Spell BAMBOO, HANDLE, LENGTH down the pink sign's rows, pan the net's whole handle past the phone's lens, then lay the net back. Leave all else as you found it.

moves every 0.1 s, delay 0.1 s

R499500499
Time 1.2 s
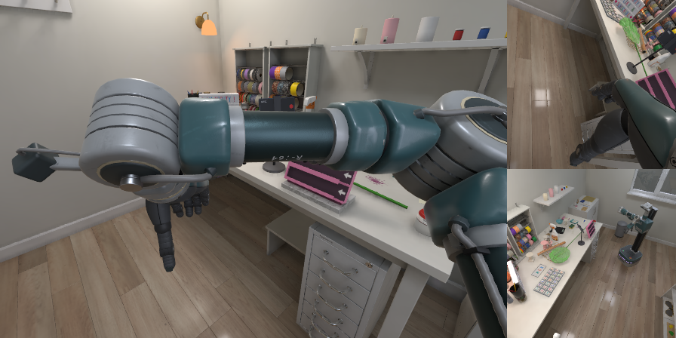C526 R469567321499600500488500599096t515488623i521606624m504606625r487607622l472604602e555527308 E493526

R501503500
R505508501
R511516504
R516525506
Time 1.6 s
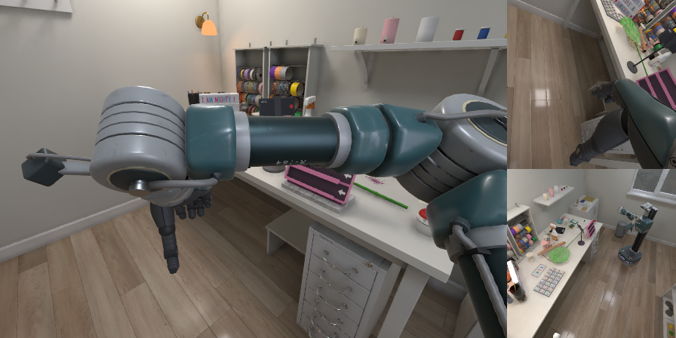C526 R471570322499600499488500599096t515488623i521606624m504606625r487607622l472604602e556528308 E493526

R522534509
R526541511
R529544512
R529545512
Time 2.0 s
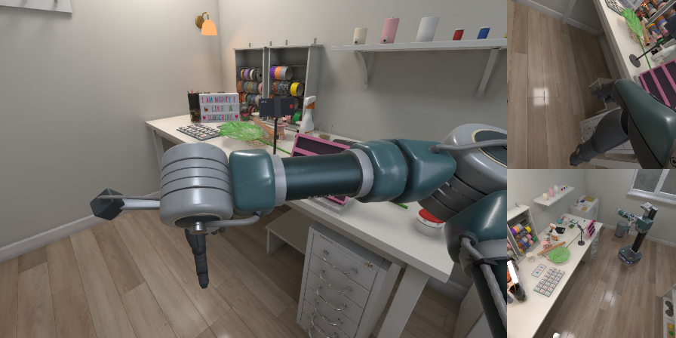C526 R481584327499600500488500599096t515488623i521606624m504606625r487607622l472604602e565536310 E493526

R529545512
R529545512
R529545511
R529544512
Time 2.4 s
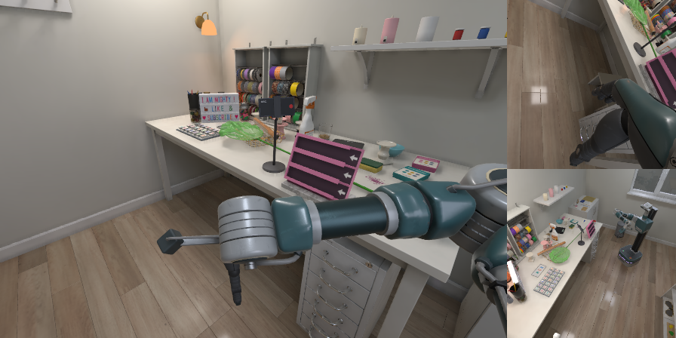C526 R493603332499600500489500599096t515488623i521606624m504606625r487607622l472604602e578548309 E493526

R527541511
R524537510
R518528507e516513491
R512519505
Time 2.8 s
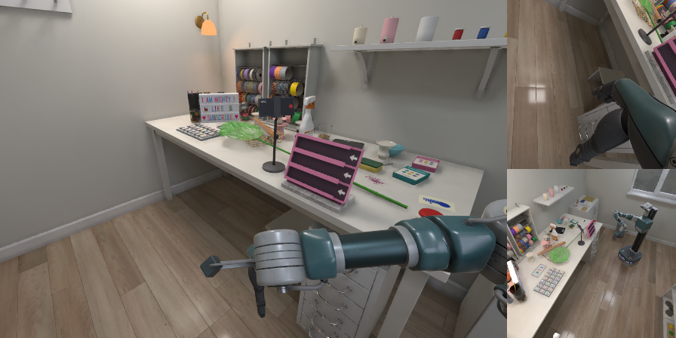C526 R504620337499600499489500599096t515488623i521606624m504606625r487607622l472604602e588559304 E493526

R506509502
R502504500
hold
hold
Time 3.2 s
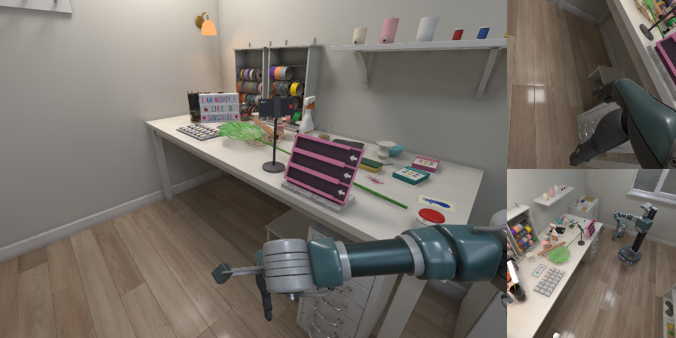C526 R506624338499600500489500599096t515488623i521606624m504606625r487607622l472604602e591561303 E493526

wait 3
R498499499
hold
R499499499
hold
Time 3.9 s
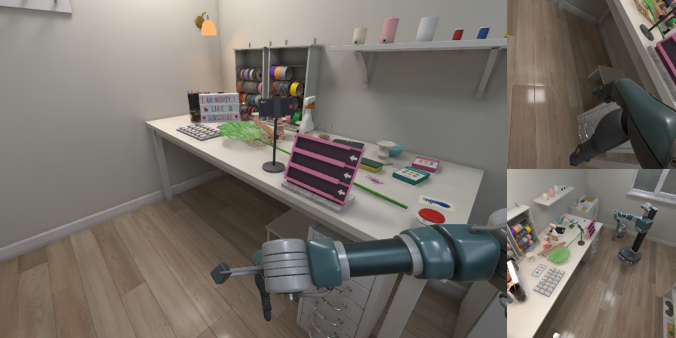C526 R506624338499600500489500599096t515488623i521606624m504606625r487607622l472604602e591561303 E493526

hold
R504499502500502500500t500503501i500497501m500497500r500497500l500498501
R509498507500504500500t500508501i500492501m500491500r500491500l500494503
R518497513500509500500t500512501i500489501m500488500r500488500l500492504
R525497518500512499500t500511500i500488500m500488500r500488500
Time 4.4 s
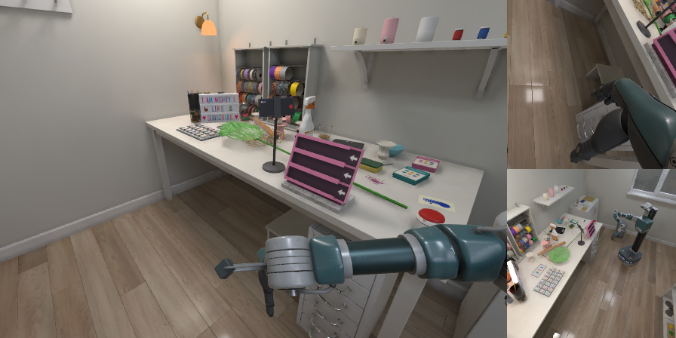C526 R509623340499600500493500600091t515494624i521599626m504600625r488600622l472600604e592561302 E493526

R533496523500515499500t500511500i500489500m500488500r500488500l501495502
R537496526500517500500t500512500i500489500m500488500r500488500l501493503
R535496525500516500500t500513500i500489500m500488500r500488500l500488503
R530496521500514499500t500504500i500499500m500499500r500495500l500490502
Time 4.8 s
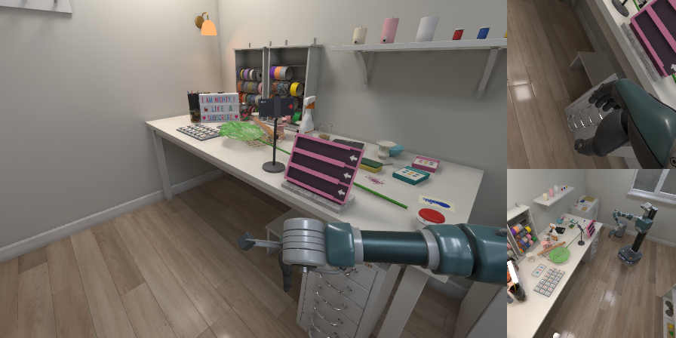C526 R523622350499600499515501599061t515509624i521584626m504584625r488584622l473592608e597561298 E493526

R521496515501510499500t501516498i500493499m500497499r500496500l500491500
R514498509501506499500t500502500i500495500m500496500r500497500l500499500
R507499504t500502500m500495500l500497500
R502499500500501500500t500502500i500498500m500499500
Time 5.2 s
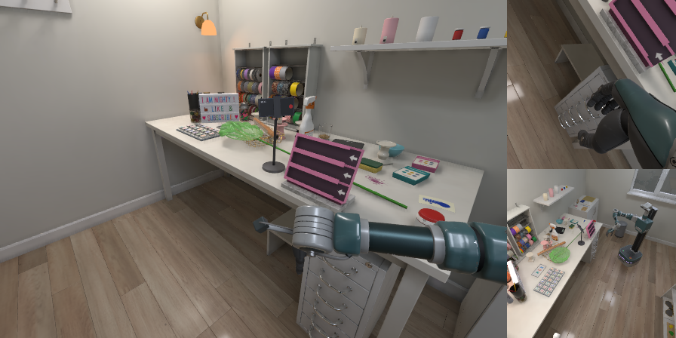C526 R531621356500600500527500596044t515519624i521577625m504579625r488578622l472582610e599561296 E493526

R499499499t501517497i500492499m500497499
Rt500499500i500501500m500499500
hold
Rt499487502i499509501m500496499r500499500
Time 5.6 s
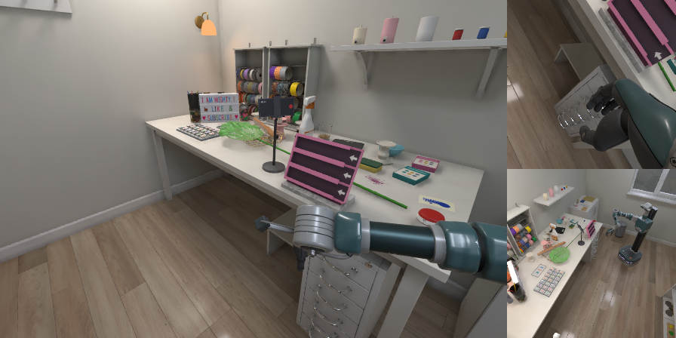C526 R531621356500600500528501596036t516524623i521574625m504577625r488578622l473580609e599561296 E493526

Rt500484502i498515502m500480488r500485494l501495500
Rt500477501i496522500m501472472r501467476l504476491
Rt500475498i495522497m502474458r502466456l507460471
Rt500483497m502488465r499481457l504469457
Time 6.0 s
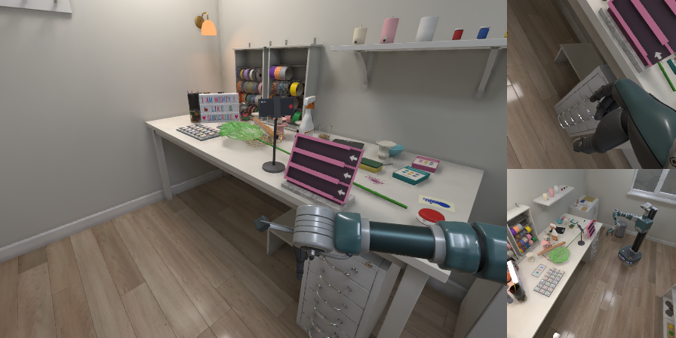C526 R531621356500600500528501596058t515500626i518596627m505551603r490551605l476561605e599561296 E493526

Rm501496480r501495471l502487462
Rm500499492l500499483
Ri500501500r501500495l501500496
Rm500500499l501500498
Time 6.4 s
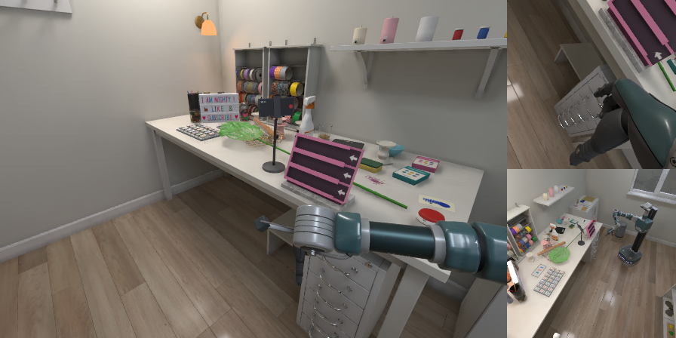C526 R531621356500600499528501596071t515488623i515605624m506543575r490540567l478539563e599561296 E493526

Rl500501497 E494502
E473508
Rl500500498 E442518
E412526
E398531
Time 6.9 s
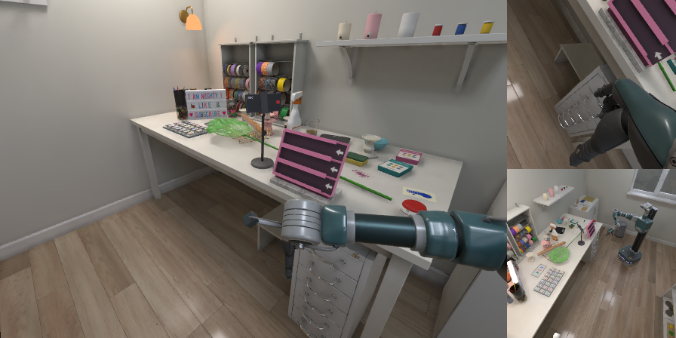C528 R520620358500600499519501598072t515488623i515606624m506543574r490540566l478539560e593561304 E488527

E405528
E433520
hold
hold
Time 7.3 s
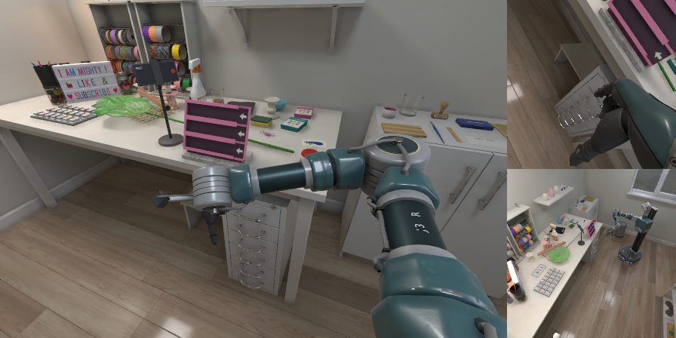C534 R470618356500600499480501598072t515488623i515606624m506543574r490540566l478539559e557558334 E466534

hold
hold
hold
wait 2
R500497499e501496500
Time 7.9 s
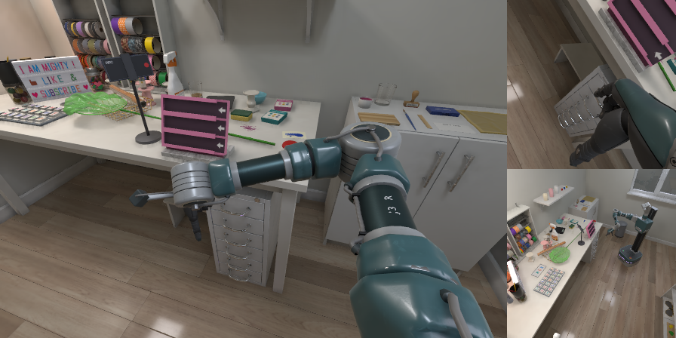C535 R463618354500600499475501597072t515488623i515606624m506543574r490540566l478539559e552558337 E463535

R500491499e501490500
R500483499e500482500
R500477499e500476500
R499471499e500472500
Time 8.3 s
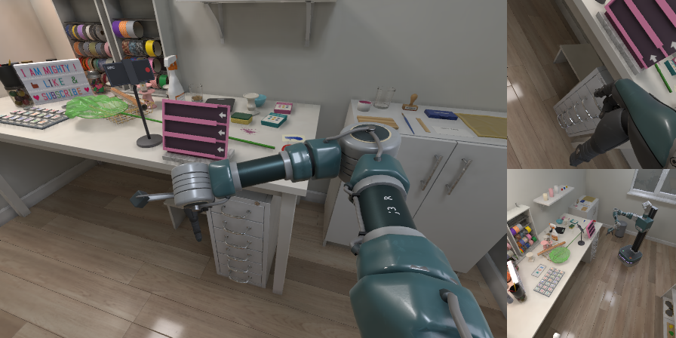C535 R463618354500600499475501597072t515488623i515606624m506543574r490540566l478539559e552559337 E463535

R499468498e500471500
R500469498e501473500
R500473499e501476500
R500476500e501478500
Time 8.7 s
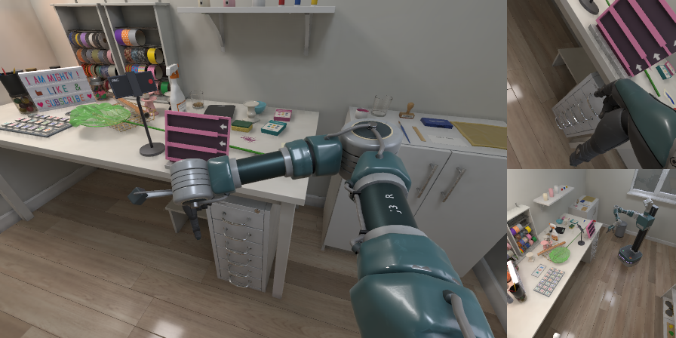C535 R463616354500600499475501597072t515488623i515606624m506543574r490540566l478539559e552558337 E463535

R500476499e501477500
R500475499e501477500
R500477499e501477500
R500483499e500480500
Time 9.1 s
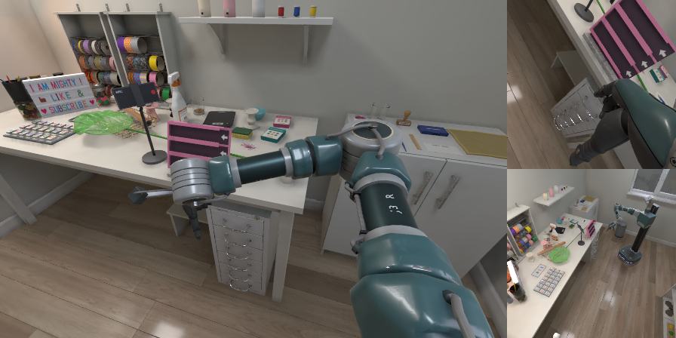C535 R463616354500600499475501597072t515488623i515606624m506543574r490540566l478539559e552558336 E463535

R500491498e500488500
hold
hold
hold
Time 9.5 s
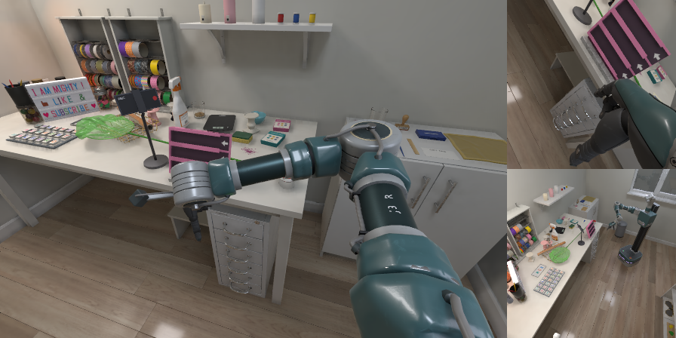C535 R463617354500600499475501597072t515488623i515606624m506543574r490540566l478539559e552557337 E463535

hold
hold
B502501500
B505503499
B508506499
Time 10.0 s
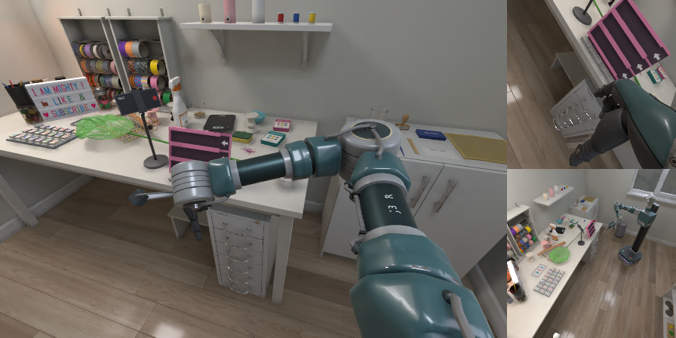C535 R463617354500600499475501597072t515488623i515606624m506543574r490540566l478539559e552557337 E463535

B511509499
B515512499
B519514498
B522516497
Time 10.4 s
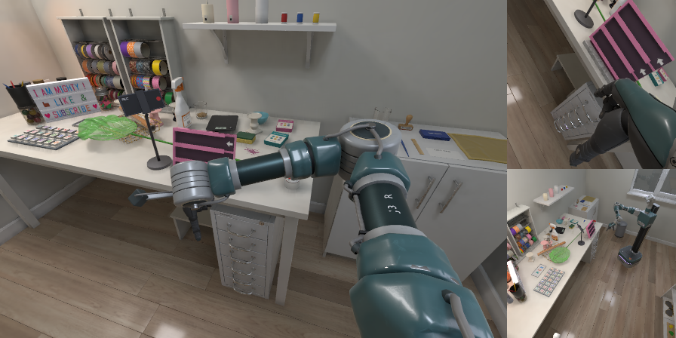C535 R462617354500600499475501597072t515488623i515606624m506543574r490540566l478539559e552557336 E463535

B524517497
B527520497
B530522497
B533525497
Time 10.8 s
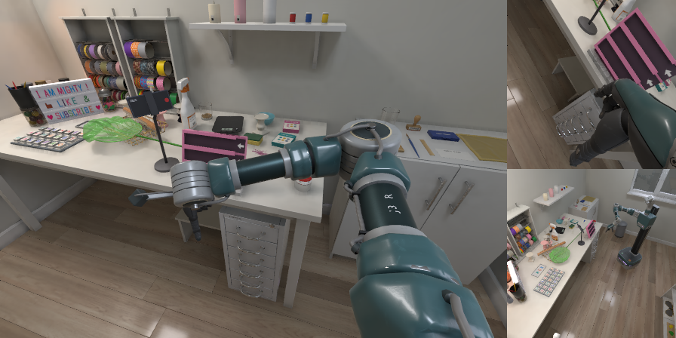C535 R463617354500600499475501597072t515488623i515606624m506543574r490540566l478539559e553557336 E463535

B536526496
B539528496
B541530495
B543532495
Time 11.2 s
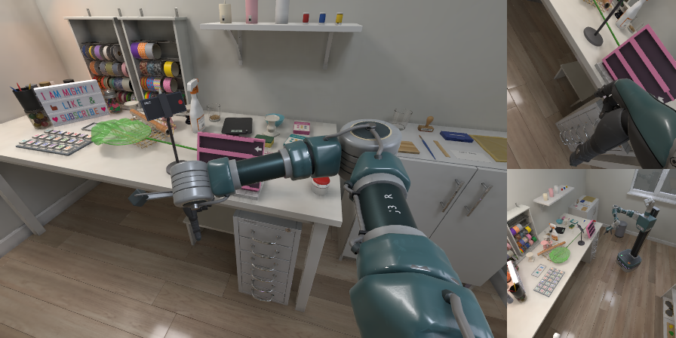C535 R463617354500600499475501597072t515488623i515606624m506543574r490540566l478539559e554557336 E463535

B546534495
B548535495
B550537495
B552538494
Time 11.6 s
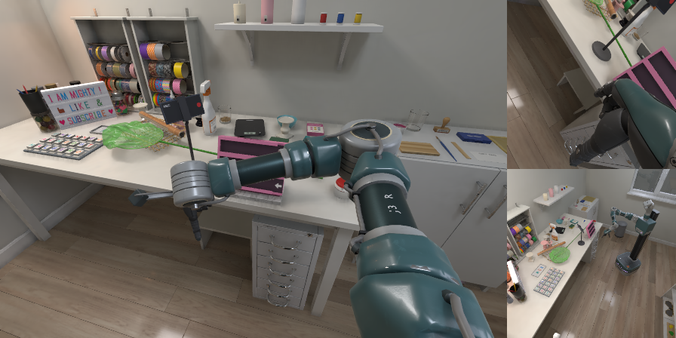C535 R463617354500600499475501597072t515488623i515606624m506543574r490540566l478539559e554557336 E463535

B555540494
B556541494
B557542494
B558543493
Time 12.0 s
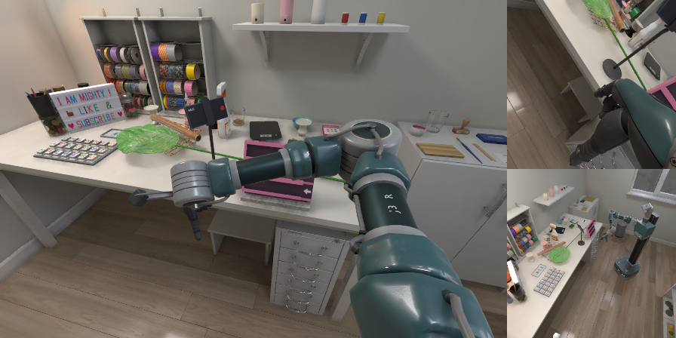C535 R463617354500600499475501597072t515488623i515606624m506543574r490540566l478539559e555557336 E463535

B560544493
B561544493
B562545493
B563546493
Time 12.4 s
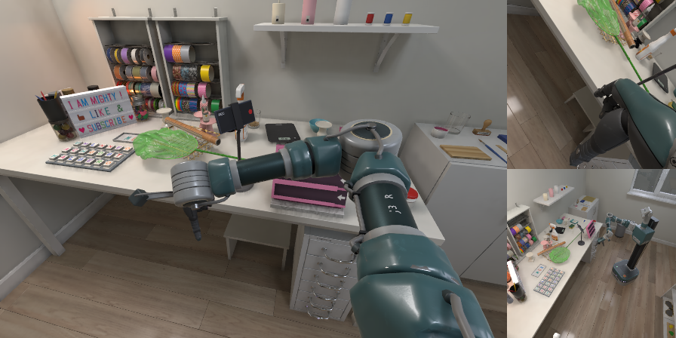C535 R463617354500600499475501597072t515488623i515606624m506543574r490540566l478539559e555557336 E463535

B563546493
B563546493
B563546493
B564547493
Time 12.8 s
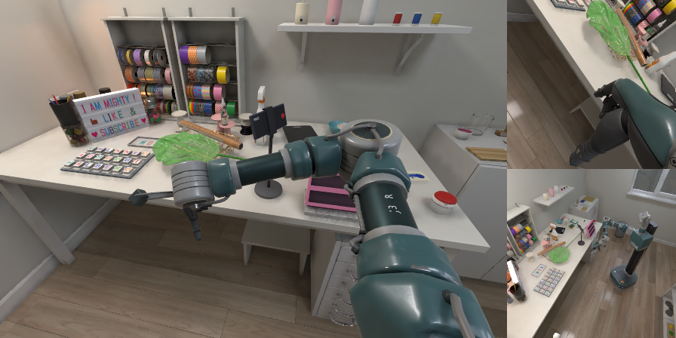C535 R463617354500600499475501597072t515488623i515606624m506543574r490540566l478539559e555557335 E463535

B564546493
B563546493
B562545493
B562545493
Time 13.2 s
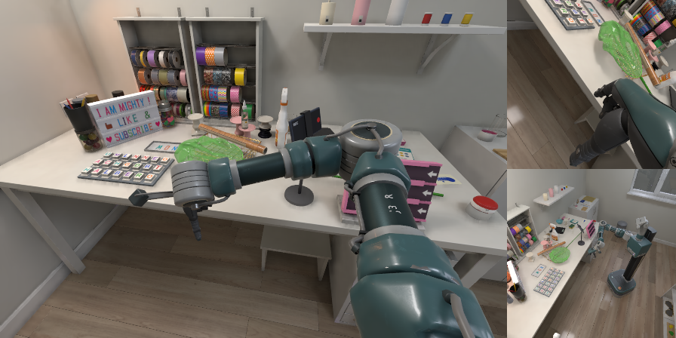C535 R463617354500600499475501597072t515488623i515606624m506543574r490540566l478539559e555557335 E463535

B561545493
B560544494
B558543494
B557542494
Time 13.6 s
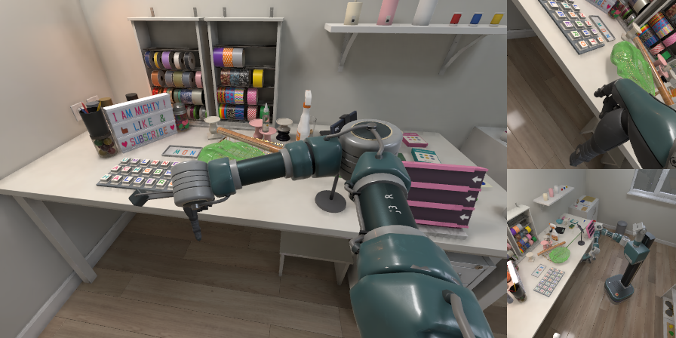C535 R463617354500600499475501597072t515488623i515606624m506543574r490540566l478539559e555557335 E463535

B556541494
B554540494
B552538494
B550537494
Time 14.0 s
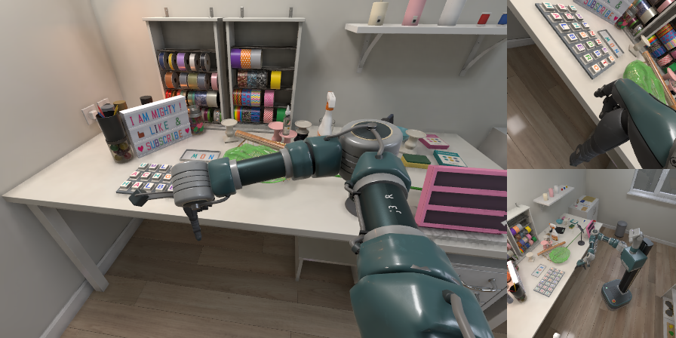C535 R463617354500600499475501597072t515488623i515606624m506543574r490540566l478539559e555557336 E463535

B549535495
B546534495
B544532495
B541530495
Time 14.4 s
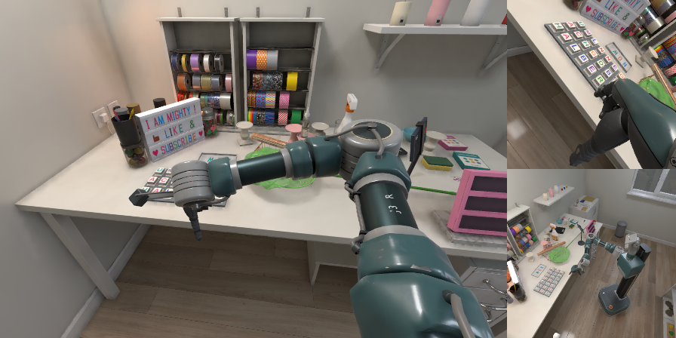C535 R463617354500600499475501597072t515488623i515606624m506543574r490540566l478539559e555557336 E463535

B539528496
B536526496
B533524496
B530522496
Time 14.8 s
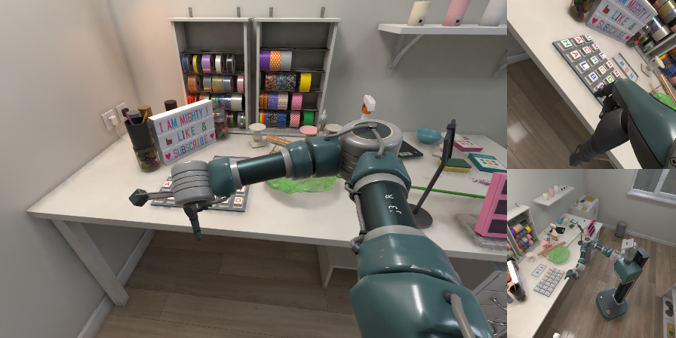C535 R463617354500600499475501597072t515488623i515606624m506543574r490540566l478539559e554557336 E463535

B527520497
B524518498
B521516498
B518513498
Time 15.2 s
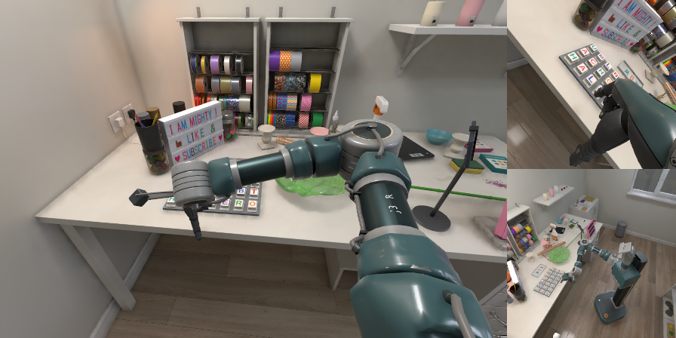C535 R463617354500600499475501597072t515488623i515606624m506543574r490540566l478539559e553557336 E463535

B514511498
B511508499
B508506499
B505504499
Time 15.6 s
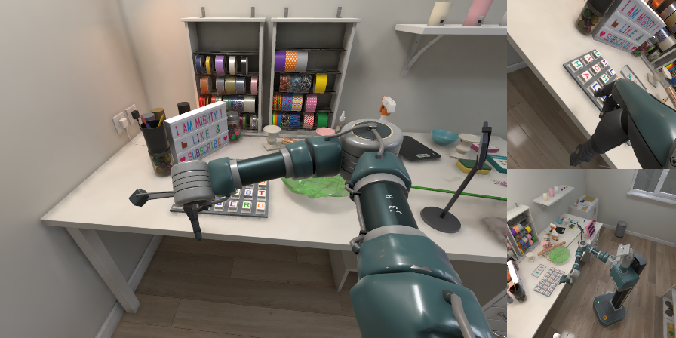C535 R463617354500600499475501597072t515488623i515606624m506543574r490540566l478539559e553557336 E463535

hold
hold
hold
hold
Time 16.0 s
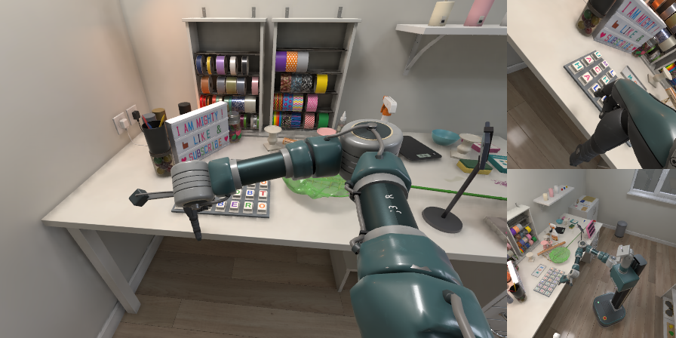C535 R463617354500600499475501597072t515488623i515606624m506543574r490540566l478539559e552557336 E463535

hold
R501501505500502500500t500503501i500497501
R503502512500504500500t500509502i500491502
R506504524500507500500t500511501i500489501
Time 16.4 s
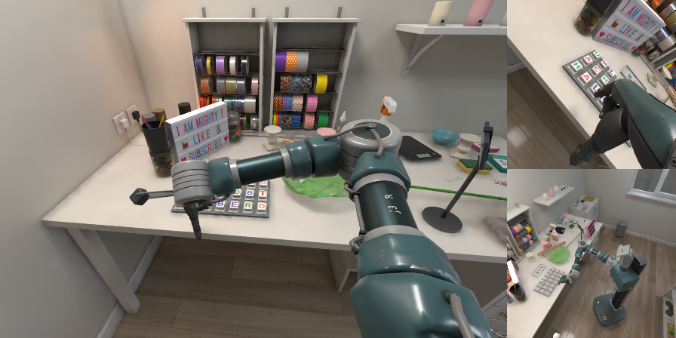C535 R463617356500600499477501597069t515489624i515604624m506543574r490540566l478539559e552557337 E463535

R509506534501510500500t500512500i500488500
R512508544501513500500t500510500i500489500
R513509548501515500500t500511500i500488500
R513508546501514500500t500513500i500487500
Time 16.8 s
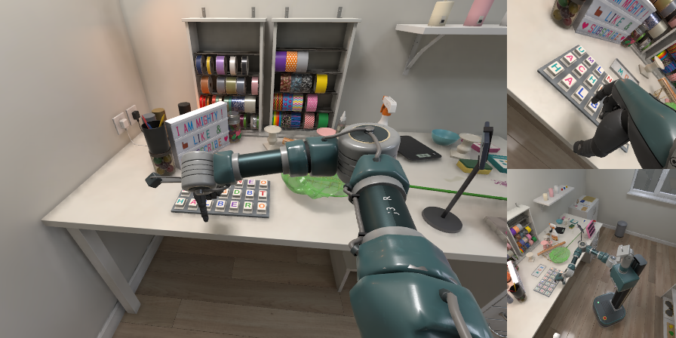C535 R467620371500600499492501600046t515504625i515588625m506543574r490540566l478539559e552558337 E463535

R511507539501512500500t500511500i500495500
R508504528501509500500t500503500i500496500
R505503517501506500500t500502500i500498500
R503501508i500497500
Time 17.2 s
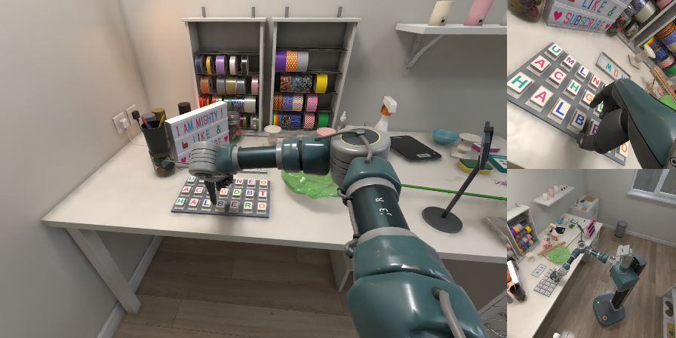C535 R471623386500600500508500600031t515515625i515578625m506543574r490540566l478539559e549560337 E463535

Rt500512498i501487498m500500498r500501498l501500499
Rt500501500i500498500m500501500r500501500l501500500
Rt500499500i500503500m500500501r500500501
Rm500500501l500500501
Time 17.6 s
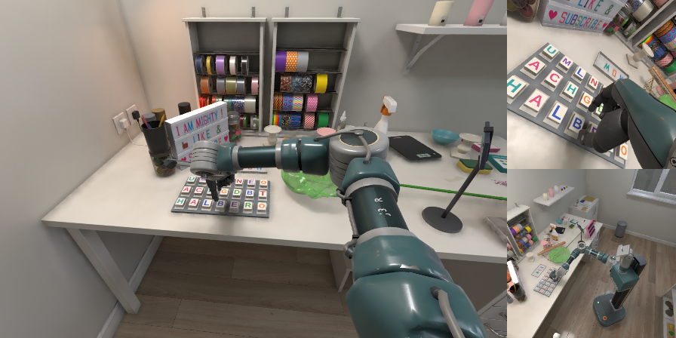C535 R472624388500600500509500600023t515520624i516572625m506544574r490540565l479539559e549561337 E463535

R499503499
R499507499
R500512498
R500514498
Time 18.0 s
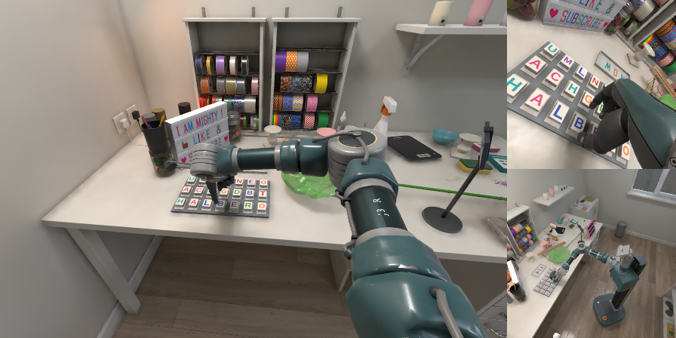C535 R472626388500600500509500600028t515517624i515577625m506543574r490540566l479539560e548561337 E463535

R500513499500500499500
R500509499
R500504499
hold
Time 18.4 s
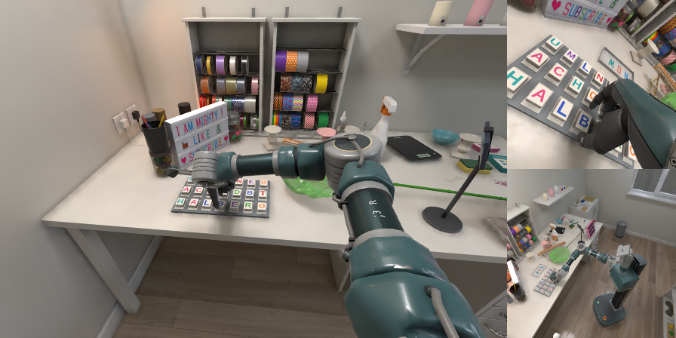C535 R472631388501600500509500600028t515517624i515577625m506543574r490540566l479539560e547563338 E463535

hold
R499500499
R499502499
R500504498
R500505498
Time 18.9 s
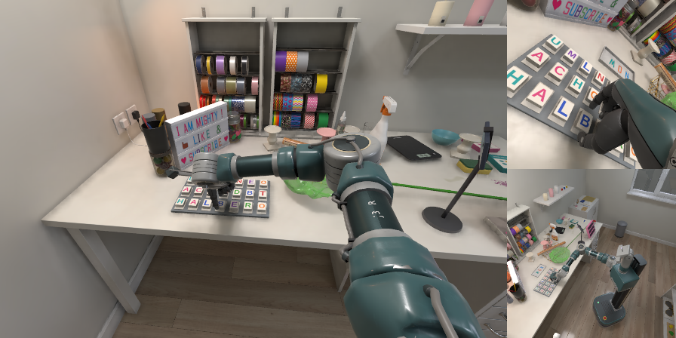C535 R472632388501600500509500600028t515517624i515577625m506543574r490540566l479539560e547564338 E463535

R500505498
R500505499
R500505499
R500505499
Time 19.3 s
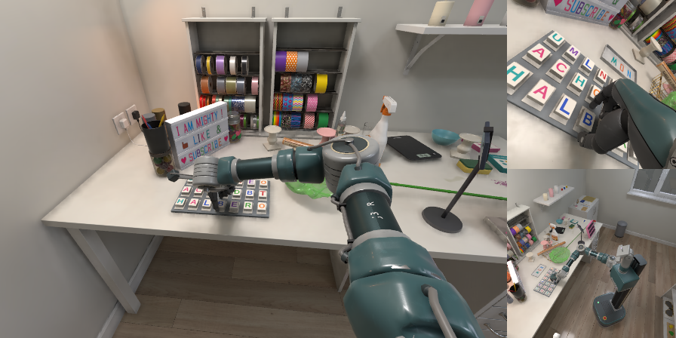C535 R472634388501600500509500600028t515517624i515577625m506543574r490540566l479539560e547565338 E463535

R500505499
R500505499
R500506498
R500506498
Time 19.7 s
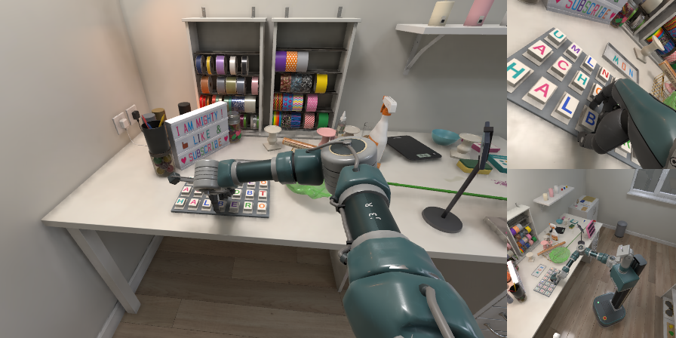C535 R472637388501600500509500600028t515517624i515577625m506543574r490540566l479539560e547566338 E463535

R500505499
R500499499
Ri500500501
hold
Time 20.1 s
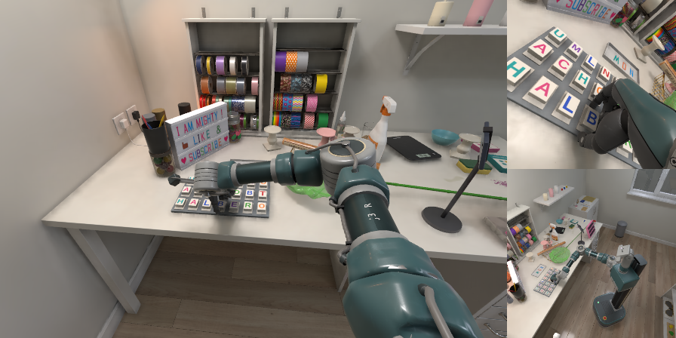C535 R472637388501600501509499600028t515517624i515577625m506543574r490540566l479539560e546566338 E463535

R500499498
hold
hold
R500497499i499500500
R500496499t500503500i500496500
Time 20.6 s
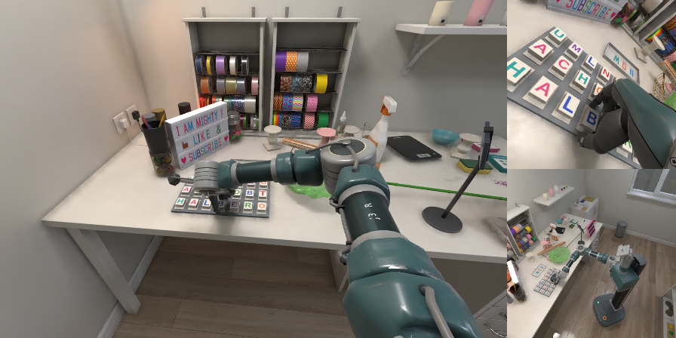C535 R472637388501600500509500600028t515517624i515577626m506543574r490540566l479539560e546566338 E463535

R500496499t500505500i500494500
Ri500494500
Rt500504500i500493500
Rt500504500
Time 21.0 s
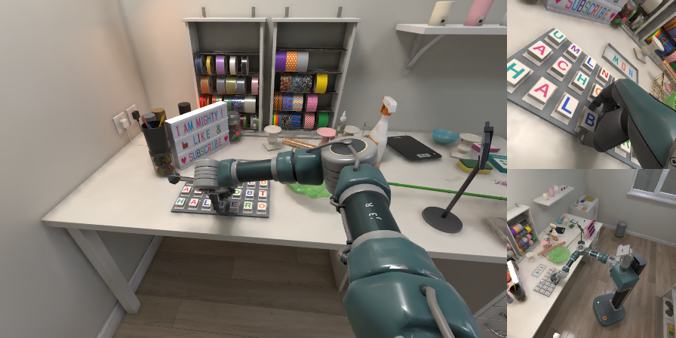C535 R472636388501600500509500600021t515522624i515571626m506543574r490540566l479539560e547566338 E463535

Rt500504500
Rt500503499i500494498
Rt500509498i501488497m500500498r500500498l500500498
Rt501514497i502484496m500500497r500500497l501500497
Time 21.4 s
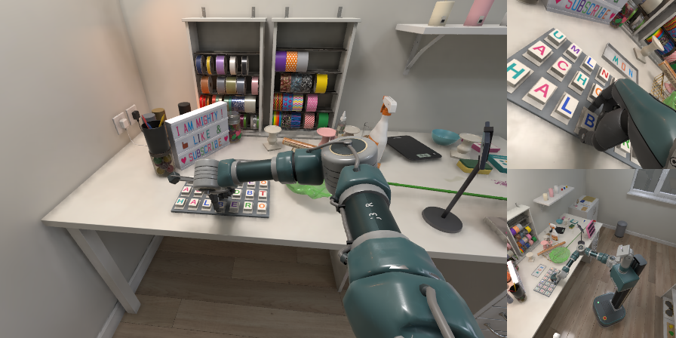C535 R472636388501600500509500600018t515523624i515568625m506543574r490540566l479539560e547566338 E463535

Rt501516496i502484496m500500497r500500497
Rt502517496m500500497r500500497l501501497
Rt501515497m500500497r500500497
Rt501513497i502487496m500500497r500500497l500500498
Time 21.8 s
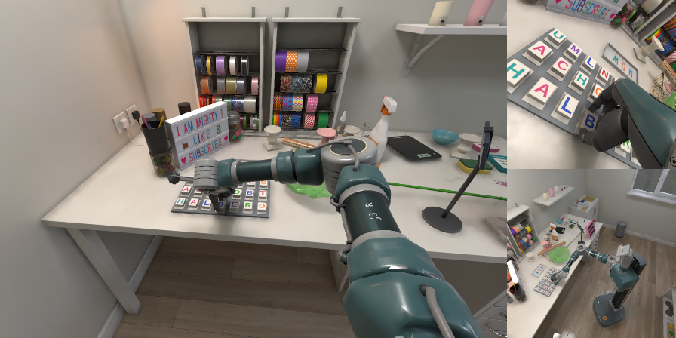C535 R472636388501600500509500600017t515523624i515567625m506543570r490540562l479540556e547566338 E463535

Rt501512498i502488497m500500497r500500497l500500498
R500497498t501511498i502490497m500500497l500500498
R500495498m500500497r500501497l500501498
R500491499t500510498m500500497l500501498
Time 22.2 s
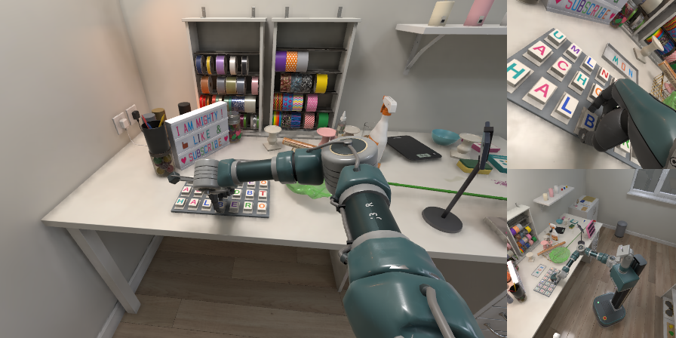C535 R472635387501600500509500600017t515523624i515567625m506544566r490540559l479540553e547566338 E463535

R500487499500500501500t501513497i502488497m500501498
R502482497500500502500t501516496i502486496m500501498r499501499l500501499
R505479494500498504500t502517496i502485496l500501499
R512474489500495507500i502484496m500501499r500501499
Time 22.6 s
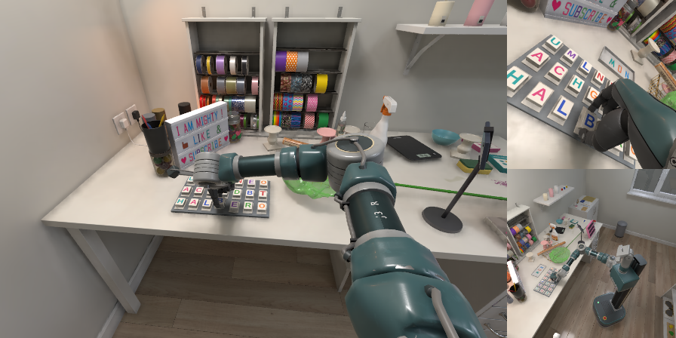C535 R472630387499600500509500600017t515523624i516567625m506545563r490541557l478541552e549564337 E463535

R520470484500492511500r500502499
R527464478501489515500
R532461474502485517500t501515497i502485496
R532457472504483518500t501513497i502487496
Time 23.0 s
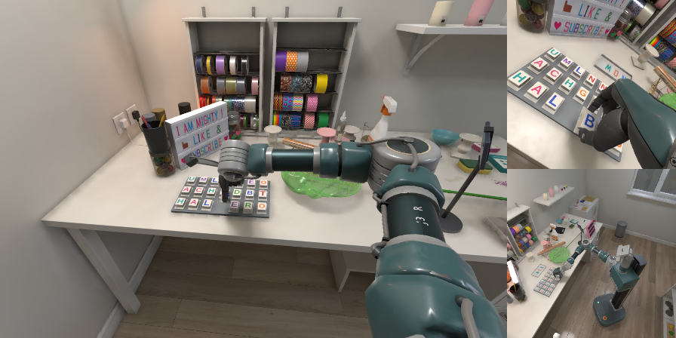C535 R481617380482598500496499600018t515523624i516567626m506545562r490543556l478542551e567562331 E463535

R531456472507483517500t501512497
R528455474511484515500i501489497
R525456476515485513500t501513497i501488497
R521458479519487511500t501517496i501486496
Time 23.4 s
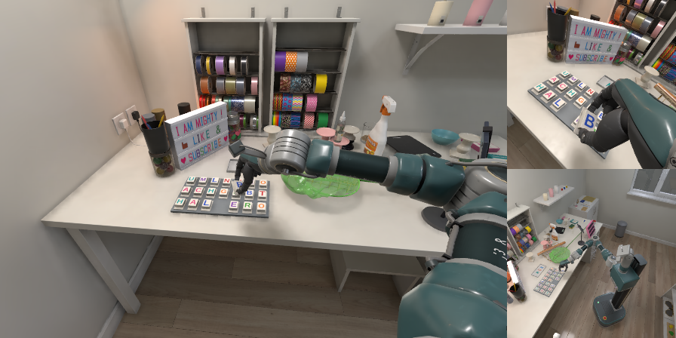C535 R492598370459591506475483595018t515523624i516567625m506545562r490543556l478542551e592563313 E463535

R517461482521490509500i502484496
R511467487520493508500t502518496e521511466
R507473490518496506500t501517496
R504482493514498505500t502515497i502485496
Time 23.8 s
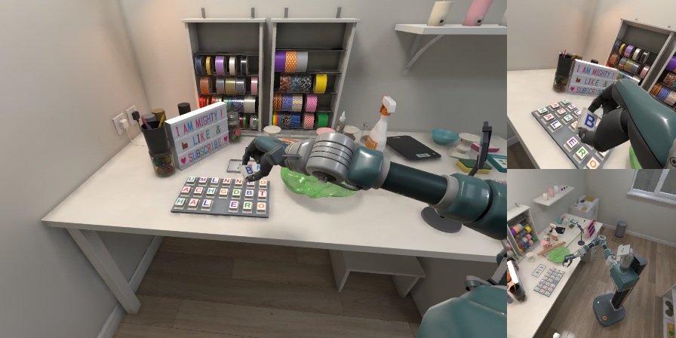C535 R498583365447581525467453582018t515524624i515567626m506545562r490543556l478542551e605567297 E463535

R502490496509499503500t501513497i501487496
R500495498t501511498i501488497
Rt500510498i501489497
Ri502490498
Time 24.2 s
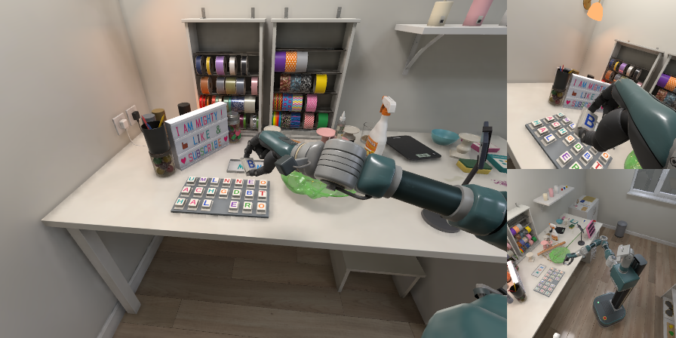C535 R499579364444576533468443576018t515523624i515567625m506545562r490543556l478542551e607569292 E463535

Rt501510498
hold
Rt501509498 B499497495
Ri501491498 B498491485
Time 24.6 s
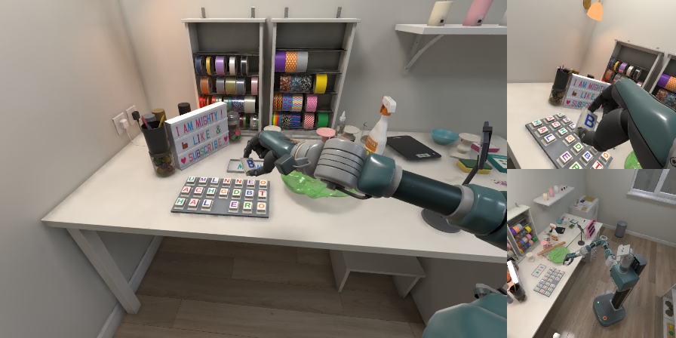C535 R499579364444576533468443576018t515523624i515567626m506545562r490543556l478542551e607569292 E463535

B495485473
B493478462
Rt500510498 B491473452
B490467443
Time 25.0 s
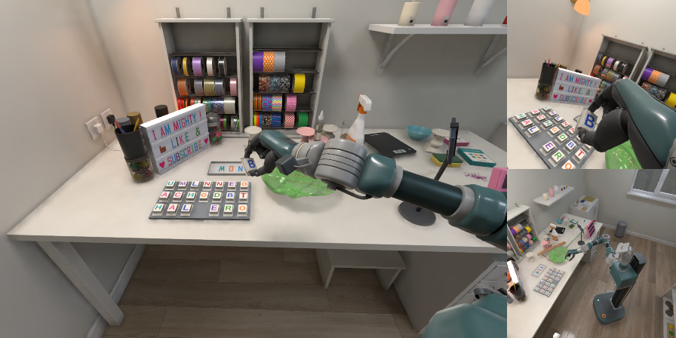C535 R500579364444576533468443576018t516523624i515567626m506545562r490543556l478542551e605569293 E463535

B488464435
B486460429
B485458424
B484455420
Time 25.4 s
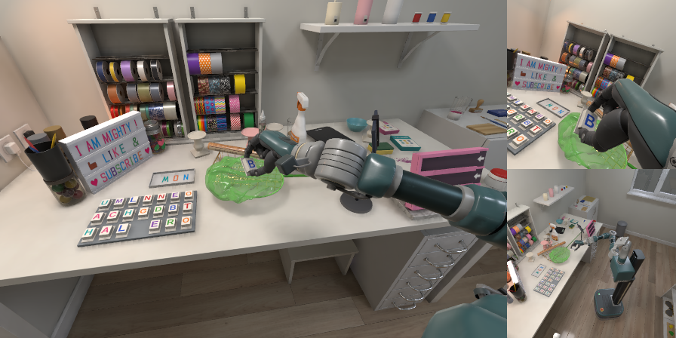C535 R499579363444576533468443576018t515523624i515567626m506545562r490543556l478542551e603569294 E463535

R500499498501500500500 B483454417
B483453416
B484454418
B484456420
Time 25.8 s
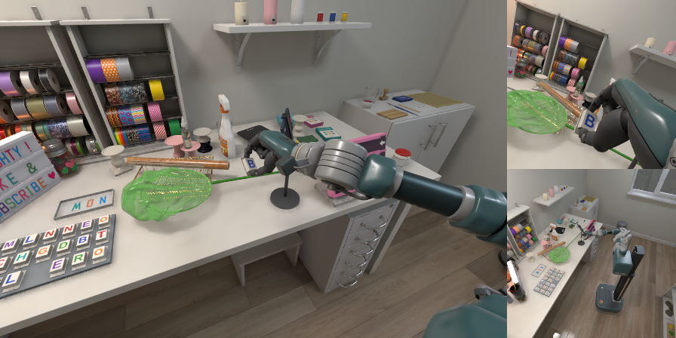C535 R499579363444576533468443575018t515523624i515567626m506545562r490543556l478542551e603569294 E463535

B485458424
B486461429
B488464436
B490468444
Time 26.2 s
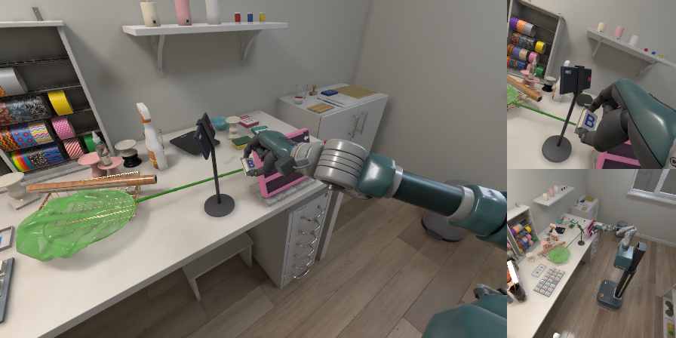C535 R499579363444576533468443575018t515523624i515567626m506545562r490543556l478542551e603569294 E463535

B492473453
R498500499 B493479463
B495485474
B497492485
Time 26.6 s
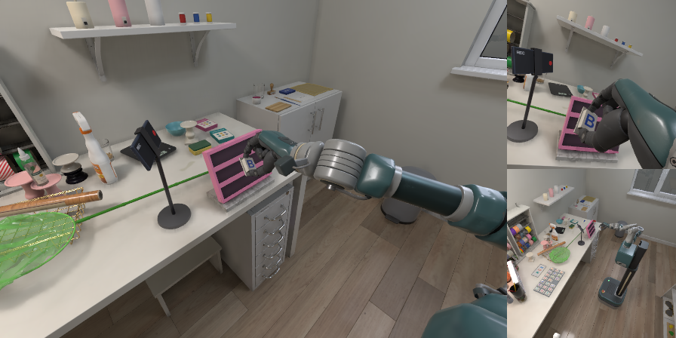C535 R499579363444576533468443575018t515523624i515567626m506545562r490543556l478542551e605569293 E463535

hold
hold
hold
hold
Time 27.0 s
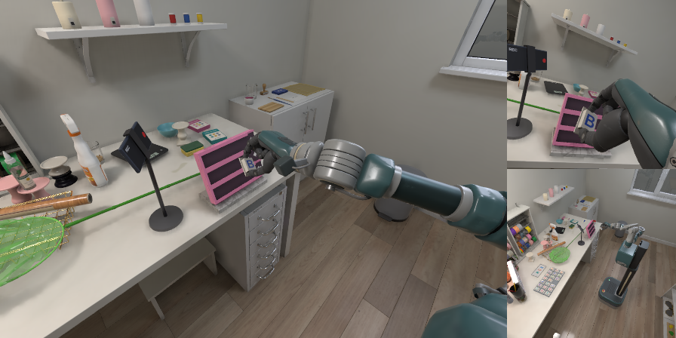C535 R499579363444576533468443575018t515523624i515567626m506545562r490543556l478542551e607569292 E463535

hold
Rt502509498
hold
hold
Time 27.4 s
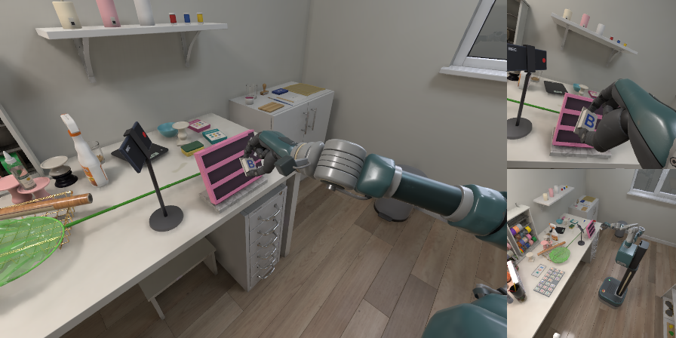C535 R499579364444576533468443575018t516523624i515567626m506545562r490543556l478542551e607569292 E463535

R501499500503498500500t501511498i501490497
R502498502506496499500t500512498i501489497
R504497505510492499500i501488497
R504496509515490499500t500514497i502486497
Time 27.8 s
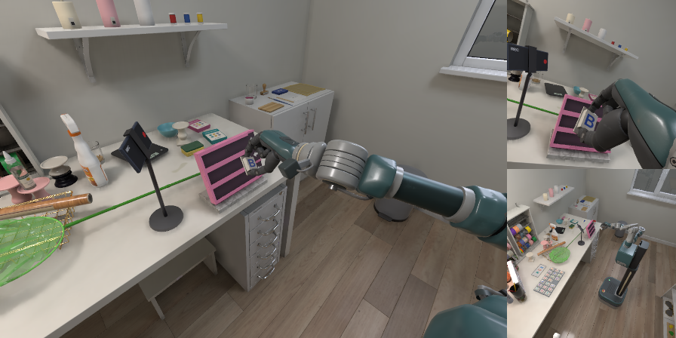C535 R500578364443574535464439571018t516523624i515567625m506545562r490543556l478542551e608569291 E463535

R505495518519489498500i502487497
R505495527522488497500t500512498
R505496538521491498500t501510498i502489497
R505499547519494499500t500509498i501491497
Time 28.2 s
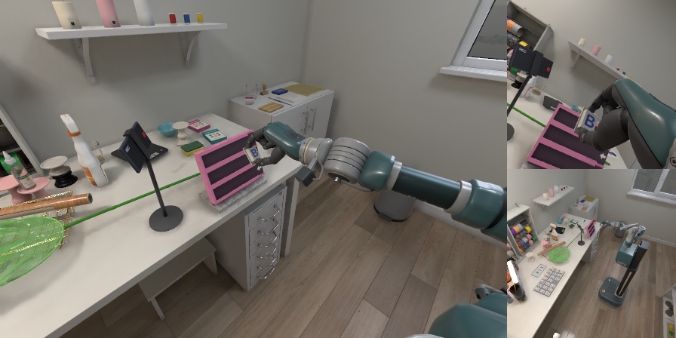C535 R502576374439565545452424545018t515523624i515567626m506545562r490543556l478542551e608566291 E463535

R505502554514497501500t500508498i501492498
R506508558510498503500m500500501
R509512559507500506500t501513497i502488497
R510517558505501508500t501516496i502485496
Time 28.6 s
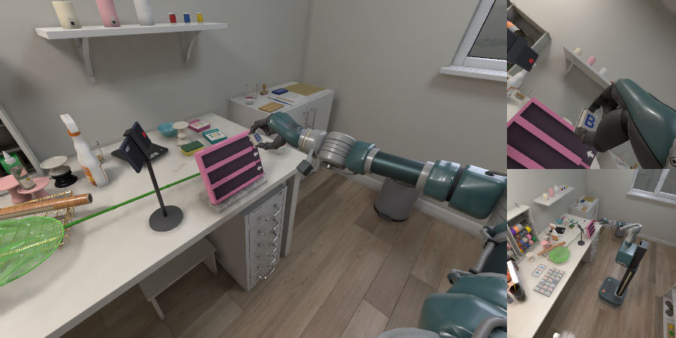C535 R504578398435554554453416528018t515523624i515567625m506545563r490543556l478542551e601563303 E463535

R510523555504503510500t501517496i503484495
R509528551505505511500
R506531542506507512500m500500499
R504529533506508512500t501517496i502483495
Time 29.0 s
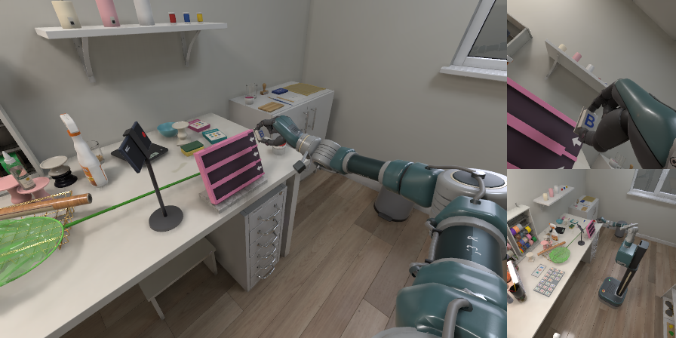C535 R508587420431541559467409524018t515523624i516567625m506545563r490543556l478542551e589569316 E463535

R502523521506507509500
R501516511505505506500
R500507504503503503500
hold
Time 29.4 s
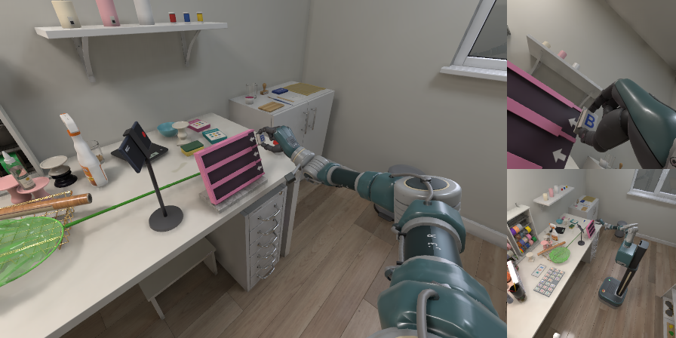C535 R509596429432528567480404519018t515523624i515567625m506545562r490543556l478542551e579578323 E463535

R499498499500501500500
R499499498
hold
hold
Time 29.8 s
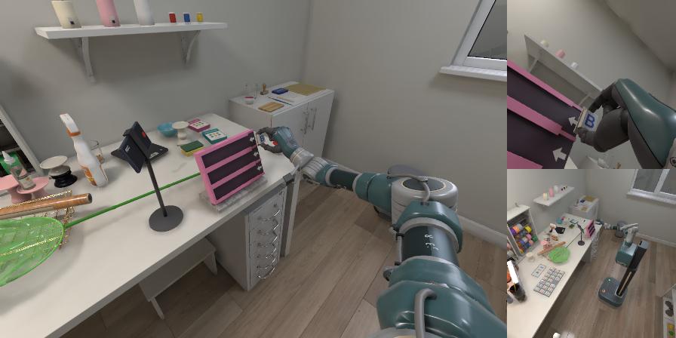C535 R509596429432528568480404519018t515523624i515567625m506545562r490543556l478542551e578578324 E463535

hold
hold
R499498498
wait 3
R496499498502499502500
R492500499503499503500
R489501501503499503500
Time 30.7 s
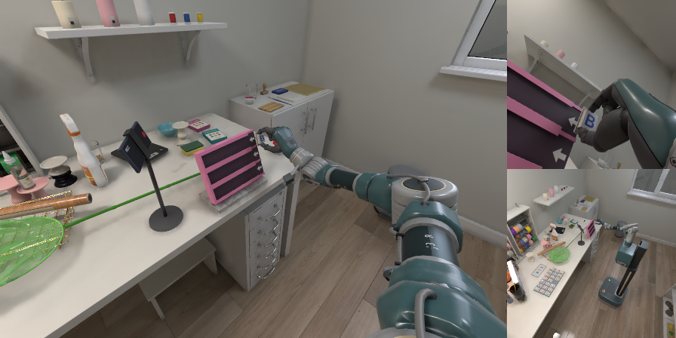C535 R509596429432527568481404518018t515523624i515567625m506545562r490543556l478542551e578579324 E463535

R490501503
R492502503
R495502502
R497501501
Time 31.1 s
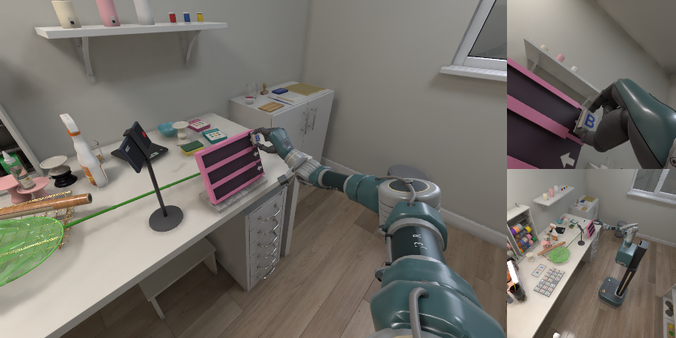C535 R505597431431523568483403516018t515523624i515567625m506545562r490543556l478542551e573581326 E463535

R499501500500500499500t500513497i502488497
Rt500504499i501496499
Rt500499500i500501500
Rt500498500i500501500
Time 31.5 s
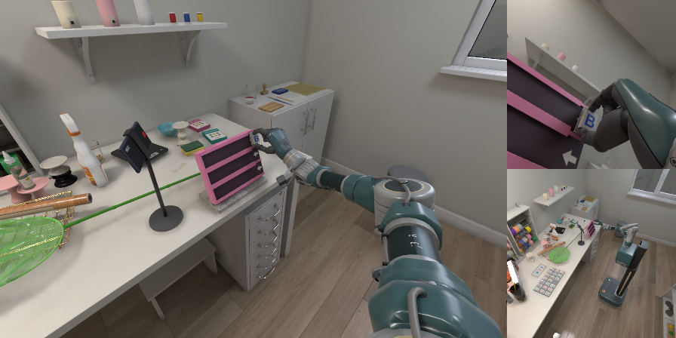C535 R504598432431524568483403516018t515523624i515567625m506545562r490543556l478542551e572582327 E463535

Rt500498500i500501500
hold
Rt500496500i500502499
R500499497t500494501i500505500m500499504r500499504l501498502
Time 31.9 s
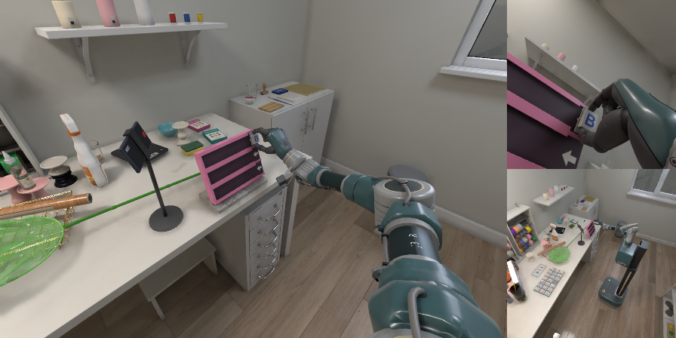C535 R504598432431524568483403516020t515522624i515570625m506545562r490543556l478542551e572582327 E463535

R501499497t500493501i500505500m500498507l501497503
R501498497t500494500m500499508r500498507l500498505
Rt500499500i500501500m500500506r500500504
Rt500502500m500500505r500501503
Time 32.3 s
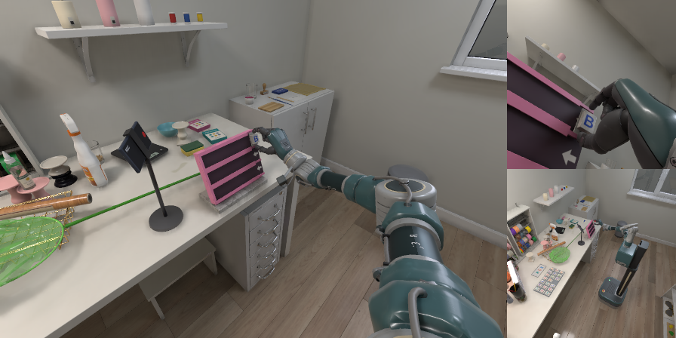C535 R504598431431524568482403516028t515516624i515575625m506543569r490541561l479539554e573582326 E463535

R500499498t500503500r500500502l501500502
hold
R502498497l500500502
R503497496r500499501l500500502
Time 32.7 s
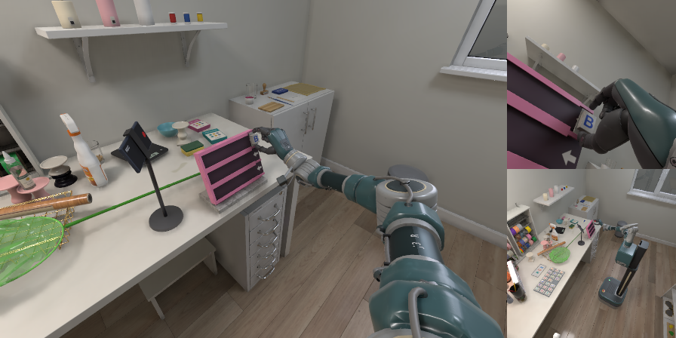C535 R504598431431524568482403516026t515518624i515575625m506543574r490541564l479539558e573582326 E463535

R505496493
R507495490r500499501
R509492486499499500500
R510487482498498499500
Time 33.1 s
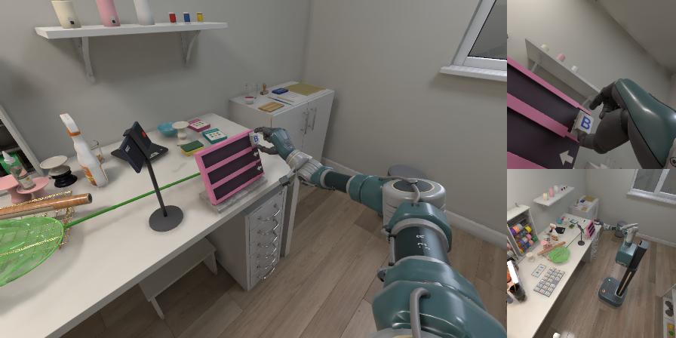C535 R506597429431524568482403516026t515518624i515575625m506543574r490540565l479539559e576580324 E463535

R510481476496496498500
R509475470493495496500
R508469462490493495500
R507466456488492495500
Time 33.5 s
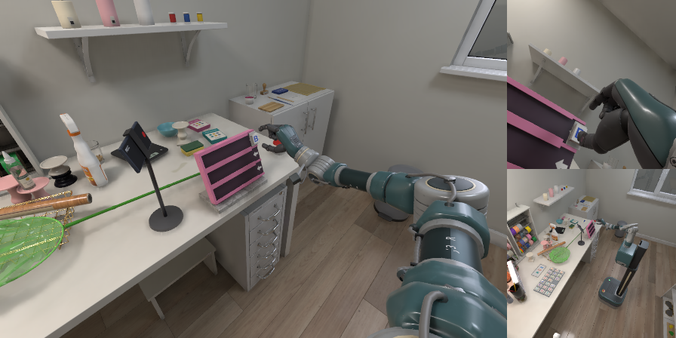C535 R510590420429530563479405521026t515518624i515575625m506543574r490540566l479539559e587573318 E463535

R506468452486493495500
R505472450484494496500
R504478448482496496500
R503486447481498496500
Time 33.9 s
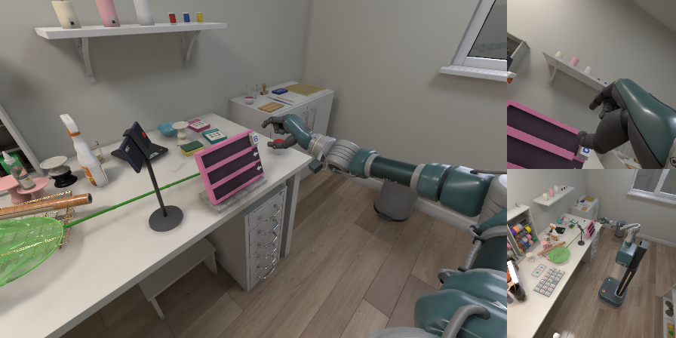C535 R513578401426546549470412537026t515518624i515575625m506543574r490540566l479539559e600562303 E463535

R502496446481502497500
R501504447480505497500
R500510452482507496500
R498514459485507496500
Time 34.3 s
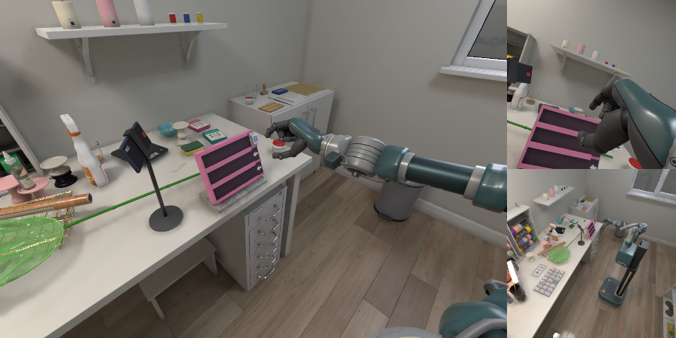C535 R514576379429561535467427560026t515518624i515575625m506543574r490540566l479539559e609553287 E463535

R498514471489506497500
R498511482492504498500
R498506491
hold
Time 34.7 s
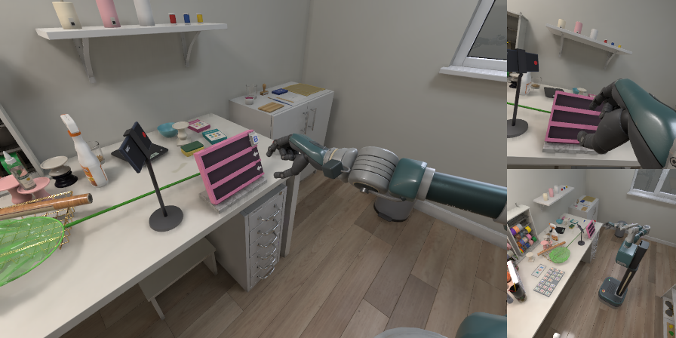C535 R514582366435570530470440574026t515518624i515575625m506543574r490540566l479539559e612555278 E463535

hold
hold
hold
R499500500
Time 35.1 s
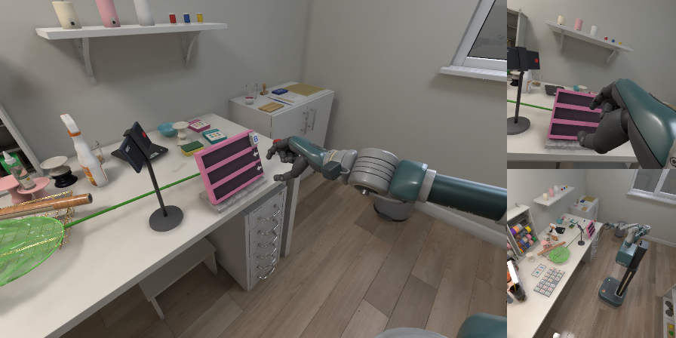C535 R514582365435570529470441575026t515518624i515575625m506543574r490540566l479539559e612555278 E463535

R499501500
hold
hold
R499500499
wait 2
B501504506
B503509515
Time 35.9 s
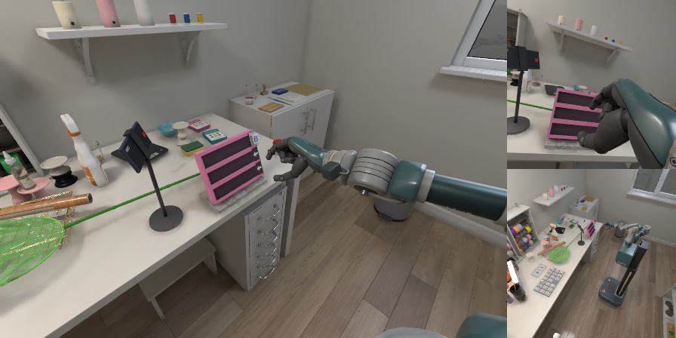C535 R514583366435570529470441575026t515518624i515575625m506543574r490540566l479539559e612556278 E463535

B506517527
B508523537
B510530548
B512535557
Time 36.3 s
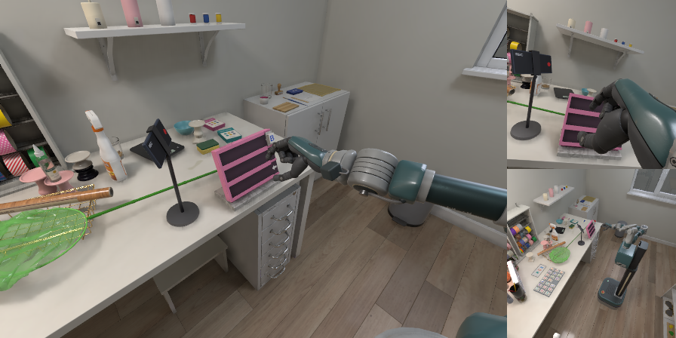C535 R513583366435570529470441575026t515518624i515575625m506543574r490540566l479539559e612556278 E463535

B513541564
B514545570
B514548576
B514550581
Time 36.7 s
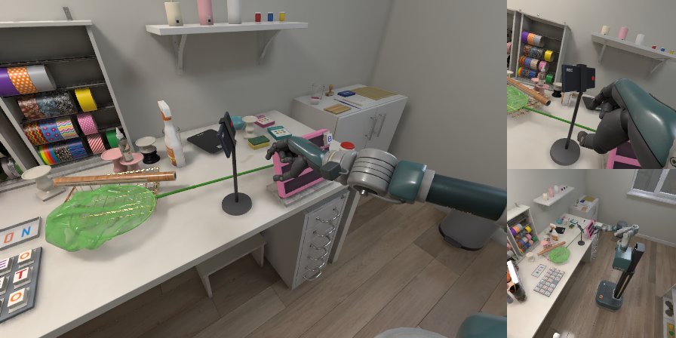C535 R513583365435570529470441575026t515518624i515575625m506543574r490540566l479539559e612556278 E463535

B515552583
B515552584
B515552583
B515550581
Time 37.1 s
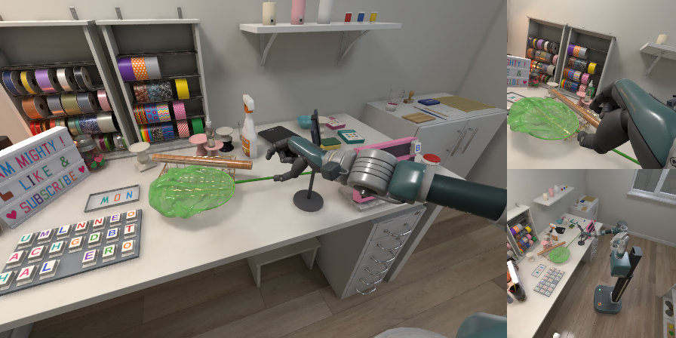C535 R513583366435570529470441575026t515518624i515575625m506543574r490540566l479539559e612556278 E463535

B514548577
B513545572
B512541565
B512536557
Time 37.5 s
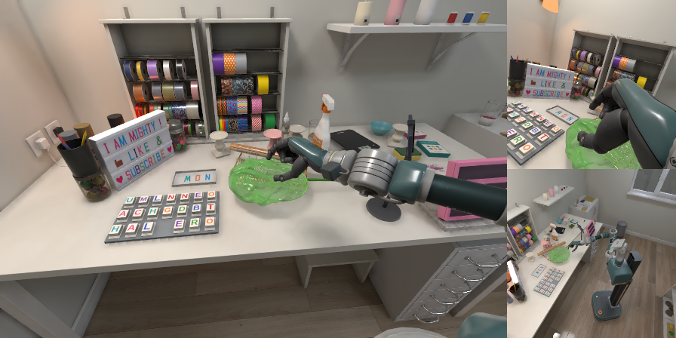C535 R514583366435570529470441575026t515518624i515575625m506543574r490540566l479539559e613555278 E463535

B510530549
B508524539
B506517529
B504510517
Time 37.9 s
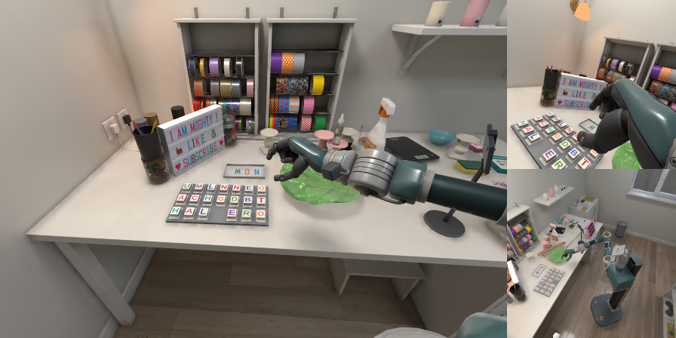C535 R514583366435570529470441575026t515518624i515575625m506543574r490540566l479539559e613555278 E463535

hold
hold
hold
hold
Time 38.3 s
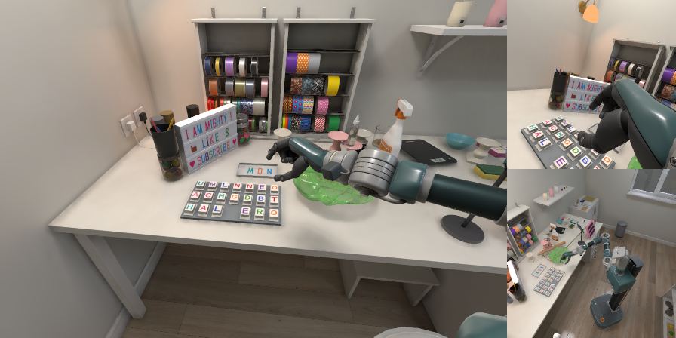C535 R514583366435570529470441575026t515518624i515575625m506543574r490540566l479539559e613555278 E463535

hold
hold
hold
hold
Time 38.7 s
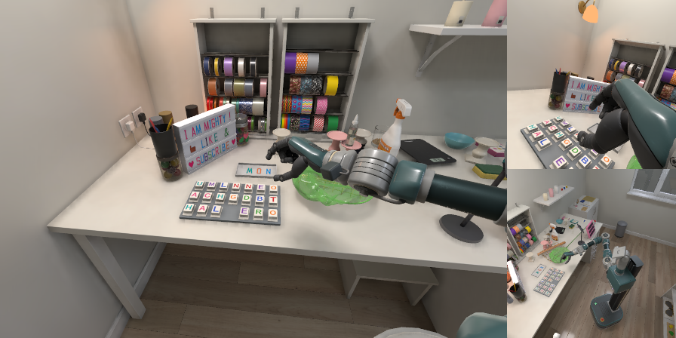C535 R514583366435570529470441575026t515518624i515575625m506543574r490540566l479539559e612556278 E463535

R494503501499501498500
R487508505497501496500
R477515509494503493500
R469523512491505491500
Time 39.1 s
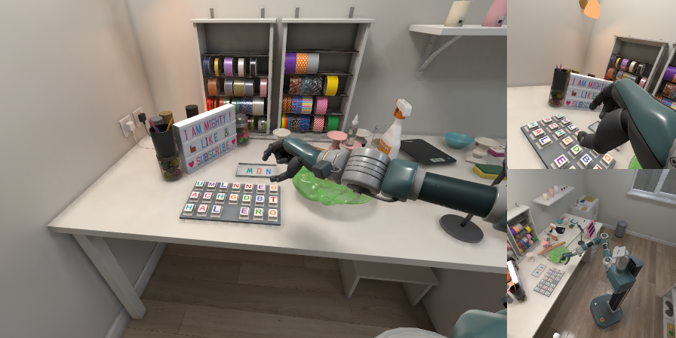C535 R510585367438573528469444577026t515518624i515575625m506543574r490540566l479539559e611557282 E463535

R460529513489507488500
R455534514487509486500
R452535513486511486500
R452537511486513486500
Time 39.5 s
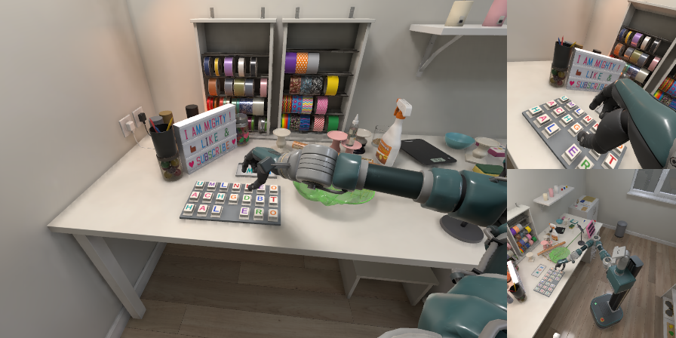C535 R495598373454587519470464588026t515518624i515575625m506543574r490540566l479539559e601563302 E463535

R453536511487515486500
R452536511487517485500
R452536512489518485500
R453536512490518485500
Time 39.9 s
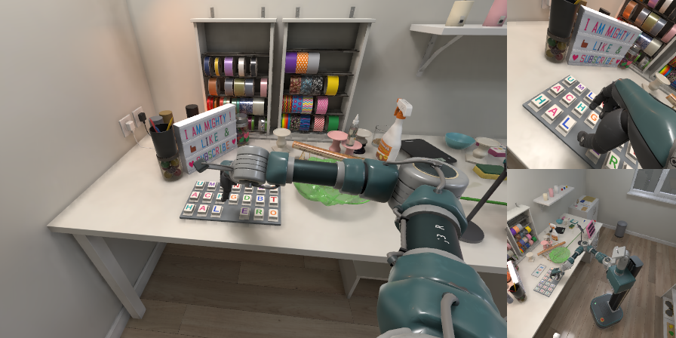C535 R476614378475597508485488598026t515518624i515575625m506543574r490540566l479539559e577570326 E463535

R458532511493517485500e424509525
R464527509495514487500
R474519506497510490500
R484514503498506493500
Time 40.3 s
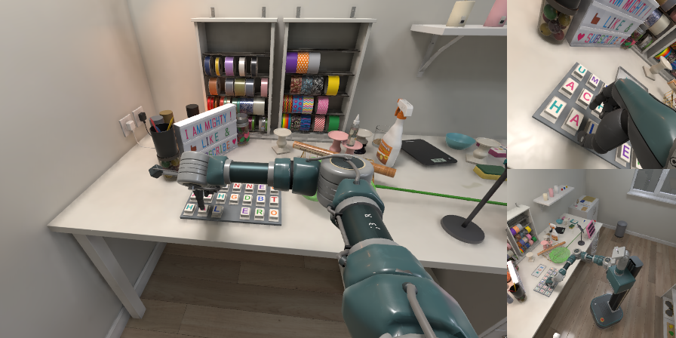C535 R460627382495600501506500600026t515518624i515575625m506543574r490540566l479539559e546575337 E463535

R493506501500503496500
hold
hold
hold
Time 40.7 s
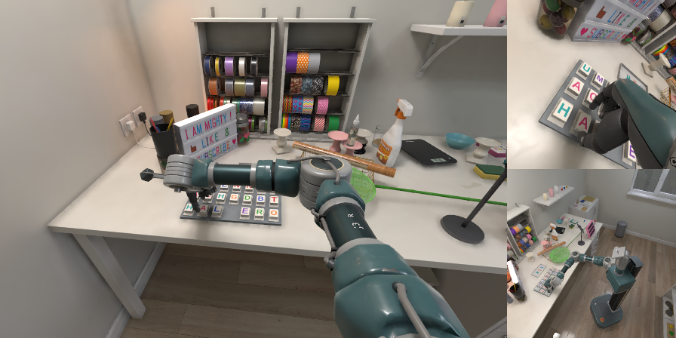C535 R458630383501600500510500599026t515518624i515575625m506543574r490540566l479539559e537576338 E463535

hold
hold
hold
R501499499
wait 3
R500501499
R500503500
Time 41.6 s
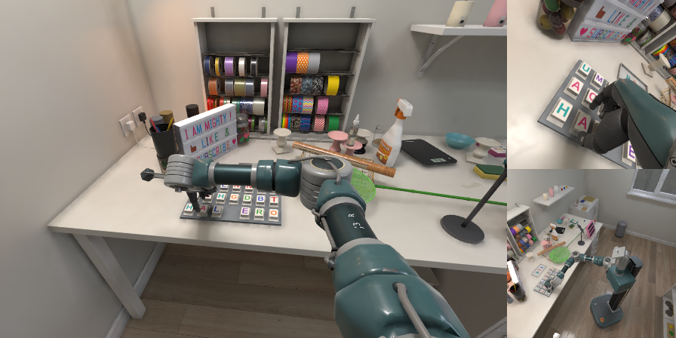C535 R458630383500600500510500599026t515518624i515575625m506543574r490540566l479539559e537576338 E463535

R501505500500500501500
R501505501
R501505500
R500504500
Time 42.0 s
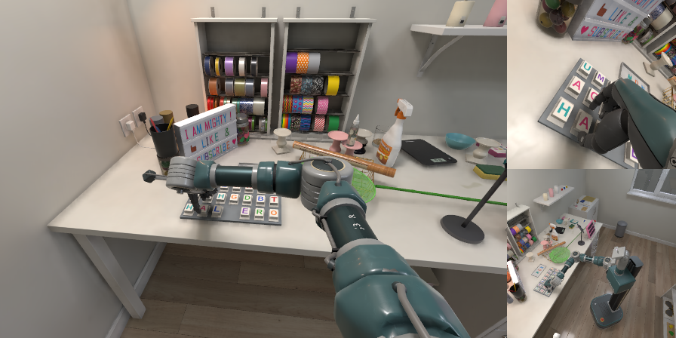C535 R458632383499600500510500599026t515518624i515575625m506543574r490540566l479539559e537577338 E463535

R499505499
R499505499
R500505498
R500505499
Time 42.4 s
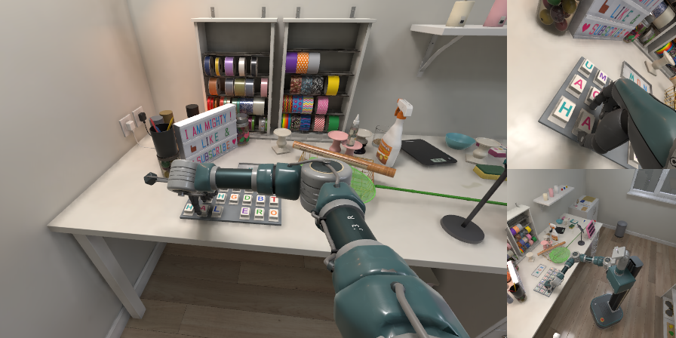C535 R458634384500600500510500599026t515518624i515575625m506543574r490540566l479539559e537578338 E463535

R500506499
R500506499
R500505498
R500505498
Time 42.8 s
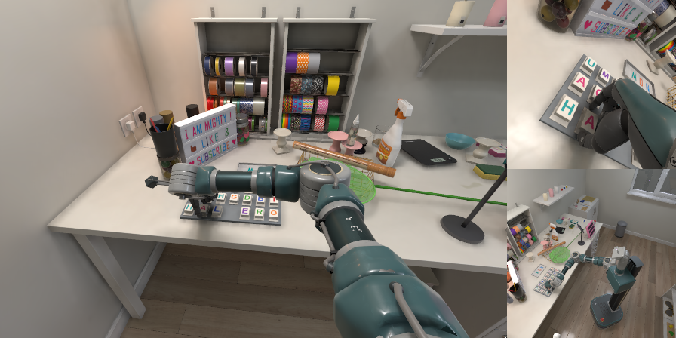C535 R458637384499600500510500599026t515518624i515575625m506543574r490540566l479539559e537579338 E463535

R500499499
hold
hold
hold
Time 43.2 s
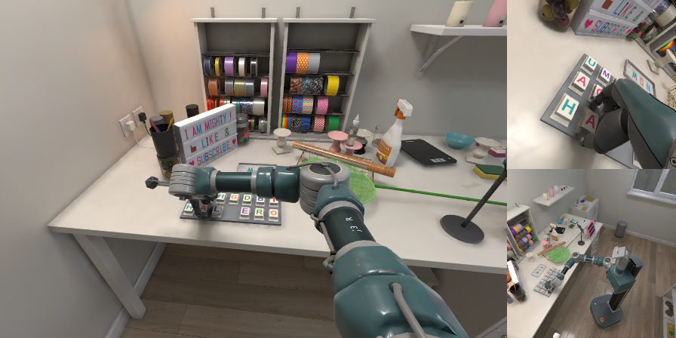C535 R458637384499600500510500599026t515518624i515575625m506543574r490540566l479539559e537579338 E463535

hold
hold
R501497499
R501495499t500502500i500498500
Rt500505500i500495500
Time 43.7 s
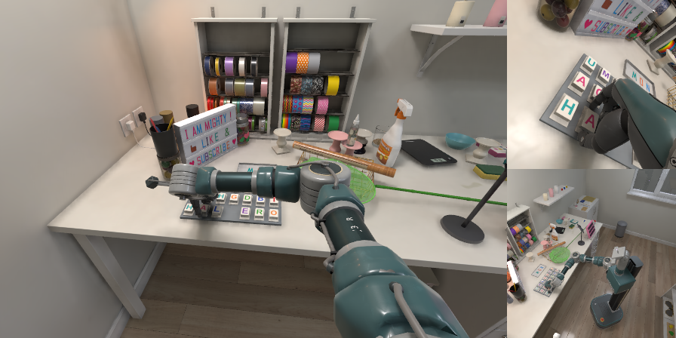C535 R459637384500600500510500599026t515518624i515575625m506543574r490540566l479539559e537579338 E463535

R499498498
Rt500504500i500495500
Rt500504500i500496500
Rt500499500i500499500
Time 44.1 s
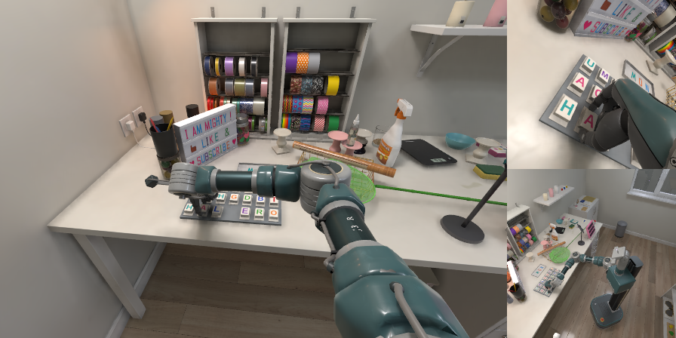C535 R458636384499600500510500599018t515523624i515570625m506543574r490540566l479539559e537578338 E463535

Rt500505499i501494499m500500499r500500499l500500499
Rt501512497i502487497m500500497r500500497l501500497
Rt501517496i502484496
Rm500500497r500500497l501501497
Rt501517496i502484496m500500497r500500497l501501497
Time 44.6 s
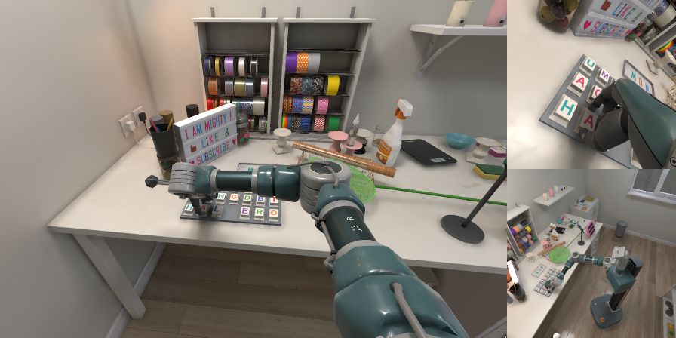C535 R458636384499600500510500599016t515524624i515568625m507543571r490540563l479539557e537578338 E463535

Rm500500497
Rt502517496m500500497r500500497l500500498
R500499499m500500497l500500498
R500497499m500500497r500501497l500500498
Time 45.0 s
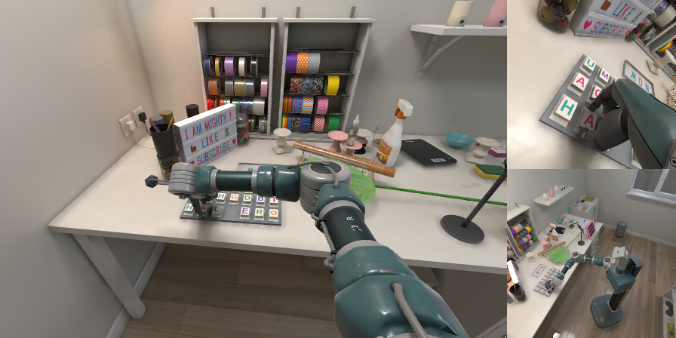C535 R458636384499600500510500599016t515525624i515568625m507543567r490540559l479540554e537578338 E463535

R500494499
R500490499t502516496m500501498l500501499
R500487499t502515496m500501498r499501499l500501499
R501482500501500500500
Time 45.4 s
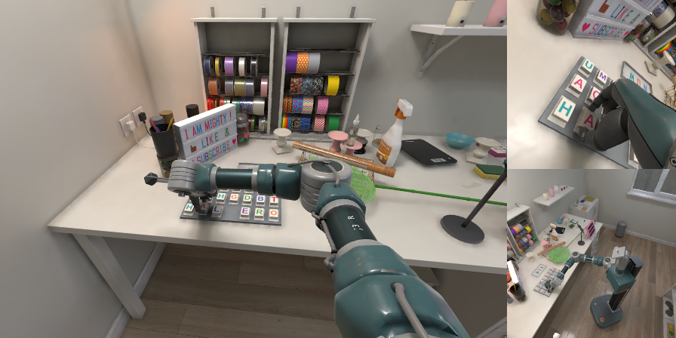C535 R459633384500600500510500599016t515525624i515568625m507544564r490541557l479541552e537578338 E463535

R503476501502500501500i502485496m500501499r500501499l500501499
R507468504503499504500r500502499
R512460507504498506500
R516452510505497508500
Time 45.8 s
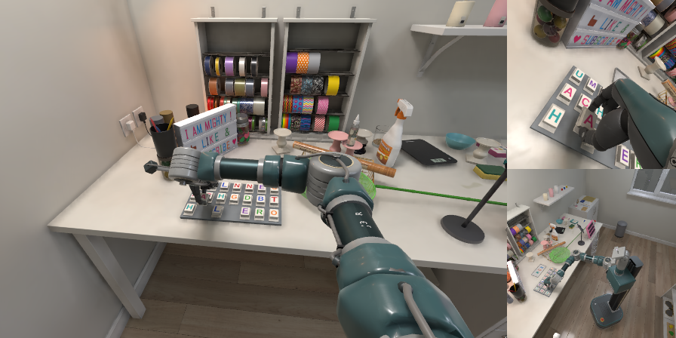C535 R460623385496600503509497600017t516525624i516568625m507545563r490543556l478542551e541574338 E463535

R519448511507497510500
R521445513508496511500
R521444513508495512500
R522444513508495512500
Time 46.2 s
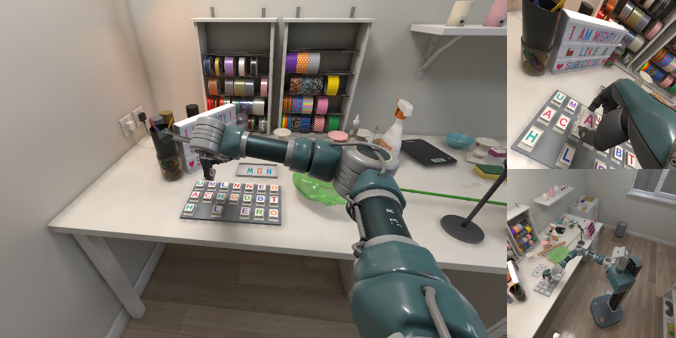C535 R468601391482597512505488599017t516525624i516568625m507545563r490543556l478542551e553568336 E463535

R523445513508495512500
R524445513509494512500
R524445513509493513500
R525446512510493514500
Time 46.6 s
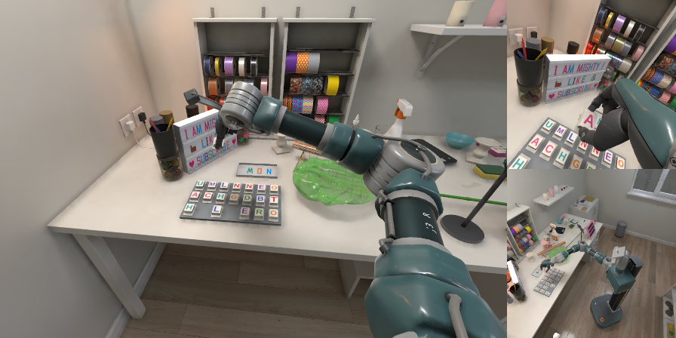C535 R477578397464591522500477597017t516525624i516568625m507545563r490543556l478542551e567564331 E463535

R526448512511493514500
R525454510510492513500
R522461509509493511500
R517472506507495508500
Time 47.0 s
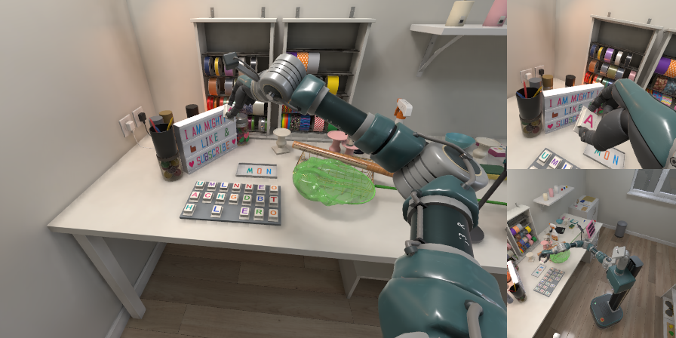C535 R487557403445578529495463593017t516525624i516568625m507545563r490543556l478542551e578562325 E463535

R510481503505496506500
R505490501
hold
hold
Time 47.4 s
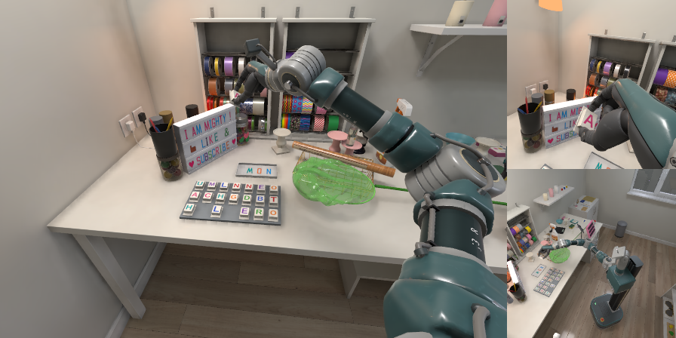C535 R490550405438572531494457590017t516525624i516568625m507545563r490543556l478542551e582562322 E463535

hold
hold
hold
R499500497
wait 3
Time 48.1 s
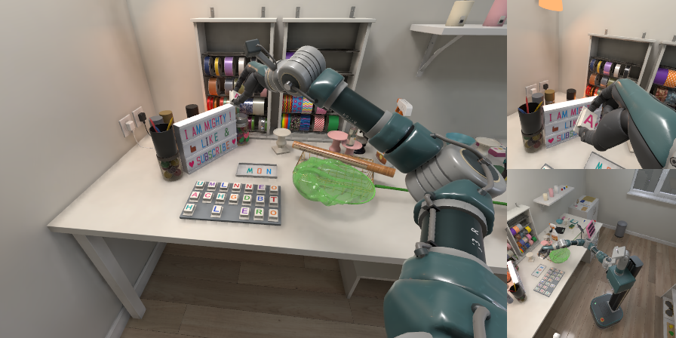C535 R490550404438572531494457590017t516525624i516568625m507545563r490543556l478542551e582562322 E463535

B499499498
B498494491
B496488480
B493480468
B490474458
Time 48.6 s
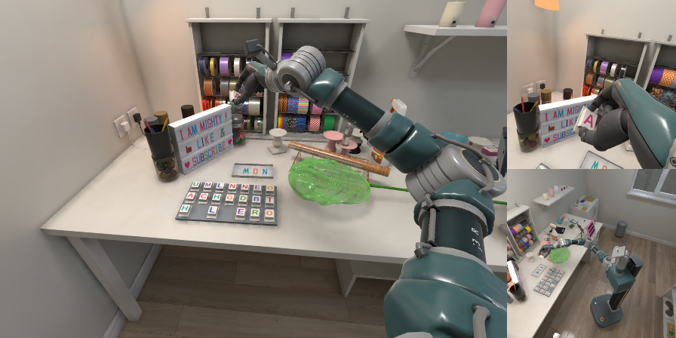C535 R491550404438573531494457590017t516525624i516568625m507545563r490543556l478542551e583562322 E463535

B487469449
R500499498 B485464441
B482460433
B481456427
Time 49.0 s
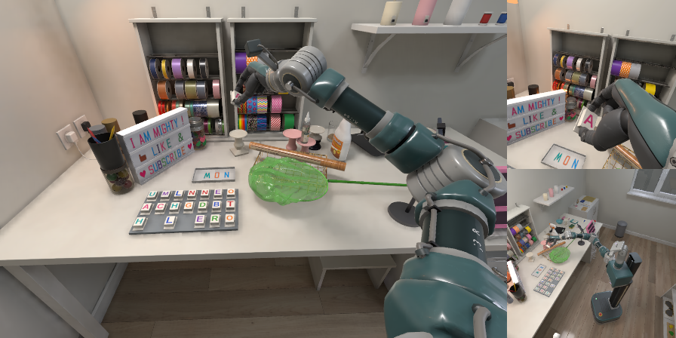C535 R491551404438573531494457590017t516525624i516568625m507545563r490543556l478542551e583562322 E463535

B479454423
B479452420
B478451418
B478451416
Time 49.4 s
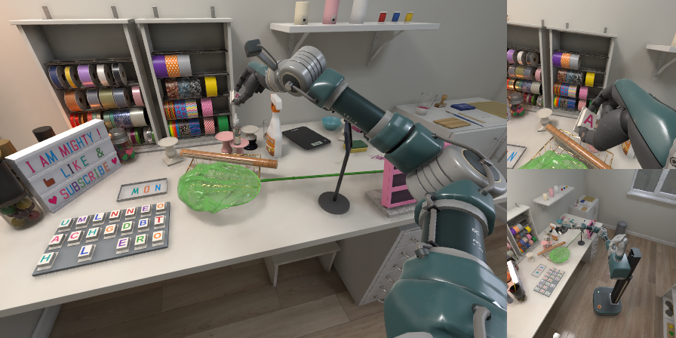C535 R491551404438572531494457590017t516525624i516568625m507545563r490543556l478542551e582562322 E463535

B478452418
B479453420
B480455425
B482458430
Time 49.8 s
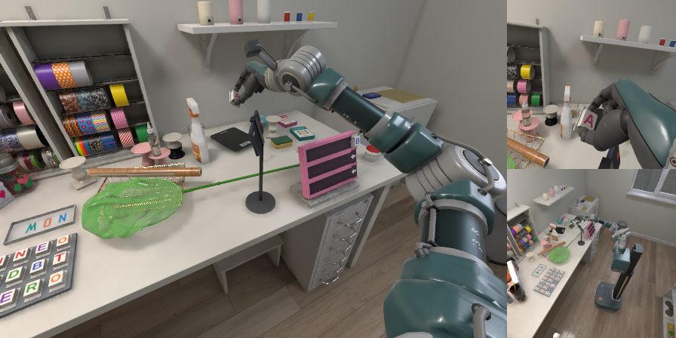C535 R490550404438572531494457590017t516525624i516568625m507545563r490543556l478542551e582562322 E463535

B484462437
B486467444
B488472453
B491478463
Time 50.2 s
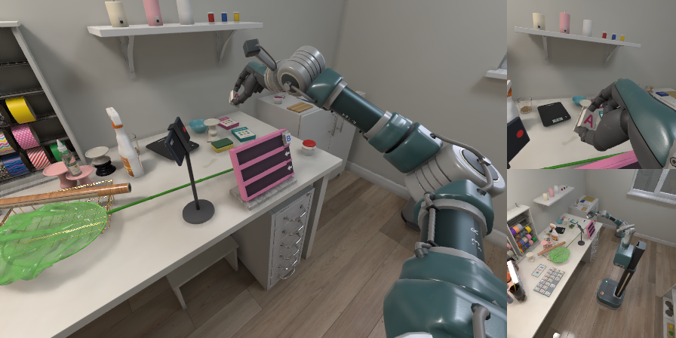C535 R490550404438572531494457590017t516525624i516568625m507545563r490543556l478542551e581562322 E463535

B494484474
B497490485
hold
hold
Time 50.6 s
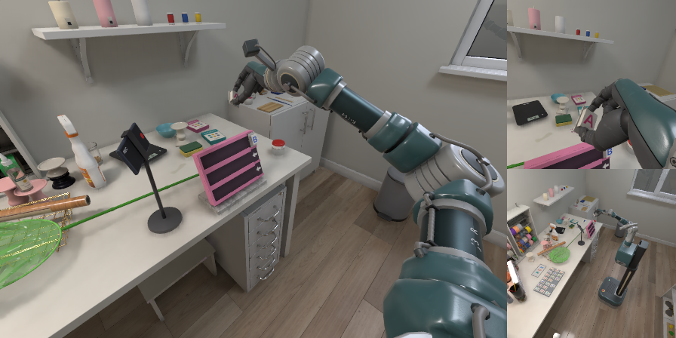C535 R490550404438572531494457590017t516525624i516568625m507545563r490543556l478542551e581562322 E463535

hold
hold
hold
hold
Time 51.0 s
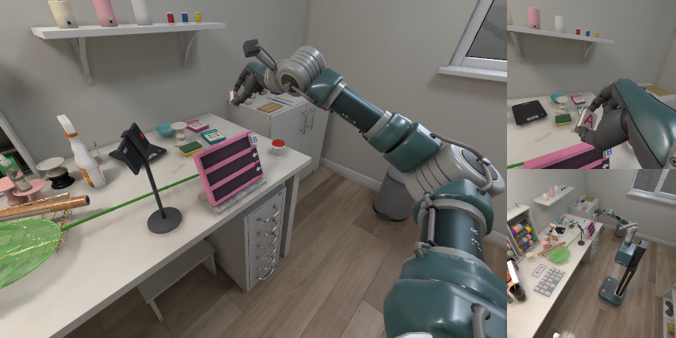C535 R490550404438573531494457590017t516525624i516568625m507545563r490543556l478542551e582562322 E463535

hold
hold
R503497498503500500500
R508495500506499501500
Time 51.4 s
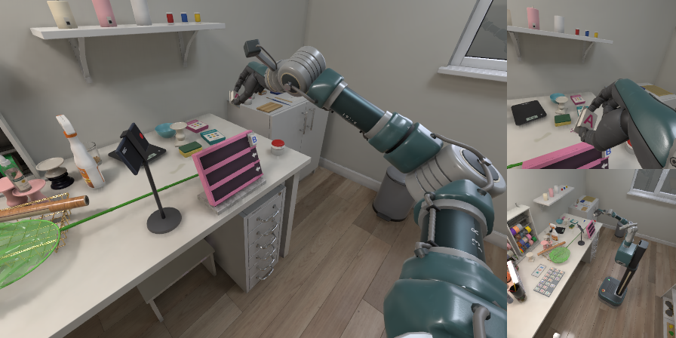C535 R490550404438572531494457590017t516525624i516568625m507545563r490543556l478542551e582562322 E463535

R514494506510499502500
R517496515513500502500
R520504524516500501500
R521514530518499499500
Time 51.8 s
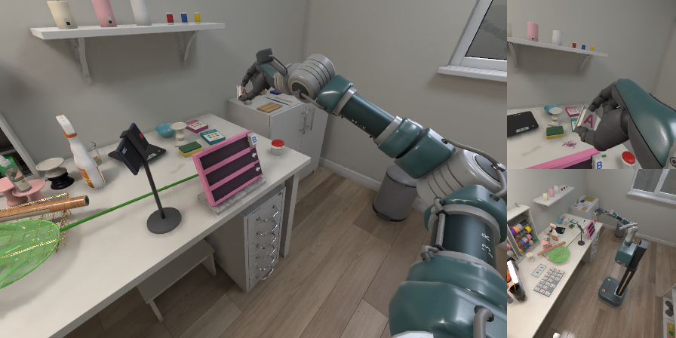C535 R496549409437566541495443582017t516525624i516568625m507545563r490543556l478542551e586563320 E463535

R521526533520498496500
R519535530520497494500
R514535521516496495500
R510528512512496497500
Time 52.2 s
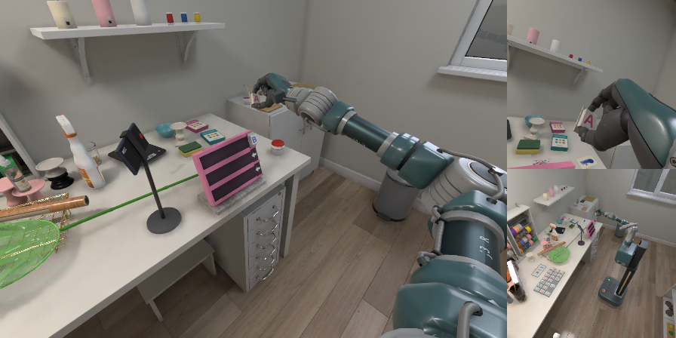C535 R505560423439556556488424564017t516525624i516568625m507545563r490543556l478542551e588566318 E463535

R506524507510497498500
R506525506510497498500
R508535508512496497500
R511546510516494497500
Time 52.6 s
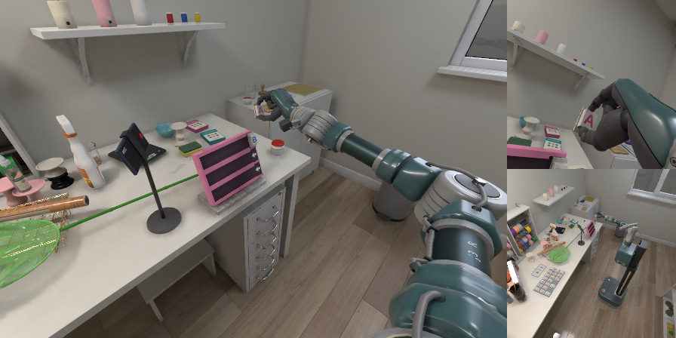C535 R508570428438549561483416551017t516525624i516568625m507545563r490543556l478542551e587572318 E463535

R511552509517494498500
R510547507515494499500
R507534504512495499500
R504523501508497499500
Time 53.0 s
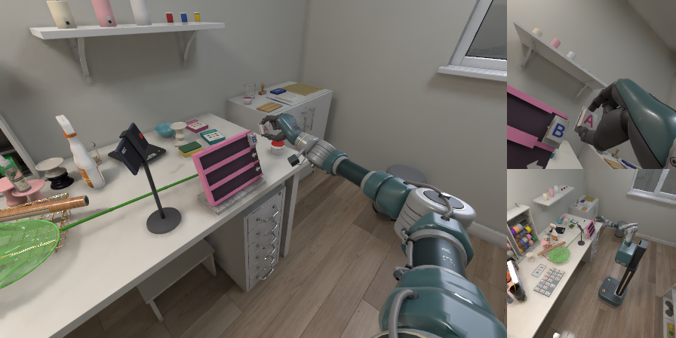C535 R513590432434538565476407530017t516525624i516568625m507545563r490543556l478542551e582583320 E463535

R501512499504499500500
hold
hold
hold
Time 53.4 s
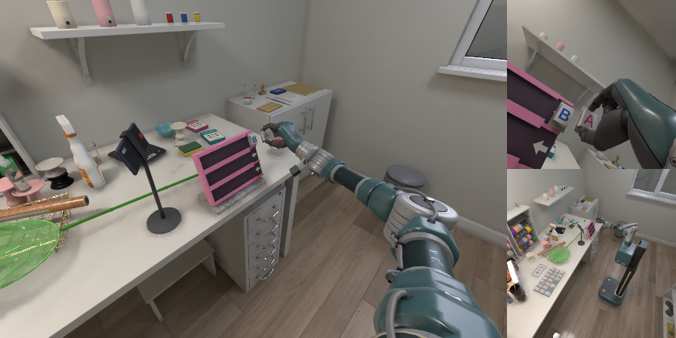C535 R513595433433534566476406524017t516525624i516568625m507545563r490543556l478542551e578587321 E463535

hold
hold
R500497499
hold
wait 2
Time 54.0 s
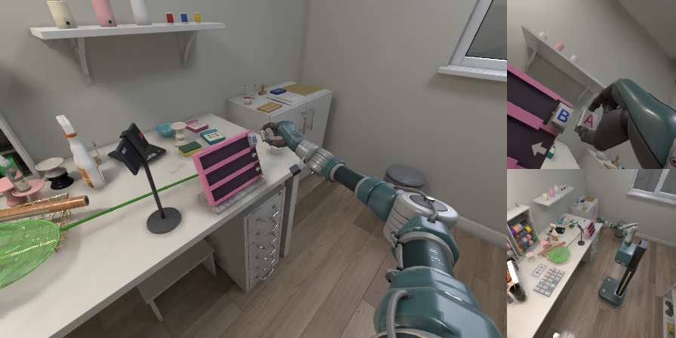C535 R513594433433534566476406524017t516525624i516568625m507545563r490543556l478542551e578587321 E463535

R495503503502498499500
R491507506503497499500
R488507504502498499500
R489502497
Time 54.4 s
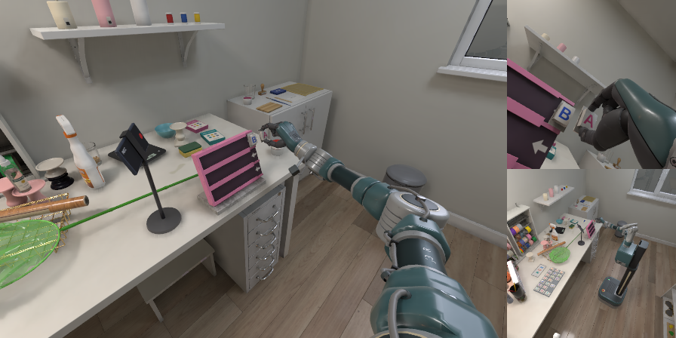C535 R512596435432533565475406522017t516525624i516568625m507545563r490543556l478542551e574588323 E463535

R489499490501500500500
R488499485
R486499484e507499496
R486498484
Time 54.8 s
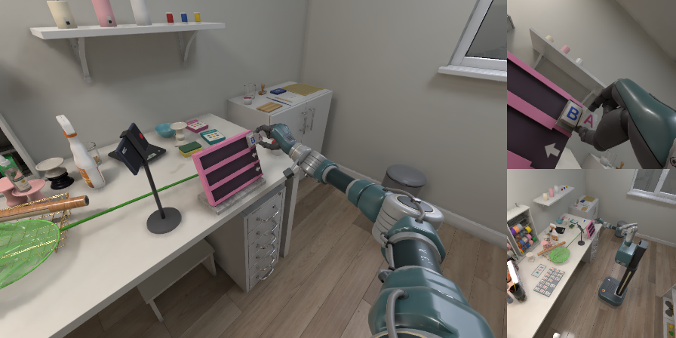C535 R507597433432533565474406521017t516525624i516568625m507545563r490543556l478542551e575590323 E463535

R490499487501500501500
R494499490502500503500
R497499494502500502500
hold
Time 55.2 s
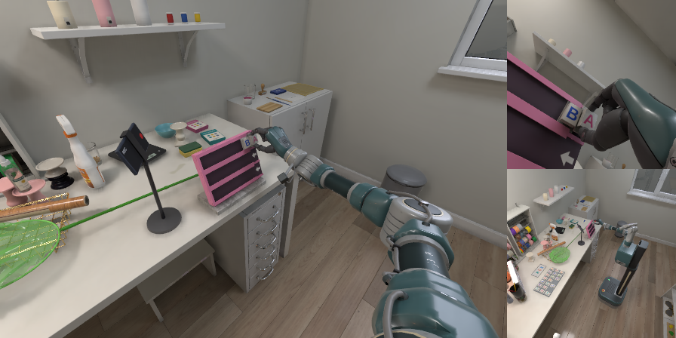C535 R503597428431531566476405520017t516525624i516568625m507545563r490543556l478542551e577590321 E463535

hold
hold
R501500500502500502500
R502500501503500503500
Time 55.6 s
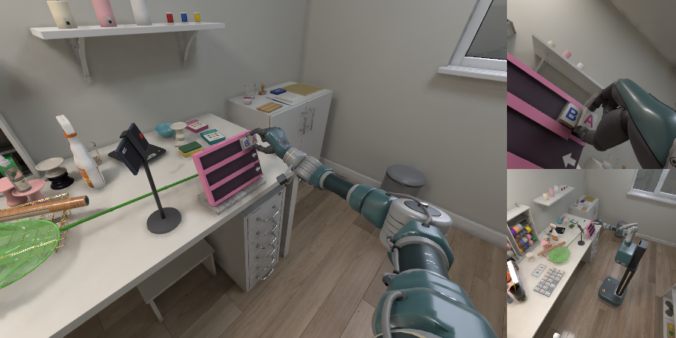C535 R503596428431530566476405518017t516525624i516568625m507545563r490543556l478542551e577590321 E463535

R502501503503500504500
R502501504503500504500
R500502503
R498502502
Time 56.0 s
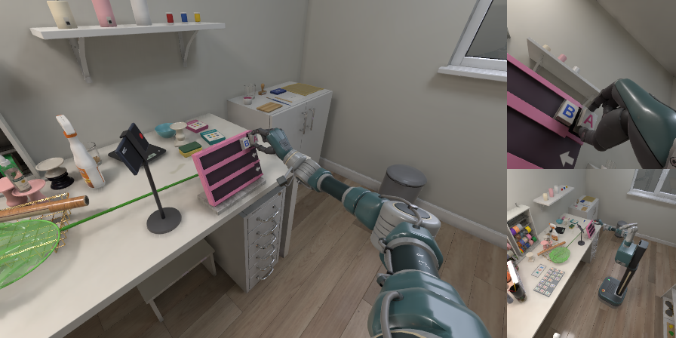C535 R503597430430523567482403514017t516525624i516568625m507545563r490543556l478542551e574593322 E463535

R498500500500500499500
R498500499499500499500t501511498i501488497
R499500499t500504499i500496499
Rt500499500i500501500
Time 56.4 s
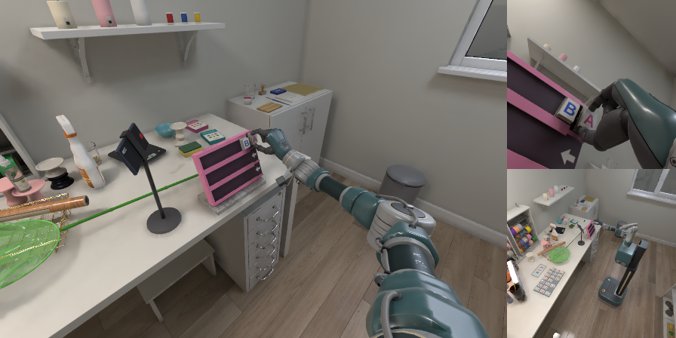C535 R503598430430524567481403515017t516525624i515568625m507545563r490543556l478542551e572593323 E463535

Rt500499500
Rt500498500i500501500
hold
Rt500496500i500502500
R500499497t500493500i501504500m500499504r500499502l500499501
R501499496t499492501i500504500m500499506r500498506l501498505
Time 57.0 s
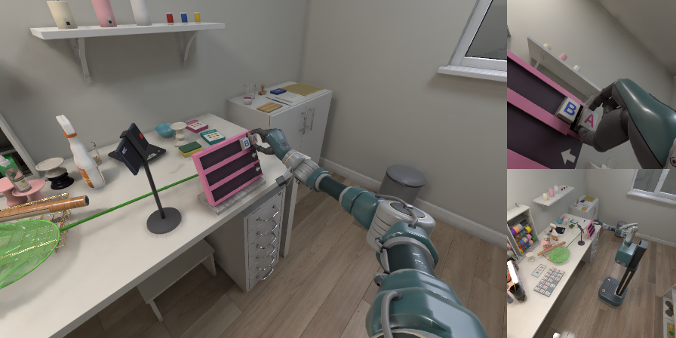C535 R503598431430524567481403515020t516524624i515572626m507545563r490543556l478542551e572593323 E463535

Rt500492501i500502500m500500506r500499504l500499504
R501498498t499495501m500500506l500499503
Rt500501500m500499505r500498504l500500502
Rm500499504
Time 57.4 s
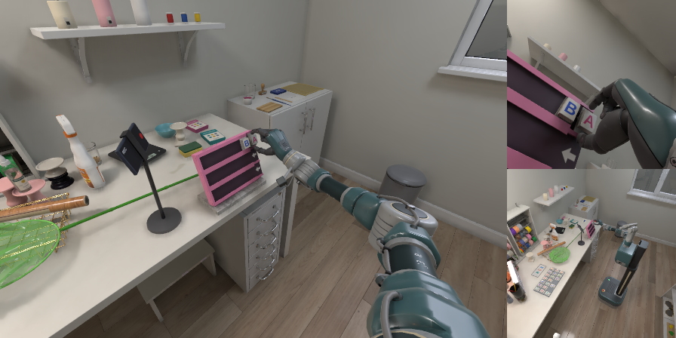C535 R503598430430524567481403515029t515515625i515575626m507544571r490541561l478540555e573593322 E463535

Rt500503500l500500502
R501498497t500502500r500500502
R503497495l500500502
R506496493r500501501
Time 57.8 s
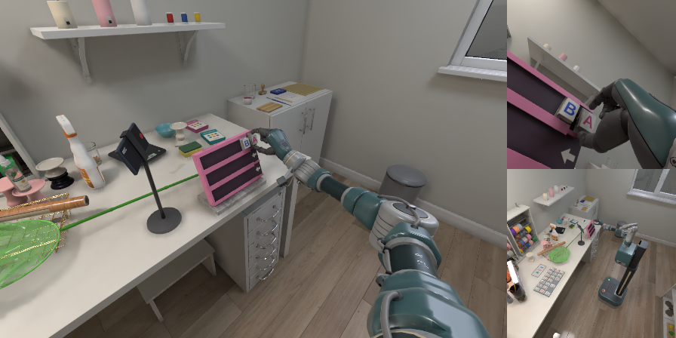C535 R504598430430524567481403515026t515518625i515575626m507543574r490539565l478540557e573593322 E463535

R508494491r500501501l501500501
R508491491499501500500
R509484495498501502500l501499501
R508475502497502503500
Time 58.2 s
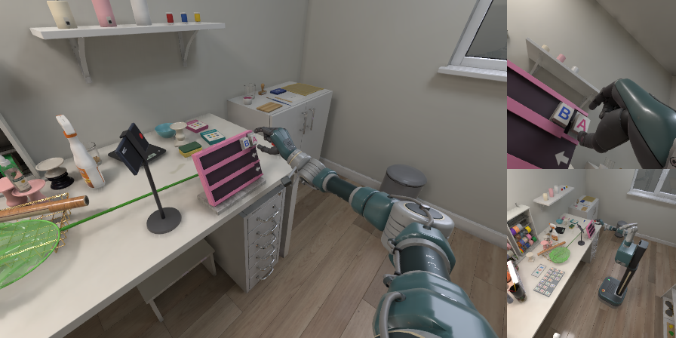C535 R507595427431525567481403516026t515518625i515575626m507543574r490540566l479540559e578591320 E463535

R506465509495504505500
R503454515493505507500
R501448520491505509500
R497444522488506509500
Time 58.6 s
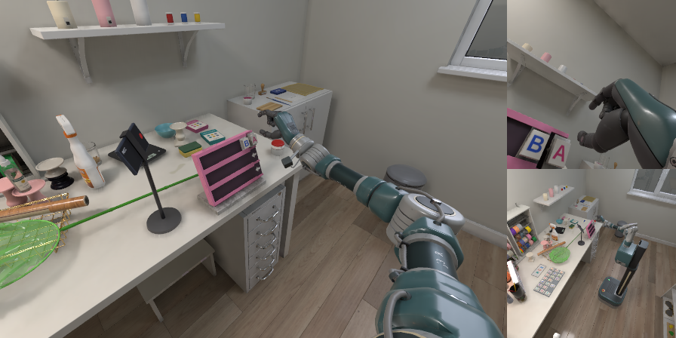C535 R509580432432525569490404525026t515518625i515575626m507543574r490540566l479539560e580587320 E463535

R493445521485506508500
R485448518484505506500
R476454515482505504500
R464463512481505499500
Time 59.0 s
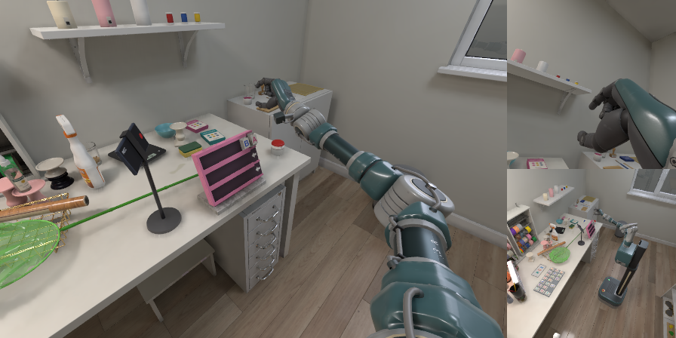C535 R505559441433532567503411545026t515518625i515575626m507543574r490540566l479539560e575580325 E463535

R457471508482506495500
R454480503485505491500
R455489499488504489500
R466494498492503490500
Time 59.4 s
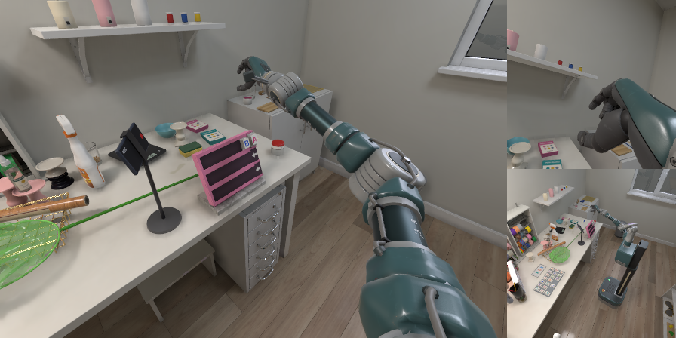C535 R488549444441553561500425566026t515519625i515575626m507543574r490540566l479539560e562570333 E463535

R478497497495502493500
R490499497498501496500
R496499497
hold
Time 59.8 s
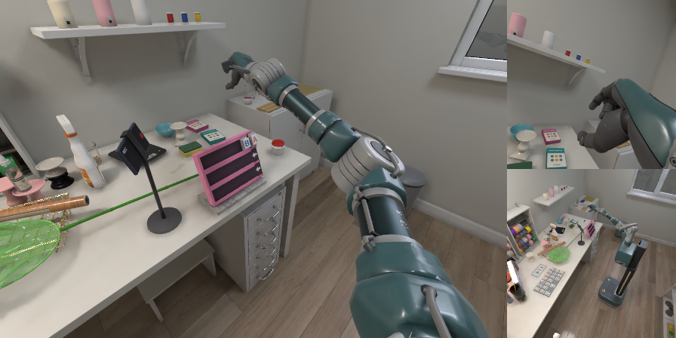C535 R481549444447562558495429570026t515519625i515575626m507543574r490540566l479539560e554566336 E463535

hold
B501502503
B502506510
B504513520
B506520532
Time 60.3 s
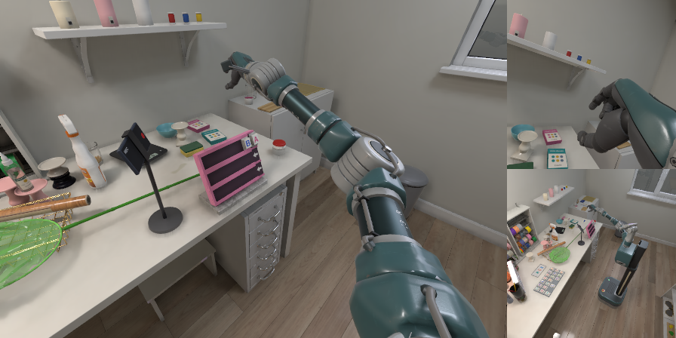C535 R480549444447561558495429570026t515519625i515575626m507543574r490540566l479539560e553566336 E463535

B508527543
B509532553
B510538561
B511542568
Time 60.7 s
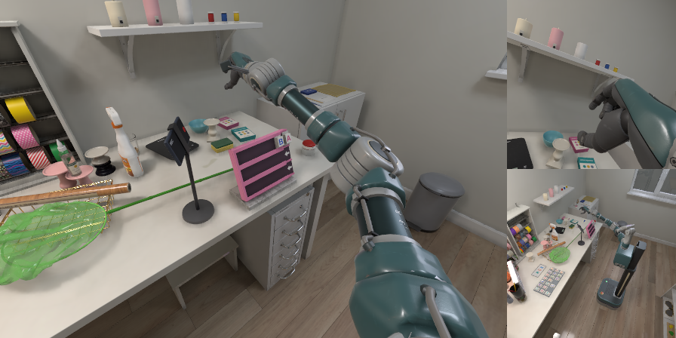C535 R480549444447562558495429570026t515519625i515575626m507543574r490540566l479539560e553566336 E463535

B512546573
B513548578
B513551582
B513552584
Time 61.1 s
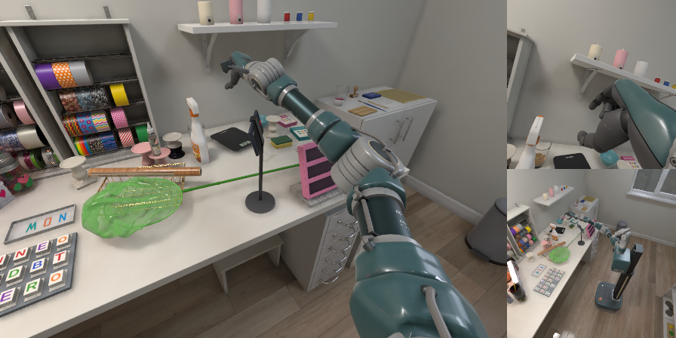C535 R480549444447562558495429570026t515519625i515575626m507543574r490540566l479539560e553566336 E463535

B512552583
B512551581
B512549578
B512546574
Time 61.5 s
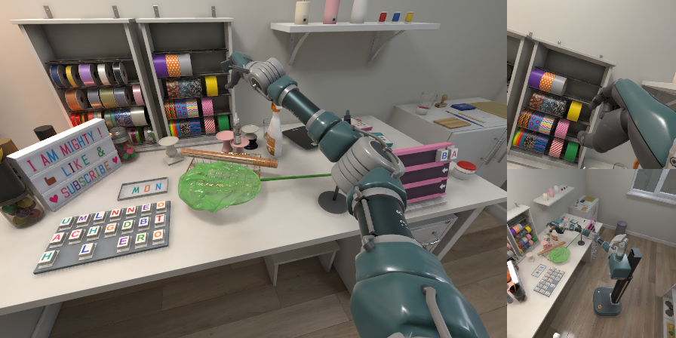C535 R481549444447562558495429570026t515519625i515575626m507543574r490540566l479539560e554566336 E463535

B511542569
B510537561
B509532552
B507526543
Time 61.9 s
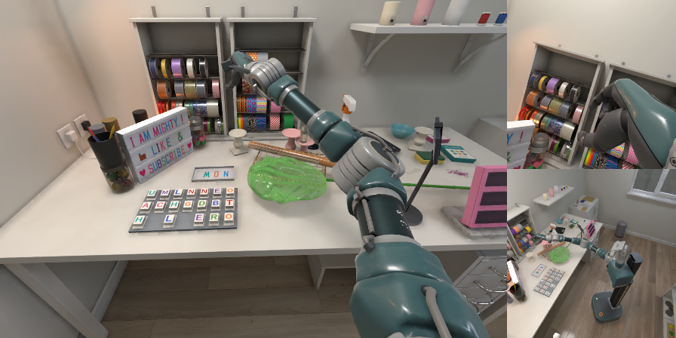C535 R481549444447562559495429570026t515519625i515575626m507543574r490540566l479539560e555566336 E463535

B506520533
B504513522
B503506510
hold
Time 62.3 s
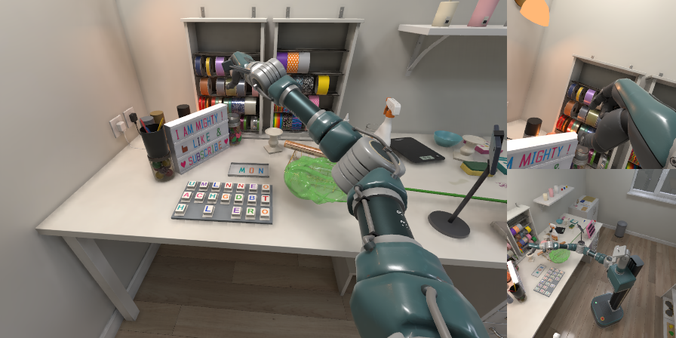C535 R481549444447562559495429570026t515519625i515575626m507543574r490540566l479539560e555566336 E463535

hold
hold
hold
hold
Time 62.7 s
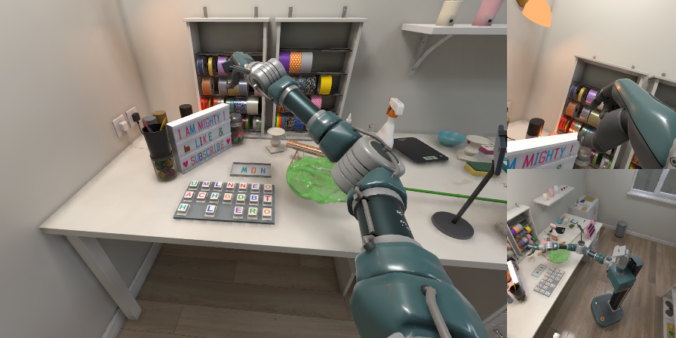C535 R481549444447562559495429570026t515519625i515575626m507543574r490540566l479539560e554566336 E463535

hold
hold
hold
R497505496498501499500
R494512494495502497500
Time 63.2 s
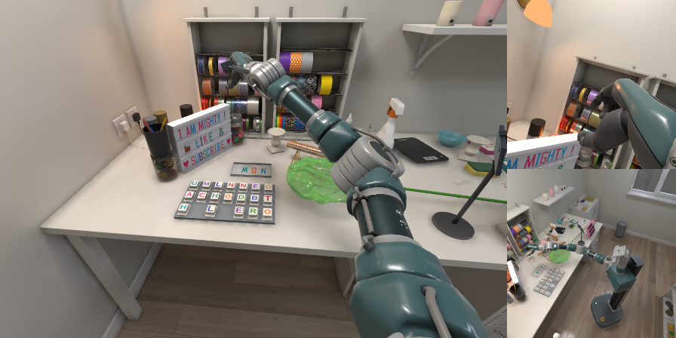C535 R480549444447562558495429570026t515519625i515575626m507543574r490540566l479539560e554566336 E463535

R489524491490503494500
R486534489486504492500
R483544486483506490500
R481550484481507488500
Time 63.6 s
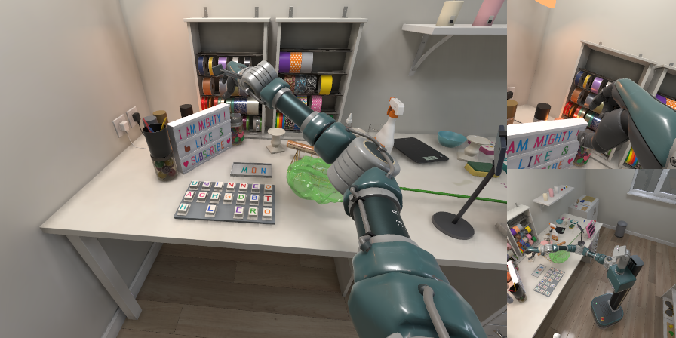C535 R477558441454572552494439579026t515519625i515575626m507543574r490540566l479539560e551567337 E463535

R481553482480508488500
R481553481480508488500
R483553480482509489500
R483553479484508490500
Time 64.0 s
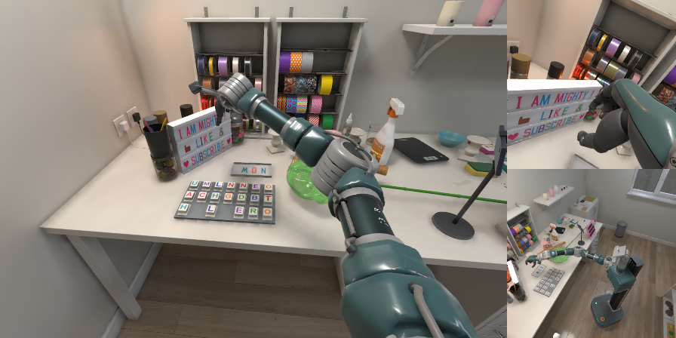C535 R470581434472590533495465593026t515519625i515575626m507543574r490540566l479539560e543568338 E463535

R484554478485508491500
R483553478487507492500
R483553478489506492500
R484553478490505492500
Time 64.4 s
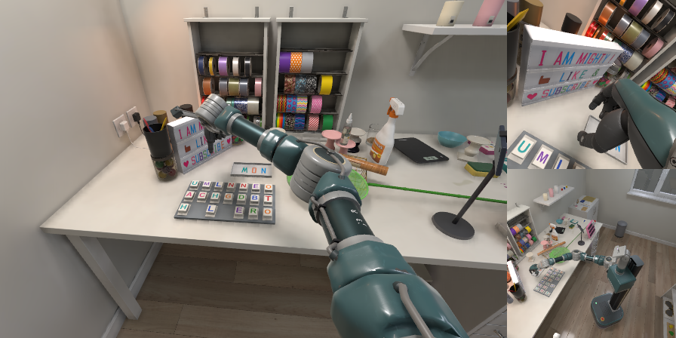C535 R463604425487598514503486599026t515519625i515575626m507543574r490540566l479539560e532572339 E463535

R486548479492505493500
R487540481494504494500
R491528486496502496500
R494518491497501497500
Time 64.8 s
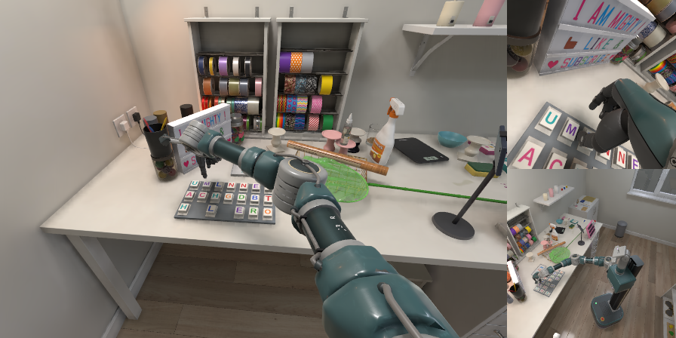C535 R458625417497600503509498600026t515519625i515575626m507543574r490540566l479539560e523578337 E463535

R498508495
R499502497
hold
hold
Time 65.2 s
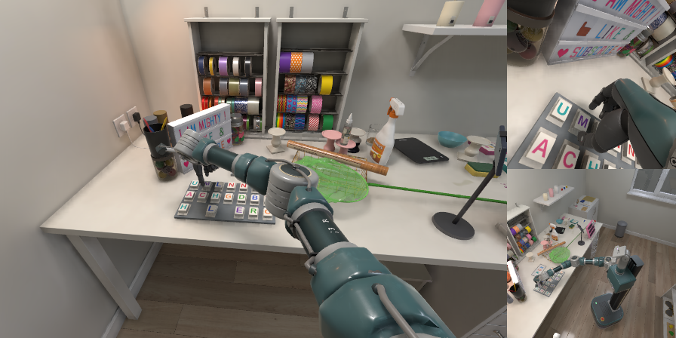C535 R456630414500600500509500600026t515519625i515575626m507543574r490540566l479539560e520579337 E463535

hold
hold
R500499499
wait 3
R500504500
R499509501501499500500
R499512500
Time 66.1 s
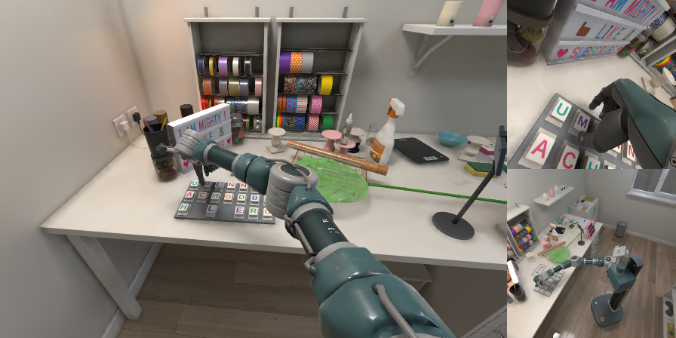C535 R456630415500600500509500600026t515519625i515575626m507543574r490540566l479539560e520580337 E463535

R499511499
R500508498
R500506498
hold
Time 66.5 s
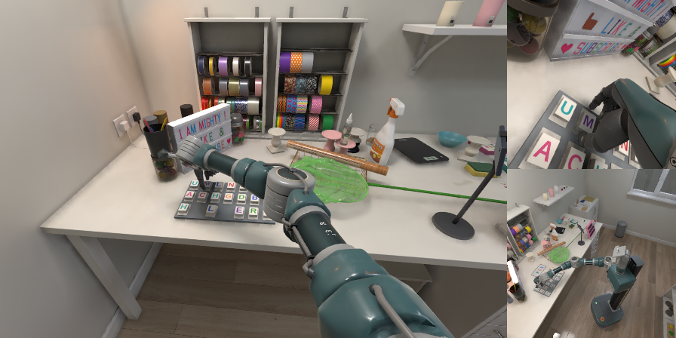C535 R456635415500600500509500600026t515519625i515575626m507543574r490540566l479539560e519582336 E463535

hold
hold
Rt500505500i500495500
hold
Rt500505500i500495500
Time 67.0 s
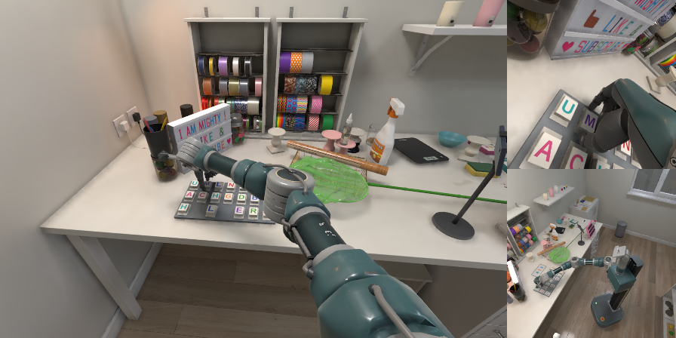C535 R456636415500600500509500600024t515520625i515574626m507543574r490540566l479539560e519582336 E463535

Rt500502500i500498500
Rt500507499i500493499m500500499r500500499l500500499
Rt500513497i501487497m500500497r500500497l500500497
Rt501518495i502483495
Rt501516495m500500497r500500497l501500497
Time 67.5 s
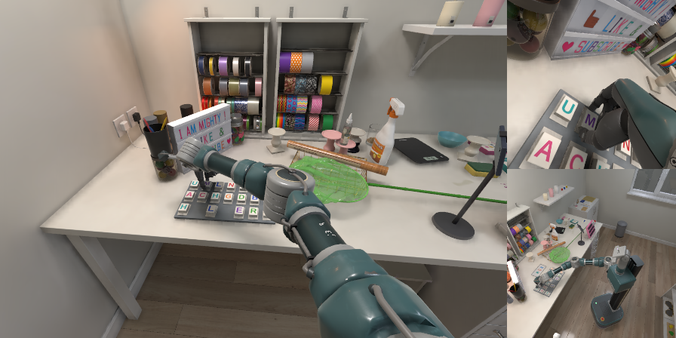C535 R456636415500600500509500600017t515524625i515569626m507543573r490540565l479539558e519582336 E463535

Rt501516496i502483496m500500497r500500497l501501497
Rt501517496m500500497r500500497
Ri503483495m500500497r500500497l500500498
Rt502517496i503484495m500500497r500500497l500500498
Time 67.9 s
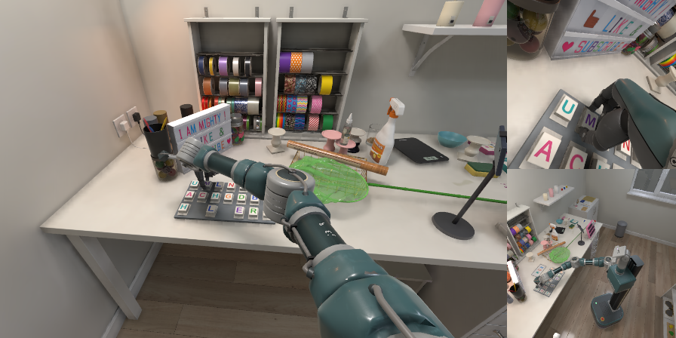C535 R456636415500600500509500600016t515525624i515568625m507544569r490540561l479540555e519582336 E463535

Rt502514497i502486496m500500497l500500498
Rt502513497i501488497m500500497r500501498l500501498
R500496499t501514497i501487497
R500493499t501515497m500501498r499501498l500501499
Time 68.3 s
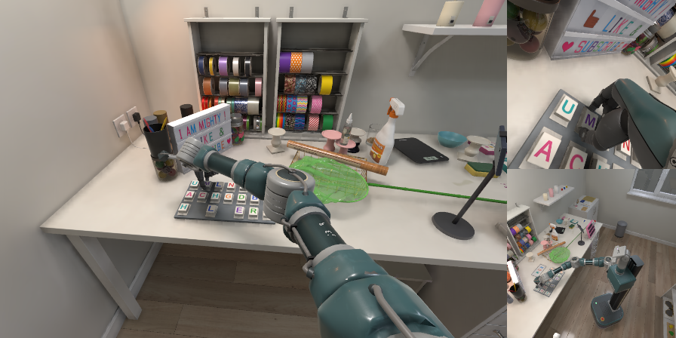C535 R456636415500600500509500600016t515525624i515568625m507544565r491540558l479540552e519582336 E463535

R500488498r499501499l500501499
R502484499
R503479500t501512497i502488497r500502499
R507473503502501500500t500510498i501489498
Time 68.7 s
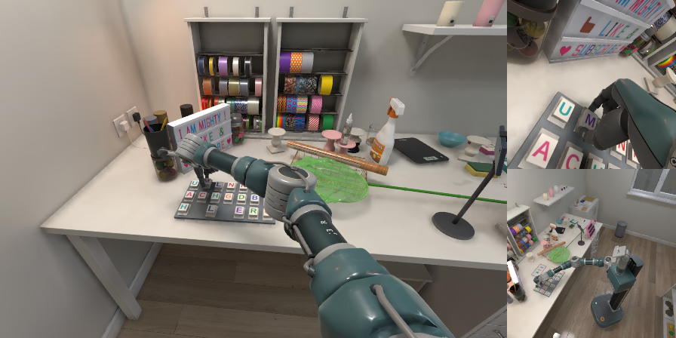C535 R456632415500600500509500600017t515525625i515569625m507545563r490542557l478541551e520580336 E463535

R512466505504502501500t500509498i501490498
R520459509506502502500i501491498
R525452512507502503500t500507498i501492498
R528449513509502504500t500506499i501493499m500500501r500500501l500500501e528488502
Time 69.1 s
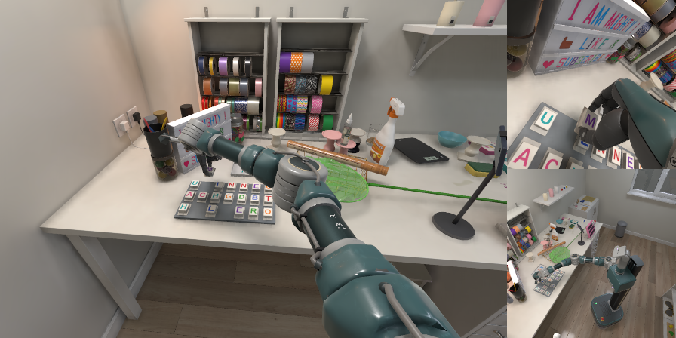C535 R461619418498600506510495599017t515525625i515569626m507545563r490543556l478541551e525575338 E463535

R529448512509501505500m500500502r500499502l500500502
R531449512509500506500t501511498i501490498
R532449512510499507500m499500500r500500499l501500500
R533449511510498507500t501509498i501491498m500500499
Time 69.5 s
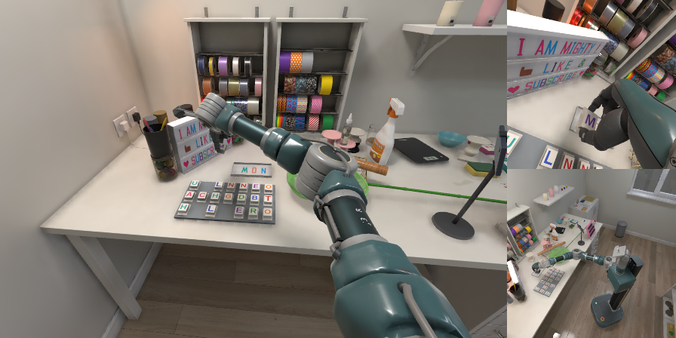C535 R473598425492598518513483598017t515524625i515569626m507545565r490542558l478541552e538569339 E463535

R534450510510497508500t500507498i501493498r500500499
R535450509511495508500t500506499i501494499m500500501r500500501l500500501
R536451508511493509500m500500502
R534454506511492509500t501510498i502490498r500500501
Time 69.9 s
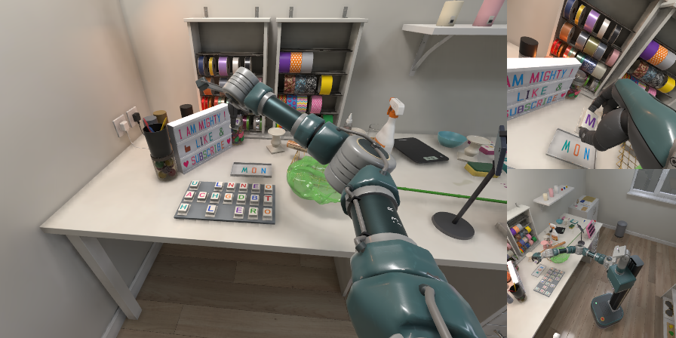C535 R487577430480593532511470595017t515524624i515569625m507544564r490542557l479541552e552565336 E463535

R531460505510492508500t501512497i502488497m500500499
R525469503508493506500t501510498i501489498r500500499l500500499
R517478502505495505500i501490498
R509487500503497503500m500501499r500501498
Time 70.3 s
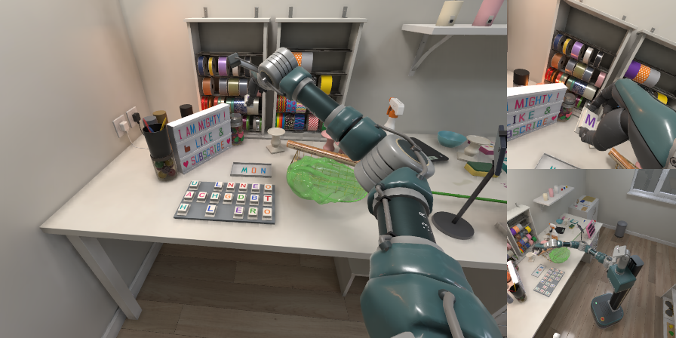C535 R499560433466585541505458590017t515525624i515569626m507544564r490542558l478541552e564563332 E463535

Rt501509498
Rt501508499i501492498
Rt501507499
Ri501493498m500499501r500499501
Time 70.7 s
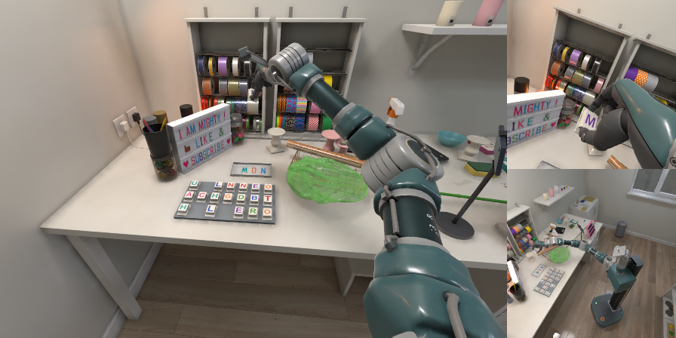C535 R501557434463582543504455589018t515524624i515569626m507545563r490543556l478541551e566563332 E463535

Rl501500501
Rt501509498m500499502
R500500498t501512498i501490498m500500501
Rt501514497i502488497m500500499l500500499
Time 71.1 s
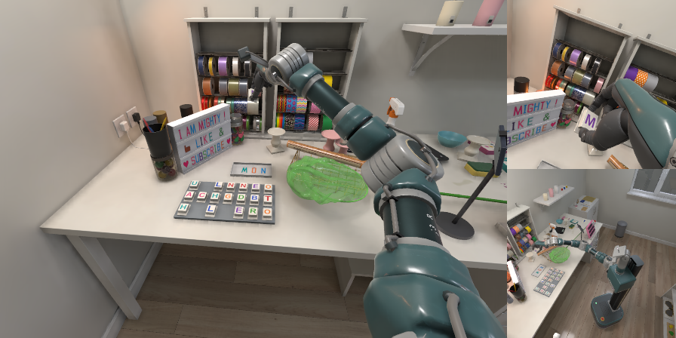C535 R501557434463582543504456589017t515524625i515569625m507544565r490542557l479541552e566563332 E463535

Rt501515496i502486496m500501498r499501499
R500499498t501513497i502486497
Ri501487497
Ri502486497r500500499
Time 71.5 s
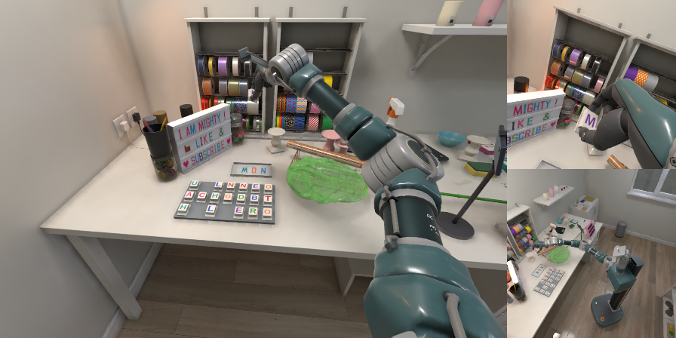C535 R501557433463582543504456589017t515525624i515569625m507545563r490543556l478541551e566563331 E463535

B499496495
Rt501512497i502488497 B497491485
Rt501511497i501489497 B495483473
Rt501510498 B492477461
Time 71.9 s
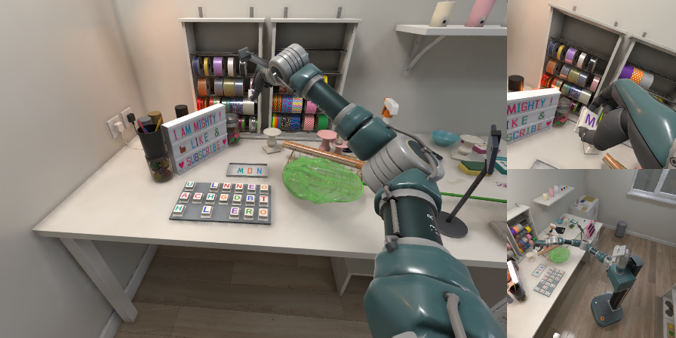C535 R502557433463583543504456589017t515525624i516569626m507545563r490543556l478541551e565563332 E463535

B490470452
Rt501514497i501487497 B487465443
Rt501516496i501486496 B486461436
B484458429
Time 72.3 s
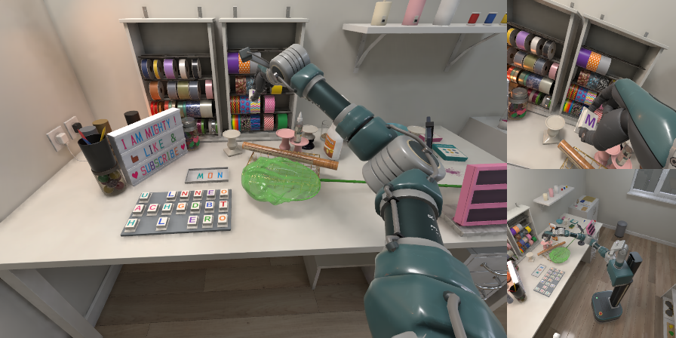C535 R502557433463583543504456590017t515524624i515568625m507545563r490543556l478541551e562563332 E463535

Rt501514497 B483455424
B482452420
Ri502487497 B481451418
B481451418
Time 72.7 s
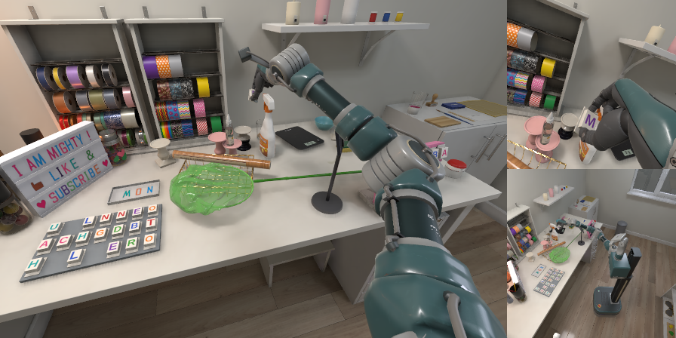C535 R502557433463583543504456590017t515524624i515568625m507545563r490543556l478541551e561563332 E463535

B481452419
B482454422
Rt500512497i502488497 B483456426
Ri502489497 B485459432
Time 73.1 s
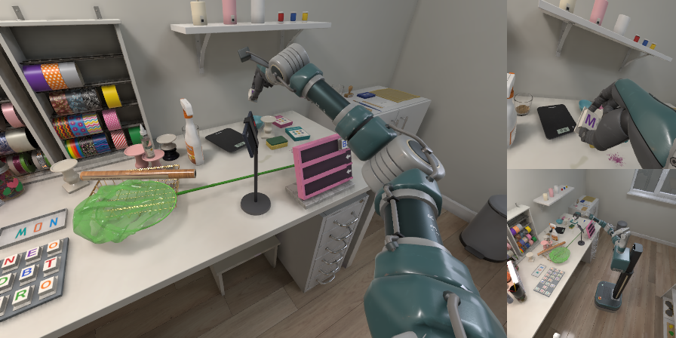C535 R501557433463582543504456590017t515525624i515568625m507545563r490543556l478541551e561563332 E463535

B487463439
Rt501512497 B489468447
Rt502515497i502486497 B491474457
Rt502517496i502483496 B493480467
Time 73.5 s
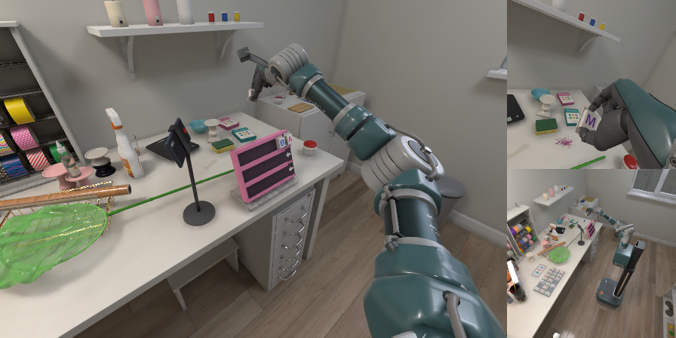C535 R501557433463582543504456590017t514525624i515569625m507545563r490543556l478541551e562563332 E463535

Rt502518495 B496487478
Rt501515496i502484496 B498494489
Rt501513497i502486497
Rt501511497i502488497
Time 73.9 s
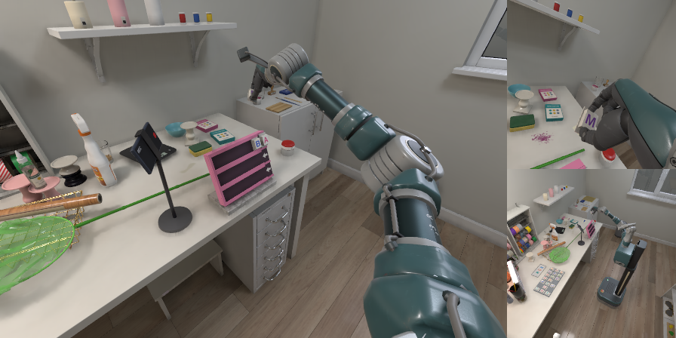C535 R501557433463582543504456590017t515525624i514569625m507545563r490543556l478541551e565563331 E463535

Rt501510498i502489498
Rt501509498i502490498
hold
Ri501491498
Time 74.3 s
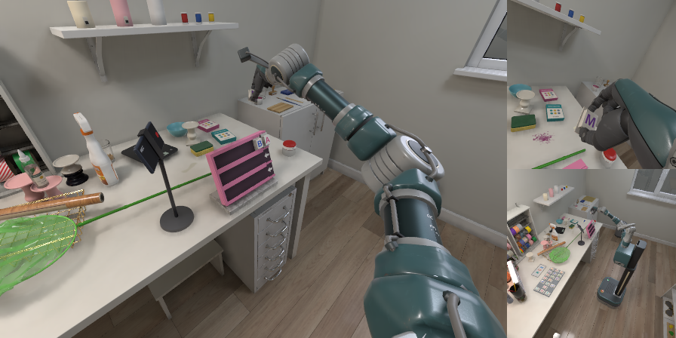C535 R501557433463582543504456589017t515525624i515569626m507545563r490543556l478541551e566563331 E463535

hold
hold
R502500500502499502500
R506501503504499505500
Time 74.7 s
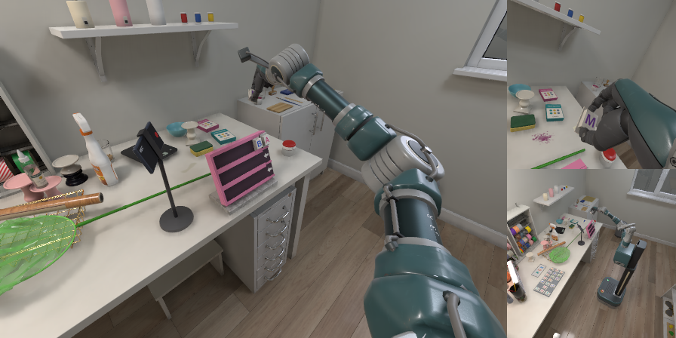C535 R501557434463582543504455589017t515525624i515569626m507545563r490543556l478541551e566563331 E463535

R513502503507497509500
R518503502511495511500
R525507502516494510500
R528511503519494507500
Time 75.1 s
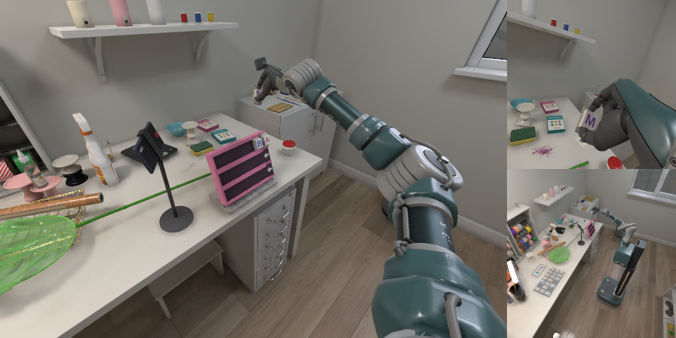C535 R507558436451571550506445584017t515525624i515569626m507545563r490543556l478541551e573566328 E463535

R526518504520493502500
R522525505521492498500
R518533504522492495500
R515539500521491494500
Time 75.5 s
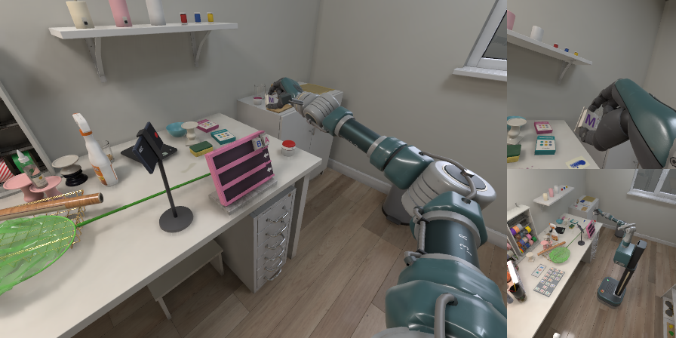C535 R517566439444554563499424564017t515525624i515569626m507545563r490543556l478541551e583570322 E463535

R513545493520489493500
R512546486519489494500
R509544481517489494500
R507538480514490495500
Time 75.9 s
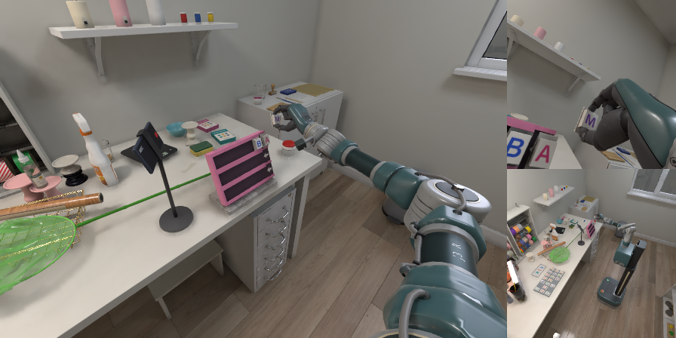C535 R523584437440541569484410540017t515525624i515569626m507545563r490543556l478541551e584578319 E463535

R505528484510492497500
R503518488507495498500
R501508493
hold
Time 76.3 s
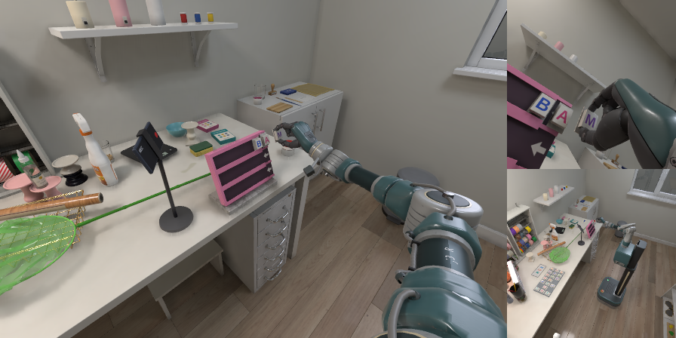C535 R525595432435534568476406525017t515525624i515569626m507545563r490543556l478541551e584582318 E463535

R499499498500499500500
hold
hold
hold
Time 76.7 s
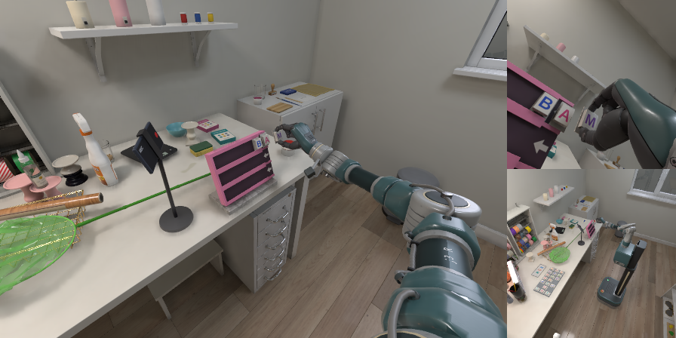C535 R525595431435534568476406525017t515525624i515569626m507545563r490543556l478541551e584582318 E463535

hold
R500498498
R499497498
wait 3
R496503504501500500500
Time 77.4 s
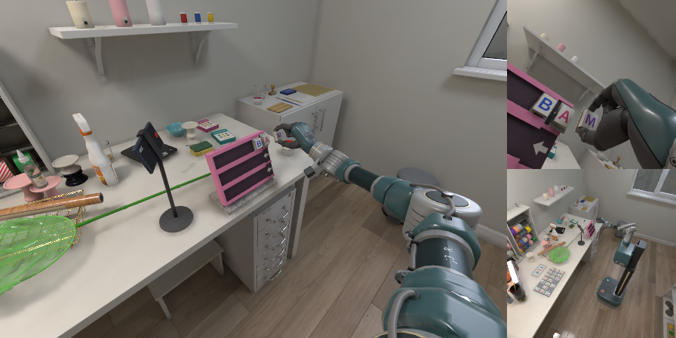C535 R524594431435534568476406525017t515525624i515569626m507545563r490543556l478541551e584582318 E463535

R491506508502500501500
R488506505
R488502498
R488498490
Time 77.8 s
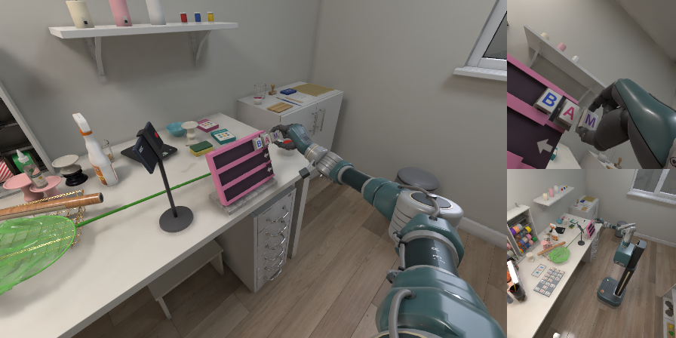C535 R521597434434533568477405523017t515525624i515569626m507545563r490543556l478541551e580585320 E463535

R487498485
R486499484
R486499485
R489499487502499501500
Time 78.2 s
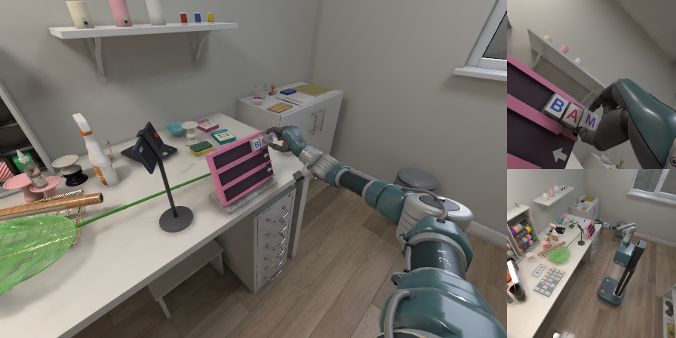C535 R516597429435533568477406523017t515525624i515569626m507545563r490543556l478541551e582585319 E463535

R493499490503499502500
hold
R499499497501500501500
Rt500508499
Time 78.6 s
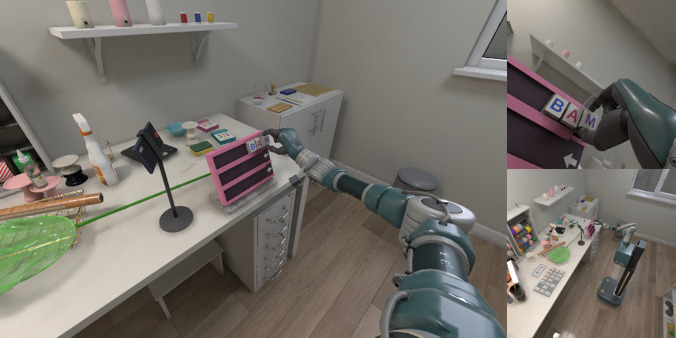C535 R513596427433530568478405521017t515525624i515569626m507545563r490543556l478541551e583586318 E463535

hold
R500499499
R501499500501500502500
R502500501502500503500t501508498i501492498r500500501
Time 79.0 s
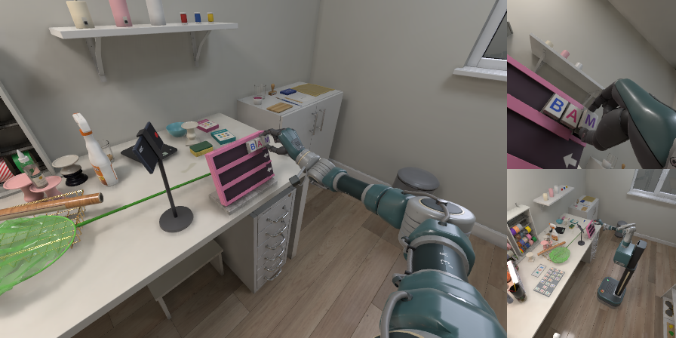C535 R513596427433529569479404520018t515524625i515568626m507545563r490543556l478541551e583586318 E463535

R502502502503500504500t501507498i501493498m500499501l501500501
R501502503503500503500t501506499i501494499m500499502r500500502
R499501503t500509498i501492498l500500501
R497501502t501514497i502487497
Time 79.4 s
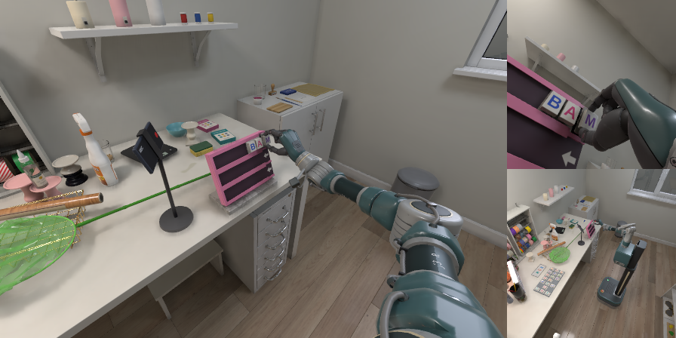C535 R514597428432524570483403517018t515524624i515569625m507544564r490543558l479541552e580589319 E463535

Rt501517496i502484496m500500499r500500499
R499501499499500499500t501513497i501488497
Rt500504499i500496499m500500499r500500499
Rt500499500i500501500m500500501r500500501
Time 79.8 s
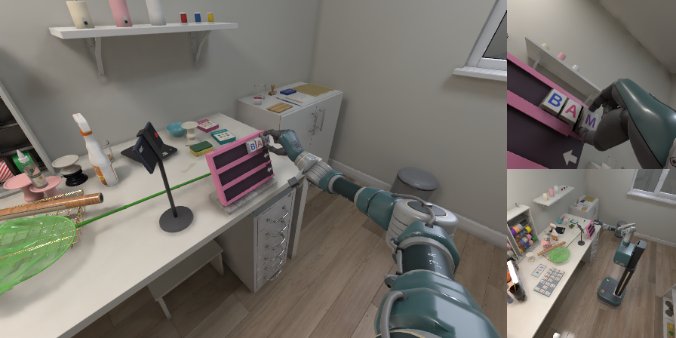C535 R514598429432525569483403517017t515524624i515568625m507544564r490543557l478541552e579590320 E463535

Rt500498500i500501500
Rt500497500i500501500
hold
Rt500496500i501502500
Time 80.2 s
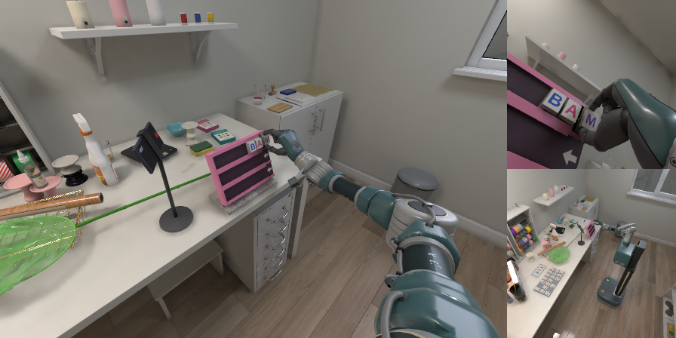C535 R514598429432525569483403517019t515524624i515571625m507544565r490543558l478541552e579590320 E463535

R500499497t500493501i501504500m500499503r500500502l501499502
R501499497t501492501i501504500m500499506l501498503
R501499497t501491501i500502500m500500506r500497504l500499502
Rt501494500m500500505r500498504l500500502
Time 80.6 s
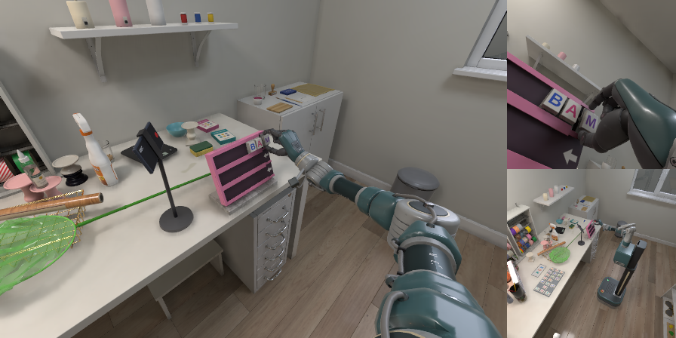C535 R514598429432525569482403518026t515518625i516575625m507543569r490542560l479540555e579589319 E463535

Rt500500499m500500503r500500503l500500502
Rt500503500m500500502r500500502
Rr500500502l500500502
R501498496m500500501
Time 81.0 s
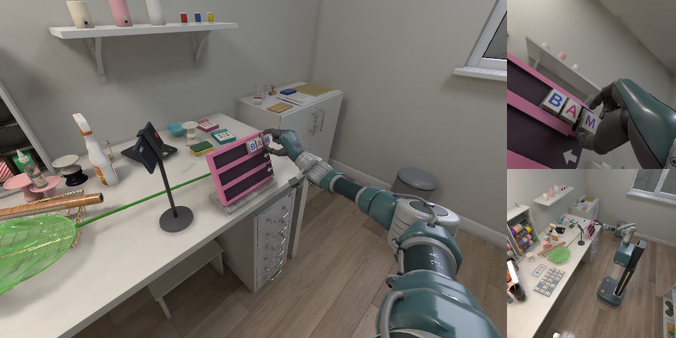C535 R514598429432525569483403518027t515517624i515575625m507543573r490541564l478540557e580589319 E463535

R503497495r500500502l500500502
R506496492
R508494490l501500501
R508487490499500501500
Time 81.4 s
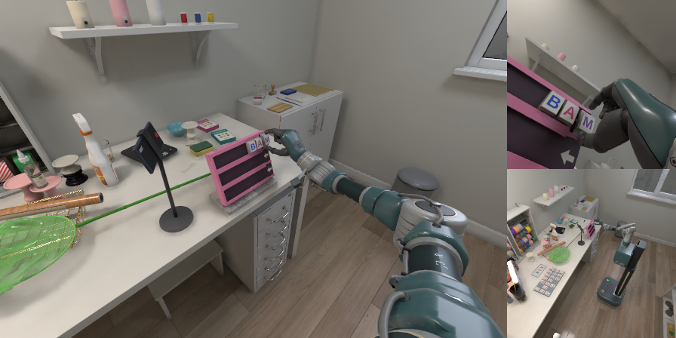C535 R516597427432525569483403518026t515518625i515575625m507543574r490541566l478540559e582588318 E463535

R505478493499500502500l501499501
R500466498497501503500
R495456503495501505500
R491445506494501506500
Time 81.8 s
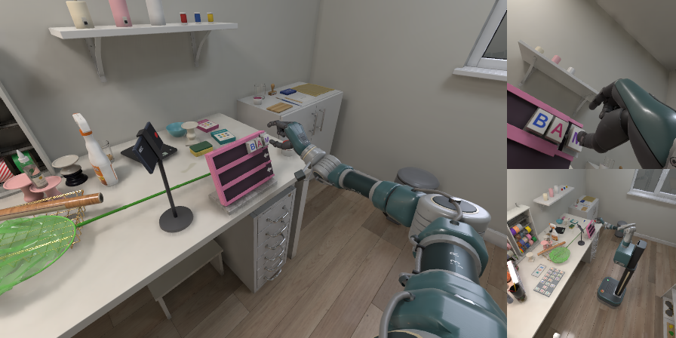C535 R517587426432525569486403521026t515518625i515575625m507543574r490540566l479539560e586583316 E463535

R487440507492501506500
R486436506490501506500
R485436503488501506500
R483440498486502505500
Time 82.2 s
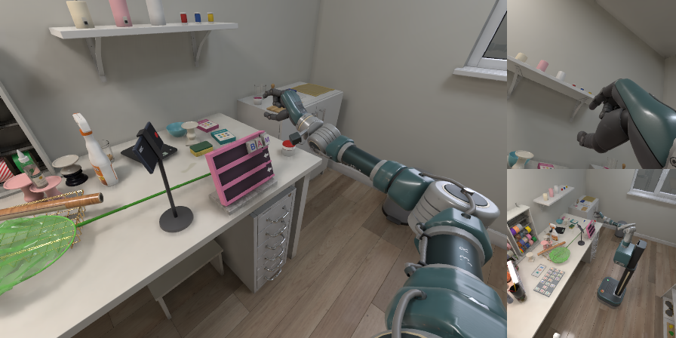C535 R512562429430527566495406533026t515518625i515575625m507543574r490540566l479539560e586578318 E463535

R480446495484503503500
R475458493482504500500
R472471493481504497500
R469487492482504494500
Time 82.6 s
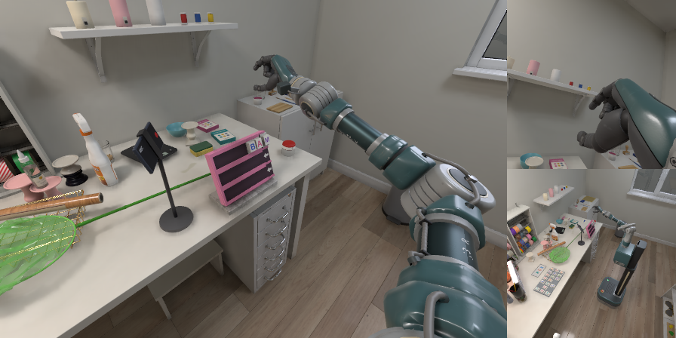C535 R503543427432541560499416555026t515518625i515575625m507543574r490540566l479539560e583571321 E463535

R471498492484504492500
R477504494488503492500
R485505496492502494500
R493503497
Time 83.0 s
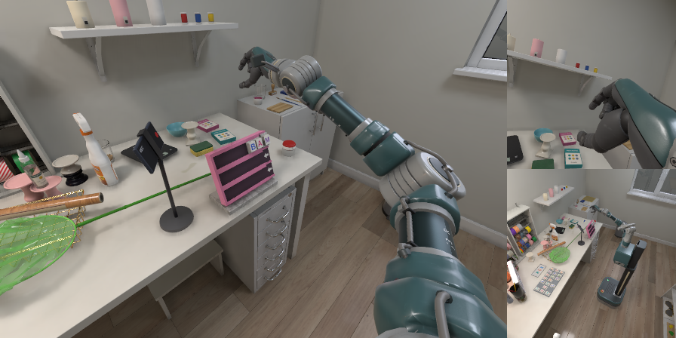C535 R493543425439559553494430571026t515518625i515575625m507543574r490540566l479539560e575569327 E463535

R498501497499501499500
hold
hold
hold
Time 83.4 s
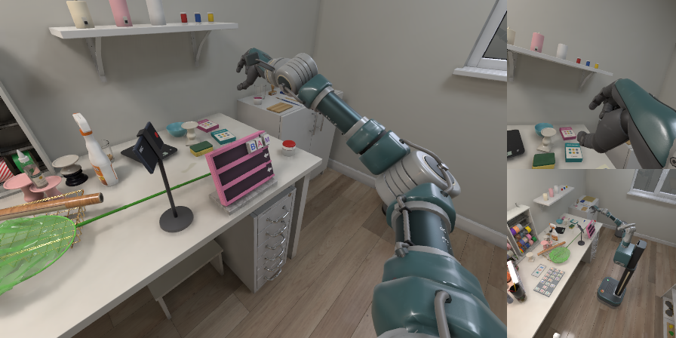C535 R492544425440561552494432573026t515518625i515575625m507543574r490540566l479539560e573569328 E463535

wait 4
B500502503
B502506510
B503513521
R497499498 B505521533
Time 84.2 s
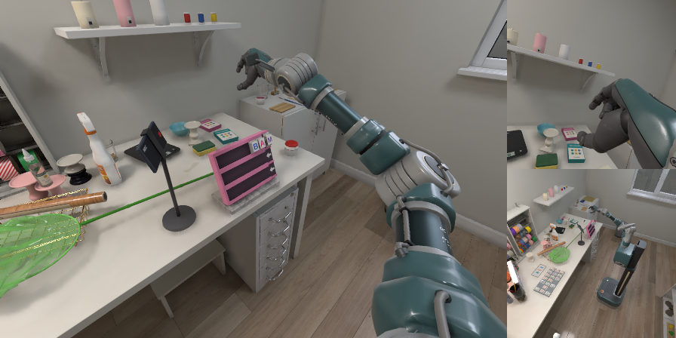C535 R491544425440561552494432573026t515518625i515575625m507543574r490540566l479539560e574569328 E463535

B506528544
B507534553
B508539561
B509544568
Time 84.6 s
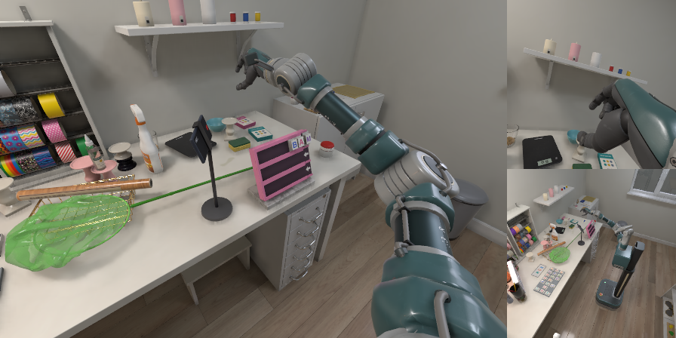C535 R491544424440561552494432573026t515518625i515575625m507543574r490540566l479539560e577569327 E463535

B509547574
B509550579
B509552582
B509553583
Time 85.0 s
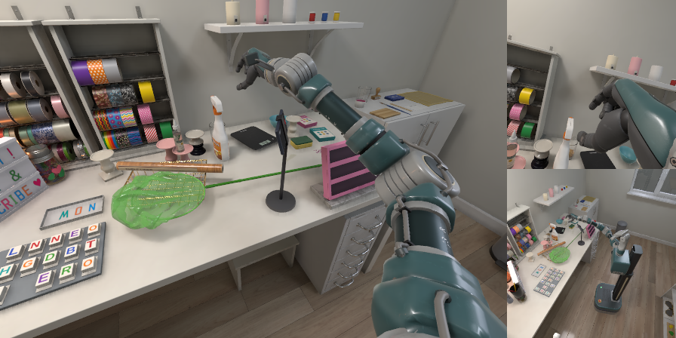C535 R491544424440561552494432573026t515518625i515575625m507543574r490540566l479539560e579569327 E463535

B509552583
B509551581
B509548577
B508545571
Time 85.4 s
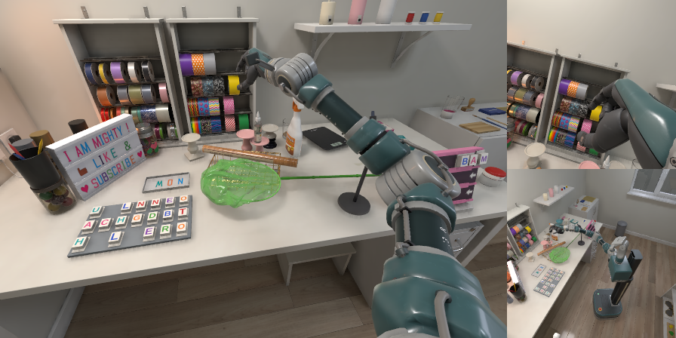C535 R492544424440561552494432573026t515518625i515575625m507543574r490540566l479539560e579569327 E463535

B507541564
B507536556
B507530548
B506523538
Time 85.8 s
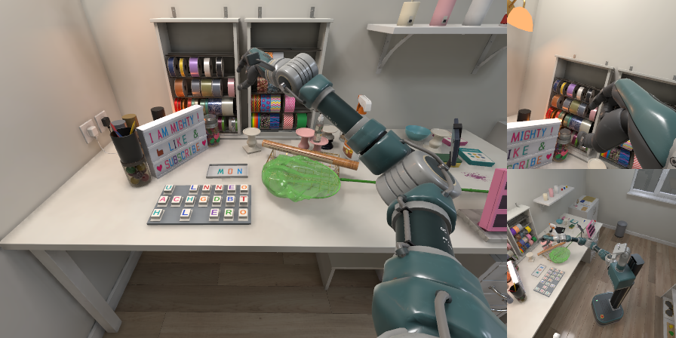C535 R492544425441561552494432573026t515518625i515575625m507543574r490540566l479539560e577569327 E463535

B504516527
B502509515
R501499498
hold
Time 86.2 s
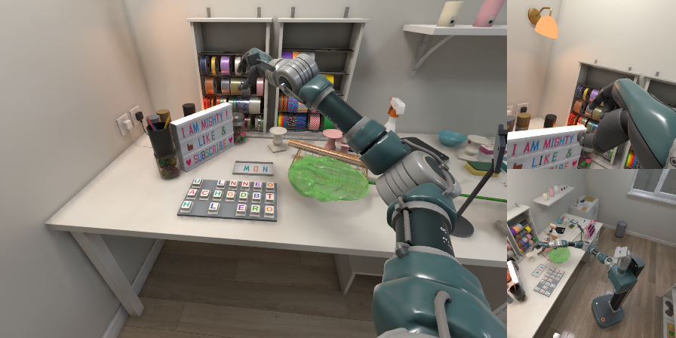C535 R492544425441561552494432573026t515518625i515575625m507543574r490540566l479539560e574569328 E463535

hold
hold
hold
hold
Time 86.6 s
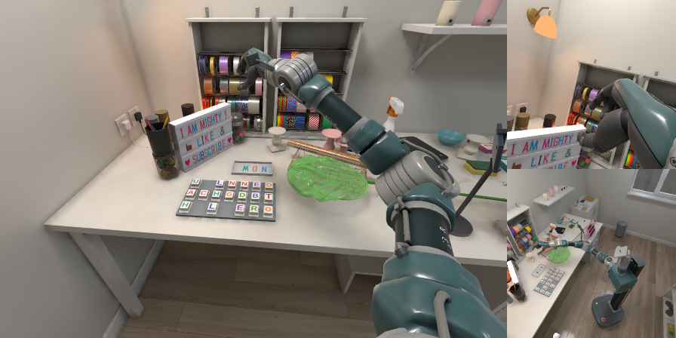C535 R492544425440561552494432573026t515518625i515575625m507543574r490540566l479539560e573569328 E463535

hold
hold
R500505496498501498500
R500514494495503496500
R500526491491505493500
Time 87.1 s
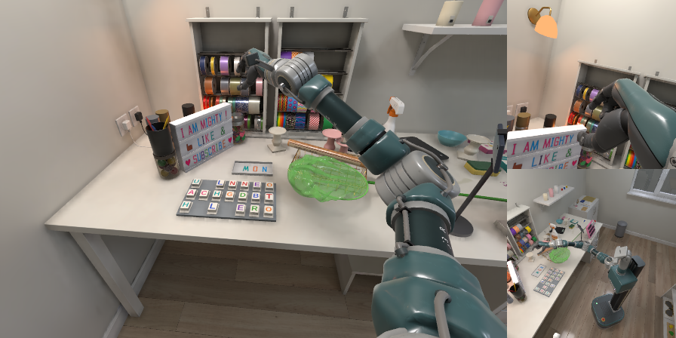C535 R492545424441562552494432573026t515518625i515575625m507543574r490540566l479539560e573569328 E463535

R501536489488506490500
R502546486485508487500
R504553484484509485500
R504557482483510485500
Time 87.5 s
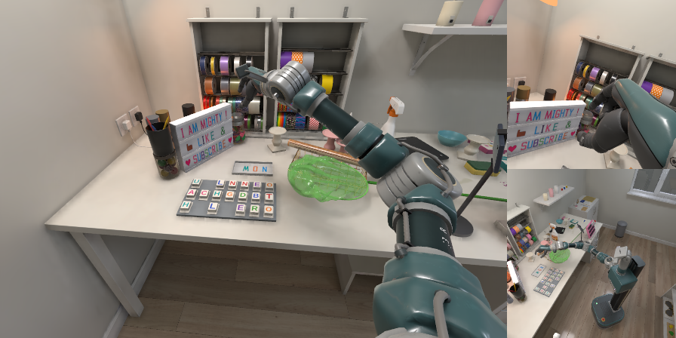C535 R493560420455577545492446584026t515518625i515575625m507543574r490540566l479539560e574570328 E463535

R505557482483510487500
R506556481483509488500
R507556481484508489500
R507557480485508490500
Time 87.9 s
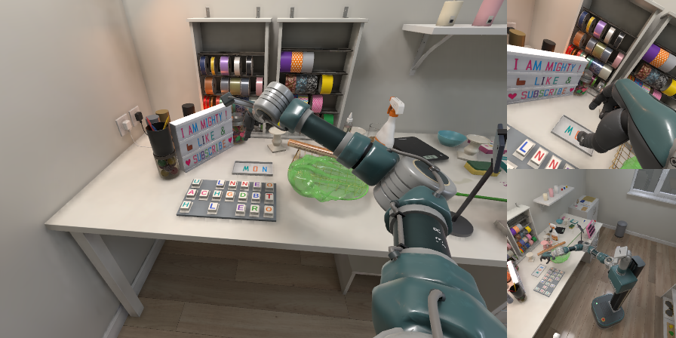C535 R496584413476593529497469595026t515518625i515575625m507543574r490540566l479539560e573572328 E463535

R507557480487507491500
R507557480488506492500
R507556481489506492500
R506551482491505493500
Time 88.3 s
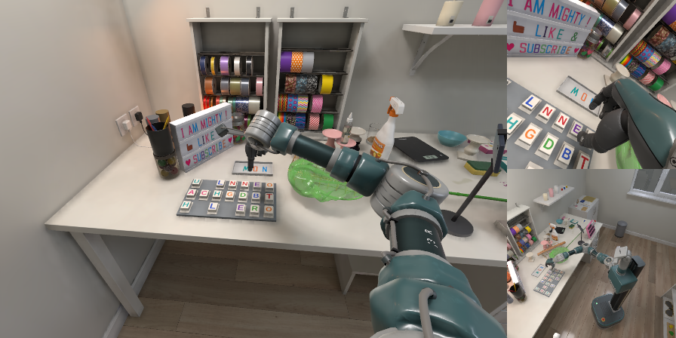C535 R499609405490599512504489599026t515518625i515575625m507543574r490540566l479539560e572576328 E463535

R505543484493503494500
R503531488495502496500
R502520492
R501509496499501499500
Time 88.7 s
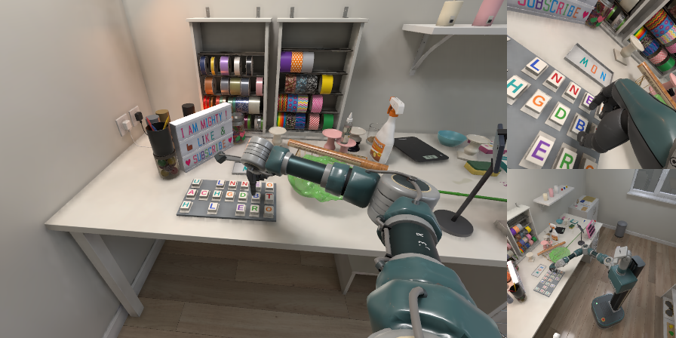C535 R501627398499600501509499600026t515518625i515575625m507543574r490540566l479539560e571580328 E463535

hold
hold
hold
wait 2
R501499499
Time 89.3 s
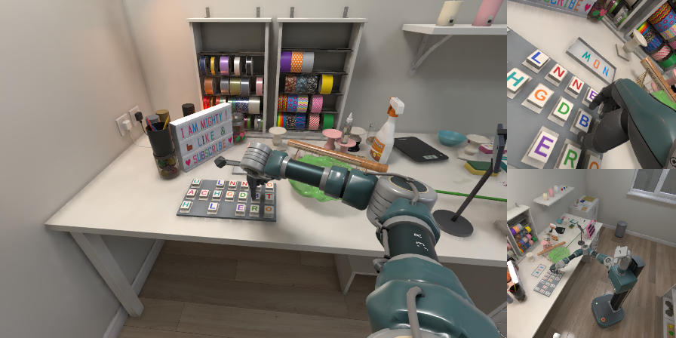C535 R502630398500600500510500600026t515518625i515575625m507543574r490540566l479539560e571581328 E463535

hold
hold
R500499499
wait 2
R500503501500499500500
R500508503
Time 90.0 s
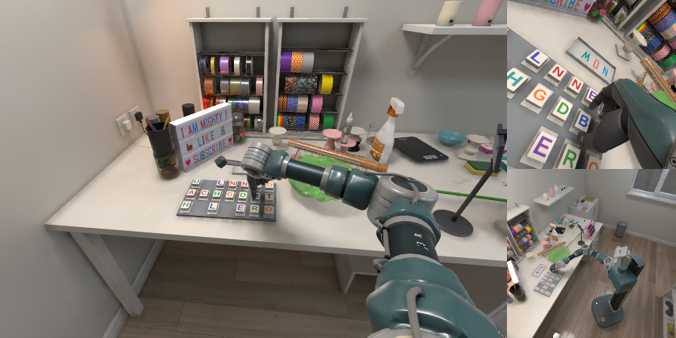C535 R502630398500600500510500600026t515518625i515575625m507543574r490540566l479539560e571581328 E463535

R500511502
R500511500
R500509499
R500506498
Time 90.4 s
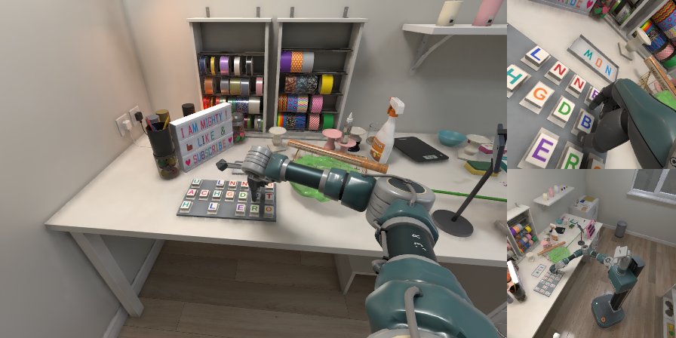C535 R502634399500600500509500600026t515518625i515575625m507543574r490540566l479539560e570582328 E463535

hold
hold
R499499499
Rt500506500i500495500
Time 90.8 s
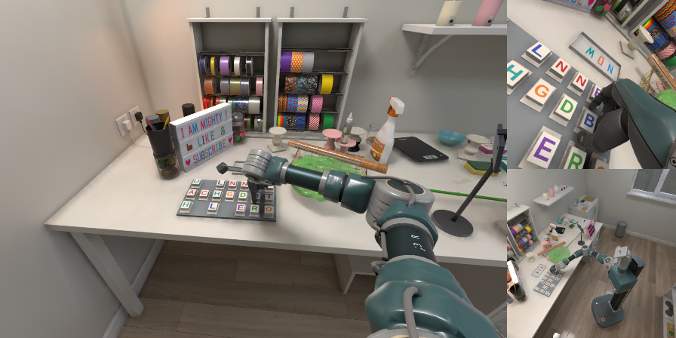C535 R502636399500600500509500600026t515518625i515575625m507543574r490540566l479539560e570582327 E463535

hold
R500499499t500506500i500495500
Rt500502499
Rt500508498i501492498m500500499r500500498l500501499
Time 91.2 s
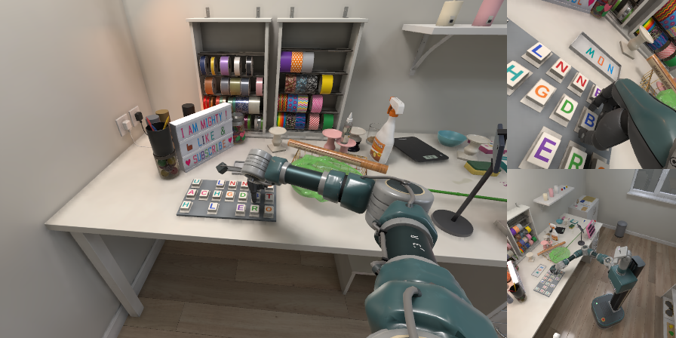C535 R502636399500600500509500600018t516523625i515571626m507543574r490540566l479539560e570582328 E463535

Rt501514496i502486496m500500497r500500497l500500497
Rt501517496i502483496r500500497
Rm500500497r500500497l501500497
Rm500500497r500500497
Rm500500497r500500497l501501498
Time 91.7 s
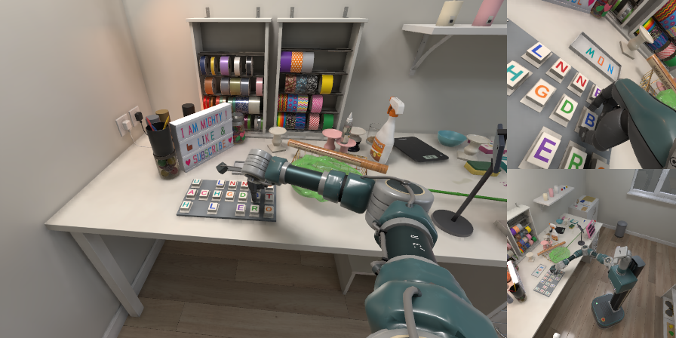C535 R502636399500600500509500600016t515525624i516569625m507543571r490540563l479539557e570582328 E463535

Rm500500497r500500497l500500498
hold
Ri502485496m500500497r500501497l500500498
R500498499
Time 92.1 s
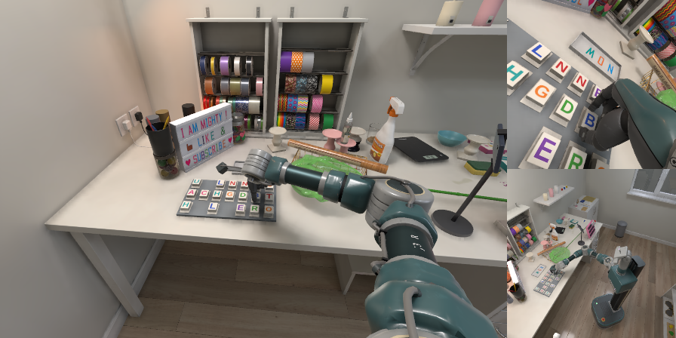C535 R502636399500600500509500600016t515525624i516569625m507543567r490540559l479539554e570582328 E463535

R500496499t501515496i501486496m500500497l500501498
R500493499m500501498r499501498
R500489498
R500484498501500500500
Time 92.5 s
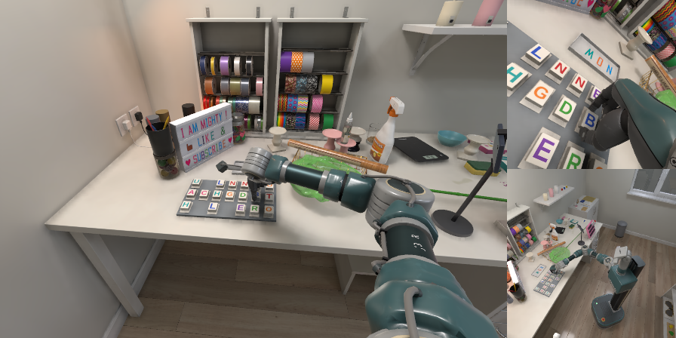C535 R502634399500600500509500600016t515525624i515569625m507544564r490542557l479540552e570582328 E463535

R500478498502499501500i503485496m500501499r500502499l500501499
R501471498505497503500
R503463497508495505500
R505454496512492508500
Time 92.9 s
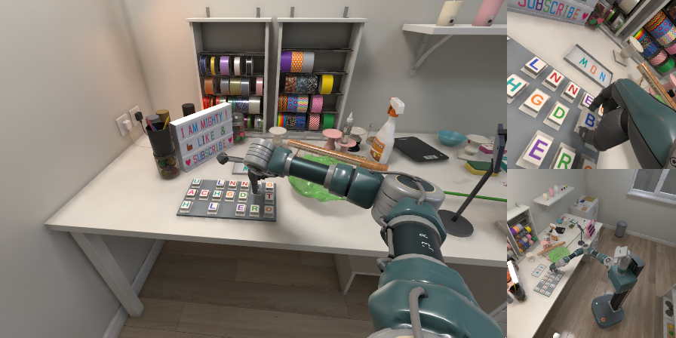C535 R502625399497600505506495600017t515525624i516569625m507545563r490543556l478541551e573580327 E463535

R507447496515489511500
R509442496517488513500t502516496i502484495
R509441495518488513500
R509441495518488512500
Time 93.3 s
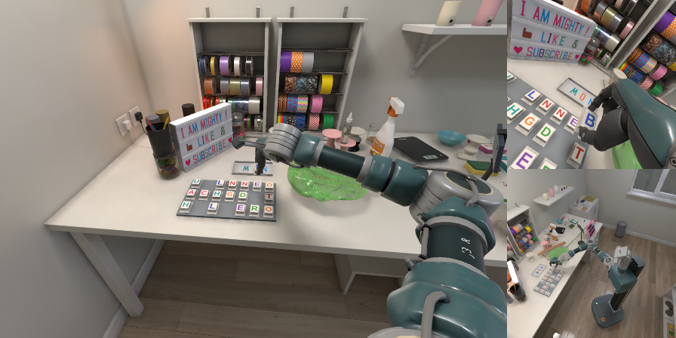C535 R505602398480595525494473596017t515525624i516568625m507545563r490543556l478541551e585572319 E463535

R510441496518488512500
R512441496518489512500
R513442495518489511500
R513442495517489510500
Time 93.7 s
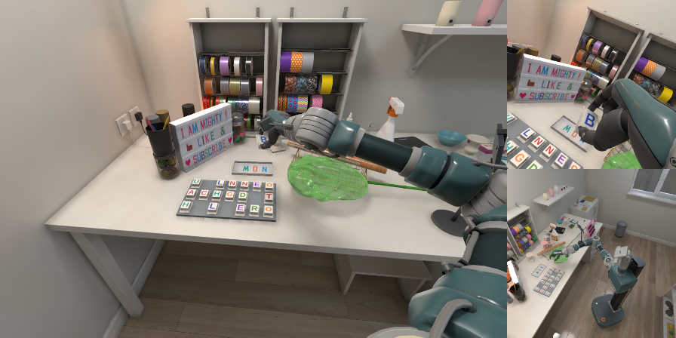C535 R509577398460581543486448584017t516525624i516568625m507545563r490543556l478541551e597563308 E463535

R514442496517490510500e515491479
R514445497516491510500e511493482
R513452497514492509500e509493485
R510463497511494507500e506493489
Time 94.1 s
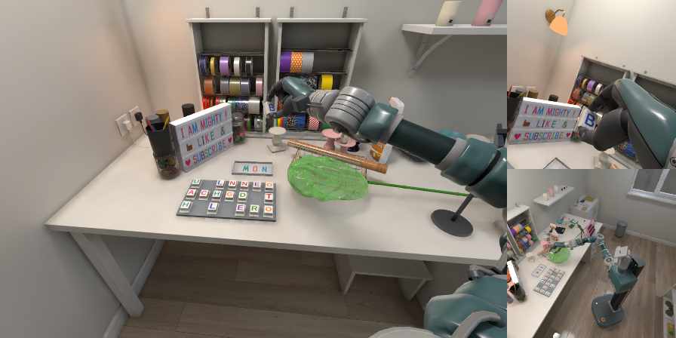C535 R514553397443563554483428567017t516525624i516568625m507545563r490543556l478541551e603558299 E463535

R507474498508496505500e503495494
R504486498505498502500e502497496
R501493499502499501500e501498498
Re501501499
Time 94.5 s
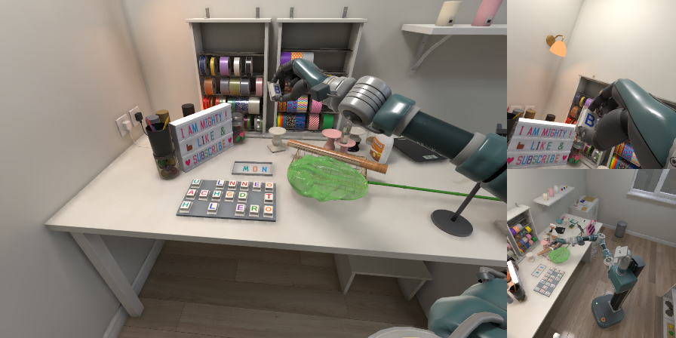C535 R517544397437554556484420558017t516525624i516568625m507545563r490543556l478541551e605556296 E463535

R499500498
hold
hold
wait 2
R499500498
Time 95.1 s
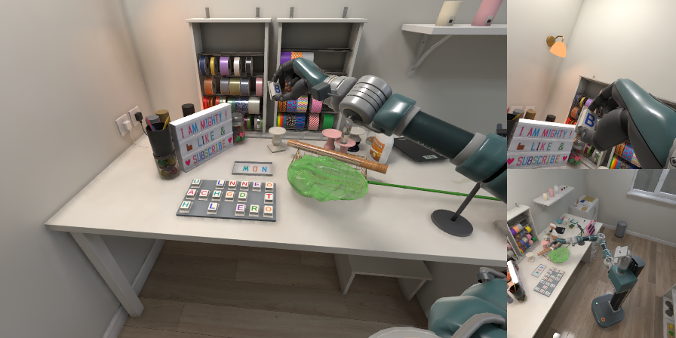C535 R516544397437554556484420559017t516525624i516568625m507545563r490543556l478541551e605557296 E463535

hold
R499500497
hold
R499500498
hold
B499497495
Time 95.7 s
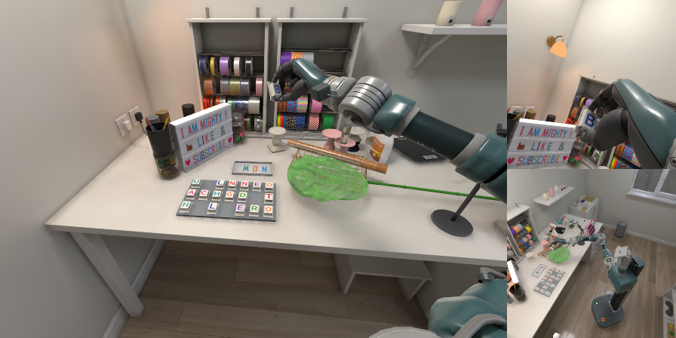C535 R516544396437554556484420559017t516525624i516568625m507545563r490543556l478541551e605557296 E463535

B497491485
B495484473
B493477462
B491471453
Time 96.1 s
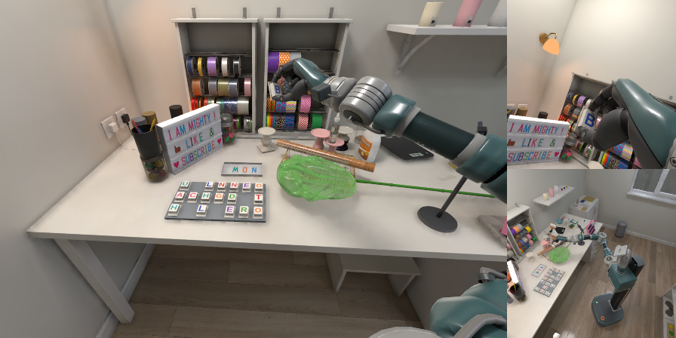C535 R517544397437554556484420559017t516525624i516568625m507545563r490543556l478541551e603557297 E463535

B489466444
B487462436
B486458429
B484455425
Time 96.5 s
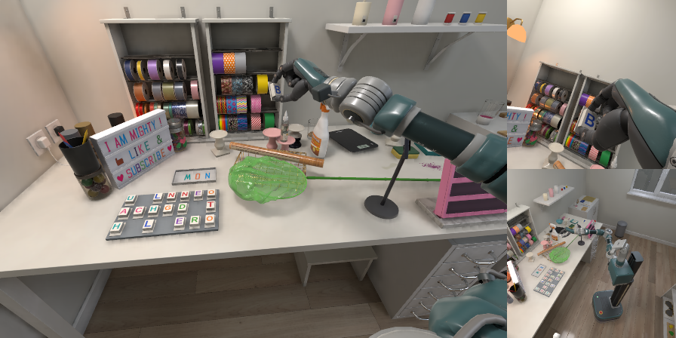C535 R517544396437554556484421559017t516525624i516568625m507545563r490543556l478541551e601557297 E463535

B483453421
B483452419
B483452417
B483452418
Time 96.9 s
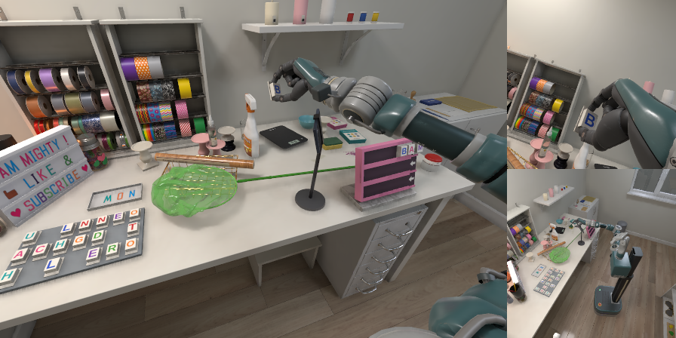C535 R516544396437554556484420559017t516525624i516568625m507545563r490543556l478541551e600557298 E463535

B483454421
Rt503516496i501485496 B484456425
B485459430
B487462436
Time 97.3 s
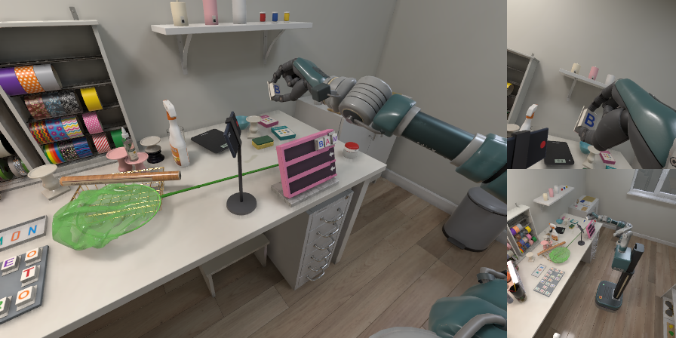C535 R516544396437554556484420559017t517525624i515568625m507545563r490543556l478541551e600557298 E463535

B489467444
B491472454
B493478464
Rt500516496 B496485474
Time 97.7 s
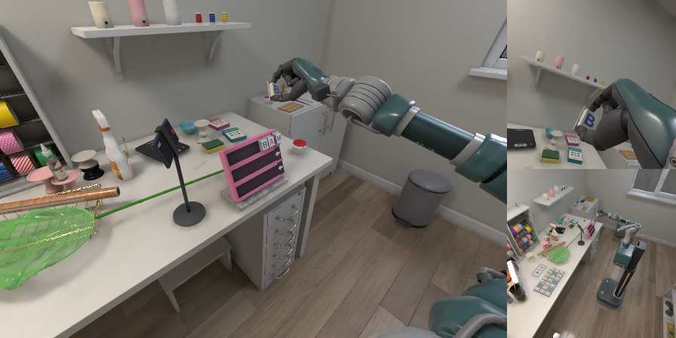C535 R516544396437554556484420559017t518525624i515568625m507545563r490543556l478541551e602557297 E463535

B498492484
hold
hold
hold
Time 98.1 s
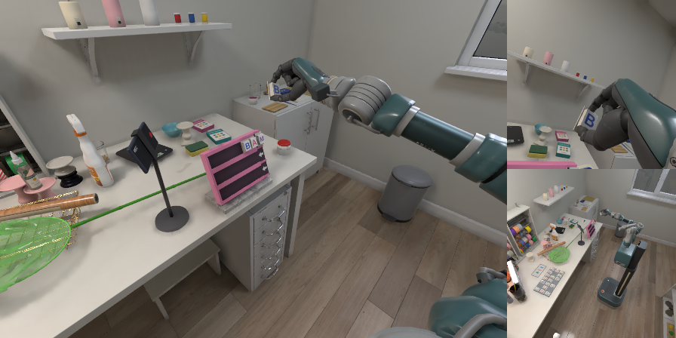C535 R516544396437554556484420558017t517525624i515568625m507545563r490543556l478541551e604557296 E463535

hold
hold
Rt499516496
hold
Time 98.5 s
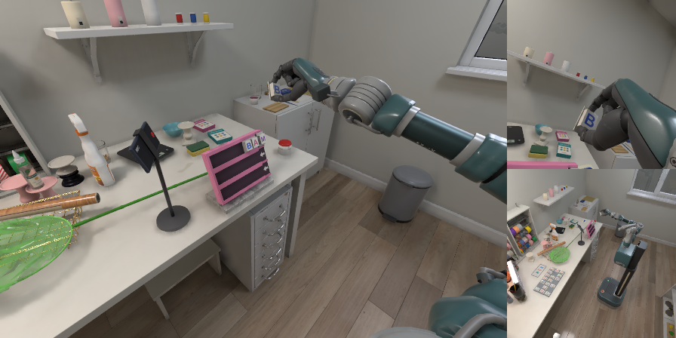C535 R516544397437554556484420559017t517525624i515568625m507545563r490543556l478541551e605557296 E463535

hold
R499504501503499499500
R498510506505497499500
R498520514508495498500
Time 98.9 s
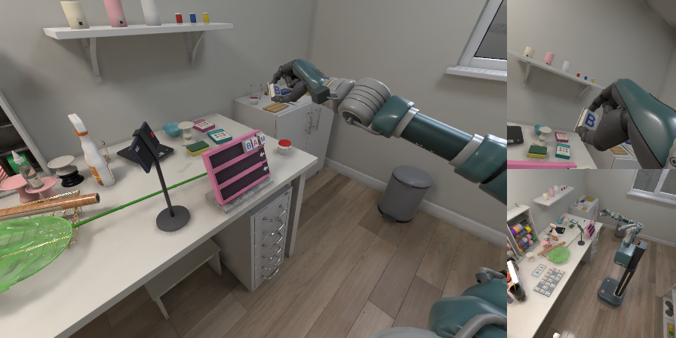C535 R516545397437553557483419556017t515525624i515568625m507545563r490543556l478541551e605557297 E463535

R498529521511494496500
R499539528513493496500
R501545532512494496500
R505549535510496497500
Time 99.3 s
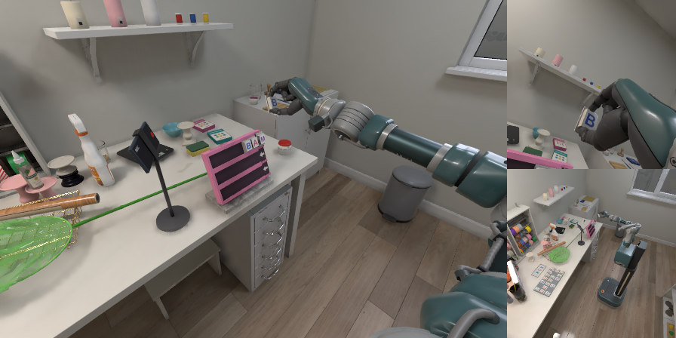C535 R516558408434547559475413542017t515525624i515568625m507545563r490543556l478541551e601560302 E463535

R507550535508497498500
R508550534507499500500
R508550533507500501500
R507545529506501502500
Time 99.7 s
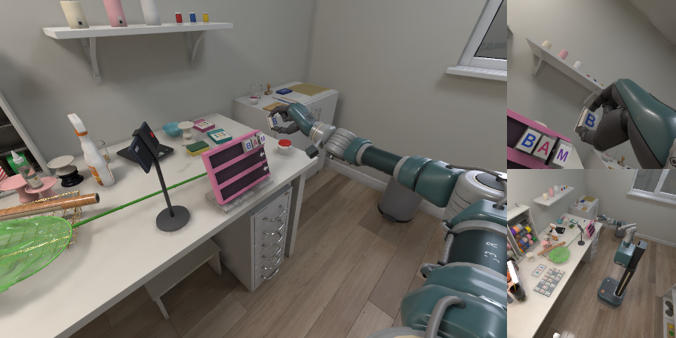C535 R519579423433541562472409531017t515525624i515568625m507545563r490543556l478541551e593568312 E463535

R505539524505502502500
R502527517504502502500
R500517510503502501500
R500507504
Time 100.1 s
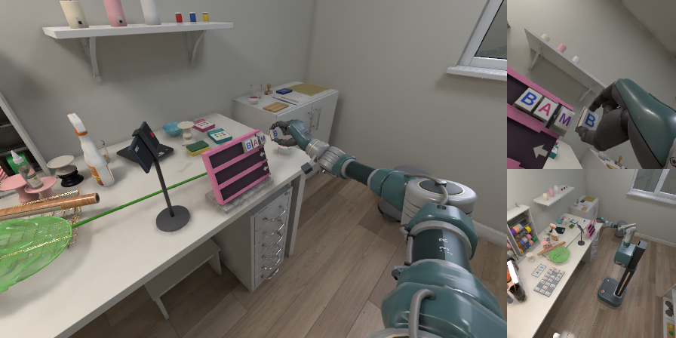C535 R521594433433535565475406525017t515525624i515568625m507545563r490543556l478541551e582578321 E463535

hold
hold
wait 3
R499498498
R499497499
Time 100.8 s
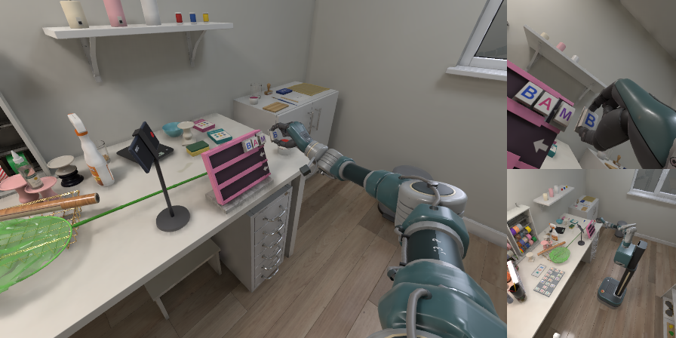C535 R521595434434535566475406525017t515525624i515568625m507545563r490543556l478541551e580579322 E463535

hold
hold
hold
R495502502503499500500
R491505505504499499500
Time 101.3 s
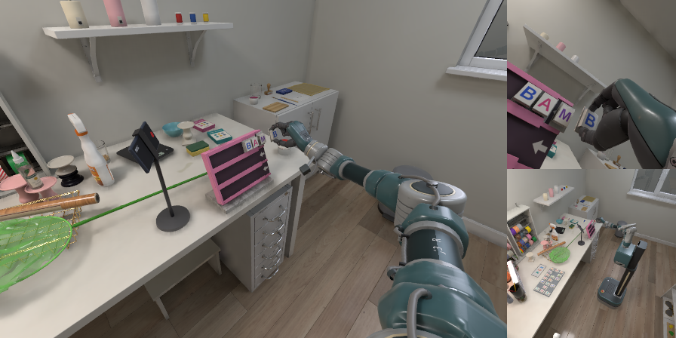C535 R521595434434535566475406525017t515525624i515568625m507545563r490543556l478541551e580579322 E463535

R488506503503499499500
R489502497
R489499489
R487498485
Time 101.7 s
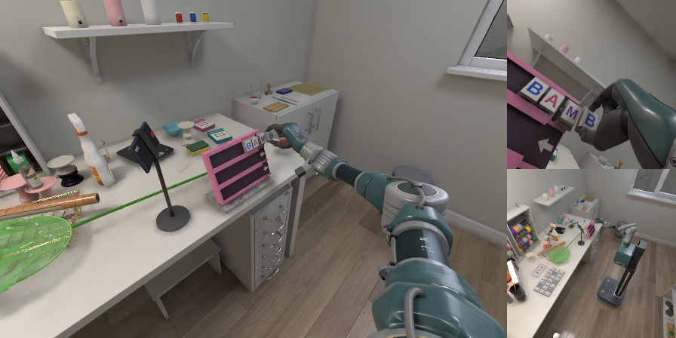C535 R517597435433533567474406521017t515525624i515568625m507545563r490543556l478541551e576582324 E463535

R485499483
R485499484
R489499487501500502500
R493498491503500503500
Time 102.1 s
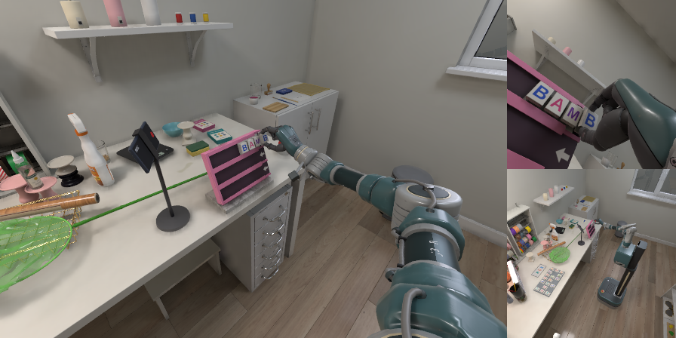C535 R511597430433533567474406521017t515525624i515568625m507545563r490543556l478541551e580581322 E463535

hold
R499499497
hold
hold
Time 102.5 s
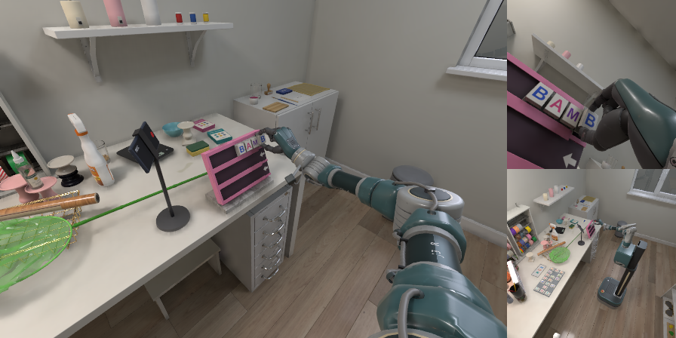C535 R510596428433529568477404518017t515525624i515568625m507545563r490543556l478541551e580582321 E463535

R501500499501500502500
R502500501502500503500
R502501503503500503500
R502501504503500503500e489504506
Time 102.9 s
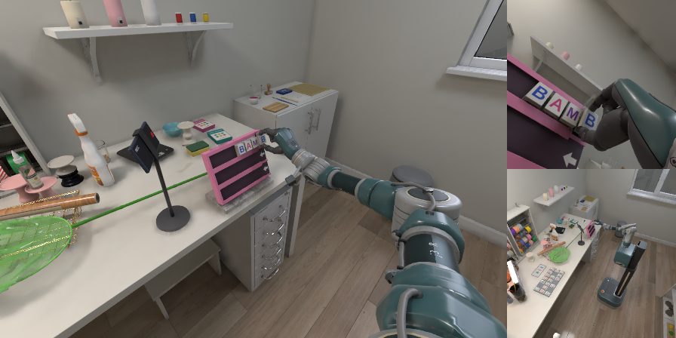C535 R510597428432527568479404517017t515525624i515568625m507545563r490543556l478541551e579583322 E463535

R499502503
R497501502
R498501500
R499500499499500499500t499512497i502488497
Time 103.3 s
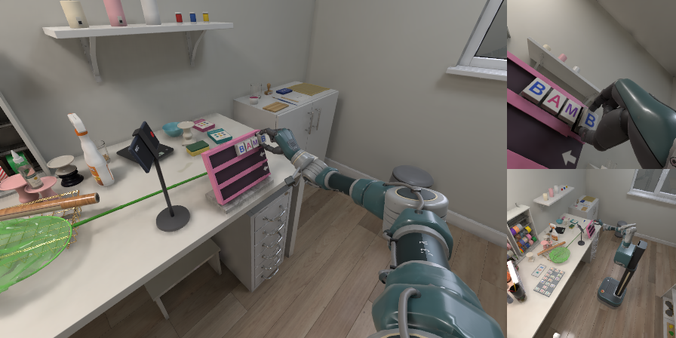C535 R510598430431524569481403515017t515525624i515568625m507545563r490543556l478541551e576584323 E463535

Rt500504499i501496499
Rt500499500i500501500
Rt501499500i500501500
R500500498
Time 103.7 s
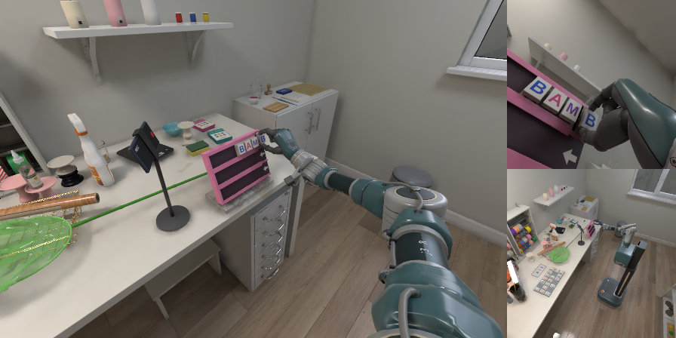C535 R510598431431525568481403516018t515524624i515570625m507545563r490543556l478541551e576584324 E463535

R501500497t501498500i500501500
R501499497t501495500i500504500
R501498497t500496500
Rt500497500i500502500m500499503r500498502l500499501
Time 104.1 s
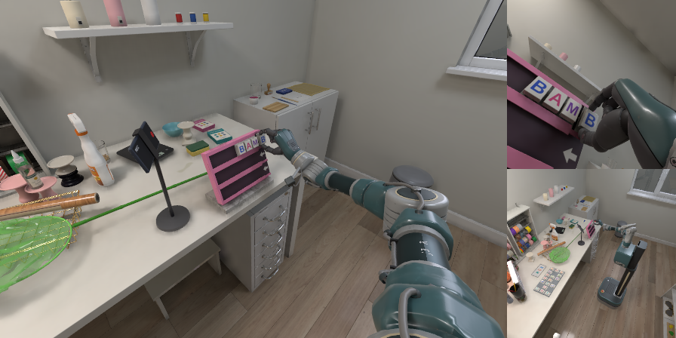C535 R510598430431525568481403516022t516522624i515572625m507545563r490543556l478541551e576584323 E463535

Rm500498507r500499504l500499503
Rm500498507r500498507l501498506
Rt499499500m500500506l500500504
R501498497i500501500m500500505r500500504l500500502
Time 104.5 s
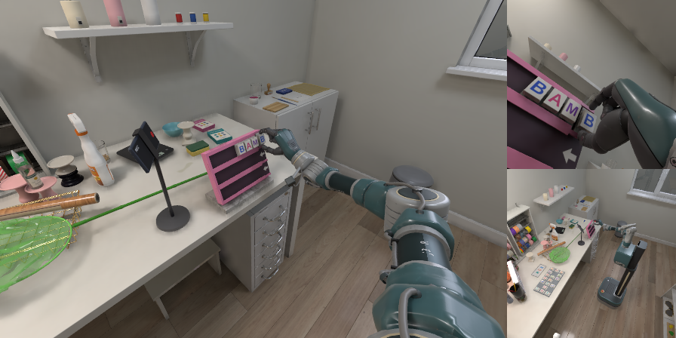C535 R510598430431525568481403516025t516519624i515574625m507543569r490542560l478540554e577584323 E463535

R503497495r500500502l500500502
R506496492r500500502
R508494490
R509489487499500499500r500499501l501500502
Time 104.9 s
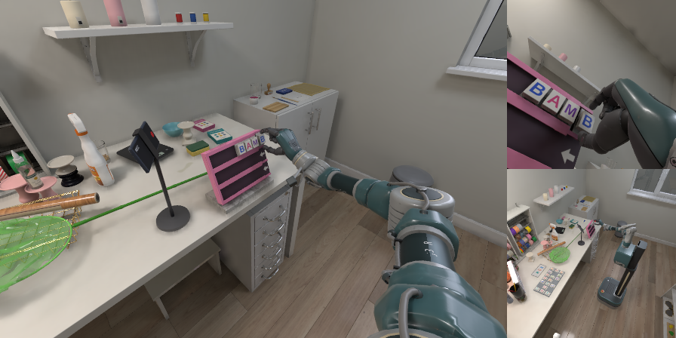C535 R512597429431525568481403516026t515518624i515575625m507543574r490541564l478540557e578583322 E463535

R511482484497500498500r500499501
R511471480494499497500
R511461477491499496500
R510452474489499496500
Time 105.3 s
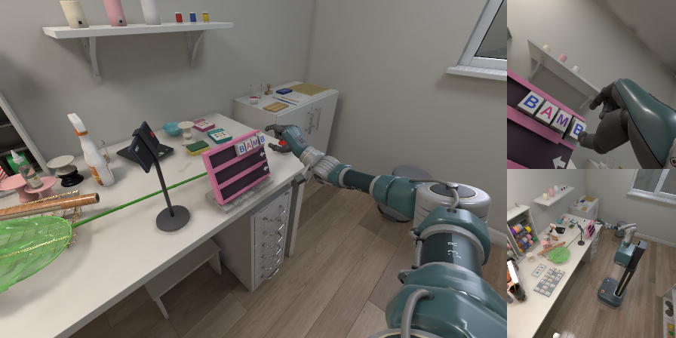C535 R516591423432530567478405520026t515518624i515575625m507543574r490540566l479539559e587576317 E463535

R510447472488499496500
R510446469487500496500
R510447468488501497500
R510448465491503499500
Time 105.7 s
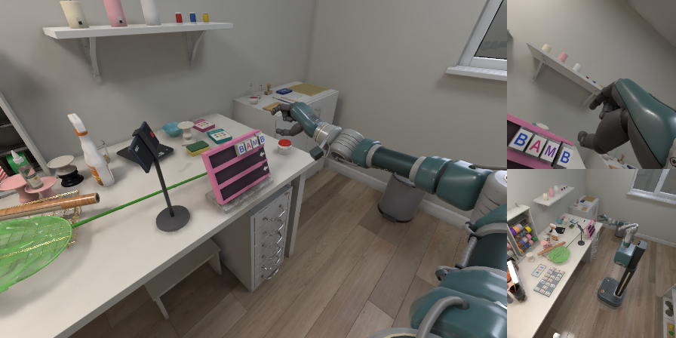C535 R520571412433545560472411536026t515518624i515575625m507543574r490540566l479540559e599562305 E463535

R511451464493504501500
R510456465495505502500
R508464469496505501500
R505475476498504501500
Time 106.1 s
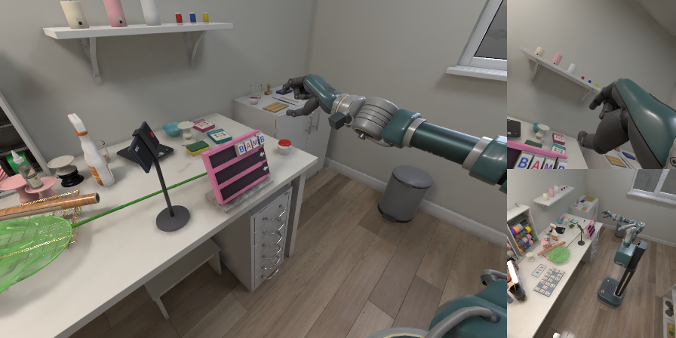C535 R525551398437551558475415547026t515518624i515575625m507543574r490540566l479540559e606550291 E463535

R503485484499503501500
R501493492
hold
hold
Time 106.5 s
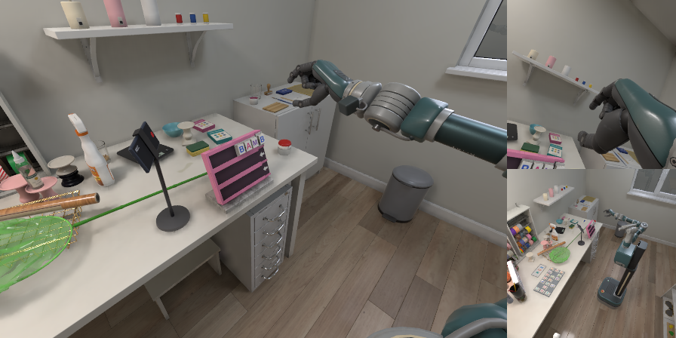C535 R526544391439552560478416550026t515518624i515575625m507543574r490540566l479540559e609548285 E463535

hold
hold
hold
R499500499
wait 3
B500502503
B502506510
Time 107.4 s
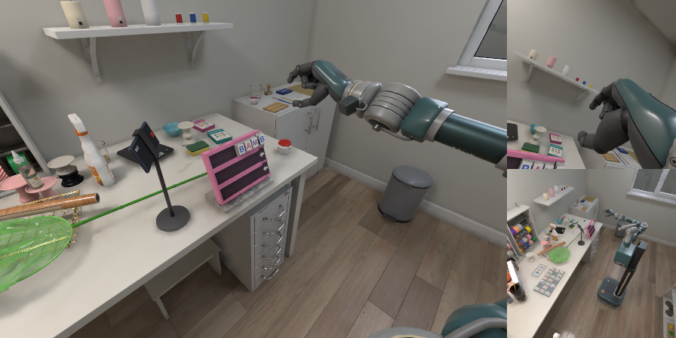C535 R526544391439552560478416550026t515518624i515575625m507543574r490540566l479540559e609548285 E463535

B503513521
B505519532
B506526543
B507532553
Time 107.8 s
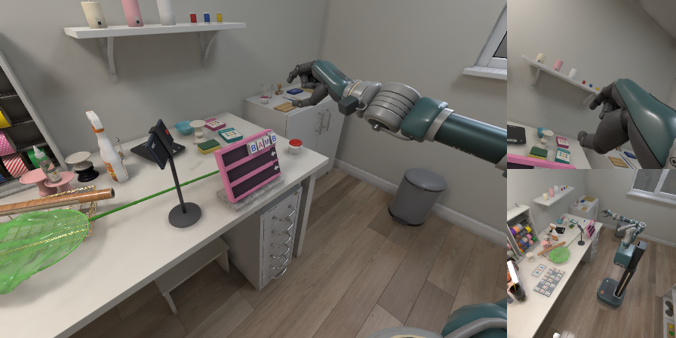C535 R526544391438552560478416550026t515518624i515575625m507543574r490540566l479540559e608548284 E463535

B508537562
B508541569
B509545574
B509548579
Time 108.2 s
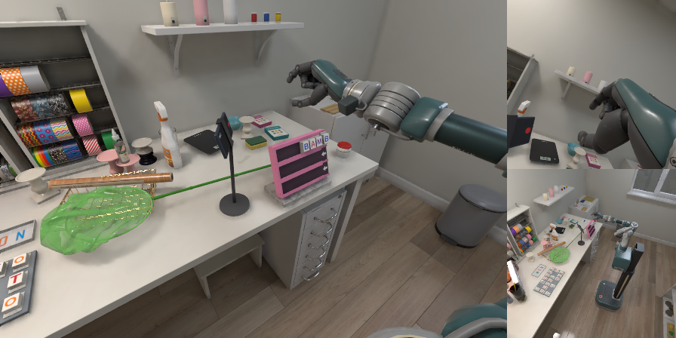C535 R526544391438552560478416550026t515518624i515575625m507543574r490540566l479540559e609548284 E463535

B509549582
B509550584
B509549583
B509548581
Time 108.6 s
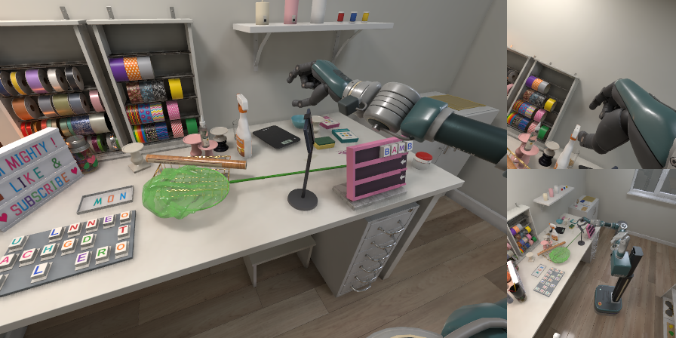C535 R526544391438552560478416550026t515518624i515575625m507543574r490540566l479540559e609548284 E463535

B508546577
B508544573
B508540566
B508535559
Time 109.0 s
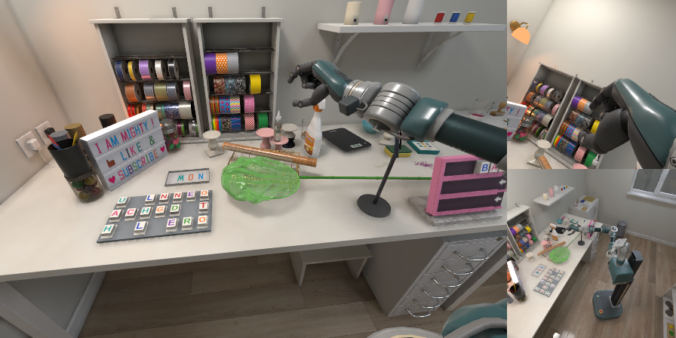C535 R526544391439552560478416550026t515518624i515575625m507543574r490540566l479540559e609548284 E463535

B507529549
B505523540
B504517529
B502510518
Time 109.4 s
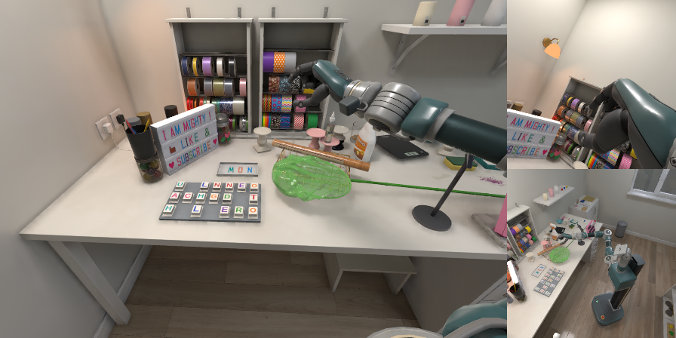C535 R527544391439552560478416550026t515518624i515575625m507543574r490540566l479540559e610548284 E463535

hold
hold
hold
hold
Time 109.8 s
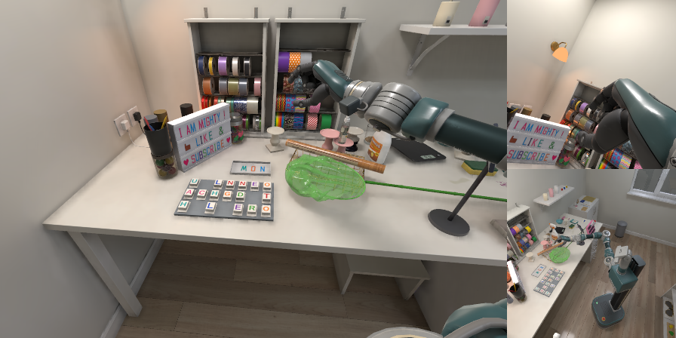C535 R527544391439552560478416550026t515518624i515575625m507543574r490540566l479540559e609548285 E463535

hold
R497505498498501499500
R496514499496503497500
R492526499492505495500
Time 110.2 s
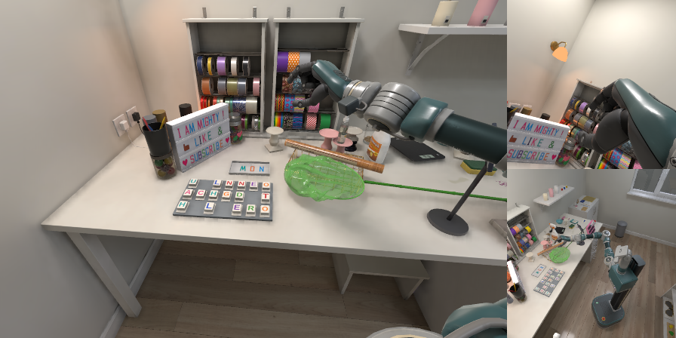C535 R526545391439552559478417551026t515518624i515575625m507543574r490540566l479540559e609548285 E463535

R489535498488507492500
R487546497485510490500
R485553497483512488500
R485556497483513487500
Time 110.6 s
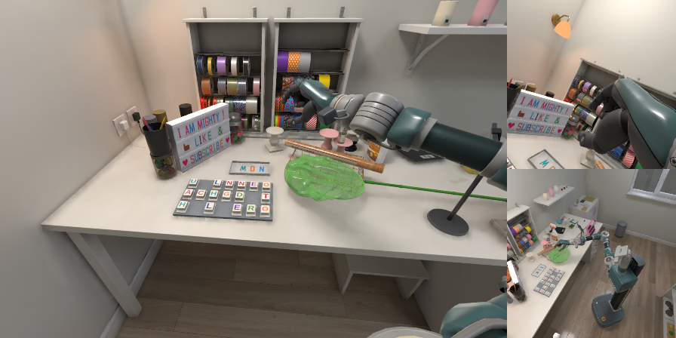C535 R523559391451567555476428565026t515518624i515575625m507543574r490540566l479540559e608552288 E463535

R485557496482514486500
R486557495482514486500
R486557494482514486500
R487557493483515486500
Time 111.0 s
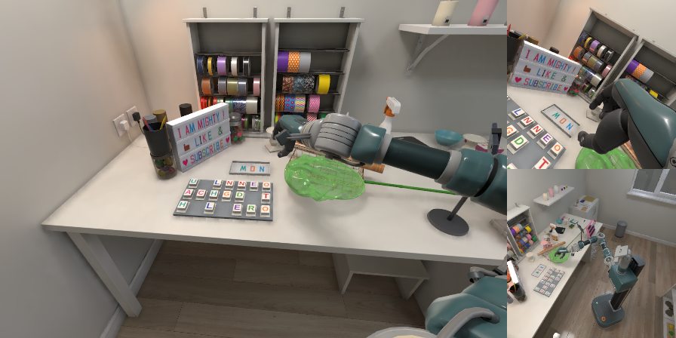C535 R518584389474587542479452585026t515518624i515575625m507543574r490540566l479540559e603557300 E463535

R486557492483516485500
R486557491483516485500
R486556491483515485500
R488551491485514486500e463527528
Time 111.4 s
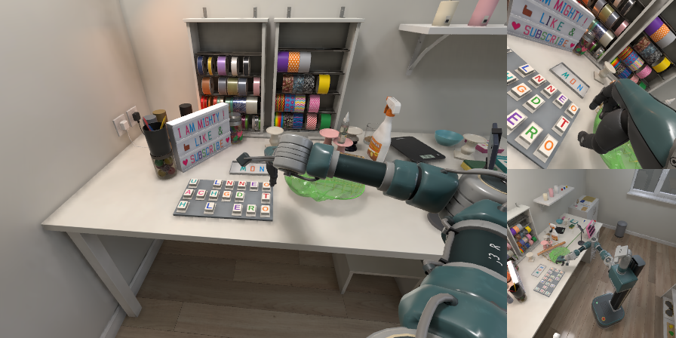C535 R513609386500598522492478597026t515518624i515575625m507543574r490540566l479540559e591570315 E463535

R490543491487511488500
R493530493491508491500
R495520495494505494500
R498509497497503497500
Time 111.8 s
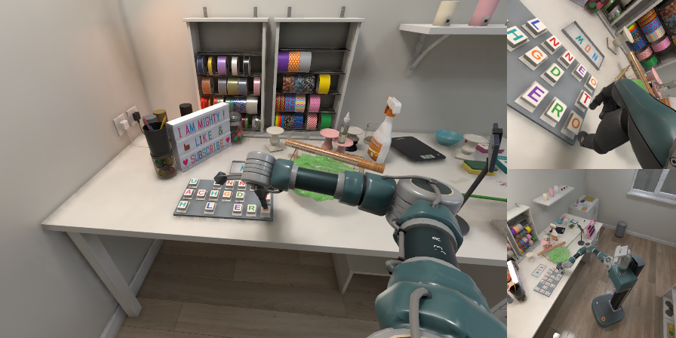C535 R510627382518598501506498600026t515518624i515575625m507543574r490540566l479540559e577579324 E463535

hold
hold
hold
hold
hold
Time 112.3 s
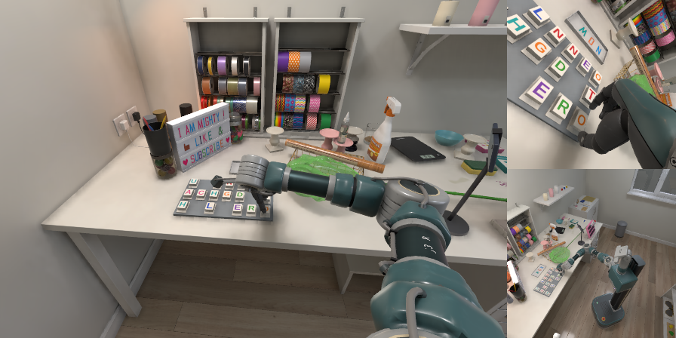C535 R509630381521598498509500600026t515518624i515575625m507543574r490540566l479540559e575581326 E463535

R501499500
hold
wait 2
R500505500501499500500
R500510501501498500500
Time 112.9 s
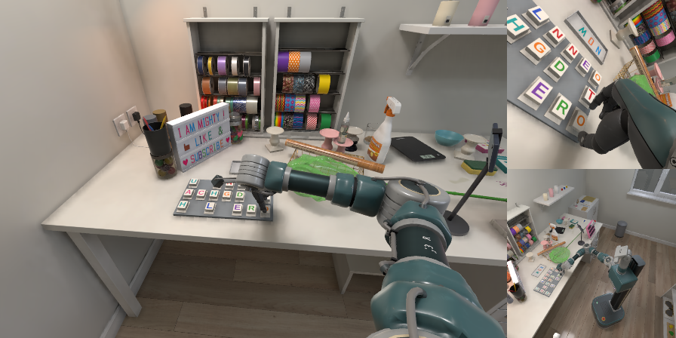C535 R509630382521598498509500600026t515518624i515575625m507543574r490540566l479540559e575581326 E463535

R500512500
R500511499
R500509499
R500506499
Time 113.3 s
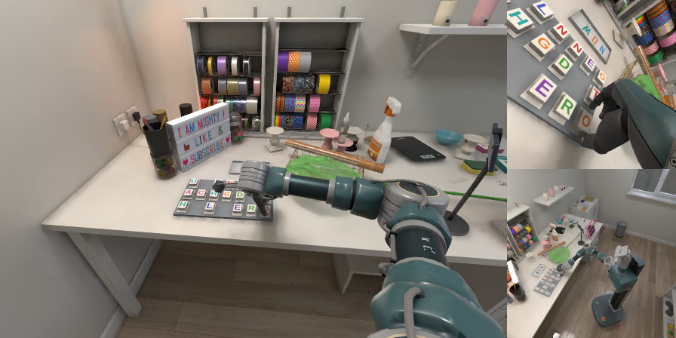C535 R510634382521598499507500600026t515518624i515575625m507543574r490540566l479540559e575582325 E463535

R499503499
hold
hold
Rt500502500i500498500
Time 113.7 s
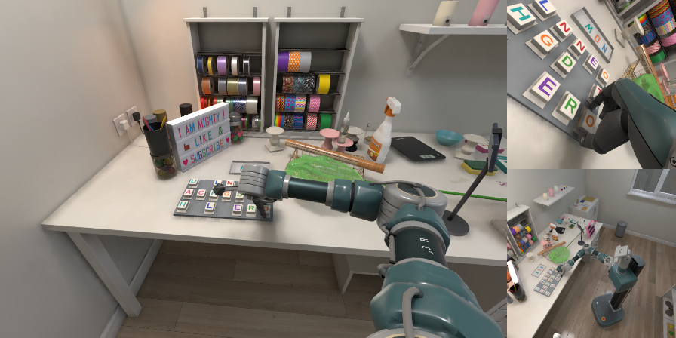C535 R509636383521598499507500600026t515518624i515575625m507543574r490540566l479540559e575582325 E463535

Rt500504500i500496500
Rt500504500i500496500
Rt500504500i500496500
Rt500503500i500496500
Rt500503500i500496500
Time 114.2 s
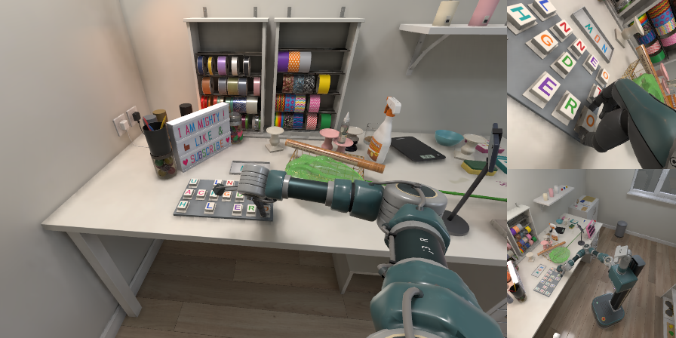C535 R509636383521598499507500600020t515522624i515571625m507543574r490540566l479540559e575582325 E463535

hold
Rt501509498i501491498m500500498r500500498l500500498
Rt501515496i502485496m500500497r500500497
Rt501516496i502484496m500500497r500500497l501500497
Rt501517496i502483495m500500497r500500497
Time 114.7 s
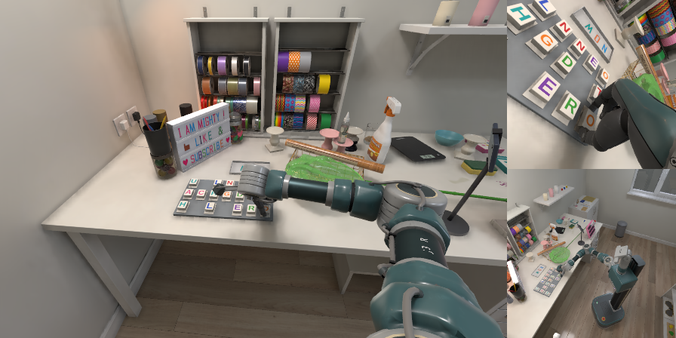C535 R509636383521598499507500600016t515525624i515569625m507543571r490540563l479540557e575582325 E463535

Rm500500497r500500497l501501498
Rm500500497r500500497l500500498
Rm500500497r500500497l500500498
hold
Ri503484496m500500497r500501498l500501498
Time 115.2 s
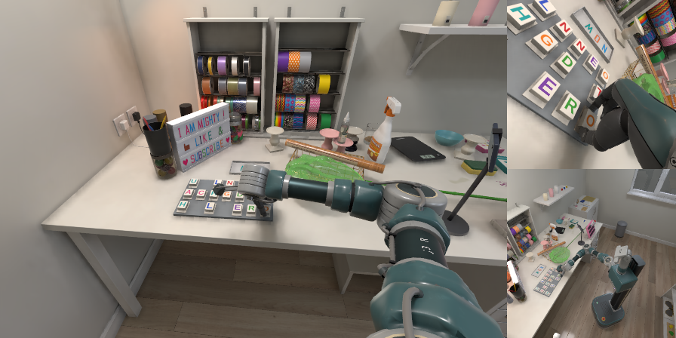C535 R509636383521598499507500600016t515525624i515568625m507543567r490540559l479540554e575582325 E463535

R500497498
R500495498
R500491499m500501499r499501498l500501498
R500487499
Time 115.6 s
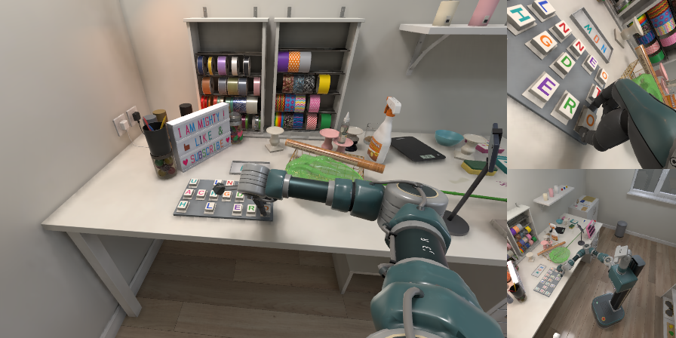C535 R510635382521598499507500600016t515525624i516569625m507543564r490541558l479541552e575582325 E463535

R500481500500499500500
R500476501501497501500m500501499r500502499
R501468503503495504500
R502461505504493506500
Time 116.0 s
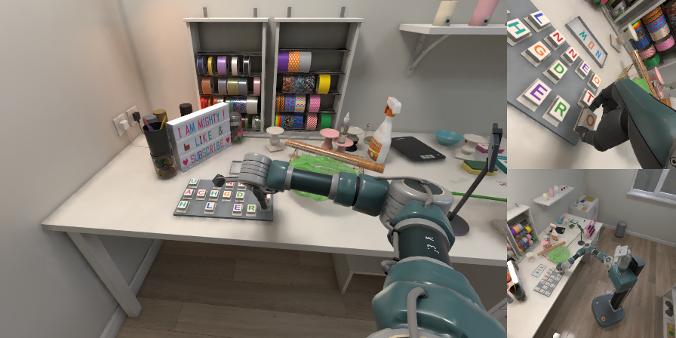C535 R510627383519598500504499600017t515525624i516569625m507545563r490542556l478542551e576580325 E463535

R503452508506491509500
R503446510508489510500
R503443512509488511500
R503442513509488510500
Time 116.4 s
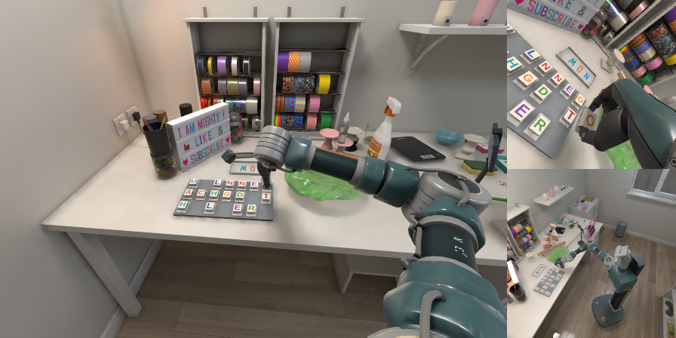C535 R510607387506599512491489599017t515525624i516569625m507545563r490543556l478542551e583573321 E463535

R503442514509489510500
R503442514510490509500
R503443516510491508500
R502444517511492507500
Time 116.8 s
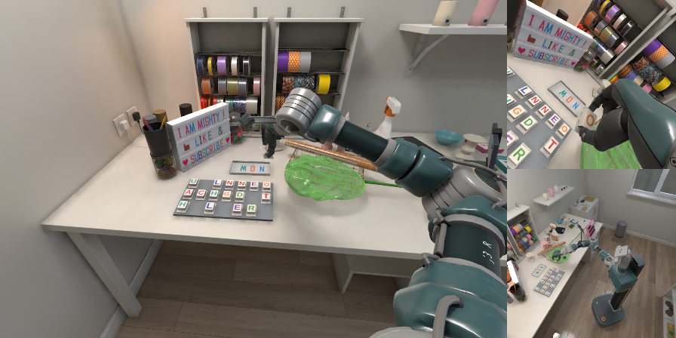C535 R511583394490596525479474594017t515525624i516569625m507545563r490543556l478542551e588568317 E463535

R502444518511494507500
R502445519512496507500
R502445520512498506500
R501447521512501506500
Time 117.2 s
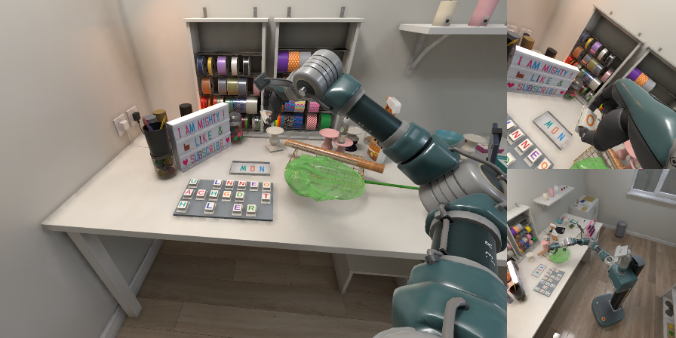C535 R512560403479590538475457587017t515525624i516569625m507545563r490543556l478542551e587566318 E463535

R500453520511503506500
R500461518510504505500
R501471513508504503500
R501481508505503502500
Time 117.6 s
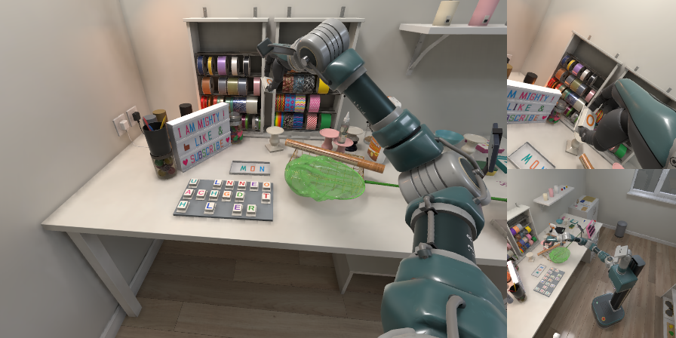C535 R512542412474582552482443580017t515525624i516569625m507545563r490543556l478542551e581566323 E463535

R500490503503502501500
hold
hold
Rt503516496
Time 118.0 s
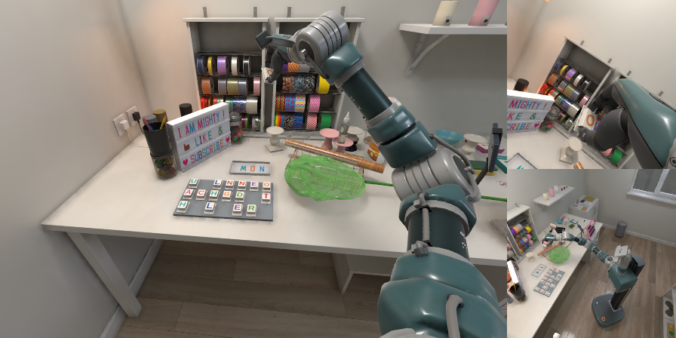C535 R512538414474579555484440579017t515525624i516569625m507545563r490543556l478542551e578566325 E463535

hold
hold
hold
hold
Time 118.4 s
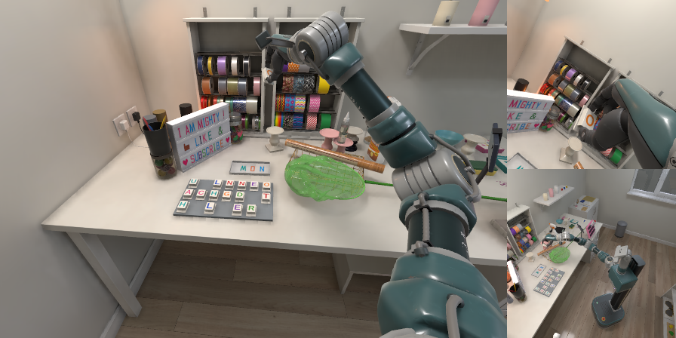C535 R512538414475579555484440579017t516525624i516568625m507545563r490543556l478542551e578566325 E463535

hold
B499498497
B498494490
B496487479
R502500498 B494480468
B492474457
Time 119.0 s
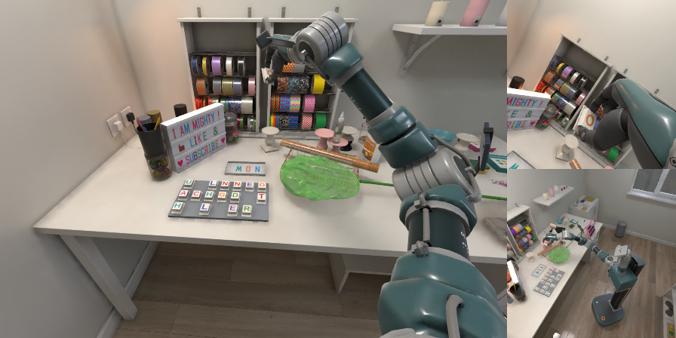C535 R513538414475580555484440579017t516525624i516568625m507545563r490543556l478542551e579566325 E463535

Rt501517496 B490469447
B488464439
B487459432
B485456427
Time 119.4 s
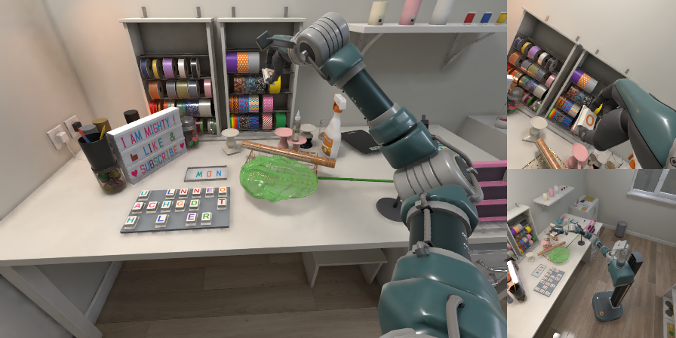C535 R513538414475580555484440579017t516525624i516568625m507545563r490543556l478542551e579566325 E463535

B484454422
Rt500516496 B483452419
B483451417
B482451417
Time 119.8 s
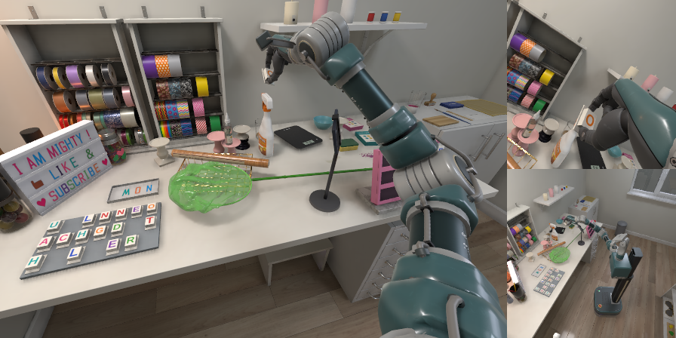C535 R513538413475580555484440579017t516525624i516568625m507545563r490543556l478542551e579566324 E463535

B483452419
B484454422
B485457427
B486461434
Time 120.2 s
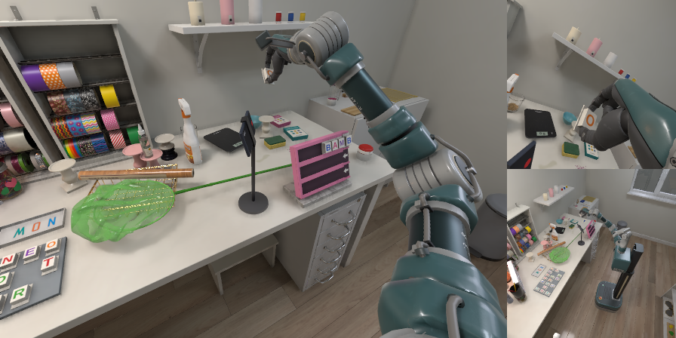C535 R512538413474579555484440579017t515525624i516569625m507545563r490543556l478542551e578566325 E463535

B488465441
B491470449
B493476459
B495482470
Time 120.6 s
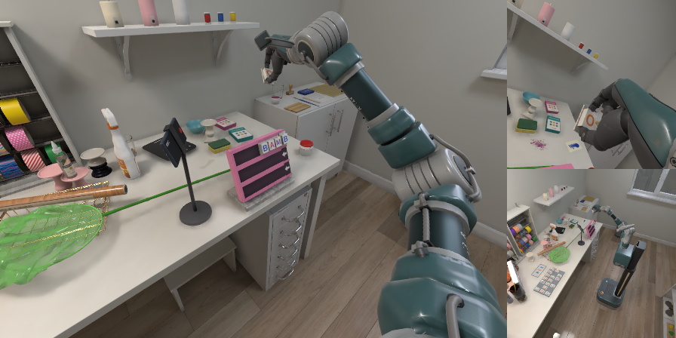C535 R512538413474579555484440579017t515525624i516569625m507545563r490543556l478542551e578566325 E463535

B496488481
B498494491
hold
hold
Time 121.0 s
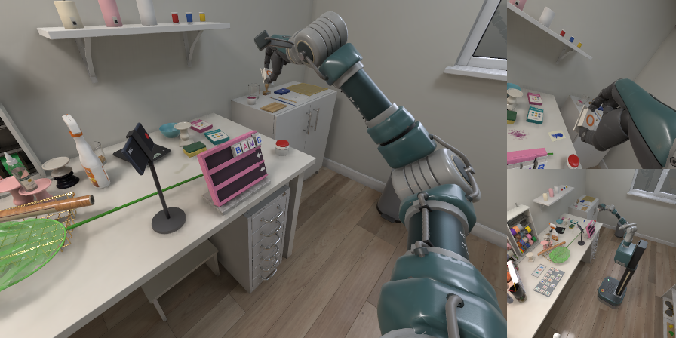C535 R512538413474579555484440579017t515525624i516569625m507545563r490543556l478542551e577566325 E463535

hold
hold
hold
hold
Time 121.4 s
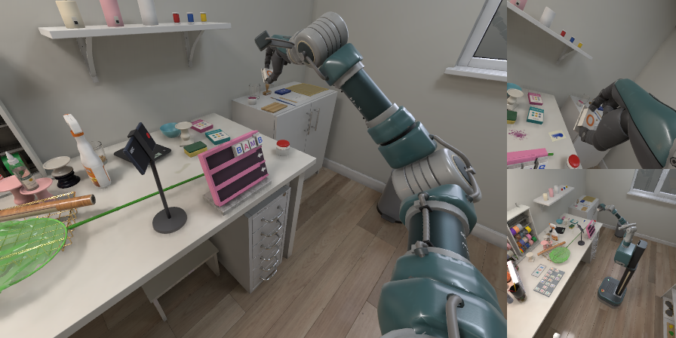C535 R512538414475580555484440579017t515525624i516569625m507545563r490543556l478542551e578566325 E463535

hold
hold
R496500503502499501500
R492501510504498502500
R489507518507496504500
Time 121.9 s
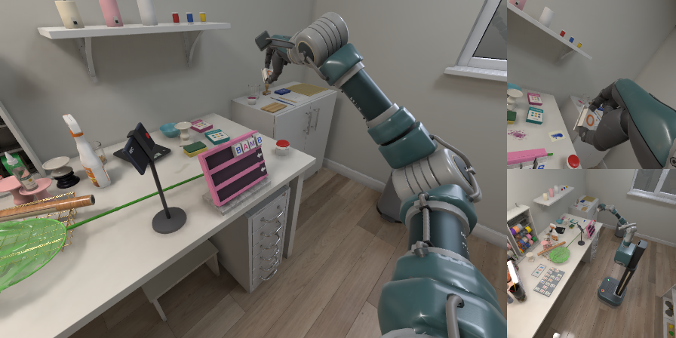C535 R512538414474579556484440578017t515525624i516569625m507545563r490543556l478542551e578566325 E463535

R488515524510494505500
R493525528512493506500
R499534528514492505500
R508541523515492503500
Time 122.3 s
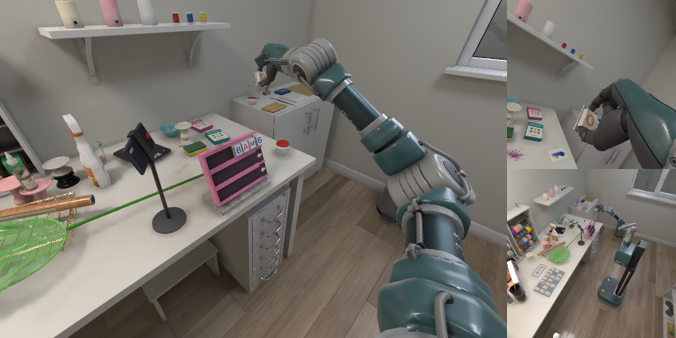C535 R508544425465570563483429569017t515525624i516569625m507545563r490543556l478542551e578569325 E463535

R514545516515493502500
R516545509515493501500
R514545505514493500500t502515496i502485496
R510545500512494499500
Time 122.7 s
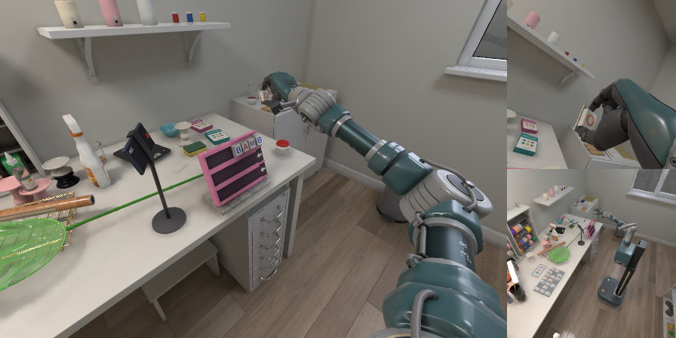C535 R512561433456554572479416551017t515525624i516569625m507545563r490543556l478542551e584575320 E463535

R508546497511496500500
R508546495510497500500
R508546494510498500500t501516496i501484496e494535490
R506542492509498500500e493530491
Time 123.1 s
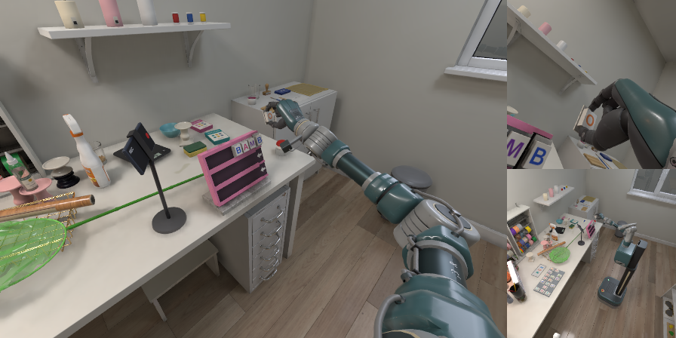C535 R516580434452542577476409535017t516525624i516569625m507545563r490543556l478542551e583591316 E463535

R504533493507499501500e493524493
R501522494504500501500e495515496
R500510496502500500500t501514496i503486496e497507499
Rt500513497e498502500
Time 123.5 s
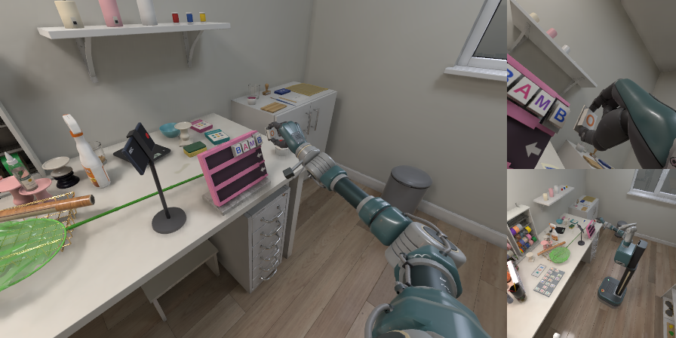C535 R518594432450534580476406525017t516525624i514569625m507545563r490543556l478542551e581601313 E463535

Rt500512497i502487497
Rt501515496i502485496
Rt502516496i502484496
Rt501517496
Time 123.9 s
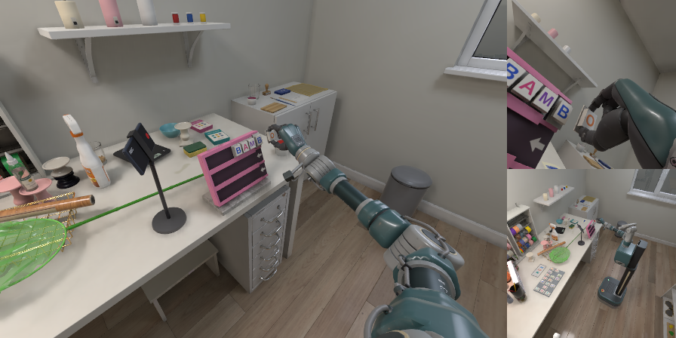C535 R518595432450534580476406525017t515525624i515568625m507545563r490543556l478542551e580601313 E463535

R499498498
R498498498
Rt502516496
Rt502515497i502485496
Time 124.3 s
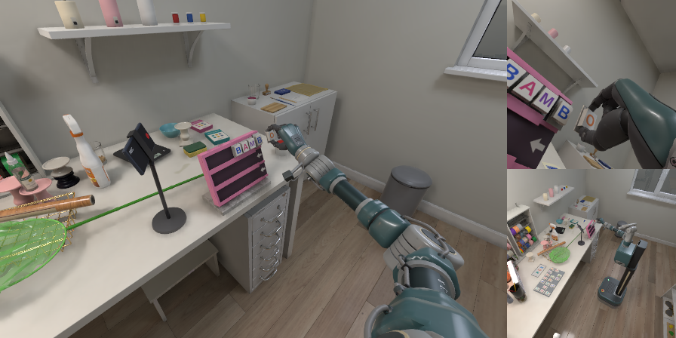C535 R518595432450534580476406525017t515525624i516569625m507545563r490543556l478542551e580601313 E463535

Rt501514497i501485496
Ri501486496
R498501501501500501500t501513497
R494504506501499502500t501512497i502488497
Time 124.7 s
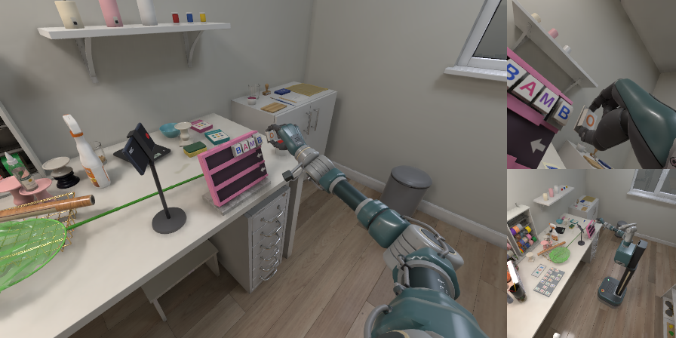C535 R518595432450534580476406525017t515525624i515568625m507545563r490543556l478542551e580602313 E463535

R490505507501499502500e488498510
R489503502e493498507
R490500494
R488499487t501514497i502487497
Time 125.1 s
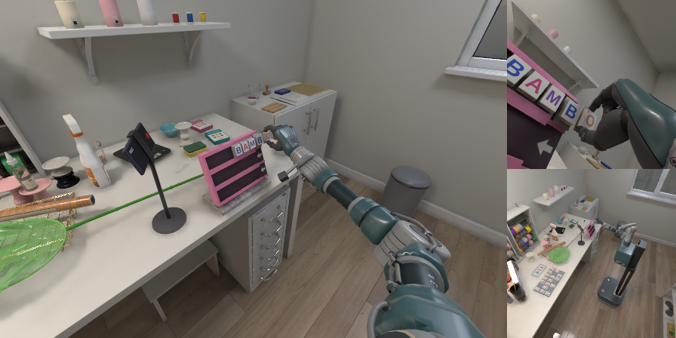C535 R514597434449532580477405523017t515524624i515568625m507545563r490543556l478542551e577601315 E463535

R487499485
R486499484
R488499486501500501500
R491499489503500502500
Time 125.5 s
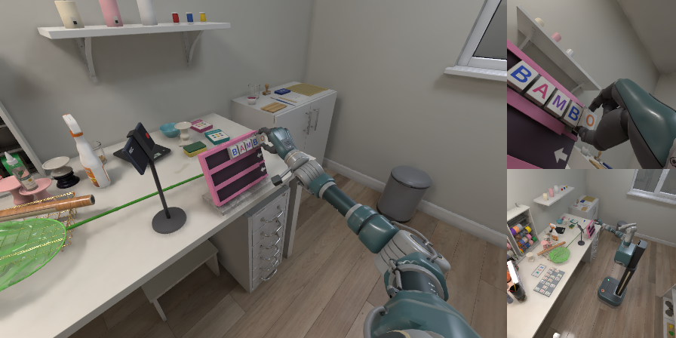C535 R509597429449532580477405523017t515525624i515569625m507545563r490543556l478542551e577606313 E463535

R495499493503500502500
hold
hold
hold
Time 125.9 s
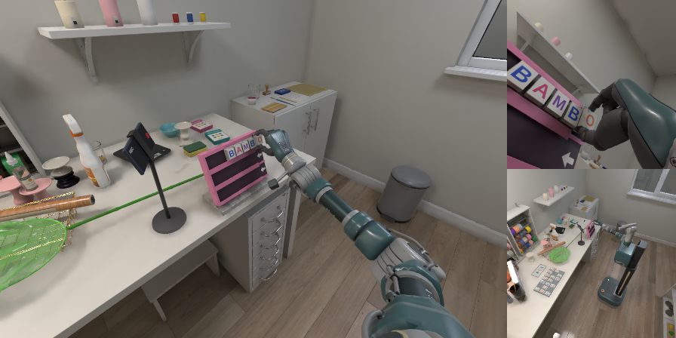C535 R507597427449529581479404521017t515525624i515569625m507545563r490543556l478542551e575610311 E463535

R501499500501499502500t500512497i501488497
R502500501502499503500
R502501503502500504500
R501502503502500504500
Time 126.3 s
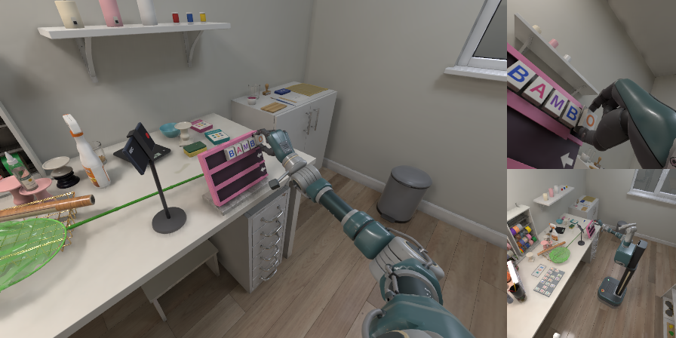C535 R508597428447526581482403519017t515525624i515568625m507545563r490543556l478542551e575609312 E463535

R499501503
R498501502
R498501500500500499500
R499501499t501510498i502490498
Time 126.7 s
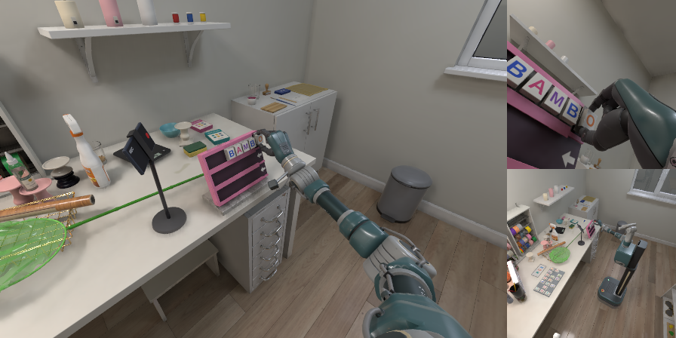C535 R508598429446523581485403518017t515525624i515568625m507545563r490543556l478542551e573610313 E463535

Rt500503499i500497499
Rt500499500i500501500
Rt500499500i500501500
Rt500498500i500501500
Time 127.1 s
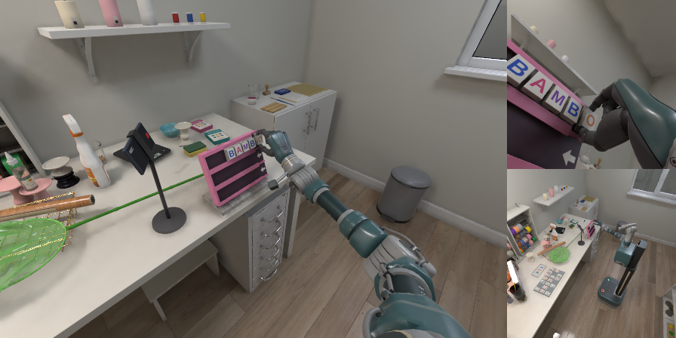C535 R508598429447524581484403518019t515524624i515571625m507545563r490543556l478542551e572610313 E463535

Ri500501500
Rt500496500i500502500
R500500497t500493501i500504500m500499504r500498504l500499503
R501499497t500492501m500499506r500499503
R501499497t501492501m500500506r500498506l501498506
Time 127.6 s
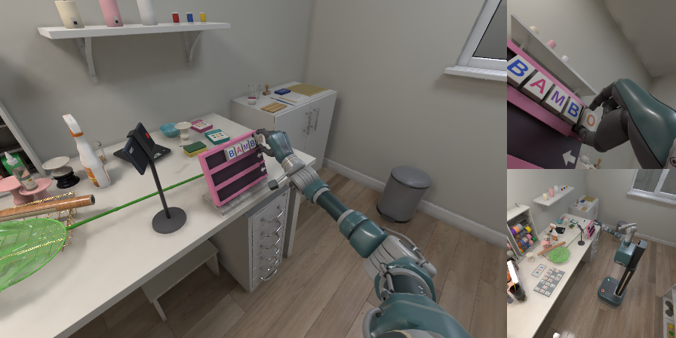C535 R508598429447523581484403518021t514523624i515574625m507544565r490542558l478541552e573610313 E463535

Rt501492500m499500506r500500504l500499504
R500500498t501494500m499500505r500499503l500500503
Rm500499504r500500502l500500502
Rt500502500m500500502r500500502
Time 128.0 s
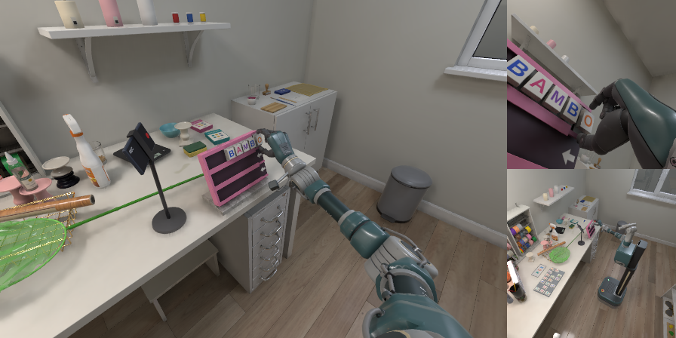C535 R508598429447524581484403518030t515514624i515576625m506544572r490541562l478540557e573610312 E463535

Rt500504500r500500502
R501498497m500500501r500500502l501500501
R504497495
R507495492
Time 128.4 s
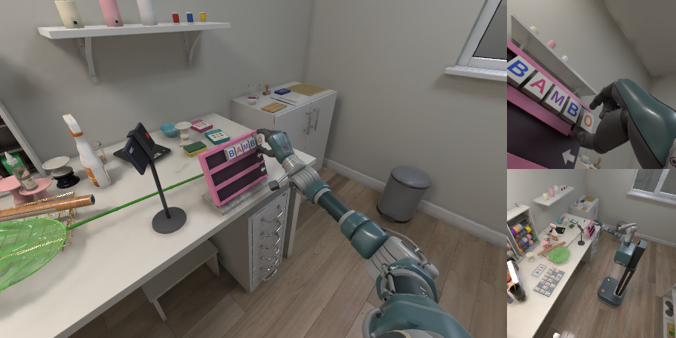C535 R508598428447524581484403518027t515517625i515576625m506543574r490541565l479540559e573610312 E463535

R508493488499500500500r500499501
R506492481497499500500
R502490473494496499500
R494488464491493499500
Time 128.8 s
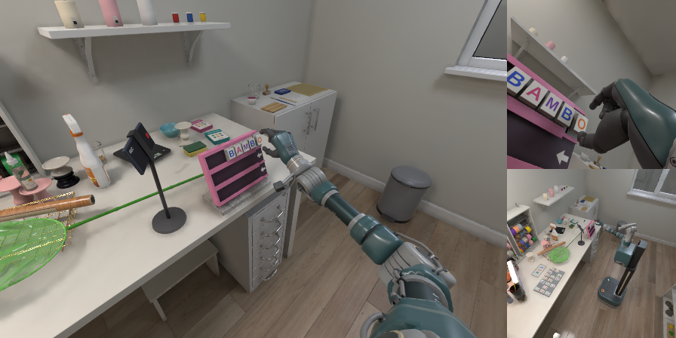C535 R511596423446526580484404521027t515518624i515576625m506543574r490540566l479540559e578610309 E463535

R487487455487491499500
R480487448484490500500
R477487444482489500500
R476487442481489499500
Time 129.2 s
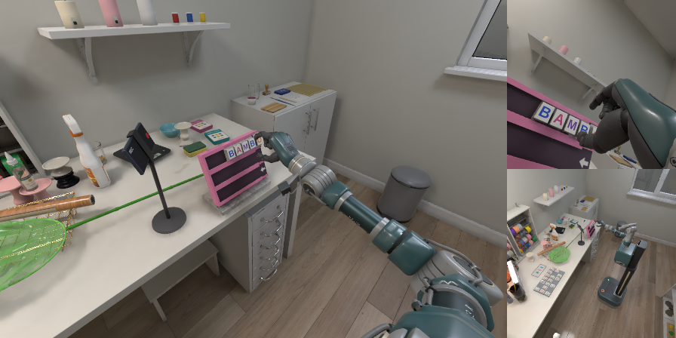C535 R505591404436541566479409536027t515518624i515576625m506543574r490540566l479540559e589606301 E463535

R476489442480489499500
R476491442480491499500
R476494442480492498500
R477497441480494497500
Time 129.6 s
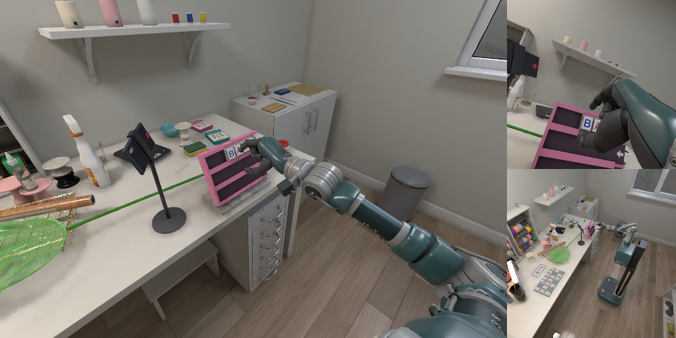C535 R495588379429557542472423557027t515518624i515576625m506543574r490540566l479540559e596602295 E463535

R479500443480495495500
R482504448481497493500
R486506457484498492500
R490506470489499493500
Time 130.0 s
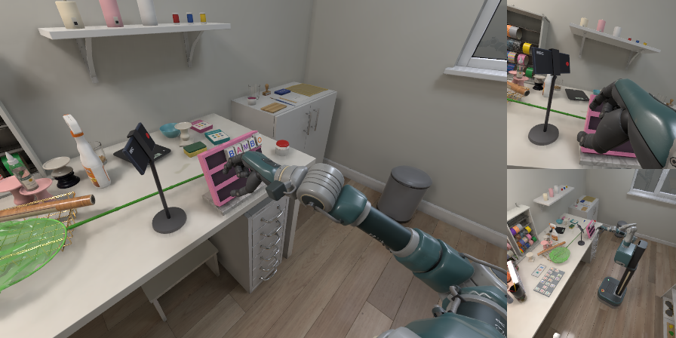C535 R487589356433571520463444574027t515518624i515576625m506543574r490540566l479540559e596602294 E463535

R494505481493499495500e503487506
R497503491e503491502
Re502497499
hold
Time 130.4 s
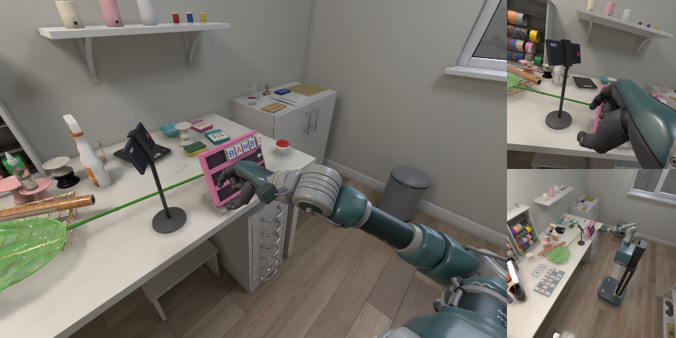C535 R485592350437576513459453578027t515518624i515576625m506543574r490540566l479540559e597598297 E463535

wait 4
R499500499
hold
hold
hold
B501502504
B502507512
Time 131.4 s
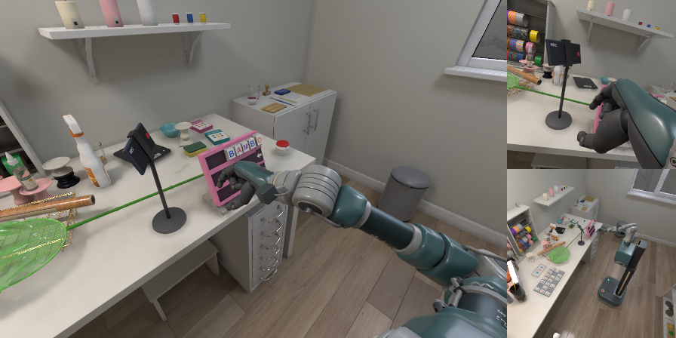C535 R485592350437576513459453578027t515518624i515576625m506543574r490540566l479540559e597598297 E463535

B504514523
R497499498500500499500 B505522534
B507528545
B508534554
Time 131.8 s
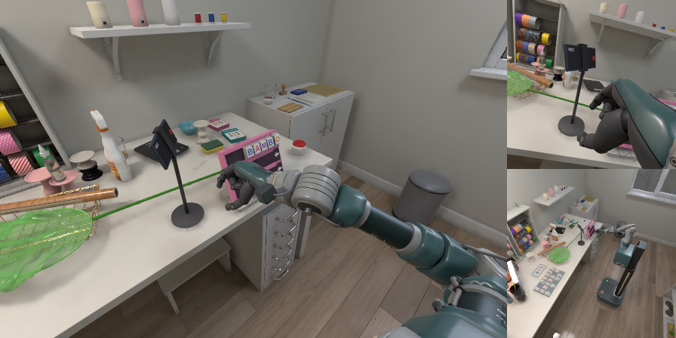C535 R484592349437576513459453578027t515518624i515576625m506543574r490540566l479540559e599598296 E463535

B508538563
B509543569
B509546575
B510549579
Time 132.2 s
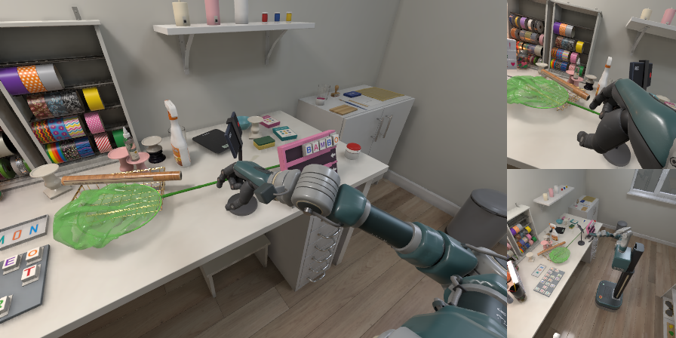C535 R484592350437577513459453578027t515518624i515576625m506543574r490540566l479540559e601598295 E463535

B510550583
B510551584
B510551583
B510550581
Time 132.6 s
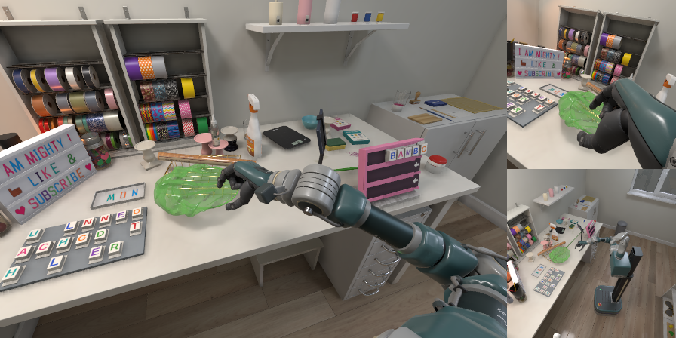C535 R485592349437577513459453578027t515518624i515576625m506543574r490540566l479540559e602598295 E463535

B510548578
B509544573
B508540566
B507536558
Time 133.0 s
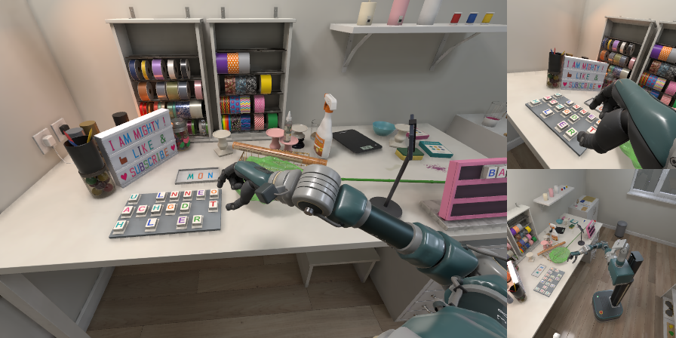C535 R485592350437577513459453578027t515518624i515576625m506543574r490540566l479540559e602598295 E463535

B507531550
B506524541
B505517530
B503511519
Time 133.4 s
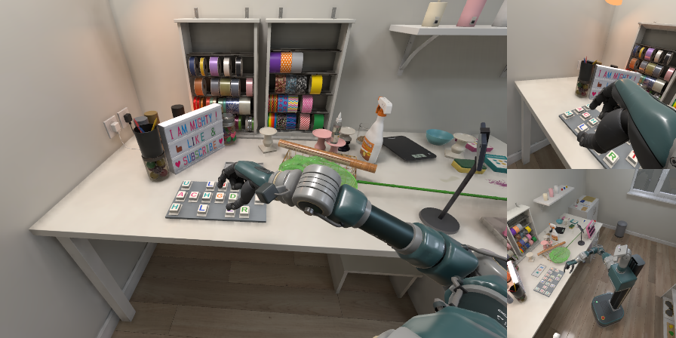C535 R485592350437577513459453578027t515518624i515576625m506543574r490540566l479540559e600598296 E463535

hold
hold
hold
hold
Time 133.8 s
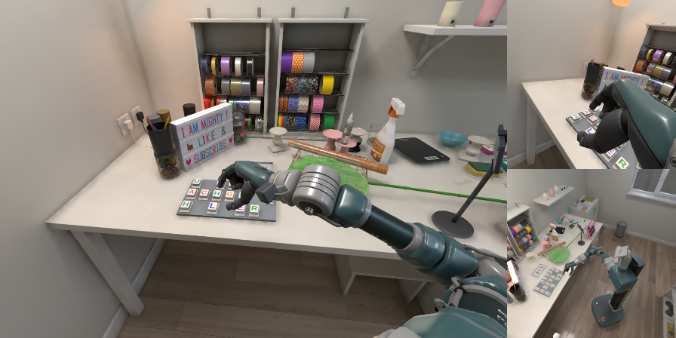C535 R485592350437577513459453578027t515518624i515576625m506543574r490540566l479540559e597598297 E463535

hold
hold
hold
hold
R498501505499501501500
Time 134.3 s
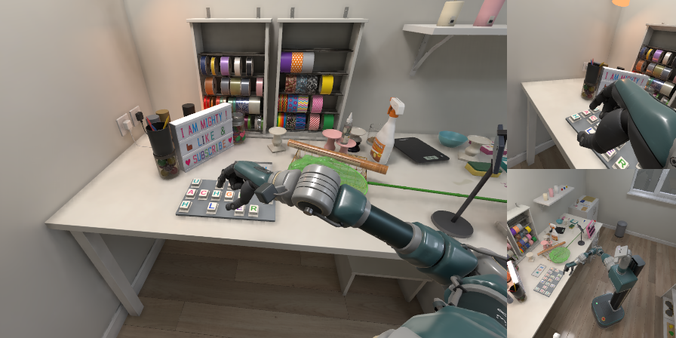C535 R485592350437577513459453578027t515518624i515576625m506543574r490540566l479540559e597598297 E463535

R495503513497502502500
R493506525494504502500
R491508533492506502500
R491510541491508501500
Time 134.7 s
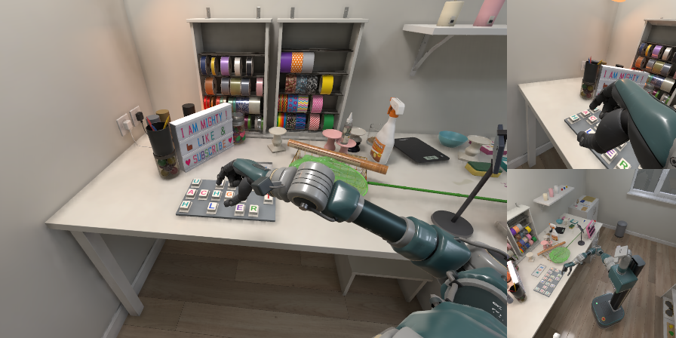C535 R483593355436576511462456581027t515518624i515576625m506543574r490540566l479540559e596596300 E463535

R493513546490509498500
R498515549489510494500e476499526
R502518550488511491500
R507521549488511487500
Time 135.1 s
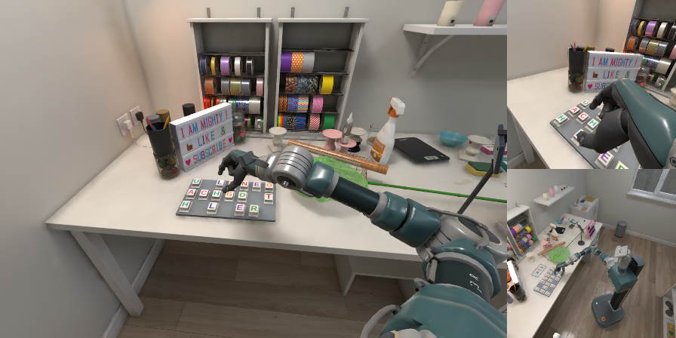C535 R481599374439579508472469591027t515518624i515576625m506543574r490540566l479540559e589591311 E463535

R513523547487511483500
R519525543487511480500
R523527538488511479500
R529527533490511477500
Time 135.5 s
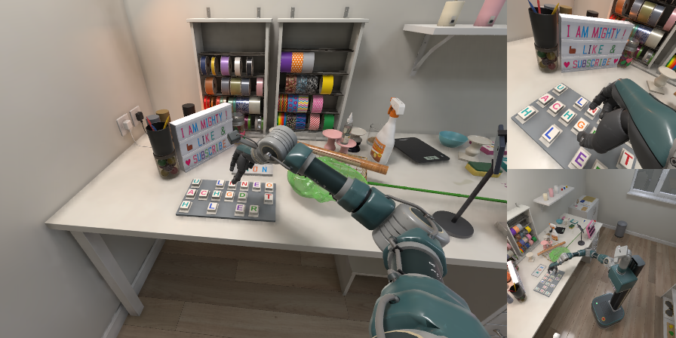C535 R487609394458591499482493598027t515518624i515576625m506543574r490540566l479540559e574594321 E463535

R533527528492511476500
R534526524497511476500
R534526520501510475500
R531522515504508477500
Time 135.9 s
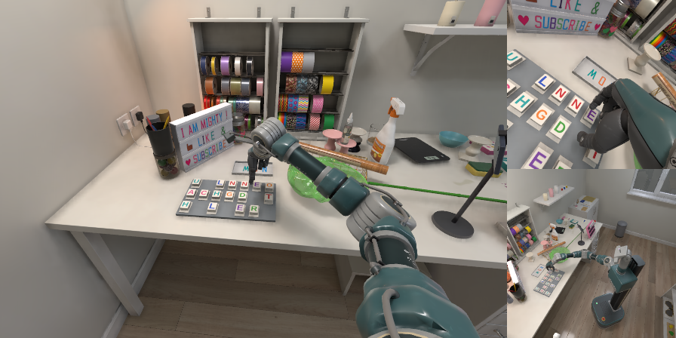C535 R501621406488599491498508600027t515518624i515576625m506543574r490540566l479540559e564592327 E463535

R526518511505506480500
R518512507505504485500
R511507504504502490500
R506503501503501494500
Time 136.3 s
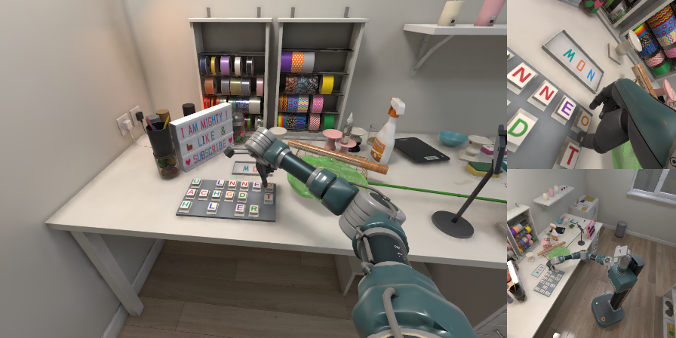C535 R513629412516599496509503600027t515518624i515576625m506543574r490540566l479540559e560592329 E463535

hold
hold
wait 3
R501499499
Re499504499
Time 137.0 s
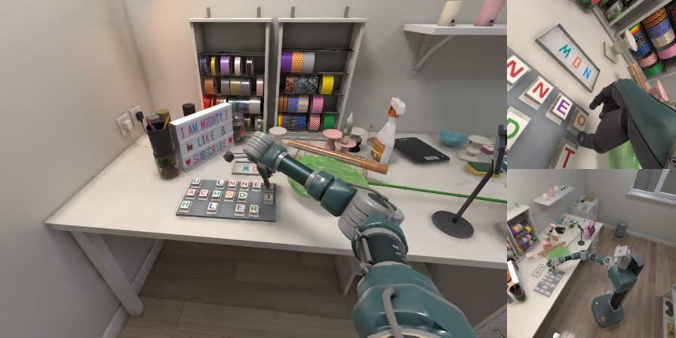C535 R514630412521598498510500599027t515518624i515576625m506543574r490540566l479540559e560593329 E463535

hold
hold
hold
R499503500
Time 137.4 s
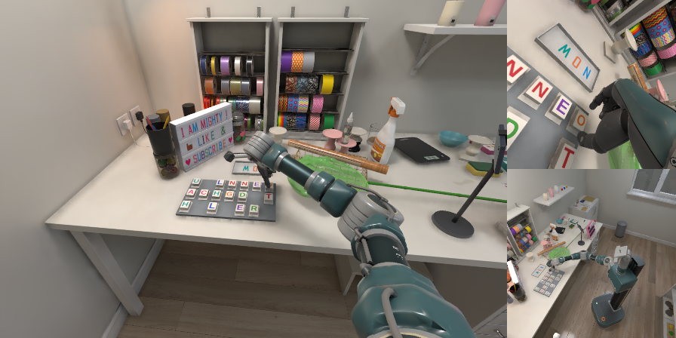C535 R515630412521598498510500599027t515518624i515576625m506543574r490540566l479540559e560593329 E463535

R499508501
R499512501
R500511499500500501500
R500508498
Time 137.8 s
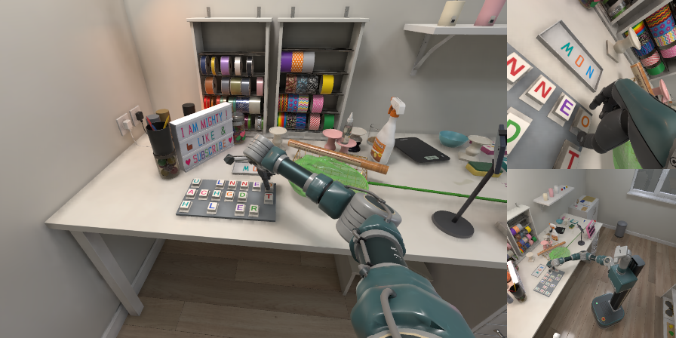C535 R514634413521598498510500599027t515518624i515576625m506543574r490540566l479540559e559594329 E463535

R500505498
R500503499
hold
hold
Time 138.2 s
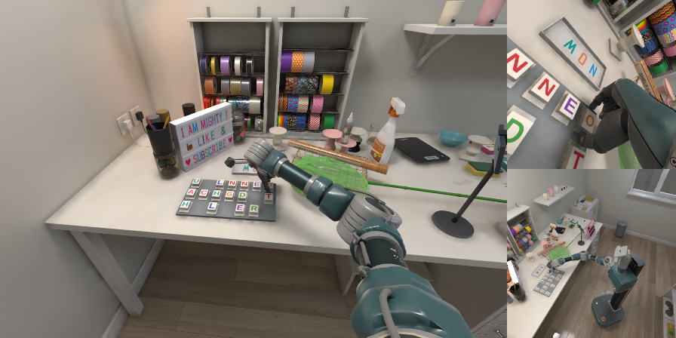C535 R515636413520598498510500599027t515518624i515576625m506543574r490540566l479540559e560595328 E463535

Rt499503500i500497500
Rt499505500i500494500
Rt500505500
Rt500505500i500494500
Rt500504500
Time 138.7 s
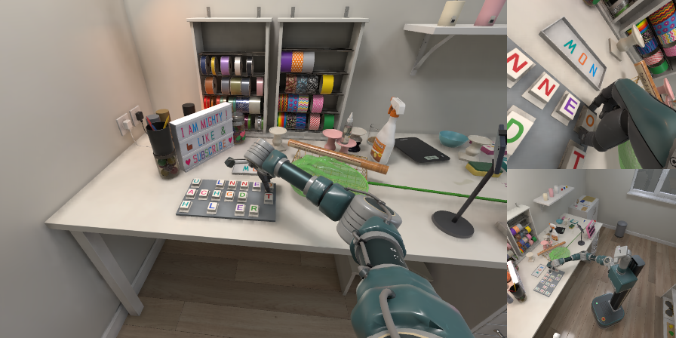C535 R515636413520598498510500599020t515522625i515571626m506543574r490540566l479540559e560595328 E463535

Rt501506499i501493499m500500499r500500499
Rt501512497i502487497m500500497r500500497l500500498
Rt501515496i502484495
Rt501513497i502486496m500500497r500500497l501500497
Rt501515496i502485496m500500497r500500497
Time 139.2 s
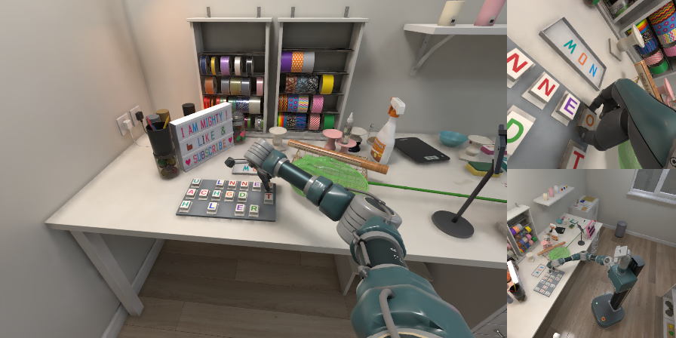C535 R515636413520598498510500599016t515524624i515568625m506543572r490540564l479540557e560595328 E463535

Rt501517496i502484496m500500497r500500497l501501498
Rt501518495i502483495m500500497r500500497l500500498
Rm500500497r500500497l500500498
Rt501516496i502484496m500500497l500500498
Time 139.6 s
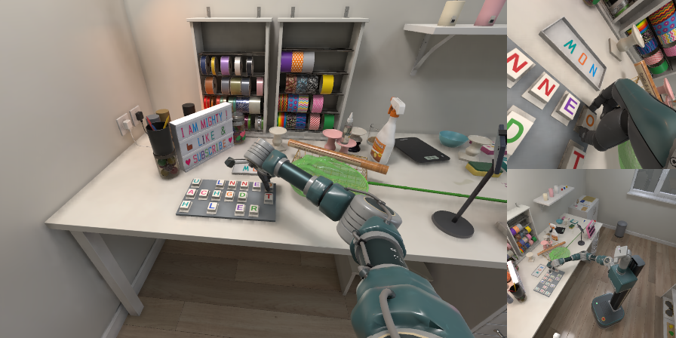C535 R515636413520598498510500599016t515525624i515568625m507543568r490540560l479540555e560595328 E463535

R499497499
R499494499t501515497m500500497r500501498l500501498
R500490498t501514497i502485496m500501498
R500487498t501513497i502486496m500501498
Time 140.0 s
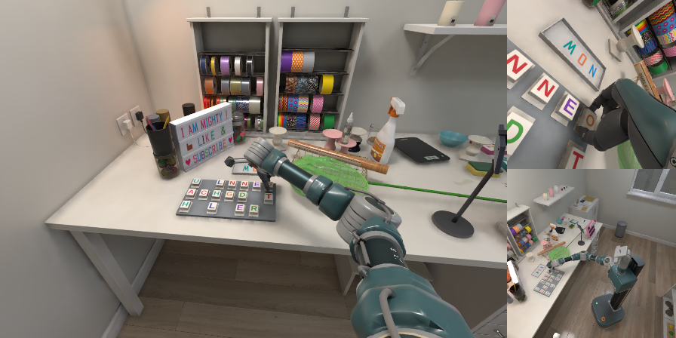C535 R514635413520598498510500599016t515525624i515568625m507543565r490540558l479540552e560595328 E463535

R500481500501500500500t501512497i502488497m500501499r499501499l500501499
R500474501502499501500t501511498i502489498
R501465504505498503500i502490498r499502499
R502458506508496505500
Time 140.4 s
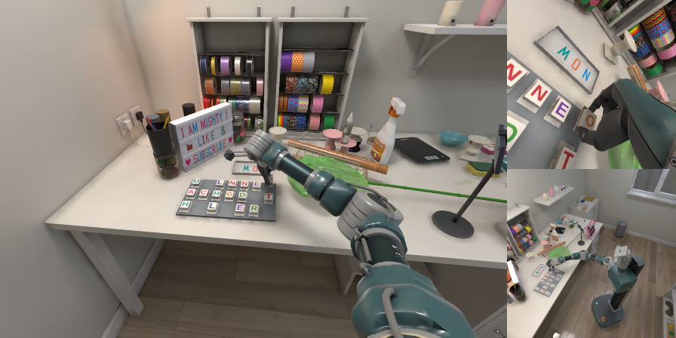C535 R514628414520598499510499600017t515524624i515568625m507545563r490541556l478542551e560592329 E463535

R503449508512493508500t500510498
R504443510514492509500t501509498i501491498r500501500e518488496
R505440512515492509500t501508498e516488496
R505441512514493509500i501492498e513488497
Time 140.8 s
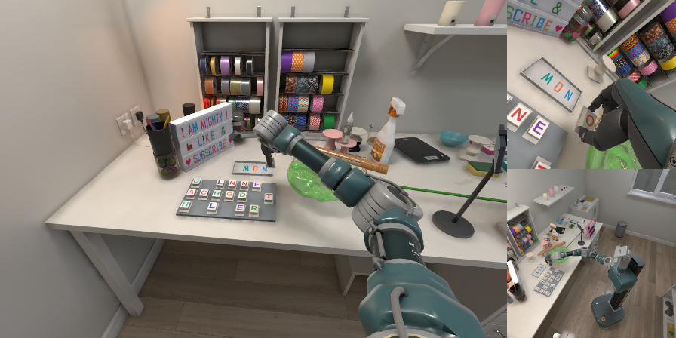C535 R515608418509598516502484599017t515524624i515568626m507545563r490542556l478542551e567587328 E463535

R507440513514493509500m500500501l500500501e512487497
R508440513514494508500t501511498i501490498e509488498
R511441513514495507500t501514497i502486497e506489499
R512442512514497507500t501516496i502485496m500500499l501500500
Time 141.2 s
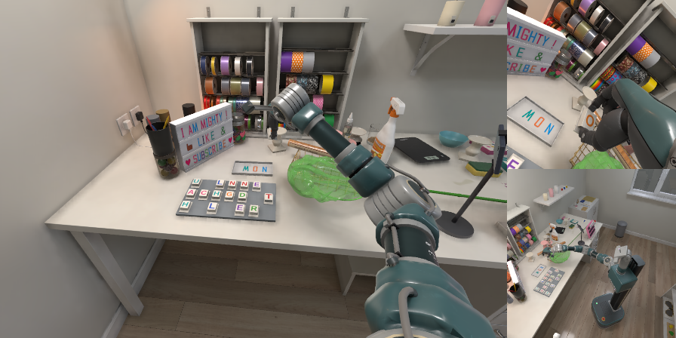C535 R518584425495593536496464593018t515524624i515568626m507545564r490543556l478542551e571581327 E463535

R515442513513499506500t501514497
R518444513512501504500t501513497i501487496
R519450512510502503500t501512498i501488497
R517459509508504503500
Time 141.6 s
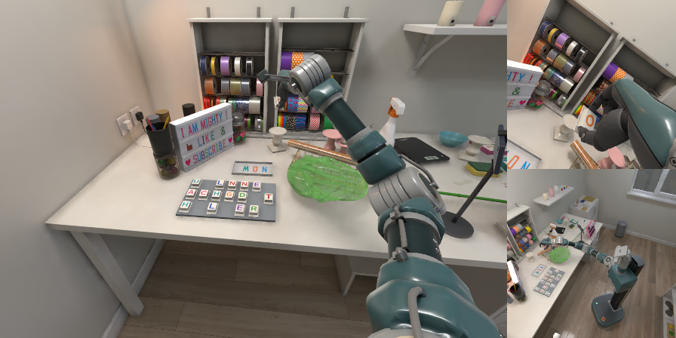C535 R524560431487585552497448585017t515524624i515568625m507545563r490543556l478542551e571577328 E463535

R513471506506504502500
R509481503504503501500t501512497i502489497
R505490501t501510498i502490498
R501496499501501500500t501509498i502491498
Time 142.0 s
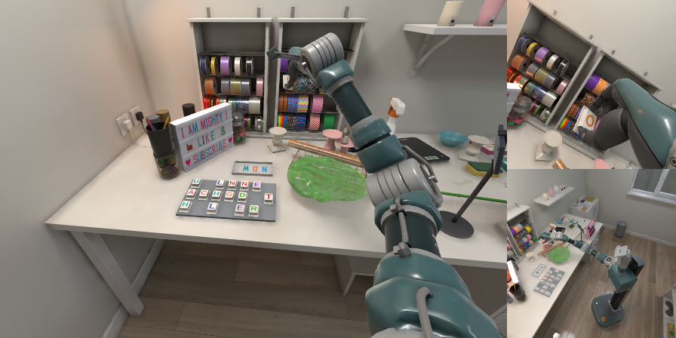C535 R530547435487580559503441580017t515524625i515568625m507545563r490543556l478542551e570573329 E463535

hold
Rt501510498i501490498
Rt501511498 B500499499
Rt501512497i501489497 B499496494
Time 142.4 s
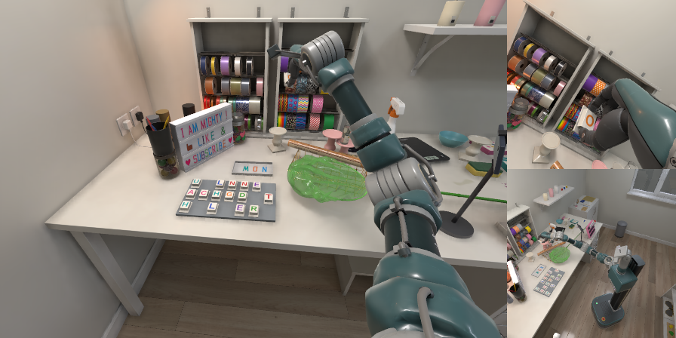C535 R530546435488579560504440580017t515524624i515568626m507545563r490543556l478542551e569573330 E463535

Rt500511498 B497491485
Rt500510498i501490498 B495485473
B493478462
Rt501512497i502489497 B491472452
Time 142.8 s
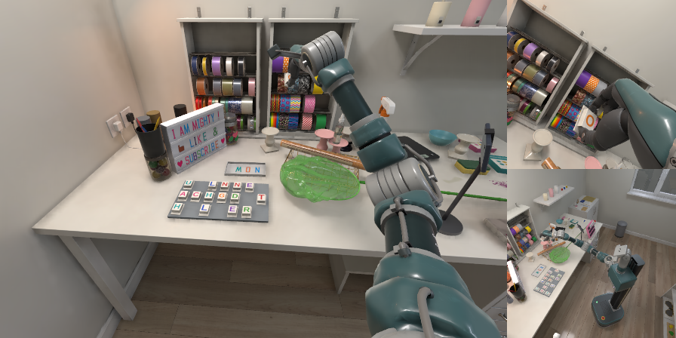C535 R530546435488579560503440580017t515524624i515568625m507545563r490543556l478542551e570573329 E463535

R501499499t501511498 B488467443
Rt501509498i501490498 B486463435
Rt501511498i501489498 B485459428
Rt502514497i502486497 B484456423
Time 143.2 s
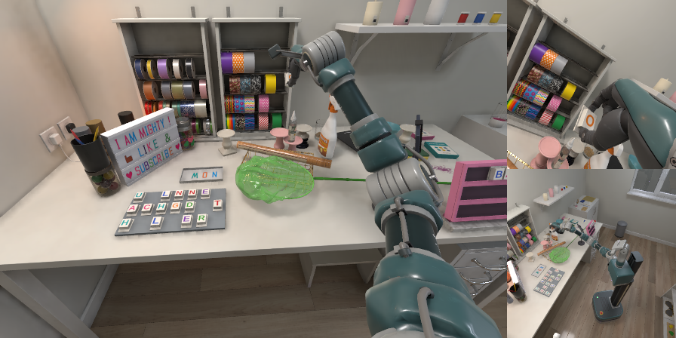C535 R531546435488579560504440580017t515524624i515568625m507545563r490543556l478542551e570573329 E463535

Rt501513497i502487497 B483454419
Rt501511497i502489497 B482453417
Rt500510498i501491498 B482453417
Rt500509498 B483454418
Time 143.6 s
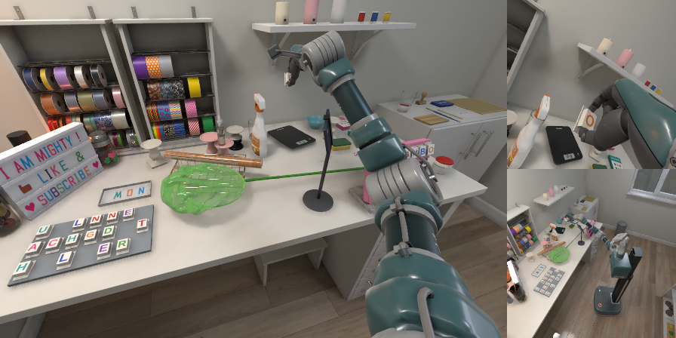C535 R530546435488579560504440580017t515524624i515568626m507545563r490543556l478542551e570573329 E463535

Rt501511498i501490498 B483455420
Ri501489497 B484457424
B485460430
Rt501510498i502490497 B487464437
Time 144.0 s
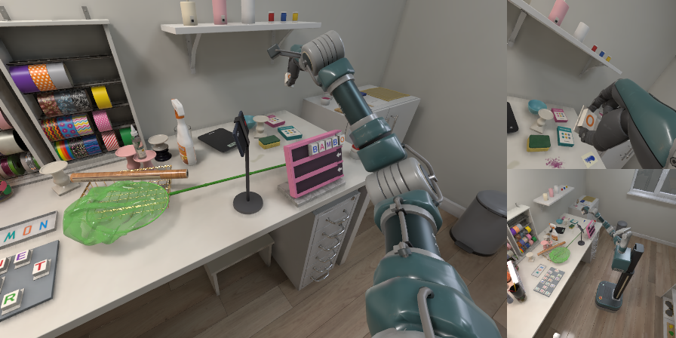C535 R530546435488579560503440580017t515524624i515568626m507545563r490543556l478542551e569573329 E463535

B489469445
Rt501512498i502489498 B492474455
Rt501516496i502485496 B494480465
Rt501518495i502483495 B496486476
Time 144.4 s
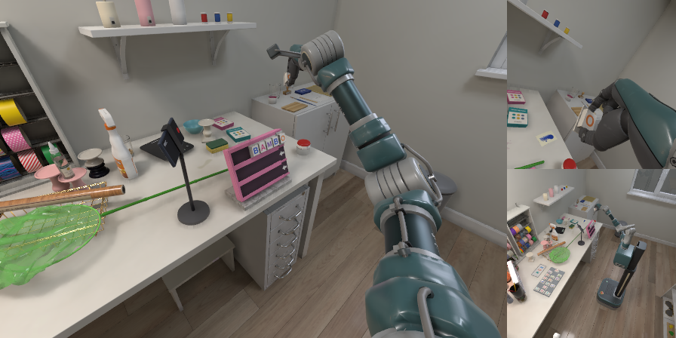C535 R530546435487579560503440580017t515524624i515568625m507545563r490543556l478542551e569573329 E463535

Rt501516496i502484496 B497493487
Rt501514496i502485496
Rt501514497i502486497
Rt501513497i502487497
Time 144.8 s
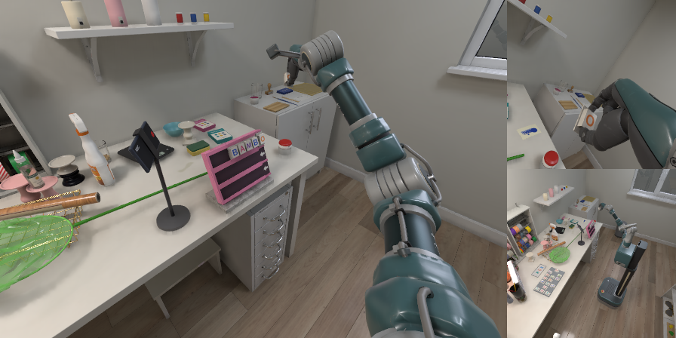C535 R529546435488579560503440580017t515525624i515568625m507545563r490543556l478542551e569573330 E463535

hold
Rt501512498
Rt501511498i501488497
hold
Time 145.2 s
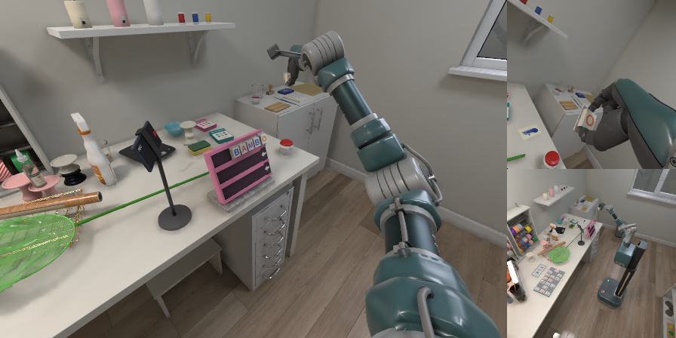C535 R530546435488579560503440580017t515524624i516568626m507545563r490543556l478542551e569573329 E463535

Rt501510498i501490498
hold
Rt501509498i501491498
Rt501508498i501492498
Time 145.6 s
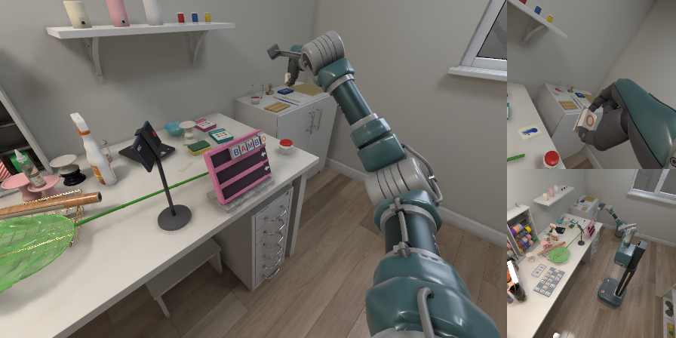C535 R530546435488579560503440580017t515524624i515568626m507545563r490543556l478542551e569573329 E463535

R497502499502498501500t501507498m500500501
R494507501505495501500t500507499m500500502r500500501l500499501
R491517503508491501500t500511498i501490498
R489525505511489501500t501516496i502485496
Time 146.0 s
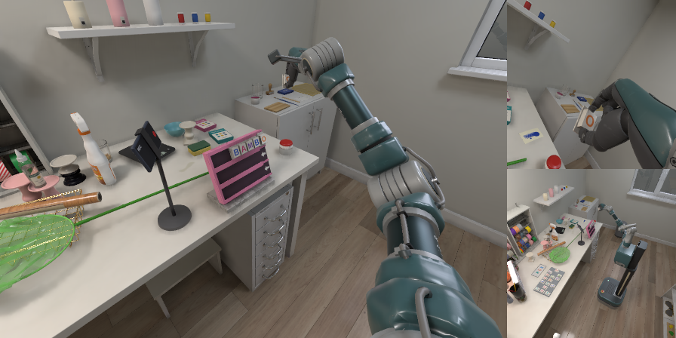C535 R528548436484576563500436577018t515523624i515568625m507545564r490543557l478541552e571574329 E463535

R490536506514487501500t501517496m500500499r500500499l500500499
R492543506515486501500t501515497
R497550503515486501500t501513497i502486496
R501552499516487500500i502487497
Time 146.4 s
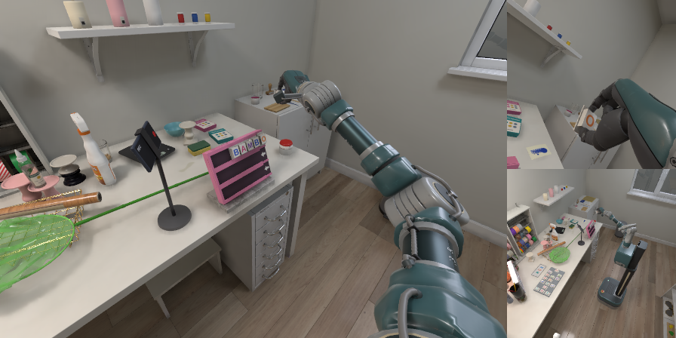C535 R524563440471563572488423563017t515524624i515568625m507545563r490543556l478541551e579580323 E463535

R502553493516487500500t501512497i502488497
R500553488516487501500t501511498i502489498
R498548486516488501500
R496541486515489500500
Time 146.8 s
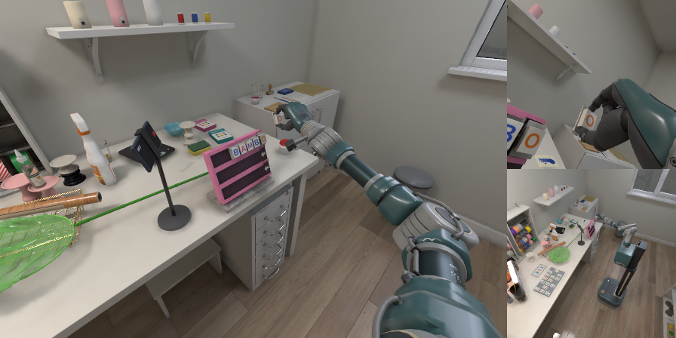C535 R525584438458545579479411540017t515524624i515568626m507545563r490543556l478541551e583590316 E463535

R494529488512492500500t501510498i501490497e494514498
R493519491508495500500t501509498i501491498e495506501
R495508495t501508498i501493498e496502502
R498501497501499500500t500509498i501492498r500500501l501500501e498500502
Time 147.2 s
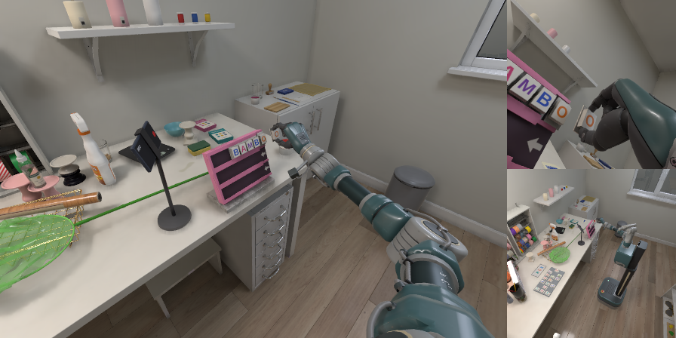C535 R522595434450533580476406524018t515524624i515568626m507545563r490543556l478541551e581598314 E463535

Rt500511498i501490498l501500500
R500499498t501514497i502487497
Rt501516496i502485496r500501499
Rt501514497
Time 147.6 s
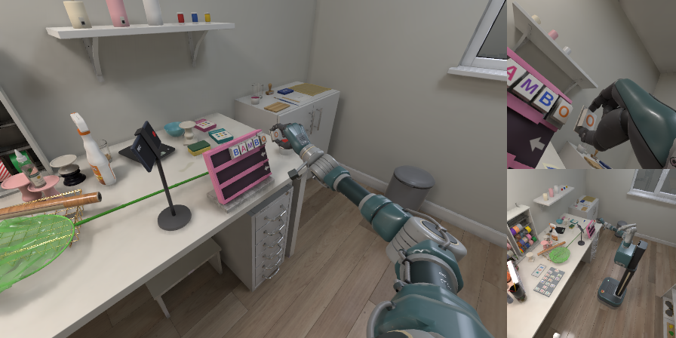C535 R522595434450533580476406524017t515524624i515568626m507545563r490542557l478541551e581598314 E463535

Ri502486496
R499498498t501513498i502487497l500501500
hold
Rt501512497i501488497
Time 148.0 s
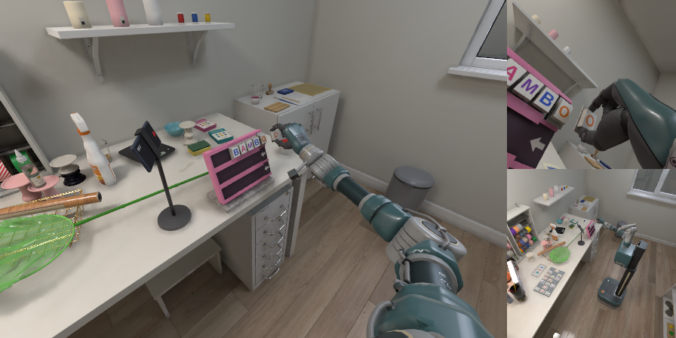C535 R522595434450533580476406524017t515524625i515568625m507545563r490543556l478542551e581598314 E463535

Rt501511497i501489497
Rt501508498i501491498
R497501500t501507499i502493499r500499500l500499501
R493503505500500501500t501511498i502490498
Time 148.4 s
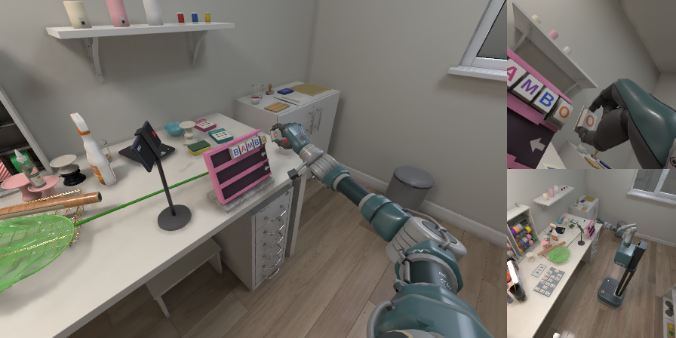C535 R522595434450533580476406524018t515524624i515568625m507545563r490543556l478542551e581598314 E463535

R490504505t501512497i502489497
R489502501500500501500i501489497r500501500l501500499
R489501493t501511498
R488498488t501513497i502487497
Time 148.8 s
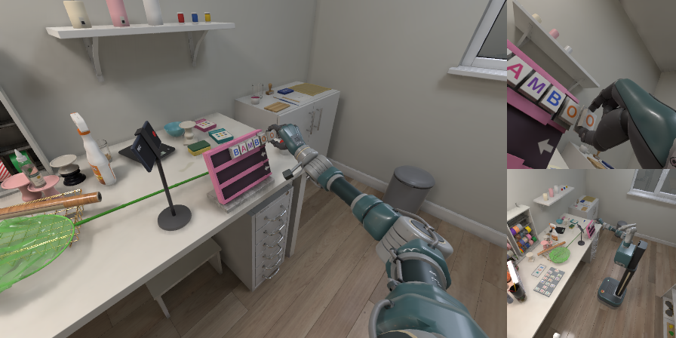C535 R518597436449533580477406524017t515524624i515568625m507545563r490543556l478541551e577599316 E463535

R487499485t501516496i502485496
R486499484r499500499
R487499486501500501500
R491498489503500502500t501515497
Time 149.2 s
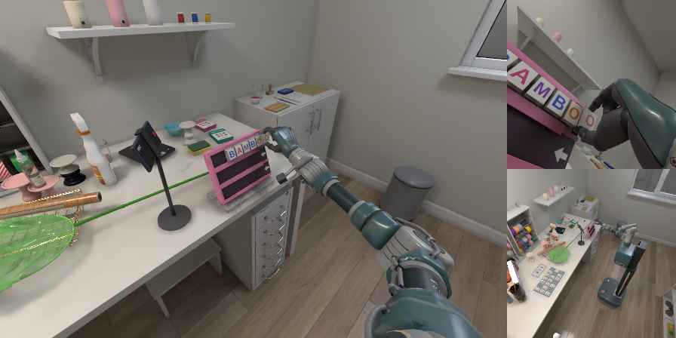C535 R513597431449533580477406524017t515524624i515568625m507545563r490543556l478541551e578604314 E463535

R495499493503500503500
R498499496
Rt501514497i502487497
Rt501513497i502488497
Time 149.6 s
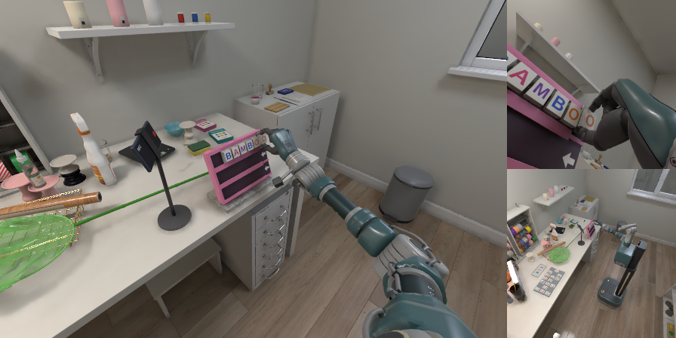C535 R511597429449529581480404522017t515524624i515568625m507545563r490543556l478541551e576608312 E463535

Rt501512497
R501499499t501511498i501489498
R502500500501500502500
R503500502502500504500
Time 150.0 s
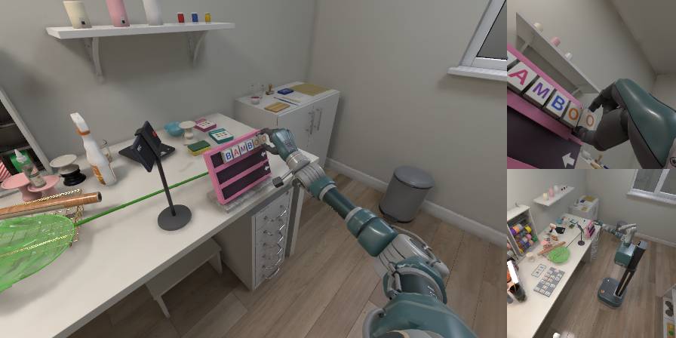C535 R511597429449529581480404522017t515524624i515568626m507545563r490543556l478541551e576608312 E463535

R502501503502501505500t501510498i501490497
R500501503502501503500t501507498i501492498
R498502502t500506499i501494499m500500501r500499501l500500502
R498501502500500500500t500507499i501493499m500500502r500499502
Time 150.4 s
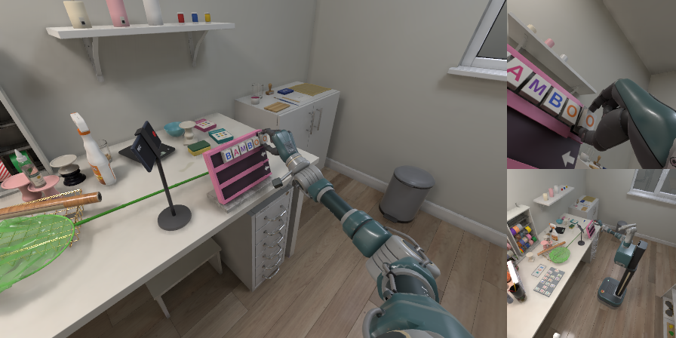C535 R512597431448524582486403519018t515523624i515568625m507545563r490543556l478541551e574609312 E463535

Rt501512498i502489498
R499500499499500499500t501506499i501494499m499500500r500501500l501500500
Rt500499500i500500499m500500499r500501498l500500499
Rt500498500i500501500
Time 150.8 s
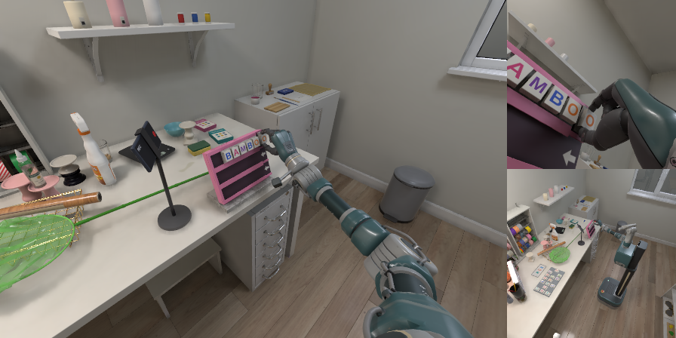C535 R511598432448525582485403520018t515524625i515569626m506544565r490543557l478541552e573609313 E463535

Rt500497500i500501500r500500499
Rt500496500i500501500
hold
Rt500495500
hold
R500500498t500490501i500504500m500500502r500499502l501500501
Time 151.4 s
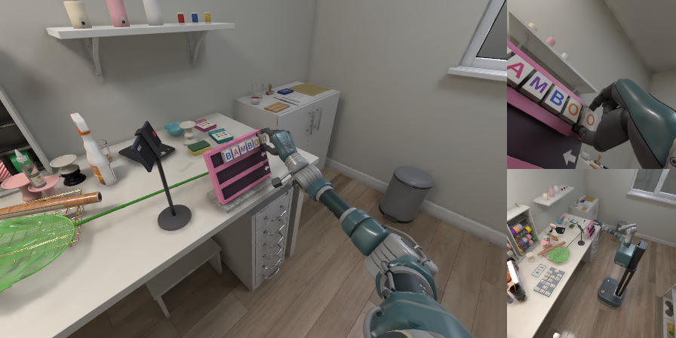C535 R511598432448525582485403520019t515524624i515572626m507544564r490543556l478541551e573609313 E463535

R501499497t500489501m500499505r500498503l501499504
R502499497t500489501m500499507r500497504l501499503
Rt500490501m500500506r500499506l501498505
R500498498t501500500m500500505
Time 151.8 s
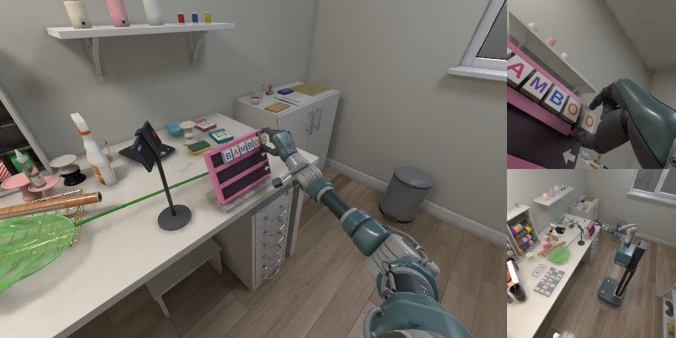C535 R512598431448526582485403521029t515515625i515575626m507543569r490541559l478540554e574609313 E463535

Rt500505500r500500504l500499504
Ri500499500l500500502
Rt500504500r500500502
R500499498t500503500i500496500
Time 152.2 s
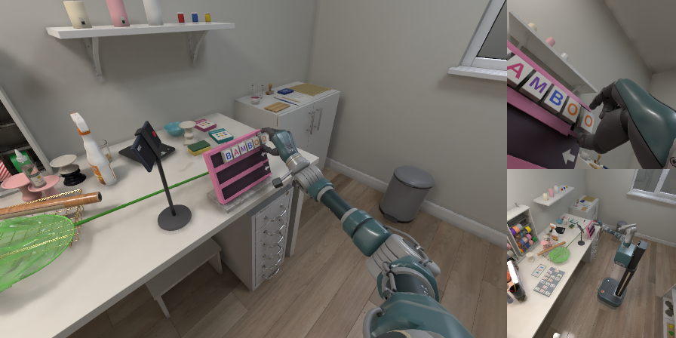C535 R512598431448525582485403520028t515516625i515576626m507543574r490540565l478539559e574609313 E463535

R502498496t500508500i500491500
R505496494t500512500i501487500
R508496495500500499500t500512500i501493500
R510496499499500498500t500505500i501495500
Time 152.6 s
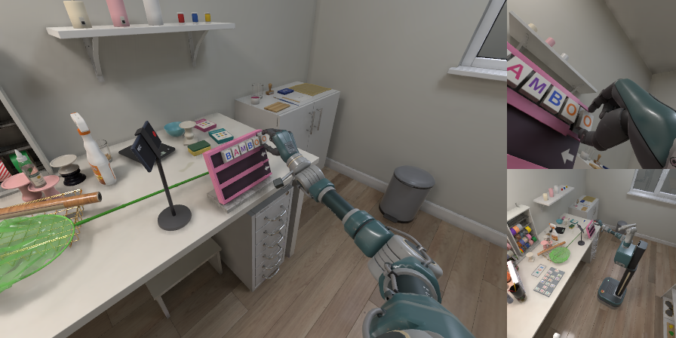C535 R513598430448525582485403520016t515524625i515567626m507543574r490540566l478539559e575609312 E463535

R510497505498499496500t500501499i500496499
R509498510497499495500t500506498i500491498m500500499r500500499
R506499512498500496500t500502500i500499500m500500501r500500501
R502501510499500497500
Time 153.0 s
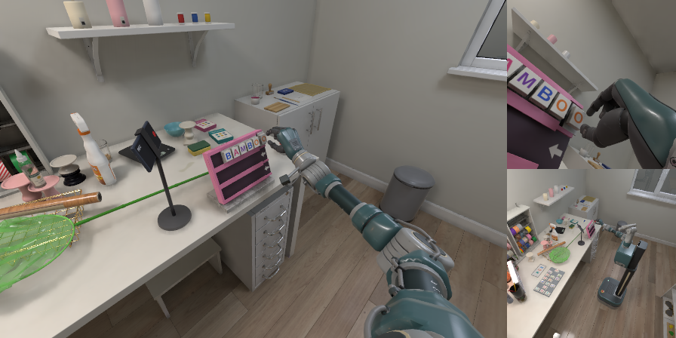C535 R517597433449530580480405523005t515531624i516559625m507543573r490540566l478539559e578603314 E463535

R497501507499500498500r500500501
R493501503
R490501496
R488500490
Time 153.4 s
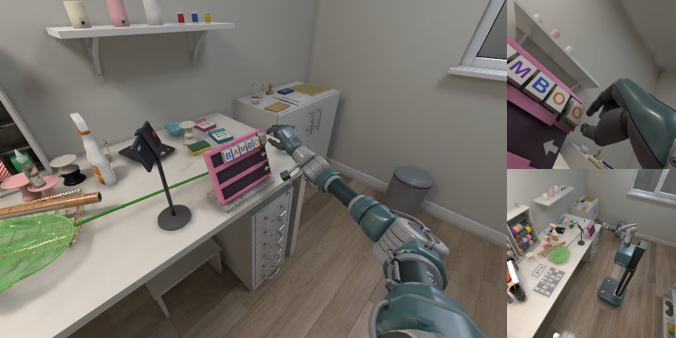C535 R516598436450533580477406524005t515532625i516561626m507543575r490540566l478539559e576601317 E463535

R488499486
R487499486
R487499486
R487498486
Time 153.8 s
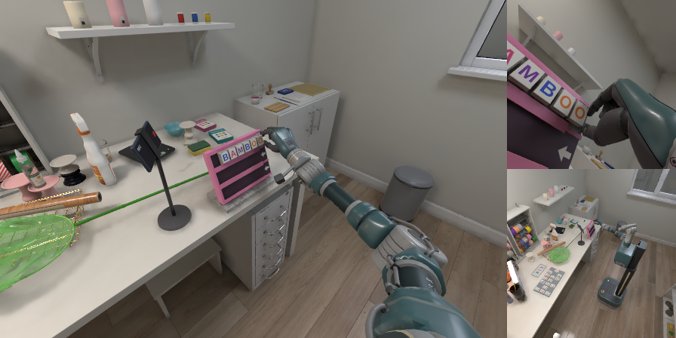C535 R511598432450533580477406524005t515532625i516561626m507543575r490540566l478539559e576605314 E463535

R489499488
R492499490
R494499493
R496499494
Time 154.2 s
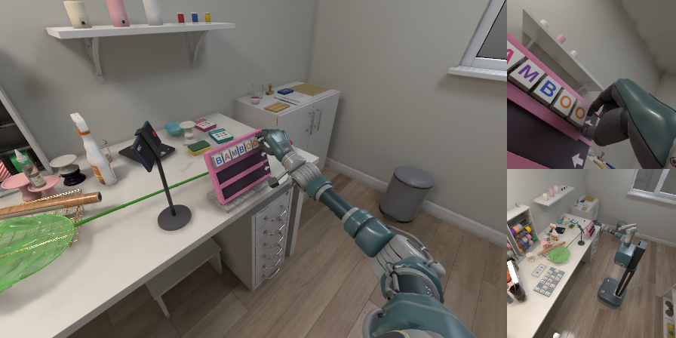C535 R507598428450533580477406524005t515532625i516561626m507543575r490540566l478539559e575609312 E463535

R497499496
hold
hold
R500498497
R502497496t502499499i500501499
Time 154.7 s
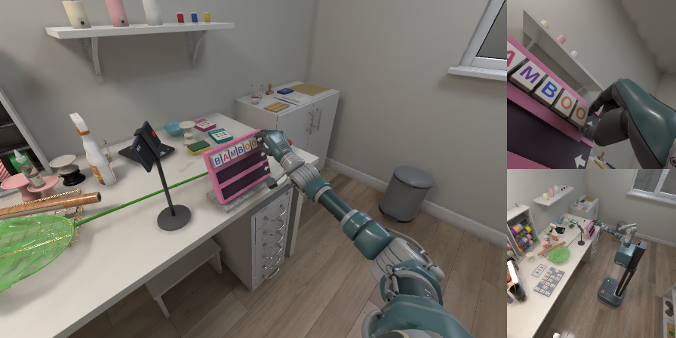C535 R506598427450533580477406525006t514532625i515562626m507543575r490540566l478539559e575610311 E463535

R506496495t502492499i499508499
R508494492500499500500t502485499i499515499
R505490486498498499500t501484500i499514500
R499486479495497497500t499493500i500507500
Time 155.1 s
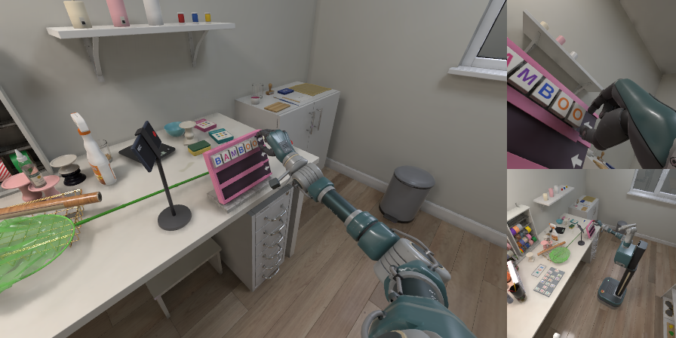C535 R508597426449533580477406524017t516525624i515569625m507543575r490540566l478539559e578609310 E463535

R490480470491494495500t499499501i500500501
R481476462488492494500
R474473456485491493500
R470474453483490493500t500501500
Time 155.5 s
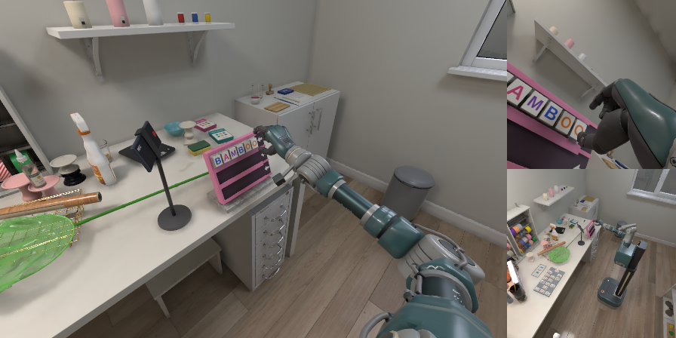C535 R505590414446545571469411533027t515517624i515576626m507543575r490540566l478539559e587601307 E463535

R469475451482490493500
R469476450481491494500
R470479450479492495500
R471481449478493496500
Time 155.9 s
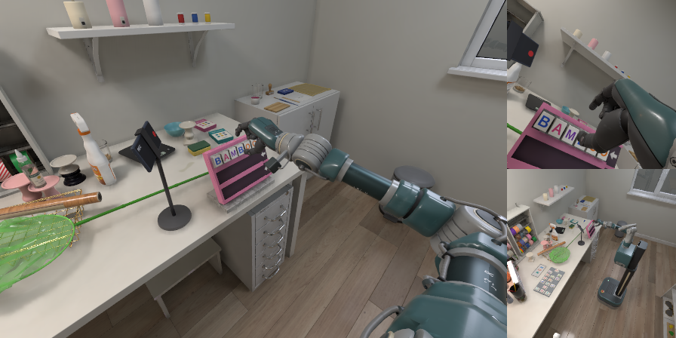C535 R492581394443566549456425549026t515518625i515575626m507543575r490540566l478539559e594581309 E463535

R472485448477495497500
R472489446476496497500
R473496445475498497500
R476501446475500497500
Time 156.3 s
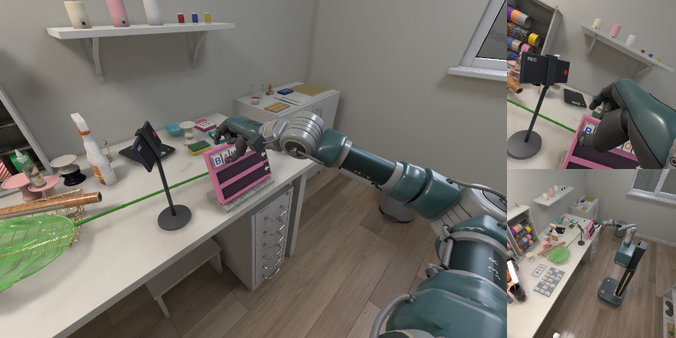C535 R480576372444580521448446567026t515518625i515575626m507543575r490540566l478539559e591577313 E463535

R481505451477503497500
R485507459480504497500
R490507471485504498500
R494506481490502499500
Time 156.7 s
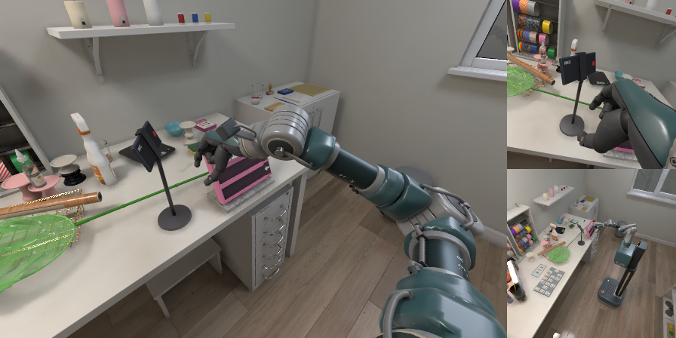C535 R472578351447585495449473582026t515518625i515575626m507543575r490540566l478539559e582583320 E463535

R498503490495501499500
hold
hold
hold
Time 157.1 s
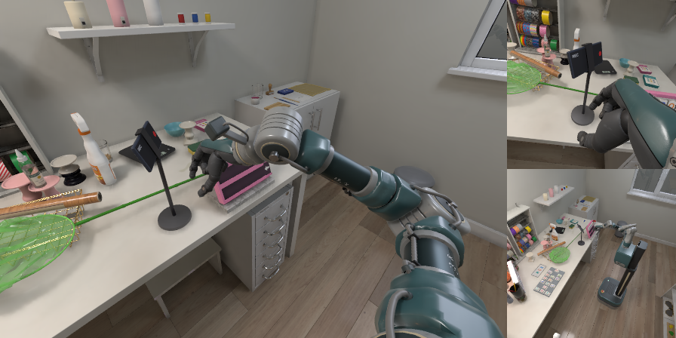C535 R471580346448584488451481585026t515518625i515575626m507543575r490540566l478539559e580584321 E463535

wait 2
B501503506
B502509515
B504517527
B506524538
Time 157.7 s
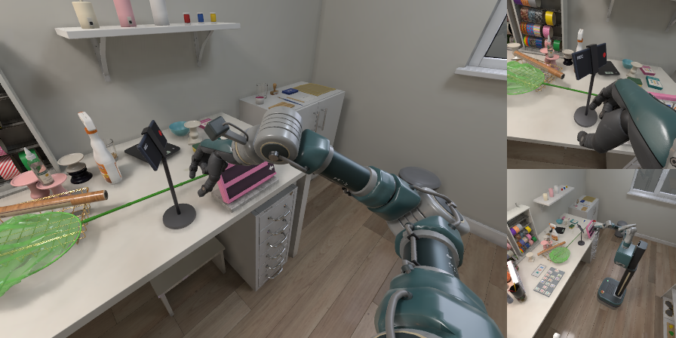C535 R470580346448584488451481585026t515518625i515575626m507543575r490540566l478539559e581584320 E463535

B507530549
B508535558
B509540566
B509544572
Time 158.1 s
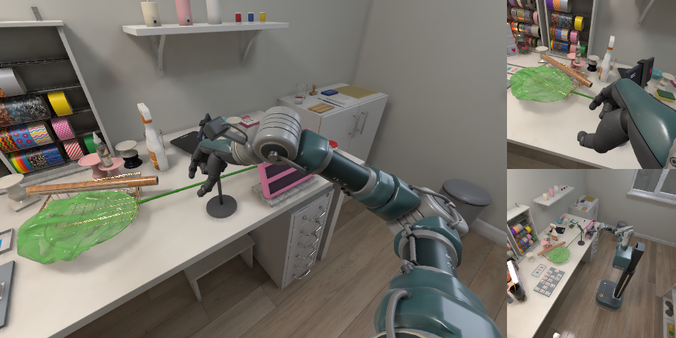C535 R470580346448584488451481585026t515518625i515575626m507543575r490540566l478539559e584585320 E463535

B509547577
B509549581
B510550583
B510550583
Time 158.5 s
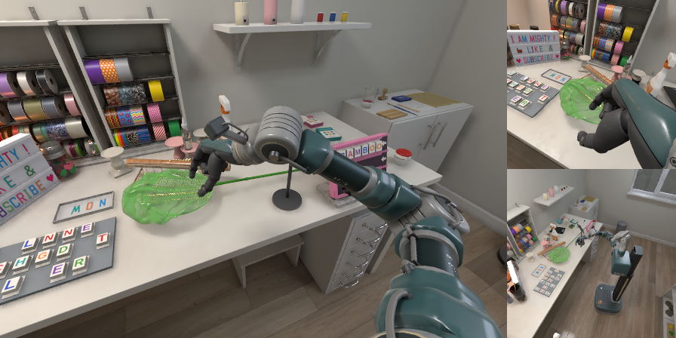C535 R471580346448584488451481585026t515518625i515575626m507543575r490540566l478539559e586585320 E463535

B510549582
B509548579
R500499498 B509545575
B508541568
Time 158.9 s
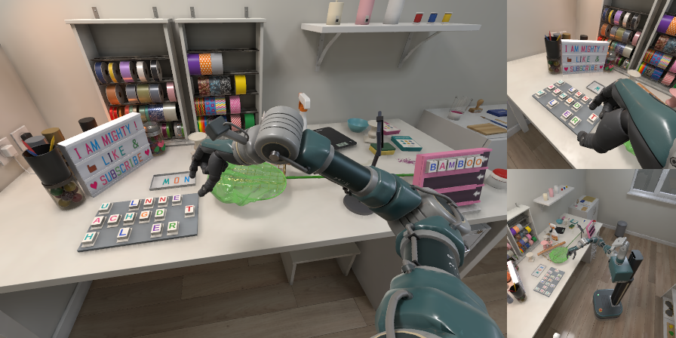C535 R471580346448585488451481585026t515518625i515575626m507543575r490540566l478539559e586584320 E463535

B508537561
B507532552
B506526543
B504519533
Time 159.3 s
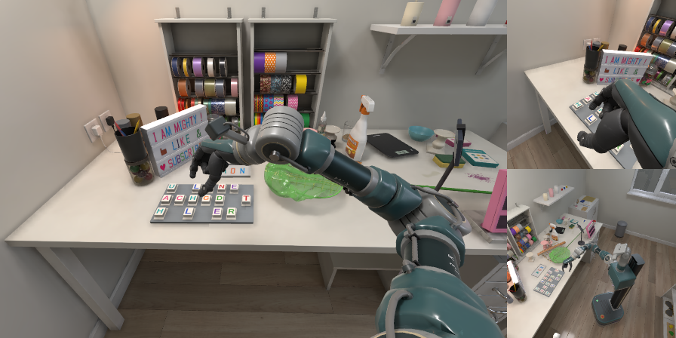C535 R471579346448585488451481585026t515518625i515575626m507543575r490540566l478539559e584584320 E463535

B503512522
B502506510
hold
hold
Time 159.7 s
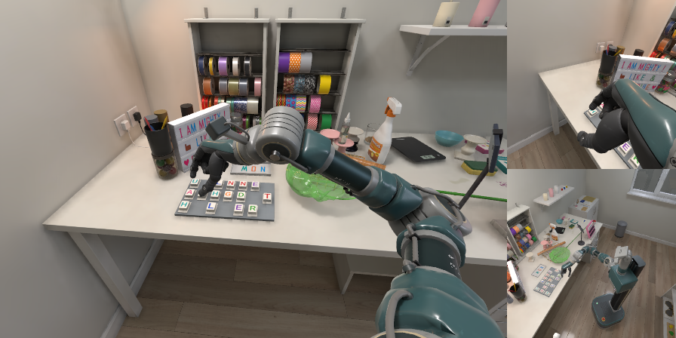C535 R471579346448585488451481585026t515518625i515575626m507543575r490540566l478539559e581584321 E463535

hold
hold
R496503503498501498500
R493507511494501497500
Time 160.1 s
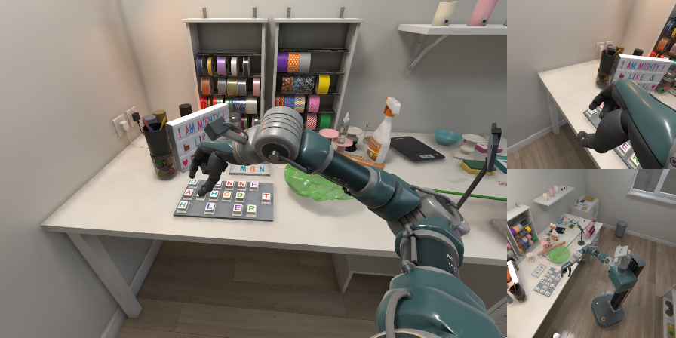C535 R471580346448585488451482585026t515518625i515575626m507543575r490540566l478539559e580585321 E463535

R488514522489503495500
R485521530486506492500
R482528538484509488500
R482532544484512486500
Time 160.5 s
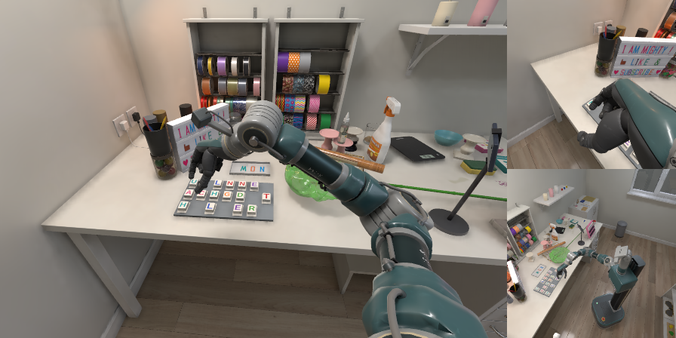C535 R466587356455586476455501589026t515518625i515575626m507543575r490540566l478539559e570588326 E463535

R485536546486514484500
R490538546491516482500
R495539544497517481500
R499540542503517481500
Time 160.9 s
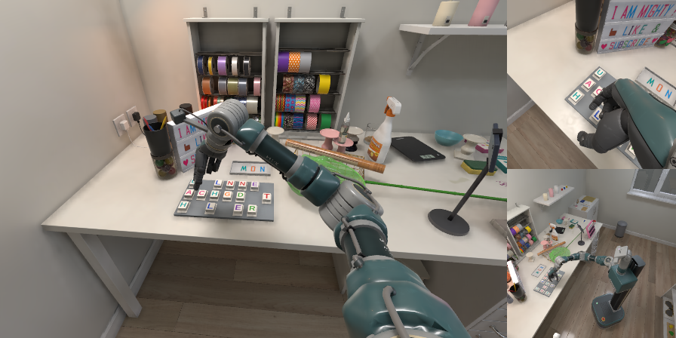C535 R461602375470589467477526594026t515518625i515575626m507543575r490540566l478539559e551589333 E463535

R503542540509515481500
R505543538514513482500
R506539534517509484500
R505534528517506487500
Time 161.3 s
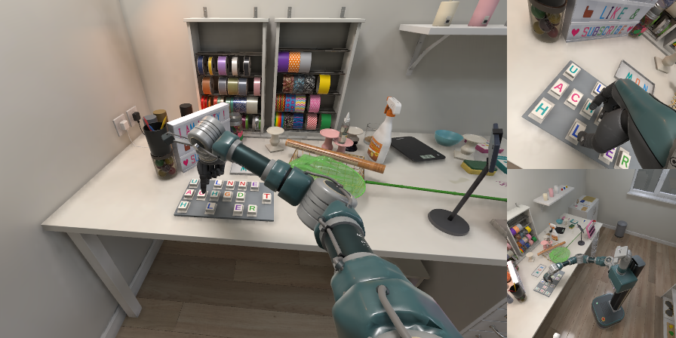C535 R463620392489598483502518598026t515518625i515575626m507543575r490540566l478539559e539589335 E463535

R504525519514504491500
R503516512510502495500
R502507506
R501502501
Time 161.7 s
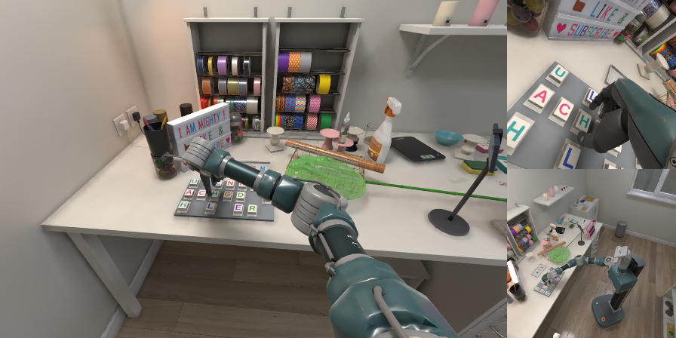C535 R465630401500600499508501600026t515518625i515575626m507543575r490540566l478539559e536591334 E463535

R500499499501500500500
R500499498
hold
R500500499
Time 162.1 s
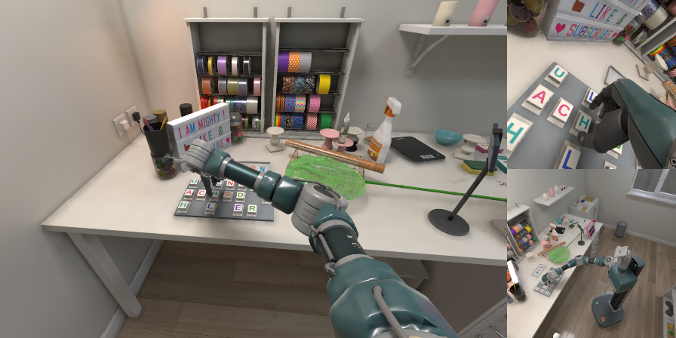C535 R465630401500600500508500600026t515518625i515575626m507543575r490540566l478539559e536592334 E463535

R501503500
R501508500500501500500e499507497
R501511499
R500511499
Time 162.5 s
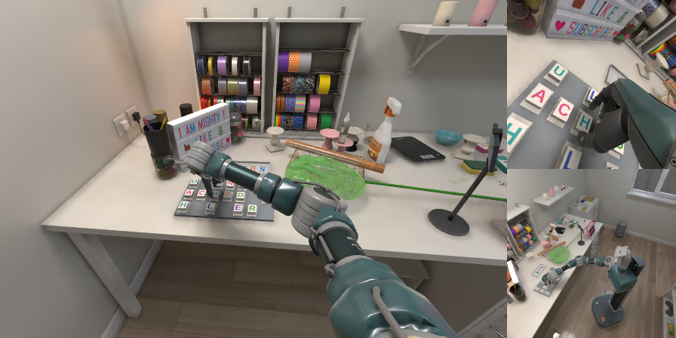C535 R465632401500600500509500600026t515518625i515575626m507543575r490540566l478539559e536593334 E463535

R500508499
R500506499
R500503498
hold
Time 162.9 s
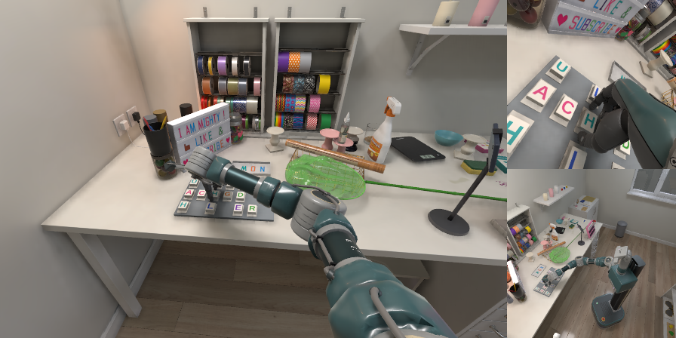C535 R465636401500600500509500600026t515518625i515575626m507543575r490540566l478539559e535595333 E463535

hold
R500499499t500503500i501495500
Rt500505500i501493500
Rt500505500i500493500
Rt500505500
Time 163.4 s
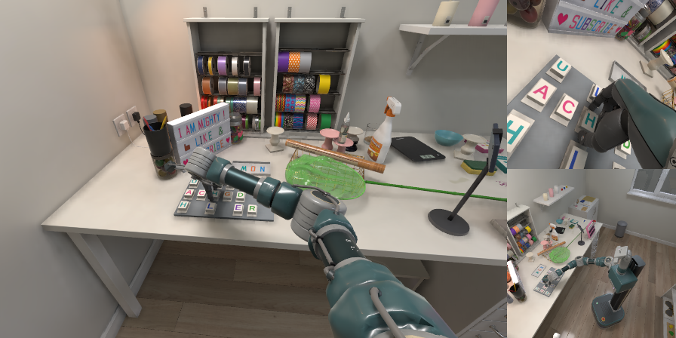C535 R465636401500600500509500600021t515521625i515571626m507543575r490540566l478539559e535595333 E463535

Rt500502499i500496499
Rt500508498i501490497m500500498r500500498l501500499
Rt501514497i502484496m500500497r500500497l501500497
Rt501516496i502485495m500500497r500500497
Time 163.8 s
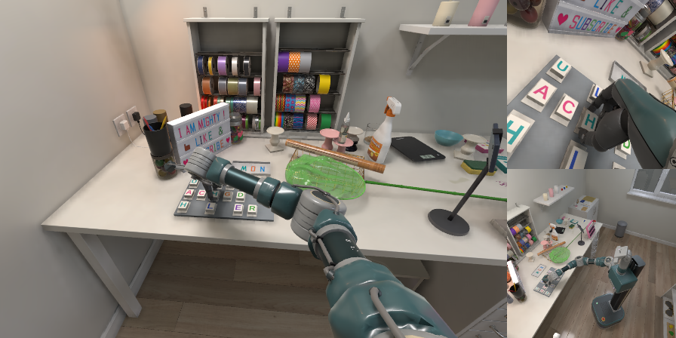C535 R465636401500600500509500600018t515522624i515568625m507543574r490540566l479539559e535595333 E463535

Rt501517496i502484496m500500497r500500497l501500497
Rm500500497r500500497
Rt501517496m500500497r500500497l501501498
Rt501516496i503485495m500500497r500500497l500500498
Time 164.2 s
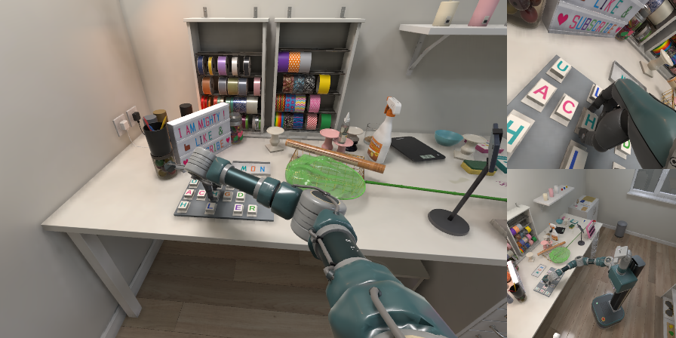C535 R465636401500600500509500600017t515523624i515567625m507544570r490540562l479539555e535595333 E463535

Rt501514497i502487496m500500497l500500498
R501499499t501512498i502488497m500500497r500501497l500500498
R502499500t501514497i502487497m500500497l500501498
Rt501515496i502486496m500500497
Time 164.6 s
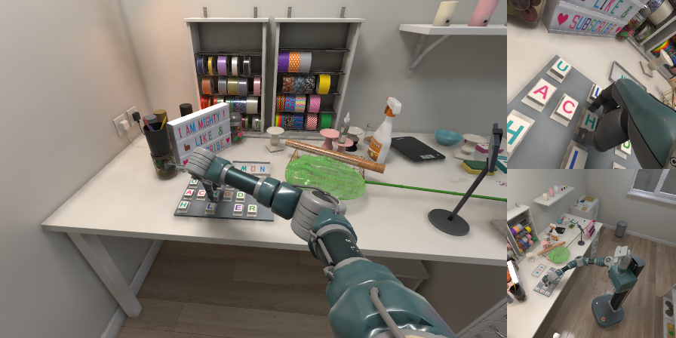C535 R465636401500600500509500600017t515523624i515567625m507544566r490540559l479539553e535595333 E463535

Rm500501498r500501498l500501499
Rt501513497i502487496l500501499
Ri502487496r499501499
R500498498t501514497i502486496r499502499l500501500
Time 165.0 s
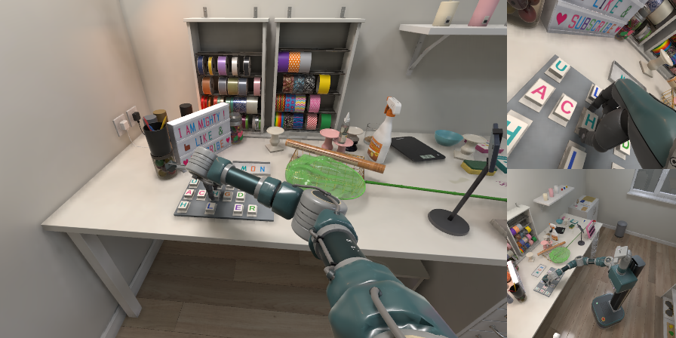C535 R466636402500600500509500600017t515523624i515567625m507544563r490541556l478541551e536595333 E463535

R500496498t501516496i501484495
R500493499t501517496i502484495
R499489499
R500484497500499501500
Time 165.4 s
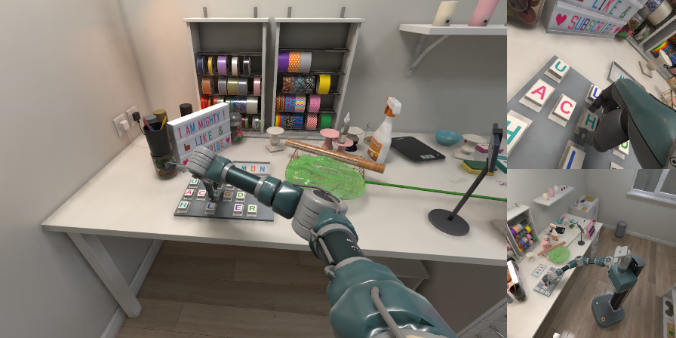C535 R466635402500600500509500600017t515523624i515567625m507545563r490543556l478542551e536594333 E463535

R501480493500499502500
R503477486499498505500
R505474477497497509500
R506472465496495514500
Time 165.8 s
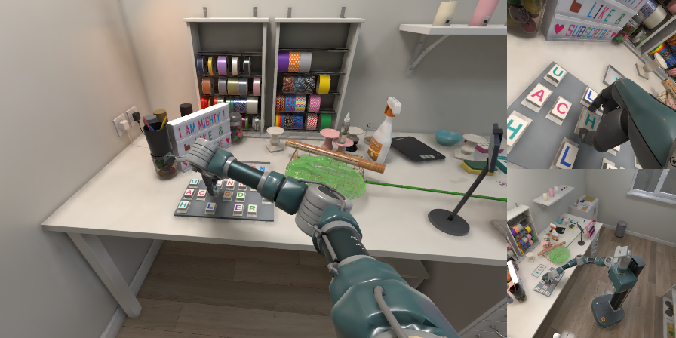C535 R466628399497600500507501600017t515523624i516567625m507545563r490543556l478542551e539592334 E463535

R506472454496494519500
R505475446496492522500e550505485
R504480443497491523500
R501486441498490524500
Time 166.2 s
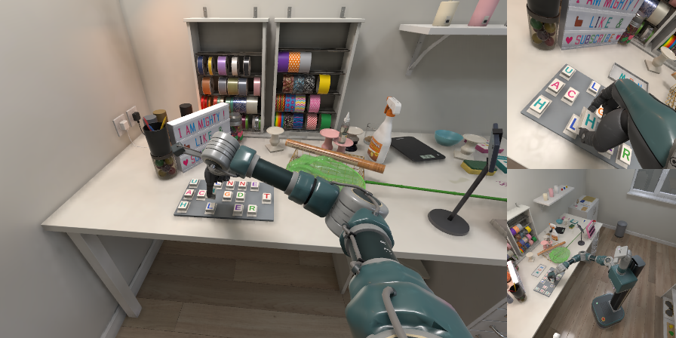C535 R468616382473596494498506600017t515523624i516567625m507545563r490543556l478542551e556592330 E463535

R499492439498489525500
R497496441498489524500
R495500448499490521500
R495502459499492517500
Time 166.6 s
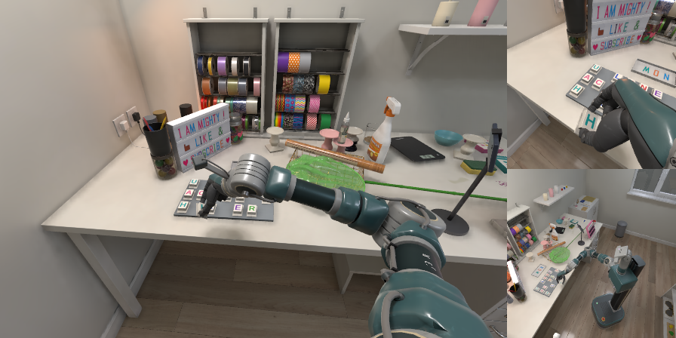C535 R466612358444582487482504598017t515523624i516567625m507545563r490543556l478542551e577591321 E463535

R496503471499494512500
R498501483500496507500
R499500492
R499500497
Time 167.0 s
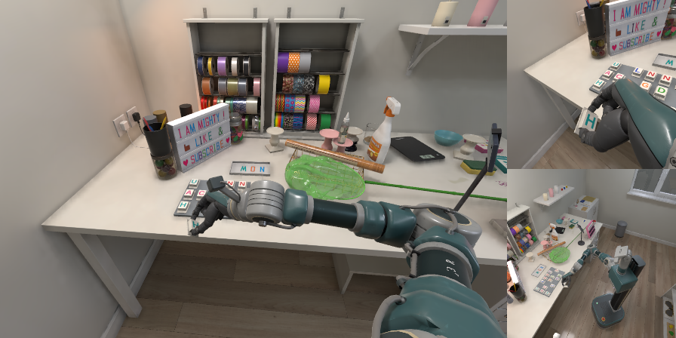C535 R464612346432570481473500596017t515523624i516567625m507545563r490543556l478542551e585589316 E463535

hold
hold
hold
B500499499
Rt503517496 B499496494
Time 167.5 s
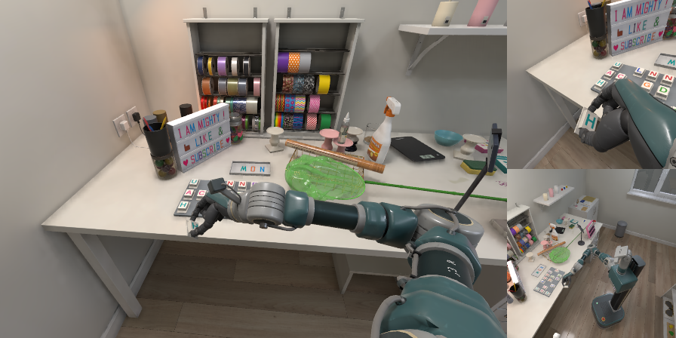C535 R464613345431570481473500596017t515523624i516567625m507545563r490543556l478542551e585589315 E463535

B497491485
B495484473
B493477461
B491471451
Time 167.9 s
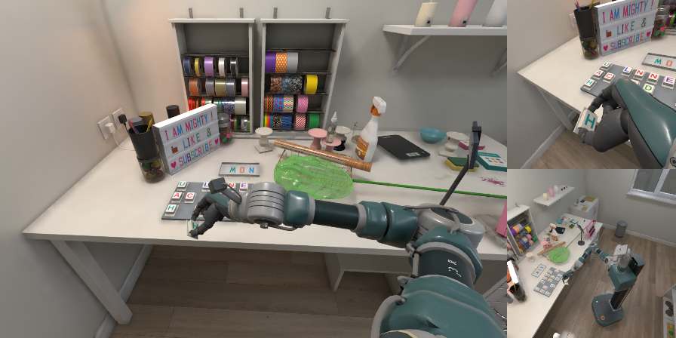C535 R465613345431570481473500596017t516523624i516567625m507545563r490543556l478542551e584589316 E463535

B488466442
B486461435
B485457428
B484455423
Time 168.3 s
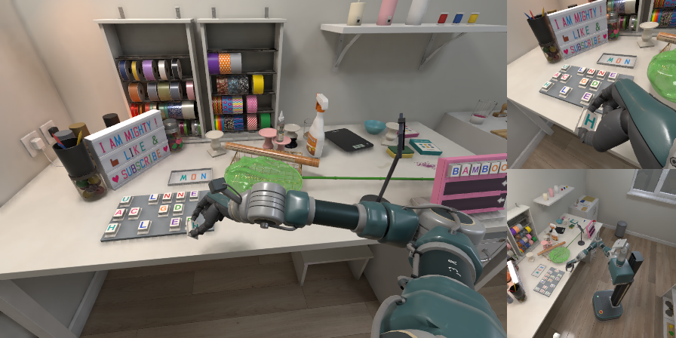C535 R465613345431570481473500596017t516523624i516567625m507545563r490543556l478542551e581588316 E463535

B483453419
B482452418
B482451417
B483452418
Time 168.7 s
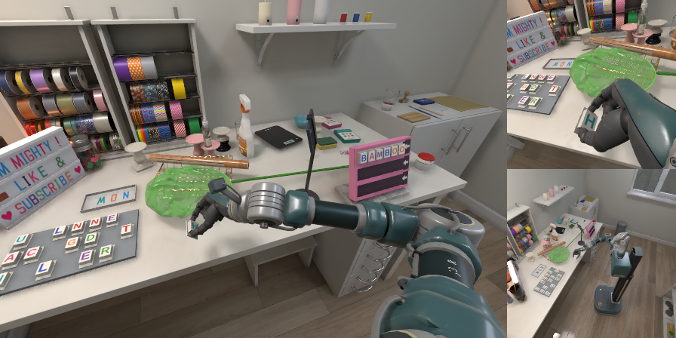C535 R464613345431570481473500596017t516523624i516567625m507545563r490543556l478542551e580589316 E463535

B484454421
Rt500517496 B485457426
B486460432
B487464439
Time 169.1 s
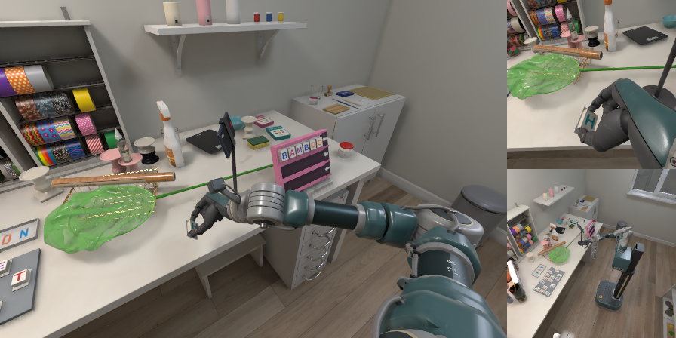C535 R464613345431570481473500596017t516523624i516567625m507545563r490543556l478542551e580589316 E463535

B489469447
B492475457
B495481468
B497487479
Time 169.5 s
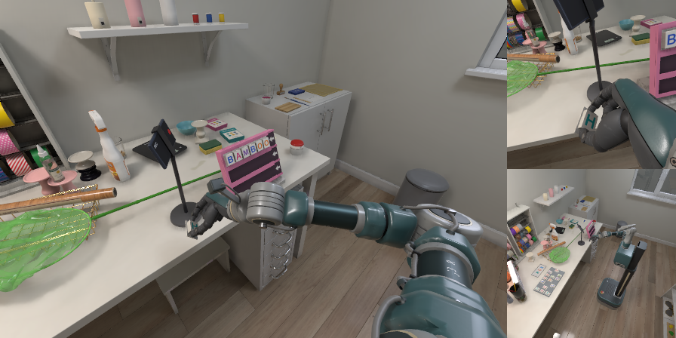C535 R463612345431570481473500596017t515523624i516567625m507545563r490543556l478542551e582589316 E463535

B498494490
hold
hold
hold
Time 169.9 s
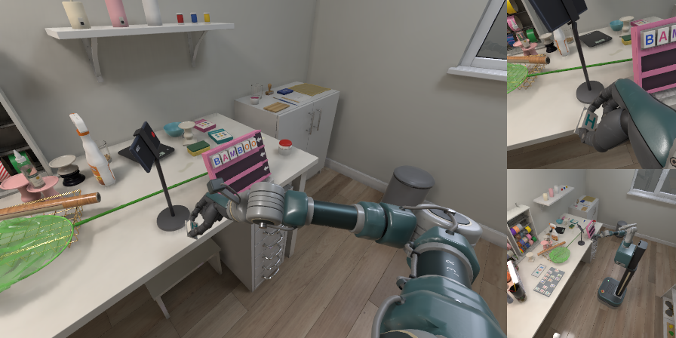C535 R464612345431570481473500596017t515523624i516567625m507545563r490543556l478542551e585589316 E463535

hold
hold
hold
hold
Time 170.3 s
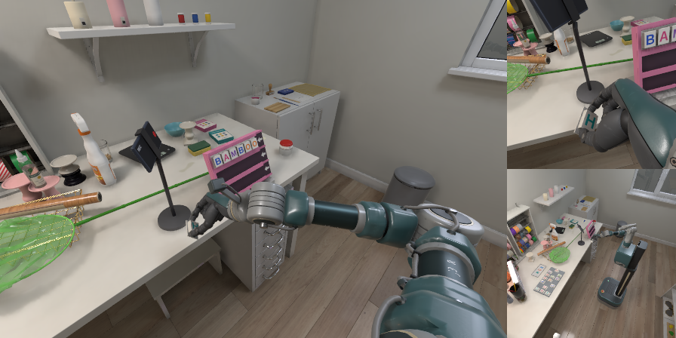C535 R464613345431570481473500596017t515523624i516567625m507545563r490543556l478542551e585589315 E463535

R504496502502499500500
R511491507505497501500
R520485516510495501500
R527481523515493501500
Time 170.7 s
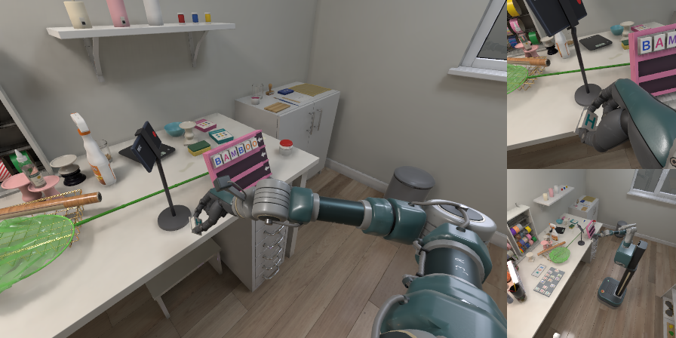C535 R467610347431570482470495595017t515523624i516567625m507545563r490543556l478542551e588585315 E463535

R533478531519492501500
R537478537523491501500
R537481543526493501500
R535486544526495501500
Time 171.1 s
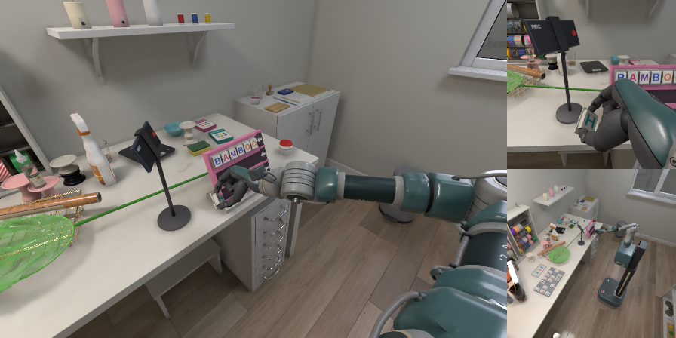C535 R481602362432573496460468586017t515523624i516567625m507545563r490543556l478542551e596565309 E463535

R527492537522497501500
R520496528517499501500t503517496i502485496
R515499523514500501500
R515499523513500501500
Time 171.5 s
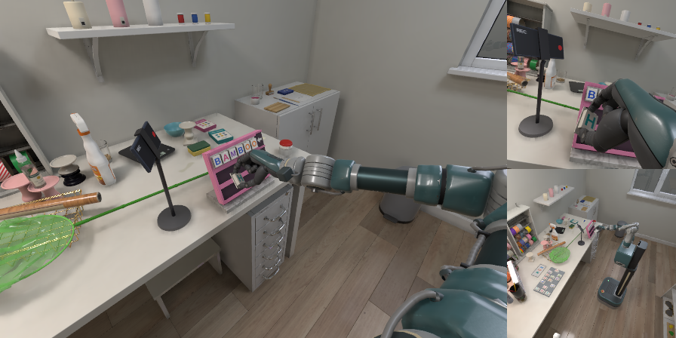C535 R492599378431571514457444571017t516523624i516567625m507545563r490543556l478542551e599559306 E463535

R521503531517501501500
R529506540522503501500
R535510546523505502500
R538512546523506504500
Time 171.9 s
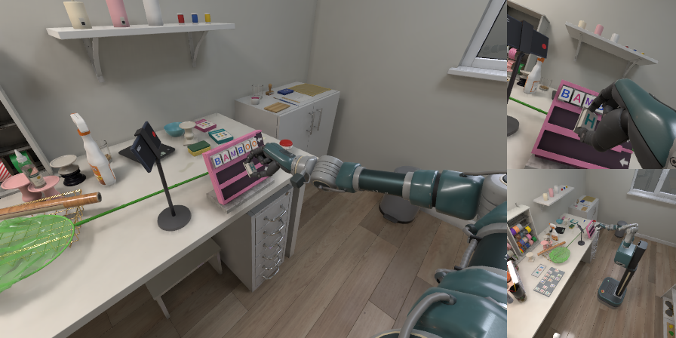C535 R502600393431564534460427555017t516524624i516567625m507545563r490543556l478542551e598563307 E463535

R536514545522507505500
R532515544521508507500
R524515541519508508500t500517496
R516513535517508507500
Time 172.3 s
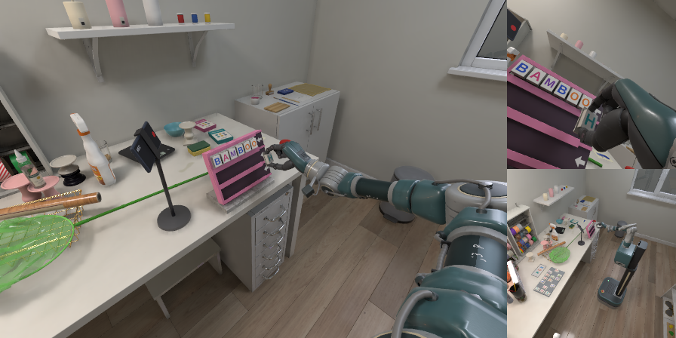C535 R517605413431544558471410534017t516524624i516567625m507545563r490543556l478542551e593572312 E463535

R508509526513506506500e475536513
R503506516509504505500
R500504507
R499500502502501501500
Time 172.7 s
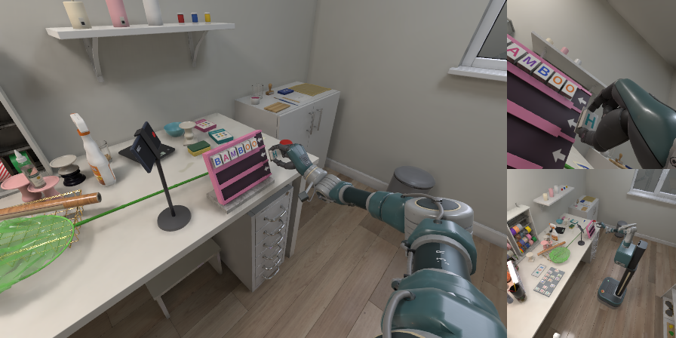C535 R521610424433528569481404520017t515524624i516567625m507545563r490543556l478542551e584585317 E463535

hold
hold
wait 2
R499499498
R498498497
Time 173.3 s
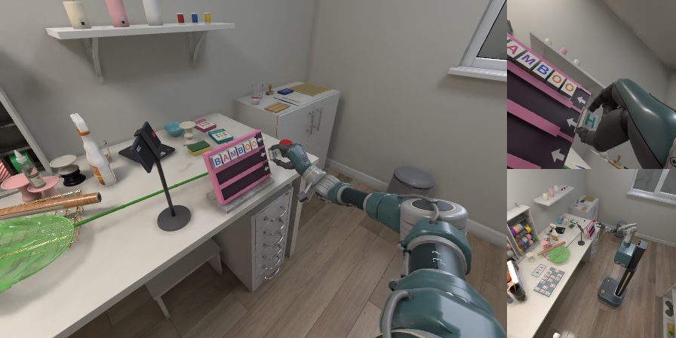C535 R520609424433527569481404520017t515524624i516567625m507545563r490543556l478542551e582587318 E463535

hold
hold
hold
R495501500501500501500
R490502502502499503500
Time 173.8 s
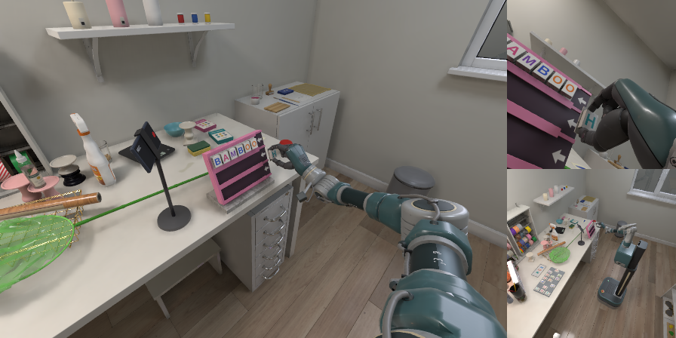C535 R520609424433527569481404520017t515524624i516567625m507545563r490543556l478542551e583587318 E463535

R488503505502499503500
R489503506502500502500
R491502505501500501500
R494502503500500500500
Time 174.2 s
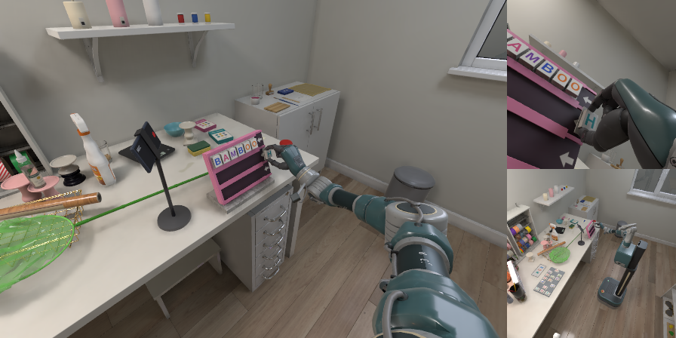C535 R515611427432523569484403517017t515524624i516567625m507545563r490543556l478542551e577591320 E463535

R497501501
R498501499499500499500t501512497i501488497
Rt500504499i500496499
Rt500499500i500501500
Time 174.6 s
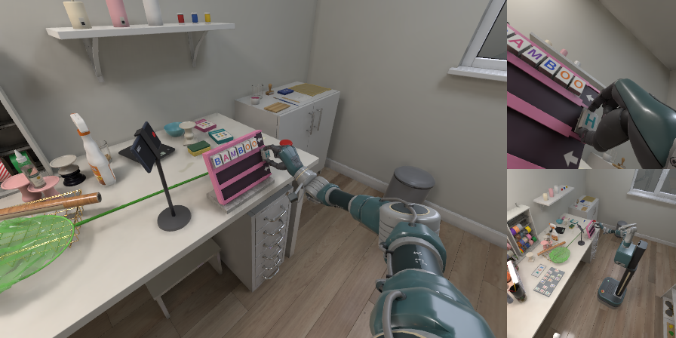C535 R514612428432524569484403518017t515524624i515567625m507545563r490543556l478542551e575592321 E463535

Rt500499500
Rt500498500i501501500
hold
Rt500496500i500501500
R501499498t500493501i500505500m500499504r500499502l500499501
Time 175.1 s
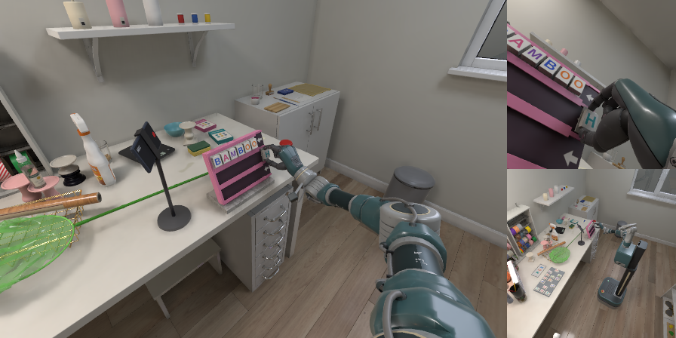C535 R514612428432525569484403518019t515523624i516570626m507545563r490543556l478542551e575592321 E463535

R502499497t500492501i499506500m500499507r500498506l501498505
Rt500491501i500504500m499499507r500499504l500499504
Rt500497500i500501500m499500506r501497504l501498504
Rt500502500i500499500m500500504r500498504l501498503
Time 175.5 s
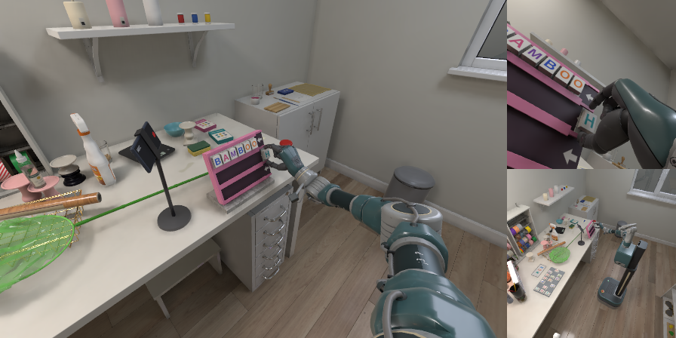C535 R515612427432525569483403518029t515516625i515576626m507543569r490541560l478540555e576592321 E463535

Rl501499503
Rt500503500m500500502r500500502
Rr500501502l500500501
R500498497l500500501
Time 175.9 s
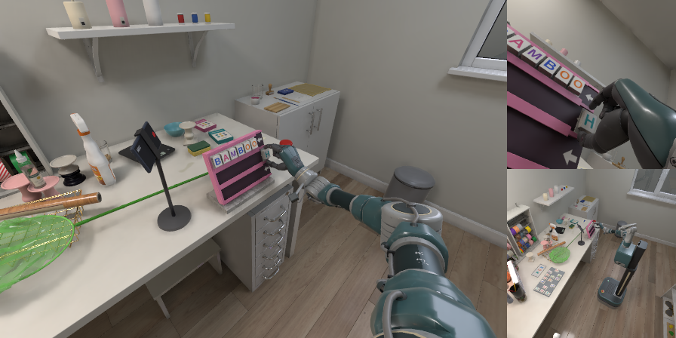C535 R515612427432525569483403518026t515518625i515575626m506543574r490539564l479539558e576592321 E463535

R502497496
R505497493
R507495491
R509491491
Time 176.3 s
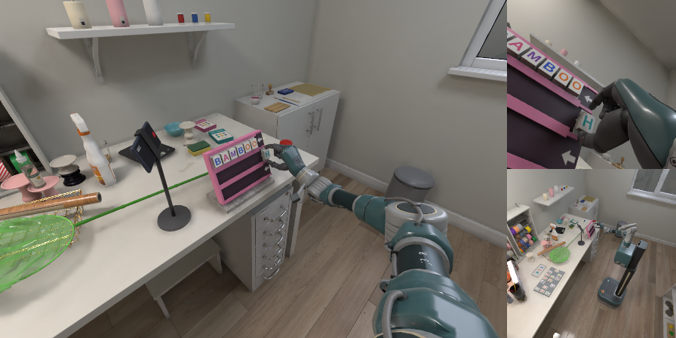C535 R516611426432525569483403518026t515518624i515575626m506543574r490540566l479539559e578591320 E463535

R510484495499501502500
R511475502496502505500
R509465510494503507500
R508454518492504509500
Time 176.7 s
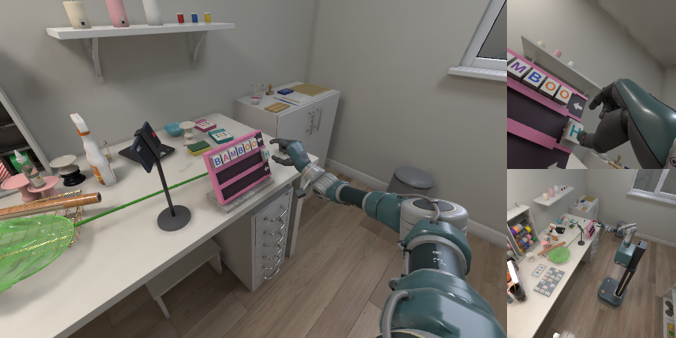C535 R520604426432524569488403522026t515518624i515575626m506543574r490540566l479539559e582587318 E463535

R505447524489504511500
R501443527486504513500
R494442527483503514500
R485445524480502513500
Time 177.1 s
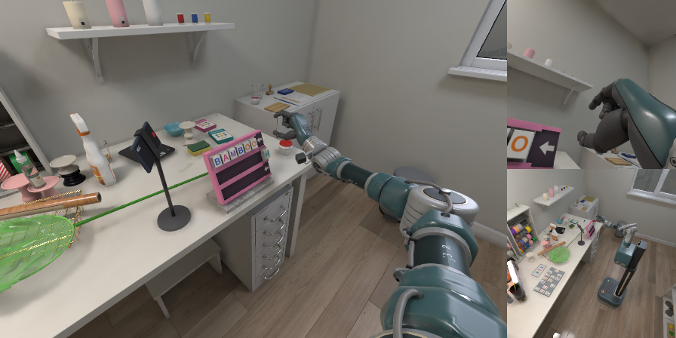C535 R522582436431525568505408539026t515518624i515575626m506543574r490540566l479539559e583581319 E463535

R475450520478502510500
R464458515477501506500
R454465510477501502500
R446470503479502496500
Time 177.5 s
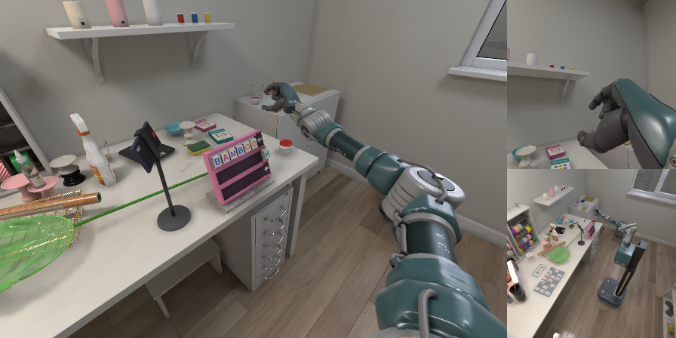C535 R510564444428536559517426565026t515518624i515575626m506543574r490540566l479539559e577575325 E463535

R440475495480502491500
R442479490484503487500
R448481488487504485500
R460485488491504486500
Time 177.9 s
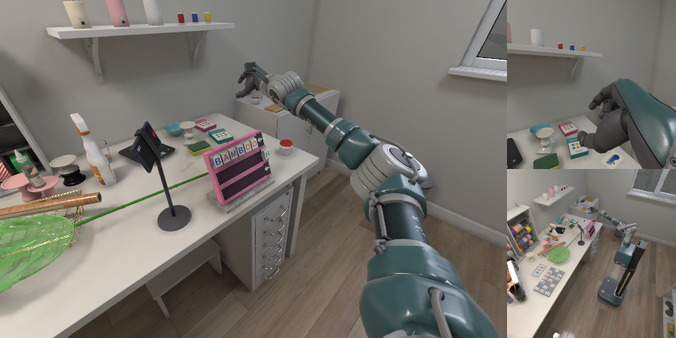C535 R488555443436559549511444582026t515518624i515575626m506543574r490540566l479539559e563568333 E463535

R472488490495504489500
R486494493497503493500
R494497496
R499499498500500499500
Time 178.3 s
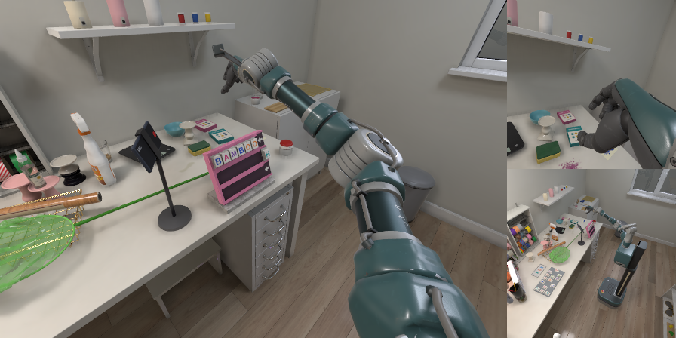C535 R478552440447571546507449586026t515518624i515575626m506543574r490540566l479539559e552562336 E463535

hold
hold
B500502503
B502506510
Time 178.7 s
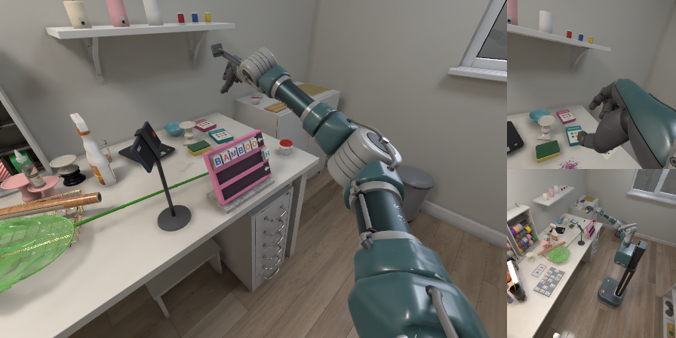C535 R478552440447571547507449586026t515518624i515575626m506543574r490540566l479539559e551562336 E463535

B504513521
B505520532
B506527543
B507532553
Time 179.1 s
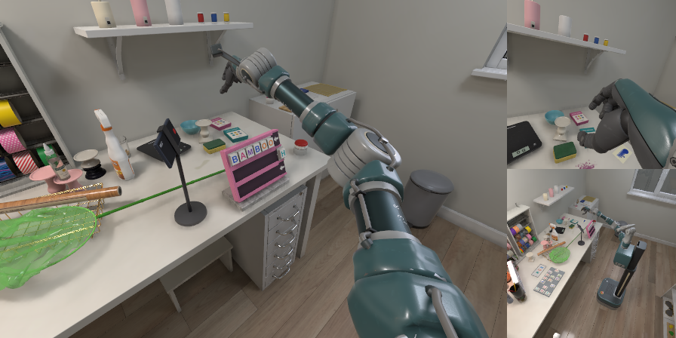C535 R477552440447571546507449586026t515518624i515575626m506543574r490540566l479539559e554562336 E463535

B509537561
B509542568
B510546574
B510549579
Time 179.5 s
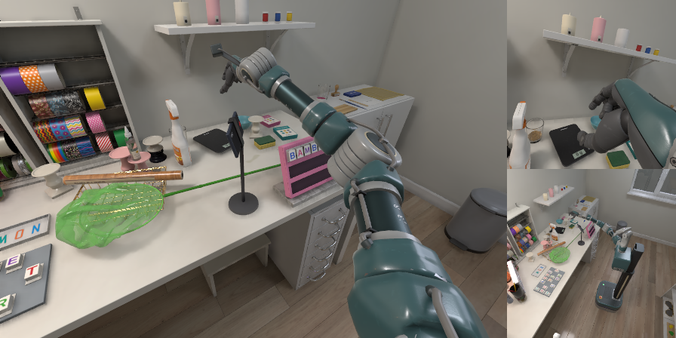C535 R477552440447571546507449586026t515518624i515575626m506543574r490540566l479539559e556562336 E463535

B510550582
B510551583
B510551583
B510550581
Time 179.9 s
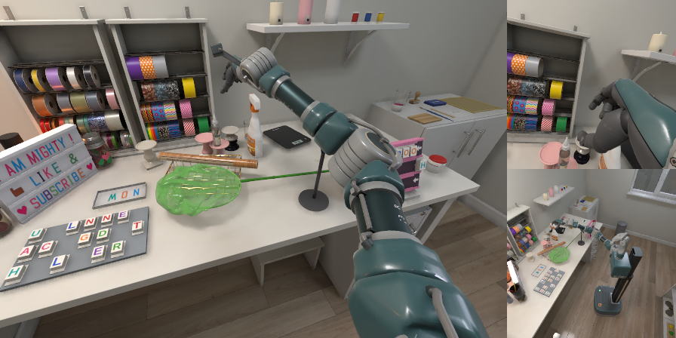C535 R478552439447571547507449586026t515518624i515575626m506543574r490540566l479539559e558562336 E463535

B510548578
B509544573
B509541567
B508536560
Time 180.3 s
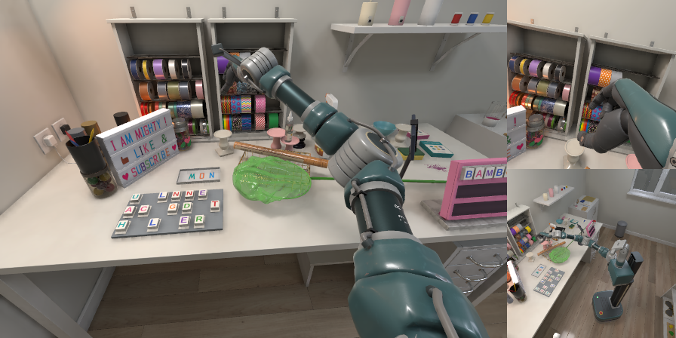C535 R478552440447571547507449586026t515518624i515575626m506543574r490540566l479539559e557562336 E463535

B507531551
B506525541
B505519530
B503512520
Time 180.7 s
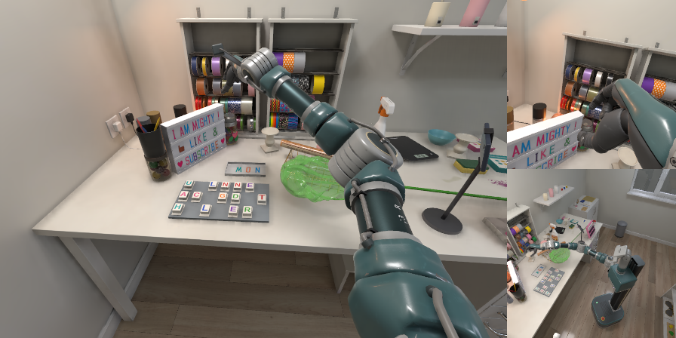C535 R478552440447571547507449586026t515518624i515575626m506543574r490540566l479539559e555562336 E463535

hold
hold
hold
hold
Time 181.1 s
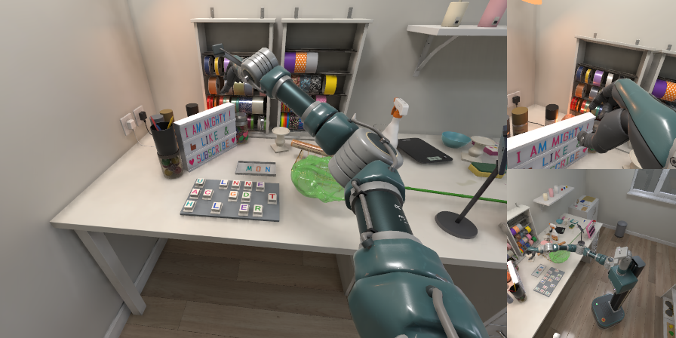C535 R478552440447571547507449586026t515518624i515575626m506543574r490540566l479539559e552562336 E463535

hold
hold
hold
hold
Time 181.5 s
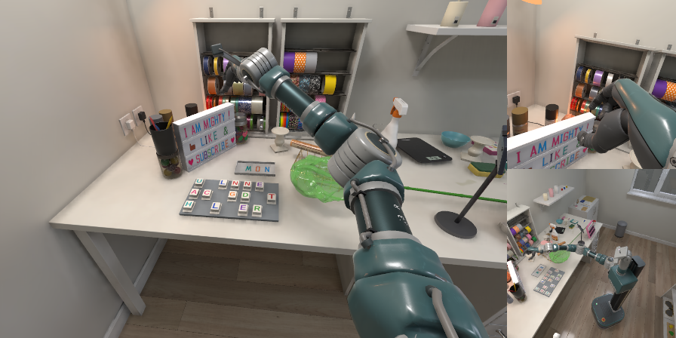C535 R478552440447571547507449586026t515518624i515575626m506543574r490540566l479539559e552562337 E463535

hold
R497505496498501498500
R493512493496502496500
R487523489493503493500
R483533485490503490500
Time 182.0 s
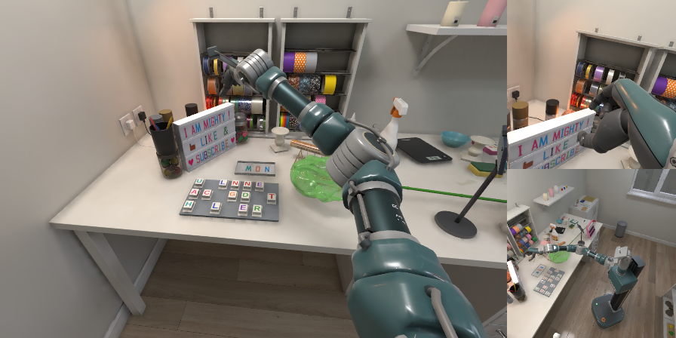C535 R476556438451575545507452587026t515518624i515575626m506543574r490540566l479539559e551562337 E463535

R478542481487504486500
R476548478485505485500
R476550476485505485500
R477551475485505486500
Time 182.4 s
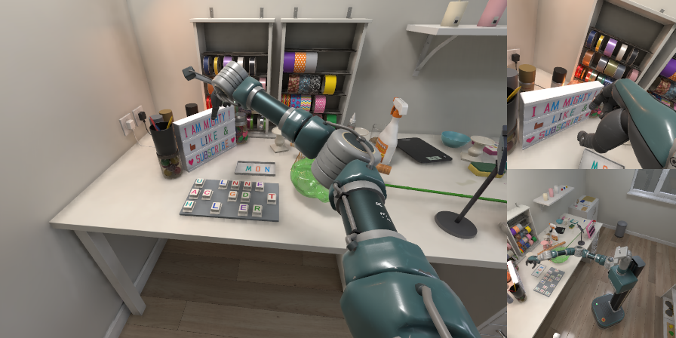C535 R468575431468590531505469595026t515518624i515575626m506543574r490540566l479539559e544563338 E463535

R478551474487505488500
R478552474488504489500
R479552474489503491500
R479552473491503492500
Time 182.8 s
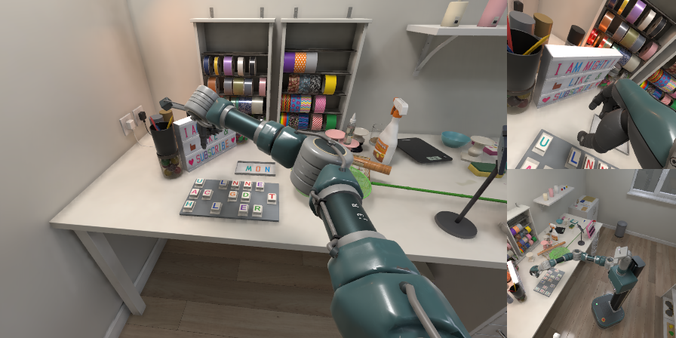C535 R459597420486598515507486599026t515518624i515575626m506543574r490540566l479539559e533566339 E463535

R479552472492503493500
R479551473493502494500
R482546477495502495500
R485540480496501495500
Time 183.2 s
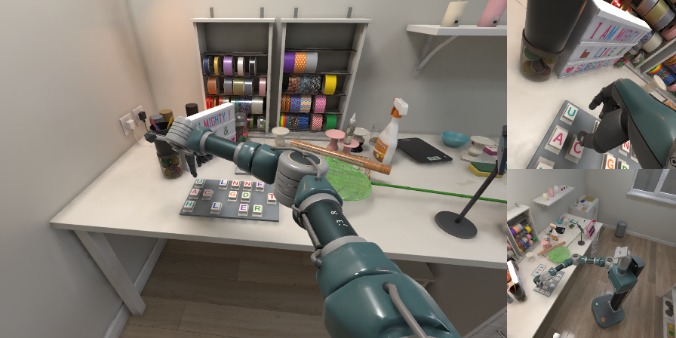C535 R451619409496600504509497599026t515518624i515575626m506543574r490540566l479539559e524573338 E463535

R489528485497500497500
R492518490498500498500
R497508495
hold
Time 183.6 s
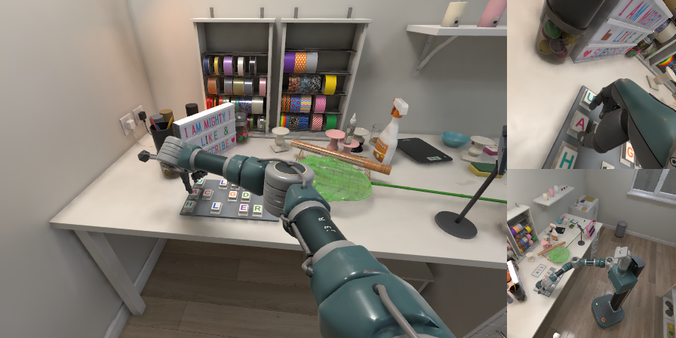C535 R447630404500600500510500599026t515518624i515575626m506543574r490540566l479539559e518578337 E463535

hold
R500499499
R500500499
R499504499
R499508500500499500500
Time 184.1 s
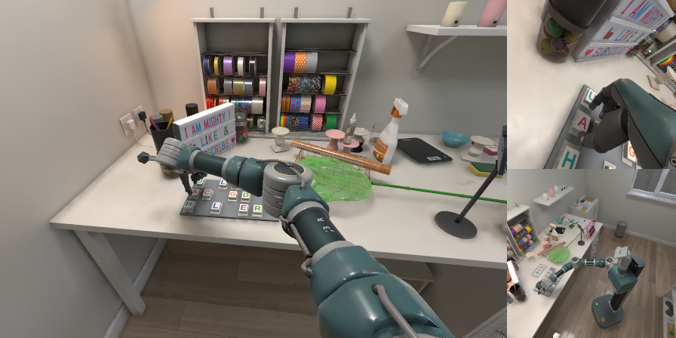C535 R447631404500600500510500599026t515518624i515575626m506543574r490540566l479539559e518578337 E463535

R500510500
R501510499
R500509498
R500506498
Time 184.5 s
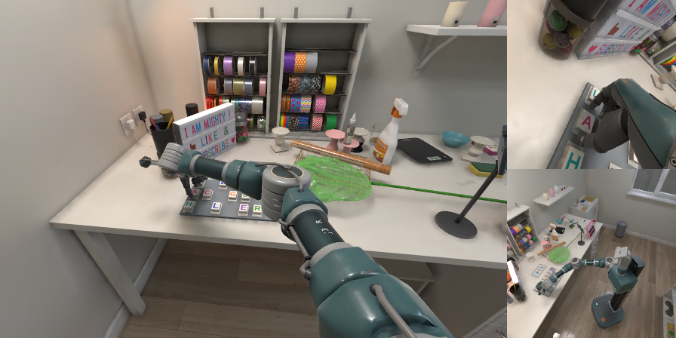C535 R447635404500600500509500600026t515518624i515575626m506543574r490540566l479539559e517580336 E463535

R500503498
hold
R500499499
Rt500503500i500497500
Rt500505500i500495500
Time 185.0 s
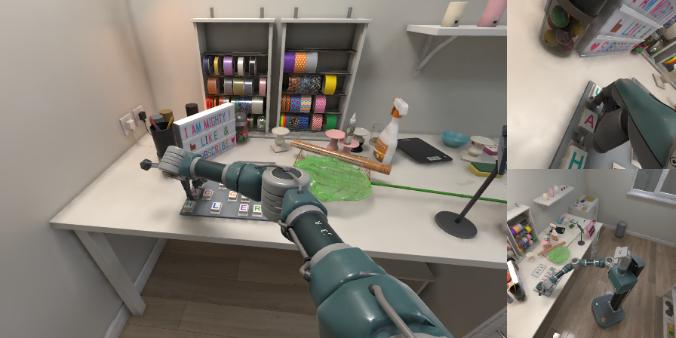C535 R447637404500600500509500600026t515518624i515575626m506543574r490540566l479539559e517581336 E463535

Ri500494500
Rt500505500i500495500
Rt500501500i500498500
Rt500507498i500492498m500500498r500500499l500501499
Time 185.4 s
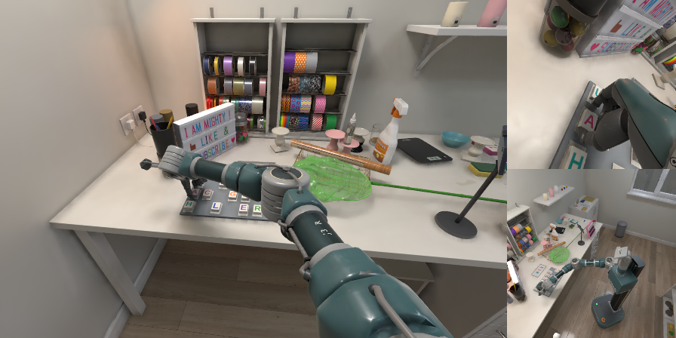C535 R447636404500600500509500600019t515523625i516570626m506543574r490540566l479539559e517581336 E463535

Rt501514497i502486496m500500497r500500497l501501498
Rt501517496i502483495m500500497l501501497
Rm500500497r500500497
Rt501517496m500500497r500500497l500500498
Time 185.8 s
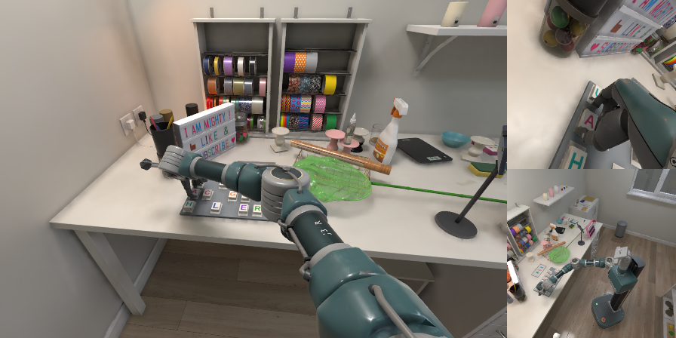C535 R447636404500600500509500600016t515524624i516568625m506543572r490540563l479540557e517581336 E463535

Ri502484496m500500497r500500497l500500498
Rm500500497r500500497l500500498
hold
Rm500500497r500501497l500501498
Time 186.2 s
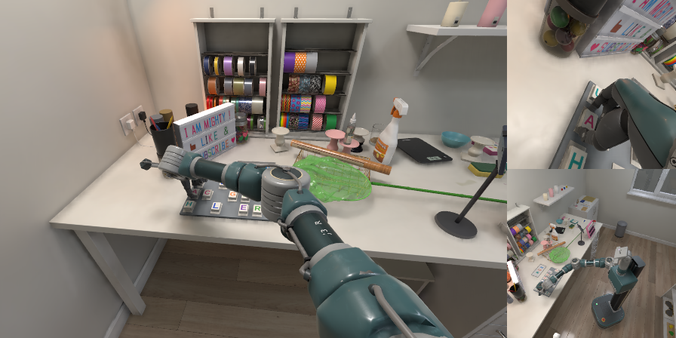C535 R447636404500600500509500600016t515525624i515568625m506543567r490540559l479540554e517581336 E463535

hold
Rt502515496i502485496m500500497l500501498
R501499499t501514496i501486496m500501498r500501499
Rl500501499
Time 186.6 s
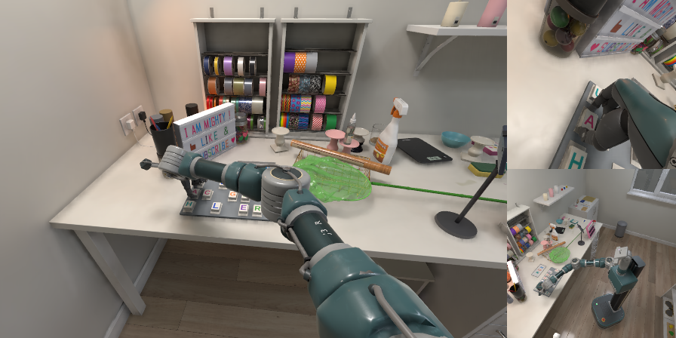C535 R447636404500600500509500600016t515525624i515568625m506543564r490541557l478541552e517581336 E463535

Rm500501499r499501499
hold
Rt501517496i503484496r500501499
R500498499
R500496499
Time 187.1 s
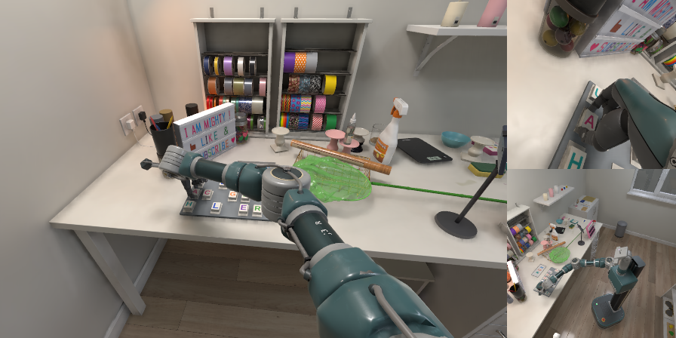C535 R447636404500600500509500600017t515524624i515568625m506545563r490542556l478542551e517581336 E463535

R500492498
R500489498t501516496
R501484500
R502479502501500502500
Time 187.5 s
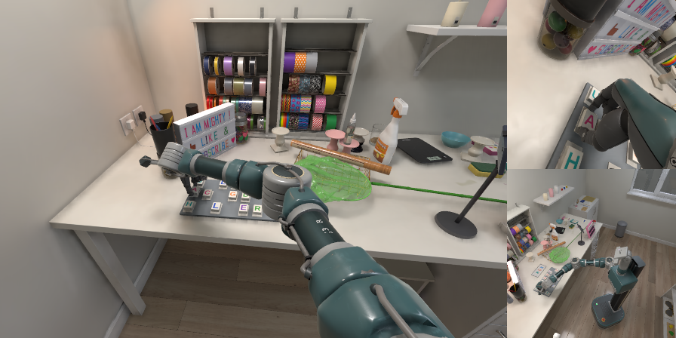C535 R447633404500600500509500600017t515525624i516568625m506545563r490543556l478542551e517580336 E463535

R504471506501500504500
R507464512502500507500
R510456518503500510500
R514451522504500512500
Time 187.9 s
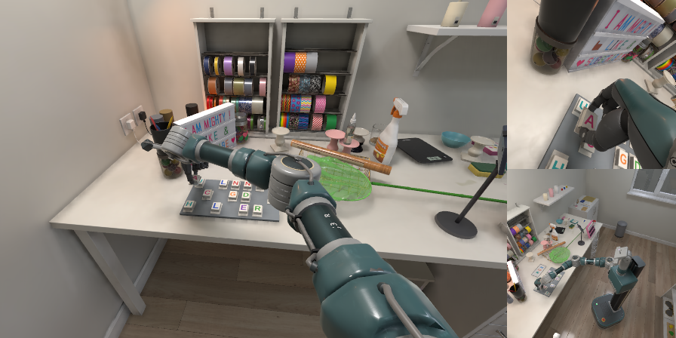C535 R449621408493600502509499600017t515525624i516568625m506545563r490543556l478542551e521575338 E463535

R517447524506498512500
R518446525508497511500
R519446524510496510500t502515497i502485496
R521447523512496508500
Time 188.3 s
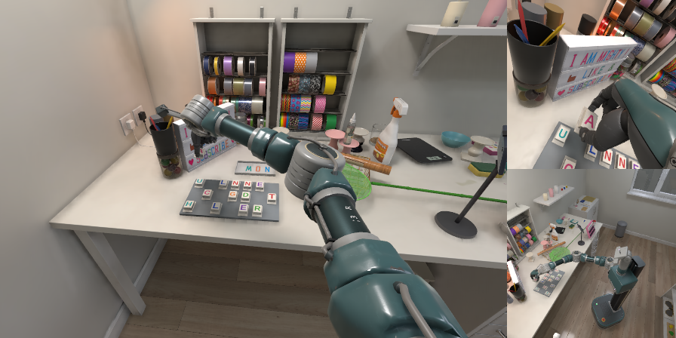C535 R455599419476597511507491599017t515525624i516568625m506545563r490543556l478542551e530569339 E463535

R523447522514496505500
R524448521516495503500e519493499
R525448519518495501500t501514496i501486496
R528449518519495498500t501513497i501487497
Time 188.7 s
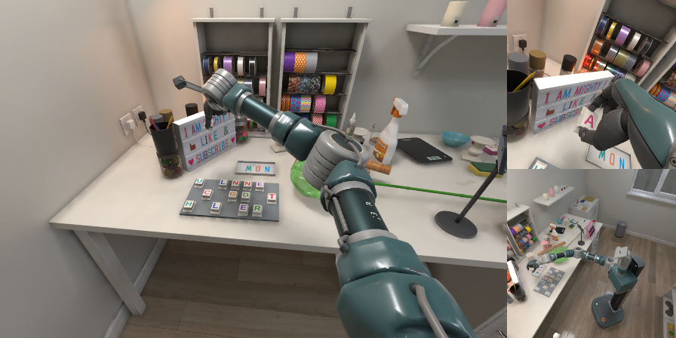C535 R465577430469591528502471596017t516525624i516568625m506545563r490543556l478542551e539563339 E463535

R527451515518496497500t501512497
R525458512517497496500
R519468509514498496500
R514478506510499497500
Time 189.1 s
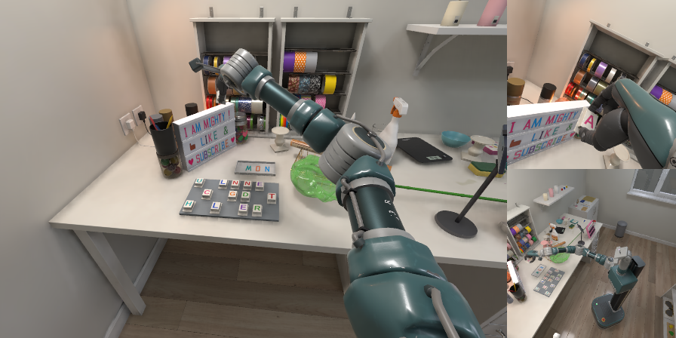C535 R476558437471582549495448585017t516524624i515568625m506545563r490543556l478542551e547560337 E463535

R507487503t501511497i502488497
R503494500502500499500
R500498498501500500500
Rt501515497i502485496
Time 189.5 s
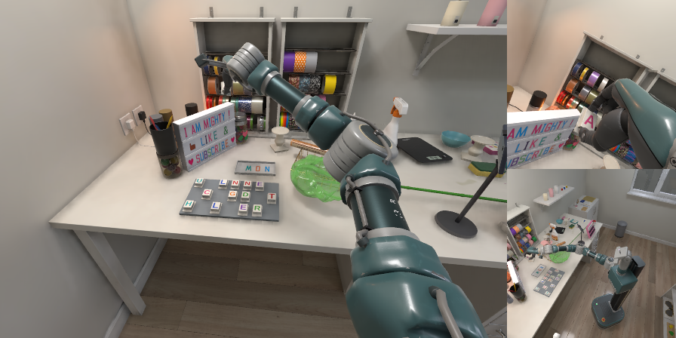C535 R479553439472580554493443582017t515524624i515568625m506545563r490543556l478542551e549558337 E463535

Rt501517496i502484495
Rt501518496i502483495 B500498498
B498494490
B496487479
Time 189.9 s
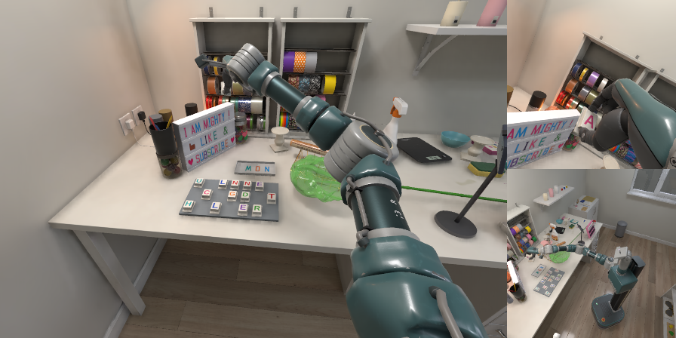C535 R479553439472579554494442582017t515524624i515568625m506545563r490543556l478542551e549559337 E463535

B494480467
Rt501516496i502485496 B492473457
B489467447
R500499498t501515496i502486496 B487462439
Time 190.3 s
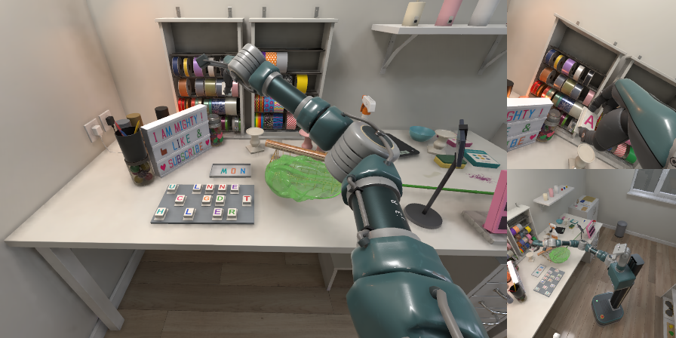C535 R479553439472580554494443582017t515524624i515568625m506545563r490543556l478542551e546559337 E463535

Rt501514497 B486459432
B485456426
Rt501515497 B483453421
B482450418
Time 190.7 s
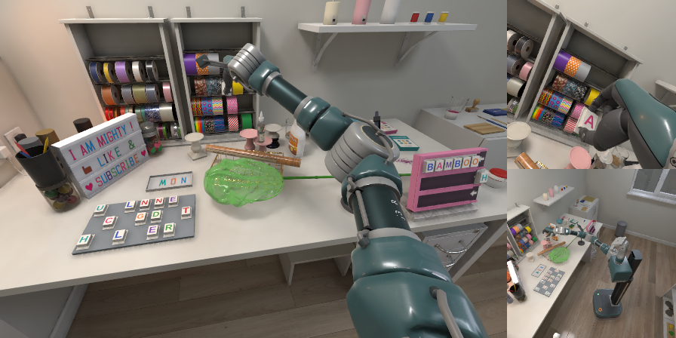C535 R479553439472580554494443582017t515524624i515568625m506545563r490543556l478542551e544559337 E463535

B482450417
B482450417
B483451419
Rt501514497i502488497 B483453422
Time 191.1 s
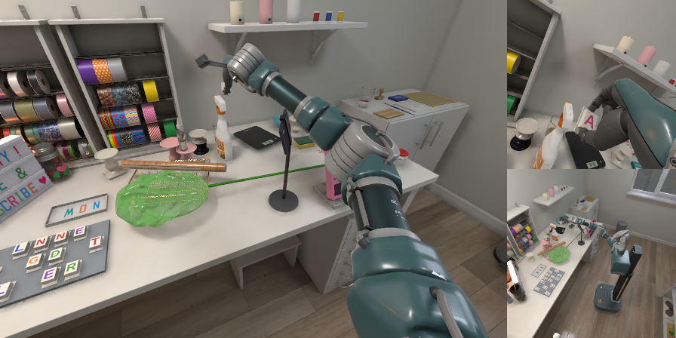C535 R479553439472580554494443582017t515524625i515568625m506545563r490543556l478542551e543559337 E463535

Rt501513497 B485456427
Ri501488497 B486459433
B488464440
Rt501514497 B490469449
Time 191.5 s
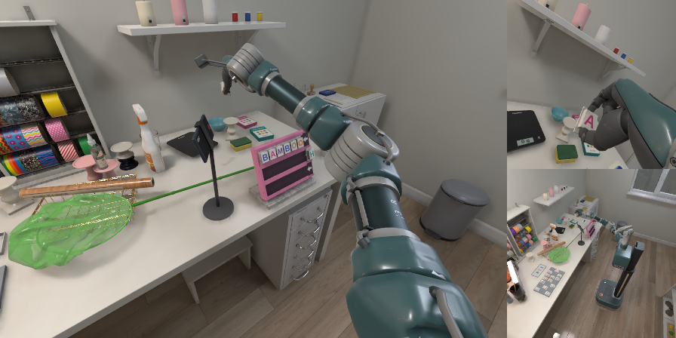C535 R478553438472580554494443582017t515524625i515568625m506545563r490543556l478542551e544559337 E463535

B492475458
Rt501513497 B494481469
B496488480
Rt501512497i502489497
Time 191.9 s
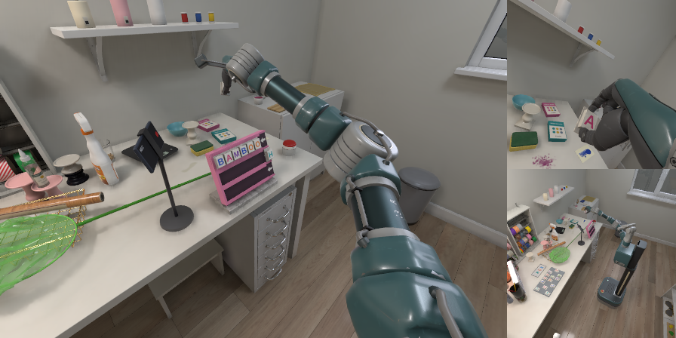C535 R478553439472579554494443582017t515524625i515568625m506545563r490543556l478542551e547559337 E463535

Ri502490498
Rt500512497
Rt501514497i502486497
Ri502485496
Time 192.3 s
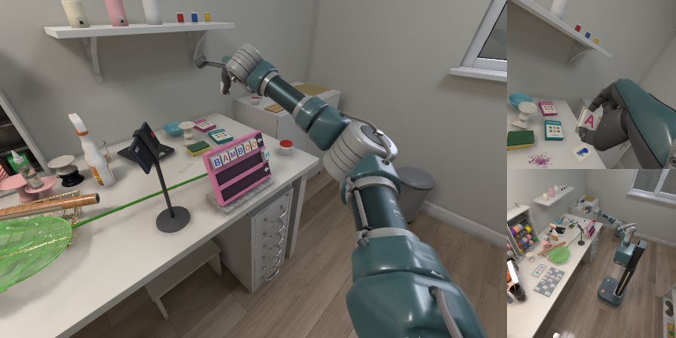C535 R478553439472580554493443582017t515525624i516569626m506545563r490543556l478542551e549559337 E463535

hold
Ri501487497
hold
hold
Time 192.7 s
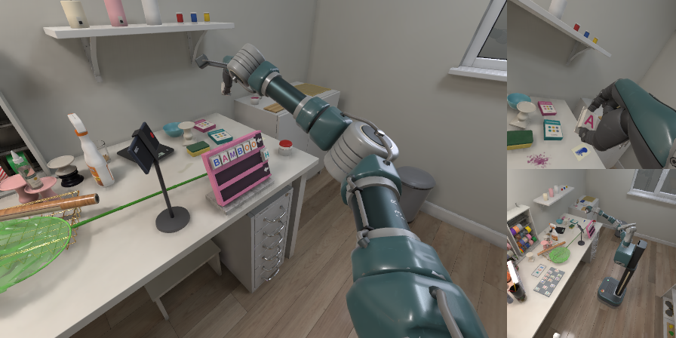C535 R479553439472580554494443582017t515524624i515568626m506545563r490543556l478542551e549559337 E463535

R504501497502498500500t501512497i501488497
R508503496505495501500t501511497i501489497
R517507495510491502500t501510498i502490498
R523509493514488502500t501509498i502490498
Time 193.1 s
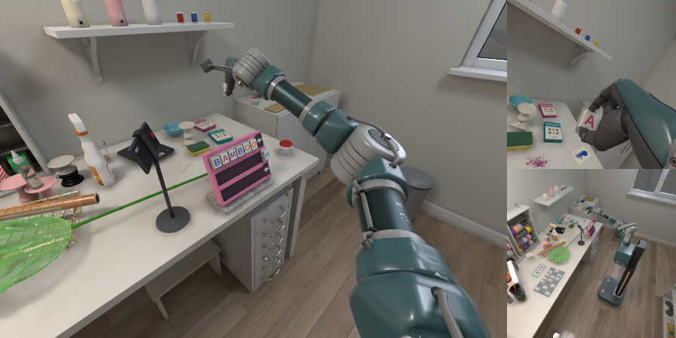C535 R481554438469577556490439578017t515524624i515568625m506545563r490543556l478542551e553560336 E463535

R533513491517486502500t501512497i502488497
R539514489519484502500
R545519488519484502500t501513497i501487496
R547524487518486502500t501514497i501486496
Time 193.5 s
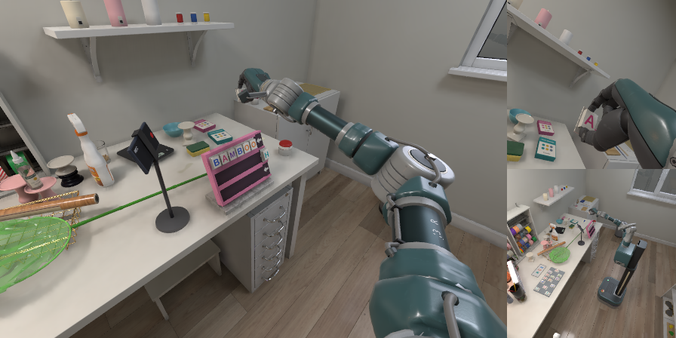C535 R494559436455560566478421557017t515524624i515568625m506545563r490543556l478542551e571567329 E463535

R547532487516488501500t501516496i502485496e533516476
R546539488514490501500t502517496i503484496
R542544490512492501500
R535551490509493501500t501517496
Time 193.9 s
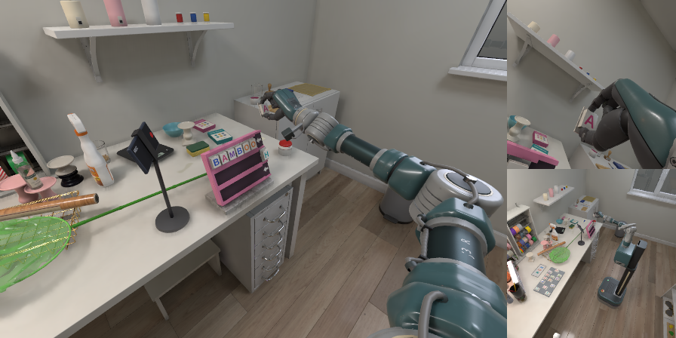C535 R513572432444544570472410534017t515525624i515568625m506545563r490543556l478542551e585572319 E463535

R527556492506494502500
R521558493504495503500
R512554494502496503500
R506546495501497503500t502515496
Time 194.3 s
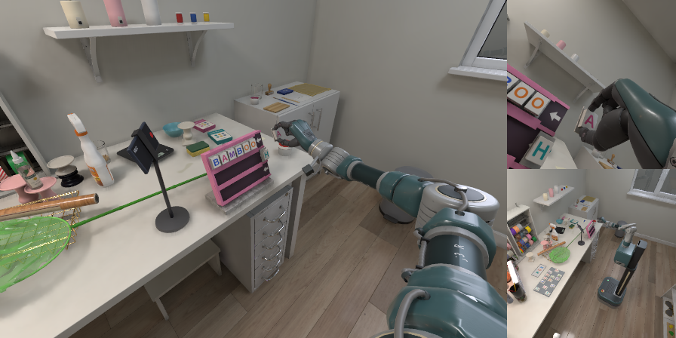C535 R524595429437537569473407525017t515525624i516568625m506545563r490543556l478542551e587577317 E463535

R502533496500499503500
R500522497499500503500i501485496
R500510498
hold
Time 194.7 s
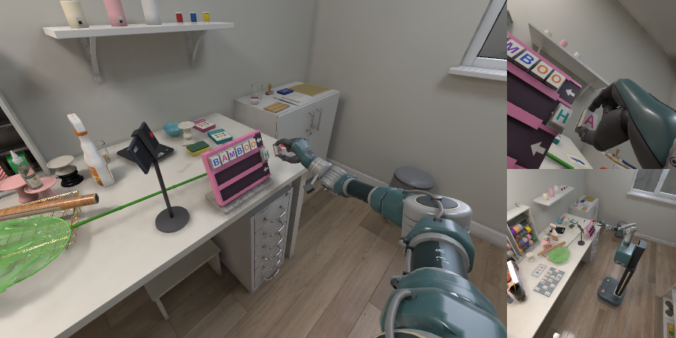C535 R525608428435534568477406524017t515525624i515568625m506545563r490543556l478542551e583585318 E463535

R500499498
Rt501514497
R498499499501499499500i502486497
R494502503503498498500
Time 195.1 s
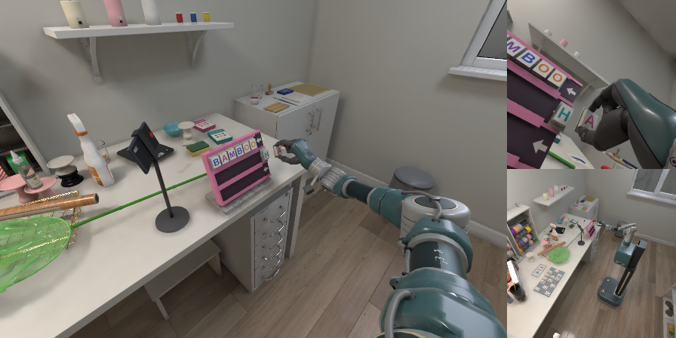C535 R525608428435534568476406525017t516524624i515568625m506545563r490543556l478542551e582585318 E463535

R488504506504497498500t500514497i502487497
R486504503503498498500t500512497
R487501498t500511497i502489497
R488499490t501510498i502490498
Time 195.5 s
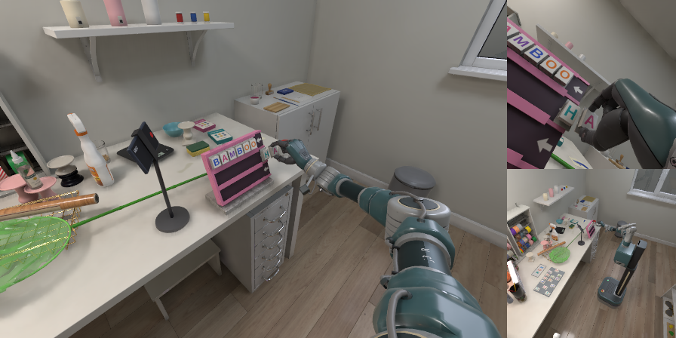C535 R521610430434533567473406520017t515524624i515568626m506545563r490543556l478542551e578588321 E463535

R487499486
R487499484t501513497i502488497
R487499485i502487496
R490498488501500502500
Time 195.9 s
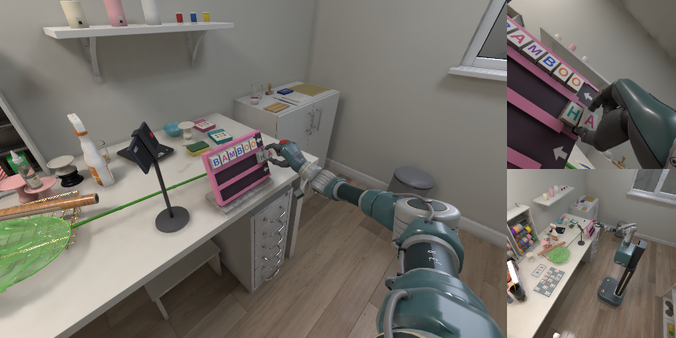C535 R516610426434533567473406520017t515524624i515568626m506545563r490543556l478542551e580588319 E463535

R494498491503500503500t501514497
R497499495t501517496i501485496
Ri502484496
Rt501518496
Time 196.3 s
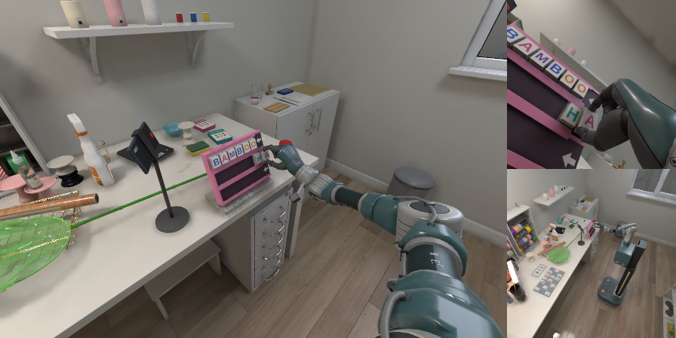C535 R513610423433530568475405518017t515524624i515568625m506545563r490543556l478542551e581589318 E463535

Ri503483496
hold
Rt502515496i502484495
R499499497t502513497i501486496
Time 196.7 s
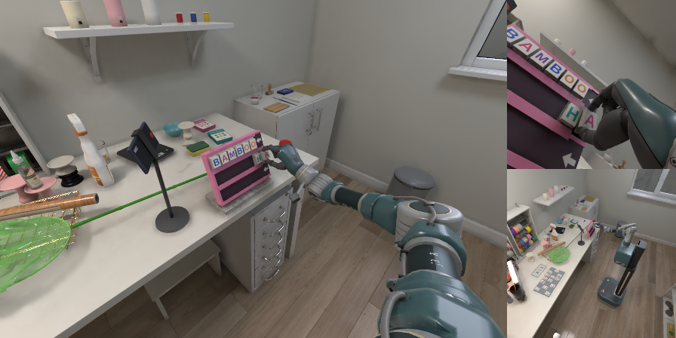C535 R513610423433530568475405518016t514525624i516568626m506545563r490543556l478542551e581589318 E463535

R498498497t502511497i501488497
Ri501489497
hold
Rt501515497i501487497
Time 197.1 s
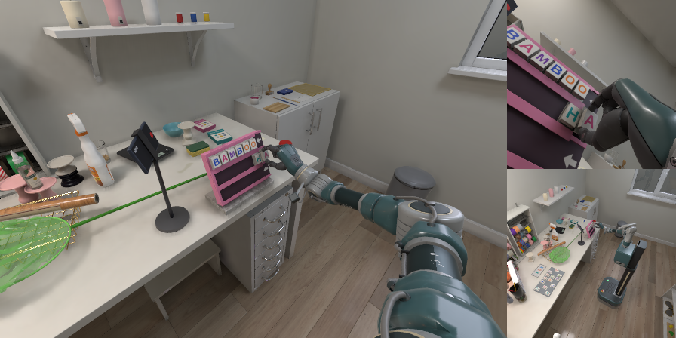C535 R513610423433530568475405518017t515524624i516568625m506545563r490543556l478542551e581588318 E463535

Rt502517496i502484496
R501499499500500501500t502518496
R502500500501500503500t501516496
R503501502502500504500t501515496i502484496
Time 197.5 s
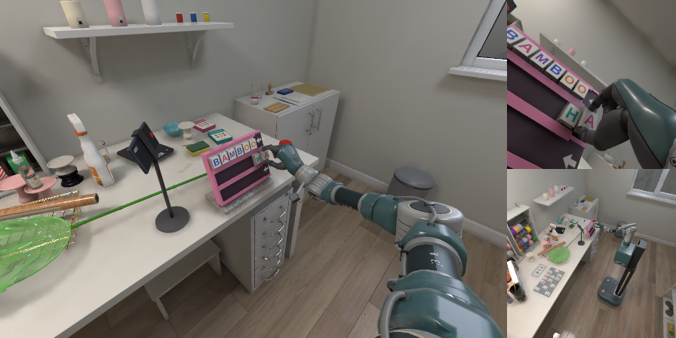C535 R513610423433529568476404517016t516525624i516569626m506545563r490543556l478542551e581589318 E463535

R503502504502500505500t501514497i501485496
R502502504502500504500t501513497i501486496
R499502503t501512497i502487497
R498501501i502488497
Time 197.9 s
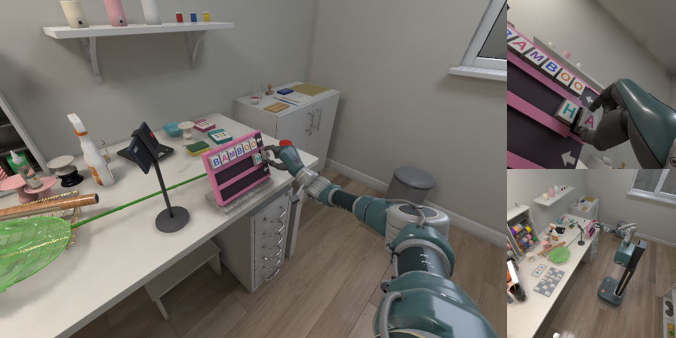C535 R514611425431523569482403515017t515525624i515568625m506545563r490543556l478542551e578592319 E463535

R498501500499501500500t501512497
R499501499499501499500t500506499i500494499
Rt500500501i499500500
Rt500499500i500501500
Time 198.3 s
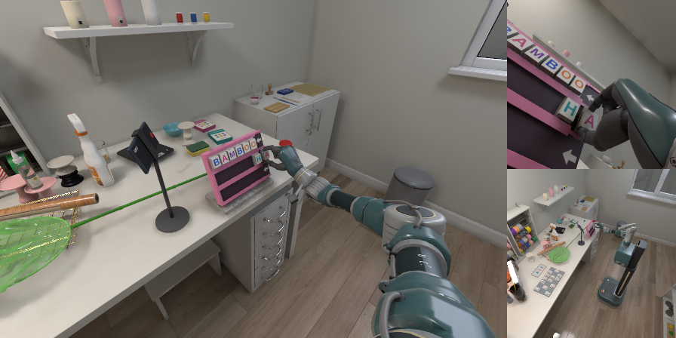C535 R514611426432524569482403516017t515524624i515569626m506545563r490543556l478542551e577593320 E463535

Rt500498500i500501500
Rt500497500i501501500
Rt500497500
Rt500496500
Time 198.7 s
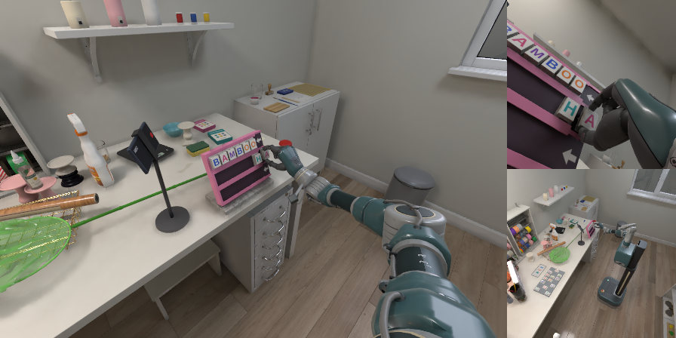C535 R514611426432524569481403516019t515524624i515572626m506545563r490543556l478542551e577593320 E463535

hold
R500499498t500492500i500503499m500500502r500499501l500499501
R501499497t500491500i500504499m500499506r500497503l500500503
R502499497t500490501i500503500r500498506l501498505
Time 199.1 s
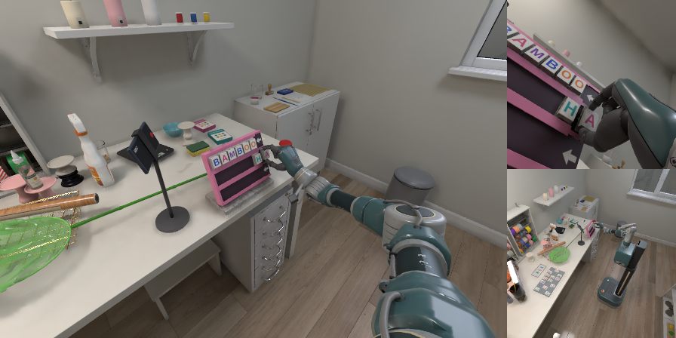C535 R514612426432524569481403516023t515521624i515573625m506544564r490542556l478541552e577593320 E463535

Rt500497500m500500506l500499503
Rt500502500m500500506r500500503l501498505
Rr500500502
Rr500500502
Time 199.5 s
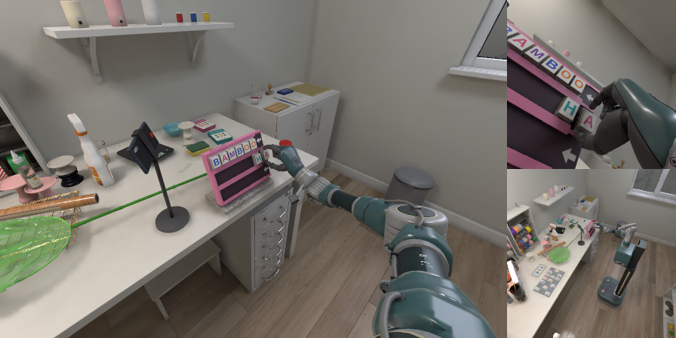C535 R514612426432525569481403516028t515517624i515576625m506544572r490540562l478539557e577592320 E463535

Rr500500502
Rr500500502l500500501
R500498498r500500502
hold
hold
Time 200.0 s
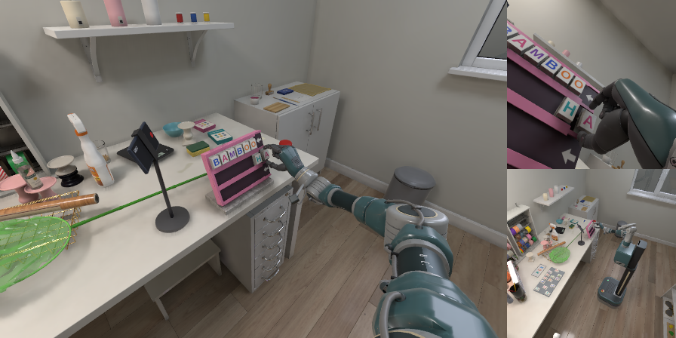C535 R514611425432524569481403516027t515518624i515576625m506544574r490540565l479539560e578592320 E463535

hold
R501498497
R503497495
R506496492
R508495490500499500500
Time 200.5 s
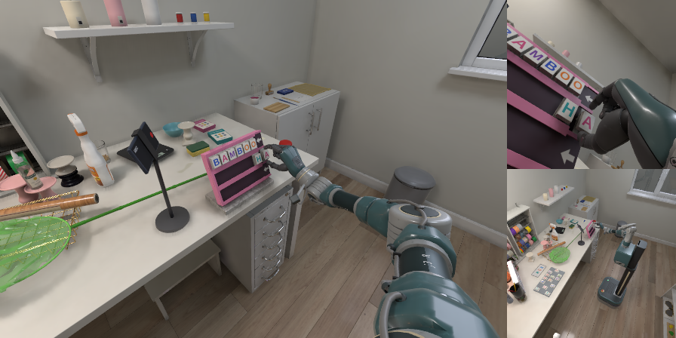C535 R515611425432524569481403516027t515518624i515576625m506544574r490540566l479539560e579592319 E463535

R508495484498498499500
R506496478496497497500
R501499470491494494500
R497502463487492491500
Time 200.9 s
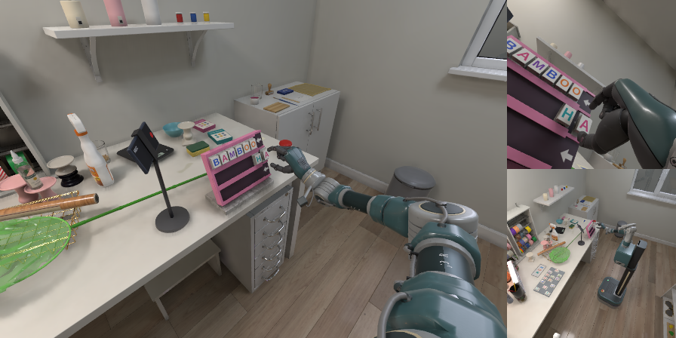C535 R518610418430529566478404519027t515518624i515576625m506544574r490540566l479539560e585587316 E463535

R492505456482490489500
R489507450479489488500
R487506448477490489500
R487505446475493489500
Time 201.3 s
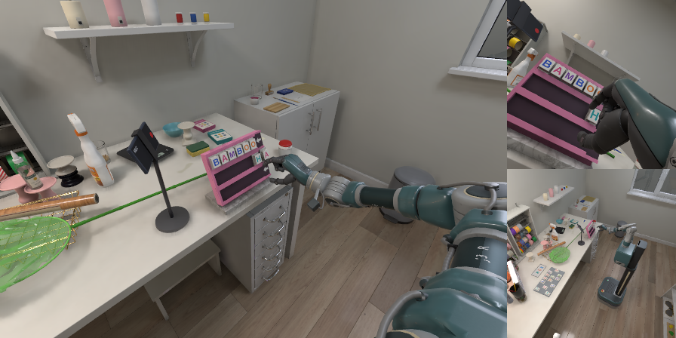C535 R514613399429555544460417539027t515518624i515576625m506544574r490540566l479539560e595571310 E463535

R487503446474496490500
R487501446474499491500
R488499448475503492500
R490497451476507492500
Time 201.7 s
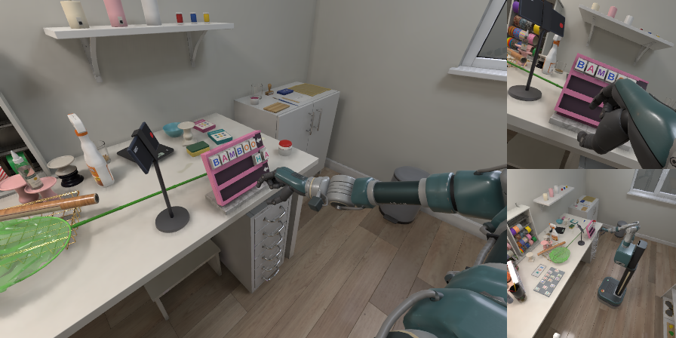C535 R509616376436575517449442564027t515518624i515576625m506544574r490540566l479539560e600555303 E463535

R492496456478509492500
R493495461480510491500e510495482
R494495467484510492500e511505484
R495495472488510493500e507505489
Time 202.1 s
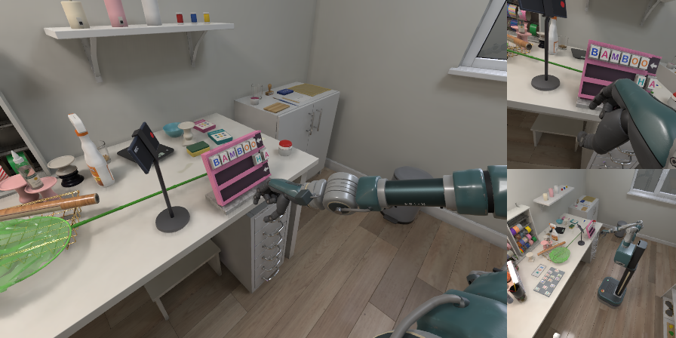C535 R506615359447585500454471584027t515518624i515576625m506544574r490540566l479539560e604548296 E463535

R496497480492508494500e504502494
R497498487494505496500
R499499494497503498500
R500500497499501499500
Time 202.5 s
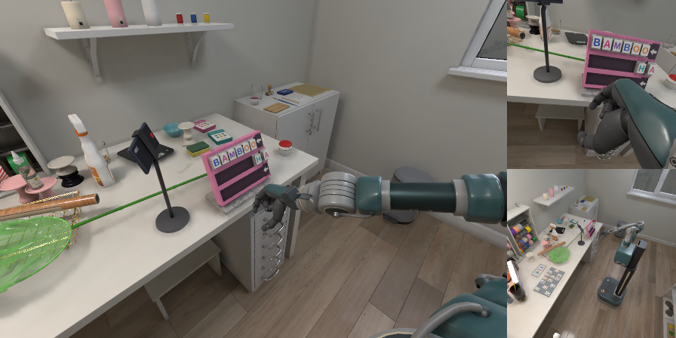C535 R505614352452588495461484591027t515518624i515576625m506544574r490540566l479539560e606550293 E463535

hold
hold
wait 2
R498500499
R498501500
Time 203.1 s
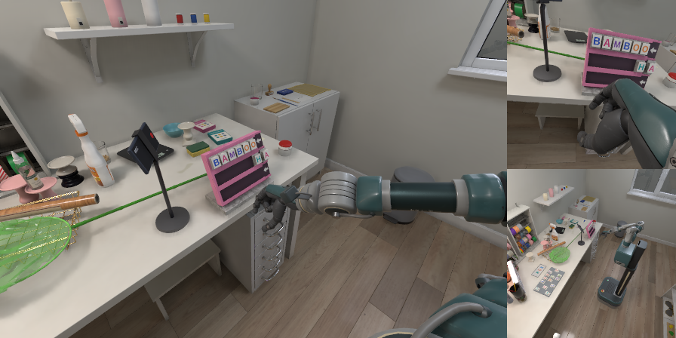C535 R505614352453588495461484591027t515518624i515576625m506544574r490540566l479539560e606550293 E463535

hold
hold
hold
B500501502
B502506509
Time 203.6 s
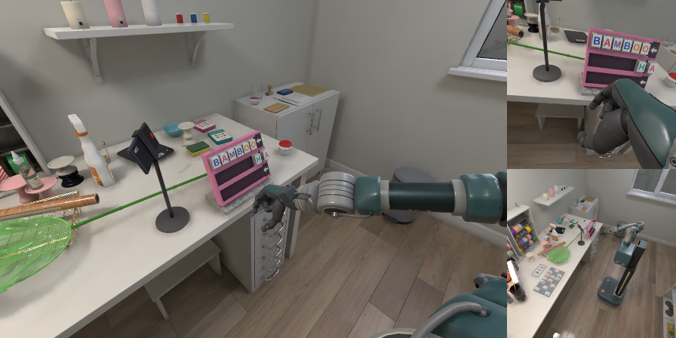C535 R505614352453588495461484591027t515518624i515576625m506544574r490540566l479539560e606550293 E463535

B503512520
B505520532
B506526542
B508533552
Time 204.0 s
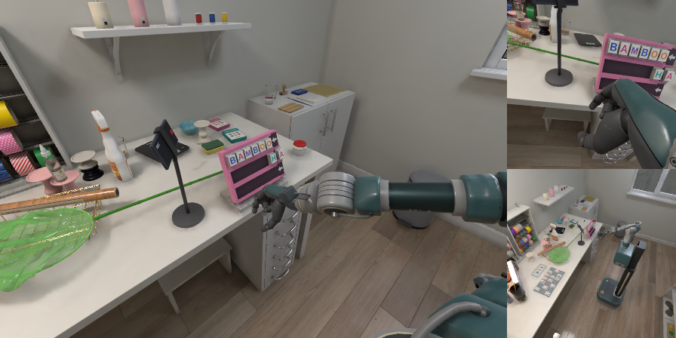C535 R504614352453588495461484591027t515518624i515576625m506544574r490540566l479539560e607550292 E463535

B509538561
B509542568
B510545574
B510548579
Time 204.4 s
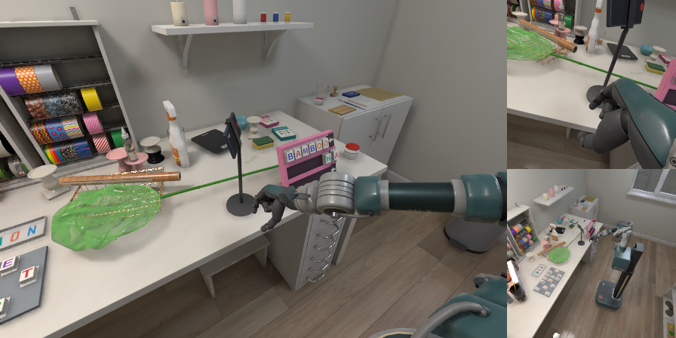C535 R505614352453588495461484591027t515518624i515576625m506544574r490540566l479539560e610550291 E463535

B510551582
B510552583
B510552583
B510550581
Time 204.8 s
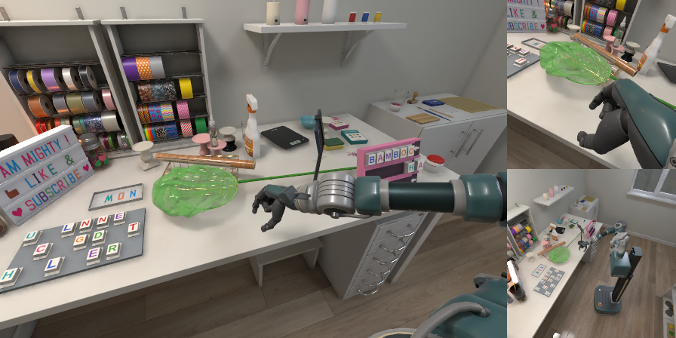C535 R505614352453588495461484591027t515518624i515576625m506544574r490540566l479539560e611550291 E463535

R500500498 B510548578
B509544573
B508541566
B508536558
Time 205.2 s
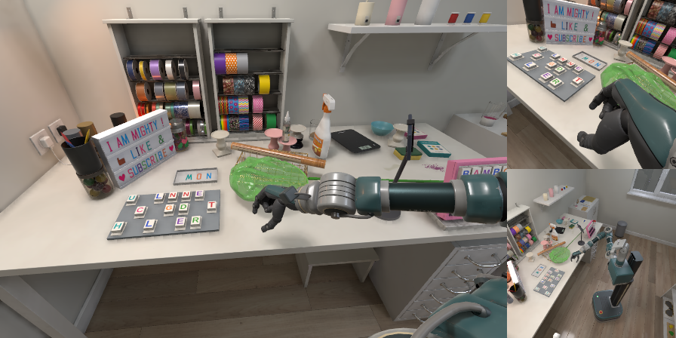C535 R505614352453588495461484591027t515518624i515576625m506544574r490540566l479539560e610550291 E463535

B507530550
B506524540
B505518529
B503511517
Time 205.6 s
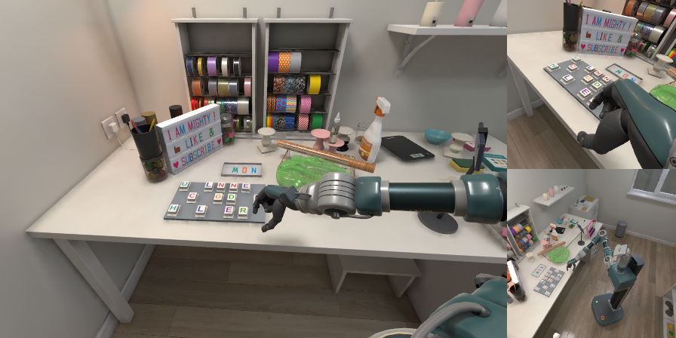C535 R505614352453588495461484591027t515518624i515576625m506544574r490540566l479539560e608550292 E463535

B501504507
hold
hold
hold
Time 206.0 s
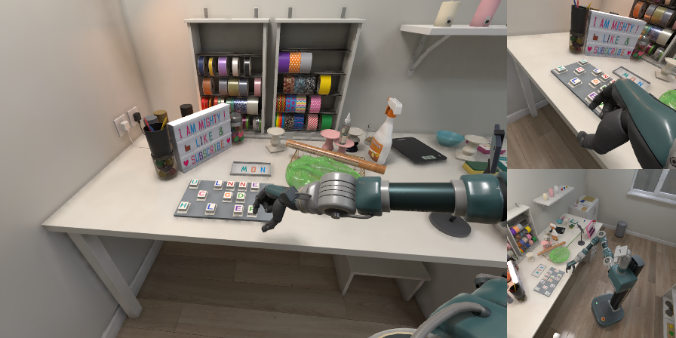C535 R505614352453588495461484591027t515518624i515576625m506544574r490540566l479539560e605550293 E463535

hold
hold
hold
hold
R497502505500501499500
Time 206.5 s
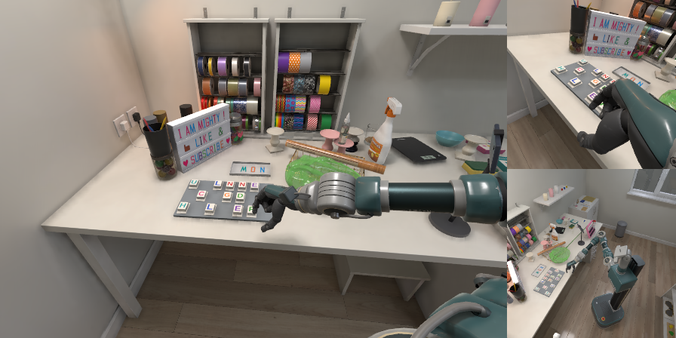C535 R505614352453588495461484591027t515518624i515576625m506544574r490540566l479539560e606550293 E463535

R495504513500503498500
R491508526500505496500
R488511537500508493500
R484514548499510489500
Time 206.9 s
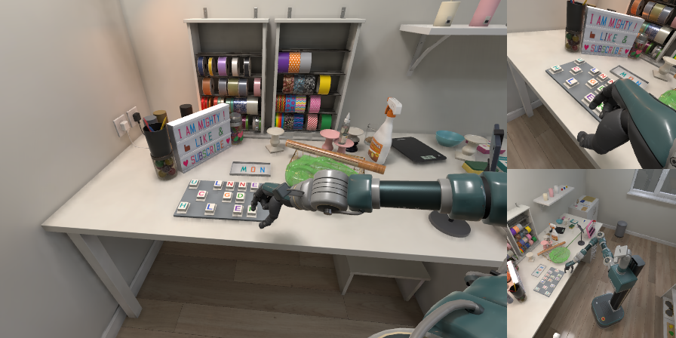C535 R503616358455589497464485592027t515518624i515576625m506544574r490540566l479539560e604554298 E463535

R483514555498512487500
R482513558497514485500
R483512560497516484500
R483511560497517484500e439533541
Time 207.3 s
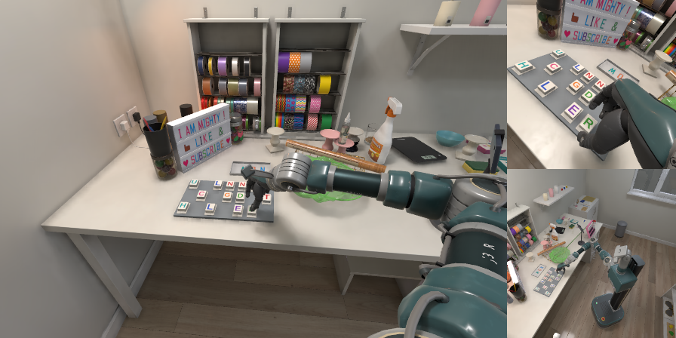C535 R498622379471596499478494597027t515518624i515576625m506544574r490540566l479539560e590572315 E463535

R484510559498517484500
R485509553500515486500
R487509544501513488500
R491506532502509491500
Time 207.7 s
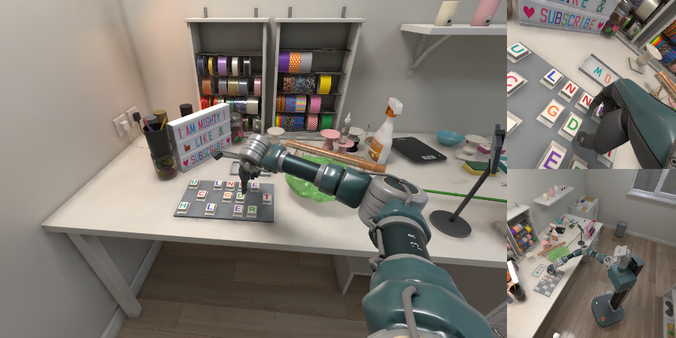C535 R492628403491600498500502600027t515518624i515576625m506544574r490540566l479539560e565583330 E463535

R494504520502506494500
R498502509
R500500503
hold
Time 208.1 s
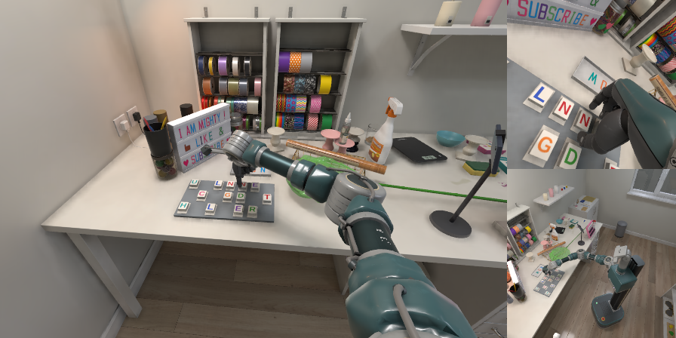C535 R490630413500600499509501600027t515518624i515576625m506544574r490540566l479539560e552584334 E463535

hold
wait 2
R500498498
R501498499
hold
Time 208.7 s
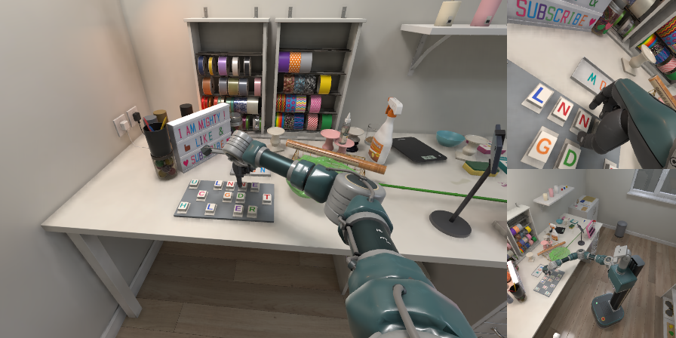C535 R490630413500600500509500600027t515518624i515576625m506544574r490540566l479539560e552584334 E463535

hold
hold
R500504500
R500509502501499499500
R500512501
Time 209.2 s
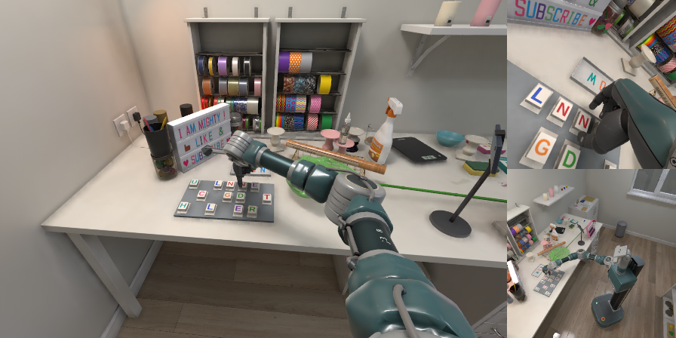C535 R490631414500600500509500600027t515518624i515576625m506544574r490540566l479539560e552584334 E463535

R500511500
R500508499
R500505499
R500502498
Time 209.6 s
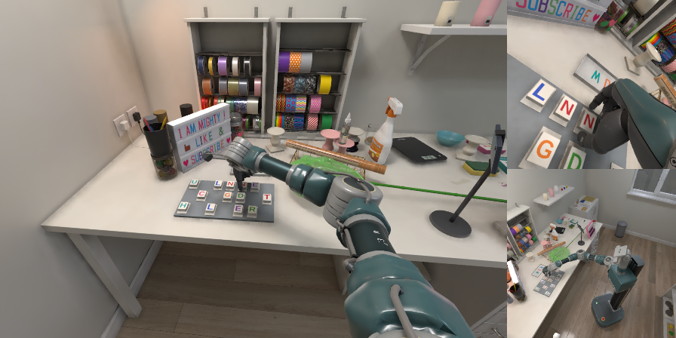C535 R490636414501600500508499600027t515518624i515576625m506544574r490540566l479539560e551586334 E463535

hold
hold
R500499499t500502500i500497500
Rt500504500i500495500
R500499499i500495500
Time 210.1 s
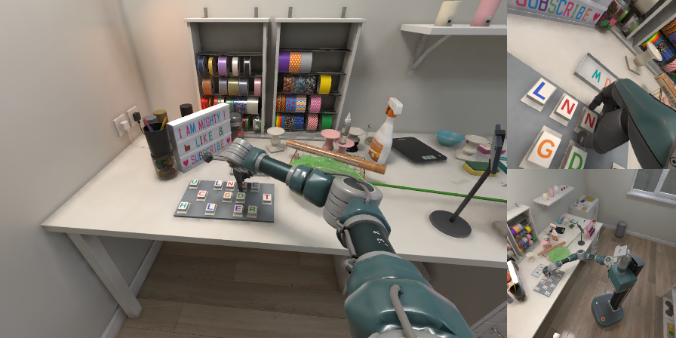C535 R490636414501600501509499600025t515519624i515574625m506544574r490540566l479539560e551586334 E463535

Rt500504500i500495500
Rt500503500i500496500
Rt500503500
Rt500502500i500497499
Rt500508499i501490498m500500498r500500499l500500498
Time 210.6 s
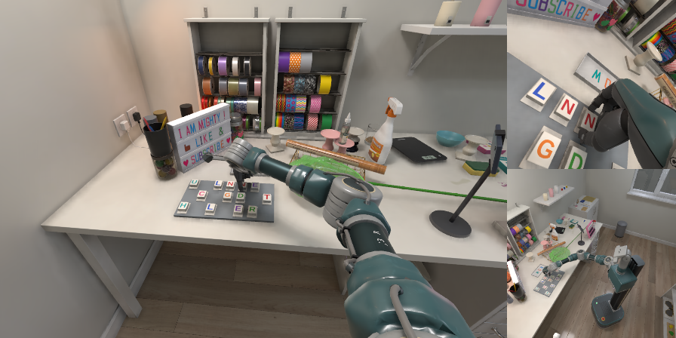C535 R490636414501600501509499600019t516522624i515569626m506544574r490540566l479539560e551586334 E463535

Rt501515497i502484496m500500497r500500497l501500497
Rt501517496i502484496m500500497
Rt501518495i502483495m500500497r500500497l501501497
Rm500500497r500500497
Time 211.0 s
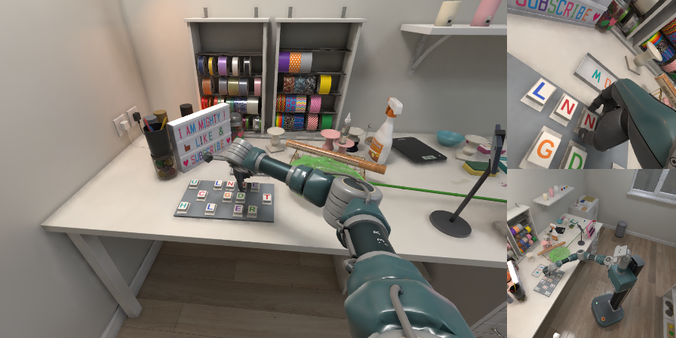C535 R490636414501600501509499600017t515523624i515567625m506544571r490540563l479539557e551586334 E463535

Rt501517496m500500497r500500497l500500498
Rm500500497r500500497l500500498
hold
Rt501516496i502485496m500500497r500501497l500501498
R500497499t501515496m500500497l500501498
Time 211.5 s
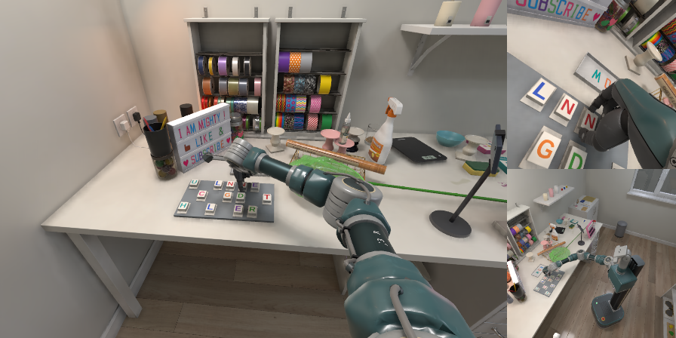C535 R490636414501600501509499600017t515524624i515567625m507544566r491540559l479540554e551586334 E463535

R500495499t501514497i502486497
R500491499m500501498r499501499l500501499
R500487498500500501500i502486496
R500481498500499501500t500512498i502488497r499501499l500501499
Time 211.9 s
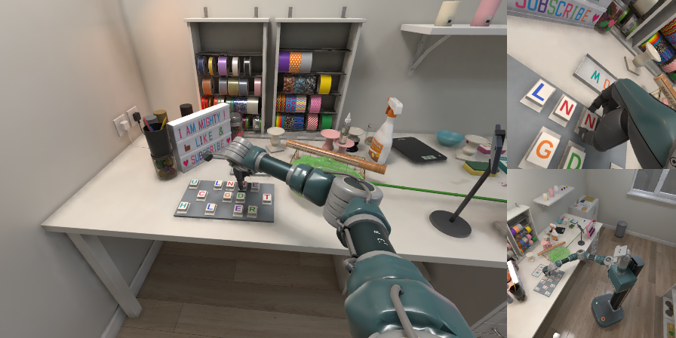C535 R490635414501600501509499600017t515524624i515567626m507544563r490541557l479541552e551586334 E463535

R500475497500497502500t500510498i502490497r500502499
R499467495502494504500t500509498i501491498
R499460493504492506500i501492498
R499451491506489507500t501511498i502490498
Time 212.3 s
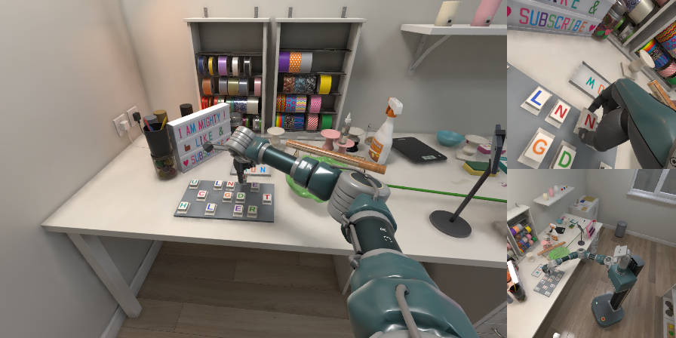C535 R490625414497600501504499600018t515523624i515567625m507545563r490543556l478542551e555582334 E463535

R499445489508486508500t501512498
R500441488510485508500t501513497i502488497
R501440488512486508500t501512498
R502440488513488508500t501511498i501488497
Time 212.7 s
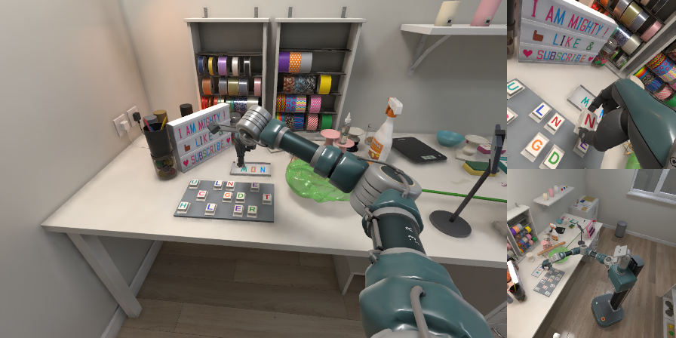C535 R489603410486598511487487598017t515524624i516568626m507545563r490543556l478542551e565577331 E463535

R503441488514490507500
R504441488516491507500t501510498i501490498
R505441488518492507500t501509498
R507442488519494507500i501491498
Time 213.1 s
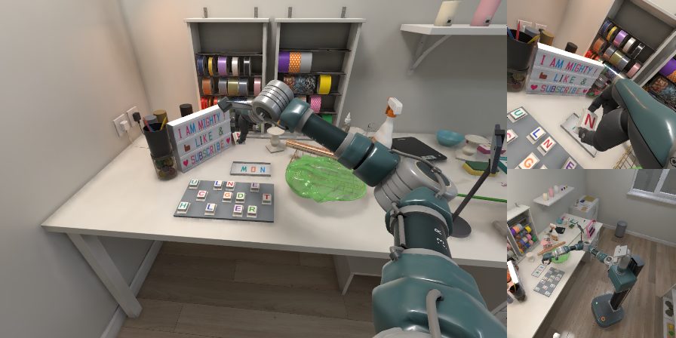C535 R490578407473592528475465590018t515523624i515568626m507545563r490543556l478542551e574571327 E463535

R508443488519495507500t501508499i501492498
R507449489518496507500t501507499m500500501r500500501l500500501
R506456491516497507500i501493498
R504469493512499505500m500500502
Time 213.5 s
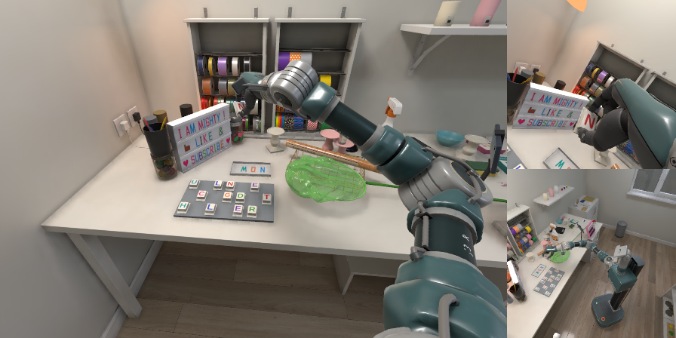C535 R493555403462578549473440575018t515523625i515567626m507545563r490543556l478542551e582568322 E463535

R503479495508499503500t500509498i501493498l501499501
R501490497t500511498i501490498
R500496498501500501500t501514497i502487497m500500499l501500500
Rt501515496i502485496r500500499l500501499
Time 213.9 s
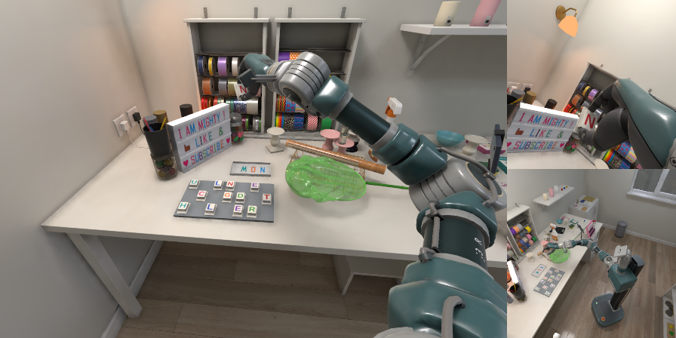C535 R494545402457570558475430567018t515523624i515568625m507545565r490543557l478541552e585567320 E463535

Ri502486496
Rt501512497i502487497 B500499499
Rm500500499 B499496494
Rt501513497 B497491485
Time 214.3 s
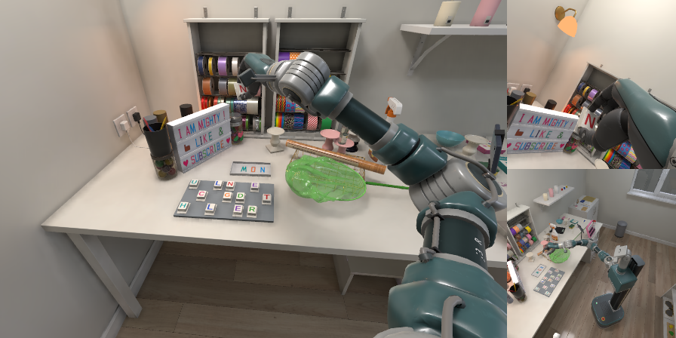C535 R494545402457569558476430567017t515524624i515567625m507545563r490543556l478542551e585567320 E463535

B495484473
B493477462
B491470451
B489465442
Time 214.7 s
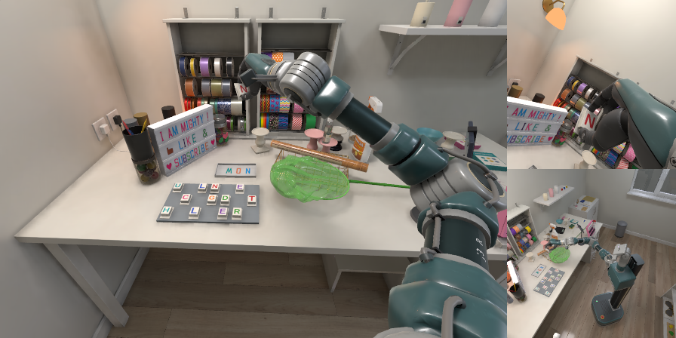C535 R495545402457570558476430567017t515524624i516567626m507545563r490543556l478542551e586567320 E463535

Rt501512498i501488497 B487461434
B486457428
B485454423
Rt501511497i501489497 B484452419
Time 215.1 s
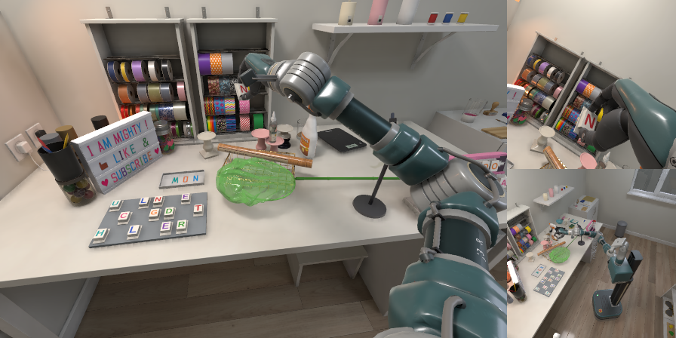C535 R494545402457570558476430567018t515523624i515567626m507545563r490543556l478542551e585567320 E463535

Rt501510498i501490498 B483452417
Rt501509498i502491498 B482451417
Rt501510498i502490498 B483452419
B484453421
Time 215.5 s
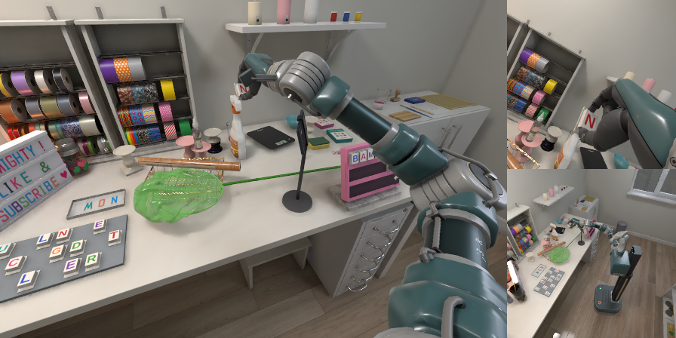C535 R494545401457570558476430567018t515523624i515568626m507545563r490543556l478542551e585567320 E463535

B485456425
B486460431
B488464439
B490469448
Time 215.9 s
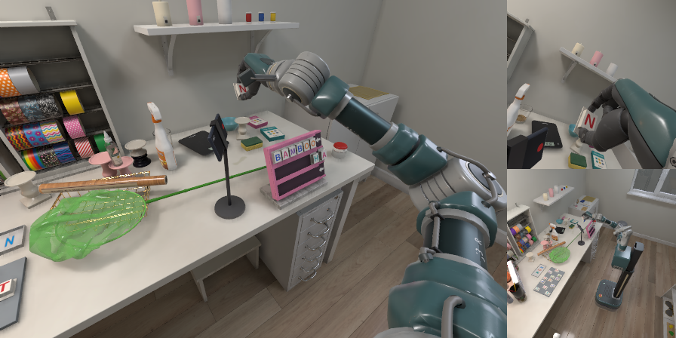C535 R494545401457569558476430567018t515523624i515568626m507545563r490543556l478542551e584567320 E463535

B493474457
B495481468
B497488479
B498494490
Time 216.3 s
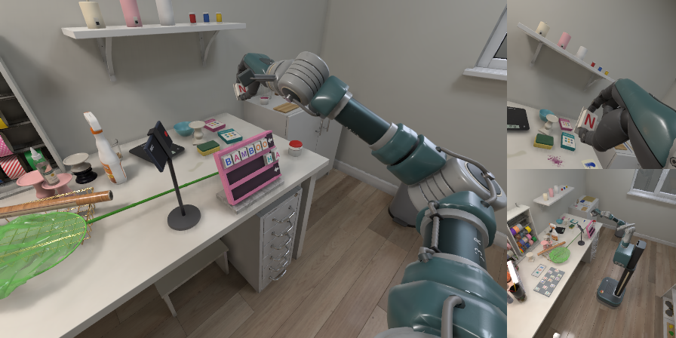C535 R493545402457569558476430567018t515523624i515568626m507545563r490543556l478542551e584567320 E463535

R499499498
hold
hold
hold
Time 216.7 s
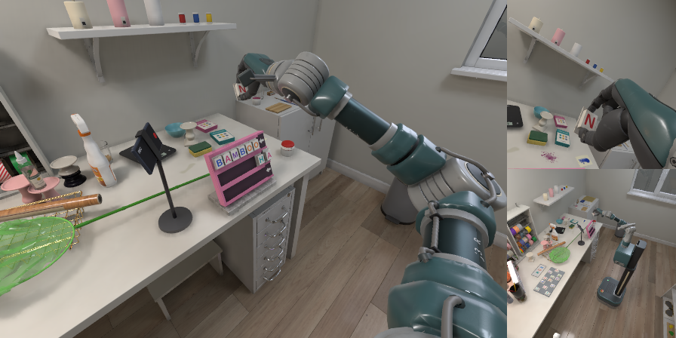C535 R494545402457569558476430567018t515523624i515568626m507545563r490543556l478542551e584567321 E463535

hold
hold
hold
R502504496501498499500
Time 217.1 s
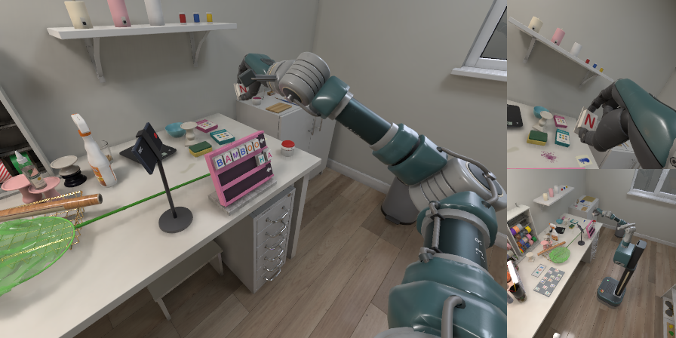C535 R494545402457570558476430567018t515523624i515568626m507545563r490543556l478542551e585567320 E463535

R506511493501496499500
R515520492502495498500
R522527493503493498500
R530533498505492498500
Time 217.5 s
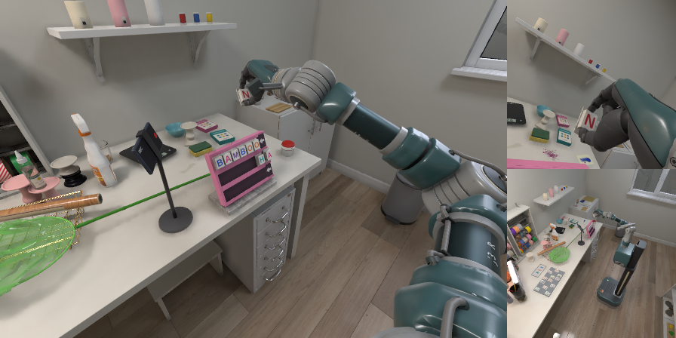C535 R497550400456569557472429564018t516523624i515568626m507545563r490543556l478542551e590566316 E463535

R536536505507492498500
R539537514507494498500
R539536521507495500500
R536537527507496502500
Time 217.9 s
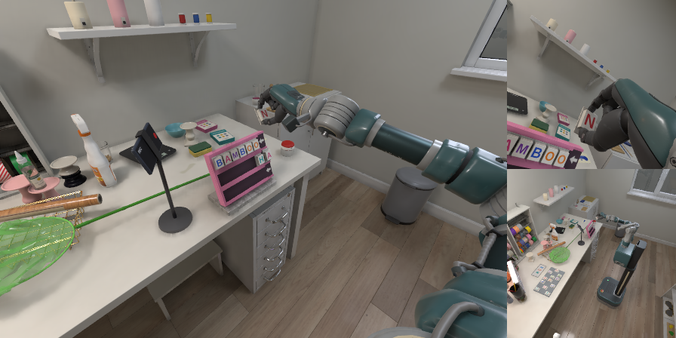C535 R511564403452566558463425555018t516523624i515568626m507545563r490543556l478542551e600560304 E463535

R533539529508497503500
R527541530508497504500
R523543530508497505500
R516548527508497506500
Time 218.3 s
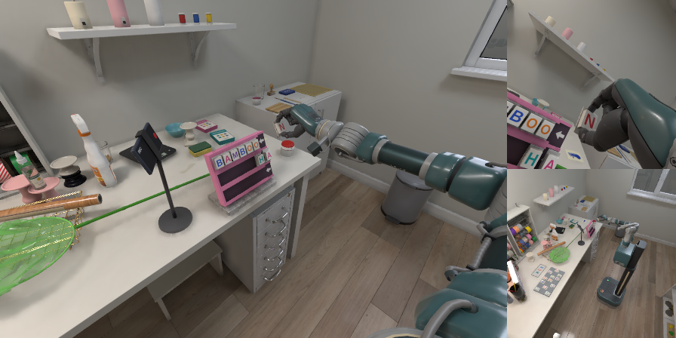C535 R525580416447557563464418544018t516523624i515568626m507545563r490543556l478542551e599562305 E463535

R509549523509497507500
R502547517510497508500
R497541511509497508500
R495530505507497506500
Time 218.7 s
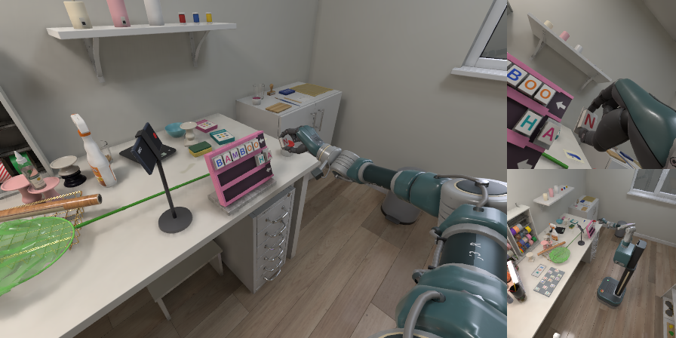C535 R529599426439544566471410532018t516523624i515568626m507545563r490543556l478542551e590574315 E463535

R495518501505498504500
R497508498
hold
hold
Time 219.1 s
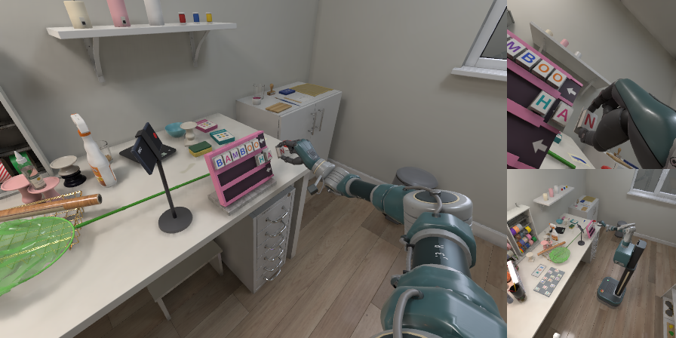C535 R528609428435535567476406525018t516523624i515568626m507545563r490543556l478542551e583582319 E463535

hold
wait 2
R499498498
R498498498
hold
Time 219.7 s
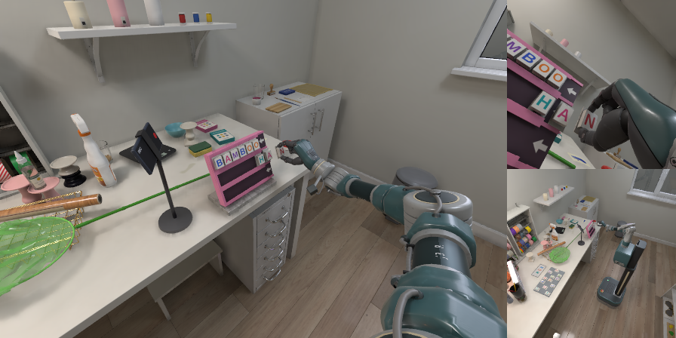C535 R527609428435535567476406525018t516523624i515568626m507545563r490543556l478542551e583582319 E463535

hold
hold
R495501503501500502500
R490504507502500502500
R487504505
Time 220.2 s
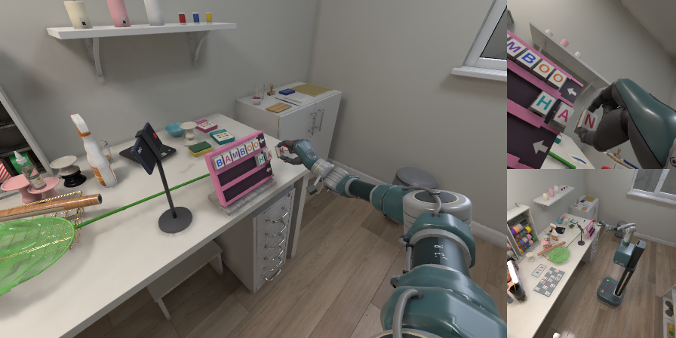C535 R527609429434534567477406524018t516523624i515568626m507545563r490543556l478542551e582583320 E463535

R489501499501500501500
R489499491
R487500486
R486499484
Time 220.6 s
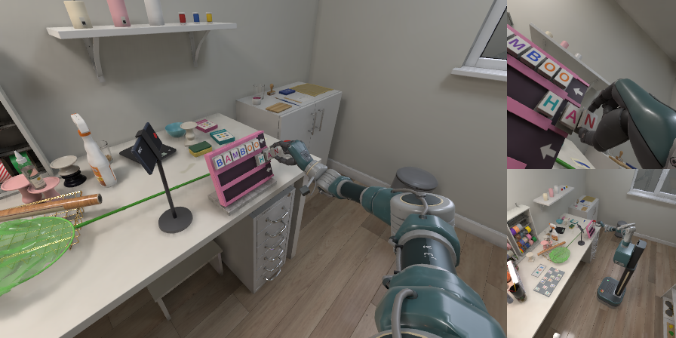C535 R522610429434532568478405523018t516523624i515568626m507545563r490543556l478542551e579586321 E463535

R487499485
R490498488501500501500
R494499491502500502500
R497498495502500502500
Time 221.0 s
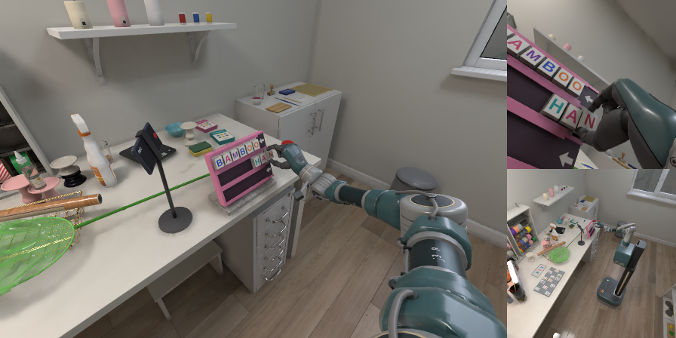C535 R517610424434531568479405523018t516523624i515568626m507545563r490543556l478542551e582585319 E463535

hold
hold
R500499498
hold
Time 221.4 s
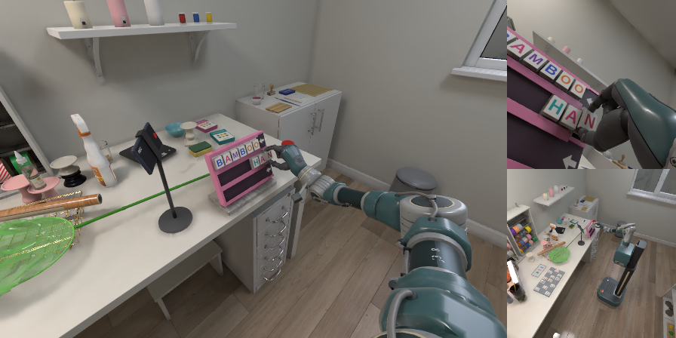C535 R516610423433529569480404521018t516523624i515568626m507545563r490543556l478542551e582585319 E463535

hold
hold
R499500498
hold
hold
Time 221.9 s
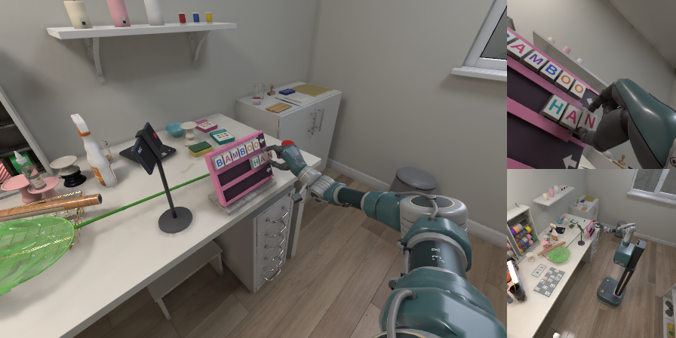C535 R516610423433529569480404521018t516523624i515568626m507545563r490543556l478542551e582585319 E463535

R500498498
hold
R501499499501500501500
R502500500502500502500
R502501502503499503500
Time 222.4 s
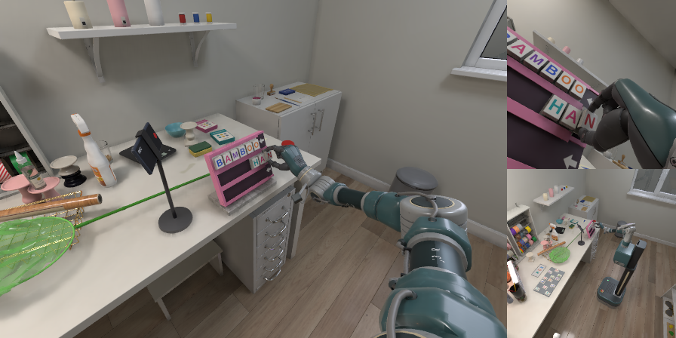C535 R516610423433528569481404521018t516523624i515568626m507545563r490543556l478542551e582586319 E463535

R502501503503500504500
R501501503502500503500
R499501502
R498501501
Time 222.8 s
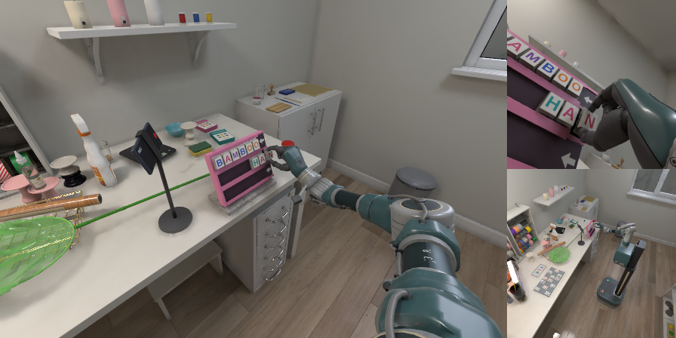C535 R517611425432523569485403517018t516523624i515568626m507545563r490543556l478542551e579589320 E463535

R498501500499500499500
Rt500505499i500495499
R499499499t500501500i500499500
Rt500499500i500501500
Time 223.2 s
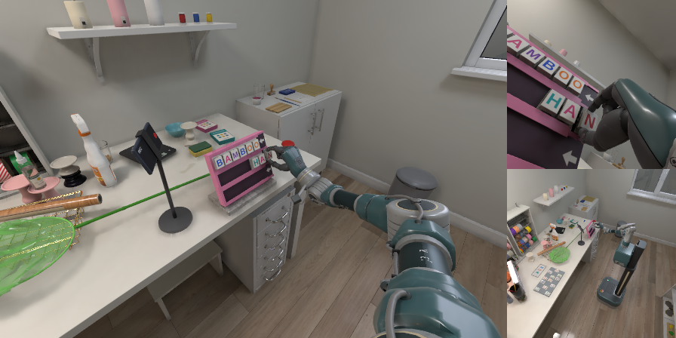C535 R516612426432524569484403518018t515523624i515568626m507545563r490543556l478542551e578589321 E463535

Rt500498500i500502500
Rt500497500i500502500
hold
Rt500497500
Rt500496500
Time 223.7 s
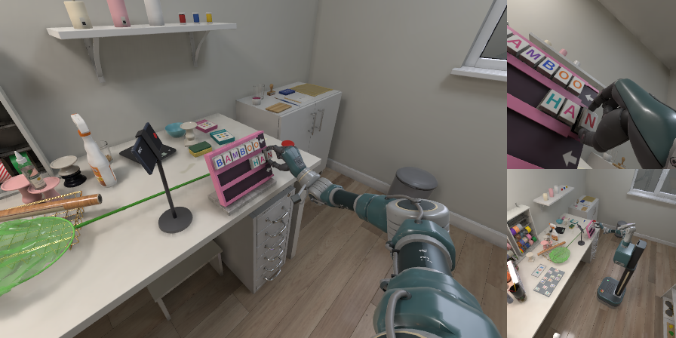C535 R516611426432524569484403518020t515522624i515571626m507545563r490543556l478542551e578589321 E463535

R500499498t500492500i500505499m500500502r500499501l500499501
R501499497t500491501m500499506r500498504l500500503
R502499496t500492501i500503500l500499504
Rt500497500m500500506r500499507l501497504
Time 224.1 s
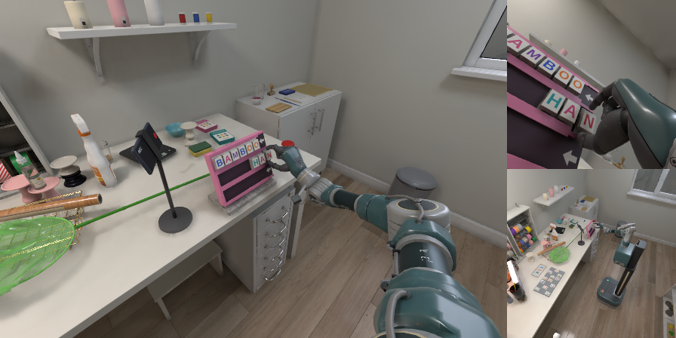C535 R517612425432524569484403518029t515515624i515575625m507544567r490541559l478542553e578589320 E463535

Rt500503500m500500506l501498504
Rt500505500r500500504l501499504
Rr500500502
R500498498l500500502
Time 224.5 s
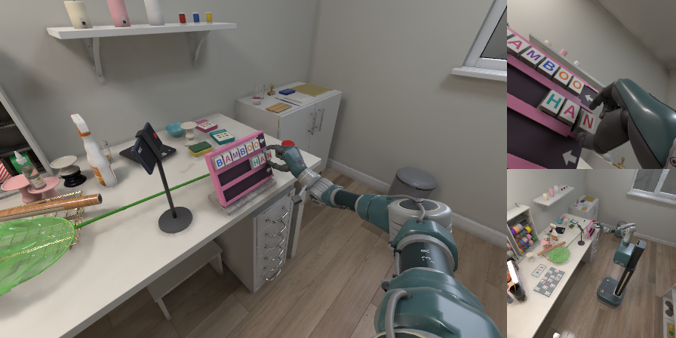C535 R517611425432524569484403518027t515517625i515575626m507544573r490541565l479539558e579589320 E463535

R502498496m500500501r500500501
R504497494
R507495492
R508491491
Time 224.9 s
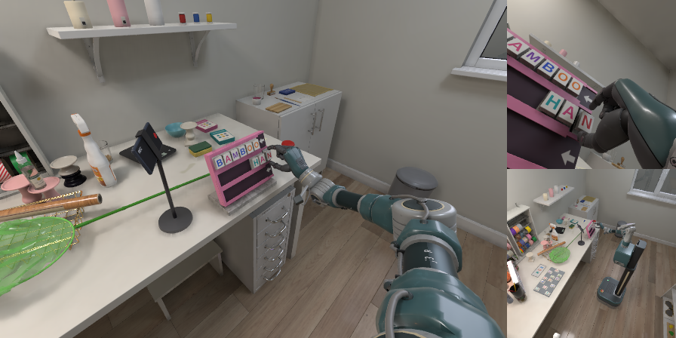C535 R518611424432524569484403518026t515518625i515575626m507544574r490541566l479539560e580588320 E463535

R508486491
R506478495499500501500
R503468502498500502500
R499457507497500504500
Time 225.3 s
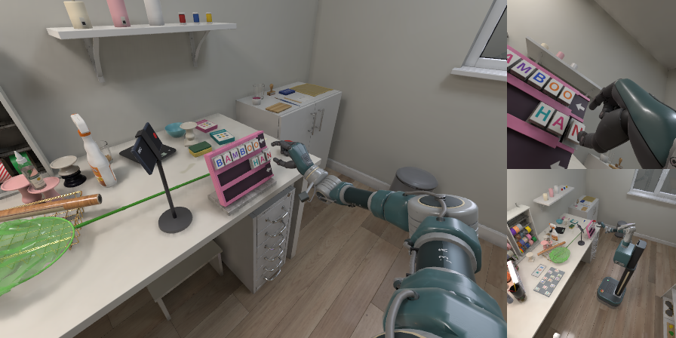C535 R521604422432524569485403519026t515518625i515575626m507544574r490541566l479539560e585583317 E463535

R495448511495500505500
R491442512493500505500
R488441511492500504500
R483442509490500504500
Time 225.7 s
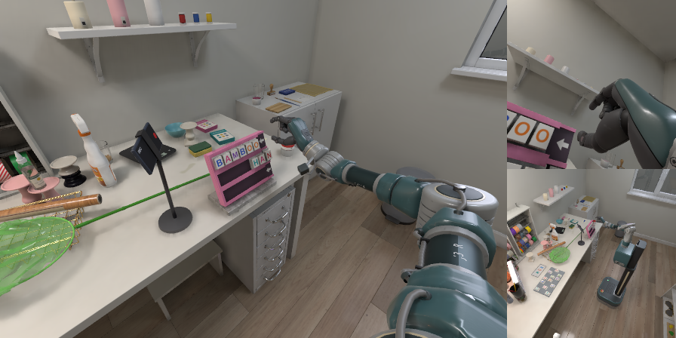C535 R518583427430525566492404527026t515518625i515575626m507544574r490541566l479539560e587577317 E463535

R478444506488500503500
R471448503486501502500
R466453500485501501500
R461459496485501499500
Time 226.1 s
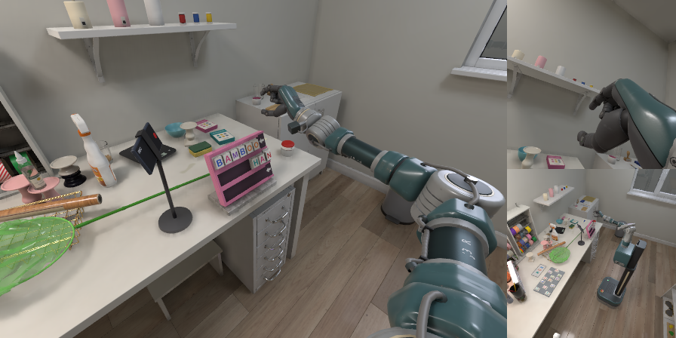C535 R508561429428534561495410544026t515518625i515575626m507544574r490541566l479539560e586573319 E463535

R458463492485502497500
R458469489486503495500
R460475487488503495500
R468482489491503495500
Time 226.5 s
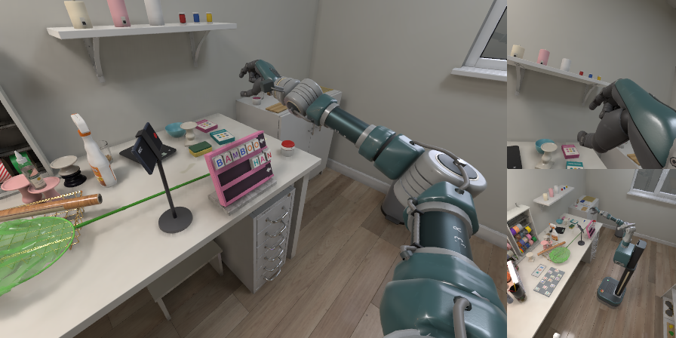C535 R492548427432549554493422562026t515518625i515575626m507544574r490541566l479539560e579566324 E463535

R477487491494502496500
R487492494497501498500
R494496496499501499500
hold
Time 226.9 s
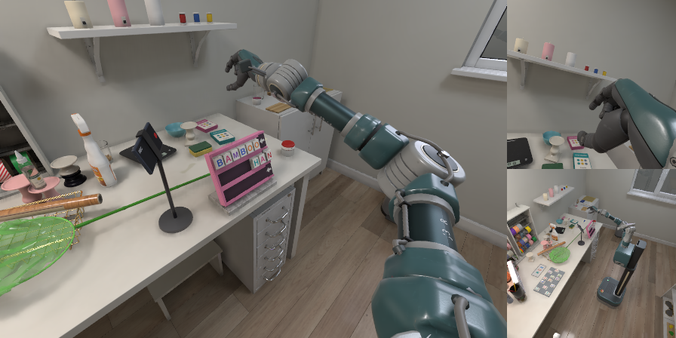C535 R484544424435556551491428568026t515518625i515575626m507544574r490541566l479539560e573564328 E463535

hold
R500500498
hold
hold
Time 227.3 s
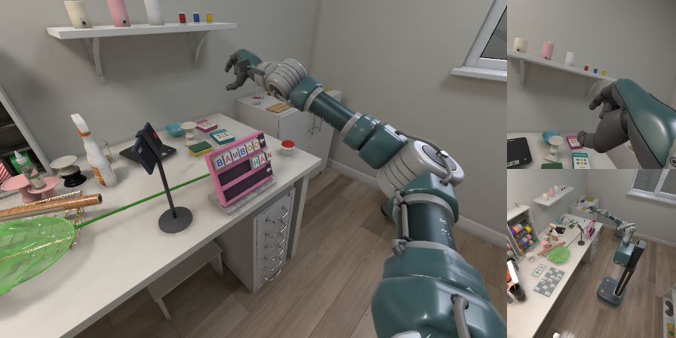C535 R483544424436557551491428568026t515518625i515575626m507544574r490541566l479539560e572564328 E463535

R500500498
hold
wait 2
B500502503
B502506510
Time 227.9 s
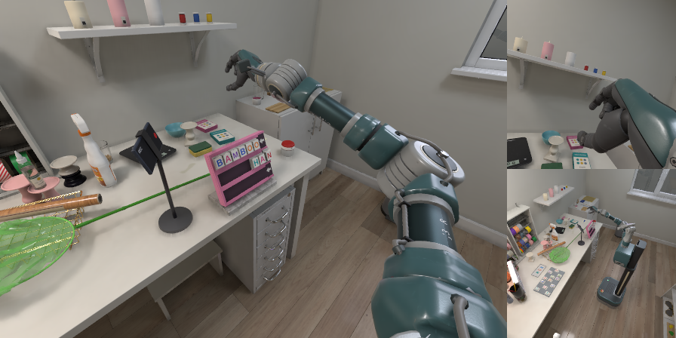C535 R484544424436556552491428568026t515518625i515575626m507544574r490541566l479539560e573564328 E463535

B503513521
B505520532
B506527544
B508533553
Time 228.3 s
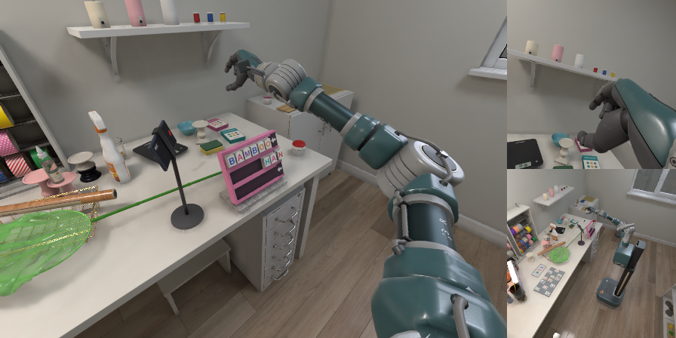C535 R483544424435556551491428568026t515518625i515575626m507544574r490541566l479539560e572564328 E463535

B508539562
B509543568
B509546574
B509549579
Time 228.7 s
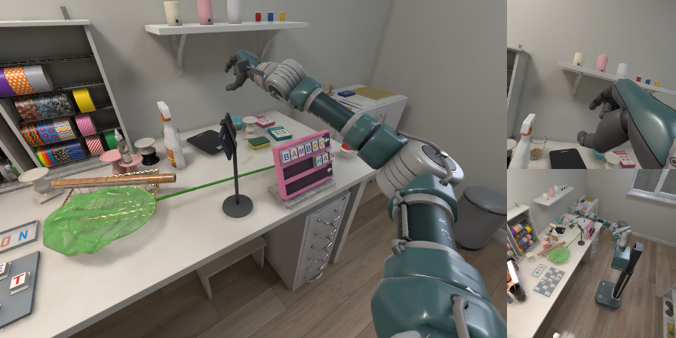C535 R483544424435557551491428568026t515518625i515575626m507544574r490541566l479539560e572564328 E463535

B509551582
B509552583
B509552583
B509550581
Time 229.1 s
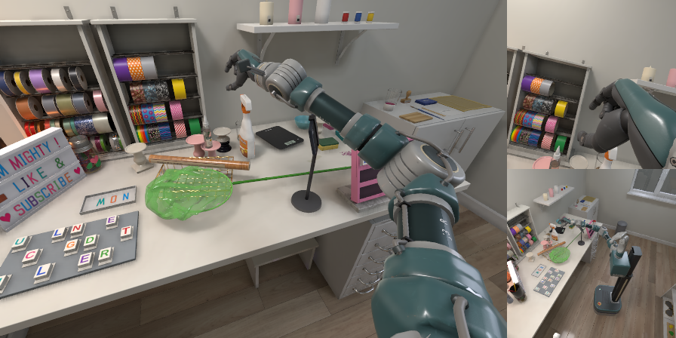C535 R483544423435557551491428568026t515518625i515575626m507544574r490541566l479539560e573564328 E463535

B509548578
B509545573
B508541566
B507536558
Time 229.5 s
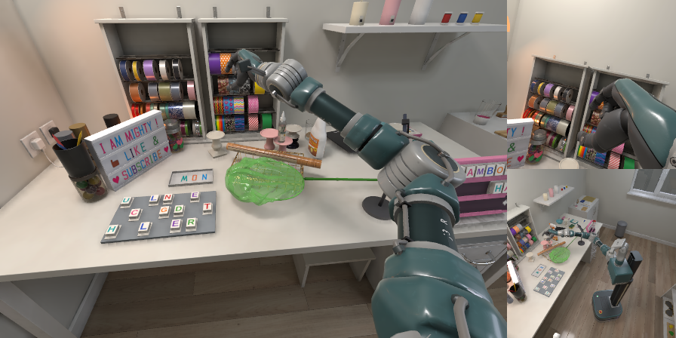C535 R484544424436557551491428568026t515518625i515575626m507544574r490541566l479539560e573564328 E463535

B507530549
B506524540
B504518529
B502511518
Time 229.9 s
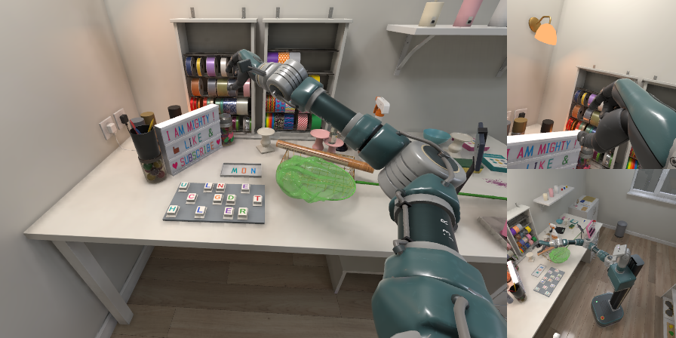C535 R484544424436557552491427568026t515518625i515575626m507544574r490541566l479539560e574564328 E463535

hold
hold
hold
hold
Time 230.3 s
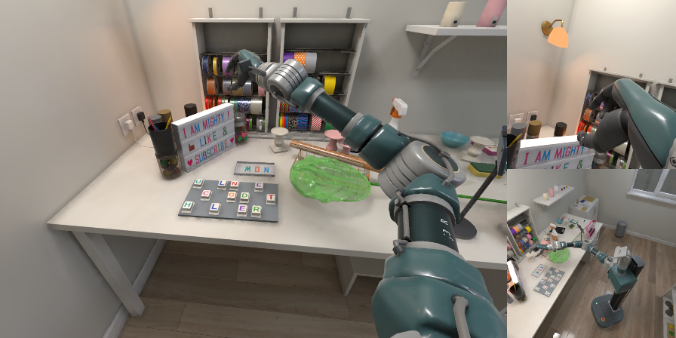C535 R484544424436556552491428568026t515518625i515575626m507544574r490541566l479539560e573564328 E463535

hold
hold
hold
hold
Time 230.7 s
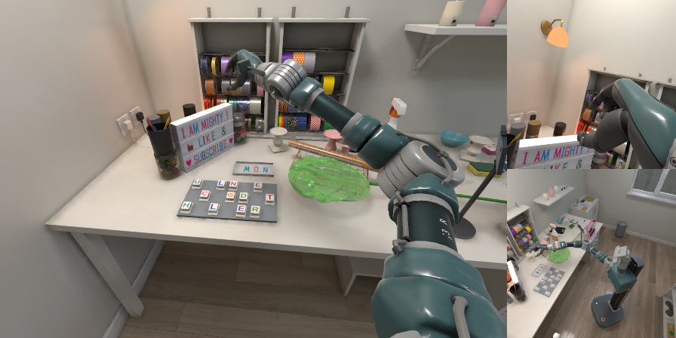C535 R484544424436557552491428568026t515518625i515575626m507544574r490541566l479539560e573564328 E463535

R500500498
R500506497498501498500
R500513495495503496500
R500525492491505493500
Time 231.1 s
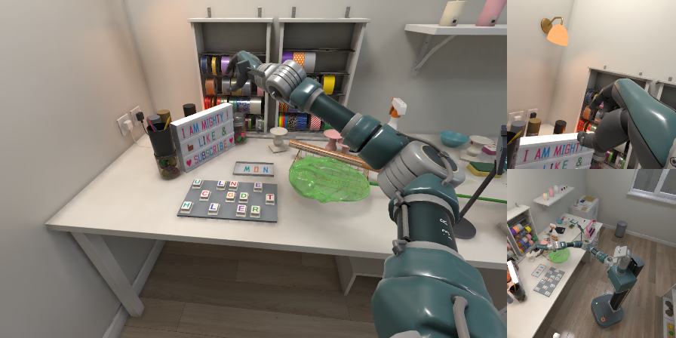C535 R484546423437559551491429570026t515518625i515575626m507544574r490541566l479539560e573564328 E463535

R500536490488506490500
R501547488484508487500
R502553486482510486500
R503557484481511485500
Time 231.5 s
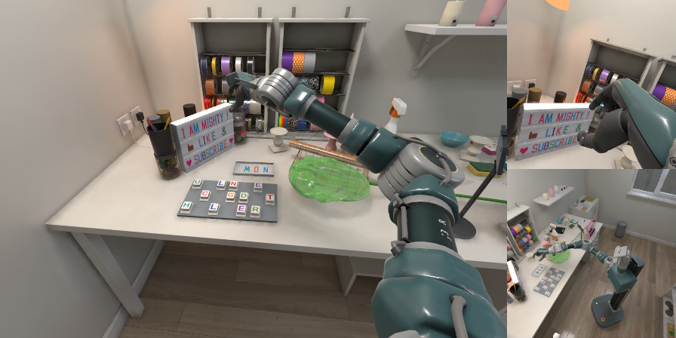C535 R485563420452576543489446583026t515518625i515575626m507544574r490541566l479539560e573565328 E463535

R504557484482511485500
R504557483483510486500
R505557483483510487500
R505557482484510489500
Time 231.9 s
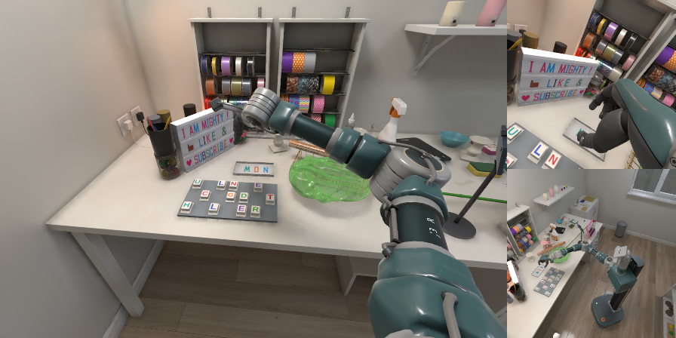C535 R487588413474593527494470595026t515518625i515575626m507544574r490541566l479539560e570567330 E463535

R504557481486509490500e489506505
R504557481488508490500
R504555480489507491500
R504551481491506492500
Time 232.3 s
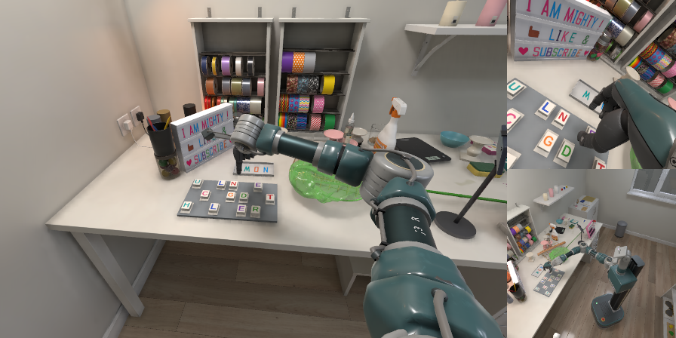C535 R489612405490599510504490599026t515518625i515575626m507544574r490541566l479539560e566570332 E463535

R504543484493505493500
R502530488495503495500
R502519491497502497500
R501509495
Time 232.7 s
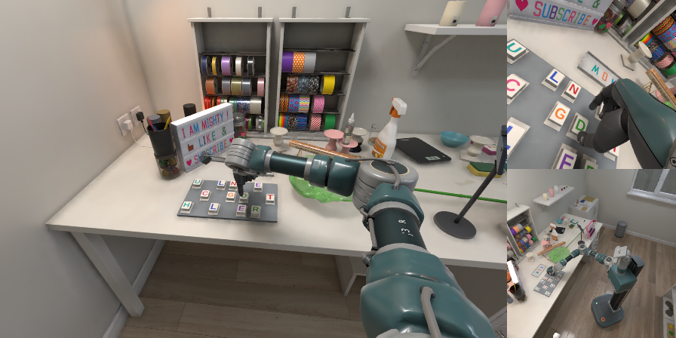C535 R491628399499600501509499600026t515518625i515575626m507544574r490541566l479539560e563574332 E463535

R500503497
hold
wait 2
R500498499
R500497500
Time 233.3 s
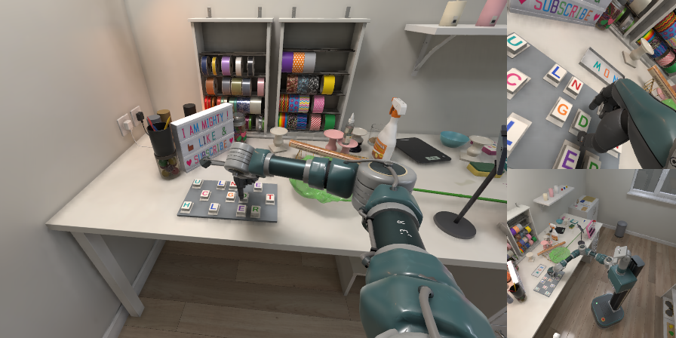C535 R491630398500600501510499600026t515518625i515575626m507544574r490541566l479539560e563575332 E463535

hold
hold
hold
R500505499499500500500
R500510500
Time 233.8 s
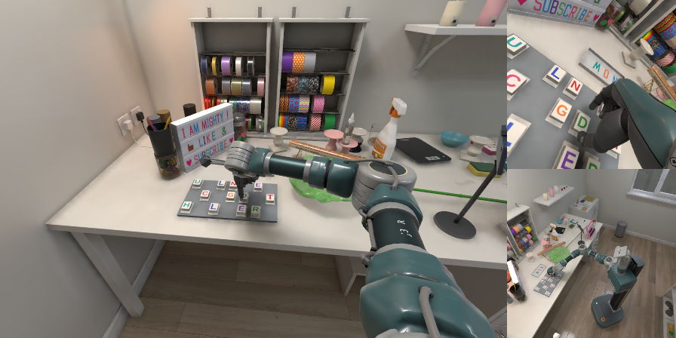C535 R491630399500600501510499600026t515518625i515575626m507544574r490541566l479539560e563575333 E463535

R500512500
R500511499
R500508498
R500506498
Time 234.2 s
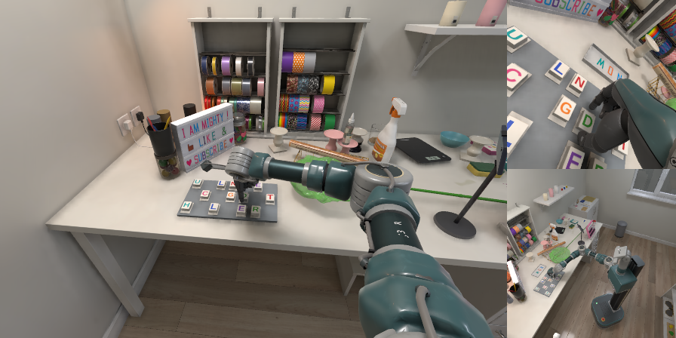C535 R491635399500600499510501600026t515518625i515575626m507544574r490541566l479539560e562576333 E463535

R500503499
hold
hold
Rt500503500i500496500
Rt500505500i500494500
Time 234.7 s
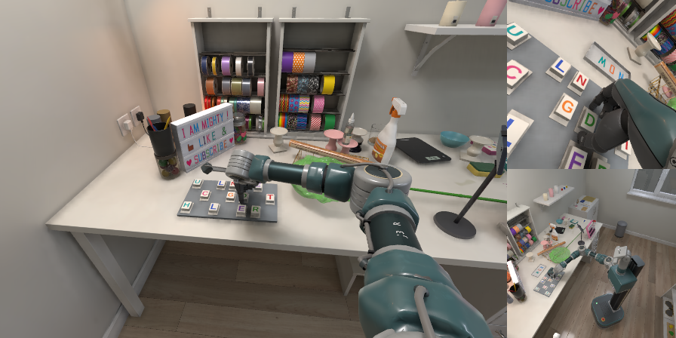C535 R491636399500600500510500600026t515518625i515575626m507544574r490541566l479539560e562577332 E463535

Rt500505500i500494500
Rt500505500i500495500
Rt500503499i501495499
Rt500510498i501489497m500500498r500500498l500500498
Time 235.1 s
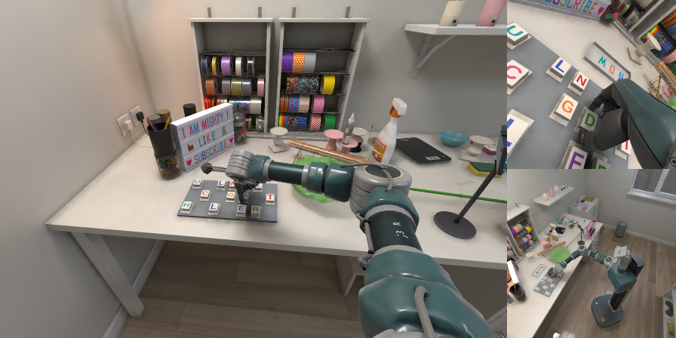C535 R491636399500600500510500600019t515523625i515570626m507544574r490541566l479539560e562577332 E463535

Rt501515496i502483495m500500497r500500497l501500497
Rt501517496m500500497
Rm500500497r500500497l501501497
Ri502484496m500500497r500500497
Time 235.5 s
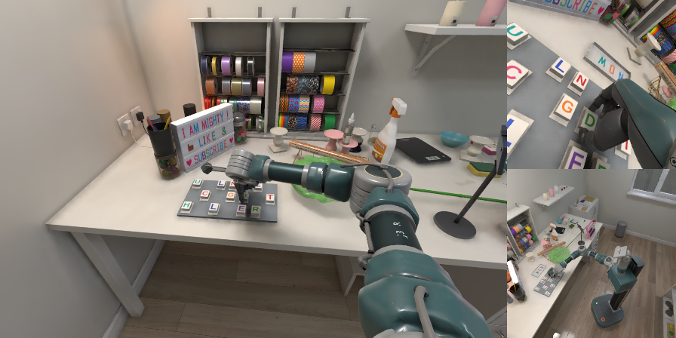C535 R491636399500600500510500600017t515524624i515568625m507544571r490541563l479539557e562577332 E463535

Rm500500497l500500498
Rm500500497r500500497l500500498
R500497499t501515496i502486496m500500497l500500498
R500494499t501514497i502487497m500500497r500501497l500501498
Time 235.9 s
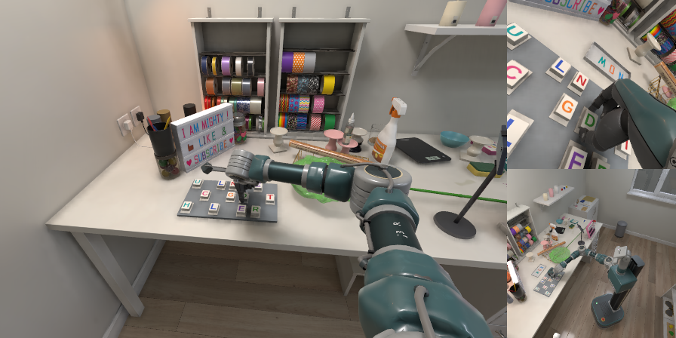C535 R491636399500600500510500600017t515524624i515567625m507544568r491540560l479540554e562577332 E463535

R500490499t501512497i502488497m500500497l500501498
R500487499i502489497r499501498
R500483500501499500500t501511497m500501498l500501499
R501478502502499500500t501511498i502490497r499501499l500501499
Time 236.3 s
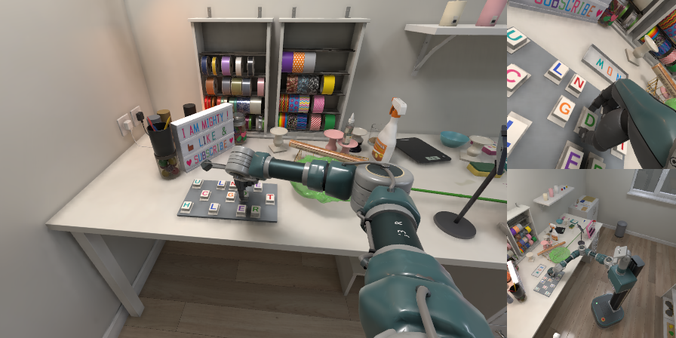C535 R492633399500600500510500600017t515524624i515568625m507544564r490541557l479541552e562576332 E463535

R504470506504499501500t501513497i502487497
R507464511506499503500t501516496i502485496r500501499
R510457517508499505500t501517496i502484496
R513452521510499506500t501518496i502483495
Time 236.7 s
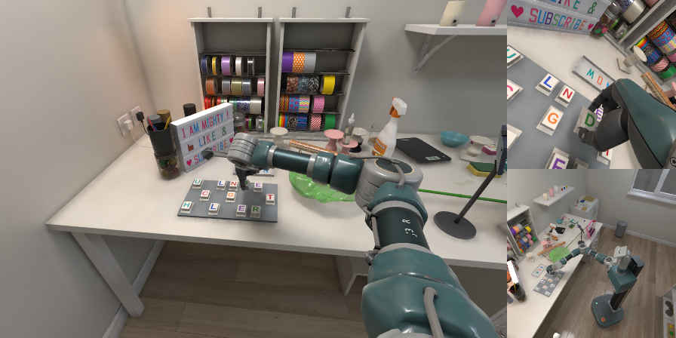C535 R493622402498600505508495600017t515524624i515568625m507545563r490542556l478542551e565573332 E463535

R514449523512498506500r500501500
R515448523512498506500
R516448523512498506500t502516496i503484496
R517449522513498507500t501515496i502486496
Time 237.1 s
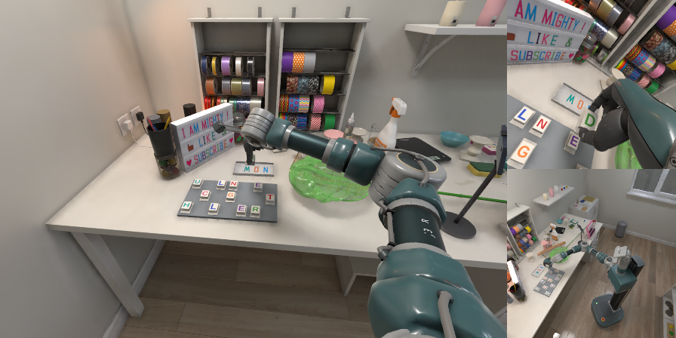C535 R499601412489597520507481598017t515524624i515568625m507545563r490543556l478542551e570568330 E463535

R518449522514498507500t501514497i502487497
R519449521514498507500t501513497
R520449521514498508500
R521451521515498508500t501512498i502487497
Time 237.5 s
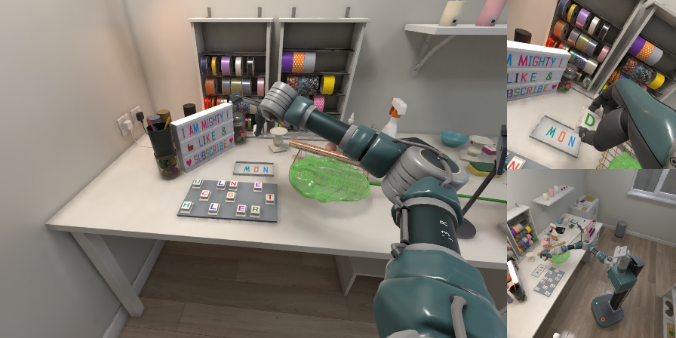C535 R506580423479590537507463593017t515524624i515568625m507545563r490543556l478542551e575565327 E463535

R523451520516498508500i501488497
R523452519516498508500t501511497e508494493
R523457516515499507500t501511497i501489497
R520464513513499507500t501510498i502491498
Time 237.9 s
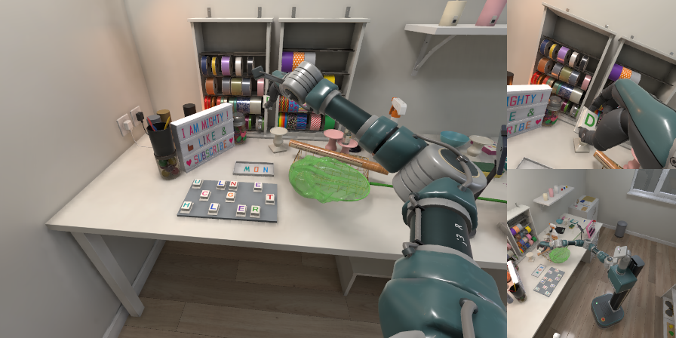C535 R515560432468578555509445583017t515524625i515568625m507545563r490543556l478542551e579563325 E463535

R514475509510499505500t501511498i502490498
R509482506507499504500t501514497i502487497
R504490502t502515496i502486496
Rt501514497
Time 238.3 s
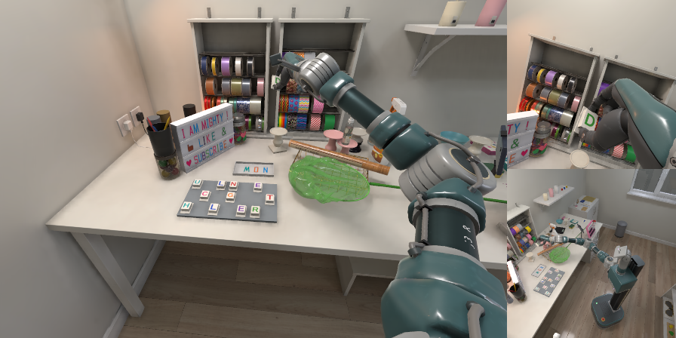C535 R521548437462566565513435575017t515524624i515568626m507545563r490543556l478542551e580563324 E463535

Rt501513497i502487496
hold
Rt501514497i502486497
Rt501517496i502484496
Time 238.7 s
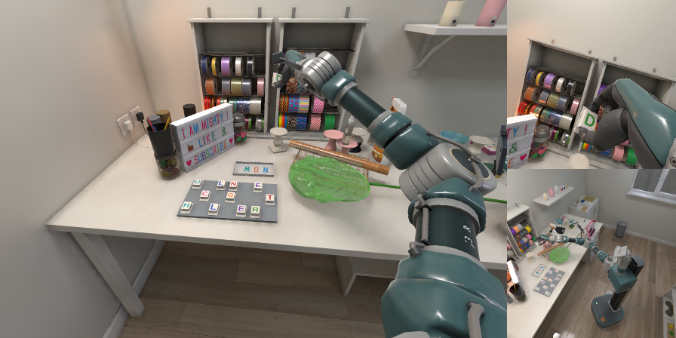C535 R521547438461565565513434574017t516524624i515568625m507545563r490543556l478542551e580563324 E463535

hold
R500500497t501516496
Rt501515497i502485496
Rt501514497i501487496
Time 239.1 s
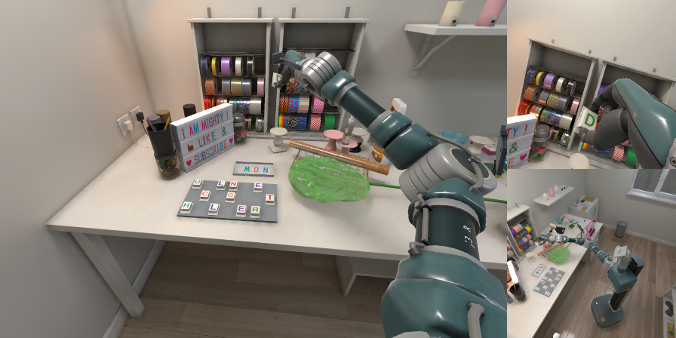C535 R521547438461565565513434574017t515524624i515568625m507545563r490543556l478542551e580563323 E463535

Rt501513497
R499499499t501512497i502488497
Ri502489497 B500498498
Rt501514497i502487497 B498494491
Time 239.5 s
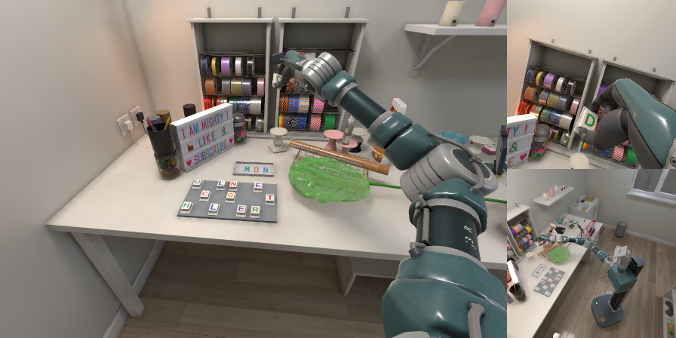C535 R522547438461565565513434574017t515524624i515568625m507545563r490543556l478542551e580563323 E463535

Rt501515496i502486496 B496488480
Rt501516496i502484496 B494481469
B492475458
B490469449
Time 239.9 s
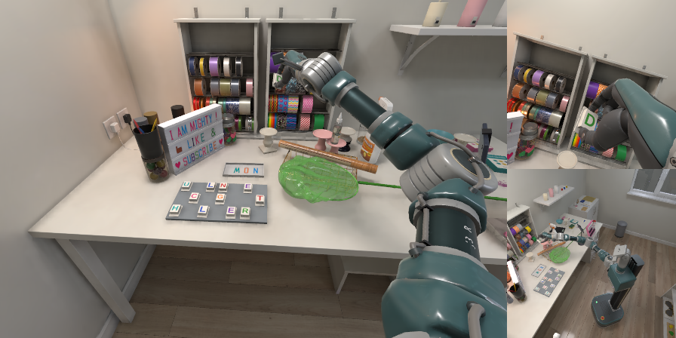C535 R522547438462565565513434574017t516524624i515568625m507545563r490543556l478542551e581563324 E463535

B488465441
Rt501514497i502486496 B487461435
B485458429
Rt501513497i502487497 B484455424
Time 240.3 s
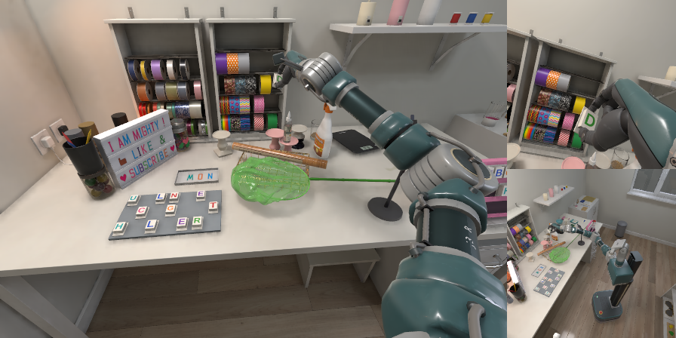C535 R522548438462565565513434574017t516524624i515568625m507545563r490543556l478542551e581563323 E463535

Rt501513497i502488497 B483453421
B483452419
Rt501512497 B483452419
B483452420
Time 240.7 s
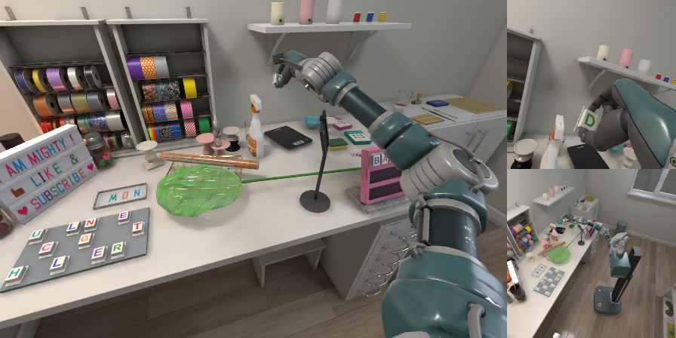C535 R522548437461565565513434574017t516524624i515568625m507545563r490543556l478542551e581563323 E463535

B483454423
B484456426
Rt501514497i502486496 B486460432
B488464439
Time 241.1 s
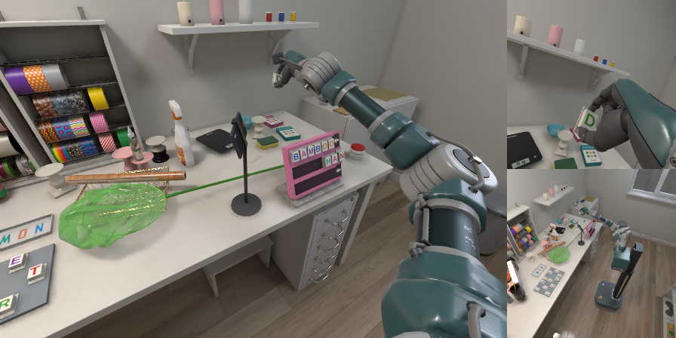C535 R521547437461565565513434574017t516524624i515568625m507545563r490543556l478542551e580563323 E463535

Rt501515496 B490469447
B492474456
B494479465
Rt501516496i503485496 B495485476
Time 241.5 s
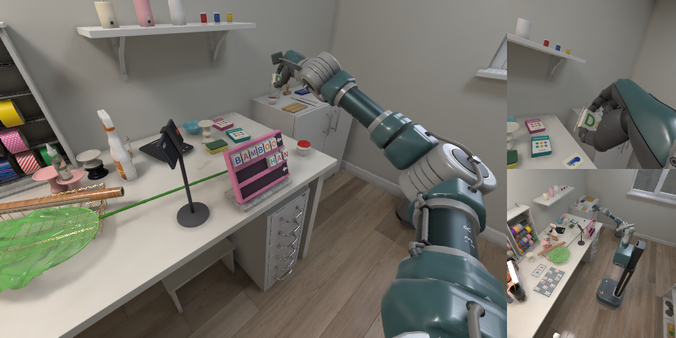C535 R521547437461565565513434574017t515524624i515567625m507545563r490543556l478542551e580563323 E463535

Ri503484496 B497491487
Rt501517496
hold
hold
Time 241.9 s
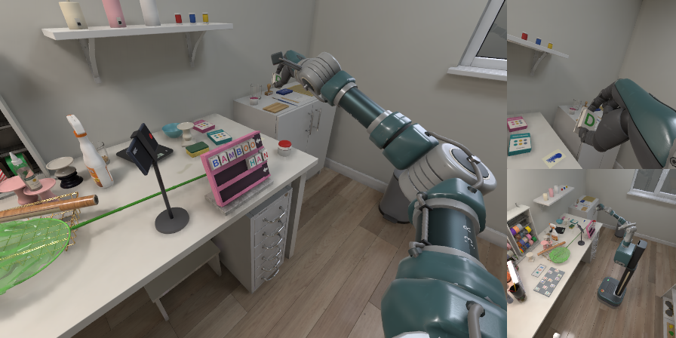C535 R521547438461565565513434574017t515524624i516568625m507545563r490543556l478542551e579563324 E463535

hold
Rt501515497i501485496
hold
Rt501514497i502486496
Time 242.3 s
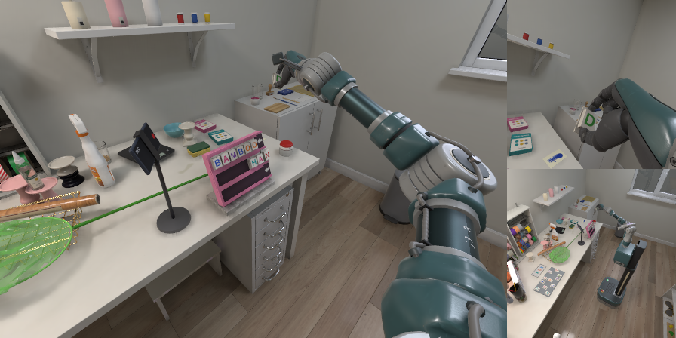C535 R521547438461565565513434574017t515524624i515568625m507545563r490543556l478542551e580563323 E463535

Rt501513497i502487497
Rt501511497i502489497
hold
Rt501511498
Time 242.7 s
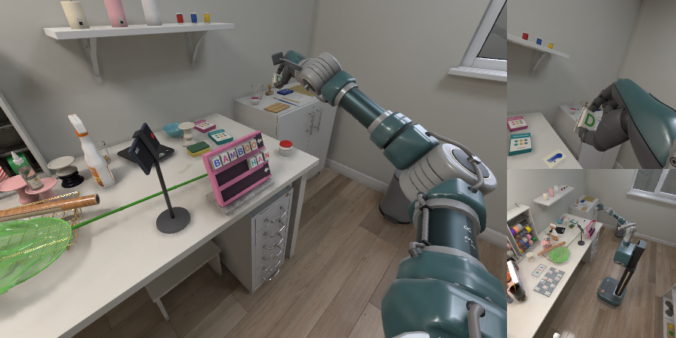C535 R521547438461565565513434574017t515524624i515568625m507545563r490543556l478542551e580563323 E463535

R498501496501498499500t501514497i502487497
R497504495503496498500t501517496i502484496
R497511496506493496500t501518496
R496520497508490495500i502484495
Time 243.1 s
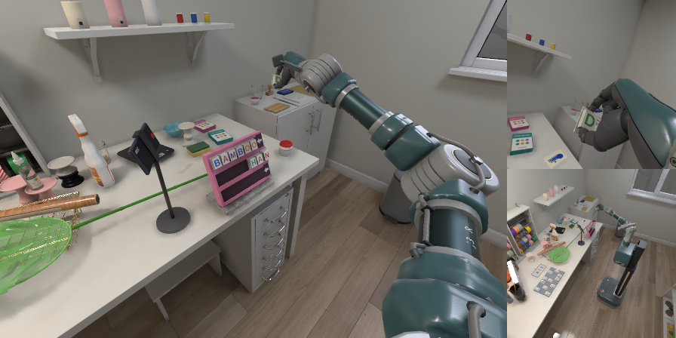C535 R521548437461565565511433573017t515524624i515567625m507545563r490543556l478542551e581563323 E463535

R498532499510488495500t501516497i502485496
R501541501512487495500t501513497i502486496
R505544501512488496500t501512497i502488497
R505542499510489497500t501511498i502490498
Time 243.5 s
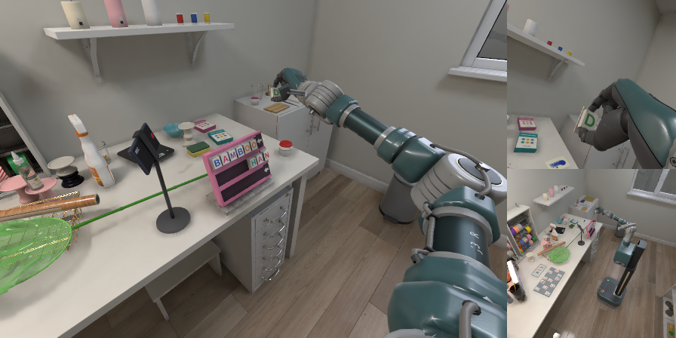C535 R520560438455559567494423563017t515524624i515567625m507545563r490543556l478542551e585566320 E463535

R505543496509489497500t501509498i501491498e500520499
R506548493510489498500e500518498
R508554490512489499500e498519499
R508556486513489500500i501491498
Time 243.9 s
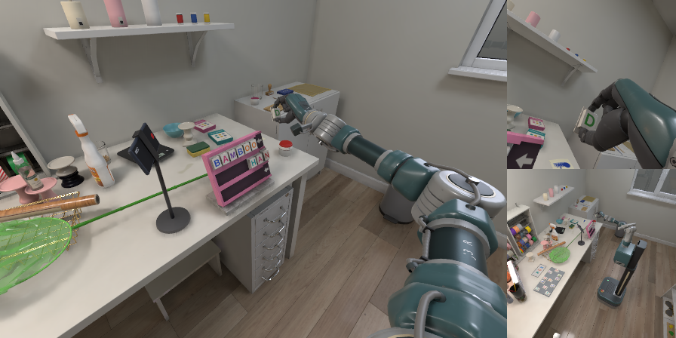C535 R522578437447551568482415550018t516523624i515568626m507545563r490543556l478542551e586574318 E463535

R506555483512490500500t501511498
R504549482510491501500
R502540483509493501500
R501528487506495501500
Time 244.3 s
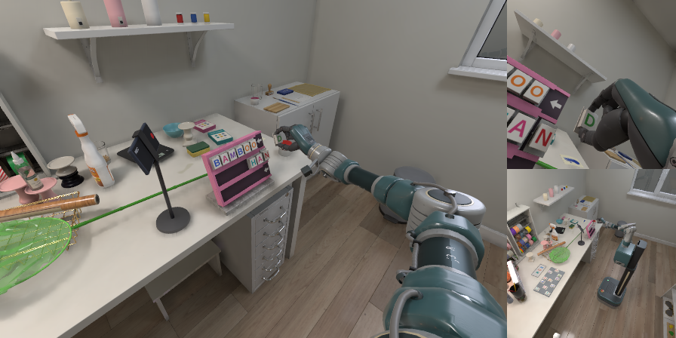C535 R525600432438539568477408532018t516524624i515568626m507545563r490543556l478542551e584582318 E463535

R500516491504497501500
R500506495t500509498
hold
hold
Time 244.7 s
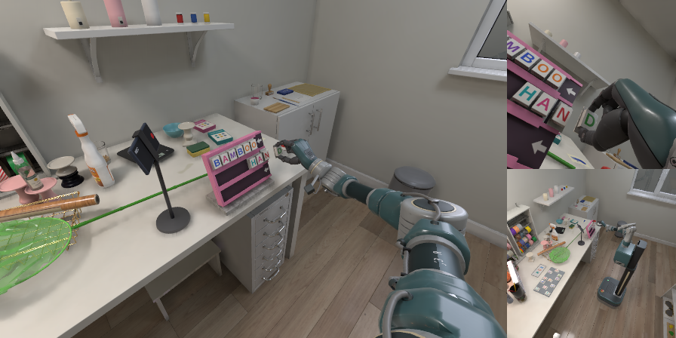C535 R525609429434534567476406524018t516524624i515568626m507545563r490543556l478542551e582587318 E463535

hold
Rt501511498i502490498
hold
R499498498
hold
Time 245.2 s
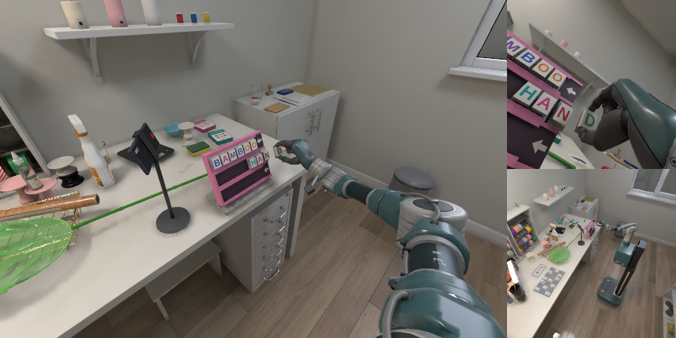C535 R525609429434534567476406524018t516524624i515568626m507545563r490543556l478542551e582587318 E463535

Rt500509498
hold
hold
R494502502501499500500
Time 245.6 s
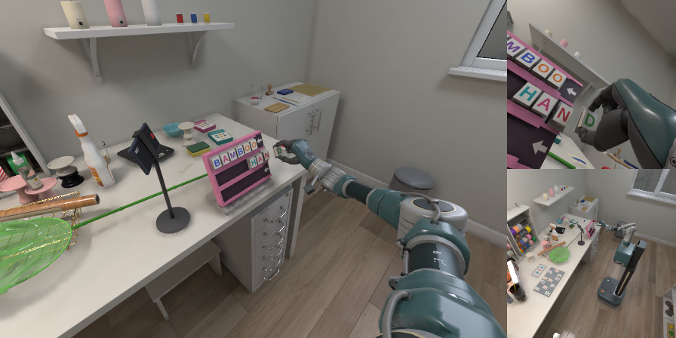C535 R525609429434534567476406524018t515523624i515568626m507545563r490543556l478542551e582587318 E463535

R489505505502499500500
R486505503
R488501497
R489498491
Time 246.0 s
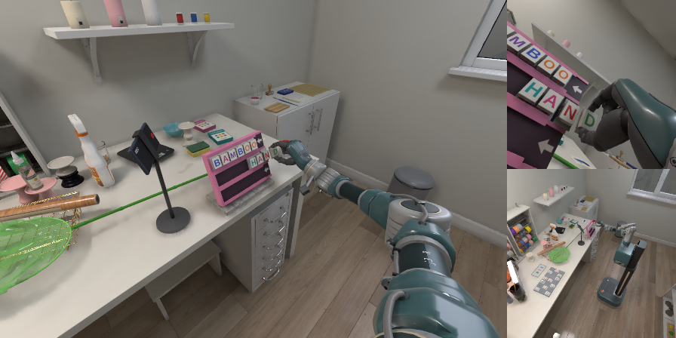C535 R521611430433533567476406523018t515523624i515568626m507545563r490543556l478542551e578590320 E463535

R488498487
R487500485t501509498i500491497
R487499485500500501500
R490499488501500502500
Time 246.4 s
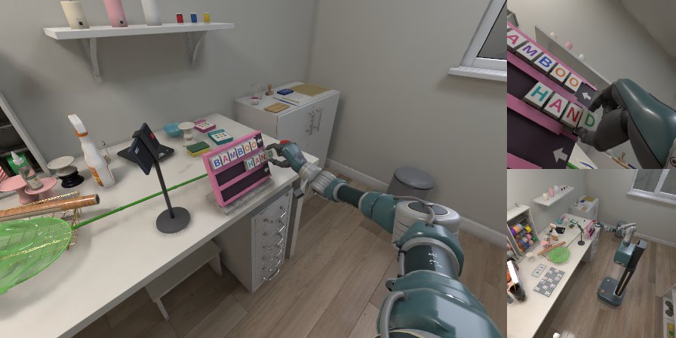C535 R516611426434533567476406523018t515523624i515567625m507545563r490543556l478542551e580589319 E463535

R494498491503500503500t501514497i502488497
R497499494t502518496i503484496
hold
Ri503483495
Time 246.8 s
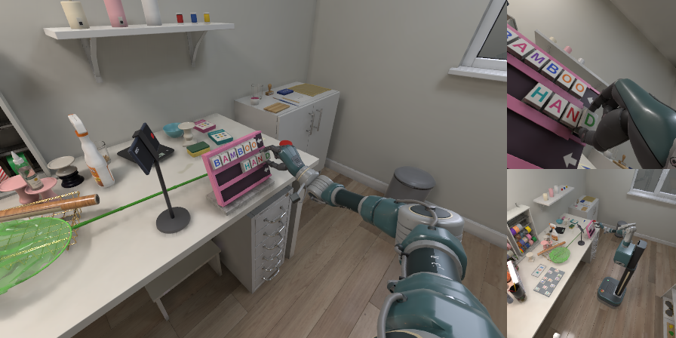C535 R514611423433530568479404521017t516524624i515568625m507545563r490543556l478542551e582590318 E463535

Ri502483495
Rt501516496i502484496
R501499500502500501500t501515496i502485496
R502500501503500503500i502485496
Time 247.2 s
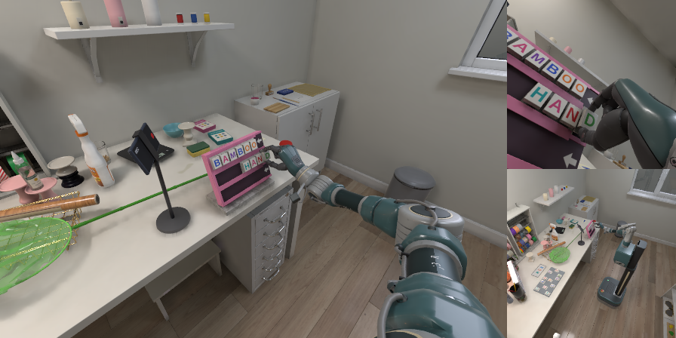C535 R514610423433529568479404520017t516524624i515568625m507545563r490543556l478542551e582590318 E463535

R502501503503500504500t501514497i501486496
R501500503503500504500
R499501503
R497501502t501513497i502487497
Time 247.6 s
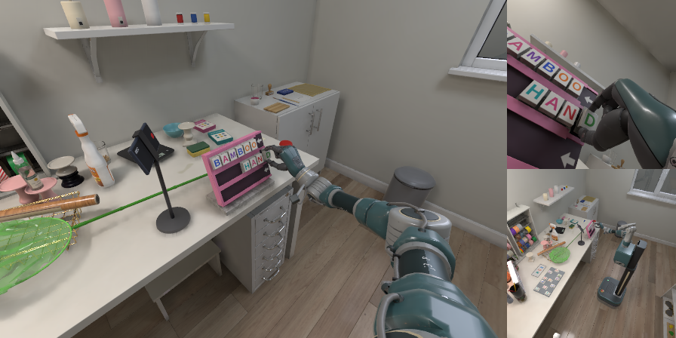C535 R515611425431523569484403516017t516524624i515568625m507545563r490543556l478542551e578593319 E463535

R497501500500500499500
R499500499499500499500t501510498i502491498
R500500499t500503499i500497499
Rt500499500i500501500
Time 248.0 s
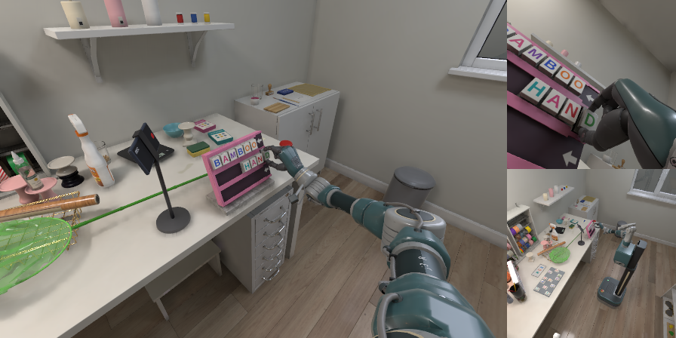C535 R514612426431524569483403517018t516524624i515568625m507545563r490543556l478542551e577594319 E463535

Rt500499500
Rt500498500i500501500
Rt500497500i500501500
R500500498t500496500i500502500
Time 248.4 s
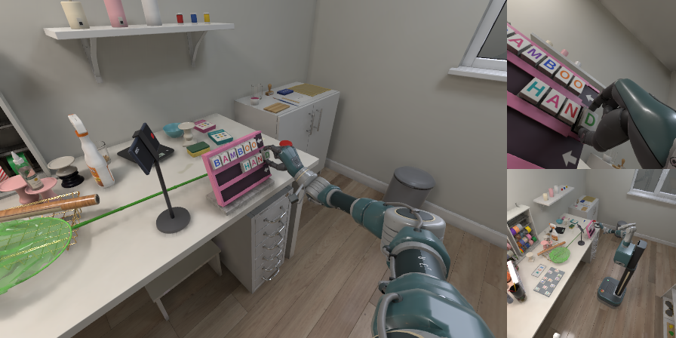C535 R514612426431524569483403517019t516523624i515571626m507545563r490543556l478542551e577594320 E463535

R501499497t499493501i500505500m500499504r500499502l500499501
R501499496t499492501m500499506r500500504l501498505
R501499497t499491501i500502500m499500506r500499504l500499504
Rm499500506r500497504l501498504
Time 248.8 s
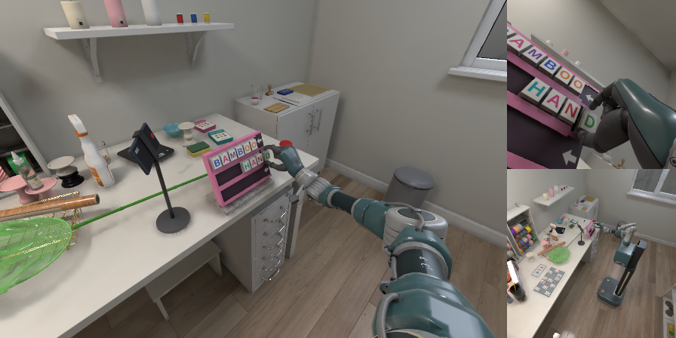C535 R514612426432524569483403517027t515518625i514575626m507544568r490543559l478540554e577594319 E463535

Rt500500499m500500505r500498504l501498503
Rt500503500m500500502r500499505l501499503
Rt500504500m500500502
R501498497l500500501
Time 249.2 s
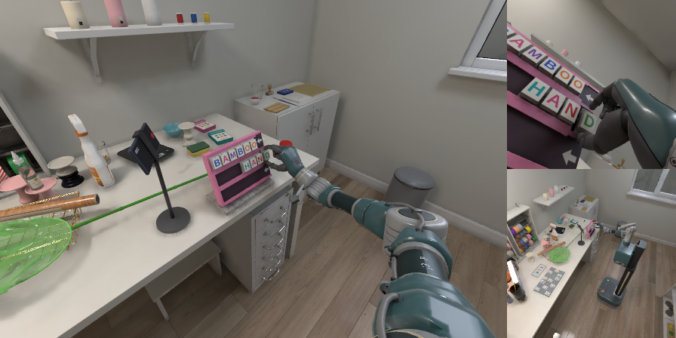C535 R515612426431524569483403517028t515517625i515575626m506544572r490540564l479539558e577594319 E463535

R503497495r500500501l500500501
R506496492m500500501l500500501
R508495489
R507491485498499499500
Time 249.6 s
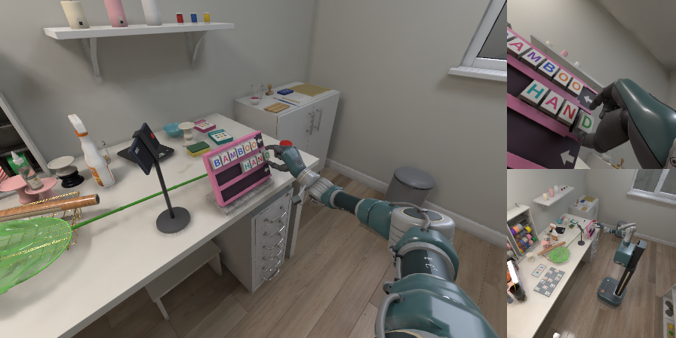C535 R516611424431524569483403517026t515518625i515575626m506543574r490540566l479539559e579593318 E463535

R503487479496497498500
R496482471492494496500
R488480464487492494500
R481477457483490492500
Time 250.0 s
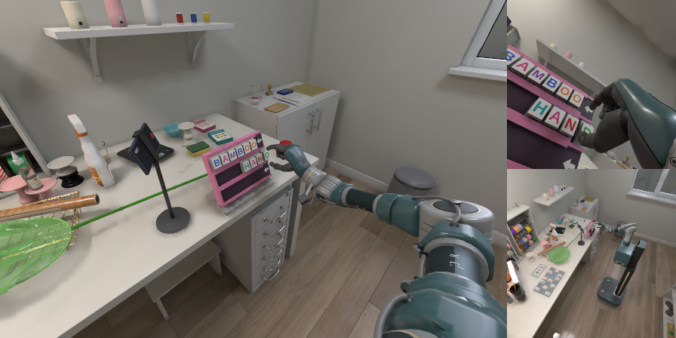C535 R516606414429533562478406524026t515518625i515575626m506543574r490540566l479539559e588584314 E463535

R475476452480489491500
R472478449478490492500
R471482448477491492500
R471489447477494492500
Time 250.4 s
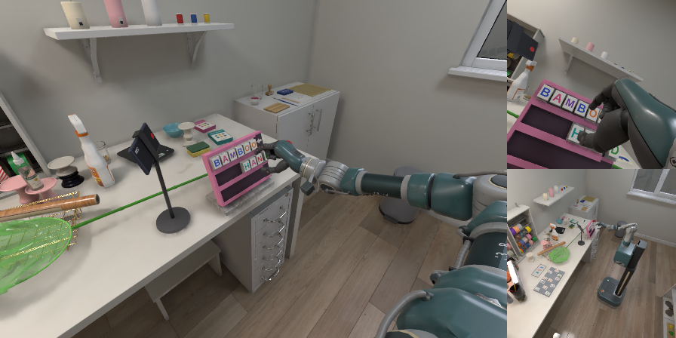C535 R505598394427556539463419546026t515518625i515575626m506543574r490540566l479539559e597564308 E463535

R473493449478496493500
R477499457482499494500
R483502468487501495500
R486504473489501496500
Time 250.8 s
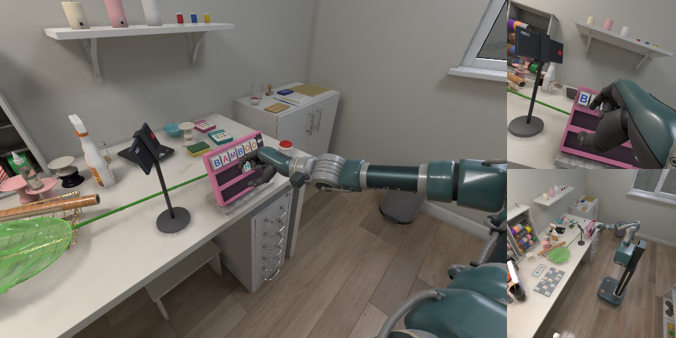C535 R495597375432571517454440565026t515518625i515575626m506543574r490540566l479539559e600554303 E463535

R487505473490501496500e505510496
R487507475491502496500e505516497
R487507477493502496500e502516500
R489508479493502496500
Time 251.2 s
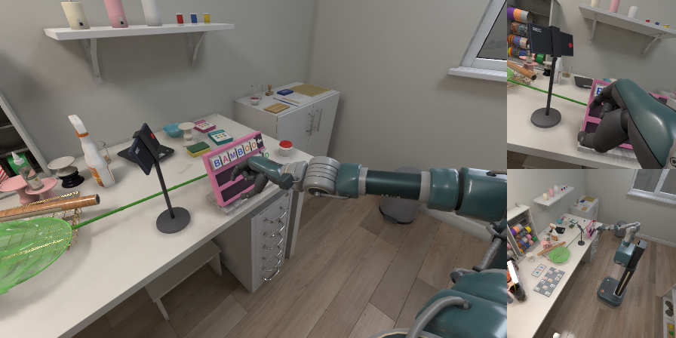C535 R491600366436576509452452574026t515518625i515575626m506543574r490540566l479539559e601558302 E463535

R490508480493503496500
R489509480492503495500
R487513475491504494500
R486517472490506492500
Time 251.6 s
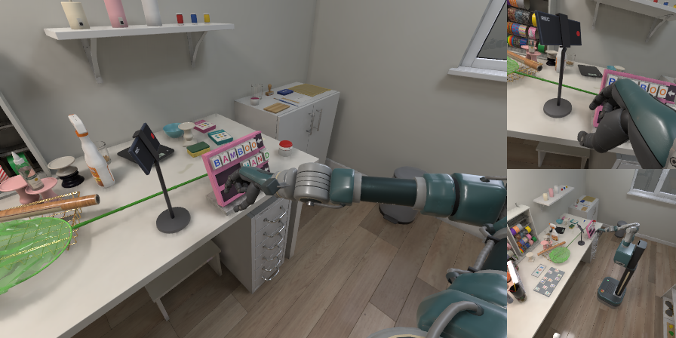C535 R487604358442581502453463580026t515518625i515575626m506543574r490540566l479539559e601561303 E463535

R488515476492506493500
R492510484494504495500
R496505491
hold
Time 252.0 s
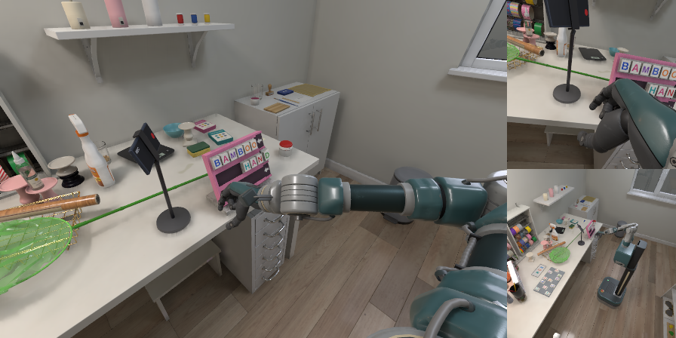C535 R483610349449586497456476587026t515518625i515575626m506543574r490540566l479539559e598564307 E463535

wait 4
R500500499
hold
hold
hold
B500502502
B501506510
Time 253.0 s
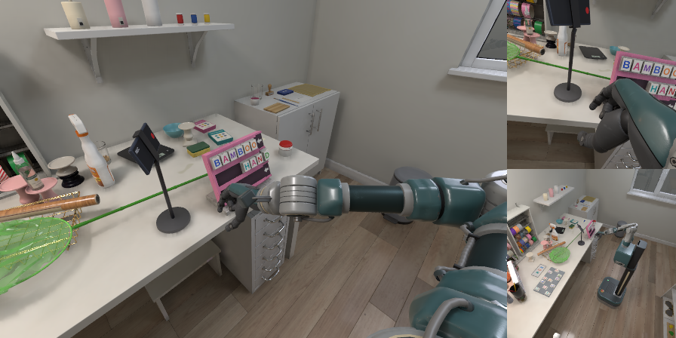C535 R483610349449586497456477587026t515518625i515575626m506543574r490540566l479539559e598564308 E463535

B503513521
B505520533
B506527543
B507533553
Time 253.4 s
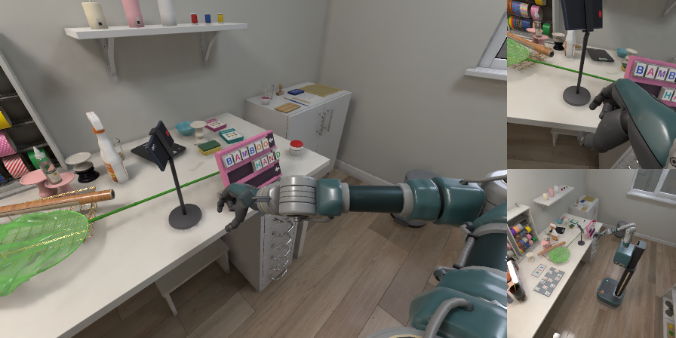C535 R482610349448586497456477587026t515518625i515575626m506543574r490540566l479539559e597564308 E463535

B507539561
B508543568
B508547574
B508549579
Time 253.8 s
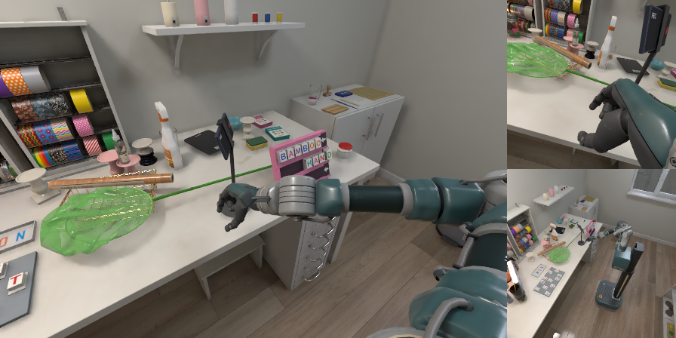C535 R482610349449586497456477587026t515518625i515575626m506543574r490540566l479539559e597564307 E463535

B508551582
B508552583
B508552583
B508551581
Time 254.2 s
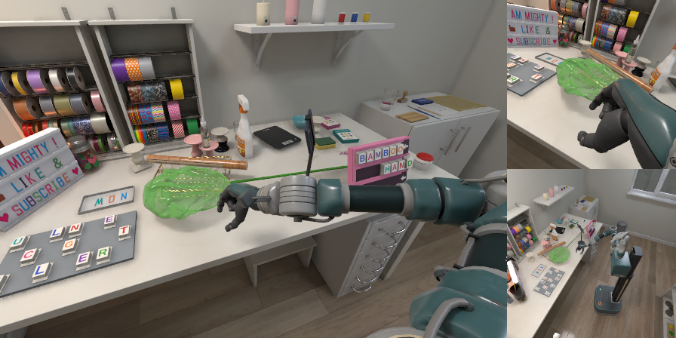C535 R483610349449586497456477587026t515518625i515575626m506543574r490540566l479539559e598564307 E463535

B508548577
B508545572
B507541566
B507536558
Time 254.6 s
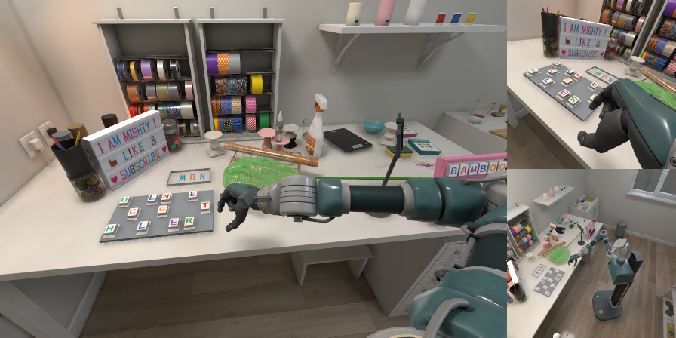C535 R483610349449586497456477587026t515518625i515575626m506543574r490540566l479539559e598564307 E463535

B506530549
B505524539
B504518529
B502511518
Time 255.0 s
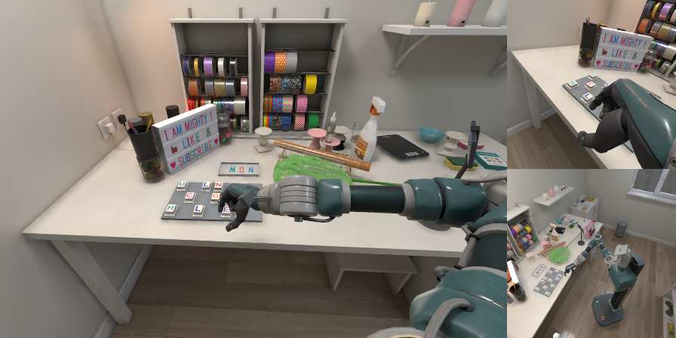C535 R483610349449586497456477587026t515518625i515575626m506543574r490540566l479539559e599564307 E463535

hold
hold
hold
hold
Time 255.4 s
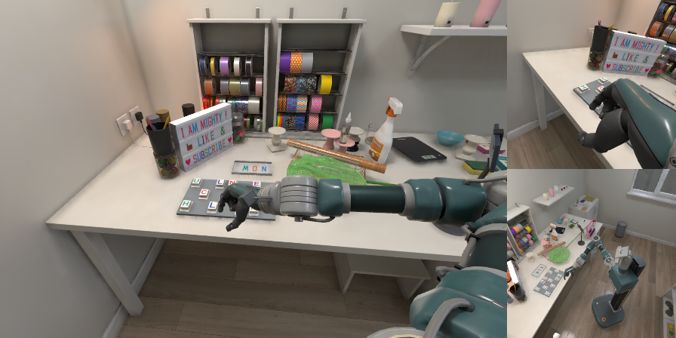C535 R483610349449586497456477587026t515518625i515575626m506543574r490540566l479539559e598564307 E463535

hold
hold
hold
hold
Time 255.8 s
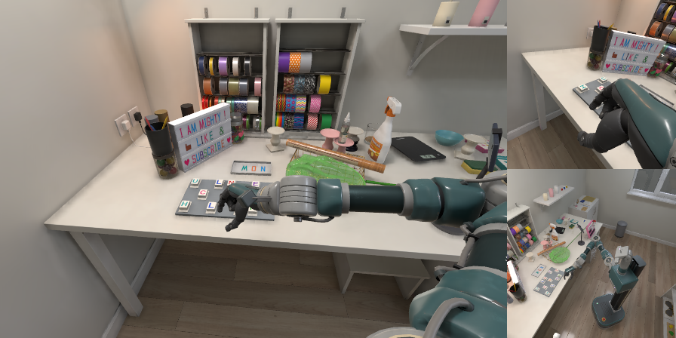C535 R483610349449586497456477587026t515518625i515575626m506543574r490540566l479539559e598564308 E463535

R498503504500502498500
R495507512499505496500
R490513523498510492500
R487517532497514488500
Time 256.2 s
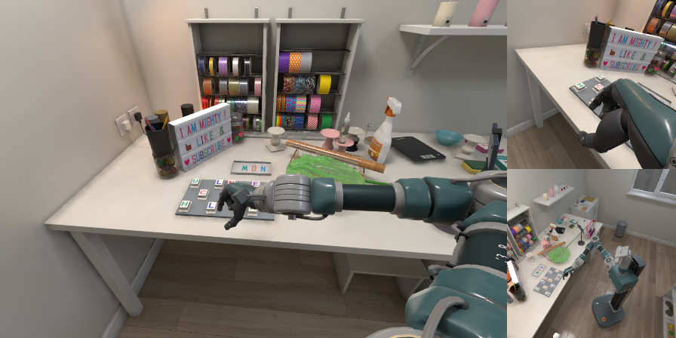C535 R481612353452588498459479589026t515518625i515575626m506543574r490540566l479539559e596566310 E463535

R482521540496517484500
R479522545496520482500
R475522546496521481500
R474521544497521481500
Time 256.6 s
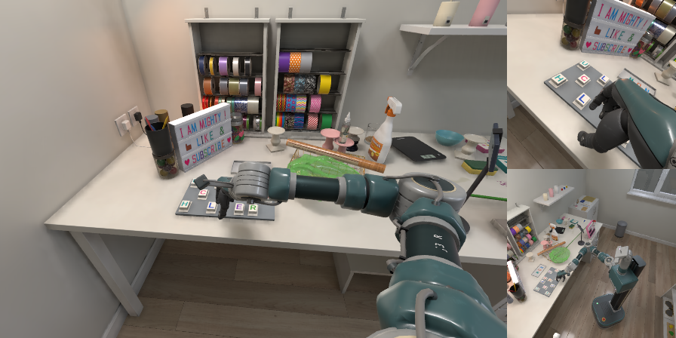C535 R475621370472596502480493598026t515518625i515575626m506543574r490540566l479539559e578577324 E463535

R475518537497519483500e432511525
R479514529498516485500
R484509520499512489500
R489507511500508493500
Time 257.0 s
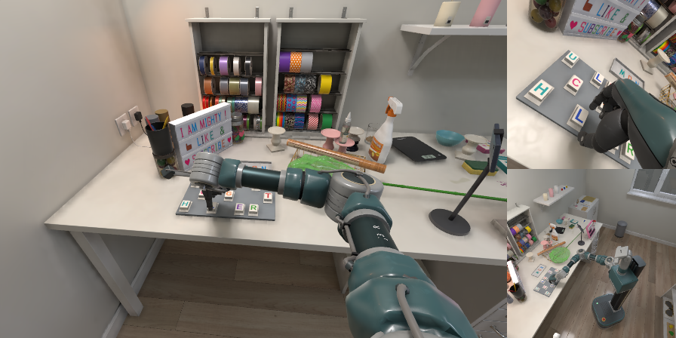C535 R467629384495600500504500600026t515519625i515575626m506543574r490540566l479539559e551583335 E463535

R495503505501504496500
hold
hold
R500499499500500500500
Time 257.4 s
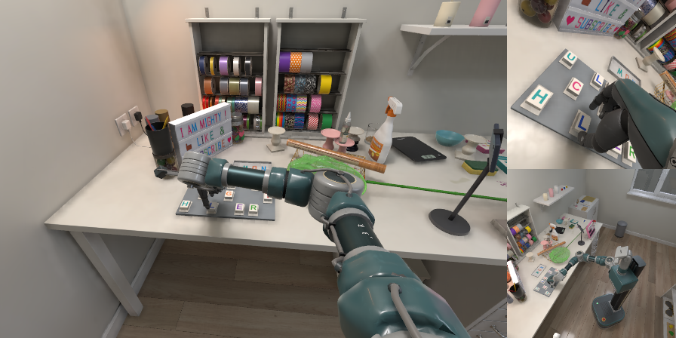C535 R465630387500600500509500600026t515519625i515575626m506543574r490540566l479539559e543583336 E463535

hold
R499500499
R500504499
R501509499
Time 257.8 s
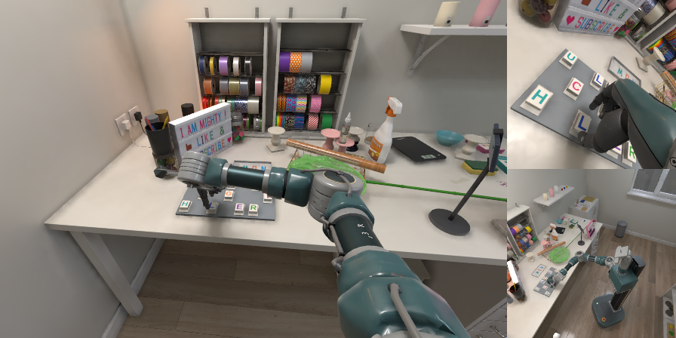C535 R465630387500600500509500600026t515519625i515575626m506543574r490540566l479539559e543583336 E463535

R502511499
R501511499
R500509499
R499506499
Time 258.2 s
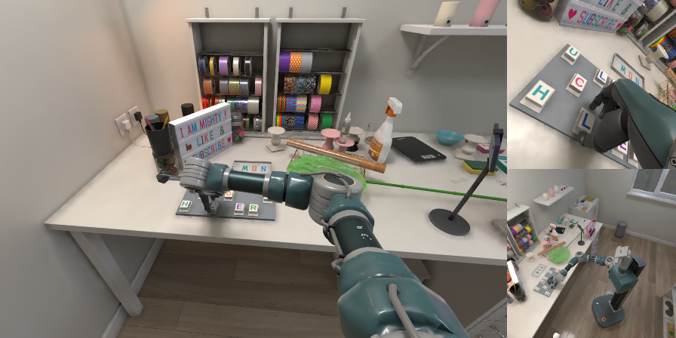C535 R465635387500600500509500600026t515519625i515575626m506543574r490540566l479539559e543585336 E463535

R500502499
hold
Rt500503500i500496500
Rt500506500i500494500
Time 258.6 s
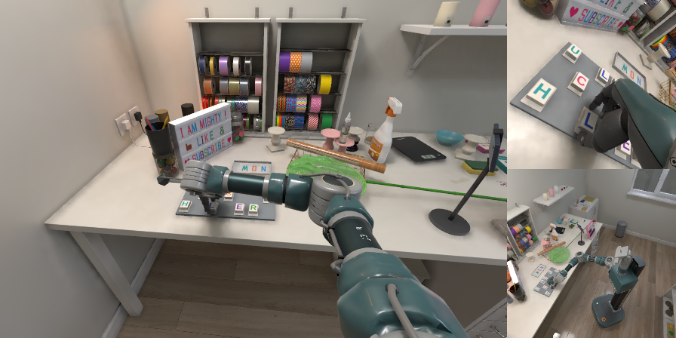C535 R465636387500600500509500600026t515519625i515575626m506543574r490540566l479539559e543585336 E463535

Ri500494500
Rt500505500i500495500
Rt500505499i501494499
Rt501511497i502488497m500500497r500500497l500501498
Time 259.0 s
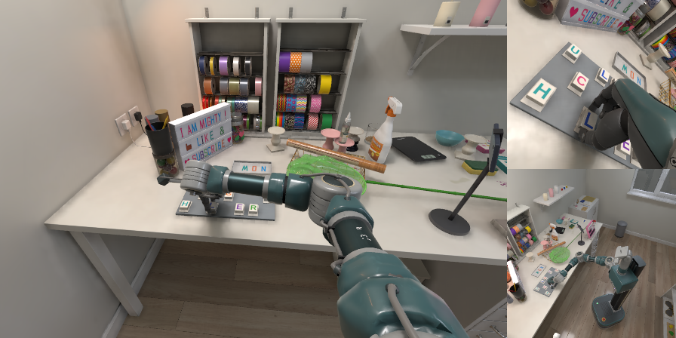C535 R465636387500600500509500600018t515523625i515570626m506543574r490540566l479539559e543585336 E463535

Rt501515496i502484496l501500497
Ri502486496m500500497r500500497l501501497
Rt501516496i502485496m500500497r500500497l501501498
Rm500500497r500500497l501501498
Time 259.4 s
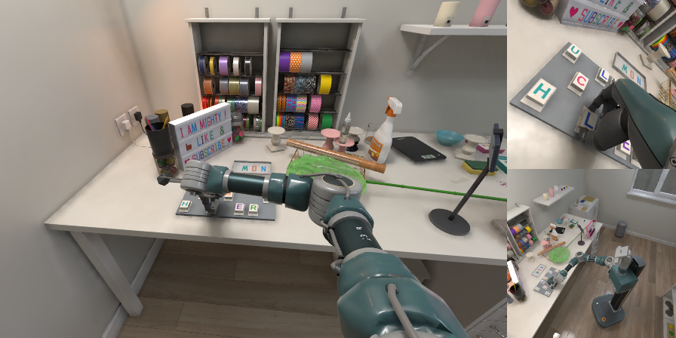C535 R465636387500600500509500600016t515525624i515568625m506543571r490540563l479539556e543585336 E463535

Rm500500497r500500497l500500498
Rm500500497r500500497l500500498
hold
Rt502515496m500500497r500501497l500501498
hold
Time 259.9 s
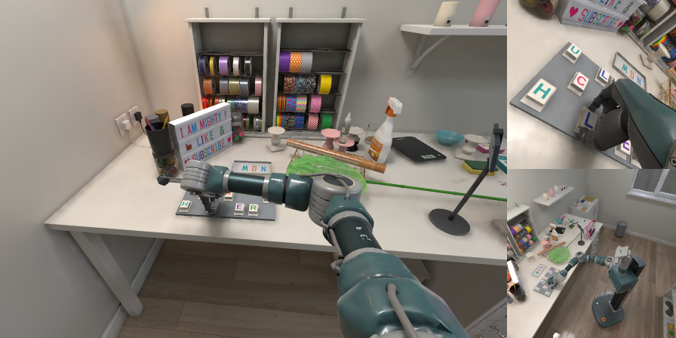C535 R465636387500600500509500600016t515525624i515568625m506544566r490540559l479540553e543585336 E463535

hold
R501497499m500501498r499501499l500501499
R501494499
R500490499
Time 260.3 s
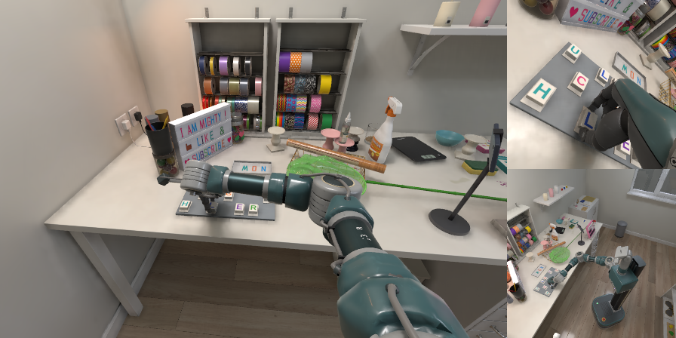C535 R465636387500600500509500600016t515525624i515568625m506544564r490541557l478541552e543585336 E463535

R500486499500500501500r500502499
R505482498500499503500
R513480498499498505500
R526479496498494510500
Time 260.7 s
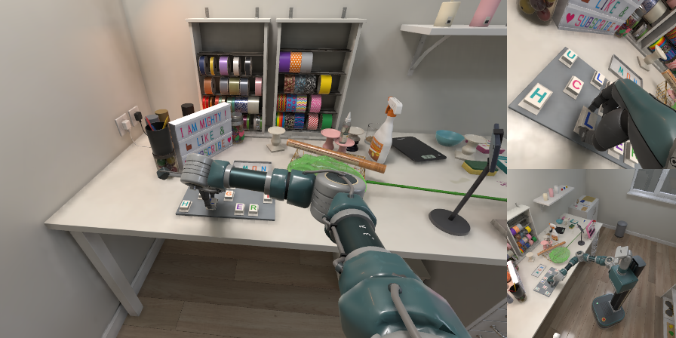C535 R466631387498600500509500600017t515525624i515568625m506545563r490543556l478542551e545583336 E463535

R537479493499491514500
R550480488500487517500
R555479482501483517500
R556480475504480516500
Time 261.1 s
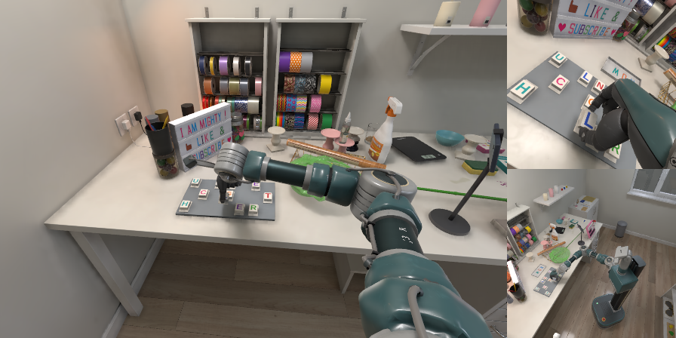C535 R480623384481598498496501600017t515525624i515568625m506545563r490543556l478542551e568579329 E463535

R553482469508479513500
R549486463511480510500
R545488459514480507500
R538491459515482505500
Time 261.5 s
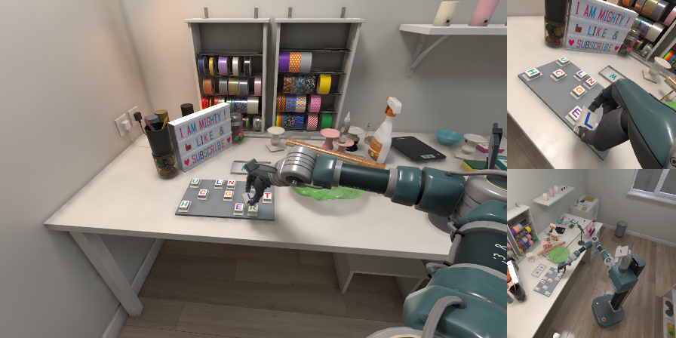C535 R501615373464593500469488594017t515525624i515568625m506545563r490543556l478542551e597564308 E463535

R530493463514486504500
R520497471511490503500
R512498480508493502500
R505500489
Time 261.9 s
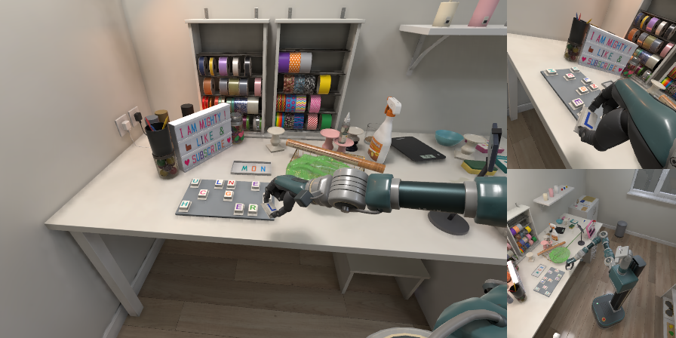C535 R513612360457590511452467582017t515525624i515568625m506545563r490543556l478542551e608550288 E463535

hold
hold
hold
hold
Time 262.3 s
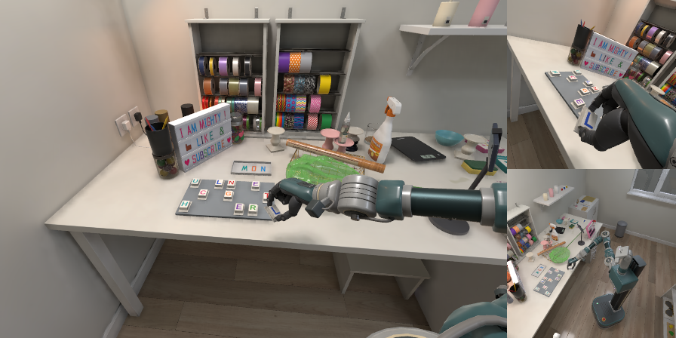C535 R515612357456589513450464579017t515525624i515568625m506545563r490543556l478542551e609549285 E463535

R500500499
B500498497
B498494490
B496487479
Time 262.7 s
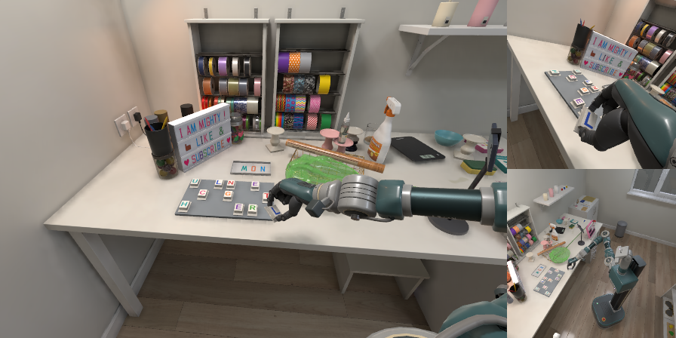C535 R515612357457589512450465579017t515525624i515568625m506545563r490543556l478542551e609548285 E463535

B494480467
B493473456
B491467447
B489462439
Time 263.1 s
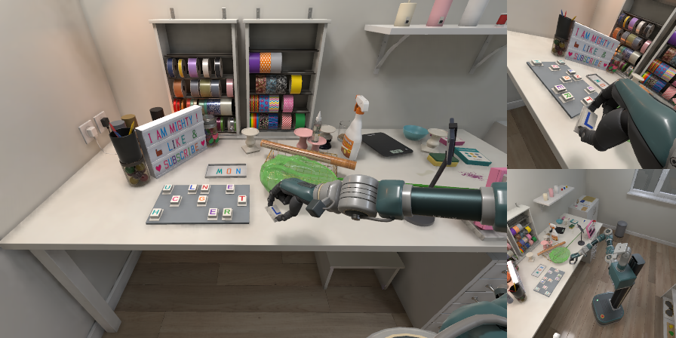C535 R516612357457589512450465579017t515525624i515568625m506545563r490543556l478542551e607548286 E463535

B487458432
B485455426
B484452422
B484451419
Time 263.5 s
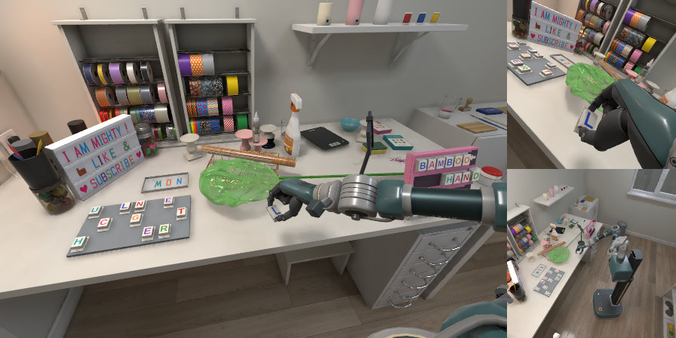C535 R515612357457589512450465579017t515525624i515568625m506545563r490543556l478542551e605548286 E463535

B484450417
B484451418
B484452420
B485454424
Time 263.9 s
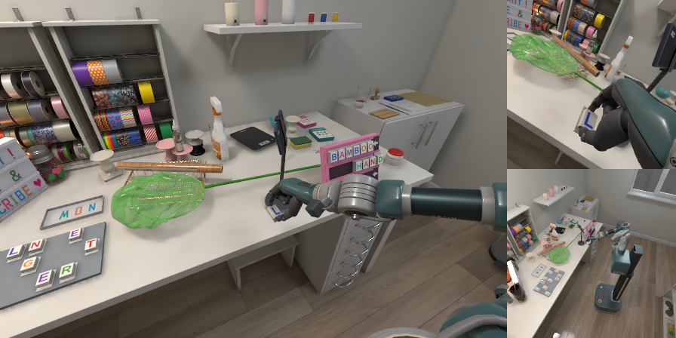C535 R515612357456589512450465579017t515525624i515568625m506545563r490543556l478542551e605548286 E463535

B486457429
B488461436
B490466445
B492472454
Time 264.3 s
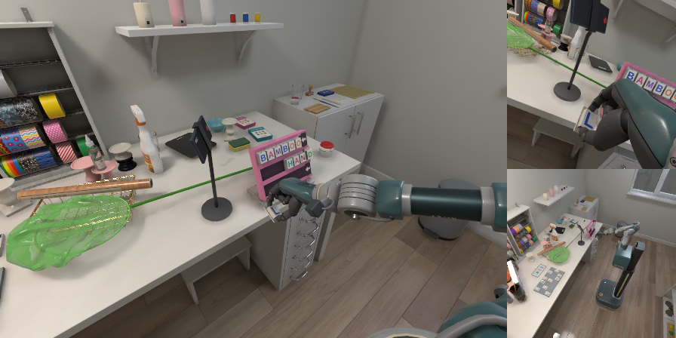C535 R515612357456589512450465579017t515525624i515568625m506545563r490543556l478542551e605548286 E463535

B494478464
B496484474
B498491485
hold
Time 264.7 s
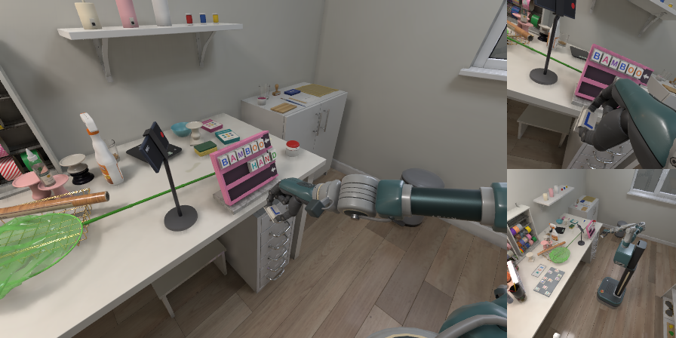C535 R515612357456589512450464579017t515525624i515568625m506545563r490543556l478542551e608549285 E463535

hold
hold
hold
hold
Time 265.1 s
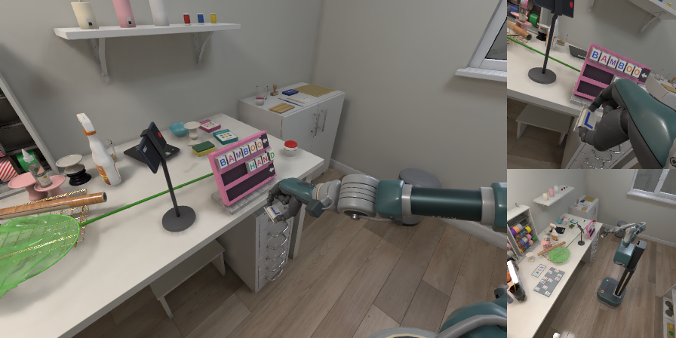C535 R515612357457589512450465579017t515525624i515568625m506545563r490543556l478542551e609549285 E463535

hold
hold
hold
R499498505502499501500
R499497513503499502500
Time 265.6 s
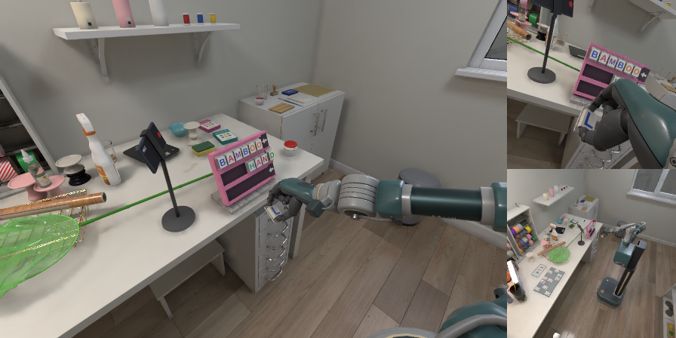C535 R515612357456589513450464579017t515525624i515568625m506545563r490543556l478542551e609548285 E463535

R500495526506498503500
R502494536510496504500
R505494546513495505500
R508495552516495506500
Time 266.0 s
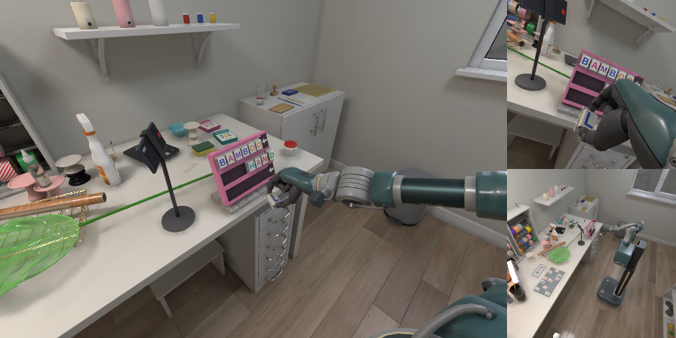C535 R516610370451585520449454572017t515525624i515568625m506545563r490543556l478542551e607548290 E463535

R512497555518495507500
R517499555520496508500
R521502553520498508500
R522502552520501509500
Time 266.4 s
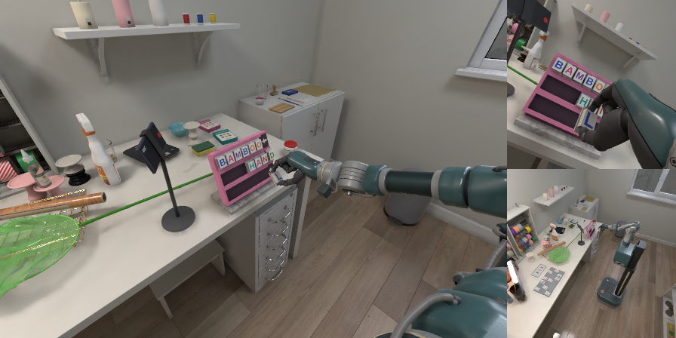C535 R521608393441572537450432554017t515525624i515568625m506545563r490543556l478542551e602554300 E463535

R520503552520504511500
R517503552519506512500
R511502548517507512500
R506501541515508510500
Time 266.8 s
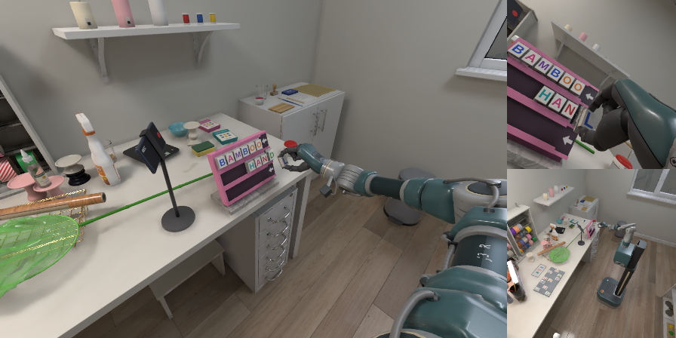C535 R529609416435550557465413536017t515525624i515568625m506545563r490543556l478542551e595570310 E463535

R501500529511507508500
R499499518507505505500
R499498508504503503500
hold
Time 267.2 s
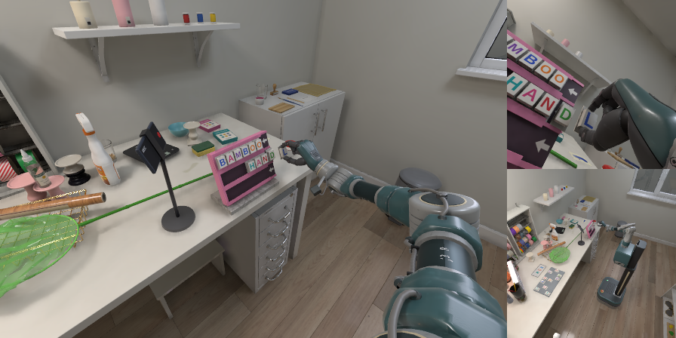C535 R530609428435535568476406525017t515525624i515568625m506545563r490543556l478542551e585582317 E463535

hold
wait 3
R499498498
R498498497
hold
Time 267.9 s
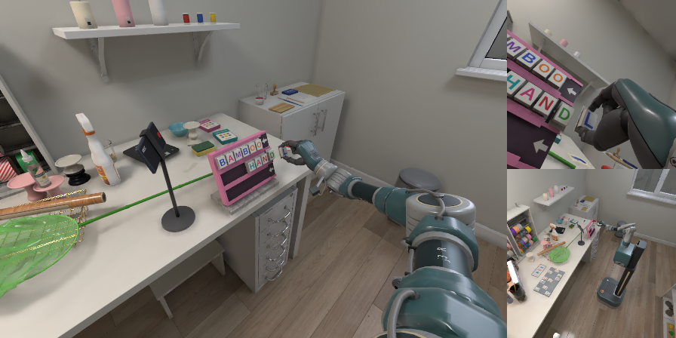C535 R530609428436534569477406525017t515525624i515568625m506545563r490543556l478542551e584583318 E463535

hold
hold
R496502505502502500500
R491505509503504499500
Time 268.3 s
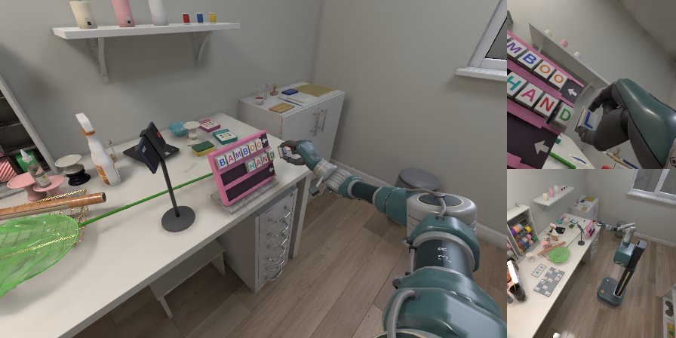C535 R530609428436534569477406525017t515525624i515568625m506545563r490543556l478542551e584583318 E463535

R487505506
R489501499501502500500
R488499491
R487499486
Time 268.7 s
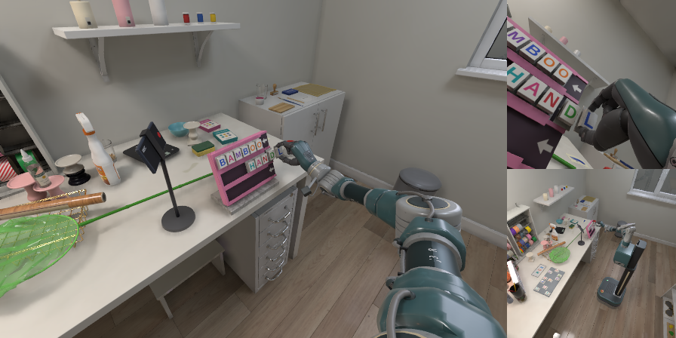C535 R526611430439533572477406524017t515525624i515568625m506545563r490543556l478542551e581586319 E463535

R486498484
R486499485
R489499488502499501500
R493499491503500503500
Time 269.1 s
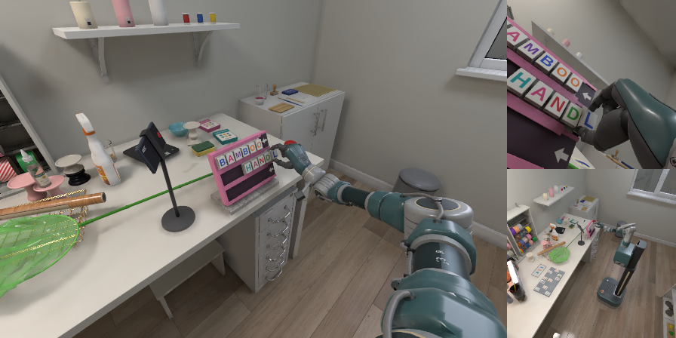C535 R520611425439533572477405524017t515525624i515568625m506545563r490543556l478542551e584585317 E463535

hold
hold
hold
R500499498
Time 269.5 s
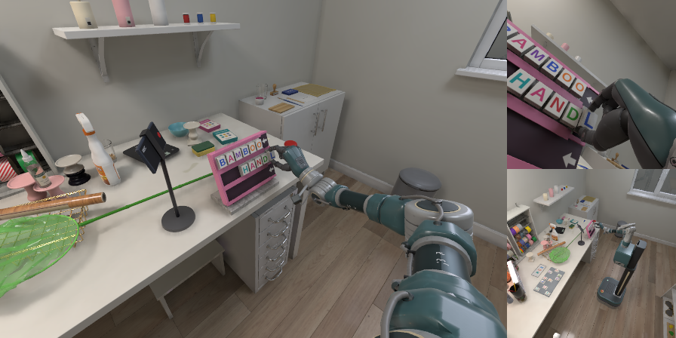C535 R519611424438529573480404521017t515525624i515568625m506545563r490543556l478542551e584586317 E463535

hold
R501499499501498501500
R502500501502497503500
R502501502503496504500
R501501502503496504500
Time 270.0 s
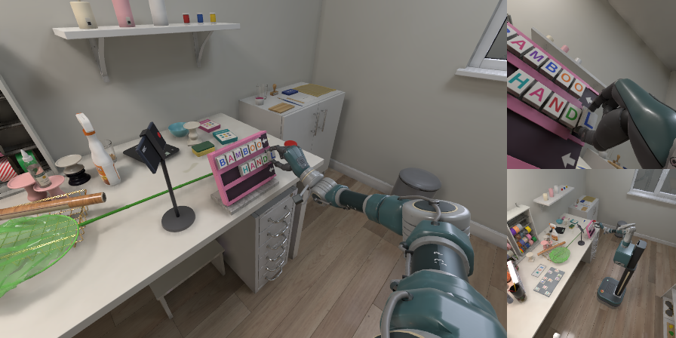C535 R519611424436527572481404520017t515525624i515568625m506545563r490543556l478542551e583587318 E463535

R500501502
R498501502
R498501501500500499500
R498501500499500499500t502511498i501488497
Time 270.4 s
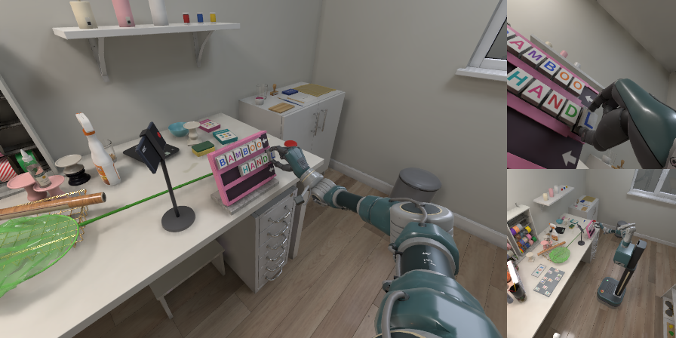C535 R519612425433523570484403516017t515525624i515568625m506545563r490543556l478542551e579590319 E463535

Rt500504499i500496499
Rt500499500i500501500
Rt500499500i501501500
Rt500498500i501501500
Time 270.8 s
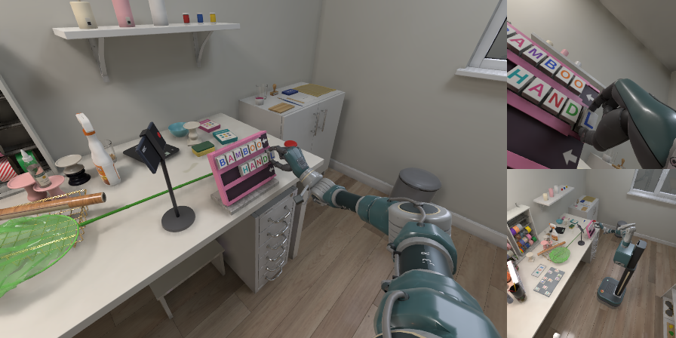C535 R519612426433524570483403517018t516524624i515570625m506545563r490543556l478542551e579590320 E463535

hold
Rt500496500i500502500
R501499497t500493500i500504500m500499504r500498504l501498502
R501499496t499492501m500498507r500499503l501498503
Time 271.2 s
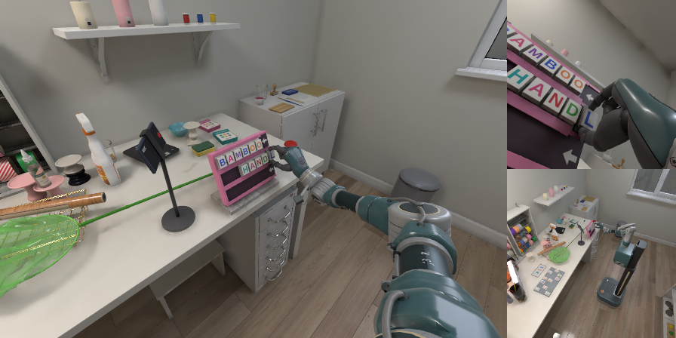C535 R519612426433524570483403517019t516524624i516572626m506545563r490543556l478542551e579590320 E463535

Rm500499508r500498507l500498506
Rt500499500m500500506r500500504
Rm500501504r500500504l500499503
Rt500502500r500500502l501500502
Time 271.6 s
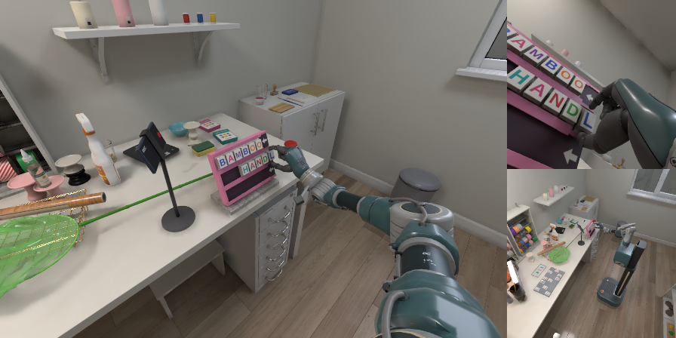C535 R519612425433524570483403517028t515517625i516575626m506543571r490541562l478539557e579590319 E463535

R501498498m500500502r500500502
R502498497l501500502
R503497495r500499501l500500501
R505496493r500499501
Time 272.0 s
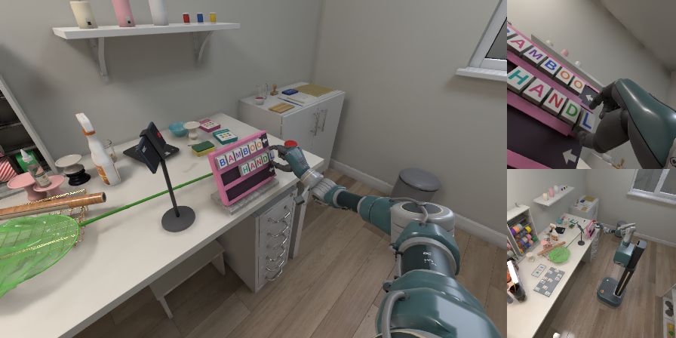C535 R519612425433524570483403517026t515518625i516575626m506543574r490541565l479539559e580590319 E463535

R507495490r500499501
R506493486498499499500
R505491483495498498500
R499489477491496497500
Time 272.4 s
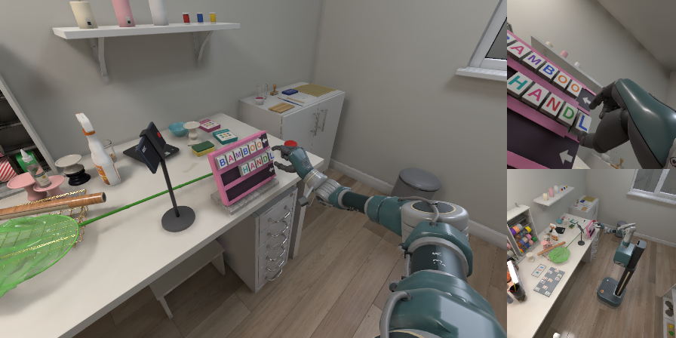C535 R522610422433525570483403518026t515518625i516575626m506543574r490540566l479539559e584586317 E463535

R492487472487494496500
R484486466482493494500
R479486461478492493500
R477487458476492493500
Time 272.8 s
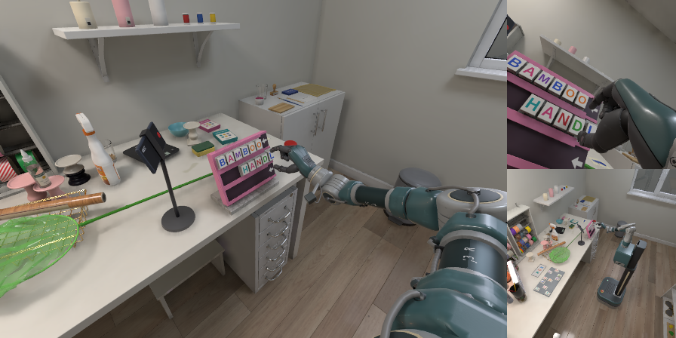C535 R519606411430541558475409534026t515518625i516575626m506543574r490540566l479539559e593574312 E463535

R476489456475493494500
R475493454475495494500
R475497452475496493500
R475502451476498492500
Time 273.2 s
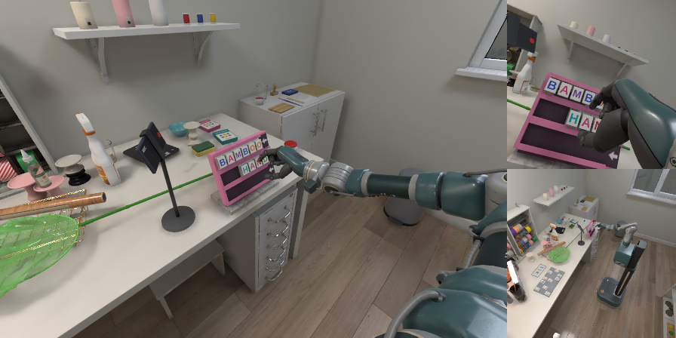C535 R509603392430563533463429560026t515519625i516575626m506543574r490540566l479539559e599560305 E463535

R477507451478500492500
R481510456482502493500
R485512462487503493500
R486514465489504493500
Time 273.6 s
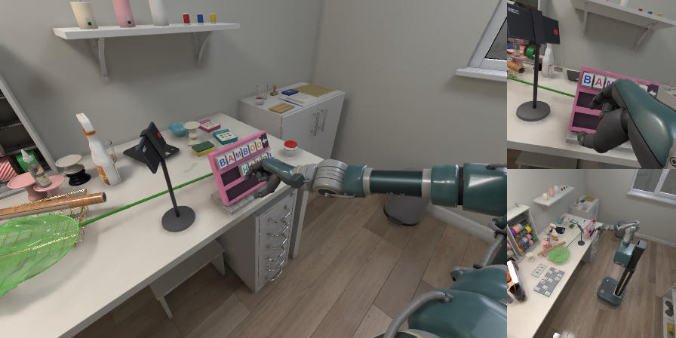C535 R500606373437577510457455578026t515519625i516575626m506543574r490540566l479539559e601554301 E463535

R487517465490504492500
R488519466490505491500
R490516473493504492500
R494511481496503495500
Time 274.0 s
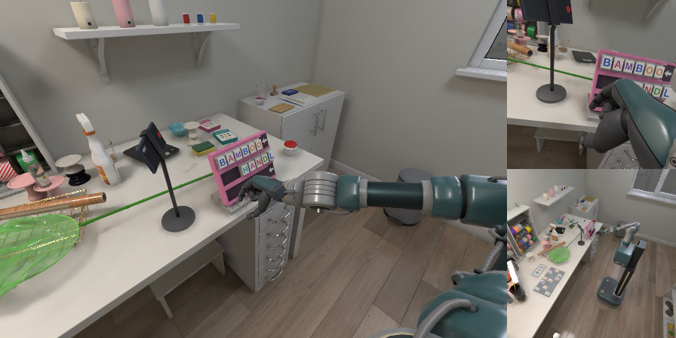C535 R495613359447585501458472586026t515519625i516575626m506543574r490540566l479539559e602558301 E463535

R497506490498502497500
hold
hold
hold
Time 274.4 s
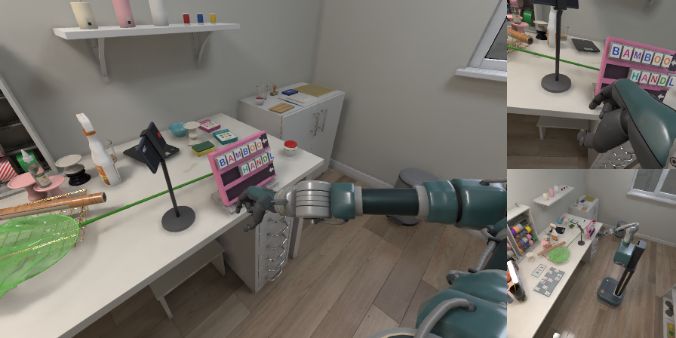C535 R493617354451587499460478589026t515519625i516575626m506543574r490540566l479539559e601560302 E463535

hold
hold
R500500499
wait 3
B500502502
B501506509
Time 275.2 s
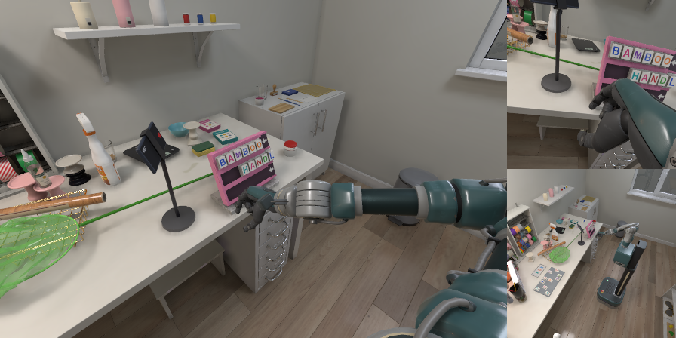C535 R494617354451587499460478589026t515519625i516575626m506543574r490540566l479539559e601560302 E463535

B503512520
B505519532
B506526543
B507532552
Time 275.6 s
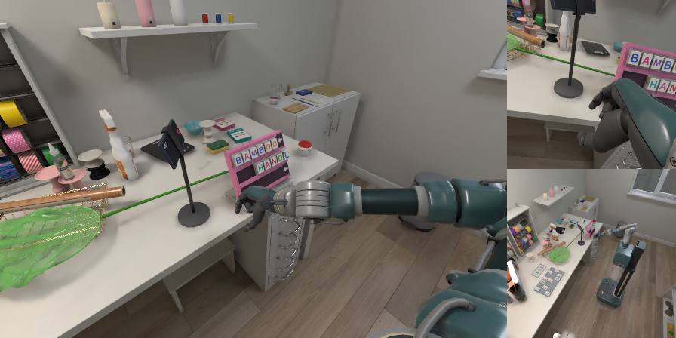C535 R493617354451587499460478589026t515519625i516575626m506543574r490540566l479539559e603560301 E463535

B508537561
B508542568
B509545574
B509548578
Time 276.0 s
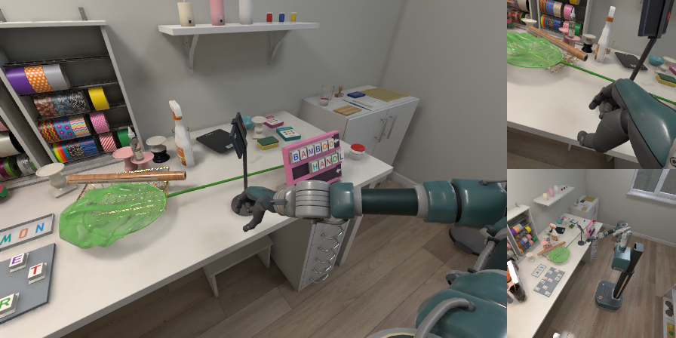C535 R493617354451587499459478589026t515519625i516575626m506543574r490540566l479539559e605560301 E463535

B509549582
B509551583
B509550583
B509549581
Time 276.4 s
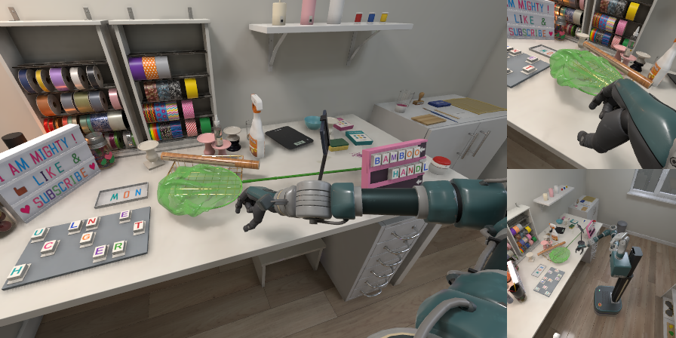C535 R493617354451587499459478589026t515519625i516575626m506543574r490540566l479539559e606560300 E463535

B508547578
B508544572
B508540565
B507535558
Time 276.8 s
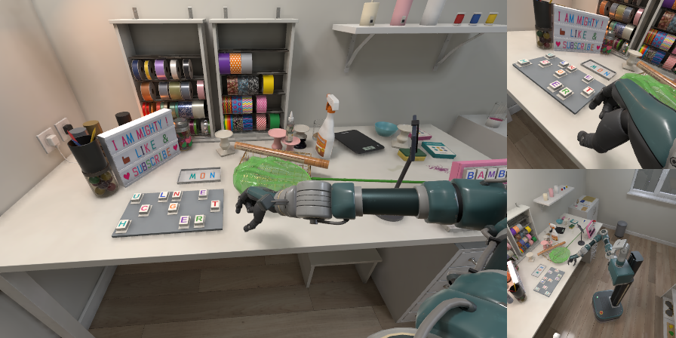C535 R494617354451587499459478589026t515519625i516575626m506543574r490540566l479539559e606560301 E463535

B506529549
B505523539
B504517528
B503510517
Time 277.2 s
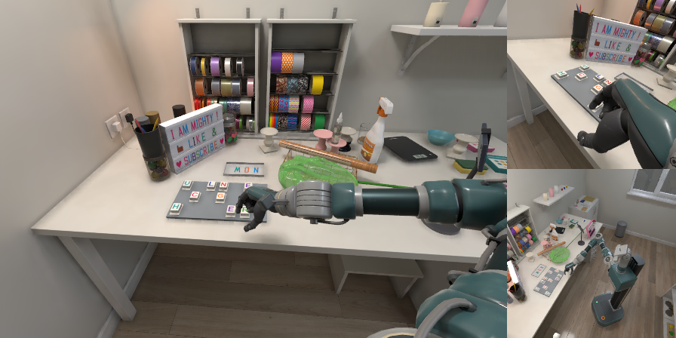C535 R494617354451587499459478589026t515519625i516575626m506543574r490540566l479539559e604560302 E463535

hold
hold
hold
hold
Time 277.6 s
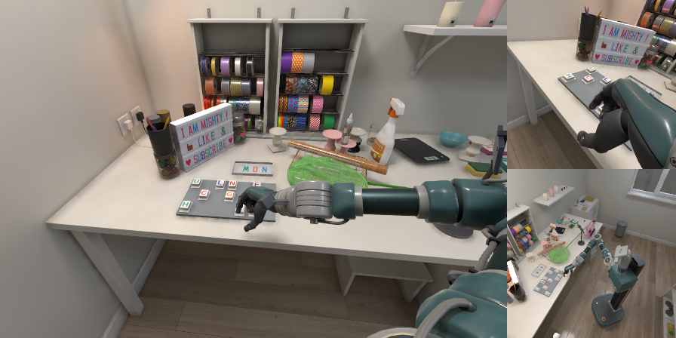C535 R494617355451587499460478589026t515519625i516575626m506543574r490540566l479539559e601560302 E463535

hold
hold
hold
hold
R499502504500502498500
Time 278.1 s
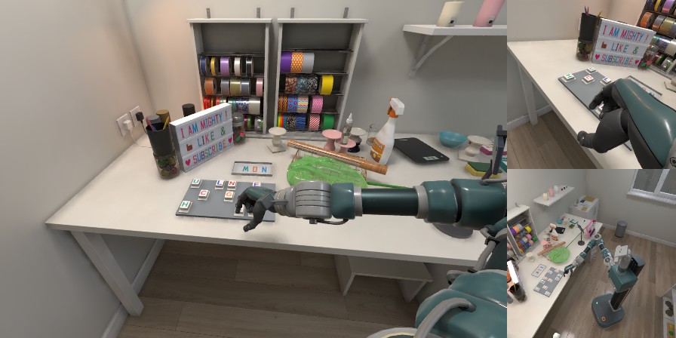C535 R493617354451587499459478589026t515519625i516575626m506543574r490540566l479539559e601560303 E463535

R499505510500505496500
R498509519499509492500
R498511526498513489500
R497514532497517486500
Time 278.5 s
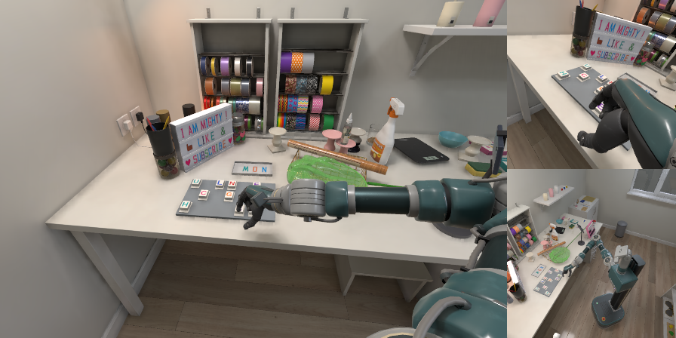C535 R493619359456590502464481591026t515519625i516575626m506543574r490540566l479539559e599563306 E463535

R495514534497519484500
R493514533496520483500
R490511531496520483500
R489510526496518484500
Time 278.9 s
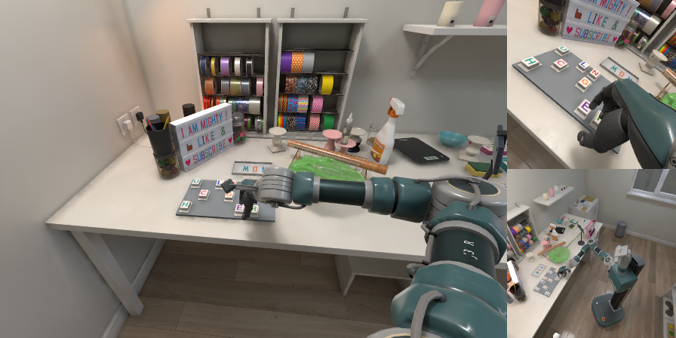C535 R493625373477597505486492599026t515519625i516575626m506543574r490540566l479539559e586574318 E463535

R488508521496515486500
R490506514497511489500
R492504508498507493500
hold
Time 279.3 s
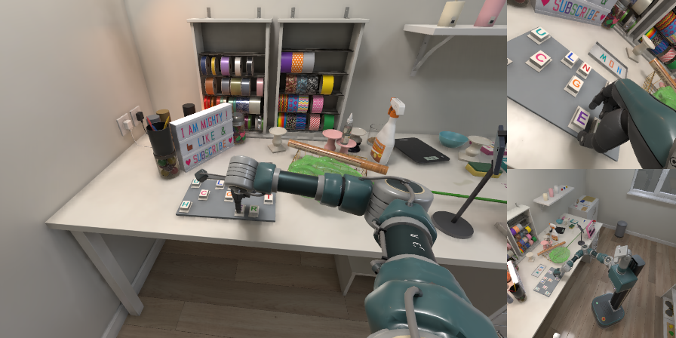C535 R489629382497600501507500600026t515519625i516575626m506543574r490540566l479539559e568582329 E463535

R499500500500501499500
hold
hold
hold
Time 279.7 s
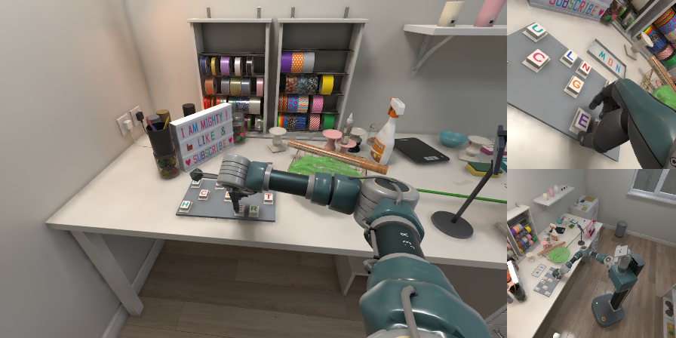C535 R488630383500600500510500600026t515519625i516575626m506543574r490540566l479539559e565583330 E463535

hold
R500499499
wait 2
R501504501501501500500
R501509503
R501512503
R500511500
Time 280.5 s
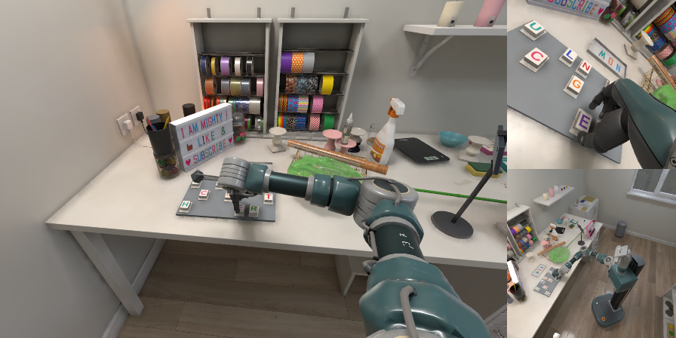C535 R489633384500600500511500599026t515519625i516575626m506543574r490540566l479539559e565584330 E463535

R500509498
R500506498
hold
hold
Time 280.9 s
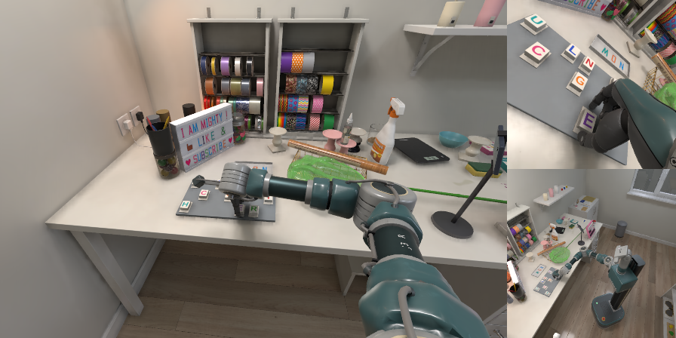C535 R489636384500600500511500599026t515519625i516575626m506543574r490540566l479539559e565585329 E463535

R499499499t500503500i500497500
Rt500505500i500495500
Rt500505500
Rt500505500i500495500
Rt500503499i500497499
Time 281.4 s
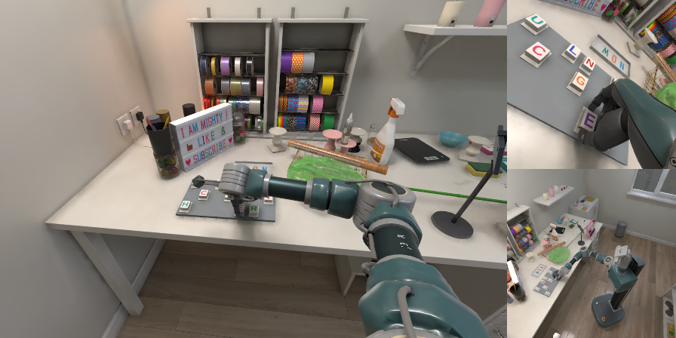C535 R489636384500600500511500599020t515523625i516571626m506543574r490540566l479539559e565585330 E463535

Rt500509498i500491498m500500498r500500498l500500499
Rt501515496i501485496m500500497r500500497l501500497
Rt501517496i502484496m500500497r500500497
Ri502484496m500500497r500500497l501501497
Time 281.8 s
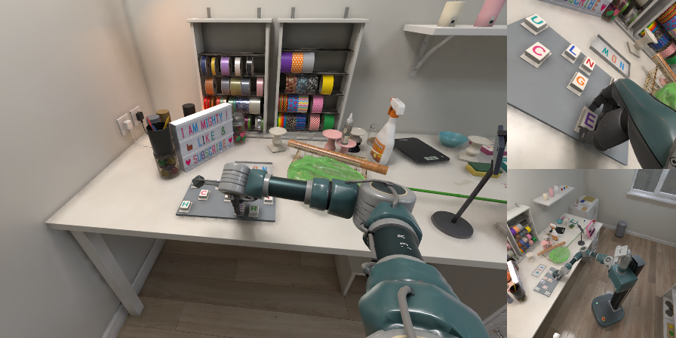C535 R489636384500600500511500599016t515525624i515569625m507543573r490540564l479539558e565585330 E463535

Rm500500497r500500497
Rm500500497r500500497l500500498
Rm500500497r500500497l500500498
hold
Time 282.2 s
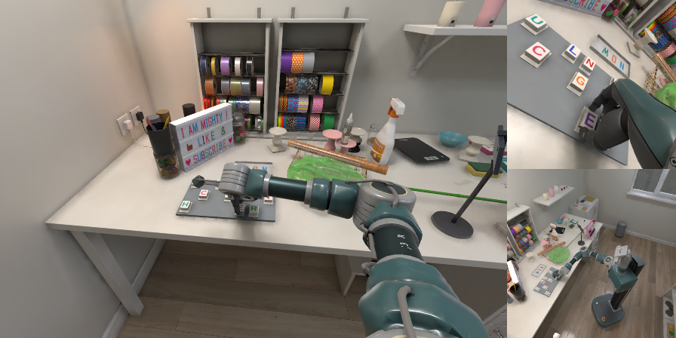C535 R489636384500600500511500599016t515525624i515569625m507543569r490540560l479540555e565585330 E463535

R500499499i503484496m500500497r500501497l500501498
R500497499
R500495499m500500497l500501498
R500491499
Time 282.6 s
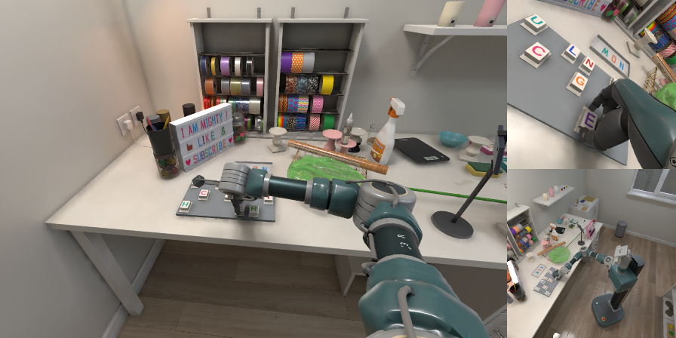C535 R489636384500600500511500599016t515525624i516569625m507543565r490541557l478540552e565585330 E463535

R500487499m500501498r499501499l500501499
R502483498499500501500
R506480495498500502500
R515476492497499504500m500501500r500502499
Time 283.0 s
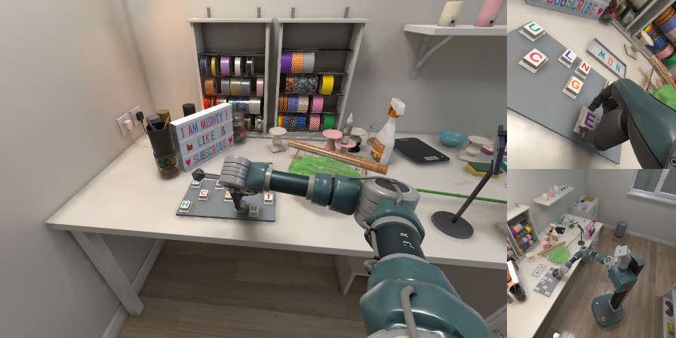C535 R490630384499600499511501599016t515525624i516569625m507544563r490542556l478542551e566583330 E463535

R524472488496499507500
R533469483495498510500
R539467478495498512500
R543466475497497513500
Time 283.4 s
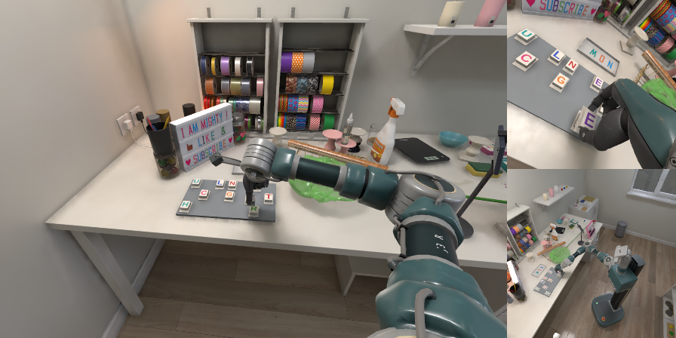C535 R500619378488599494508507599017t515525624i516569625m507545563r490543555l478542551e578577324 E463535

R542466473499496514500
R540469471502495515500
R537472470506494516500e546459432
R533476470509494515500e537462429
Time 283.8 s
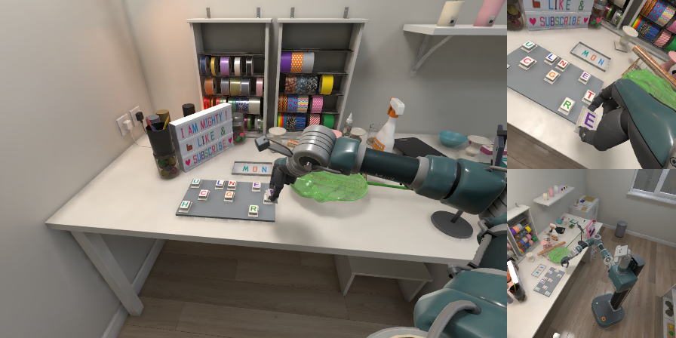C535 R516606368469595494500507600017t515525624i516569625m507545563r490543555l478542551e599561305 E463535

R529480472511495515500e528471430
R523485475512496513500
R517489479512497512500
R510493484509498509500
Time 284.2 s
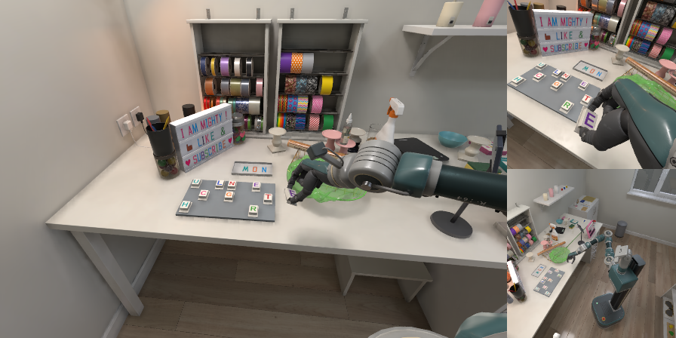C535 R526598358451587506494489599017t515525624i516569625m507545563r490543555l478542551e612549277 E463535

R505496490506498506500
R501499496
hold
R498500499
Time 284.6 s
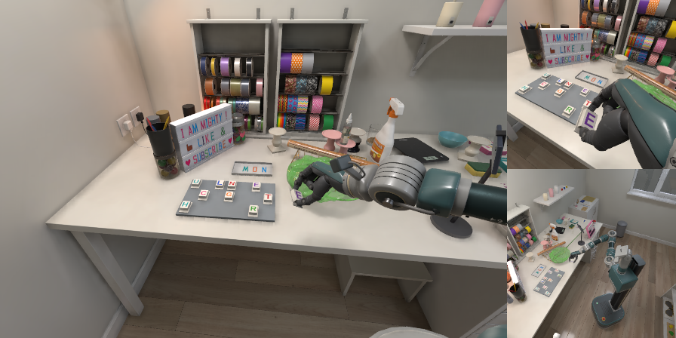C535 R529596355444582512493481598017t515525624i516569625m507545563r490543555l478542551e614547266 E463535

Rt502517496
hold
B499496494
R499500500 B497491485
B495484473
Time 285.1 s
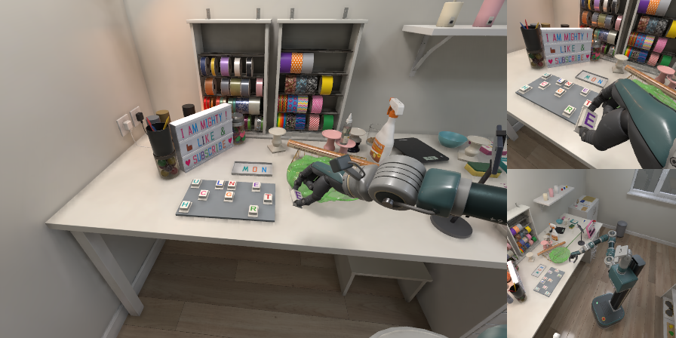C535 R529596354445582512493482598017t515525624i516569625m507545563r490543555l478542551e614547266 E463535

B493478462
B492472451
B490467442
B488463435
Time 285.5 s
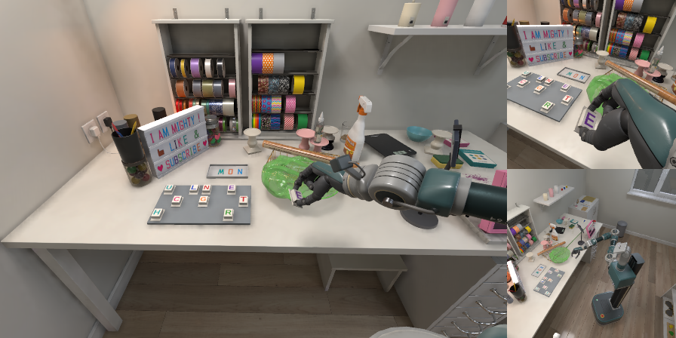C535 R529596355445583511493482598017t515525624i516569625m507545563r490543555l478542551e614547266 E463535

B486459429
B485456423
B484454419
B483453417
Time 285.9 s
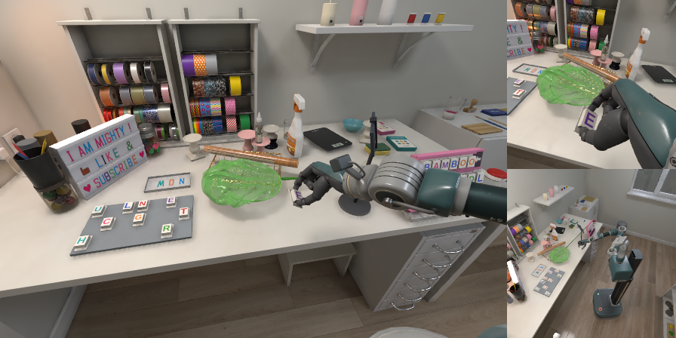C535 R529596354445583511493482598017t515525624i516569625m507545563r490543555l478542551e614547266 E463535

B483453417
B483454418
B484455421
B485457425
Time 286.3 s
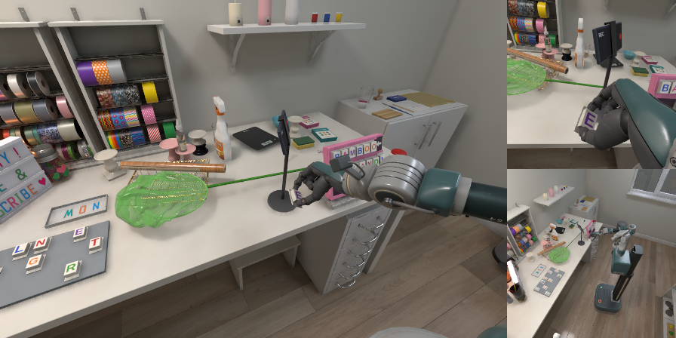C535 R528596354445582511493482598017t515525624i516569625m507545563r490543555l478542551e613547266 E463535

B487460431
B489465438
B490470446
B492475455
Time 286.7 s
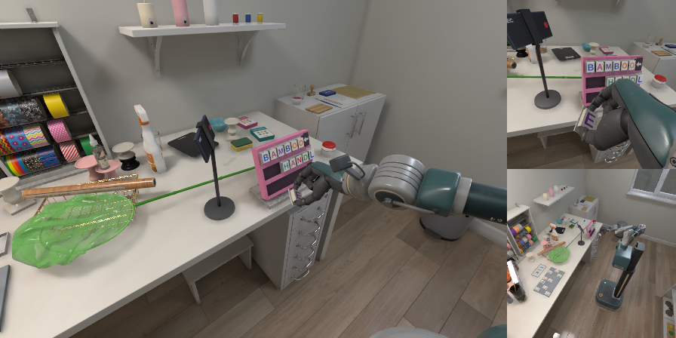C535 R528596354444582511493482598017t515525624i516569625m507545563r490543555l478542551e613547266 E463535

B494480465
Rt503516496i501484496 B496486477
B498493488
hold
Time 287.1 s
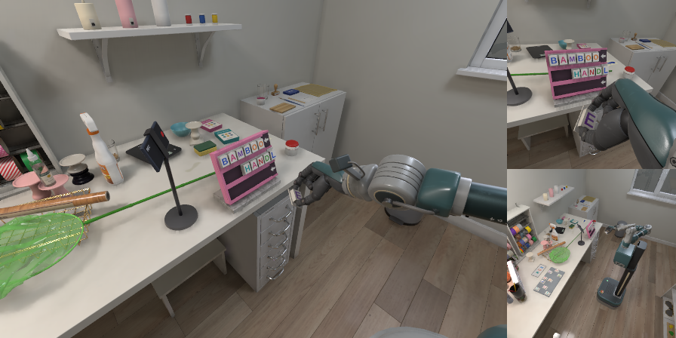C535 R528596354444582511493482598017t515525624i516569625m507545563r490543555l478542551e613547266 E463535

hold
Rt500515496i502486496
Rt500514497i502487497
Rt500513497
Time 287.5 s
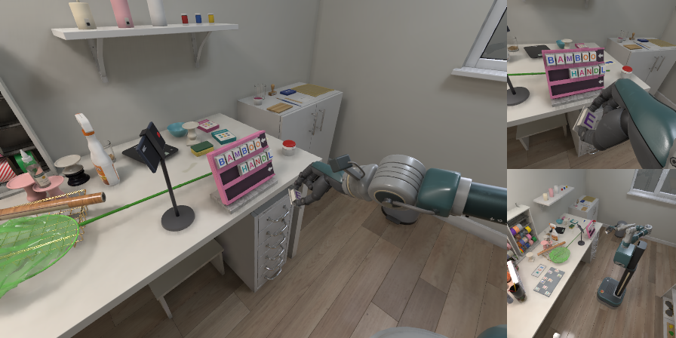C535 R528596354445582512493481598017t517525624i514569625m507545563r490543555l478542551e614547266 E463535

hold
hold
R498500500i502488497
R497500505503498500500t500512497
R496499512506497500500
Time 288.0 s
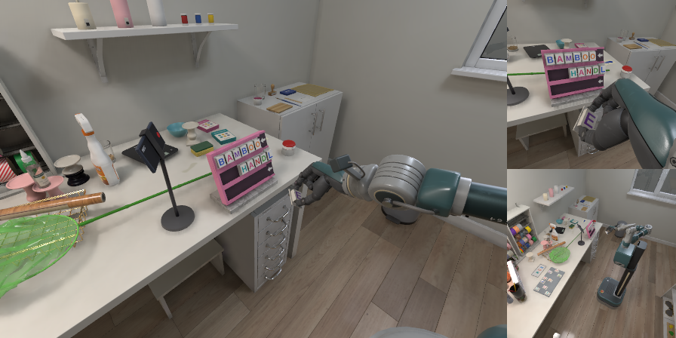C535 R528596355445582511493482598017t516525624i515569625m507545563r490543555l478542551e614547266 E463535

R494499522510494501500
R493499532514491501500
R494501542518489499500t500514497i502487497
R496501548521489498500
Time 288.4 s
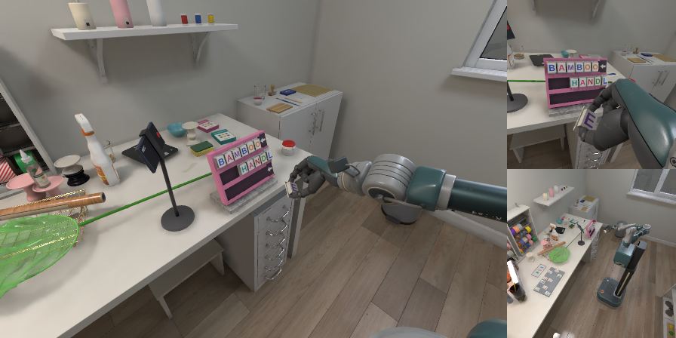C535 R527596364443580517485469594017t516525624i515569625m507545563r490543555l478542551e613549273 E463535

R499502552523490497500
R503504553523491497500
R506506554522492497500
R507509554521493497500
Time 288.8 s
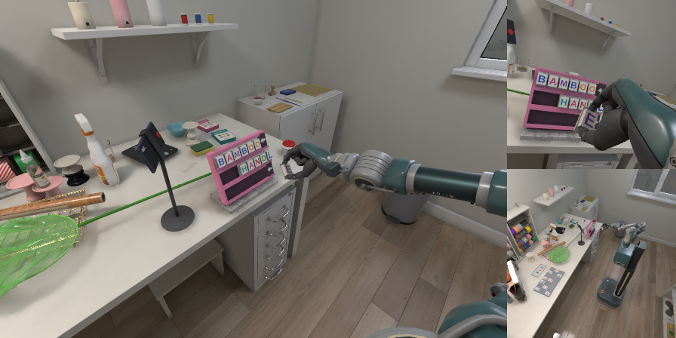C535 R526596385442574533470443576017t515525624i515569625m507545563r490543555l478542551e608550288 E463535

R507512554521495499500t500512497
R507514553521497502500
R504516550521499504500
R501517546521500506500
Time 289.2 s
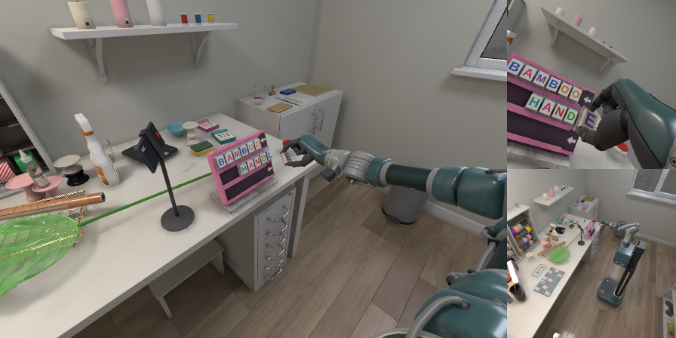C535 R529601409440563549464424554017t515525624i515569625m507545563r490543555l478542551e600561304 E463535

R498516539519502507500
R497515531517503507500
R497510520513503506500
R497506511509502504500
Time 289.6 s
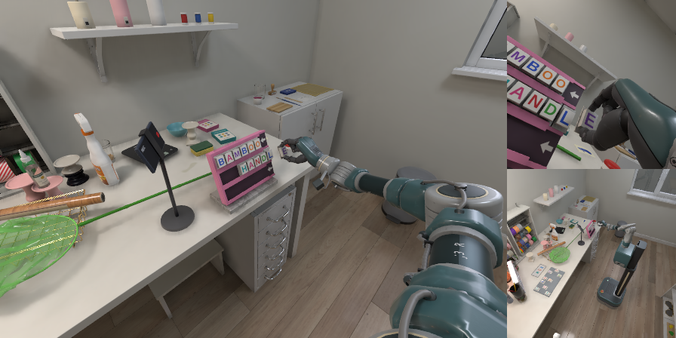C535 R529607426436542564472409532017t514525624i515569625m507545563r490543555l478542551e587578317 E463535

R499501504
R500500500501501501500
hold
hold
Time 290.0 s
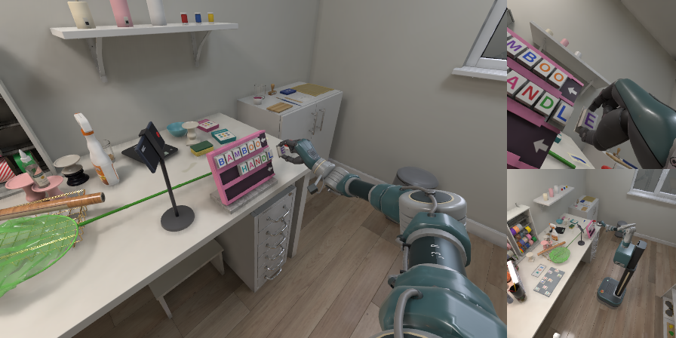C535 R529609430435535568476406525017t514525624i515569625m507545563r490543555l478542551e582583320 E463535

hold
hold
R499498498
R499498497
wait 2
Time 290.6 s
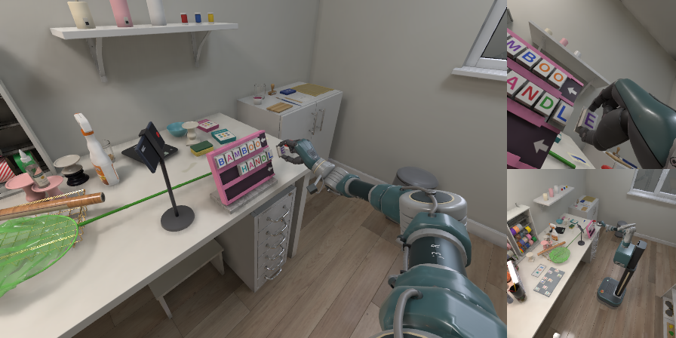C535 R529609430436535568476406525017t514525624i515569625m507545563r490543555l478542551e582583320 E463535

hold
R493501503501499501500
R488504506502498502500
R486504504
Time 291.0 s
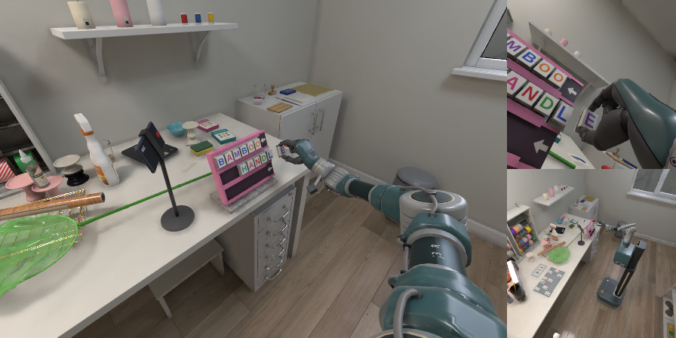C535 R528609430435534568477406525017t514525624i515569625m507545563r490543555l478542551e581584320 E463535

R489501498
R490498491
R488499486
R486499485
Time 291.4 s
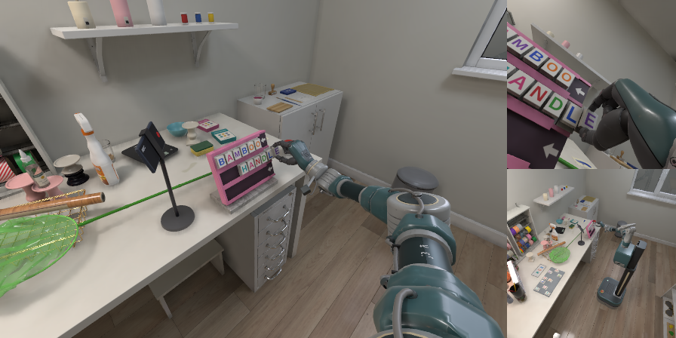C535 R523611430434532568478405523017t514525624i515569625m507545563r490543555l478542551e578586321 E463535

R486499485
R491498488501500502500
R494499491502500503500
R497499495
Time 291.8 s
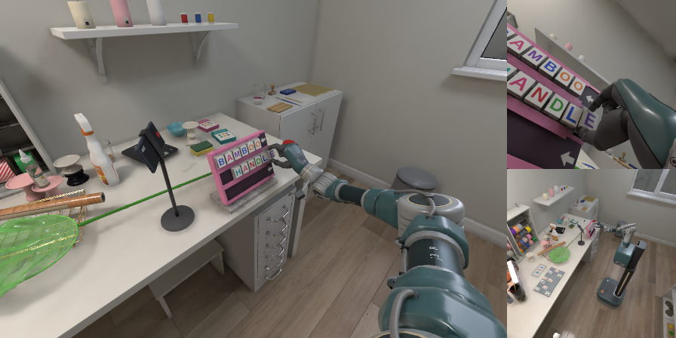C535 R518611425434532568478405523017t514525624i515569625m507545563r490543555l478542551e582585319 E463535

Rt502513497i502488497
R500498498501499500500
hold
hold
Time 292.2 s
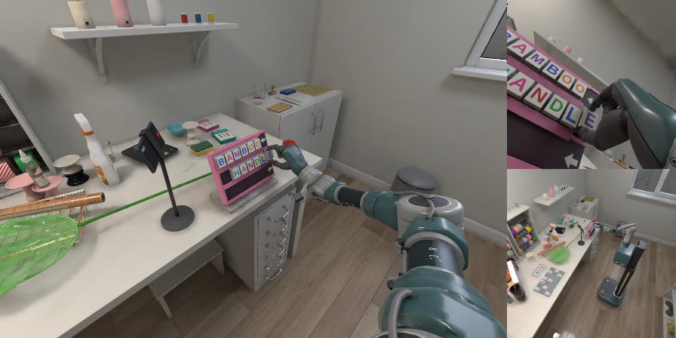C535 R517610424433529568480404521017t515525624i515569625m507545563r490543555l478542551e581586319 E463535

R500500500501501501500t501514496i501486496
R502501501502501503500
R502502503503501504500
R502502503503500504500t502516496i503485496
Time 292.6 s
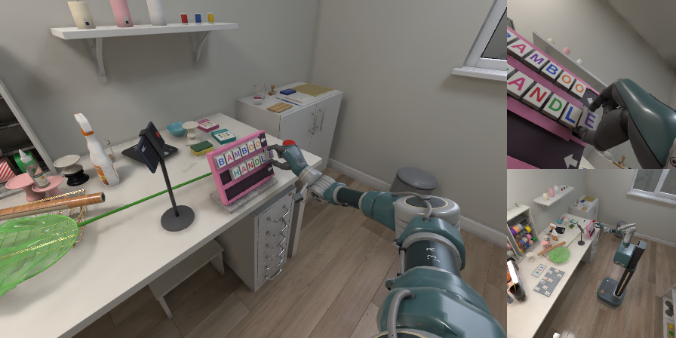C535 R518611425433527569482404520017t515525624i515568625m507545563r490543555l478542551e580587320 E463535

R500502503502500502500t502517496
R499501502t501517496
R498500500500500499500i502484496
R498501499499500499500t501513497i501488497
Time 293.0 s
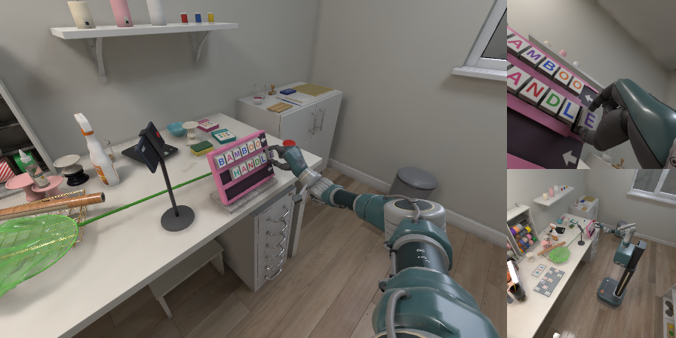C535 R518612427432523570485403517017t515525624i516568625m507545563r490543555l478542551e577590321 E463535

Rt500504499i500496499
Rt500499500i500501500
Rt500498500
Rt500499500
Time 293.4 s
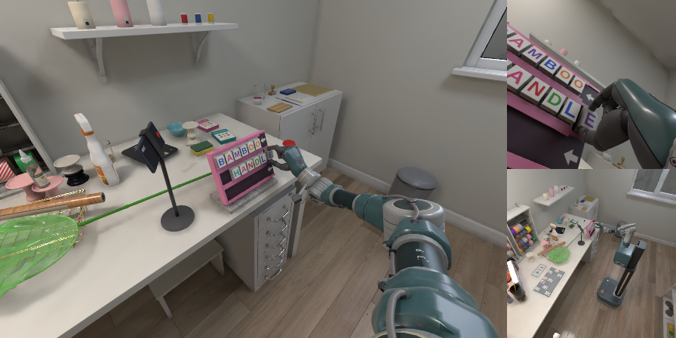C535 R517612427432524569484403518018t515525624i515570625m507545563r490543555l478542551e577590321 E463535

R501499498t500498500i501500500
R501499497t500494500i500503500
R501499497t500493500i500504500
Ri500502500m500500501
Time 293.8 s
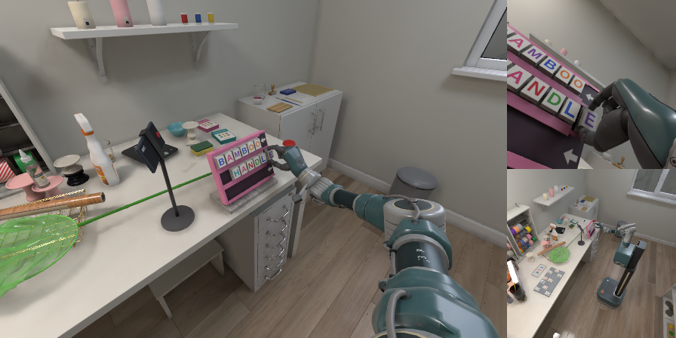C535 R518612427432524569484403518021t515522624i516572625m507545563r490543555l478542551e577590321 E463535

Rt500499500i500501500m500499505r500499502l500499501
R500498498m500498507r500498506l501498505
Rt500503501i499497500m500499510r500497510l501498509
R502497496t500508501i499492500
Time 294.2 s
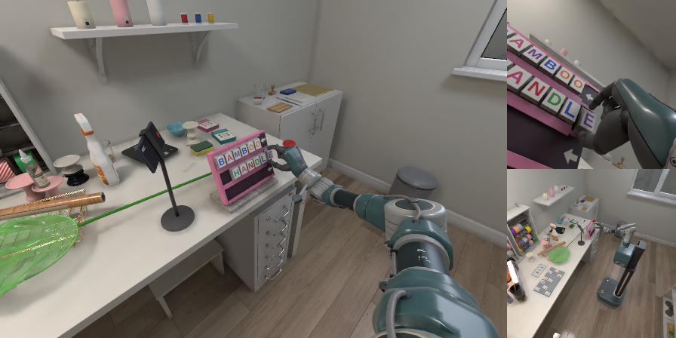C535 R518612427432524569484403518026t515518624i516574625m507544567r490542558l478540553e577589321 E463535

R505496494t500512500i500488500
R508496495499500499500t500502500i500497500l500500501
R510496499498500498500t500508498i501492498m499500499r500500499l500500499
R510497505497500496500t500504500i500496500m499500500r500500501l501500500
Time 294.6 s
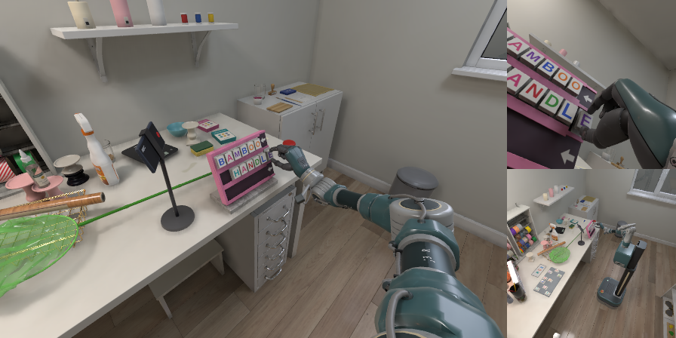C535 R520611426432525569484403519012t515527625i515565626m507544574r490540566l479539560e580588320 E463535

R509497510497500496500i500497500
R505498511497500497500t500498500i500501500r500500501
R501500510498500497500t500506498i501493498m500500499r500500499l500500499
R497501506t500501500i500500501m501500500r500500499l499500500
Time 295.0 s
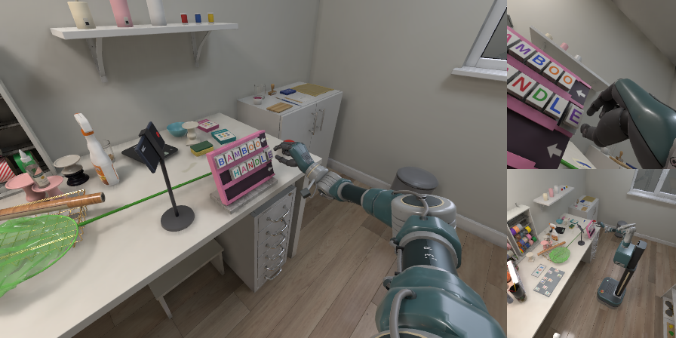C535 R523611429434531568479405523007t515531624i515562625m506544574r490540566l479539560e579586321 E463535

R493501503t500505499i500497499m500500499l500500499
R490501497t501509498i501492497m500500497r500500497l500500497
R488499491t500498501i500502501m500500501r500500501l501500500
R488499487r500500501
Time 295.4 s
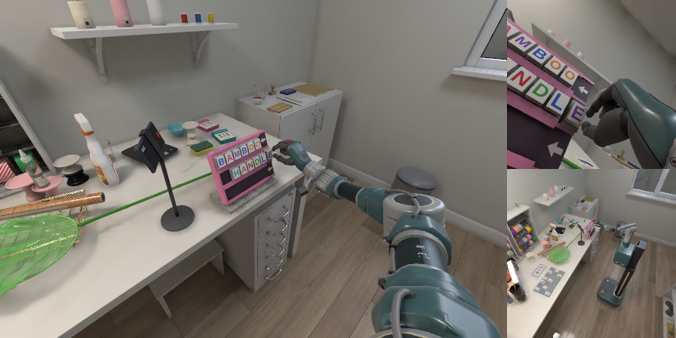C535 R521612431434533568478405524000t515537623i516556624m506544573r490540565l479539558e576587322 E463535

R488499485i499507502m500500502l500500502
R488499486
R488499487
R489499489
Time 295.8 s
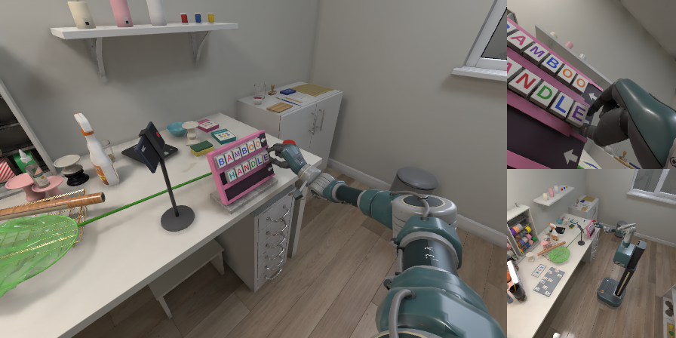C535 R516612426434533568478406524005t515532624i516561626m506544574r490540566l479539560e580586320 E463535

R492499491
R494498493
R496498494
hold
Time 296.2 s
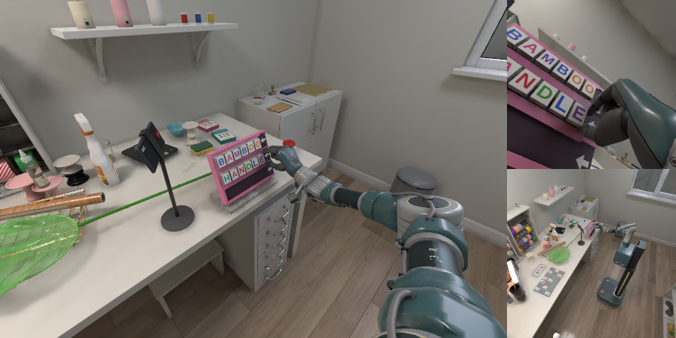C535 R513612423434533568477406524006t515532625i516562626m506544574r490540566l478539560e581586319 E463535

Rt501501500
R498499497
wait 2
R500499497t502501500
R502498496t502498500i500502500
R505496495t502492499i499509499
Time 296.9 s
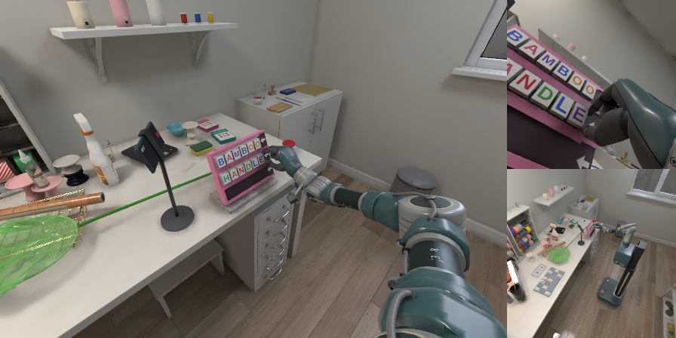C535 R513612423434533568478406524006t514532625i515562626m506544574r490540566l478539560e582586319 E463535

R508493493499500500500t502484499i500516499
R508486489497499498500t502484499i500515499
R506477486494499496500t500492500i500506500
R501465483491499494500t499500501i500499501
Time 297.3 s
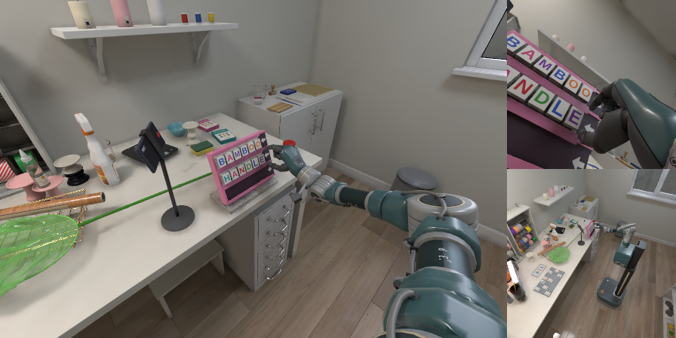C535 R515609420434535567477406525027t516518624i515576625m506544574r490540566l478539560e586582317 E463535

R497455481488499493500
R494445482486500493500
R493443484487502494500
R495458489492503496500
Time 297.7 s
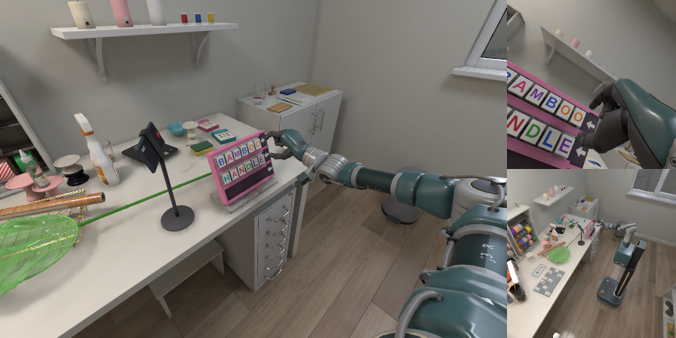C535 R514593414437551559468414540027t515518625i515575626m506543574r490540566l478539560e595568310 E463535

R497477493496503498500
R498488497498502500500
R499489497499502500500
R499488497499502500500
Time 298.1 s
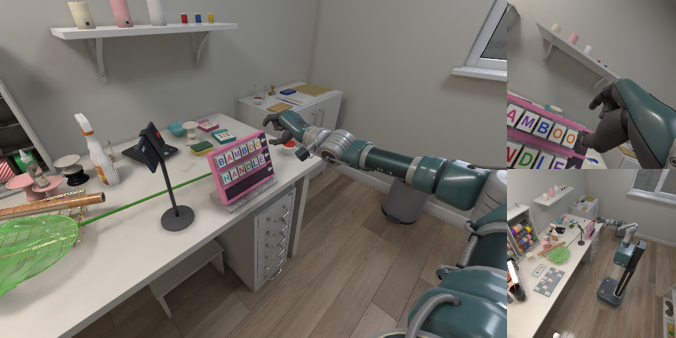C535 R513581411441558557467419548026t515518625i515575626m506543574r490540566l478539560e598563307 E463535

R498488496
R498488496499501499500
R499488497499502499500
R498488496498502500500
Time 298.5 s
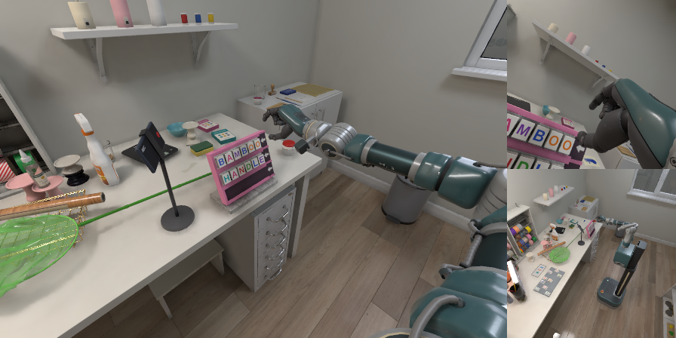C535 R513576410443559557467420550026t515518625i515575626m506543574r490540566l478539560e598562306 E463535

R496490494498501500500
R497489495499502499500
R497474496499506499500
R497453496498511499500e499504503
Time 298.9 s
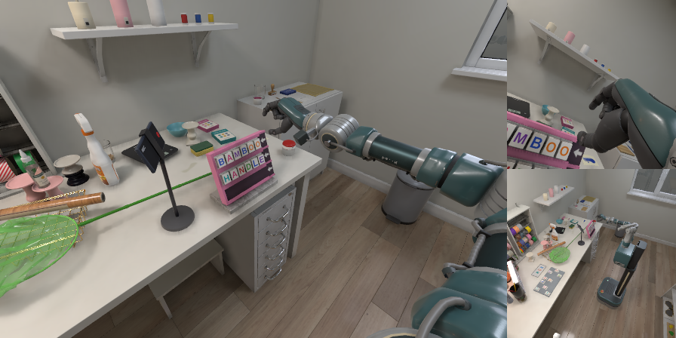C535 R513572410444561556467422553026t515518625i515575626m506543574r490540566l478539560e599562306 E463535

R497441496499515500500
R499445496500514499500
R499461499500511499500
R500473500500508499500e493499508
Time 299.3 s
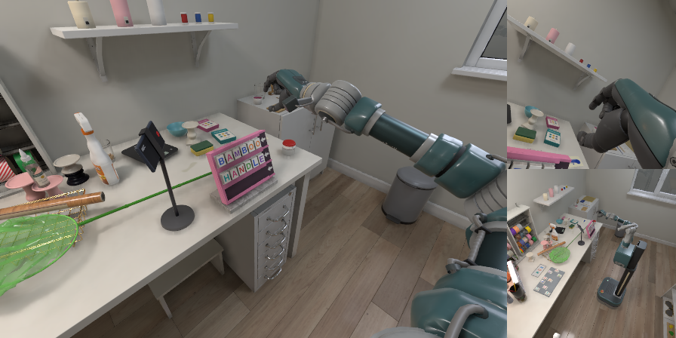C535 R513551409455563563476423559026t515518625i515575626m506543574r490540566l478539560e597563308 E463535

R500486499e496497504
R500493498e500497500
hold
hold
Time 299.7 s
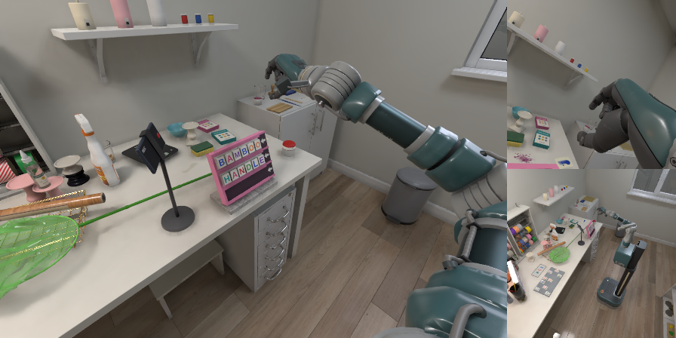C535 R513545409460564566479424561026t515518625i515575626m506543574r490540566l478539560e595563311 E463535

hold
hold
B500501501
B501505507
B503511518
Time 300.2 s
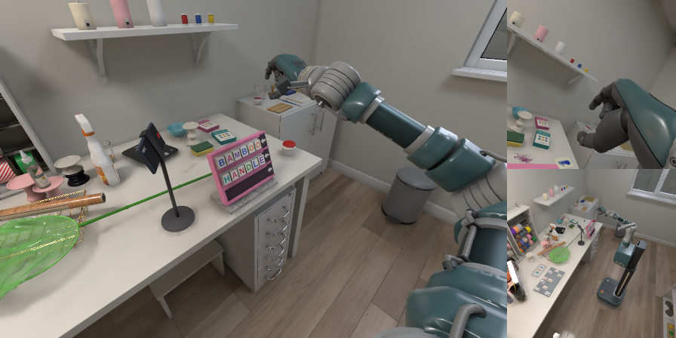C535 R513545409460564566479424561026t515518625i515575626m506543574r490540566l478539560e595563311 E463535

B505518530
B507525541
B508531551
B509537560
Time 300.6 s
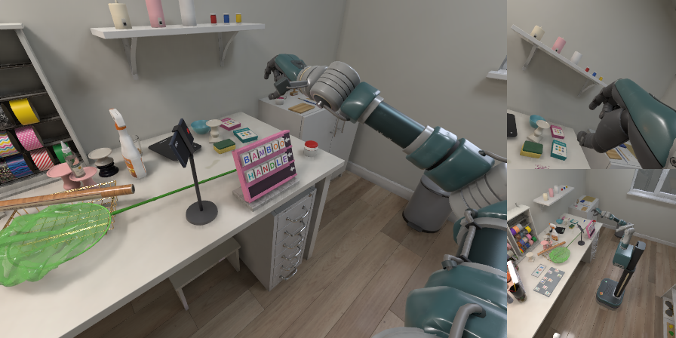C535 R512545409460564566479424561026t515518625i515575626m506543574r490540566l478539560e597563310 E463535

B510541568
B511545574
B511548578
B511550581
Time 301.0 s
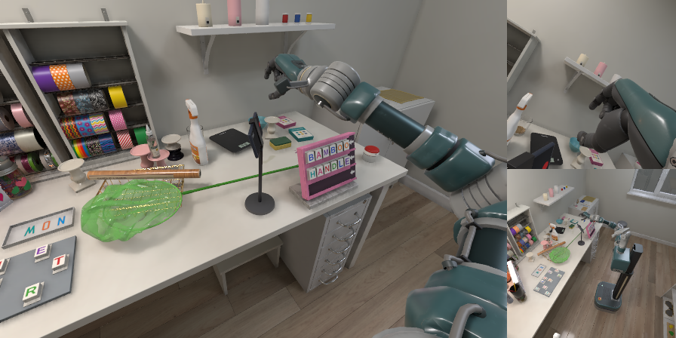C535 R513545409460564566479424561026t515518625i515575626m506543574r490540566l478539560e599563309 E463535

B511551583
B511550583
B511549581
B510547577
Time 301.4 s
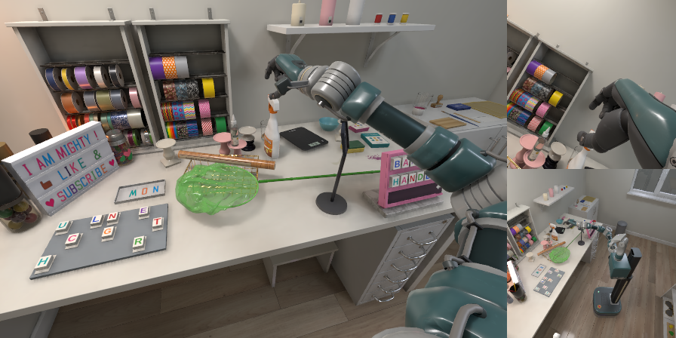C535 R513545409460564566479424561026t515518625i515575626m506543574r490540566l478539560e600563309 E463535

B510544572
B509540565
B509535558
B508529549
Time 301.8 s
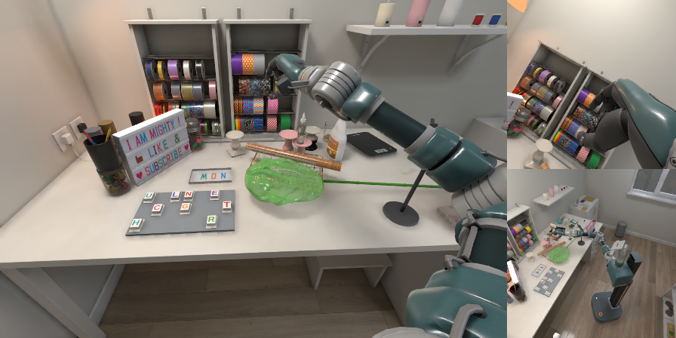C535 R513545409460564566479424561026t515518625i515575626m506543574r490540566l478539560e599563309 E463535

B506523538
B504516527
B503509516
hold
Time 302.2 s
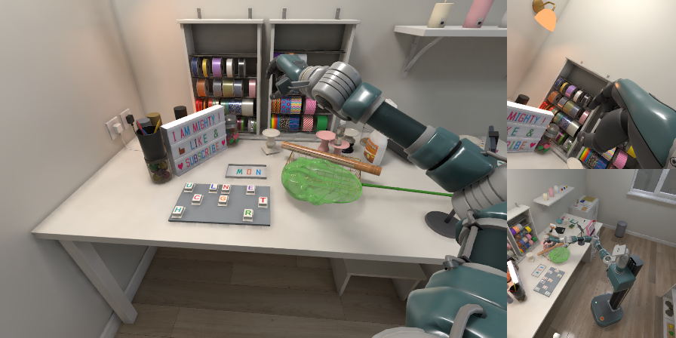C535 R514545409460564566479424561026t515518625i515575626m506543574r490540566l478539560e597563310 E463535

hold
hold
hold
hold
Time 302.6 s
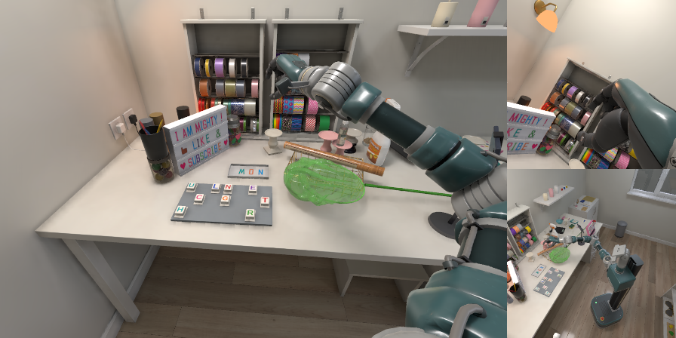C535 R513546409460564566479424561026t515518625i515575626m506543574r490540566l478539560e595563310 E463535

hold
hold
hold
R496504499498501500500
R492511500495502500500
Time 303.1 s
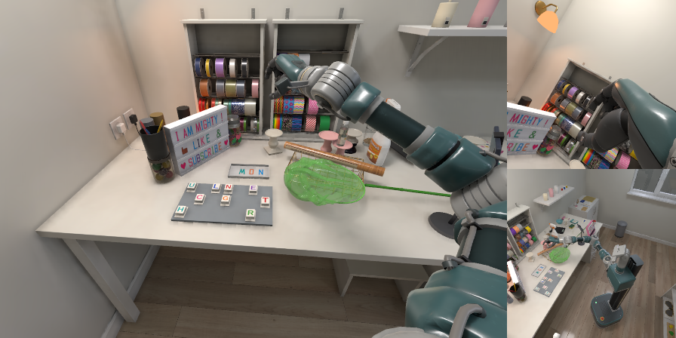C535 R513545409460564566479424561026t515518625i515575626m506543574r490540566l478539560e595563311 E463535

R485522501491503499500
R481531501487504499500
R475540501484506498500
R473546501482507497500
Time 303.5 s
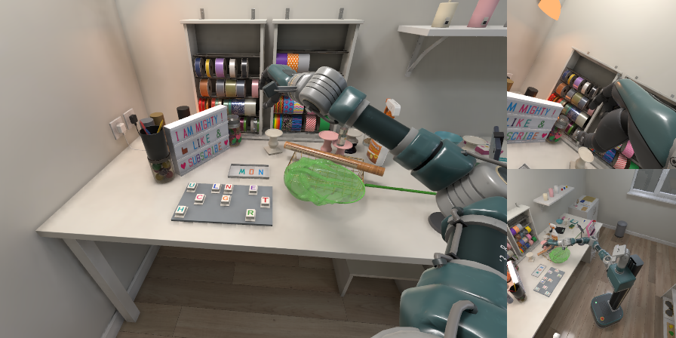C535 R508554410463572559481432571026t515518625i515575626m506543574r490540566l478539560e591565315 E463535

R471549501482507496500
R471549502482507496500
R471550502483507495500
R472550502483507495500
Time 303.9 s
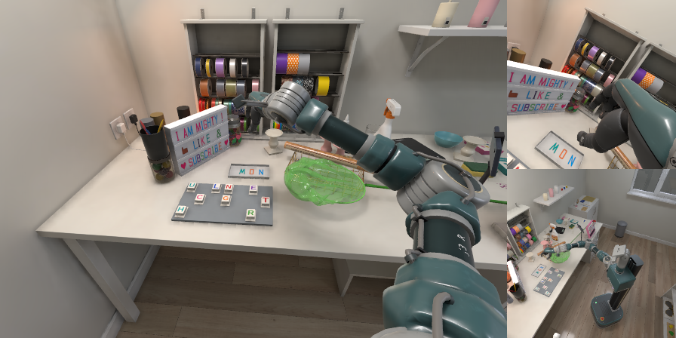C535 R497575411471586542486453587026t515518625i515575626m506543574r490540566l478539560e579571324 E463535

R472549502484507495500
R471549502485507495500
R470549503486507494500
R470550503487508494500
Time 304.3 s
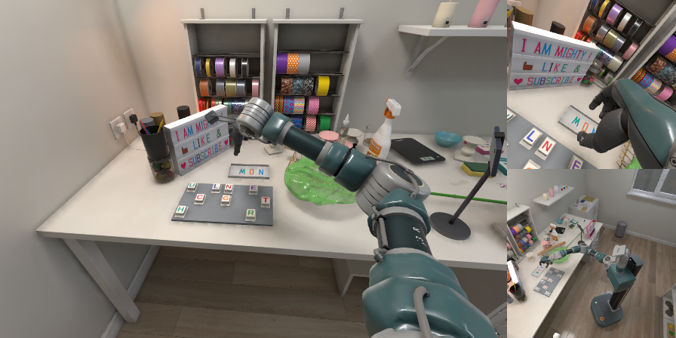C535 R485597412480596522493476597026t515518625i515575626m506543574r490540566l478539560e564577332 E463535

R470549503489508493500
R471548502491508492500
R473543501493507492500
R477537500495505493500
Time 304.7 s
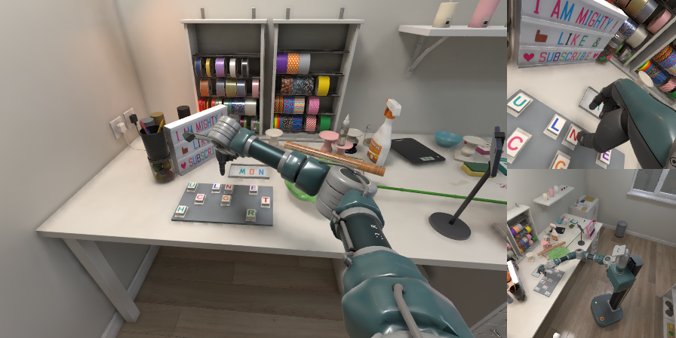C535 R473618413492599506503494600026t515518625i515575626m506543574r490540566l478539560e545582336 E463535

R484526499497504495500
R490516499498503497500
R495507499
R498502499500500499500
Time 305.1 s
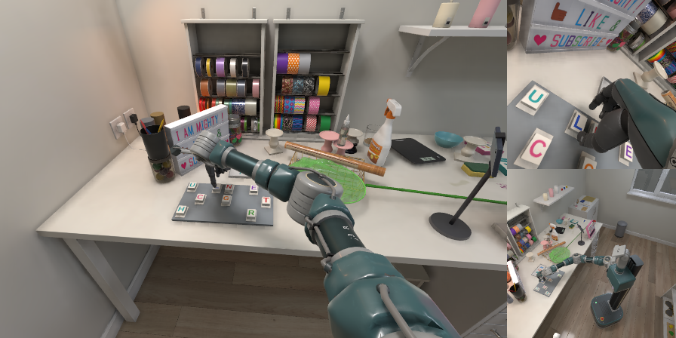C535 R467630413499600500509500600026t515518625i515575626m506543574r490540566l478539560e532585336 E463535

hold
hold
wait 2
R501498499
hold
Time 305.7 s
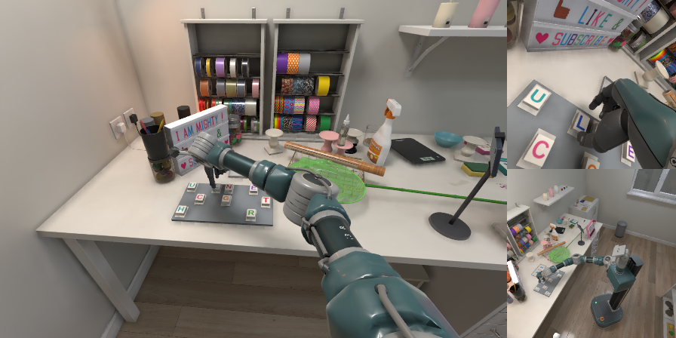C535 R466631413500600500509500600026t515518625i515575626m506543574r490540566l478539560e530585336 E463535

hold
hold
R499504498
R498509498
R498512498
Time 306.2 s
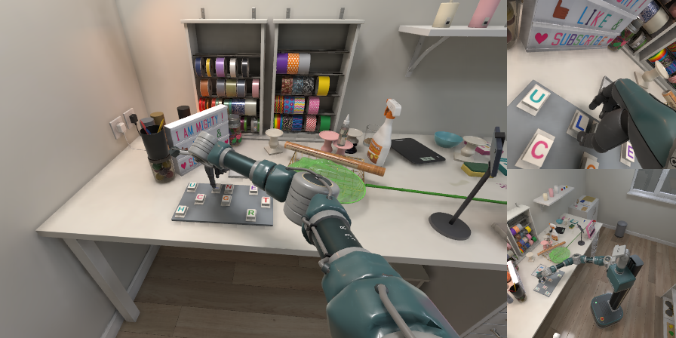C535 R466631413500600500509500600026t515518625i515575626m506543574r490540566l478539560e531585336 E463535

R499511498
R500509498
R500506499
hold
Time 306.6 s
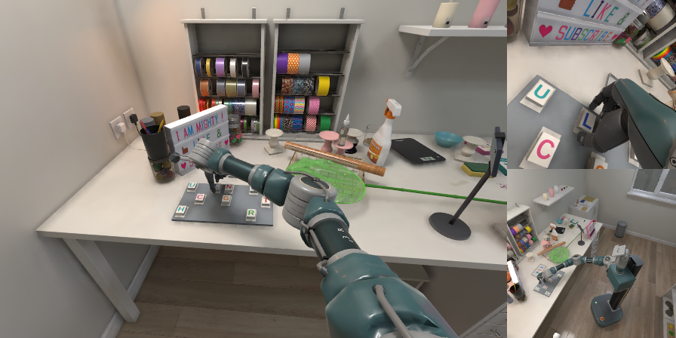C535 R466636413500600500509500600026t515518625i515575626m506543574r490540566l478539560e530587336 E463535

hold
hold
Rt500506500i500495500
hold
Rt500506500i500494500
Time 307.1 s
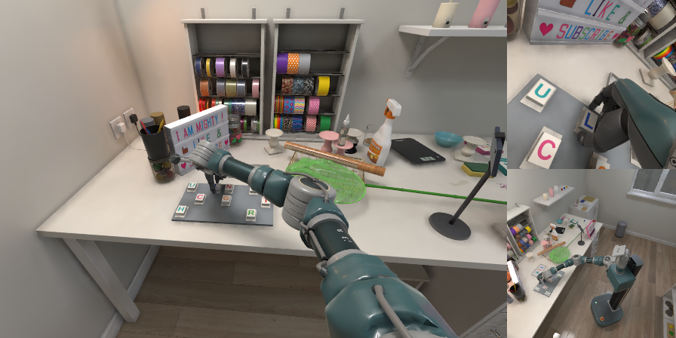C535 R466637413500600500509500600024t515519625i515574626m506543574r490540566l478539560e530588336 E463535

Rt500503499i500497499
Rt500509498i501491498m500500498r500500499l501500499
Rt501515496i502485496m500500497r500500497l501500497
Rt501517496i502483496m500500497
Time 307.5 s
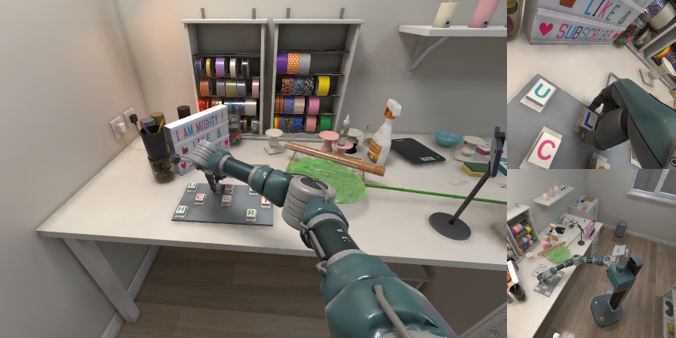C535 R466637413500600500509500600017t515524624i515570625m506543574r490540566l479539559e530587336 E463535

Rm500500497r500500497l501500497
Rt501517496m500500497r500500497l501500498
Rm500500497l500500498
Rm500500497r500500497l500500498
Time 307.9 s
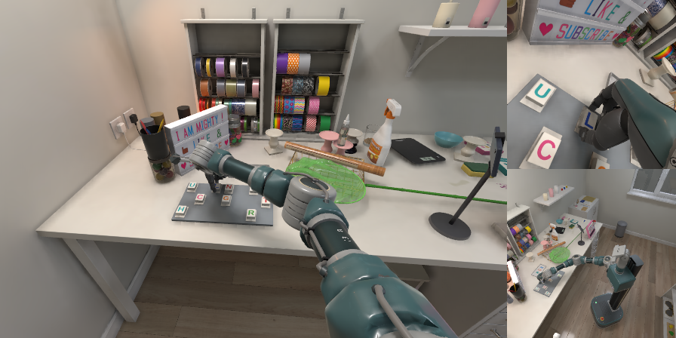C535 R466637413500600500509500600016t515525624i515569625m506544570r490540562l479539556e530587336 E463535

hold
Rt502515496i502485496m500500497r500501497l500501498
Ri502486496m500500497l500501498
R500497498t501514496l500501498
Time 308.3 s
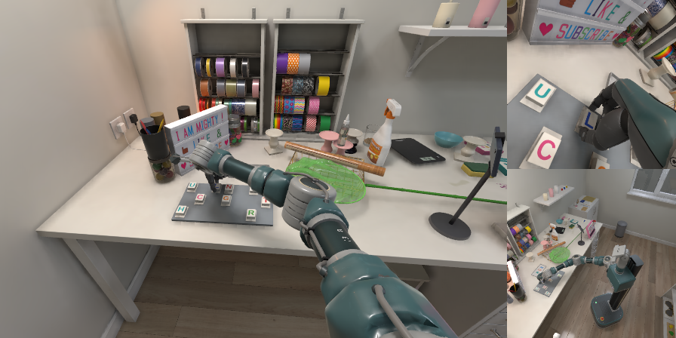C535 R466637413500600500509500600016t515525624i515569625m506544566r490540558l479540553e530587336 E463535

R500493498500499501500m500501498r499501499
R500488499t501516496i502484496l500501499
R501485498m500501499r500501499
R501483495500500502500r500501499l500501499
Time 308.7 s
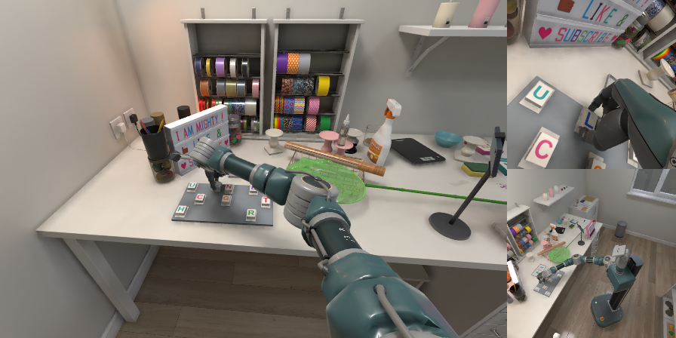C535 R466634413499600500508500600016t515525624i516569625m506545563r490541557l478541551e531587336 E463535

R505483491500498505500r500502499
R511482485501496508500
R517483476501495512500
R522482467501493516500
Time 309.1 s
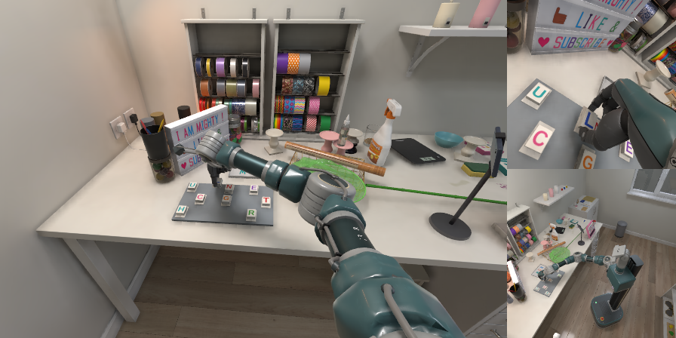C535 R469627409491600501504499600017t515525624i516569625m506545563r490543556l478542551e539585336 E463535

R527483460501491519500
R529482456501489521500
R530483453501488521500
R530485451501487520500
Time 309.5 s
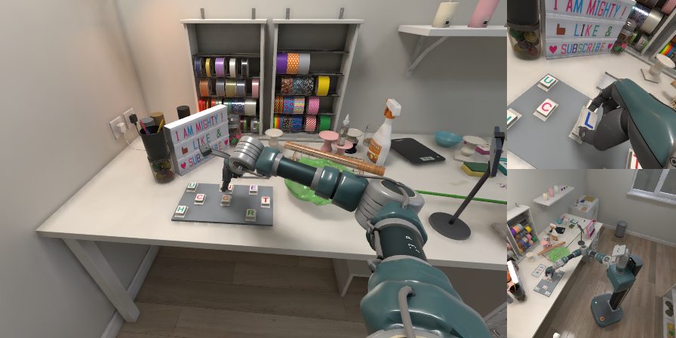C535 R478620393465594501492496600017t515525624i516569625m506545563r490543556l478542551e567584329 E463535

R529487449501486518500
R527488449501485516500
R526491449502485514500
R525495449503486511500
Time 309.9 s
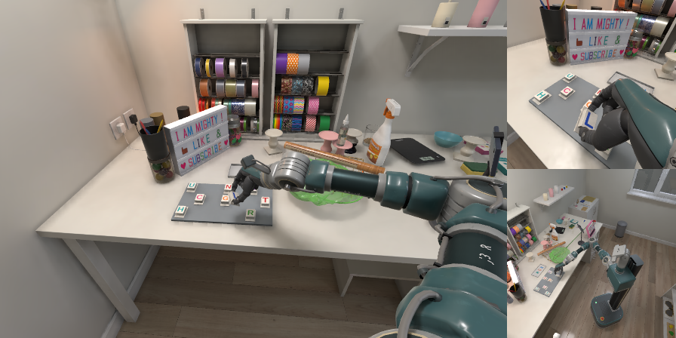C535 R489614372444583494474489596017t515525624i516569625m506545563r490543556l478542551e592571313 E463535

R523499450503486508500
R519501454504487505500
R514502463504490503500
R508502473503494501500
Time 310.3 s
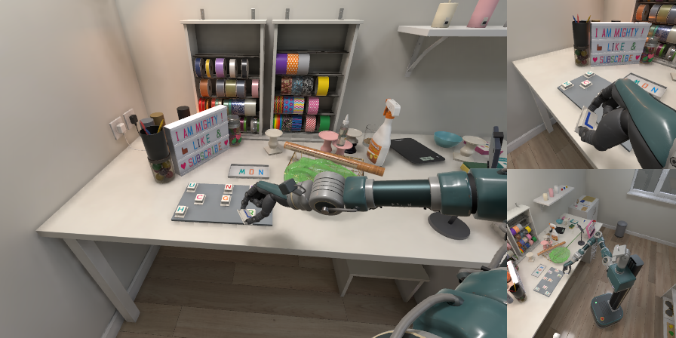C535 R498613354438578488458481589017t515525624i516569625m506545563r490543556l478542551e602552299 E463535

R503502483501496500500
R500502491
hold
hold
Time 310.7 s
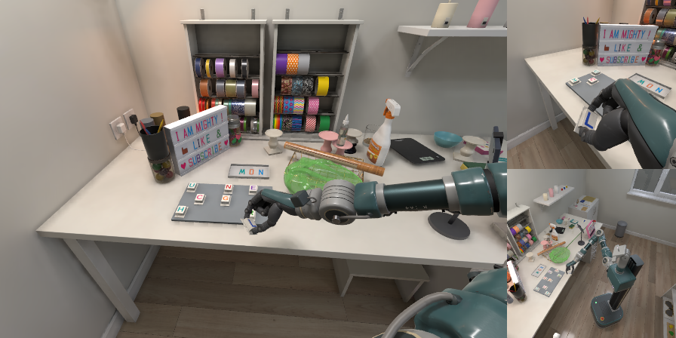C535 R500614348439578486454479586017t515525624i516569625m506545563r490543556l478542551e603544296 E463535

Rt502517496
hold
hold
R498501497
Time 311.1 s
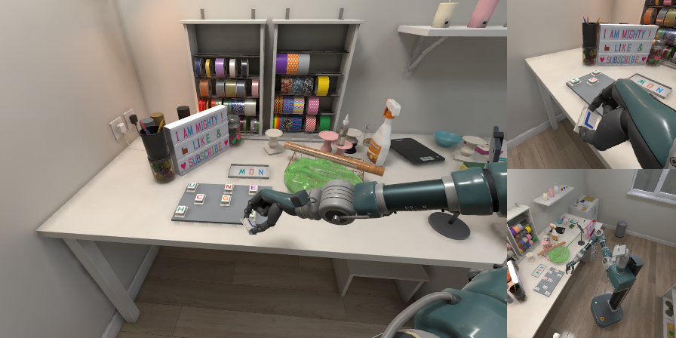C535 R499614348438578486454479586016t516526624i516569625m506545563r490543556l478542551e602544296 E463535

hold
R498501498t502515496
hold
hold
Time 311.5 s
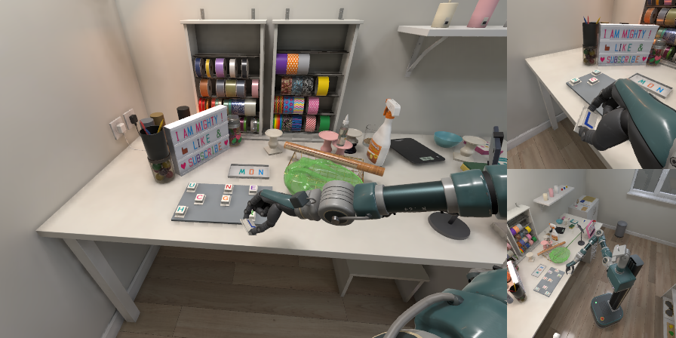C535 R499614348438578486454479586016t516525624i516569625m506545563r490543556l478542551e603546296 E463535

hold
B499496494
B497491485
B494483472
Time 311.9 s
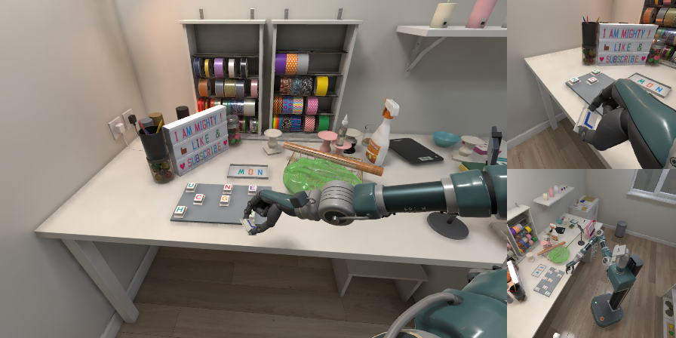C535 R499614348439578486454479586016t516525624i516569625m506545563r490543556l478542551e603546297 E463535

B492477461
B489471451
B487466442
B485461435
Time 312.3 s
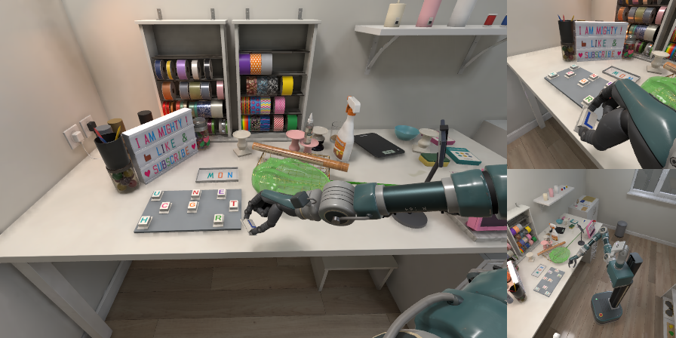C535 R500615348439578486454479586016t516525624i516569625m506545563r490543556l478542551e600545297 E463535

B484458428
B482455423
B481454419
R499499497 B481452417
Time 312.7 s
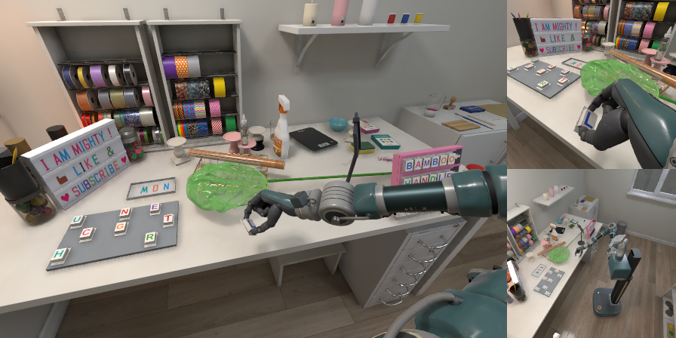C535 R499615348438578486454479586016t516525624i516569625m506545563r490543556l478542551e598546298 E463535

B481453417
B481453419
B482455422
B483458427
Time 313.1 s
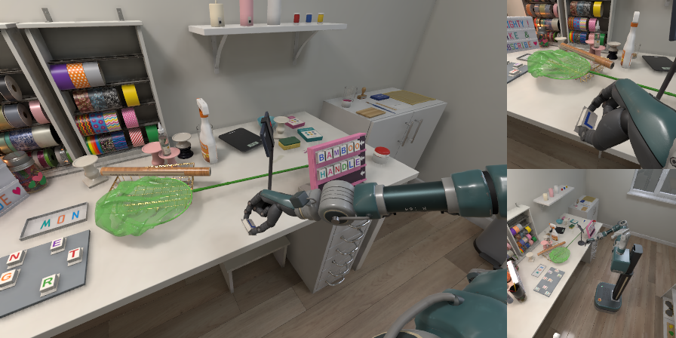C535 R499614348438578486454479586016t516525624i516569625m506545563r490543556l478542551e598546298 E463535

B485462433
B487466441
B489470450
B491476460
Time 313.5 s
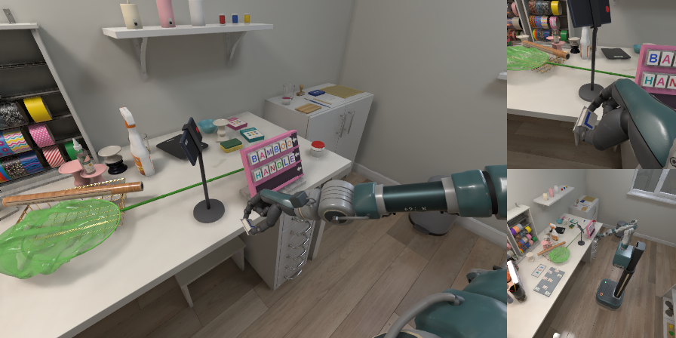C535 R499614348438577486454479586016t516525624i516569625m506545563r490543556l478542551e599546297 E463535

B494483471
B497490482
hold
hold
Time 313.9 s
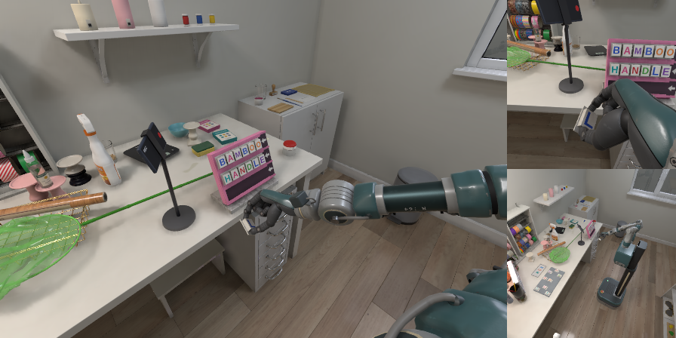C535 R499614348438577486454479586016t516525624i516569625m506545563r490543556l478542551e602546296 E463535

R498501499 B500500500
R500503505503499501500
R502506513507499503500t500515496
R503510524512498505500e495513512
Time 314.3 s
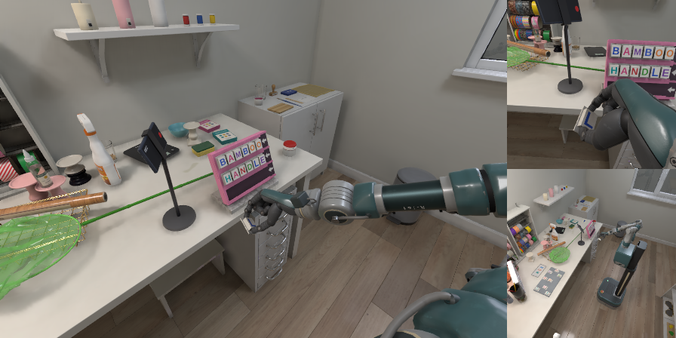C535 R500615350438577488454476585016t516525624i516569625m506545563r490543556l478542551e602545297 E463535

R505511536517497506500e493516516
R509513547522497506500e492524518
R513512554526498507500
R518511555528500506500
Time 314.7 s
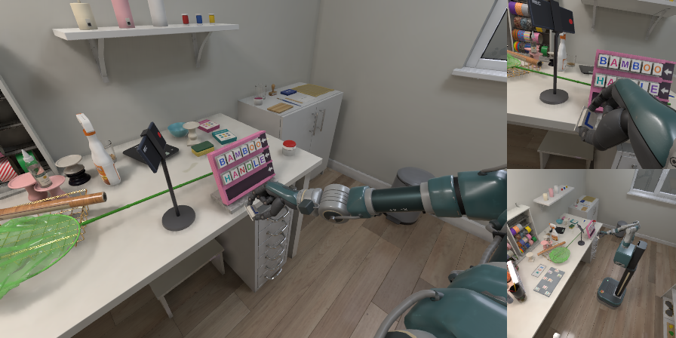C535 R502619367431573505454451574016t516525624i516569625m506545563r490543556l478542551e600552302 E463535

R523510554528502506500
R527509553527504506500
R530509551526507506500
R531508551525509506500
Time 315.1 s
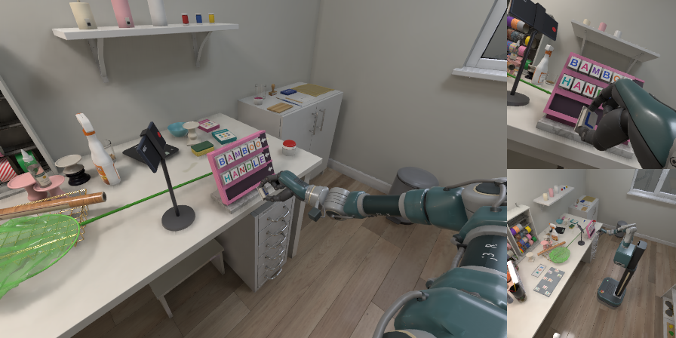C535 R512623391427559533461423551016t515525624i516569625m506545563r490543556l478542551e597567308 E463535

R529506550524511507500
R524502547521512507500
R518499541518512507500
R511496530513509505500
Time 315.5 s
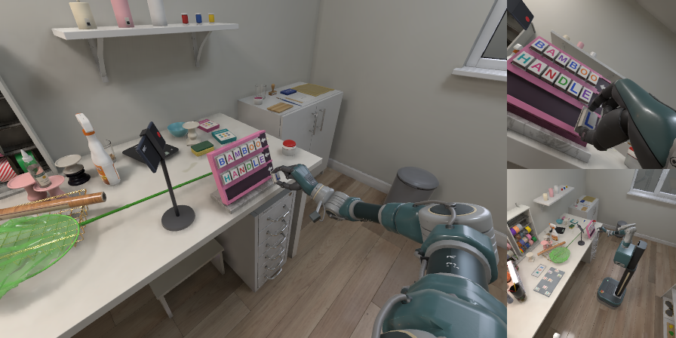C535 R524624413429537560475407528016t515525624i516569625m506545563r490543556l478542551e589585313 E463535

R506496519508507503500
R503496509504504502500
hold
hold
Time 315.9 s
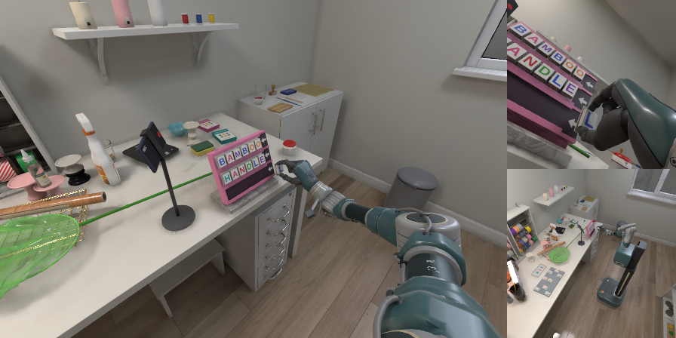C535 R527623420433528569481404520016t515525624i516569625m506545563r490543556l478542551e582593316 E463535

hold
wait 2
R500497499
hold
hold
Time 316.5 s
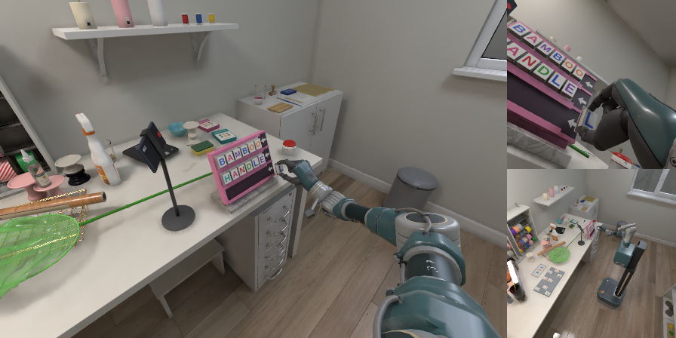C535 R527623421433528569481404520016t515525624i516569625m506545563r490543556l478542551e582594316 E463535

hold
R495501500502500501500
R491503502503500502500
R488505505503500502500
R489504506503500502500t502515496
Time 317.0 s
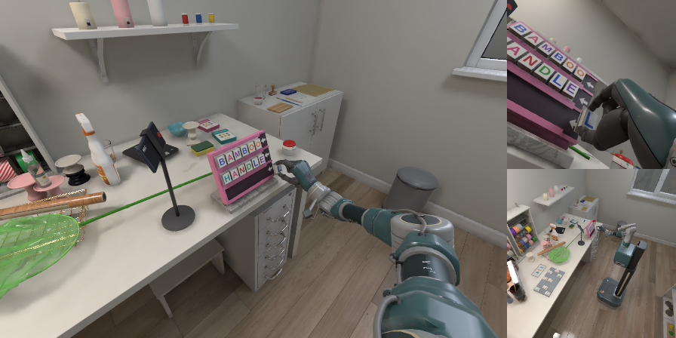C535 R525624421433525569482403518016t515525624i516569625m506545563r490543556l478542551e579596317 E463535

R491504505
R494502503
R497501501499500499500
Rt501511497i501488497
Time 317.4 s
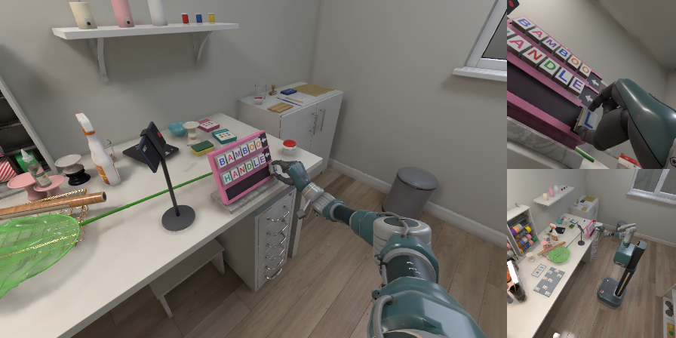C535 R522626424432523570484403516016t516525624i516569625m506545563r490543556l478542551e573600319 E463535

R499500499t500504499i500496499
Rt500499500i500501500
Rt500499500i500501500
hold
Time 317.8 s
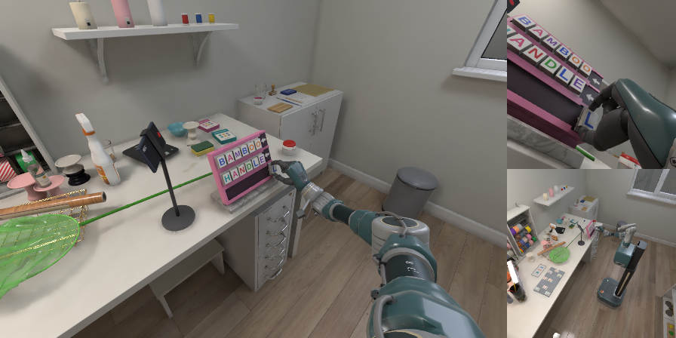C535 R521626424432524570483403517018t516525624i515570625m506545563r490543556l478542551e573600319 E463535

R500499498t500498500i501500500
R501499497t500494500i501504500m500500501
Rt499492500i500505500m500499505r500499502l500499501
R501499497t499491501m500498507r500498506l501498505
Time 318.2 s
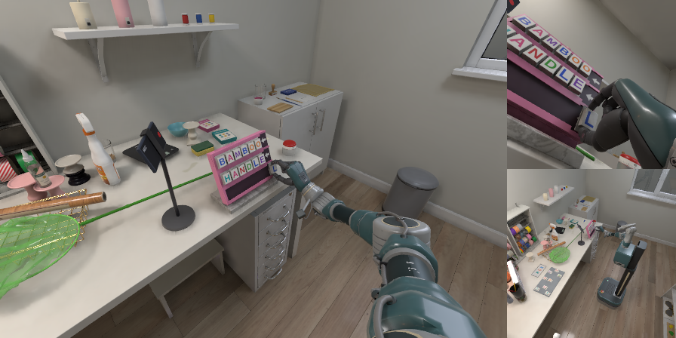C535 R522626424432524570483403517022t516522624i516574625m506545564r490543556l478542551e573600319 E463535

Ri499501500m500499507r500499504l500498504
Rt499498500i499499500m500500506r500497504l501499506
Rt500502500r500498504
Rl501500504
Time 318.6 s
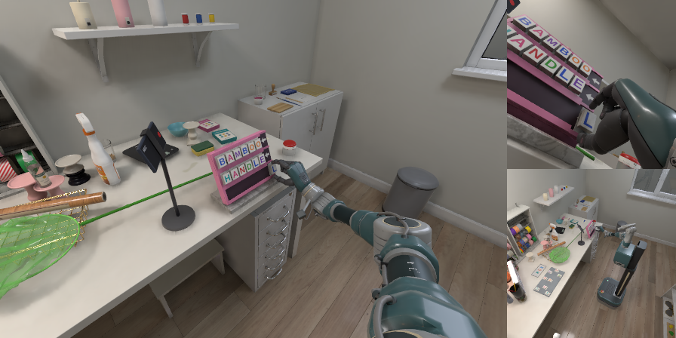C535 R522626424432524570483403517028t515516624i515575625m506543572r490540562l478539557e574600319 E463535

R500498497t500502500m500500501
R502497496r500501502
R504496494
R507495492
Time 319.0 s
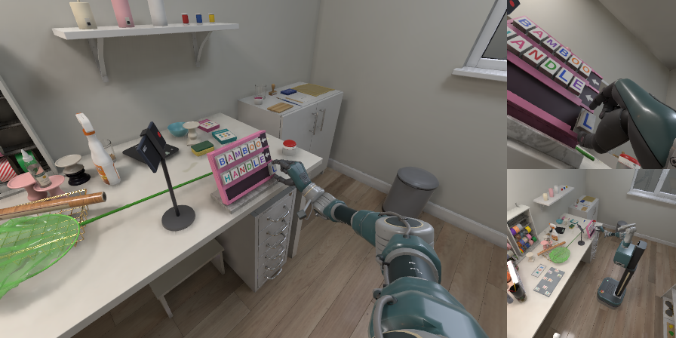C535 R523626423432524570483403517026t515518624i515575625m506543574r490540565l479540560e574599318 E463535

R508493491
R510488493499501500500
R511480499498502502500
R511470508497503503500
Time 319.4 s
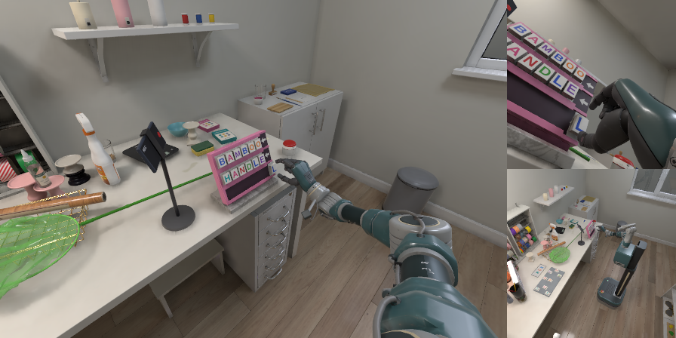C535 R526622421433524570484403518026t515518624i515575625m506543574r490540566l479540560e580596316 E463535

R510461517495503504500
R509453523493504505500
R508447526491505506500
R507445526490506507500
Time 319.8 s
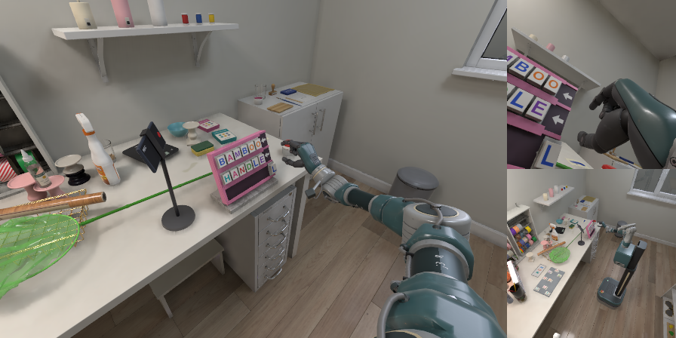C535 R530606429435526571491404527026t515518624i515575625m506543574r490540566l479540560e583589317 E463535

R505444524489506508500
R501443521487505509500
R495442518485505509500
R488445514483505508500
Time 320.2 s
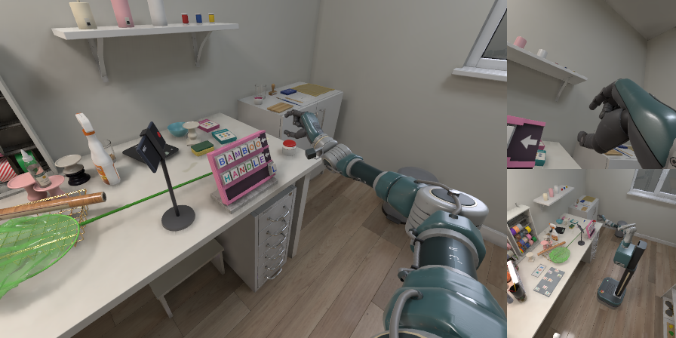C535 R532583439436531571505410543026t515518624i515575625m506543574r490540566l479540560e585580318 E463535

R480449509481504507500
R472452503481503505500
R465456496482503502500
R459460489483502500500
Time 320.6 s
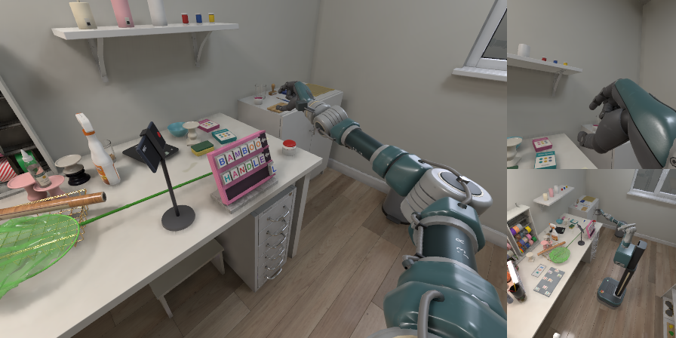C535 R523563443436543564515426565026t515518624i515575625m506543574r490540566l479540560e583573321 E463535

R458465485485501498500
R461470483488501496500
R469477485491501495500
R478484488494500496500
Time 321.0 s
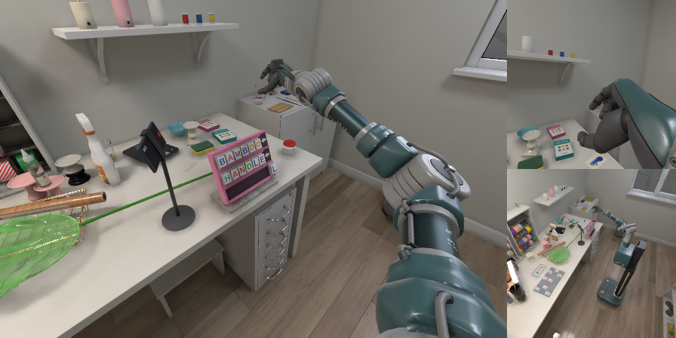C535 R507550437438557555514440578026t515518624i515575625m506543574r490540566l479540560e576569326 E463535

R488491492e491499505
R496496496499500499500e495503502
R499500498
hold
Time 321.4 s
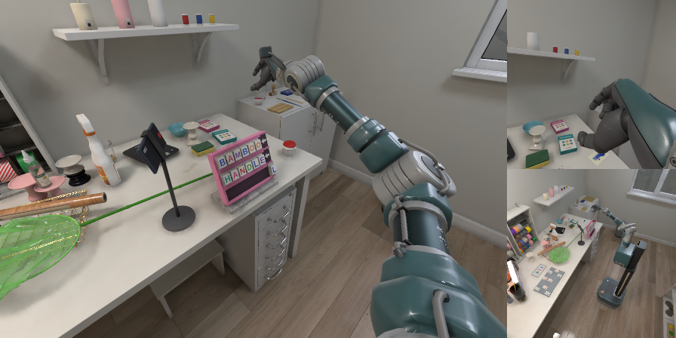C535 R503548435440561552512443581026t515518624i515575625m506543574r490540566l479540560e572569329 E463535

hold
B500501502
B502506510
B503513521
B505520533
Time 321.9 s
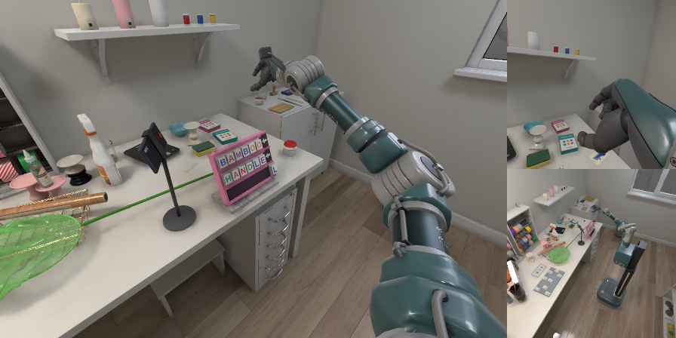C535 R502548435440561552512443581026t515518624i515575625m506543574r490540566l479540560e571569328 E463535

B506527544
B508533553
B509538561
B509542568
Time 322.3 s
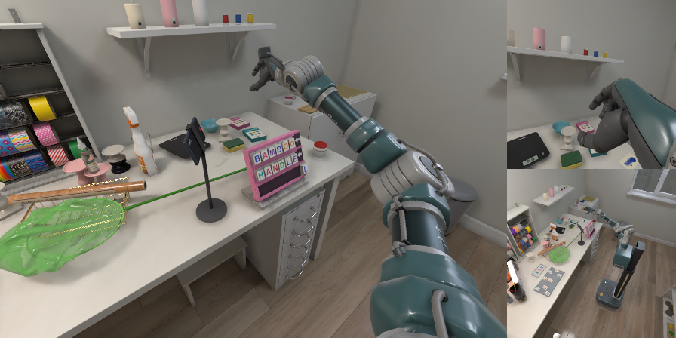C535 R502548435440561552512443581026t515518624i515575625m506543574r490540566l479540560e571569328 E463535

B509545575
B509548579
B510550582
B510551583
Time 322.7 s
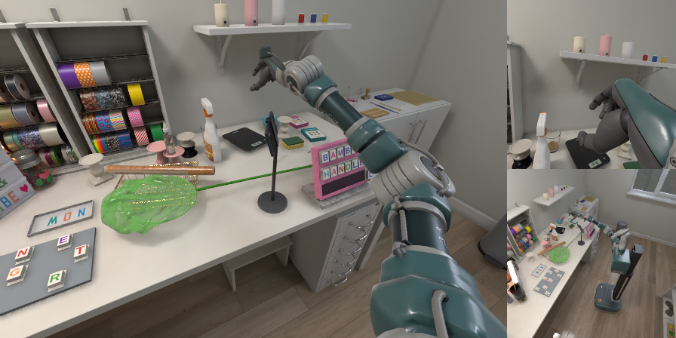C535 R502548435440561552512443581026t515518624i515575625m506543574r490540566l479540560e572569328 E463535

B510551582
B509549580
B509547577
B509544572
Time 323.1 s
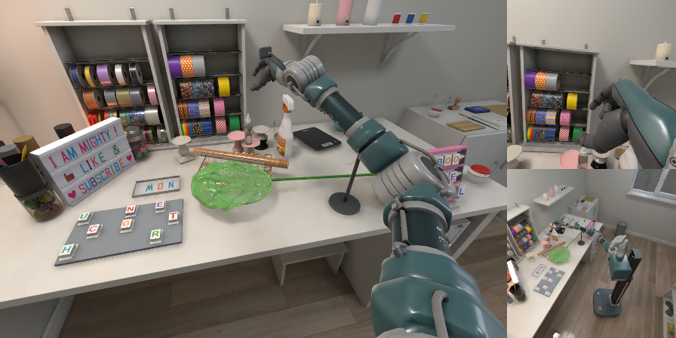C535 R503548435440561552512443581026t515518624i515575625m506543574r490540566l479540560e572569328 E463535

B508540565
B508535557
B507529549
B506523539
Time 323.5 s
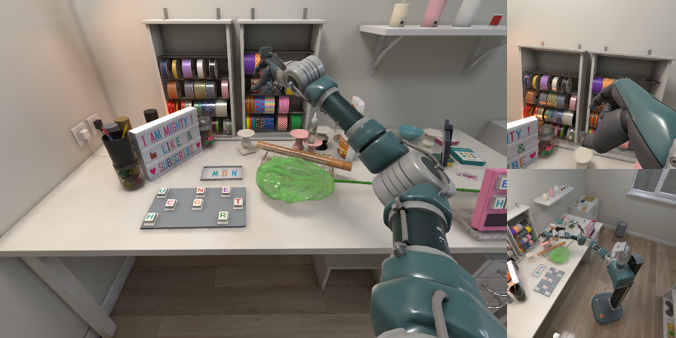C535 R503548435440561552512443581026t515518624i515575625m506543574r490540566l479540560e573569328 E463535

B504517528
B502510516
hold
hold
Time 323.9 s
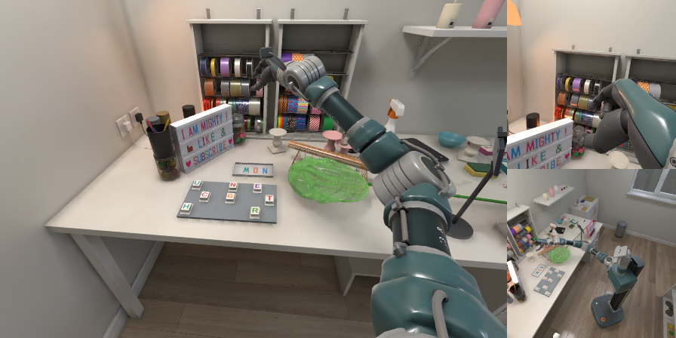C535 R503548435440561552512443581026t515518624i515575625m506543574r490540566l479540560e573569328 E463535

hold
hold
hold
hold
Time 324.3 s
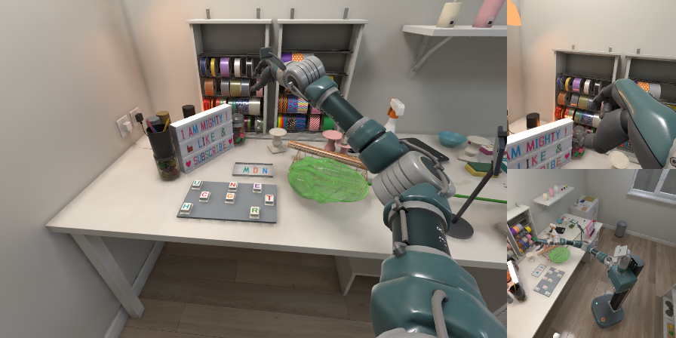C535 R503548435440561552512443581026t515518624i515575625m506543574r490540566l479540560e572569328 E463535

hold
hold
R500505497498501498500
R499513495496501496500
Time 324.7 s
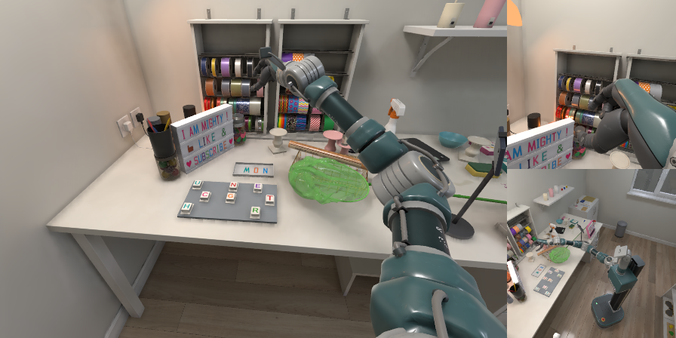C535 R502548435440561552512443581026t515518624i515575625m506543574r490540566l479540560e572569329 E463535

R498525493492502493500
R499535491489503491500
R498545489486504488500
R499552488485504486500
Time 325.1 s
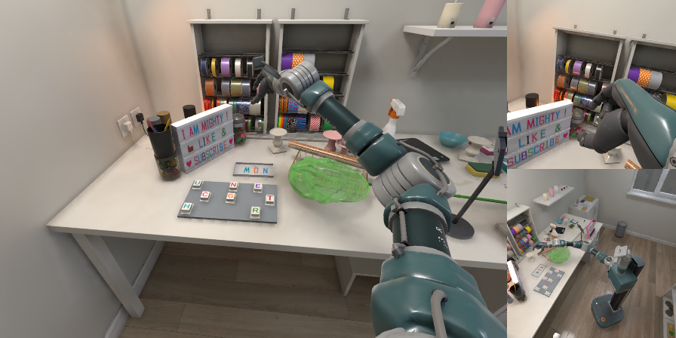C535 R502561432449573545509452587026t515518624i515575625m506543574r490540566l479540560e572570328 E463535

R499555487484504485500
R500555486485504485500
R500554485485503486500
R500555484486503487500
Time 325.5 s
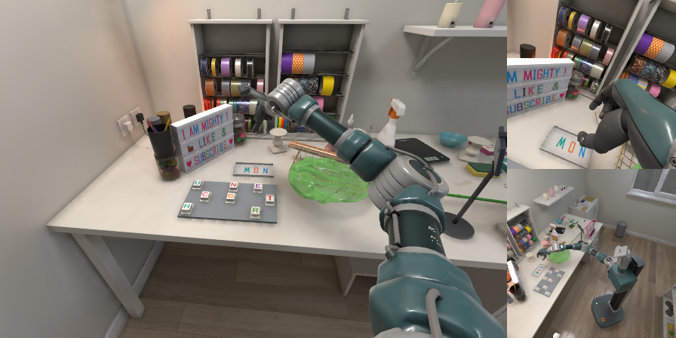C535 R503584427468590530507471595026t515518624i515575625m506543574r490540566l479540560e571572329 E463535

R500555484487504487500
R501555483488504488500
R501555483489503489500
R501554482490502490500
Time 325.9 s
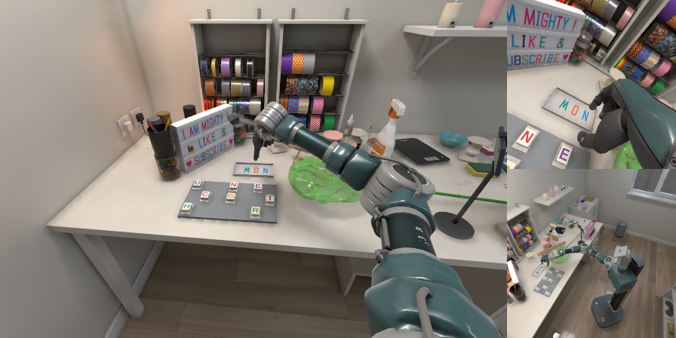C535 R504608420486598513508488599026t515518624i515575625m506543574r490540566l479540560e568575330 E463535

R500548483492502491500
R500541485494501492500
R499529489496501495500
R500519493497501497500
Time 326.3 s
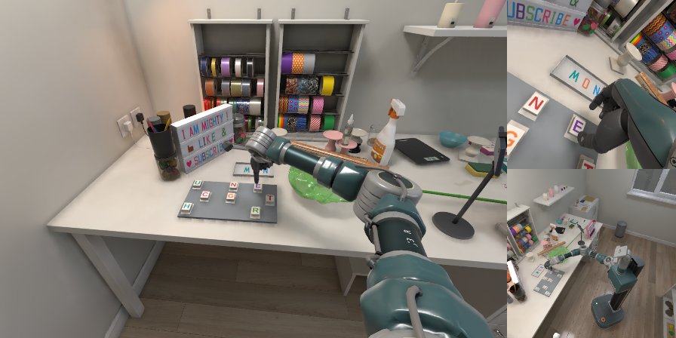C535 R504628414498600502509498600026t515518624i515575625m506543574r490540566l479540560e565580330 E463535

R500509496
hold
hold
hold
R499502501500499499500
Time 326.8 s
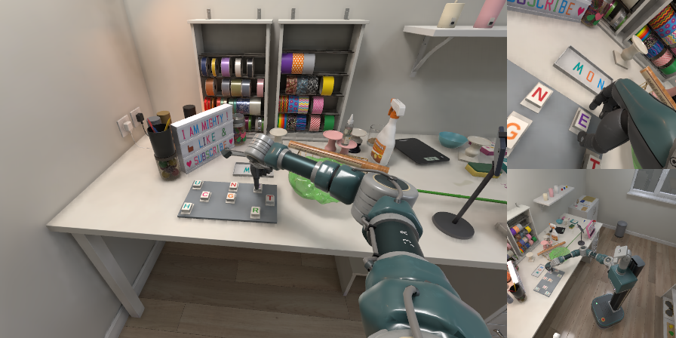C535 R504632413499600500510500599026t515518624i515575625m506543574r490540566l479540560e564582330 E463535

R499507503
R500510502
R501511500
R500508499
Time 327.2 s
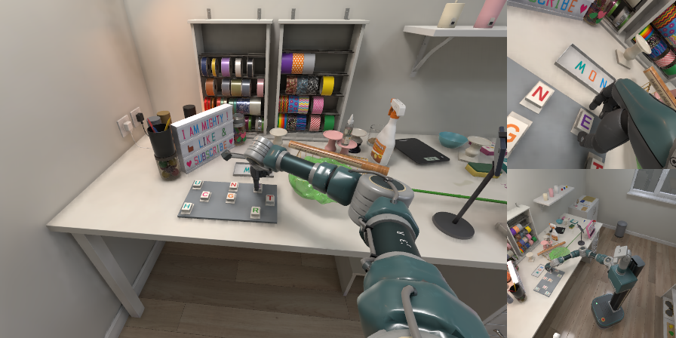C535 R504635414500600500509500600026t515518624i515575625m506543574r490540566l479540560e563583331 E463535

R499505498
R500502498
hold
hold
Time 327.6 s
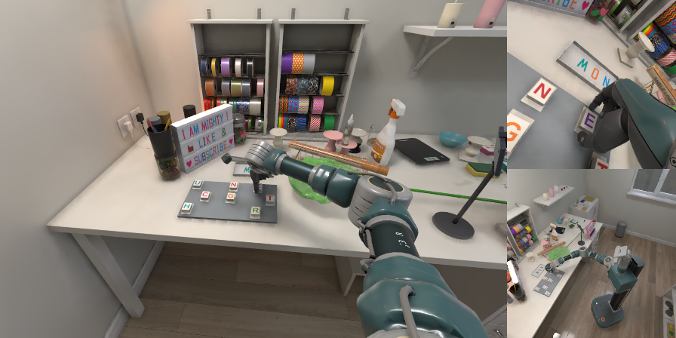C535 R504637414500600500509500600026t515518624i515575625m506543574r490540566l479540560e563584331 E463535

R500499499t500503500i500497500
Rt500505500i500495500
Rt500505500i500494500
Rt500505500i500495500
Rt500501500i500499500
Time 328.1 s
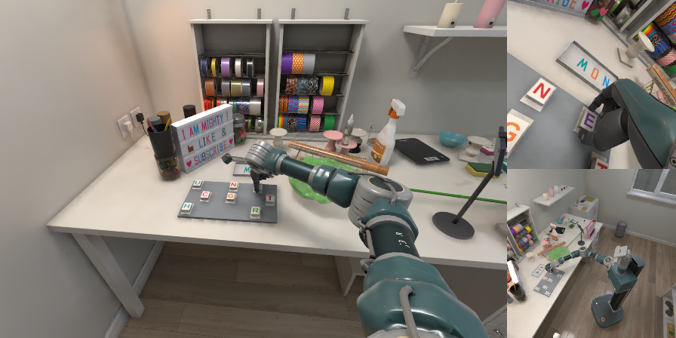C535 R504637414500600500509500600019t515522624i515570626m506543574r490540566l479540560e563584331 E463535

Rt500506499i501493499l500500499
Rt501512497i502487497m500500497r500500497l500500497
Rt501517496i502482495
Rm500500497r500500497l501500497
Rt501517496i502482495m500500497r500500497l501501498
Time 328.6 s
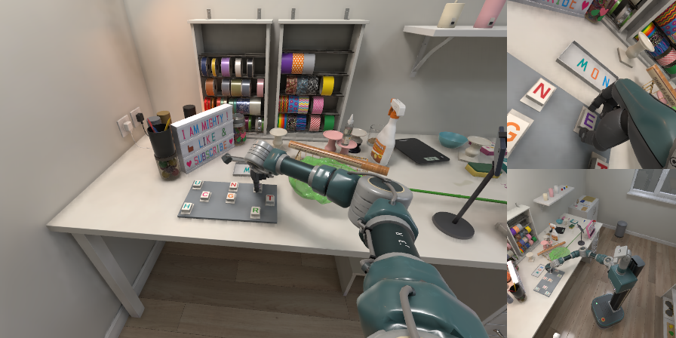C535 R504637414500600500509500600016t515524624i515568625m507543571r490540563l479540557e563584331 E463535

Ri503483495m500500497l501501498
Rt502516496i503484496m500500497r500500497l500500498
Rt501515496i502485496m500500497l500500498
Rt501514497i501486497m500500497r500501497l500500498
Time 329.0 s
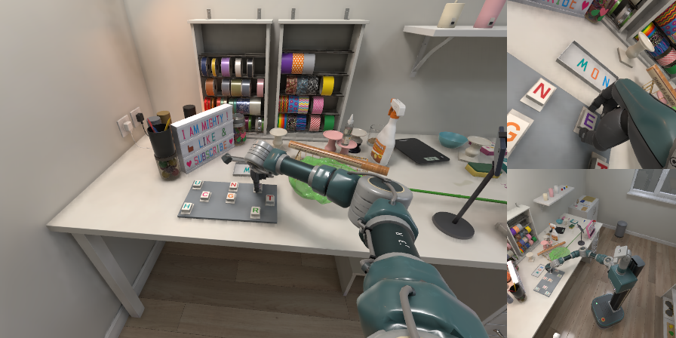C535 R504637414500600500509500600016t515524624i515568625m507543568r490540560l479540555e563584331 E463535

R500497499m500500497l500501498
R500494499t501513497i502487497
R500489499t501511498i502488497m500501498r499501498l500501498
R500485499t501509498i502491497
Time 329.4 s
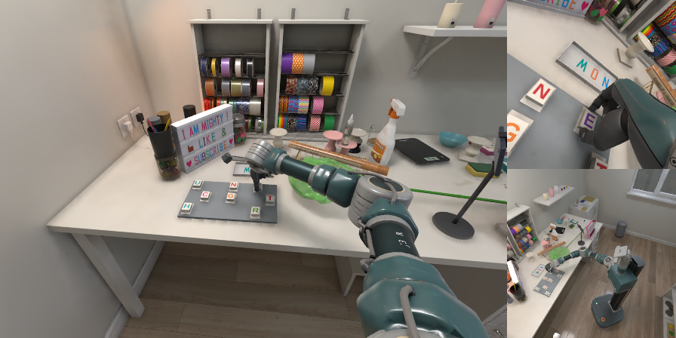C535 R504636414500600500509500600016t515524624i515568626m507544564r490541558l479541552e563583331 E463535

R500479501501501502500t500507499i501492498m500501499r500501499
R500473505501502505500i501493499r500501500l500500501
R502464511503503509500t501512498i502489498m500500501
R503456517505504512500t501514497i502486497
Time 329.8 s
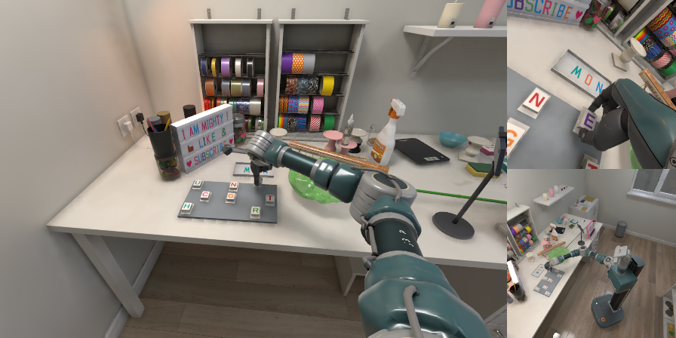C535 R504629415497600501511499599018t515524625i515568625m507545563r490542556l478542551e564581331 E463535

R503448521507504515500t501512497i502488497m500501500r500501500
R503443523508504516500t501510498i501490498m500500499l500500499
R503440522510503515500t501508498i501492498
R503439520512501513500t501507498l501500500
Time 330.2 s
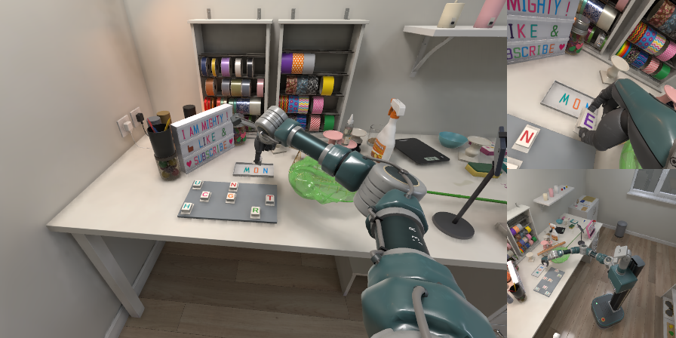C535 R505608424478597510517493598017t515524624i515568626m507545563r490543556l478542552e565576331 E463535

R502439518514500511500t501506499i501493498m500500501
R502439516514499509500t501509498i501492498m500500502r500500501
R502438513515498506500t501513497i501488497m500500501
R501438510516498504500t501518496i502484496
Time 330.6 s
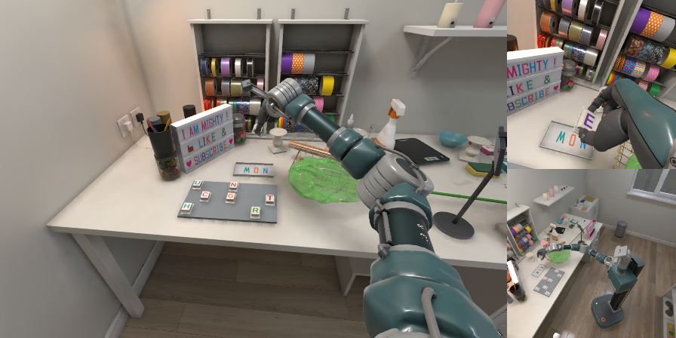C535 R506583433463589527519479596018t515523624i515568625m507545564r490543557l479542551e566572331 E463535

R502442507516498503500i502483495m500500499r500500499
R502449505515498502500
R502463503511499500500t501516496i502484495l500500499
R501476501507499500500t501515496i503485496
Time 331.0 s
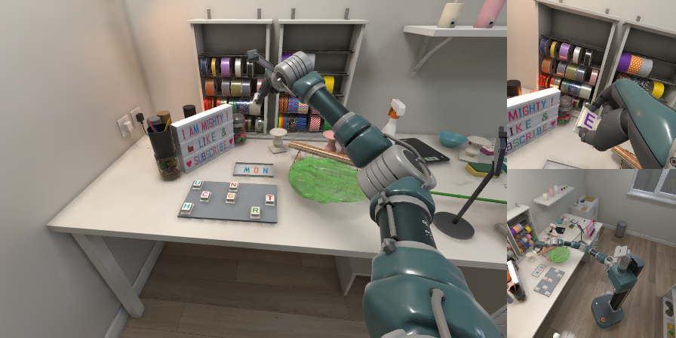C535 R507559437458579544518459590017t515524624i515568625m507545563r490543557l479542552e566568332 E463535

R500488500504500500500t501514497i502487497
R500495499502500500500t501513497
hold
hold
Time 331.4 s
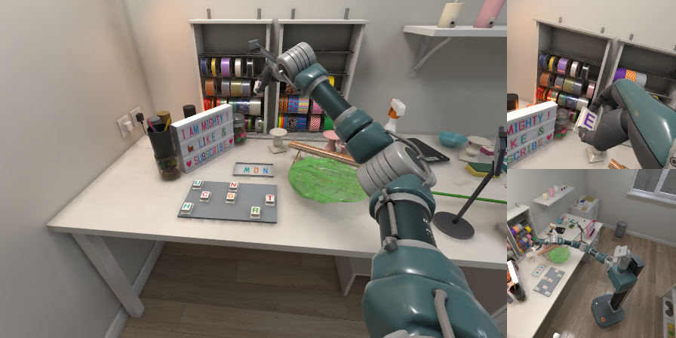C535 R507553438458576549517453587017t515524624i515568625m507545563r490543556l478542551e565566332 E463535

Rt501512497i502488497
B499497495
B498491486
Ri502487497 B495484474
Rt501514497i502486496 B493477463
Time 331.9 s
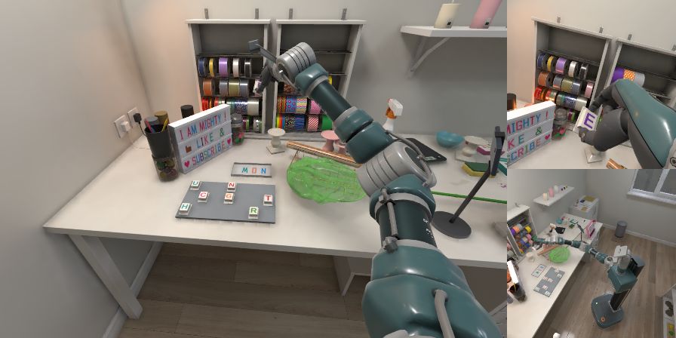C535 R507552438458576549517453587017t515524624i515568625m507545563r490543556l478542551e566566332 E463535

B491471453
Rt501515497i502485496 B490466444
B488462437
Rt501516496 B486458431
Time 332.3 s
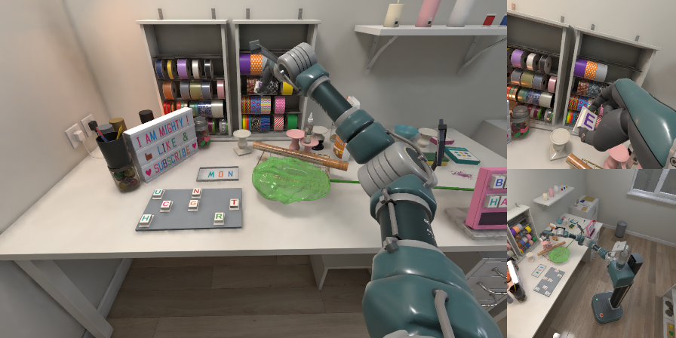C535 R508553438458576549517453587017t515524624i515568625m507545563r490543556l478542551e566566332 E463535

Rt501515496 B485455425
Rt501514497i502486497 B484453421
B483452418
Rt501513497i502487497 B483451418
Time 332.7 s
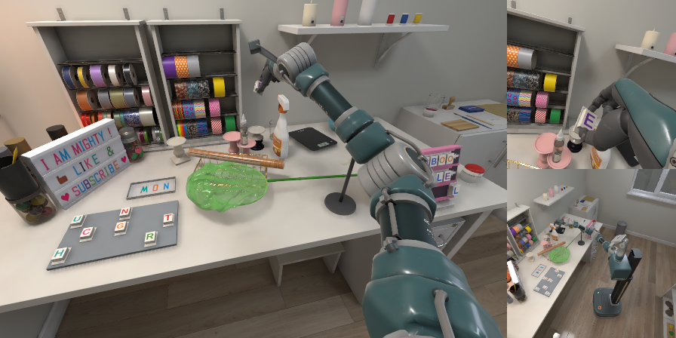C535 R507553438458576549517453587017t515524624i515568625m507545563r490543556l478542551e566566331 E463535

Rt500512498i501488497 B483451418
Rt500510498i501490497 B484452420
Rt500509498i501491498 B484454423
Rt501508498i501492498 B485457428
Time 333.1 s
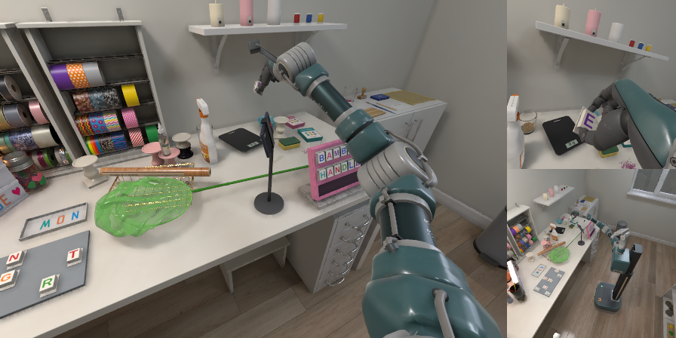C535 R507553438458576549517453587017t515524625i515568625m507545563r490543556l478542551e565566331 E463535

Rt501509498 B487461434
Rt501510498i501490498 B489465441
Rt501513497i502488497 B491470450
Rt501514497 B493475459
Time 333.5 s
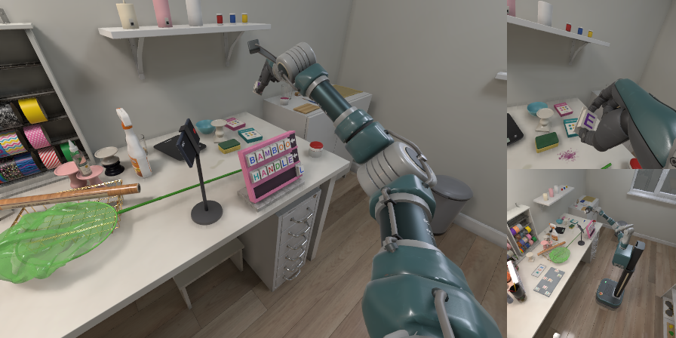C535 R507553438458576549517453587018t515524624i515568625m507545563r490543556l478542551e565566332 E463535

Rt501513497 B495482469
B496488479
B498494491
hold
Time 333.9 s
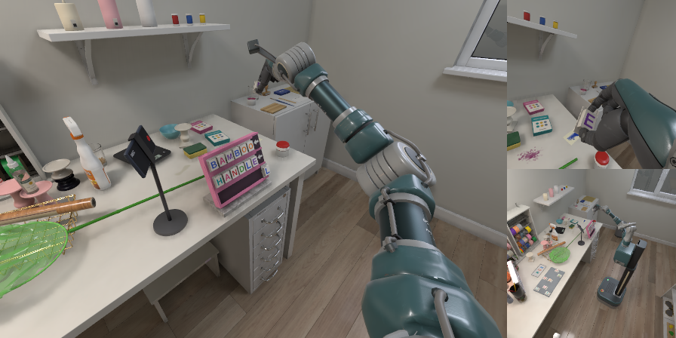C535 R506553438458576549517453587017t515524624i515568625m507545563r490543556l478542551e564566332 E463535

hold
hold
hold
hold
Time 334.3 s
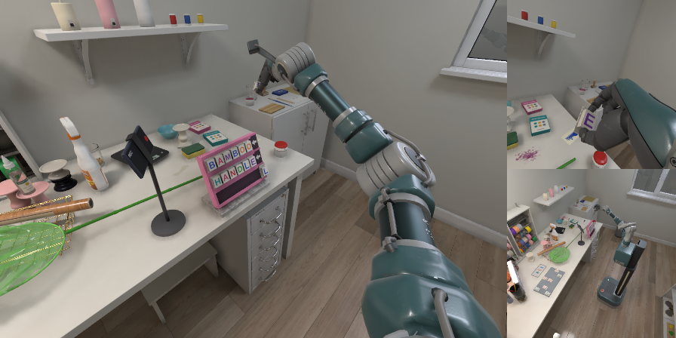C535 R507553438458576549517453587017t515524624i515568625m507545563r490543556l478542551e565566332 E463535

hold
hold
hold
R500504498502498499500
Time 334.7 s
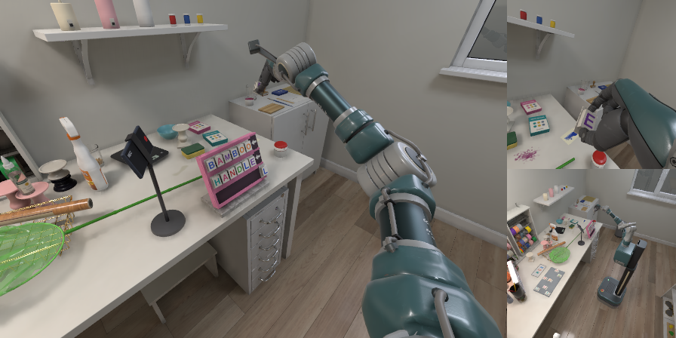C535 R507553438458576549517453587017t515524624i515568625m507545563r490543556l478542551e565566332 E463535

R501511498505496498500
R504521499509494497500
R506530500512491495500
R508540501514489493500
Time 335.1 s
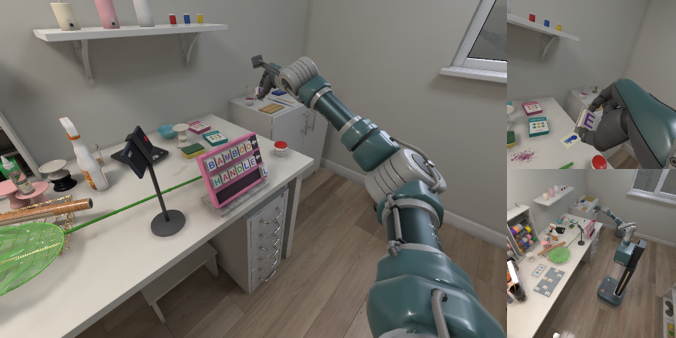C535 R508559439457573553510445583017t515524624i515568625m507545563r490543556l478542551e569569330 E463535

R511546501516487493500
R514550499516487493500
R517550497516488494500
R517549493515489496500
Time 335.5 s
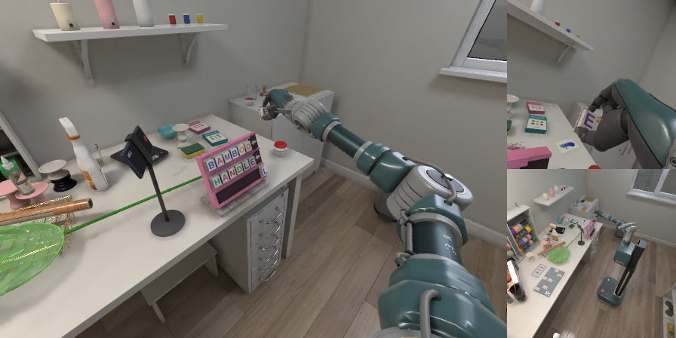C535 R513578440455565561490428569017t515524624i515568625m507545563r490543556l478542551e578574324 E463535

R517549490515489498500
R516549485515489500500
R515550482514489501500
R514550478514489502500
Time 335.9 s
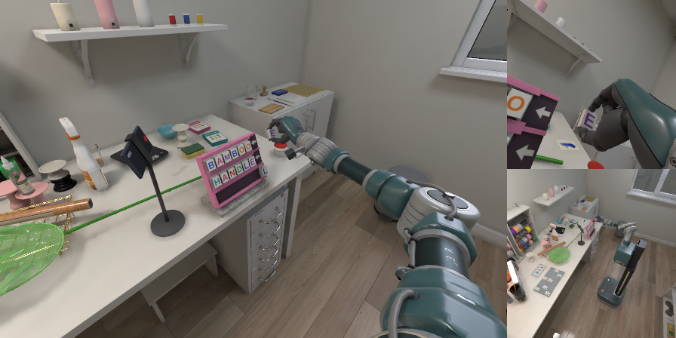C535 R520598437447552567479416549017t515524624i515568625m507545563r490543556l478542551e583582319 E463535

R511549476513489502500
R507545476512490502500
R504538479510492502500
R501528483507494502500
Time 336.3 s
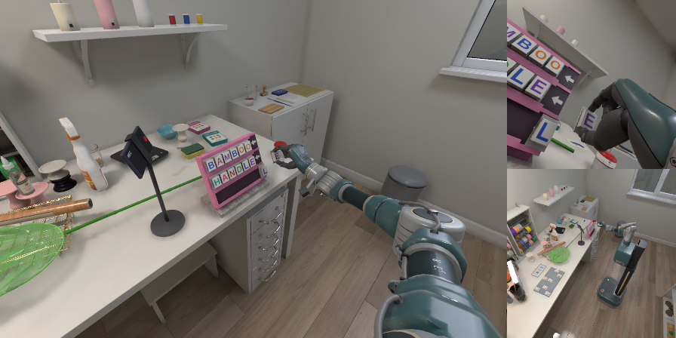C535 R524617428437539567476408530017t515524624i515568625m507545563r490543556l478542551e581592317 E463535

R500517488504496501500
R500507493
hold
hold
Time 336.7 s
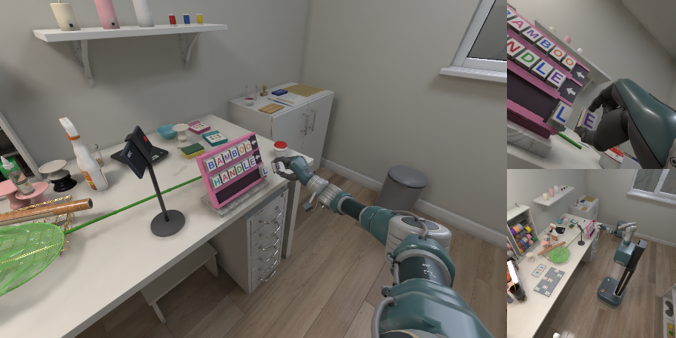C535 R524624425433534566476406524017t515524624i515568625m507545563r490543556l478542551e579597316 E463535

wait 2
R493502503501499501500
R487504506502499502500
R485504503
R488501497t502513497i501487497
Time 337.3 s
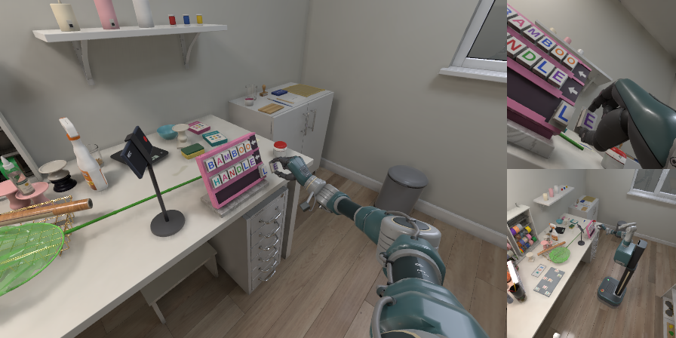C535 R522625427432533566477406523017t515524624i515568625m507545563r490543556l478542551e574600318 E463535

R489499490
R488499487
R487499485
R488499485501500500500t501512498i502488497
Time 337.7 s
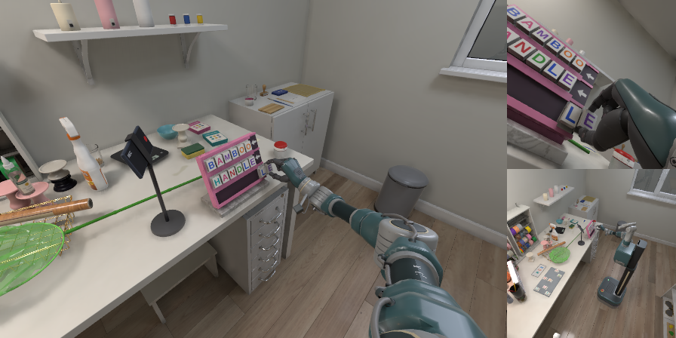C535 R517625424432532566477405523017t516524624i515568625m507545563r490543556l478542551e575601317 E463535

R491498487502500501500
R494498491503500502500t501511498i502489497
R497499495502500502500t500510498i501490498
Rt500509498i501491498
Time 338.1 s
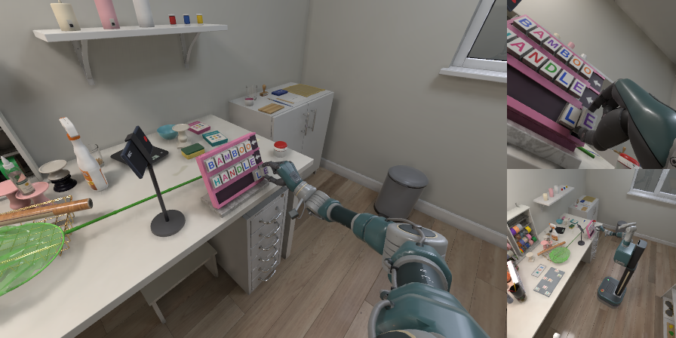C535 R513625420432530567478405521017t516524625i515568625m507545563r490543556l478542551e578601315 E463535

hold
Rt500508498i501492498
hold
R501499500502500501500l500500501
R502499501503499502500t501512497i502489497
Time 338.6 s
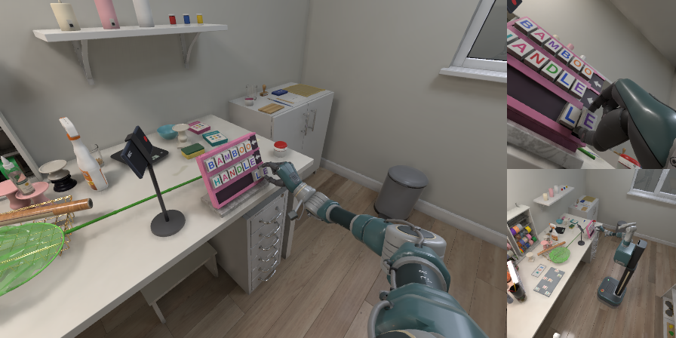C535 R513625420431529567479404520018t515524624i515568625m507545563r490543556l478542551e577602315 E463535

R502501502504499503500t501515497i502486497
R501501503504499503500t501516496i503485496
R499501502t501517496i503484495l500500499
R498501501501500500500t501516496
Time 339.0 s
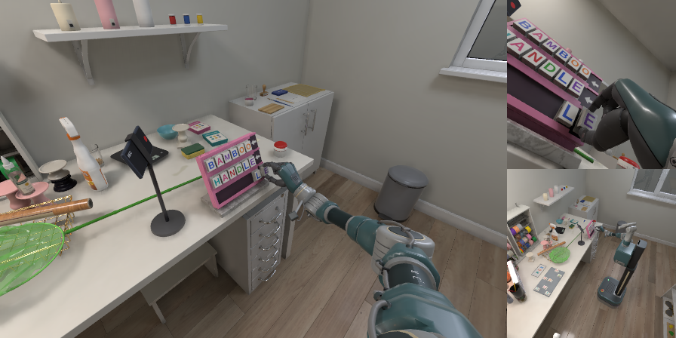C535 R514626421430523567482403515017t516524624i515568625m507545563r490543556l478542552e573604316 E463535

R498501500500501499500t501515497i502485496
Rt501512497i501489497
R499500499499500499500t500504499i500496499
Rt500499500i500501500
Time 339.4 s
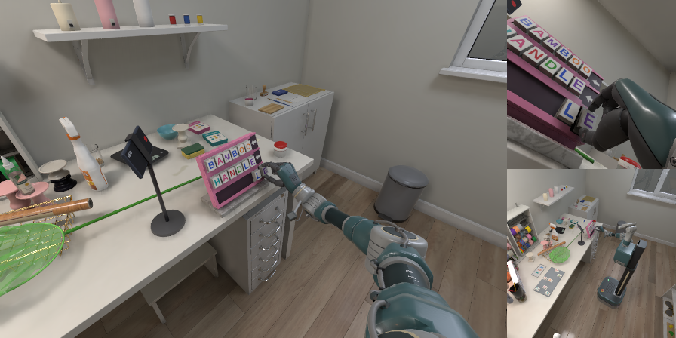C535 R513626422430523568482403515017t515524624i516568625m507545563r490543556l478542551e571605317 E463535

Rt500499500
R500499498
R501499497t500499500i500501500
R502499497t500495500i500504500
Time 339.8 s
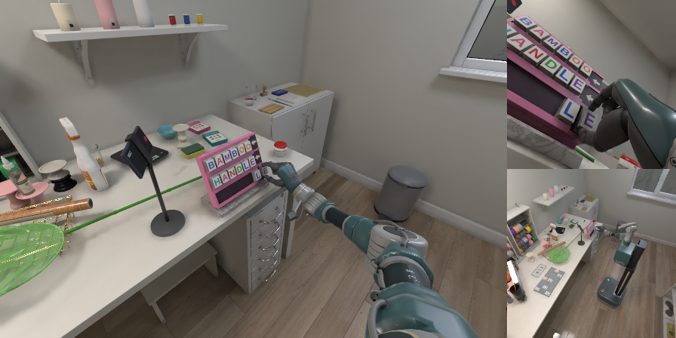C535 R513627422430524567481403515019t515523624i515570625m507545563r490543556l478542551e572605317 E463535

R501498497t500494500i500505500m500499505r500499502l501498502
Rt500496500m500500506r500498506l501498505
Rt500499500m500500506r500499504l500499504
Rm500500506l500499506
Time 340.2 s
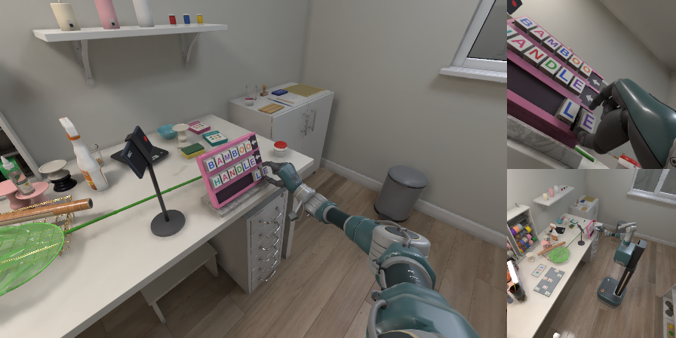C535 R513627422430524567481403515026t515518624i515575625m507544567r490542559l478540553e572605317 E463535

Rt500501500r500500502
R502498497m499500503
R503497495l501500502
R506496493m500500501r500500502
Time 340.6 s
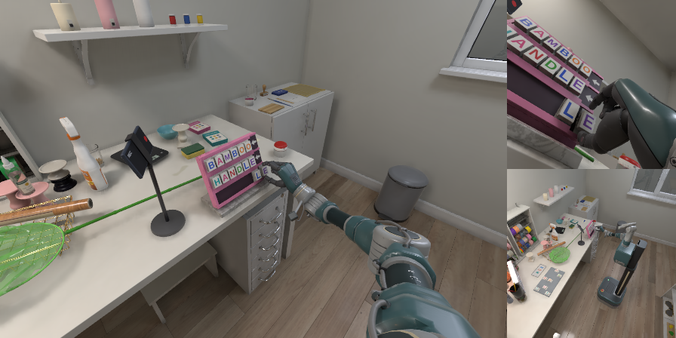C535 R514626421430524567481403515026t515518624i515575625m506544573r490541562l478539559e573604317 E463535

R508495491
R510490493r500500502
R511484498499501501500
R511475507498503502500r500499501
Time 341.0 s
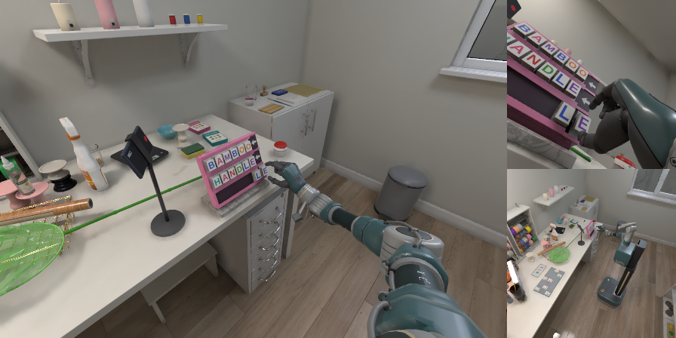C535 R517624419430524567481403516026t515518624i516575625m506544574r490541564l479539560e577602315 E463535

R511467516497505503500r500499501
R511457525495506505500
R510451530494506506500
R508447532492506506500
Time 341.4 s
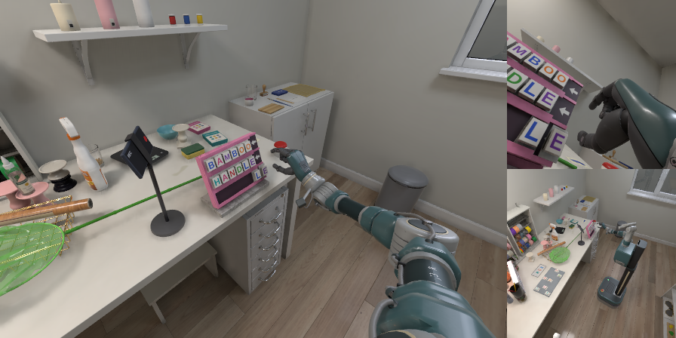C535 R522612426433524570487403521026t515518624i516575625m506544574r490540566l479539560e580597316 E463535

R505446531490507506500
R501445529488507507500
R496444526486506508500
R487445521484505507500
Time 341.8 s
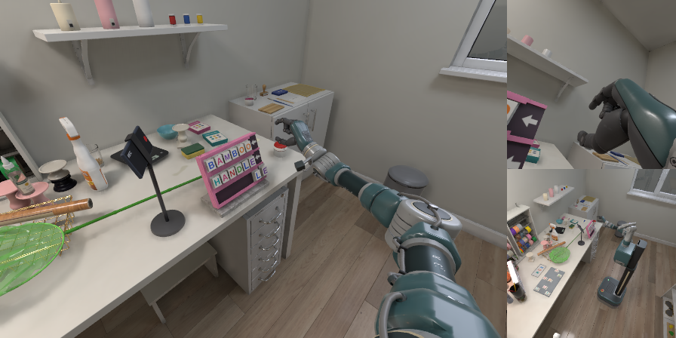C535 R524590439437528572498406535026t515518624i516575625m506544574r491540566l479539560e579589320 E463535

R479446515482505506500
R470450508481504504500
R463454500481504501500
R457459492481503498500
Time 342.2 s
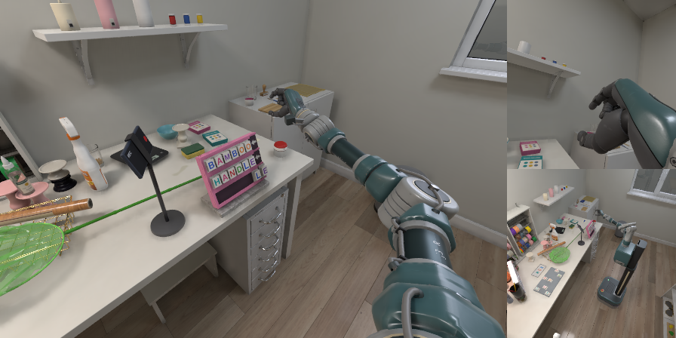C535 R516569446437540567509418557026t515519624i515575625m506544574r490540566l479539560e575579325 E463535

R454463484483502496500e480480514
R457468480486502494500e478487513
R463475480489502493500e479489511
R474481484492502494500
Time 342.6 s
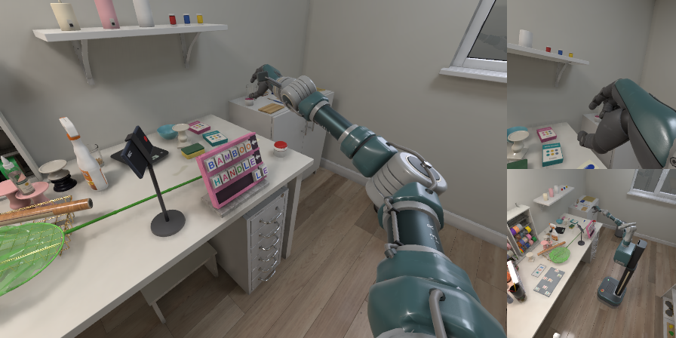C535 R499555442442558557508434575026t515519624i515575625m506544574r490540566l479539560e569570330 E463535

R483487488495501496500
R492494493498501498500
R497498496
hold
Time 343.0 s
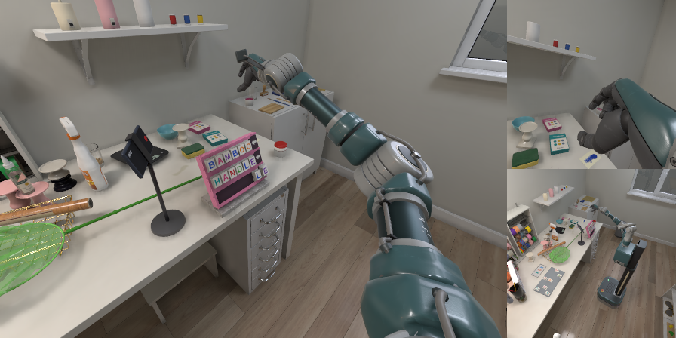C535 R491549437447566553506440580026t515519624i516575625m506544574r490540566l479539560e564566333 E463535

hold
hold
B501503505
B502509515
B504516527
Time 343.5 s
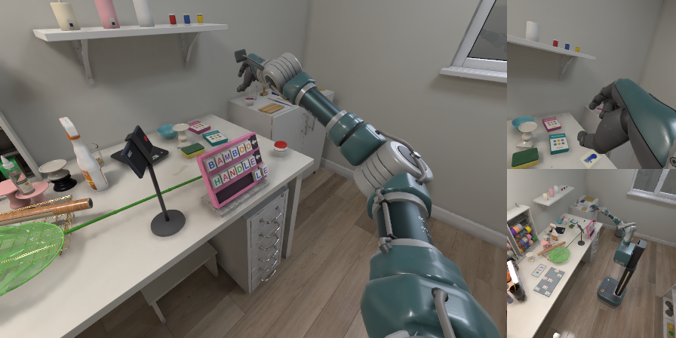C535 R491550437447566553506440580026t515519624i515575625m506544574r490540566l479539560e564566332 E463535

B506523538
B507528548
B508533556
B508538564
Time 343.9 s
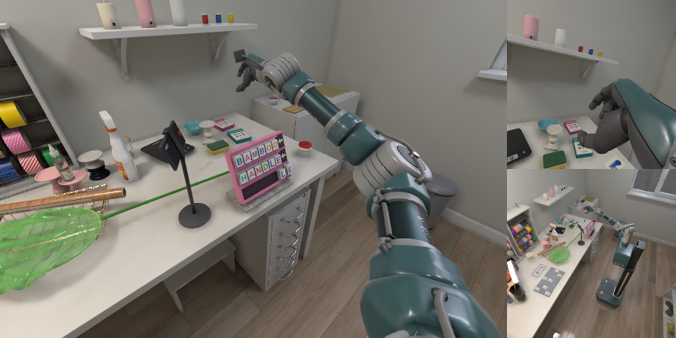C535 R490550437447566553506440580026t515519624i515575625m506544574r490540566l479539560e563566332 E463535

B509542570
B509545576
B509547580
B509549583
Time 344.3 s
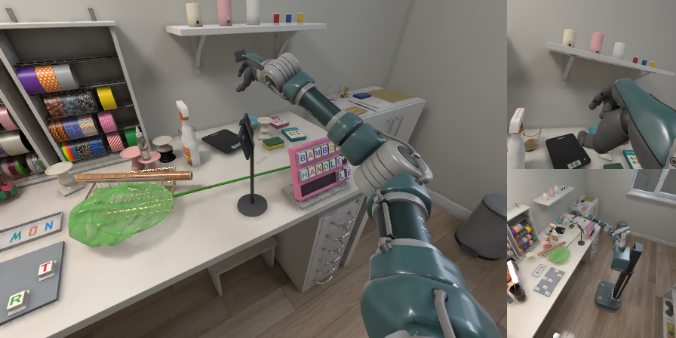C535 R491549437447566553506440580026t515519624i516575625m506544574r490540566l479539560e564566332 E463535

B510550584
B510549583
B509548580
B509546577
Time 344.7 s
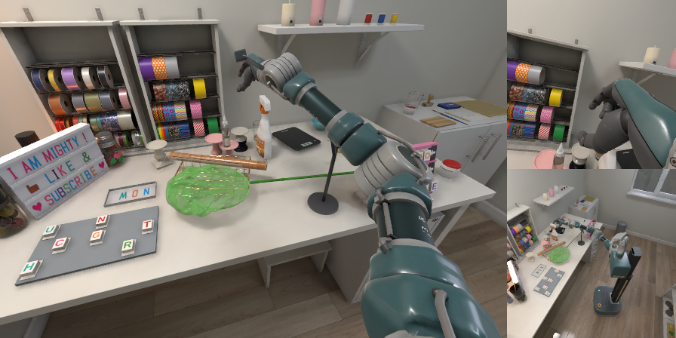C535 R491549437447566553506440580026t515519624i516575625m506544574r490540566l479539560e564566332 E463535

B509543572
B508538566
B507534558
B506529549
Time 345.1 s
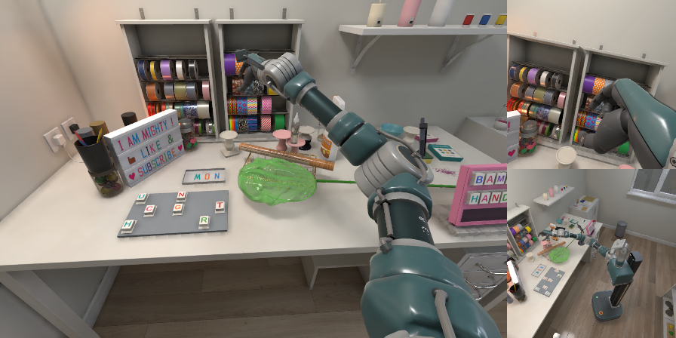C535 R491549437447566553506440580026t515519624i516575625m506544574r490540566l479539560e565566332 E463535

B506523540
B505517530
B503511519
hold
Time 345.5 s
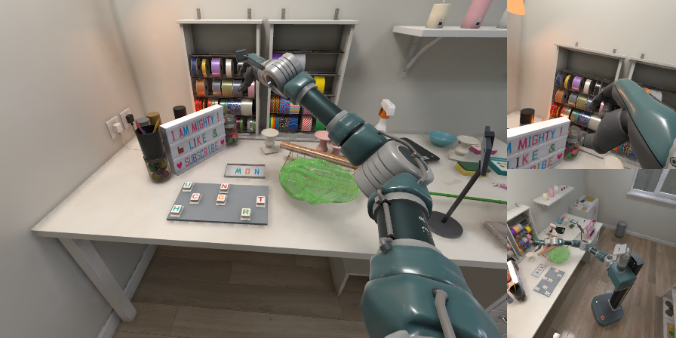C535 R492549437447566553506440580026t515519624i516575625m506544574r490540566l479539560e565566333 E463535

hold
hold
hold
hold
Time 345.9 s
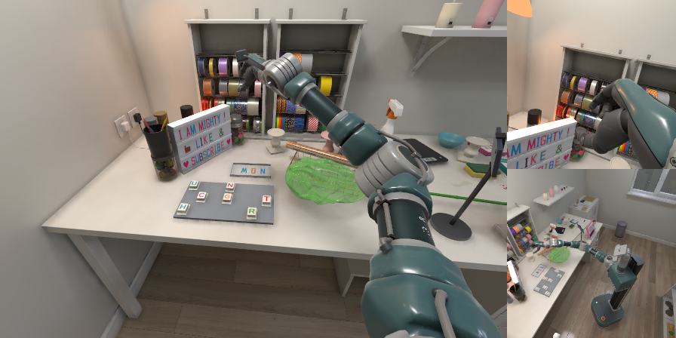C535 R492550437447566553506440580026t515519624i515575625m506544574r490540566l479539560e564566332 E463535

hold
hold
hold
hold
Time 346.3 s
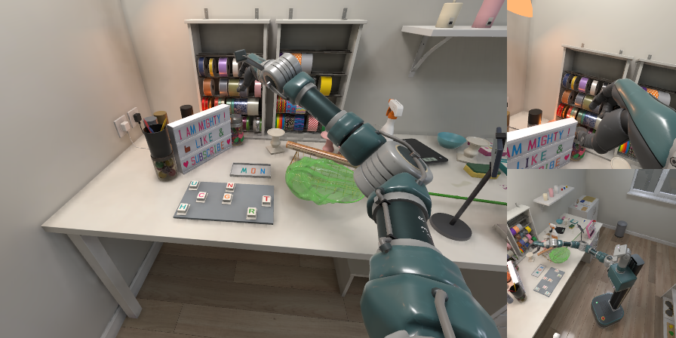C535 R491550437447566553506440580026t515519624i516575625m506544574r490540566l479539560e564566333 E463535

R498505497498501499500
R496513495496501497500
R493524493492502493500
R492534491489503491500
R490543489486505489500
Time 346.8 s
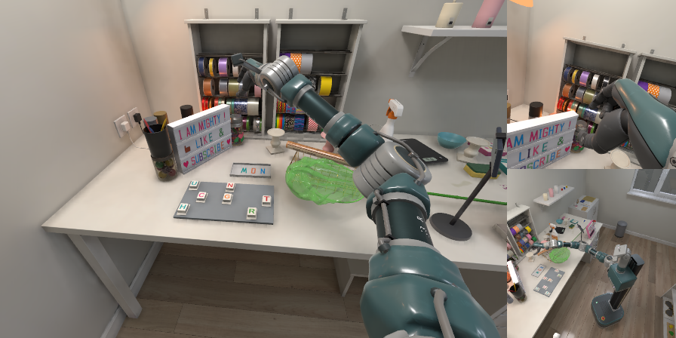C535 R490555436451571550504445583026t515519624i515575625m506544574r490540566l479539560e563567333 E463535

R489551487484505487500
R489554486483505487500
R490554485484505488500
R490553484485505489500
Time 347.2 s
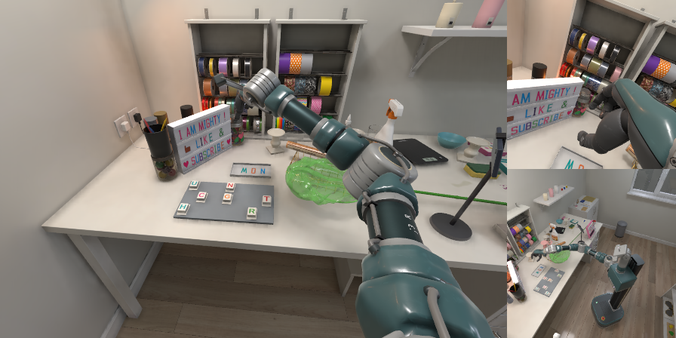C535 R486576431467588535503464593026t515519624i516575625m506544574r490540566l479539560e558568334 E463535

R490553483486505489500
R491554483487504490500
R491554483489504491500
R491555483490504491500
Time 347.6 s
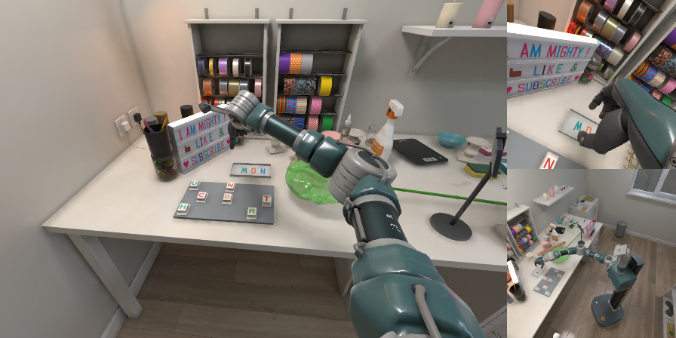C535 R483599424483597517505483598026t515519624i516575625m506544574r491540566l479539560e552572336 E463535

R491553483491503491500
R492548484492503492500
R493540486494502494500
R495530490496501495500
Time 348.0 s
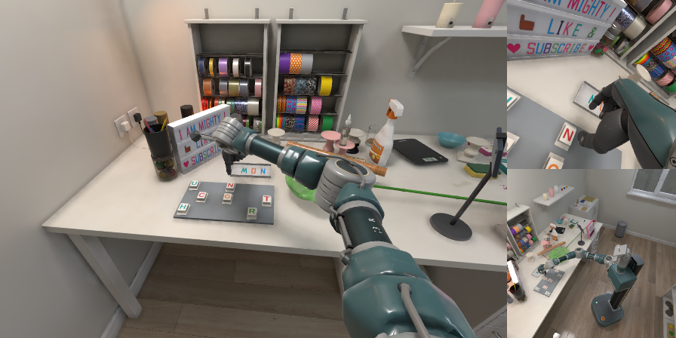C535 R480622417495600505509496600026t515519624i516575625m506544574r490540566l479539560e545578337 E463535

R497519493497500497500
R498509496
hold
hold
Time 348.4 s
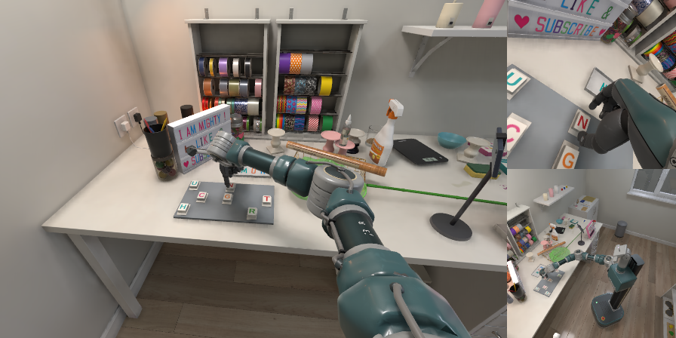C535 R478631414500600500509500600026t515519624i516575625m506544574r491540566l479539560e542581337 E463535

hold
hold
hold
R501498499
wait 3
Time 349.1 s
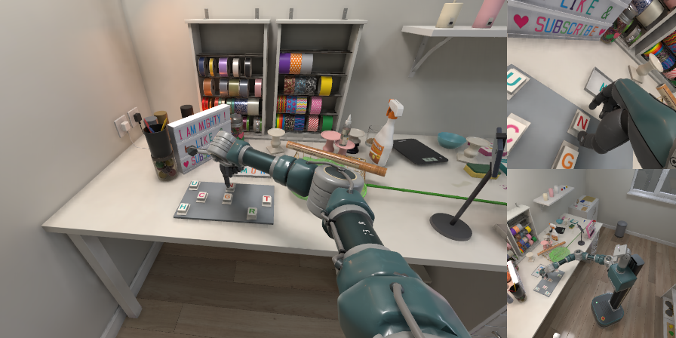C535 R479631414500600500509500600026t515519624i516575625m506544574r490540566l479539560e542581337 E463535

R499504499
R498509499501500499500
R498512499
R499511498
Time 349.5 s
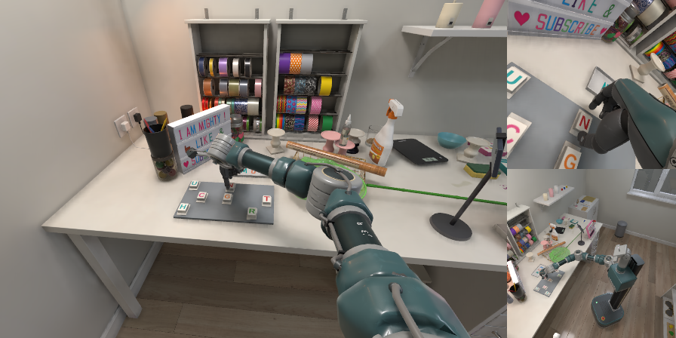C535 R478634415501600500509500600026t515519624i516575625m506544574r491540566l479539560e542582337 E463535

R500509498
R500506499
R500502499
hold
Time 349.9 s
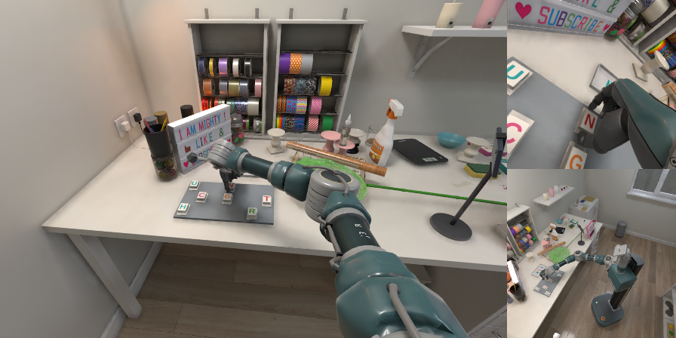C535 R478637415501600500509500600026t515519624i516575625m506544574r491540566l479539560e541583336 E463535

Rt500502500i500497500
Rt500505500i500495500
hold
Rt500504500i500495500
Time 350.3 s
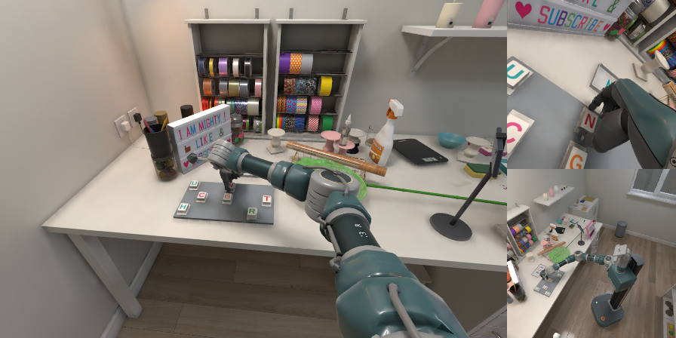C535 R478637415501600500509500600021t515522624i516572625m506544574r491540566l479539560e541583336 E463535

Rt500503500
Rt500501500
Rt500508498i500492498m500500498r500500499l500500498
Rt501514497i502486496m500500497r500500497
Rt501516496i502484495m500500497l501500497
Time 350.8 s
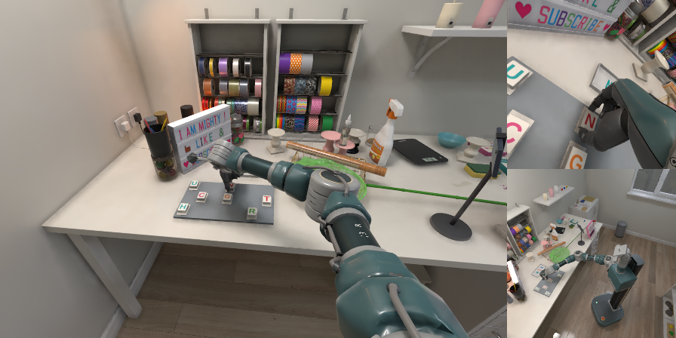C535 R478637415501600500509500600017t515524624i515569625m507544573r491540565l479539559e541583336 E463535

Rt501517496i502483496m500500497r500500497
Rm500500497r500500497l501501497
Ri502484496m500500497
Rm500500497r499500497l500500498
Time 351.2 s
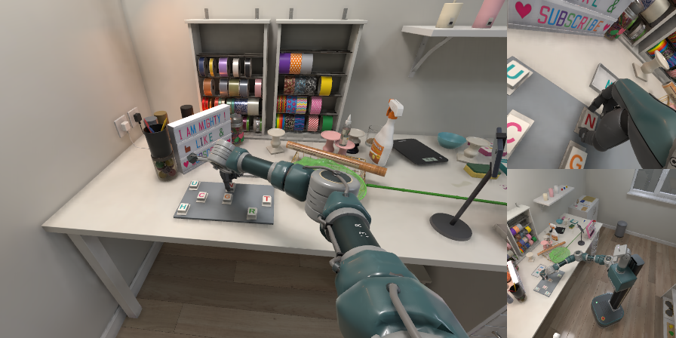C535 R478637415501600500509500600017t515524624i515568625m507544569r491540561l479539555e541583336 E463535

Rt501515496i502486496m500500497r499500497l500500498
R500497499m500500497l500500498
R500495499t501514497i501487496m500500497r500501498l500501498
R500491498500500501500
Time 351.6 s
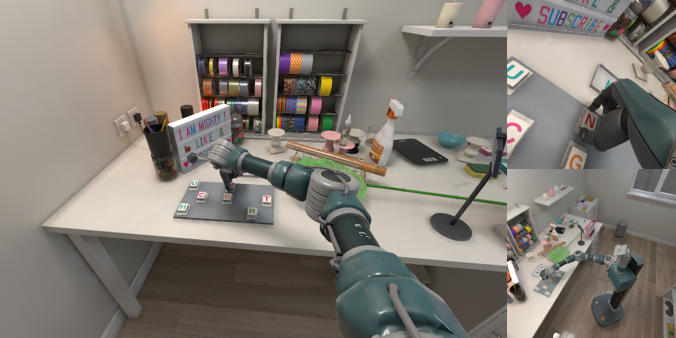C535 R478637415501600500509499600017t515524624i515568625m507544565r490540558l479540553e541583336 E463535

R500487498t501515496i502486496m500501498l500501499
R501482500500500501500t502516496i503485496r500501499l500501499
R502478503501500502500t502517496i503484496
R504471507502501505500r500501499l500501499
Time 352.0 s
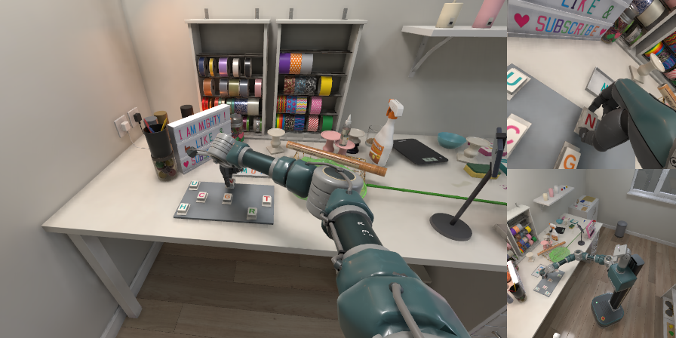C535 R478631415499600500509500600017t515524624i515568625m507545563r490541557l478541552e542581337 E463535

R507464512503502507500t501517496r500502499
R510456517504503509500
R513451520505503511500
R514448521507502512500
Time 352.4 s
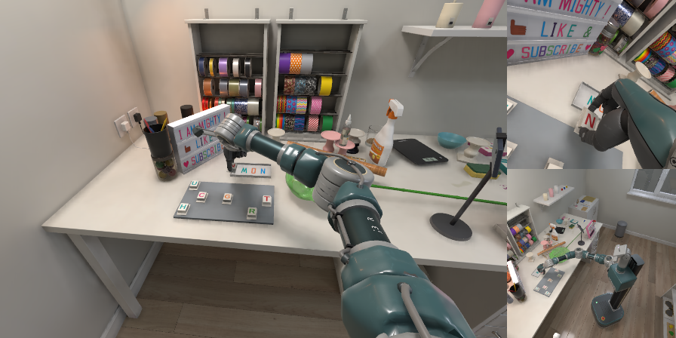C535 R481616421488599505513496599017t515525624i516568625m507545563r490543556l478542551e545577337 E463535

R515447520508502511500
R516446519509501510500t501515497i501485496
R517446518510500509500
R518446516511500508500
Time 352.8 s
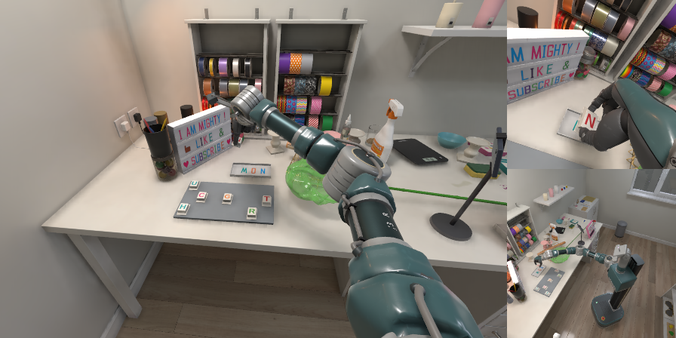C535 R487594430474595517516487598017t515525624i515568625m507545563r490543556l478542551e550571337 E463535

R519446514512499507500t501514497i502487497
R520447512513499505500t501512497i502488497
R521448511513499504500t501511497i502489497
R520453508513499502500t501510498i502490498
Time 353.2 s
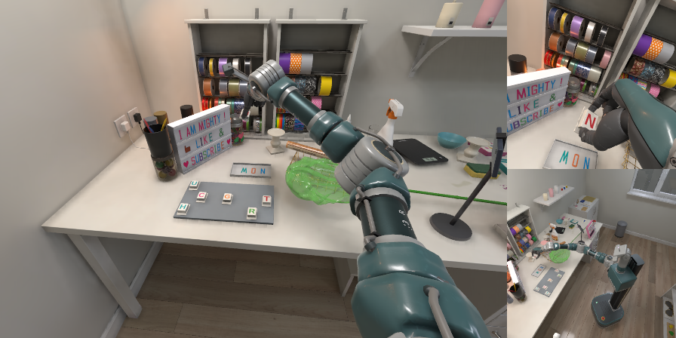C535 R495572437465588532517472595017t515524624i515568625m507545563r490543556l478542551e555566336 E463535

R518460506511499501500
R513471504509500501500t501515496i502486496
R508481502506500501500
R504490500503500500500t501516496i502485496
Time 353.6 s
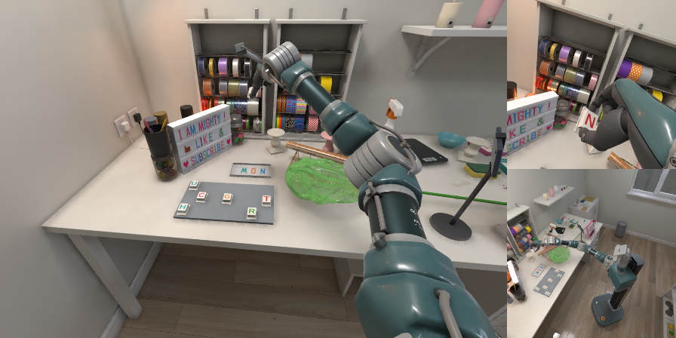C535 R502557441463582544517459590017t515525624i515568625m507545563r490543556l478542551e559562334 E463535

Rt501517496i502484496
Rt501518496i502483496
Ri502483495
Rt501516496
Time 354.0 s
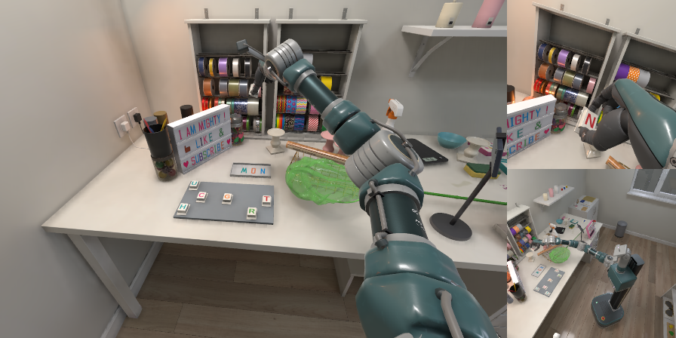C535 R503555441463581545516458589017t515525624i515568625m507545563r490543556l478542551e559562334 E463535

Rt501514496i502485496
R500500498t501512497i502488497
R500500497t501511498i502489498
hold
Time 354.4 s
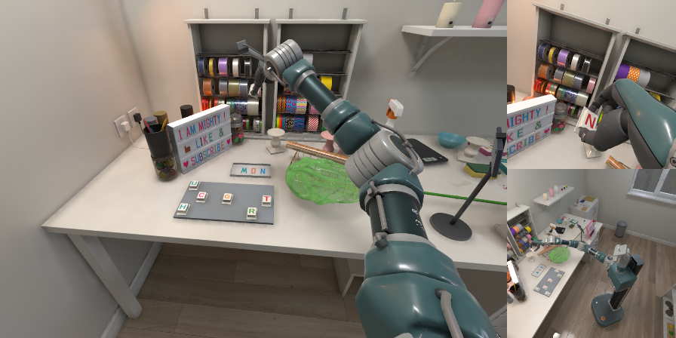C535 R503556441463581545516458589017t515524624i515568625m507545563r490543556l478542551e559562334 E463535

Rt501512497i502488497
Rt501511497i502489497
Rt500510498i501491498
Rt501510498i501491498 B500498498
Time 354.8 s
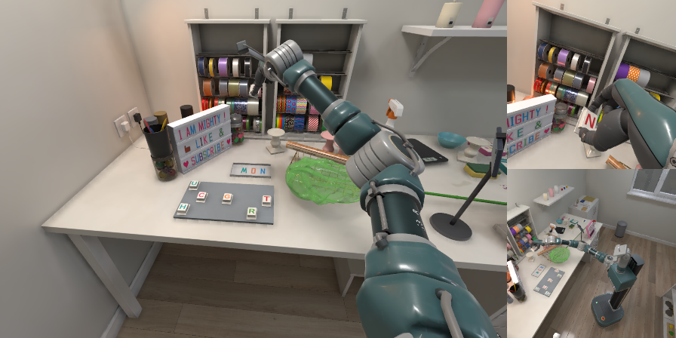C535 R503556441463581545516458589017t515524624i516568625m507545563r490543556l478542551e560562334 E463535

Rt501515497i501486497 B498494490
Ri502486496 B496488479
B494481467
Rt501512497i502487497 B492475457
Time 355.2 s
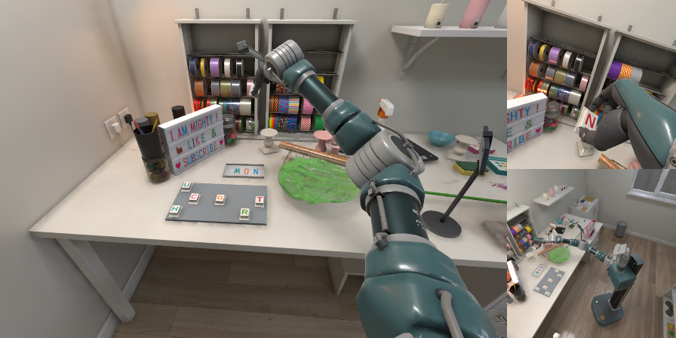C535 R503556441464581545516458589017t515524624i515568625m507545563r490543556l478542551e558562334 E463535

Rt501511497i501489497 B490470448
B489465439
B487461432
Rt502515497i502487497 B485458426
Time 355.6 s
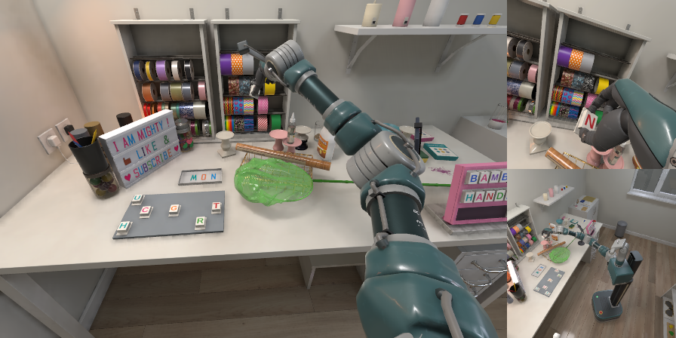C535 R503556441463581545516458589018t515524624i515568625m507545563r490543556l478542551e555562334 E463535

Rt502518496i503484496 B484455421
B484454418
B483453416
Rt501516496 B483453417
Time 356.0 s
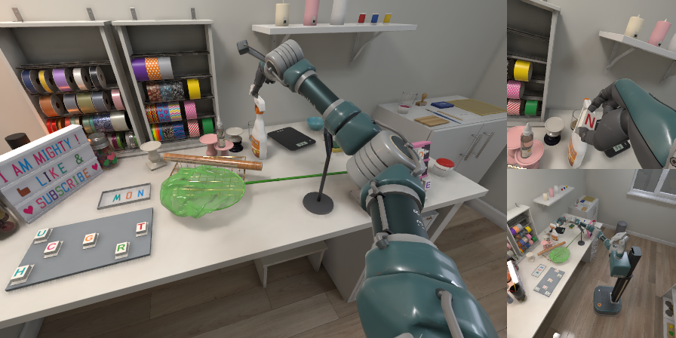C535 R503556441463581545516458589017t515525624i516568626m507545563r490543556l478542551e554562334 E463535

Rt501515497i501485496 B483453418
Rt501514497i501486496 B484455422
Rt501513497 B485458426
Ri501488497 B487462432
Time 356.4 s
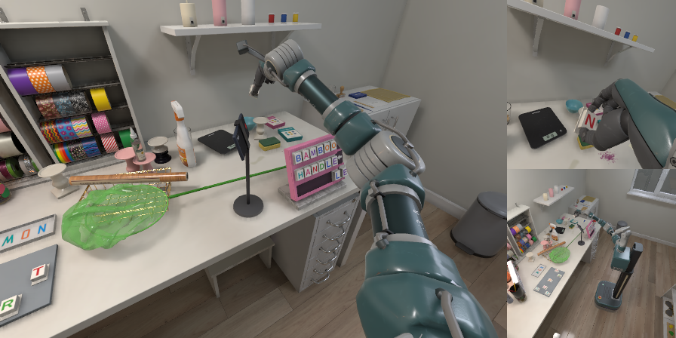C535 R502556441463581545516458589017t515525624i515568625m507545563r490543556l478542551e554562334 E463535

Rt501512497 B489466440
Rt501511497i501489497 B491471449
Ri502489498 B492476458
Rt501512498 B494482468
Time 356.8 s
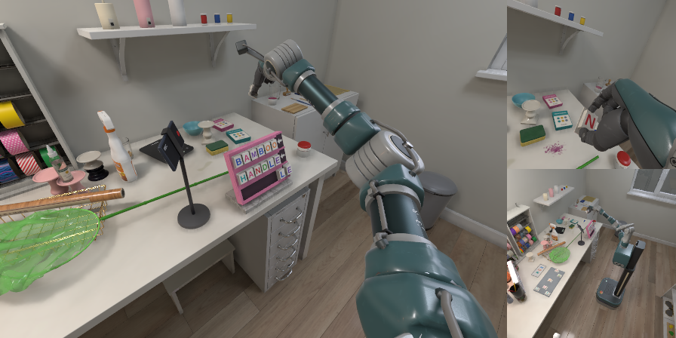C535 R502556441463581545516458589017t515524624i515568625m507545563r490543556l478542551e556562334 E463535

Rt501515497i502486497 B496488479
B499494490
Rt501512497i502487497
Rt501510498i502490498
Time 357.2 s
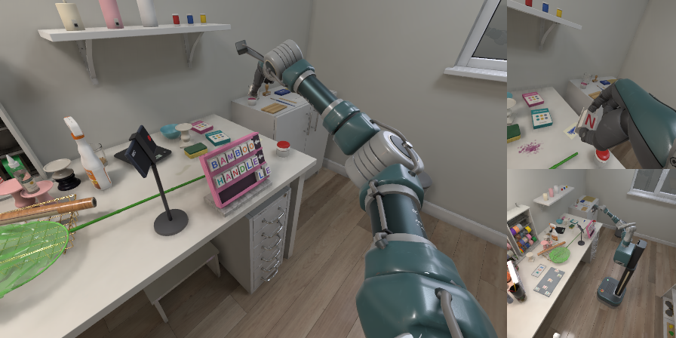C535 R502556441463581545516458589017t515525624i515568626m507545563r490543556l478542551e559562334 E463535

Rt501508498i502491498
Ri501492498
Rm500500501r499500501
Rt501510498i501491498l501500501
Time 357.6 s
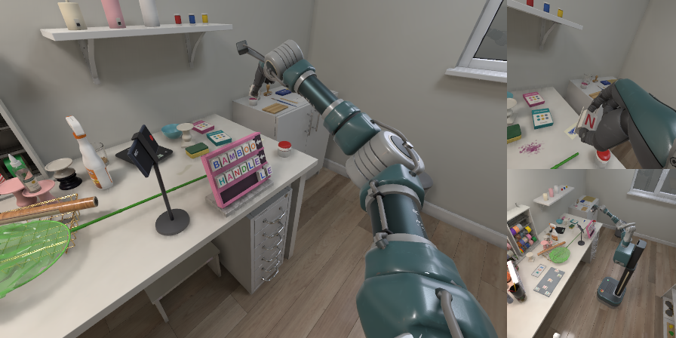C535 R503556441463581545516458589018t515524624i515568626m507545563r490543556l478542551e560562334 E463535

Rt501514497i501487497
Rt501515496i502485496
Rm500500499r500500499l500500499
Rt501514497
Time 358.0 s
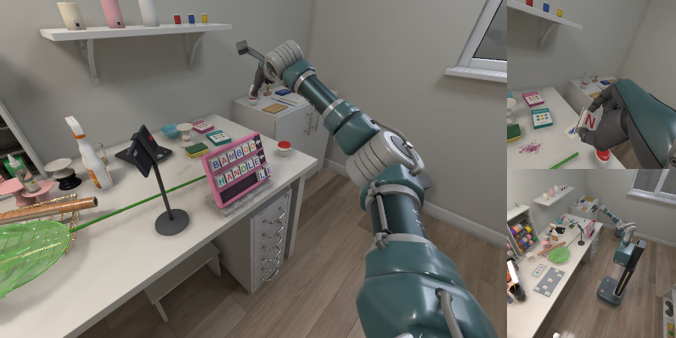C535 R503556441463581545516458589017t515525624i515568625m507545564r490543557l478542552e560562334 E463535

R502500498501499500500i502486496
R506503498503498499500
R513508498507496499500
R520515498511493498500
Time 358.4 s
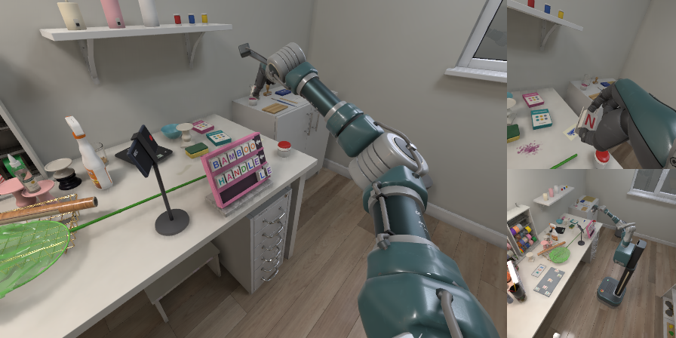C535 R504557441463580547514455588017t515524624i515568625m507545563r490543556l478542551e561563334 E463535

R524524498514490497500t502516496
R524533498517487496500
R522541497518486495500
R520546495517487496500t501516496i502485496
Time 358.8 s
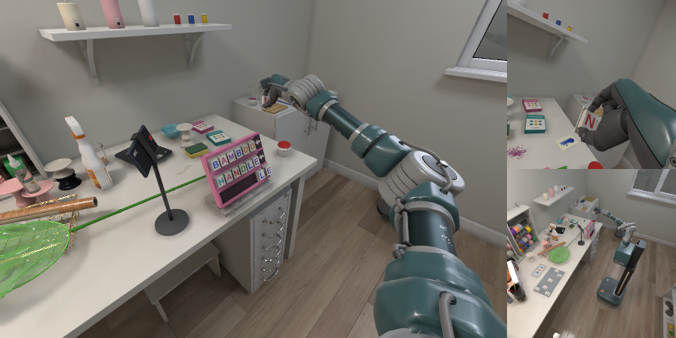C535 R513568441459571557499437577017t515524624i515568625m507545563r490543556l478542551e574568327 E463535

R517548493516487497500
R515550491516487498500
R514551488515488499500
R514552484515488501500
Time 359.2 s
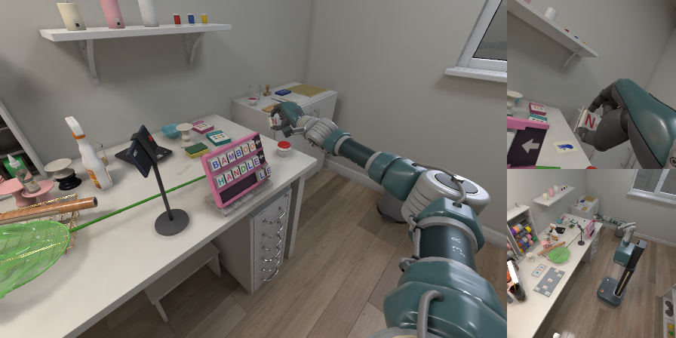C535 R521587440452559565483421559017t515524624i515568625m507545563r490543556l478542551e583574321 E463535

R513552480515488502500
R512553477514488502500
R510551475513489502500e491530498
R507546475512491501500
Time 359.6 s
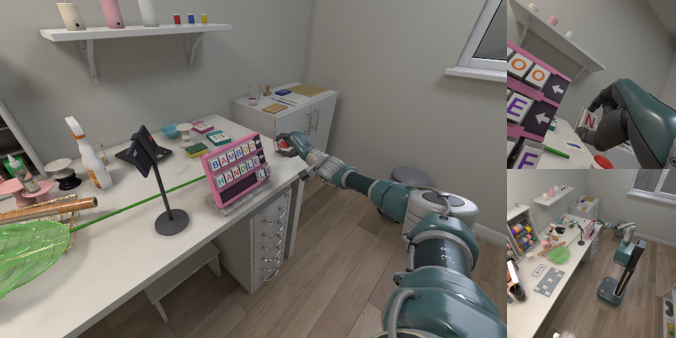C535 R526609433440544567477411538017t515524624i515568625m507545563r490543556l478542551e583583318 E463535

R504538477509493501500
R502525483507495501500
R501514489504497501500
R500506494
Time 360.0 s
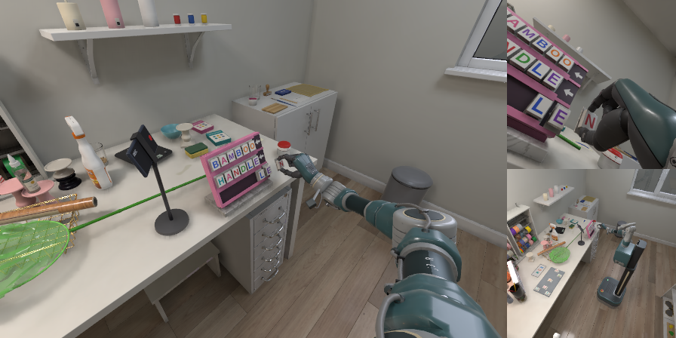C535 R528622425434535567476406525017t515524624i515568625m507545563r490543556l478542551e580593317 E463535

hold
hold
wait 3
R499497499
hold
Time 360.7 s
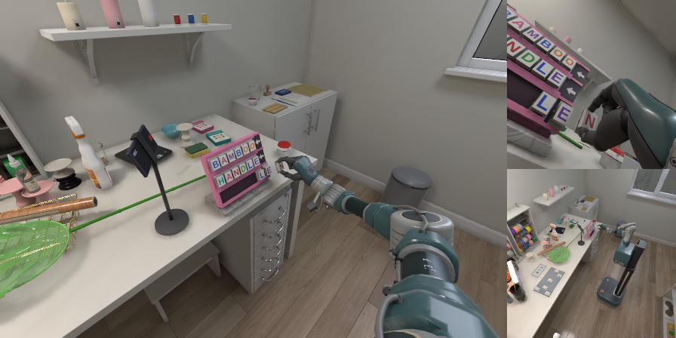C535 R528623425433534566476406524017t515524624i515568625m507545563r490543556l478542551e580594317 E463535

hold
hold
R494502502501500501500
R488505505501500502500
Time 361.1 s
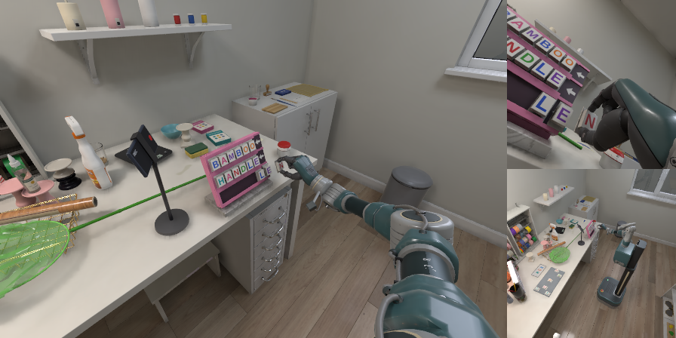C535 R528623425433534566476406524017t515524624i515568625m507545563r490543556l478542551e580594318 E463535

R485506502
R488501497
R489499490
R488499486
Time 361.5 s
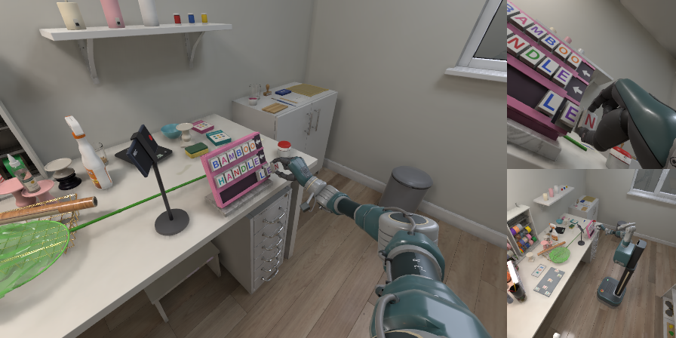C535 R523625426433533566478405524017t515524624i515568625m507545563r490543556l478542551e576597319 E463535

R486499484
R486499485
R490498488502500502500
R494498492503500503500
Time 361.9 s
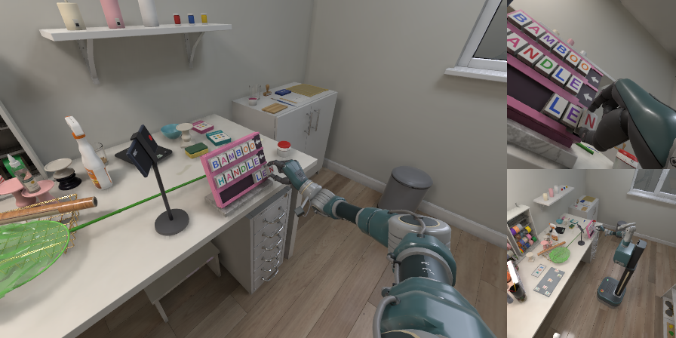C535 R518625421433533567477406524017t515524624i515568625m507545563r490543556l478542551e579596317 E463535

R497499495
hold
hold
hold
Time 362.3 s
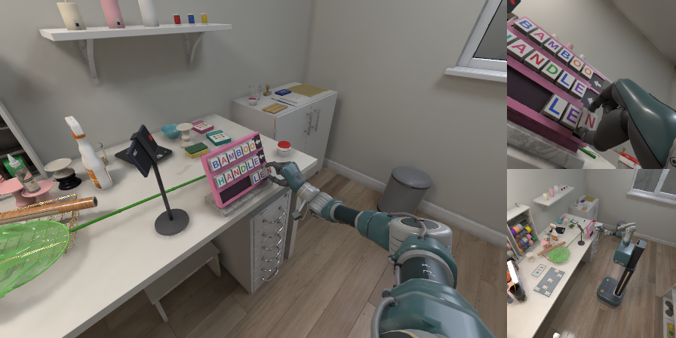C535 R516625419432529567480404521017t515524624i515568625m507545563r490543556l478542551e580597316 E463535

R501499500501500502500
R502500501502500504500
R502501502503500504500
R501501503503500504500
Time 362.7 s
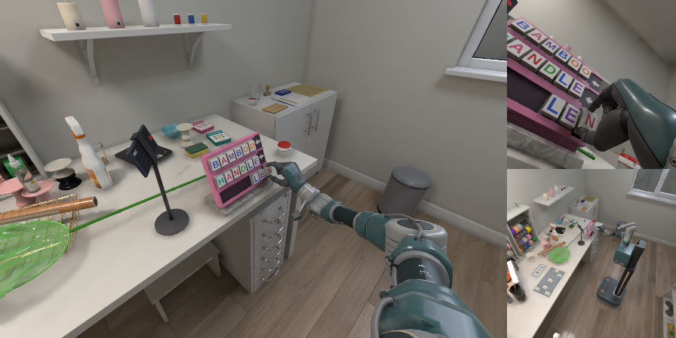C535 R517625420431526568483403520017t515524624i515568625m507545563r490543556l478542551e578598316 E463535

R499501503
R497502502
R498501501
R499501499499500499500t502512497i501489497
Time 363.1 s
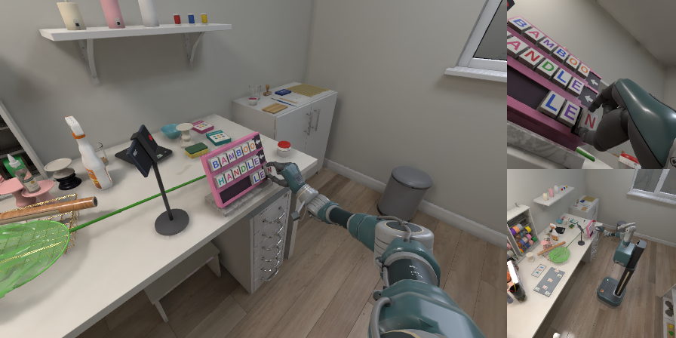C535 R516626422430522568486403518017t515524624i515568625m507545563r490543556l478542551e574601317 E463535

R499501499t500504499i500496499
R499500499t500499500i500501500
Rt500499500
hold
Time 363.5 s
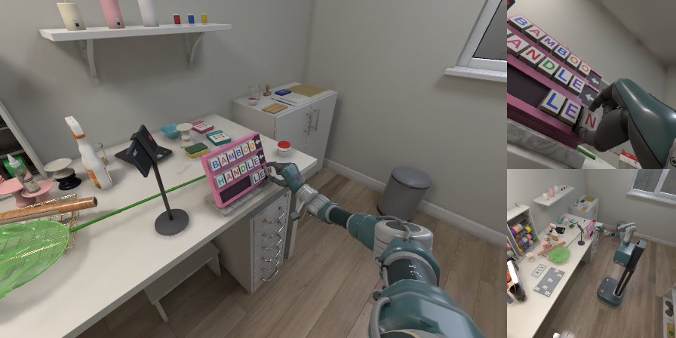C535 R516626422431524568485403519019t515524624i515570625m507545563r490543556l478542551e574601318 E463535

R500499498t500498500i500501500
R501499497t500495500i500504500m500500501
Rt500493500i500505500m500499505r500499502l500499501
R501498497m500498507r500498506l501498505
Rt500499500m500498508r500499505l500498504
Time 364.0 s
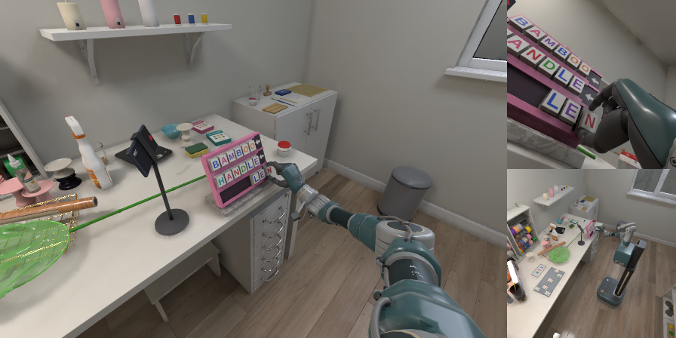C535 R517627422431524568485403519025t515519624i515574625m507545564r490542556l478542551e574601317 E463535

R500498498m500500506l501499506
Rr500498503
R501498497m500501502r500498504l501500504
R503497495l500500502
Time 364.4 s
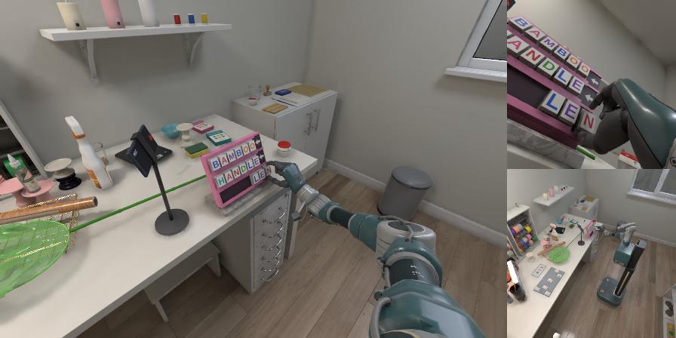C535 R517626421431524568485403519026t515518624i515575625m507543573r490541562l479539558e575601317 E463535

R506496493r500500502
R508494491r500501501
R510489493500501500500r500501501
R511482497499502501500
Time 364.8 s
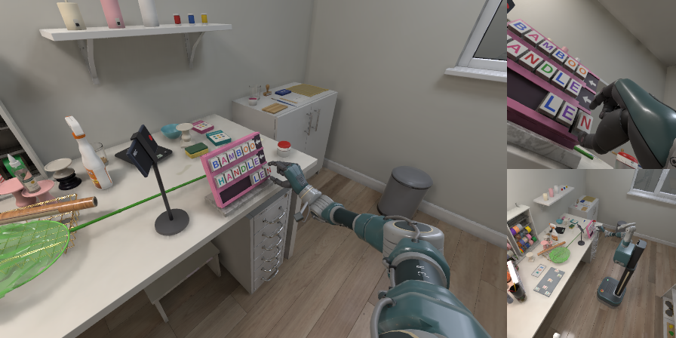C535 R519625419431524568485403519026t515518624i515576625m507544574r490540565l478539560e578599316 E463535

R511472505499502502500
R511464513498503503500
R510453521497504504500
R507447525495504505500
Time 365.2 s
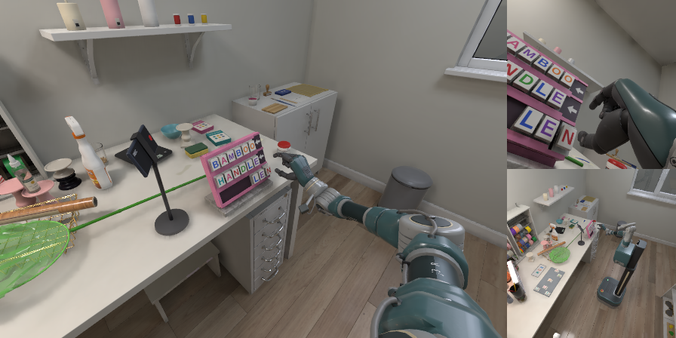C535 R524615422432523570488403521026t515518624i515576625m507544574r490540566l478539560e583593315 E463535

R505443526494504506500
R503441524493504507500
R498440520490503507500
R492440517488502507500
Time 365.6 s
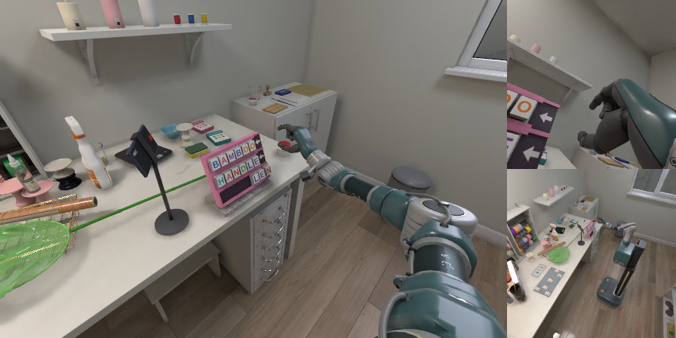C535 R526593433434524571498405530026t515518624i515576625m507544574r490540566l478539560e584586317 E463535

R484442512486502507500
R477445507484501506500
R471451500484500504500
R468457496485499502500
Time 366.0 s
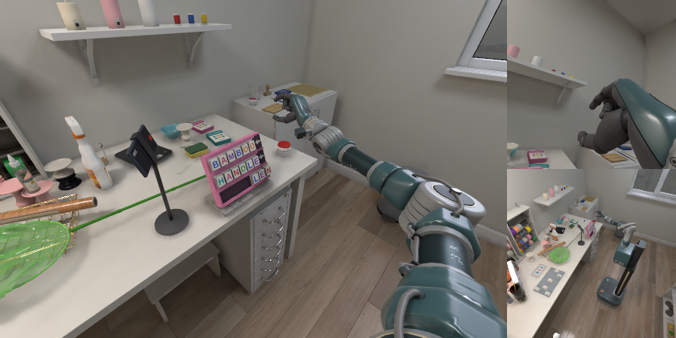C535 R520569438432531567507413548026t515518624i515576625m507544574r490540566l478539560e583579320 E463535

R463463490485499500500
R459463484485499499500
R457468479486499497500
R460472478488500496500
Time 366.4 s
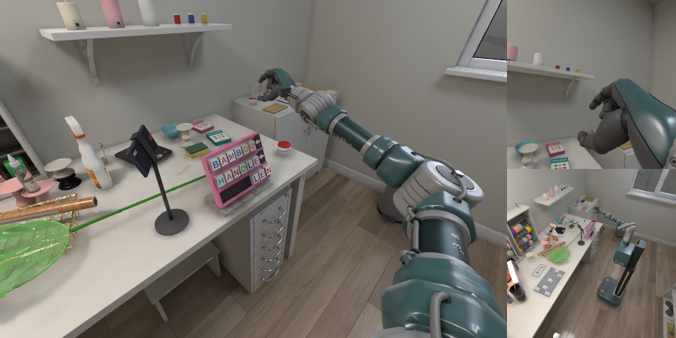C535 R506553435431544557508426566026t515518624i515576625m507544574r490540566l478539560e579570324 E463535

R469479481491500495500
R479485485494500496500
R489492491
hold
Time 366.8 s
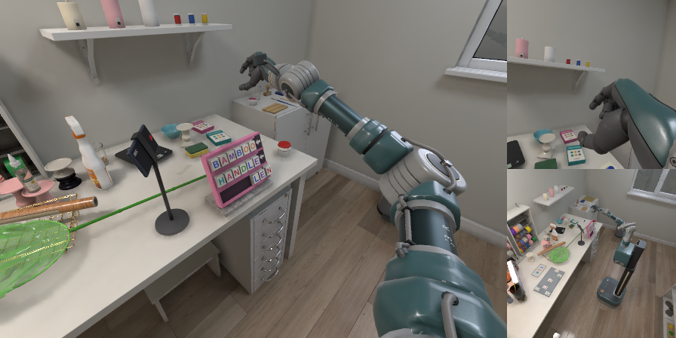C535 R493545428433555550503435576026t515518624i515576625m507544574r490540566l478539560e574567328 E463535

R499499498
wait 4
R500500498
hold
hold
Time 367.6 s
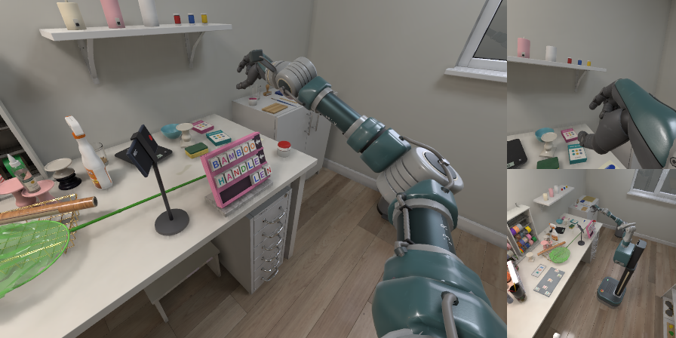C535 R491544427433556550503436576026t515518624i515576625m507544574r490540566l478539560e573567328 E463535

hold
B500502503
B501506510
B503513522
R497499497 B505520533
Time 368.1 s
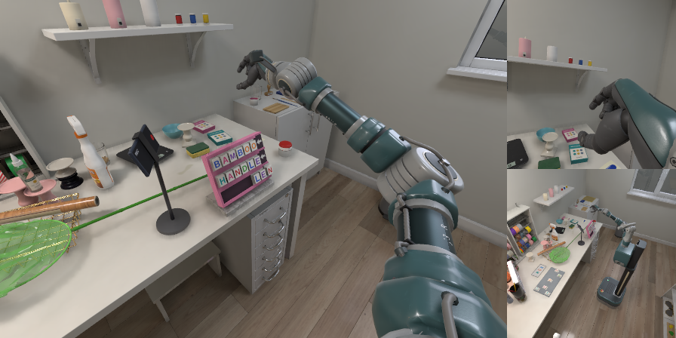C535 R491545427433556550503436576026t515518624i515576625m507544574r490540566l478539560e573567328 E463535

B506527544
B506533553
B506538562
B507542568
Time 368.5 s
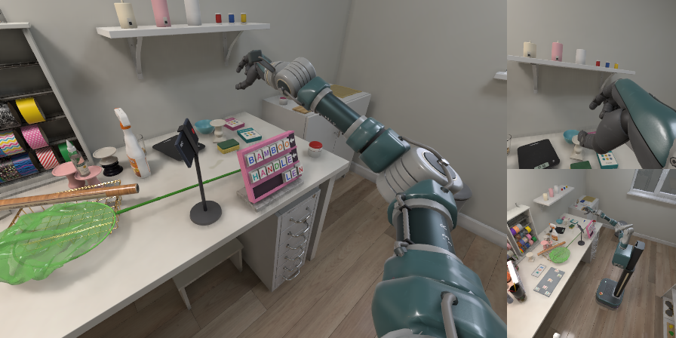C535 R491545427433556549503436576026t515518624i515576625m507544574r490540566l478539560e573567328 E463535

B507545574
B508548578
B508550582
B508550584
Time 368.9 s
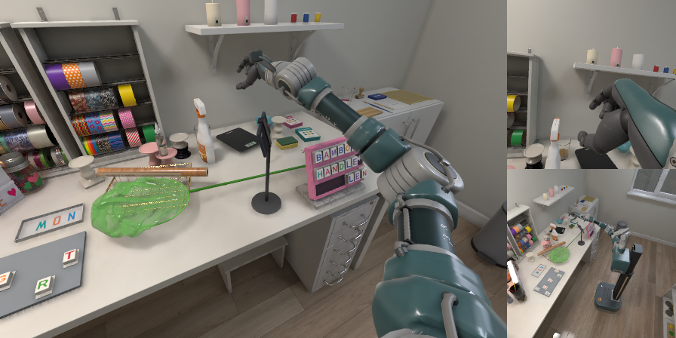C535 R491545427433556549503436576026t515518624i515576625m507544574r490540566l478539560e573567327 E463535

B507550584
B507550582
B507548578
B507545574
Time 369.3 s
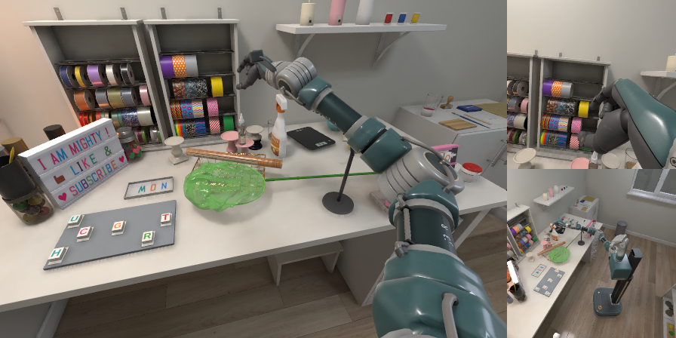C535 R492545427433556550503436576026t515518624i515576625m507544574r490540566l478539560e574567327 E463535

B507541568
B507537561
B506531552
B505526543
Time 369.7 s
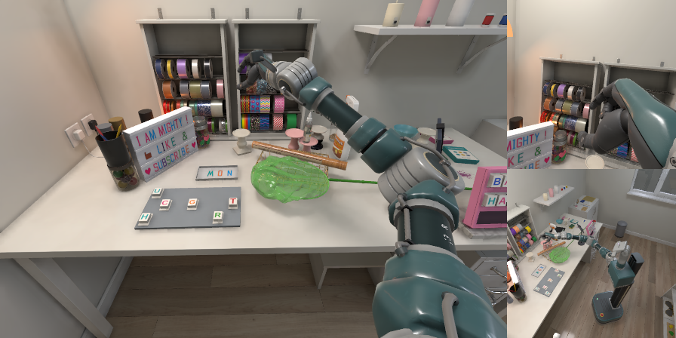C535 R492544427434556550503436576026t515518624i515576625m507544574r490540566l478539560e574567328 E463535

B504519532
B503513522
B501506511
hold
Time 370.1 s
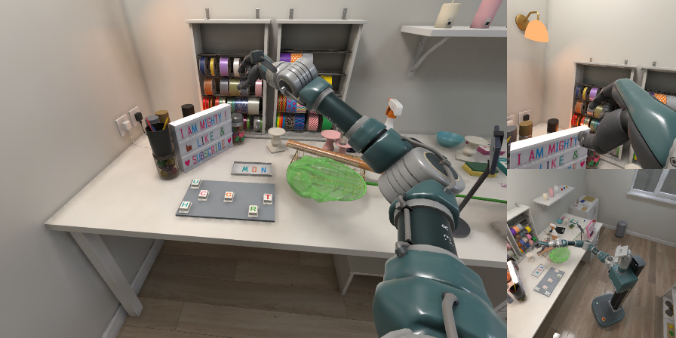C535 R492544427434556550503436576026t515518624i515576625m507544574r490540566l478539560e575567328 E463535

hold
hold
hold
R497505497498501498500
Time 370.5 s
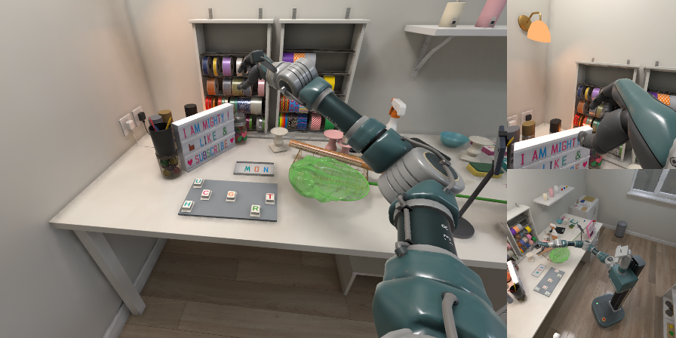C535 R492545427433556550503436576026t515518624i515576625m507544574r490540566l478539560e573567328 E463535

R497514496495502496500
R495526494491503493500
R492537492488504490500
R490547489485505486500
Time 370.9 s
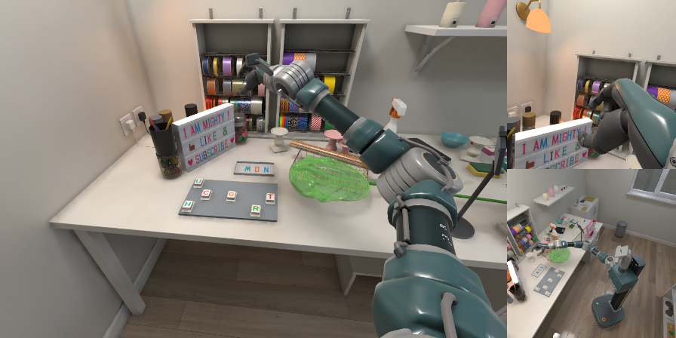C535 R491551426438563547502441581026t515518624i515576625m507544574r490540566l478539560e573567328 E463535

R489554487482506484500
R489556485482506483500
R490557484482507483500
R490557483483507484500
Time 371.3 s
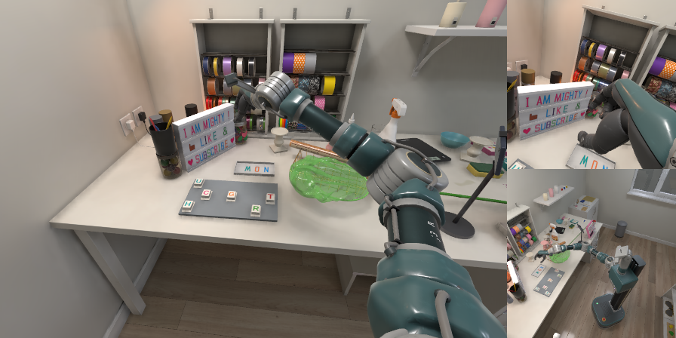C535 R487573422456583534498462592026t515518624i515576625m507544574r490540566l478539560e569569330 E463535

R490557482485507485500
R491557480486507487500
R492557478488507487500
R492556478490507488500
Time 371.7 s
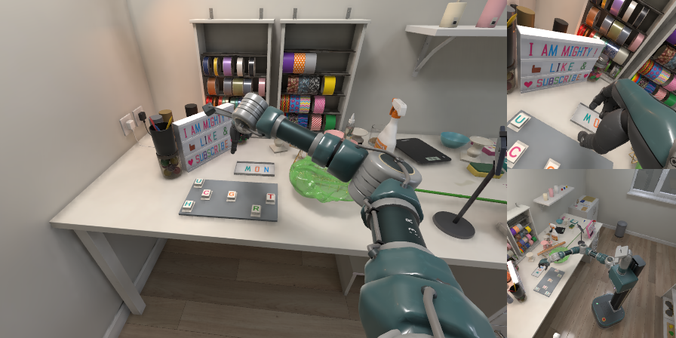C535 R484598414478596516502484599026t515518624i515576625m507544574r490540566l478539560e561572333 E463535

R490556477491505489500
R491550479493504491500
R493543482494503492500
R496530487496502494500
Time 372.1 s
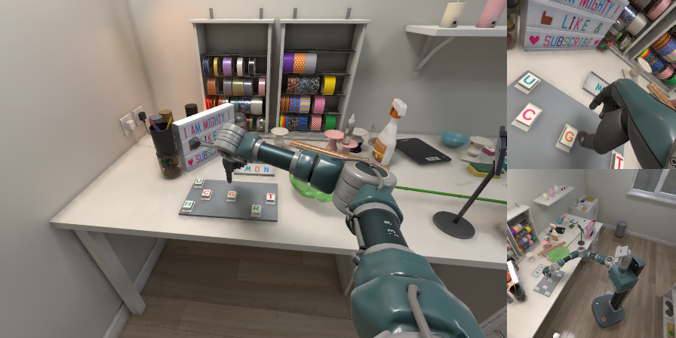C535 R481621405494600504509496600026t515518624i515576625m507544574r490540566l478539560e554578335 E463535

R497520491498501496500
R499509495
hold
hold
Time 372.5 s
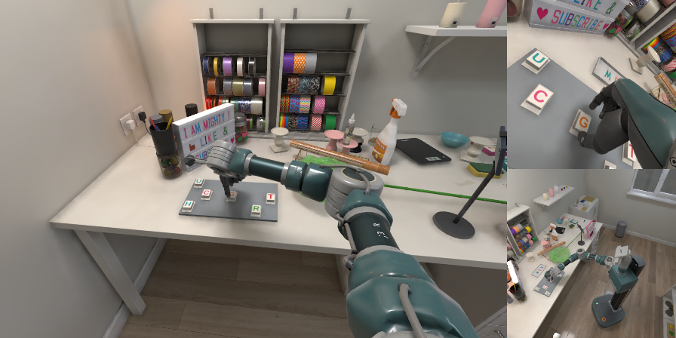C535 R480631401500600500510500599026t515518624i515576625m507544574r490540566l478539560e551581335 E463535

hold
hold
R500498499
R501498500
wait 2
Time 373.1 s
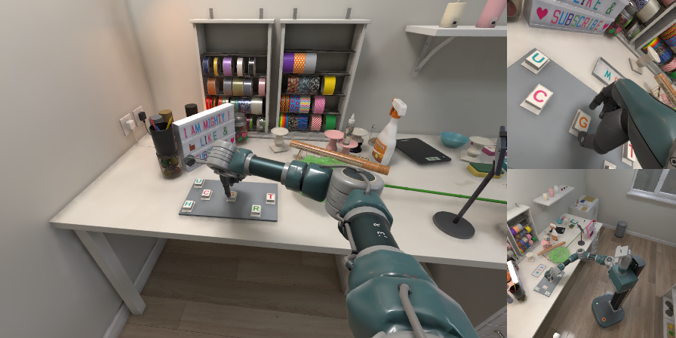C535 R480631401500600500510500599026t515518624i515576625m507544574r490540566l478539560e551581335 E463535

hold
R500504499
R500509500
R499512499499500500500
R499511499
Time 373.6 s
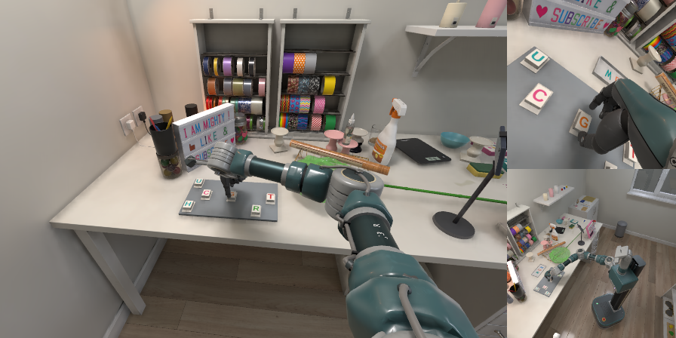C535 R480633402500600500510500599026t515518624i515576625m507544574r490540566l478539560e551581335 E463535

R500509498
R501506499
R500503499
hold
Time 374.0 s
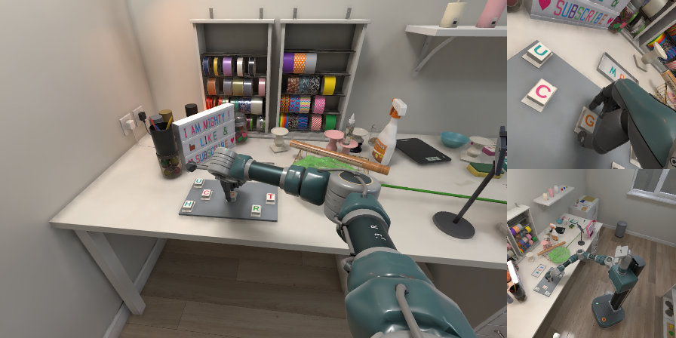C535 R480637402500600499510501599026t515518624i515576625m507544574r490540566l478539560e550583335 E463535

hold
Rt500502500i500497500
Rt500504500i500495500
Ri500495500
Rt500504500i500495500
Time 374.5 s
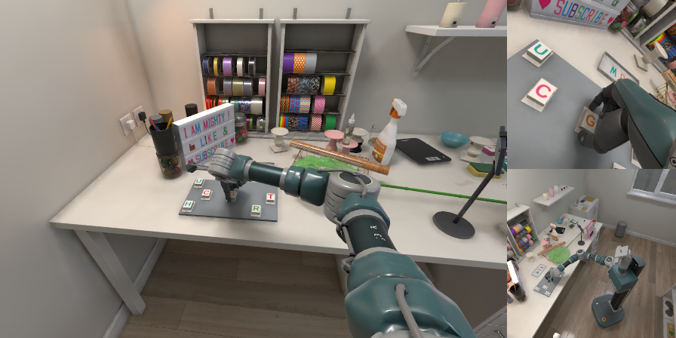C535 R480637402500600499510501599023t515520624i515573625m507544574r490540566l478539560e550583335 E463535

Rt500503500i500496500
Rt500503500
Ri500496499
Rt501509498i502489497m500500498r500500498l501500498
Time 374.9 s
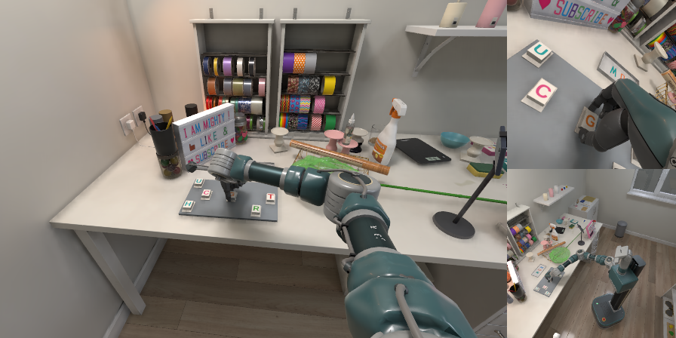C535 R480637402500600499510501599019t515523624i515569626m507544574r490540566l478539560e550583335 E463535

Rt501516496i502483495m500500497r500500497
Rm500500497r500500497l501500497
Rt501517496i502484496m500500497r500500497
Rm500500497r500500497l501500498
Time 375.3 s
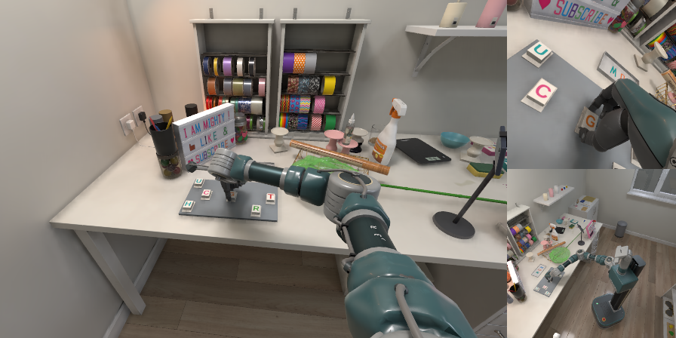C535 R480637402500600499510501599017t515524624i515568625m507544571r490540563l479540557e550583335 E463535

Rm500500497r500500497l500500498
Rm500500497r500500497l500500498
hold
Rm500500497r500501497l500501498
R500497499
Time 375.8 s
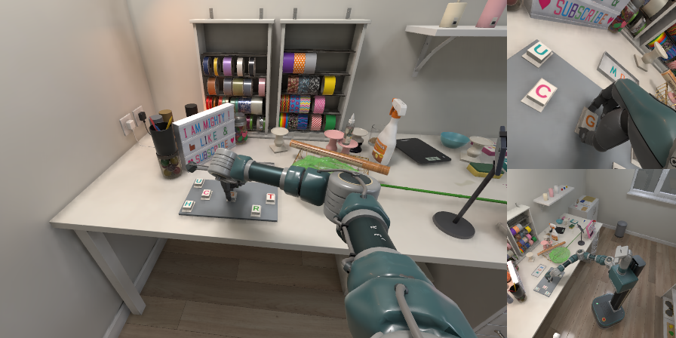C535 R480637402500600499510501599017t515524624i515567625m507544567r490540559l479540554e550583335 E463535

R500494499
R500490498m500501498r500501499l500501498
R500487499501500501500
R500482501
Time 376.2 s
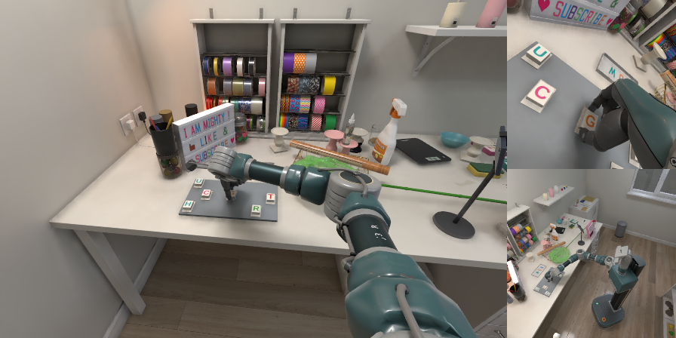C535 R480635402500600499510501599017t515524624i515567625m507544564r490541557l478541552e551582335 E463535

R501477504501501503500r499501499
R503470510500503506500
R505463516500505510500
R507456522502506513500
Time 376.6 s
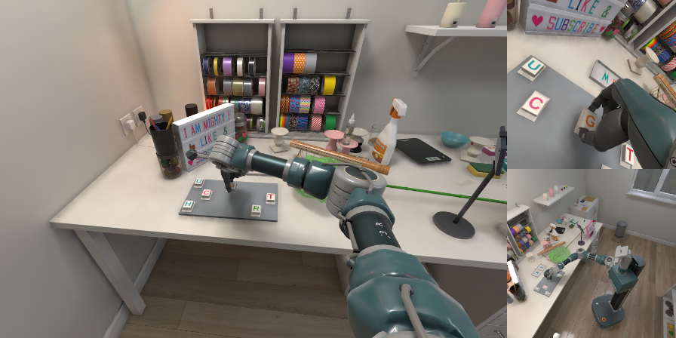C535 R481626404495600500512500599017t515524624i515567625m507545563r490542556l478541551e552579335 E463535

R508451526503506515500
R508448528504505515500
R508446527506504515500
R509446525508502514500
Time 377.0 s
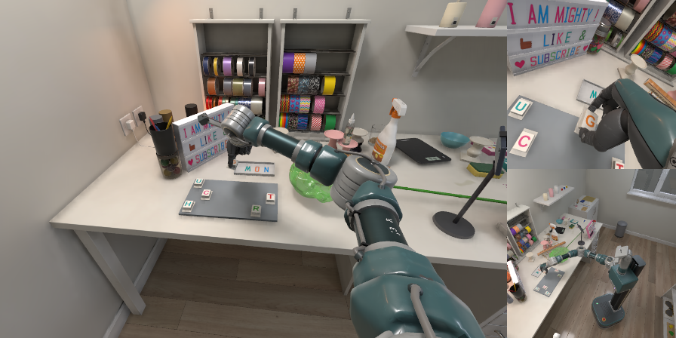C535 R483607415476597505520500598017t515524624i515567625m507545563r490542556l478542551e554574335 E463535

R510446523510501513500
R511445522512500511500
R511445520514499508500
R512444518517498506500
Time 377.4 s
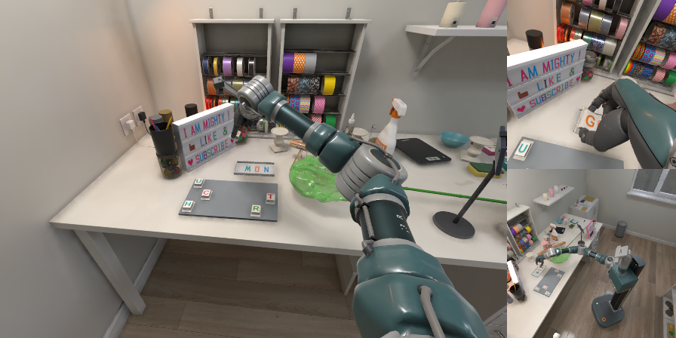C535 R486584426458589518522491597017t515524624i515567625m507545563r490542556l478542551e556569335 E463535

R512445516519497504500
R511450513518496502500
R510458510516497500500
R507469507513498500500
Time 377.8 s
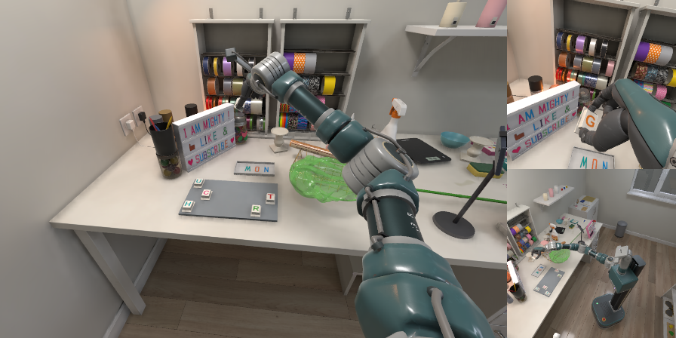C535 R491562434452580536520469593017t515524624i515567625m507545563r490542556l478542551e559565334 E463535

R505479504509499499500
R502490501
hold
R499499498
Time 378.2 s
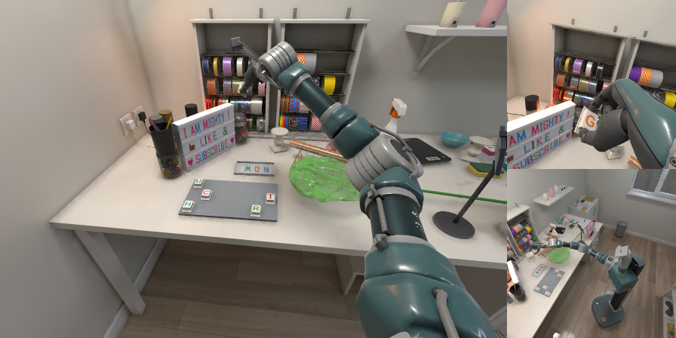C535 R494553437452575546517457589017t515524624i515567625m507545563r490542556l478542551e560564334 E463535

hold
hold
Rt503517496r500501500
hold
R500499497
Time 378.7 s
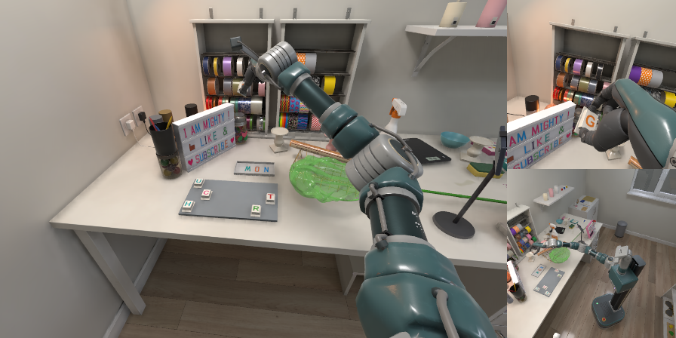C535 R494553437452575546518457589017t516524624i515568625m507545563r490542556l478542551e560564334 E463535

hold
hold
hold
Rt501516496 B500499499
B499496494
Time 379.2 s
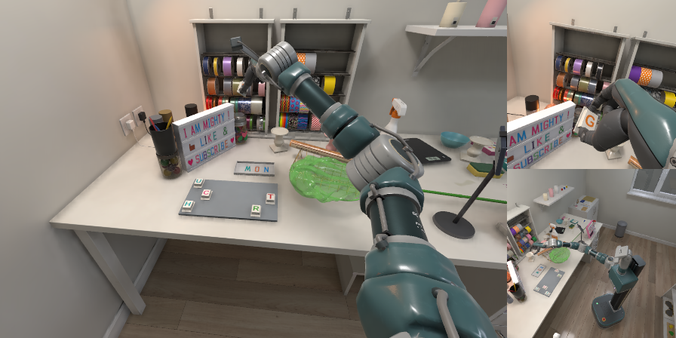C535 R494553437452575546518457589017t516524624i515568625m507545563r490543556l478542551e560564334 E463535

B498491485
B496485473
B494478462
B491472452
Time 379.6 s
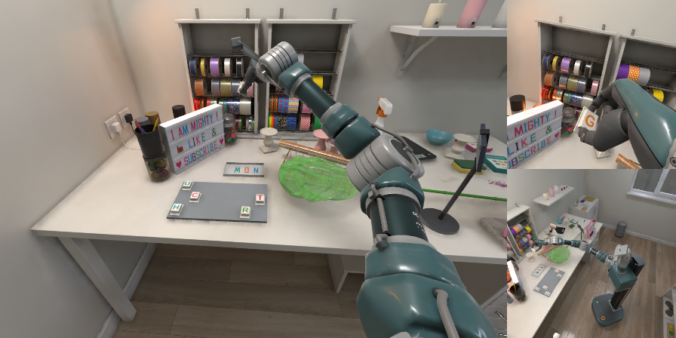C535 R494553437453575546518457589017t516524624i515568625m507545563r490543556l478542551e558564334 E463535

B490466443
B488462435
B487459428
B486456423
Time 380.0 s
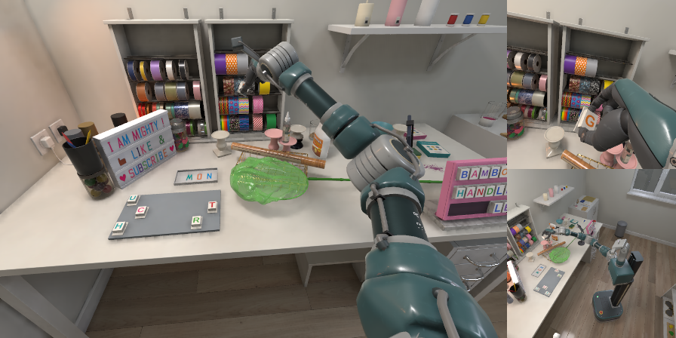C535 R494553437452575546518457589017t516524624i515568625m507545563r490543556l478542551e556564334 E463535

R499498497 B485454419
B484452417
B484452417
Rt500516496 B484453418
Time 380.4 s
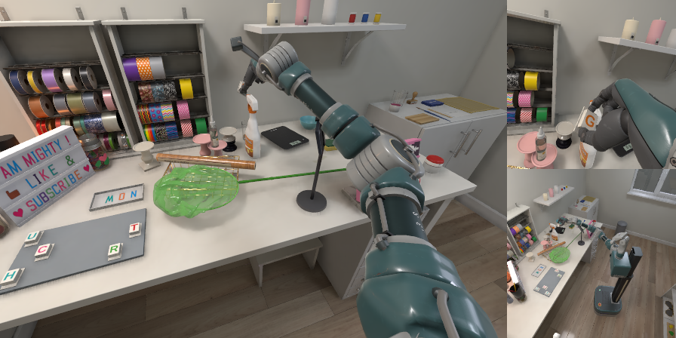C535 R494553437452575546518457589017t516524624i515568625m507545563r490543556l478542551e554564334 E463535

B485454420
B486456424
B487460429
B489464436
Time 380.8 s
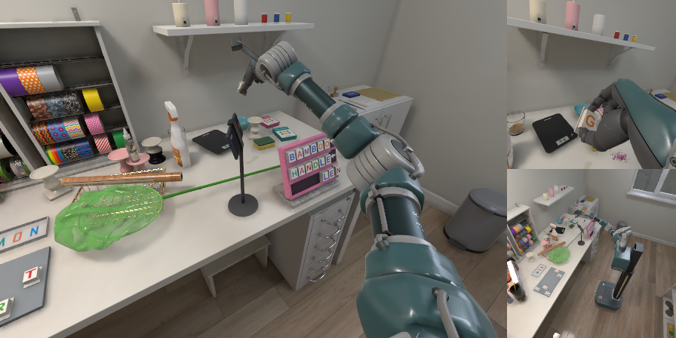C535 R494553436452575546518457589017t515524624i515568625m507545563r490543556l478542551e555564334 E463535

B490468445
B492473454
B494479464
B497485474
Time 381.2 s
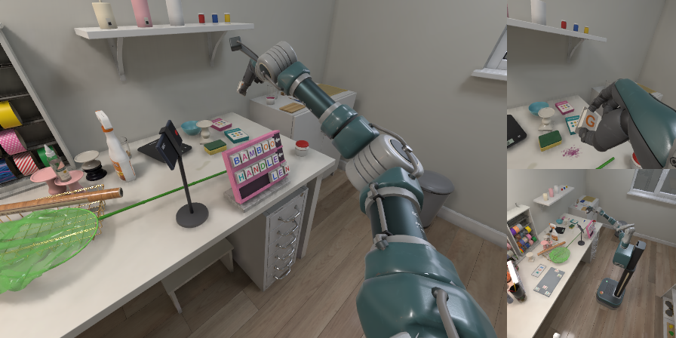C535 R493553436452575546518457589017t515524624i515568625m507545563r490543556l478542551e557564334 E463535

B498492486
hold
hold
hold
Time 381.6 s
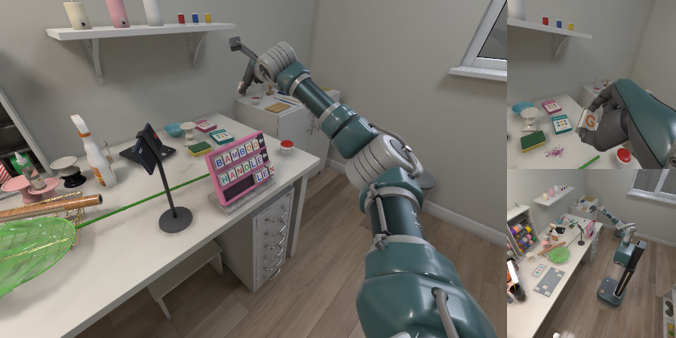C535 R493553436452575546517457589017t515524624i515568625m507545563r490543556l478542551e559564334 E463535

hold
hold
hold
hold
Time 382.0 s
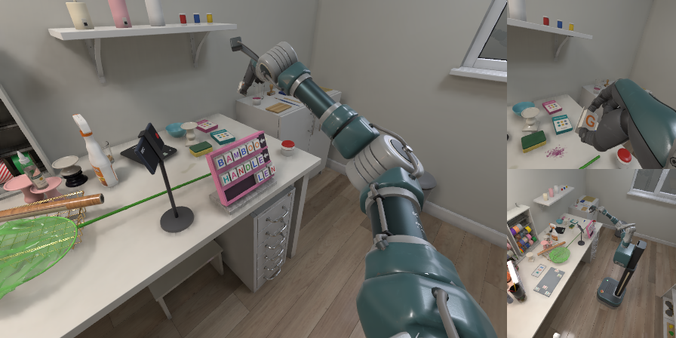C535 R494553437452575546518457589017t515524624i515568625m507545563r490543556l478542551e560564334 E463535

hold
R502503496502498500500
R505508494505496500500
R510516490509492501500
R513521487512489501500
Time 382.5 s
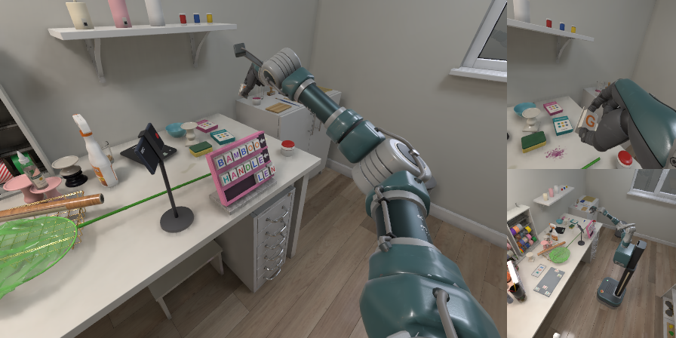C535 R495555436451573547514453587017t515524624i515568625m507545563r490543556l478542551e563565333 E463535

R518525484515487500500
R520527482517485499500
R523529483519485497500
R526529485519487496500
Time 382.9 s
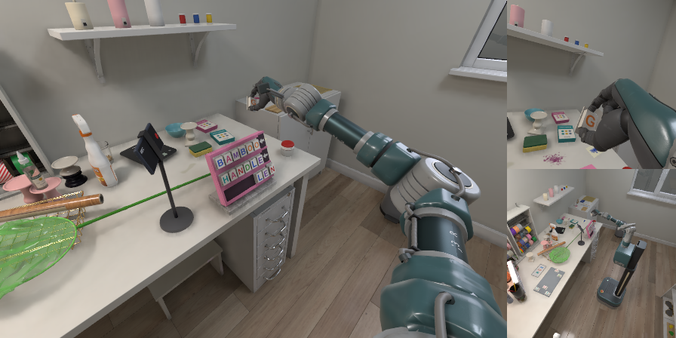C535 R502565430442562552498435576017t515524624i515568625m507545563r490543556l478542551e579570324 E463535

R524528488516490496500
R521527490513492496500
R520528492511493496500
R525534493512494495500
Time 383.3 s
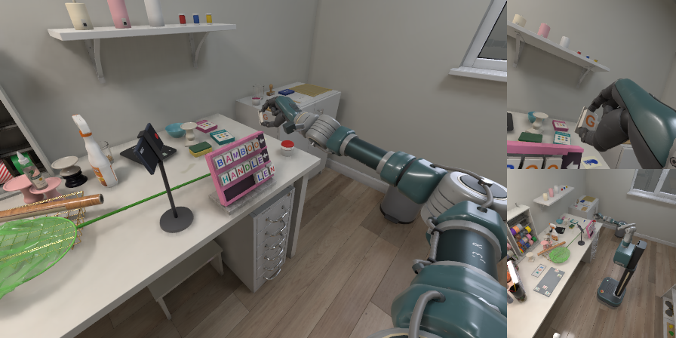C535 R512576427438554557484420558017t515524624i515568625m507545563r490543556l478542551e589572316 E463535

R530542494514495495500
R531549496514496495500
R529552497513496496500
R524554498511497497500
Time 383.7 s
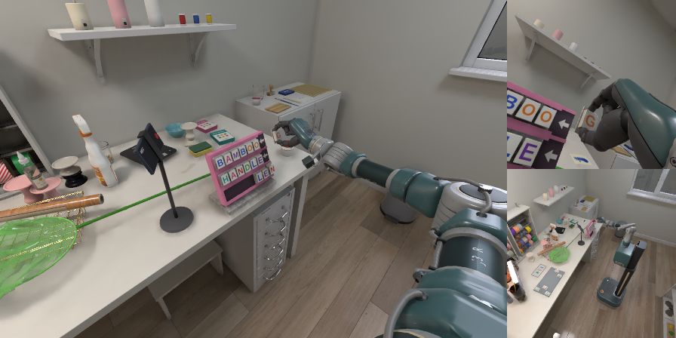C535 R524594426438547563475412541017t515524624i515568625m507545563r490543556l478542551e591574313 E463535

R519554498510498499500
R512550498508498501500
R506543498507498502500
R501531497505499503500
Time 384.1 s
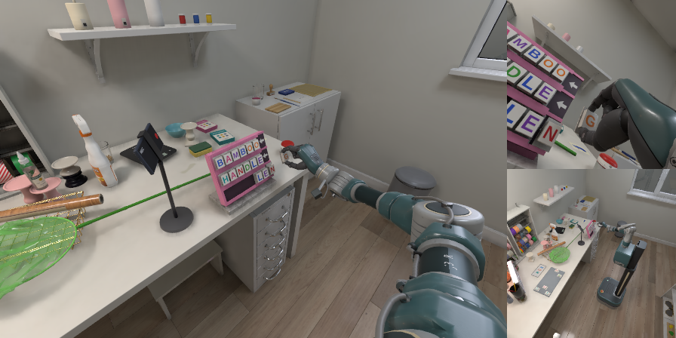C535 R532615426437538567473408528017t515524624i515568625m507545563r490543556l478542551e586586315 E463535

R498521497502500503500
R498509497
hold
hold
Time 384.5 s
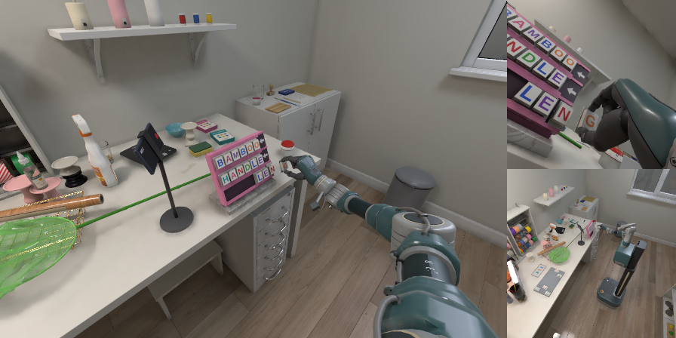C535 R531623426435534568476406525017t515524624i515568625m507545563r490543556l478542551e580595317 E463535

hold
hold
R499498499
R498498499
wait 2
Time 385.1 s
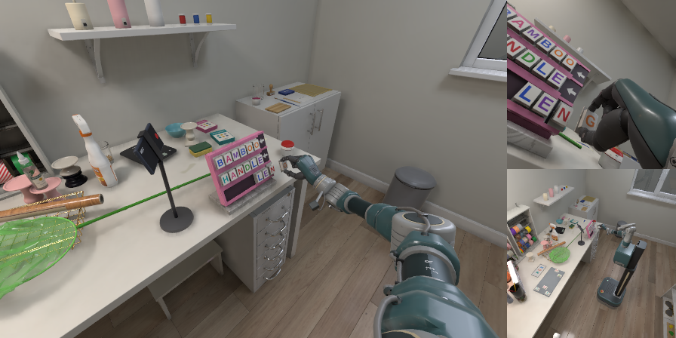C535 R531623426435535568476406525017t515524624i515568625m507545563r490543556l478542551e580595317 E463535

hold
R494502503502499501500
R489504507503498501500
R486505504502498501500
R488501497501499500500
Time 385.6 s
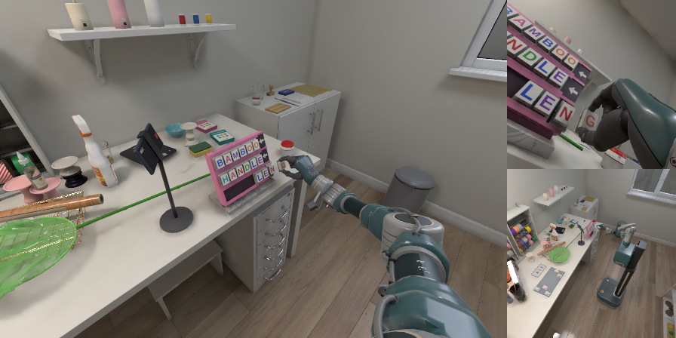C535 R529624428434533568477405523017t515524624i515568625m507545563r490543556l478542551e575597319 E463535

R489499490
R488498487
R487499485
R487499485
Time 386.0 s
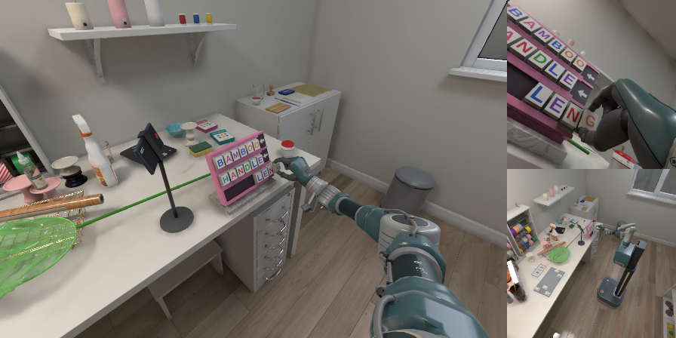C535 R524625426433532567476405522017t515524624i515568625m507545563r490543556l478542551e576598318 E463535

R490498488502500502500
R494499491503500503500
R497499495
hold
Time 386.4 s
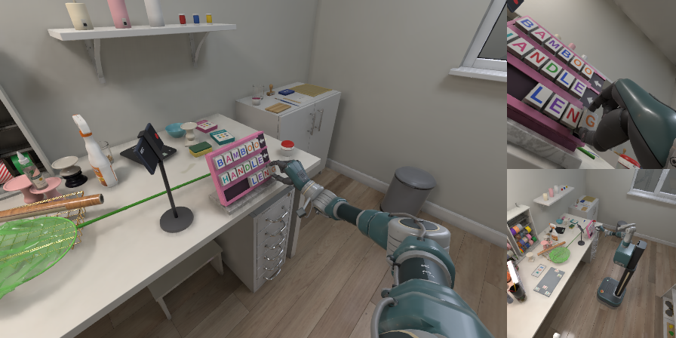C535 R520625421433529568478404520017t515524624i515568625m507545563r490543556l478542551e579598316 E463535

hold
hold
R501500499502500501500
R501500501503500503500
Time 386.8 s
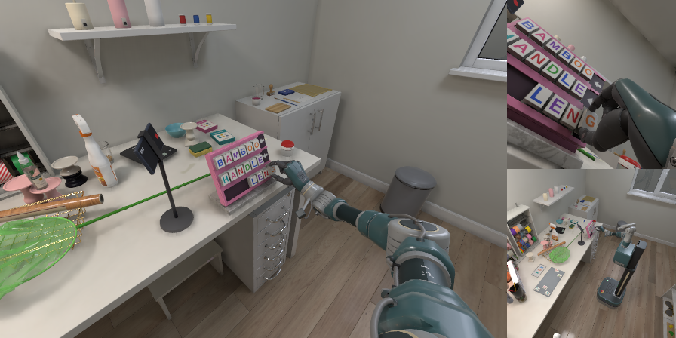C535 R520625421433529568479404519017t515524624i515568625m507545563r490543556l478542551e579598316 E463535

R501502503503500504500
R501501503503500503500
R499501502
R498501501500500500500
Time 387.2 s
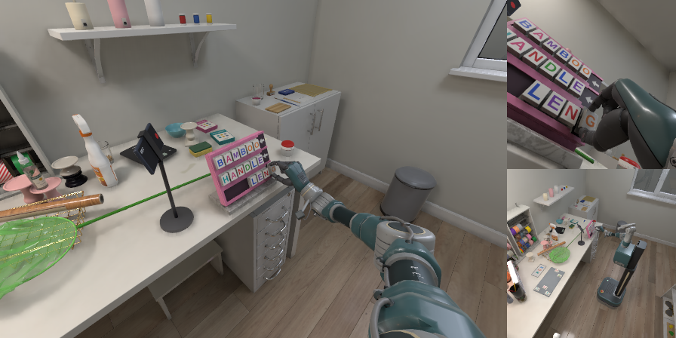C535 R520626423432523569483403515017t515524624i515568625m507545563r490543556l478542551e574602317 E463535

R498501500
R499501500499500499500t501512497i501489497
R499500499t500504499i500496499
Rt500499500i500501500
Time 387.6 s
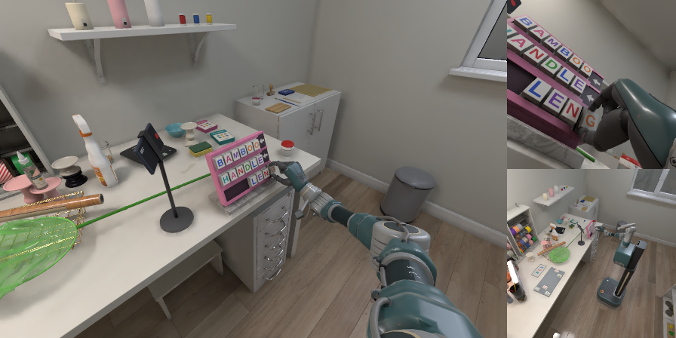C535 R520626424432524569482403516017t515524624i515568625m507545563r490543556l478542551e573602318 E463535

Rt500498500
Rt500498500i501501500
hold
Rt500496501i500502500
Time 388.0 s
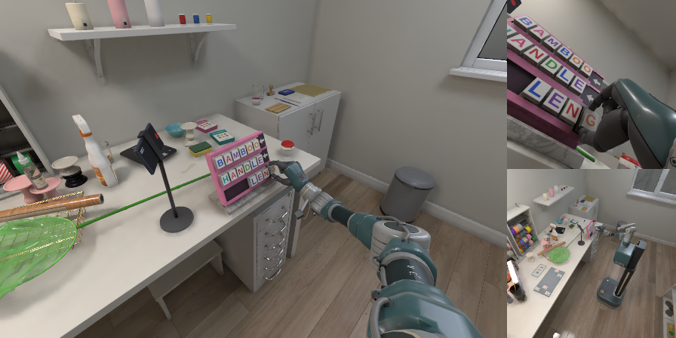C535 R520626424432524569482403516019t515524624i515571626m507545563r490543556l478542551e573602318 E463535

R500499497t500493501i500505500m500499504r500499502l500499503
R501499496t500491501m500499506r500498506
Rt500491501m499500506r500499505l501498506
R501499498t500492500i499500500m499500506
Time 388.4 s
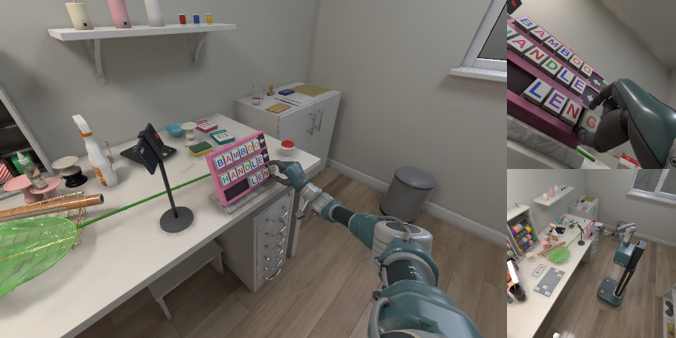C535 R520627423432524569482403517026t515519624i515575626m507544568r490541560l478540554e573602318 E463535

Rt500499500m500500505r500500502l500500503
Rt500503500i500499500m500499504r500500502l500500502
Rt500504500m500500502r500500502
Rr500500502
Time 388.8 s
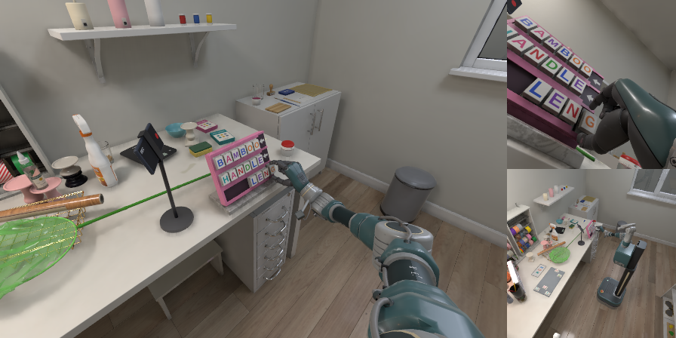C535 R520626423432524569482403516028t515516625i515575626m506543573r490541563l478539558e574602317 E463535

R501498498l501500501
R502498496
R504496494r500499501
R507495491
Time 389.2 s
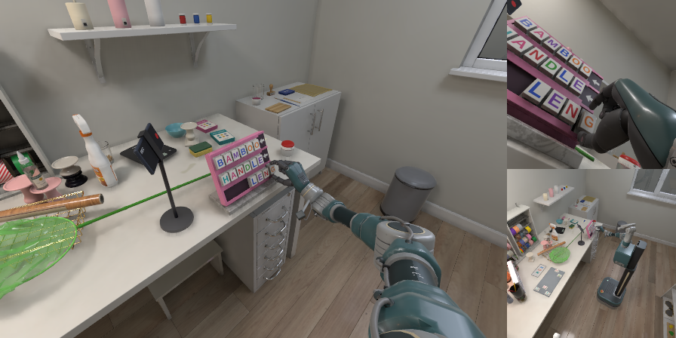C535 R521626422432524569482403516026t515518625i515575626m506544574r490541565l479539559e574602317 E463535

R508493486500499499500r500499501
R506491480499497498500
R501488472497493495500
R496484464495489492500
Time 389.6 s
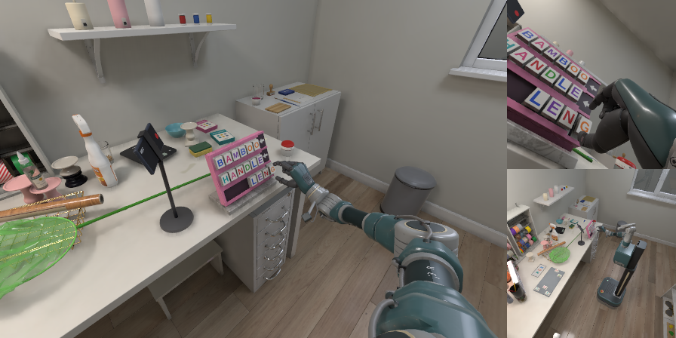C535 R523624416430526567480404517026t515518625i515575626m506544574r490540566l479539559e581597314 E463535

R489481455493485489500
R483480449490482487500
R480480445487482487500
R478481444485483488500
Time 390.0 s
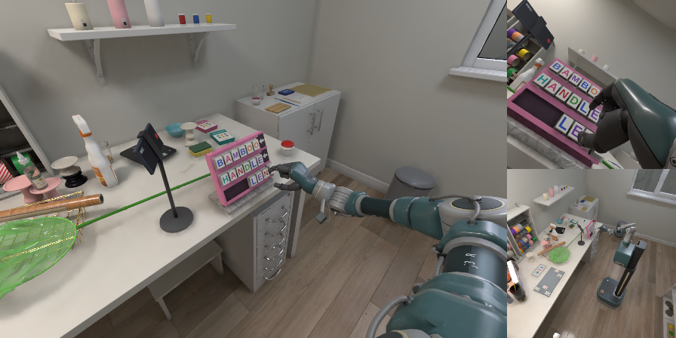C535 R517617398424545547460411521026t515518625i515575626m506544574r490540566l479539559e593578310 E463535

R476483444484485489500
R474485445482488490500
R473487445480492491500
R472490446479497492500
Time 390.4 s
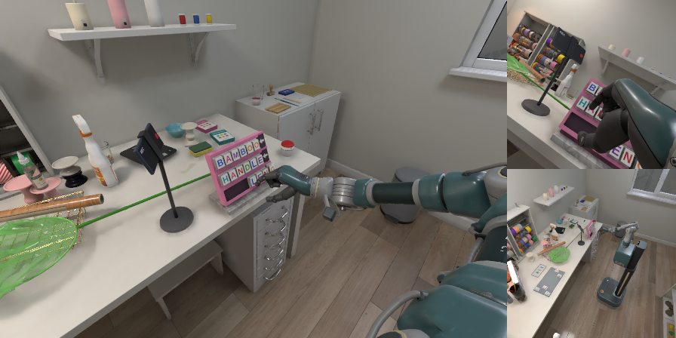C535 R507612374426564519443425532026t515518625i515575626m506544574r490540566l479539559e598557306 E463535

R472493451480501492500e502475490
R475496459482504492500
R481498469486505493500
R487499479491504495500
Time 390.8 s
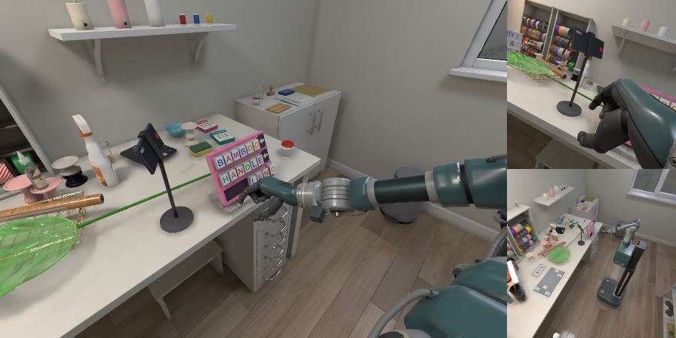C535 R497610355434575501436443552026t515518625i515575626m506544574r490540566l479539559e599546302 E463535

R493500488495503497500
R497500495
R499500498
hold
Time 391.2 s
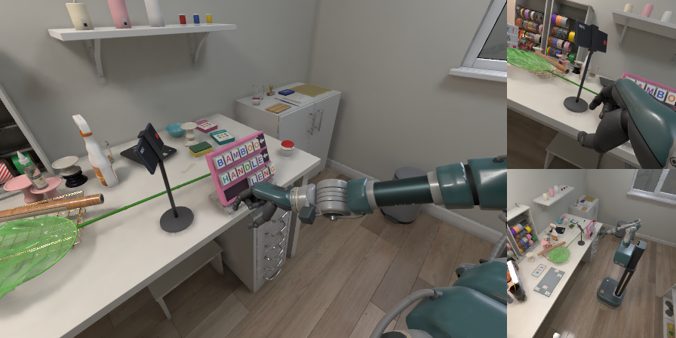C535 R494610351437577498436450558026t515518625i515575626m506544574r490540566l479539559e600545301 E463535

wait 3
R500501498
hold
hold
R499499499
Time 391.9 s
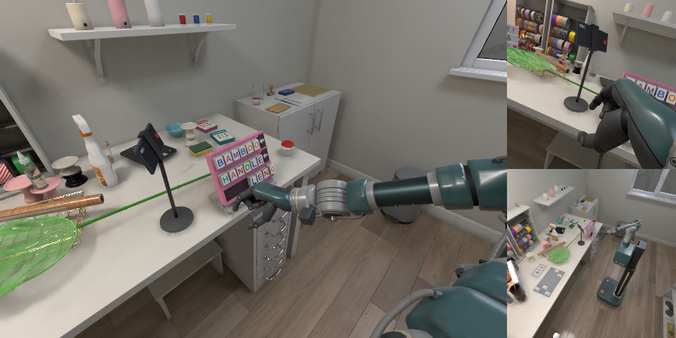C535 R494611351437577498436449558026t515518625i515575626m506544574r490540566l479539559e600545301 E463535

hold
hold
B501503506
B502509515
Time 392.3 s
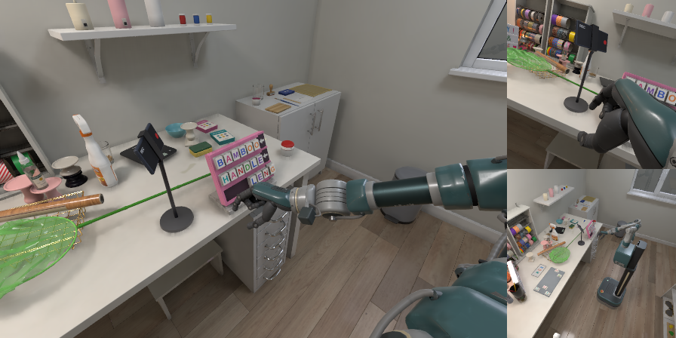C535 R494610351437577498436449558026t515518625i515575626m506544574r490540566l479539559e600545301 E463535

B504517527
B506523538
B507529549
B508534558
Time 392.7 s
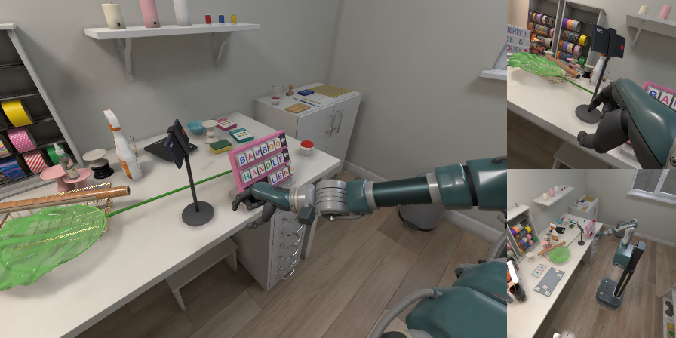C535 R494610351437577498436449558026t515518625i515575626m506544574r490540566l479539559e602546300 E463535

B509539565
B509543571
B509546577
B509548581
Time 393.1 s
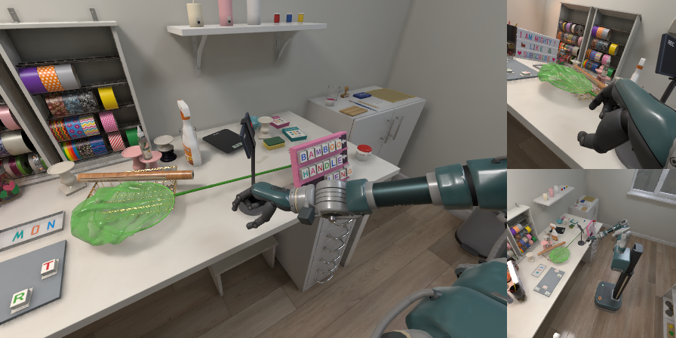C535 R494610351437577498436449558026t515518625i515575626m506544574r490540566l479539559e604546299 E463535

B510549583
B510549583
B510549581
B509547579
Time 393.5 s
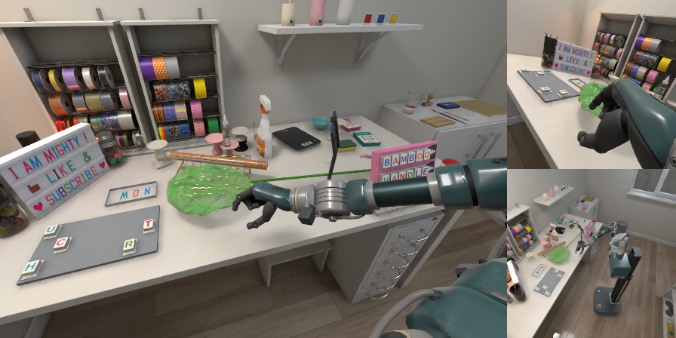C535 R494610351437577498436450558026t515518625i515575626m506544574r490540566l479539559e605545299 E463535

B509544574
B508541569
B508537562
B507531554
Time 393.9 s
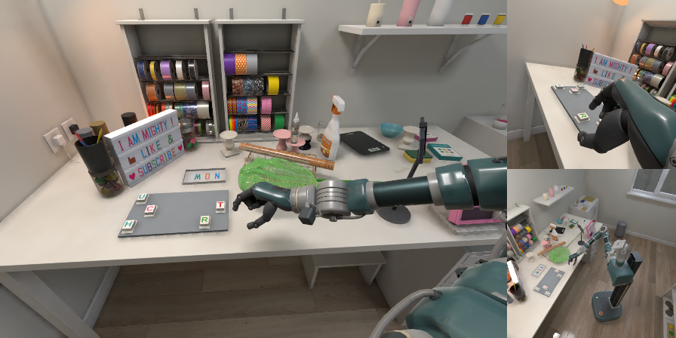C535 R494610351437577498436450558026t515518625i515575626m506544574r490540566l479539559e604545299 E463535

B506525544
B505519533
B503513522
B502506511
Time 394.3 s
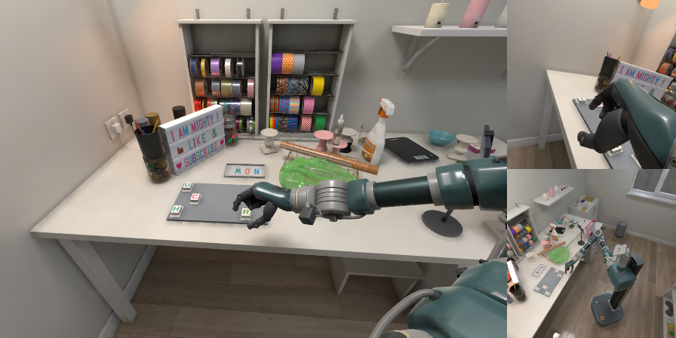C535 R495610351437578498436449558026t515518625i515575626m506544574r490540566l479539559e602545300 E463535

hold
hold
hold
hold
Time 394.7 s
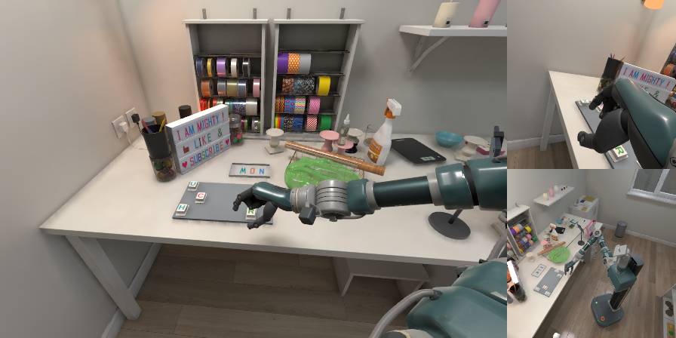C535 R494611351437577498436449558026t515518625i515575626m506544574r490540566l479539559e600545301 E463535

R499500502500502498500
R501501508499506496500
R503502515498510494500
R504503519497513492500
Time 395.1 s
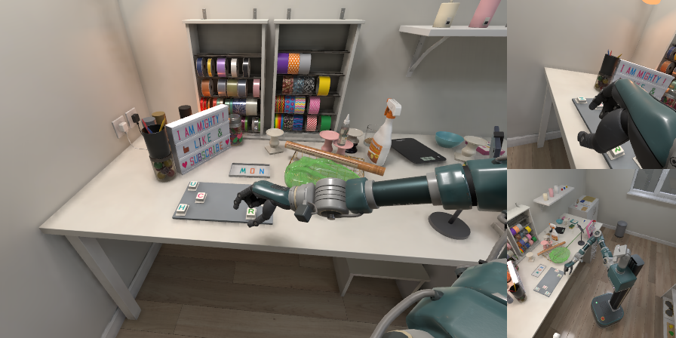C535 R495611354440580500438452562026t515518625i515575626m506544574r490540566l479539559e600546301 E463535

R505505520496514491500
R504505519496514490500
R505506520497514489500
R506507523497517487500
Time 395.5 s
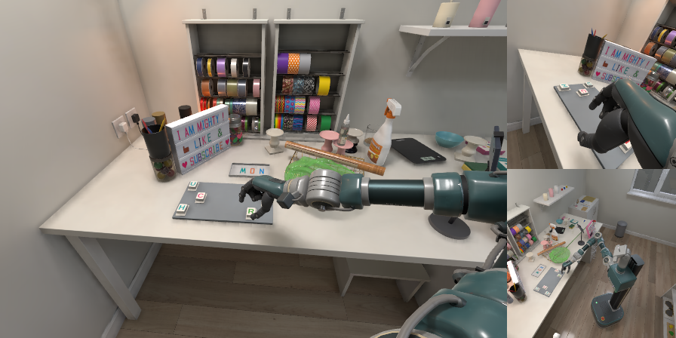C535 R497613362451587506446464576026t515518625i515575626m506544574r490540566l479539559e602555301 E463535

R508510527496519485500
R509511528496521484500
R509512528495521483500
R509512527496521482500
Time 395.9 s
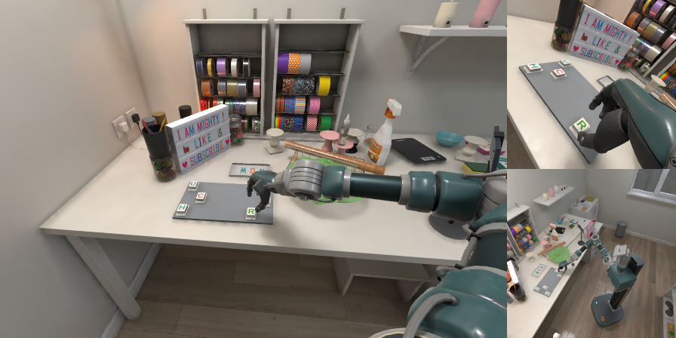C535 R502618374472596511463479590026t515518625i515575626m506544574r490540566l479539559e598563307 E463535

R508514527495521482500
R508515527495521481500
R507516528495520481500
R506516526496518483500
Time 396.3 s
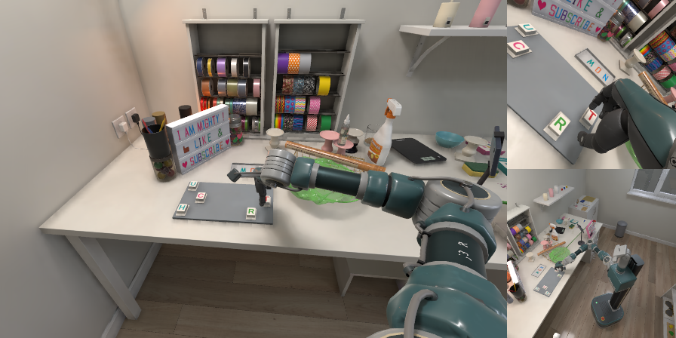C535 R506624385500600506488494599026t515518625i515575626m506544574r490540566l479539559e586575318 E463535

R506515522496515485500
R506511516497511489500
R504507510499507492500
R502503505500504496500
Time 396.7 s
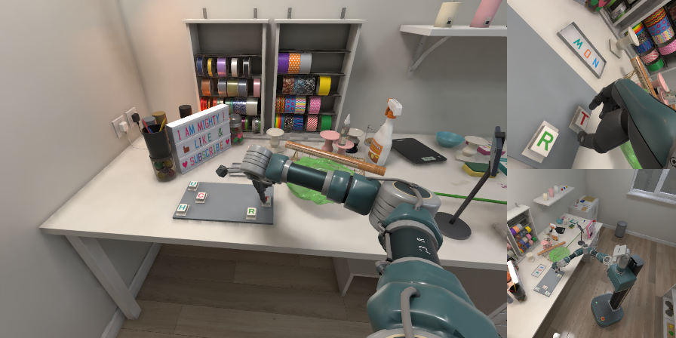C535 R510630394519598499507500600026t515518625i515575626m506544574r490540566l479539559e572583326 E463535

hold
hold
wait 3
R501499499
hold
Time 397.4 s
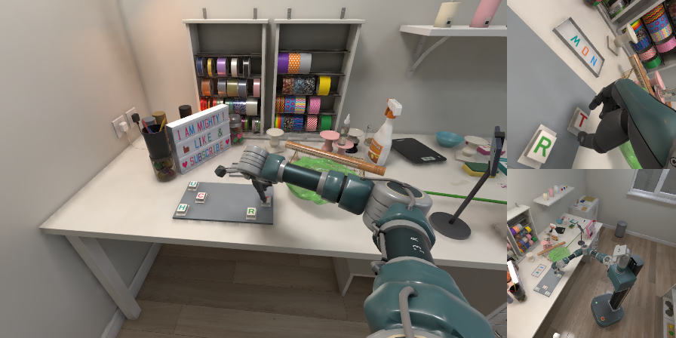C535 R510631395521598498509500600026t515518625i515575626m506544574r490540566l479539559e570584327 E463535

hold
R500500498
hold
R500500499
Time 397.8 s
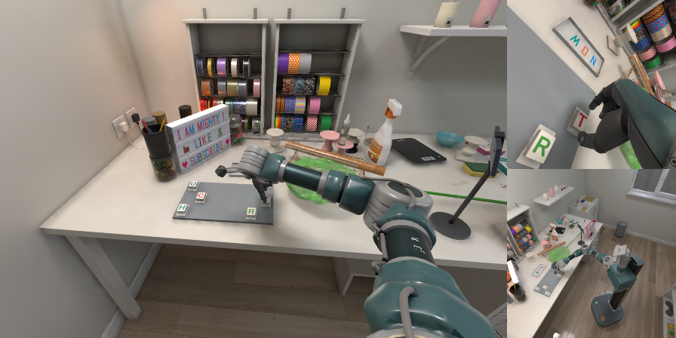C535 R510631395521598498509500600026t515518625i515575626m506544574r490540566l479539559e570584327 E463535

R500504501
R501509501
R501512500
R500511500
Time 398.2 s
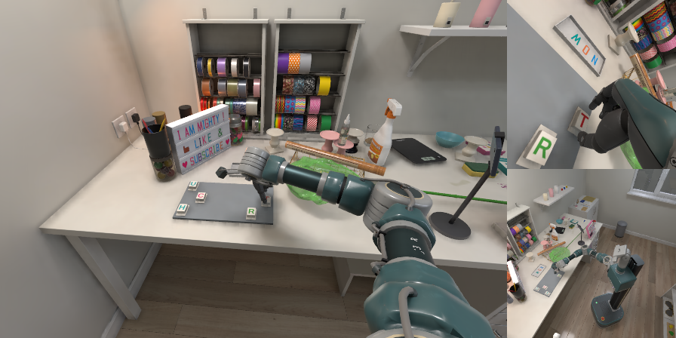C535 R511633395521598498509500600026t515518625i515575626m506544574r490540566l479539559e570584327 E463535

R499509499
R500506499
hold
R500500499
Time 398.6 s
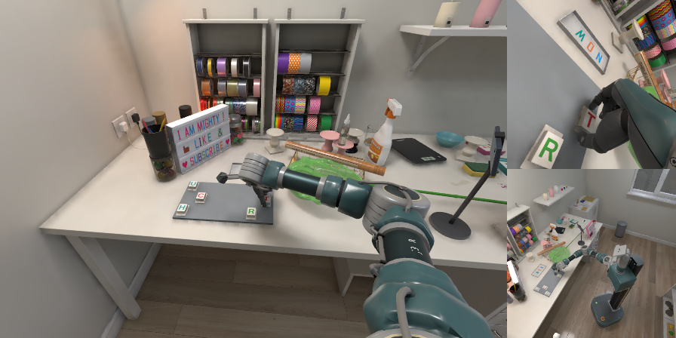C535 R511637395521598498509500600026t515518625i515575626m506544574r490540566l479539559e570586327 E463535

Rt500503500i500497500
Rt500505500i500495500
Rt500505500i500495500
Rt500505500i500495500
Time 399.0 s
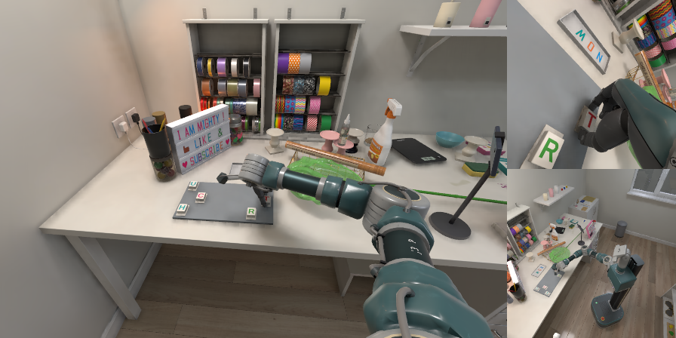C535 R511637395521598498509500600021t515521625i515572626m506544574r490540566l479539559e570586327 E463535

Rt500502500i500498500
Rt501508498i501491498m500500499r500500499l500500499
Rt501514496i502485496m500500497r500500497l500500497
Rt501517496i502482495
Rt501516496m500500497r500500497l501501497
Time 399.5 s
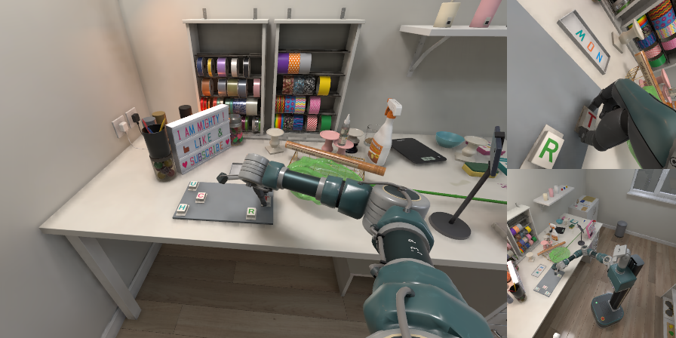C535 R511637396521598498509500600017t515524624i516569625m506544573r490540565l479539558e570586327 E463535

Rt501517496m500500497r500500497
Rm500500497l501501498
Rm500500497r500500497l500500498
hold
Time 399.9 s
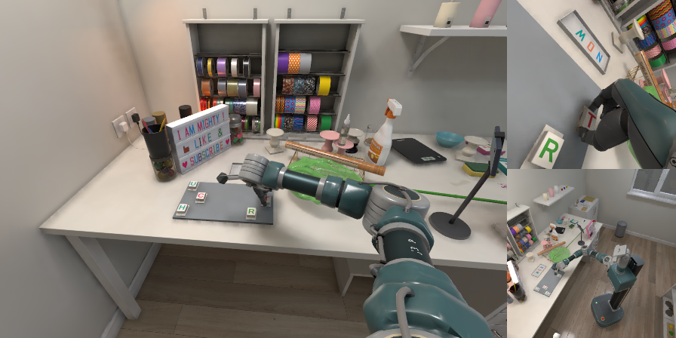C535 R511637395521598498509500600016t515524624i515568625m506544568r490540561l479540555e570586327 E463535

Rm500500497r500501497l500500498
R500497499
R500495499t501516496i502485496m500500497r500501498l500501498
R500490499
R500487499500499501500
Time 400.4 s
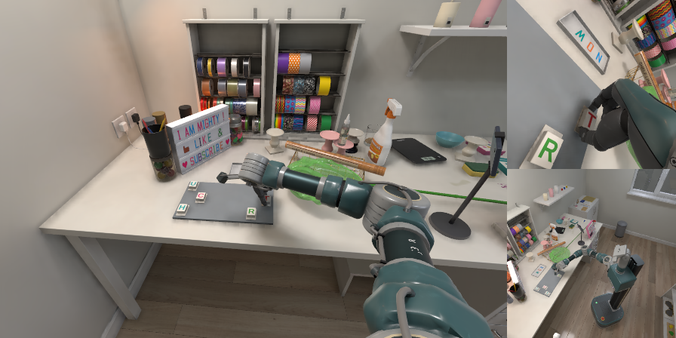C535 R511637395521598498509500600016t515524624i515568625m506544565r490541557l478541552e570586327 E463535

R498482500501499502500m500501499r500501499l500501499
R495477501501499504500
R490469502501499507500
R485463504502498511500r499502499
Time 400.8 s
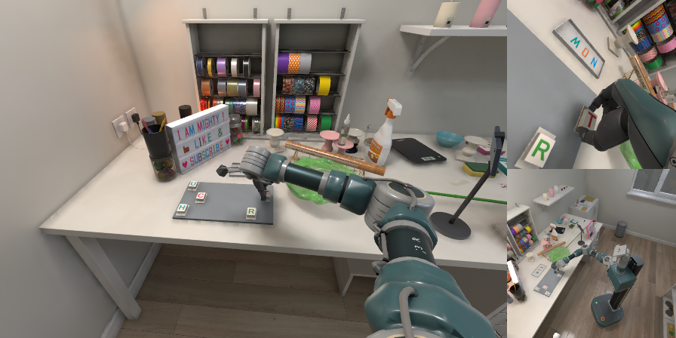C535 R510630396518598499508499600017t515524624i515568625m506545563r490542556l478542551e570583327 E463535

R480455507504497515500
R478450509505496517500
R479446510506495518500
R481445511507494519500
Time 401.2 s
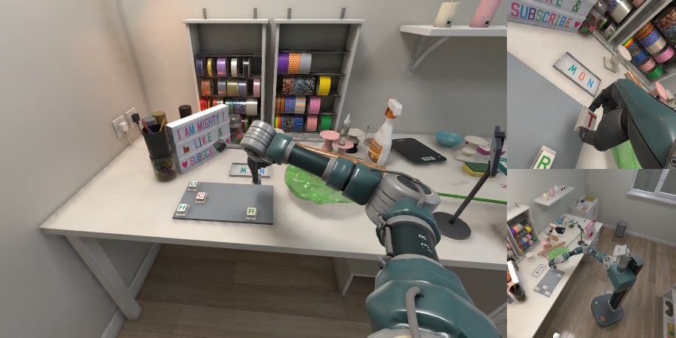C535 R501612399499600504504496600017t515524624i515568625m506545563r490543555l478542550e571580328 E463535

R484444511509494519500
R487443511510494517500
R491443512511494516500
R495443514512494516500
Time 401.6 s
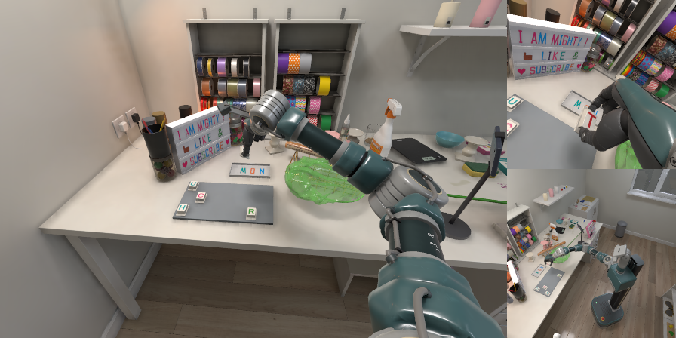C535 R494589405473595515498484599017t515525624i515568625m506545563r489543555l478542550e572576328 E463535

R501444516514495514500
R506445518516495512500
R513449521519496510500
R518454523520498508500
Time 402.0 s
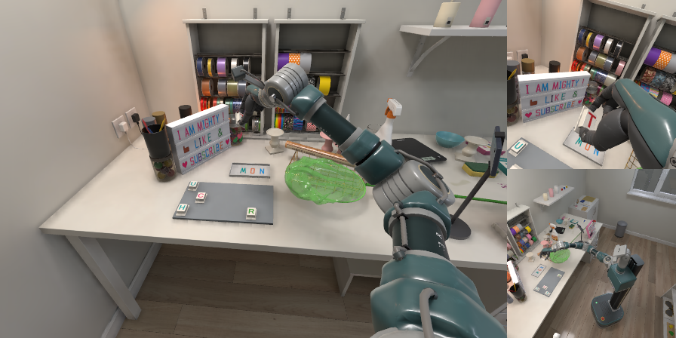C535 R493566412453583529495465594017t515525624i515568625m506545563r489543555l478542550e573573327 E463535

R521461523519500505500
R520469521517500503500
R516479516513501501500
R512487510509501500500
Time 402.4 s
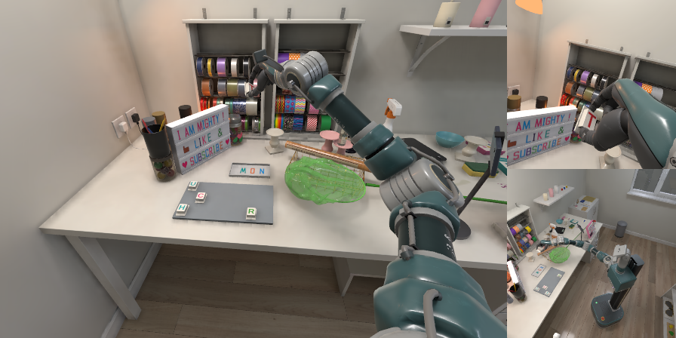C535 R501549423446569548497441581017t515525624i515568625m506545563r489543555l478542550e576572326 E463535

hold
R501498500
hold
hold
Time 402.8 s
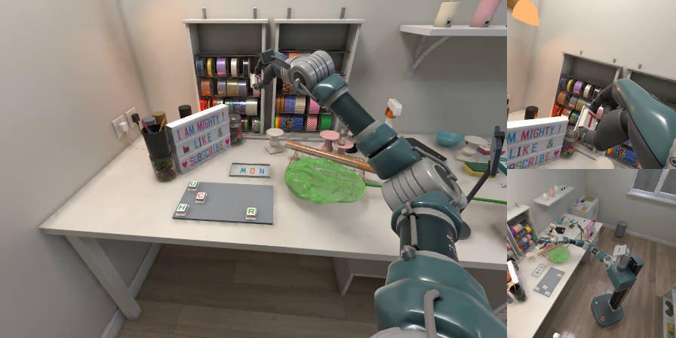C535 R504545426447565554498435576017t515525624i515568625m506545563r489543555l478542550e576572326 E463535

hold
hold
B500498497
R500499498 B498494490
B496487479
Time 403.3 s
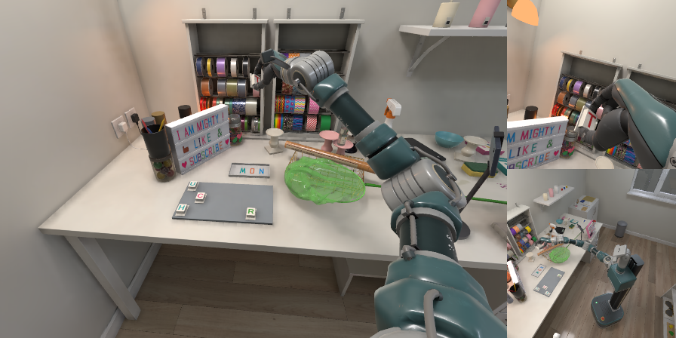C535 R504545426447565554498435576017t515525624i515568625m506545563r489543555l478542550e576572326 E463535

B494481468
B493474457
B491469447
B489463439
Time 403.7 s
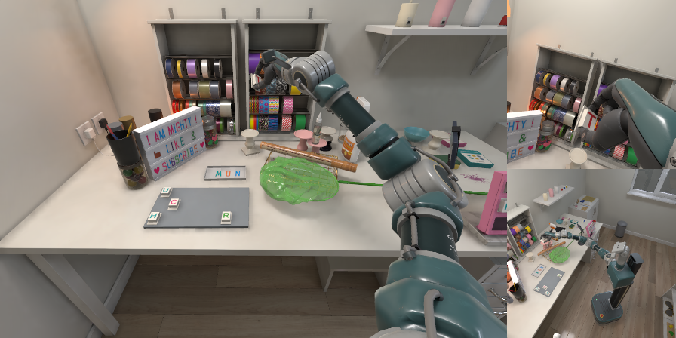C535 R505545426447565554498435576017t515525624i515568625m506545563r489543555l478542550e573572326 E463535

B487459432
B486456427
B485454422
B484453419
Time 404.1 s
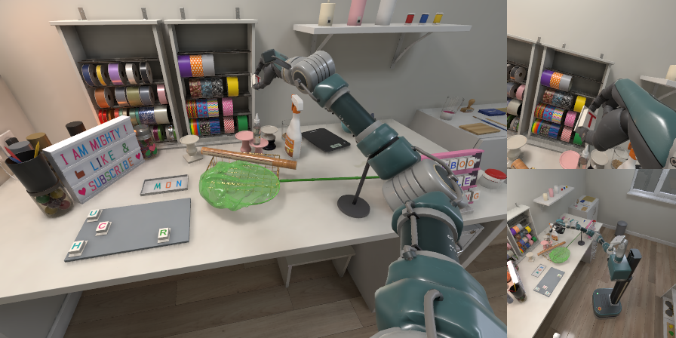C535 R505546426447565554498435576017t515525624i515568625m506545563r489543555l478542550e571572326 E463535

B483452417
B483451417
B484452419
B485454422
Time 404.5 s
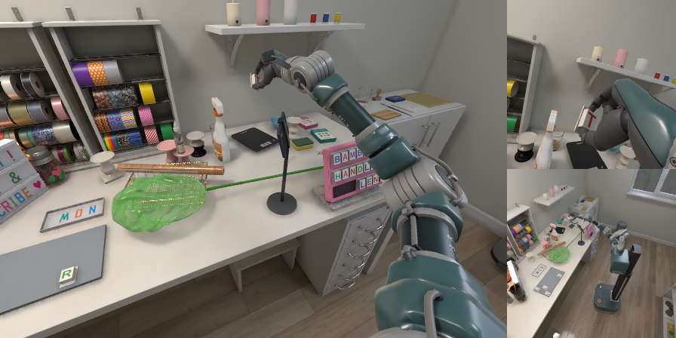C535 R504545426447565554498435576017t515525624i515568625m506545563r489543555l478542550e571572326 E463535

B486457427
B487461433
B489465441
B491470449
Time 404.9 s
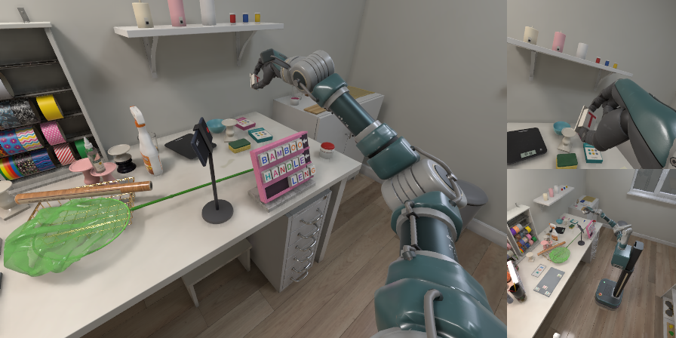C535 R504545426447565554498435576017t515525624i515568625m506545563r489543555l478542550e571572326 E463535

B493475459
B495482469
B497488480
hold
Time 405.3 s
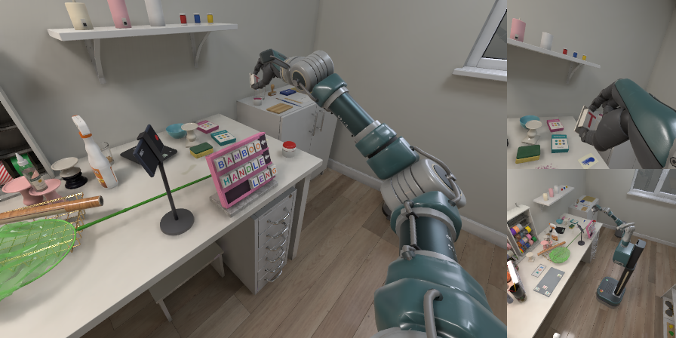C535 R504545426447565554498435576017t515525624i515568625m506545563r489543555l478542550e574572326 E463535

hold
hold
R503505498501500500500 B500499499
R508513499501499501500
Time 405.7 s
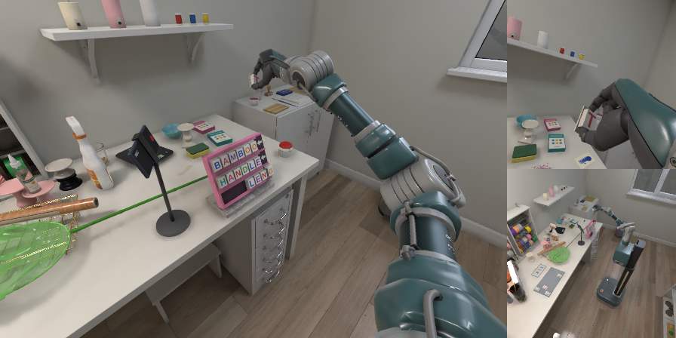C535 R504545426447565554498435576017t515525624i515568625m506545563r489543555l478542550e576572326 E463535

R514526500502498502500
R516535501504498502500
R519545502505498501500
R522551504506497500500
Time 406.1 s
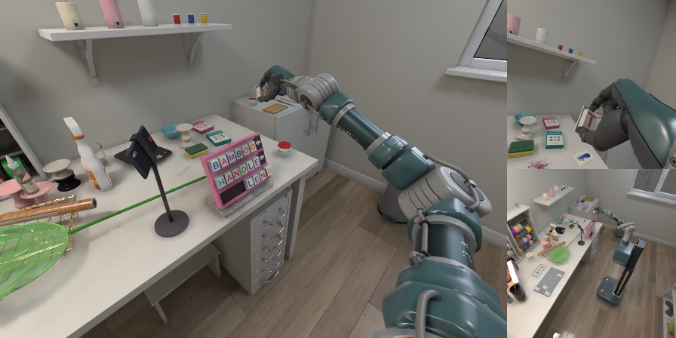C535 R509557427444562555498432573017t515525624i515568625m506545563r489543555l478542550e582573321 E463535

R526553506508497499500
R527551506509498498500
R524546503509498497500
R521541500509498496500
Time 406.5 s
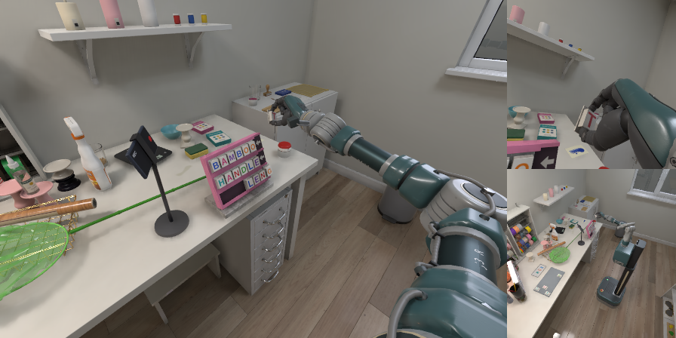C535 R520578431443556560494424565017t515525624i515568625m506545563r489543555l478542550e589575315 E463535

R521540499510498495500
R521545495513498494500e500527491
R519552491517498494500e497532491
R512555486518498494500e493539489
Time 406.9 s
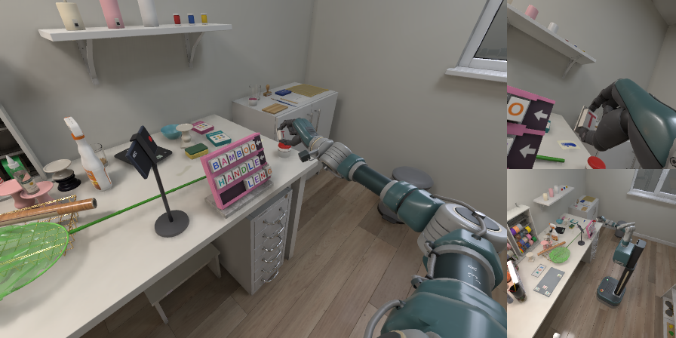C535 R529596431445550568486415551017t515525624i515568625m506545563r489543555l478542550e590586312 E463535

R503554482517498494500
R494547482515499494500
R491539485513499495500
R491528490509500497500
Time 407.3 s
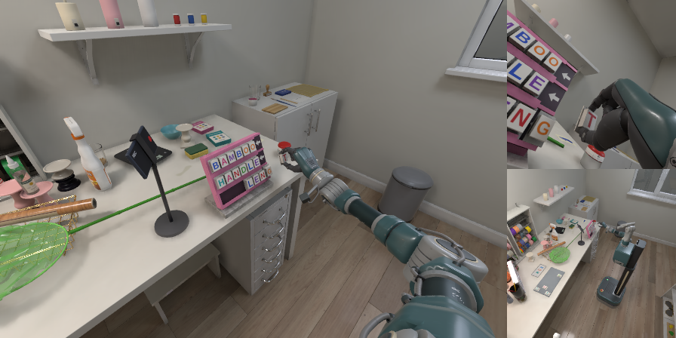C535 R530617425448537577478407530017t515525624i515568625m506545563r489543555l478542550e586602307 E463535

R493517493505500498500
R496506496
hold
hold
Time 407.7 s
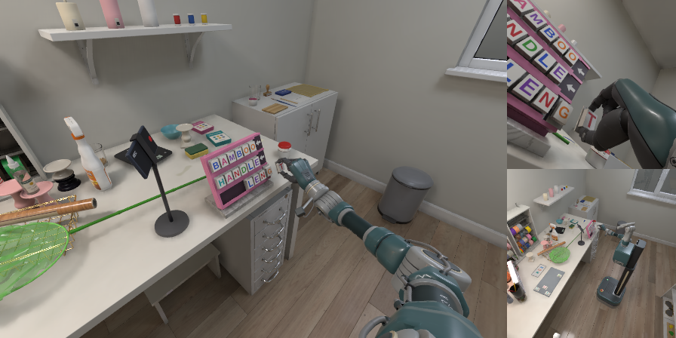C535 R528623423449533579475406524017t515525624i515568625m506545563r489543555l478542550e583609305 E463535

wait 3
R499498498
hold
hold
R495503502500501501500
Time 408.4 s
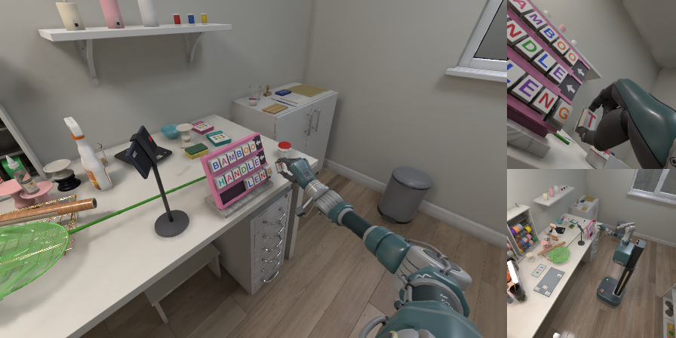C535 R528623423449534579475406524017t515525624i515568625m506545563r489543555l478542550e583608306 E463535

R490506506501501503500
R487506503
R488502497
R489500490
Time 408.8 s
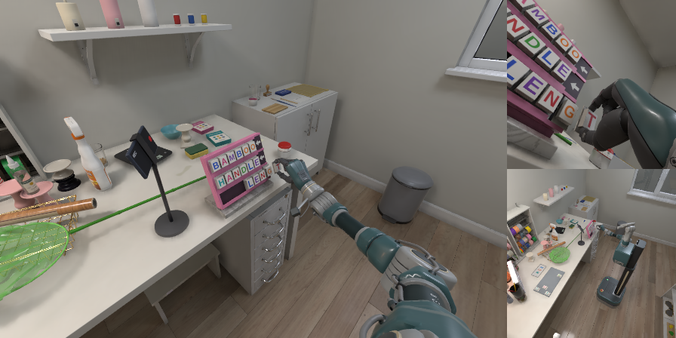C535 R524625425449532580478405524017t515525624i515568625m506545563r489543555l478542550e578611307 E463535

R488499486t503516496
R486499485
R487498486
R490499488501500501500
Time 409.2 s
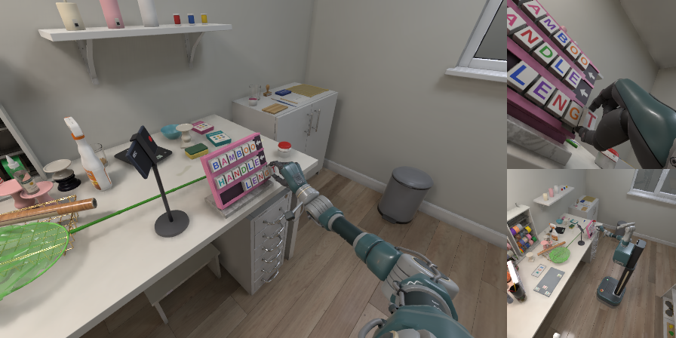C535 R520625421449532580478405524017t516524624i515568625m506545563r489543555l478542550e579614304 E463535

R494499491502500503500
R497499495502500502500
hold
Rt500516496
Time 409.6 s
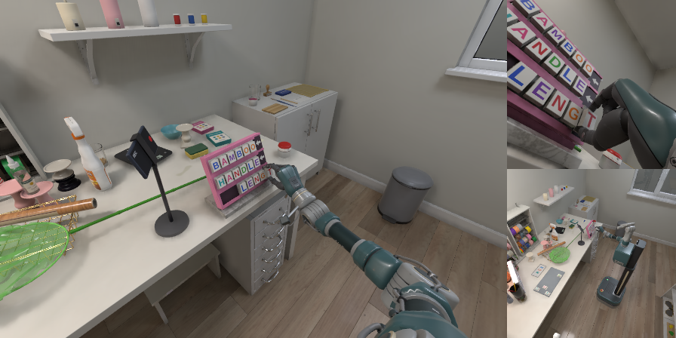C535 R517625418448529581480404522017t516524624i515568625m506545563r489543555l478542550e578617302 E463535

hold
hold
R501499500502499501500
R502500501504499502500
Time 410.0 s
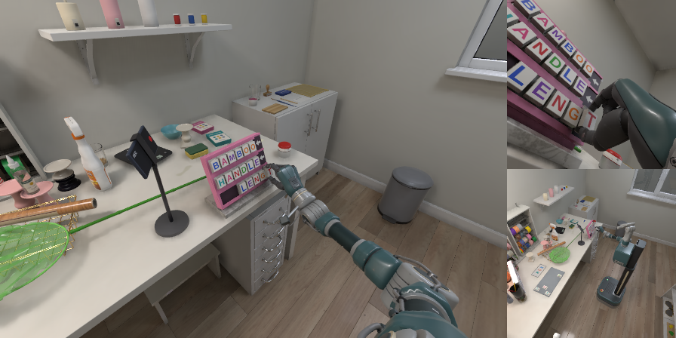C535 R517625418448529581480404522017t515525624i515568625m506545563r489543555l478542550e578617302 E463535

R502501503505499502500
R501502504505499502500
R499501503
R498501502
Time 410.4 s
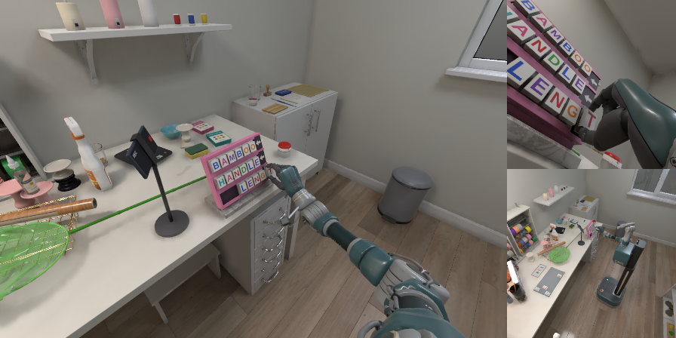C535 R517626420447523581482403516017t515525624i515568625m506545563r489543555l478542550e575617304 E463535

R498500500
R499501500499501499500t501512497i502489497
R499501499t500504499i500496499
Rt500499500i500501500
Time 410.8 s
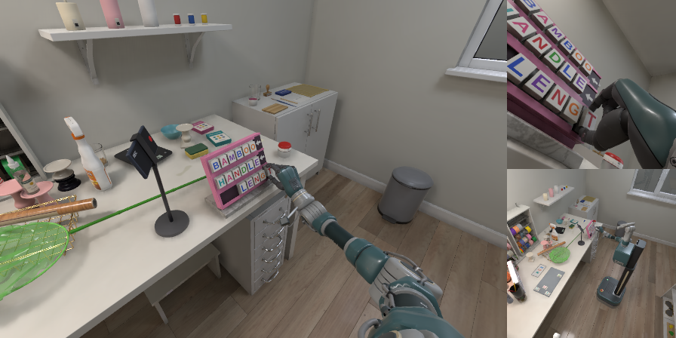C535 R517626421447522582482403515017t515525624i515568625m506545563r489543555l478542550e574617305 E463535

Rt500498500i500501500
hold
R500500498t500497500i500501500
R501499497t500493500i500503500m500500501
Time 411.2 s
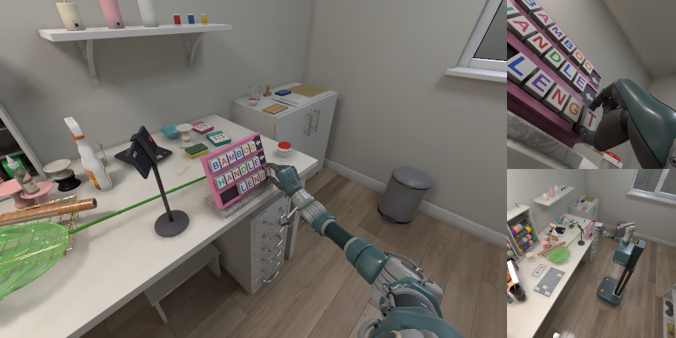C535 R517626421447523582482403516019t515524624i515571625m506545563r489543555l478542550e574618305 E463535

Rt500492501i500504500m500499505r500499502l500499501
R501499498t500491501m500498507r500498506l501498505
Rt501493501i500501500m500499507r500498504l501497505
Rm500500506r500498506l501498505
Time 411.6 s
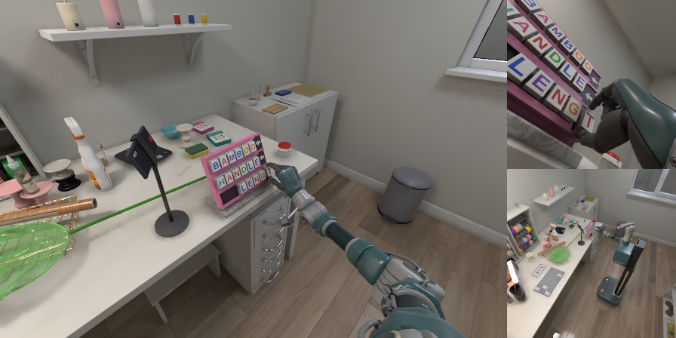C535 R517627420447523582482403516025t514519624i515575625m506543567r490542558l478541552e575617305 E463535

Rt501500500r500499505l500500503
Rt500503500m500500503l500501503
R501497497l500500502
R503497495r500500501
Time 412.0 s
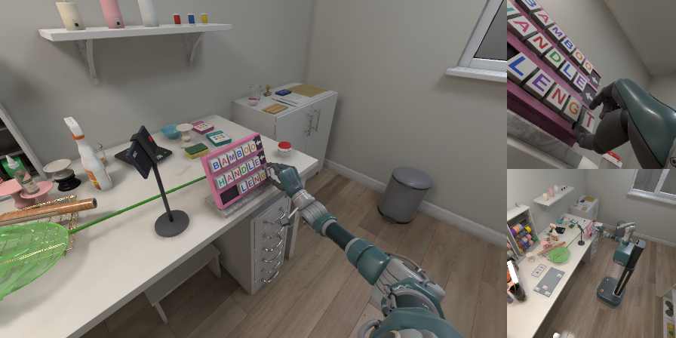C535 R517627420447523582482403516028t515516625i515575625m506543573r490540565l478540558e575617304 E463535

R506496493r500500501
R508494491l501500501
R508487492499499501500
R507479494499499503500
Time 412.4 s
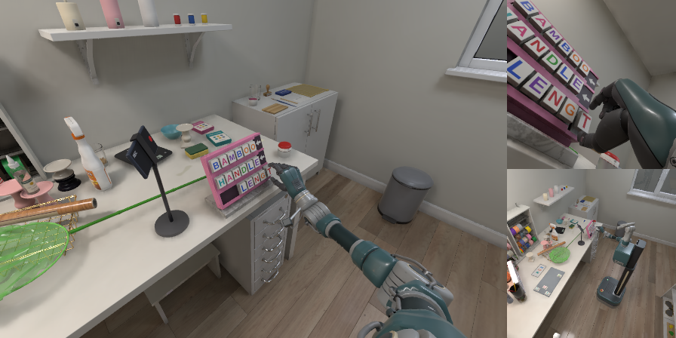C535 R519625418447523582482403516026t515518625i515575625m506543574r490540566l478539559e578617302 E463535

R504468500498498506500
R501458506497498508500
R497446511496497510500
R493440513494496511500
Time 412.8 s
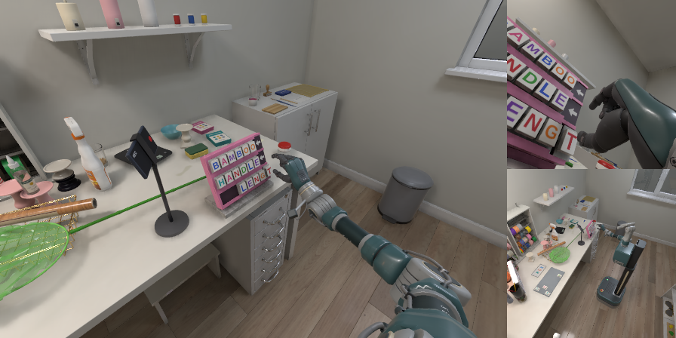C535 R521613418443522580489402519026t515518625i515575625m506543574r490540566l479539560e582612302 E463535

R491436512493495512500
R490436509492494512500
R489436505492493512500
R487437501491493512500
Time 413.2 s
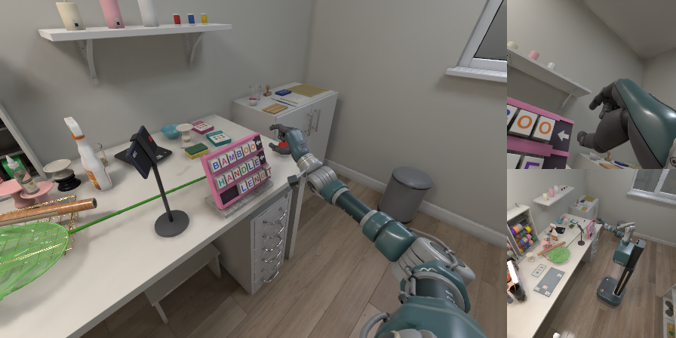C535 R517588423434519573503404528026t515518625i515575625m506543574r490540566l479539560e583604308 E463535

R484438497489492512500
R481438493487491511500
R478441488484490509500
R474447483482489507500
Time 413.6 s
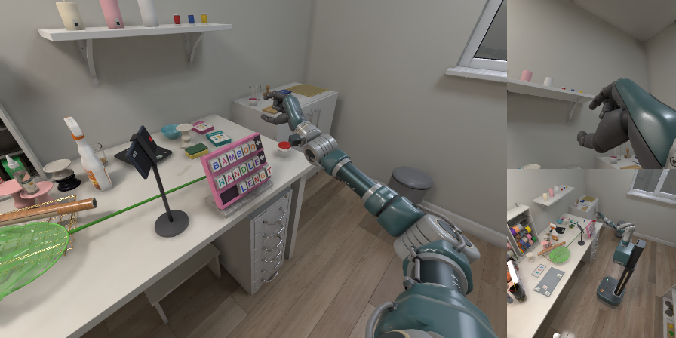C535 R511562423423517561515411544026t515518625i515575625m506543574r490540566l479539560e584594314 E463535

R468456478479489505500
R463466474477489502500
R457481470477490497500
R455492469478492492500
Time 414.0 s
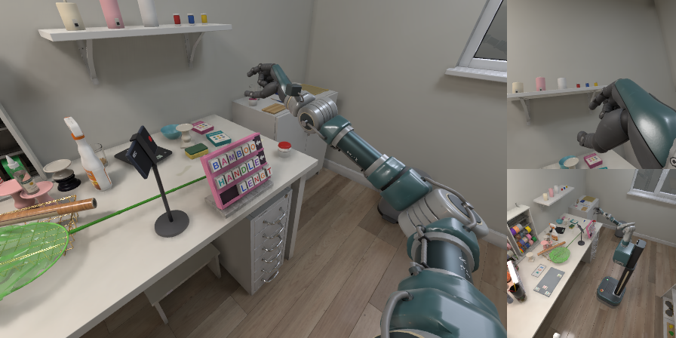C535 R497544414413526541512429570026t515518625i515575625m506543574r490540566l479539560e584582319 E463535

R455502470481493489500
R461506475485495489500
R471507481490497490500
R481505488494498493500
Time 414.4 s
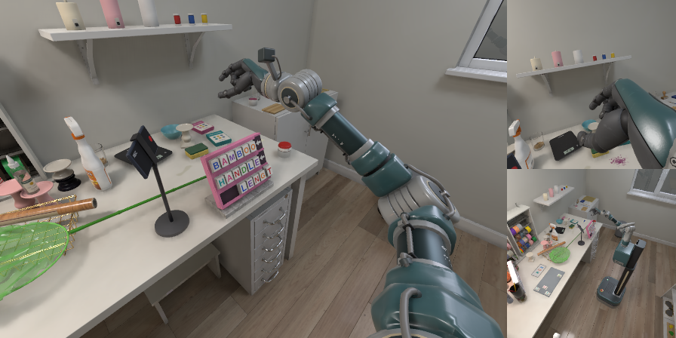C535 R480545402414546523496451587026t515518625i515575625m506543574r490540566l479539560e575580325 E463535

R491503493497499496500
hold
hold
hold
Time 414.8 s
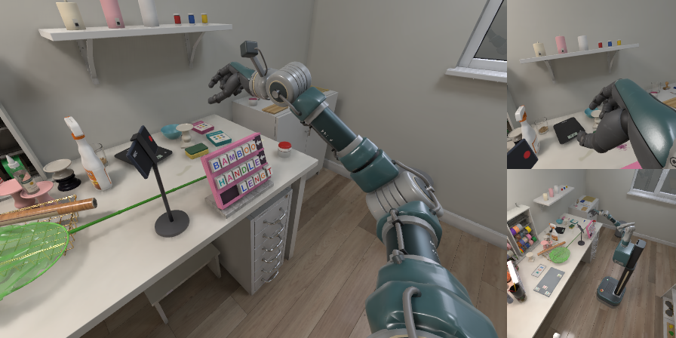C535 R475547399417553518492457590026t515518625i515575625m506543574r490540566l479539560e572580327 E463535

hold
hold
hold
R499500498
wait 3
B500502502
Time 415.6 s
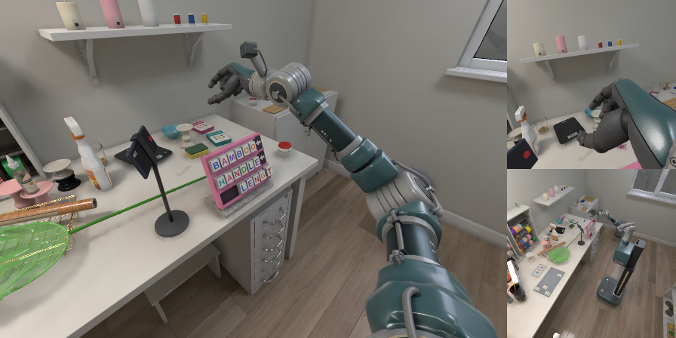C535 R475547399417553518492456590026t515518625i515575625m506543574r490540566l479539560e572580327 E463535

B501506509
B502512520
B504519532
B505526543
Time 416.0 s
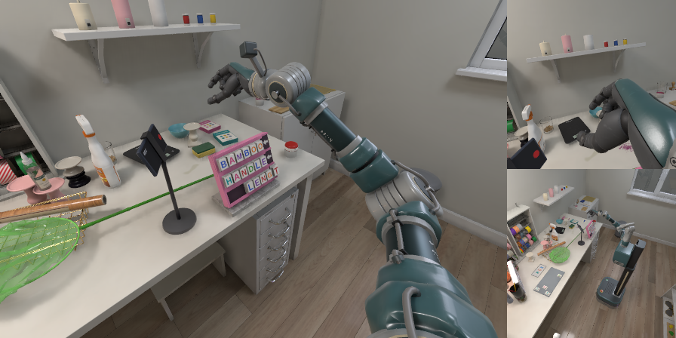C535 R474547399417553518492456590026t515518625i515575625m506543574r490540566l479539560e573580327 E463535

B506532552
B506537560
B506541567
B507544573
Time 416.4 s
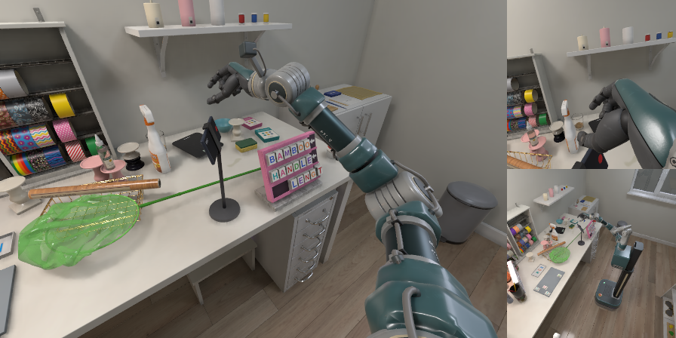C535 R474547399417553518491456590026t515518625i515575625m506543574r490540566l479539560e576580327 E463535

B507547578
B507549582
B506550584
B507550584
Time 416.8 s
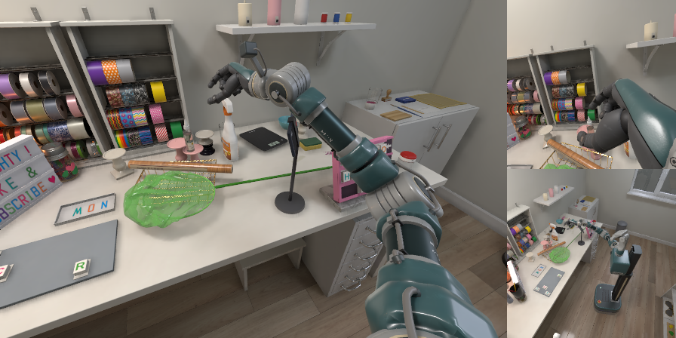C535 R475547399417553518491456590026t515518625i515575625m506543574r490540566l479539560e577580326 E463535

B507549582
B507548579
B506545575
B506542570
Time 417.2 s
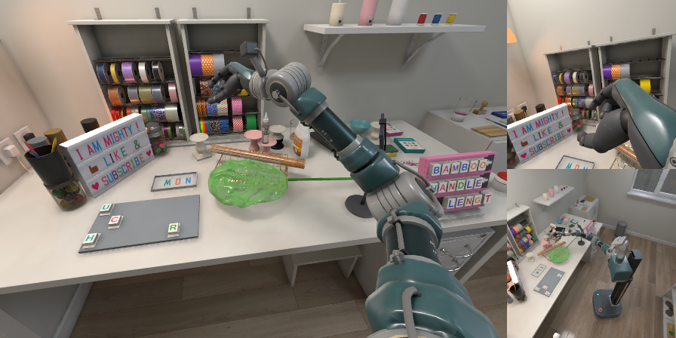C535 R475547399417553518491456590026t515518625i515575625m506543574r490540566l479539560e577580326 E463535

B506537563
B506533554
B505527545
B504521535
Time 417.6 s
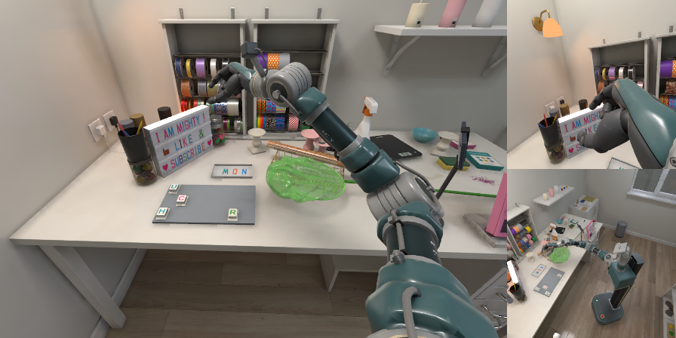C535 R475547399417553518492456590026t515518625i515575625m506543574r490540566l479539560e575580327 E463535

B503514525
B502508514
hold
hold
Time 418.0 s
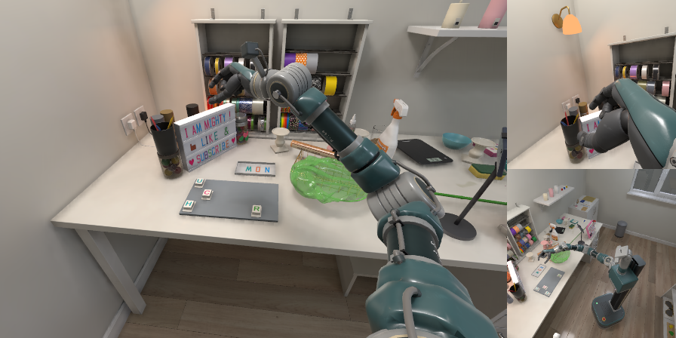C535 R475547399417553518492456590026t515518625i515575625m506543574r490540566l479539560e573580327 E463535

hold
hold
hold
hold
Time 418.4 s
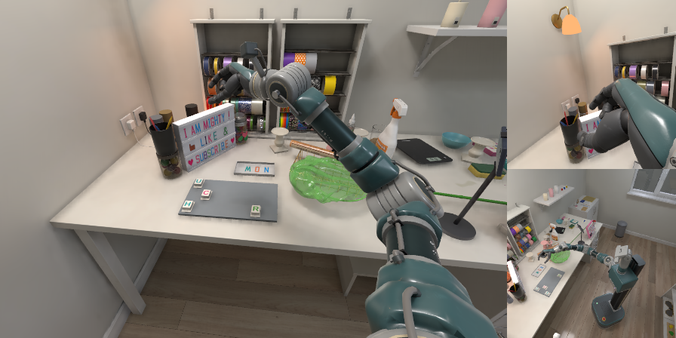C535 R475547399417553518492456590026t515518625i515575625m506543574r490540566l479539560e572580327 E463535

hold
hold
R496505497498499498500
R491512496494498497500
R484522495490497494500
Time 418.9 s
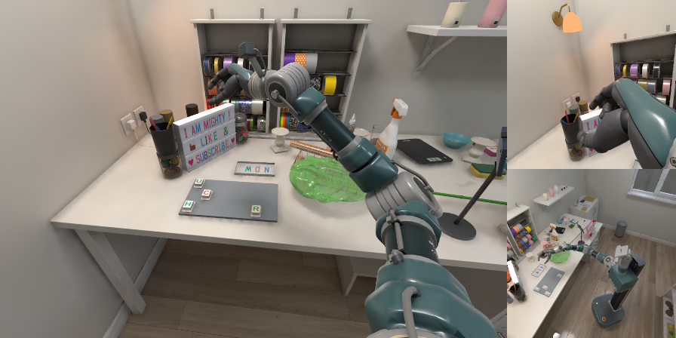C535 R474548399418555516490458590026t515518625i515575625m506543574r490540566l479539560e571580328 E463535

R479531494486497491500
R474542494482498488500
R472549493479499486500
R472553493479502483500
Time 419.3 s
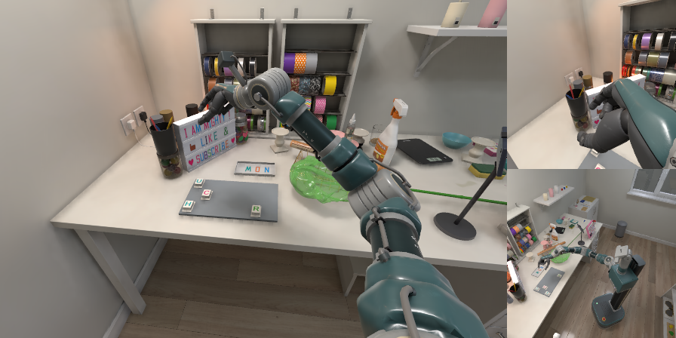C535 R465564397426567500483481597026t515518625i515575625m506543574r490540566l479539560e564581331 E463535

R474554492481505482500
R477555492484507480500
R479556491488508478500
R480556491493509476500
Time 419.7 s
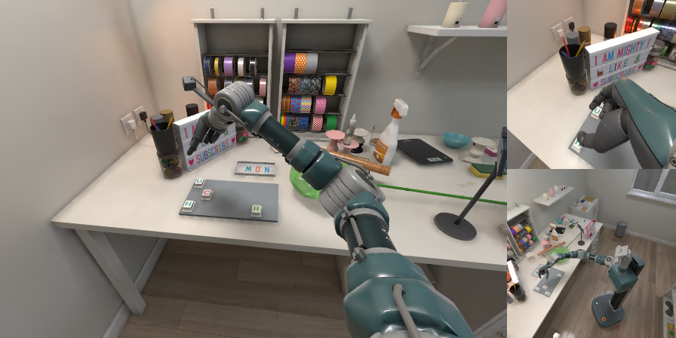C535 R455587393445582484489512599026t515518625i515575625m506543574r490540566l479539560e550582335 E463535

R481557490497509475500
R482557491502508475500
R483557492506506476500
R485552493509503478500
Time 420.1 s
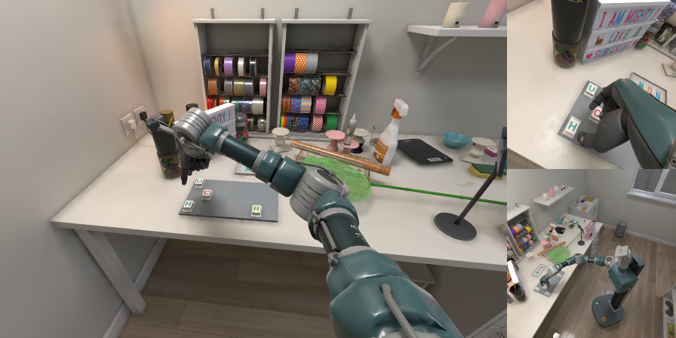C535 R449612390475596486506516599026t515518625i515575625m506543574r490540566l479539560e535583337 E463535

R487544494510502481500
R491531495509501487500
R494520497506501492500
R498510498503500496500
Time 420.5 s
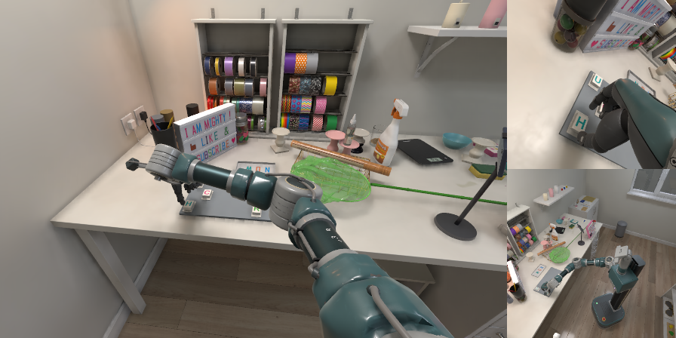C535 R445629389498600499511502599026t515518625i515575625m506543574r490540566l479539560e523587335 E463535

hold
hold
hold
R499499499
R499500499
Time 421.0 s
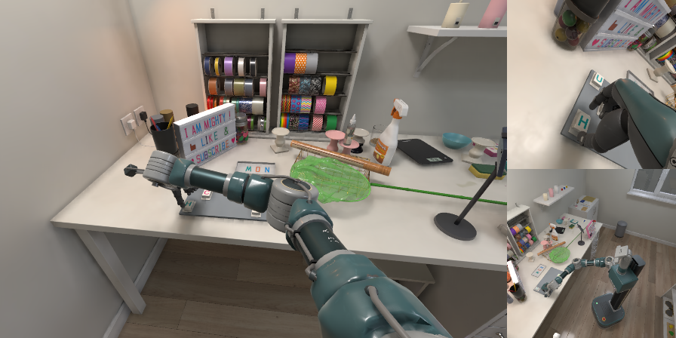C535 R445631389500600500511500599026t515518625i515575625m506543574r490540566l479539560e521588335 E463535

R499504499e498506498
R500508500
R500511500500501500500
R500510500
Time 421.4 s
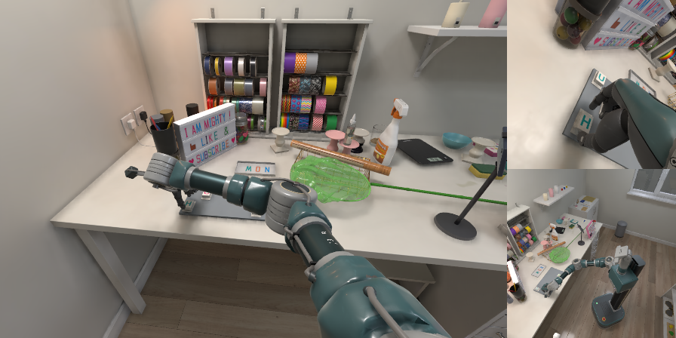C535 R445633389500600500511500599026t515518625i515575625m506543574r490540566l479539560e521589335 E463535

R500509498
R500506498
hold
R500500499
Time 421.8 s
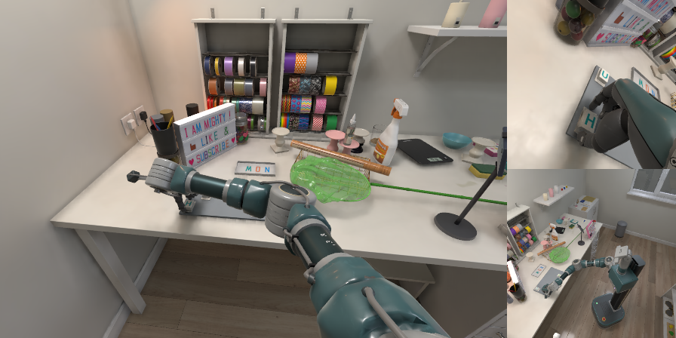C535 R444637389500600500512500599026t515518625i515575625m506543574r490540566l479539560e520590334 E463535

Rt500503500i500497500
Rt500506500i500495500
Ri500495500
Rt500505500i500495500
Rt500503499
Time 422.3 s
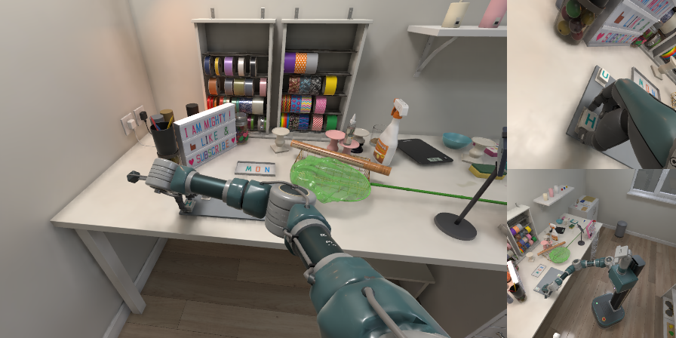C535 R444637389500600500511500599019t515523625i515571625m506543574r490540566l479539560e520591334 E463535

Rt500509498i501491498m500500498r500500498l500500498
Rt501515496i502485496m500500497r500500497
Rt501517495i502483495m500500497l501500497
Rt501517495m500500497r500500497
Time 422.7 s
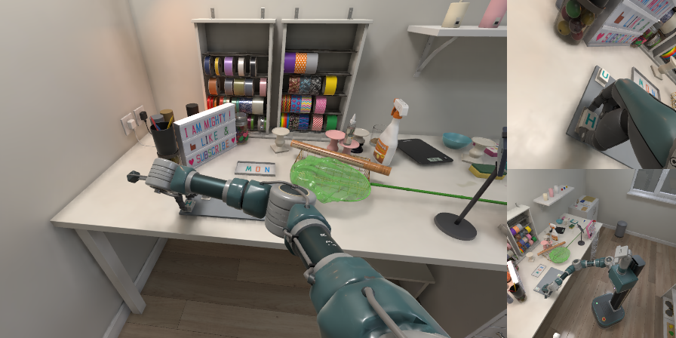C535 R444637389500600500511500599016t515525624i515569625m506543572r490540564l479539558e520591334 E463535

Rt501517496m500500497r500500497l501501498
Rm500500497l500500498
Rm500500497r500500497l500500498
hold
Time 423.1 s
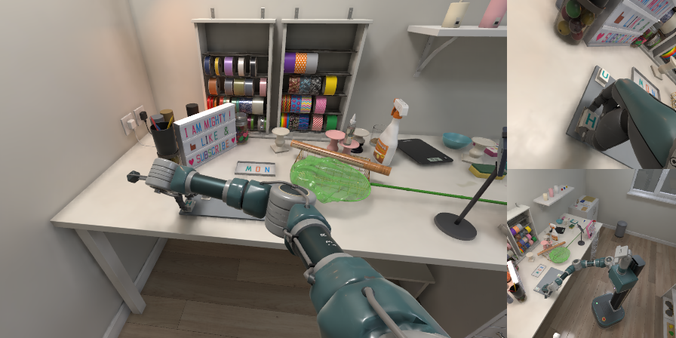C535 R444637389500600500511500599016t515525624i515569625m507543569r490540561l479540555e520591334 E463535

Rm500500497r500501497l500501498
hold
hold
R501499499t501516496m500501498r500501498l500501498
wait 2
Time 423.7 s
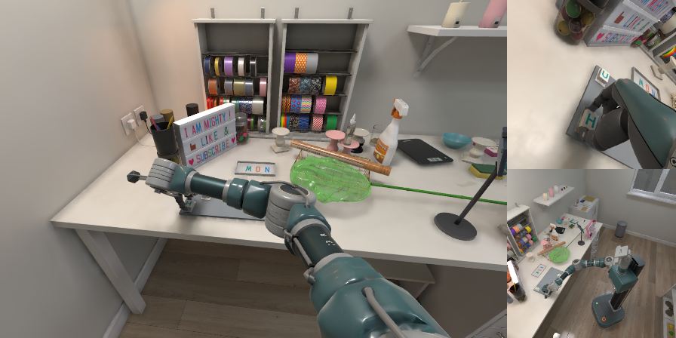C535 R445637390500600500511500599016t515525624i515569625m507544564r490541557l478541552e520591334 E463535

Rm500501499r500502499
hold
R500498499
R500496499
R500493499
R500489499
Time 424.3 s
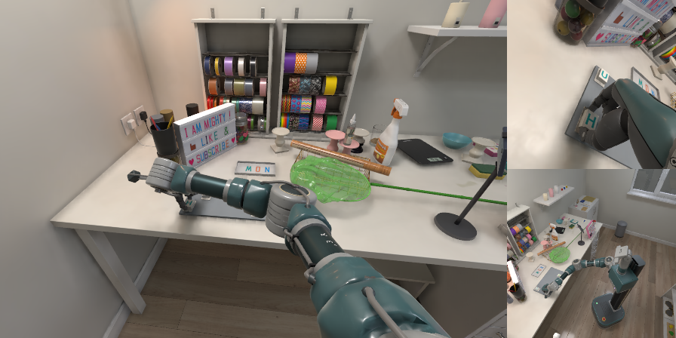C535 R445636390500600500511500599017t515525624i515569625m507545563r490543556l478541551e521590334 E463535

R500484500501499501500
R501479503501499502500
R502474510501499504500
R504468518501499507500
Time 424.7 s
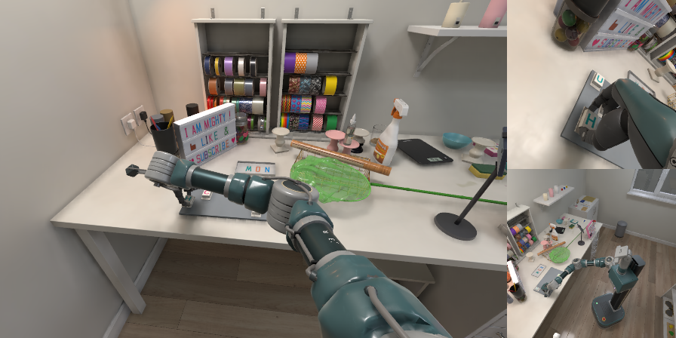C535 R445631390499600501511500599017t515525624i515569625m507545563r490543556l478541551e522588335 E463535

R507462525502499510500
R510457531504498512500
R513453534506497512500
R516451533507497512500
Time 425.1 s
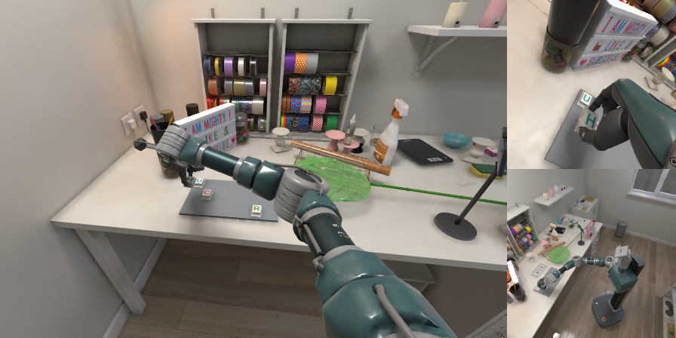C535 R447616401486599503509498600017t515525624i515569625m507545563r490543556l478541551e526582337 E463535

R518450530508497511500e517490502
R520450529510496510500
R522450526512496508500
R525449523513496506500
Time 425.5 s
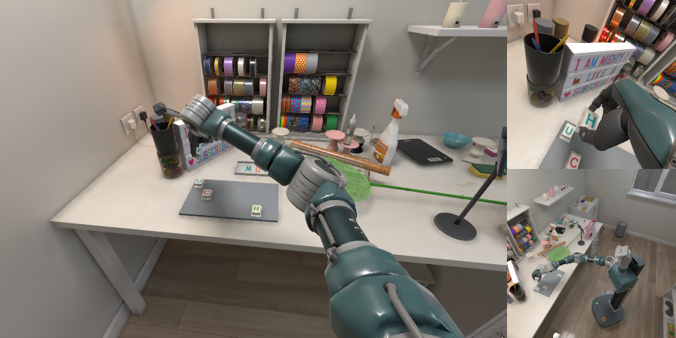C535 R454596414470595513505488599017t515525624i515569625m507545563r490543556l478541551e534577338 E463535

R527449520514496504500
R529450518516496502500
R531451515517496500500
R533451512518496497500
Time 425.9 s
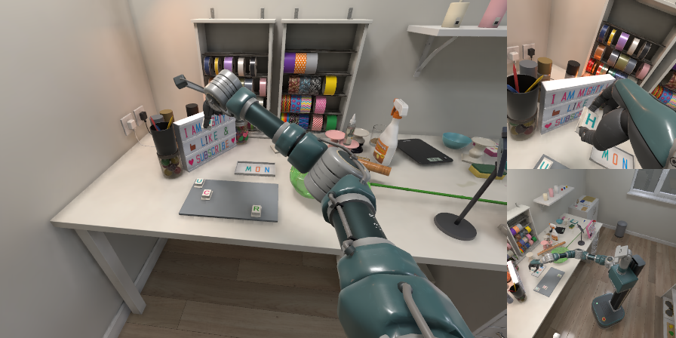C535 R465575425463588530500468595017t515525624i515569625m507545563r490543556l478541551e543572338 E463535

R532454509518497495500
R529460506517498495500
R523469504514498495500
R516478502510499496500
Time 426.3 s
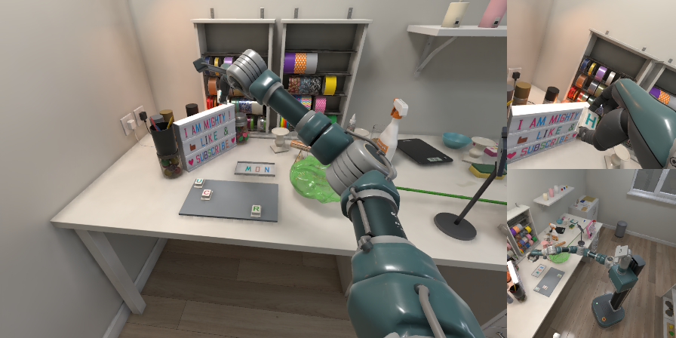C535 R478556430466580549494446584017t515525624i515569625m507545563r490543556l478541551e552568336 E463535

R509487500506500498500
R503494499503500499500
hold
hold
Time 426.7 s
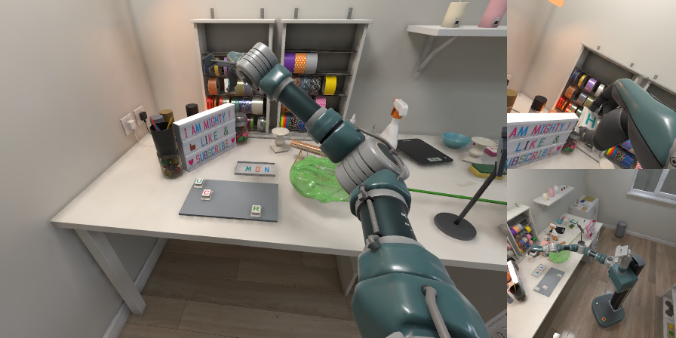C535 R483549431469576557491438578017t515525624i515569625m507545563r490543556l478541551e556566335 E463535

hold
B500498497
B498494490
B497488480
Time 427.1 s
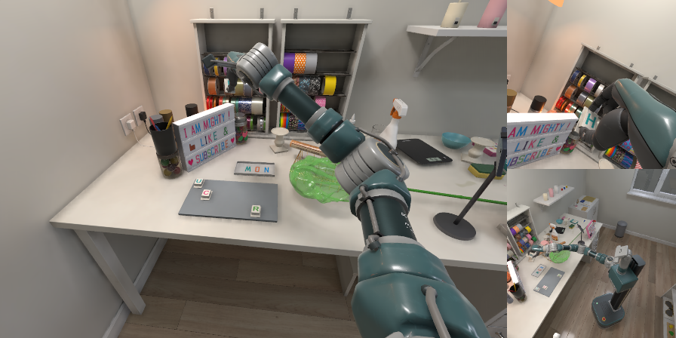C535 R483549431469576557491438578017t515525624i515569625m507545563r490543556l478541551e556566336 E463535

B495481468
B493475457
B490470447
B489465439
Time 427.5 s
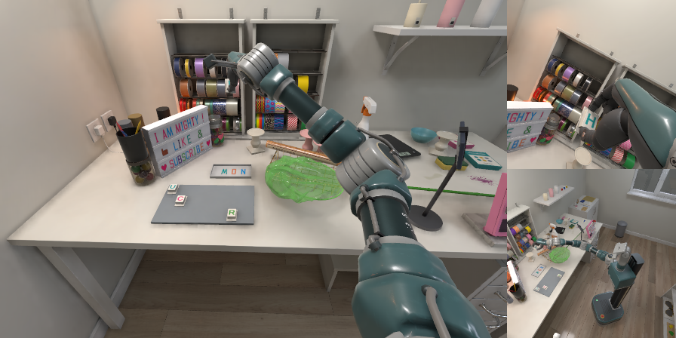C535 R483550431469576557491438578017t515525624i515569625m507545563r490543556l478541551e553566336 E463535

B488461432
B486458427
B485456422
B484454419
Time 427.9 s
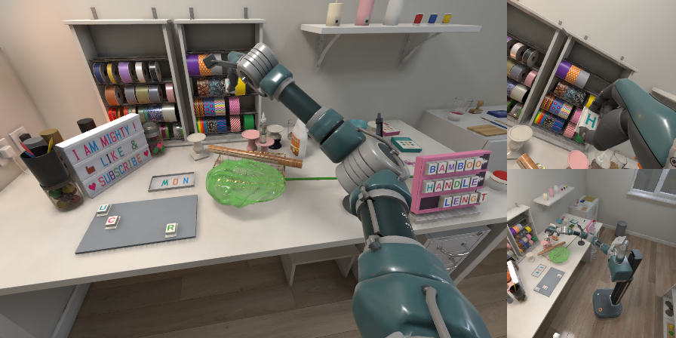C535 R483550431469576557491438578017t515525624i515569625m507545563r490543556l478541551e551566335 E463535

B484453416
B484453417
B485454418
B485455422
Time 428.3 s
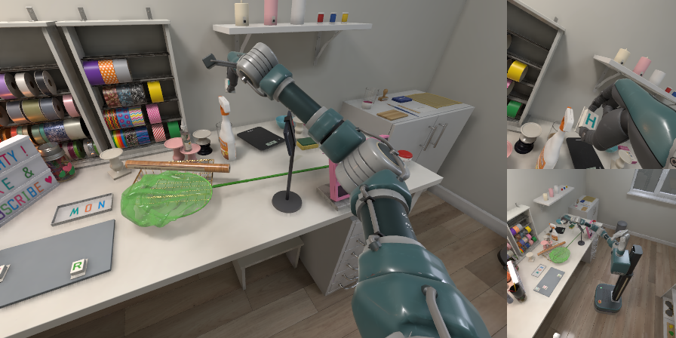C535 R483549431469576557491438578017t515525624i515569625m507545563r490543556l478541551e550566335 E463535

B486458426
B487461432
B489465439
B491470448
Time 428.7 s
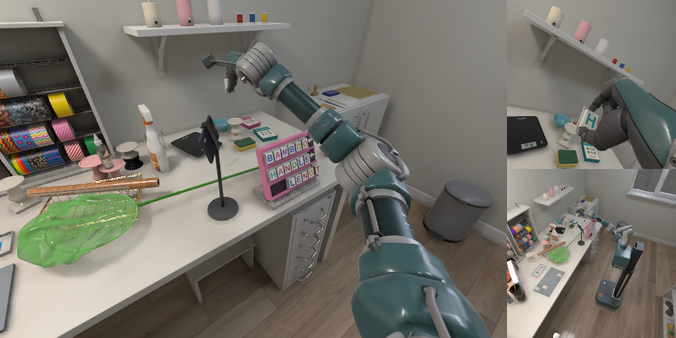C535 R482549431469576557491438578017t515525624i515569625m507545563r490543556l478541551e551566335 E463535

B493476457
B495482467
B497487478
B498493489
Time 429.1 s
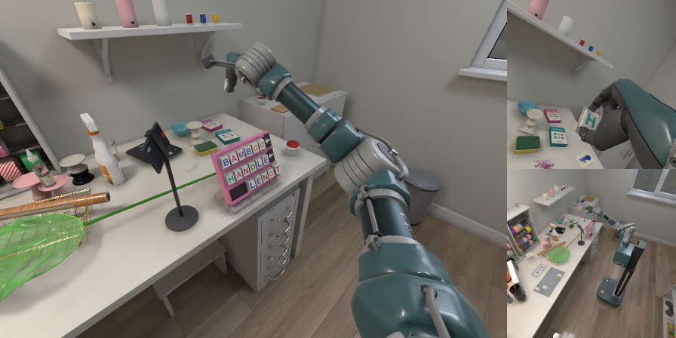C535 R482549431469576557491438578017t515525624i515569625m507545563r490543556l478541551e553566335 E463535

hold
hold
hold
hold
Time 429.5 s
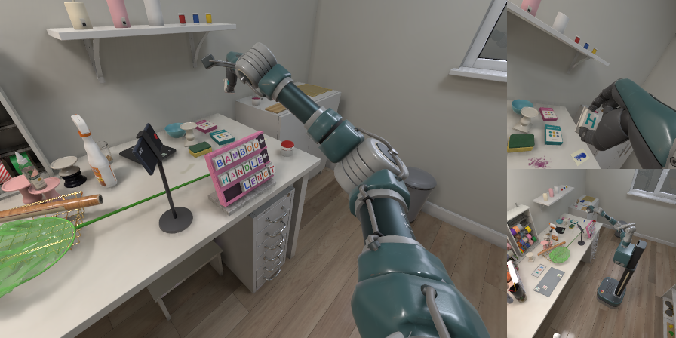C535 R482549431469576557491438578017t515525624i515569625m507545563r490543556l478541551e556566336 E463535

hold
hold
R500499498
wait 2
R504496498502499498500
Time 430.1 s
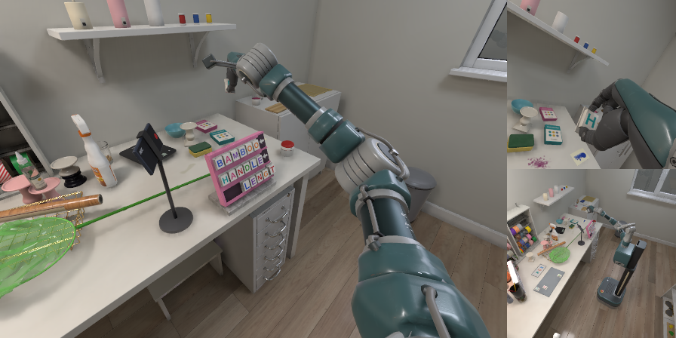C535 R483549431469576557491438578017t515525624i515569625m507545563r490543556l478541551e556566335 E463535

R510492498505497496500
R520489496509495494500
R530489494511493492500
R541494491513491492500
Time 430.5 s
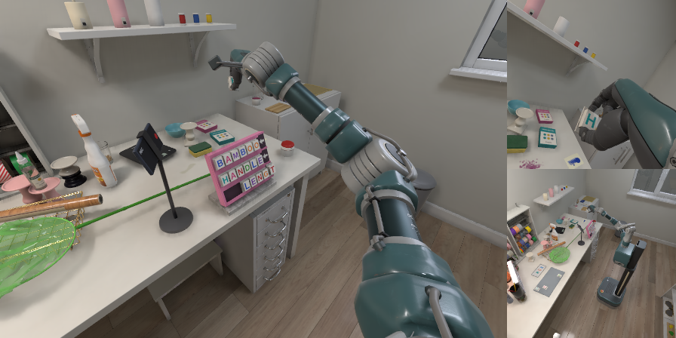C535 R487547431471574561485433573017t515525624i515569625m507545563r490543556l478541551e560566334 E463535

R548502489514490494500
R549516487513489498500
R546528486510489501500
R540539487507489504500
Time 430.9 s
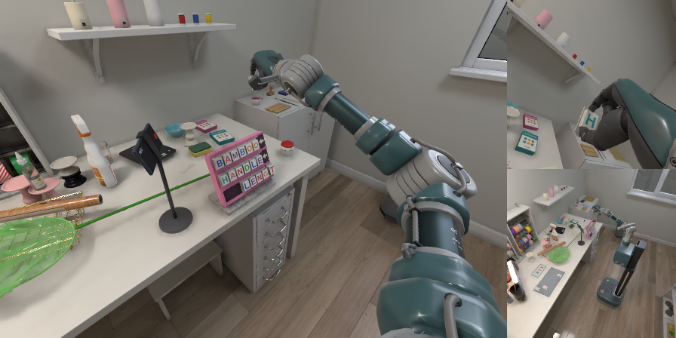C535 R505548428468564570470423556017t515525624i515569625m507545563r490543556l478541551e580567324 E463535

R535546489505489505500
R528552491505490506500
R525554493505491506500
R520558493504492505500t500516496i503483496
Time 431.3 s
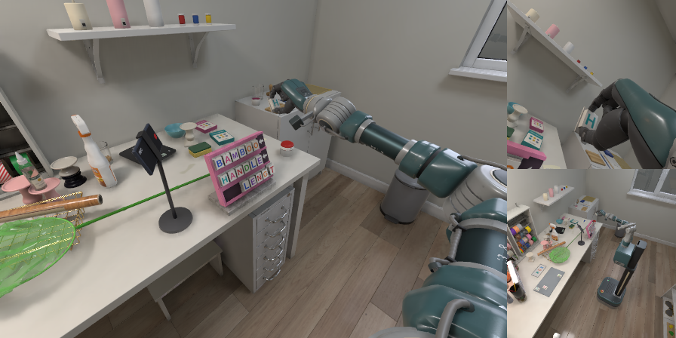C535 R520565425454555570468416544017t515525624i515569625m507545563r490543556l478541551e594566312 E463535

R516558494504492505500
R513559496504493505500
R511559498505494505500
R509560500505495505500t501514497i501485496
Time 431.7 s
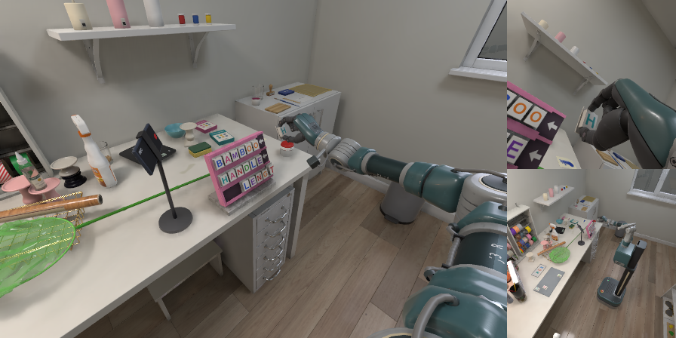C535 R527589423443546568470411535017t514525624i516569625m507545563r490543556l478541551e594568311 E463535

R507558502505496505500i501486496
R504553502504497504500t502513497
R503545502503498503500t502512497i502488497
R502532501503499503500
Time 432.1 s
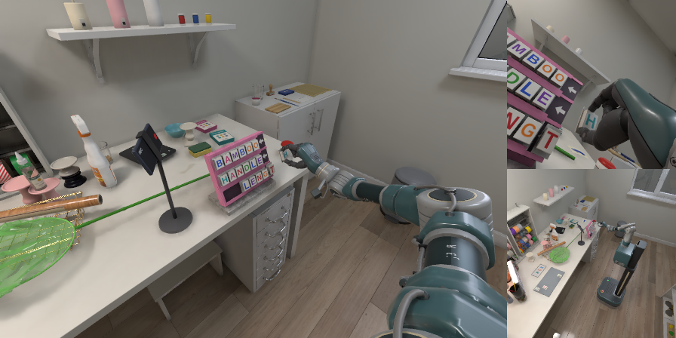C535 R530613424436538567474407527017t514525624i515568625m507545563r490543556l478541551e586581317 E463535

R501520500i502489497
R500508499t501514497i502488497
R500502498t501515496i501486496
Rt502517496i502484496
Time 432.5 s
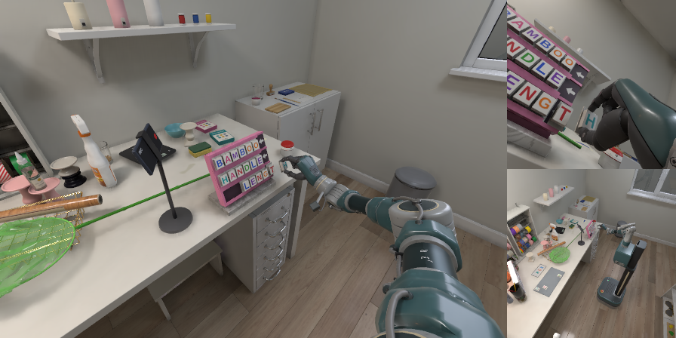C535 R531623425435534568476406525017t515525624i516568625m507545563r490543556l478541551e580589319 E463535

hold
hold
hold
R499498498
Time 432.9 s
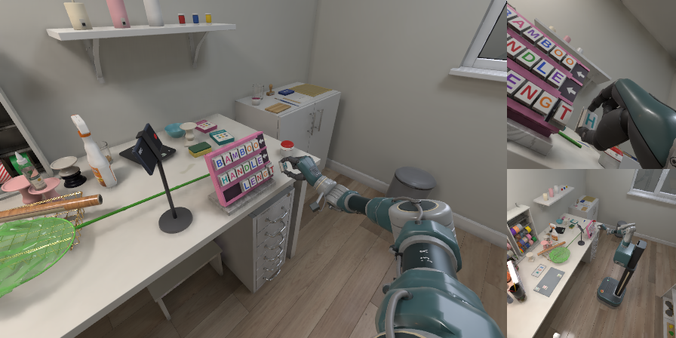C535 R531624425435534568476406525017t515525624i516569625m507545563r490543556l478541551e580589319 E463535

R499497498t501515497i501485496
hold
hold
R499499499t502513497i502487497
Rt502511497i502489497
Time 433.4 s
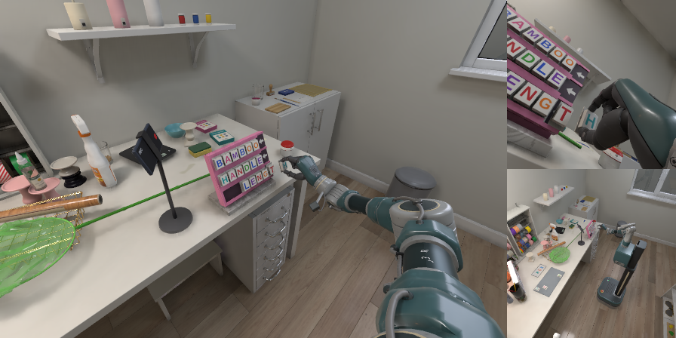C535 R531623425435534568476406525017t515525625i515569625m507545563r490543556l478541551e580588319 E463535

R495501501501501500500t501510498i501491498
R489503505503504500500t501509498
R485504506504505500500t501513497i502488497
R486503501i502487497
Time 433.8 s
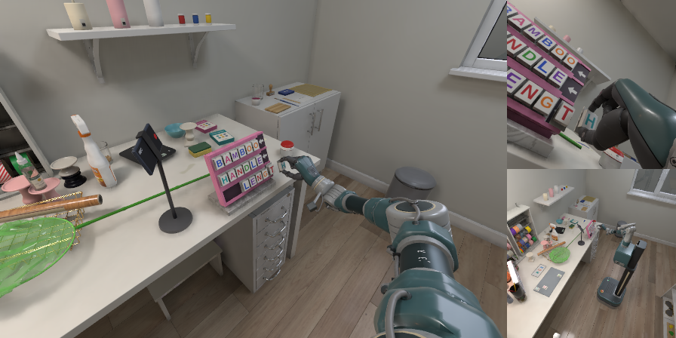C535 R529624427436533570477406524017t516524625i515569625m507545563r490543556l478541551e578590320 E463535

R489500494
R488499488t501514497
R487498485
R486499484
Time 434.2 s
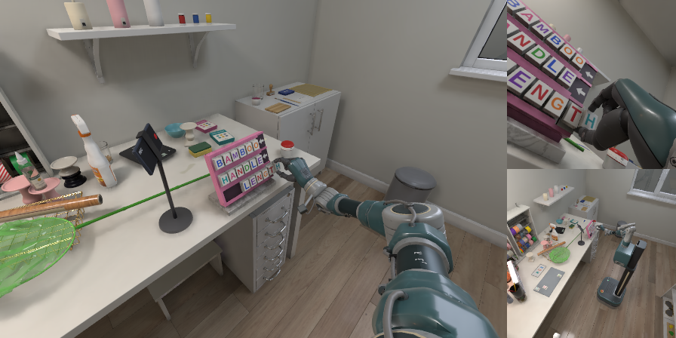C535 R524625426438532572477405523017t516525625i515568625m507545563r490543556l478541551e578591320 E463535

R488499486
R492498490502500502500
R496498493503500503500t501512497
hold
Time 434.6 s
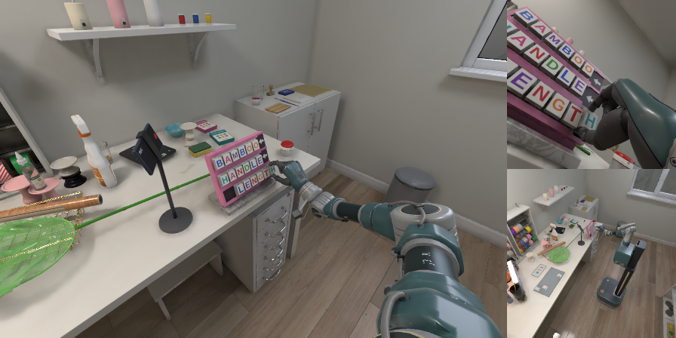C535 R519625421438531573478405522017t516525625i515569625m507545563r490543556l478541551e581590318 E463535

hold
hold
R501500500501499501500
R502500502502499502500
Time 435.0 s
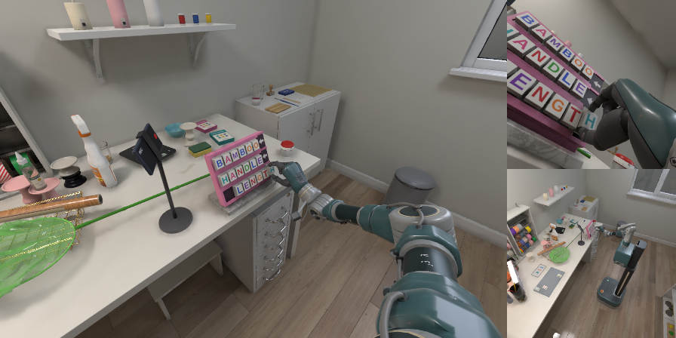C535 R519625420438529573480404520017t516525624i515568625m507545563r490543556l478541551e580591318 E463535

R502501503503499503500t501514497
R502501504503500503500
R500501503502500502500
R498501502
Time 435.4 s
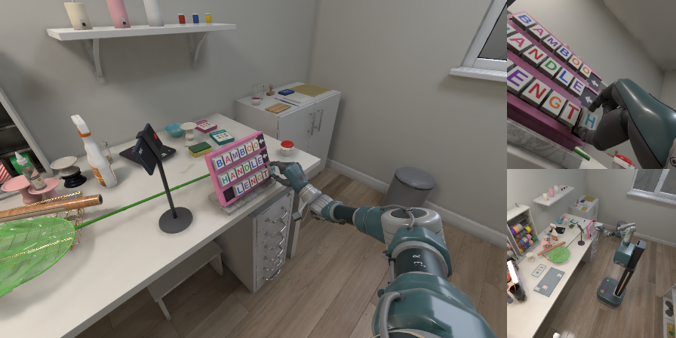C535 R520625422436524573483403517017t516525624i515569625m507545563r490543556l478541551e577594319 E463535

R498501500499500500500
R498501500499500499500t501510498i501490498
Rt500503499i500497499
R499500499t500499500i500501500
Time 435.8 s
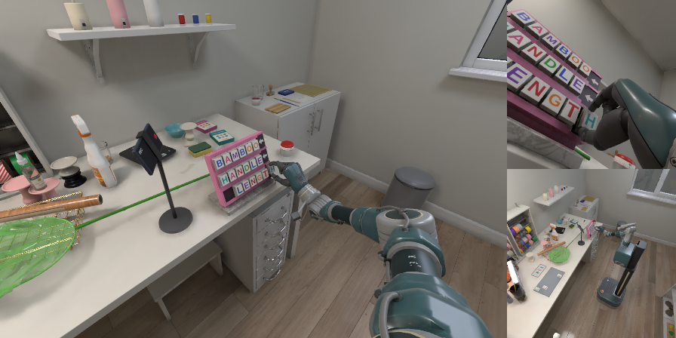C535 R519626423436524573483403517017t516525624i515569625m507545563r490543556l478541551e575595320 E463535

Rt500499500
Rt500498500i500501500
Rt500497500i500501500
Rt500496500i500502500
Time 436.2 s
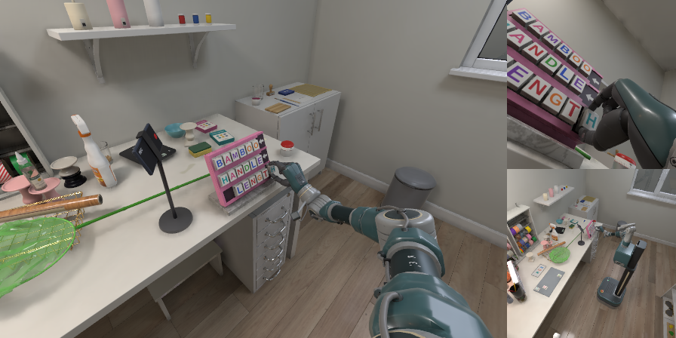C535 R519626423436524573483403517019t515524624i515571625m507545563r490543556l478541551e575595320 E463535

R501499498t500493500i500504500m500499504r500498504l500500502
R501499497t500492500m500499506l500499503
R501499497t499492501i500502500m500500506r500498507l501498506
Rt499494501m500500506
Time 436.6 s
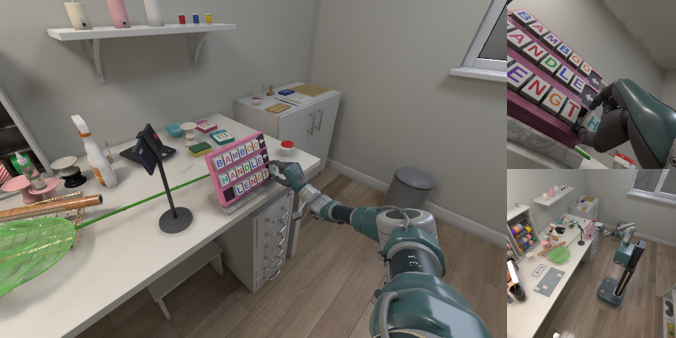C535 R520626423436524573483403517024t515520624i515575625m507544566r490541559l478541553e575595320 E463535

Rt500499500m500500505r500500504l500500503
Rt500503500m500499504r500500502l500500502
Rr500500502l500500502
hold
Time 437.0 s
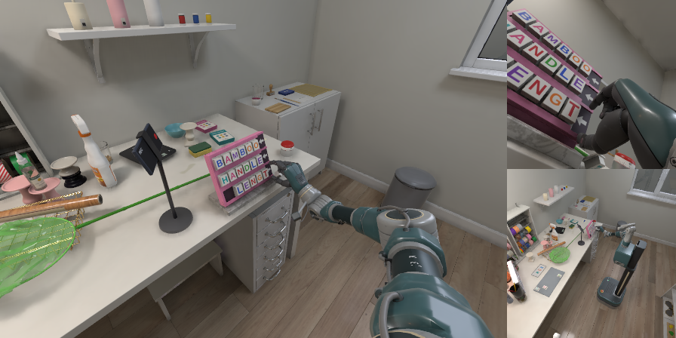C535 R520626423436524573483403517028t515516625i515575625m507544573r490541564l478540558e576595320 E463535

hold
hold
Rt500502500
R500499498
R501498496t500502499
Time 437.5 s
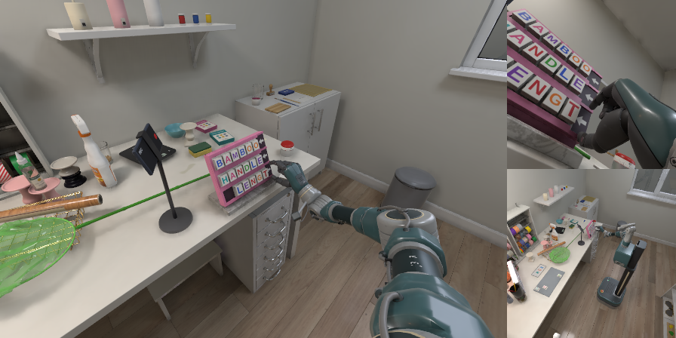C535 R520626423436524573483403517027t515518625i515575625m507543574r490541565l478539559e576595320 E463535

R503497494
R506495492t500499500
R510494490499500500500t500495500i500504500
R513492487498500501500t500489500i500510500
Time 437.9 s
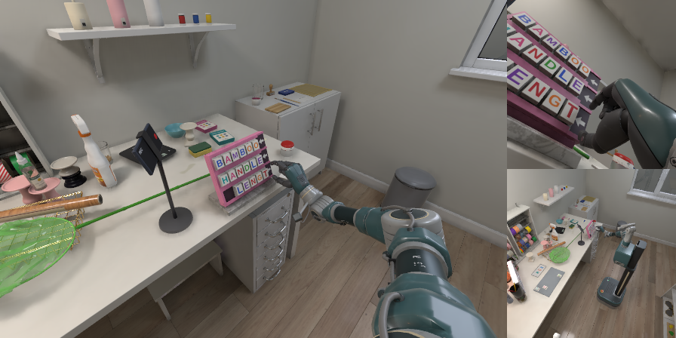C535 R521626421436524573483403517025t515519624i515575625m507543574r490541565l478539559e578594319 E463535

R519490484495500503500t500490500
R525486481491499507500
R531482479487498510500
R537479477483497512500
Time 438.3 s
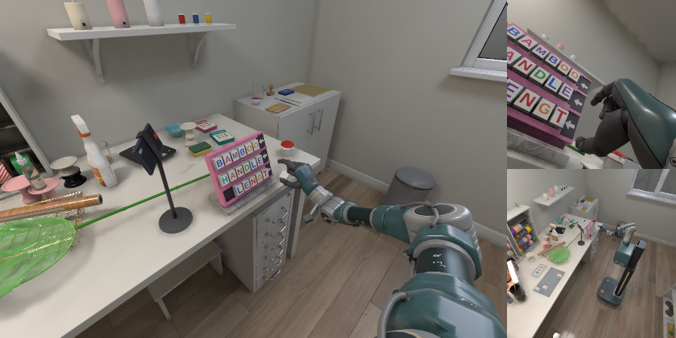C535 R529622415435526571487404524040t515509624i515585625m507543574r490541565l478539559e587586315 E463535

R540477476480498513500
R541476476478500514500
R539477477478502515500
R536478478478504514500
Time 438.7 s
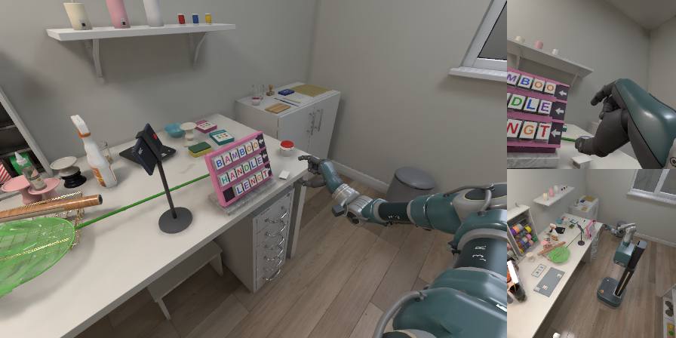C535 R544613406428531561504413549041t515508624i515585625m507543574r490541565l478539559e597567308 E463535

R532479480478506512500
R528480482478509510500
R524482484479511507500
R518485488481511505500
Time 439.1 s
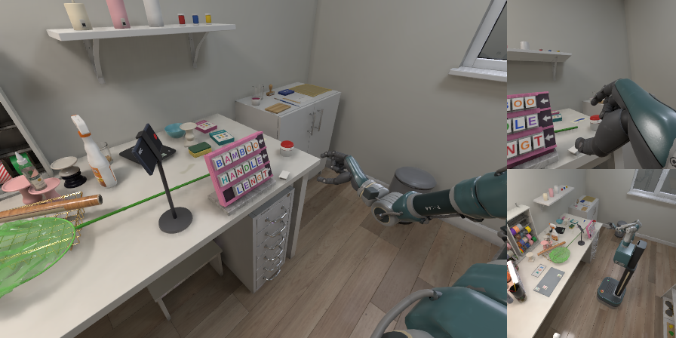C535 R558605397426536557524435572041t515508624i515585625m507543574r490541565l478539559e601546299 E463535

R512488491485509503500
R507492495489507501500
R504495497493504500500
hold
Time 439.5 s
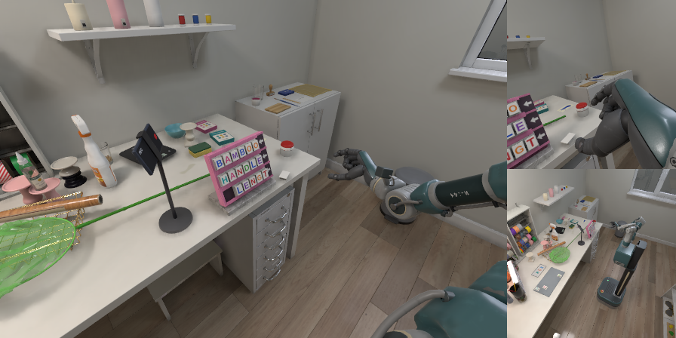C535 R564601394431545557537454581041t515508624i515585625m507543574r490541565l478539559e600533293 E463535

hold
hold
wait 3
R499500499
hold
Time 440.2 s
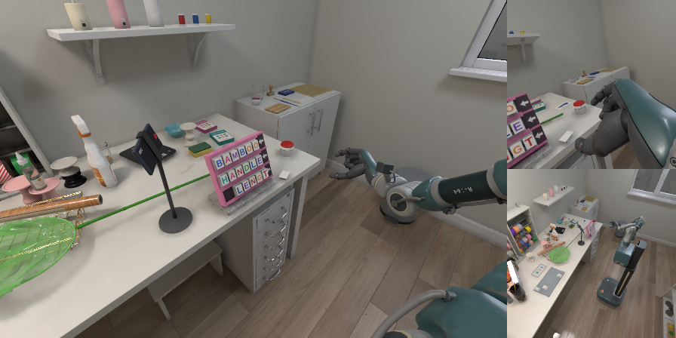C535 R564600394432547556538457582041t515508624i515585625m507543574r490541565l478539559e600532292 E463535

hold
R499499499
hold
B504496501
B511488503
B521477506
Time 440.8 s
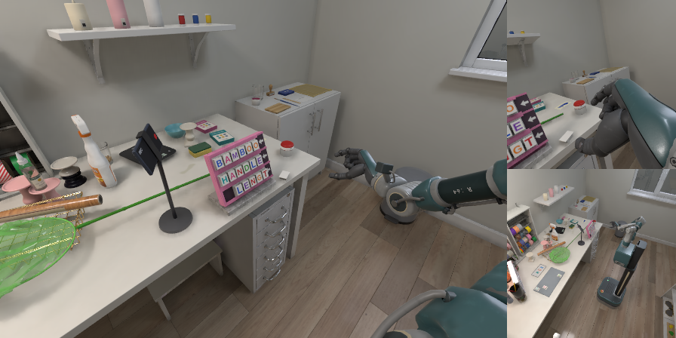C535 R564600394432547557538456582041t515508624i515585625m507543574r490541565l478539559e600532293 E463535

B529467508
B534461510
B536459511
B535461510
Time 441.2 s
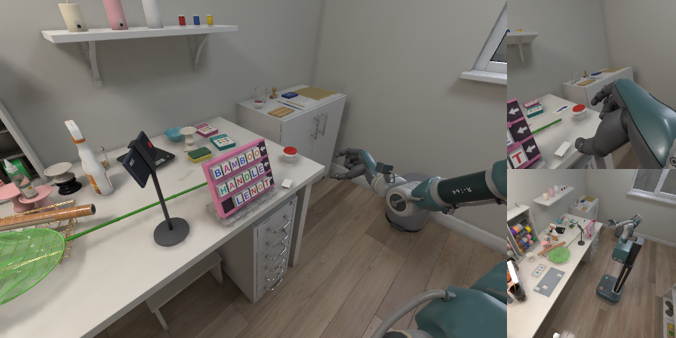C535 R564601394432547557538457582041t515508624i515585625m507543574r490541565l478539559e600532293 E463535

B531466509
B525473507
B516482505
hold
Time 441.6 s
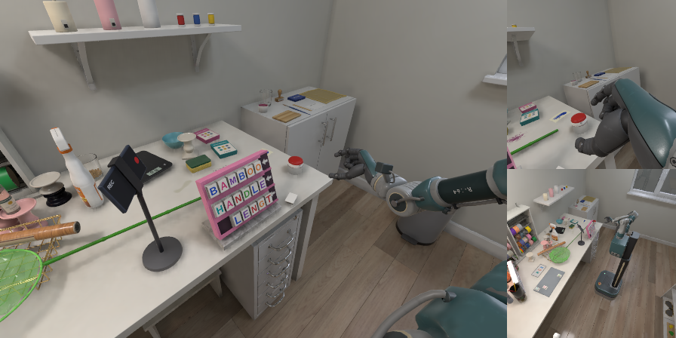C535 R564601393432547556538457582041t515508624i515585625m507543574r490541565l478539559e600531291 E463535

hold
hold
hold
hold
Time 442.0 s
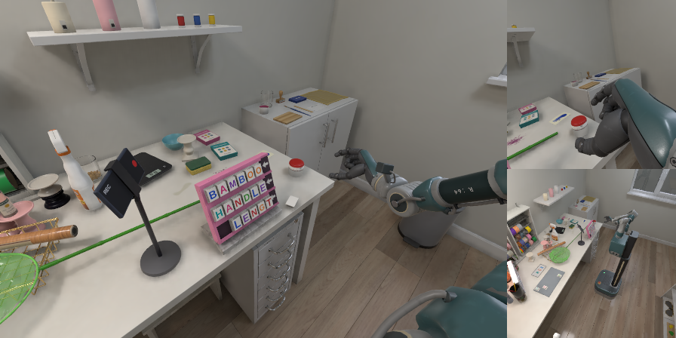C535 R564600393432547557538456582041t515508624i515585625m507543574r490541565l478539559e600531292 E463535

hold
hold
hold
hold
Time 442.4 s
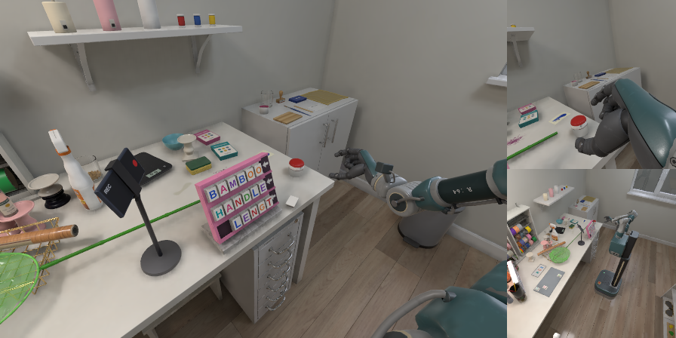C535 R564601394432547556538457582041t515508624i515585625m507543574r490541565l478539559e600532292 E463535

R498500499497500499500
R495502500494501497500
R490506501489502496500
R485511502485502495500
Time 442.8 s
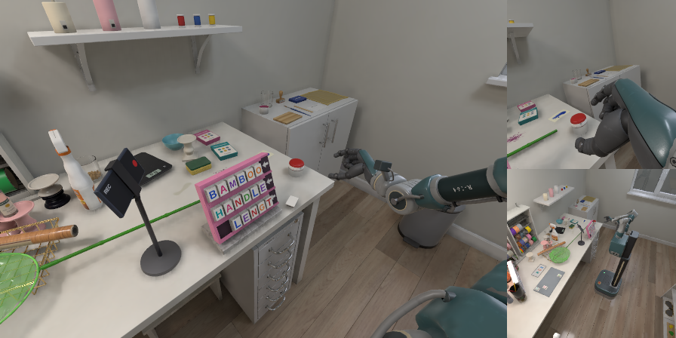C535 R563601394433550555538459583041t515508624i515585625m507543574r490541565l478539559e599531292 E463535

R479520504481503495500
R473528504479503495500
R469537503480504497500
R468541501483505498500
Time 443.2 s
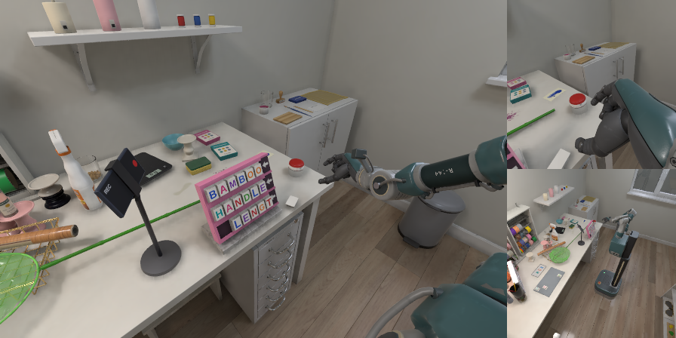C535 R555610395439567542539479590041t515508624i515585625m507543574r490541565l478539559e595528297 E463535

R471541499486505499500
R476535497490505499500
R484526496494505499500
R490517496497503500500e482504517
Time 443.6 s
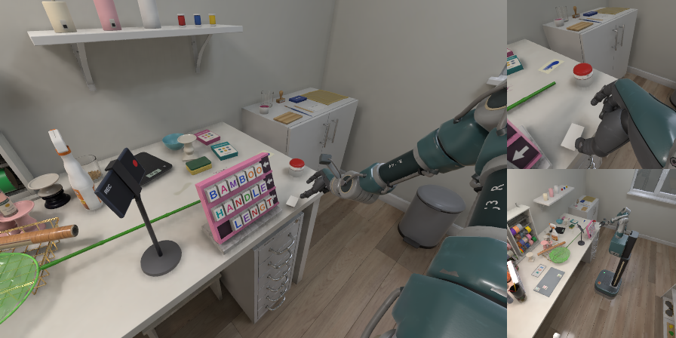C535 R544627395442575531545497590041t515508624i515585625m507543574r490541565l478539559e583528311 E463535

R495507497499502500500e490502509
Re497502503
R500499499500500500500
hold
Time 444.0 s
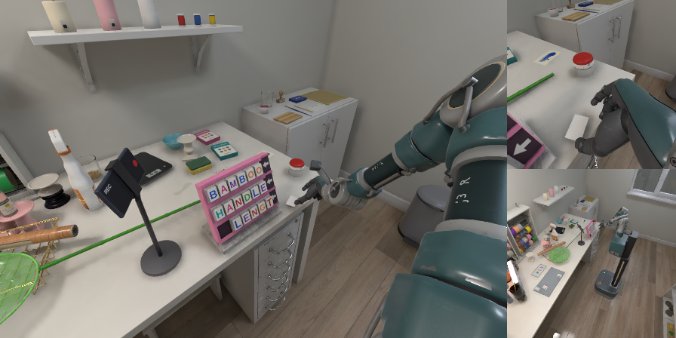C535 R541632394444577531548500588041t515508624i515585625m507543574r490541565l478539559e577528316 E463535

hold
R497501499
R494504499
R492508500
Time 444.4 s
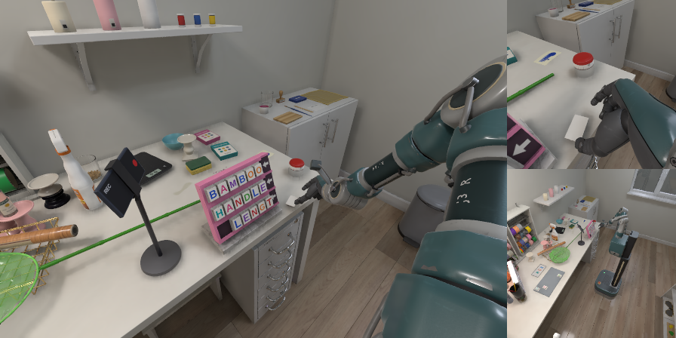C535 R541632394443577530547500588041t515508624i515585625m507543574r490541565l478539559e577529316 E463535

R491510500
R491509501
R492508501
R494507501
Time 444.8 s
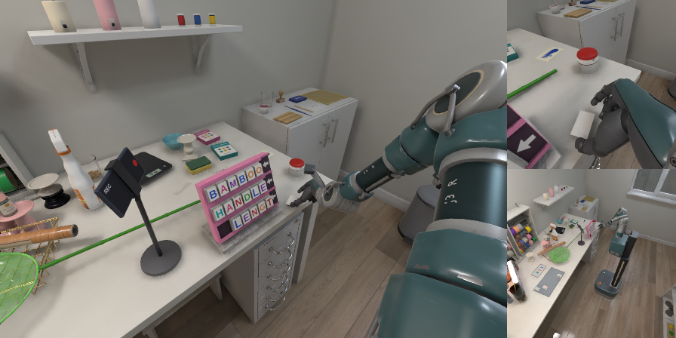C535 R537636395443577530547500588041t515508624i515585625m507543574r490541565l478539559e575531319 E463535

R495506501e494507507
R496504501e492504507
R496503501e493503506
Re496503504
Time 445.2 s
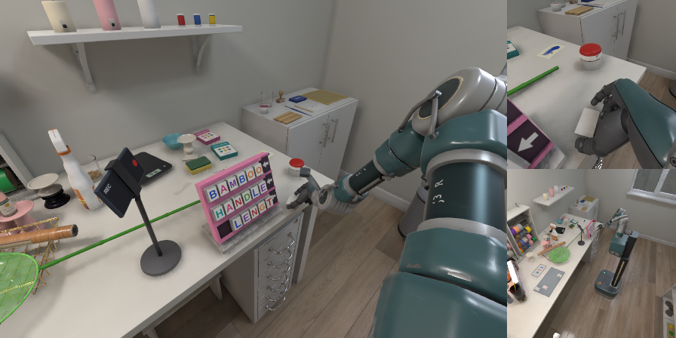C535 R535639396443577530547500588041t515508624i515585625m507543574r490541565l478539559e572533322 E463535

hold
hold
hold
Rt500507500i500495500
hold
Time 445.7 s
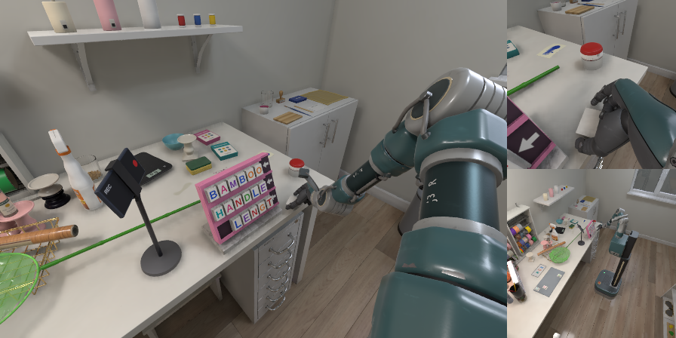C535 R535639396443577530547500588041t515508624i515585625m507543574r490541565l478539559e571534323 E463535

Ri500495500
Rt500504500i500495500
Ri500495500
Rt500499500i500499500
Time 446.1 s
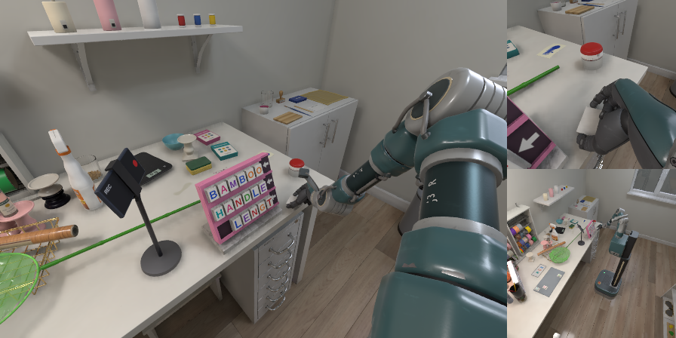C535 R535639396443577530547500588031t515515624i515579626m507543574r490541565l478539559e571534323 E463535

Rt501504500i501496500
Rt501509499i501492499m500500497r500500497l501500498
Rt501512498i501489498
Rm500500497r500500497l501500497
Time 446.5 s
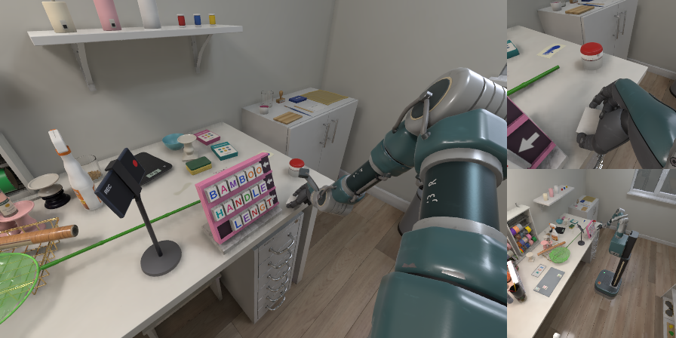C535 R535639396443577530547500588029t515516624i515577625m507543572r490541564l479539558e571534323 E463535

Rt500512498i501488498m500500497r500500497
Rt499509499i501491499m500500497l500500498
Rt499504500i500495500m500500497r500500497l500500498
Rt499503500i500497500m500500497l500501498
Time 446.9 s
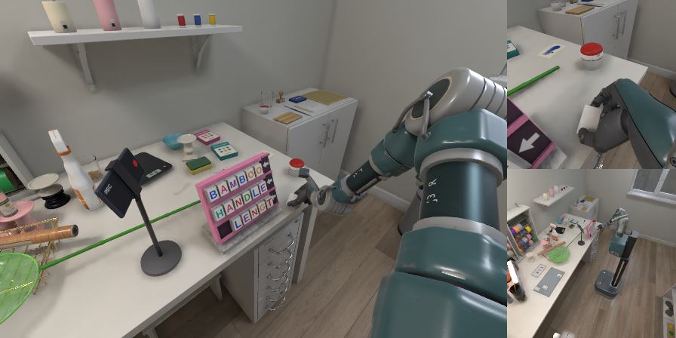C535 R535639396443577530547500588018t516523623i516569624m507543568r490541561l479540555e571534323 E463535

Rt499501500i500499500r500501498l500501498
Ri500499500m500500499r500501500l500500499
Rt500500499i500499500m500500502r500500501l500499501
Rt500499500i500501500m500500502
Rt500498500i500501500
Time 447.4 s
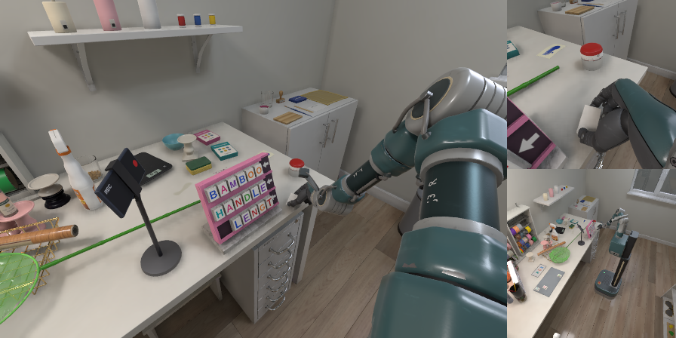C535 R535639396443577530547500588019t516523623i516570625m507543566r491541559l479540553e571534323 E463535

Rt499497501i500502500
Rt499497500i500503500
Rt499494500i500505500m500500502r500500502l500500502
Rt499495500i500505500m500500504r499500503
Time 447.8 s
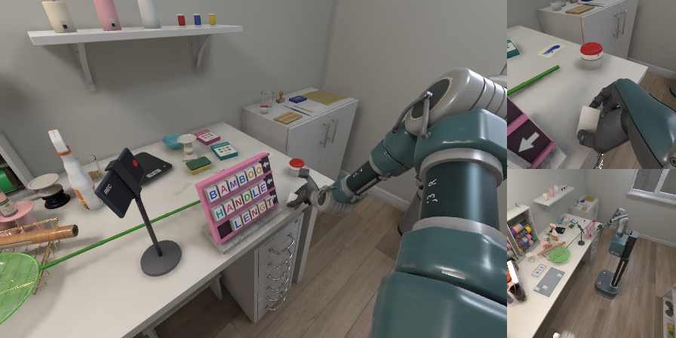C535 R535640396443577530547500588023t516520624i516573625m507543568r491541560l479539554e571534323 E463535

Rm500500505r499500503
Ri500502500r500500502l500500502
Rt500496500i500505500m500500502r500500502
Rr500500502l501500502
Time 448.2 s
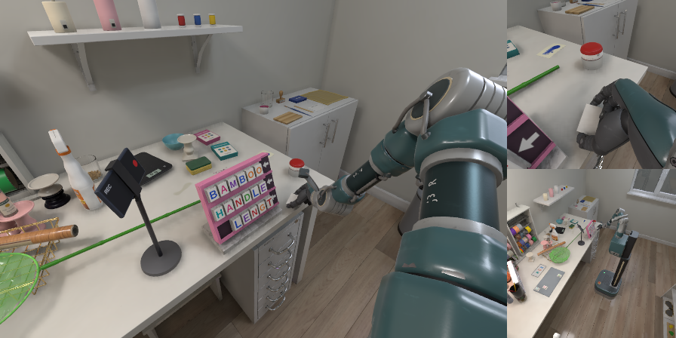C535 R535640396443577530547500588030t515515624i515577625m507543573r490541563l478539557e571534323 E463535

Rm500500501r500500502
Rl501500502
Rt500496500i500504500l500500501
hold
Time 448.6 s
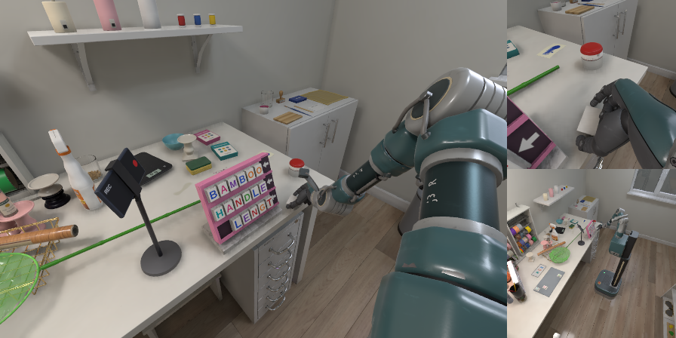C535 R535639396443577530547500588036t515512624i515582625m507543574r490541566l479539559e571534323 E463535

hold
hold
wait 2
R501501500
R502503501
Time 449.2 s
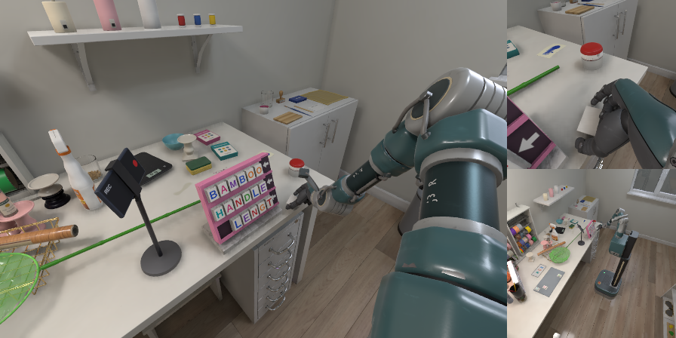C535 R535639396443577530547500588041t515508624i515585625m507543574r490541566l479539559e571534323 E463535

R502503501
hold
hold
Rt500504500i500496500
Rt500506500i500495500
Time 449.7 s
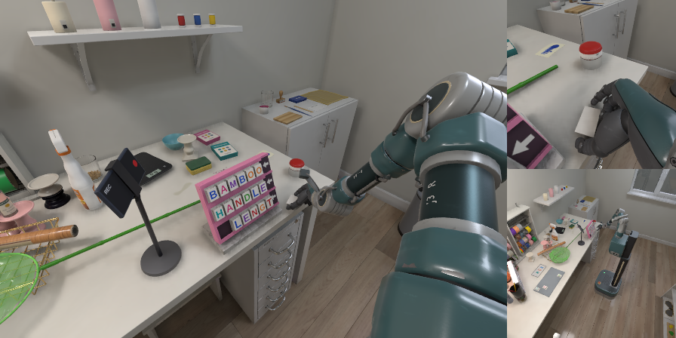C535 R536641397443577530547500588041t515508624i515585625m507543574r490541566l479539559e572535323 E463535

Rt500503500i500497500
Rt500504500i500497500
Rt500501500i500497500
Rt500504500i500495500
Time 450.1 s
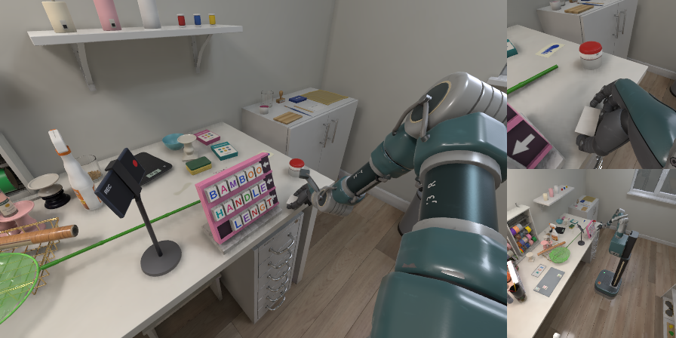C535 R536641397443577530547500588034t515513624i515581625m507543574r490541566l479539559e572535323 E463535

Rt500500501i500499500
Rt500504500i500496500m500500499
Rt500509499i500492499m500500497r500500497l500500498
Rt501511499i501490499l501500497
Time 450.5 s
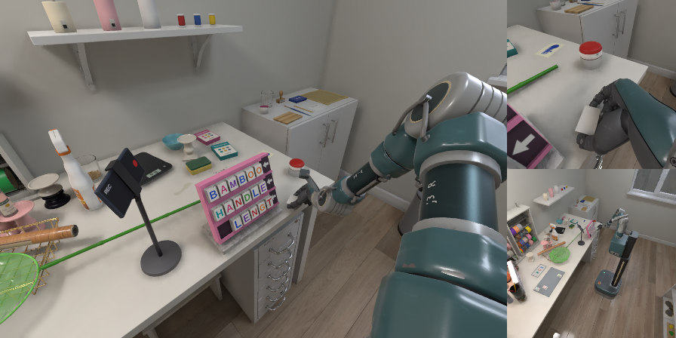C535 R536641397443577530547500588030t515515624i515577625m507543574r490541566l479539559e572535323 E463535

Rt501511499i501490499m500500497r500500497
Rm500500497r500500497l501501497
Rt500507499i500494499m500500497
Rt500504499i500496499m500500497r500500497l500500498
Rt500503500i500497500m500500497r500501498l500501498
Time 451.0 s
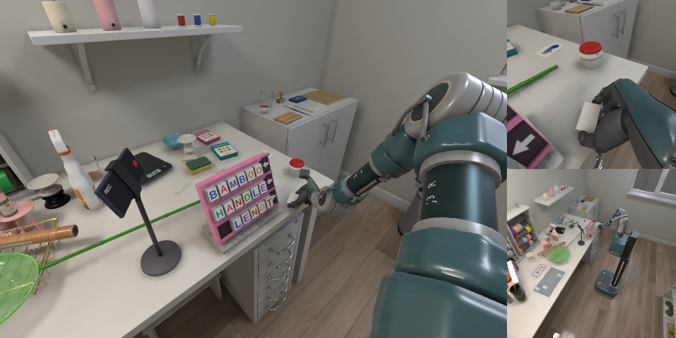C535 R536641397443577530547500588024t515519624i515574625m507543568r490541561l479540555e572535323 E463535

Rt500504500i500496500m500501499l500501499
Rt501507499i501493499m500501499
Rt501508499m500501498r499501498l500500499
Rt501510499i501491499l500501498
Rm500500498r500501498
Rm500500498r500501498
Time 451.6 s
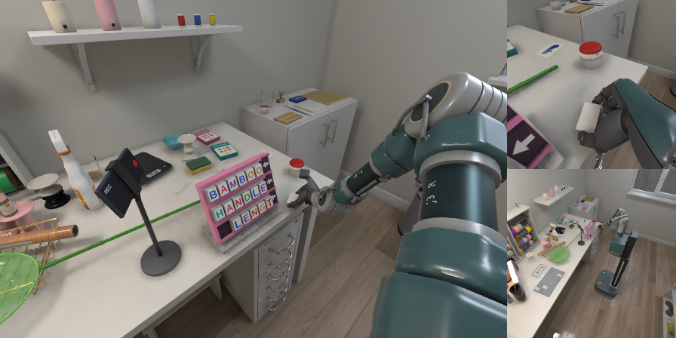C535 R536641397443577530547500588025t515520625i515574625m507545565r490542557l478541552e572535323 E463535

Rt500509498l500500499
hold
R500497499
R499495500
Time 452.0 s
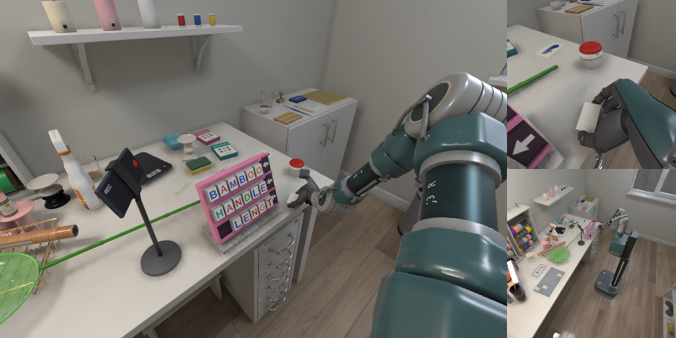C535 R536641397443577530547500588025t515520624i515574625m507545563r490543556l478542551e572535323 E463535

R498492503
R497490506
R498489509
R499489511500501502500
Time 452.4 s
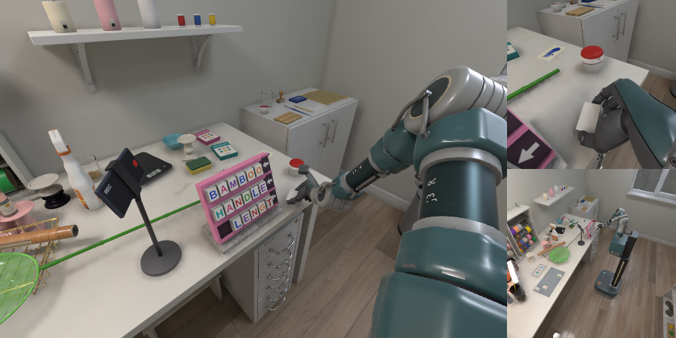C535 R535638399443577530547500588025t515519624i515573625m507545563r490543556l478542551e571533323 E463535

R501489512500505506500
R504489511500509509500
R507490509499512514500
R509490507499515518500
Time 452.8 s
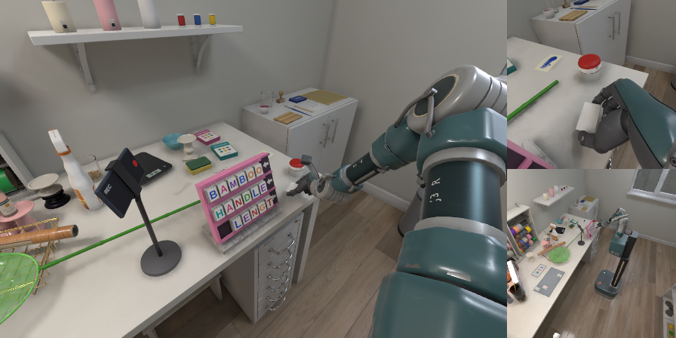C535 R536633404439571535554505584025t515519624i515573625m507545563r490543556l478542551e571533322 E463535

R510491505498517520500
R509492504498518521500
R508493503498518522500
R508494503498518523500
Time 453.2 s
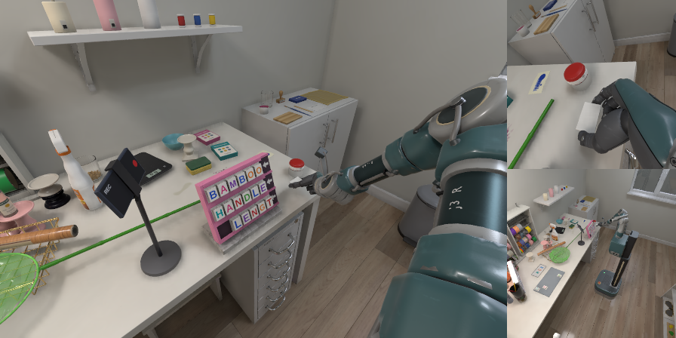C535 R539629408431553549568526568025t515519624i515573625m507545563r490543556l478542551e579536319 E463535

R508495503497518523500
R507496502497518523500
R506496502498517522500
R505497502498517522500
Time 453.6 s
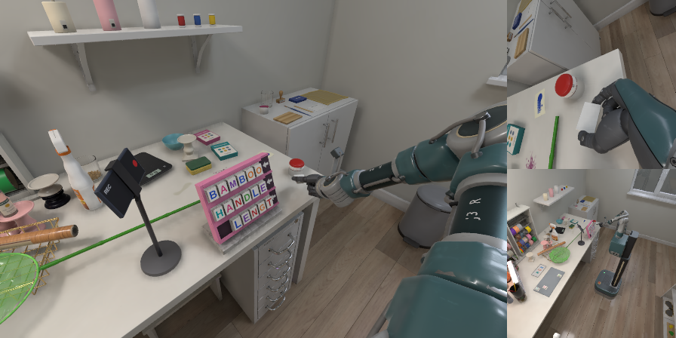C535 R542627410432532565570552548025t515519624i515573625m507545563r490543556l478542551e585542316 E463535

R504498501497516523500
R503498501497516523500
R502498501497516523500
R502498501497517523500
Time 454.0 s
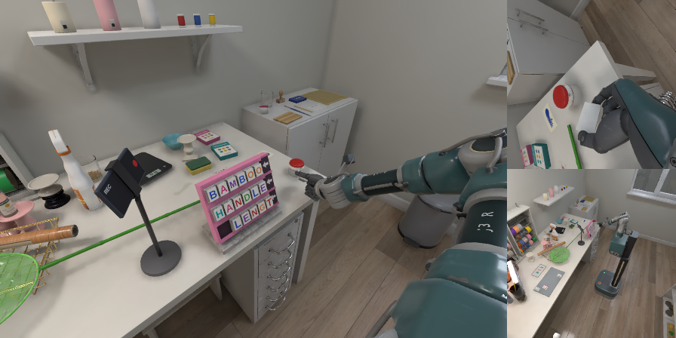C535 R545626412441514580559575530024t515519624i515573625m507545563r490543556l478542551e590548313 E463535

R501499500497517523500
R500499500496516523500
R500499500496516523500
R500498500496516523500
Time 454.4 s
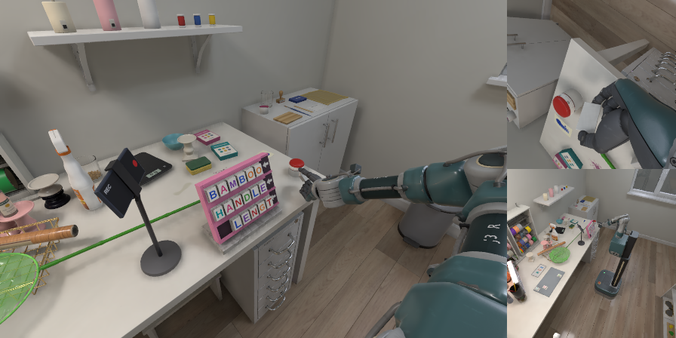C535 R546625413459502591536592514024t515520624i515573625m507545563r490543556l478542551e594555311 E463535

R499500499496516523500
R498499500496516523500
R498499499496516523500
R498498499496516523500
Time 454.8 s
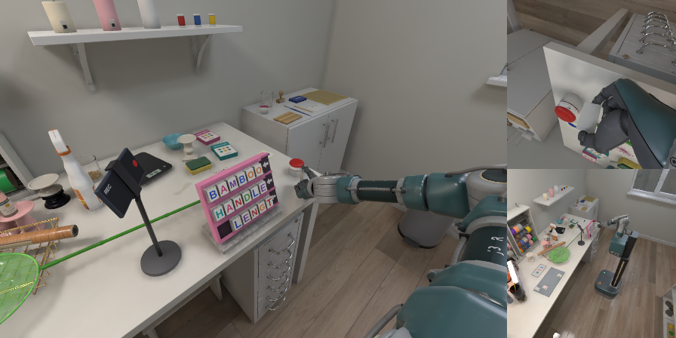C535 R546625414482498598505600503024t515520624i515573625m507545563r490543556l478542551e596562309 E463535

R497498498495516523500
R497498499494516523500
R496498499494516523500
R496498498495516523500e500517498
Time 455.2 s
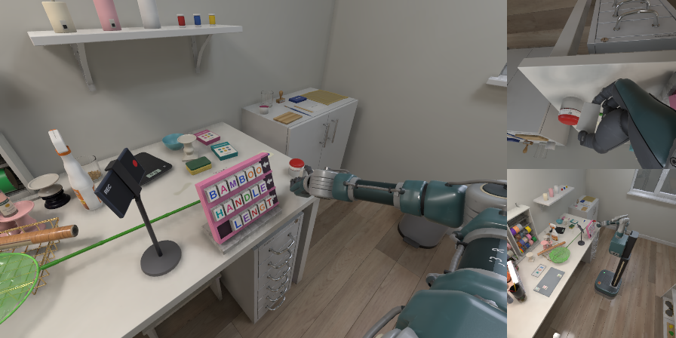C535 R546625414505503600472596498024t515520624i515573625m507545563r490543556l478542551e597569308 E463535

R495498498494516523500e499514499
R495498498494515523500e498514500
R494498498494515523500
R495499498494515523500
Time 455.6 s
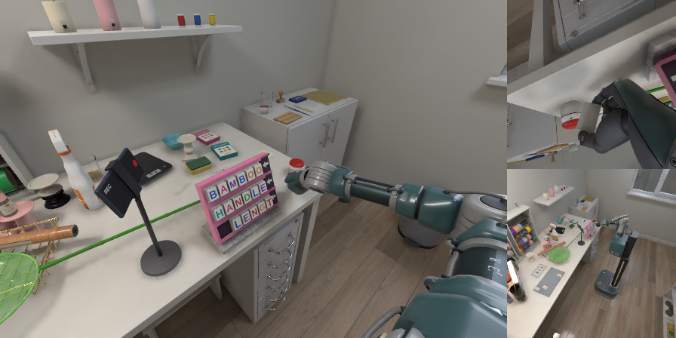C535 R545625413524517596442581500024t515520624i515573625m507545563r490543556l478542551e596575308 E463535

R494498499493515523500
R493499499493515523500
R492500500493515523500
R492501500493515523500
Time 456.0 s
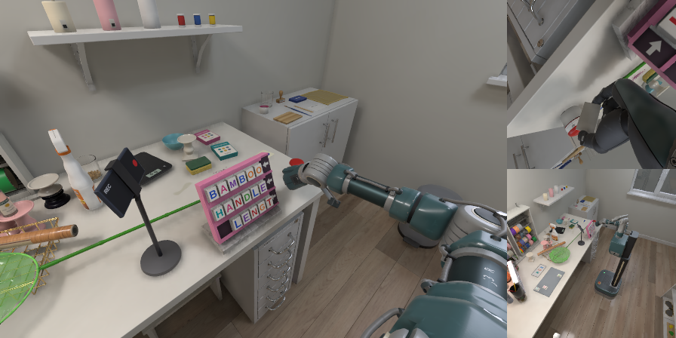C535 R543626413535536586419558509024t515520624i515573625m507545563r490543556l478542551e595582307 E463535

R491503500492514524500
R490504500492514524500
R489506501492514523500
R487507501492513523500
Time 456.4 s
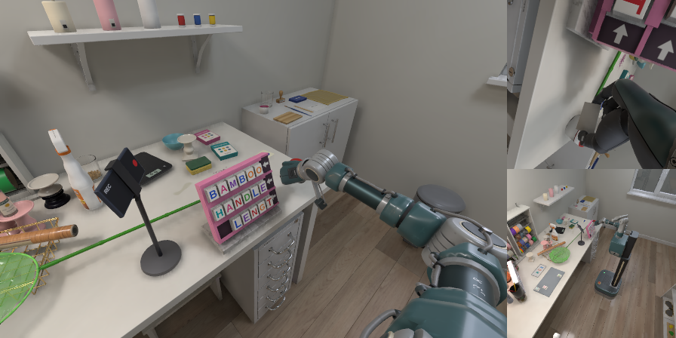C535 R539628413535558573407529522024t515520624i515573625m507545563r490543556l478542551e592591308 E463535

R487509501493512521500
R488508500494510518500
R490506500495507513500
R493503500497505508500
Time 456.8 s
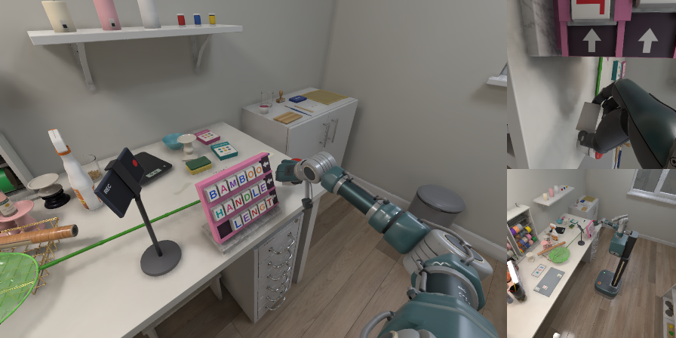C535 R534632413527574561406505535024t515520624i515573625m507545563r490543556l478542551e587599308 E463535

hold
R499500499500501501500
hold
hold
hold
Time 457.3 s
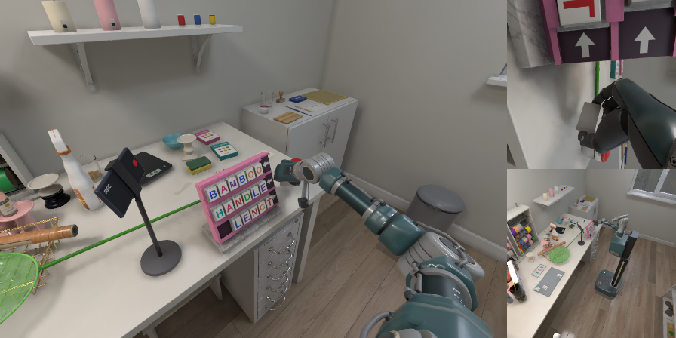C535 R533634414525577559408501538024t515520624i515573625m507545563r490543556l478542551e585602308 E463535

R500499498
hold
hold
R500499498
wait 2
R500500499
R500502499
R500504499
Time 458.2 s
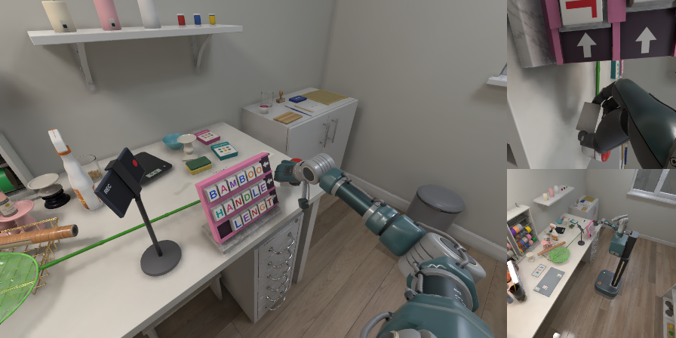C535 R533634414525577559408501538024t515520624i515573625m507545563r490543556l478542551e586602308 E463535

R500505498
R500506498
R499506498
R499506499
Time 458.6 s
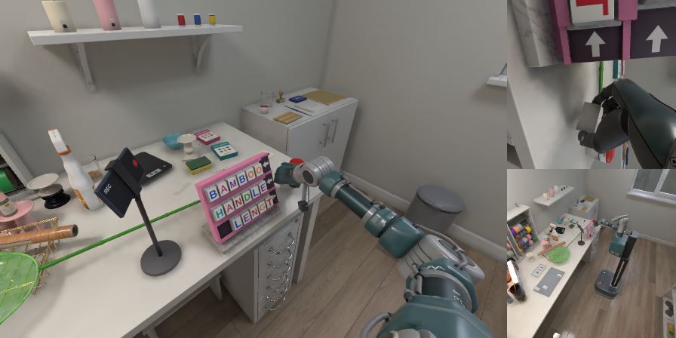C535 R533636413525577559408501538024t515520624i515573625m507545563r490543556l478542551e585603307 E463535

R500506499
R500505499
R500504498
hold
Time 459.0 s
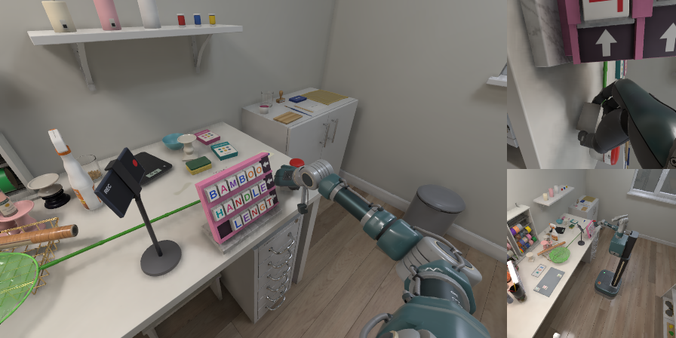C535 R533639414525577559408501538024t515520624i515573625m507545563r490543556l478542551e585604307 E463535

Rt501507499i500493499
Rt500502500i500498500
Rt500499500i500501500
Rt500499500
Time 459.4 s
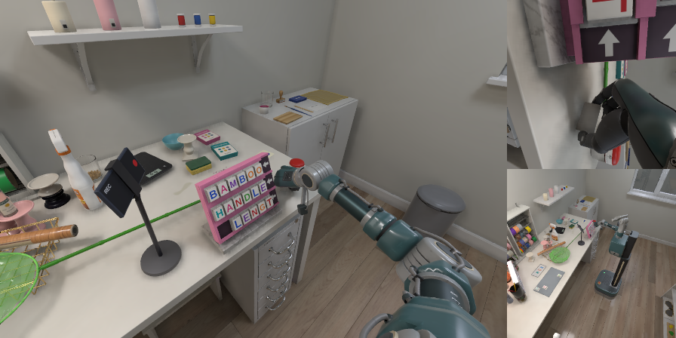C535 R533639413525577559408501538026t515519624i515574626m507545563r490543556l478542551e585604307 E463535

Rt500498500i500502500
Rt500498500i500502500
Rt500495500i500506500m500500502r500499501l500499501
Rt500490500i500511500m500499506r500497503l500500503
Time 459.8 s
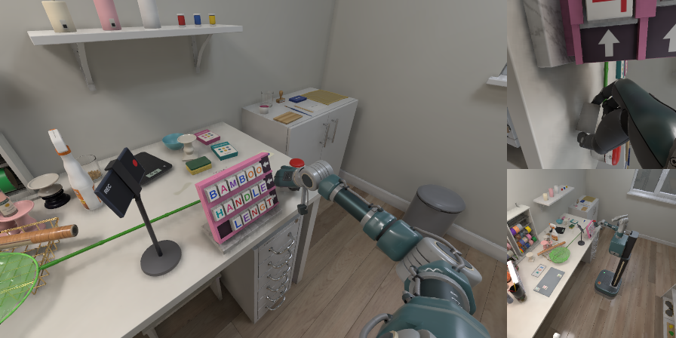C535 R533639413525577559408501538029t515516624i515577626m507545563r490543556l478542551e585604307 E463535

Ri500509500r500498506l500499503
Rm500500506l501498506
Rm500500505r500500503l501499503
Rm500500505r500500502l500500503
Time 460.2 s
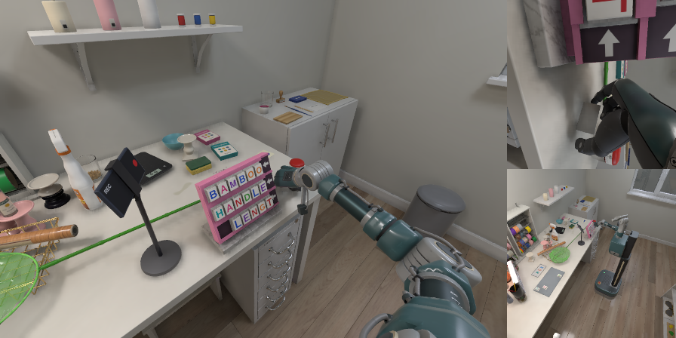C535 R533639413525577559408501538043t515507624i515586626m507544570r490540562l478540556e585604307 E463535

Rr500500502l500500502
Rr500500502
Rr500500502
Rr500500502l501500501
hold
R500498499
R500495499
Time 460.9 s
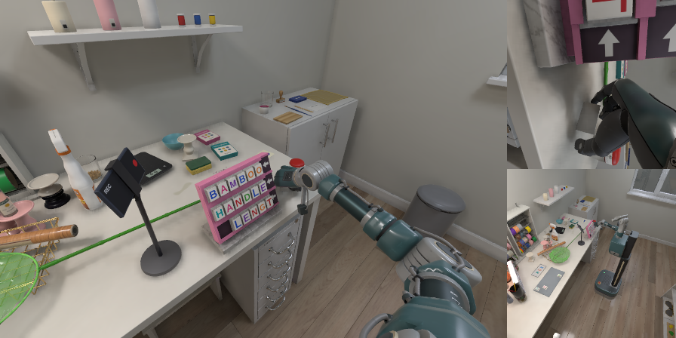C535 R533639413525577559408501538043t515507624i515586626m507544574r490540566l479540559e585604307 E463535

R500491499
R499486498
R500482499t500503500i500498500
R500483500498499501500t500508500i500492500
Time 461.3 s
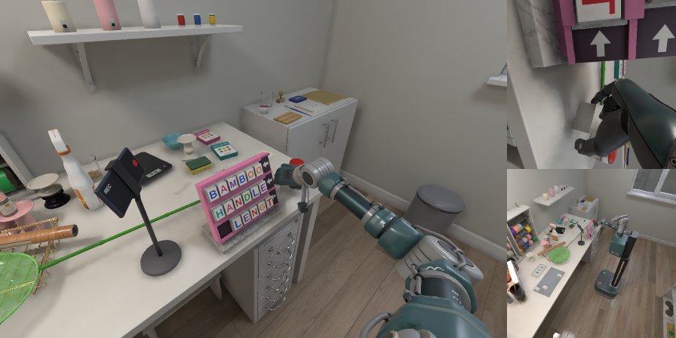C535 R533637413525577559408501538043t515507624i515586626m507544574r490540566l479540559e585603307 E463535

R500486502496498502500t500512500i500489500
R501491504493498503500t500511500i500488500
R502495505490497503500t500509500i500488500
R501497506489497503500t500509500i500489500
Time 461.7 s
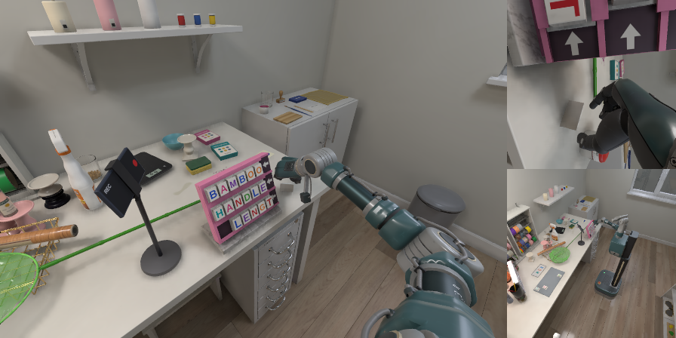C535 R533631414522581555407501536027t515518624i515576626m507544574r490540566l479540559e585600310 E463535

R500497506489496504500t500509500i500494500
R501497506490496504500t500501499i500496499
R501497505490497504500t501505499i501491498m500500497r500500498l500500498
R501497505489497503500t500499500i500499500m499500500r500500501l500499500
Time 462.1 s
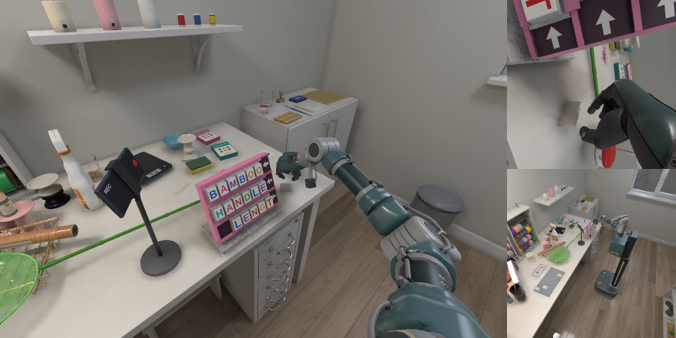C535 R533631417515589543405501531013t515527624i515565625m507544574r490540566l479540559e579598316 E463535

R501496506489497504500t500504500i500498500m499500500r500500499
R501498506491497503500t500500501i500504501m500500502r500500501l500500501
R500500504493497503500t500501500i500499500m500500501
R500503501495498501500i500502500
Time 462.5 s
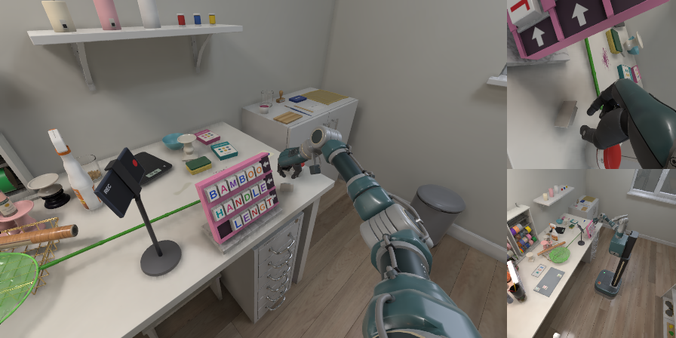C535 R534630419508595529403500526009t515529624i516562625m506544574r490540565l479539559e570596323 E463535

R500506499
R500508498500500500500
R500509498
R500508498
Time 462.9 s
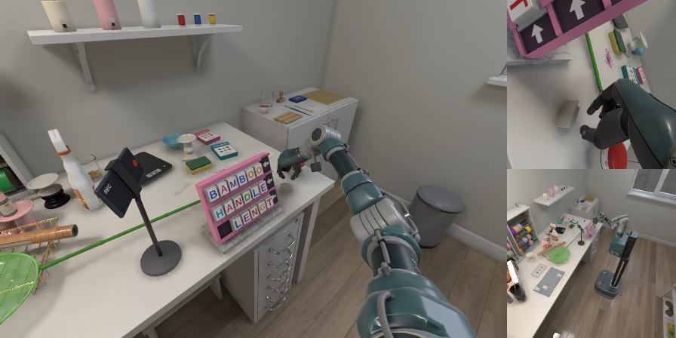C535 R533633420506597525403500524010t515529624i516564625m506544574r490540566l478539559e566595325 E463535

R500506497
R499503495
R498501492
R498500490
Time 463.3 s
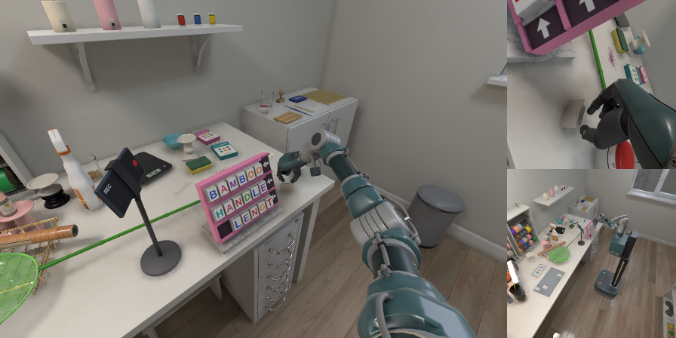C535 R533636419506597525403500524010t515529624i516564625m506544574r490540566l478539559e567597324 E463535

R498499490
R498498491
R497499491
R498499490
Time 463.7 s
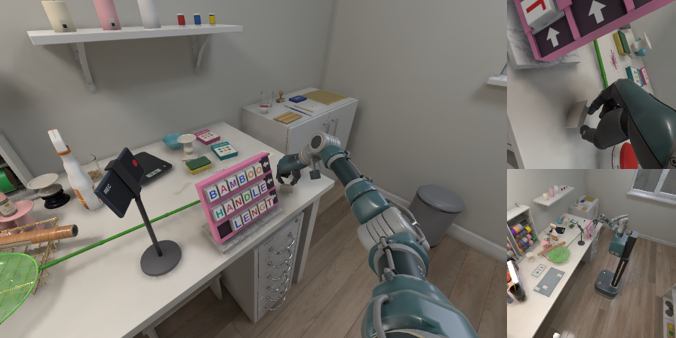C535 R532636416506596526403500524010t515529624i516564625m506544574r490540566l478539559e570598322 E463535

R498499490t500503500i500498500
R498498490t501507499i501494499m500500497r500500498l501500498
R497499490t501508498i501493498m500500498
R498499491t500501499i500500499m500500498
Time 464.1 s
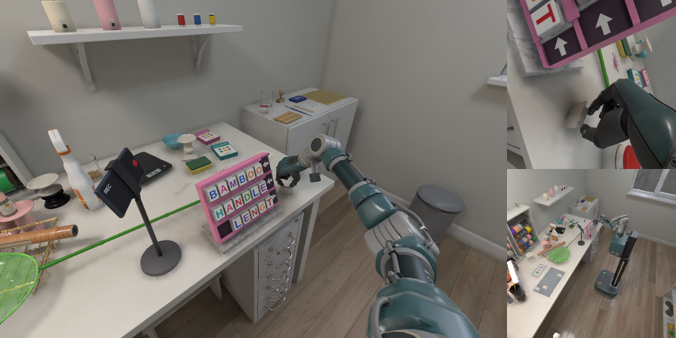C535 R532636413506596526403500524006t515531624i516562625m506544574r490540565l479539559e573599319 E463535

R498499491499500500500t500490501i499511501m500500501r500500501l500500501
R498497492497500501500t499483502i498517502m500500502r500500502l500500502
R499495493495500501500t499485501i499514501
R500493496492500502500
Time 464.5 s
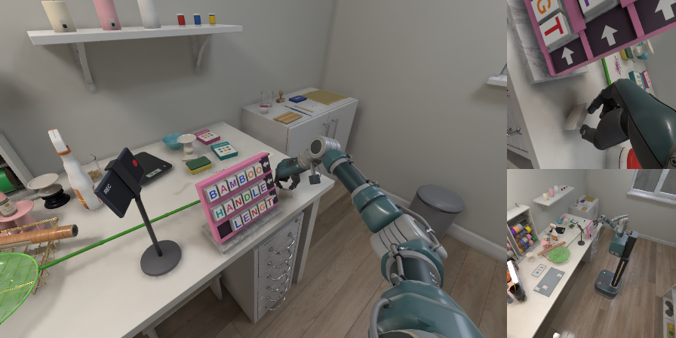C535 R531636409506597524403500524015t516526624i516569625m506544573r490540565l479539559e575599318 E463535

R500492497490500503500t500497500
R499492497489500503500
R499492497489500502500
R499493498490500502500
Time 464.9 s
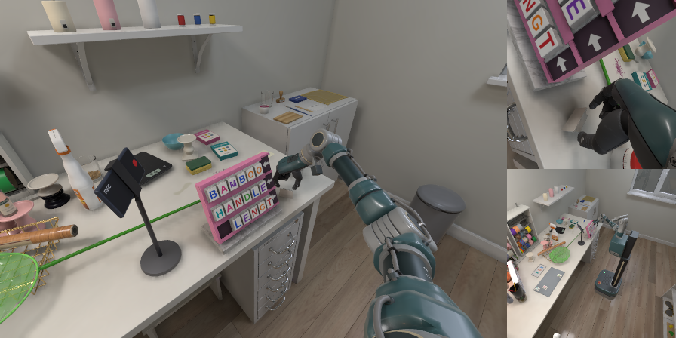C535 R530633408502599511403499524027t515518624i515576625m506544574r490540566l479539560e571597321 E463535

R500495498493500501500
R500497498
R500498498499500500500
hold
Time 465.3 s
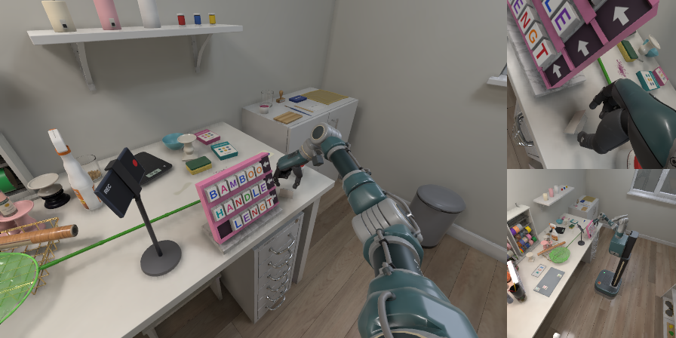C535 R530632407500600501403500524027t515518624i515576625m506544574r490540566l479539560e567595325 E463535

hold
R500500499498502501500t500497500i500502500
R501501499496503501500i500503500
R502503500494505502500
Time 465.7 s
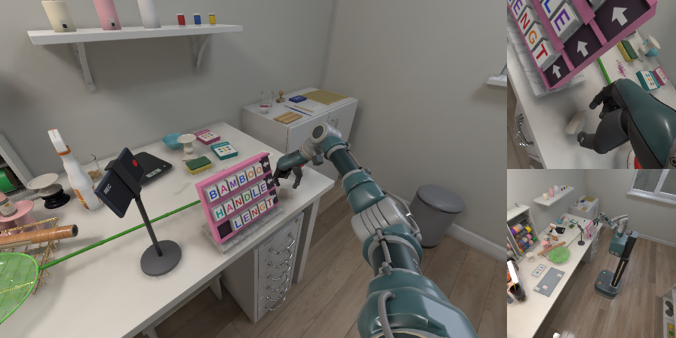C535 R530632407500600499403500525028t515517624i515577625m506544574r490540566l479539560e566595325 E463535

R502503501492506503500
R502504501491506503500
R502505501492505502500
R501507499495504501500
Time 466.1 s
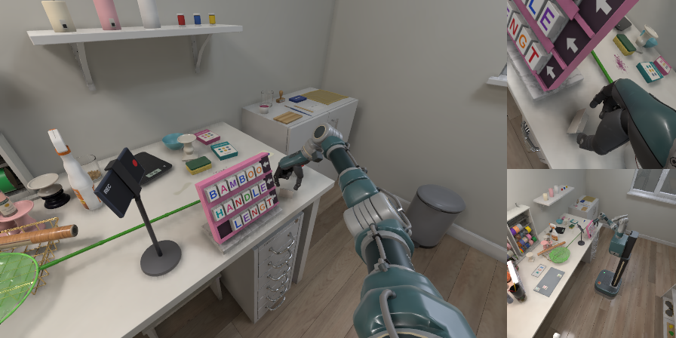C535 R531633408495599488405499532031t515515624i515579625m506544574r490540566l479539560e562593328 E463535

R500507497
R499508496
R499508496
R499507497
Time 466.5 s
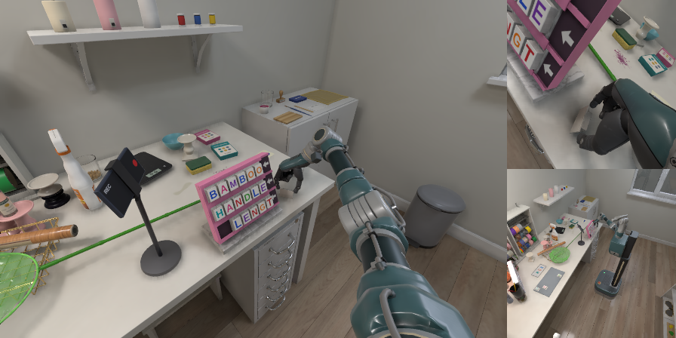C535 R531637408494598484407500536031t515515624i515579625m506544574r490540566l479539560e560593329 E463535

R500505497
R500502498
hold
hold
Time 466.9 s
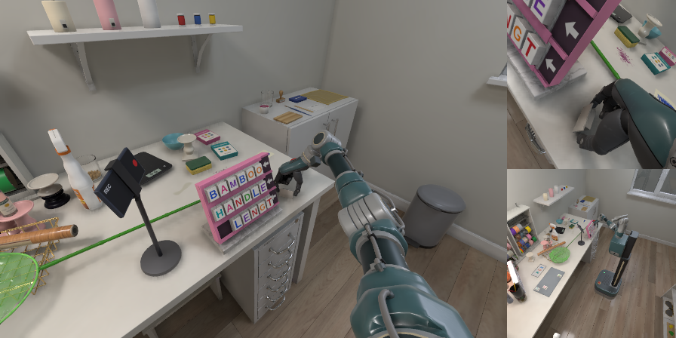C535 R531639407494598484407500535031t515515624i515579625m506544574r490540566l479539560e560594328 E463535

hold
Rt500506500i500495500
Rt500511500i500489500
Rt500504500i500497500
Rt501508499i501493499m500500498r500500498l500500498
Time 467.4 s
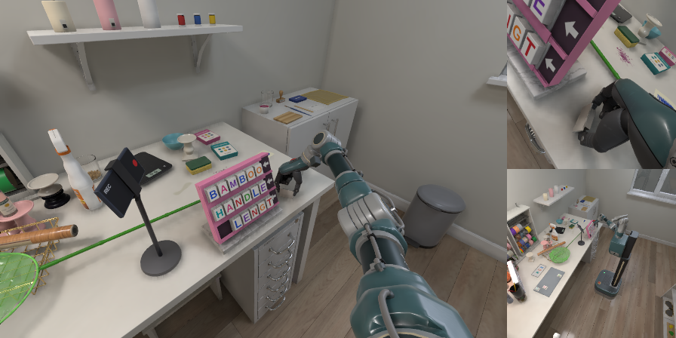C535 R531639407494599484406500535021t515522624i515572625m506544574r490540566l479539560e560594328 E463535

Rt500502500i500497500m500500501r500501500l500499500
Rt500503500m500500501r500500501l500500501
Ri500498500m500500501r500500501l500500501
Rt501508498i501493498m500500497r500500498l500501498
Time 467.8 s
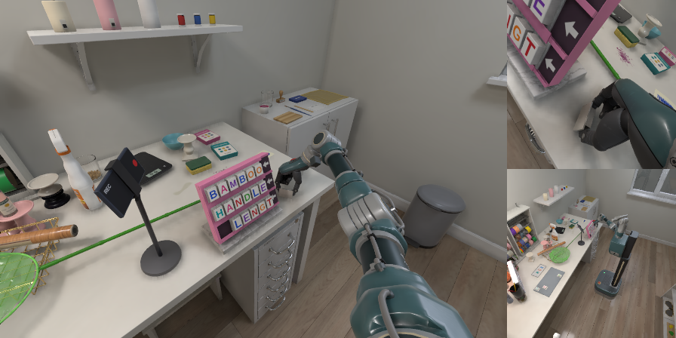C535 R531639407494599484406500535018t515524624i515571625m506543574r490540566l479539560e560594328 E463535

Rt501513497i501487497r500500497l501500497
Ri501488497m500500497r500500497l501501497
Rt501513497i501487497m500500497r500500497l501501497
Ri502487497m500500497r500500497
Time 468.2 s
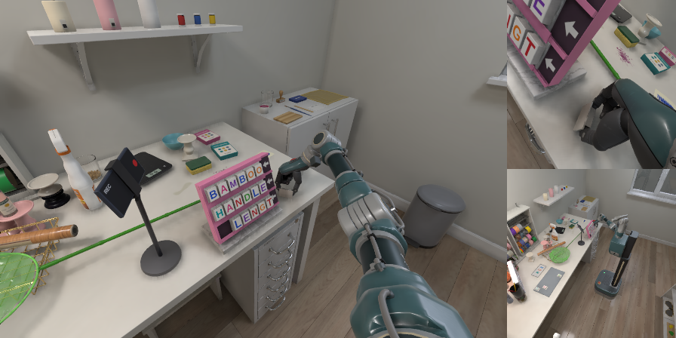C535 R531639407494599484406500535016t515525624i515569625m506544571r490540563l479540557e560594328 E463535

Rm500500497r500500497l500500498
Rm500500497r500500497l500500498
hold
Rt501514497m500500497r500501497l500501498
hold
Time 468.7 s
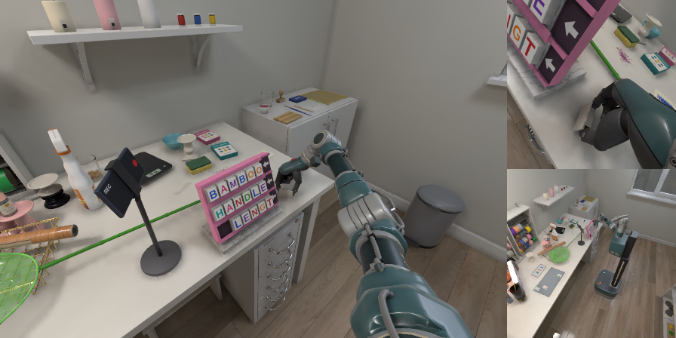C535 R531639407494599484406500535016t515525624i516569625m506544567r490540559l479540553e560594328 E463535

R499499497
Rm500501498r499501499l500501499
hold
hold
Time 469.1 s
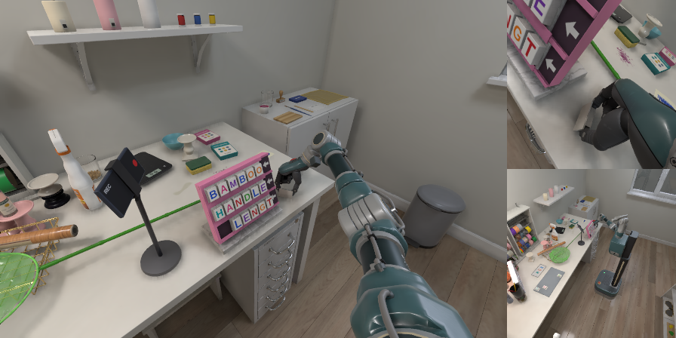C535 R531639407494599484406500535016t515526624i516569625m506544564r490541557l478541552e560594328 E463535

R500497497r500501499
R500495497
R500494498503500499500
R500494498506499498500
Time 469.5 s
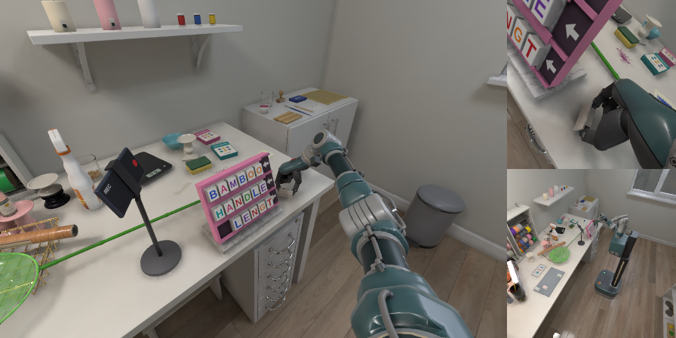C535 R531639407494599484406500535016t515526624i516569625m506545563r490542556l478542551e561594328 E463535

R500495498511499497500
R501496499514499496500
R501497499516498495500
R501497499517498495500
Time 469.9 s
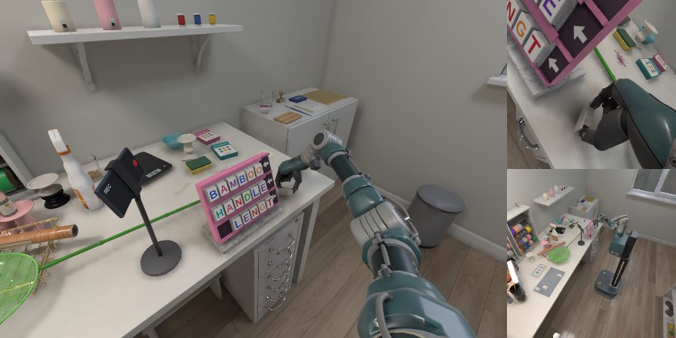C535 R531637408498600498406499534016t515526624i516569625m506545563r490543556l478542551e568597323 E463535

R500499499517498495500
R501499499518498495500
R501499499518498494500
R501499499517499494500
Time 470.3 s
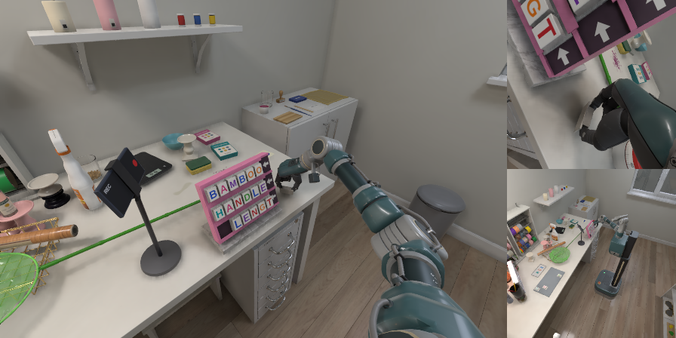C535 R532636409506597522405499532016t515526624i516569625m506545563r490543556l478542551e577600316 E463535

R500499500517499495500
R501499500517498495500
R501500499517498495500e515500486
R501500499517498495500
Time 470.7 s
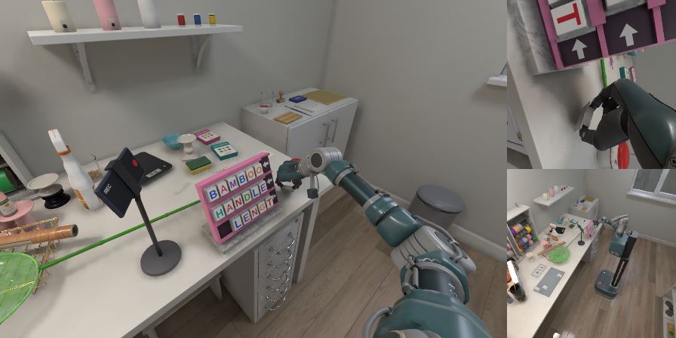C535 R533636411513588545404499530016t515526624i516569625m506545563r490543556l478542551e584600310 E463535

R501500500518498495500
R501500500518498494500
R500501500516498495500
R500501500513499496500
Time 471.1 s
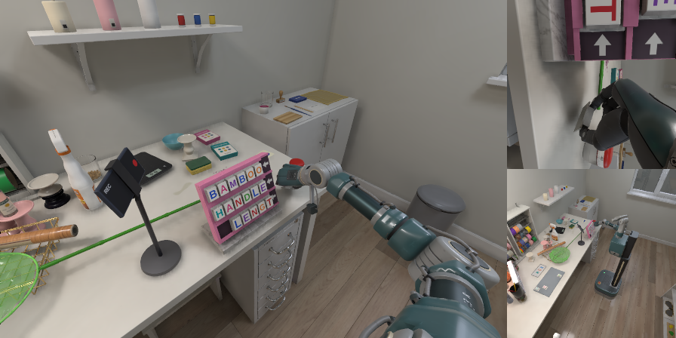C535 R534636412518573566404500527016t515526624i516569625m506545563r490543556l478542551e589601304 E463535

R500504499509499497500
R500505499506500498500
R500504499
R500503498t501510498i501490498
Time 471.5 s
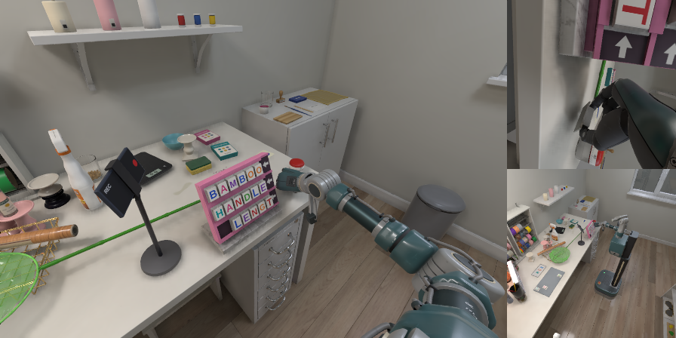C535 R534637413521562576403500526016t515526624i516569625m506545563r490543556l478542551e589605301 E463535

Rt500503499i500497499
Rt500499500i500501500
R499499499t500499500i500501500
Rt500498500i500502500
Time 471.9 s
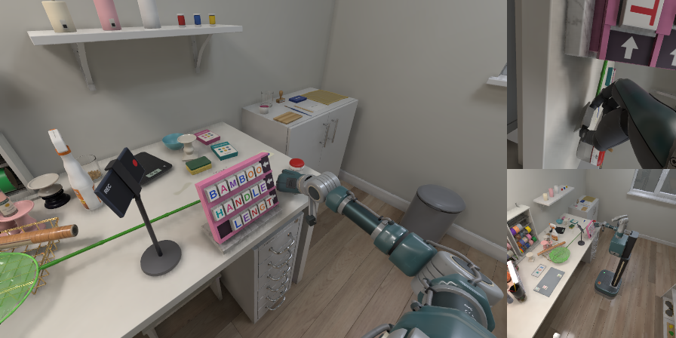C535 R534638413521561576403500526018t515524624i515570625m506545563r490543556l478542551e589606301 E463535

Rt500498500i500502500
Rt500493500i500506500m500500502r500499501l500499501
Ri500505500m500499506r500497503l500500503
Ri500503500m500500506r500498506l500499504
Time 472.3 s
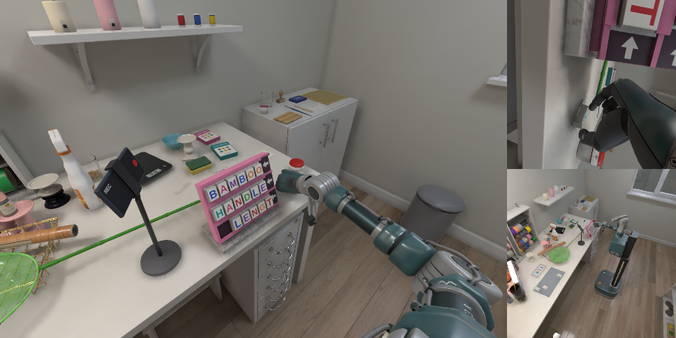C535 R534638413521561576403500526023t515521624i515574625m506545563r490542556l478542551e589606301 E463535

Rm500500506l501497504
Rm500500505r500500503l501498504
Rm500499504r500500502
Rr500500502
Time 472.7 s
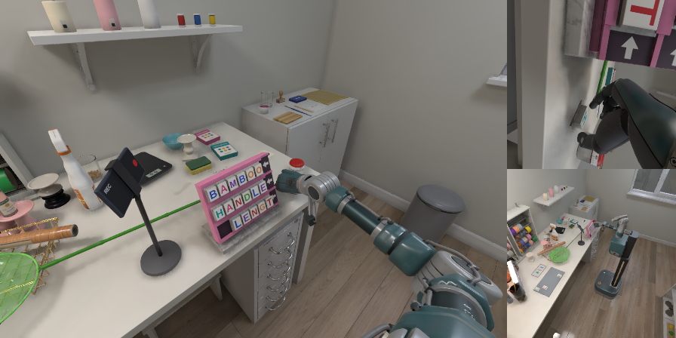C535 R534638413521561576403500526029t515517624i515577625m506544571r490540562l478539556e589606301 E463535

Rm500500501r500500502l500500502
Rm500500501r500500502
Rr500500502
hold
R500499499
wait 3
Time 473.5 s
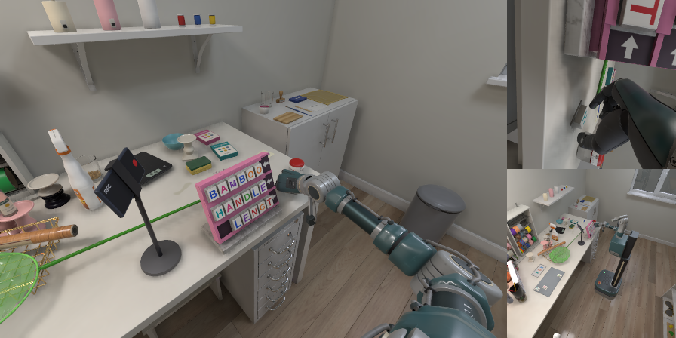C535 R534638413521561576403500526029t515516624i515577625m506543574r490540566l478539559e589606301 E463535

R500497499
R500495499t500501500
R500492499498500500500t501505500i500496500m500500499
R499491498495500501500t500501500i499499500m500501500
R500492499491500502500
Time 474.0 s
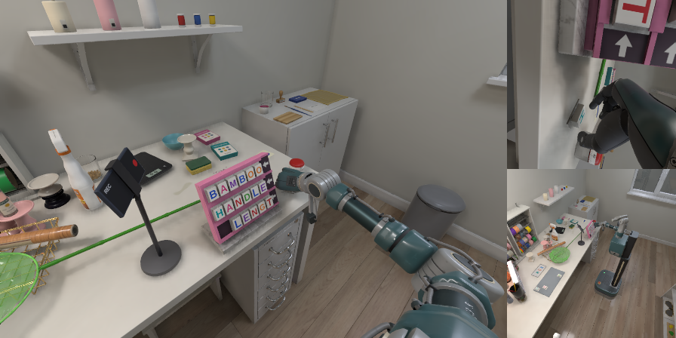C535 R534636413521563575403501526025t515519624i515575625m506543574r490540566l478539559e589605301 E463535

R500494499488500503500m500500501
R500495500486500504500t500499500i500501500
R500496499484500504500
R500496499483500504500
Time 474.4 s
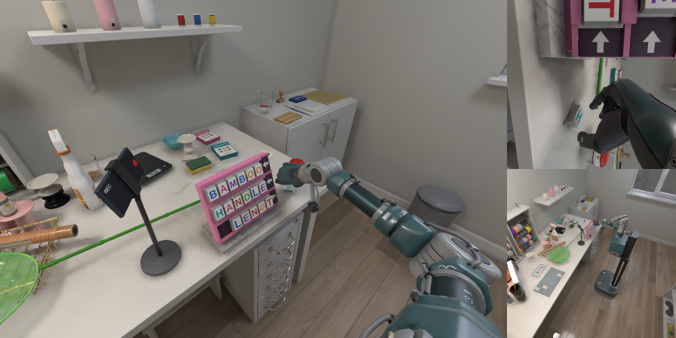C535 R534634413517576563403501526027t515518624i515576625m506544575r490540566l478539559e589599306 E463535

R500496499484500505500
R500496500484500505500
R501496500484500504500
R500496500484500504500
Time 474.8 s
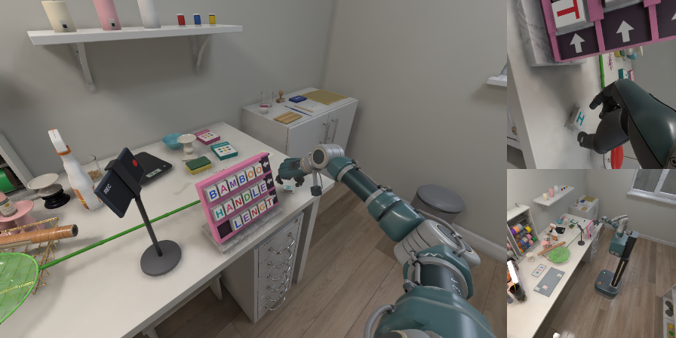C535 R534634412511590543403500525027t515518624i515576625m506544575r490540566l478539559e584597312 E463535

R500497499484500504500
R500497499483500504500
R500497499484500504500
R500497500484500504500
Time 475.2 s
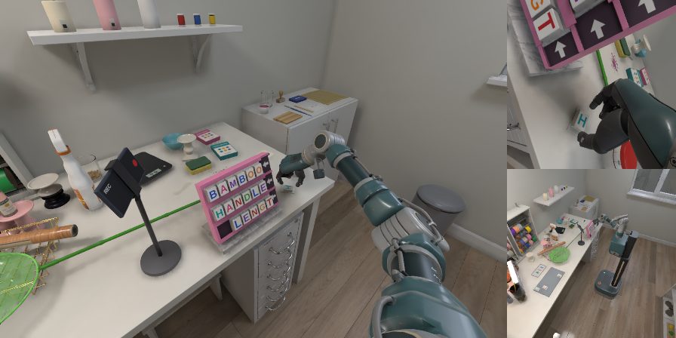C535 R534633412505598520403500525027t515518624i515576625m506544575r490540566l478539559e576596319 E463535

R500497500486500504500
R500497499489500503500
R500498498493500501500
R500498498496500500500
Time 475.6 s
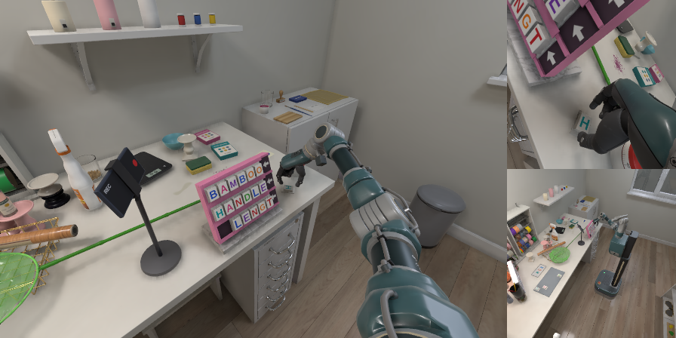C535 R534633411500600502403499524027t515518624i515576625m506544575r490540566l478539559e566593326 E463535

R500499498499500500500
hold
hold
hold
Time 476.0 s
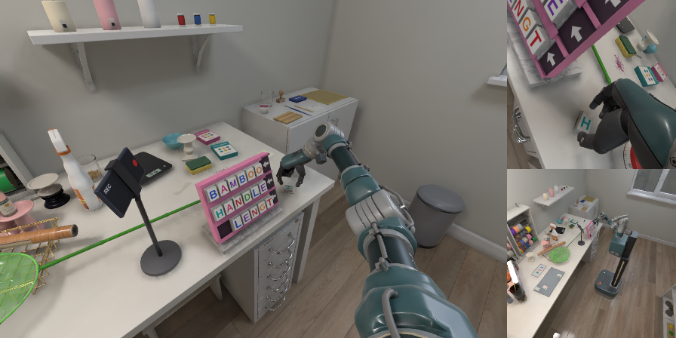C535 R534633411500600500403500524027t515518624i515576625m506544575r490540566l478539559e564592328 E463535

R500500500
R500502502
R499503503500499500500
R499503503
R499502502
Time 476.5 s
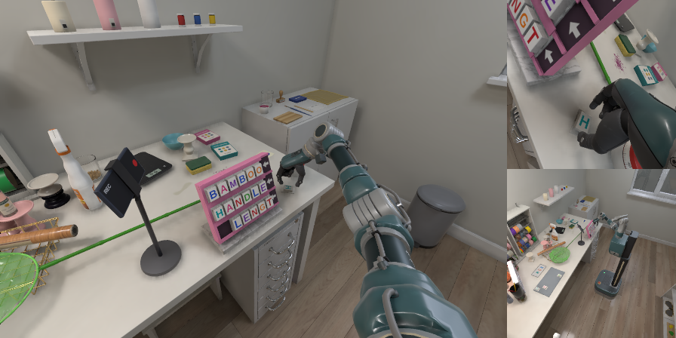C535 R534634412500600500403500524027t515518624i515576625m506544575r490540566l478539559e562591329 E463535

R499503501
R500504499
R500504498
R500505498
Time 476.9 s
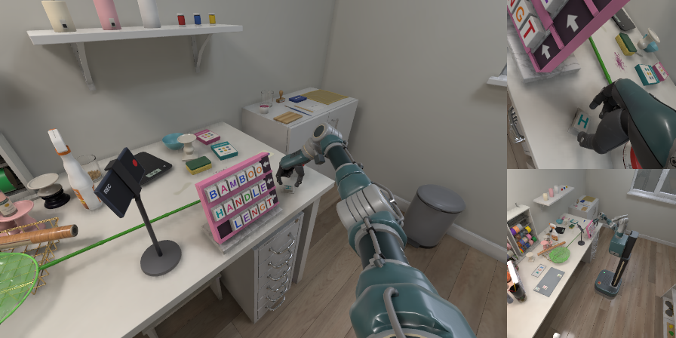C535 R534635414500600500403500523027t515518624i515576625m506544575r490540566l478539559e559590330 E463535

R499505498
R499505497
R500505497
R500505497
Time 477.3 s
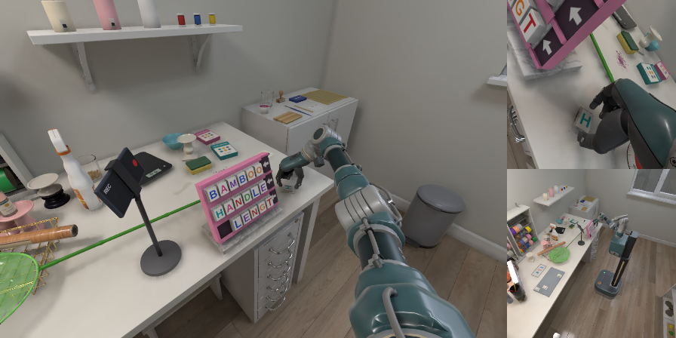C535 R534638414500600500403500524027t515518624i515576625m506544575r490540566l478539559e559591330 E463535

R499505498
R500505498
R500504498
R500499497
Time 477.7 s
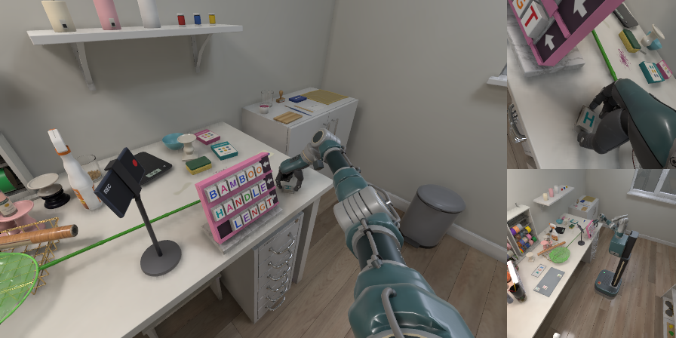C535 R533641414500600500403500523027t515518624i515576625m506544575r490540566l478539559e558591330 E463535

hold
hold
Ri500500501
hold
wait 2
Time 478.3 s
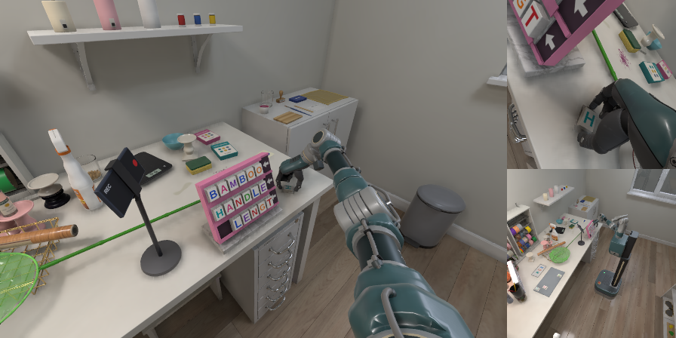C535 R534640414500600500403500524027t515518624i515576626m506544575r490540566l478539559e558591330 E463535

R499497498
R499496498t500503500i500495500
R500496498t500505500i500492499
R500497497
Rt500504500i500495500
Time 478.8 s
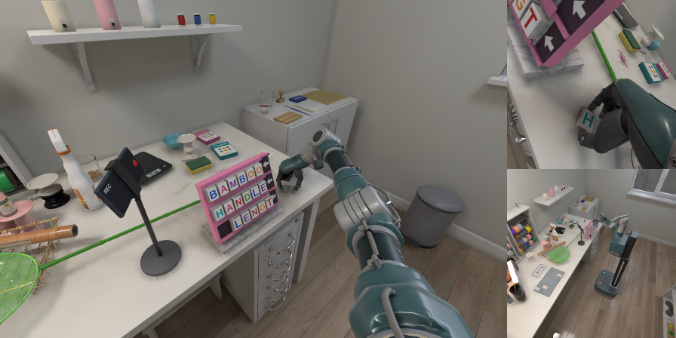C535 R533640414500600500403500524023t515520624i515572626m506543575r490540566l478539559e558591330 E463535

Rt500504500
Rt500501500i500499500
Rt500506499i501493498m500500498r500500499l501500499
Rt501512497i502486496m500500497r500500497l501500497
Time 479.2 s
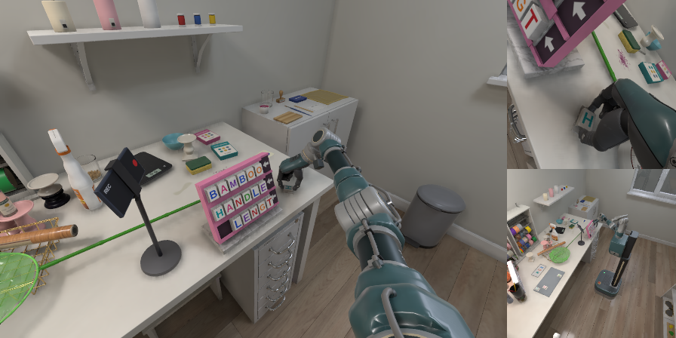C535 R533639414500600500403500524019t515522625i515569626m506543574r490540566l478539559e558591330 E463535

Rt501516496i502484495m500500497
Rm500500497r500500497l501500497
Rt501517496i502483496m500500497r500500497
Rm500500497l500500498
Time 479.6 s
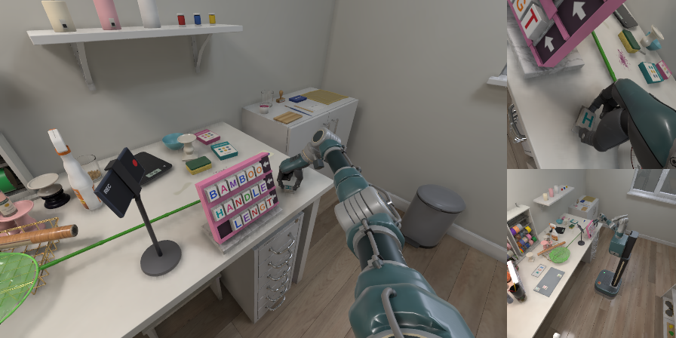C535 R533639414500600500403500524017t515524624i515567625m507544570r490540562l479539556e558591330 E463535

Rm500500497r500500497l500500498
Rt502516496i503485495m500500497l500500498
R500497498t501514497i502487496m500500497r500501497l500501498
R500494498500499500500t501512498i502489497m500500497l500501498
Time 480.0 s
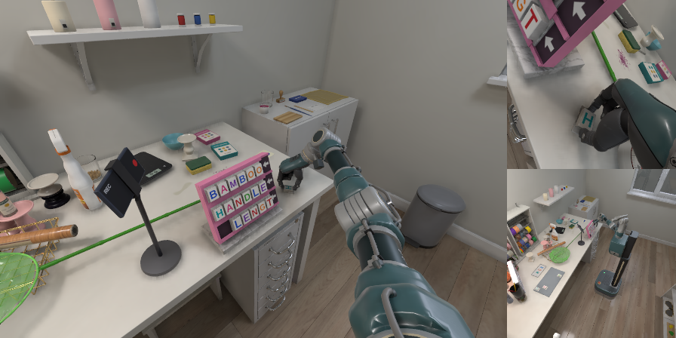C535 R533639414500600500403500524017t515523624i515567625m507544567r490540559l479539553e558591330 E463535

R500490498t501514497i501487497m500500497
R499487497t502516496i502486496m500501498r500501499l500501499
R498484498502501500500t501515496
R496484499504503501500t501513497i502487497m500501499r499501499l500501499
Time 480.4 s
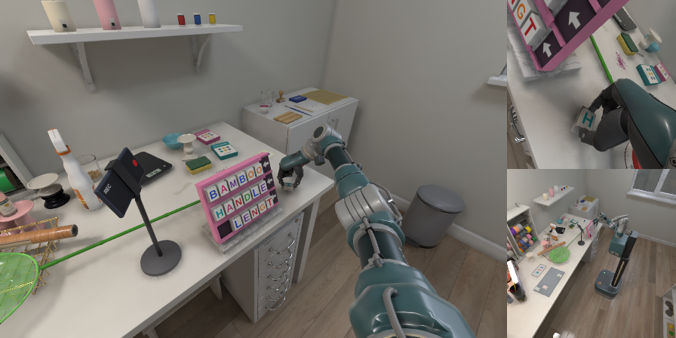C535 R533635414500600500403500523017t515524624i515567625m507544563r490541557l478541552e559590330 E463535

R493487502508506502500r499501499
R491491503511509503500r500502499
R488495504516513505500
R488497503519515507500
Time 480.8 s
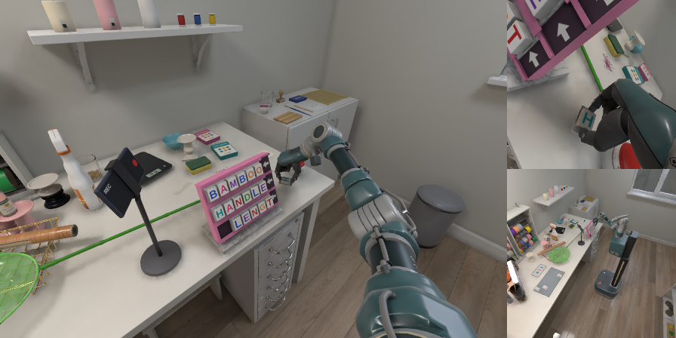C535 R530631416498599513405494532017t515524624i515568625m507545562r490542556l478542551e565594326 E463535

R490498500521515509500
R495498497521515510500t501511498i502489497
R499498492521515512500
R503497488521514513500
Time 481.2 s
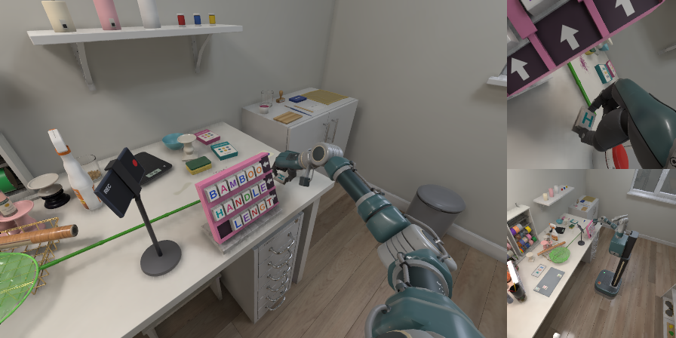C535 R527630418492591542417471547018t515523624i515567625m507545562r490543556l478542551e578602314 E463535

R507497482520513515500t501512497i501488497
R509497478519512517500t501514497i501487497
R512497472518511518500i502486496
R512496469516510519500t501514497
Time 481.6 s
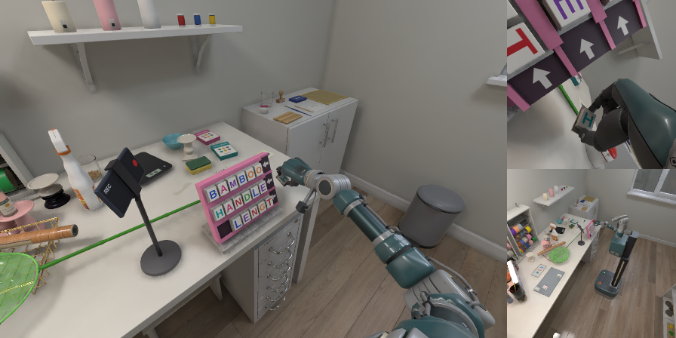C535 R530627411484572567436441549018t515523624i515567625m507545562r490543556l478542551e586614296 E463535

R512496470513508518500i502487496e514509460
R510497473510505516500e537470479
R507497474509503515500
R502496469509500517500t501516496i502485496
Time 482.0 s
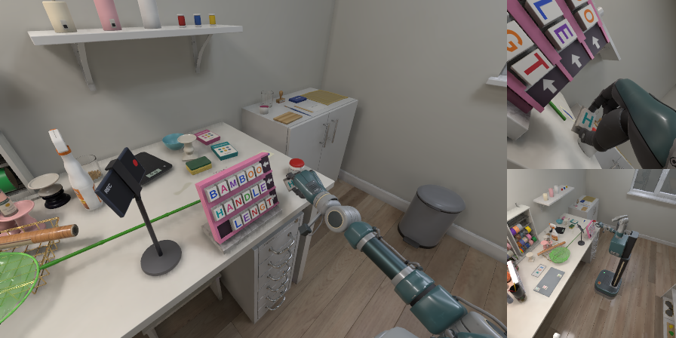C535 R535625401476554580457420541018t515523624i515567625m507545562r490543556l478542551e592618280 E463535

R499494464509497520500t502517496i503484496
R495494463508492520500
R491496467507487518500t501517496
R488499476505484513500
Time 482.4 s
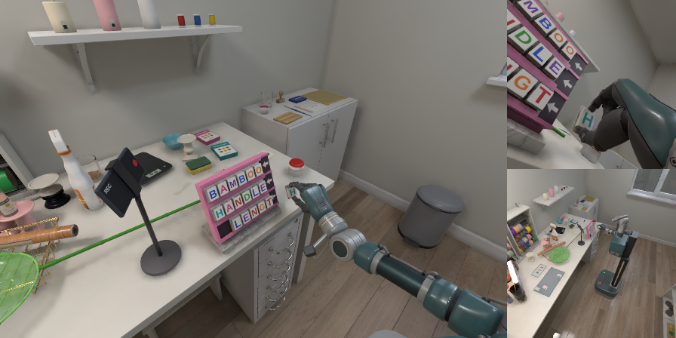C535 R533623387458536583479407529017t515524624i516567625m507545562r490543556l478542551e602606275 E463535

R486502484503483507500t501516496i502485495
R488502492502486503500
R492502497501490500500t501515497i501486496
R496500499t502516496i502485496
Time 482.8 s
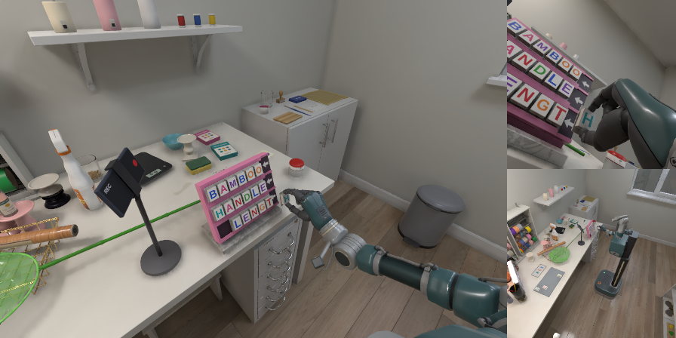C535 R528623381438527574483404521017t515524624i516567625m507545562r490543556l478542551e604598281 E463535

R498499499500498499500
hold
Rt502517496i502483495
hold
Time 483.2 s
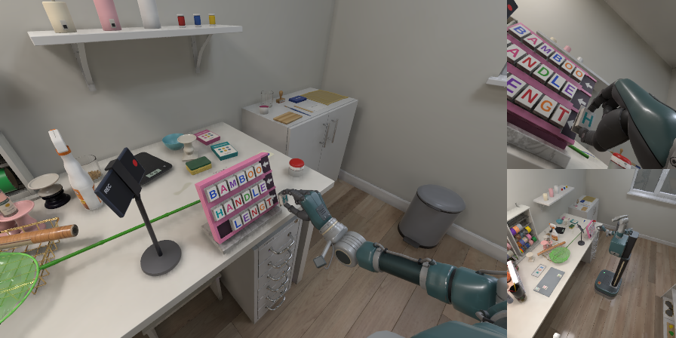C535 R527623380436528572481404521017t515524624i516567625m507545562r490543556l478542551e604596284 E463535

hold
R500500500
hold
R499499500
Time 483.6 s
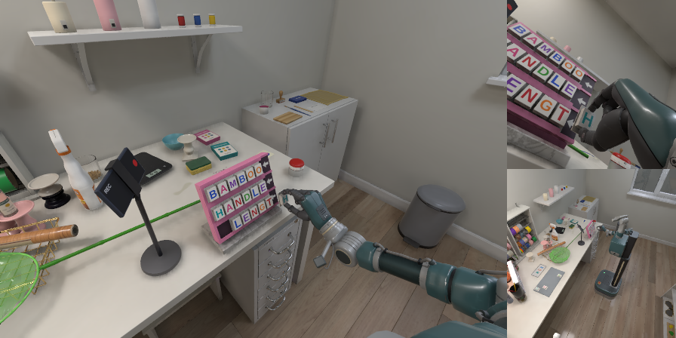C535 R527623381436528572481404521017t516524624i516567625m507545562r490543556l478542551e604596284 E463535

R499499500
hold
hold
R497501502502500502500
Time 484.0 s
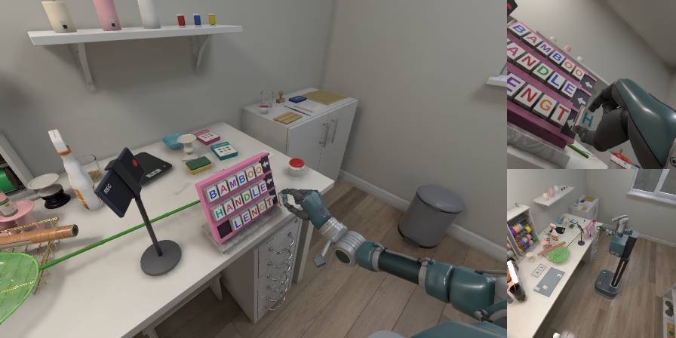C535 R527623381436528572481404521017t516524624i516567625m507545562r490543556l478542551e604596284 E463535

R493503505503500503500
R490504508503500503500
R489504508502500501500
R491504507
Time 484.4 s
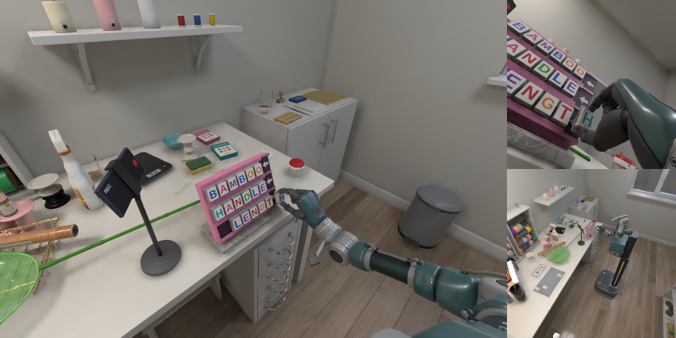C535 R524625384435523573485403517017t516524624i516567625m507545562r490543556l478542551e601600286 E463535

R493503505500500499500e495502507
R496502502498500498500
R498501501498500498500
R499501500498500498500
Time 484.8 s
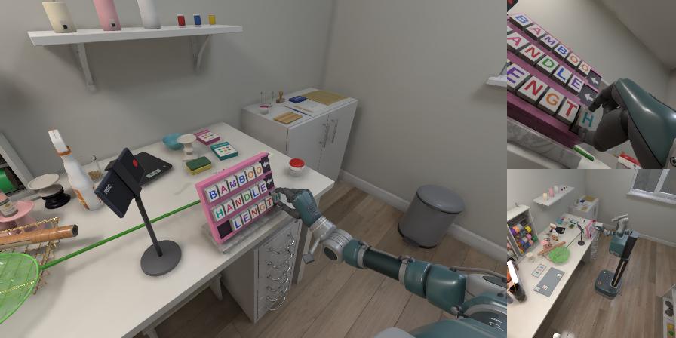C535 R522626386436525572483403519017t516524624i516567625m507545562r490543556l478542551e599602289 E463535

R499500500
hold
hold
hold
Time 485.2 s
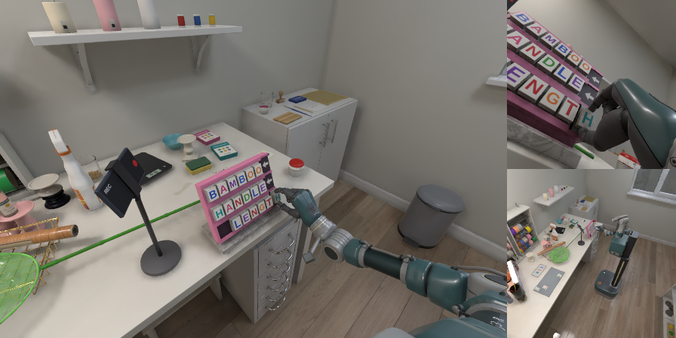C535 R522626386436527572482404520017t516524624i515567625m507545562r490543556l478542551e600601289 E463535

Rt500512497i501487497
Rt500504499i500496499
Rt500499500i500501500
Rt500498500i501501500
Rt500497500i501501500
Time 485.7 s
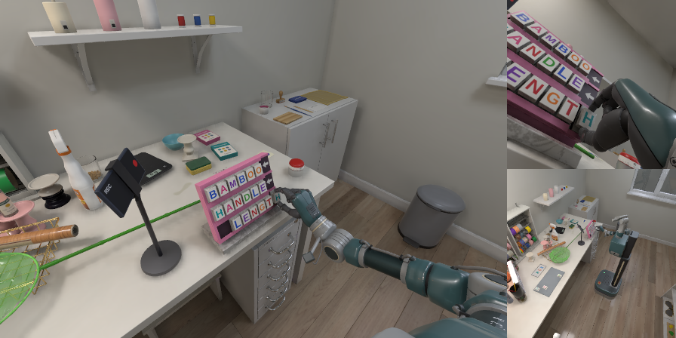C535 R522626386436527572482404520018t516524624i515570625m507545562r490543556l478542551e600601289 E463535

hold
R500500499t500495501i500502500
R501500498t500493501i500504500m500499504r500499504l500499503
R501500497501500501500t500492501m500499506
Rt499493501m500500506r500498507l501498506
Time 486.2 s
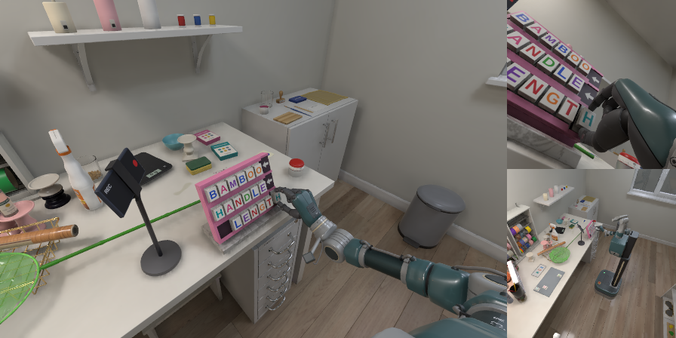C535 R522627386436527572482404520022t516522624i516572625m507545563r490543557l478541551e600601289 E463535

R500499498t499499500i499501500m500500506l500499504
Rt499502500m500500505r499501503l500500503
Rt500503500m500499504r500500502l500500502
Rr500500502
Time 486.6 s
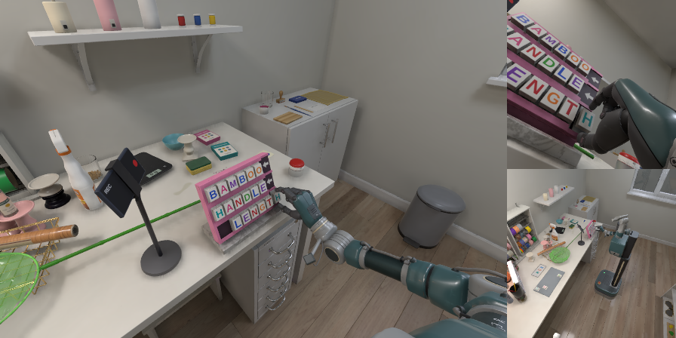C535 R522627385436526572483403519027t515517625i515574625m507544572r490541563l478540557e600602288 E463535

hold
R500499499r500499501l501500501
Rr500499501
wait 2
R502498496t500507500i500494500
R505497494t500512500i500488500
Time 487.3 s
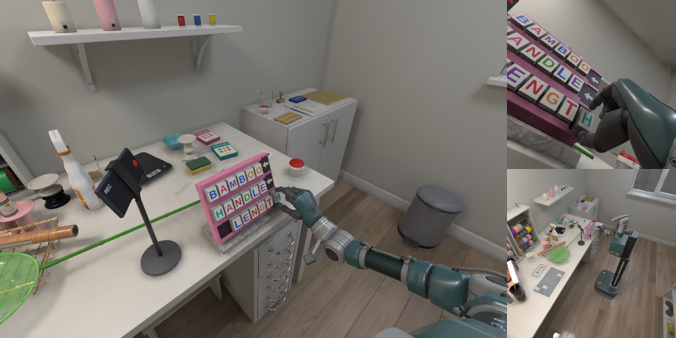C535 R522626385436526572483403519025t515519625i515574625m507543574r490540566l479540559e600601288 E463535

R508496494499500499500t500507500i501493500
R509496498498501499500t500507499i501494499r500500499
R509498504497501498500t500502500i500497500m499500501r499500500
R508499509497500498500t500502499
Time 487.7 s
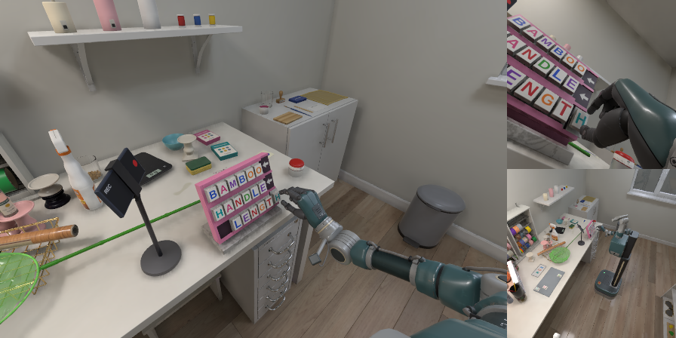C535 R526625384436528572482404521009t515529624i516564625m507543574r490540566l479540559e602598287 E463535

R505500511497500498500t501507498i501492498m500500499r500500499l500500499
R501501510498500498500t500501500i500498500m500501500r501500500l500499500
R496501506t500506499i501494498m500500499r500500499
R492501503t499498501i499503501m500500501r500500501l500500501
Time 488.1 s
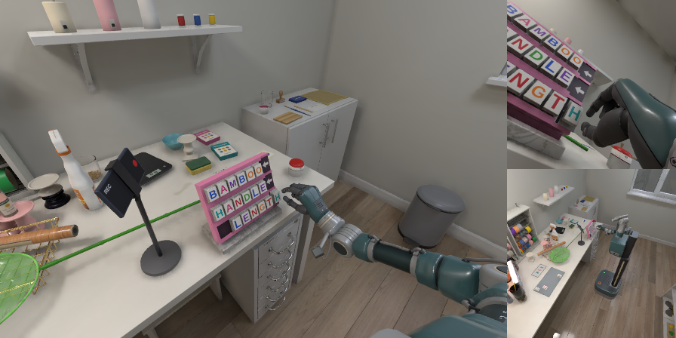C535 R527626389437532571479405524004t516533624i516560625m506543574r490540565l479539559e602596289 E463535

R490501496t500502500i500498500
R488500491t499497501i499503501
R487500488t500498500e500504496
R487499487e500504496
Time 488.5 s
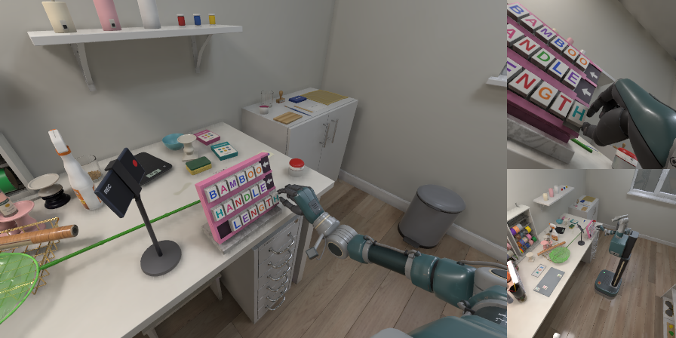C535 R523627387437532571479405524003t515533624i516560625m506543574r490540566l478539560e601598289 E463535

R487499487t500499500e500505495
R488499488i500501500e500506495
R489499490
R492499492
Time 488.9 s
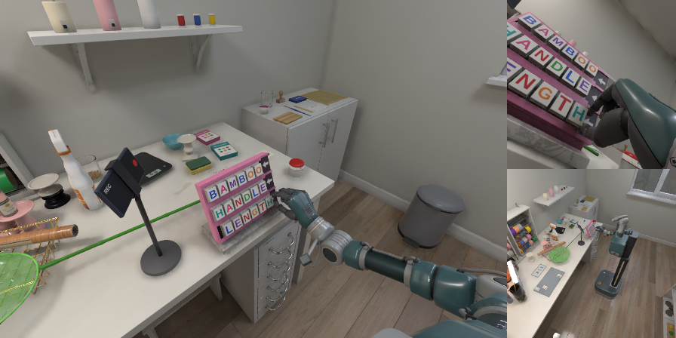C535 R518626383437532571479405525006t515532624i515561625m506543574r490540566l478539560e601600287 E463535

R494498494
R496499496
hold
hold
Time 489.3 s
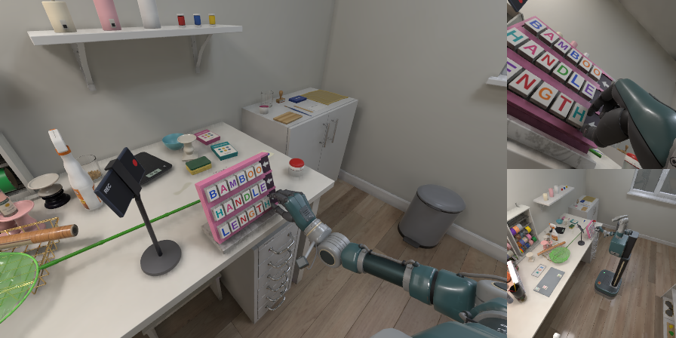C535 R516626381437532571479405525006t514532624i515561625m506543574r490540566l478539560e601602286 E463535

hold
R501498498t501501500
R503498497t501497500i499504500
R506497495t501492500i499509500
R509495494501500501500
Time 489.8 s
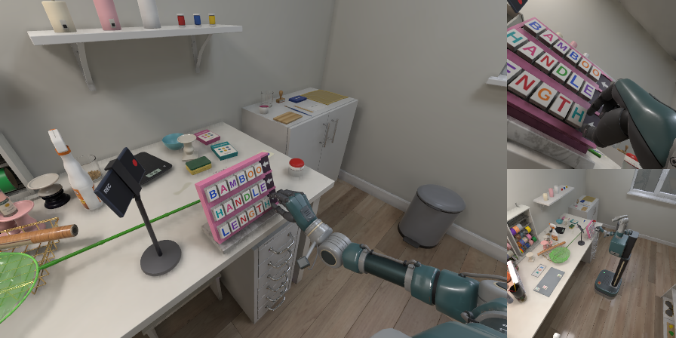C535 R517626380437532571479405525008t515530624i515563625m506543574r490540566l478539560e601601285 E463535

R511490493504500503500i500504500
R512485492508500504500t500499500
R512480491513500507500
R512478491518499509500
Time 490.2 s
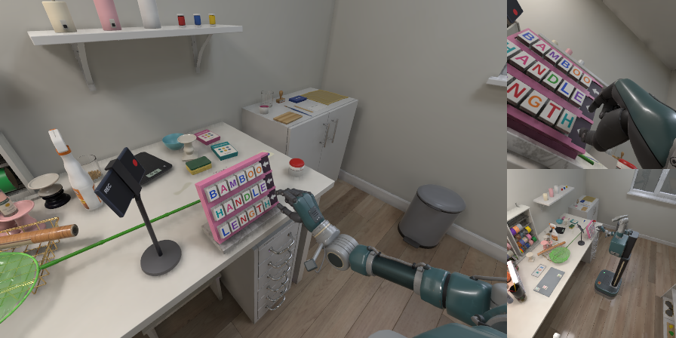C535 R522621378436524573483403517017t515524624i515569625m506543574r490540566l478539560e603599283 E463535

R511480491522498508500
R510484491525496506500e491511508
R511494491526495502500e489510513
R512503493525495496500
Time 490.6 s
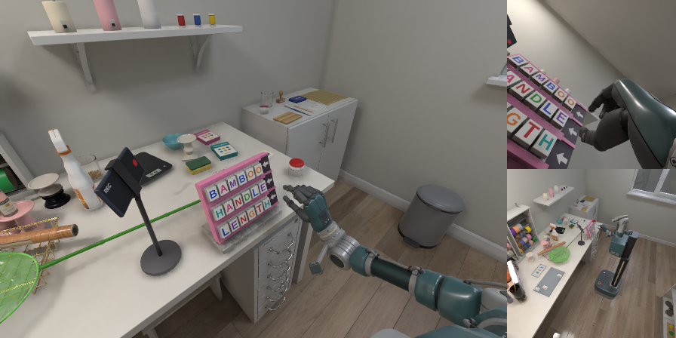C535 R526612374432494573493401485017t515524624i515569625m506543574r490540566l478539560e601603283 E463535

R514513497522495490500
R518518502520496485500
R524521509517498480500
R529520514515500477500
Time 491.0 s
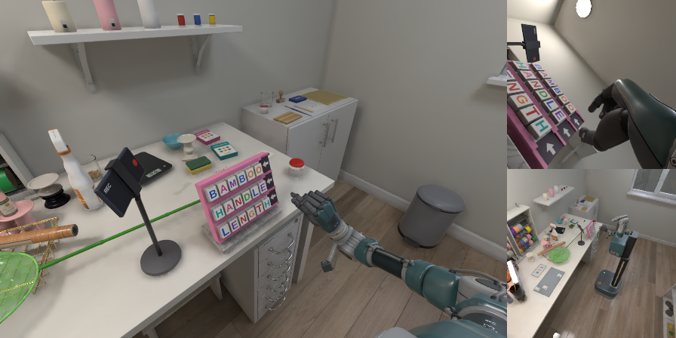C535 R533618373426483565479413455017t515524624i515569625m506543574r490540566l478539560e597605289 E463535

R536516518513502475500
R541510520512503475500
R545502521511505475500
R547496521511506475500
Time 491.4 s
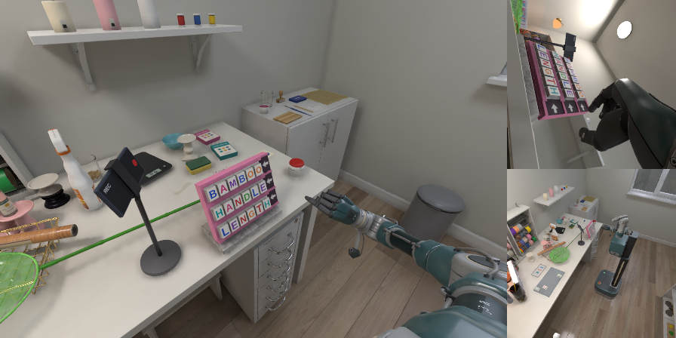C535 R548625381425498566451435442017t515524624i515569625m506543574r490540566l478539560e597599296 E463535

R545491519510506477500
R540490516508505481500
R529491511506504487500
R518493506504503491500
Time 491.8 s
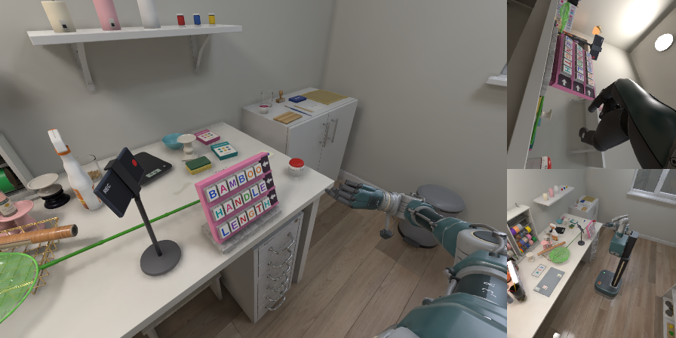C535 R567622390431511572430461440017t515524624i515569625m506543574r490540566l478539560e598589301 E463535

R508496502502502495500
R502497499
hold
hold
hold
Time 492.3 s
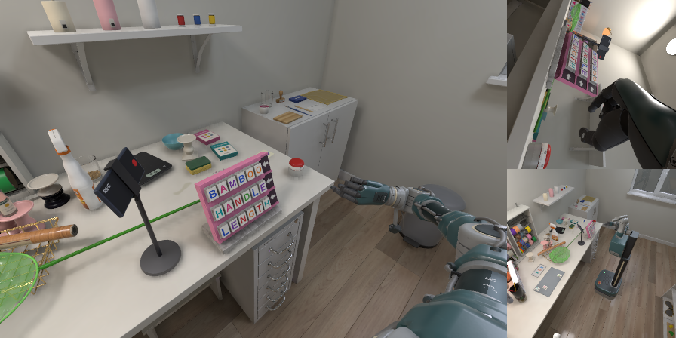C535 R570621391434513574427467440017t515524624i515569625m506543574r490540566l478539560e598586302 E463535

hold
R498498496
R497498495
R498498496
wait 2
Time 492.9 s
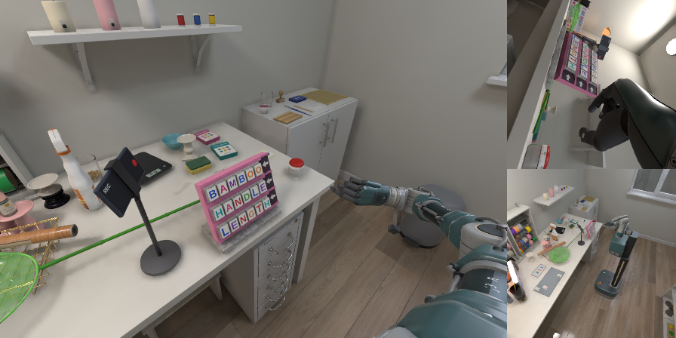C535 R570621391434513574427467440017t515524624i515569625m506543574r490540566l478539560e598585302 E463535

hold
Rt500498501i500503501m500500502
Rt500488502i502513502m499500515
Rt500475501i505526501m498517538
Rt500469498i505527499m498548546
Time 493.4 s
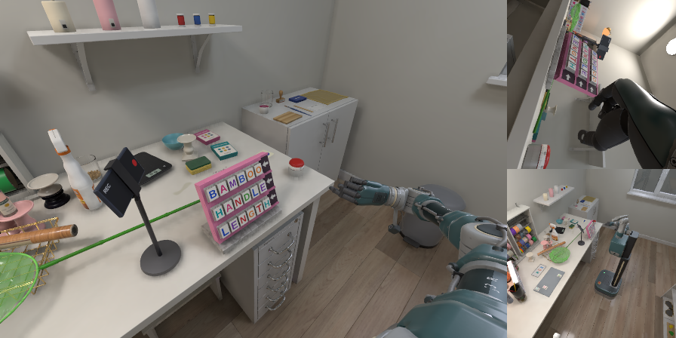C535 R570621391434513574427467440028t515517626i516578627m506542585r490540566l478539560e598586302 E463535

Rt500475497i506521497m501560532
Ri504512497m502539511
Rm502521500
hold
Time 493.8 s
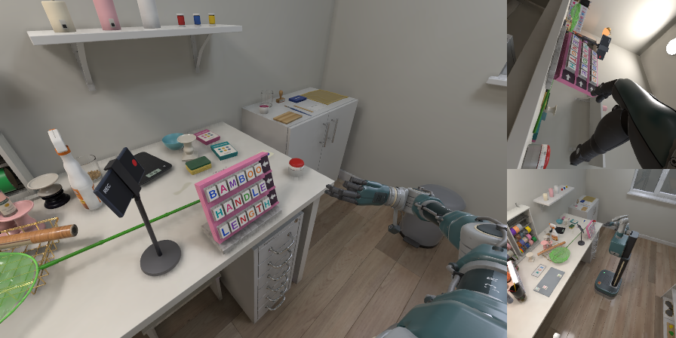C535 R570621391434513574427467440096t515488623i523605624m506600626r490540566l478539560e598586302 E463535

hold
E502504
E511524
E525555
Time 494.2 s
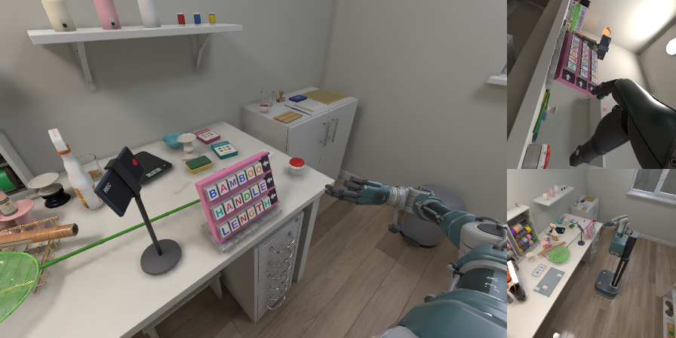C536 R570621391434513574427467440096t515487623i523606624m506606625r490540566l478539560e598585301 E463535

E537584
E543596
E538585
E525556
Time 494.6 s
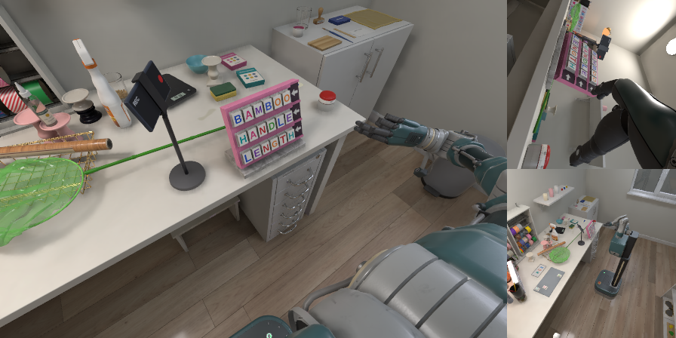C554 R593614381445513583419467452096t515487623i523606624m506606625r490540566l478539560e608579289 E471554

hold
hold
hold
hold
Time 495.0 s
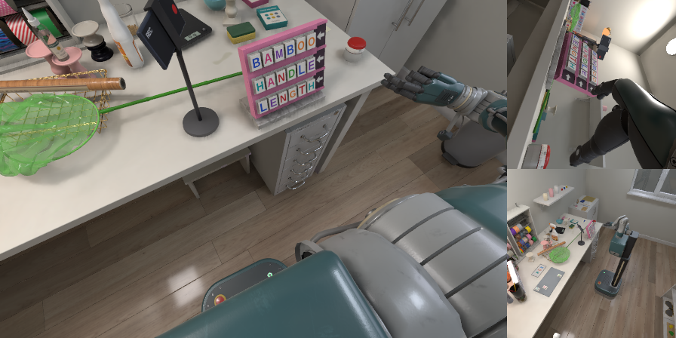C562 R602612376451513586416467457096t515487623i523606624m506606625r490540566l478539560e611576283 E475562

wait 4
R498495497e498499502
R498491497e499494502
R498485497e499489502
R499482498e498487502
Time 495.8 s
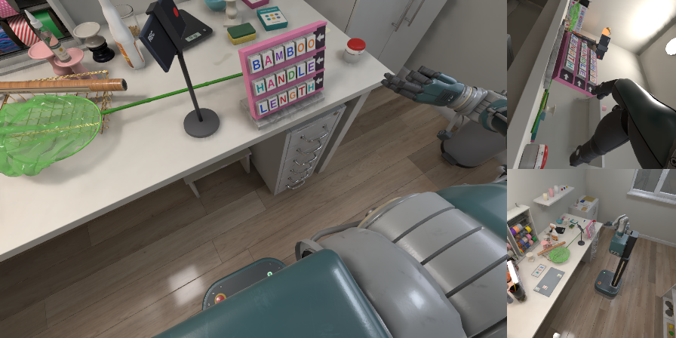C562 R602612376451513586416467457096t515487623i523606624m506606625r490540566l478539560e611577284 E475562

R499477498e498483502
R498474497e499479501
R498470497e501475500
R498470497e501474500
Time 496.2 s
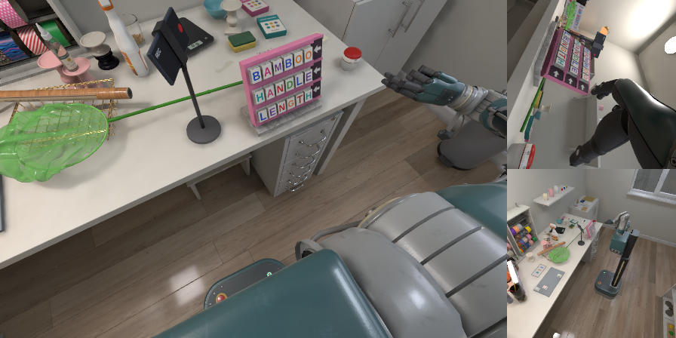C562 R602612376451513586416467457096t515487623i523606624m506606625r490540566l478539560e611577284 E475562

R498472497e500477501
R498475497e499480501
R499475497e499480501
R499476497e498482501
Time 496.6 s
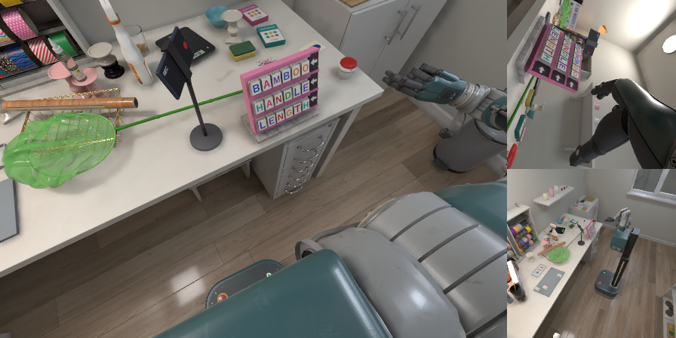C562 R602611376451513586416467457096t515487623i523606624m506606625r490540566l478539560e612575283 E475562

R498474497e499480501
R498474497e499479501
R498474497e499479501
R498475497e499480501
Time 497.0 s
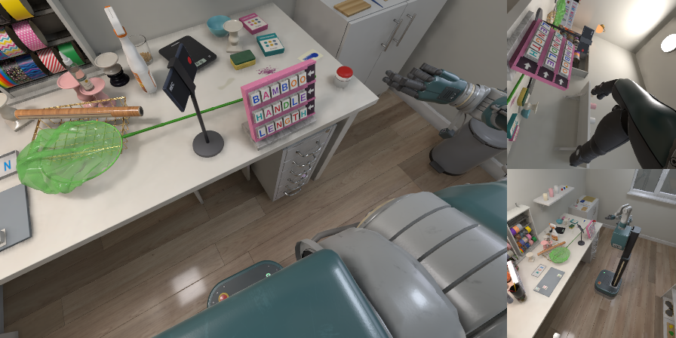C562 R602610376451513586416467457096t515487623i523606624m506606625r490540566l478539560e612575283 E475562

R498475497e499480501
R498475497e499480501
R498474497e499480501
R498475497e498481501
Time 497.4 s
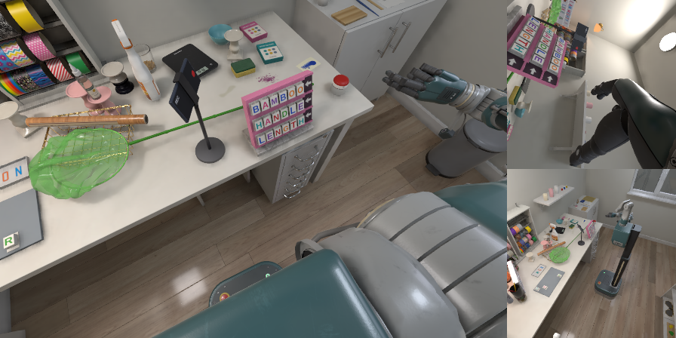C562 R602610376451513586416467457096t515487623i523606624m506606625r490540566l478539560e612575283 E475562

R498474497e499480501
R498475497e498481502
R498474497e499480502
R498475497e498481501
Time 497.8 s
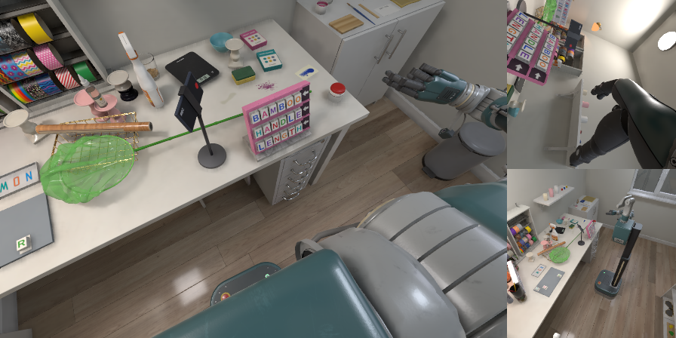C562 R602611376451513586416467457096t515487623i523606624m506606625r490540566l478539560e612575283 E475562

R498474497e499480501
R498475497e499480501
R498476497e498482502
R498479497e497485502
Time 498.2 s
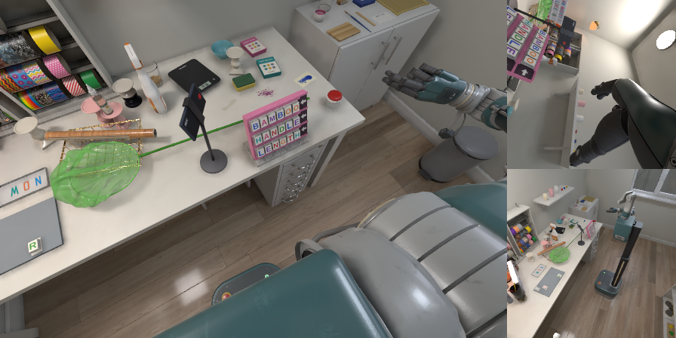C562 R602611377451513586416467457096t515487623i523606624m506606625r490540566l478539560e612575283 E475562

R498482497e496488502
R498486496e498492502
R498491496e499497501
R499495497e499501502
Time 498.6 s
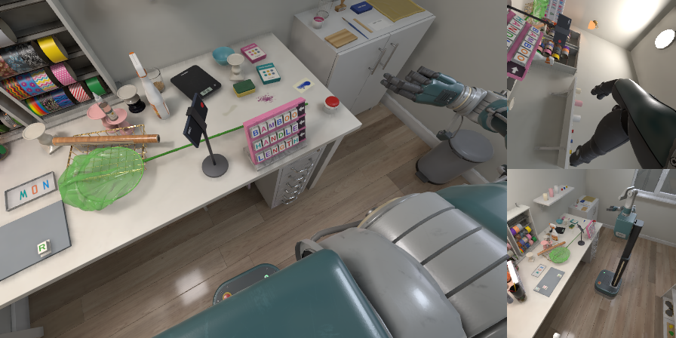C562 R602613376451513586416467457096t515487623i523606624m506606625r490540566l478539560e611576283 E475562

hold
hold
hold
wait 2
B503503504
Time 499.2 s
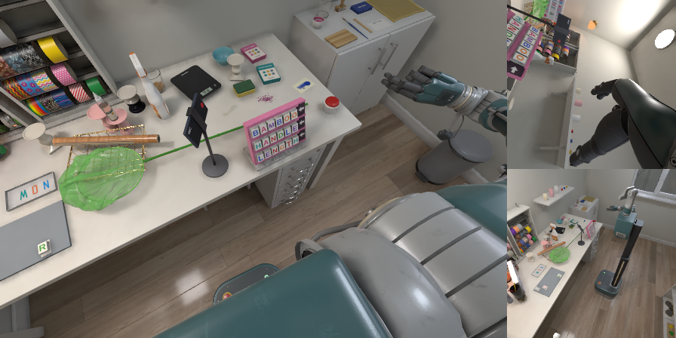C562 R602612376451513586416467457096t515487623i523606624m506606625r490540566l478539560e611576284 E475562

B509509513
B517517524
B524524535
B530531544
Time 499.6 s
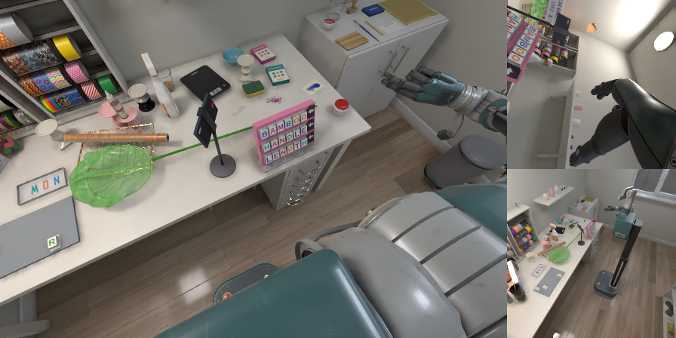C562 R601612377451512586416467457096t515487623i523606624m506606625r490540566l478539560e612576282 E475562

B535537552
B540543558
B543547564
B546550569
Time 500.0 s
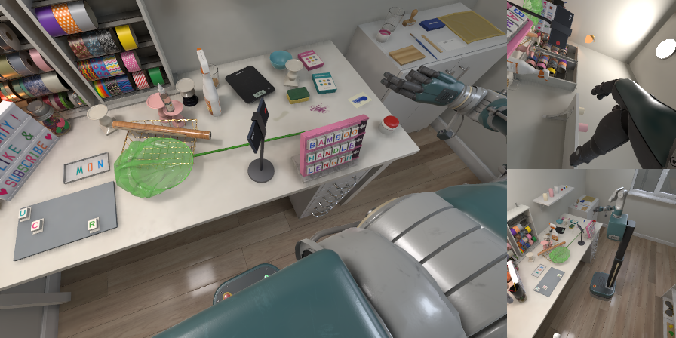C562 R601612376451513586416467457096t515487623i523606624m506606625r490540566l478539560e615575280 E475562

B547552572
R497498496 B548553573
B548553573
B547552571
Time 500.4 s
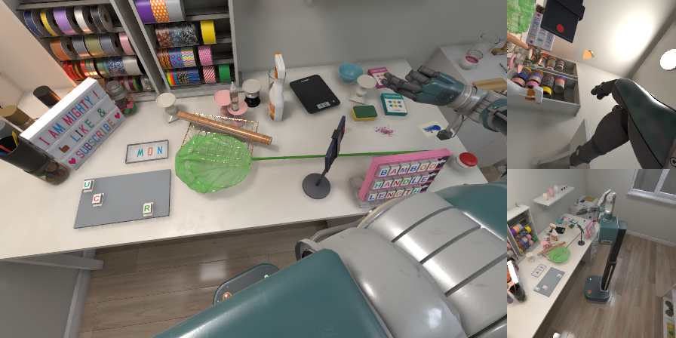C562 R602612376451513586416467457096t515487623i523606624m506606625r490540566l478539560e616575279 E475562

B545549568
B542545563
B538540557
R500498496 B533535549
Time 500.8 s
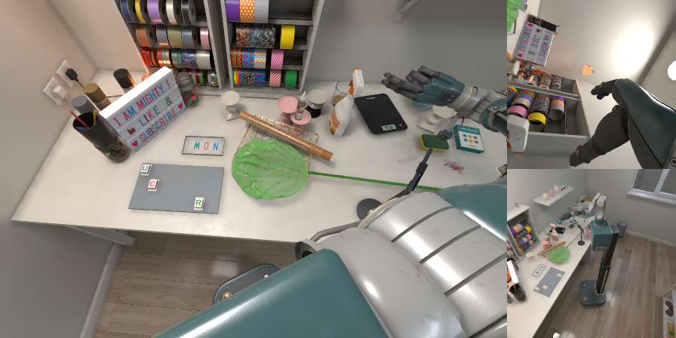C562 R602612376451513586416467457096t515487623i523606624m506606625r490540566l478539560e616575279 E475562

B528529541
B522522531
B515515521
B508508511
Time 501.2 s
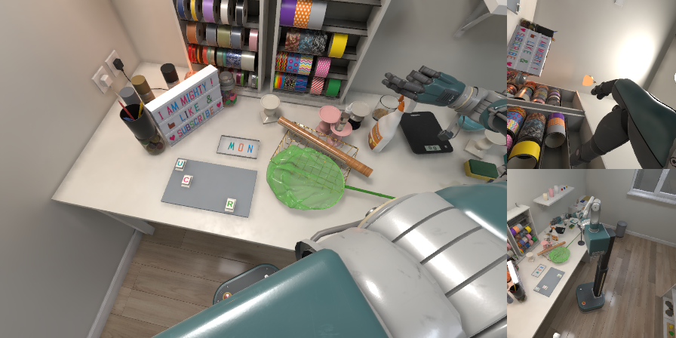C562 R603612376451513586416467457096t515487623i523606624m506606625r490540566l478539560e614576282 E475562

hold
hold
hold
hold
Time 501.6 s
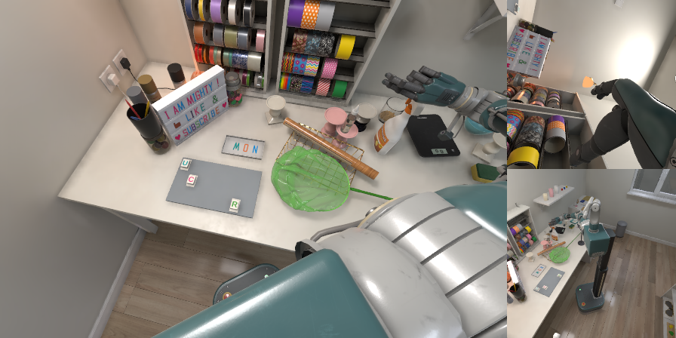C562 R602612376451513586416467457096t515487623i523606624m506606625r490540566l478539560e611576284 E475562

hold
hold
hold
hold
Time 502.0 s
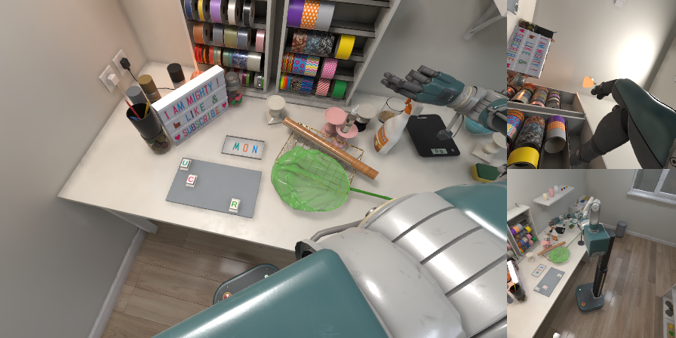C562 R602612376451513586416467457096t515487623i523606624m506606625r490540566l478539560e611576283 E475562

hold
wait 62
R497501495498499498500t500509502i501491502m500495500
R496505492496497495500t500515501i501485501m500490500
R495511488493494491500t500515501i500485501m500488500
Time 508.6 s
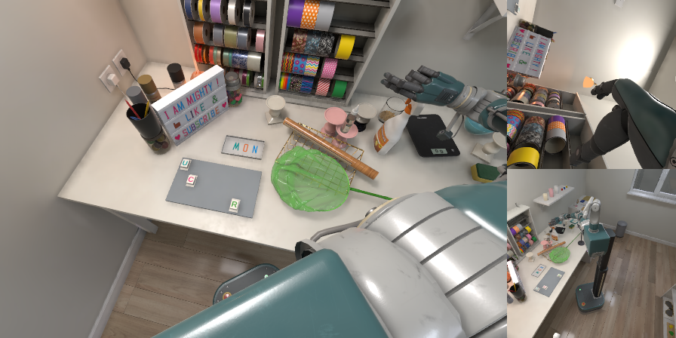C562 R602613376450514586416467457096t515489623i523604625m506605625r490540566l478539560e611575284 E475562

R494516485490492487500t500511500i500489500m500488500
R494520482487490483500t500511500i500489500m500488500
R494523479486489480500t500512500i500488500m500488500
R495525477486488479500t500512500i500488500m500488500
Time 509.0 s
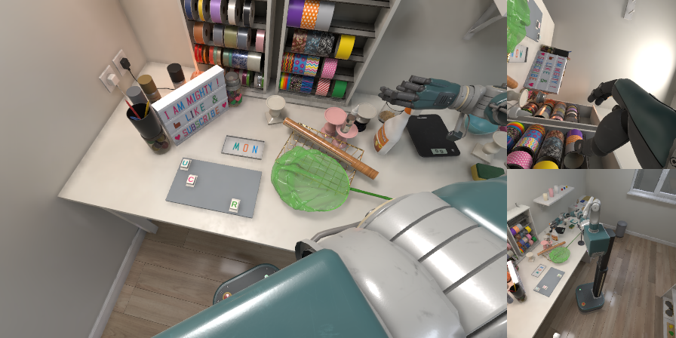C562 R600620371446534577416476452065t515507625i524585626m506589625r490540566l478539560e612570285 E475562

R496525475486487479500t500510500i500488500m500488500
R499524474486486479500t500509500i500495500m500488500
R502524472487485478500t500502500i500495500m500495500
R505524471488485478500t500503500m500495500
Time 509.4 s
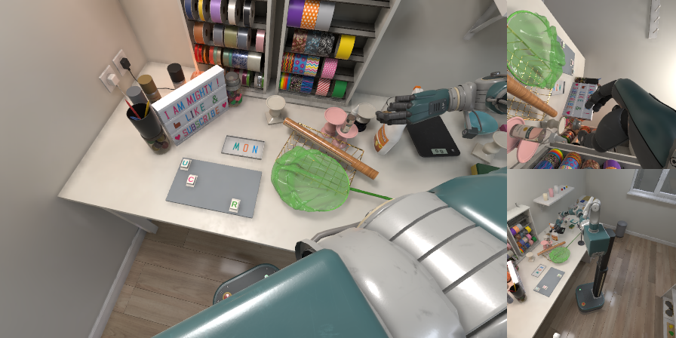C562 R599633362448564557421489440037t515520625i524571626m506574625r490540566l478539560e611563288 E475562

R509524470488485478500t500501500i500498500m500499500
R513524468488486479500t501507499i499496499m500496499r500500498l501500499
R516525467487486479500t500501500i500499500m500499500r500501500l501500500
R517525466487487478500t500506498i500497499m500497499r500500499l500500499
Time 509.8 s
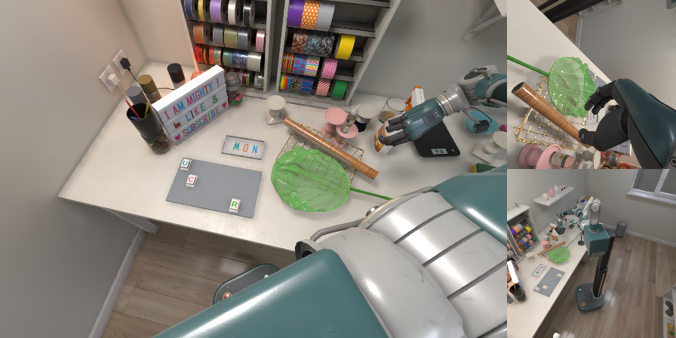C562 R604645350462586534433500425030t515524624i524568625m506570625r490540566l479539559e611561289 E475562

R518528465487488477500t500499500i500502500m500500501r500500501l500500501
R518529465487488477500
R517532465487489477500
R514534464488489476500
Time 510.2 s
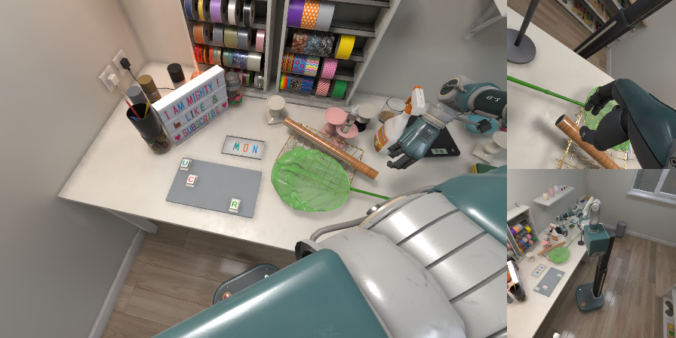C562 R612658336488598512449504414027t515526624i523568625m506568626r490540566l479539560e611563289 E475562

R512535464489489476500
R508533467490490479500
R505529471491491482500
R502522478494493487500
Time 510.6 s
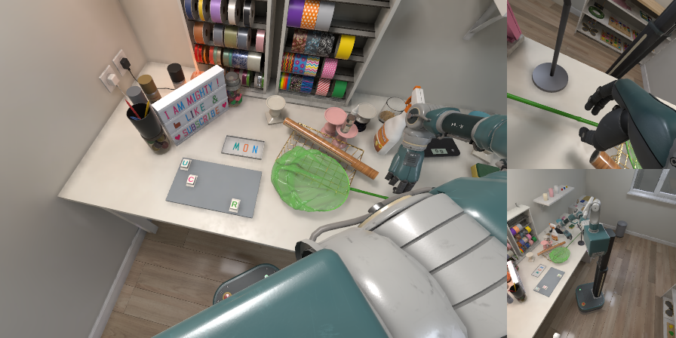C562 R619672322519598496463503407029t515525624i523569625m506569626r490540566l479539560e610572287 E475562

R501514485496495491500
R501507492
R500502496
hold
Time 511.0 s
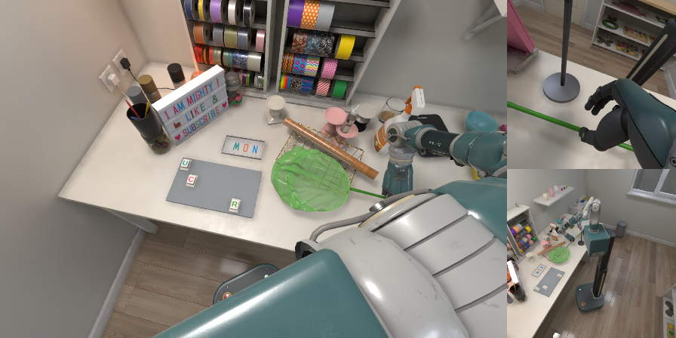C562 R620679315533594491471501404029t515525624i523569625m506569626r490540566l479539560e609579286 E475562

hold
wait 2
R500499499
R501500499
hold
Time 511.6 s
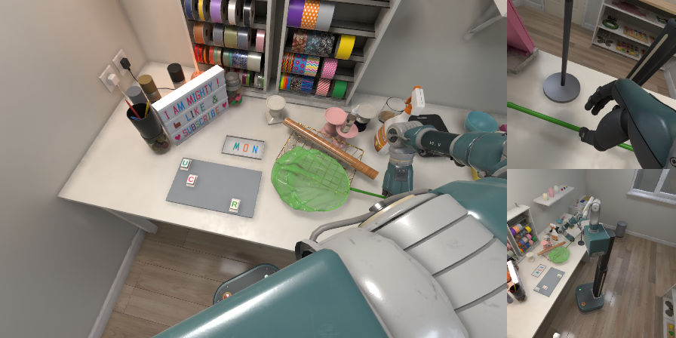C562 R620679315533594491471501404029t515525624i523569625m506569626r490540566l479539560e609579286 E475562

hold
hold
R498503500t500503500i500496500m500497499
R497509501500500499500i500499500r500500499l500500499
R496516502t500501500r500500499
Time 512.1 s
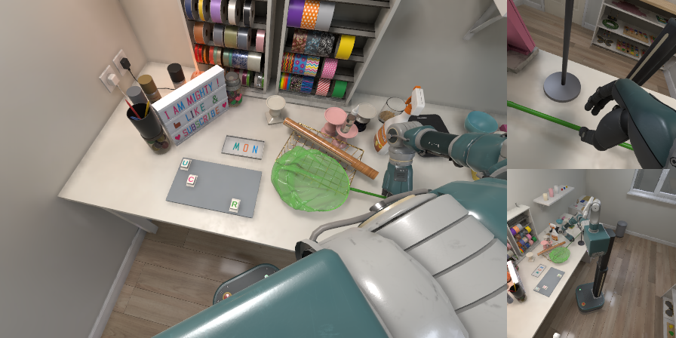C562 R620681315533594491471501404026t515526624i523567625m506567625r490540566l479539560e609580286 E475562

R495519502500500499500t500501500i501500500
R496520501500500499500t500505499i500497500m500498500r500500499l500500499
R497518500t500499500i500501500m500501500r500500501l500500501
R498516500t500503500i500499500m500498500r499500500l501500500
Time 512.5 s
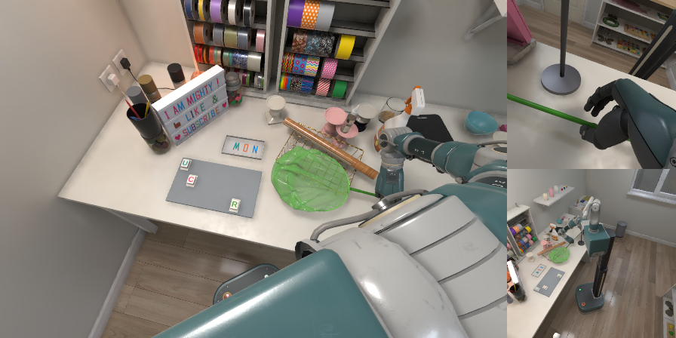C562 R619689316534594491470501404021t516529624i524566625m506565625r490540565l478539559e605588287 E475562

R499514499t499499500m500500501r500500501l501500501
R499511499t500502500i500498500m500499500l501500500
R500508498t500499500m500501500
hold
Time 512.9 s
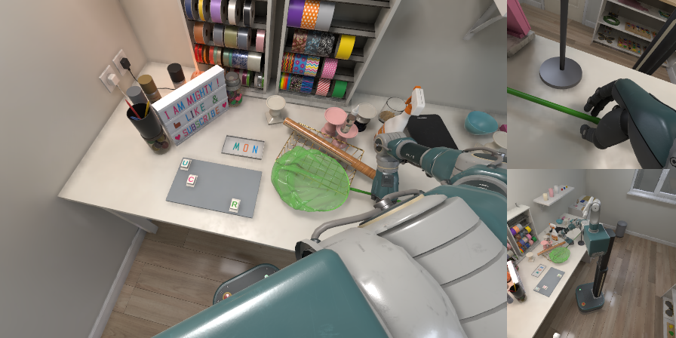C562 R619694316534594491470501405020t515530624i524565625m506565625r490540565l479539560e602594287 E475562

R499503499
Rt500503500i500496500m500495500
Rm500495500
Ri500496500m500495500
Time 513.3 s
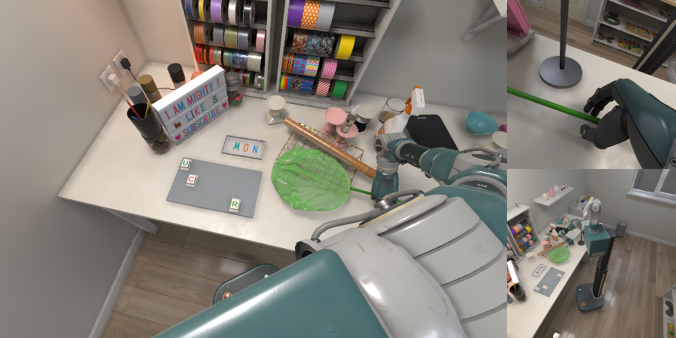C562 R619694317533594491471501404018t515530624i524563625m506563625r490540564l479539559e601595288 E475562

Rt500503500i500496500m500495500
Ri500496500m500495500
Rt500503500i500496500m500495500
Rt500503500i500495500m500495500
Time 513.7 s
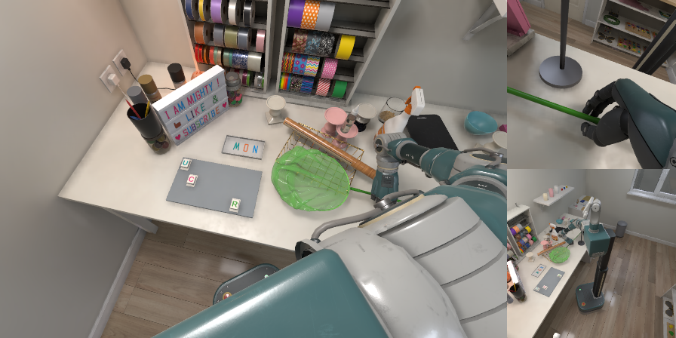C562 R619694317533594491471502404009t516534624i524558625m506557625r490540564l479539559e602595288 E475562

Rt499503500i500495500m500495500
Rt499503501i500495500m500496500
Rt500503501i500496500
Rt500504500
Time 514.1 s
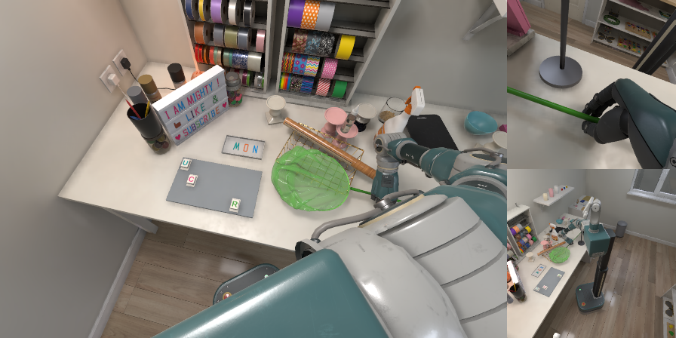C562 R619694317533594491471502404000t515537625i524552626m506551626r490540564l479539559e602595288 E475562

Rt500502499m500499499
Rt501506498i499498499m500497499r500500501l500500499
Rt501510496i499496498m500496497r500501498l500500497
Rt501512496i499496498m499495498r500500497
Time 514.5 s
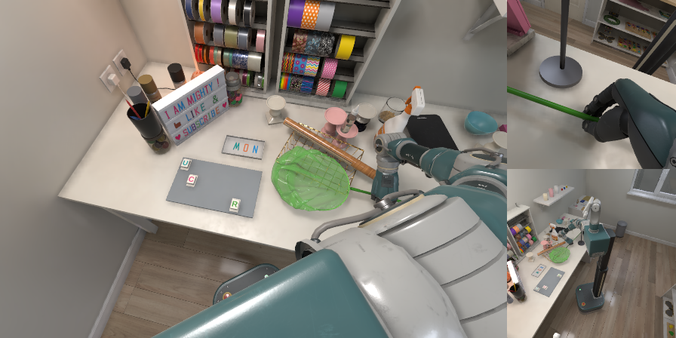C562 R619695317533594491471502404000t515538624i523549625m506549625r490540563l479539559e602595288 E475562

R499501499r499500497l501500497
R499499499499500498500r499500497l501501498
R499496498499500497500m500497498l501501498
R499493498499501496500r500501497l500500498
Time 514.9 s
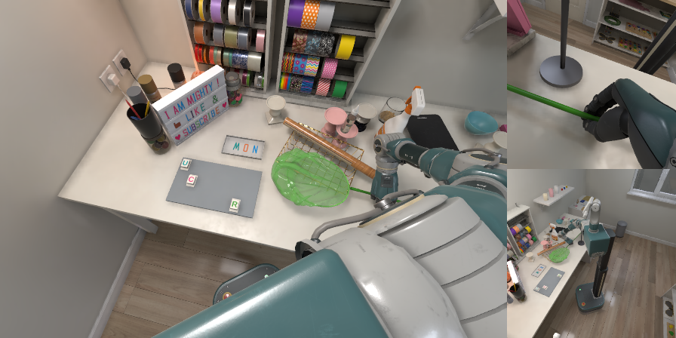C562 R619695316534593491471501404000t515540624i523549624m505548624r490541559l479540555e601595288 E475562

R500490498499501495500l500500498
R500486499499500495500t501506498i499498499m500498499r500501498l500500498
R499482499499500496500r500501499l500501498
R499476499499500497500
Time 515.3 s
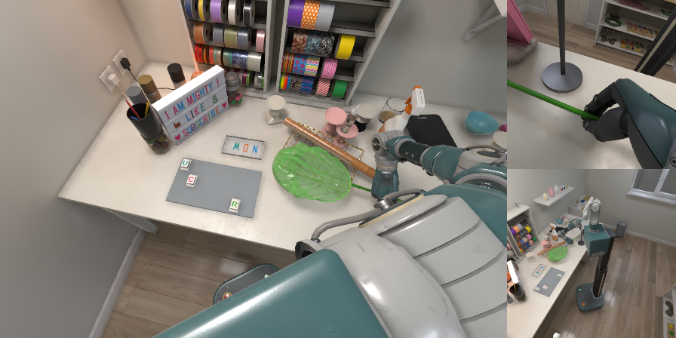C562 R619690316540591489471502404000t515541624i523549625m506548624r490542557l479540553e602593288 E475562

R499471498l500501499
R500468498t501507498
R499467499t501509497i499497499m500497498
R499467499t501510497i499496499m500496498
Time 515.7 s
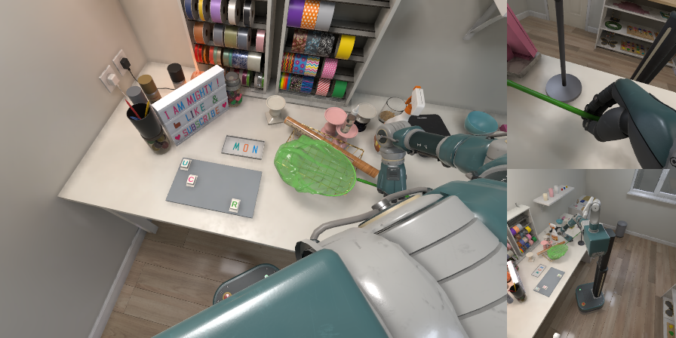C562 R619679316542590489471502404000t515541624i523550625m506548624r490543556l478541551e607583287 E475562

R500467498
R500467499
R499467499500501500500i499495498r500500499
R499472499t501510496
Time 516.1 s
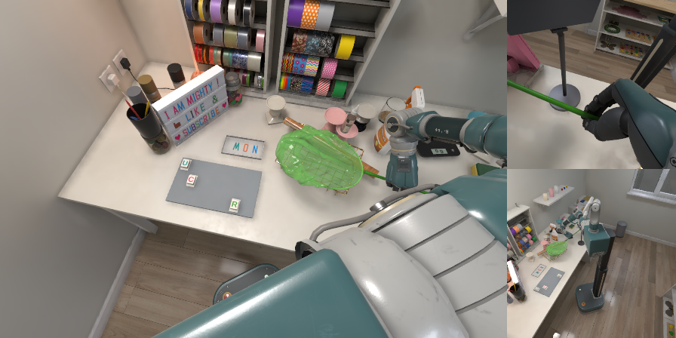C562 R619665316542590489471502404000t515541624i524550625m506548624r490543556l478541551e611569288 E475562

R499479499
R500488498
Rl500501500
hold
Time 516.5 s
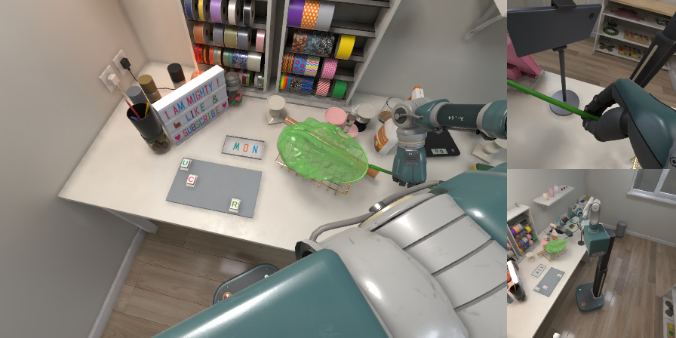C562 R619658316542590489471502404000t515541624i524549625m506548624r490543556l478541551e611560289 E475562

hold
R499499499
hold
R499499499500499500500
R499499500500498500500
R500498501500496499500
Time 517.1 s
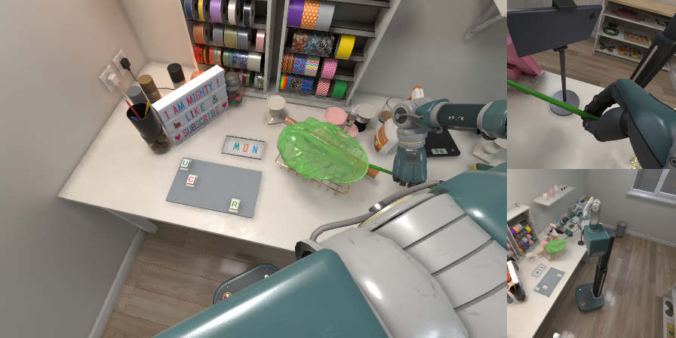C562 R619658316541590489471501404000t515541624i524549625m506548624r490543555l478542551e611559289 E475562

R501497502500494499500
R501496503500491499500
R502495504500489499500
R502495505500489498500
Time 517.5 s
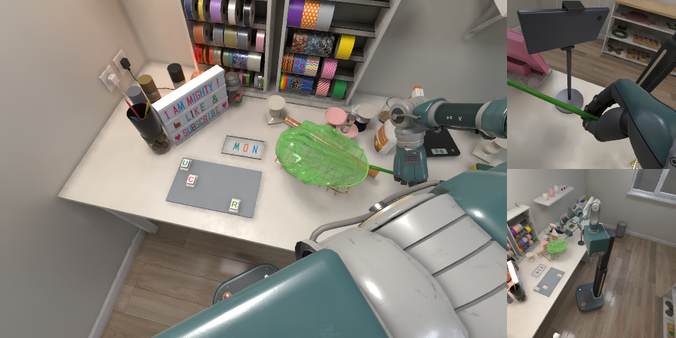C562 R620657318543590493481502402000t515541624i524550625m506548624r490543555l478542551e611559289 E475562

R503495506500489498500
R503496507501488499500t501508498m499497499
R505495507501488499500t501507498i499497499
R505495508500489498500r500500501
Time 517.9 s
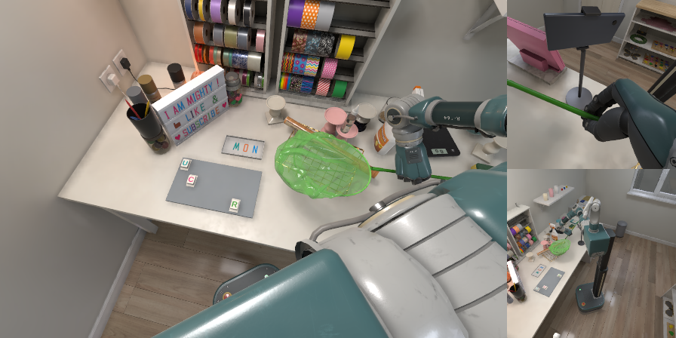C562 R621655321545589501498503400000t515541624i524549625m506548625r490543555l478542551e611558290 E475562

R506495509500489498500
R507495510501489498500
R508494511501488498500
R508493512500488498500
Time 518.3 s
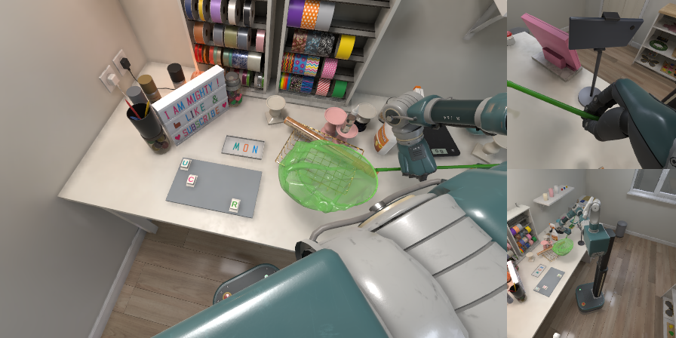C562 R624653326547588509514503401000t515540624i524550625m506548625r490543556l478542551e611557290 E475562

R509493514500489498500
R510492515500489498500
R509492515500489498500
R509491515500488497500
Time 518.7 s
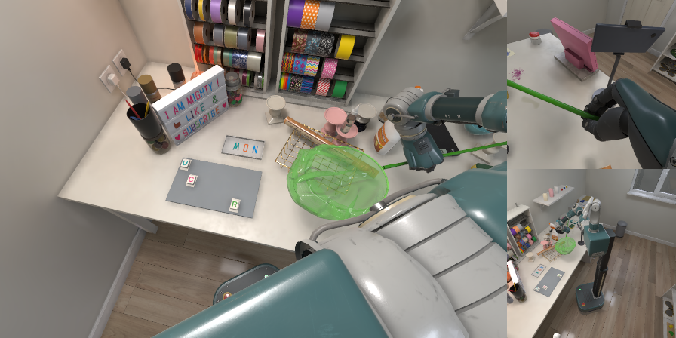C562 R629651333546587516530502405000t515540624i524550625m506548625r490543556l478542551e611557290 E475562

R508491516500489497500
R505491515501489498500
R503492513501491498500
R502493509500493498500
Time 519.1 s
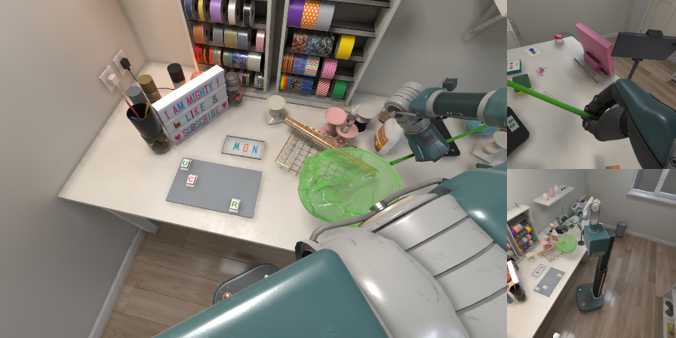C562 R632647340546586524544501410000t515540624i524550625m506548625r490543556l478542551e611556290 E475562

R500496506500495499500
R499497503
R499498500501499500500
hold
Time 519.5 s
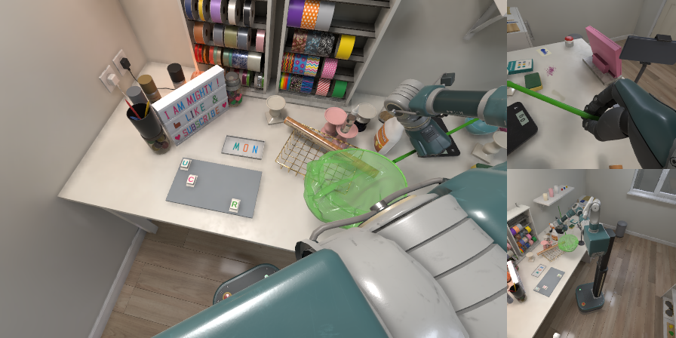C562 R632646343545585526550500413000t515540624i524550625m506548625r490543556l478542551e611556290 E475562

hold
hold
hold
R496499497
R493500496
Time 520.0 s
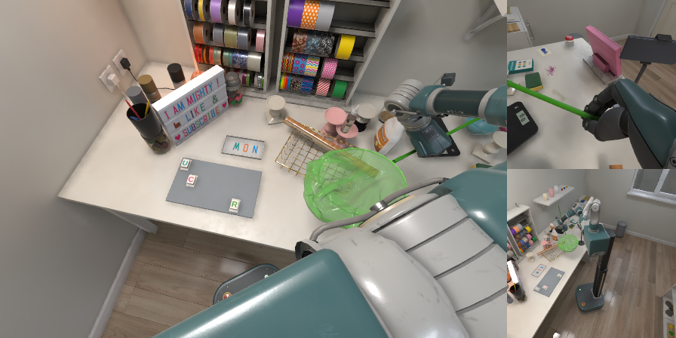C562 R632646343545585527550501413000t515540624i524550625m506548625r490543556l478542551e611555290 E475562

R489500493
R485500491
R479500489
R475501487500500501500
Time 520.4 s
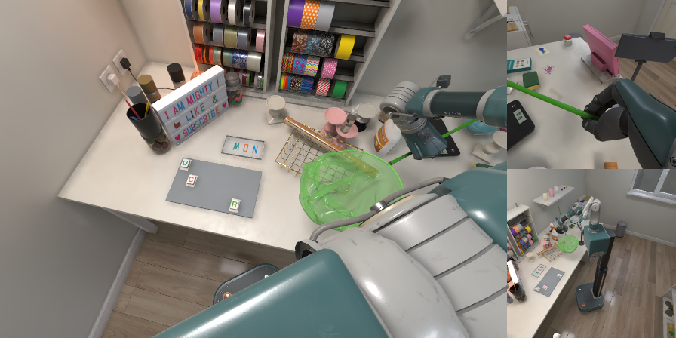C562 R628646341545585527550501413000t515540624i524550625m506548625r490543556l478542551e611555290 E475562

R473502486
R472502485500501501500
R471502485
R471501485
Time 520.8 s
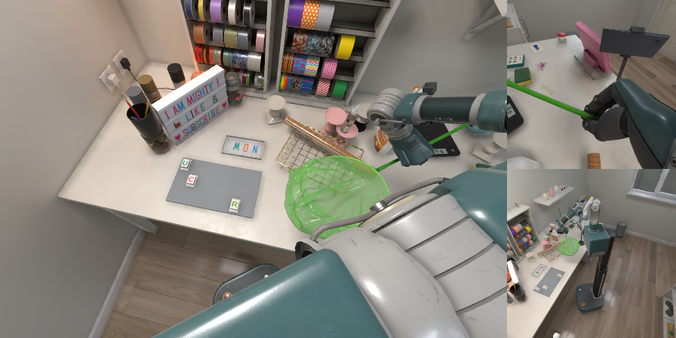C562 R617647336544585527550501413000t515540624i524550625m506548625r490543556l478542551e611556290 E475562

R471501486
R471501486500500501500
R471501485
R472500485
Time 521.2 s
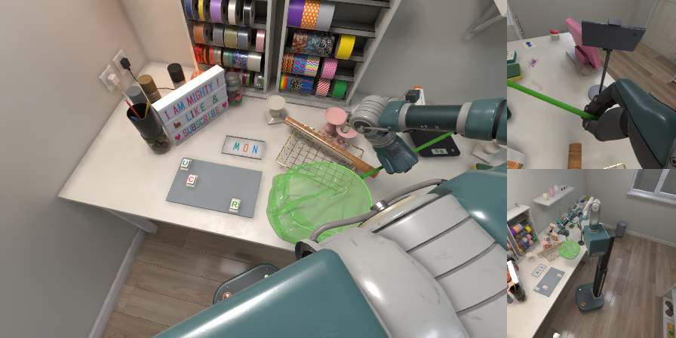C562 R606648330544586526549502413000t515540624i524550625m506548625r490543556l478542551e611560290 E475562

R471500486499501501500
R471500486
R471500486
R471500486500500501500t501509497i498495498
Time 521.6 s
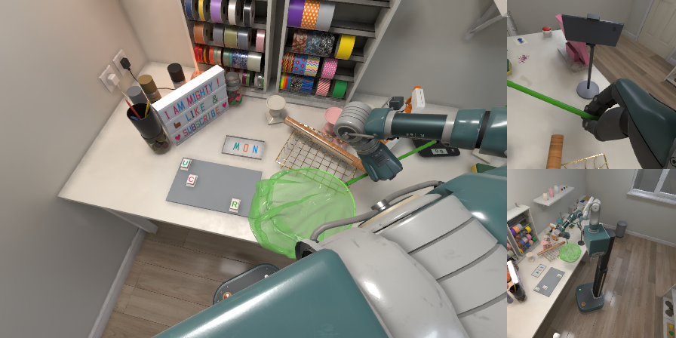C562 R594648324543587525549501413000t515540624i524550625m506548625r490543556l478542551e611567289 E475562

R471500485t502510497m500496498
R471499485t502511496
R472499486e493516505
R472499486500500501500i499494498e492507511
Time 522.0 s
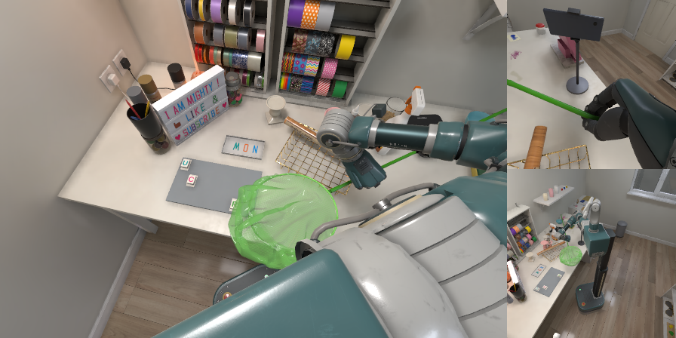C562 R582648319542587525549502413000t516541624i523550625m506548624r490543556l478542551e609576289 E475562

R472498486e490501516
R471498485499500501500t501510497e489501517
R471498486t500507498i498495498m500498499e487501519
R471498486499501501500e487503518
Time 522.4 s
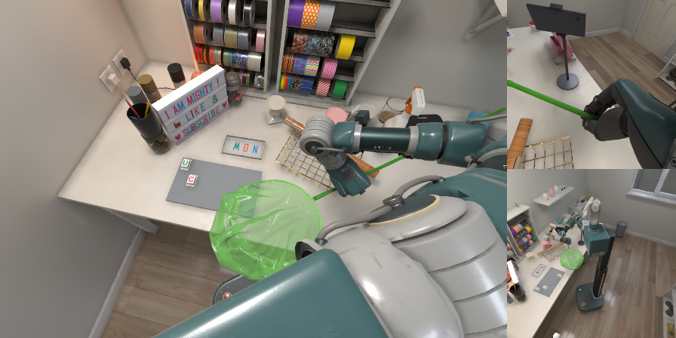C562 R570648314541588525549502413000t516541624i524550625m506548624r490543556l478542551e605579295 E475562

R472498486i499496498e486504517
R472498485500500501500e485504517
R471497485500500501500e483505517
R471497486e482506517
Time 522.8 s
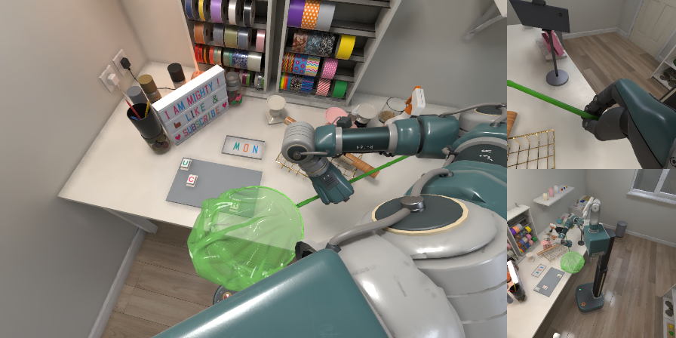C562 R559647308540588524548502413000t516541624i524550625m506548625r490543556l478542551e598581303 E475562

R471497486499500501500e481506517
R471497486e480505518
R471496486500500501500e478504518
R472496486500501501500e476500519
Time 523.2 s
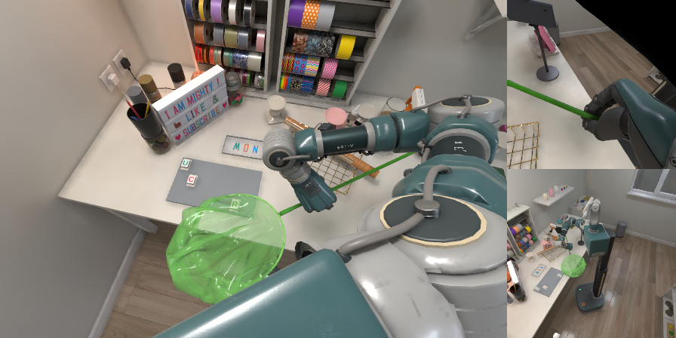C562 R547646303539589523549502413000t516541624i524550625m506548625r490543556l478542551e589584310 E475562

R472496486e474498520
R472496486499500501500e472495521
R471496486e470494521
R471496486500500501500e468493520
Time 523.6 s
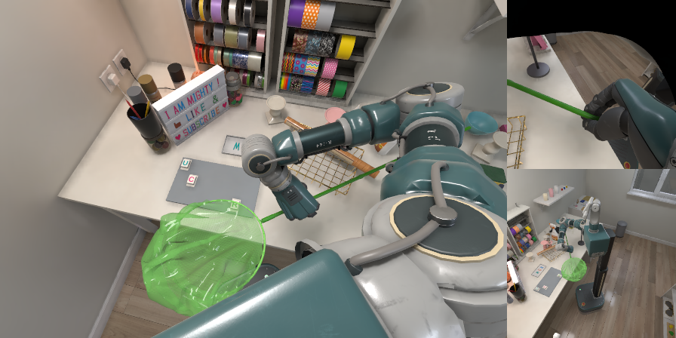C562 R535644297538590523548502412000t516541624i524550625m506548625r490543556l478542551e578584319 E475562

R471495486e467492519
R472495486500501501500e465488518
R472495486499501501500e465488516
R472495487
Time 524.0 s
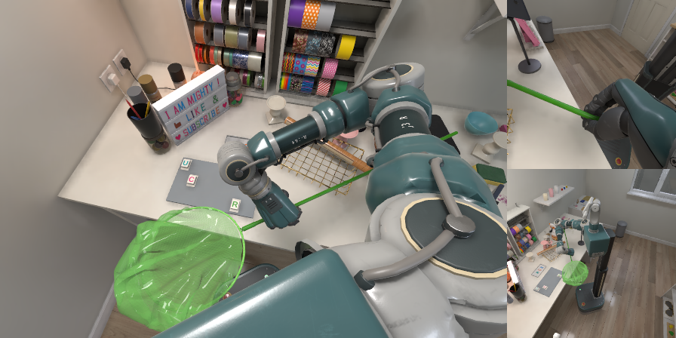C562 R524643292537590523548502412000t516541624i524550625m506548625r490543556l478542551e563581327 E475562

R472494487499500501500
R472494486
R472494485500500501500
R471494486500500501500
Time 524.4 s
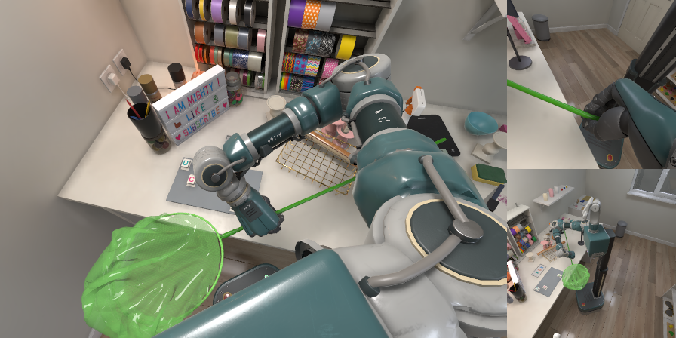C562 R512640287536591521548502412000t516541624i524550625m506548625r490543556l478542551e550581331 E475562

R471494487
R472494487500500501500
R472493486
R472493486500500501500
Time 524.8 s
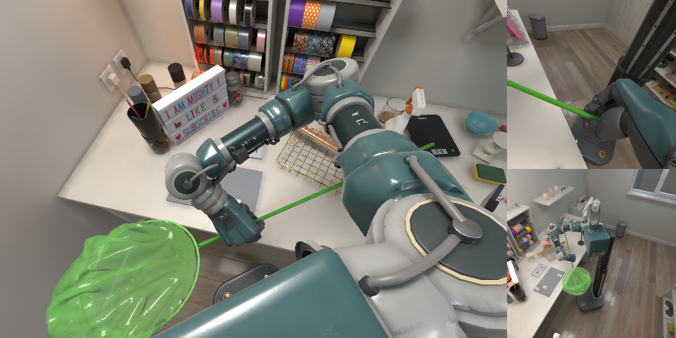C562 R501638282535591521548502412000t516541624i524550625m506548625r490543556l478542551e537583331 E475562

R472493487
R472493487500500501500e470492499
R472493487t501508497e467484500
R472493487500501501500e469487498
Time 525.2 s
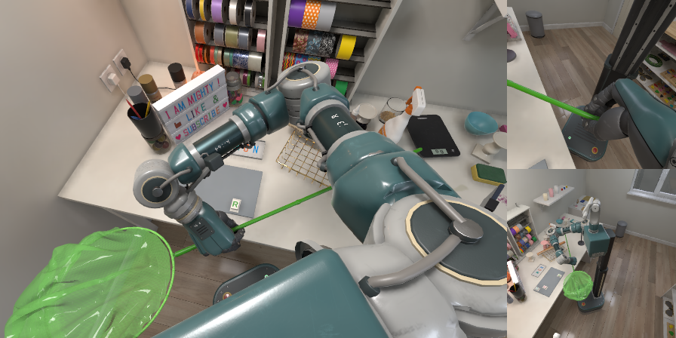C562 R489635277533592521548502412000t516541624i524550625m506548625r490543556l478542551e524583330 E475562

R472492487499501501500
R472491486
R472492487500500501500
R472492487500500501500
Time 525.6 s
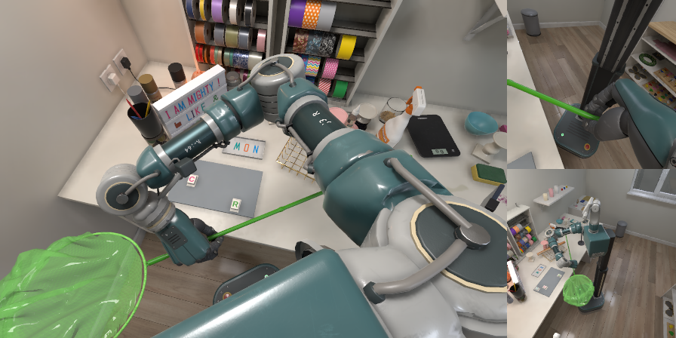C562 R478632272533593519547502412000t516541624i524550625m506548625r490543556l478542551e512579328 E475562

R472492487500500501500
R472491486500500501500i499496499
R473491487500500501500
R473491487500500501500
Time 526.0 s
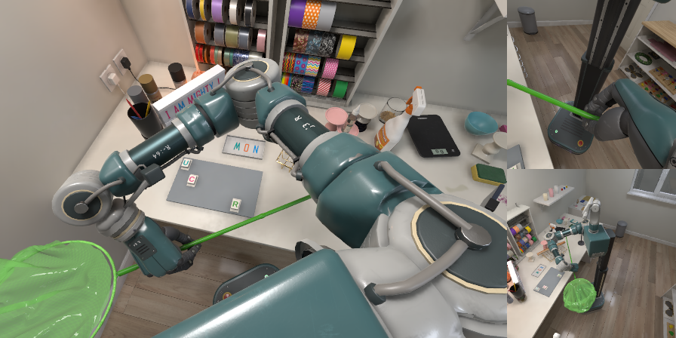C562 R466628267531593519547502412000t516541624i524550625m506548625r490543556l478542551e501578324 E475562

R473491487500500501500
R473490487500500501500
R473490488500500501500
R473490488500500501500
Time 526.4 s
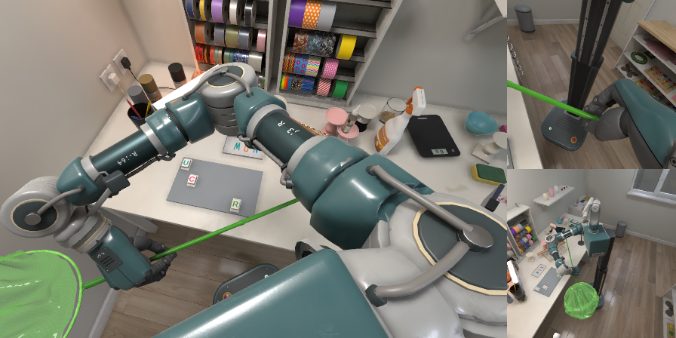C562 R455624262530593519547503412000t516541624i524550625m506548625r490543556l478542551e491576319 E475562

R474490488
R475491488500500501500
R479492490
R483493492500500501500
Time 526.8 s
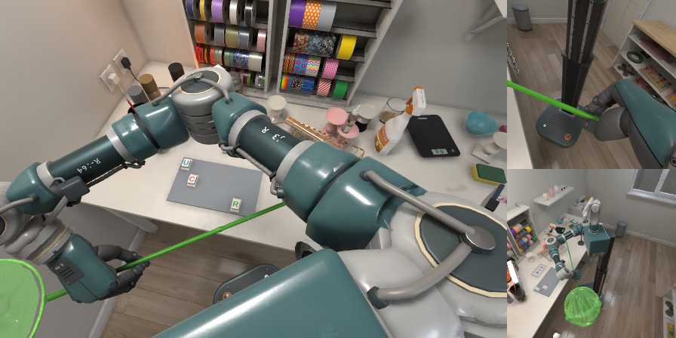C562 R444620257529594518547503412000t516541624i524550625m506548625r490543556l478542551e482574313 E475562

R489495494
R493497496
hold
hold
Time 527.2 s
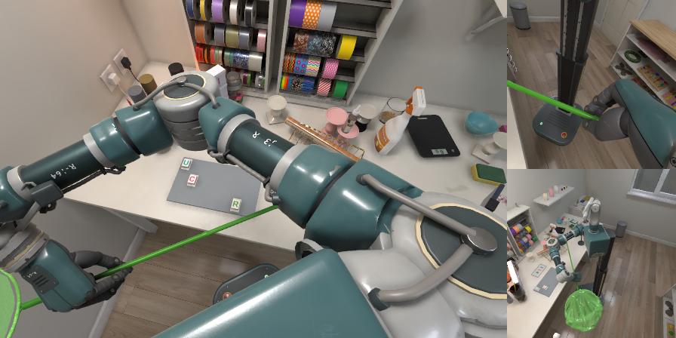C562 R438618255529594518547503412000t516541624i524550625m506548625r490543556l478542551e478572309 E475562

R501500499
hold
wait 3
R502500499
hold
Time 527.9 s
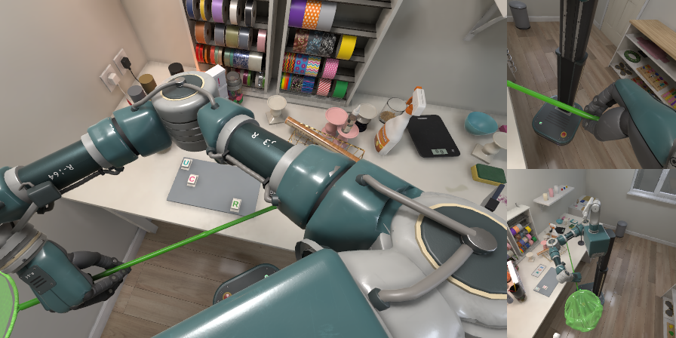C562 R438618255528594518547503412000t516541624i524550625m506548625r490543556l478542551e477572309 E475562

hold
R501500499
hold
R504501501
R508503505500501500500
R516506510501502499500
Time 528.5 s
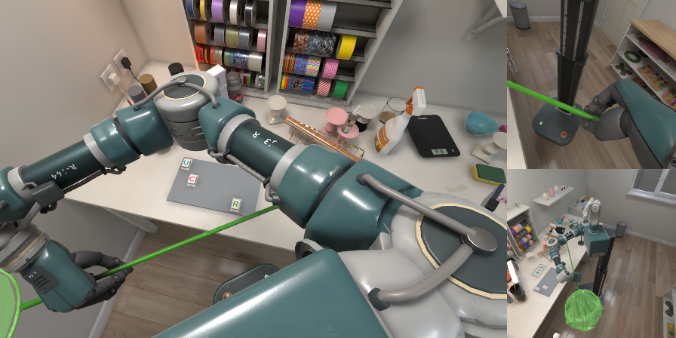C562 R439619255528594518547503412000t516541624i524550625m506548625r490543556l478542551e478572310 E475562

R526509516502503499500
R535513522503503499500t500507498e532508524
R542516527503504498500
R545518529503504497500
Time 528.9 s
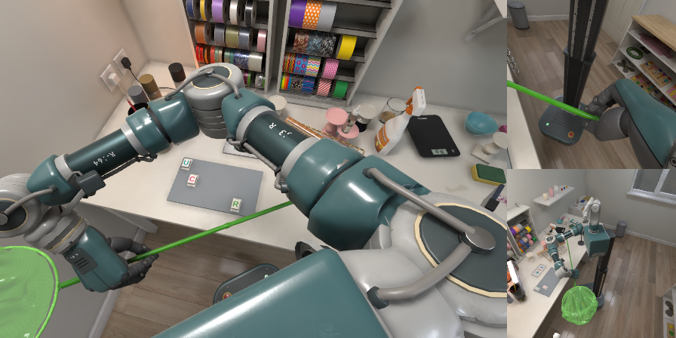C562 R450624263530593520543505410000t516540624i524550625m506548625r490543556l478542551e487575317 E475562

R546518529503505497500t500509497m499497498
R546519528503505497500t500510496i498495498m499496498
R546519527503505497500t500511496
R547519526502505497500t500509497
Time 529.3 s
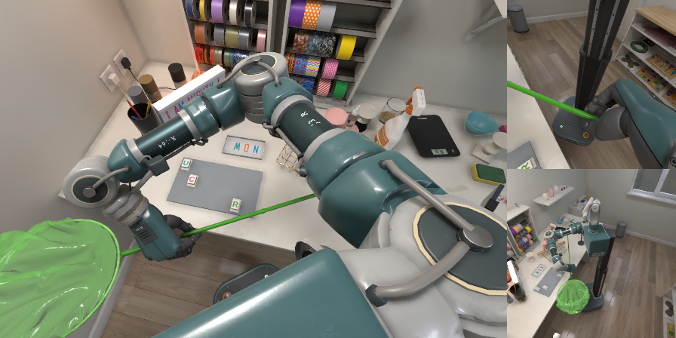C562 R469632275535591521537507407000t515541624i524550625m506547624r490543556l478542551e506577327 E475562

R547519525502506497500t500510497
R547519524501506497500t500509497
R547519523500506497500t500510496
R547520522500506497500
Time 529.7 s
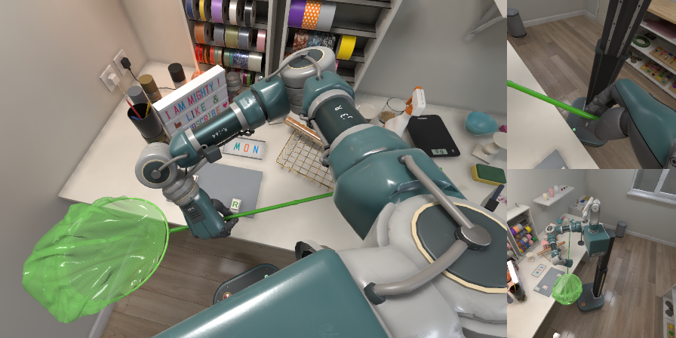C562 R489640286540590520529508405000t515541624i524550625m505547624r490543556l478542551e527578332 E475562

R548520521500506497500t500509497r499500499
R549519520499506497500t500507498i499496499m500498499
R549519519498506498500
R550519517498506498500
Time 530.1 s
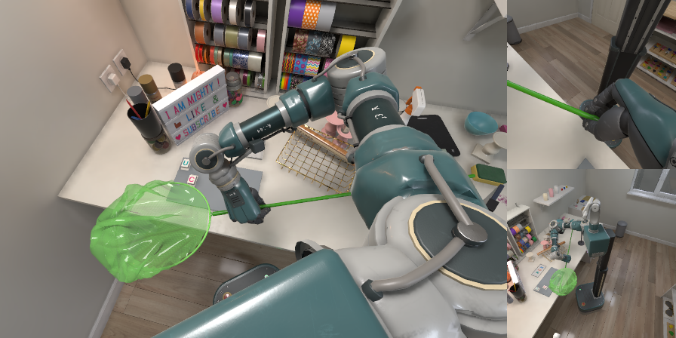C562 R510648295544588515521506402000t515540624i524550626m506547624r489543555l478542551e549578332 E475562

R551518516498507498500r500500501
R552516514497507498500
R553515513497507499500
R554513512497506500500l501499500
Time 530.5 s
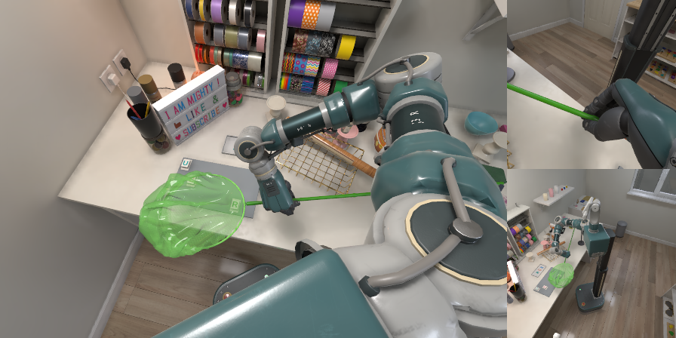C562 R531656302547588506511501401000t515540624i524550626m506547624r490543556l478542551e570577326 E475562

R554511512498506501500
R554509511499505501500
R555508511500505501500
R555506511500504501500
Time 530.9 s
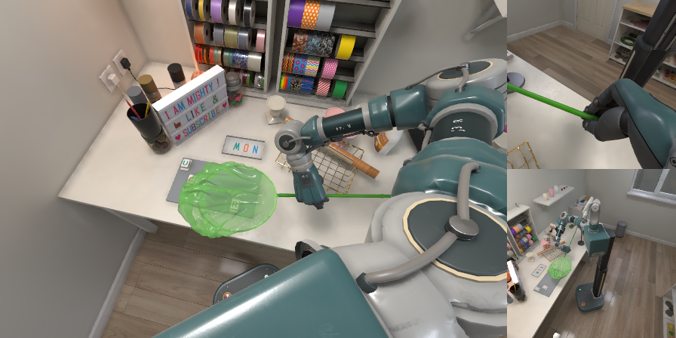C562 R554661307546589500503498400000t515540624i524550626m506547624r490543556l478541551e587573316 E475562

R556504512501504501500
R556503512502504501500t501509497m500497499
R556503512502504501500t500508498m500498499
R555503511502504501500t500508497
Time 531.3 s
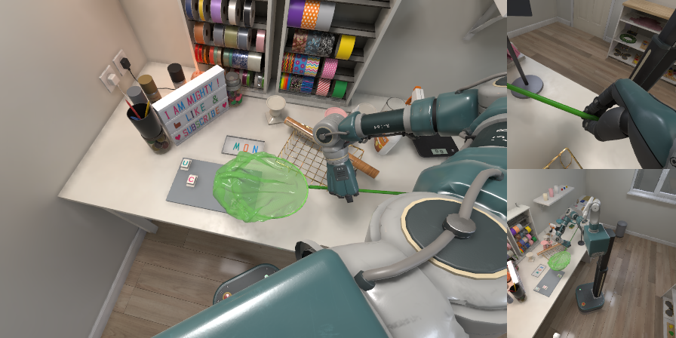C562 R577663312544590498496500400000t515540624i524550626m506547625r490543556l478541551e600567305 E475562

R555503511503504500500
R555504509503505499500
R556506506502505499500
R552506503500506499500t500509497
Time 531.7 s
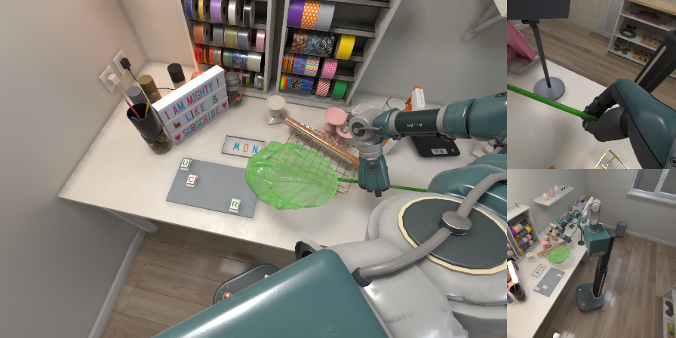C562 R600665317543590498489503401000t515540624i524550626m506547624r490543556l478541551e606563297 E475562

R546506500499506499500t501510497i498495498m500497498
R535506499499505499500t501511497m500496498
R524505498499503498500t500507498i499496498m500498499
R513502498500502499500
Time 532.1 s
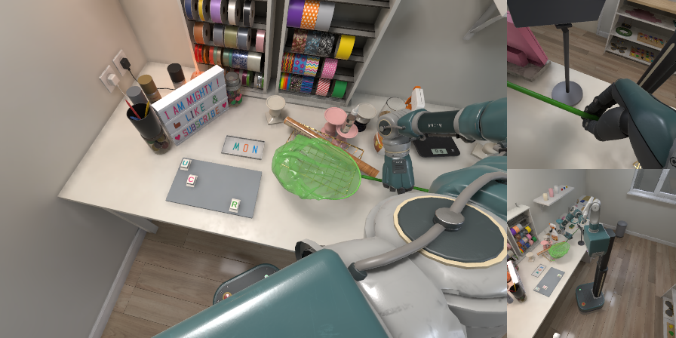C562 R618668317543590494482502402000t515541624i523550626m506547624r490543556l478541551e607563295 E475562

R505500498500501499500t500507498
hold
hold
hold
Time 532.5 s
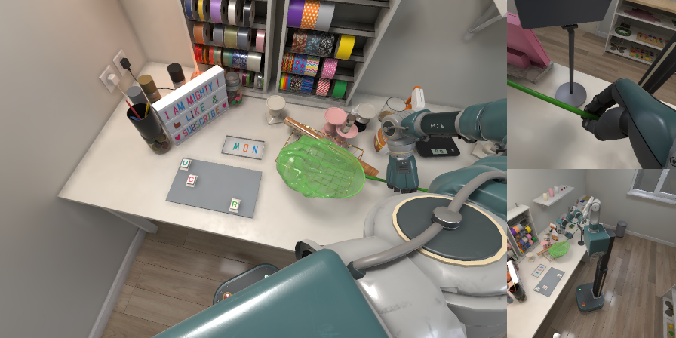C562 R621668317544590493481502402000t515541624i524550625m506547625r490543556l478541551e607564296 E475562

hold
hold
R497499499
hold
hold
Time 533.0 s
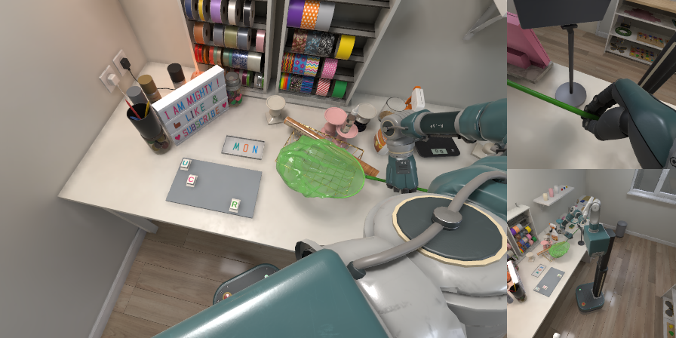C562 R620668317544590493481502402000t515541624i524550625m506547625r490543556l478541551e607564296 E475562

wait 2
R499505498501500500500
R498511498503500500500
R497519499504500499500e492507511
R497525499505501499500
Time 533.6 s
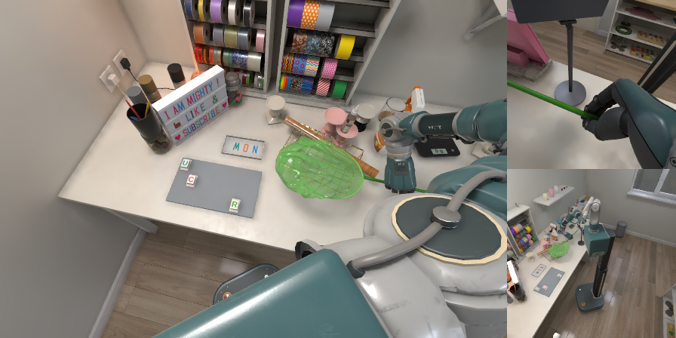C562 R620671317544590494481503402000t515541624i524550625m506547625r490543556l478541551e607564296 E475562

R496528500506500499500t500508498
R496528498506500499500t500509497m500497499
R497526498505500499500t500510496i498495498m500496498
R497524498504500499500t500510496i498494498r500500499
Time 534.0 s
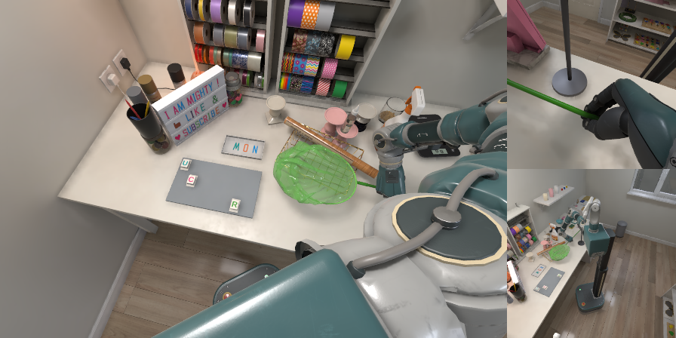C562 R619682317545589501480511403000t516541624i524550625m506548625r490543556l478541551e603569301 E475562

R498520499
R499515499
R500511499501500501500t499509497i499495498l500501500
R499509499501500502500t499507498i499496499m499497499
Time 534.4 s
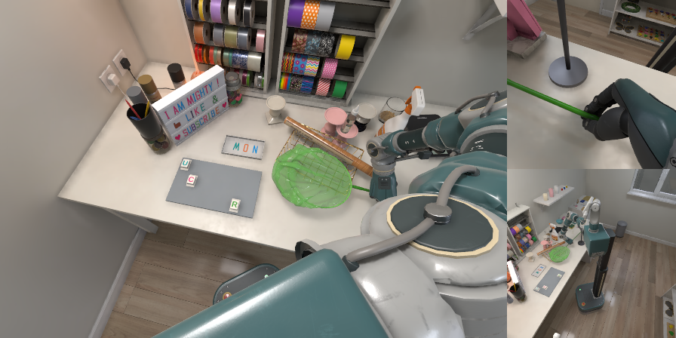C562 R618691318546589504480514403000t516541624i524550625m507547625r490543556l478541551e599574304 E475562

R499506498501500504500
R499504499501499505500
R500502498501499504500t499506498m500498499r500500501l501499501
R499501499501499503500t499504499i499497499m500499499
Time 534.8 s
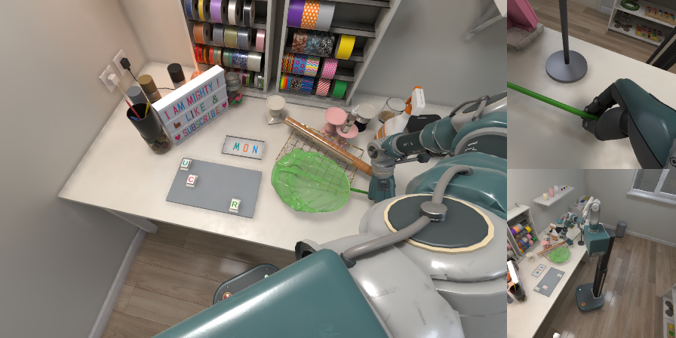C562 R618695318542591505480515403000t515540624i524551626m506547625r490543556l478542551e599576304 E475562

R499500499t500501500i500499500m500499500l500500501
R499500499500500501500t500499500i500501500m500501500r500500499l500501499
Ri500502500
Rt500498500i500503501m500502500
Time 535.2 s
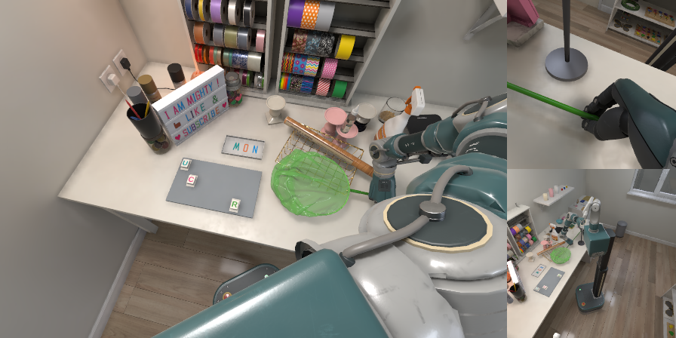C562 R618695318539592506480515403000t516539625i524551626m506547625r490543557l478542552e599576303 E475562

Rt499497500i500503501m500503500
Rt499494500i500507500m500509500r500499502l500499501
Rt499490500i499506498m500514500r500499504l501498505
Rt500490500i500511500m500514501r500497505l501497505
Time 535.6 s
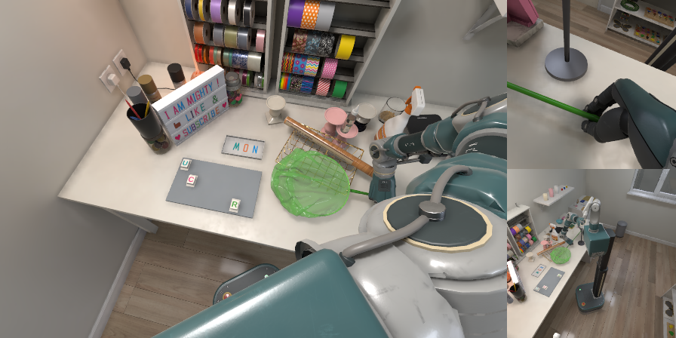C562 R618695318539592506480515403002t515536625i524554627m506552625r490542556l478542551e599576303 E475562

Rt500495500i500509500r500499507l501499505
Ri500506500m500504500l500500503
Rr500500507l500500503
hold
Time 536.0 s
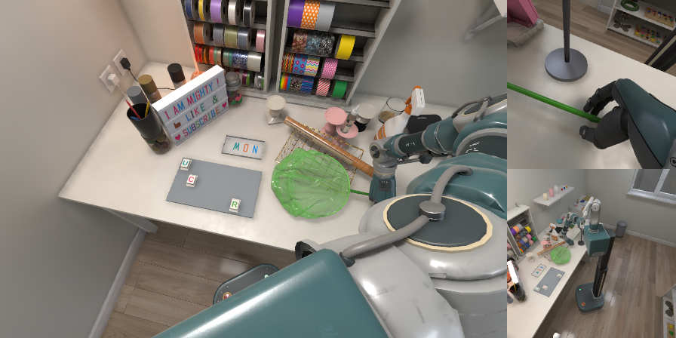C562 R618695318538592506480515403023t515528625i524565626m506565626r490541562l478540557e599576303 E475562

Rr500500506
Rl501500501
hold
hold
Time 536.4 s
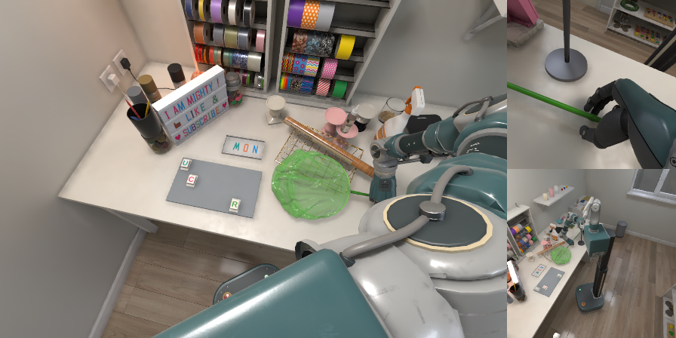C562 R618695318538592506480515403023t515528625i524566626m506566625r490540567l478539559e599576303 E475562

hold
hold
hold
Rr500500499
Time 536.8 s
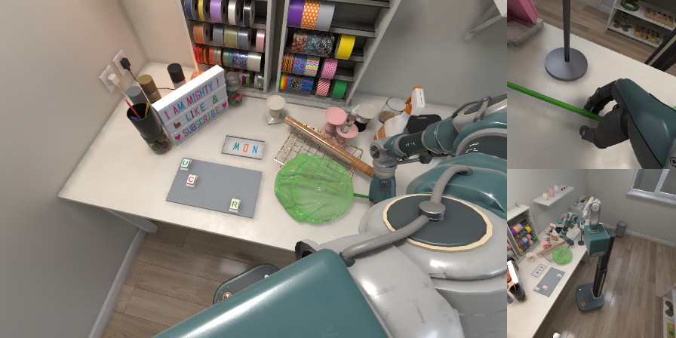C562 R618695318538592506480515403023t515528625i524566626m506566625r490540569l479539560e599576303 E475562

Rr500500498
Rr500500498
Rr500500498
R499498499t500498500i500502500m500502500
R499496499
R500492498
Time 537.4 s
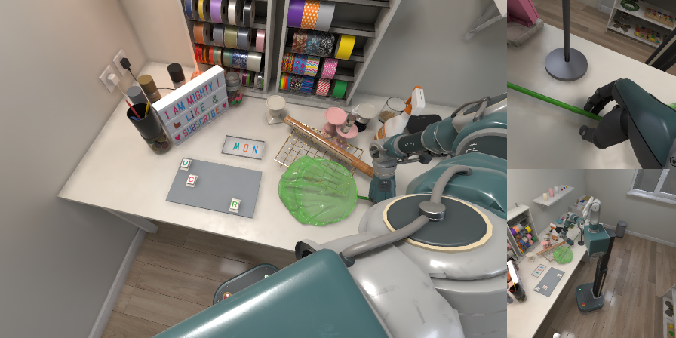C562 R618695318539592506480515403024t515527625i524567626m506566625r490540567l479539560e599576303 E475562

R500489498
R499487498
R499486499i500499500
R499485499t500495500i500505500m500505500
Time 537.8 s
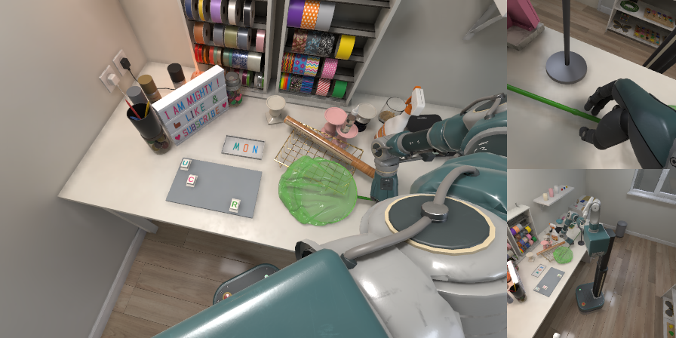C562 R618691318539592506480515403027t515526625i524568626m506568625r490540567l479539560e601573302 E475562

R498484499t500489500i500511500m500511500
R497479500t500488500i500512500m500512500
R495472503501500500500
R493464504m500503500
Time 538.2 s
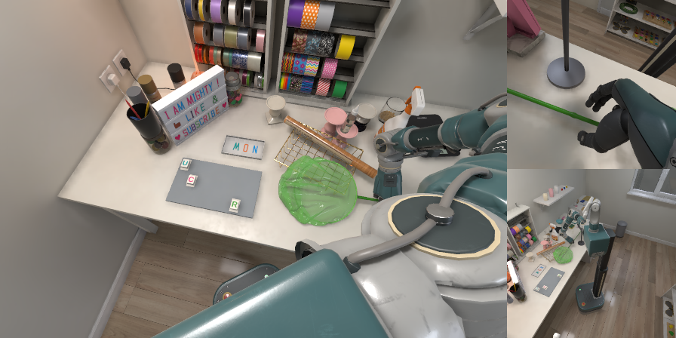C562 R617685318539592506480515403046t515517625i524578626m506577625r490540567l479539560e604568299 E475562

R492459505
R491458506
R491459506
R493466505
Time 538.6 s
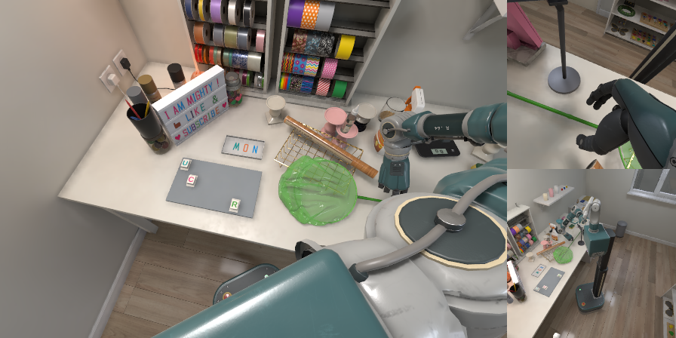C562 R614669321538592507480516403052t515513625i524580626m506580625r490540567l479539560e610560292 E475562

R495475504
R497486502
hold
hold
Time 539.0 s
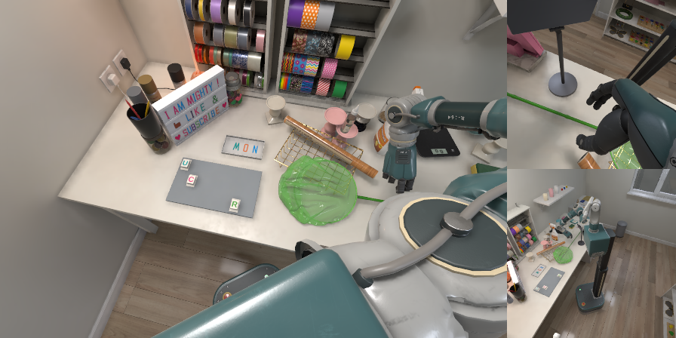C562 R612658323538592507480516403052t515513625i524580626m506580625r490540567l479539560e612557287 E475562

hold
hold
hold
hold
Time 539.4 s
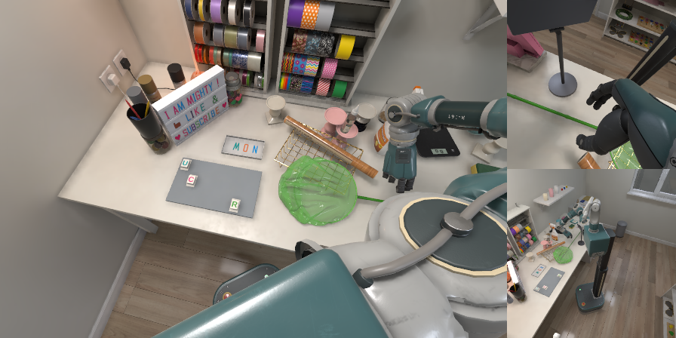C562 R612658323539592507480515403052t515513625i524580626m506580625r490540567l479539560e612557287 E475562

hold
hold
hold
hold
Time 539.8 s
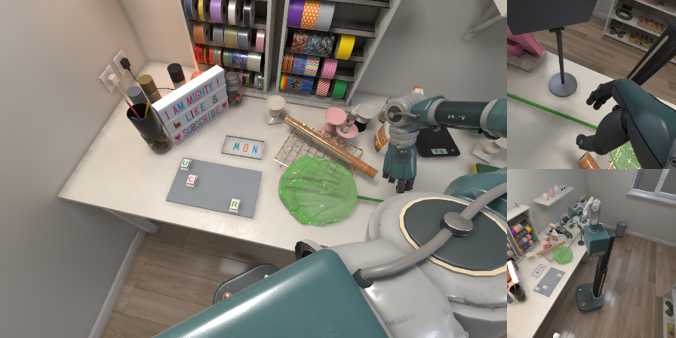C562 R612658323539592507480515403052t515513625i524580626m506580625r490540567l479539560e612557287 E475562

done
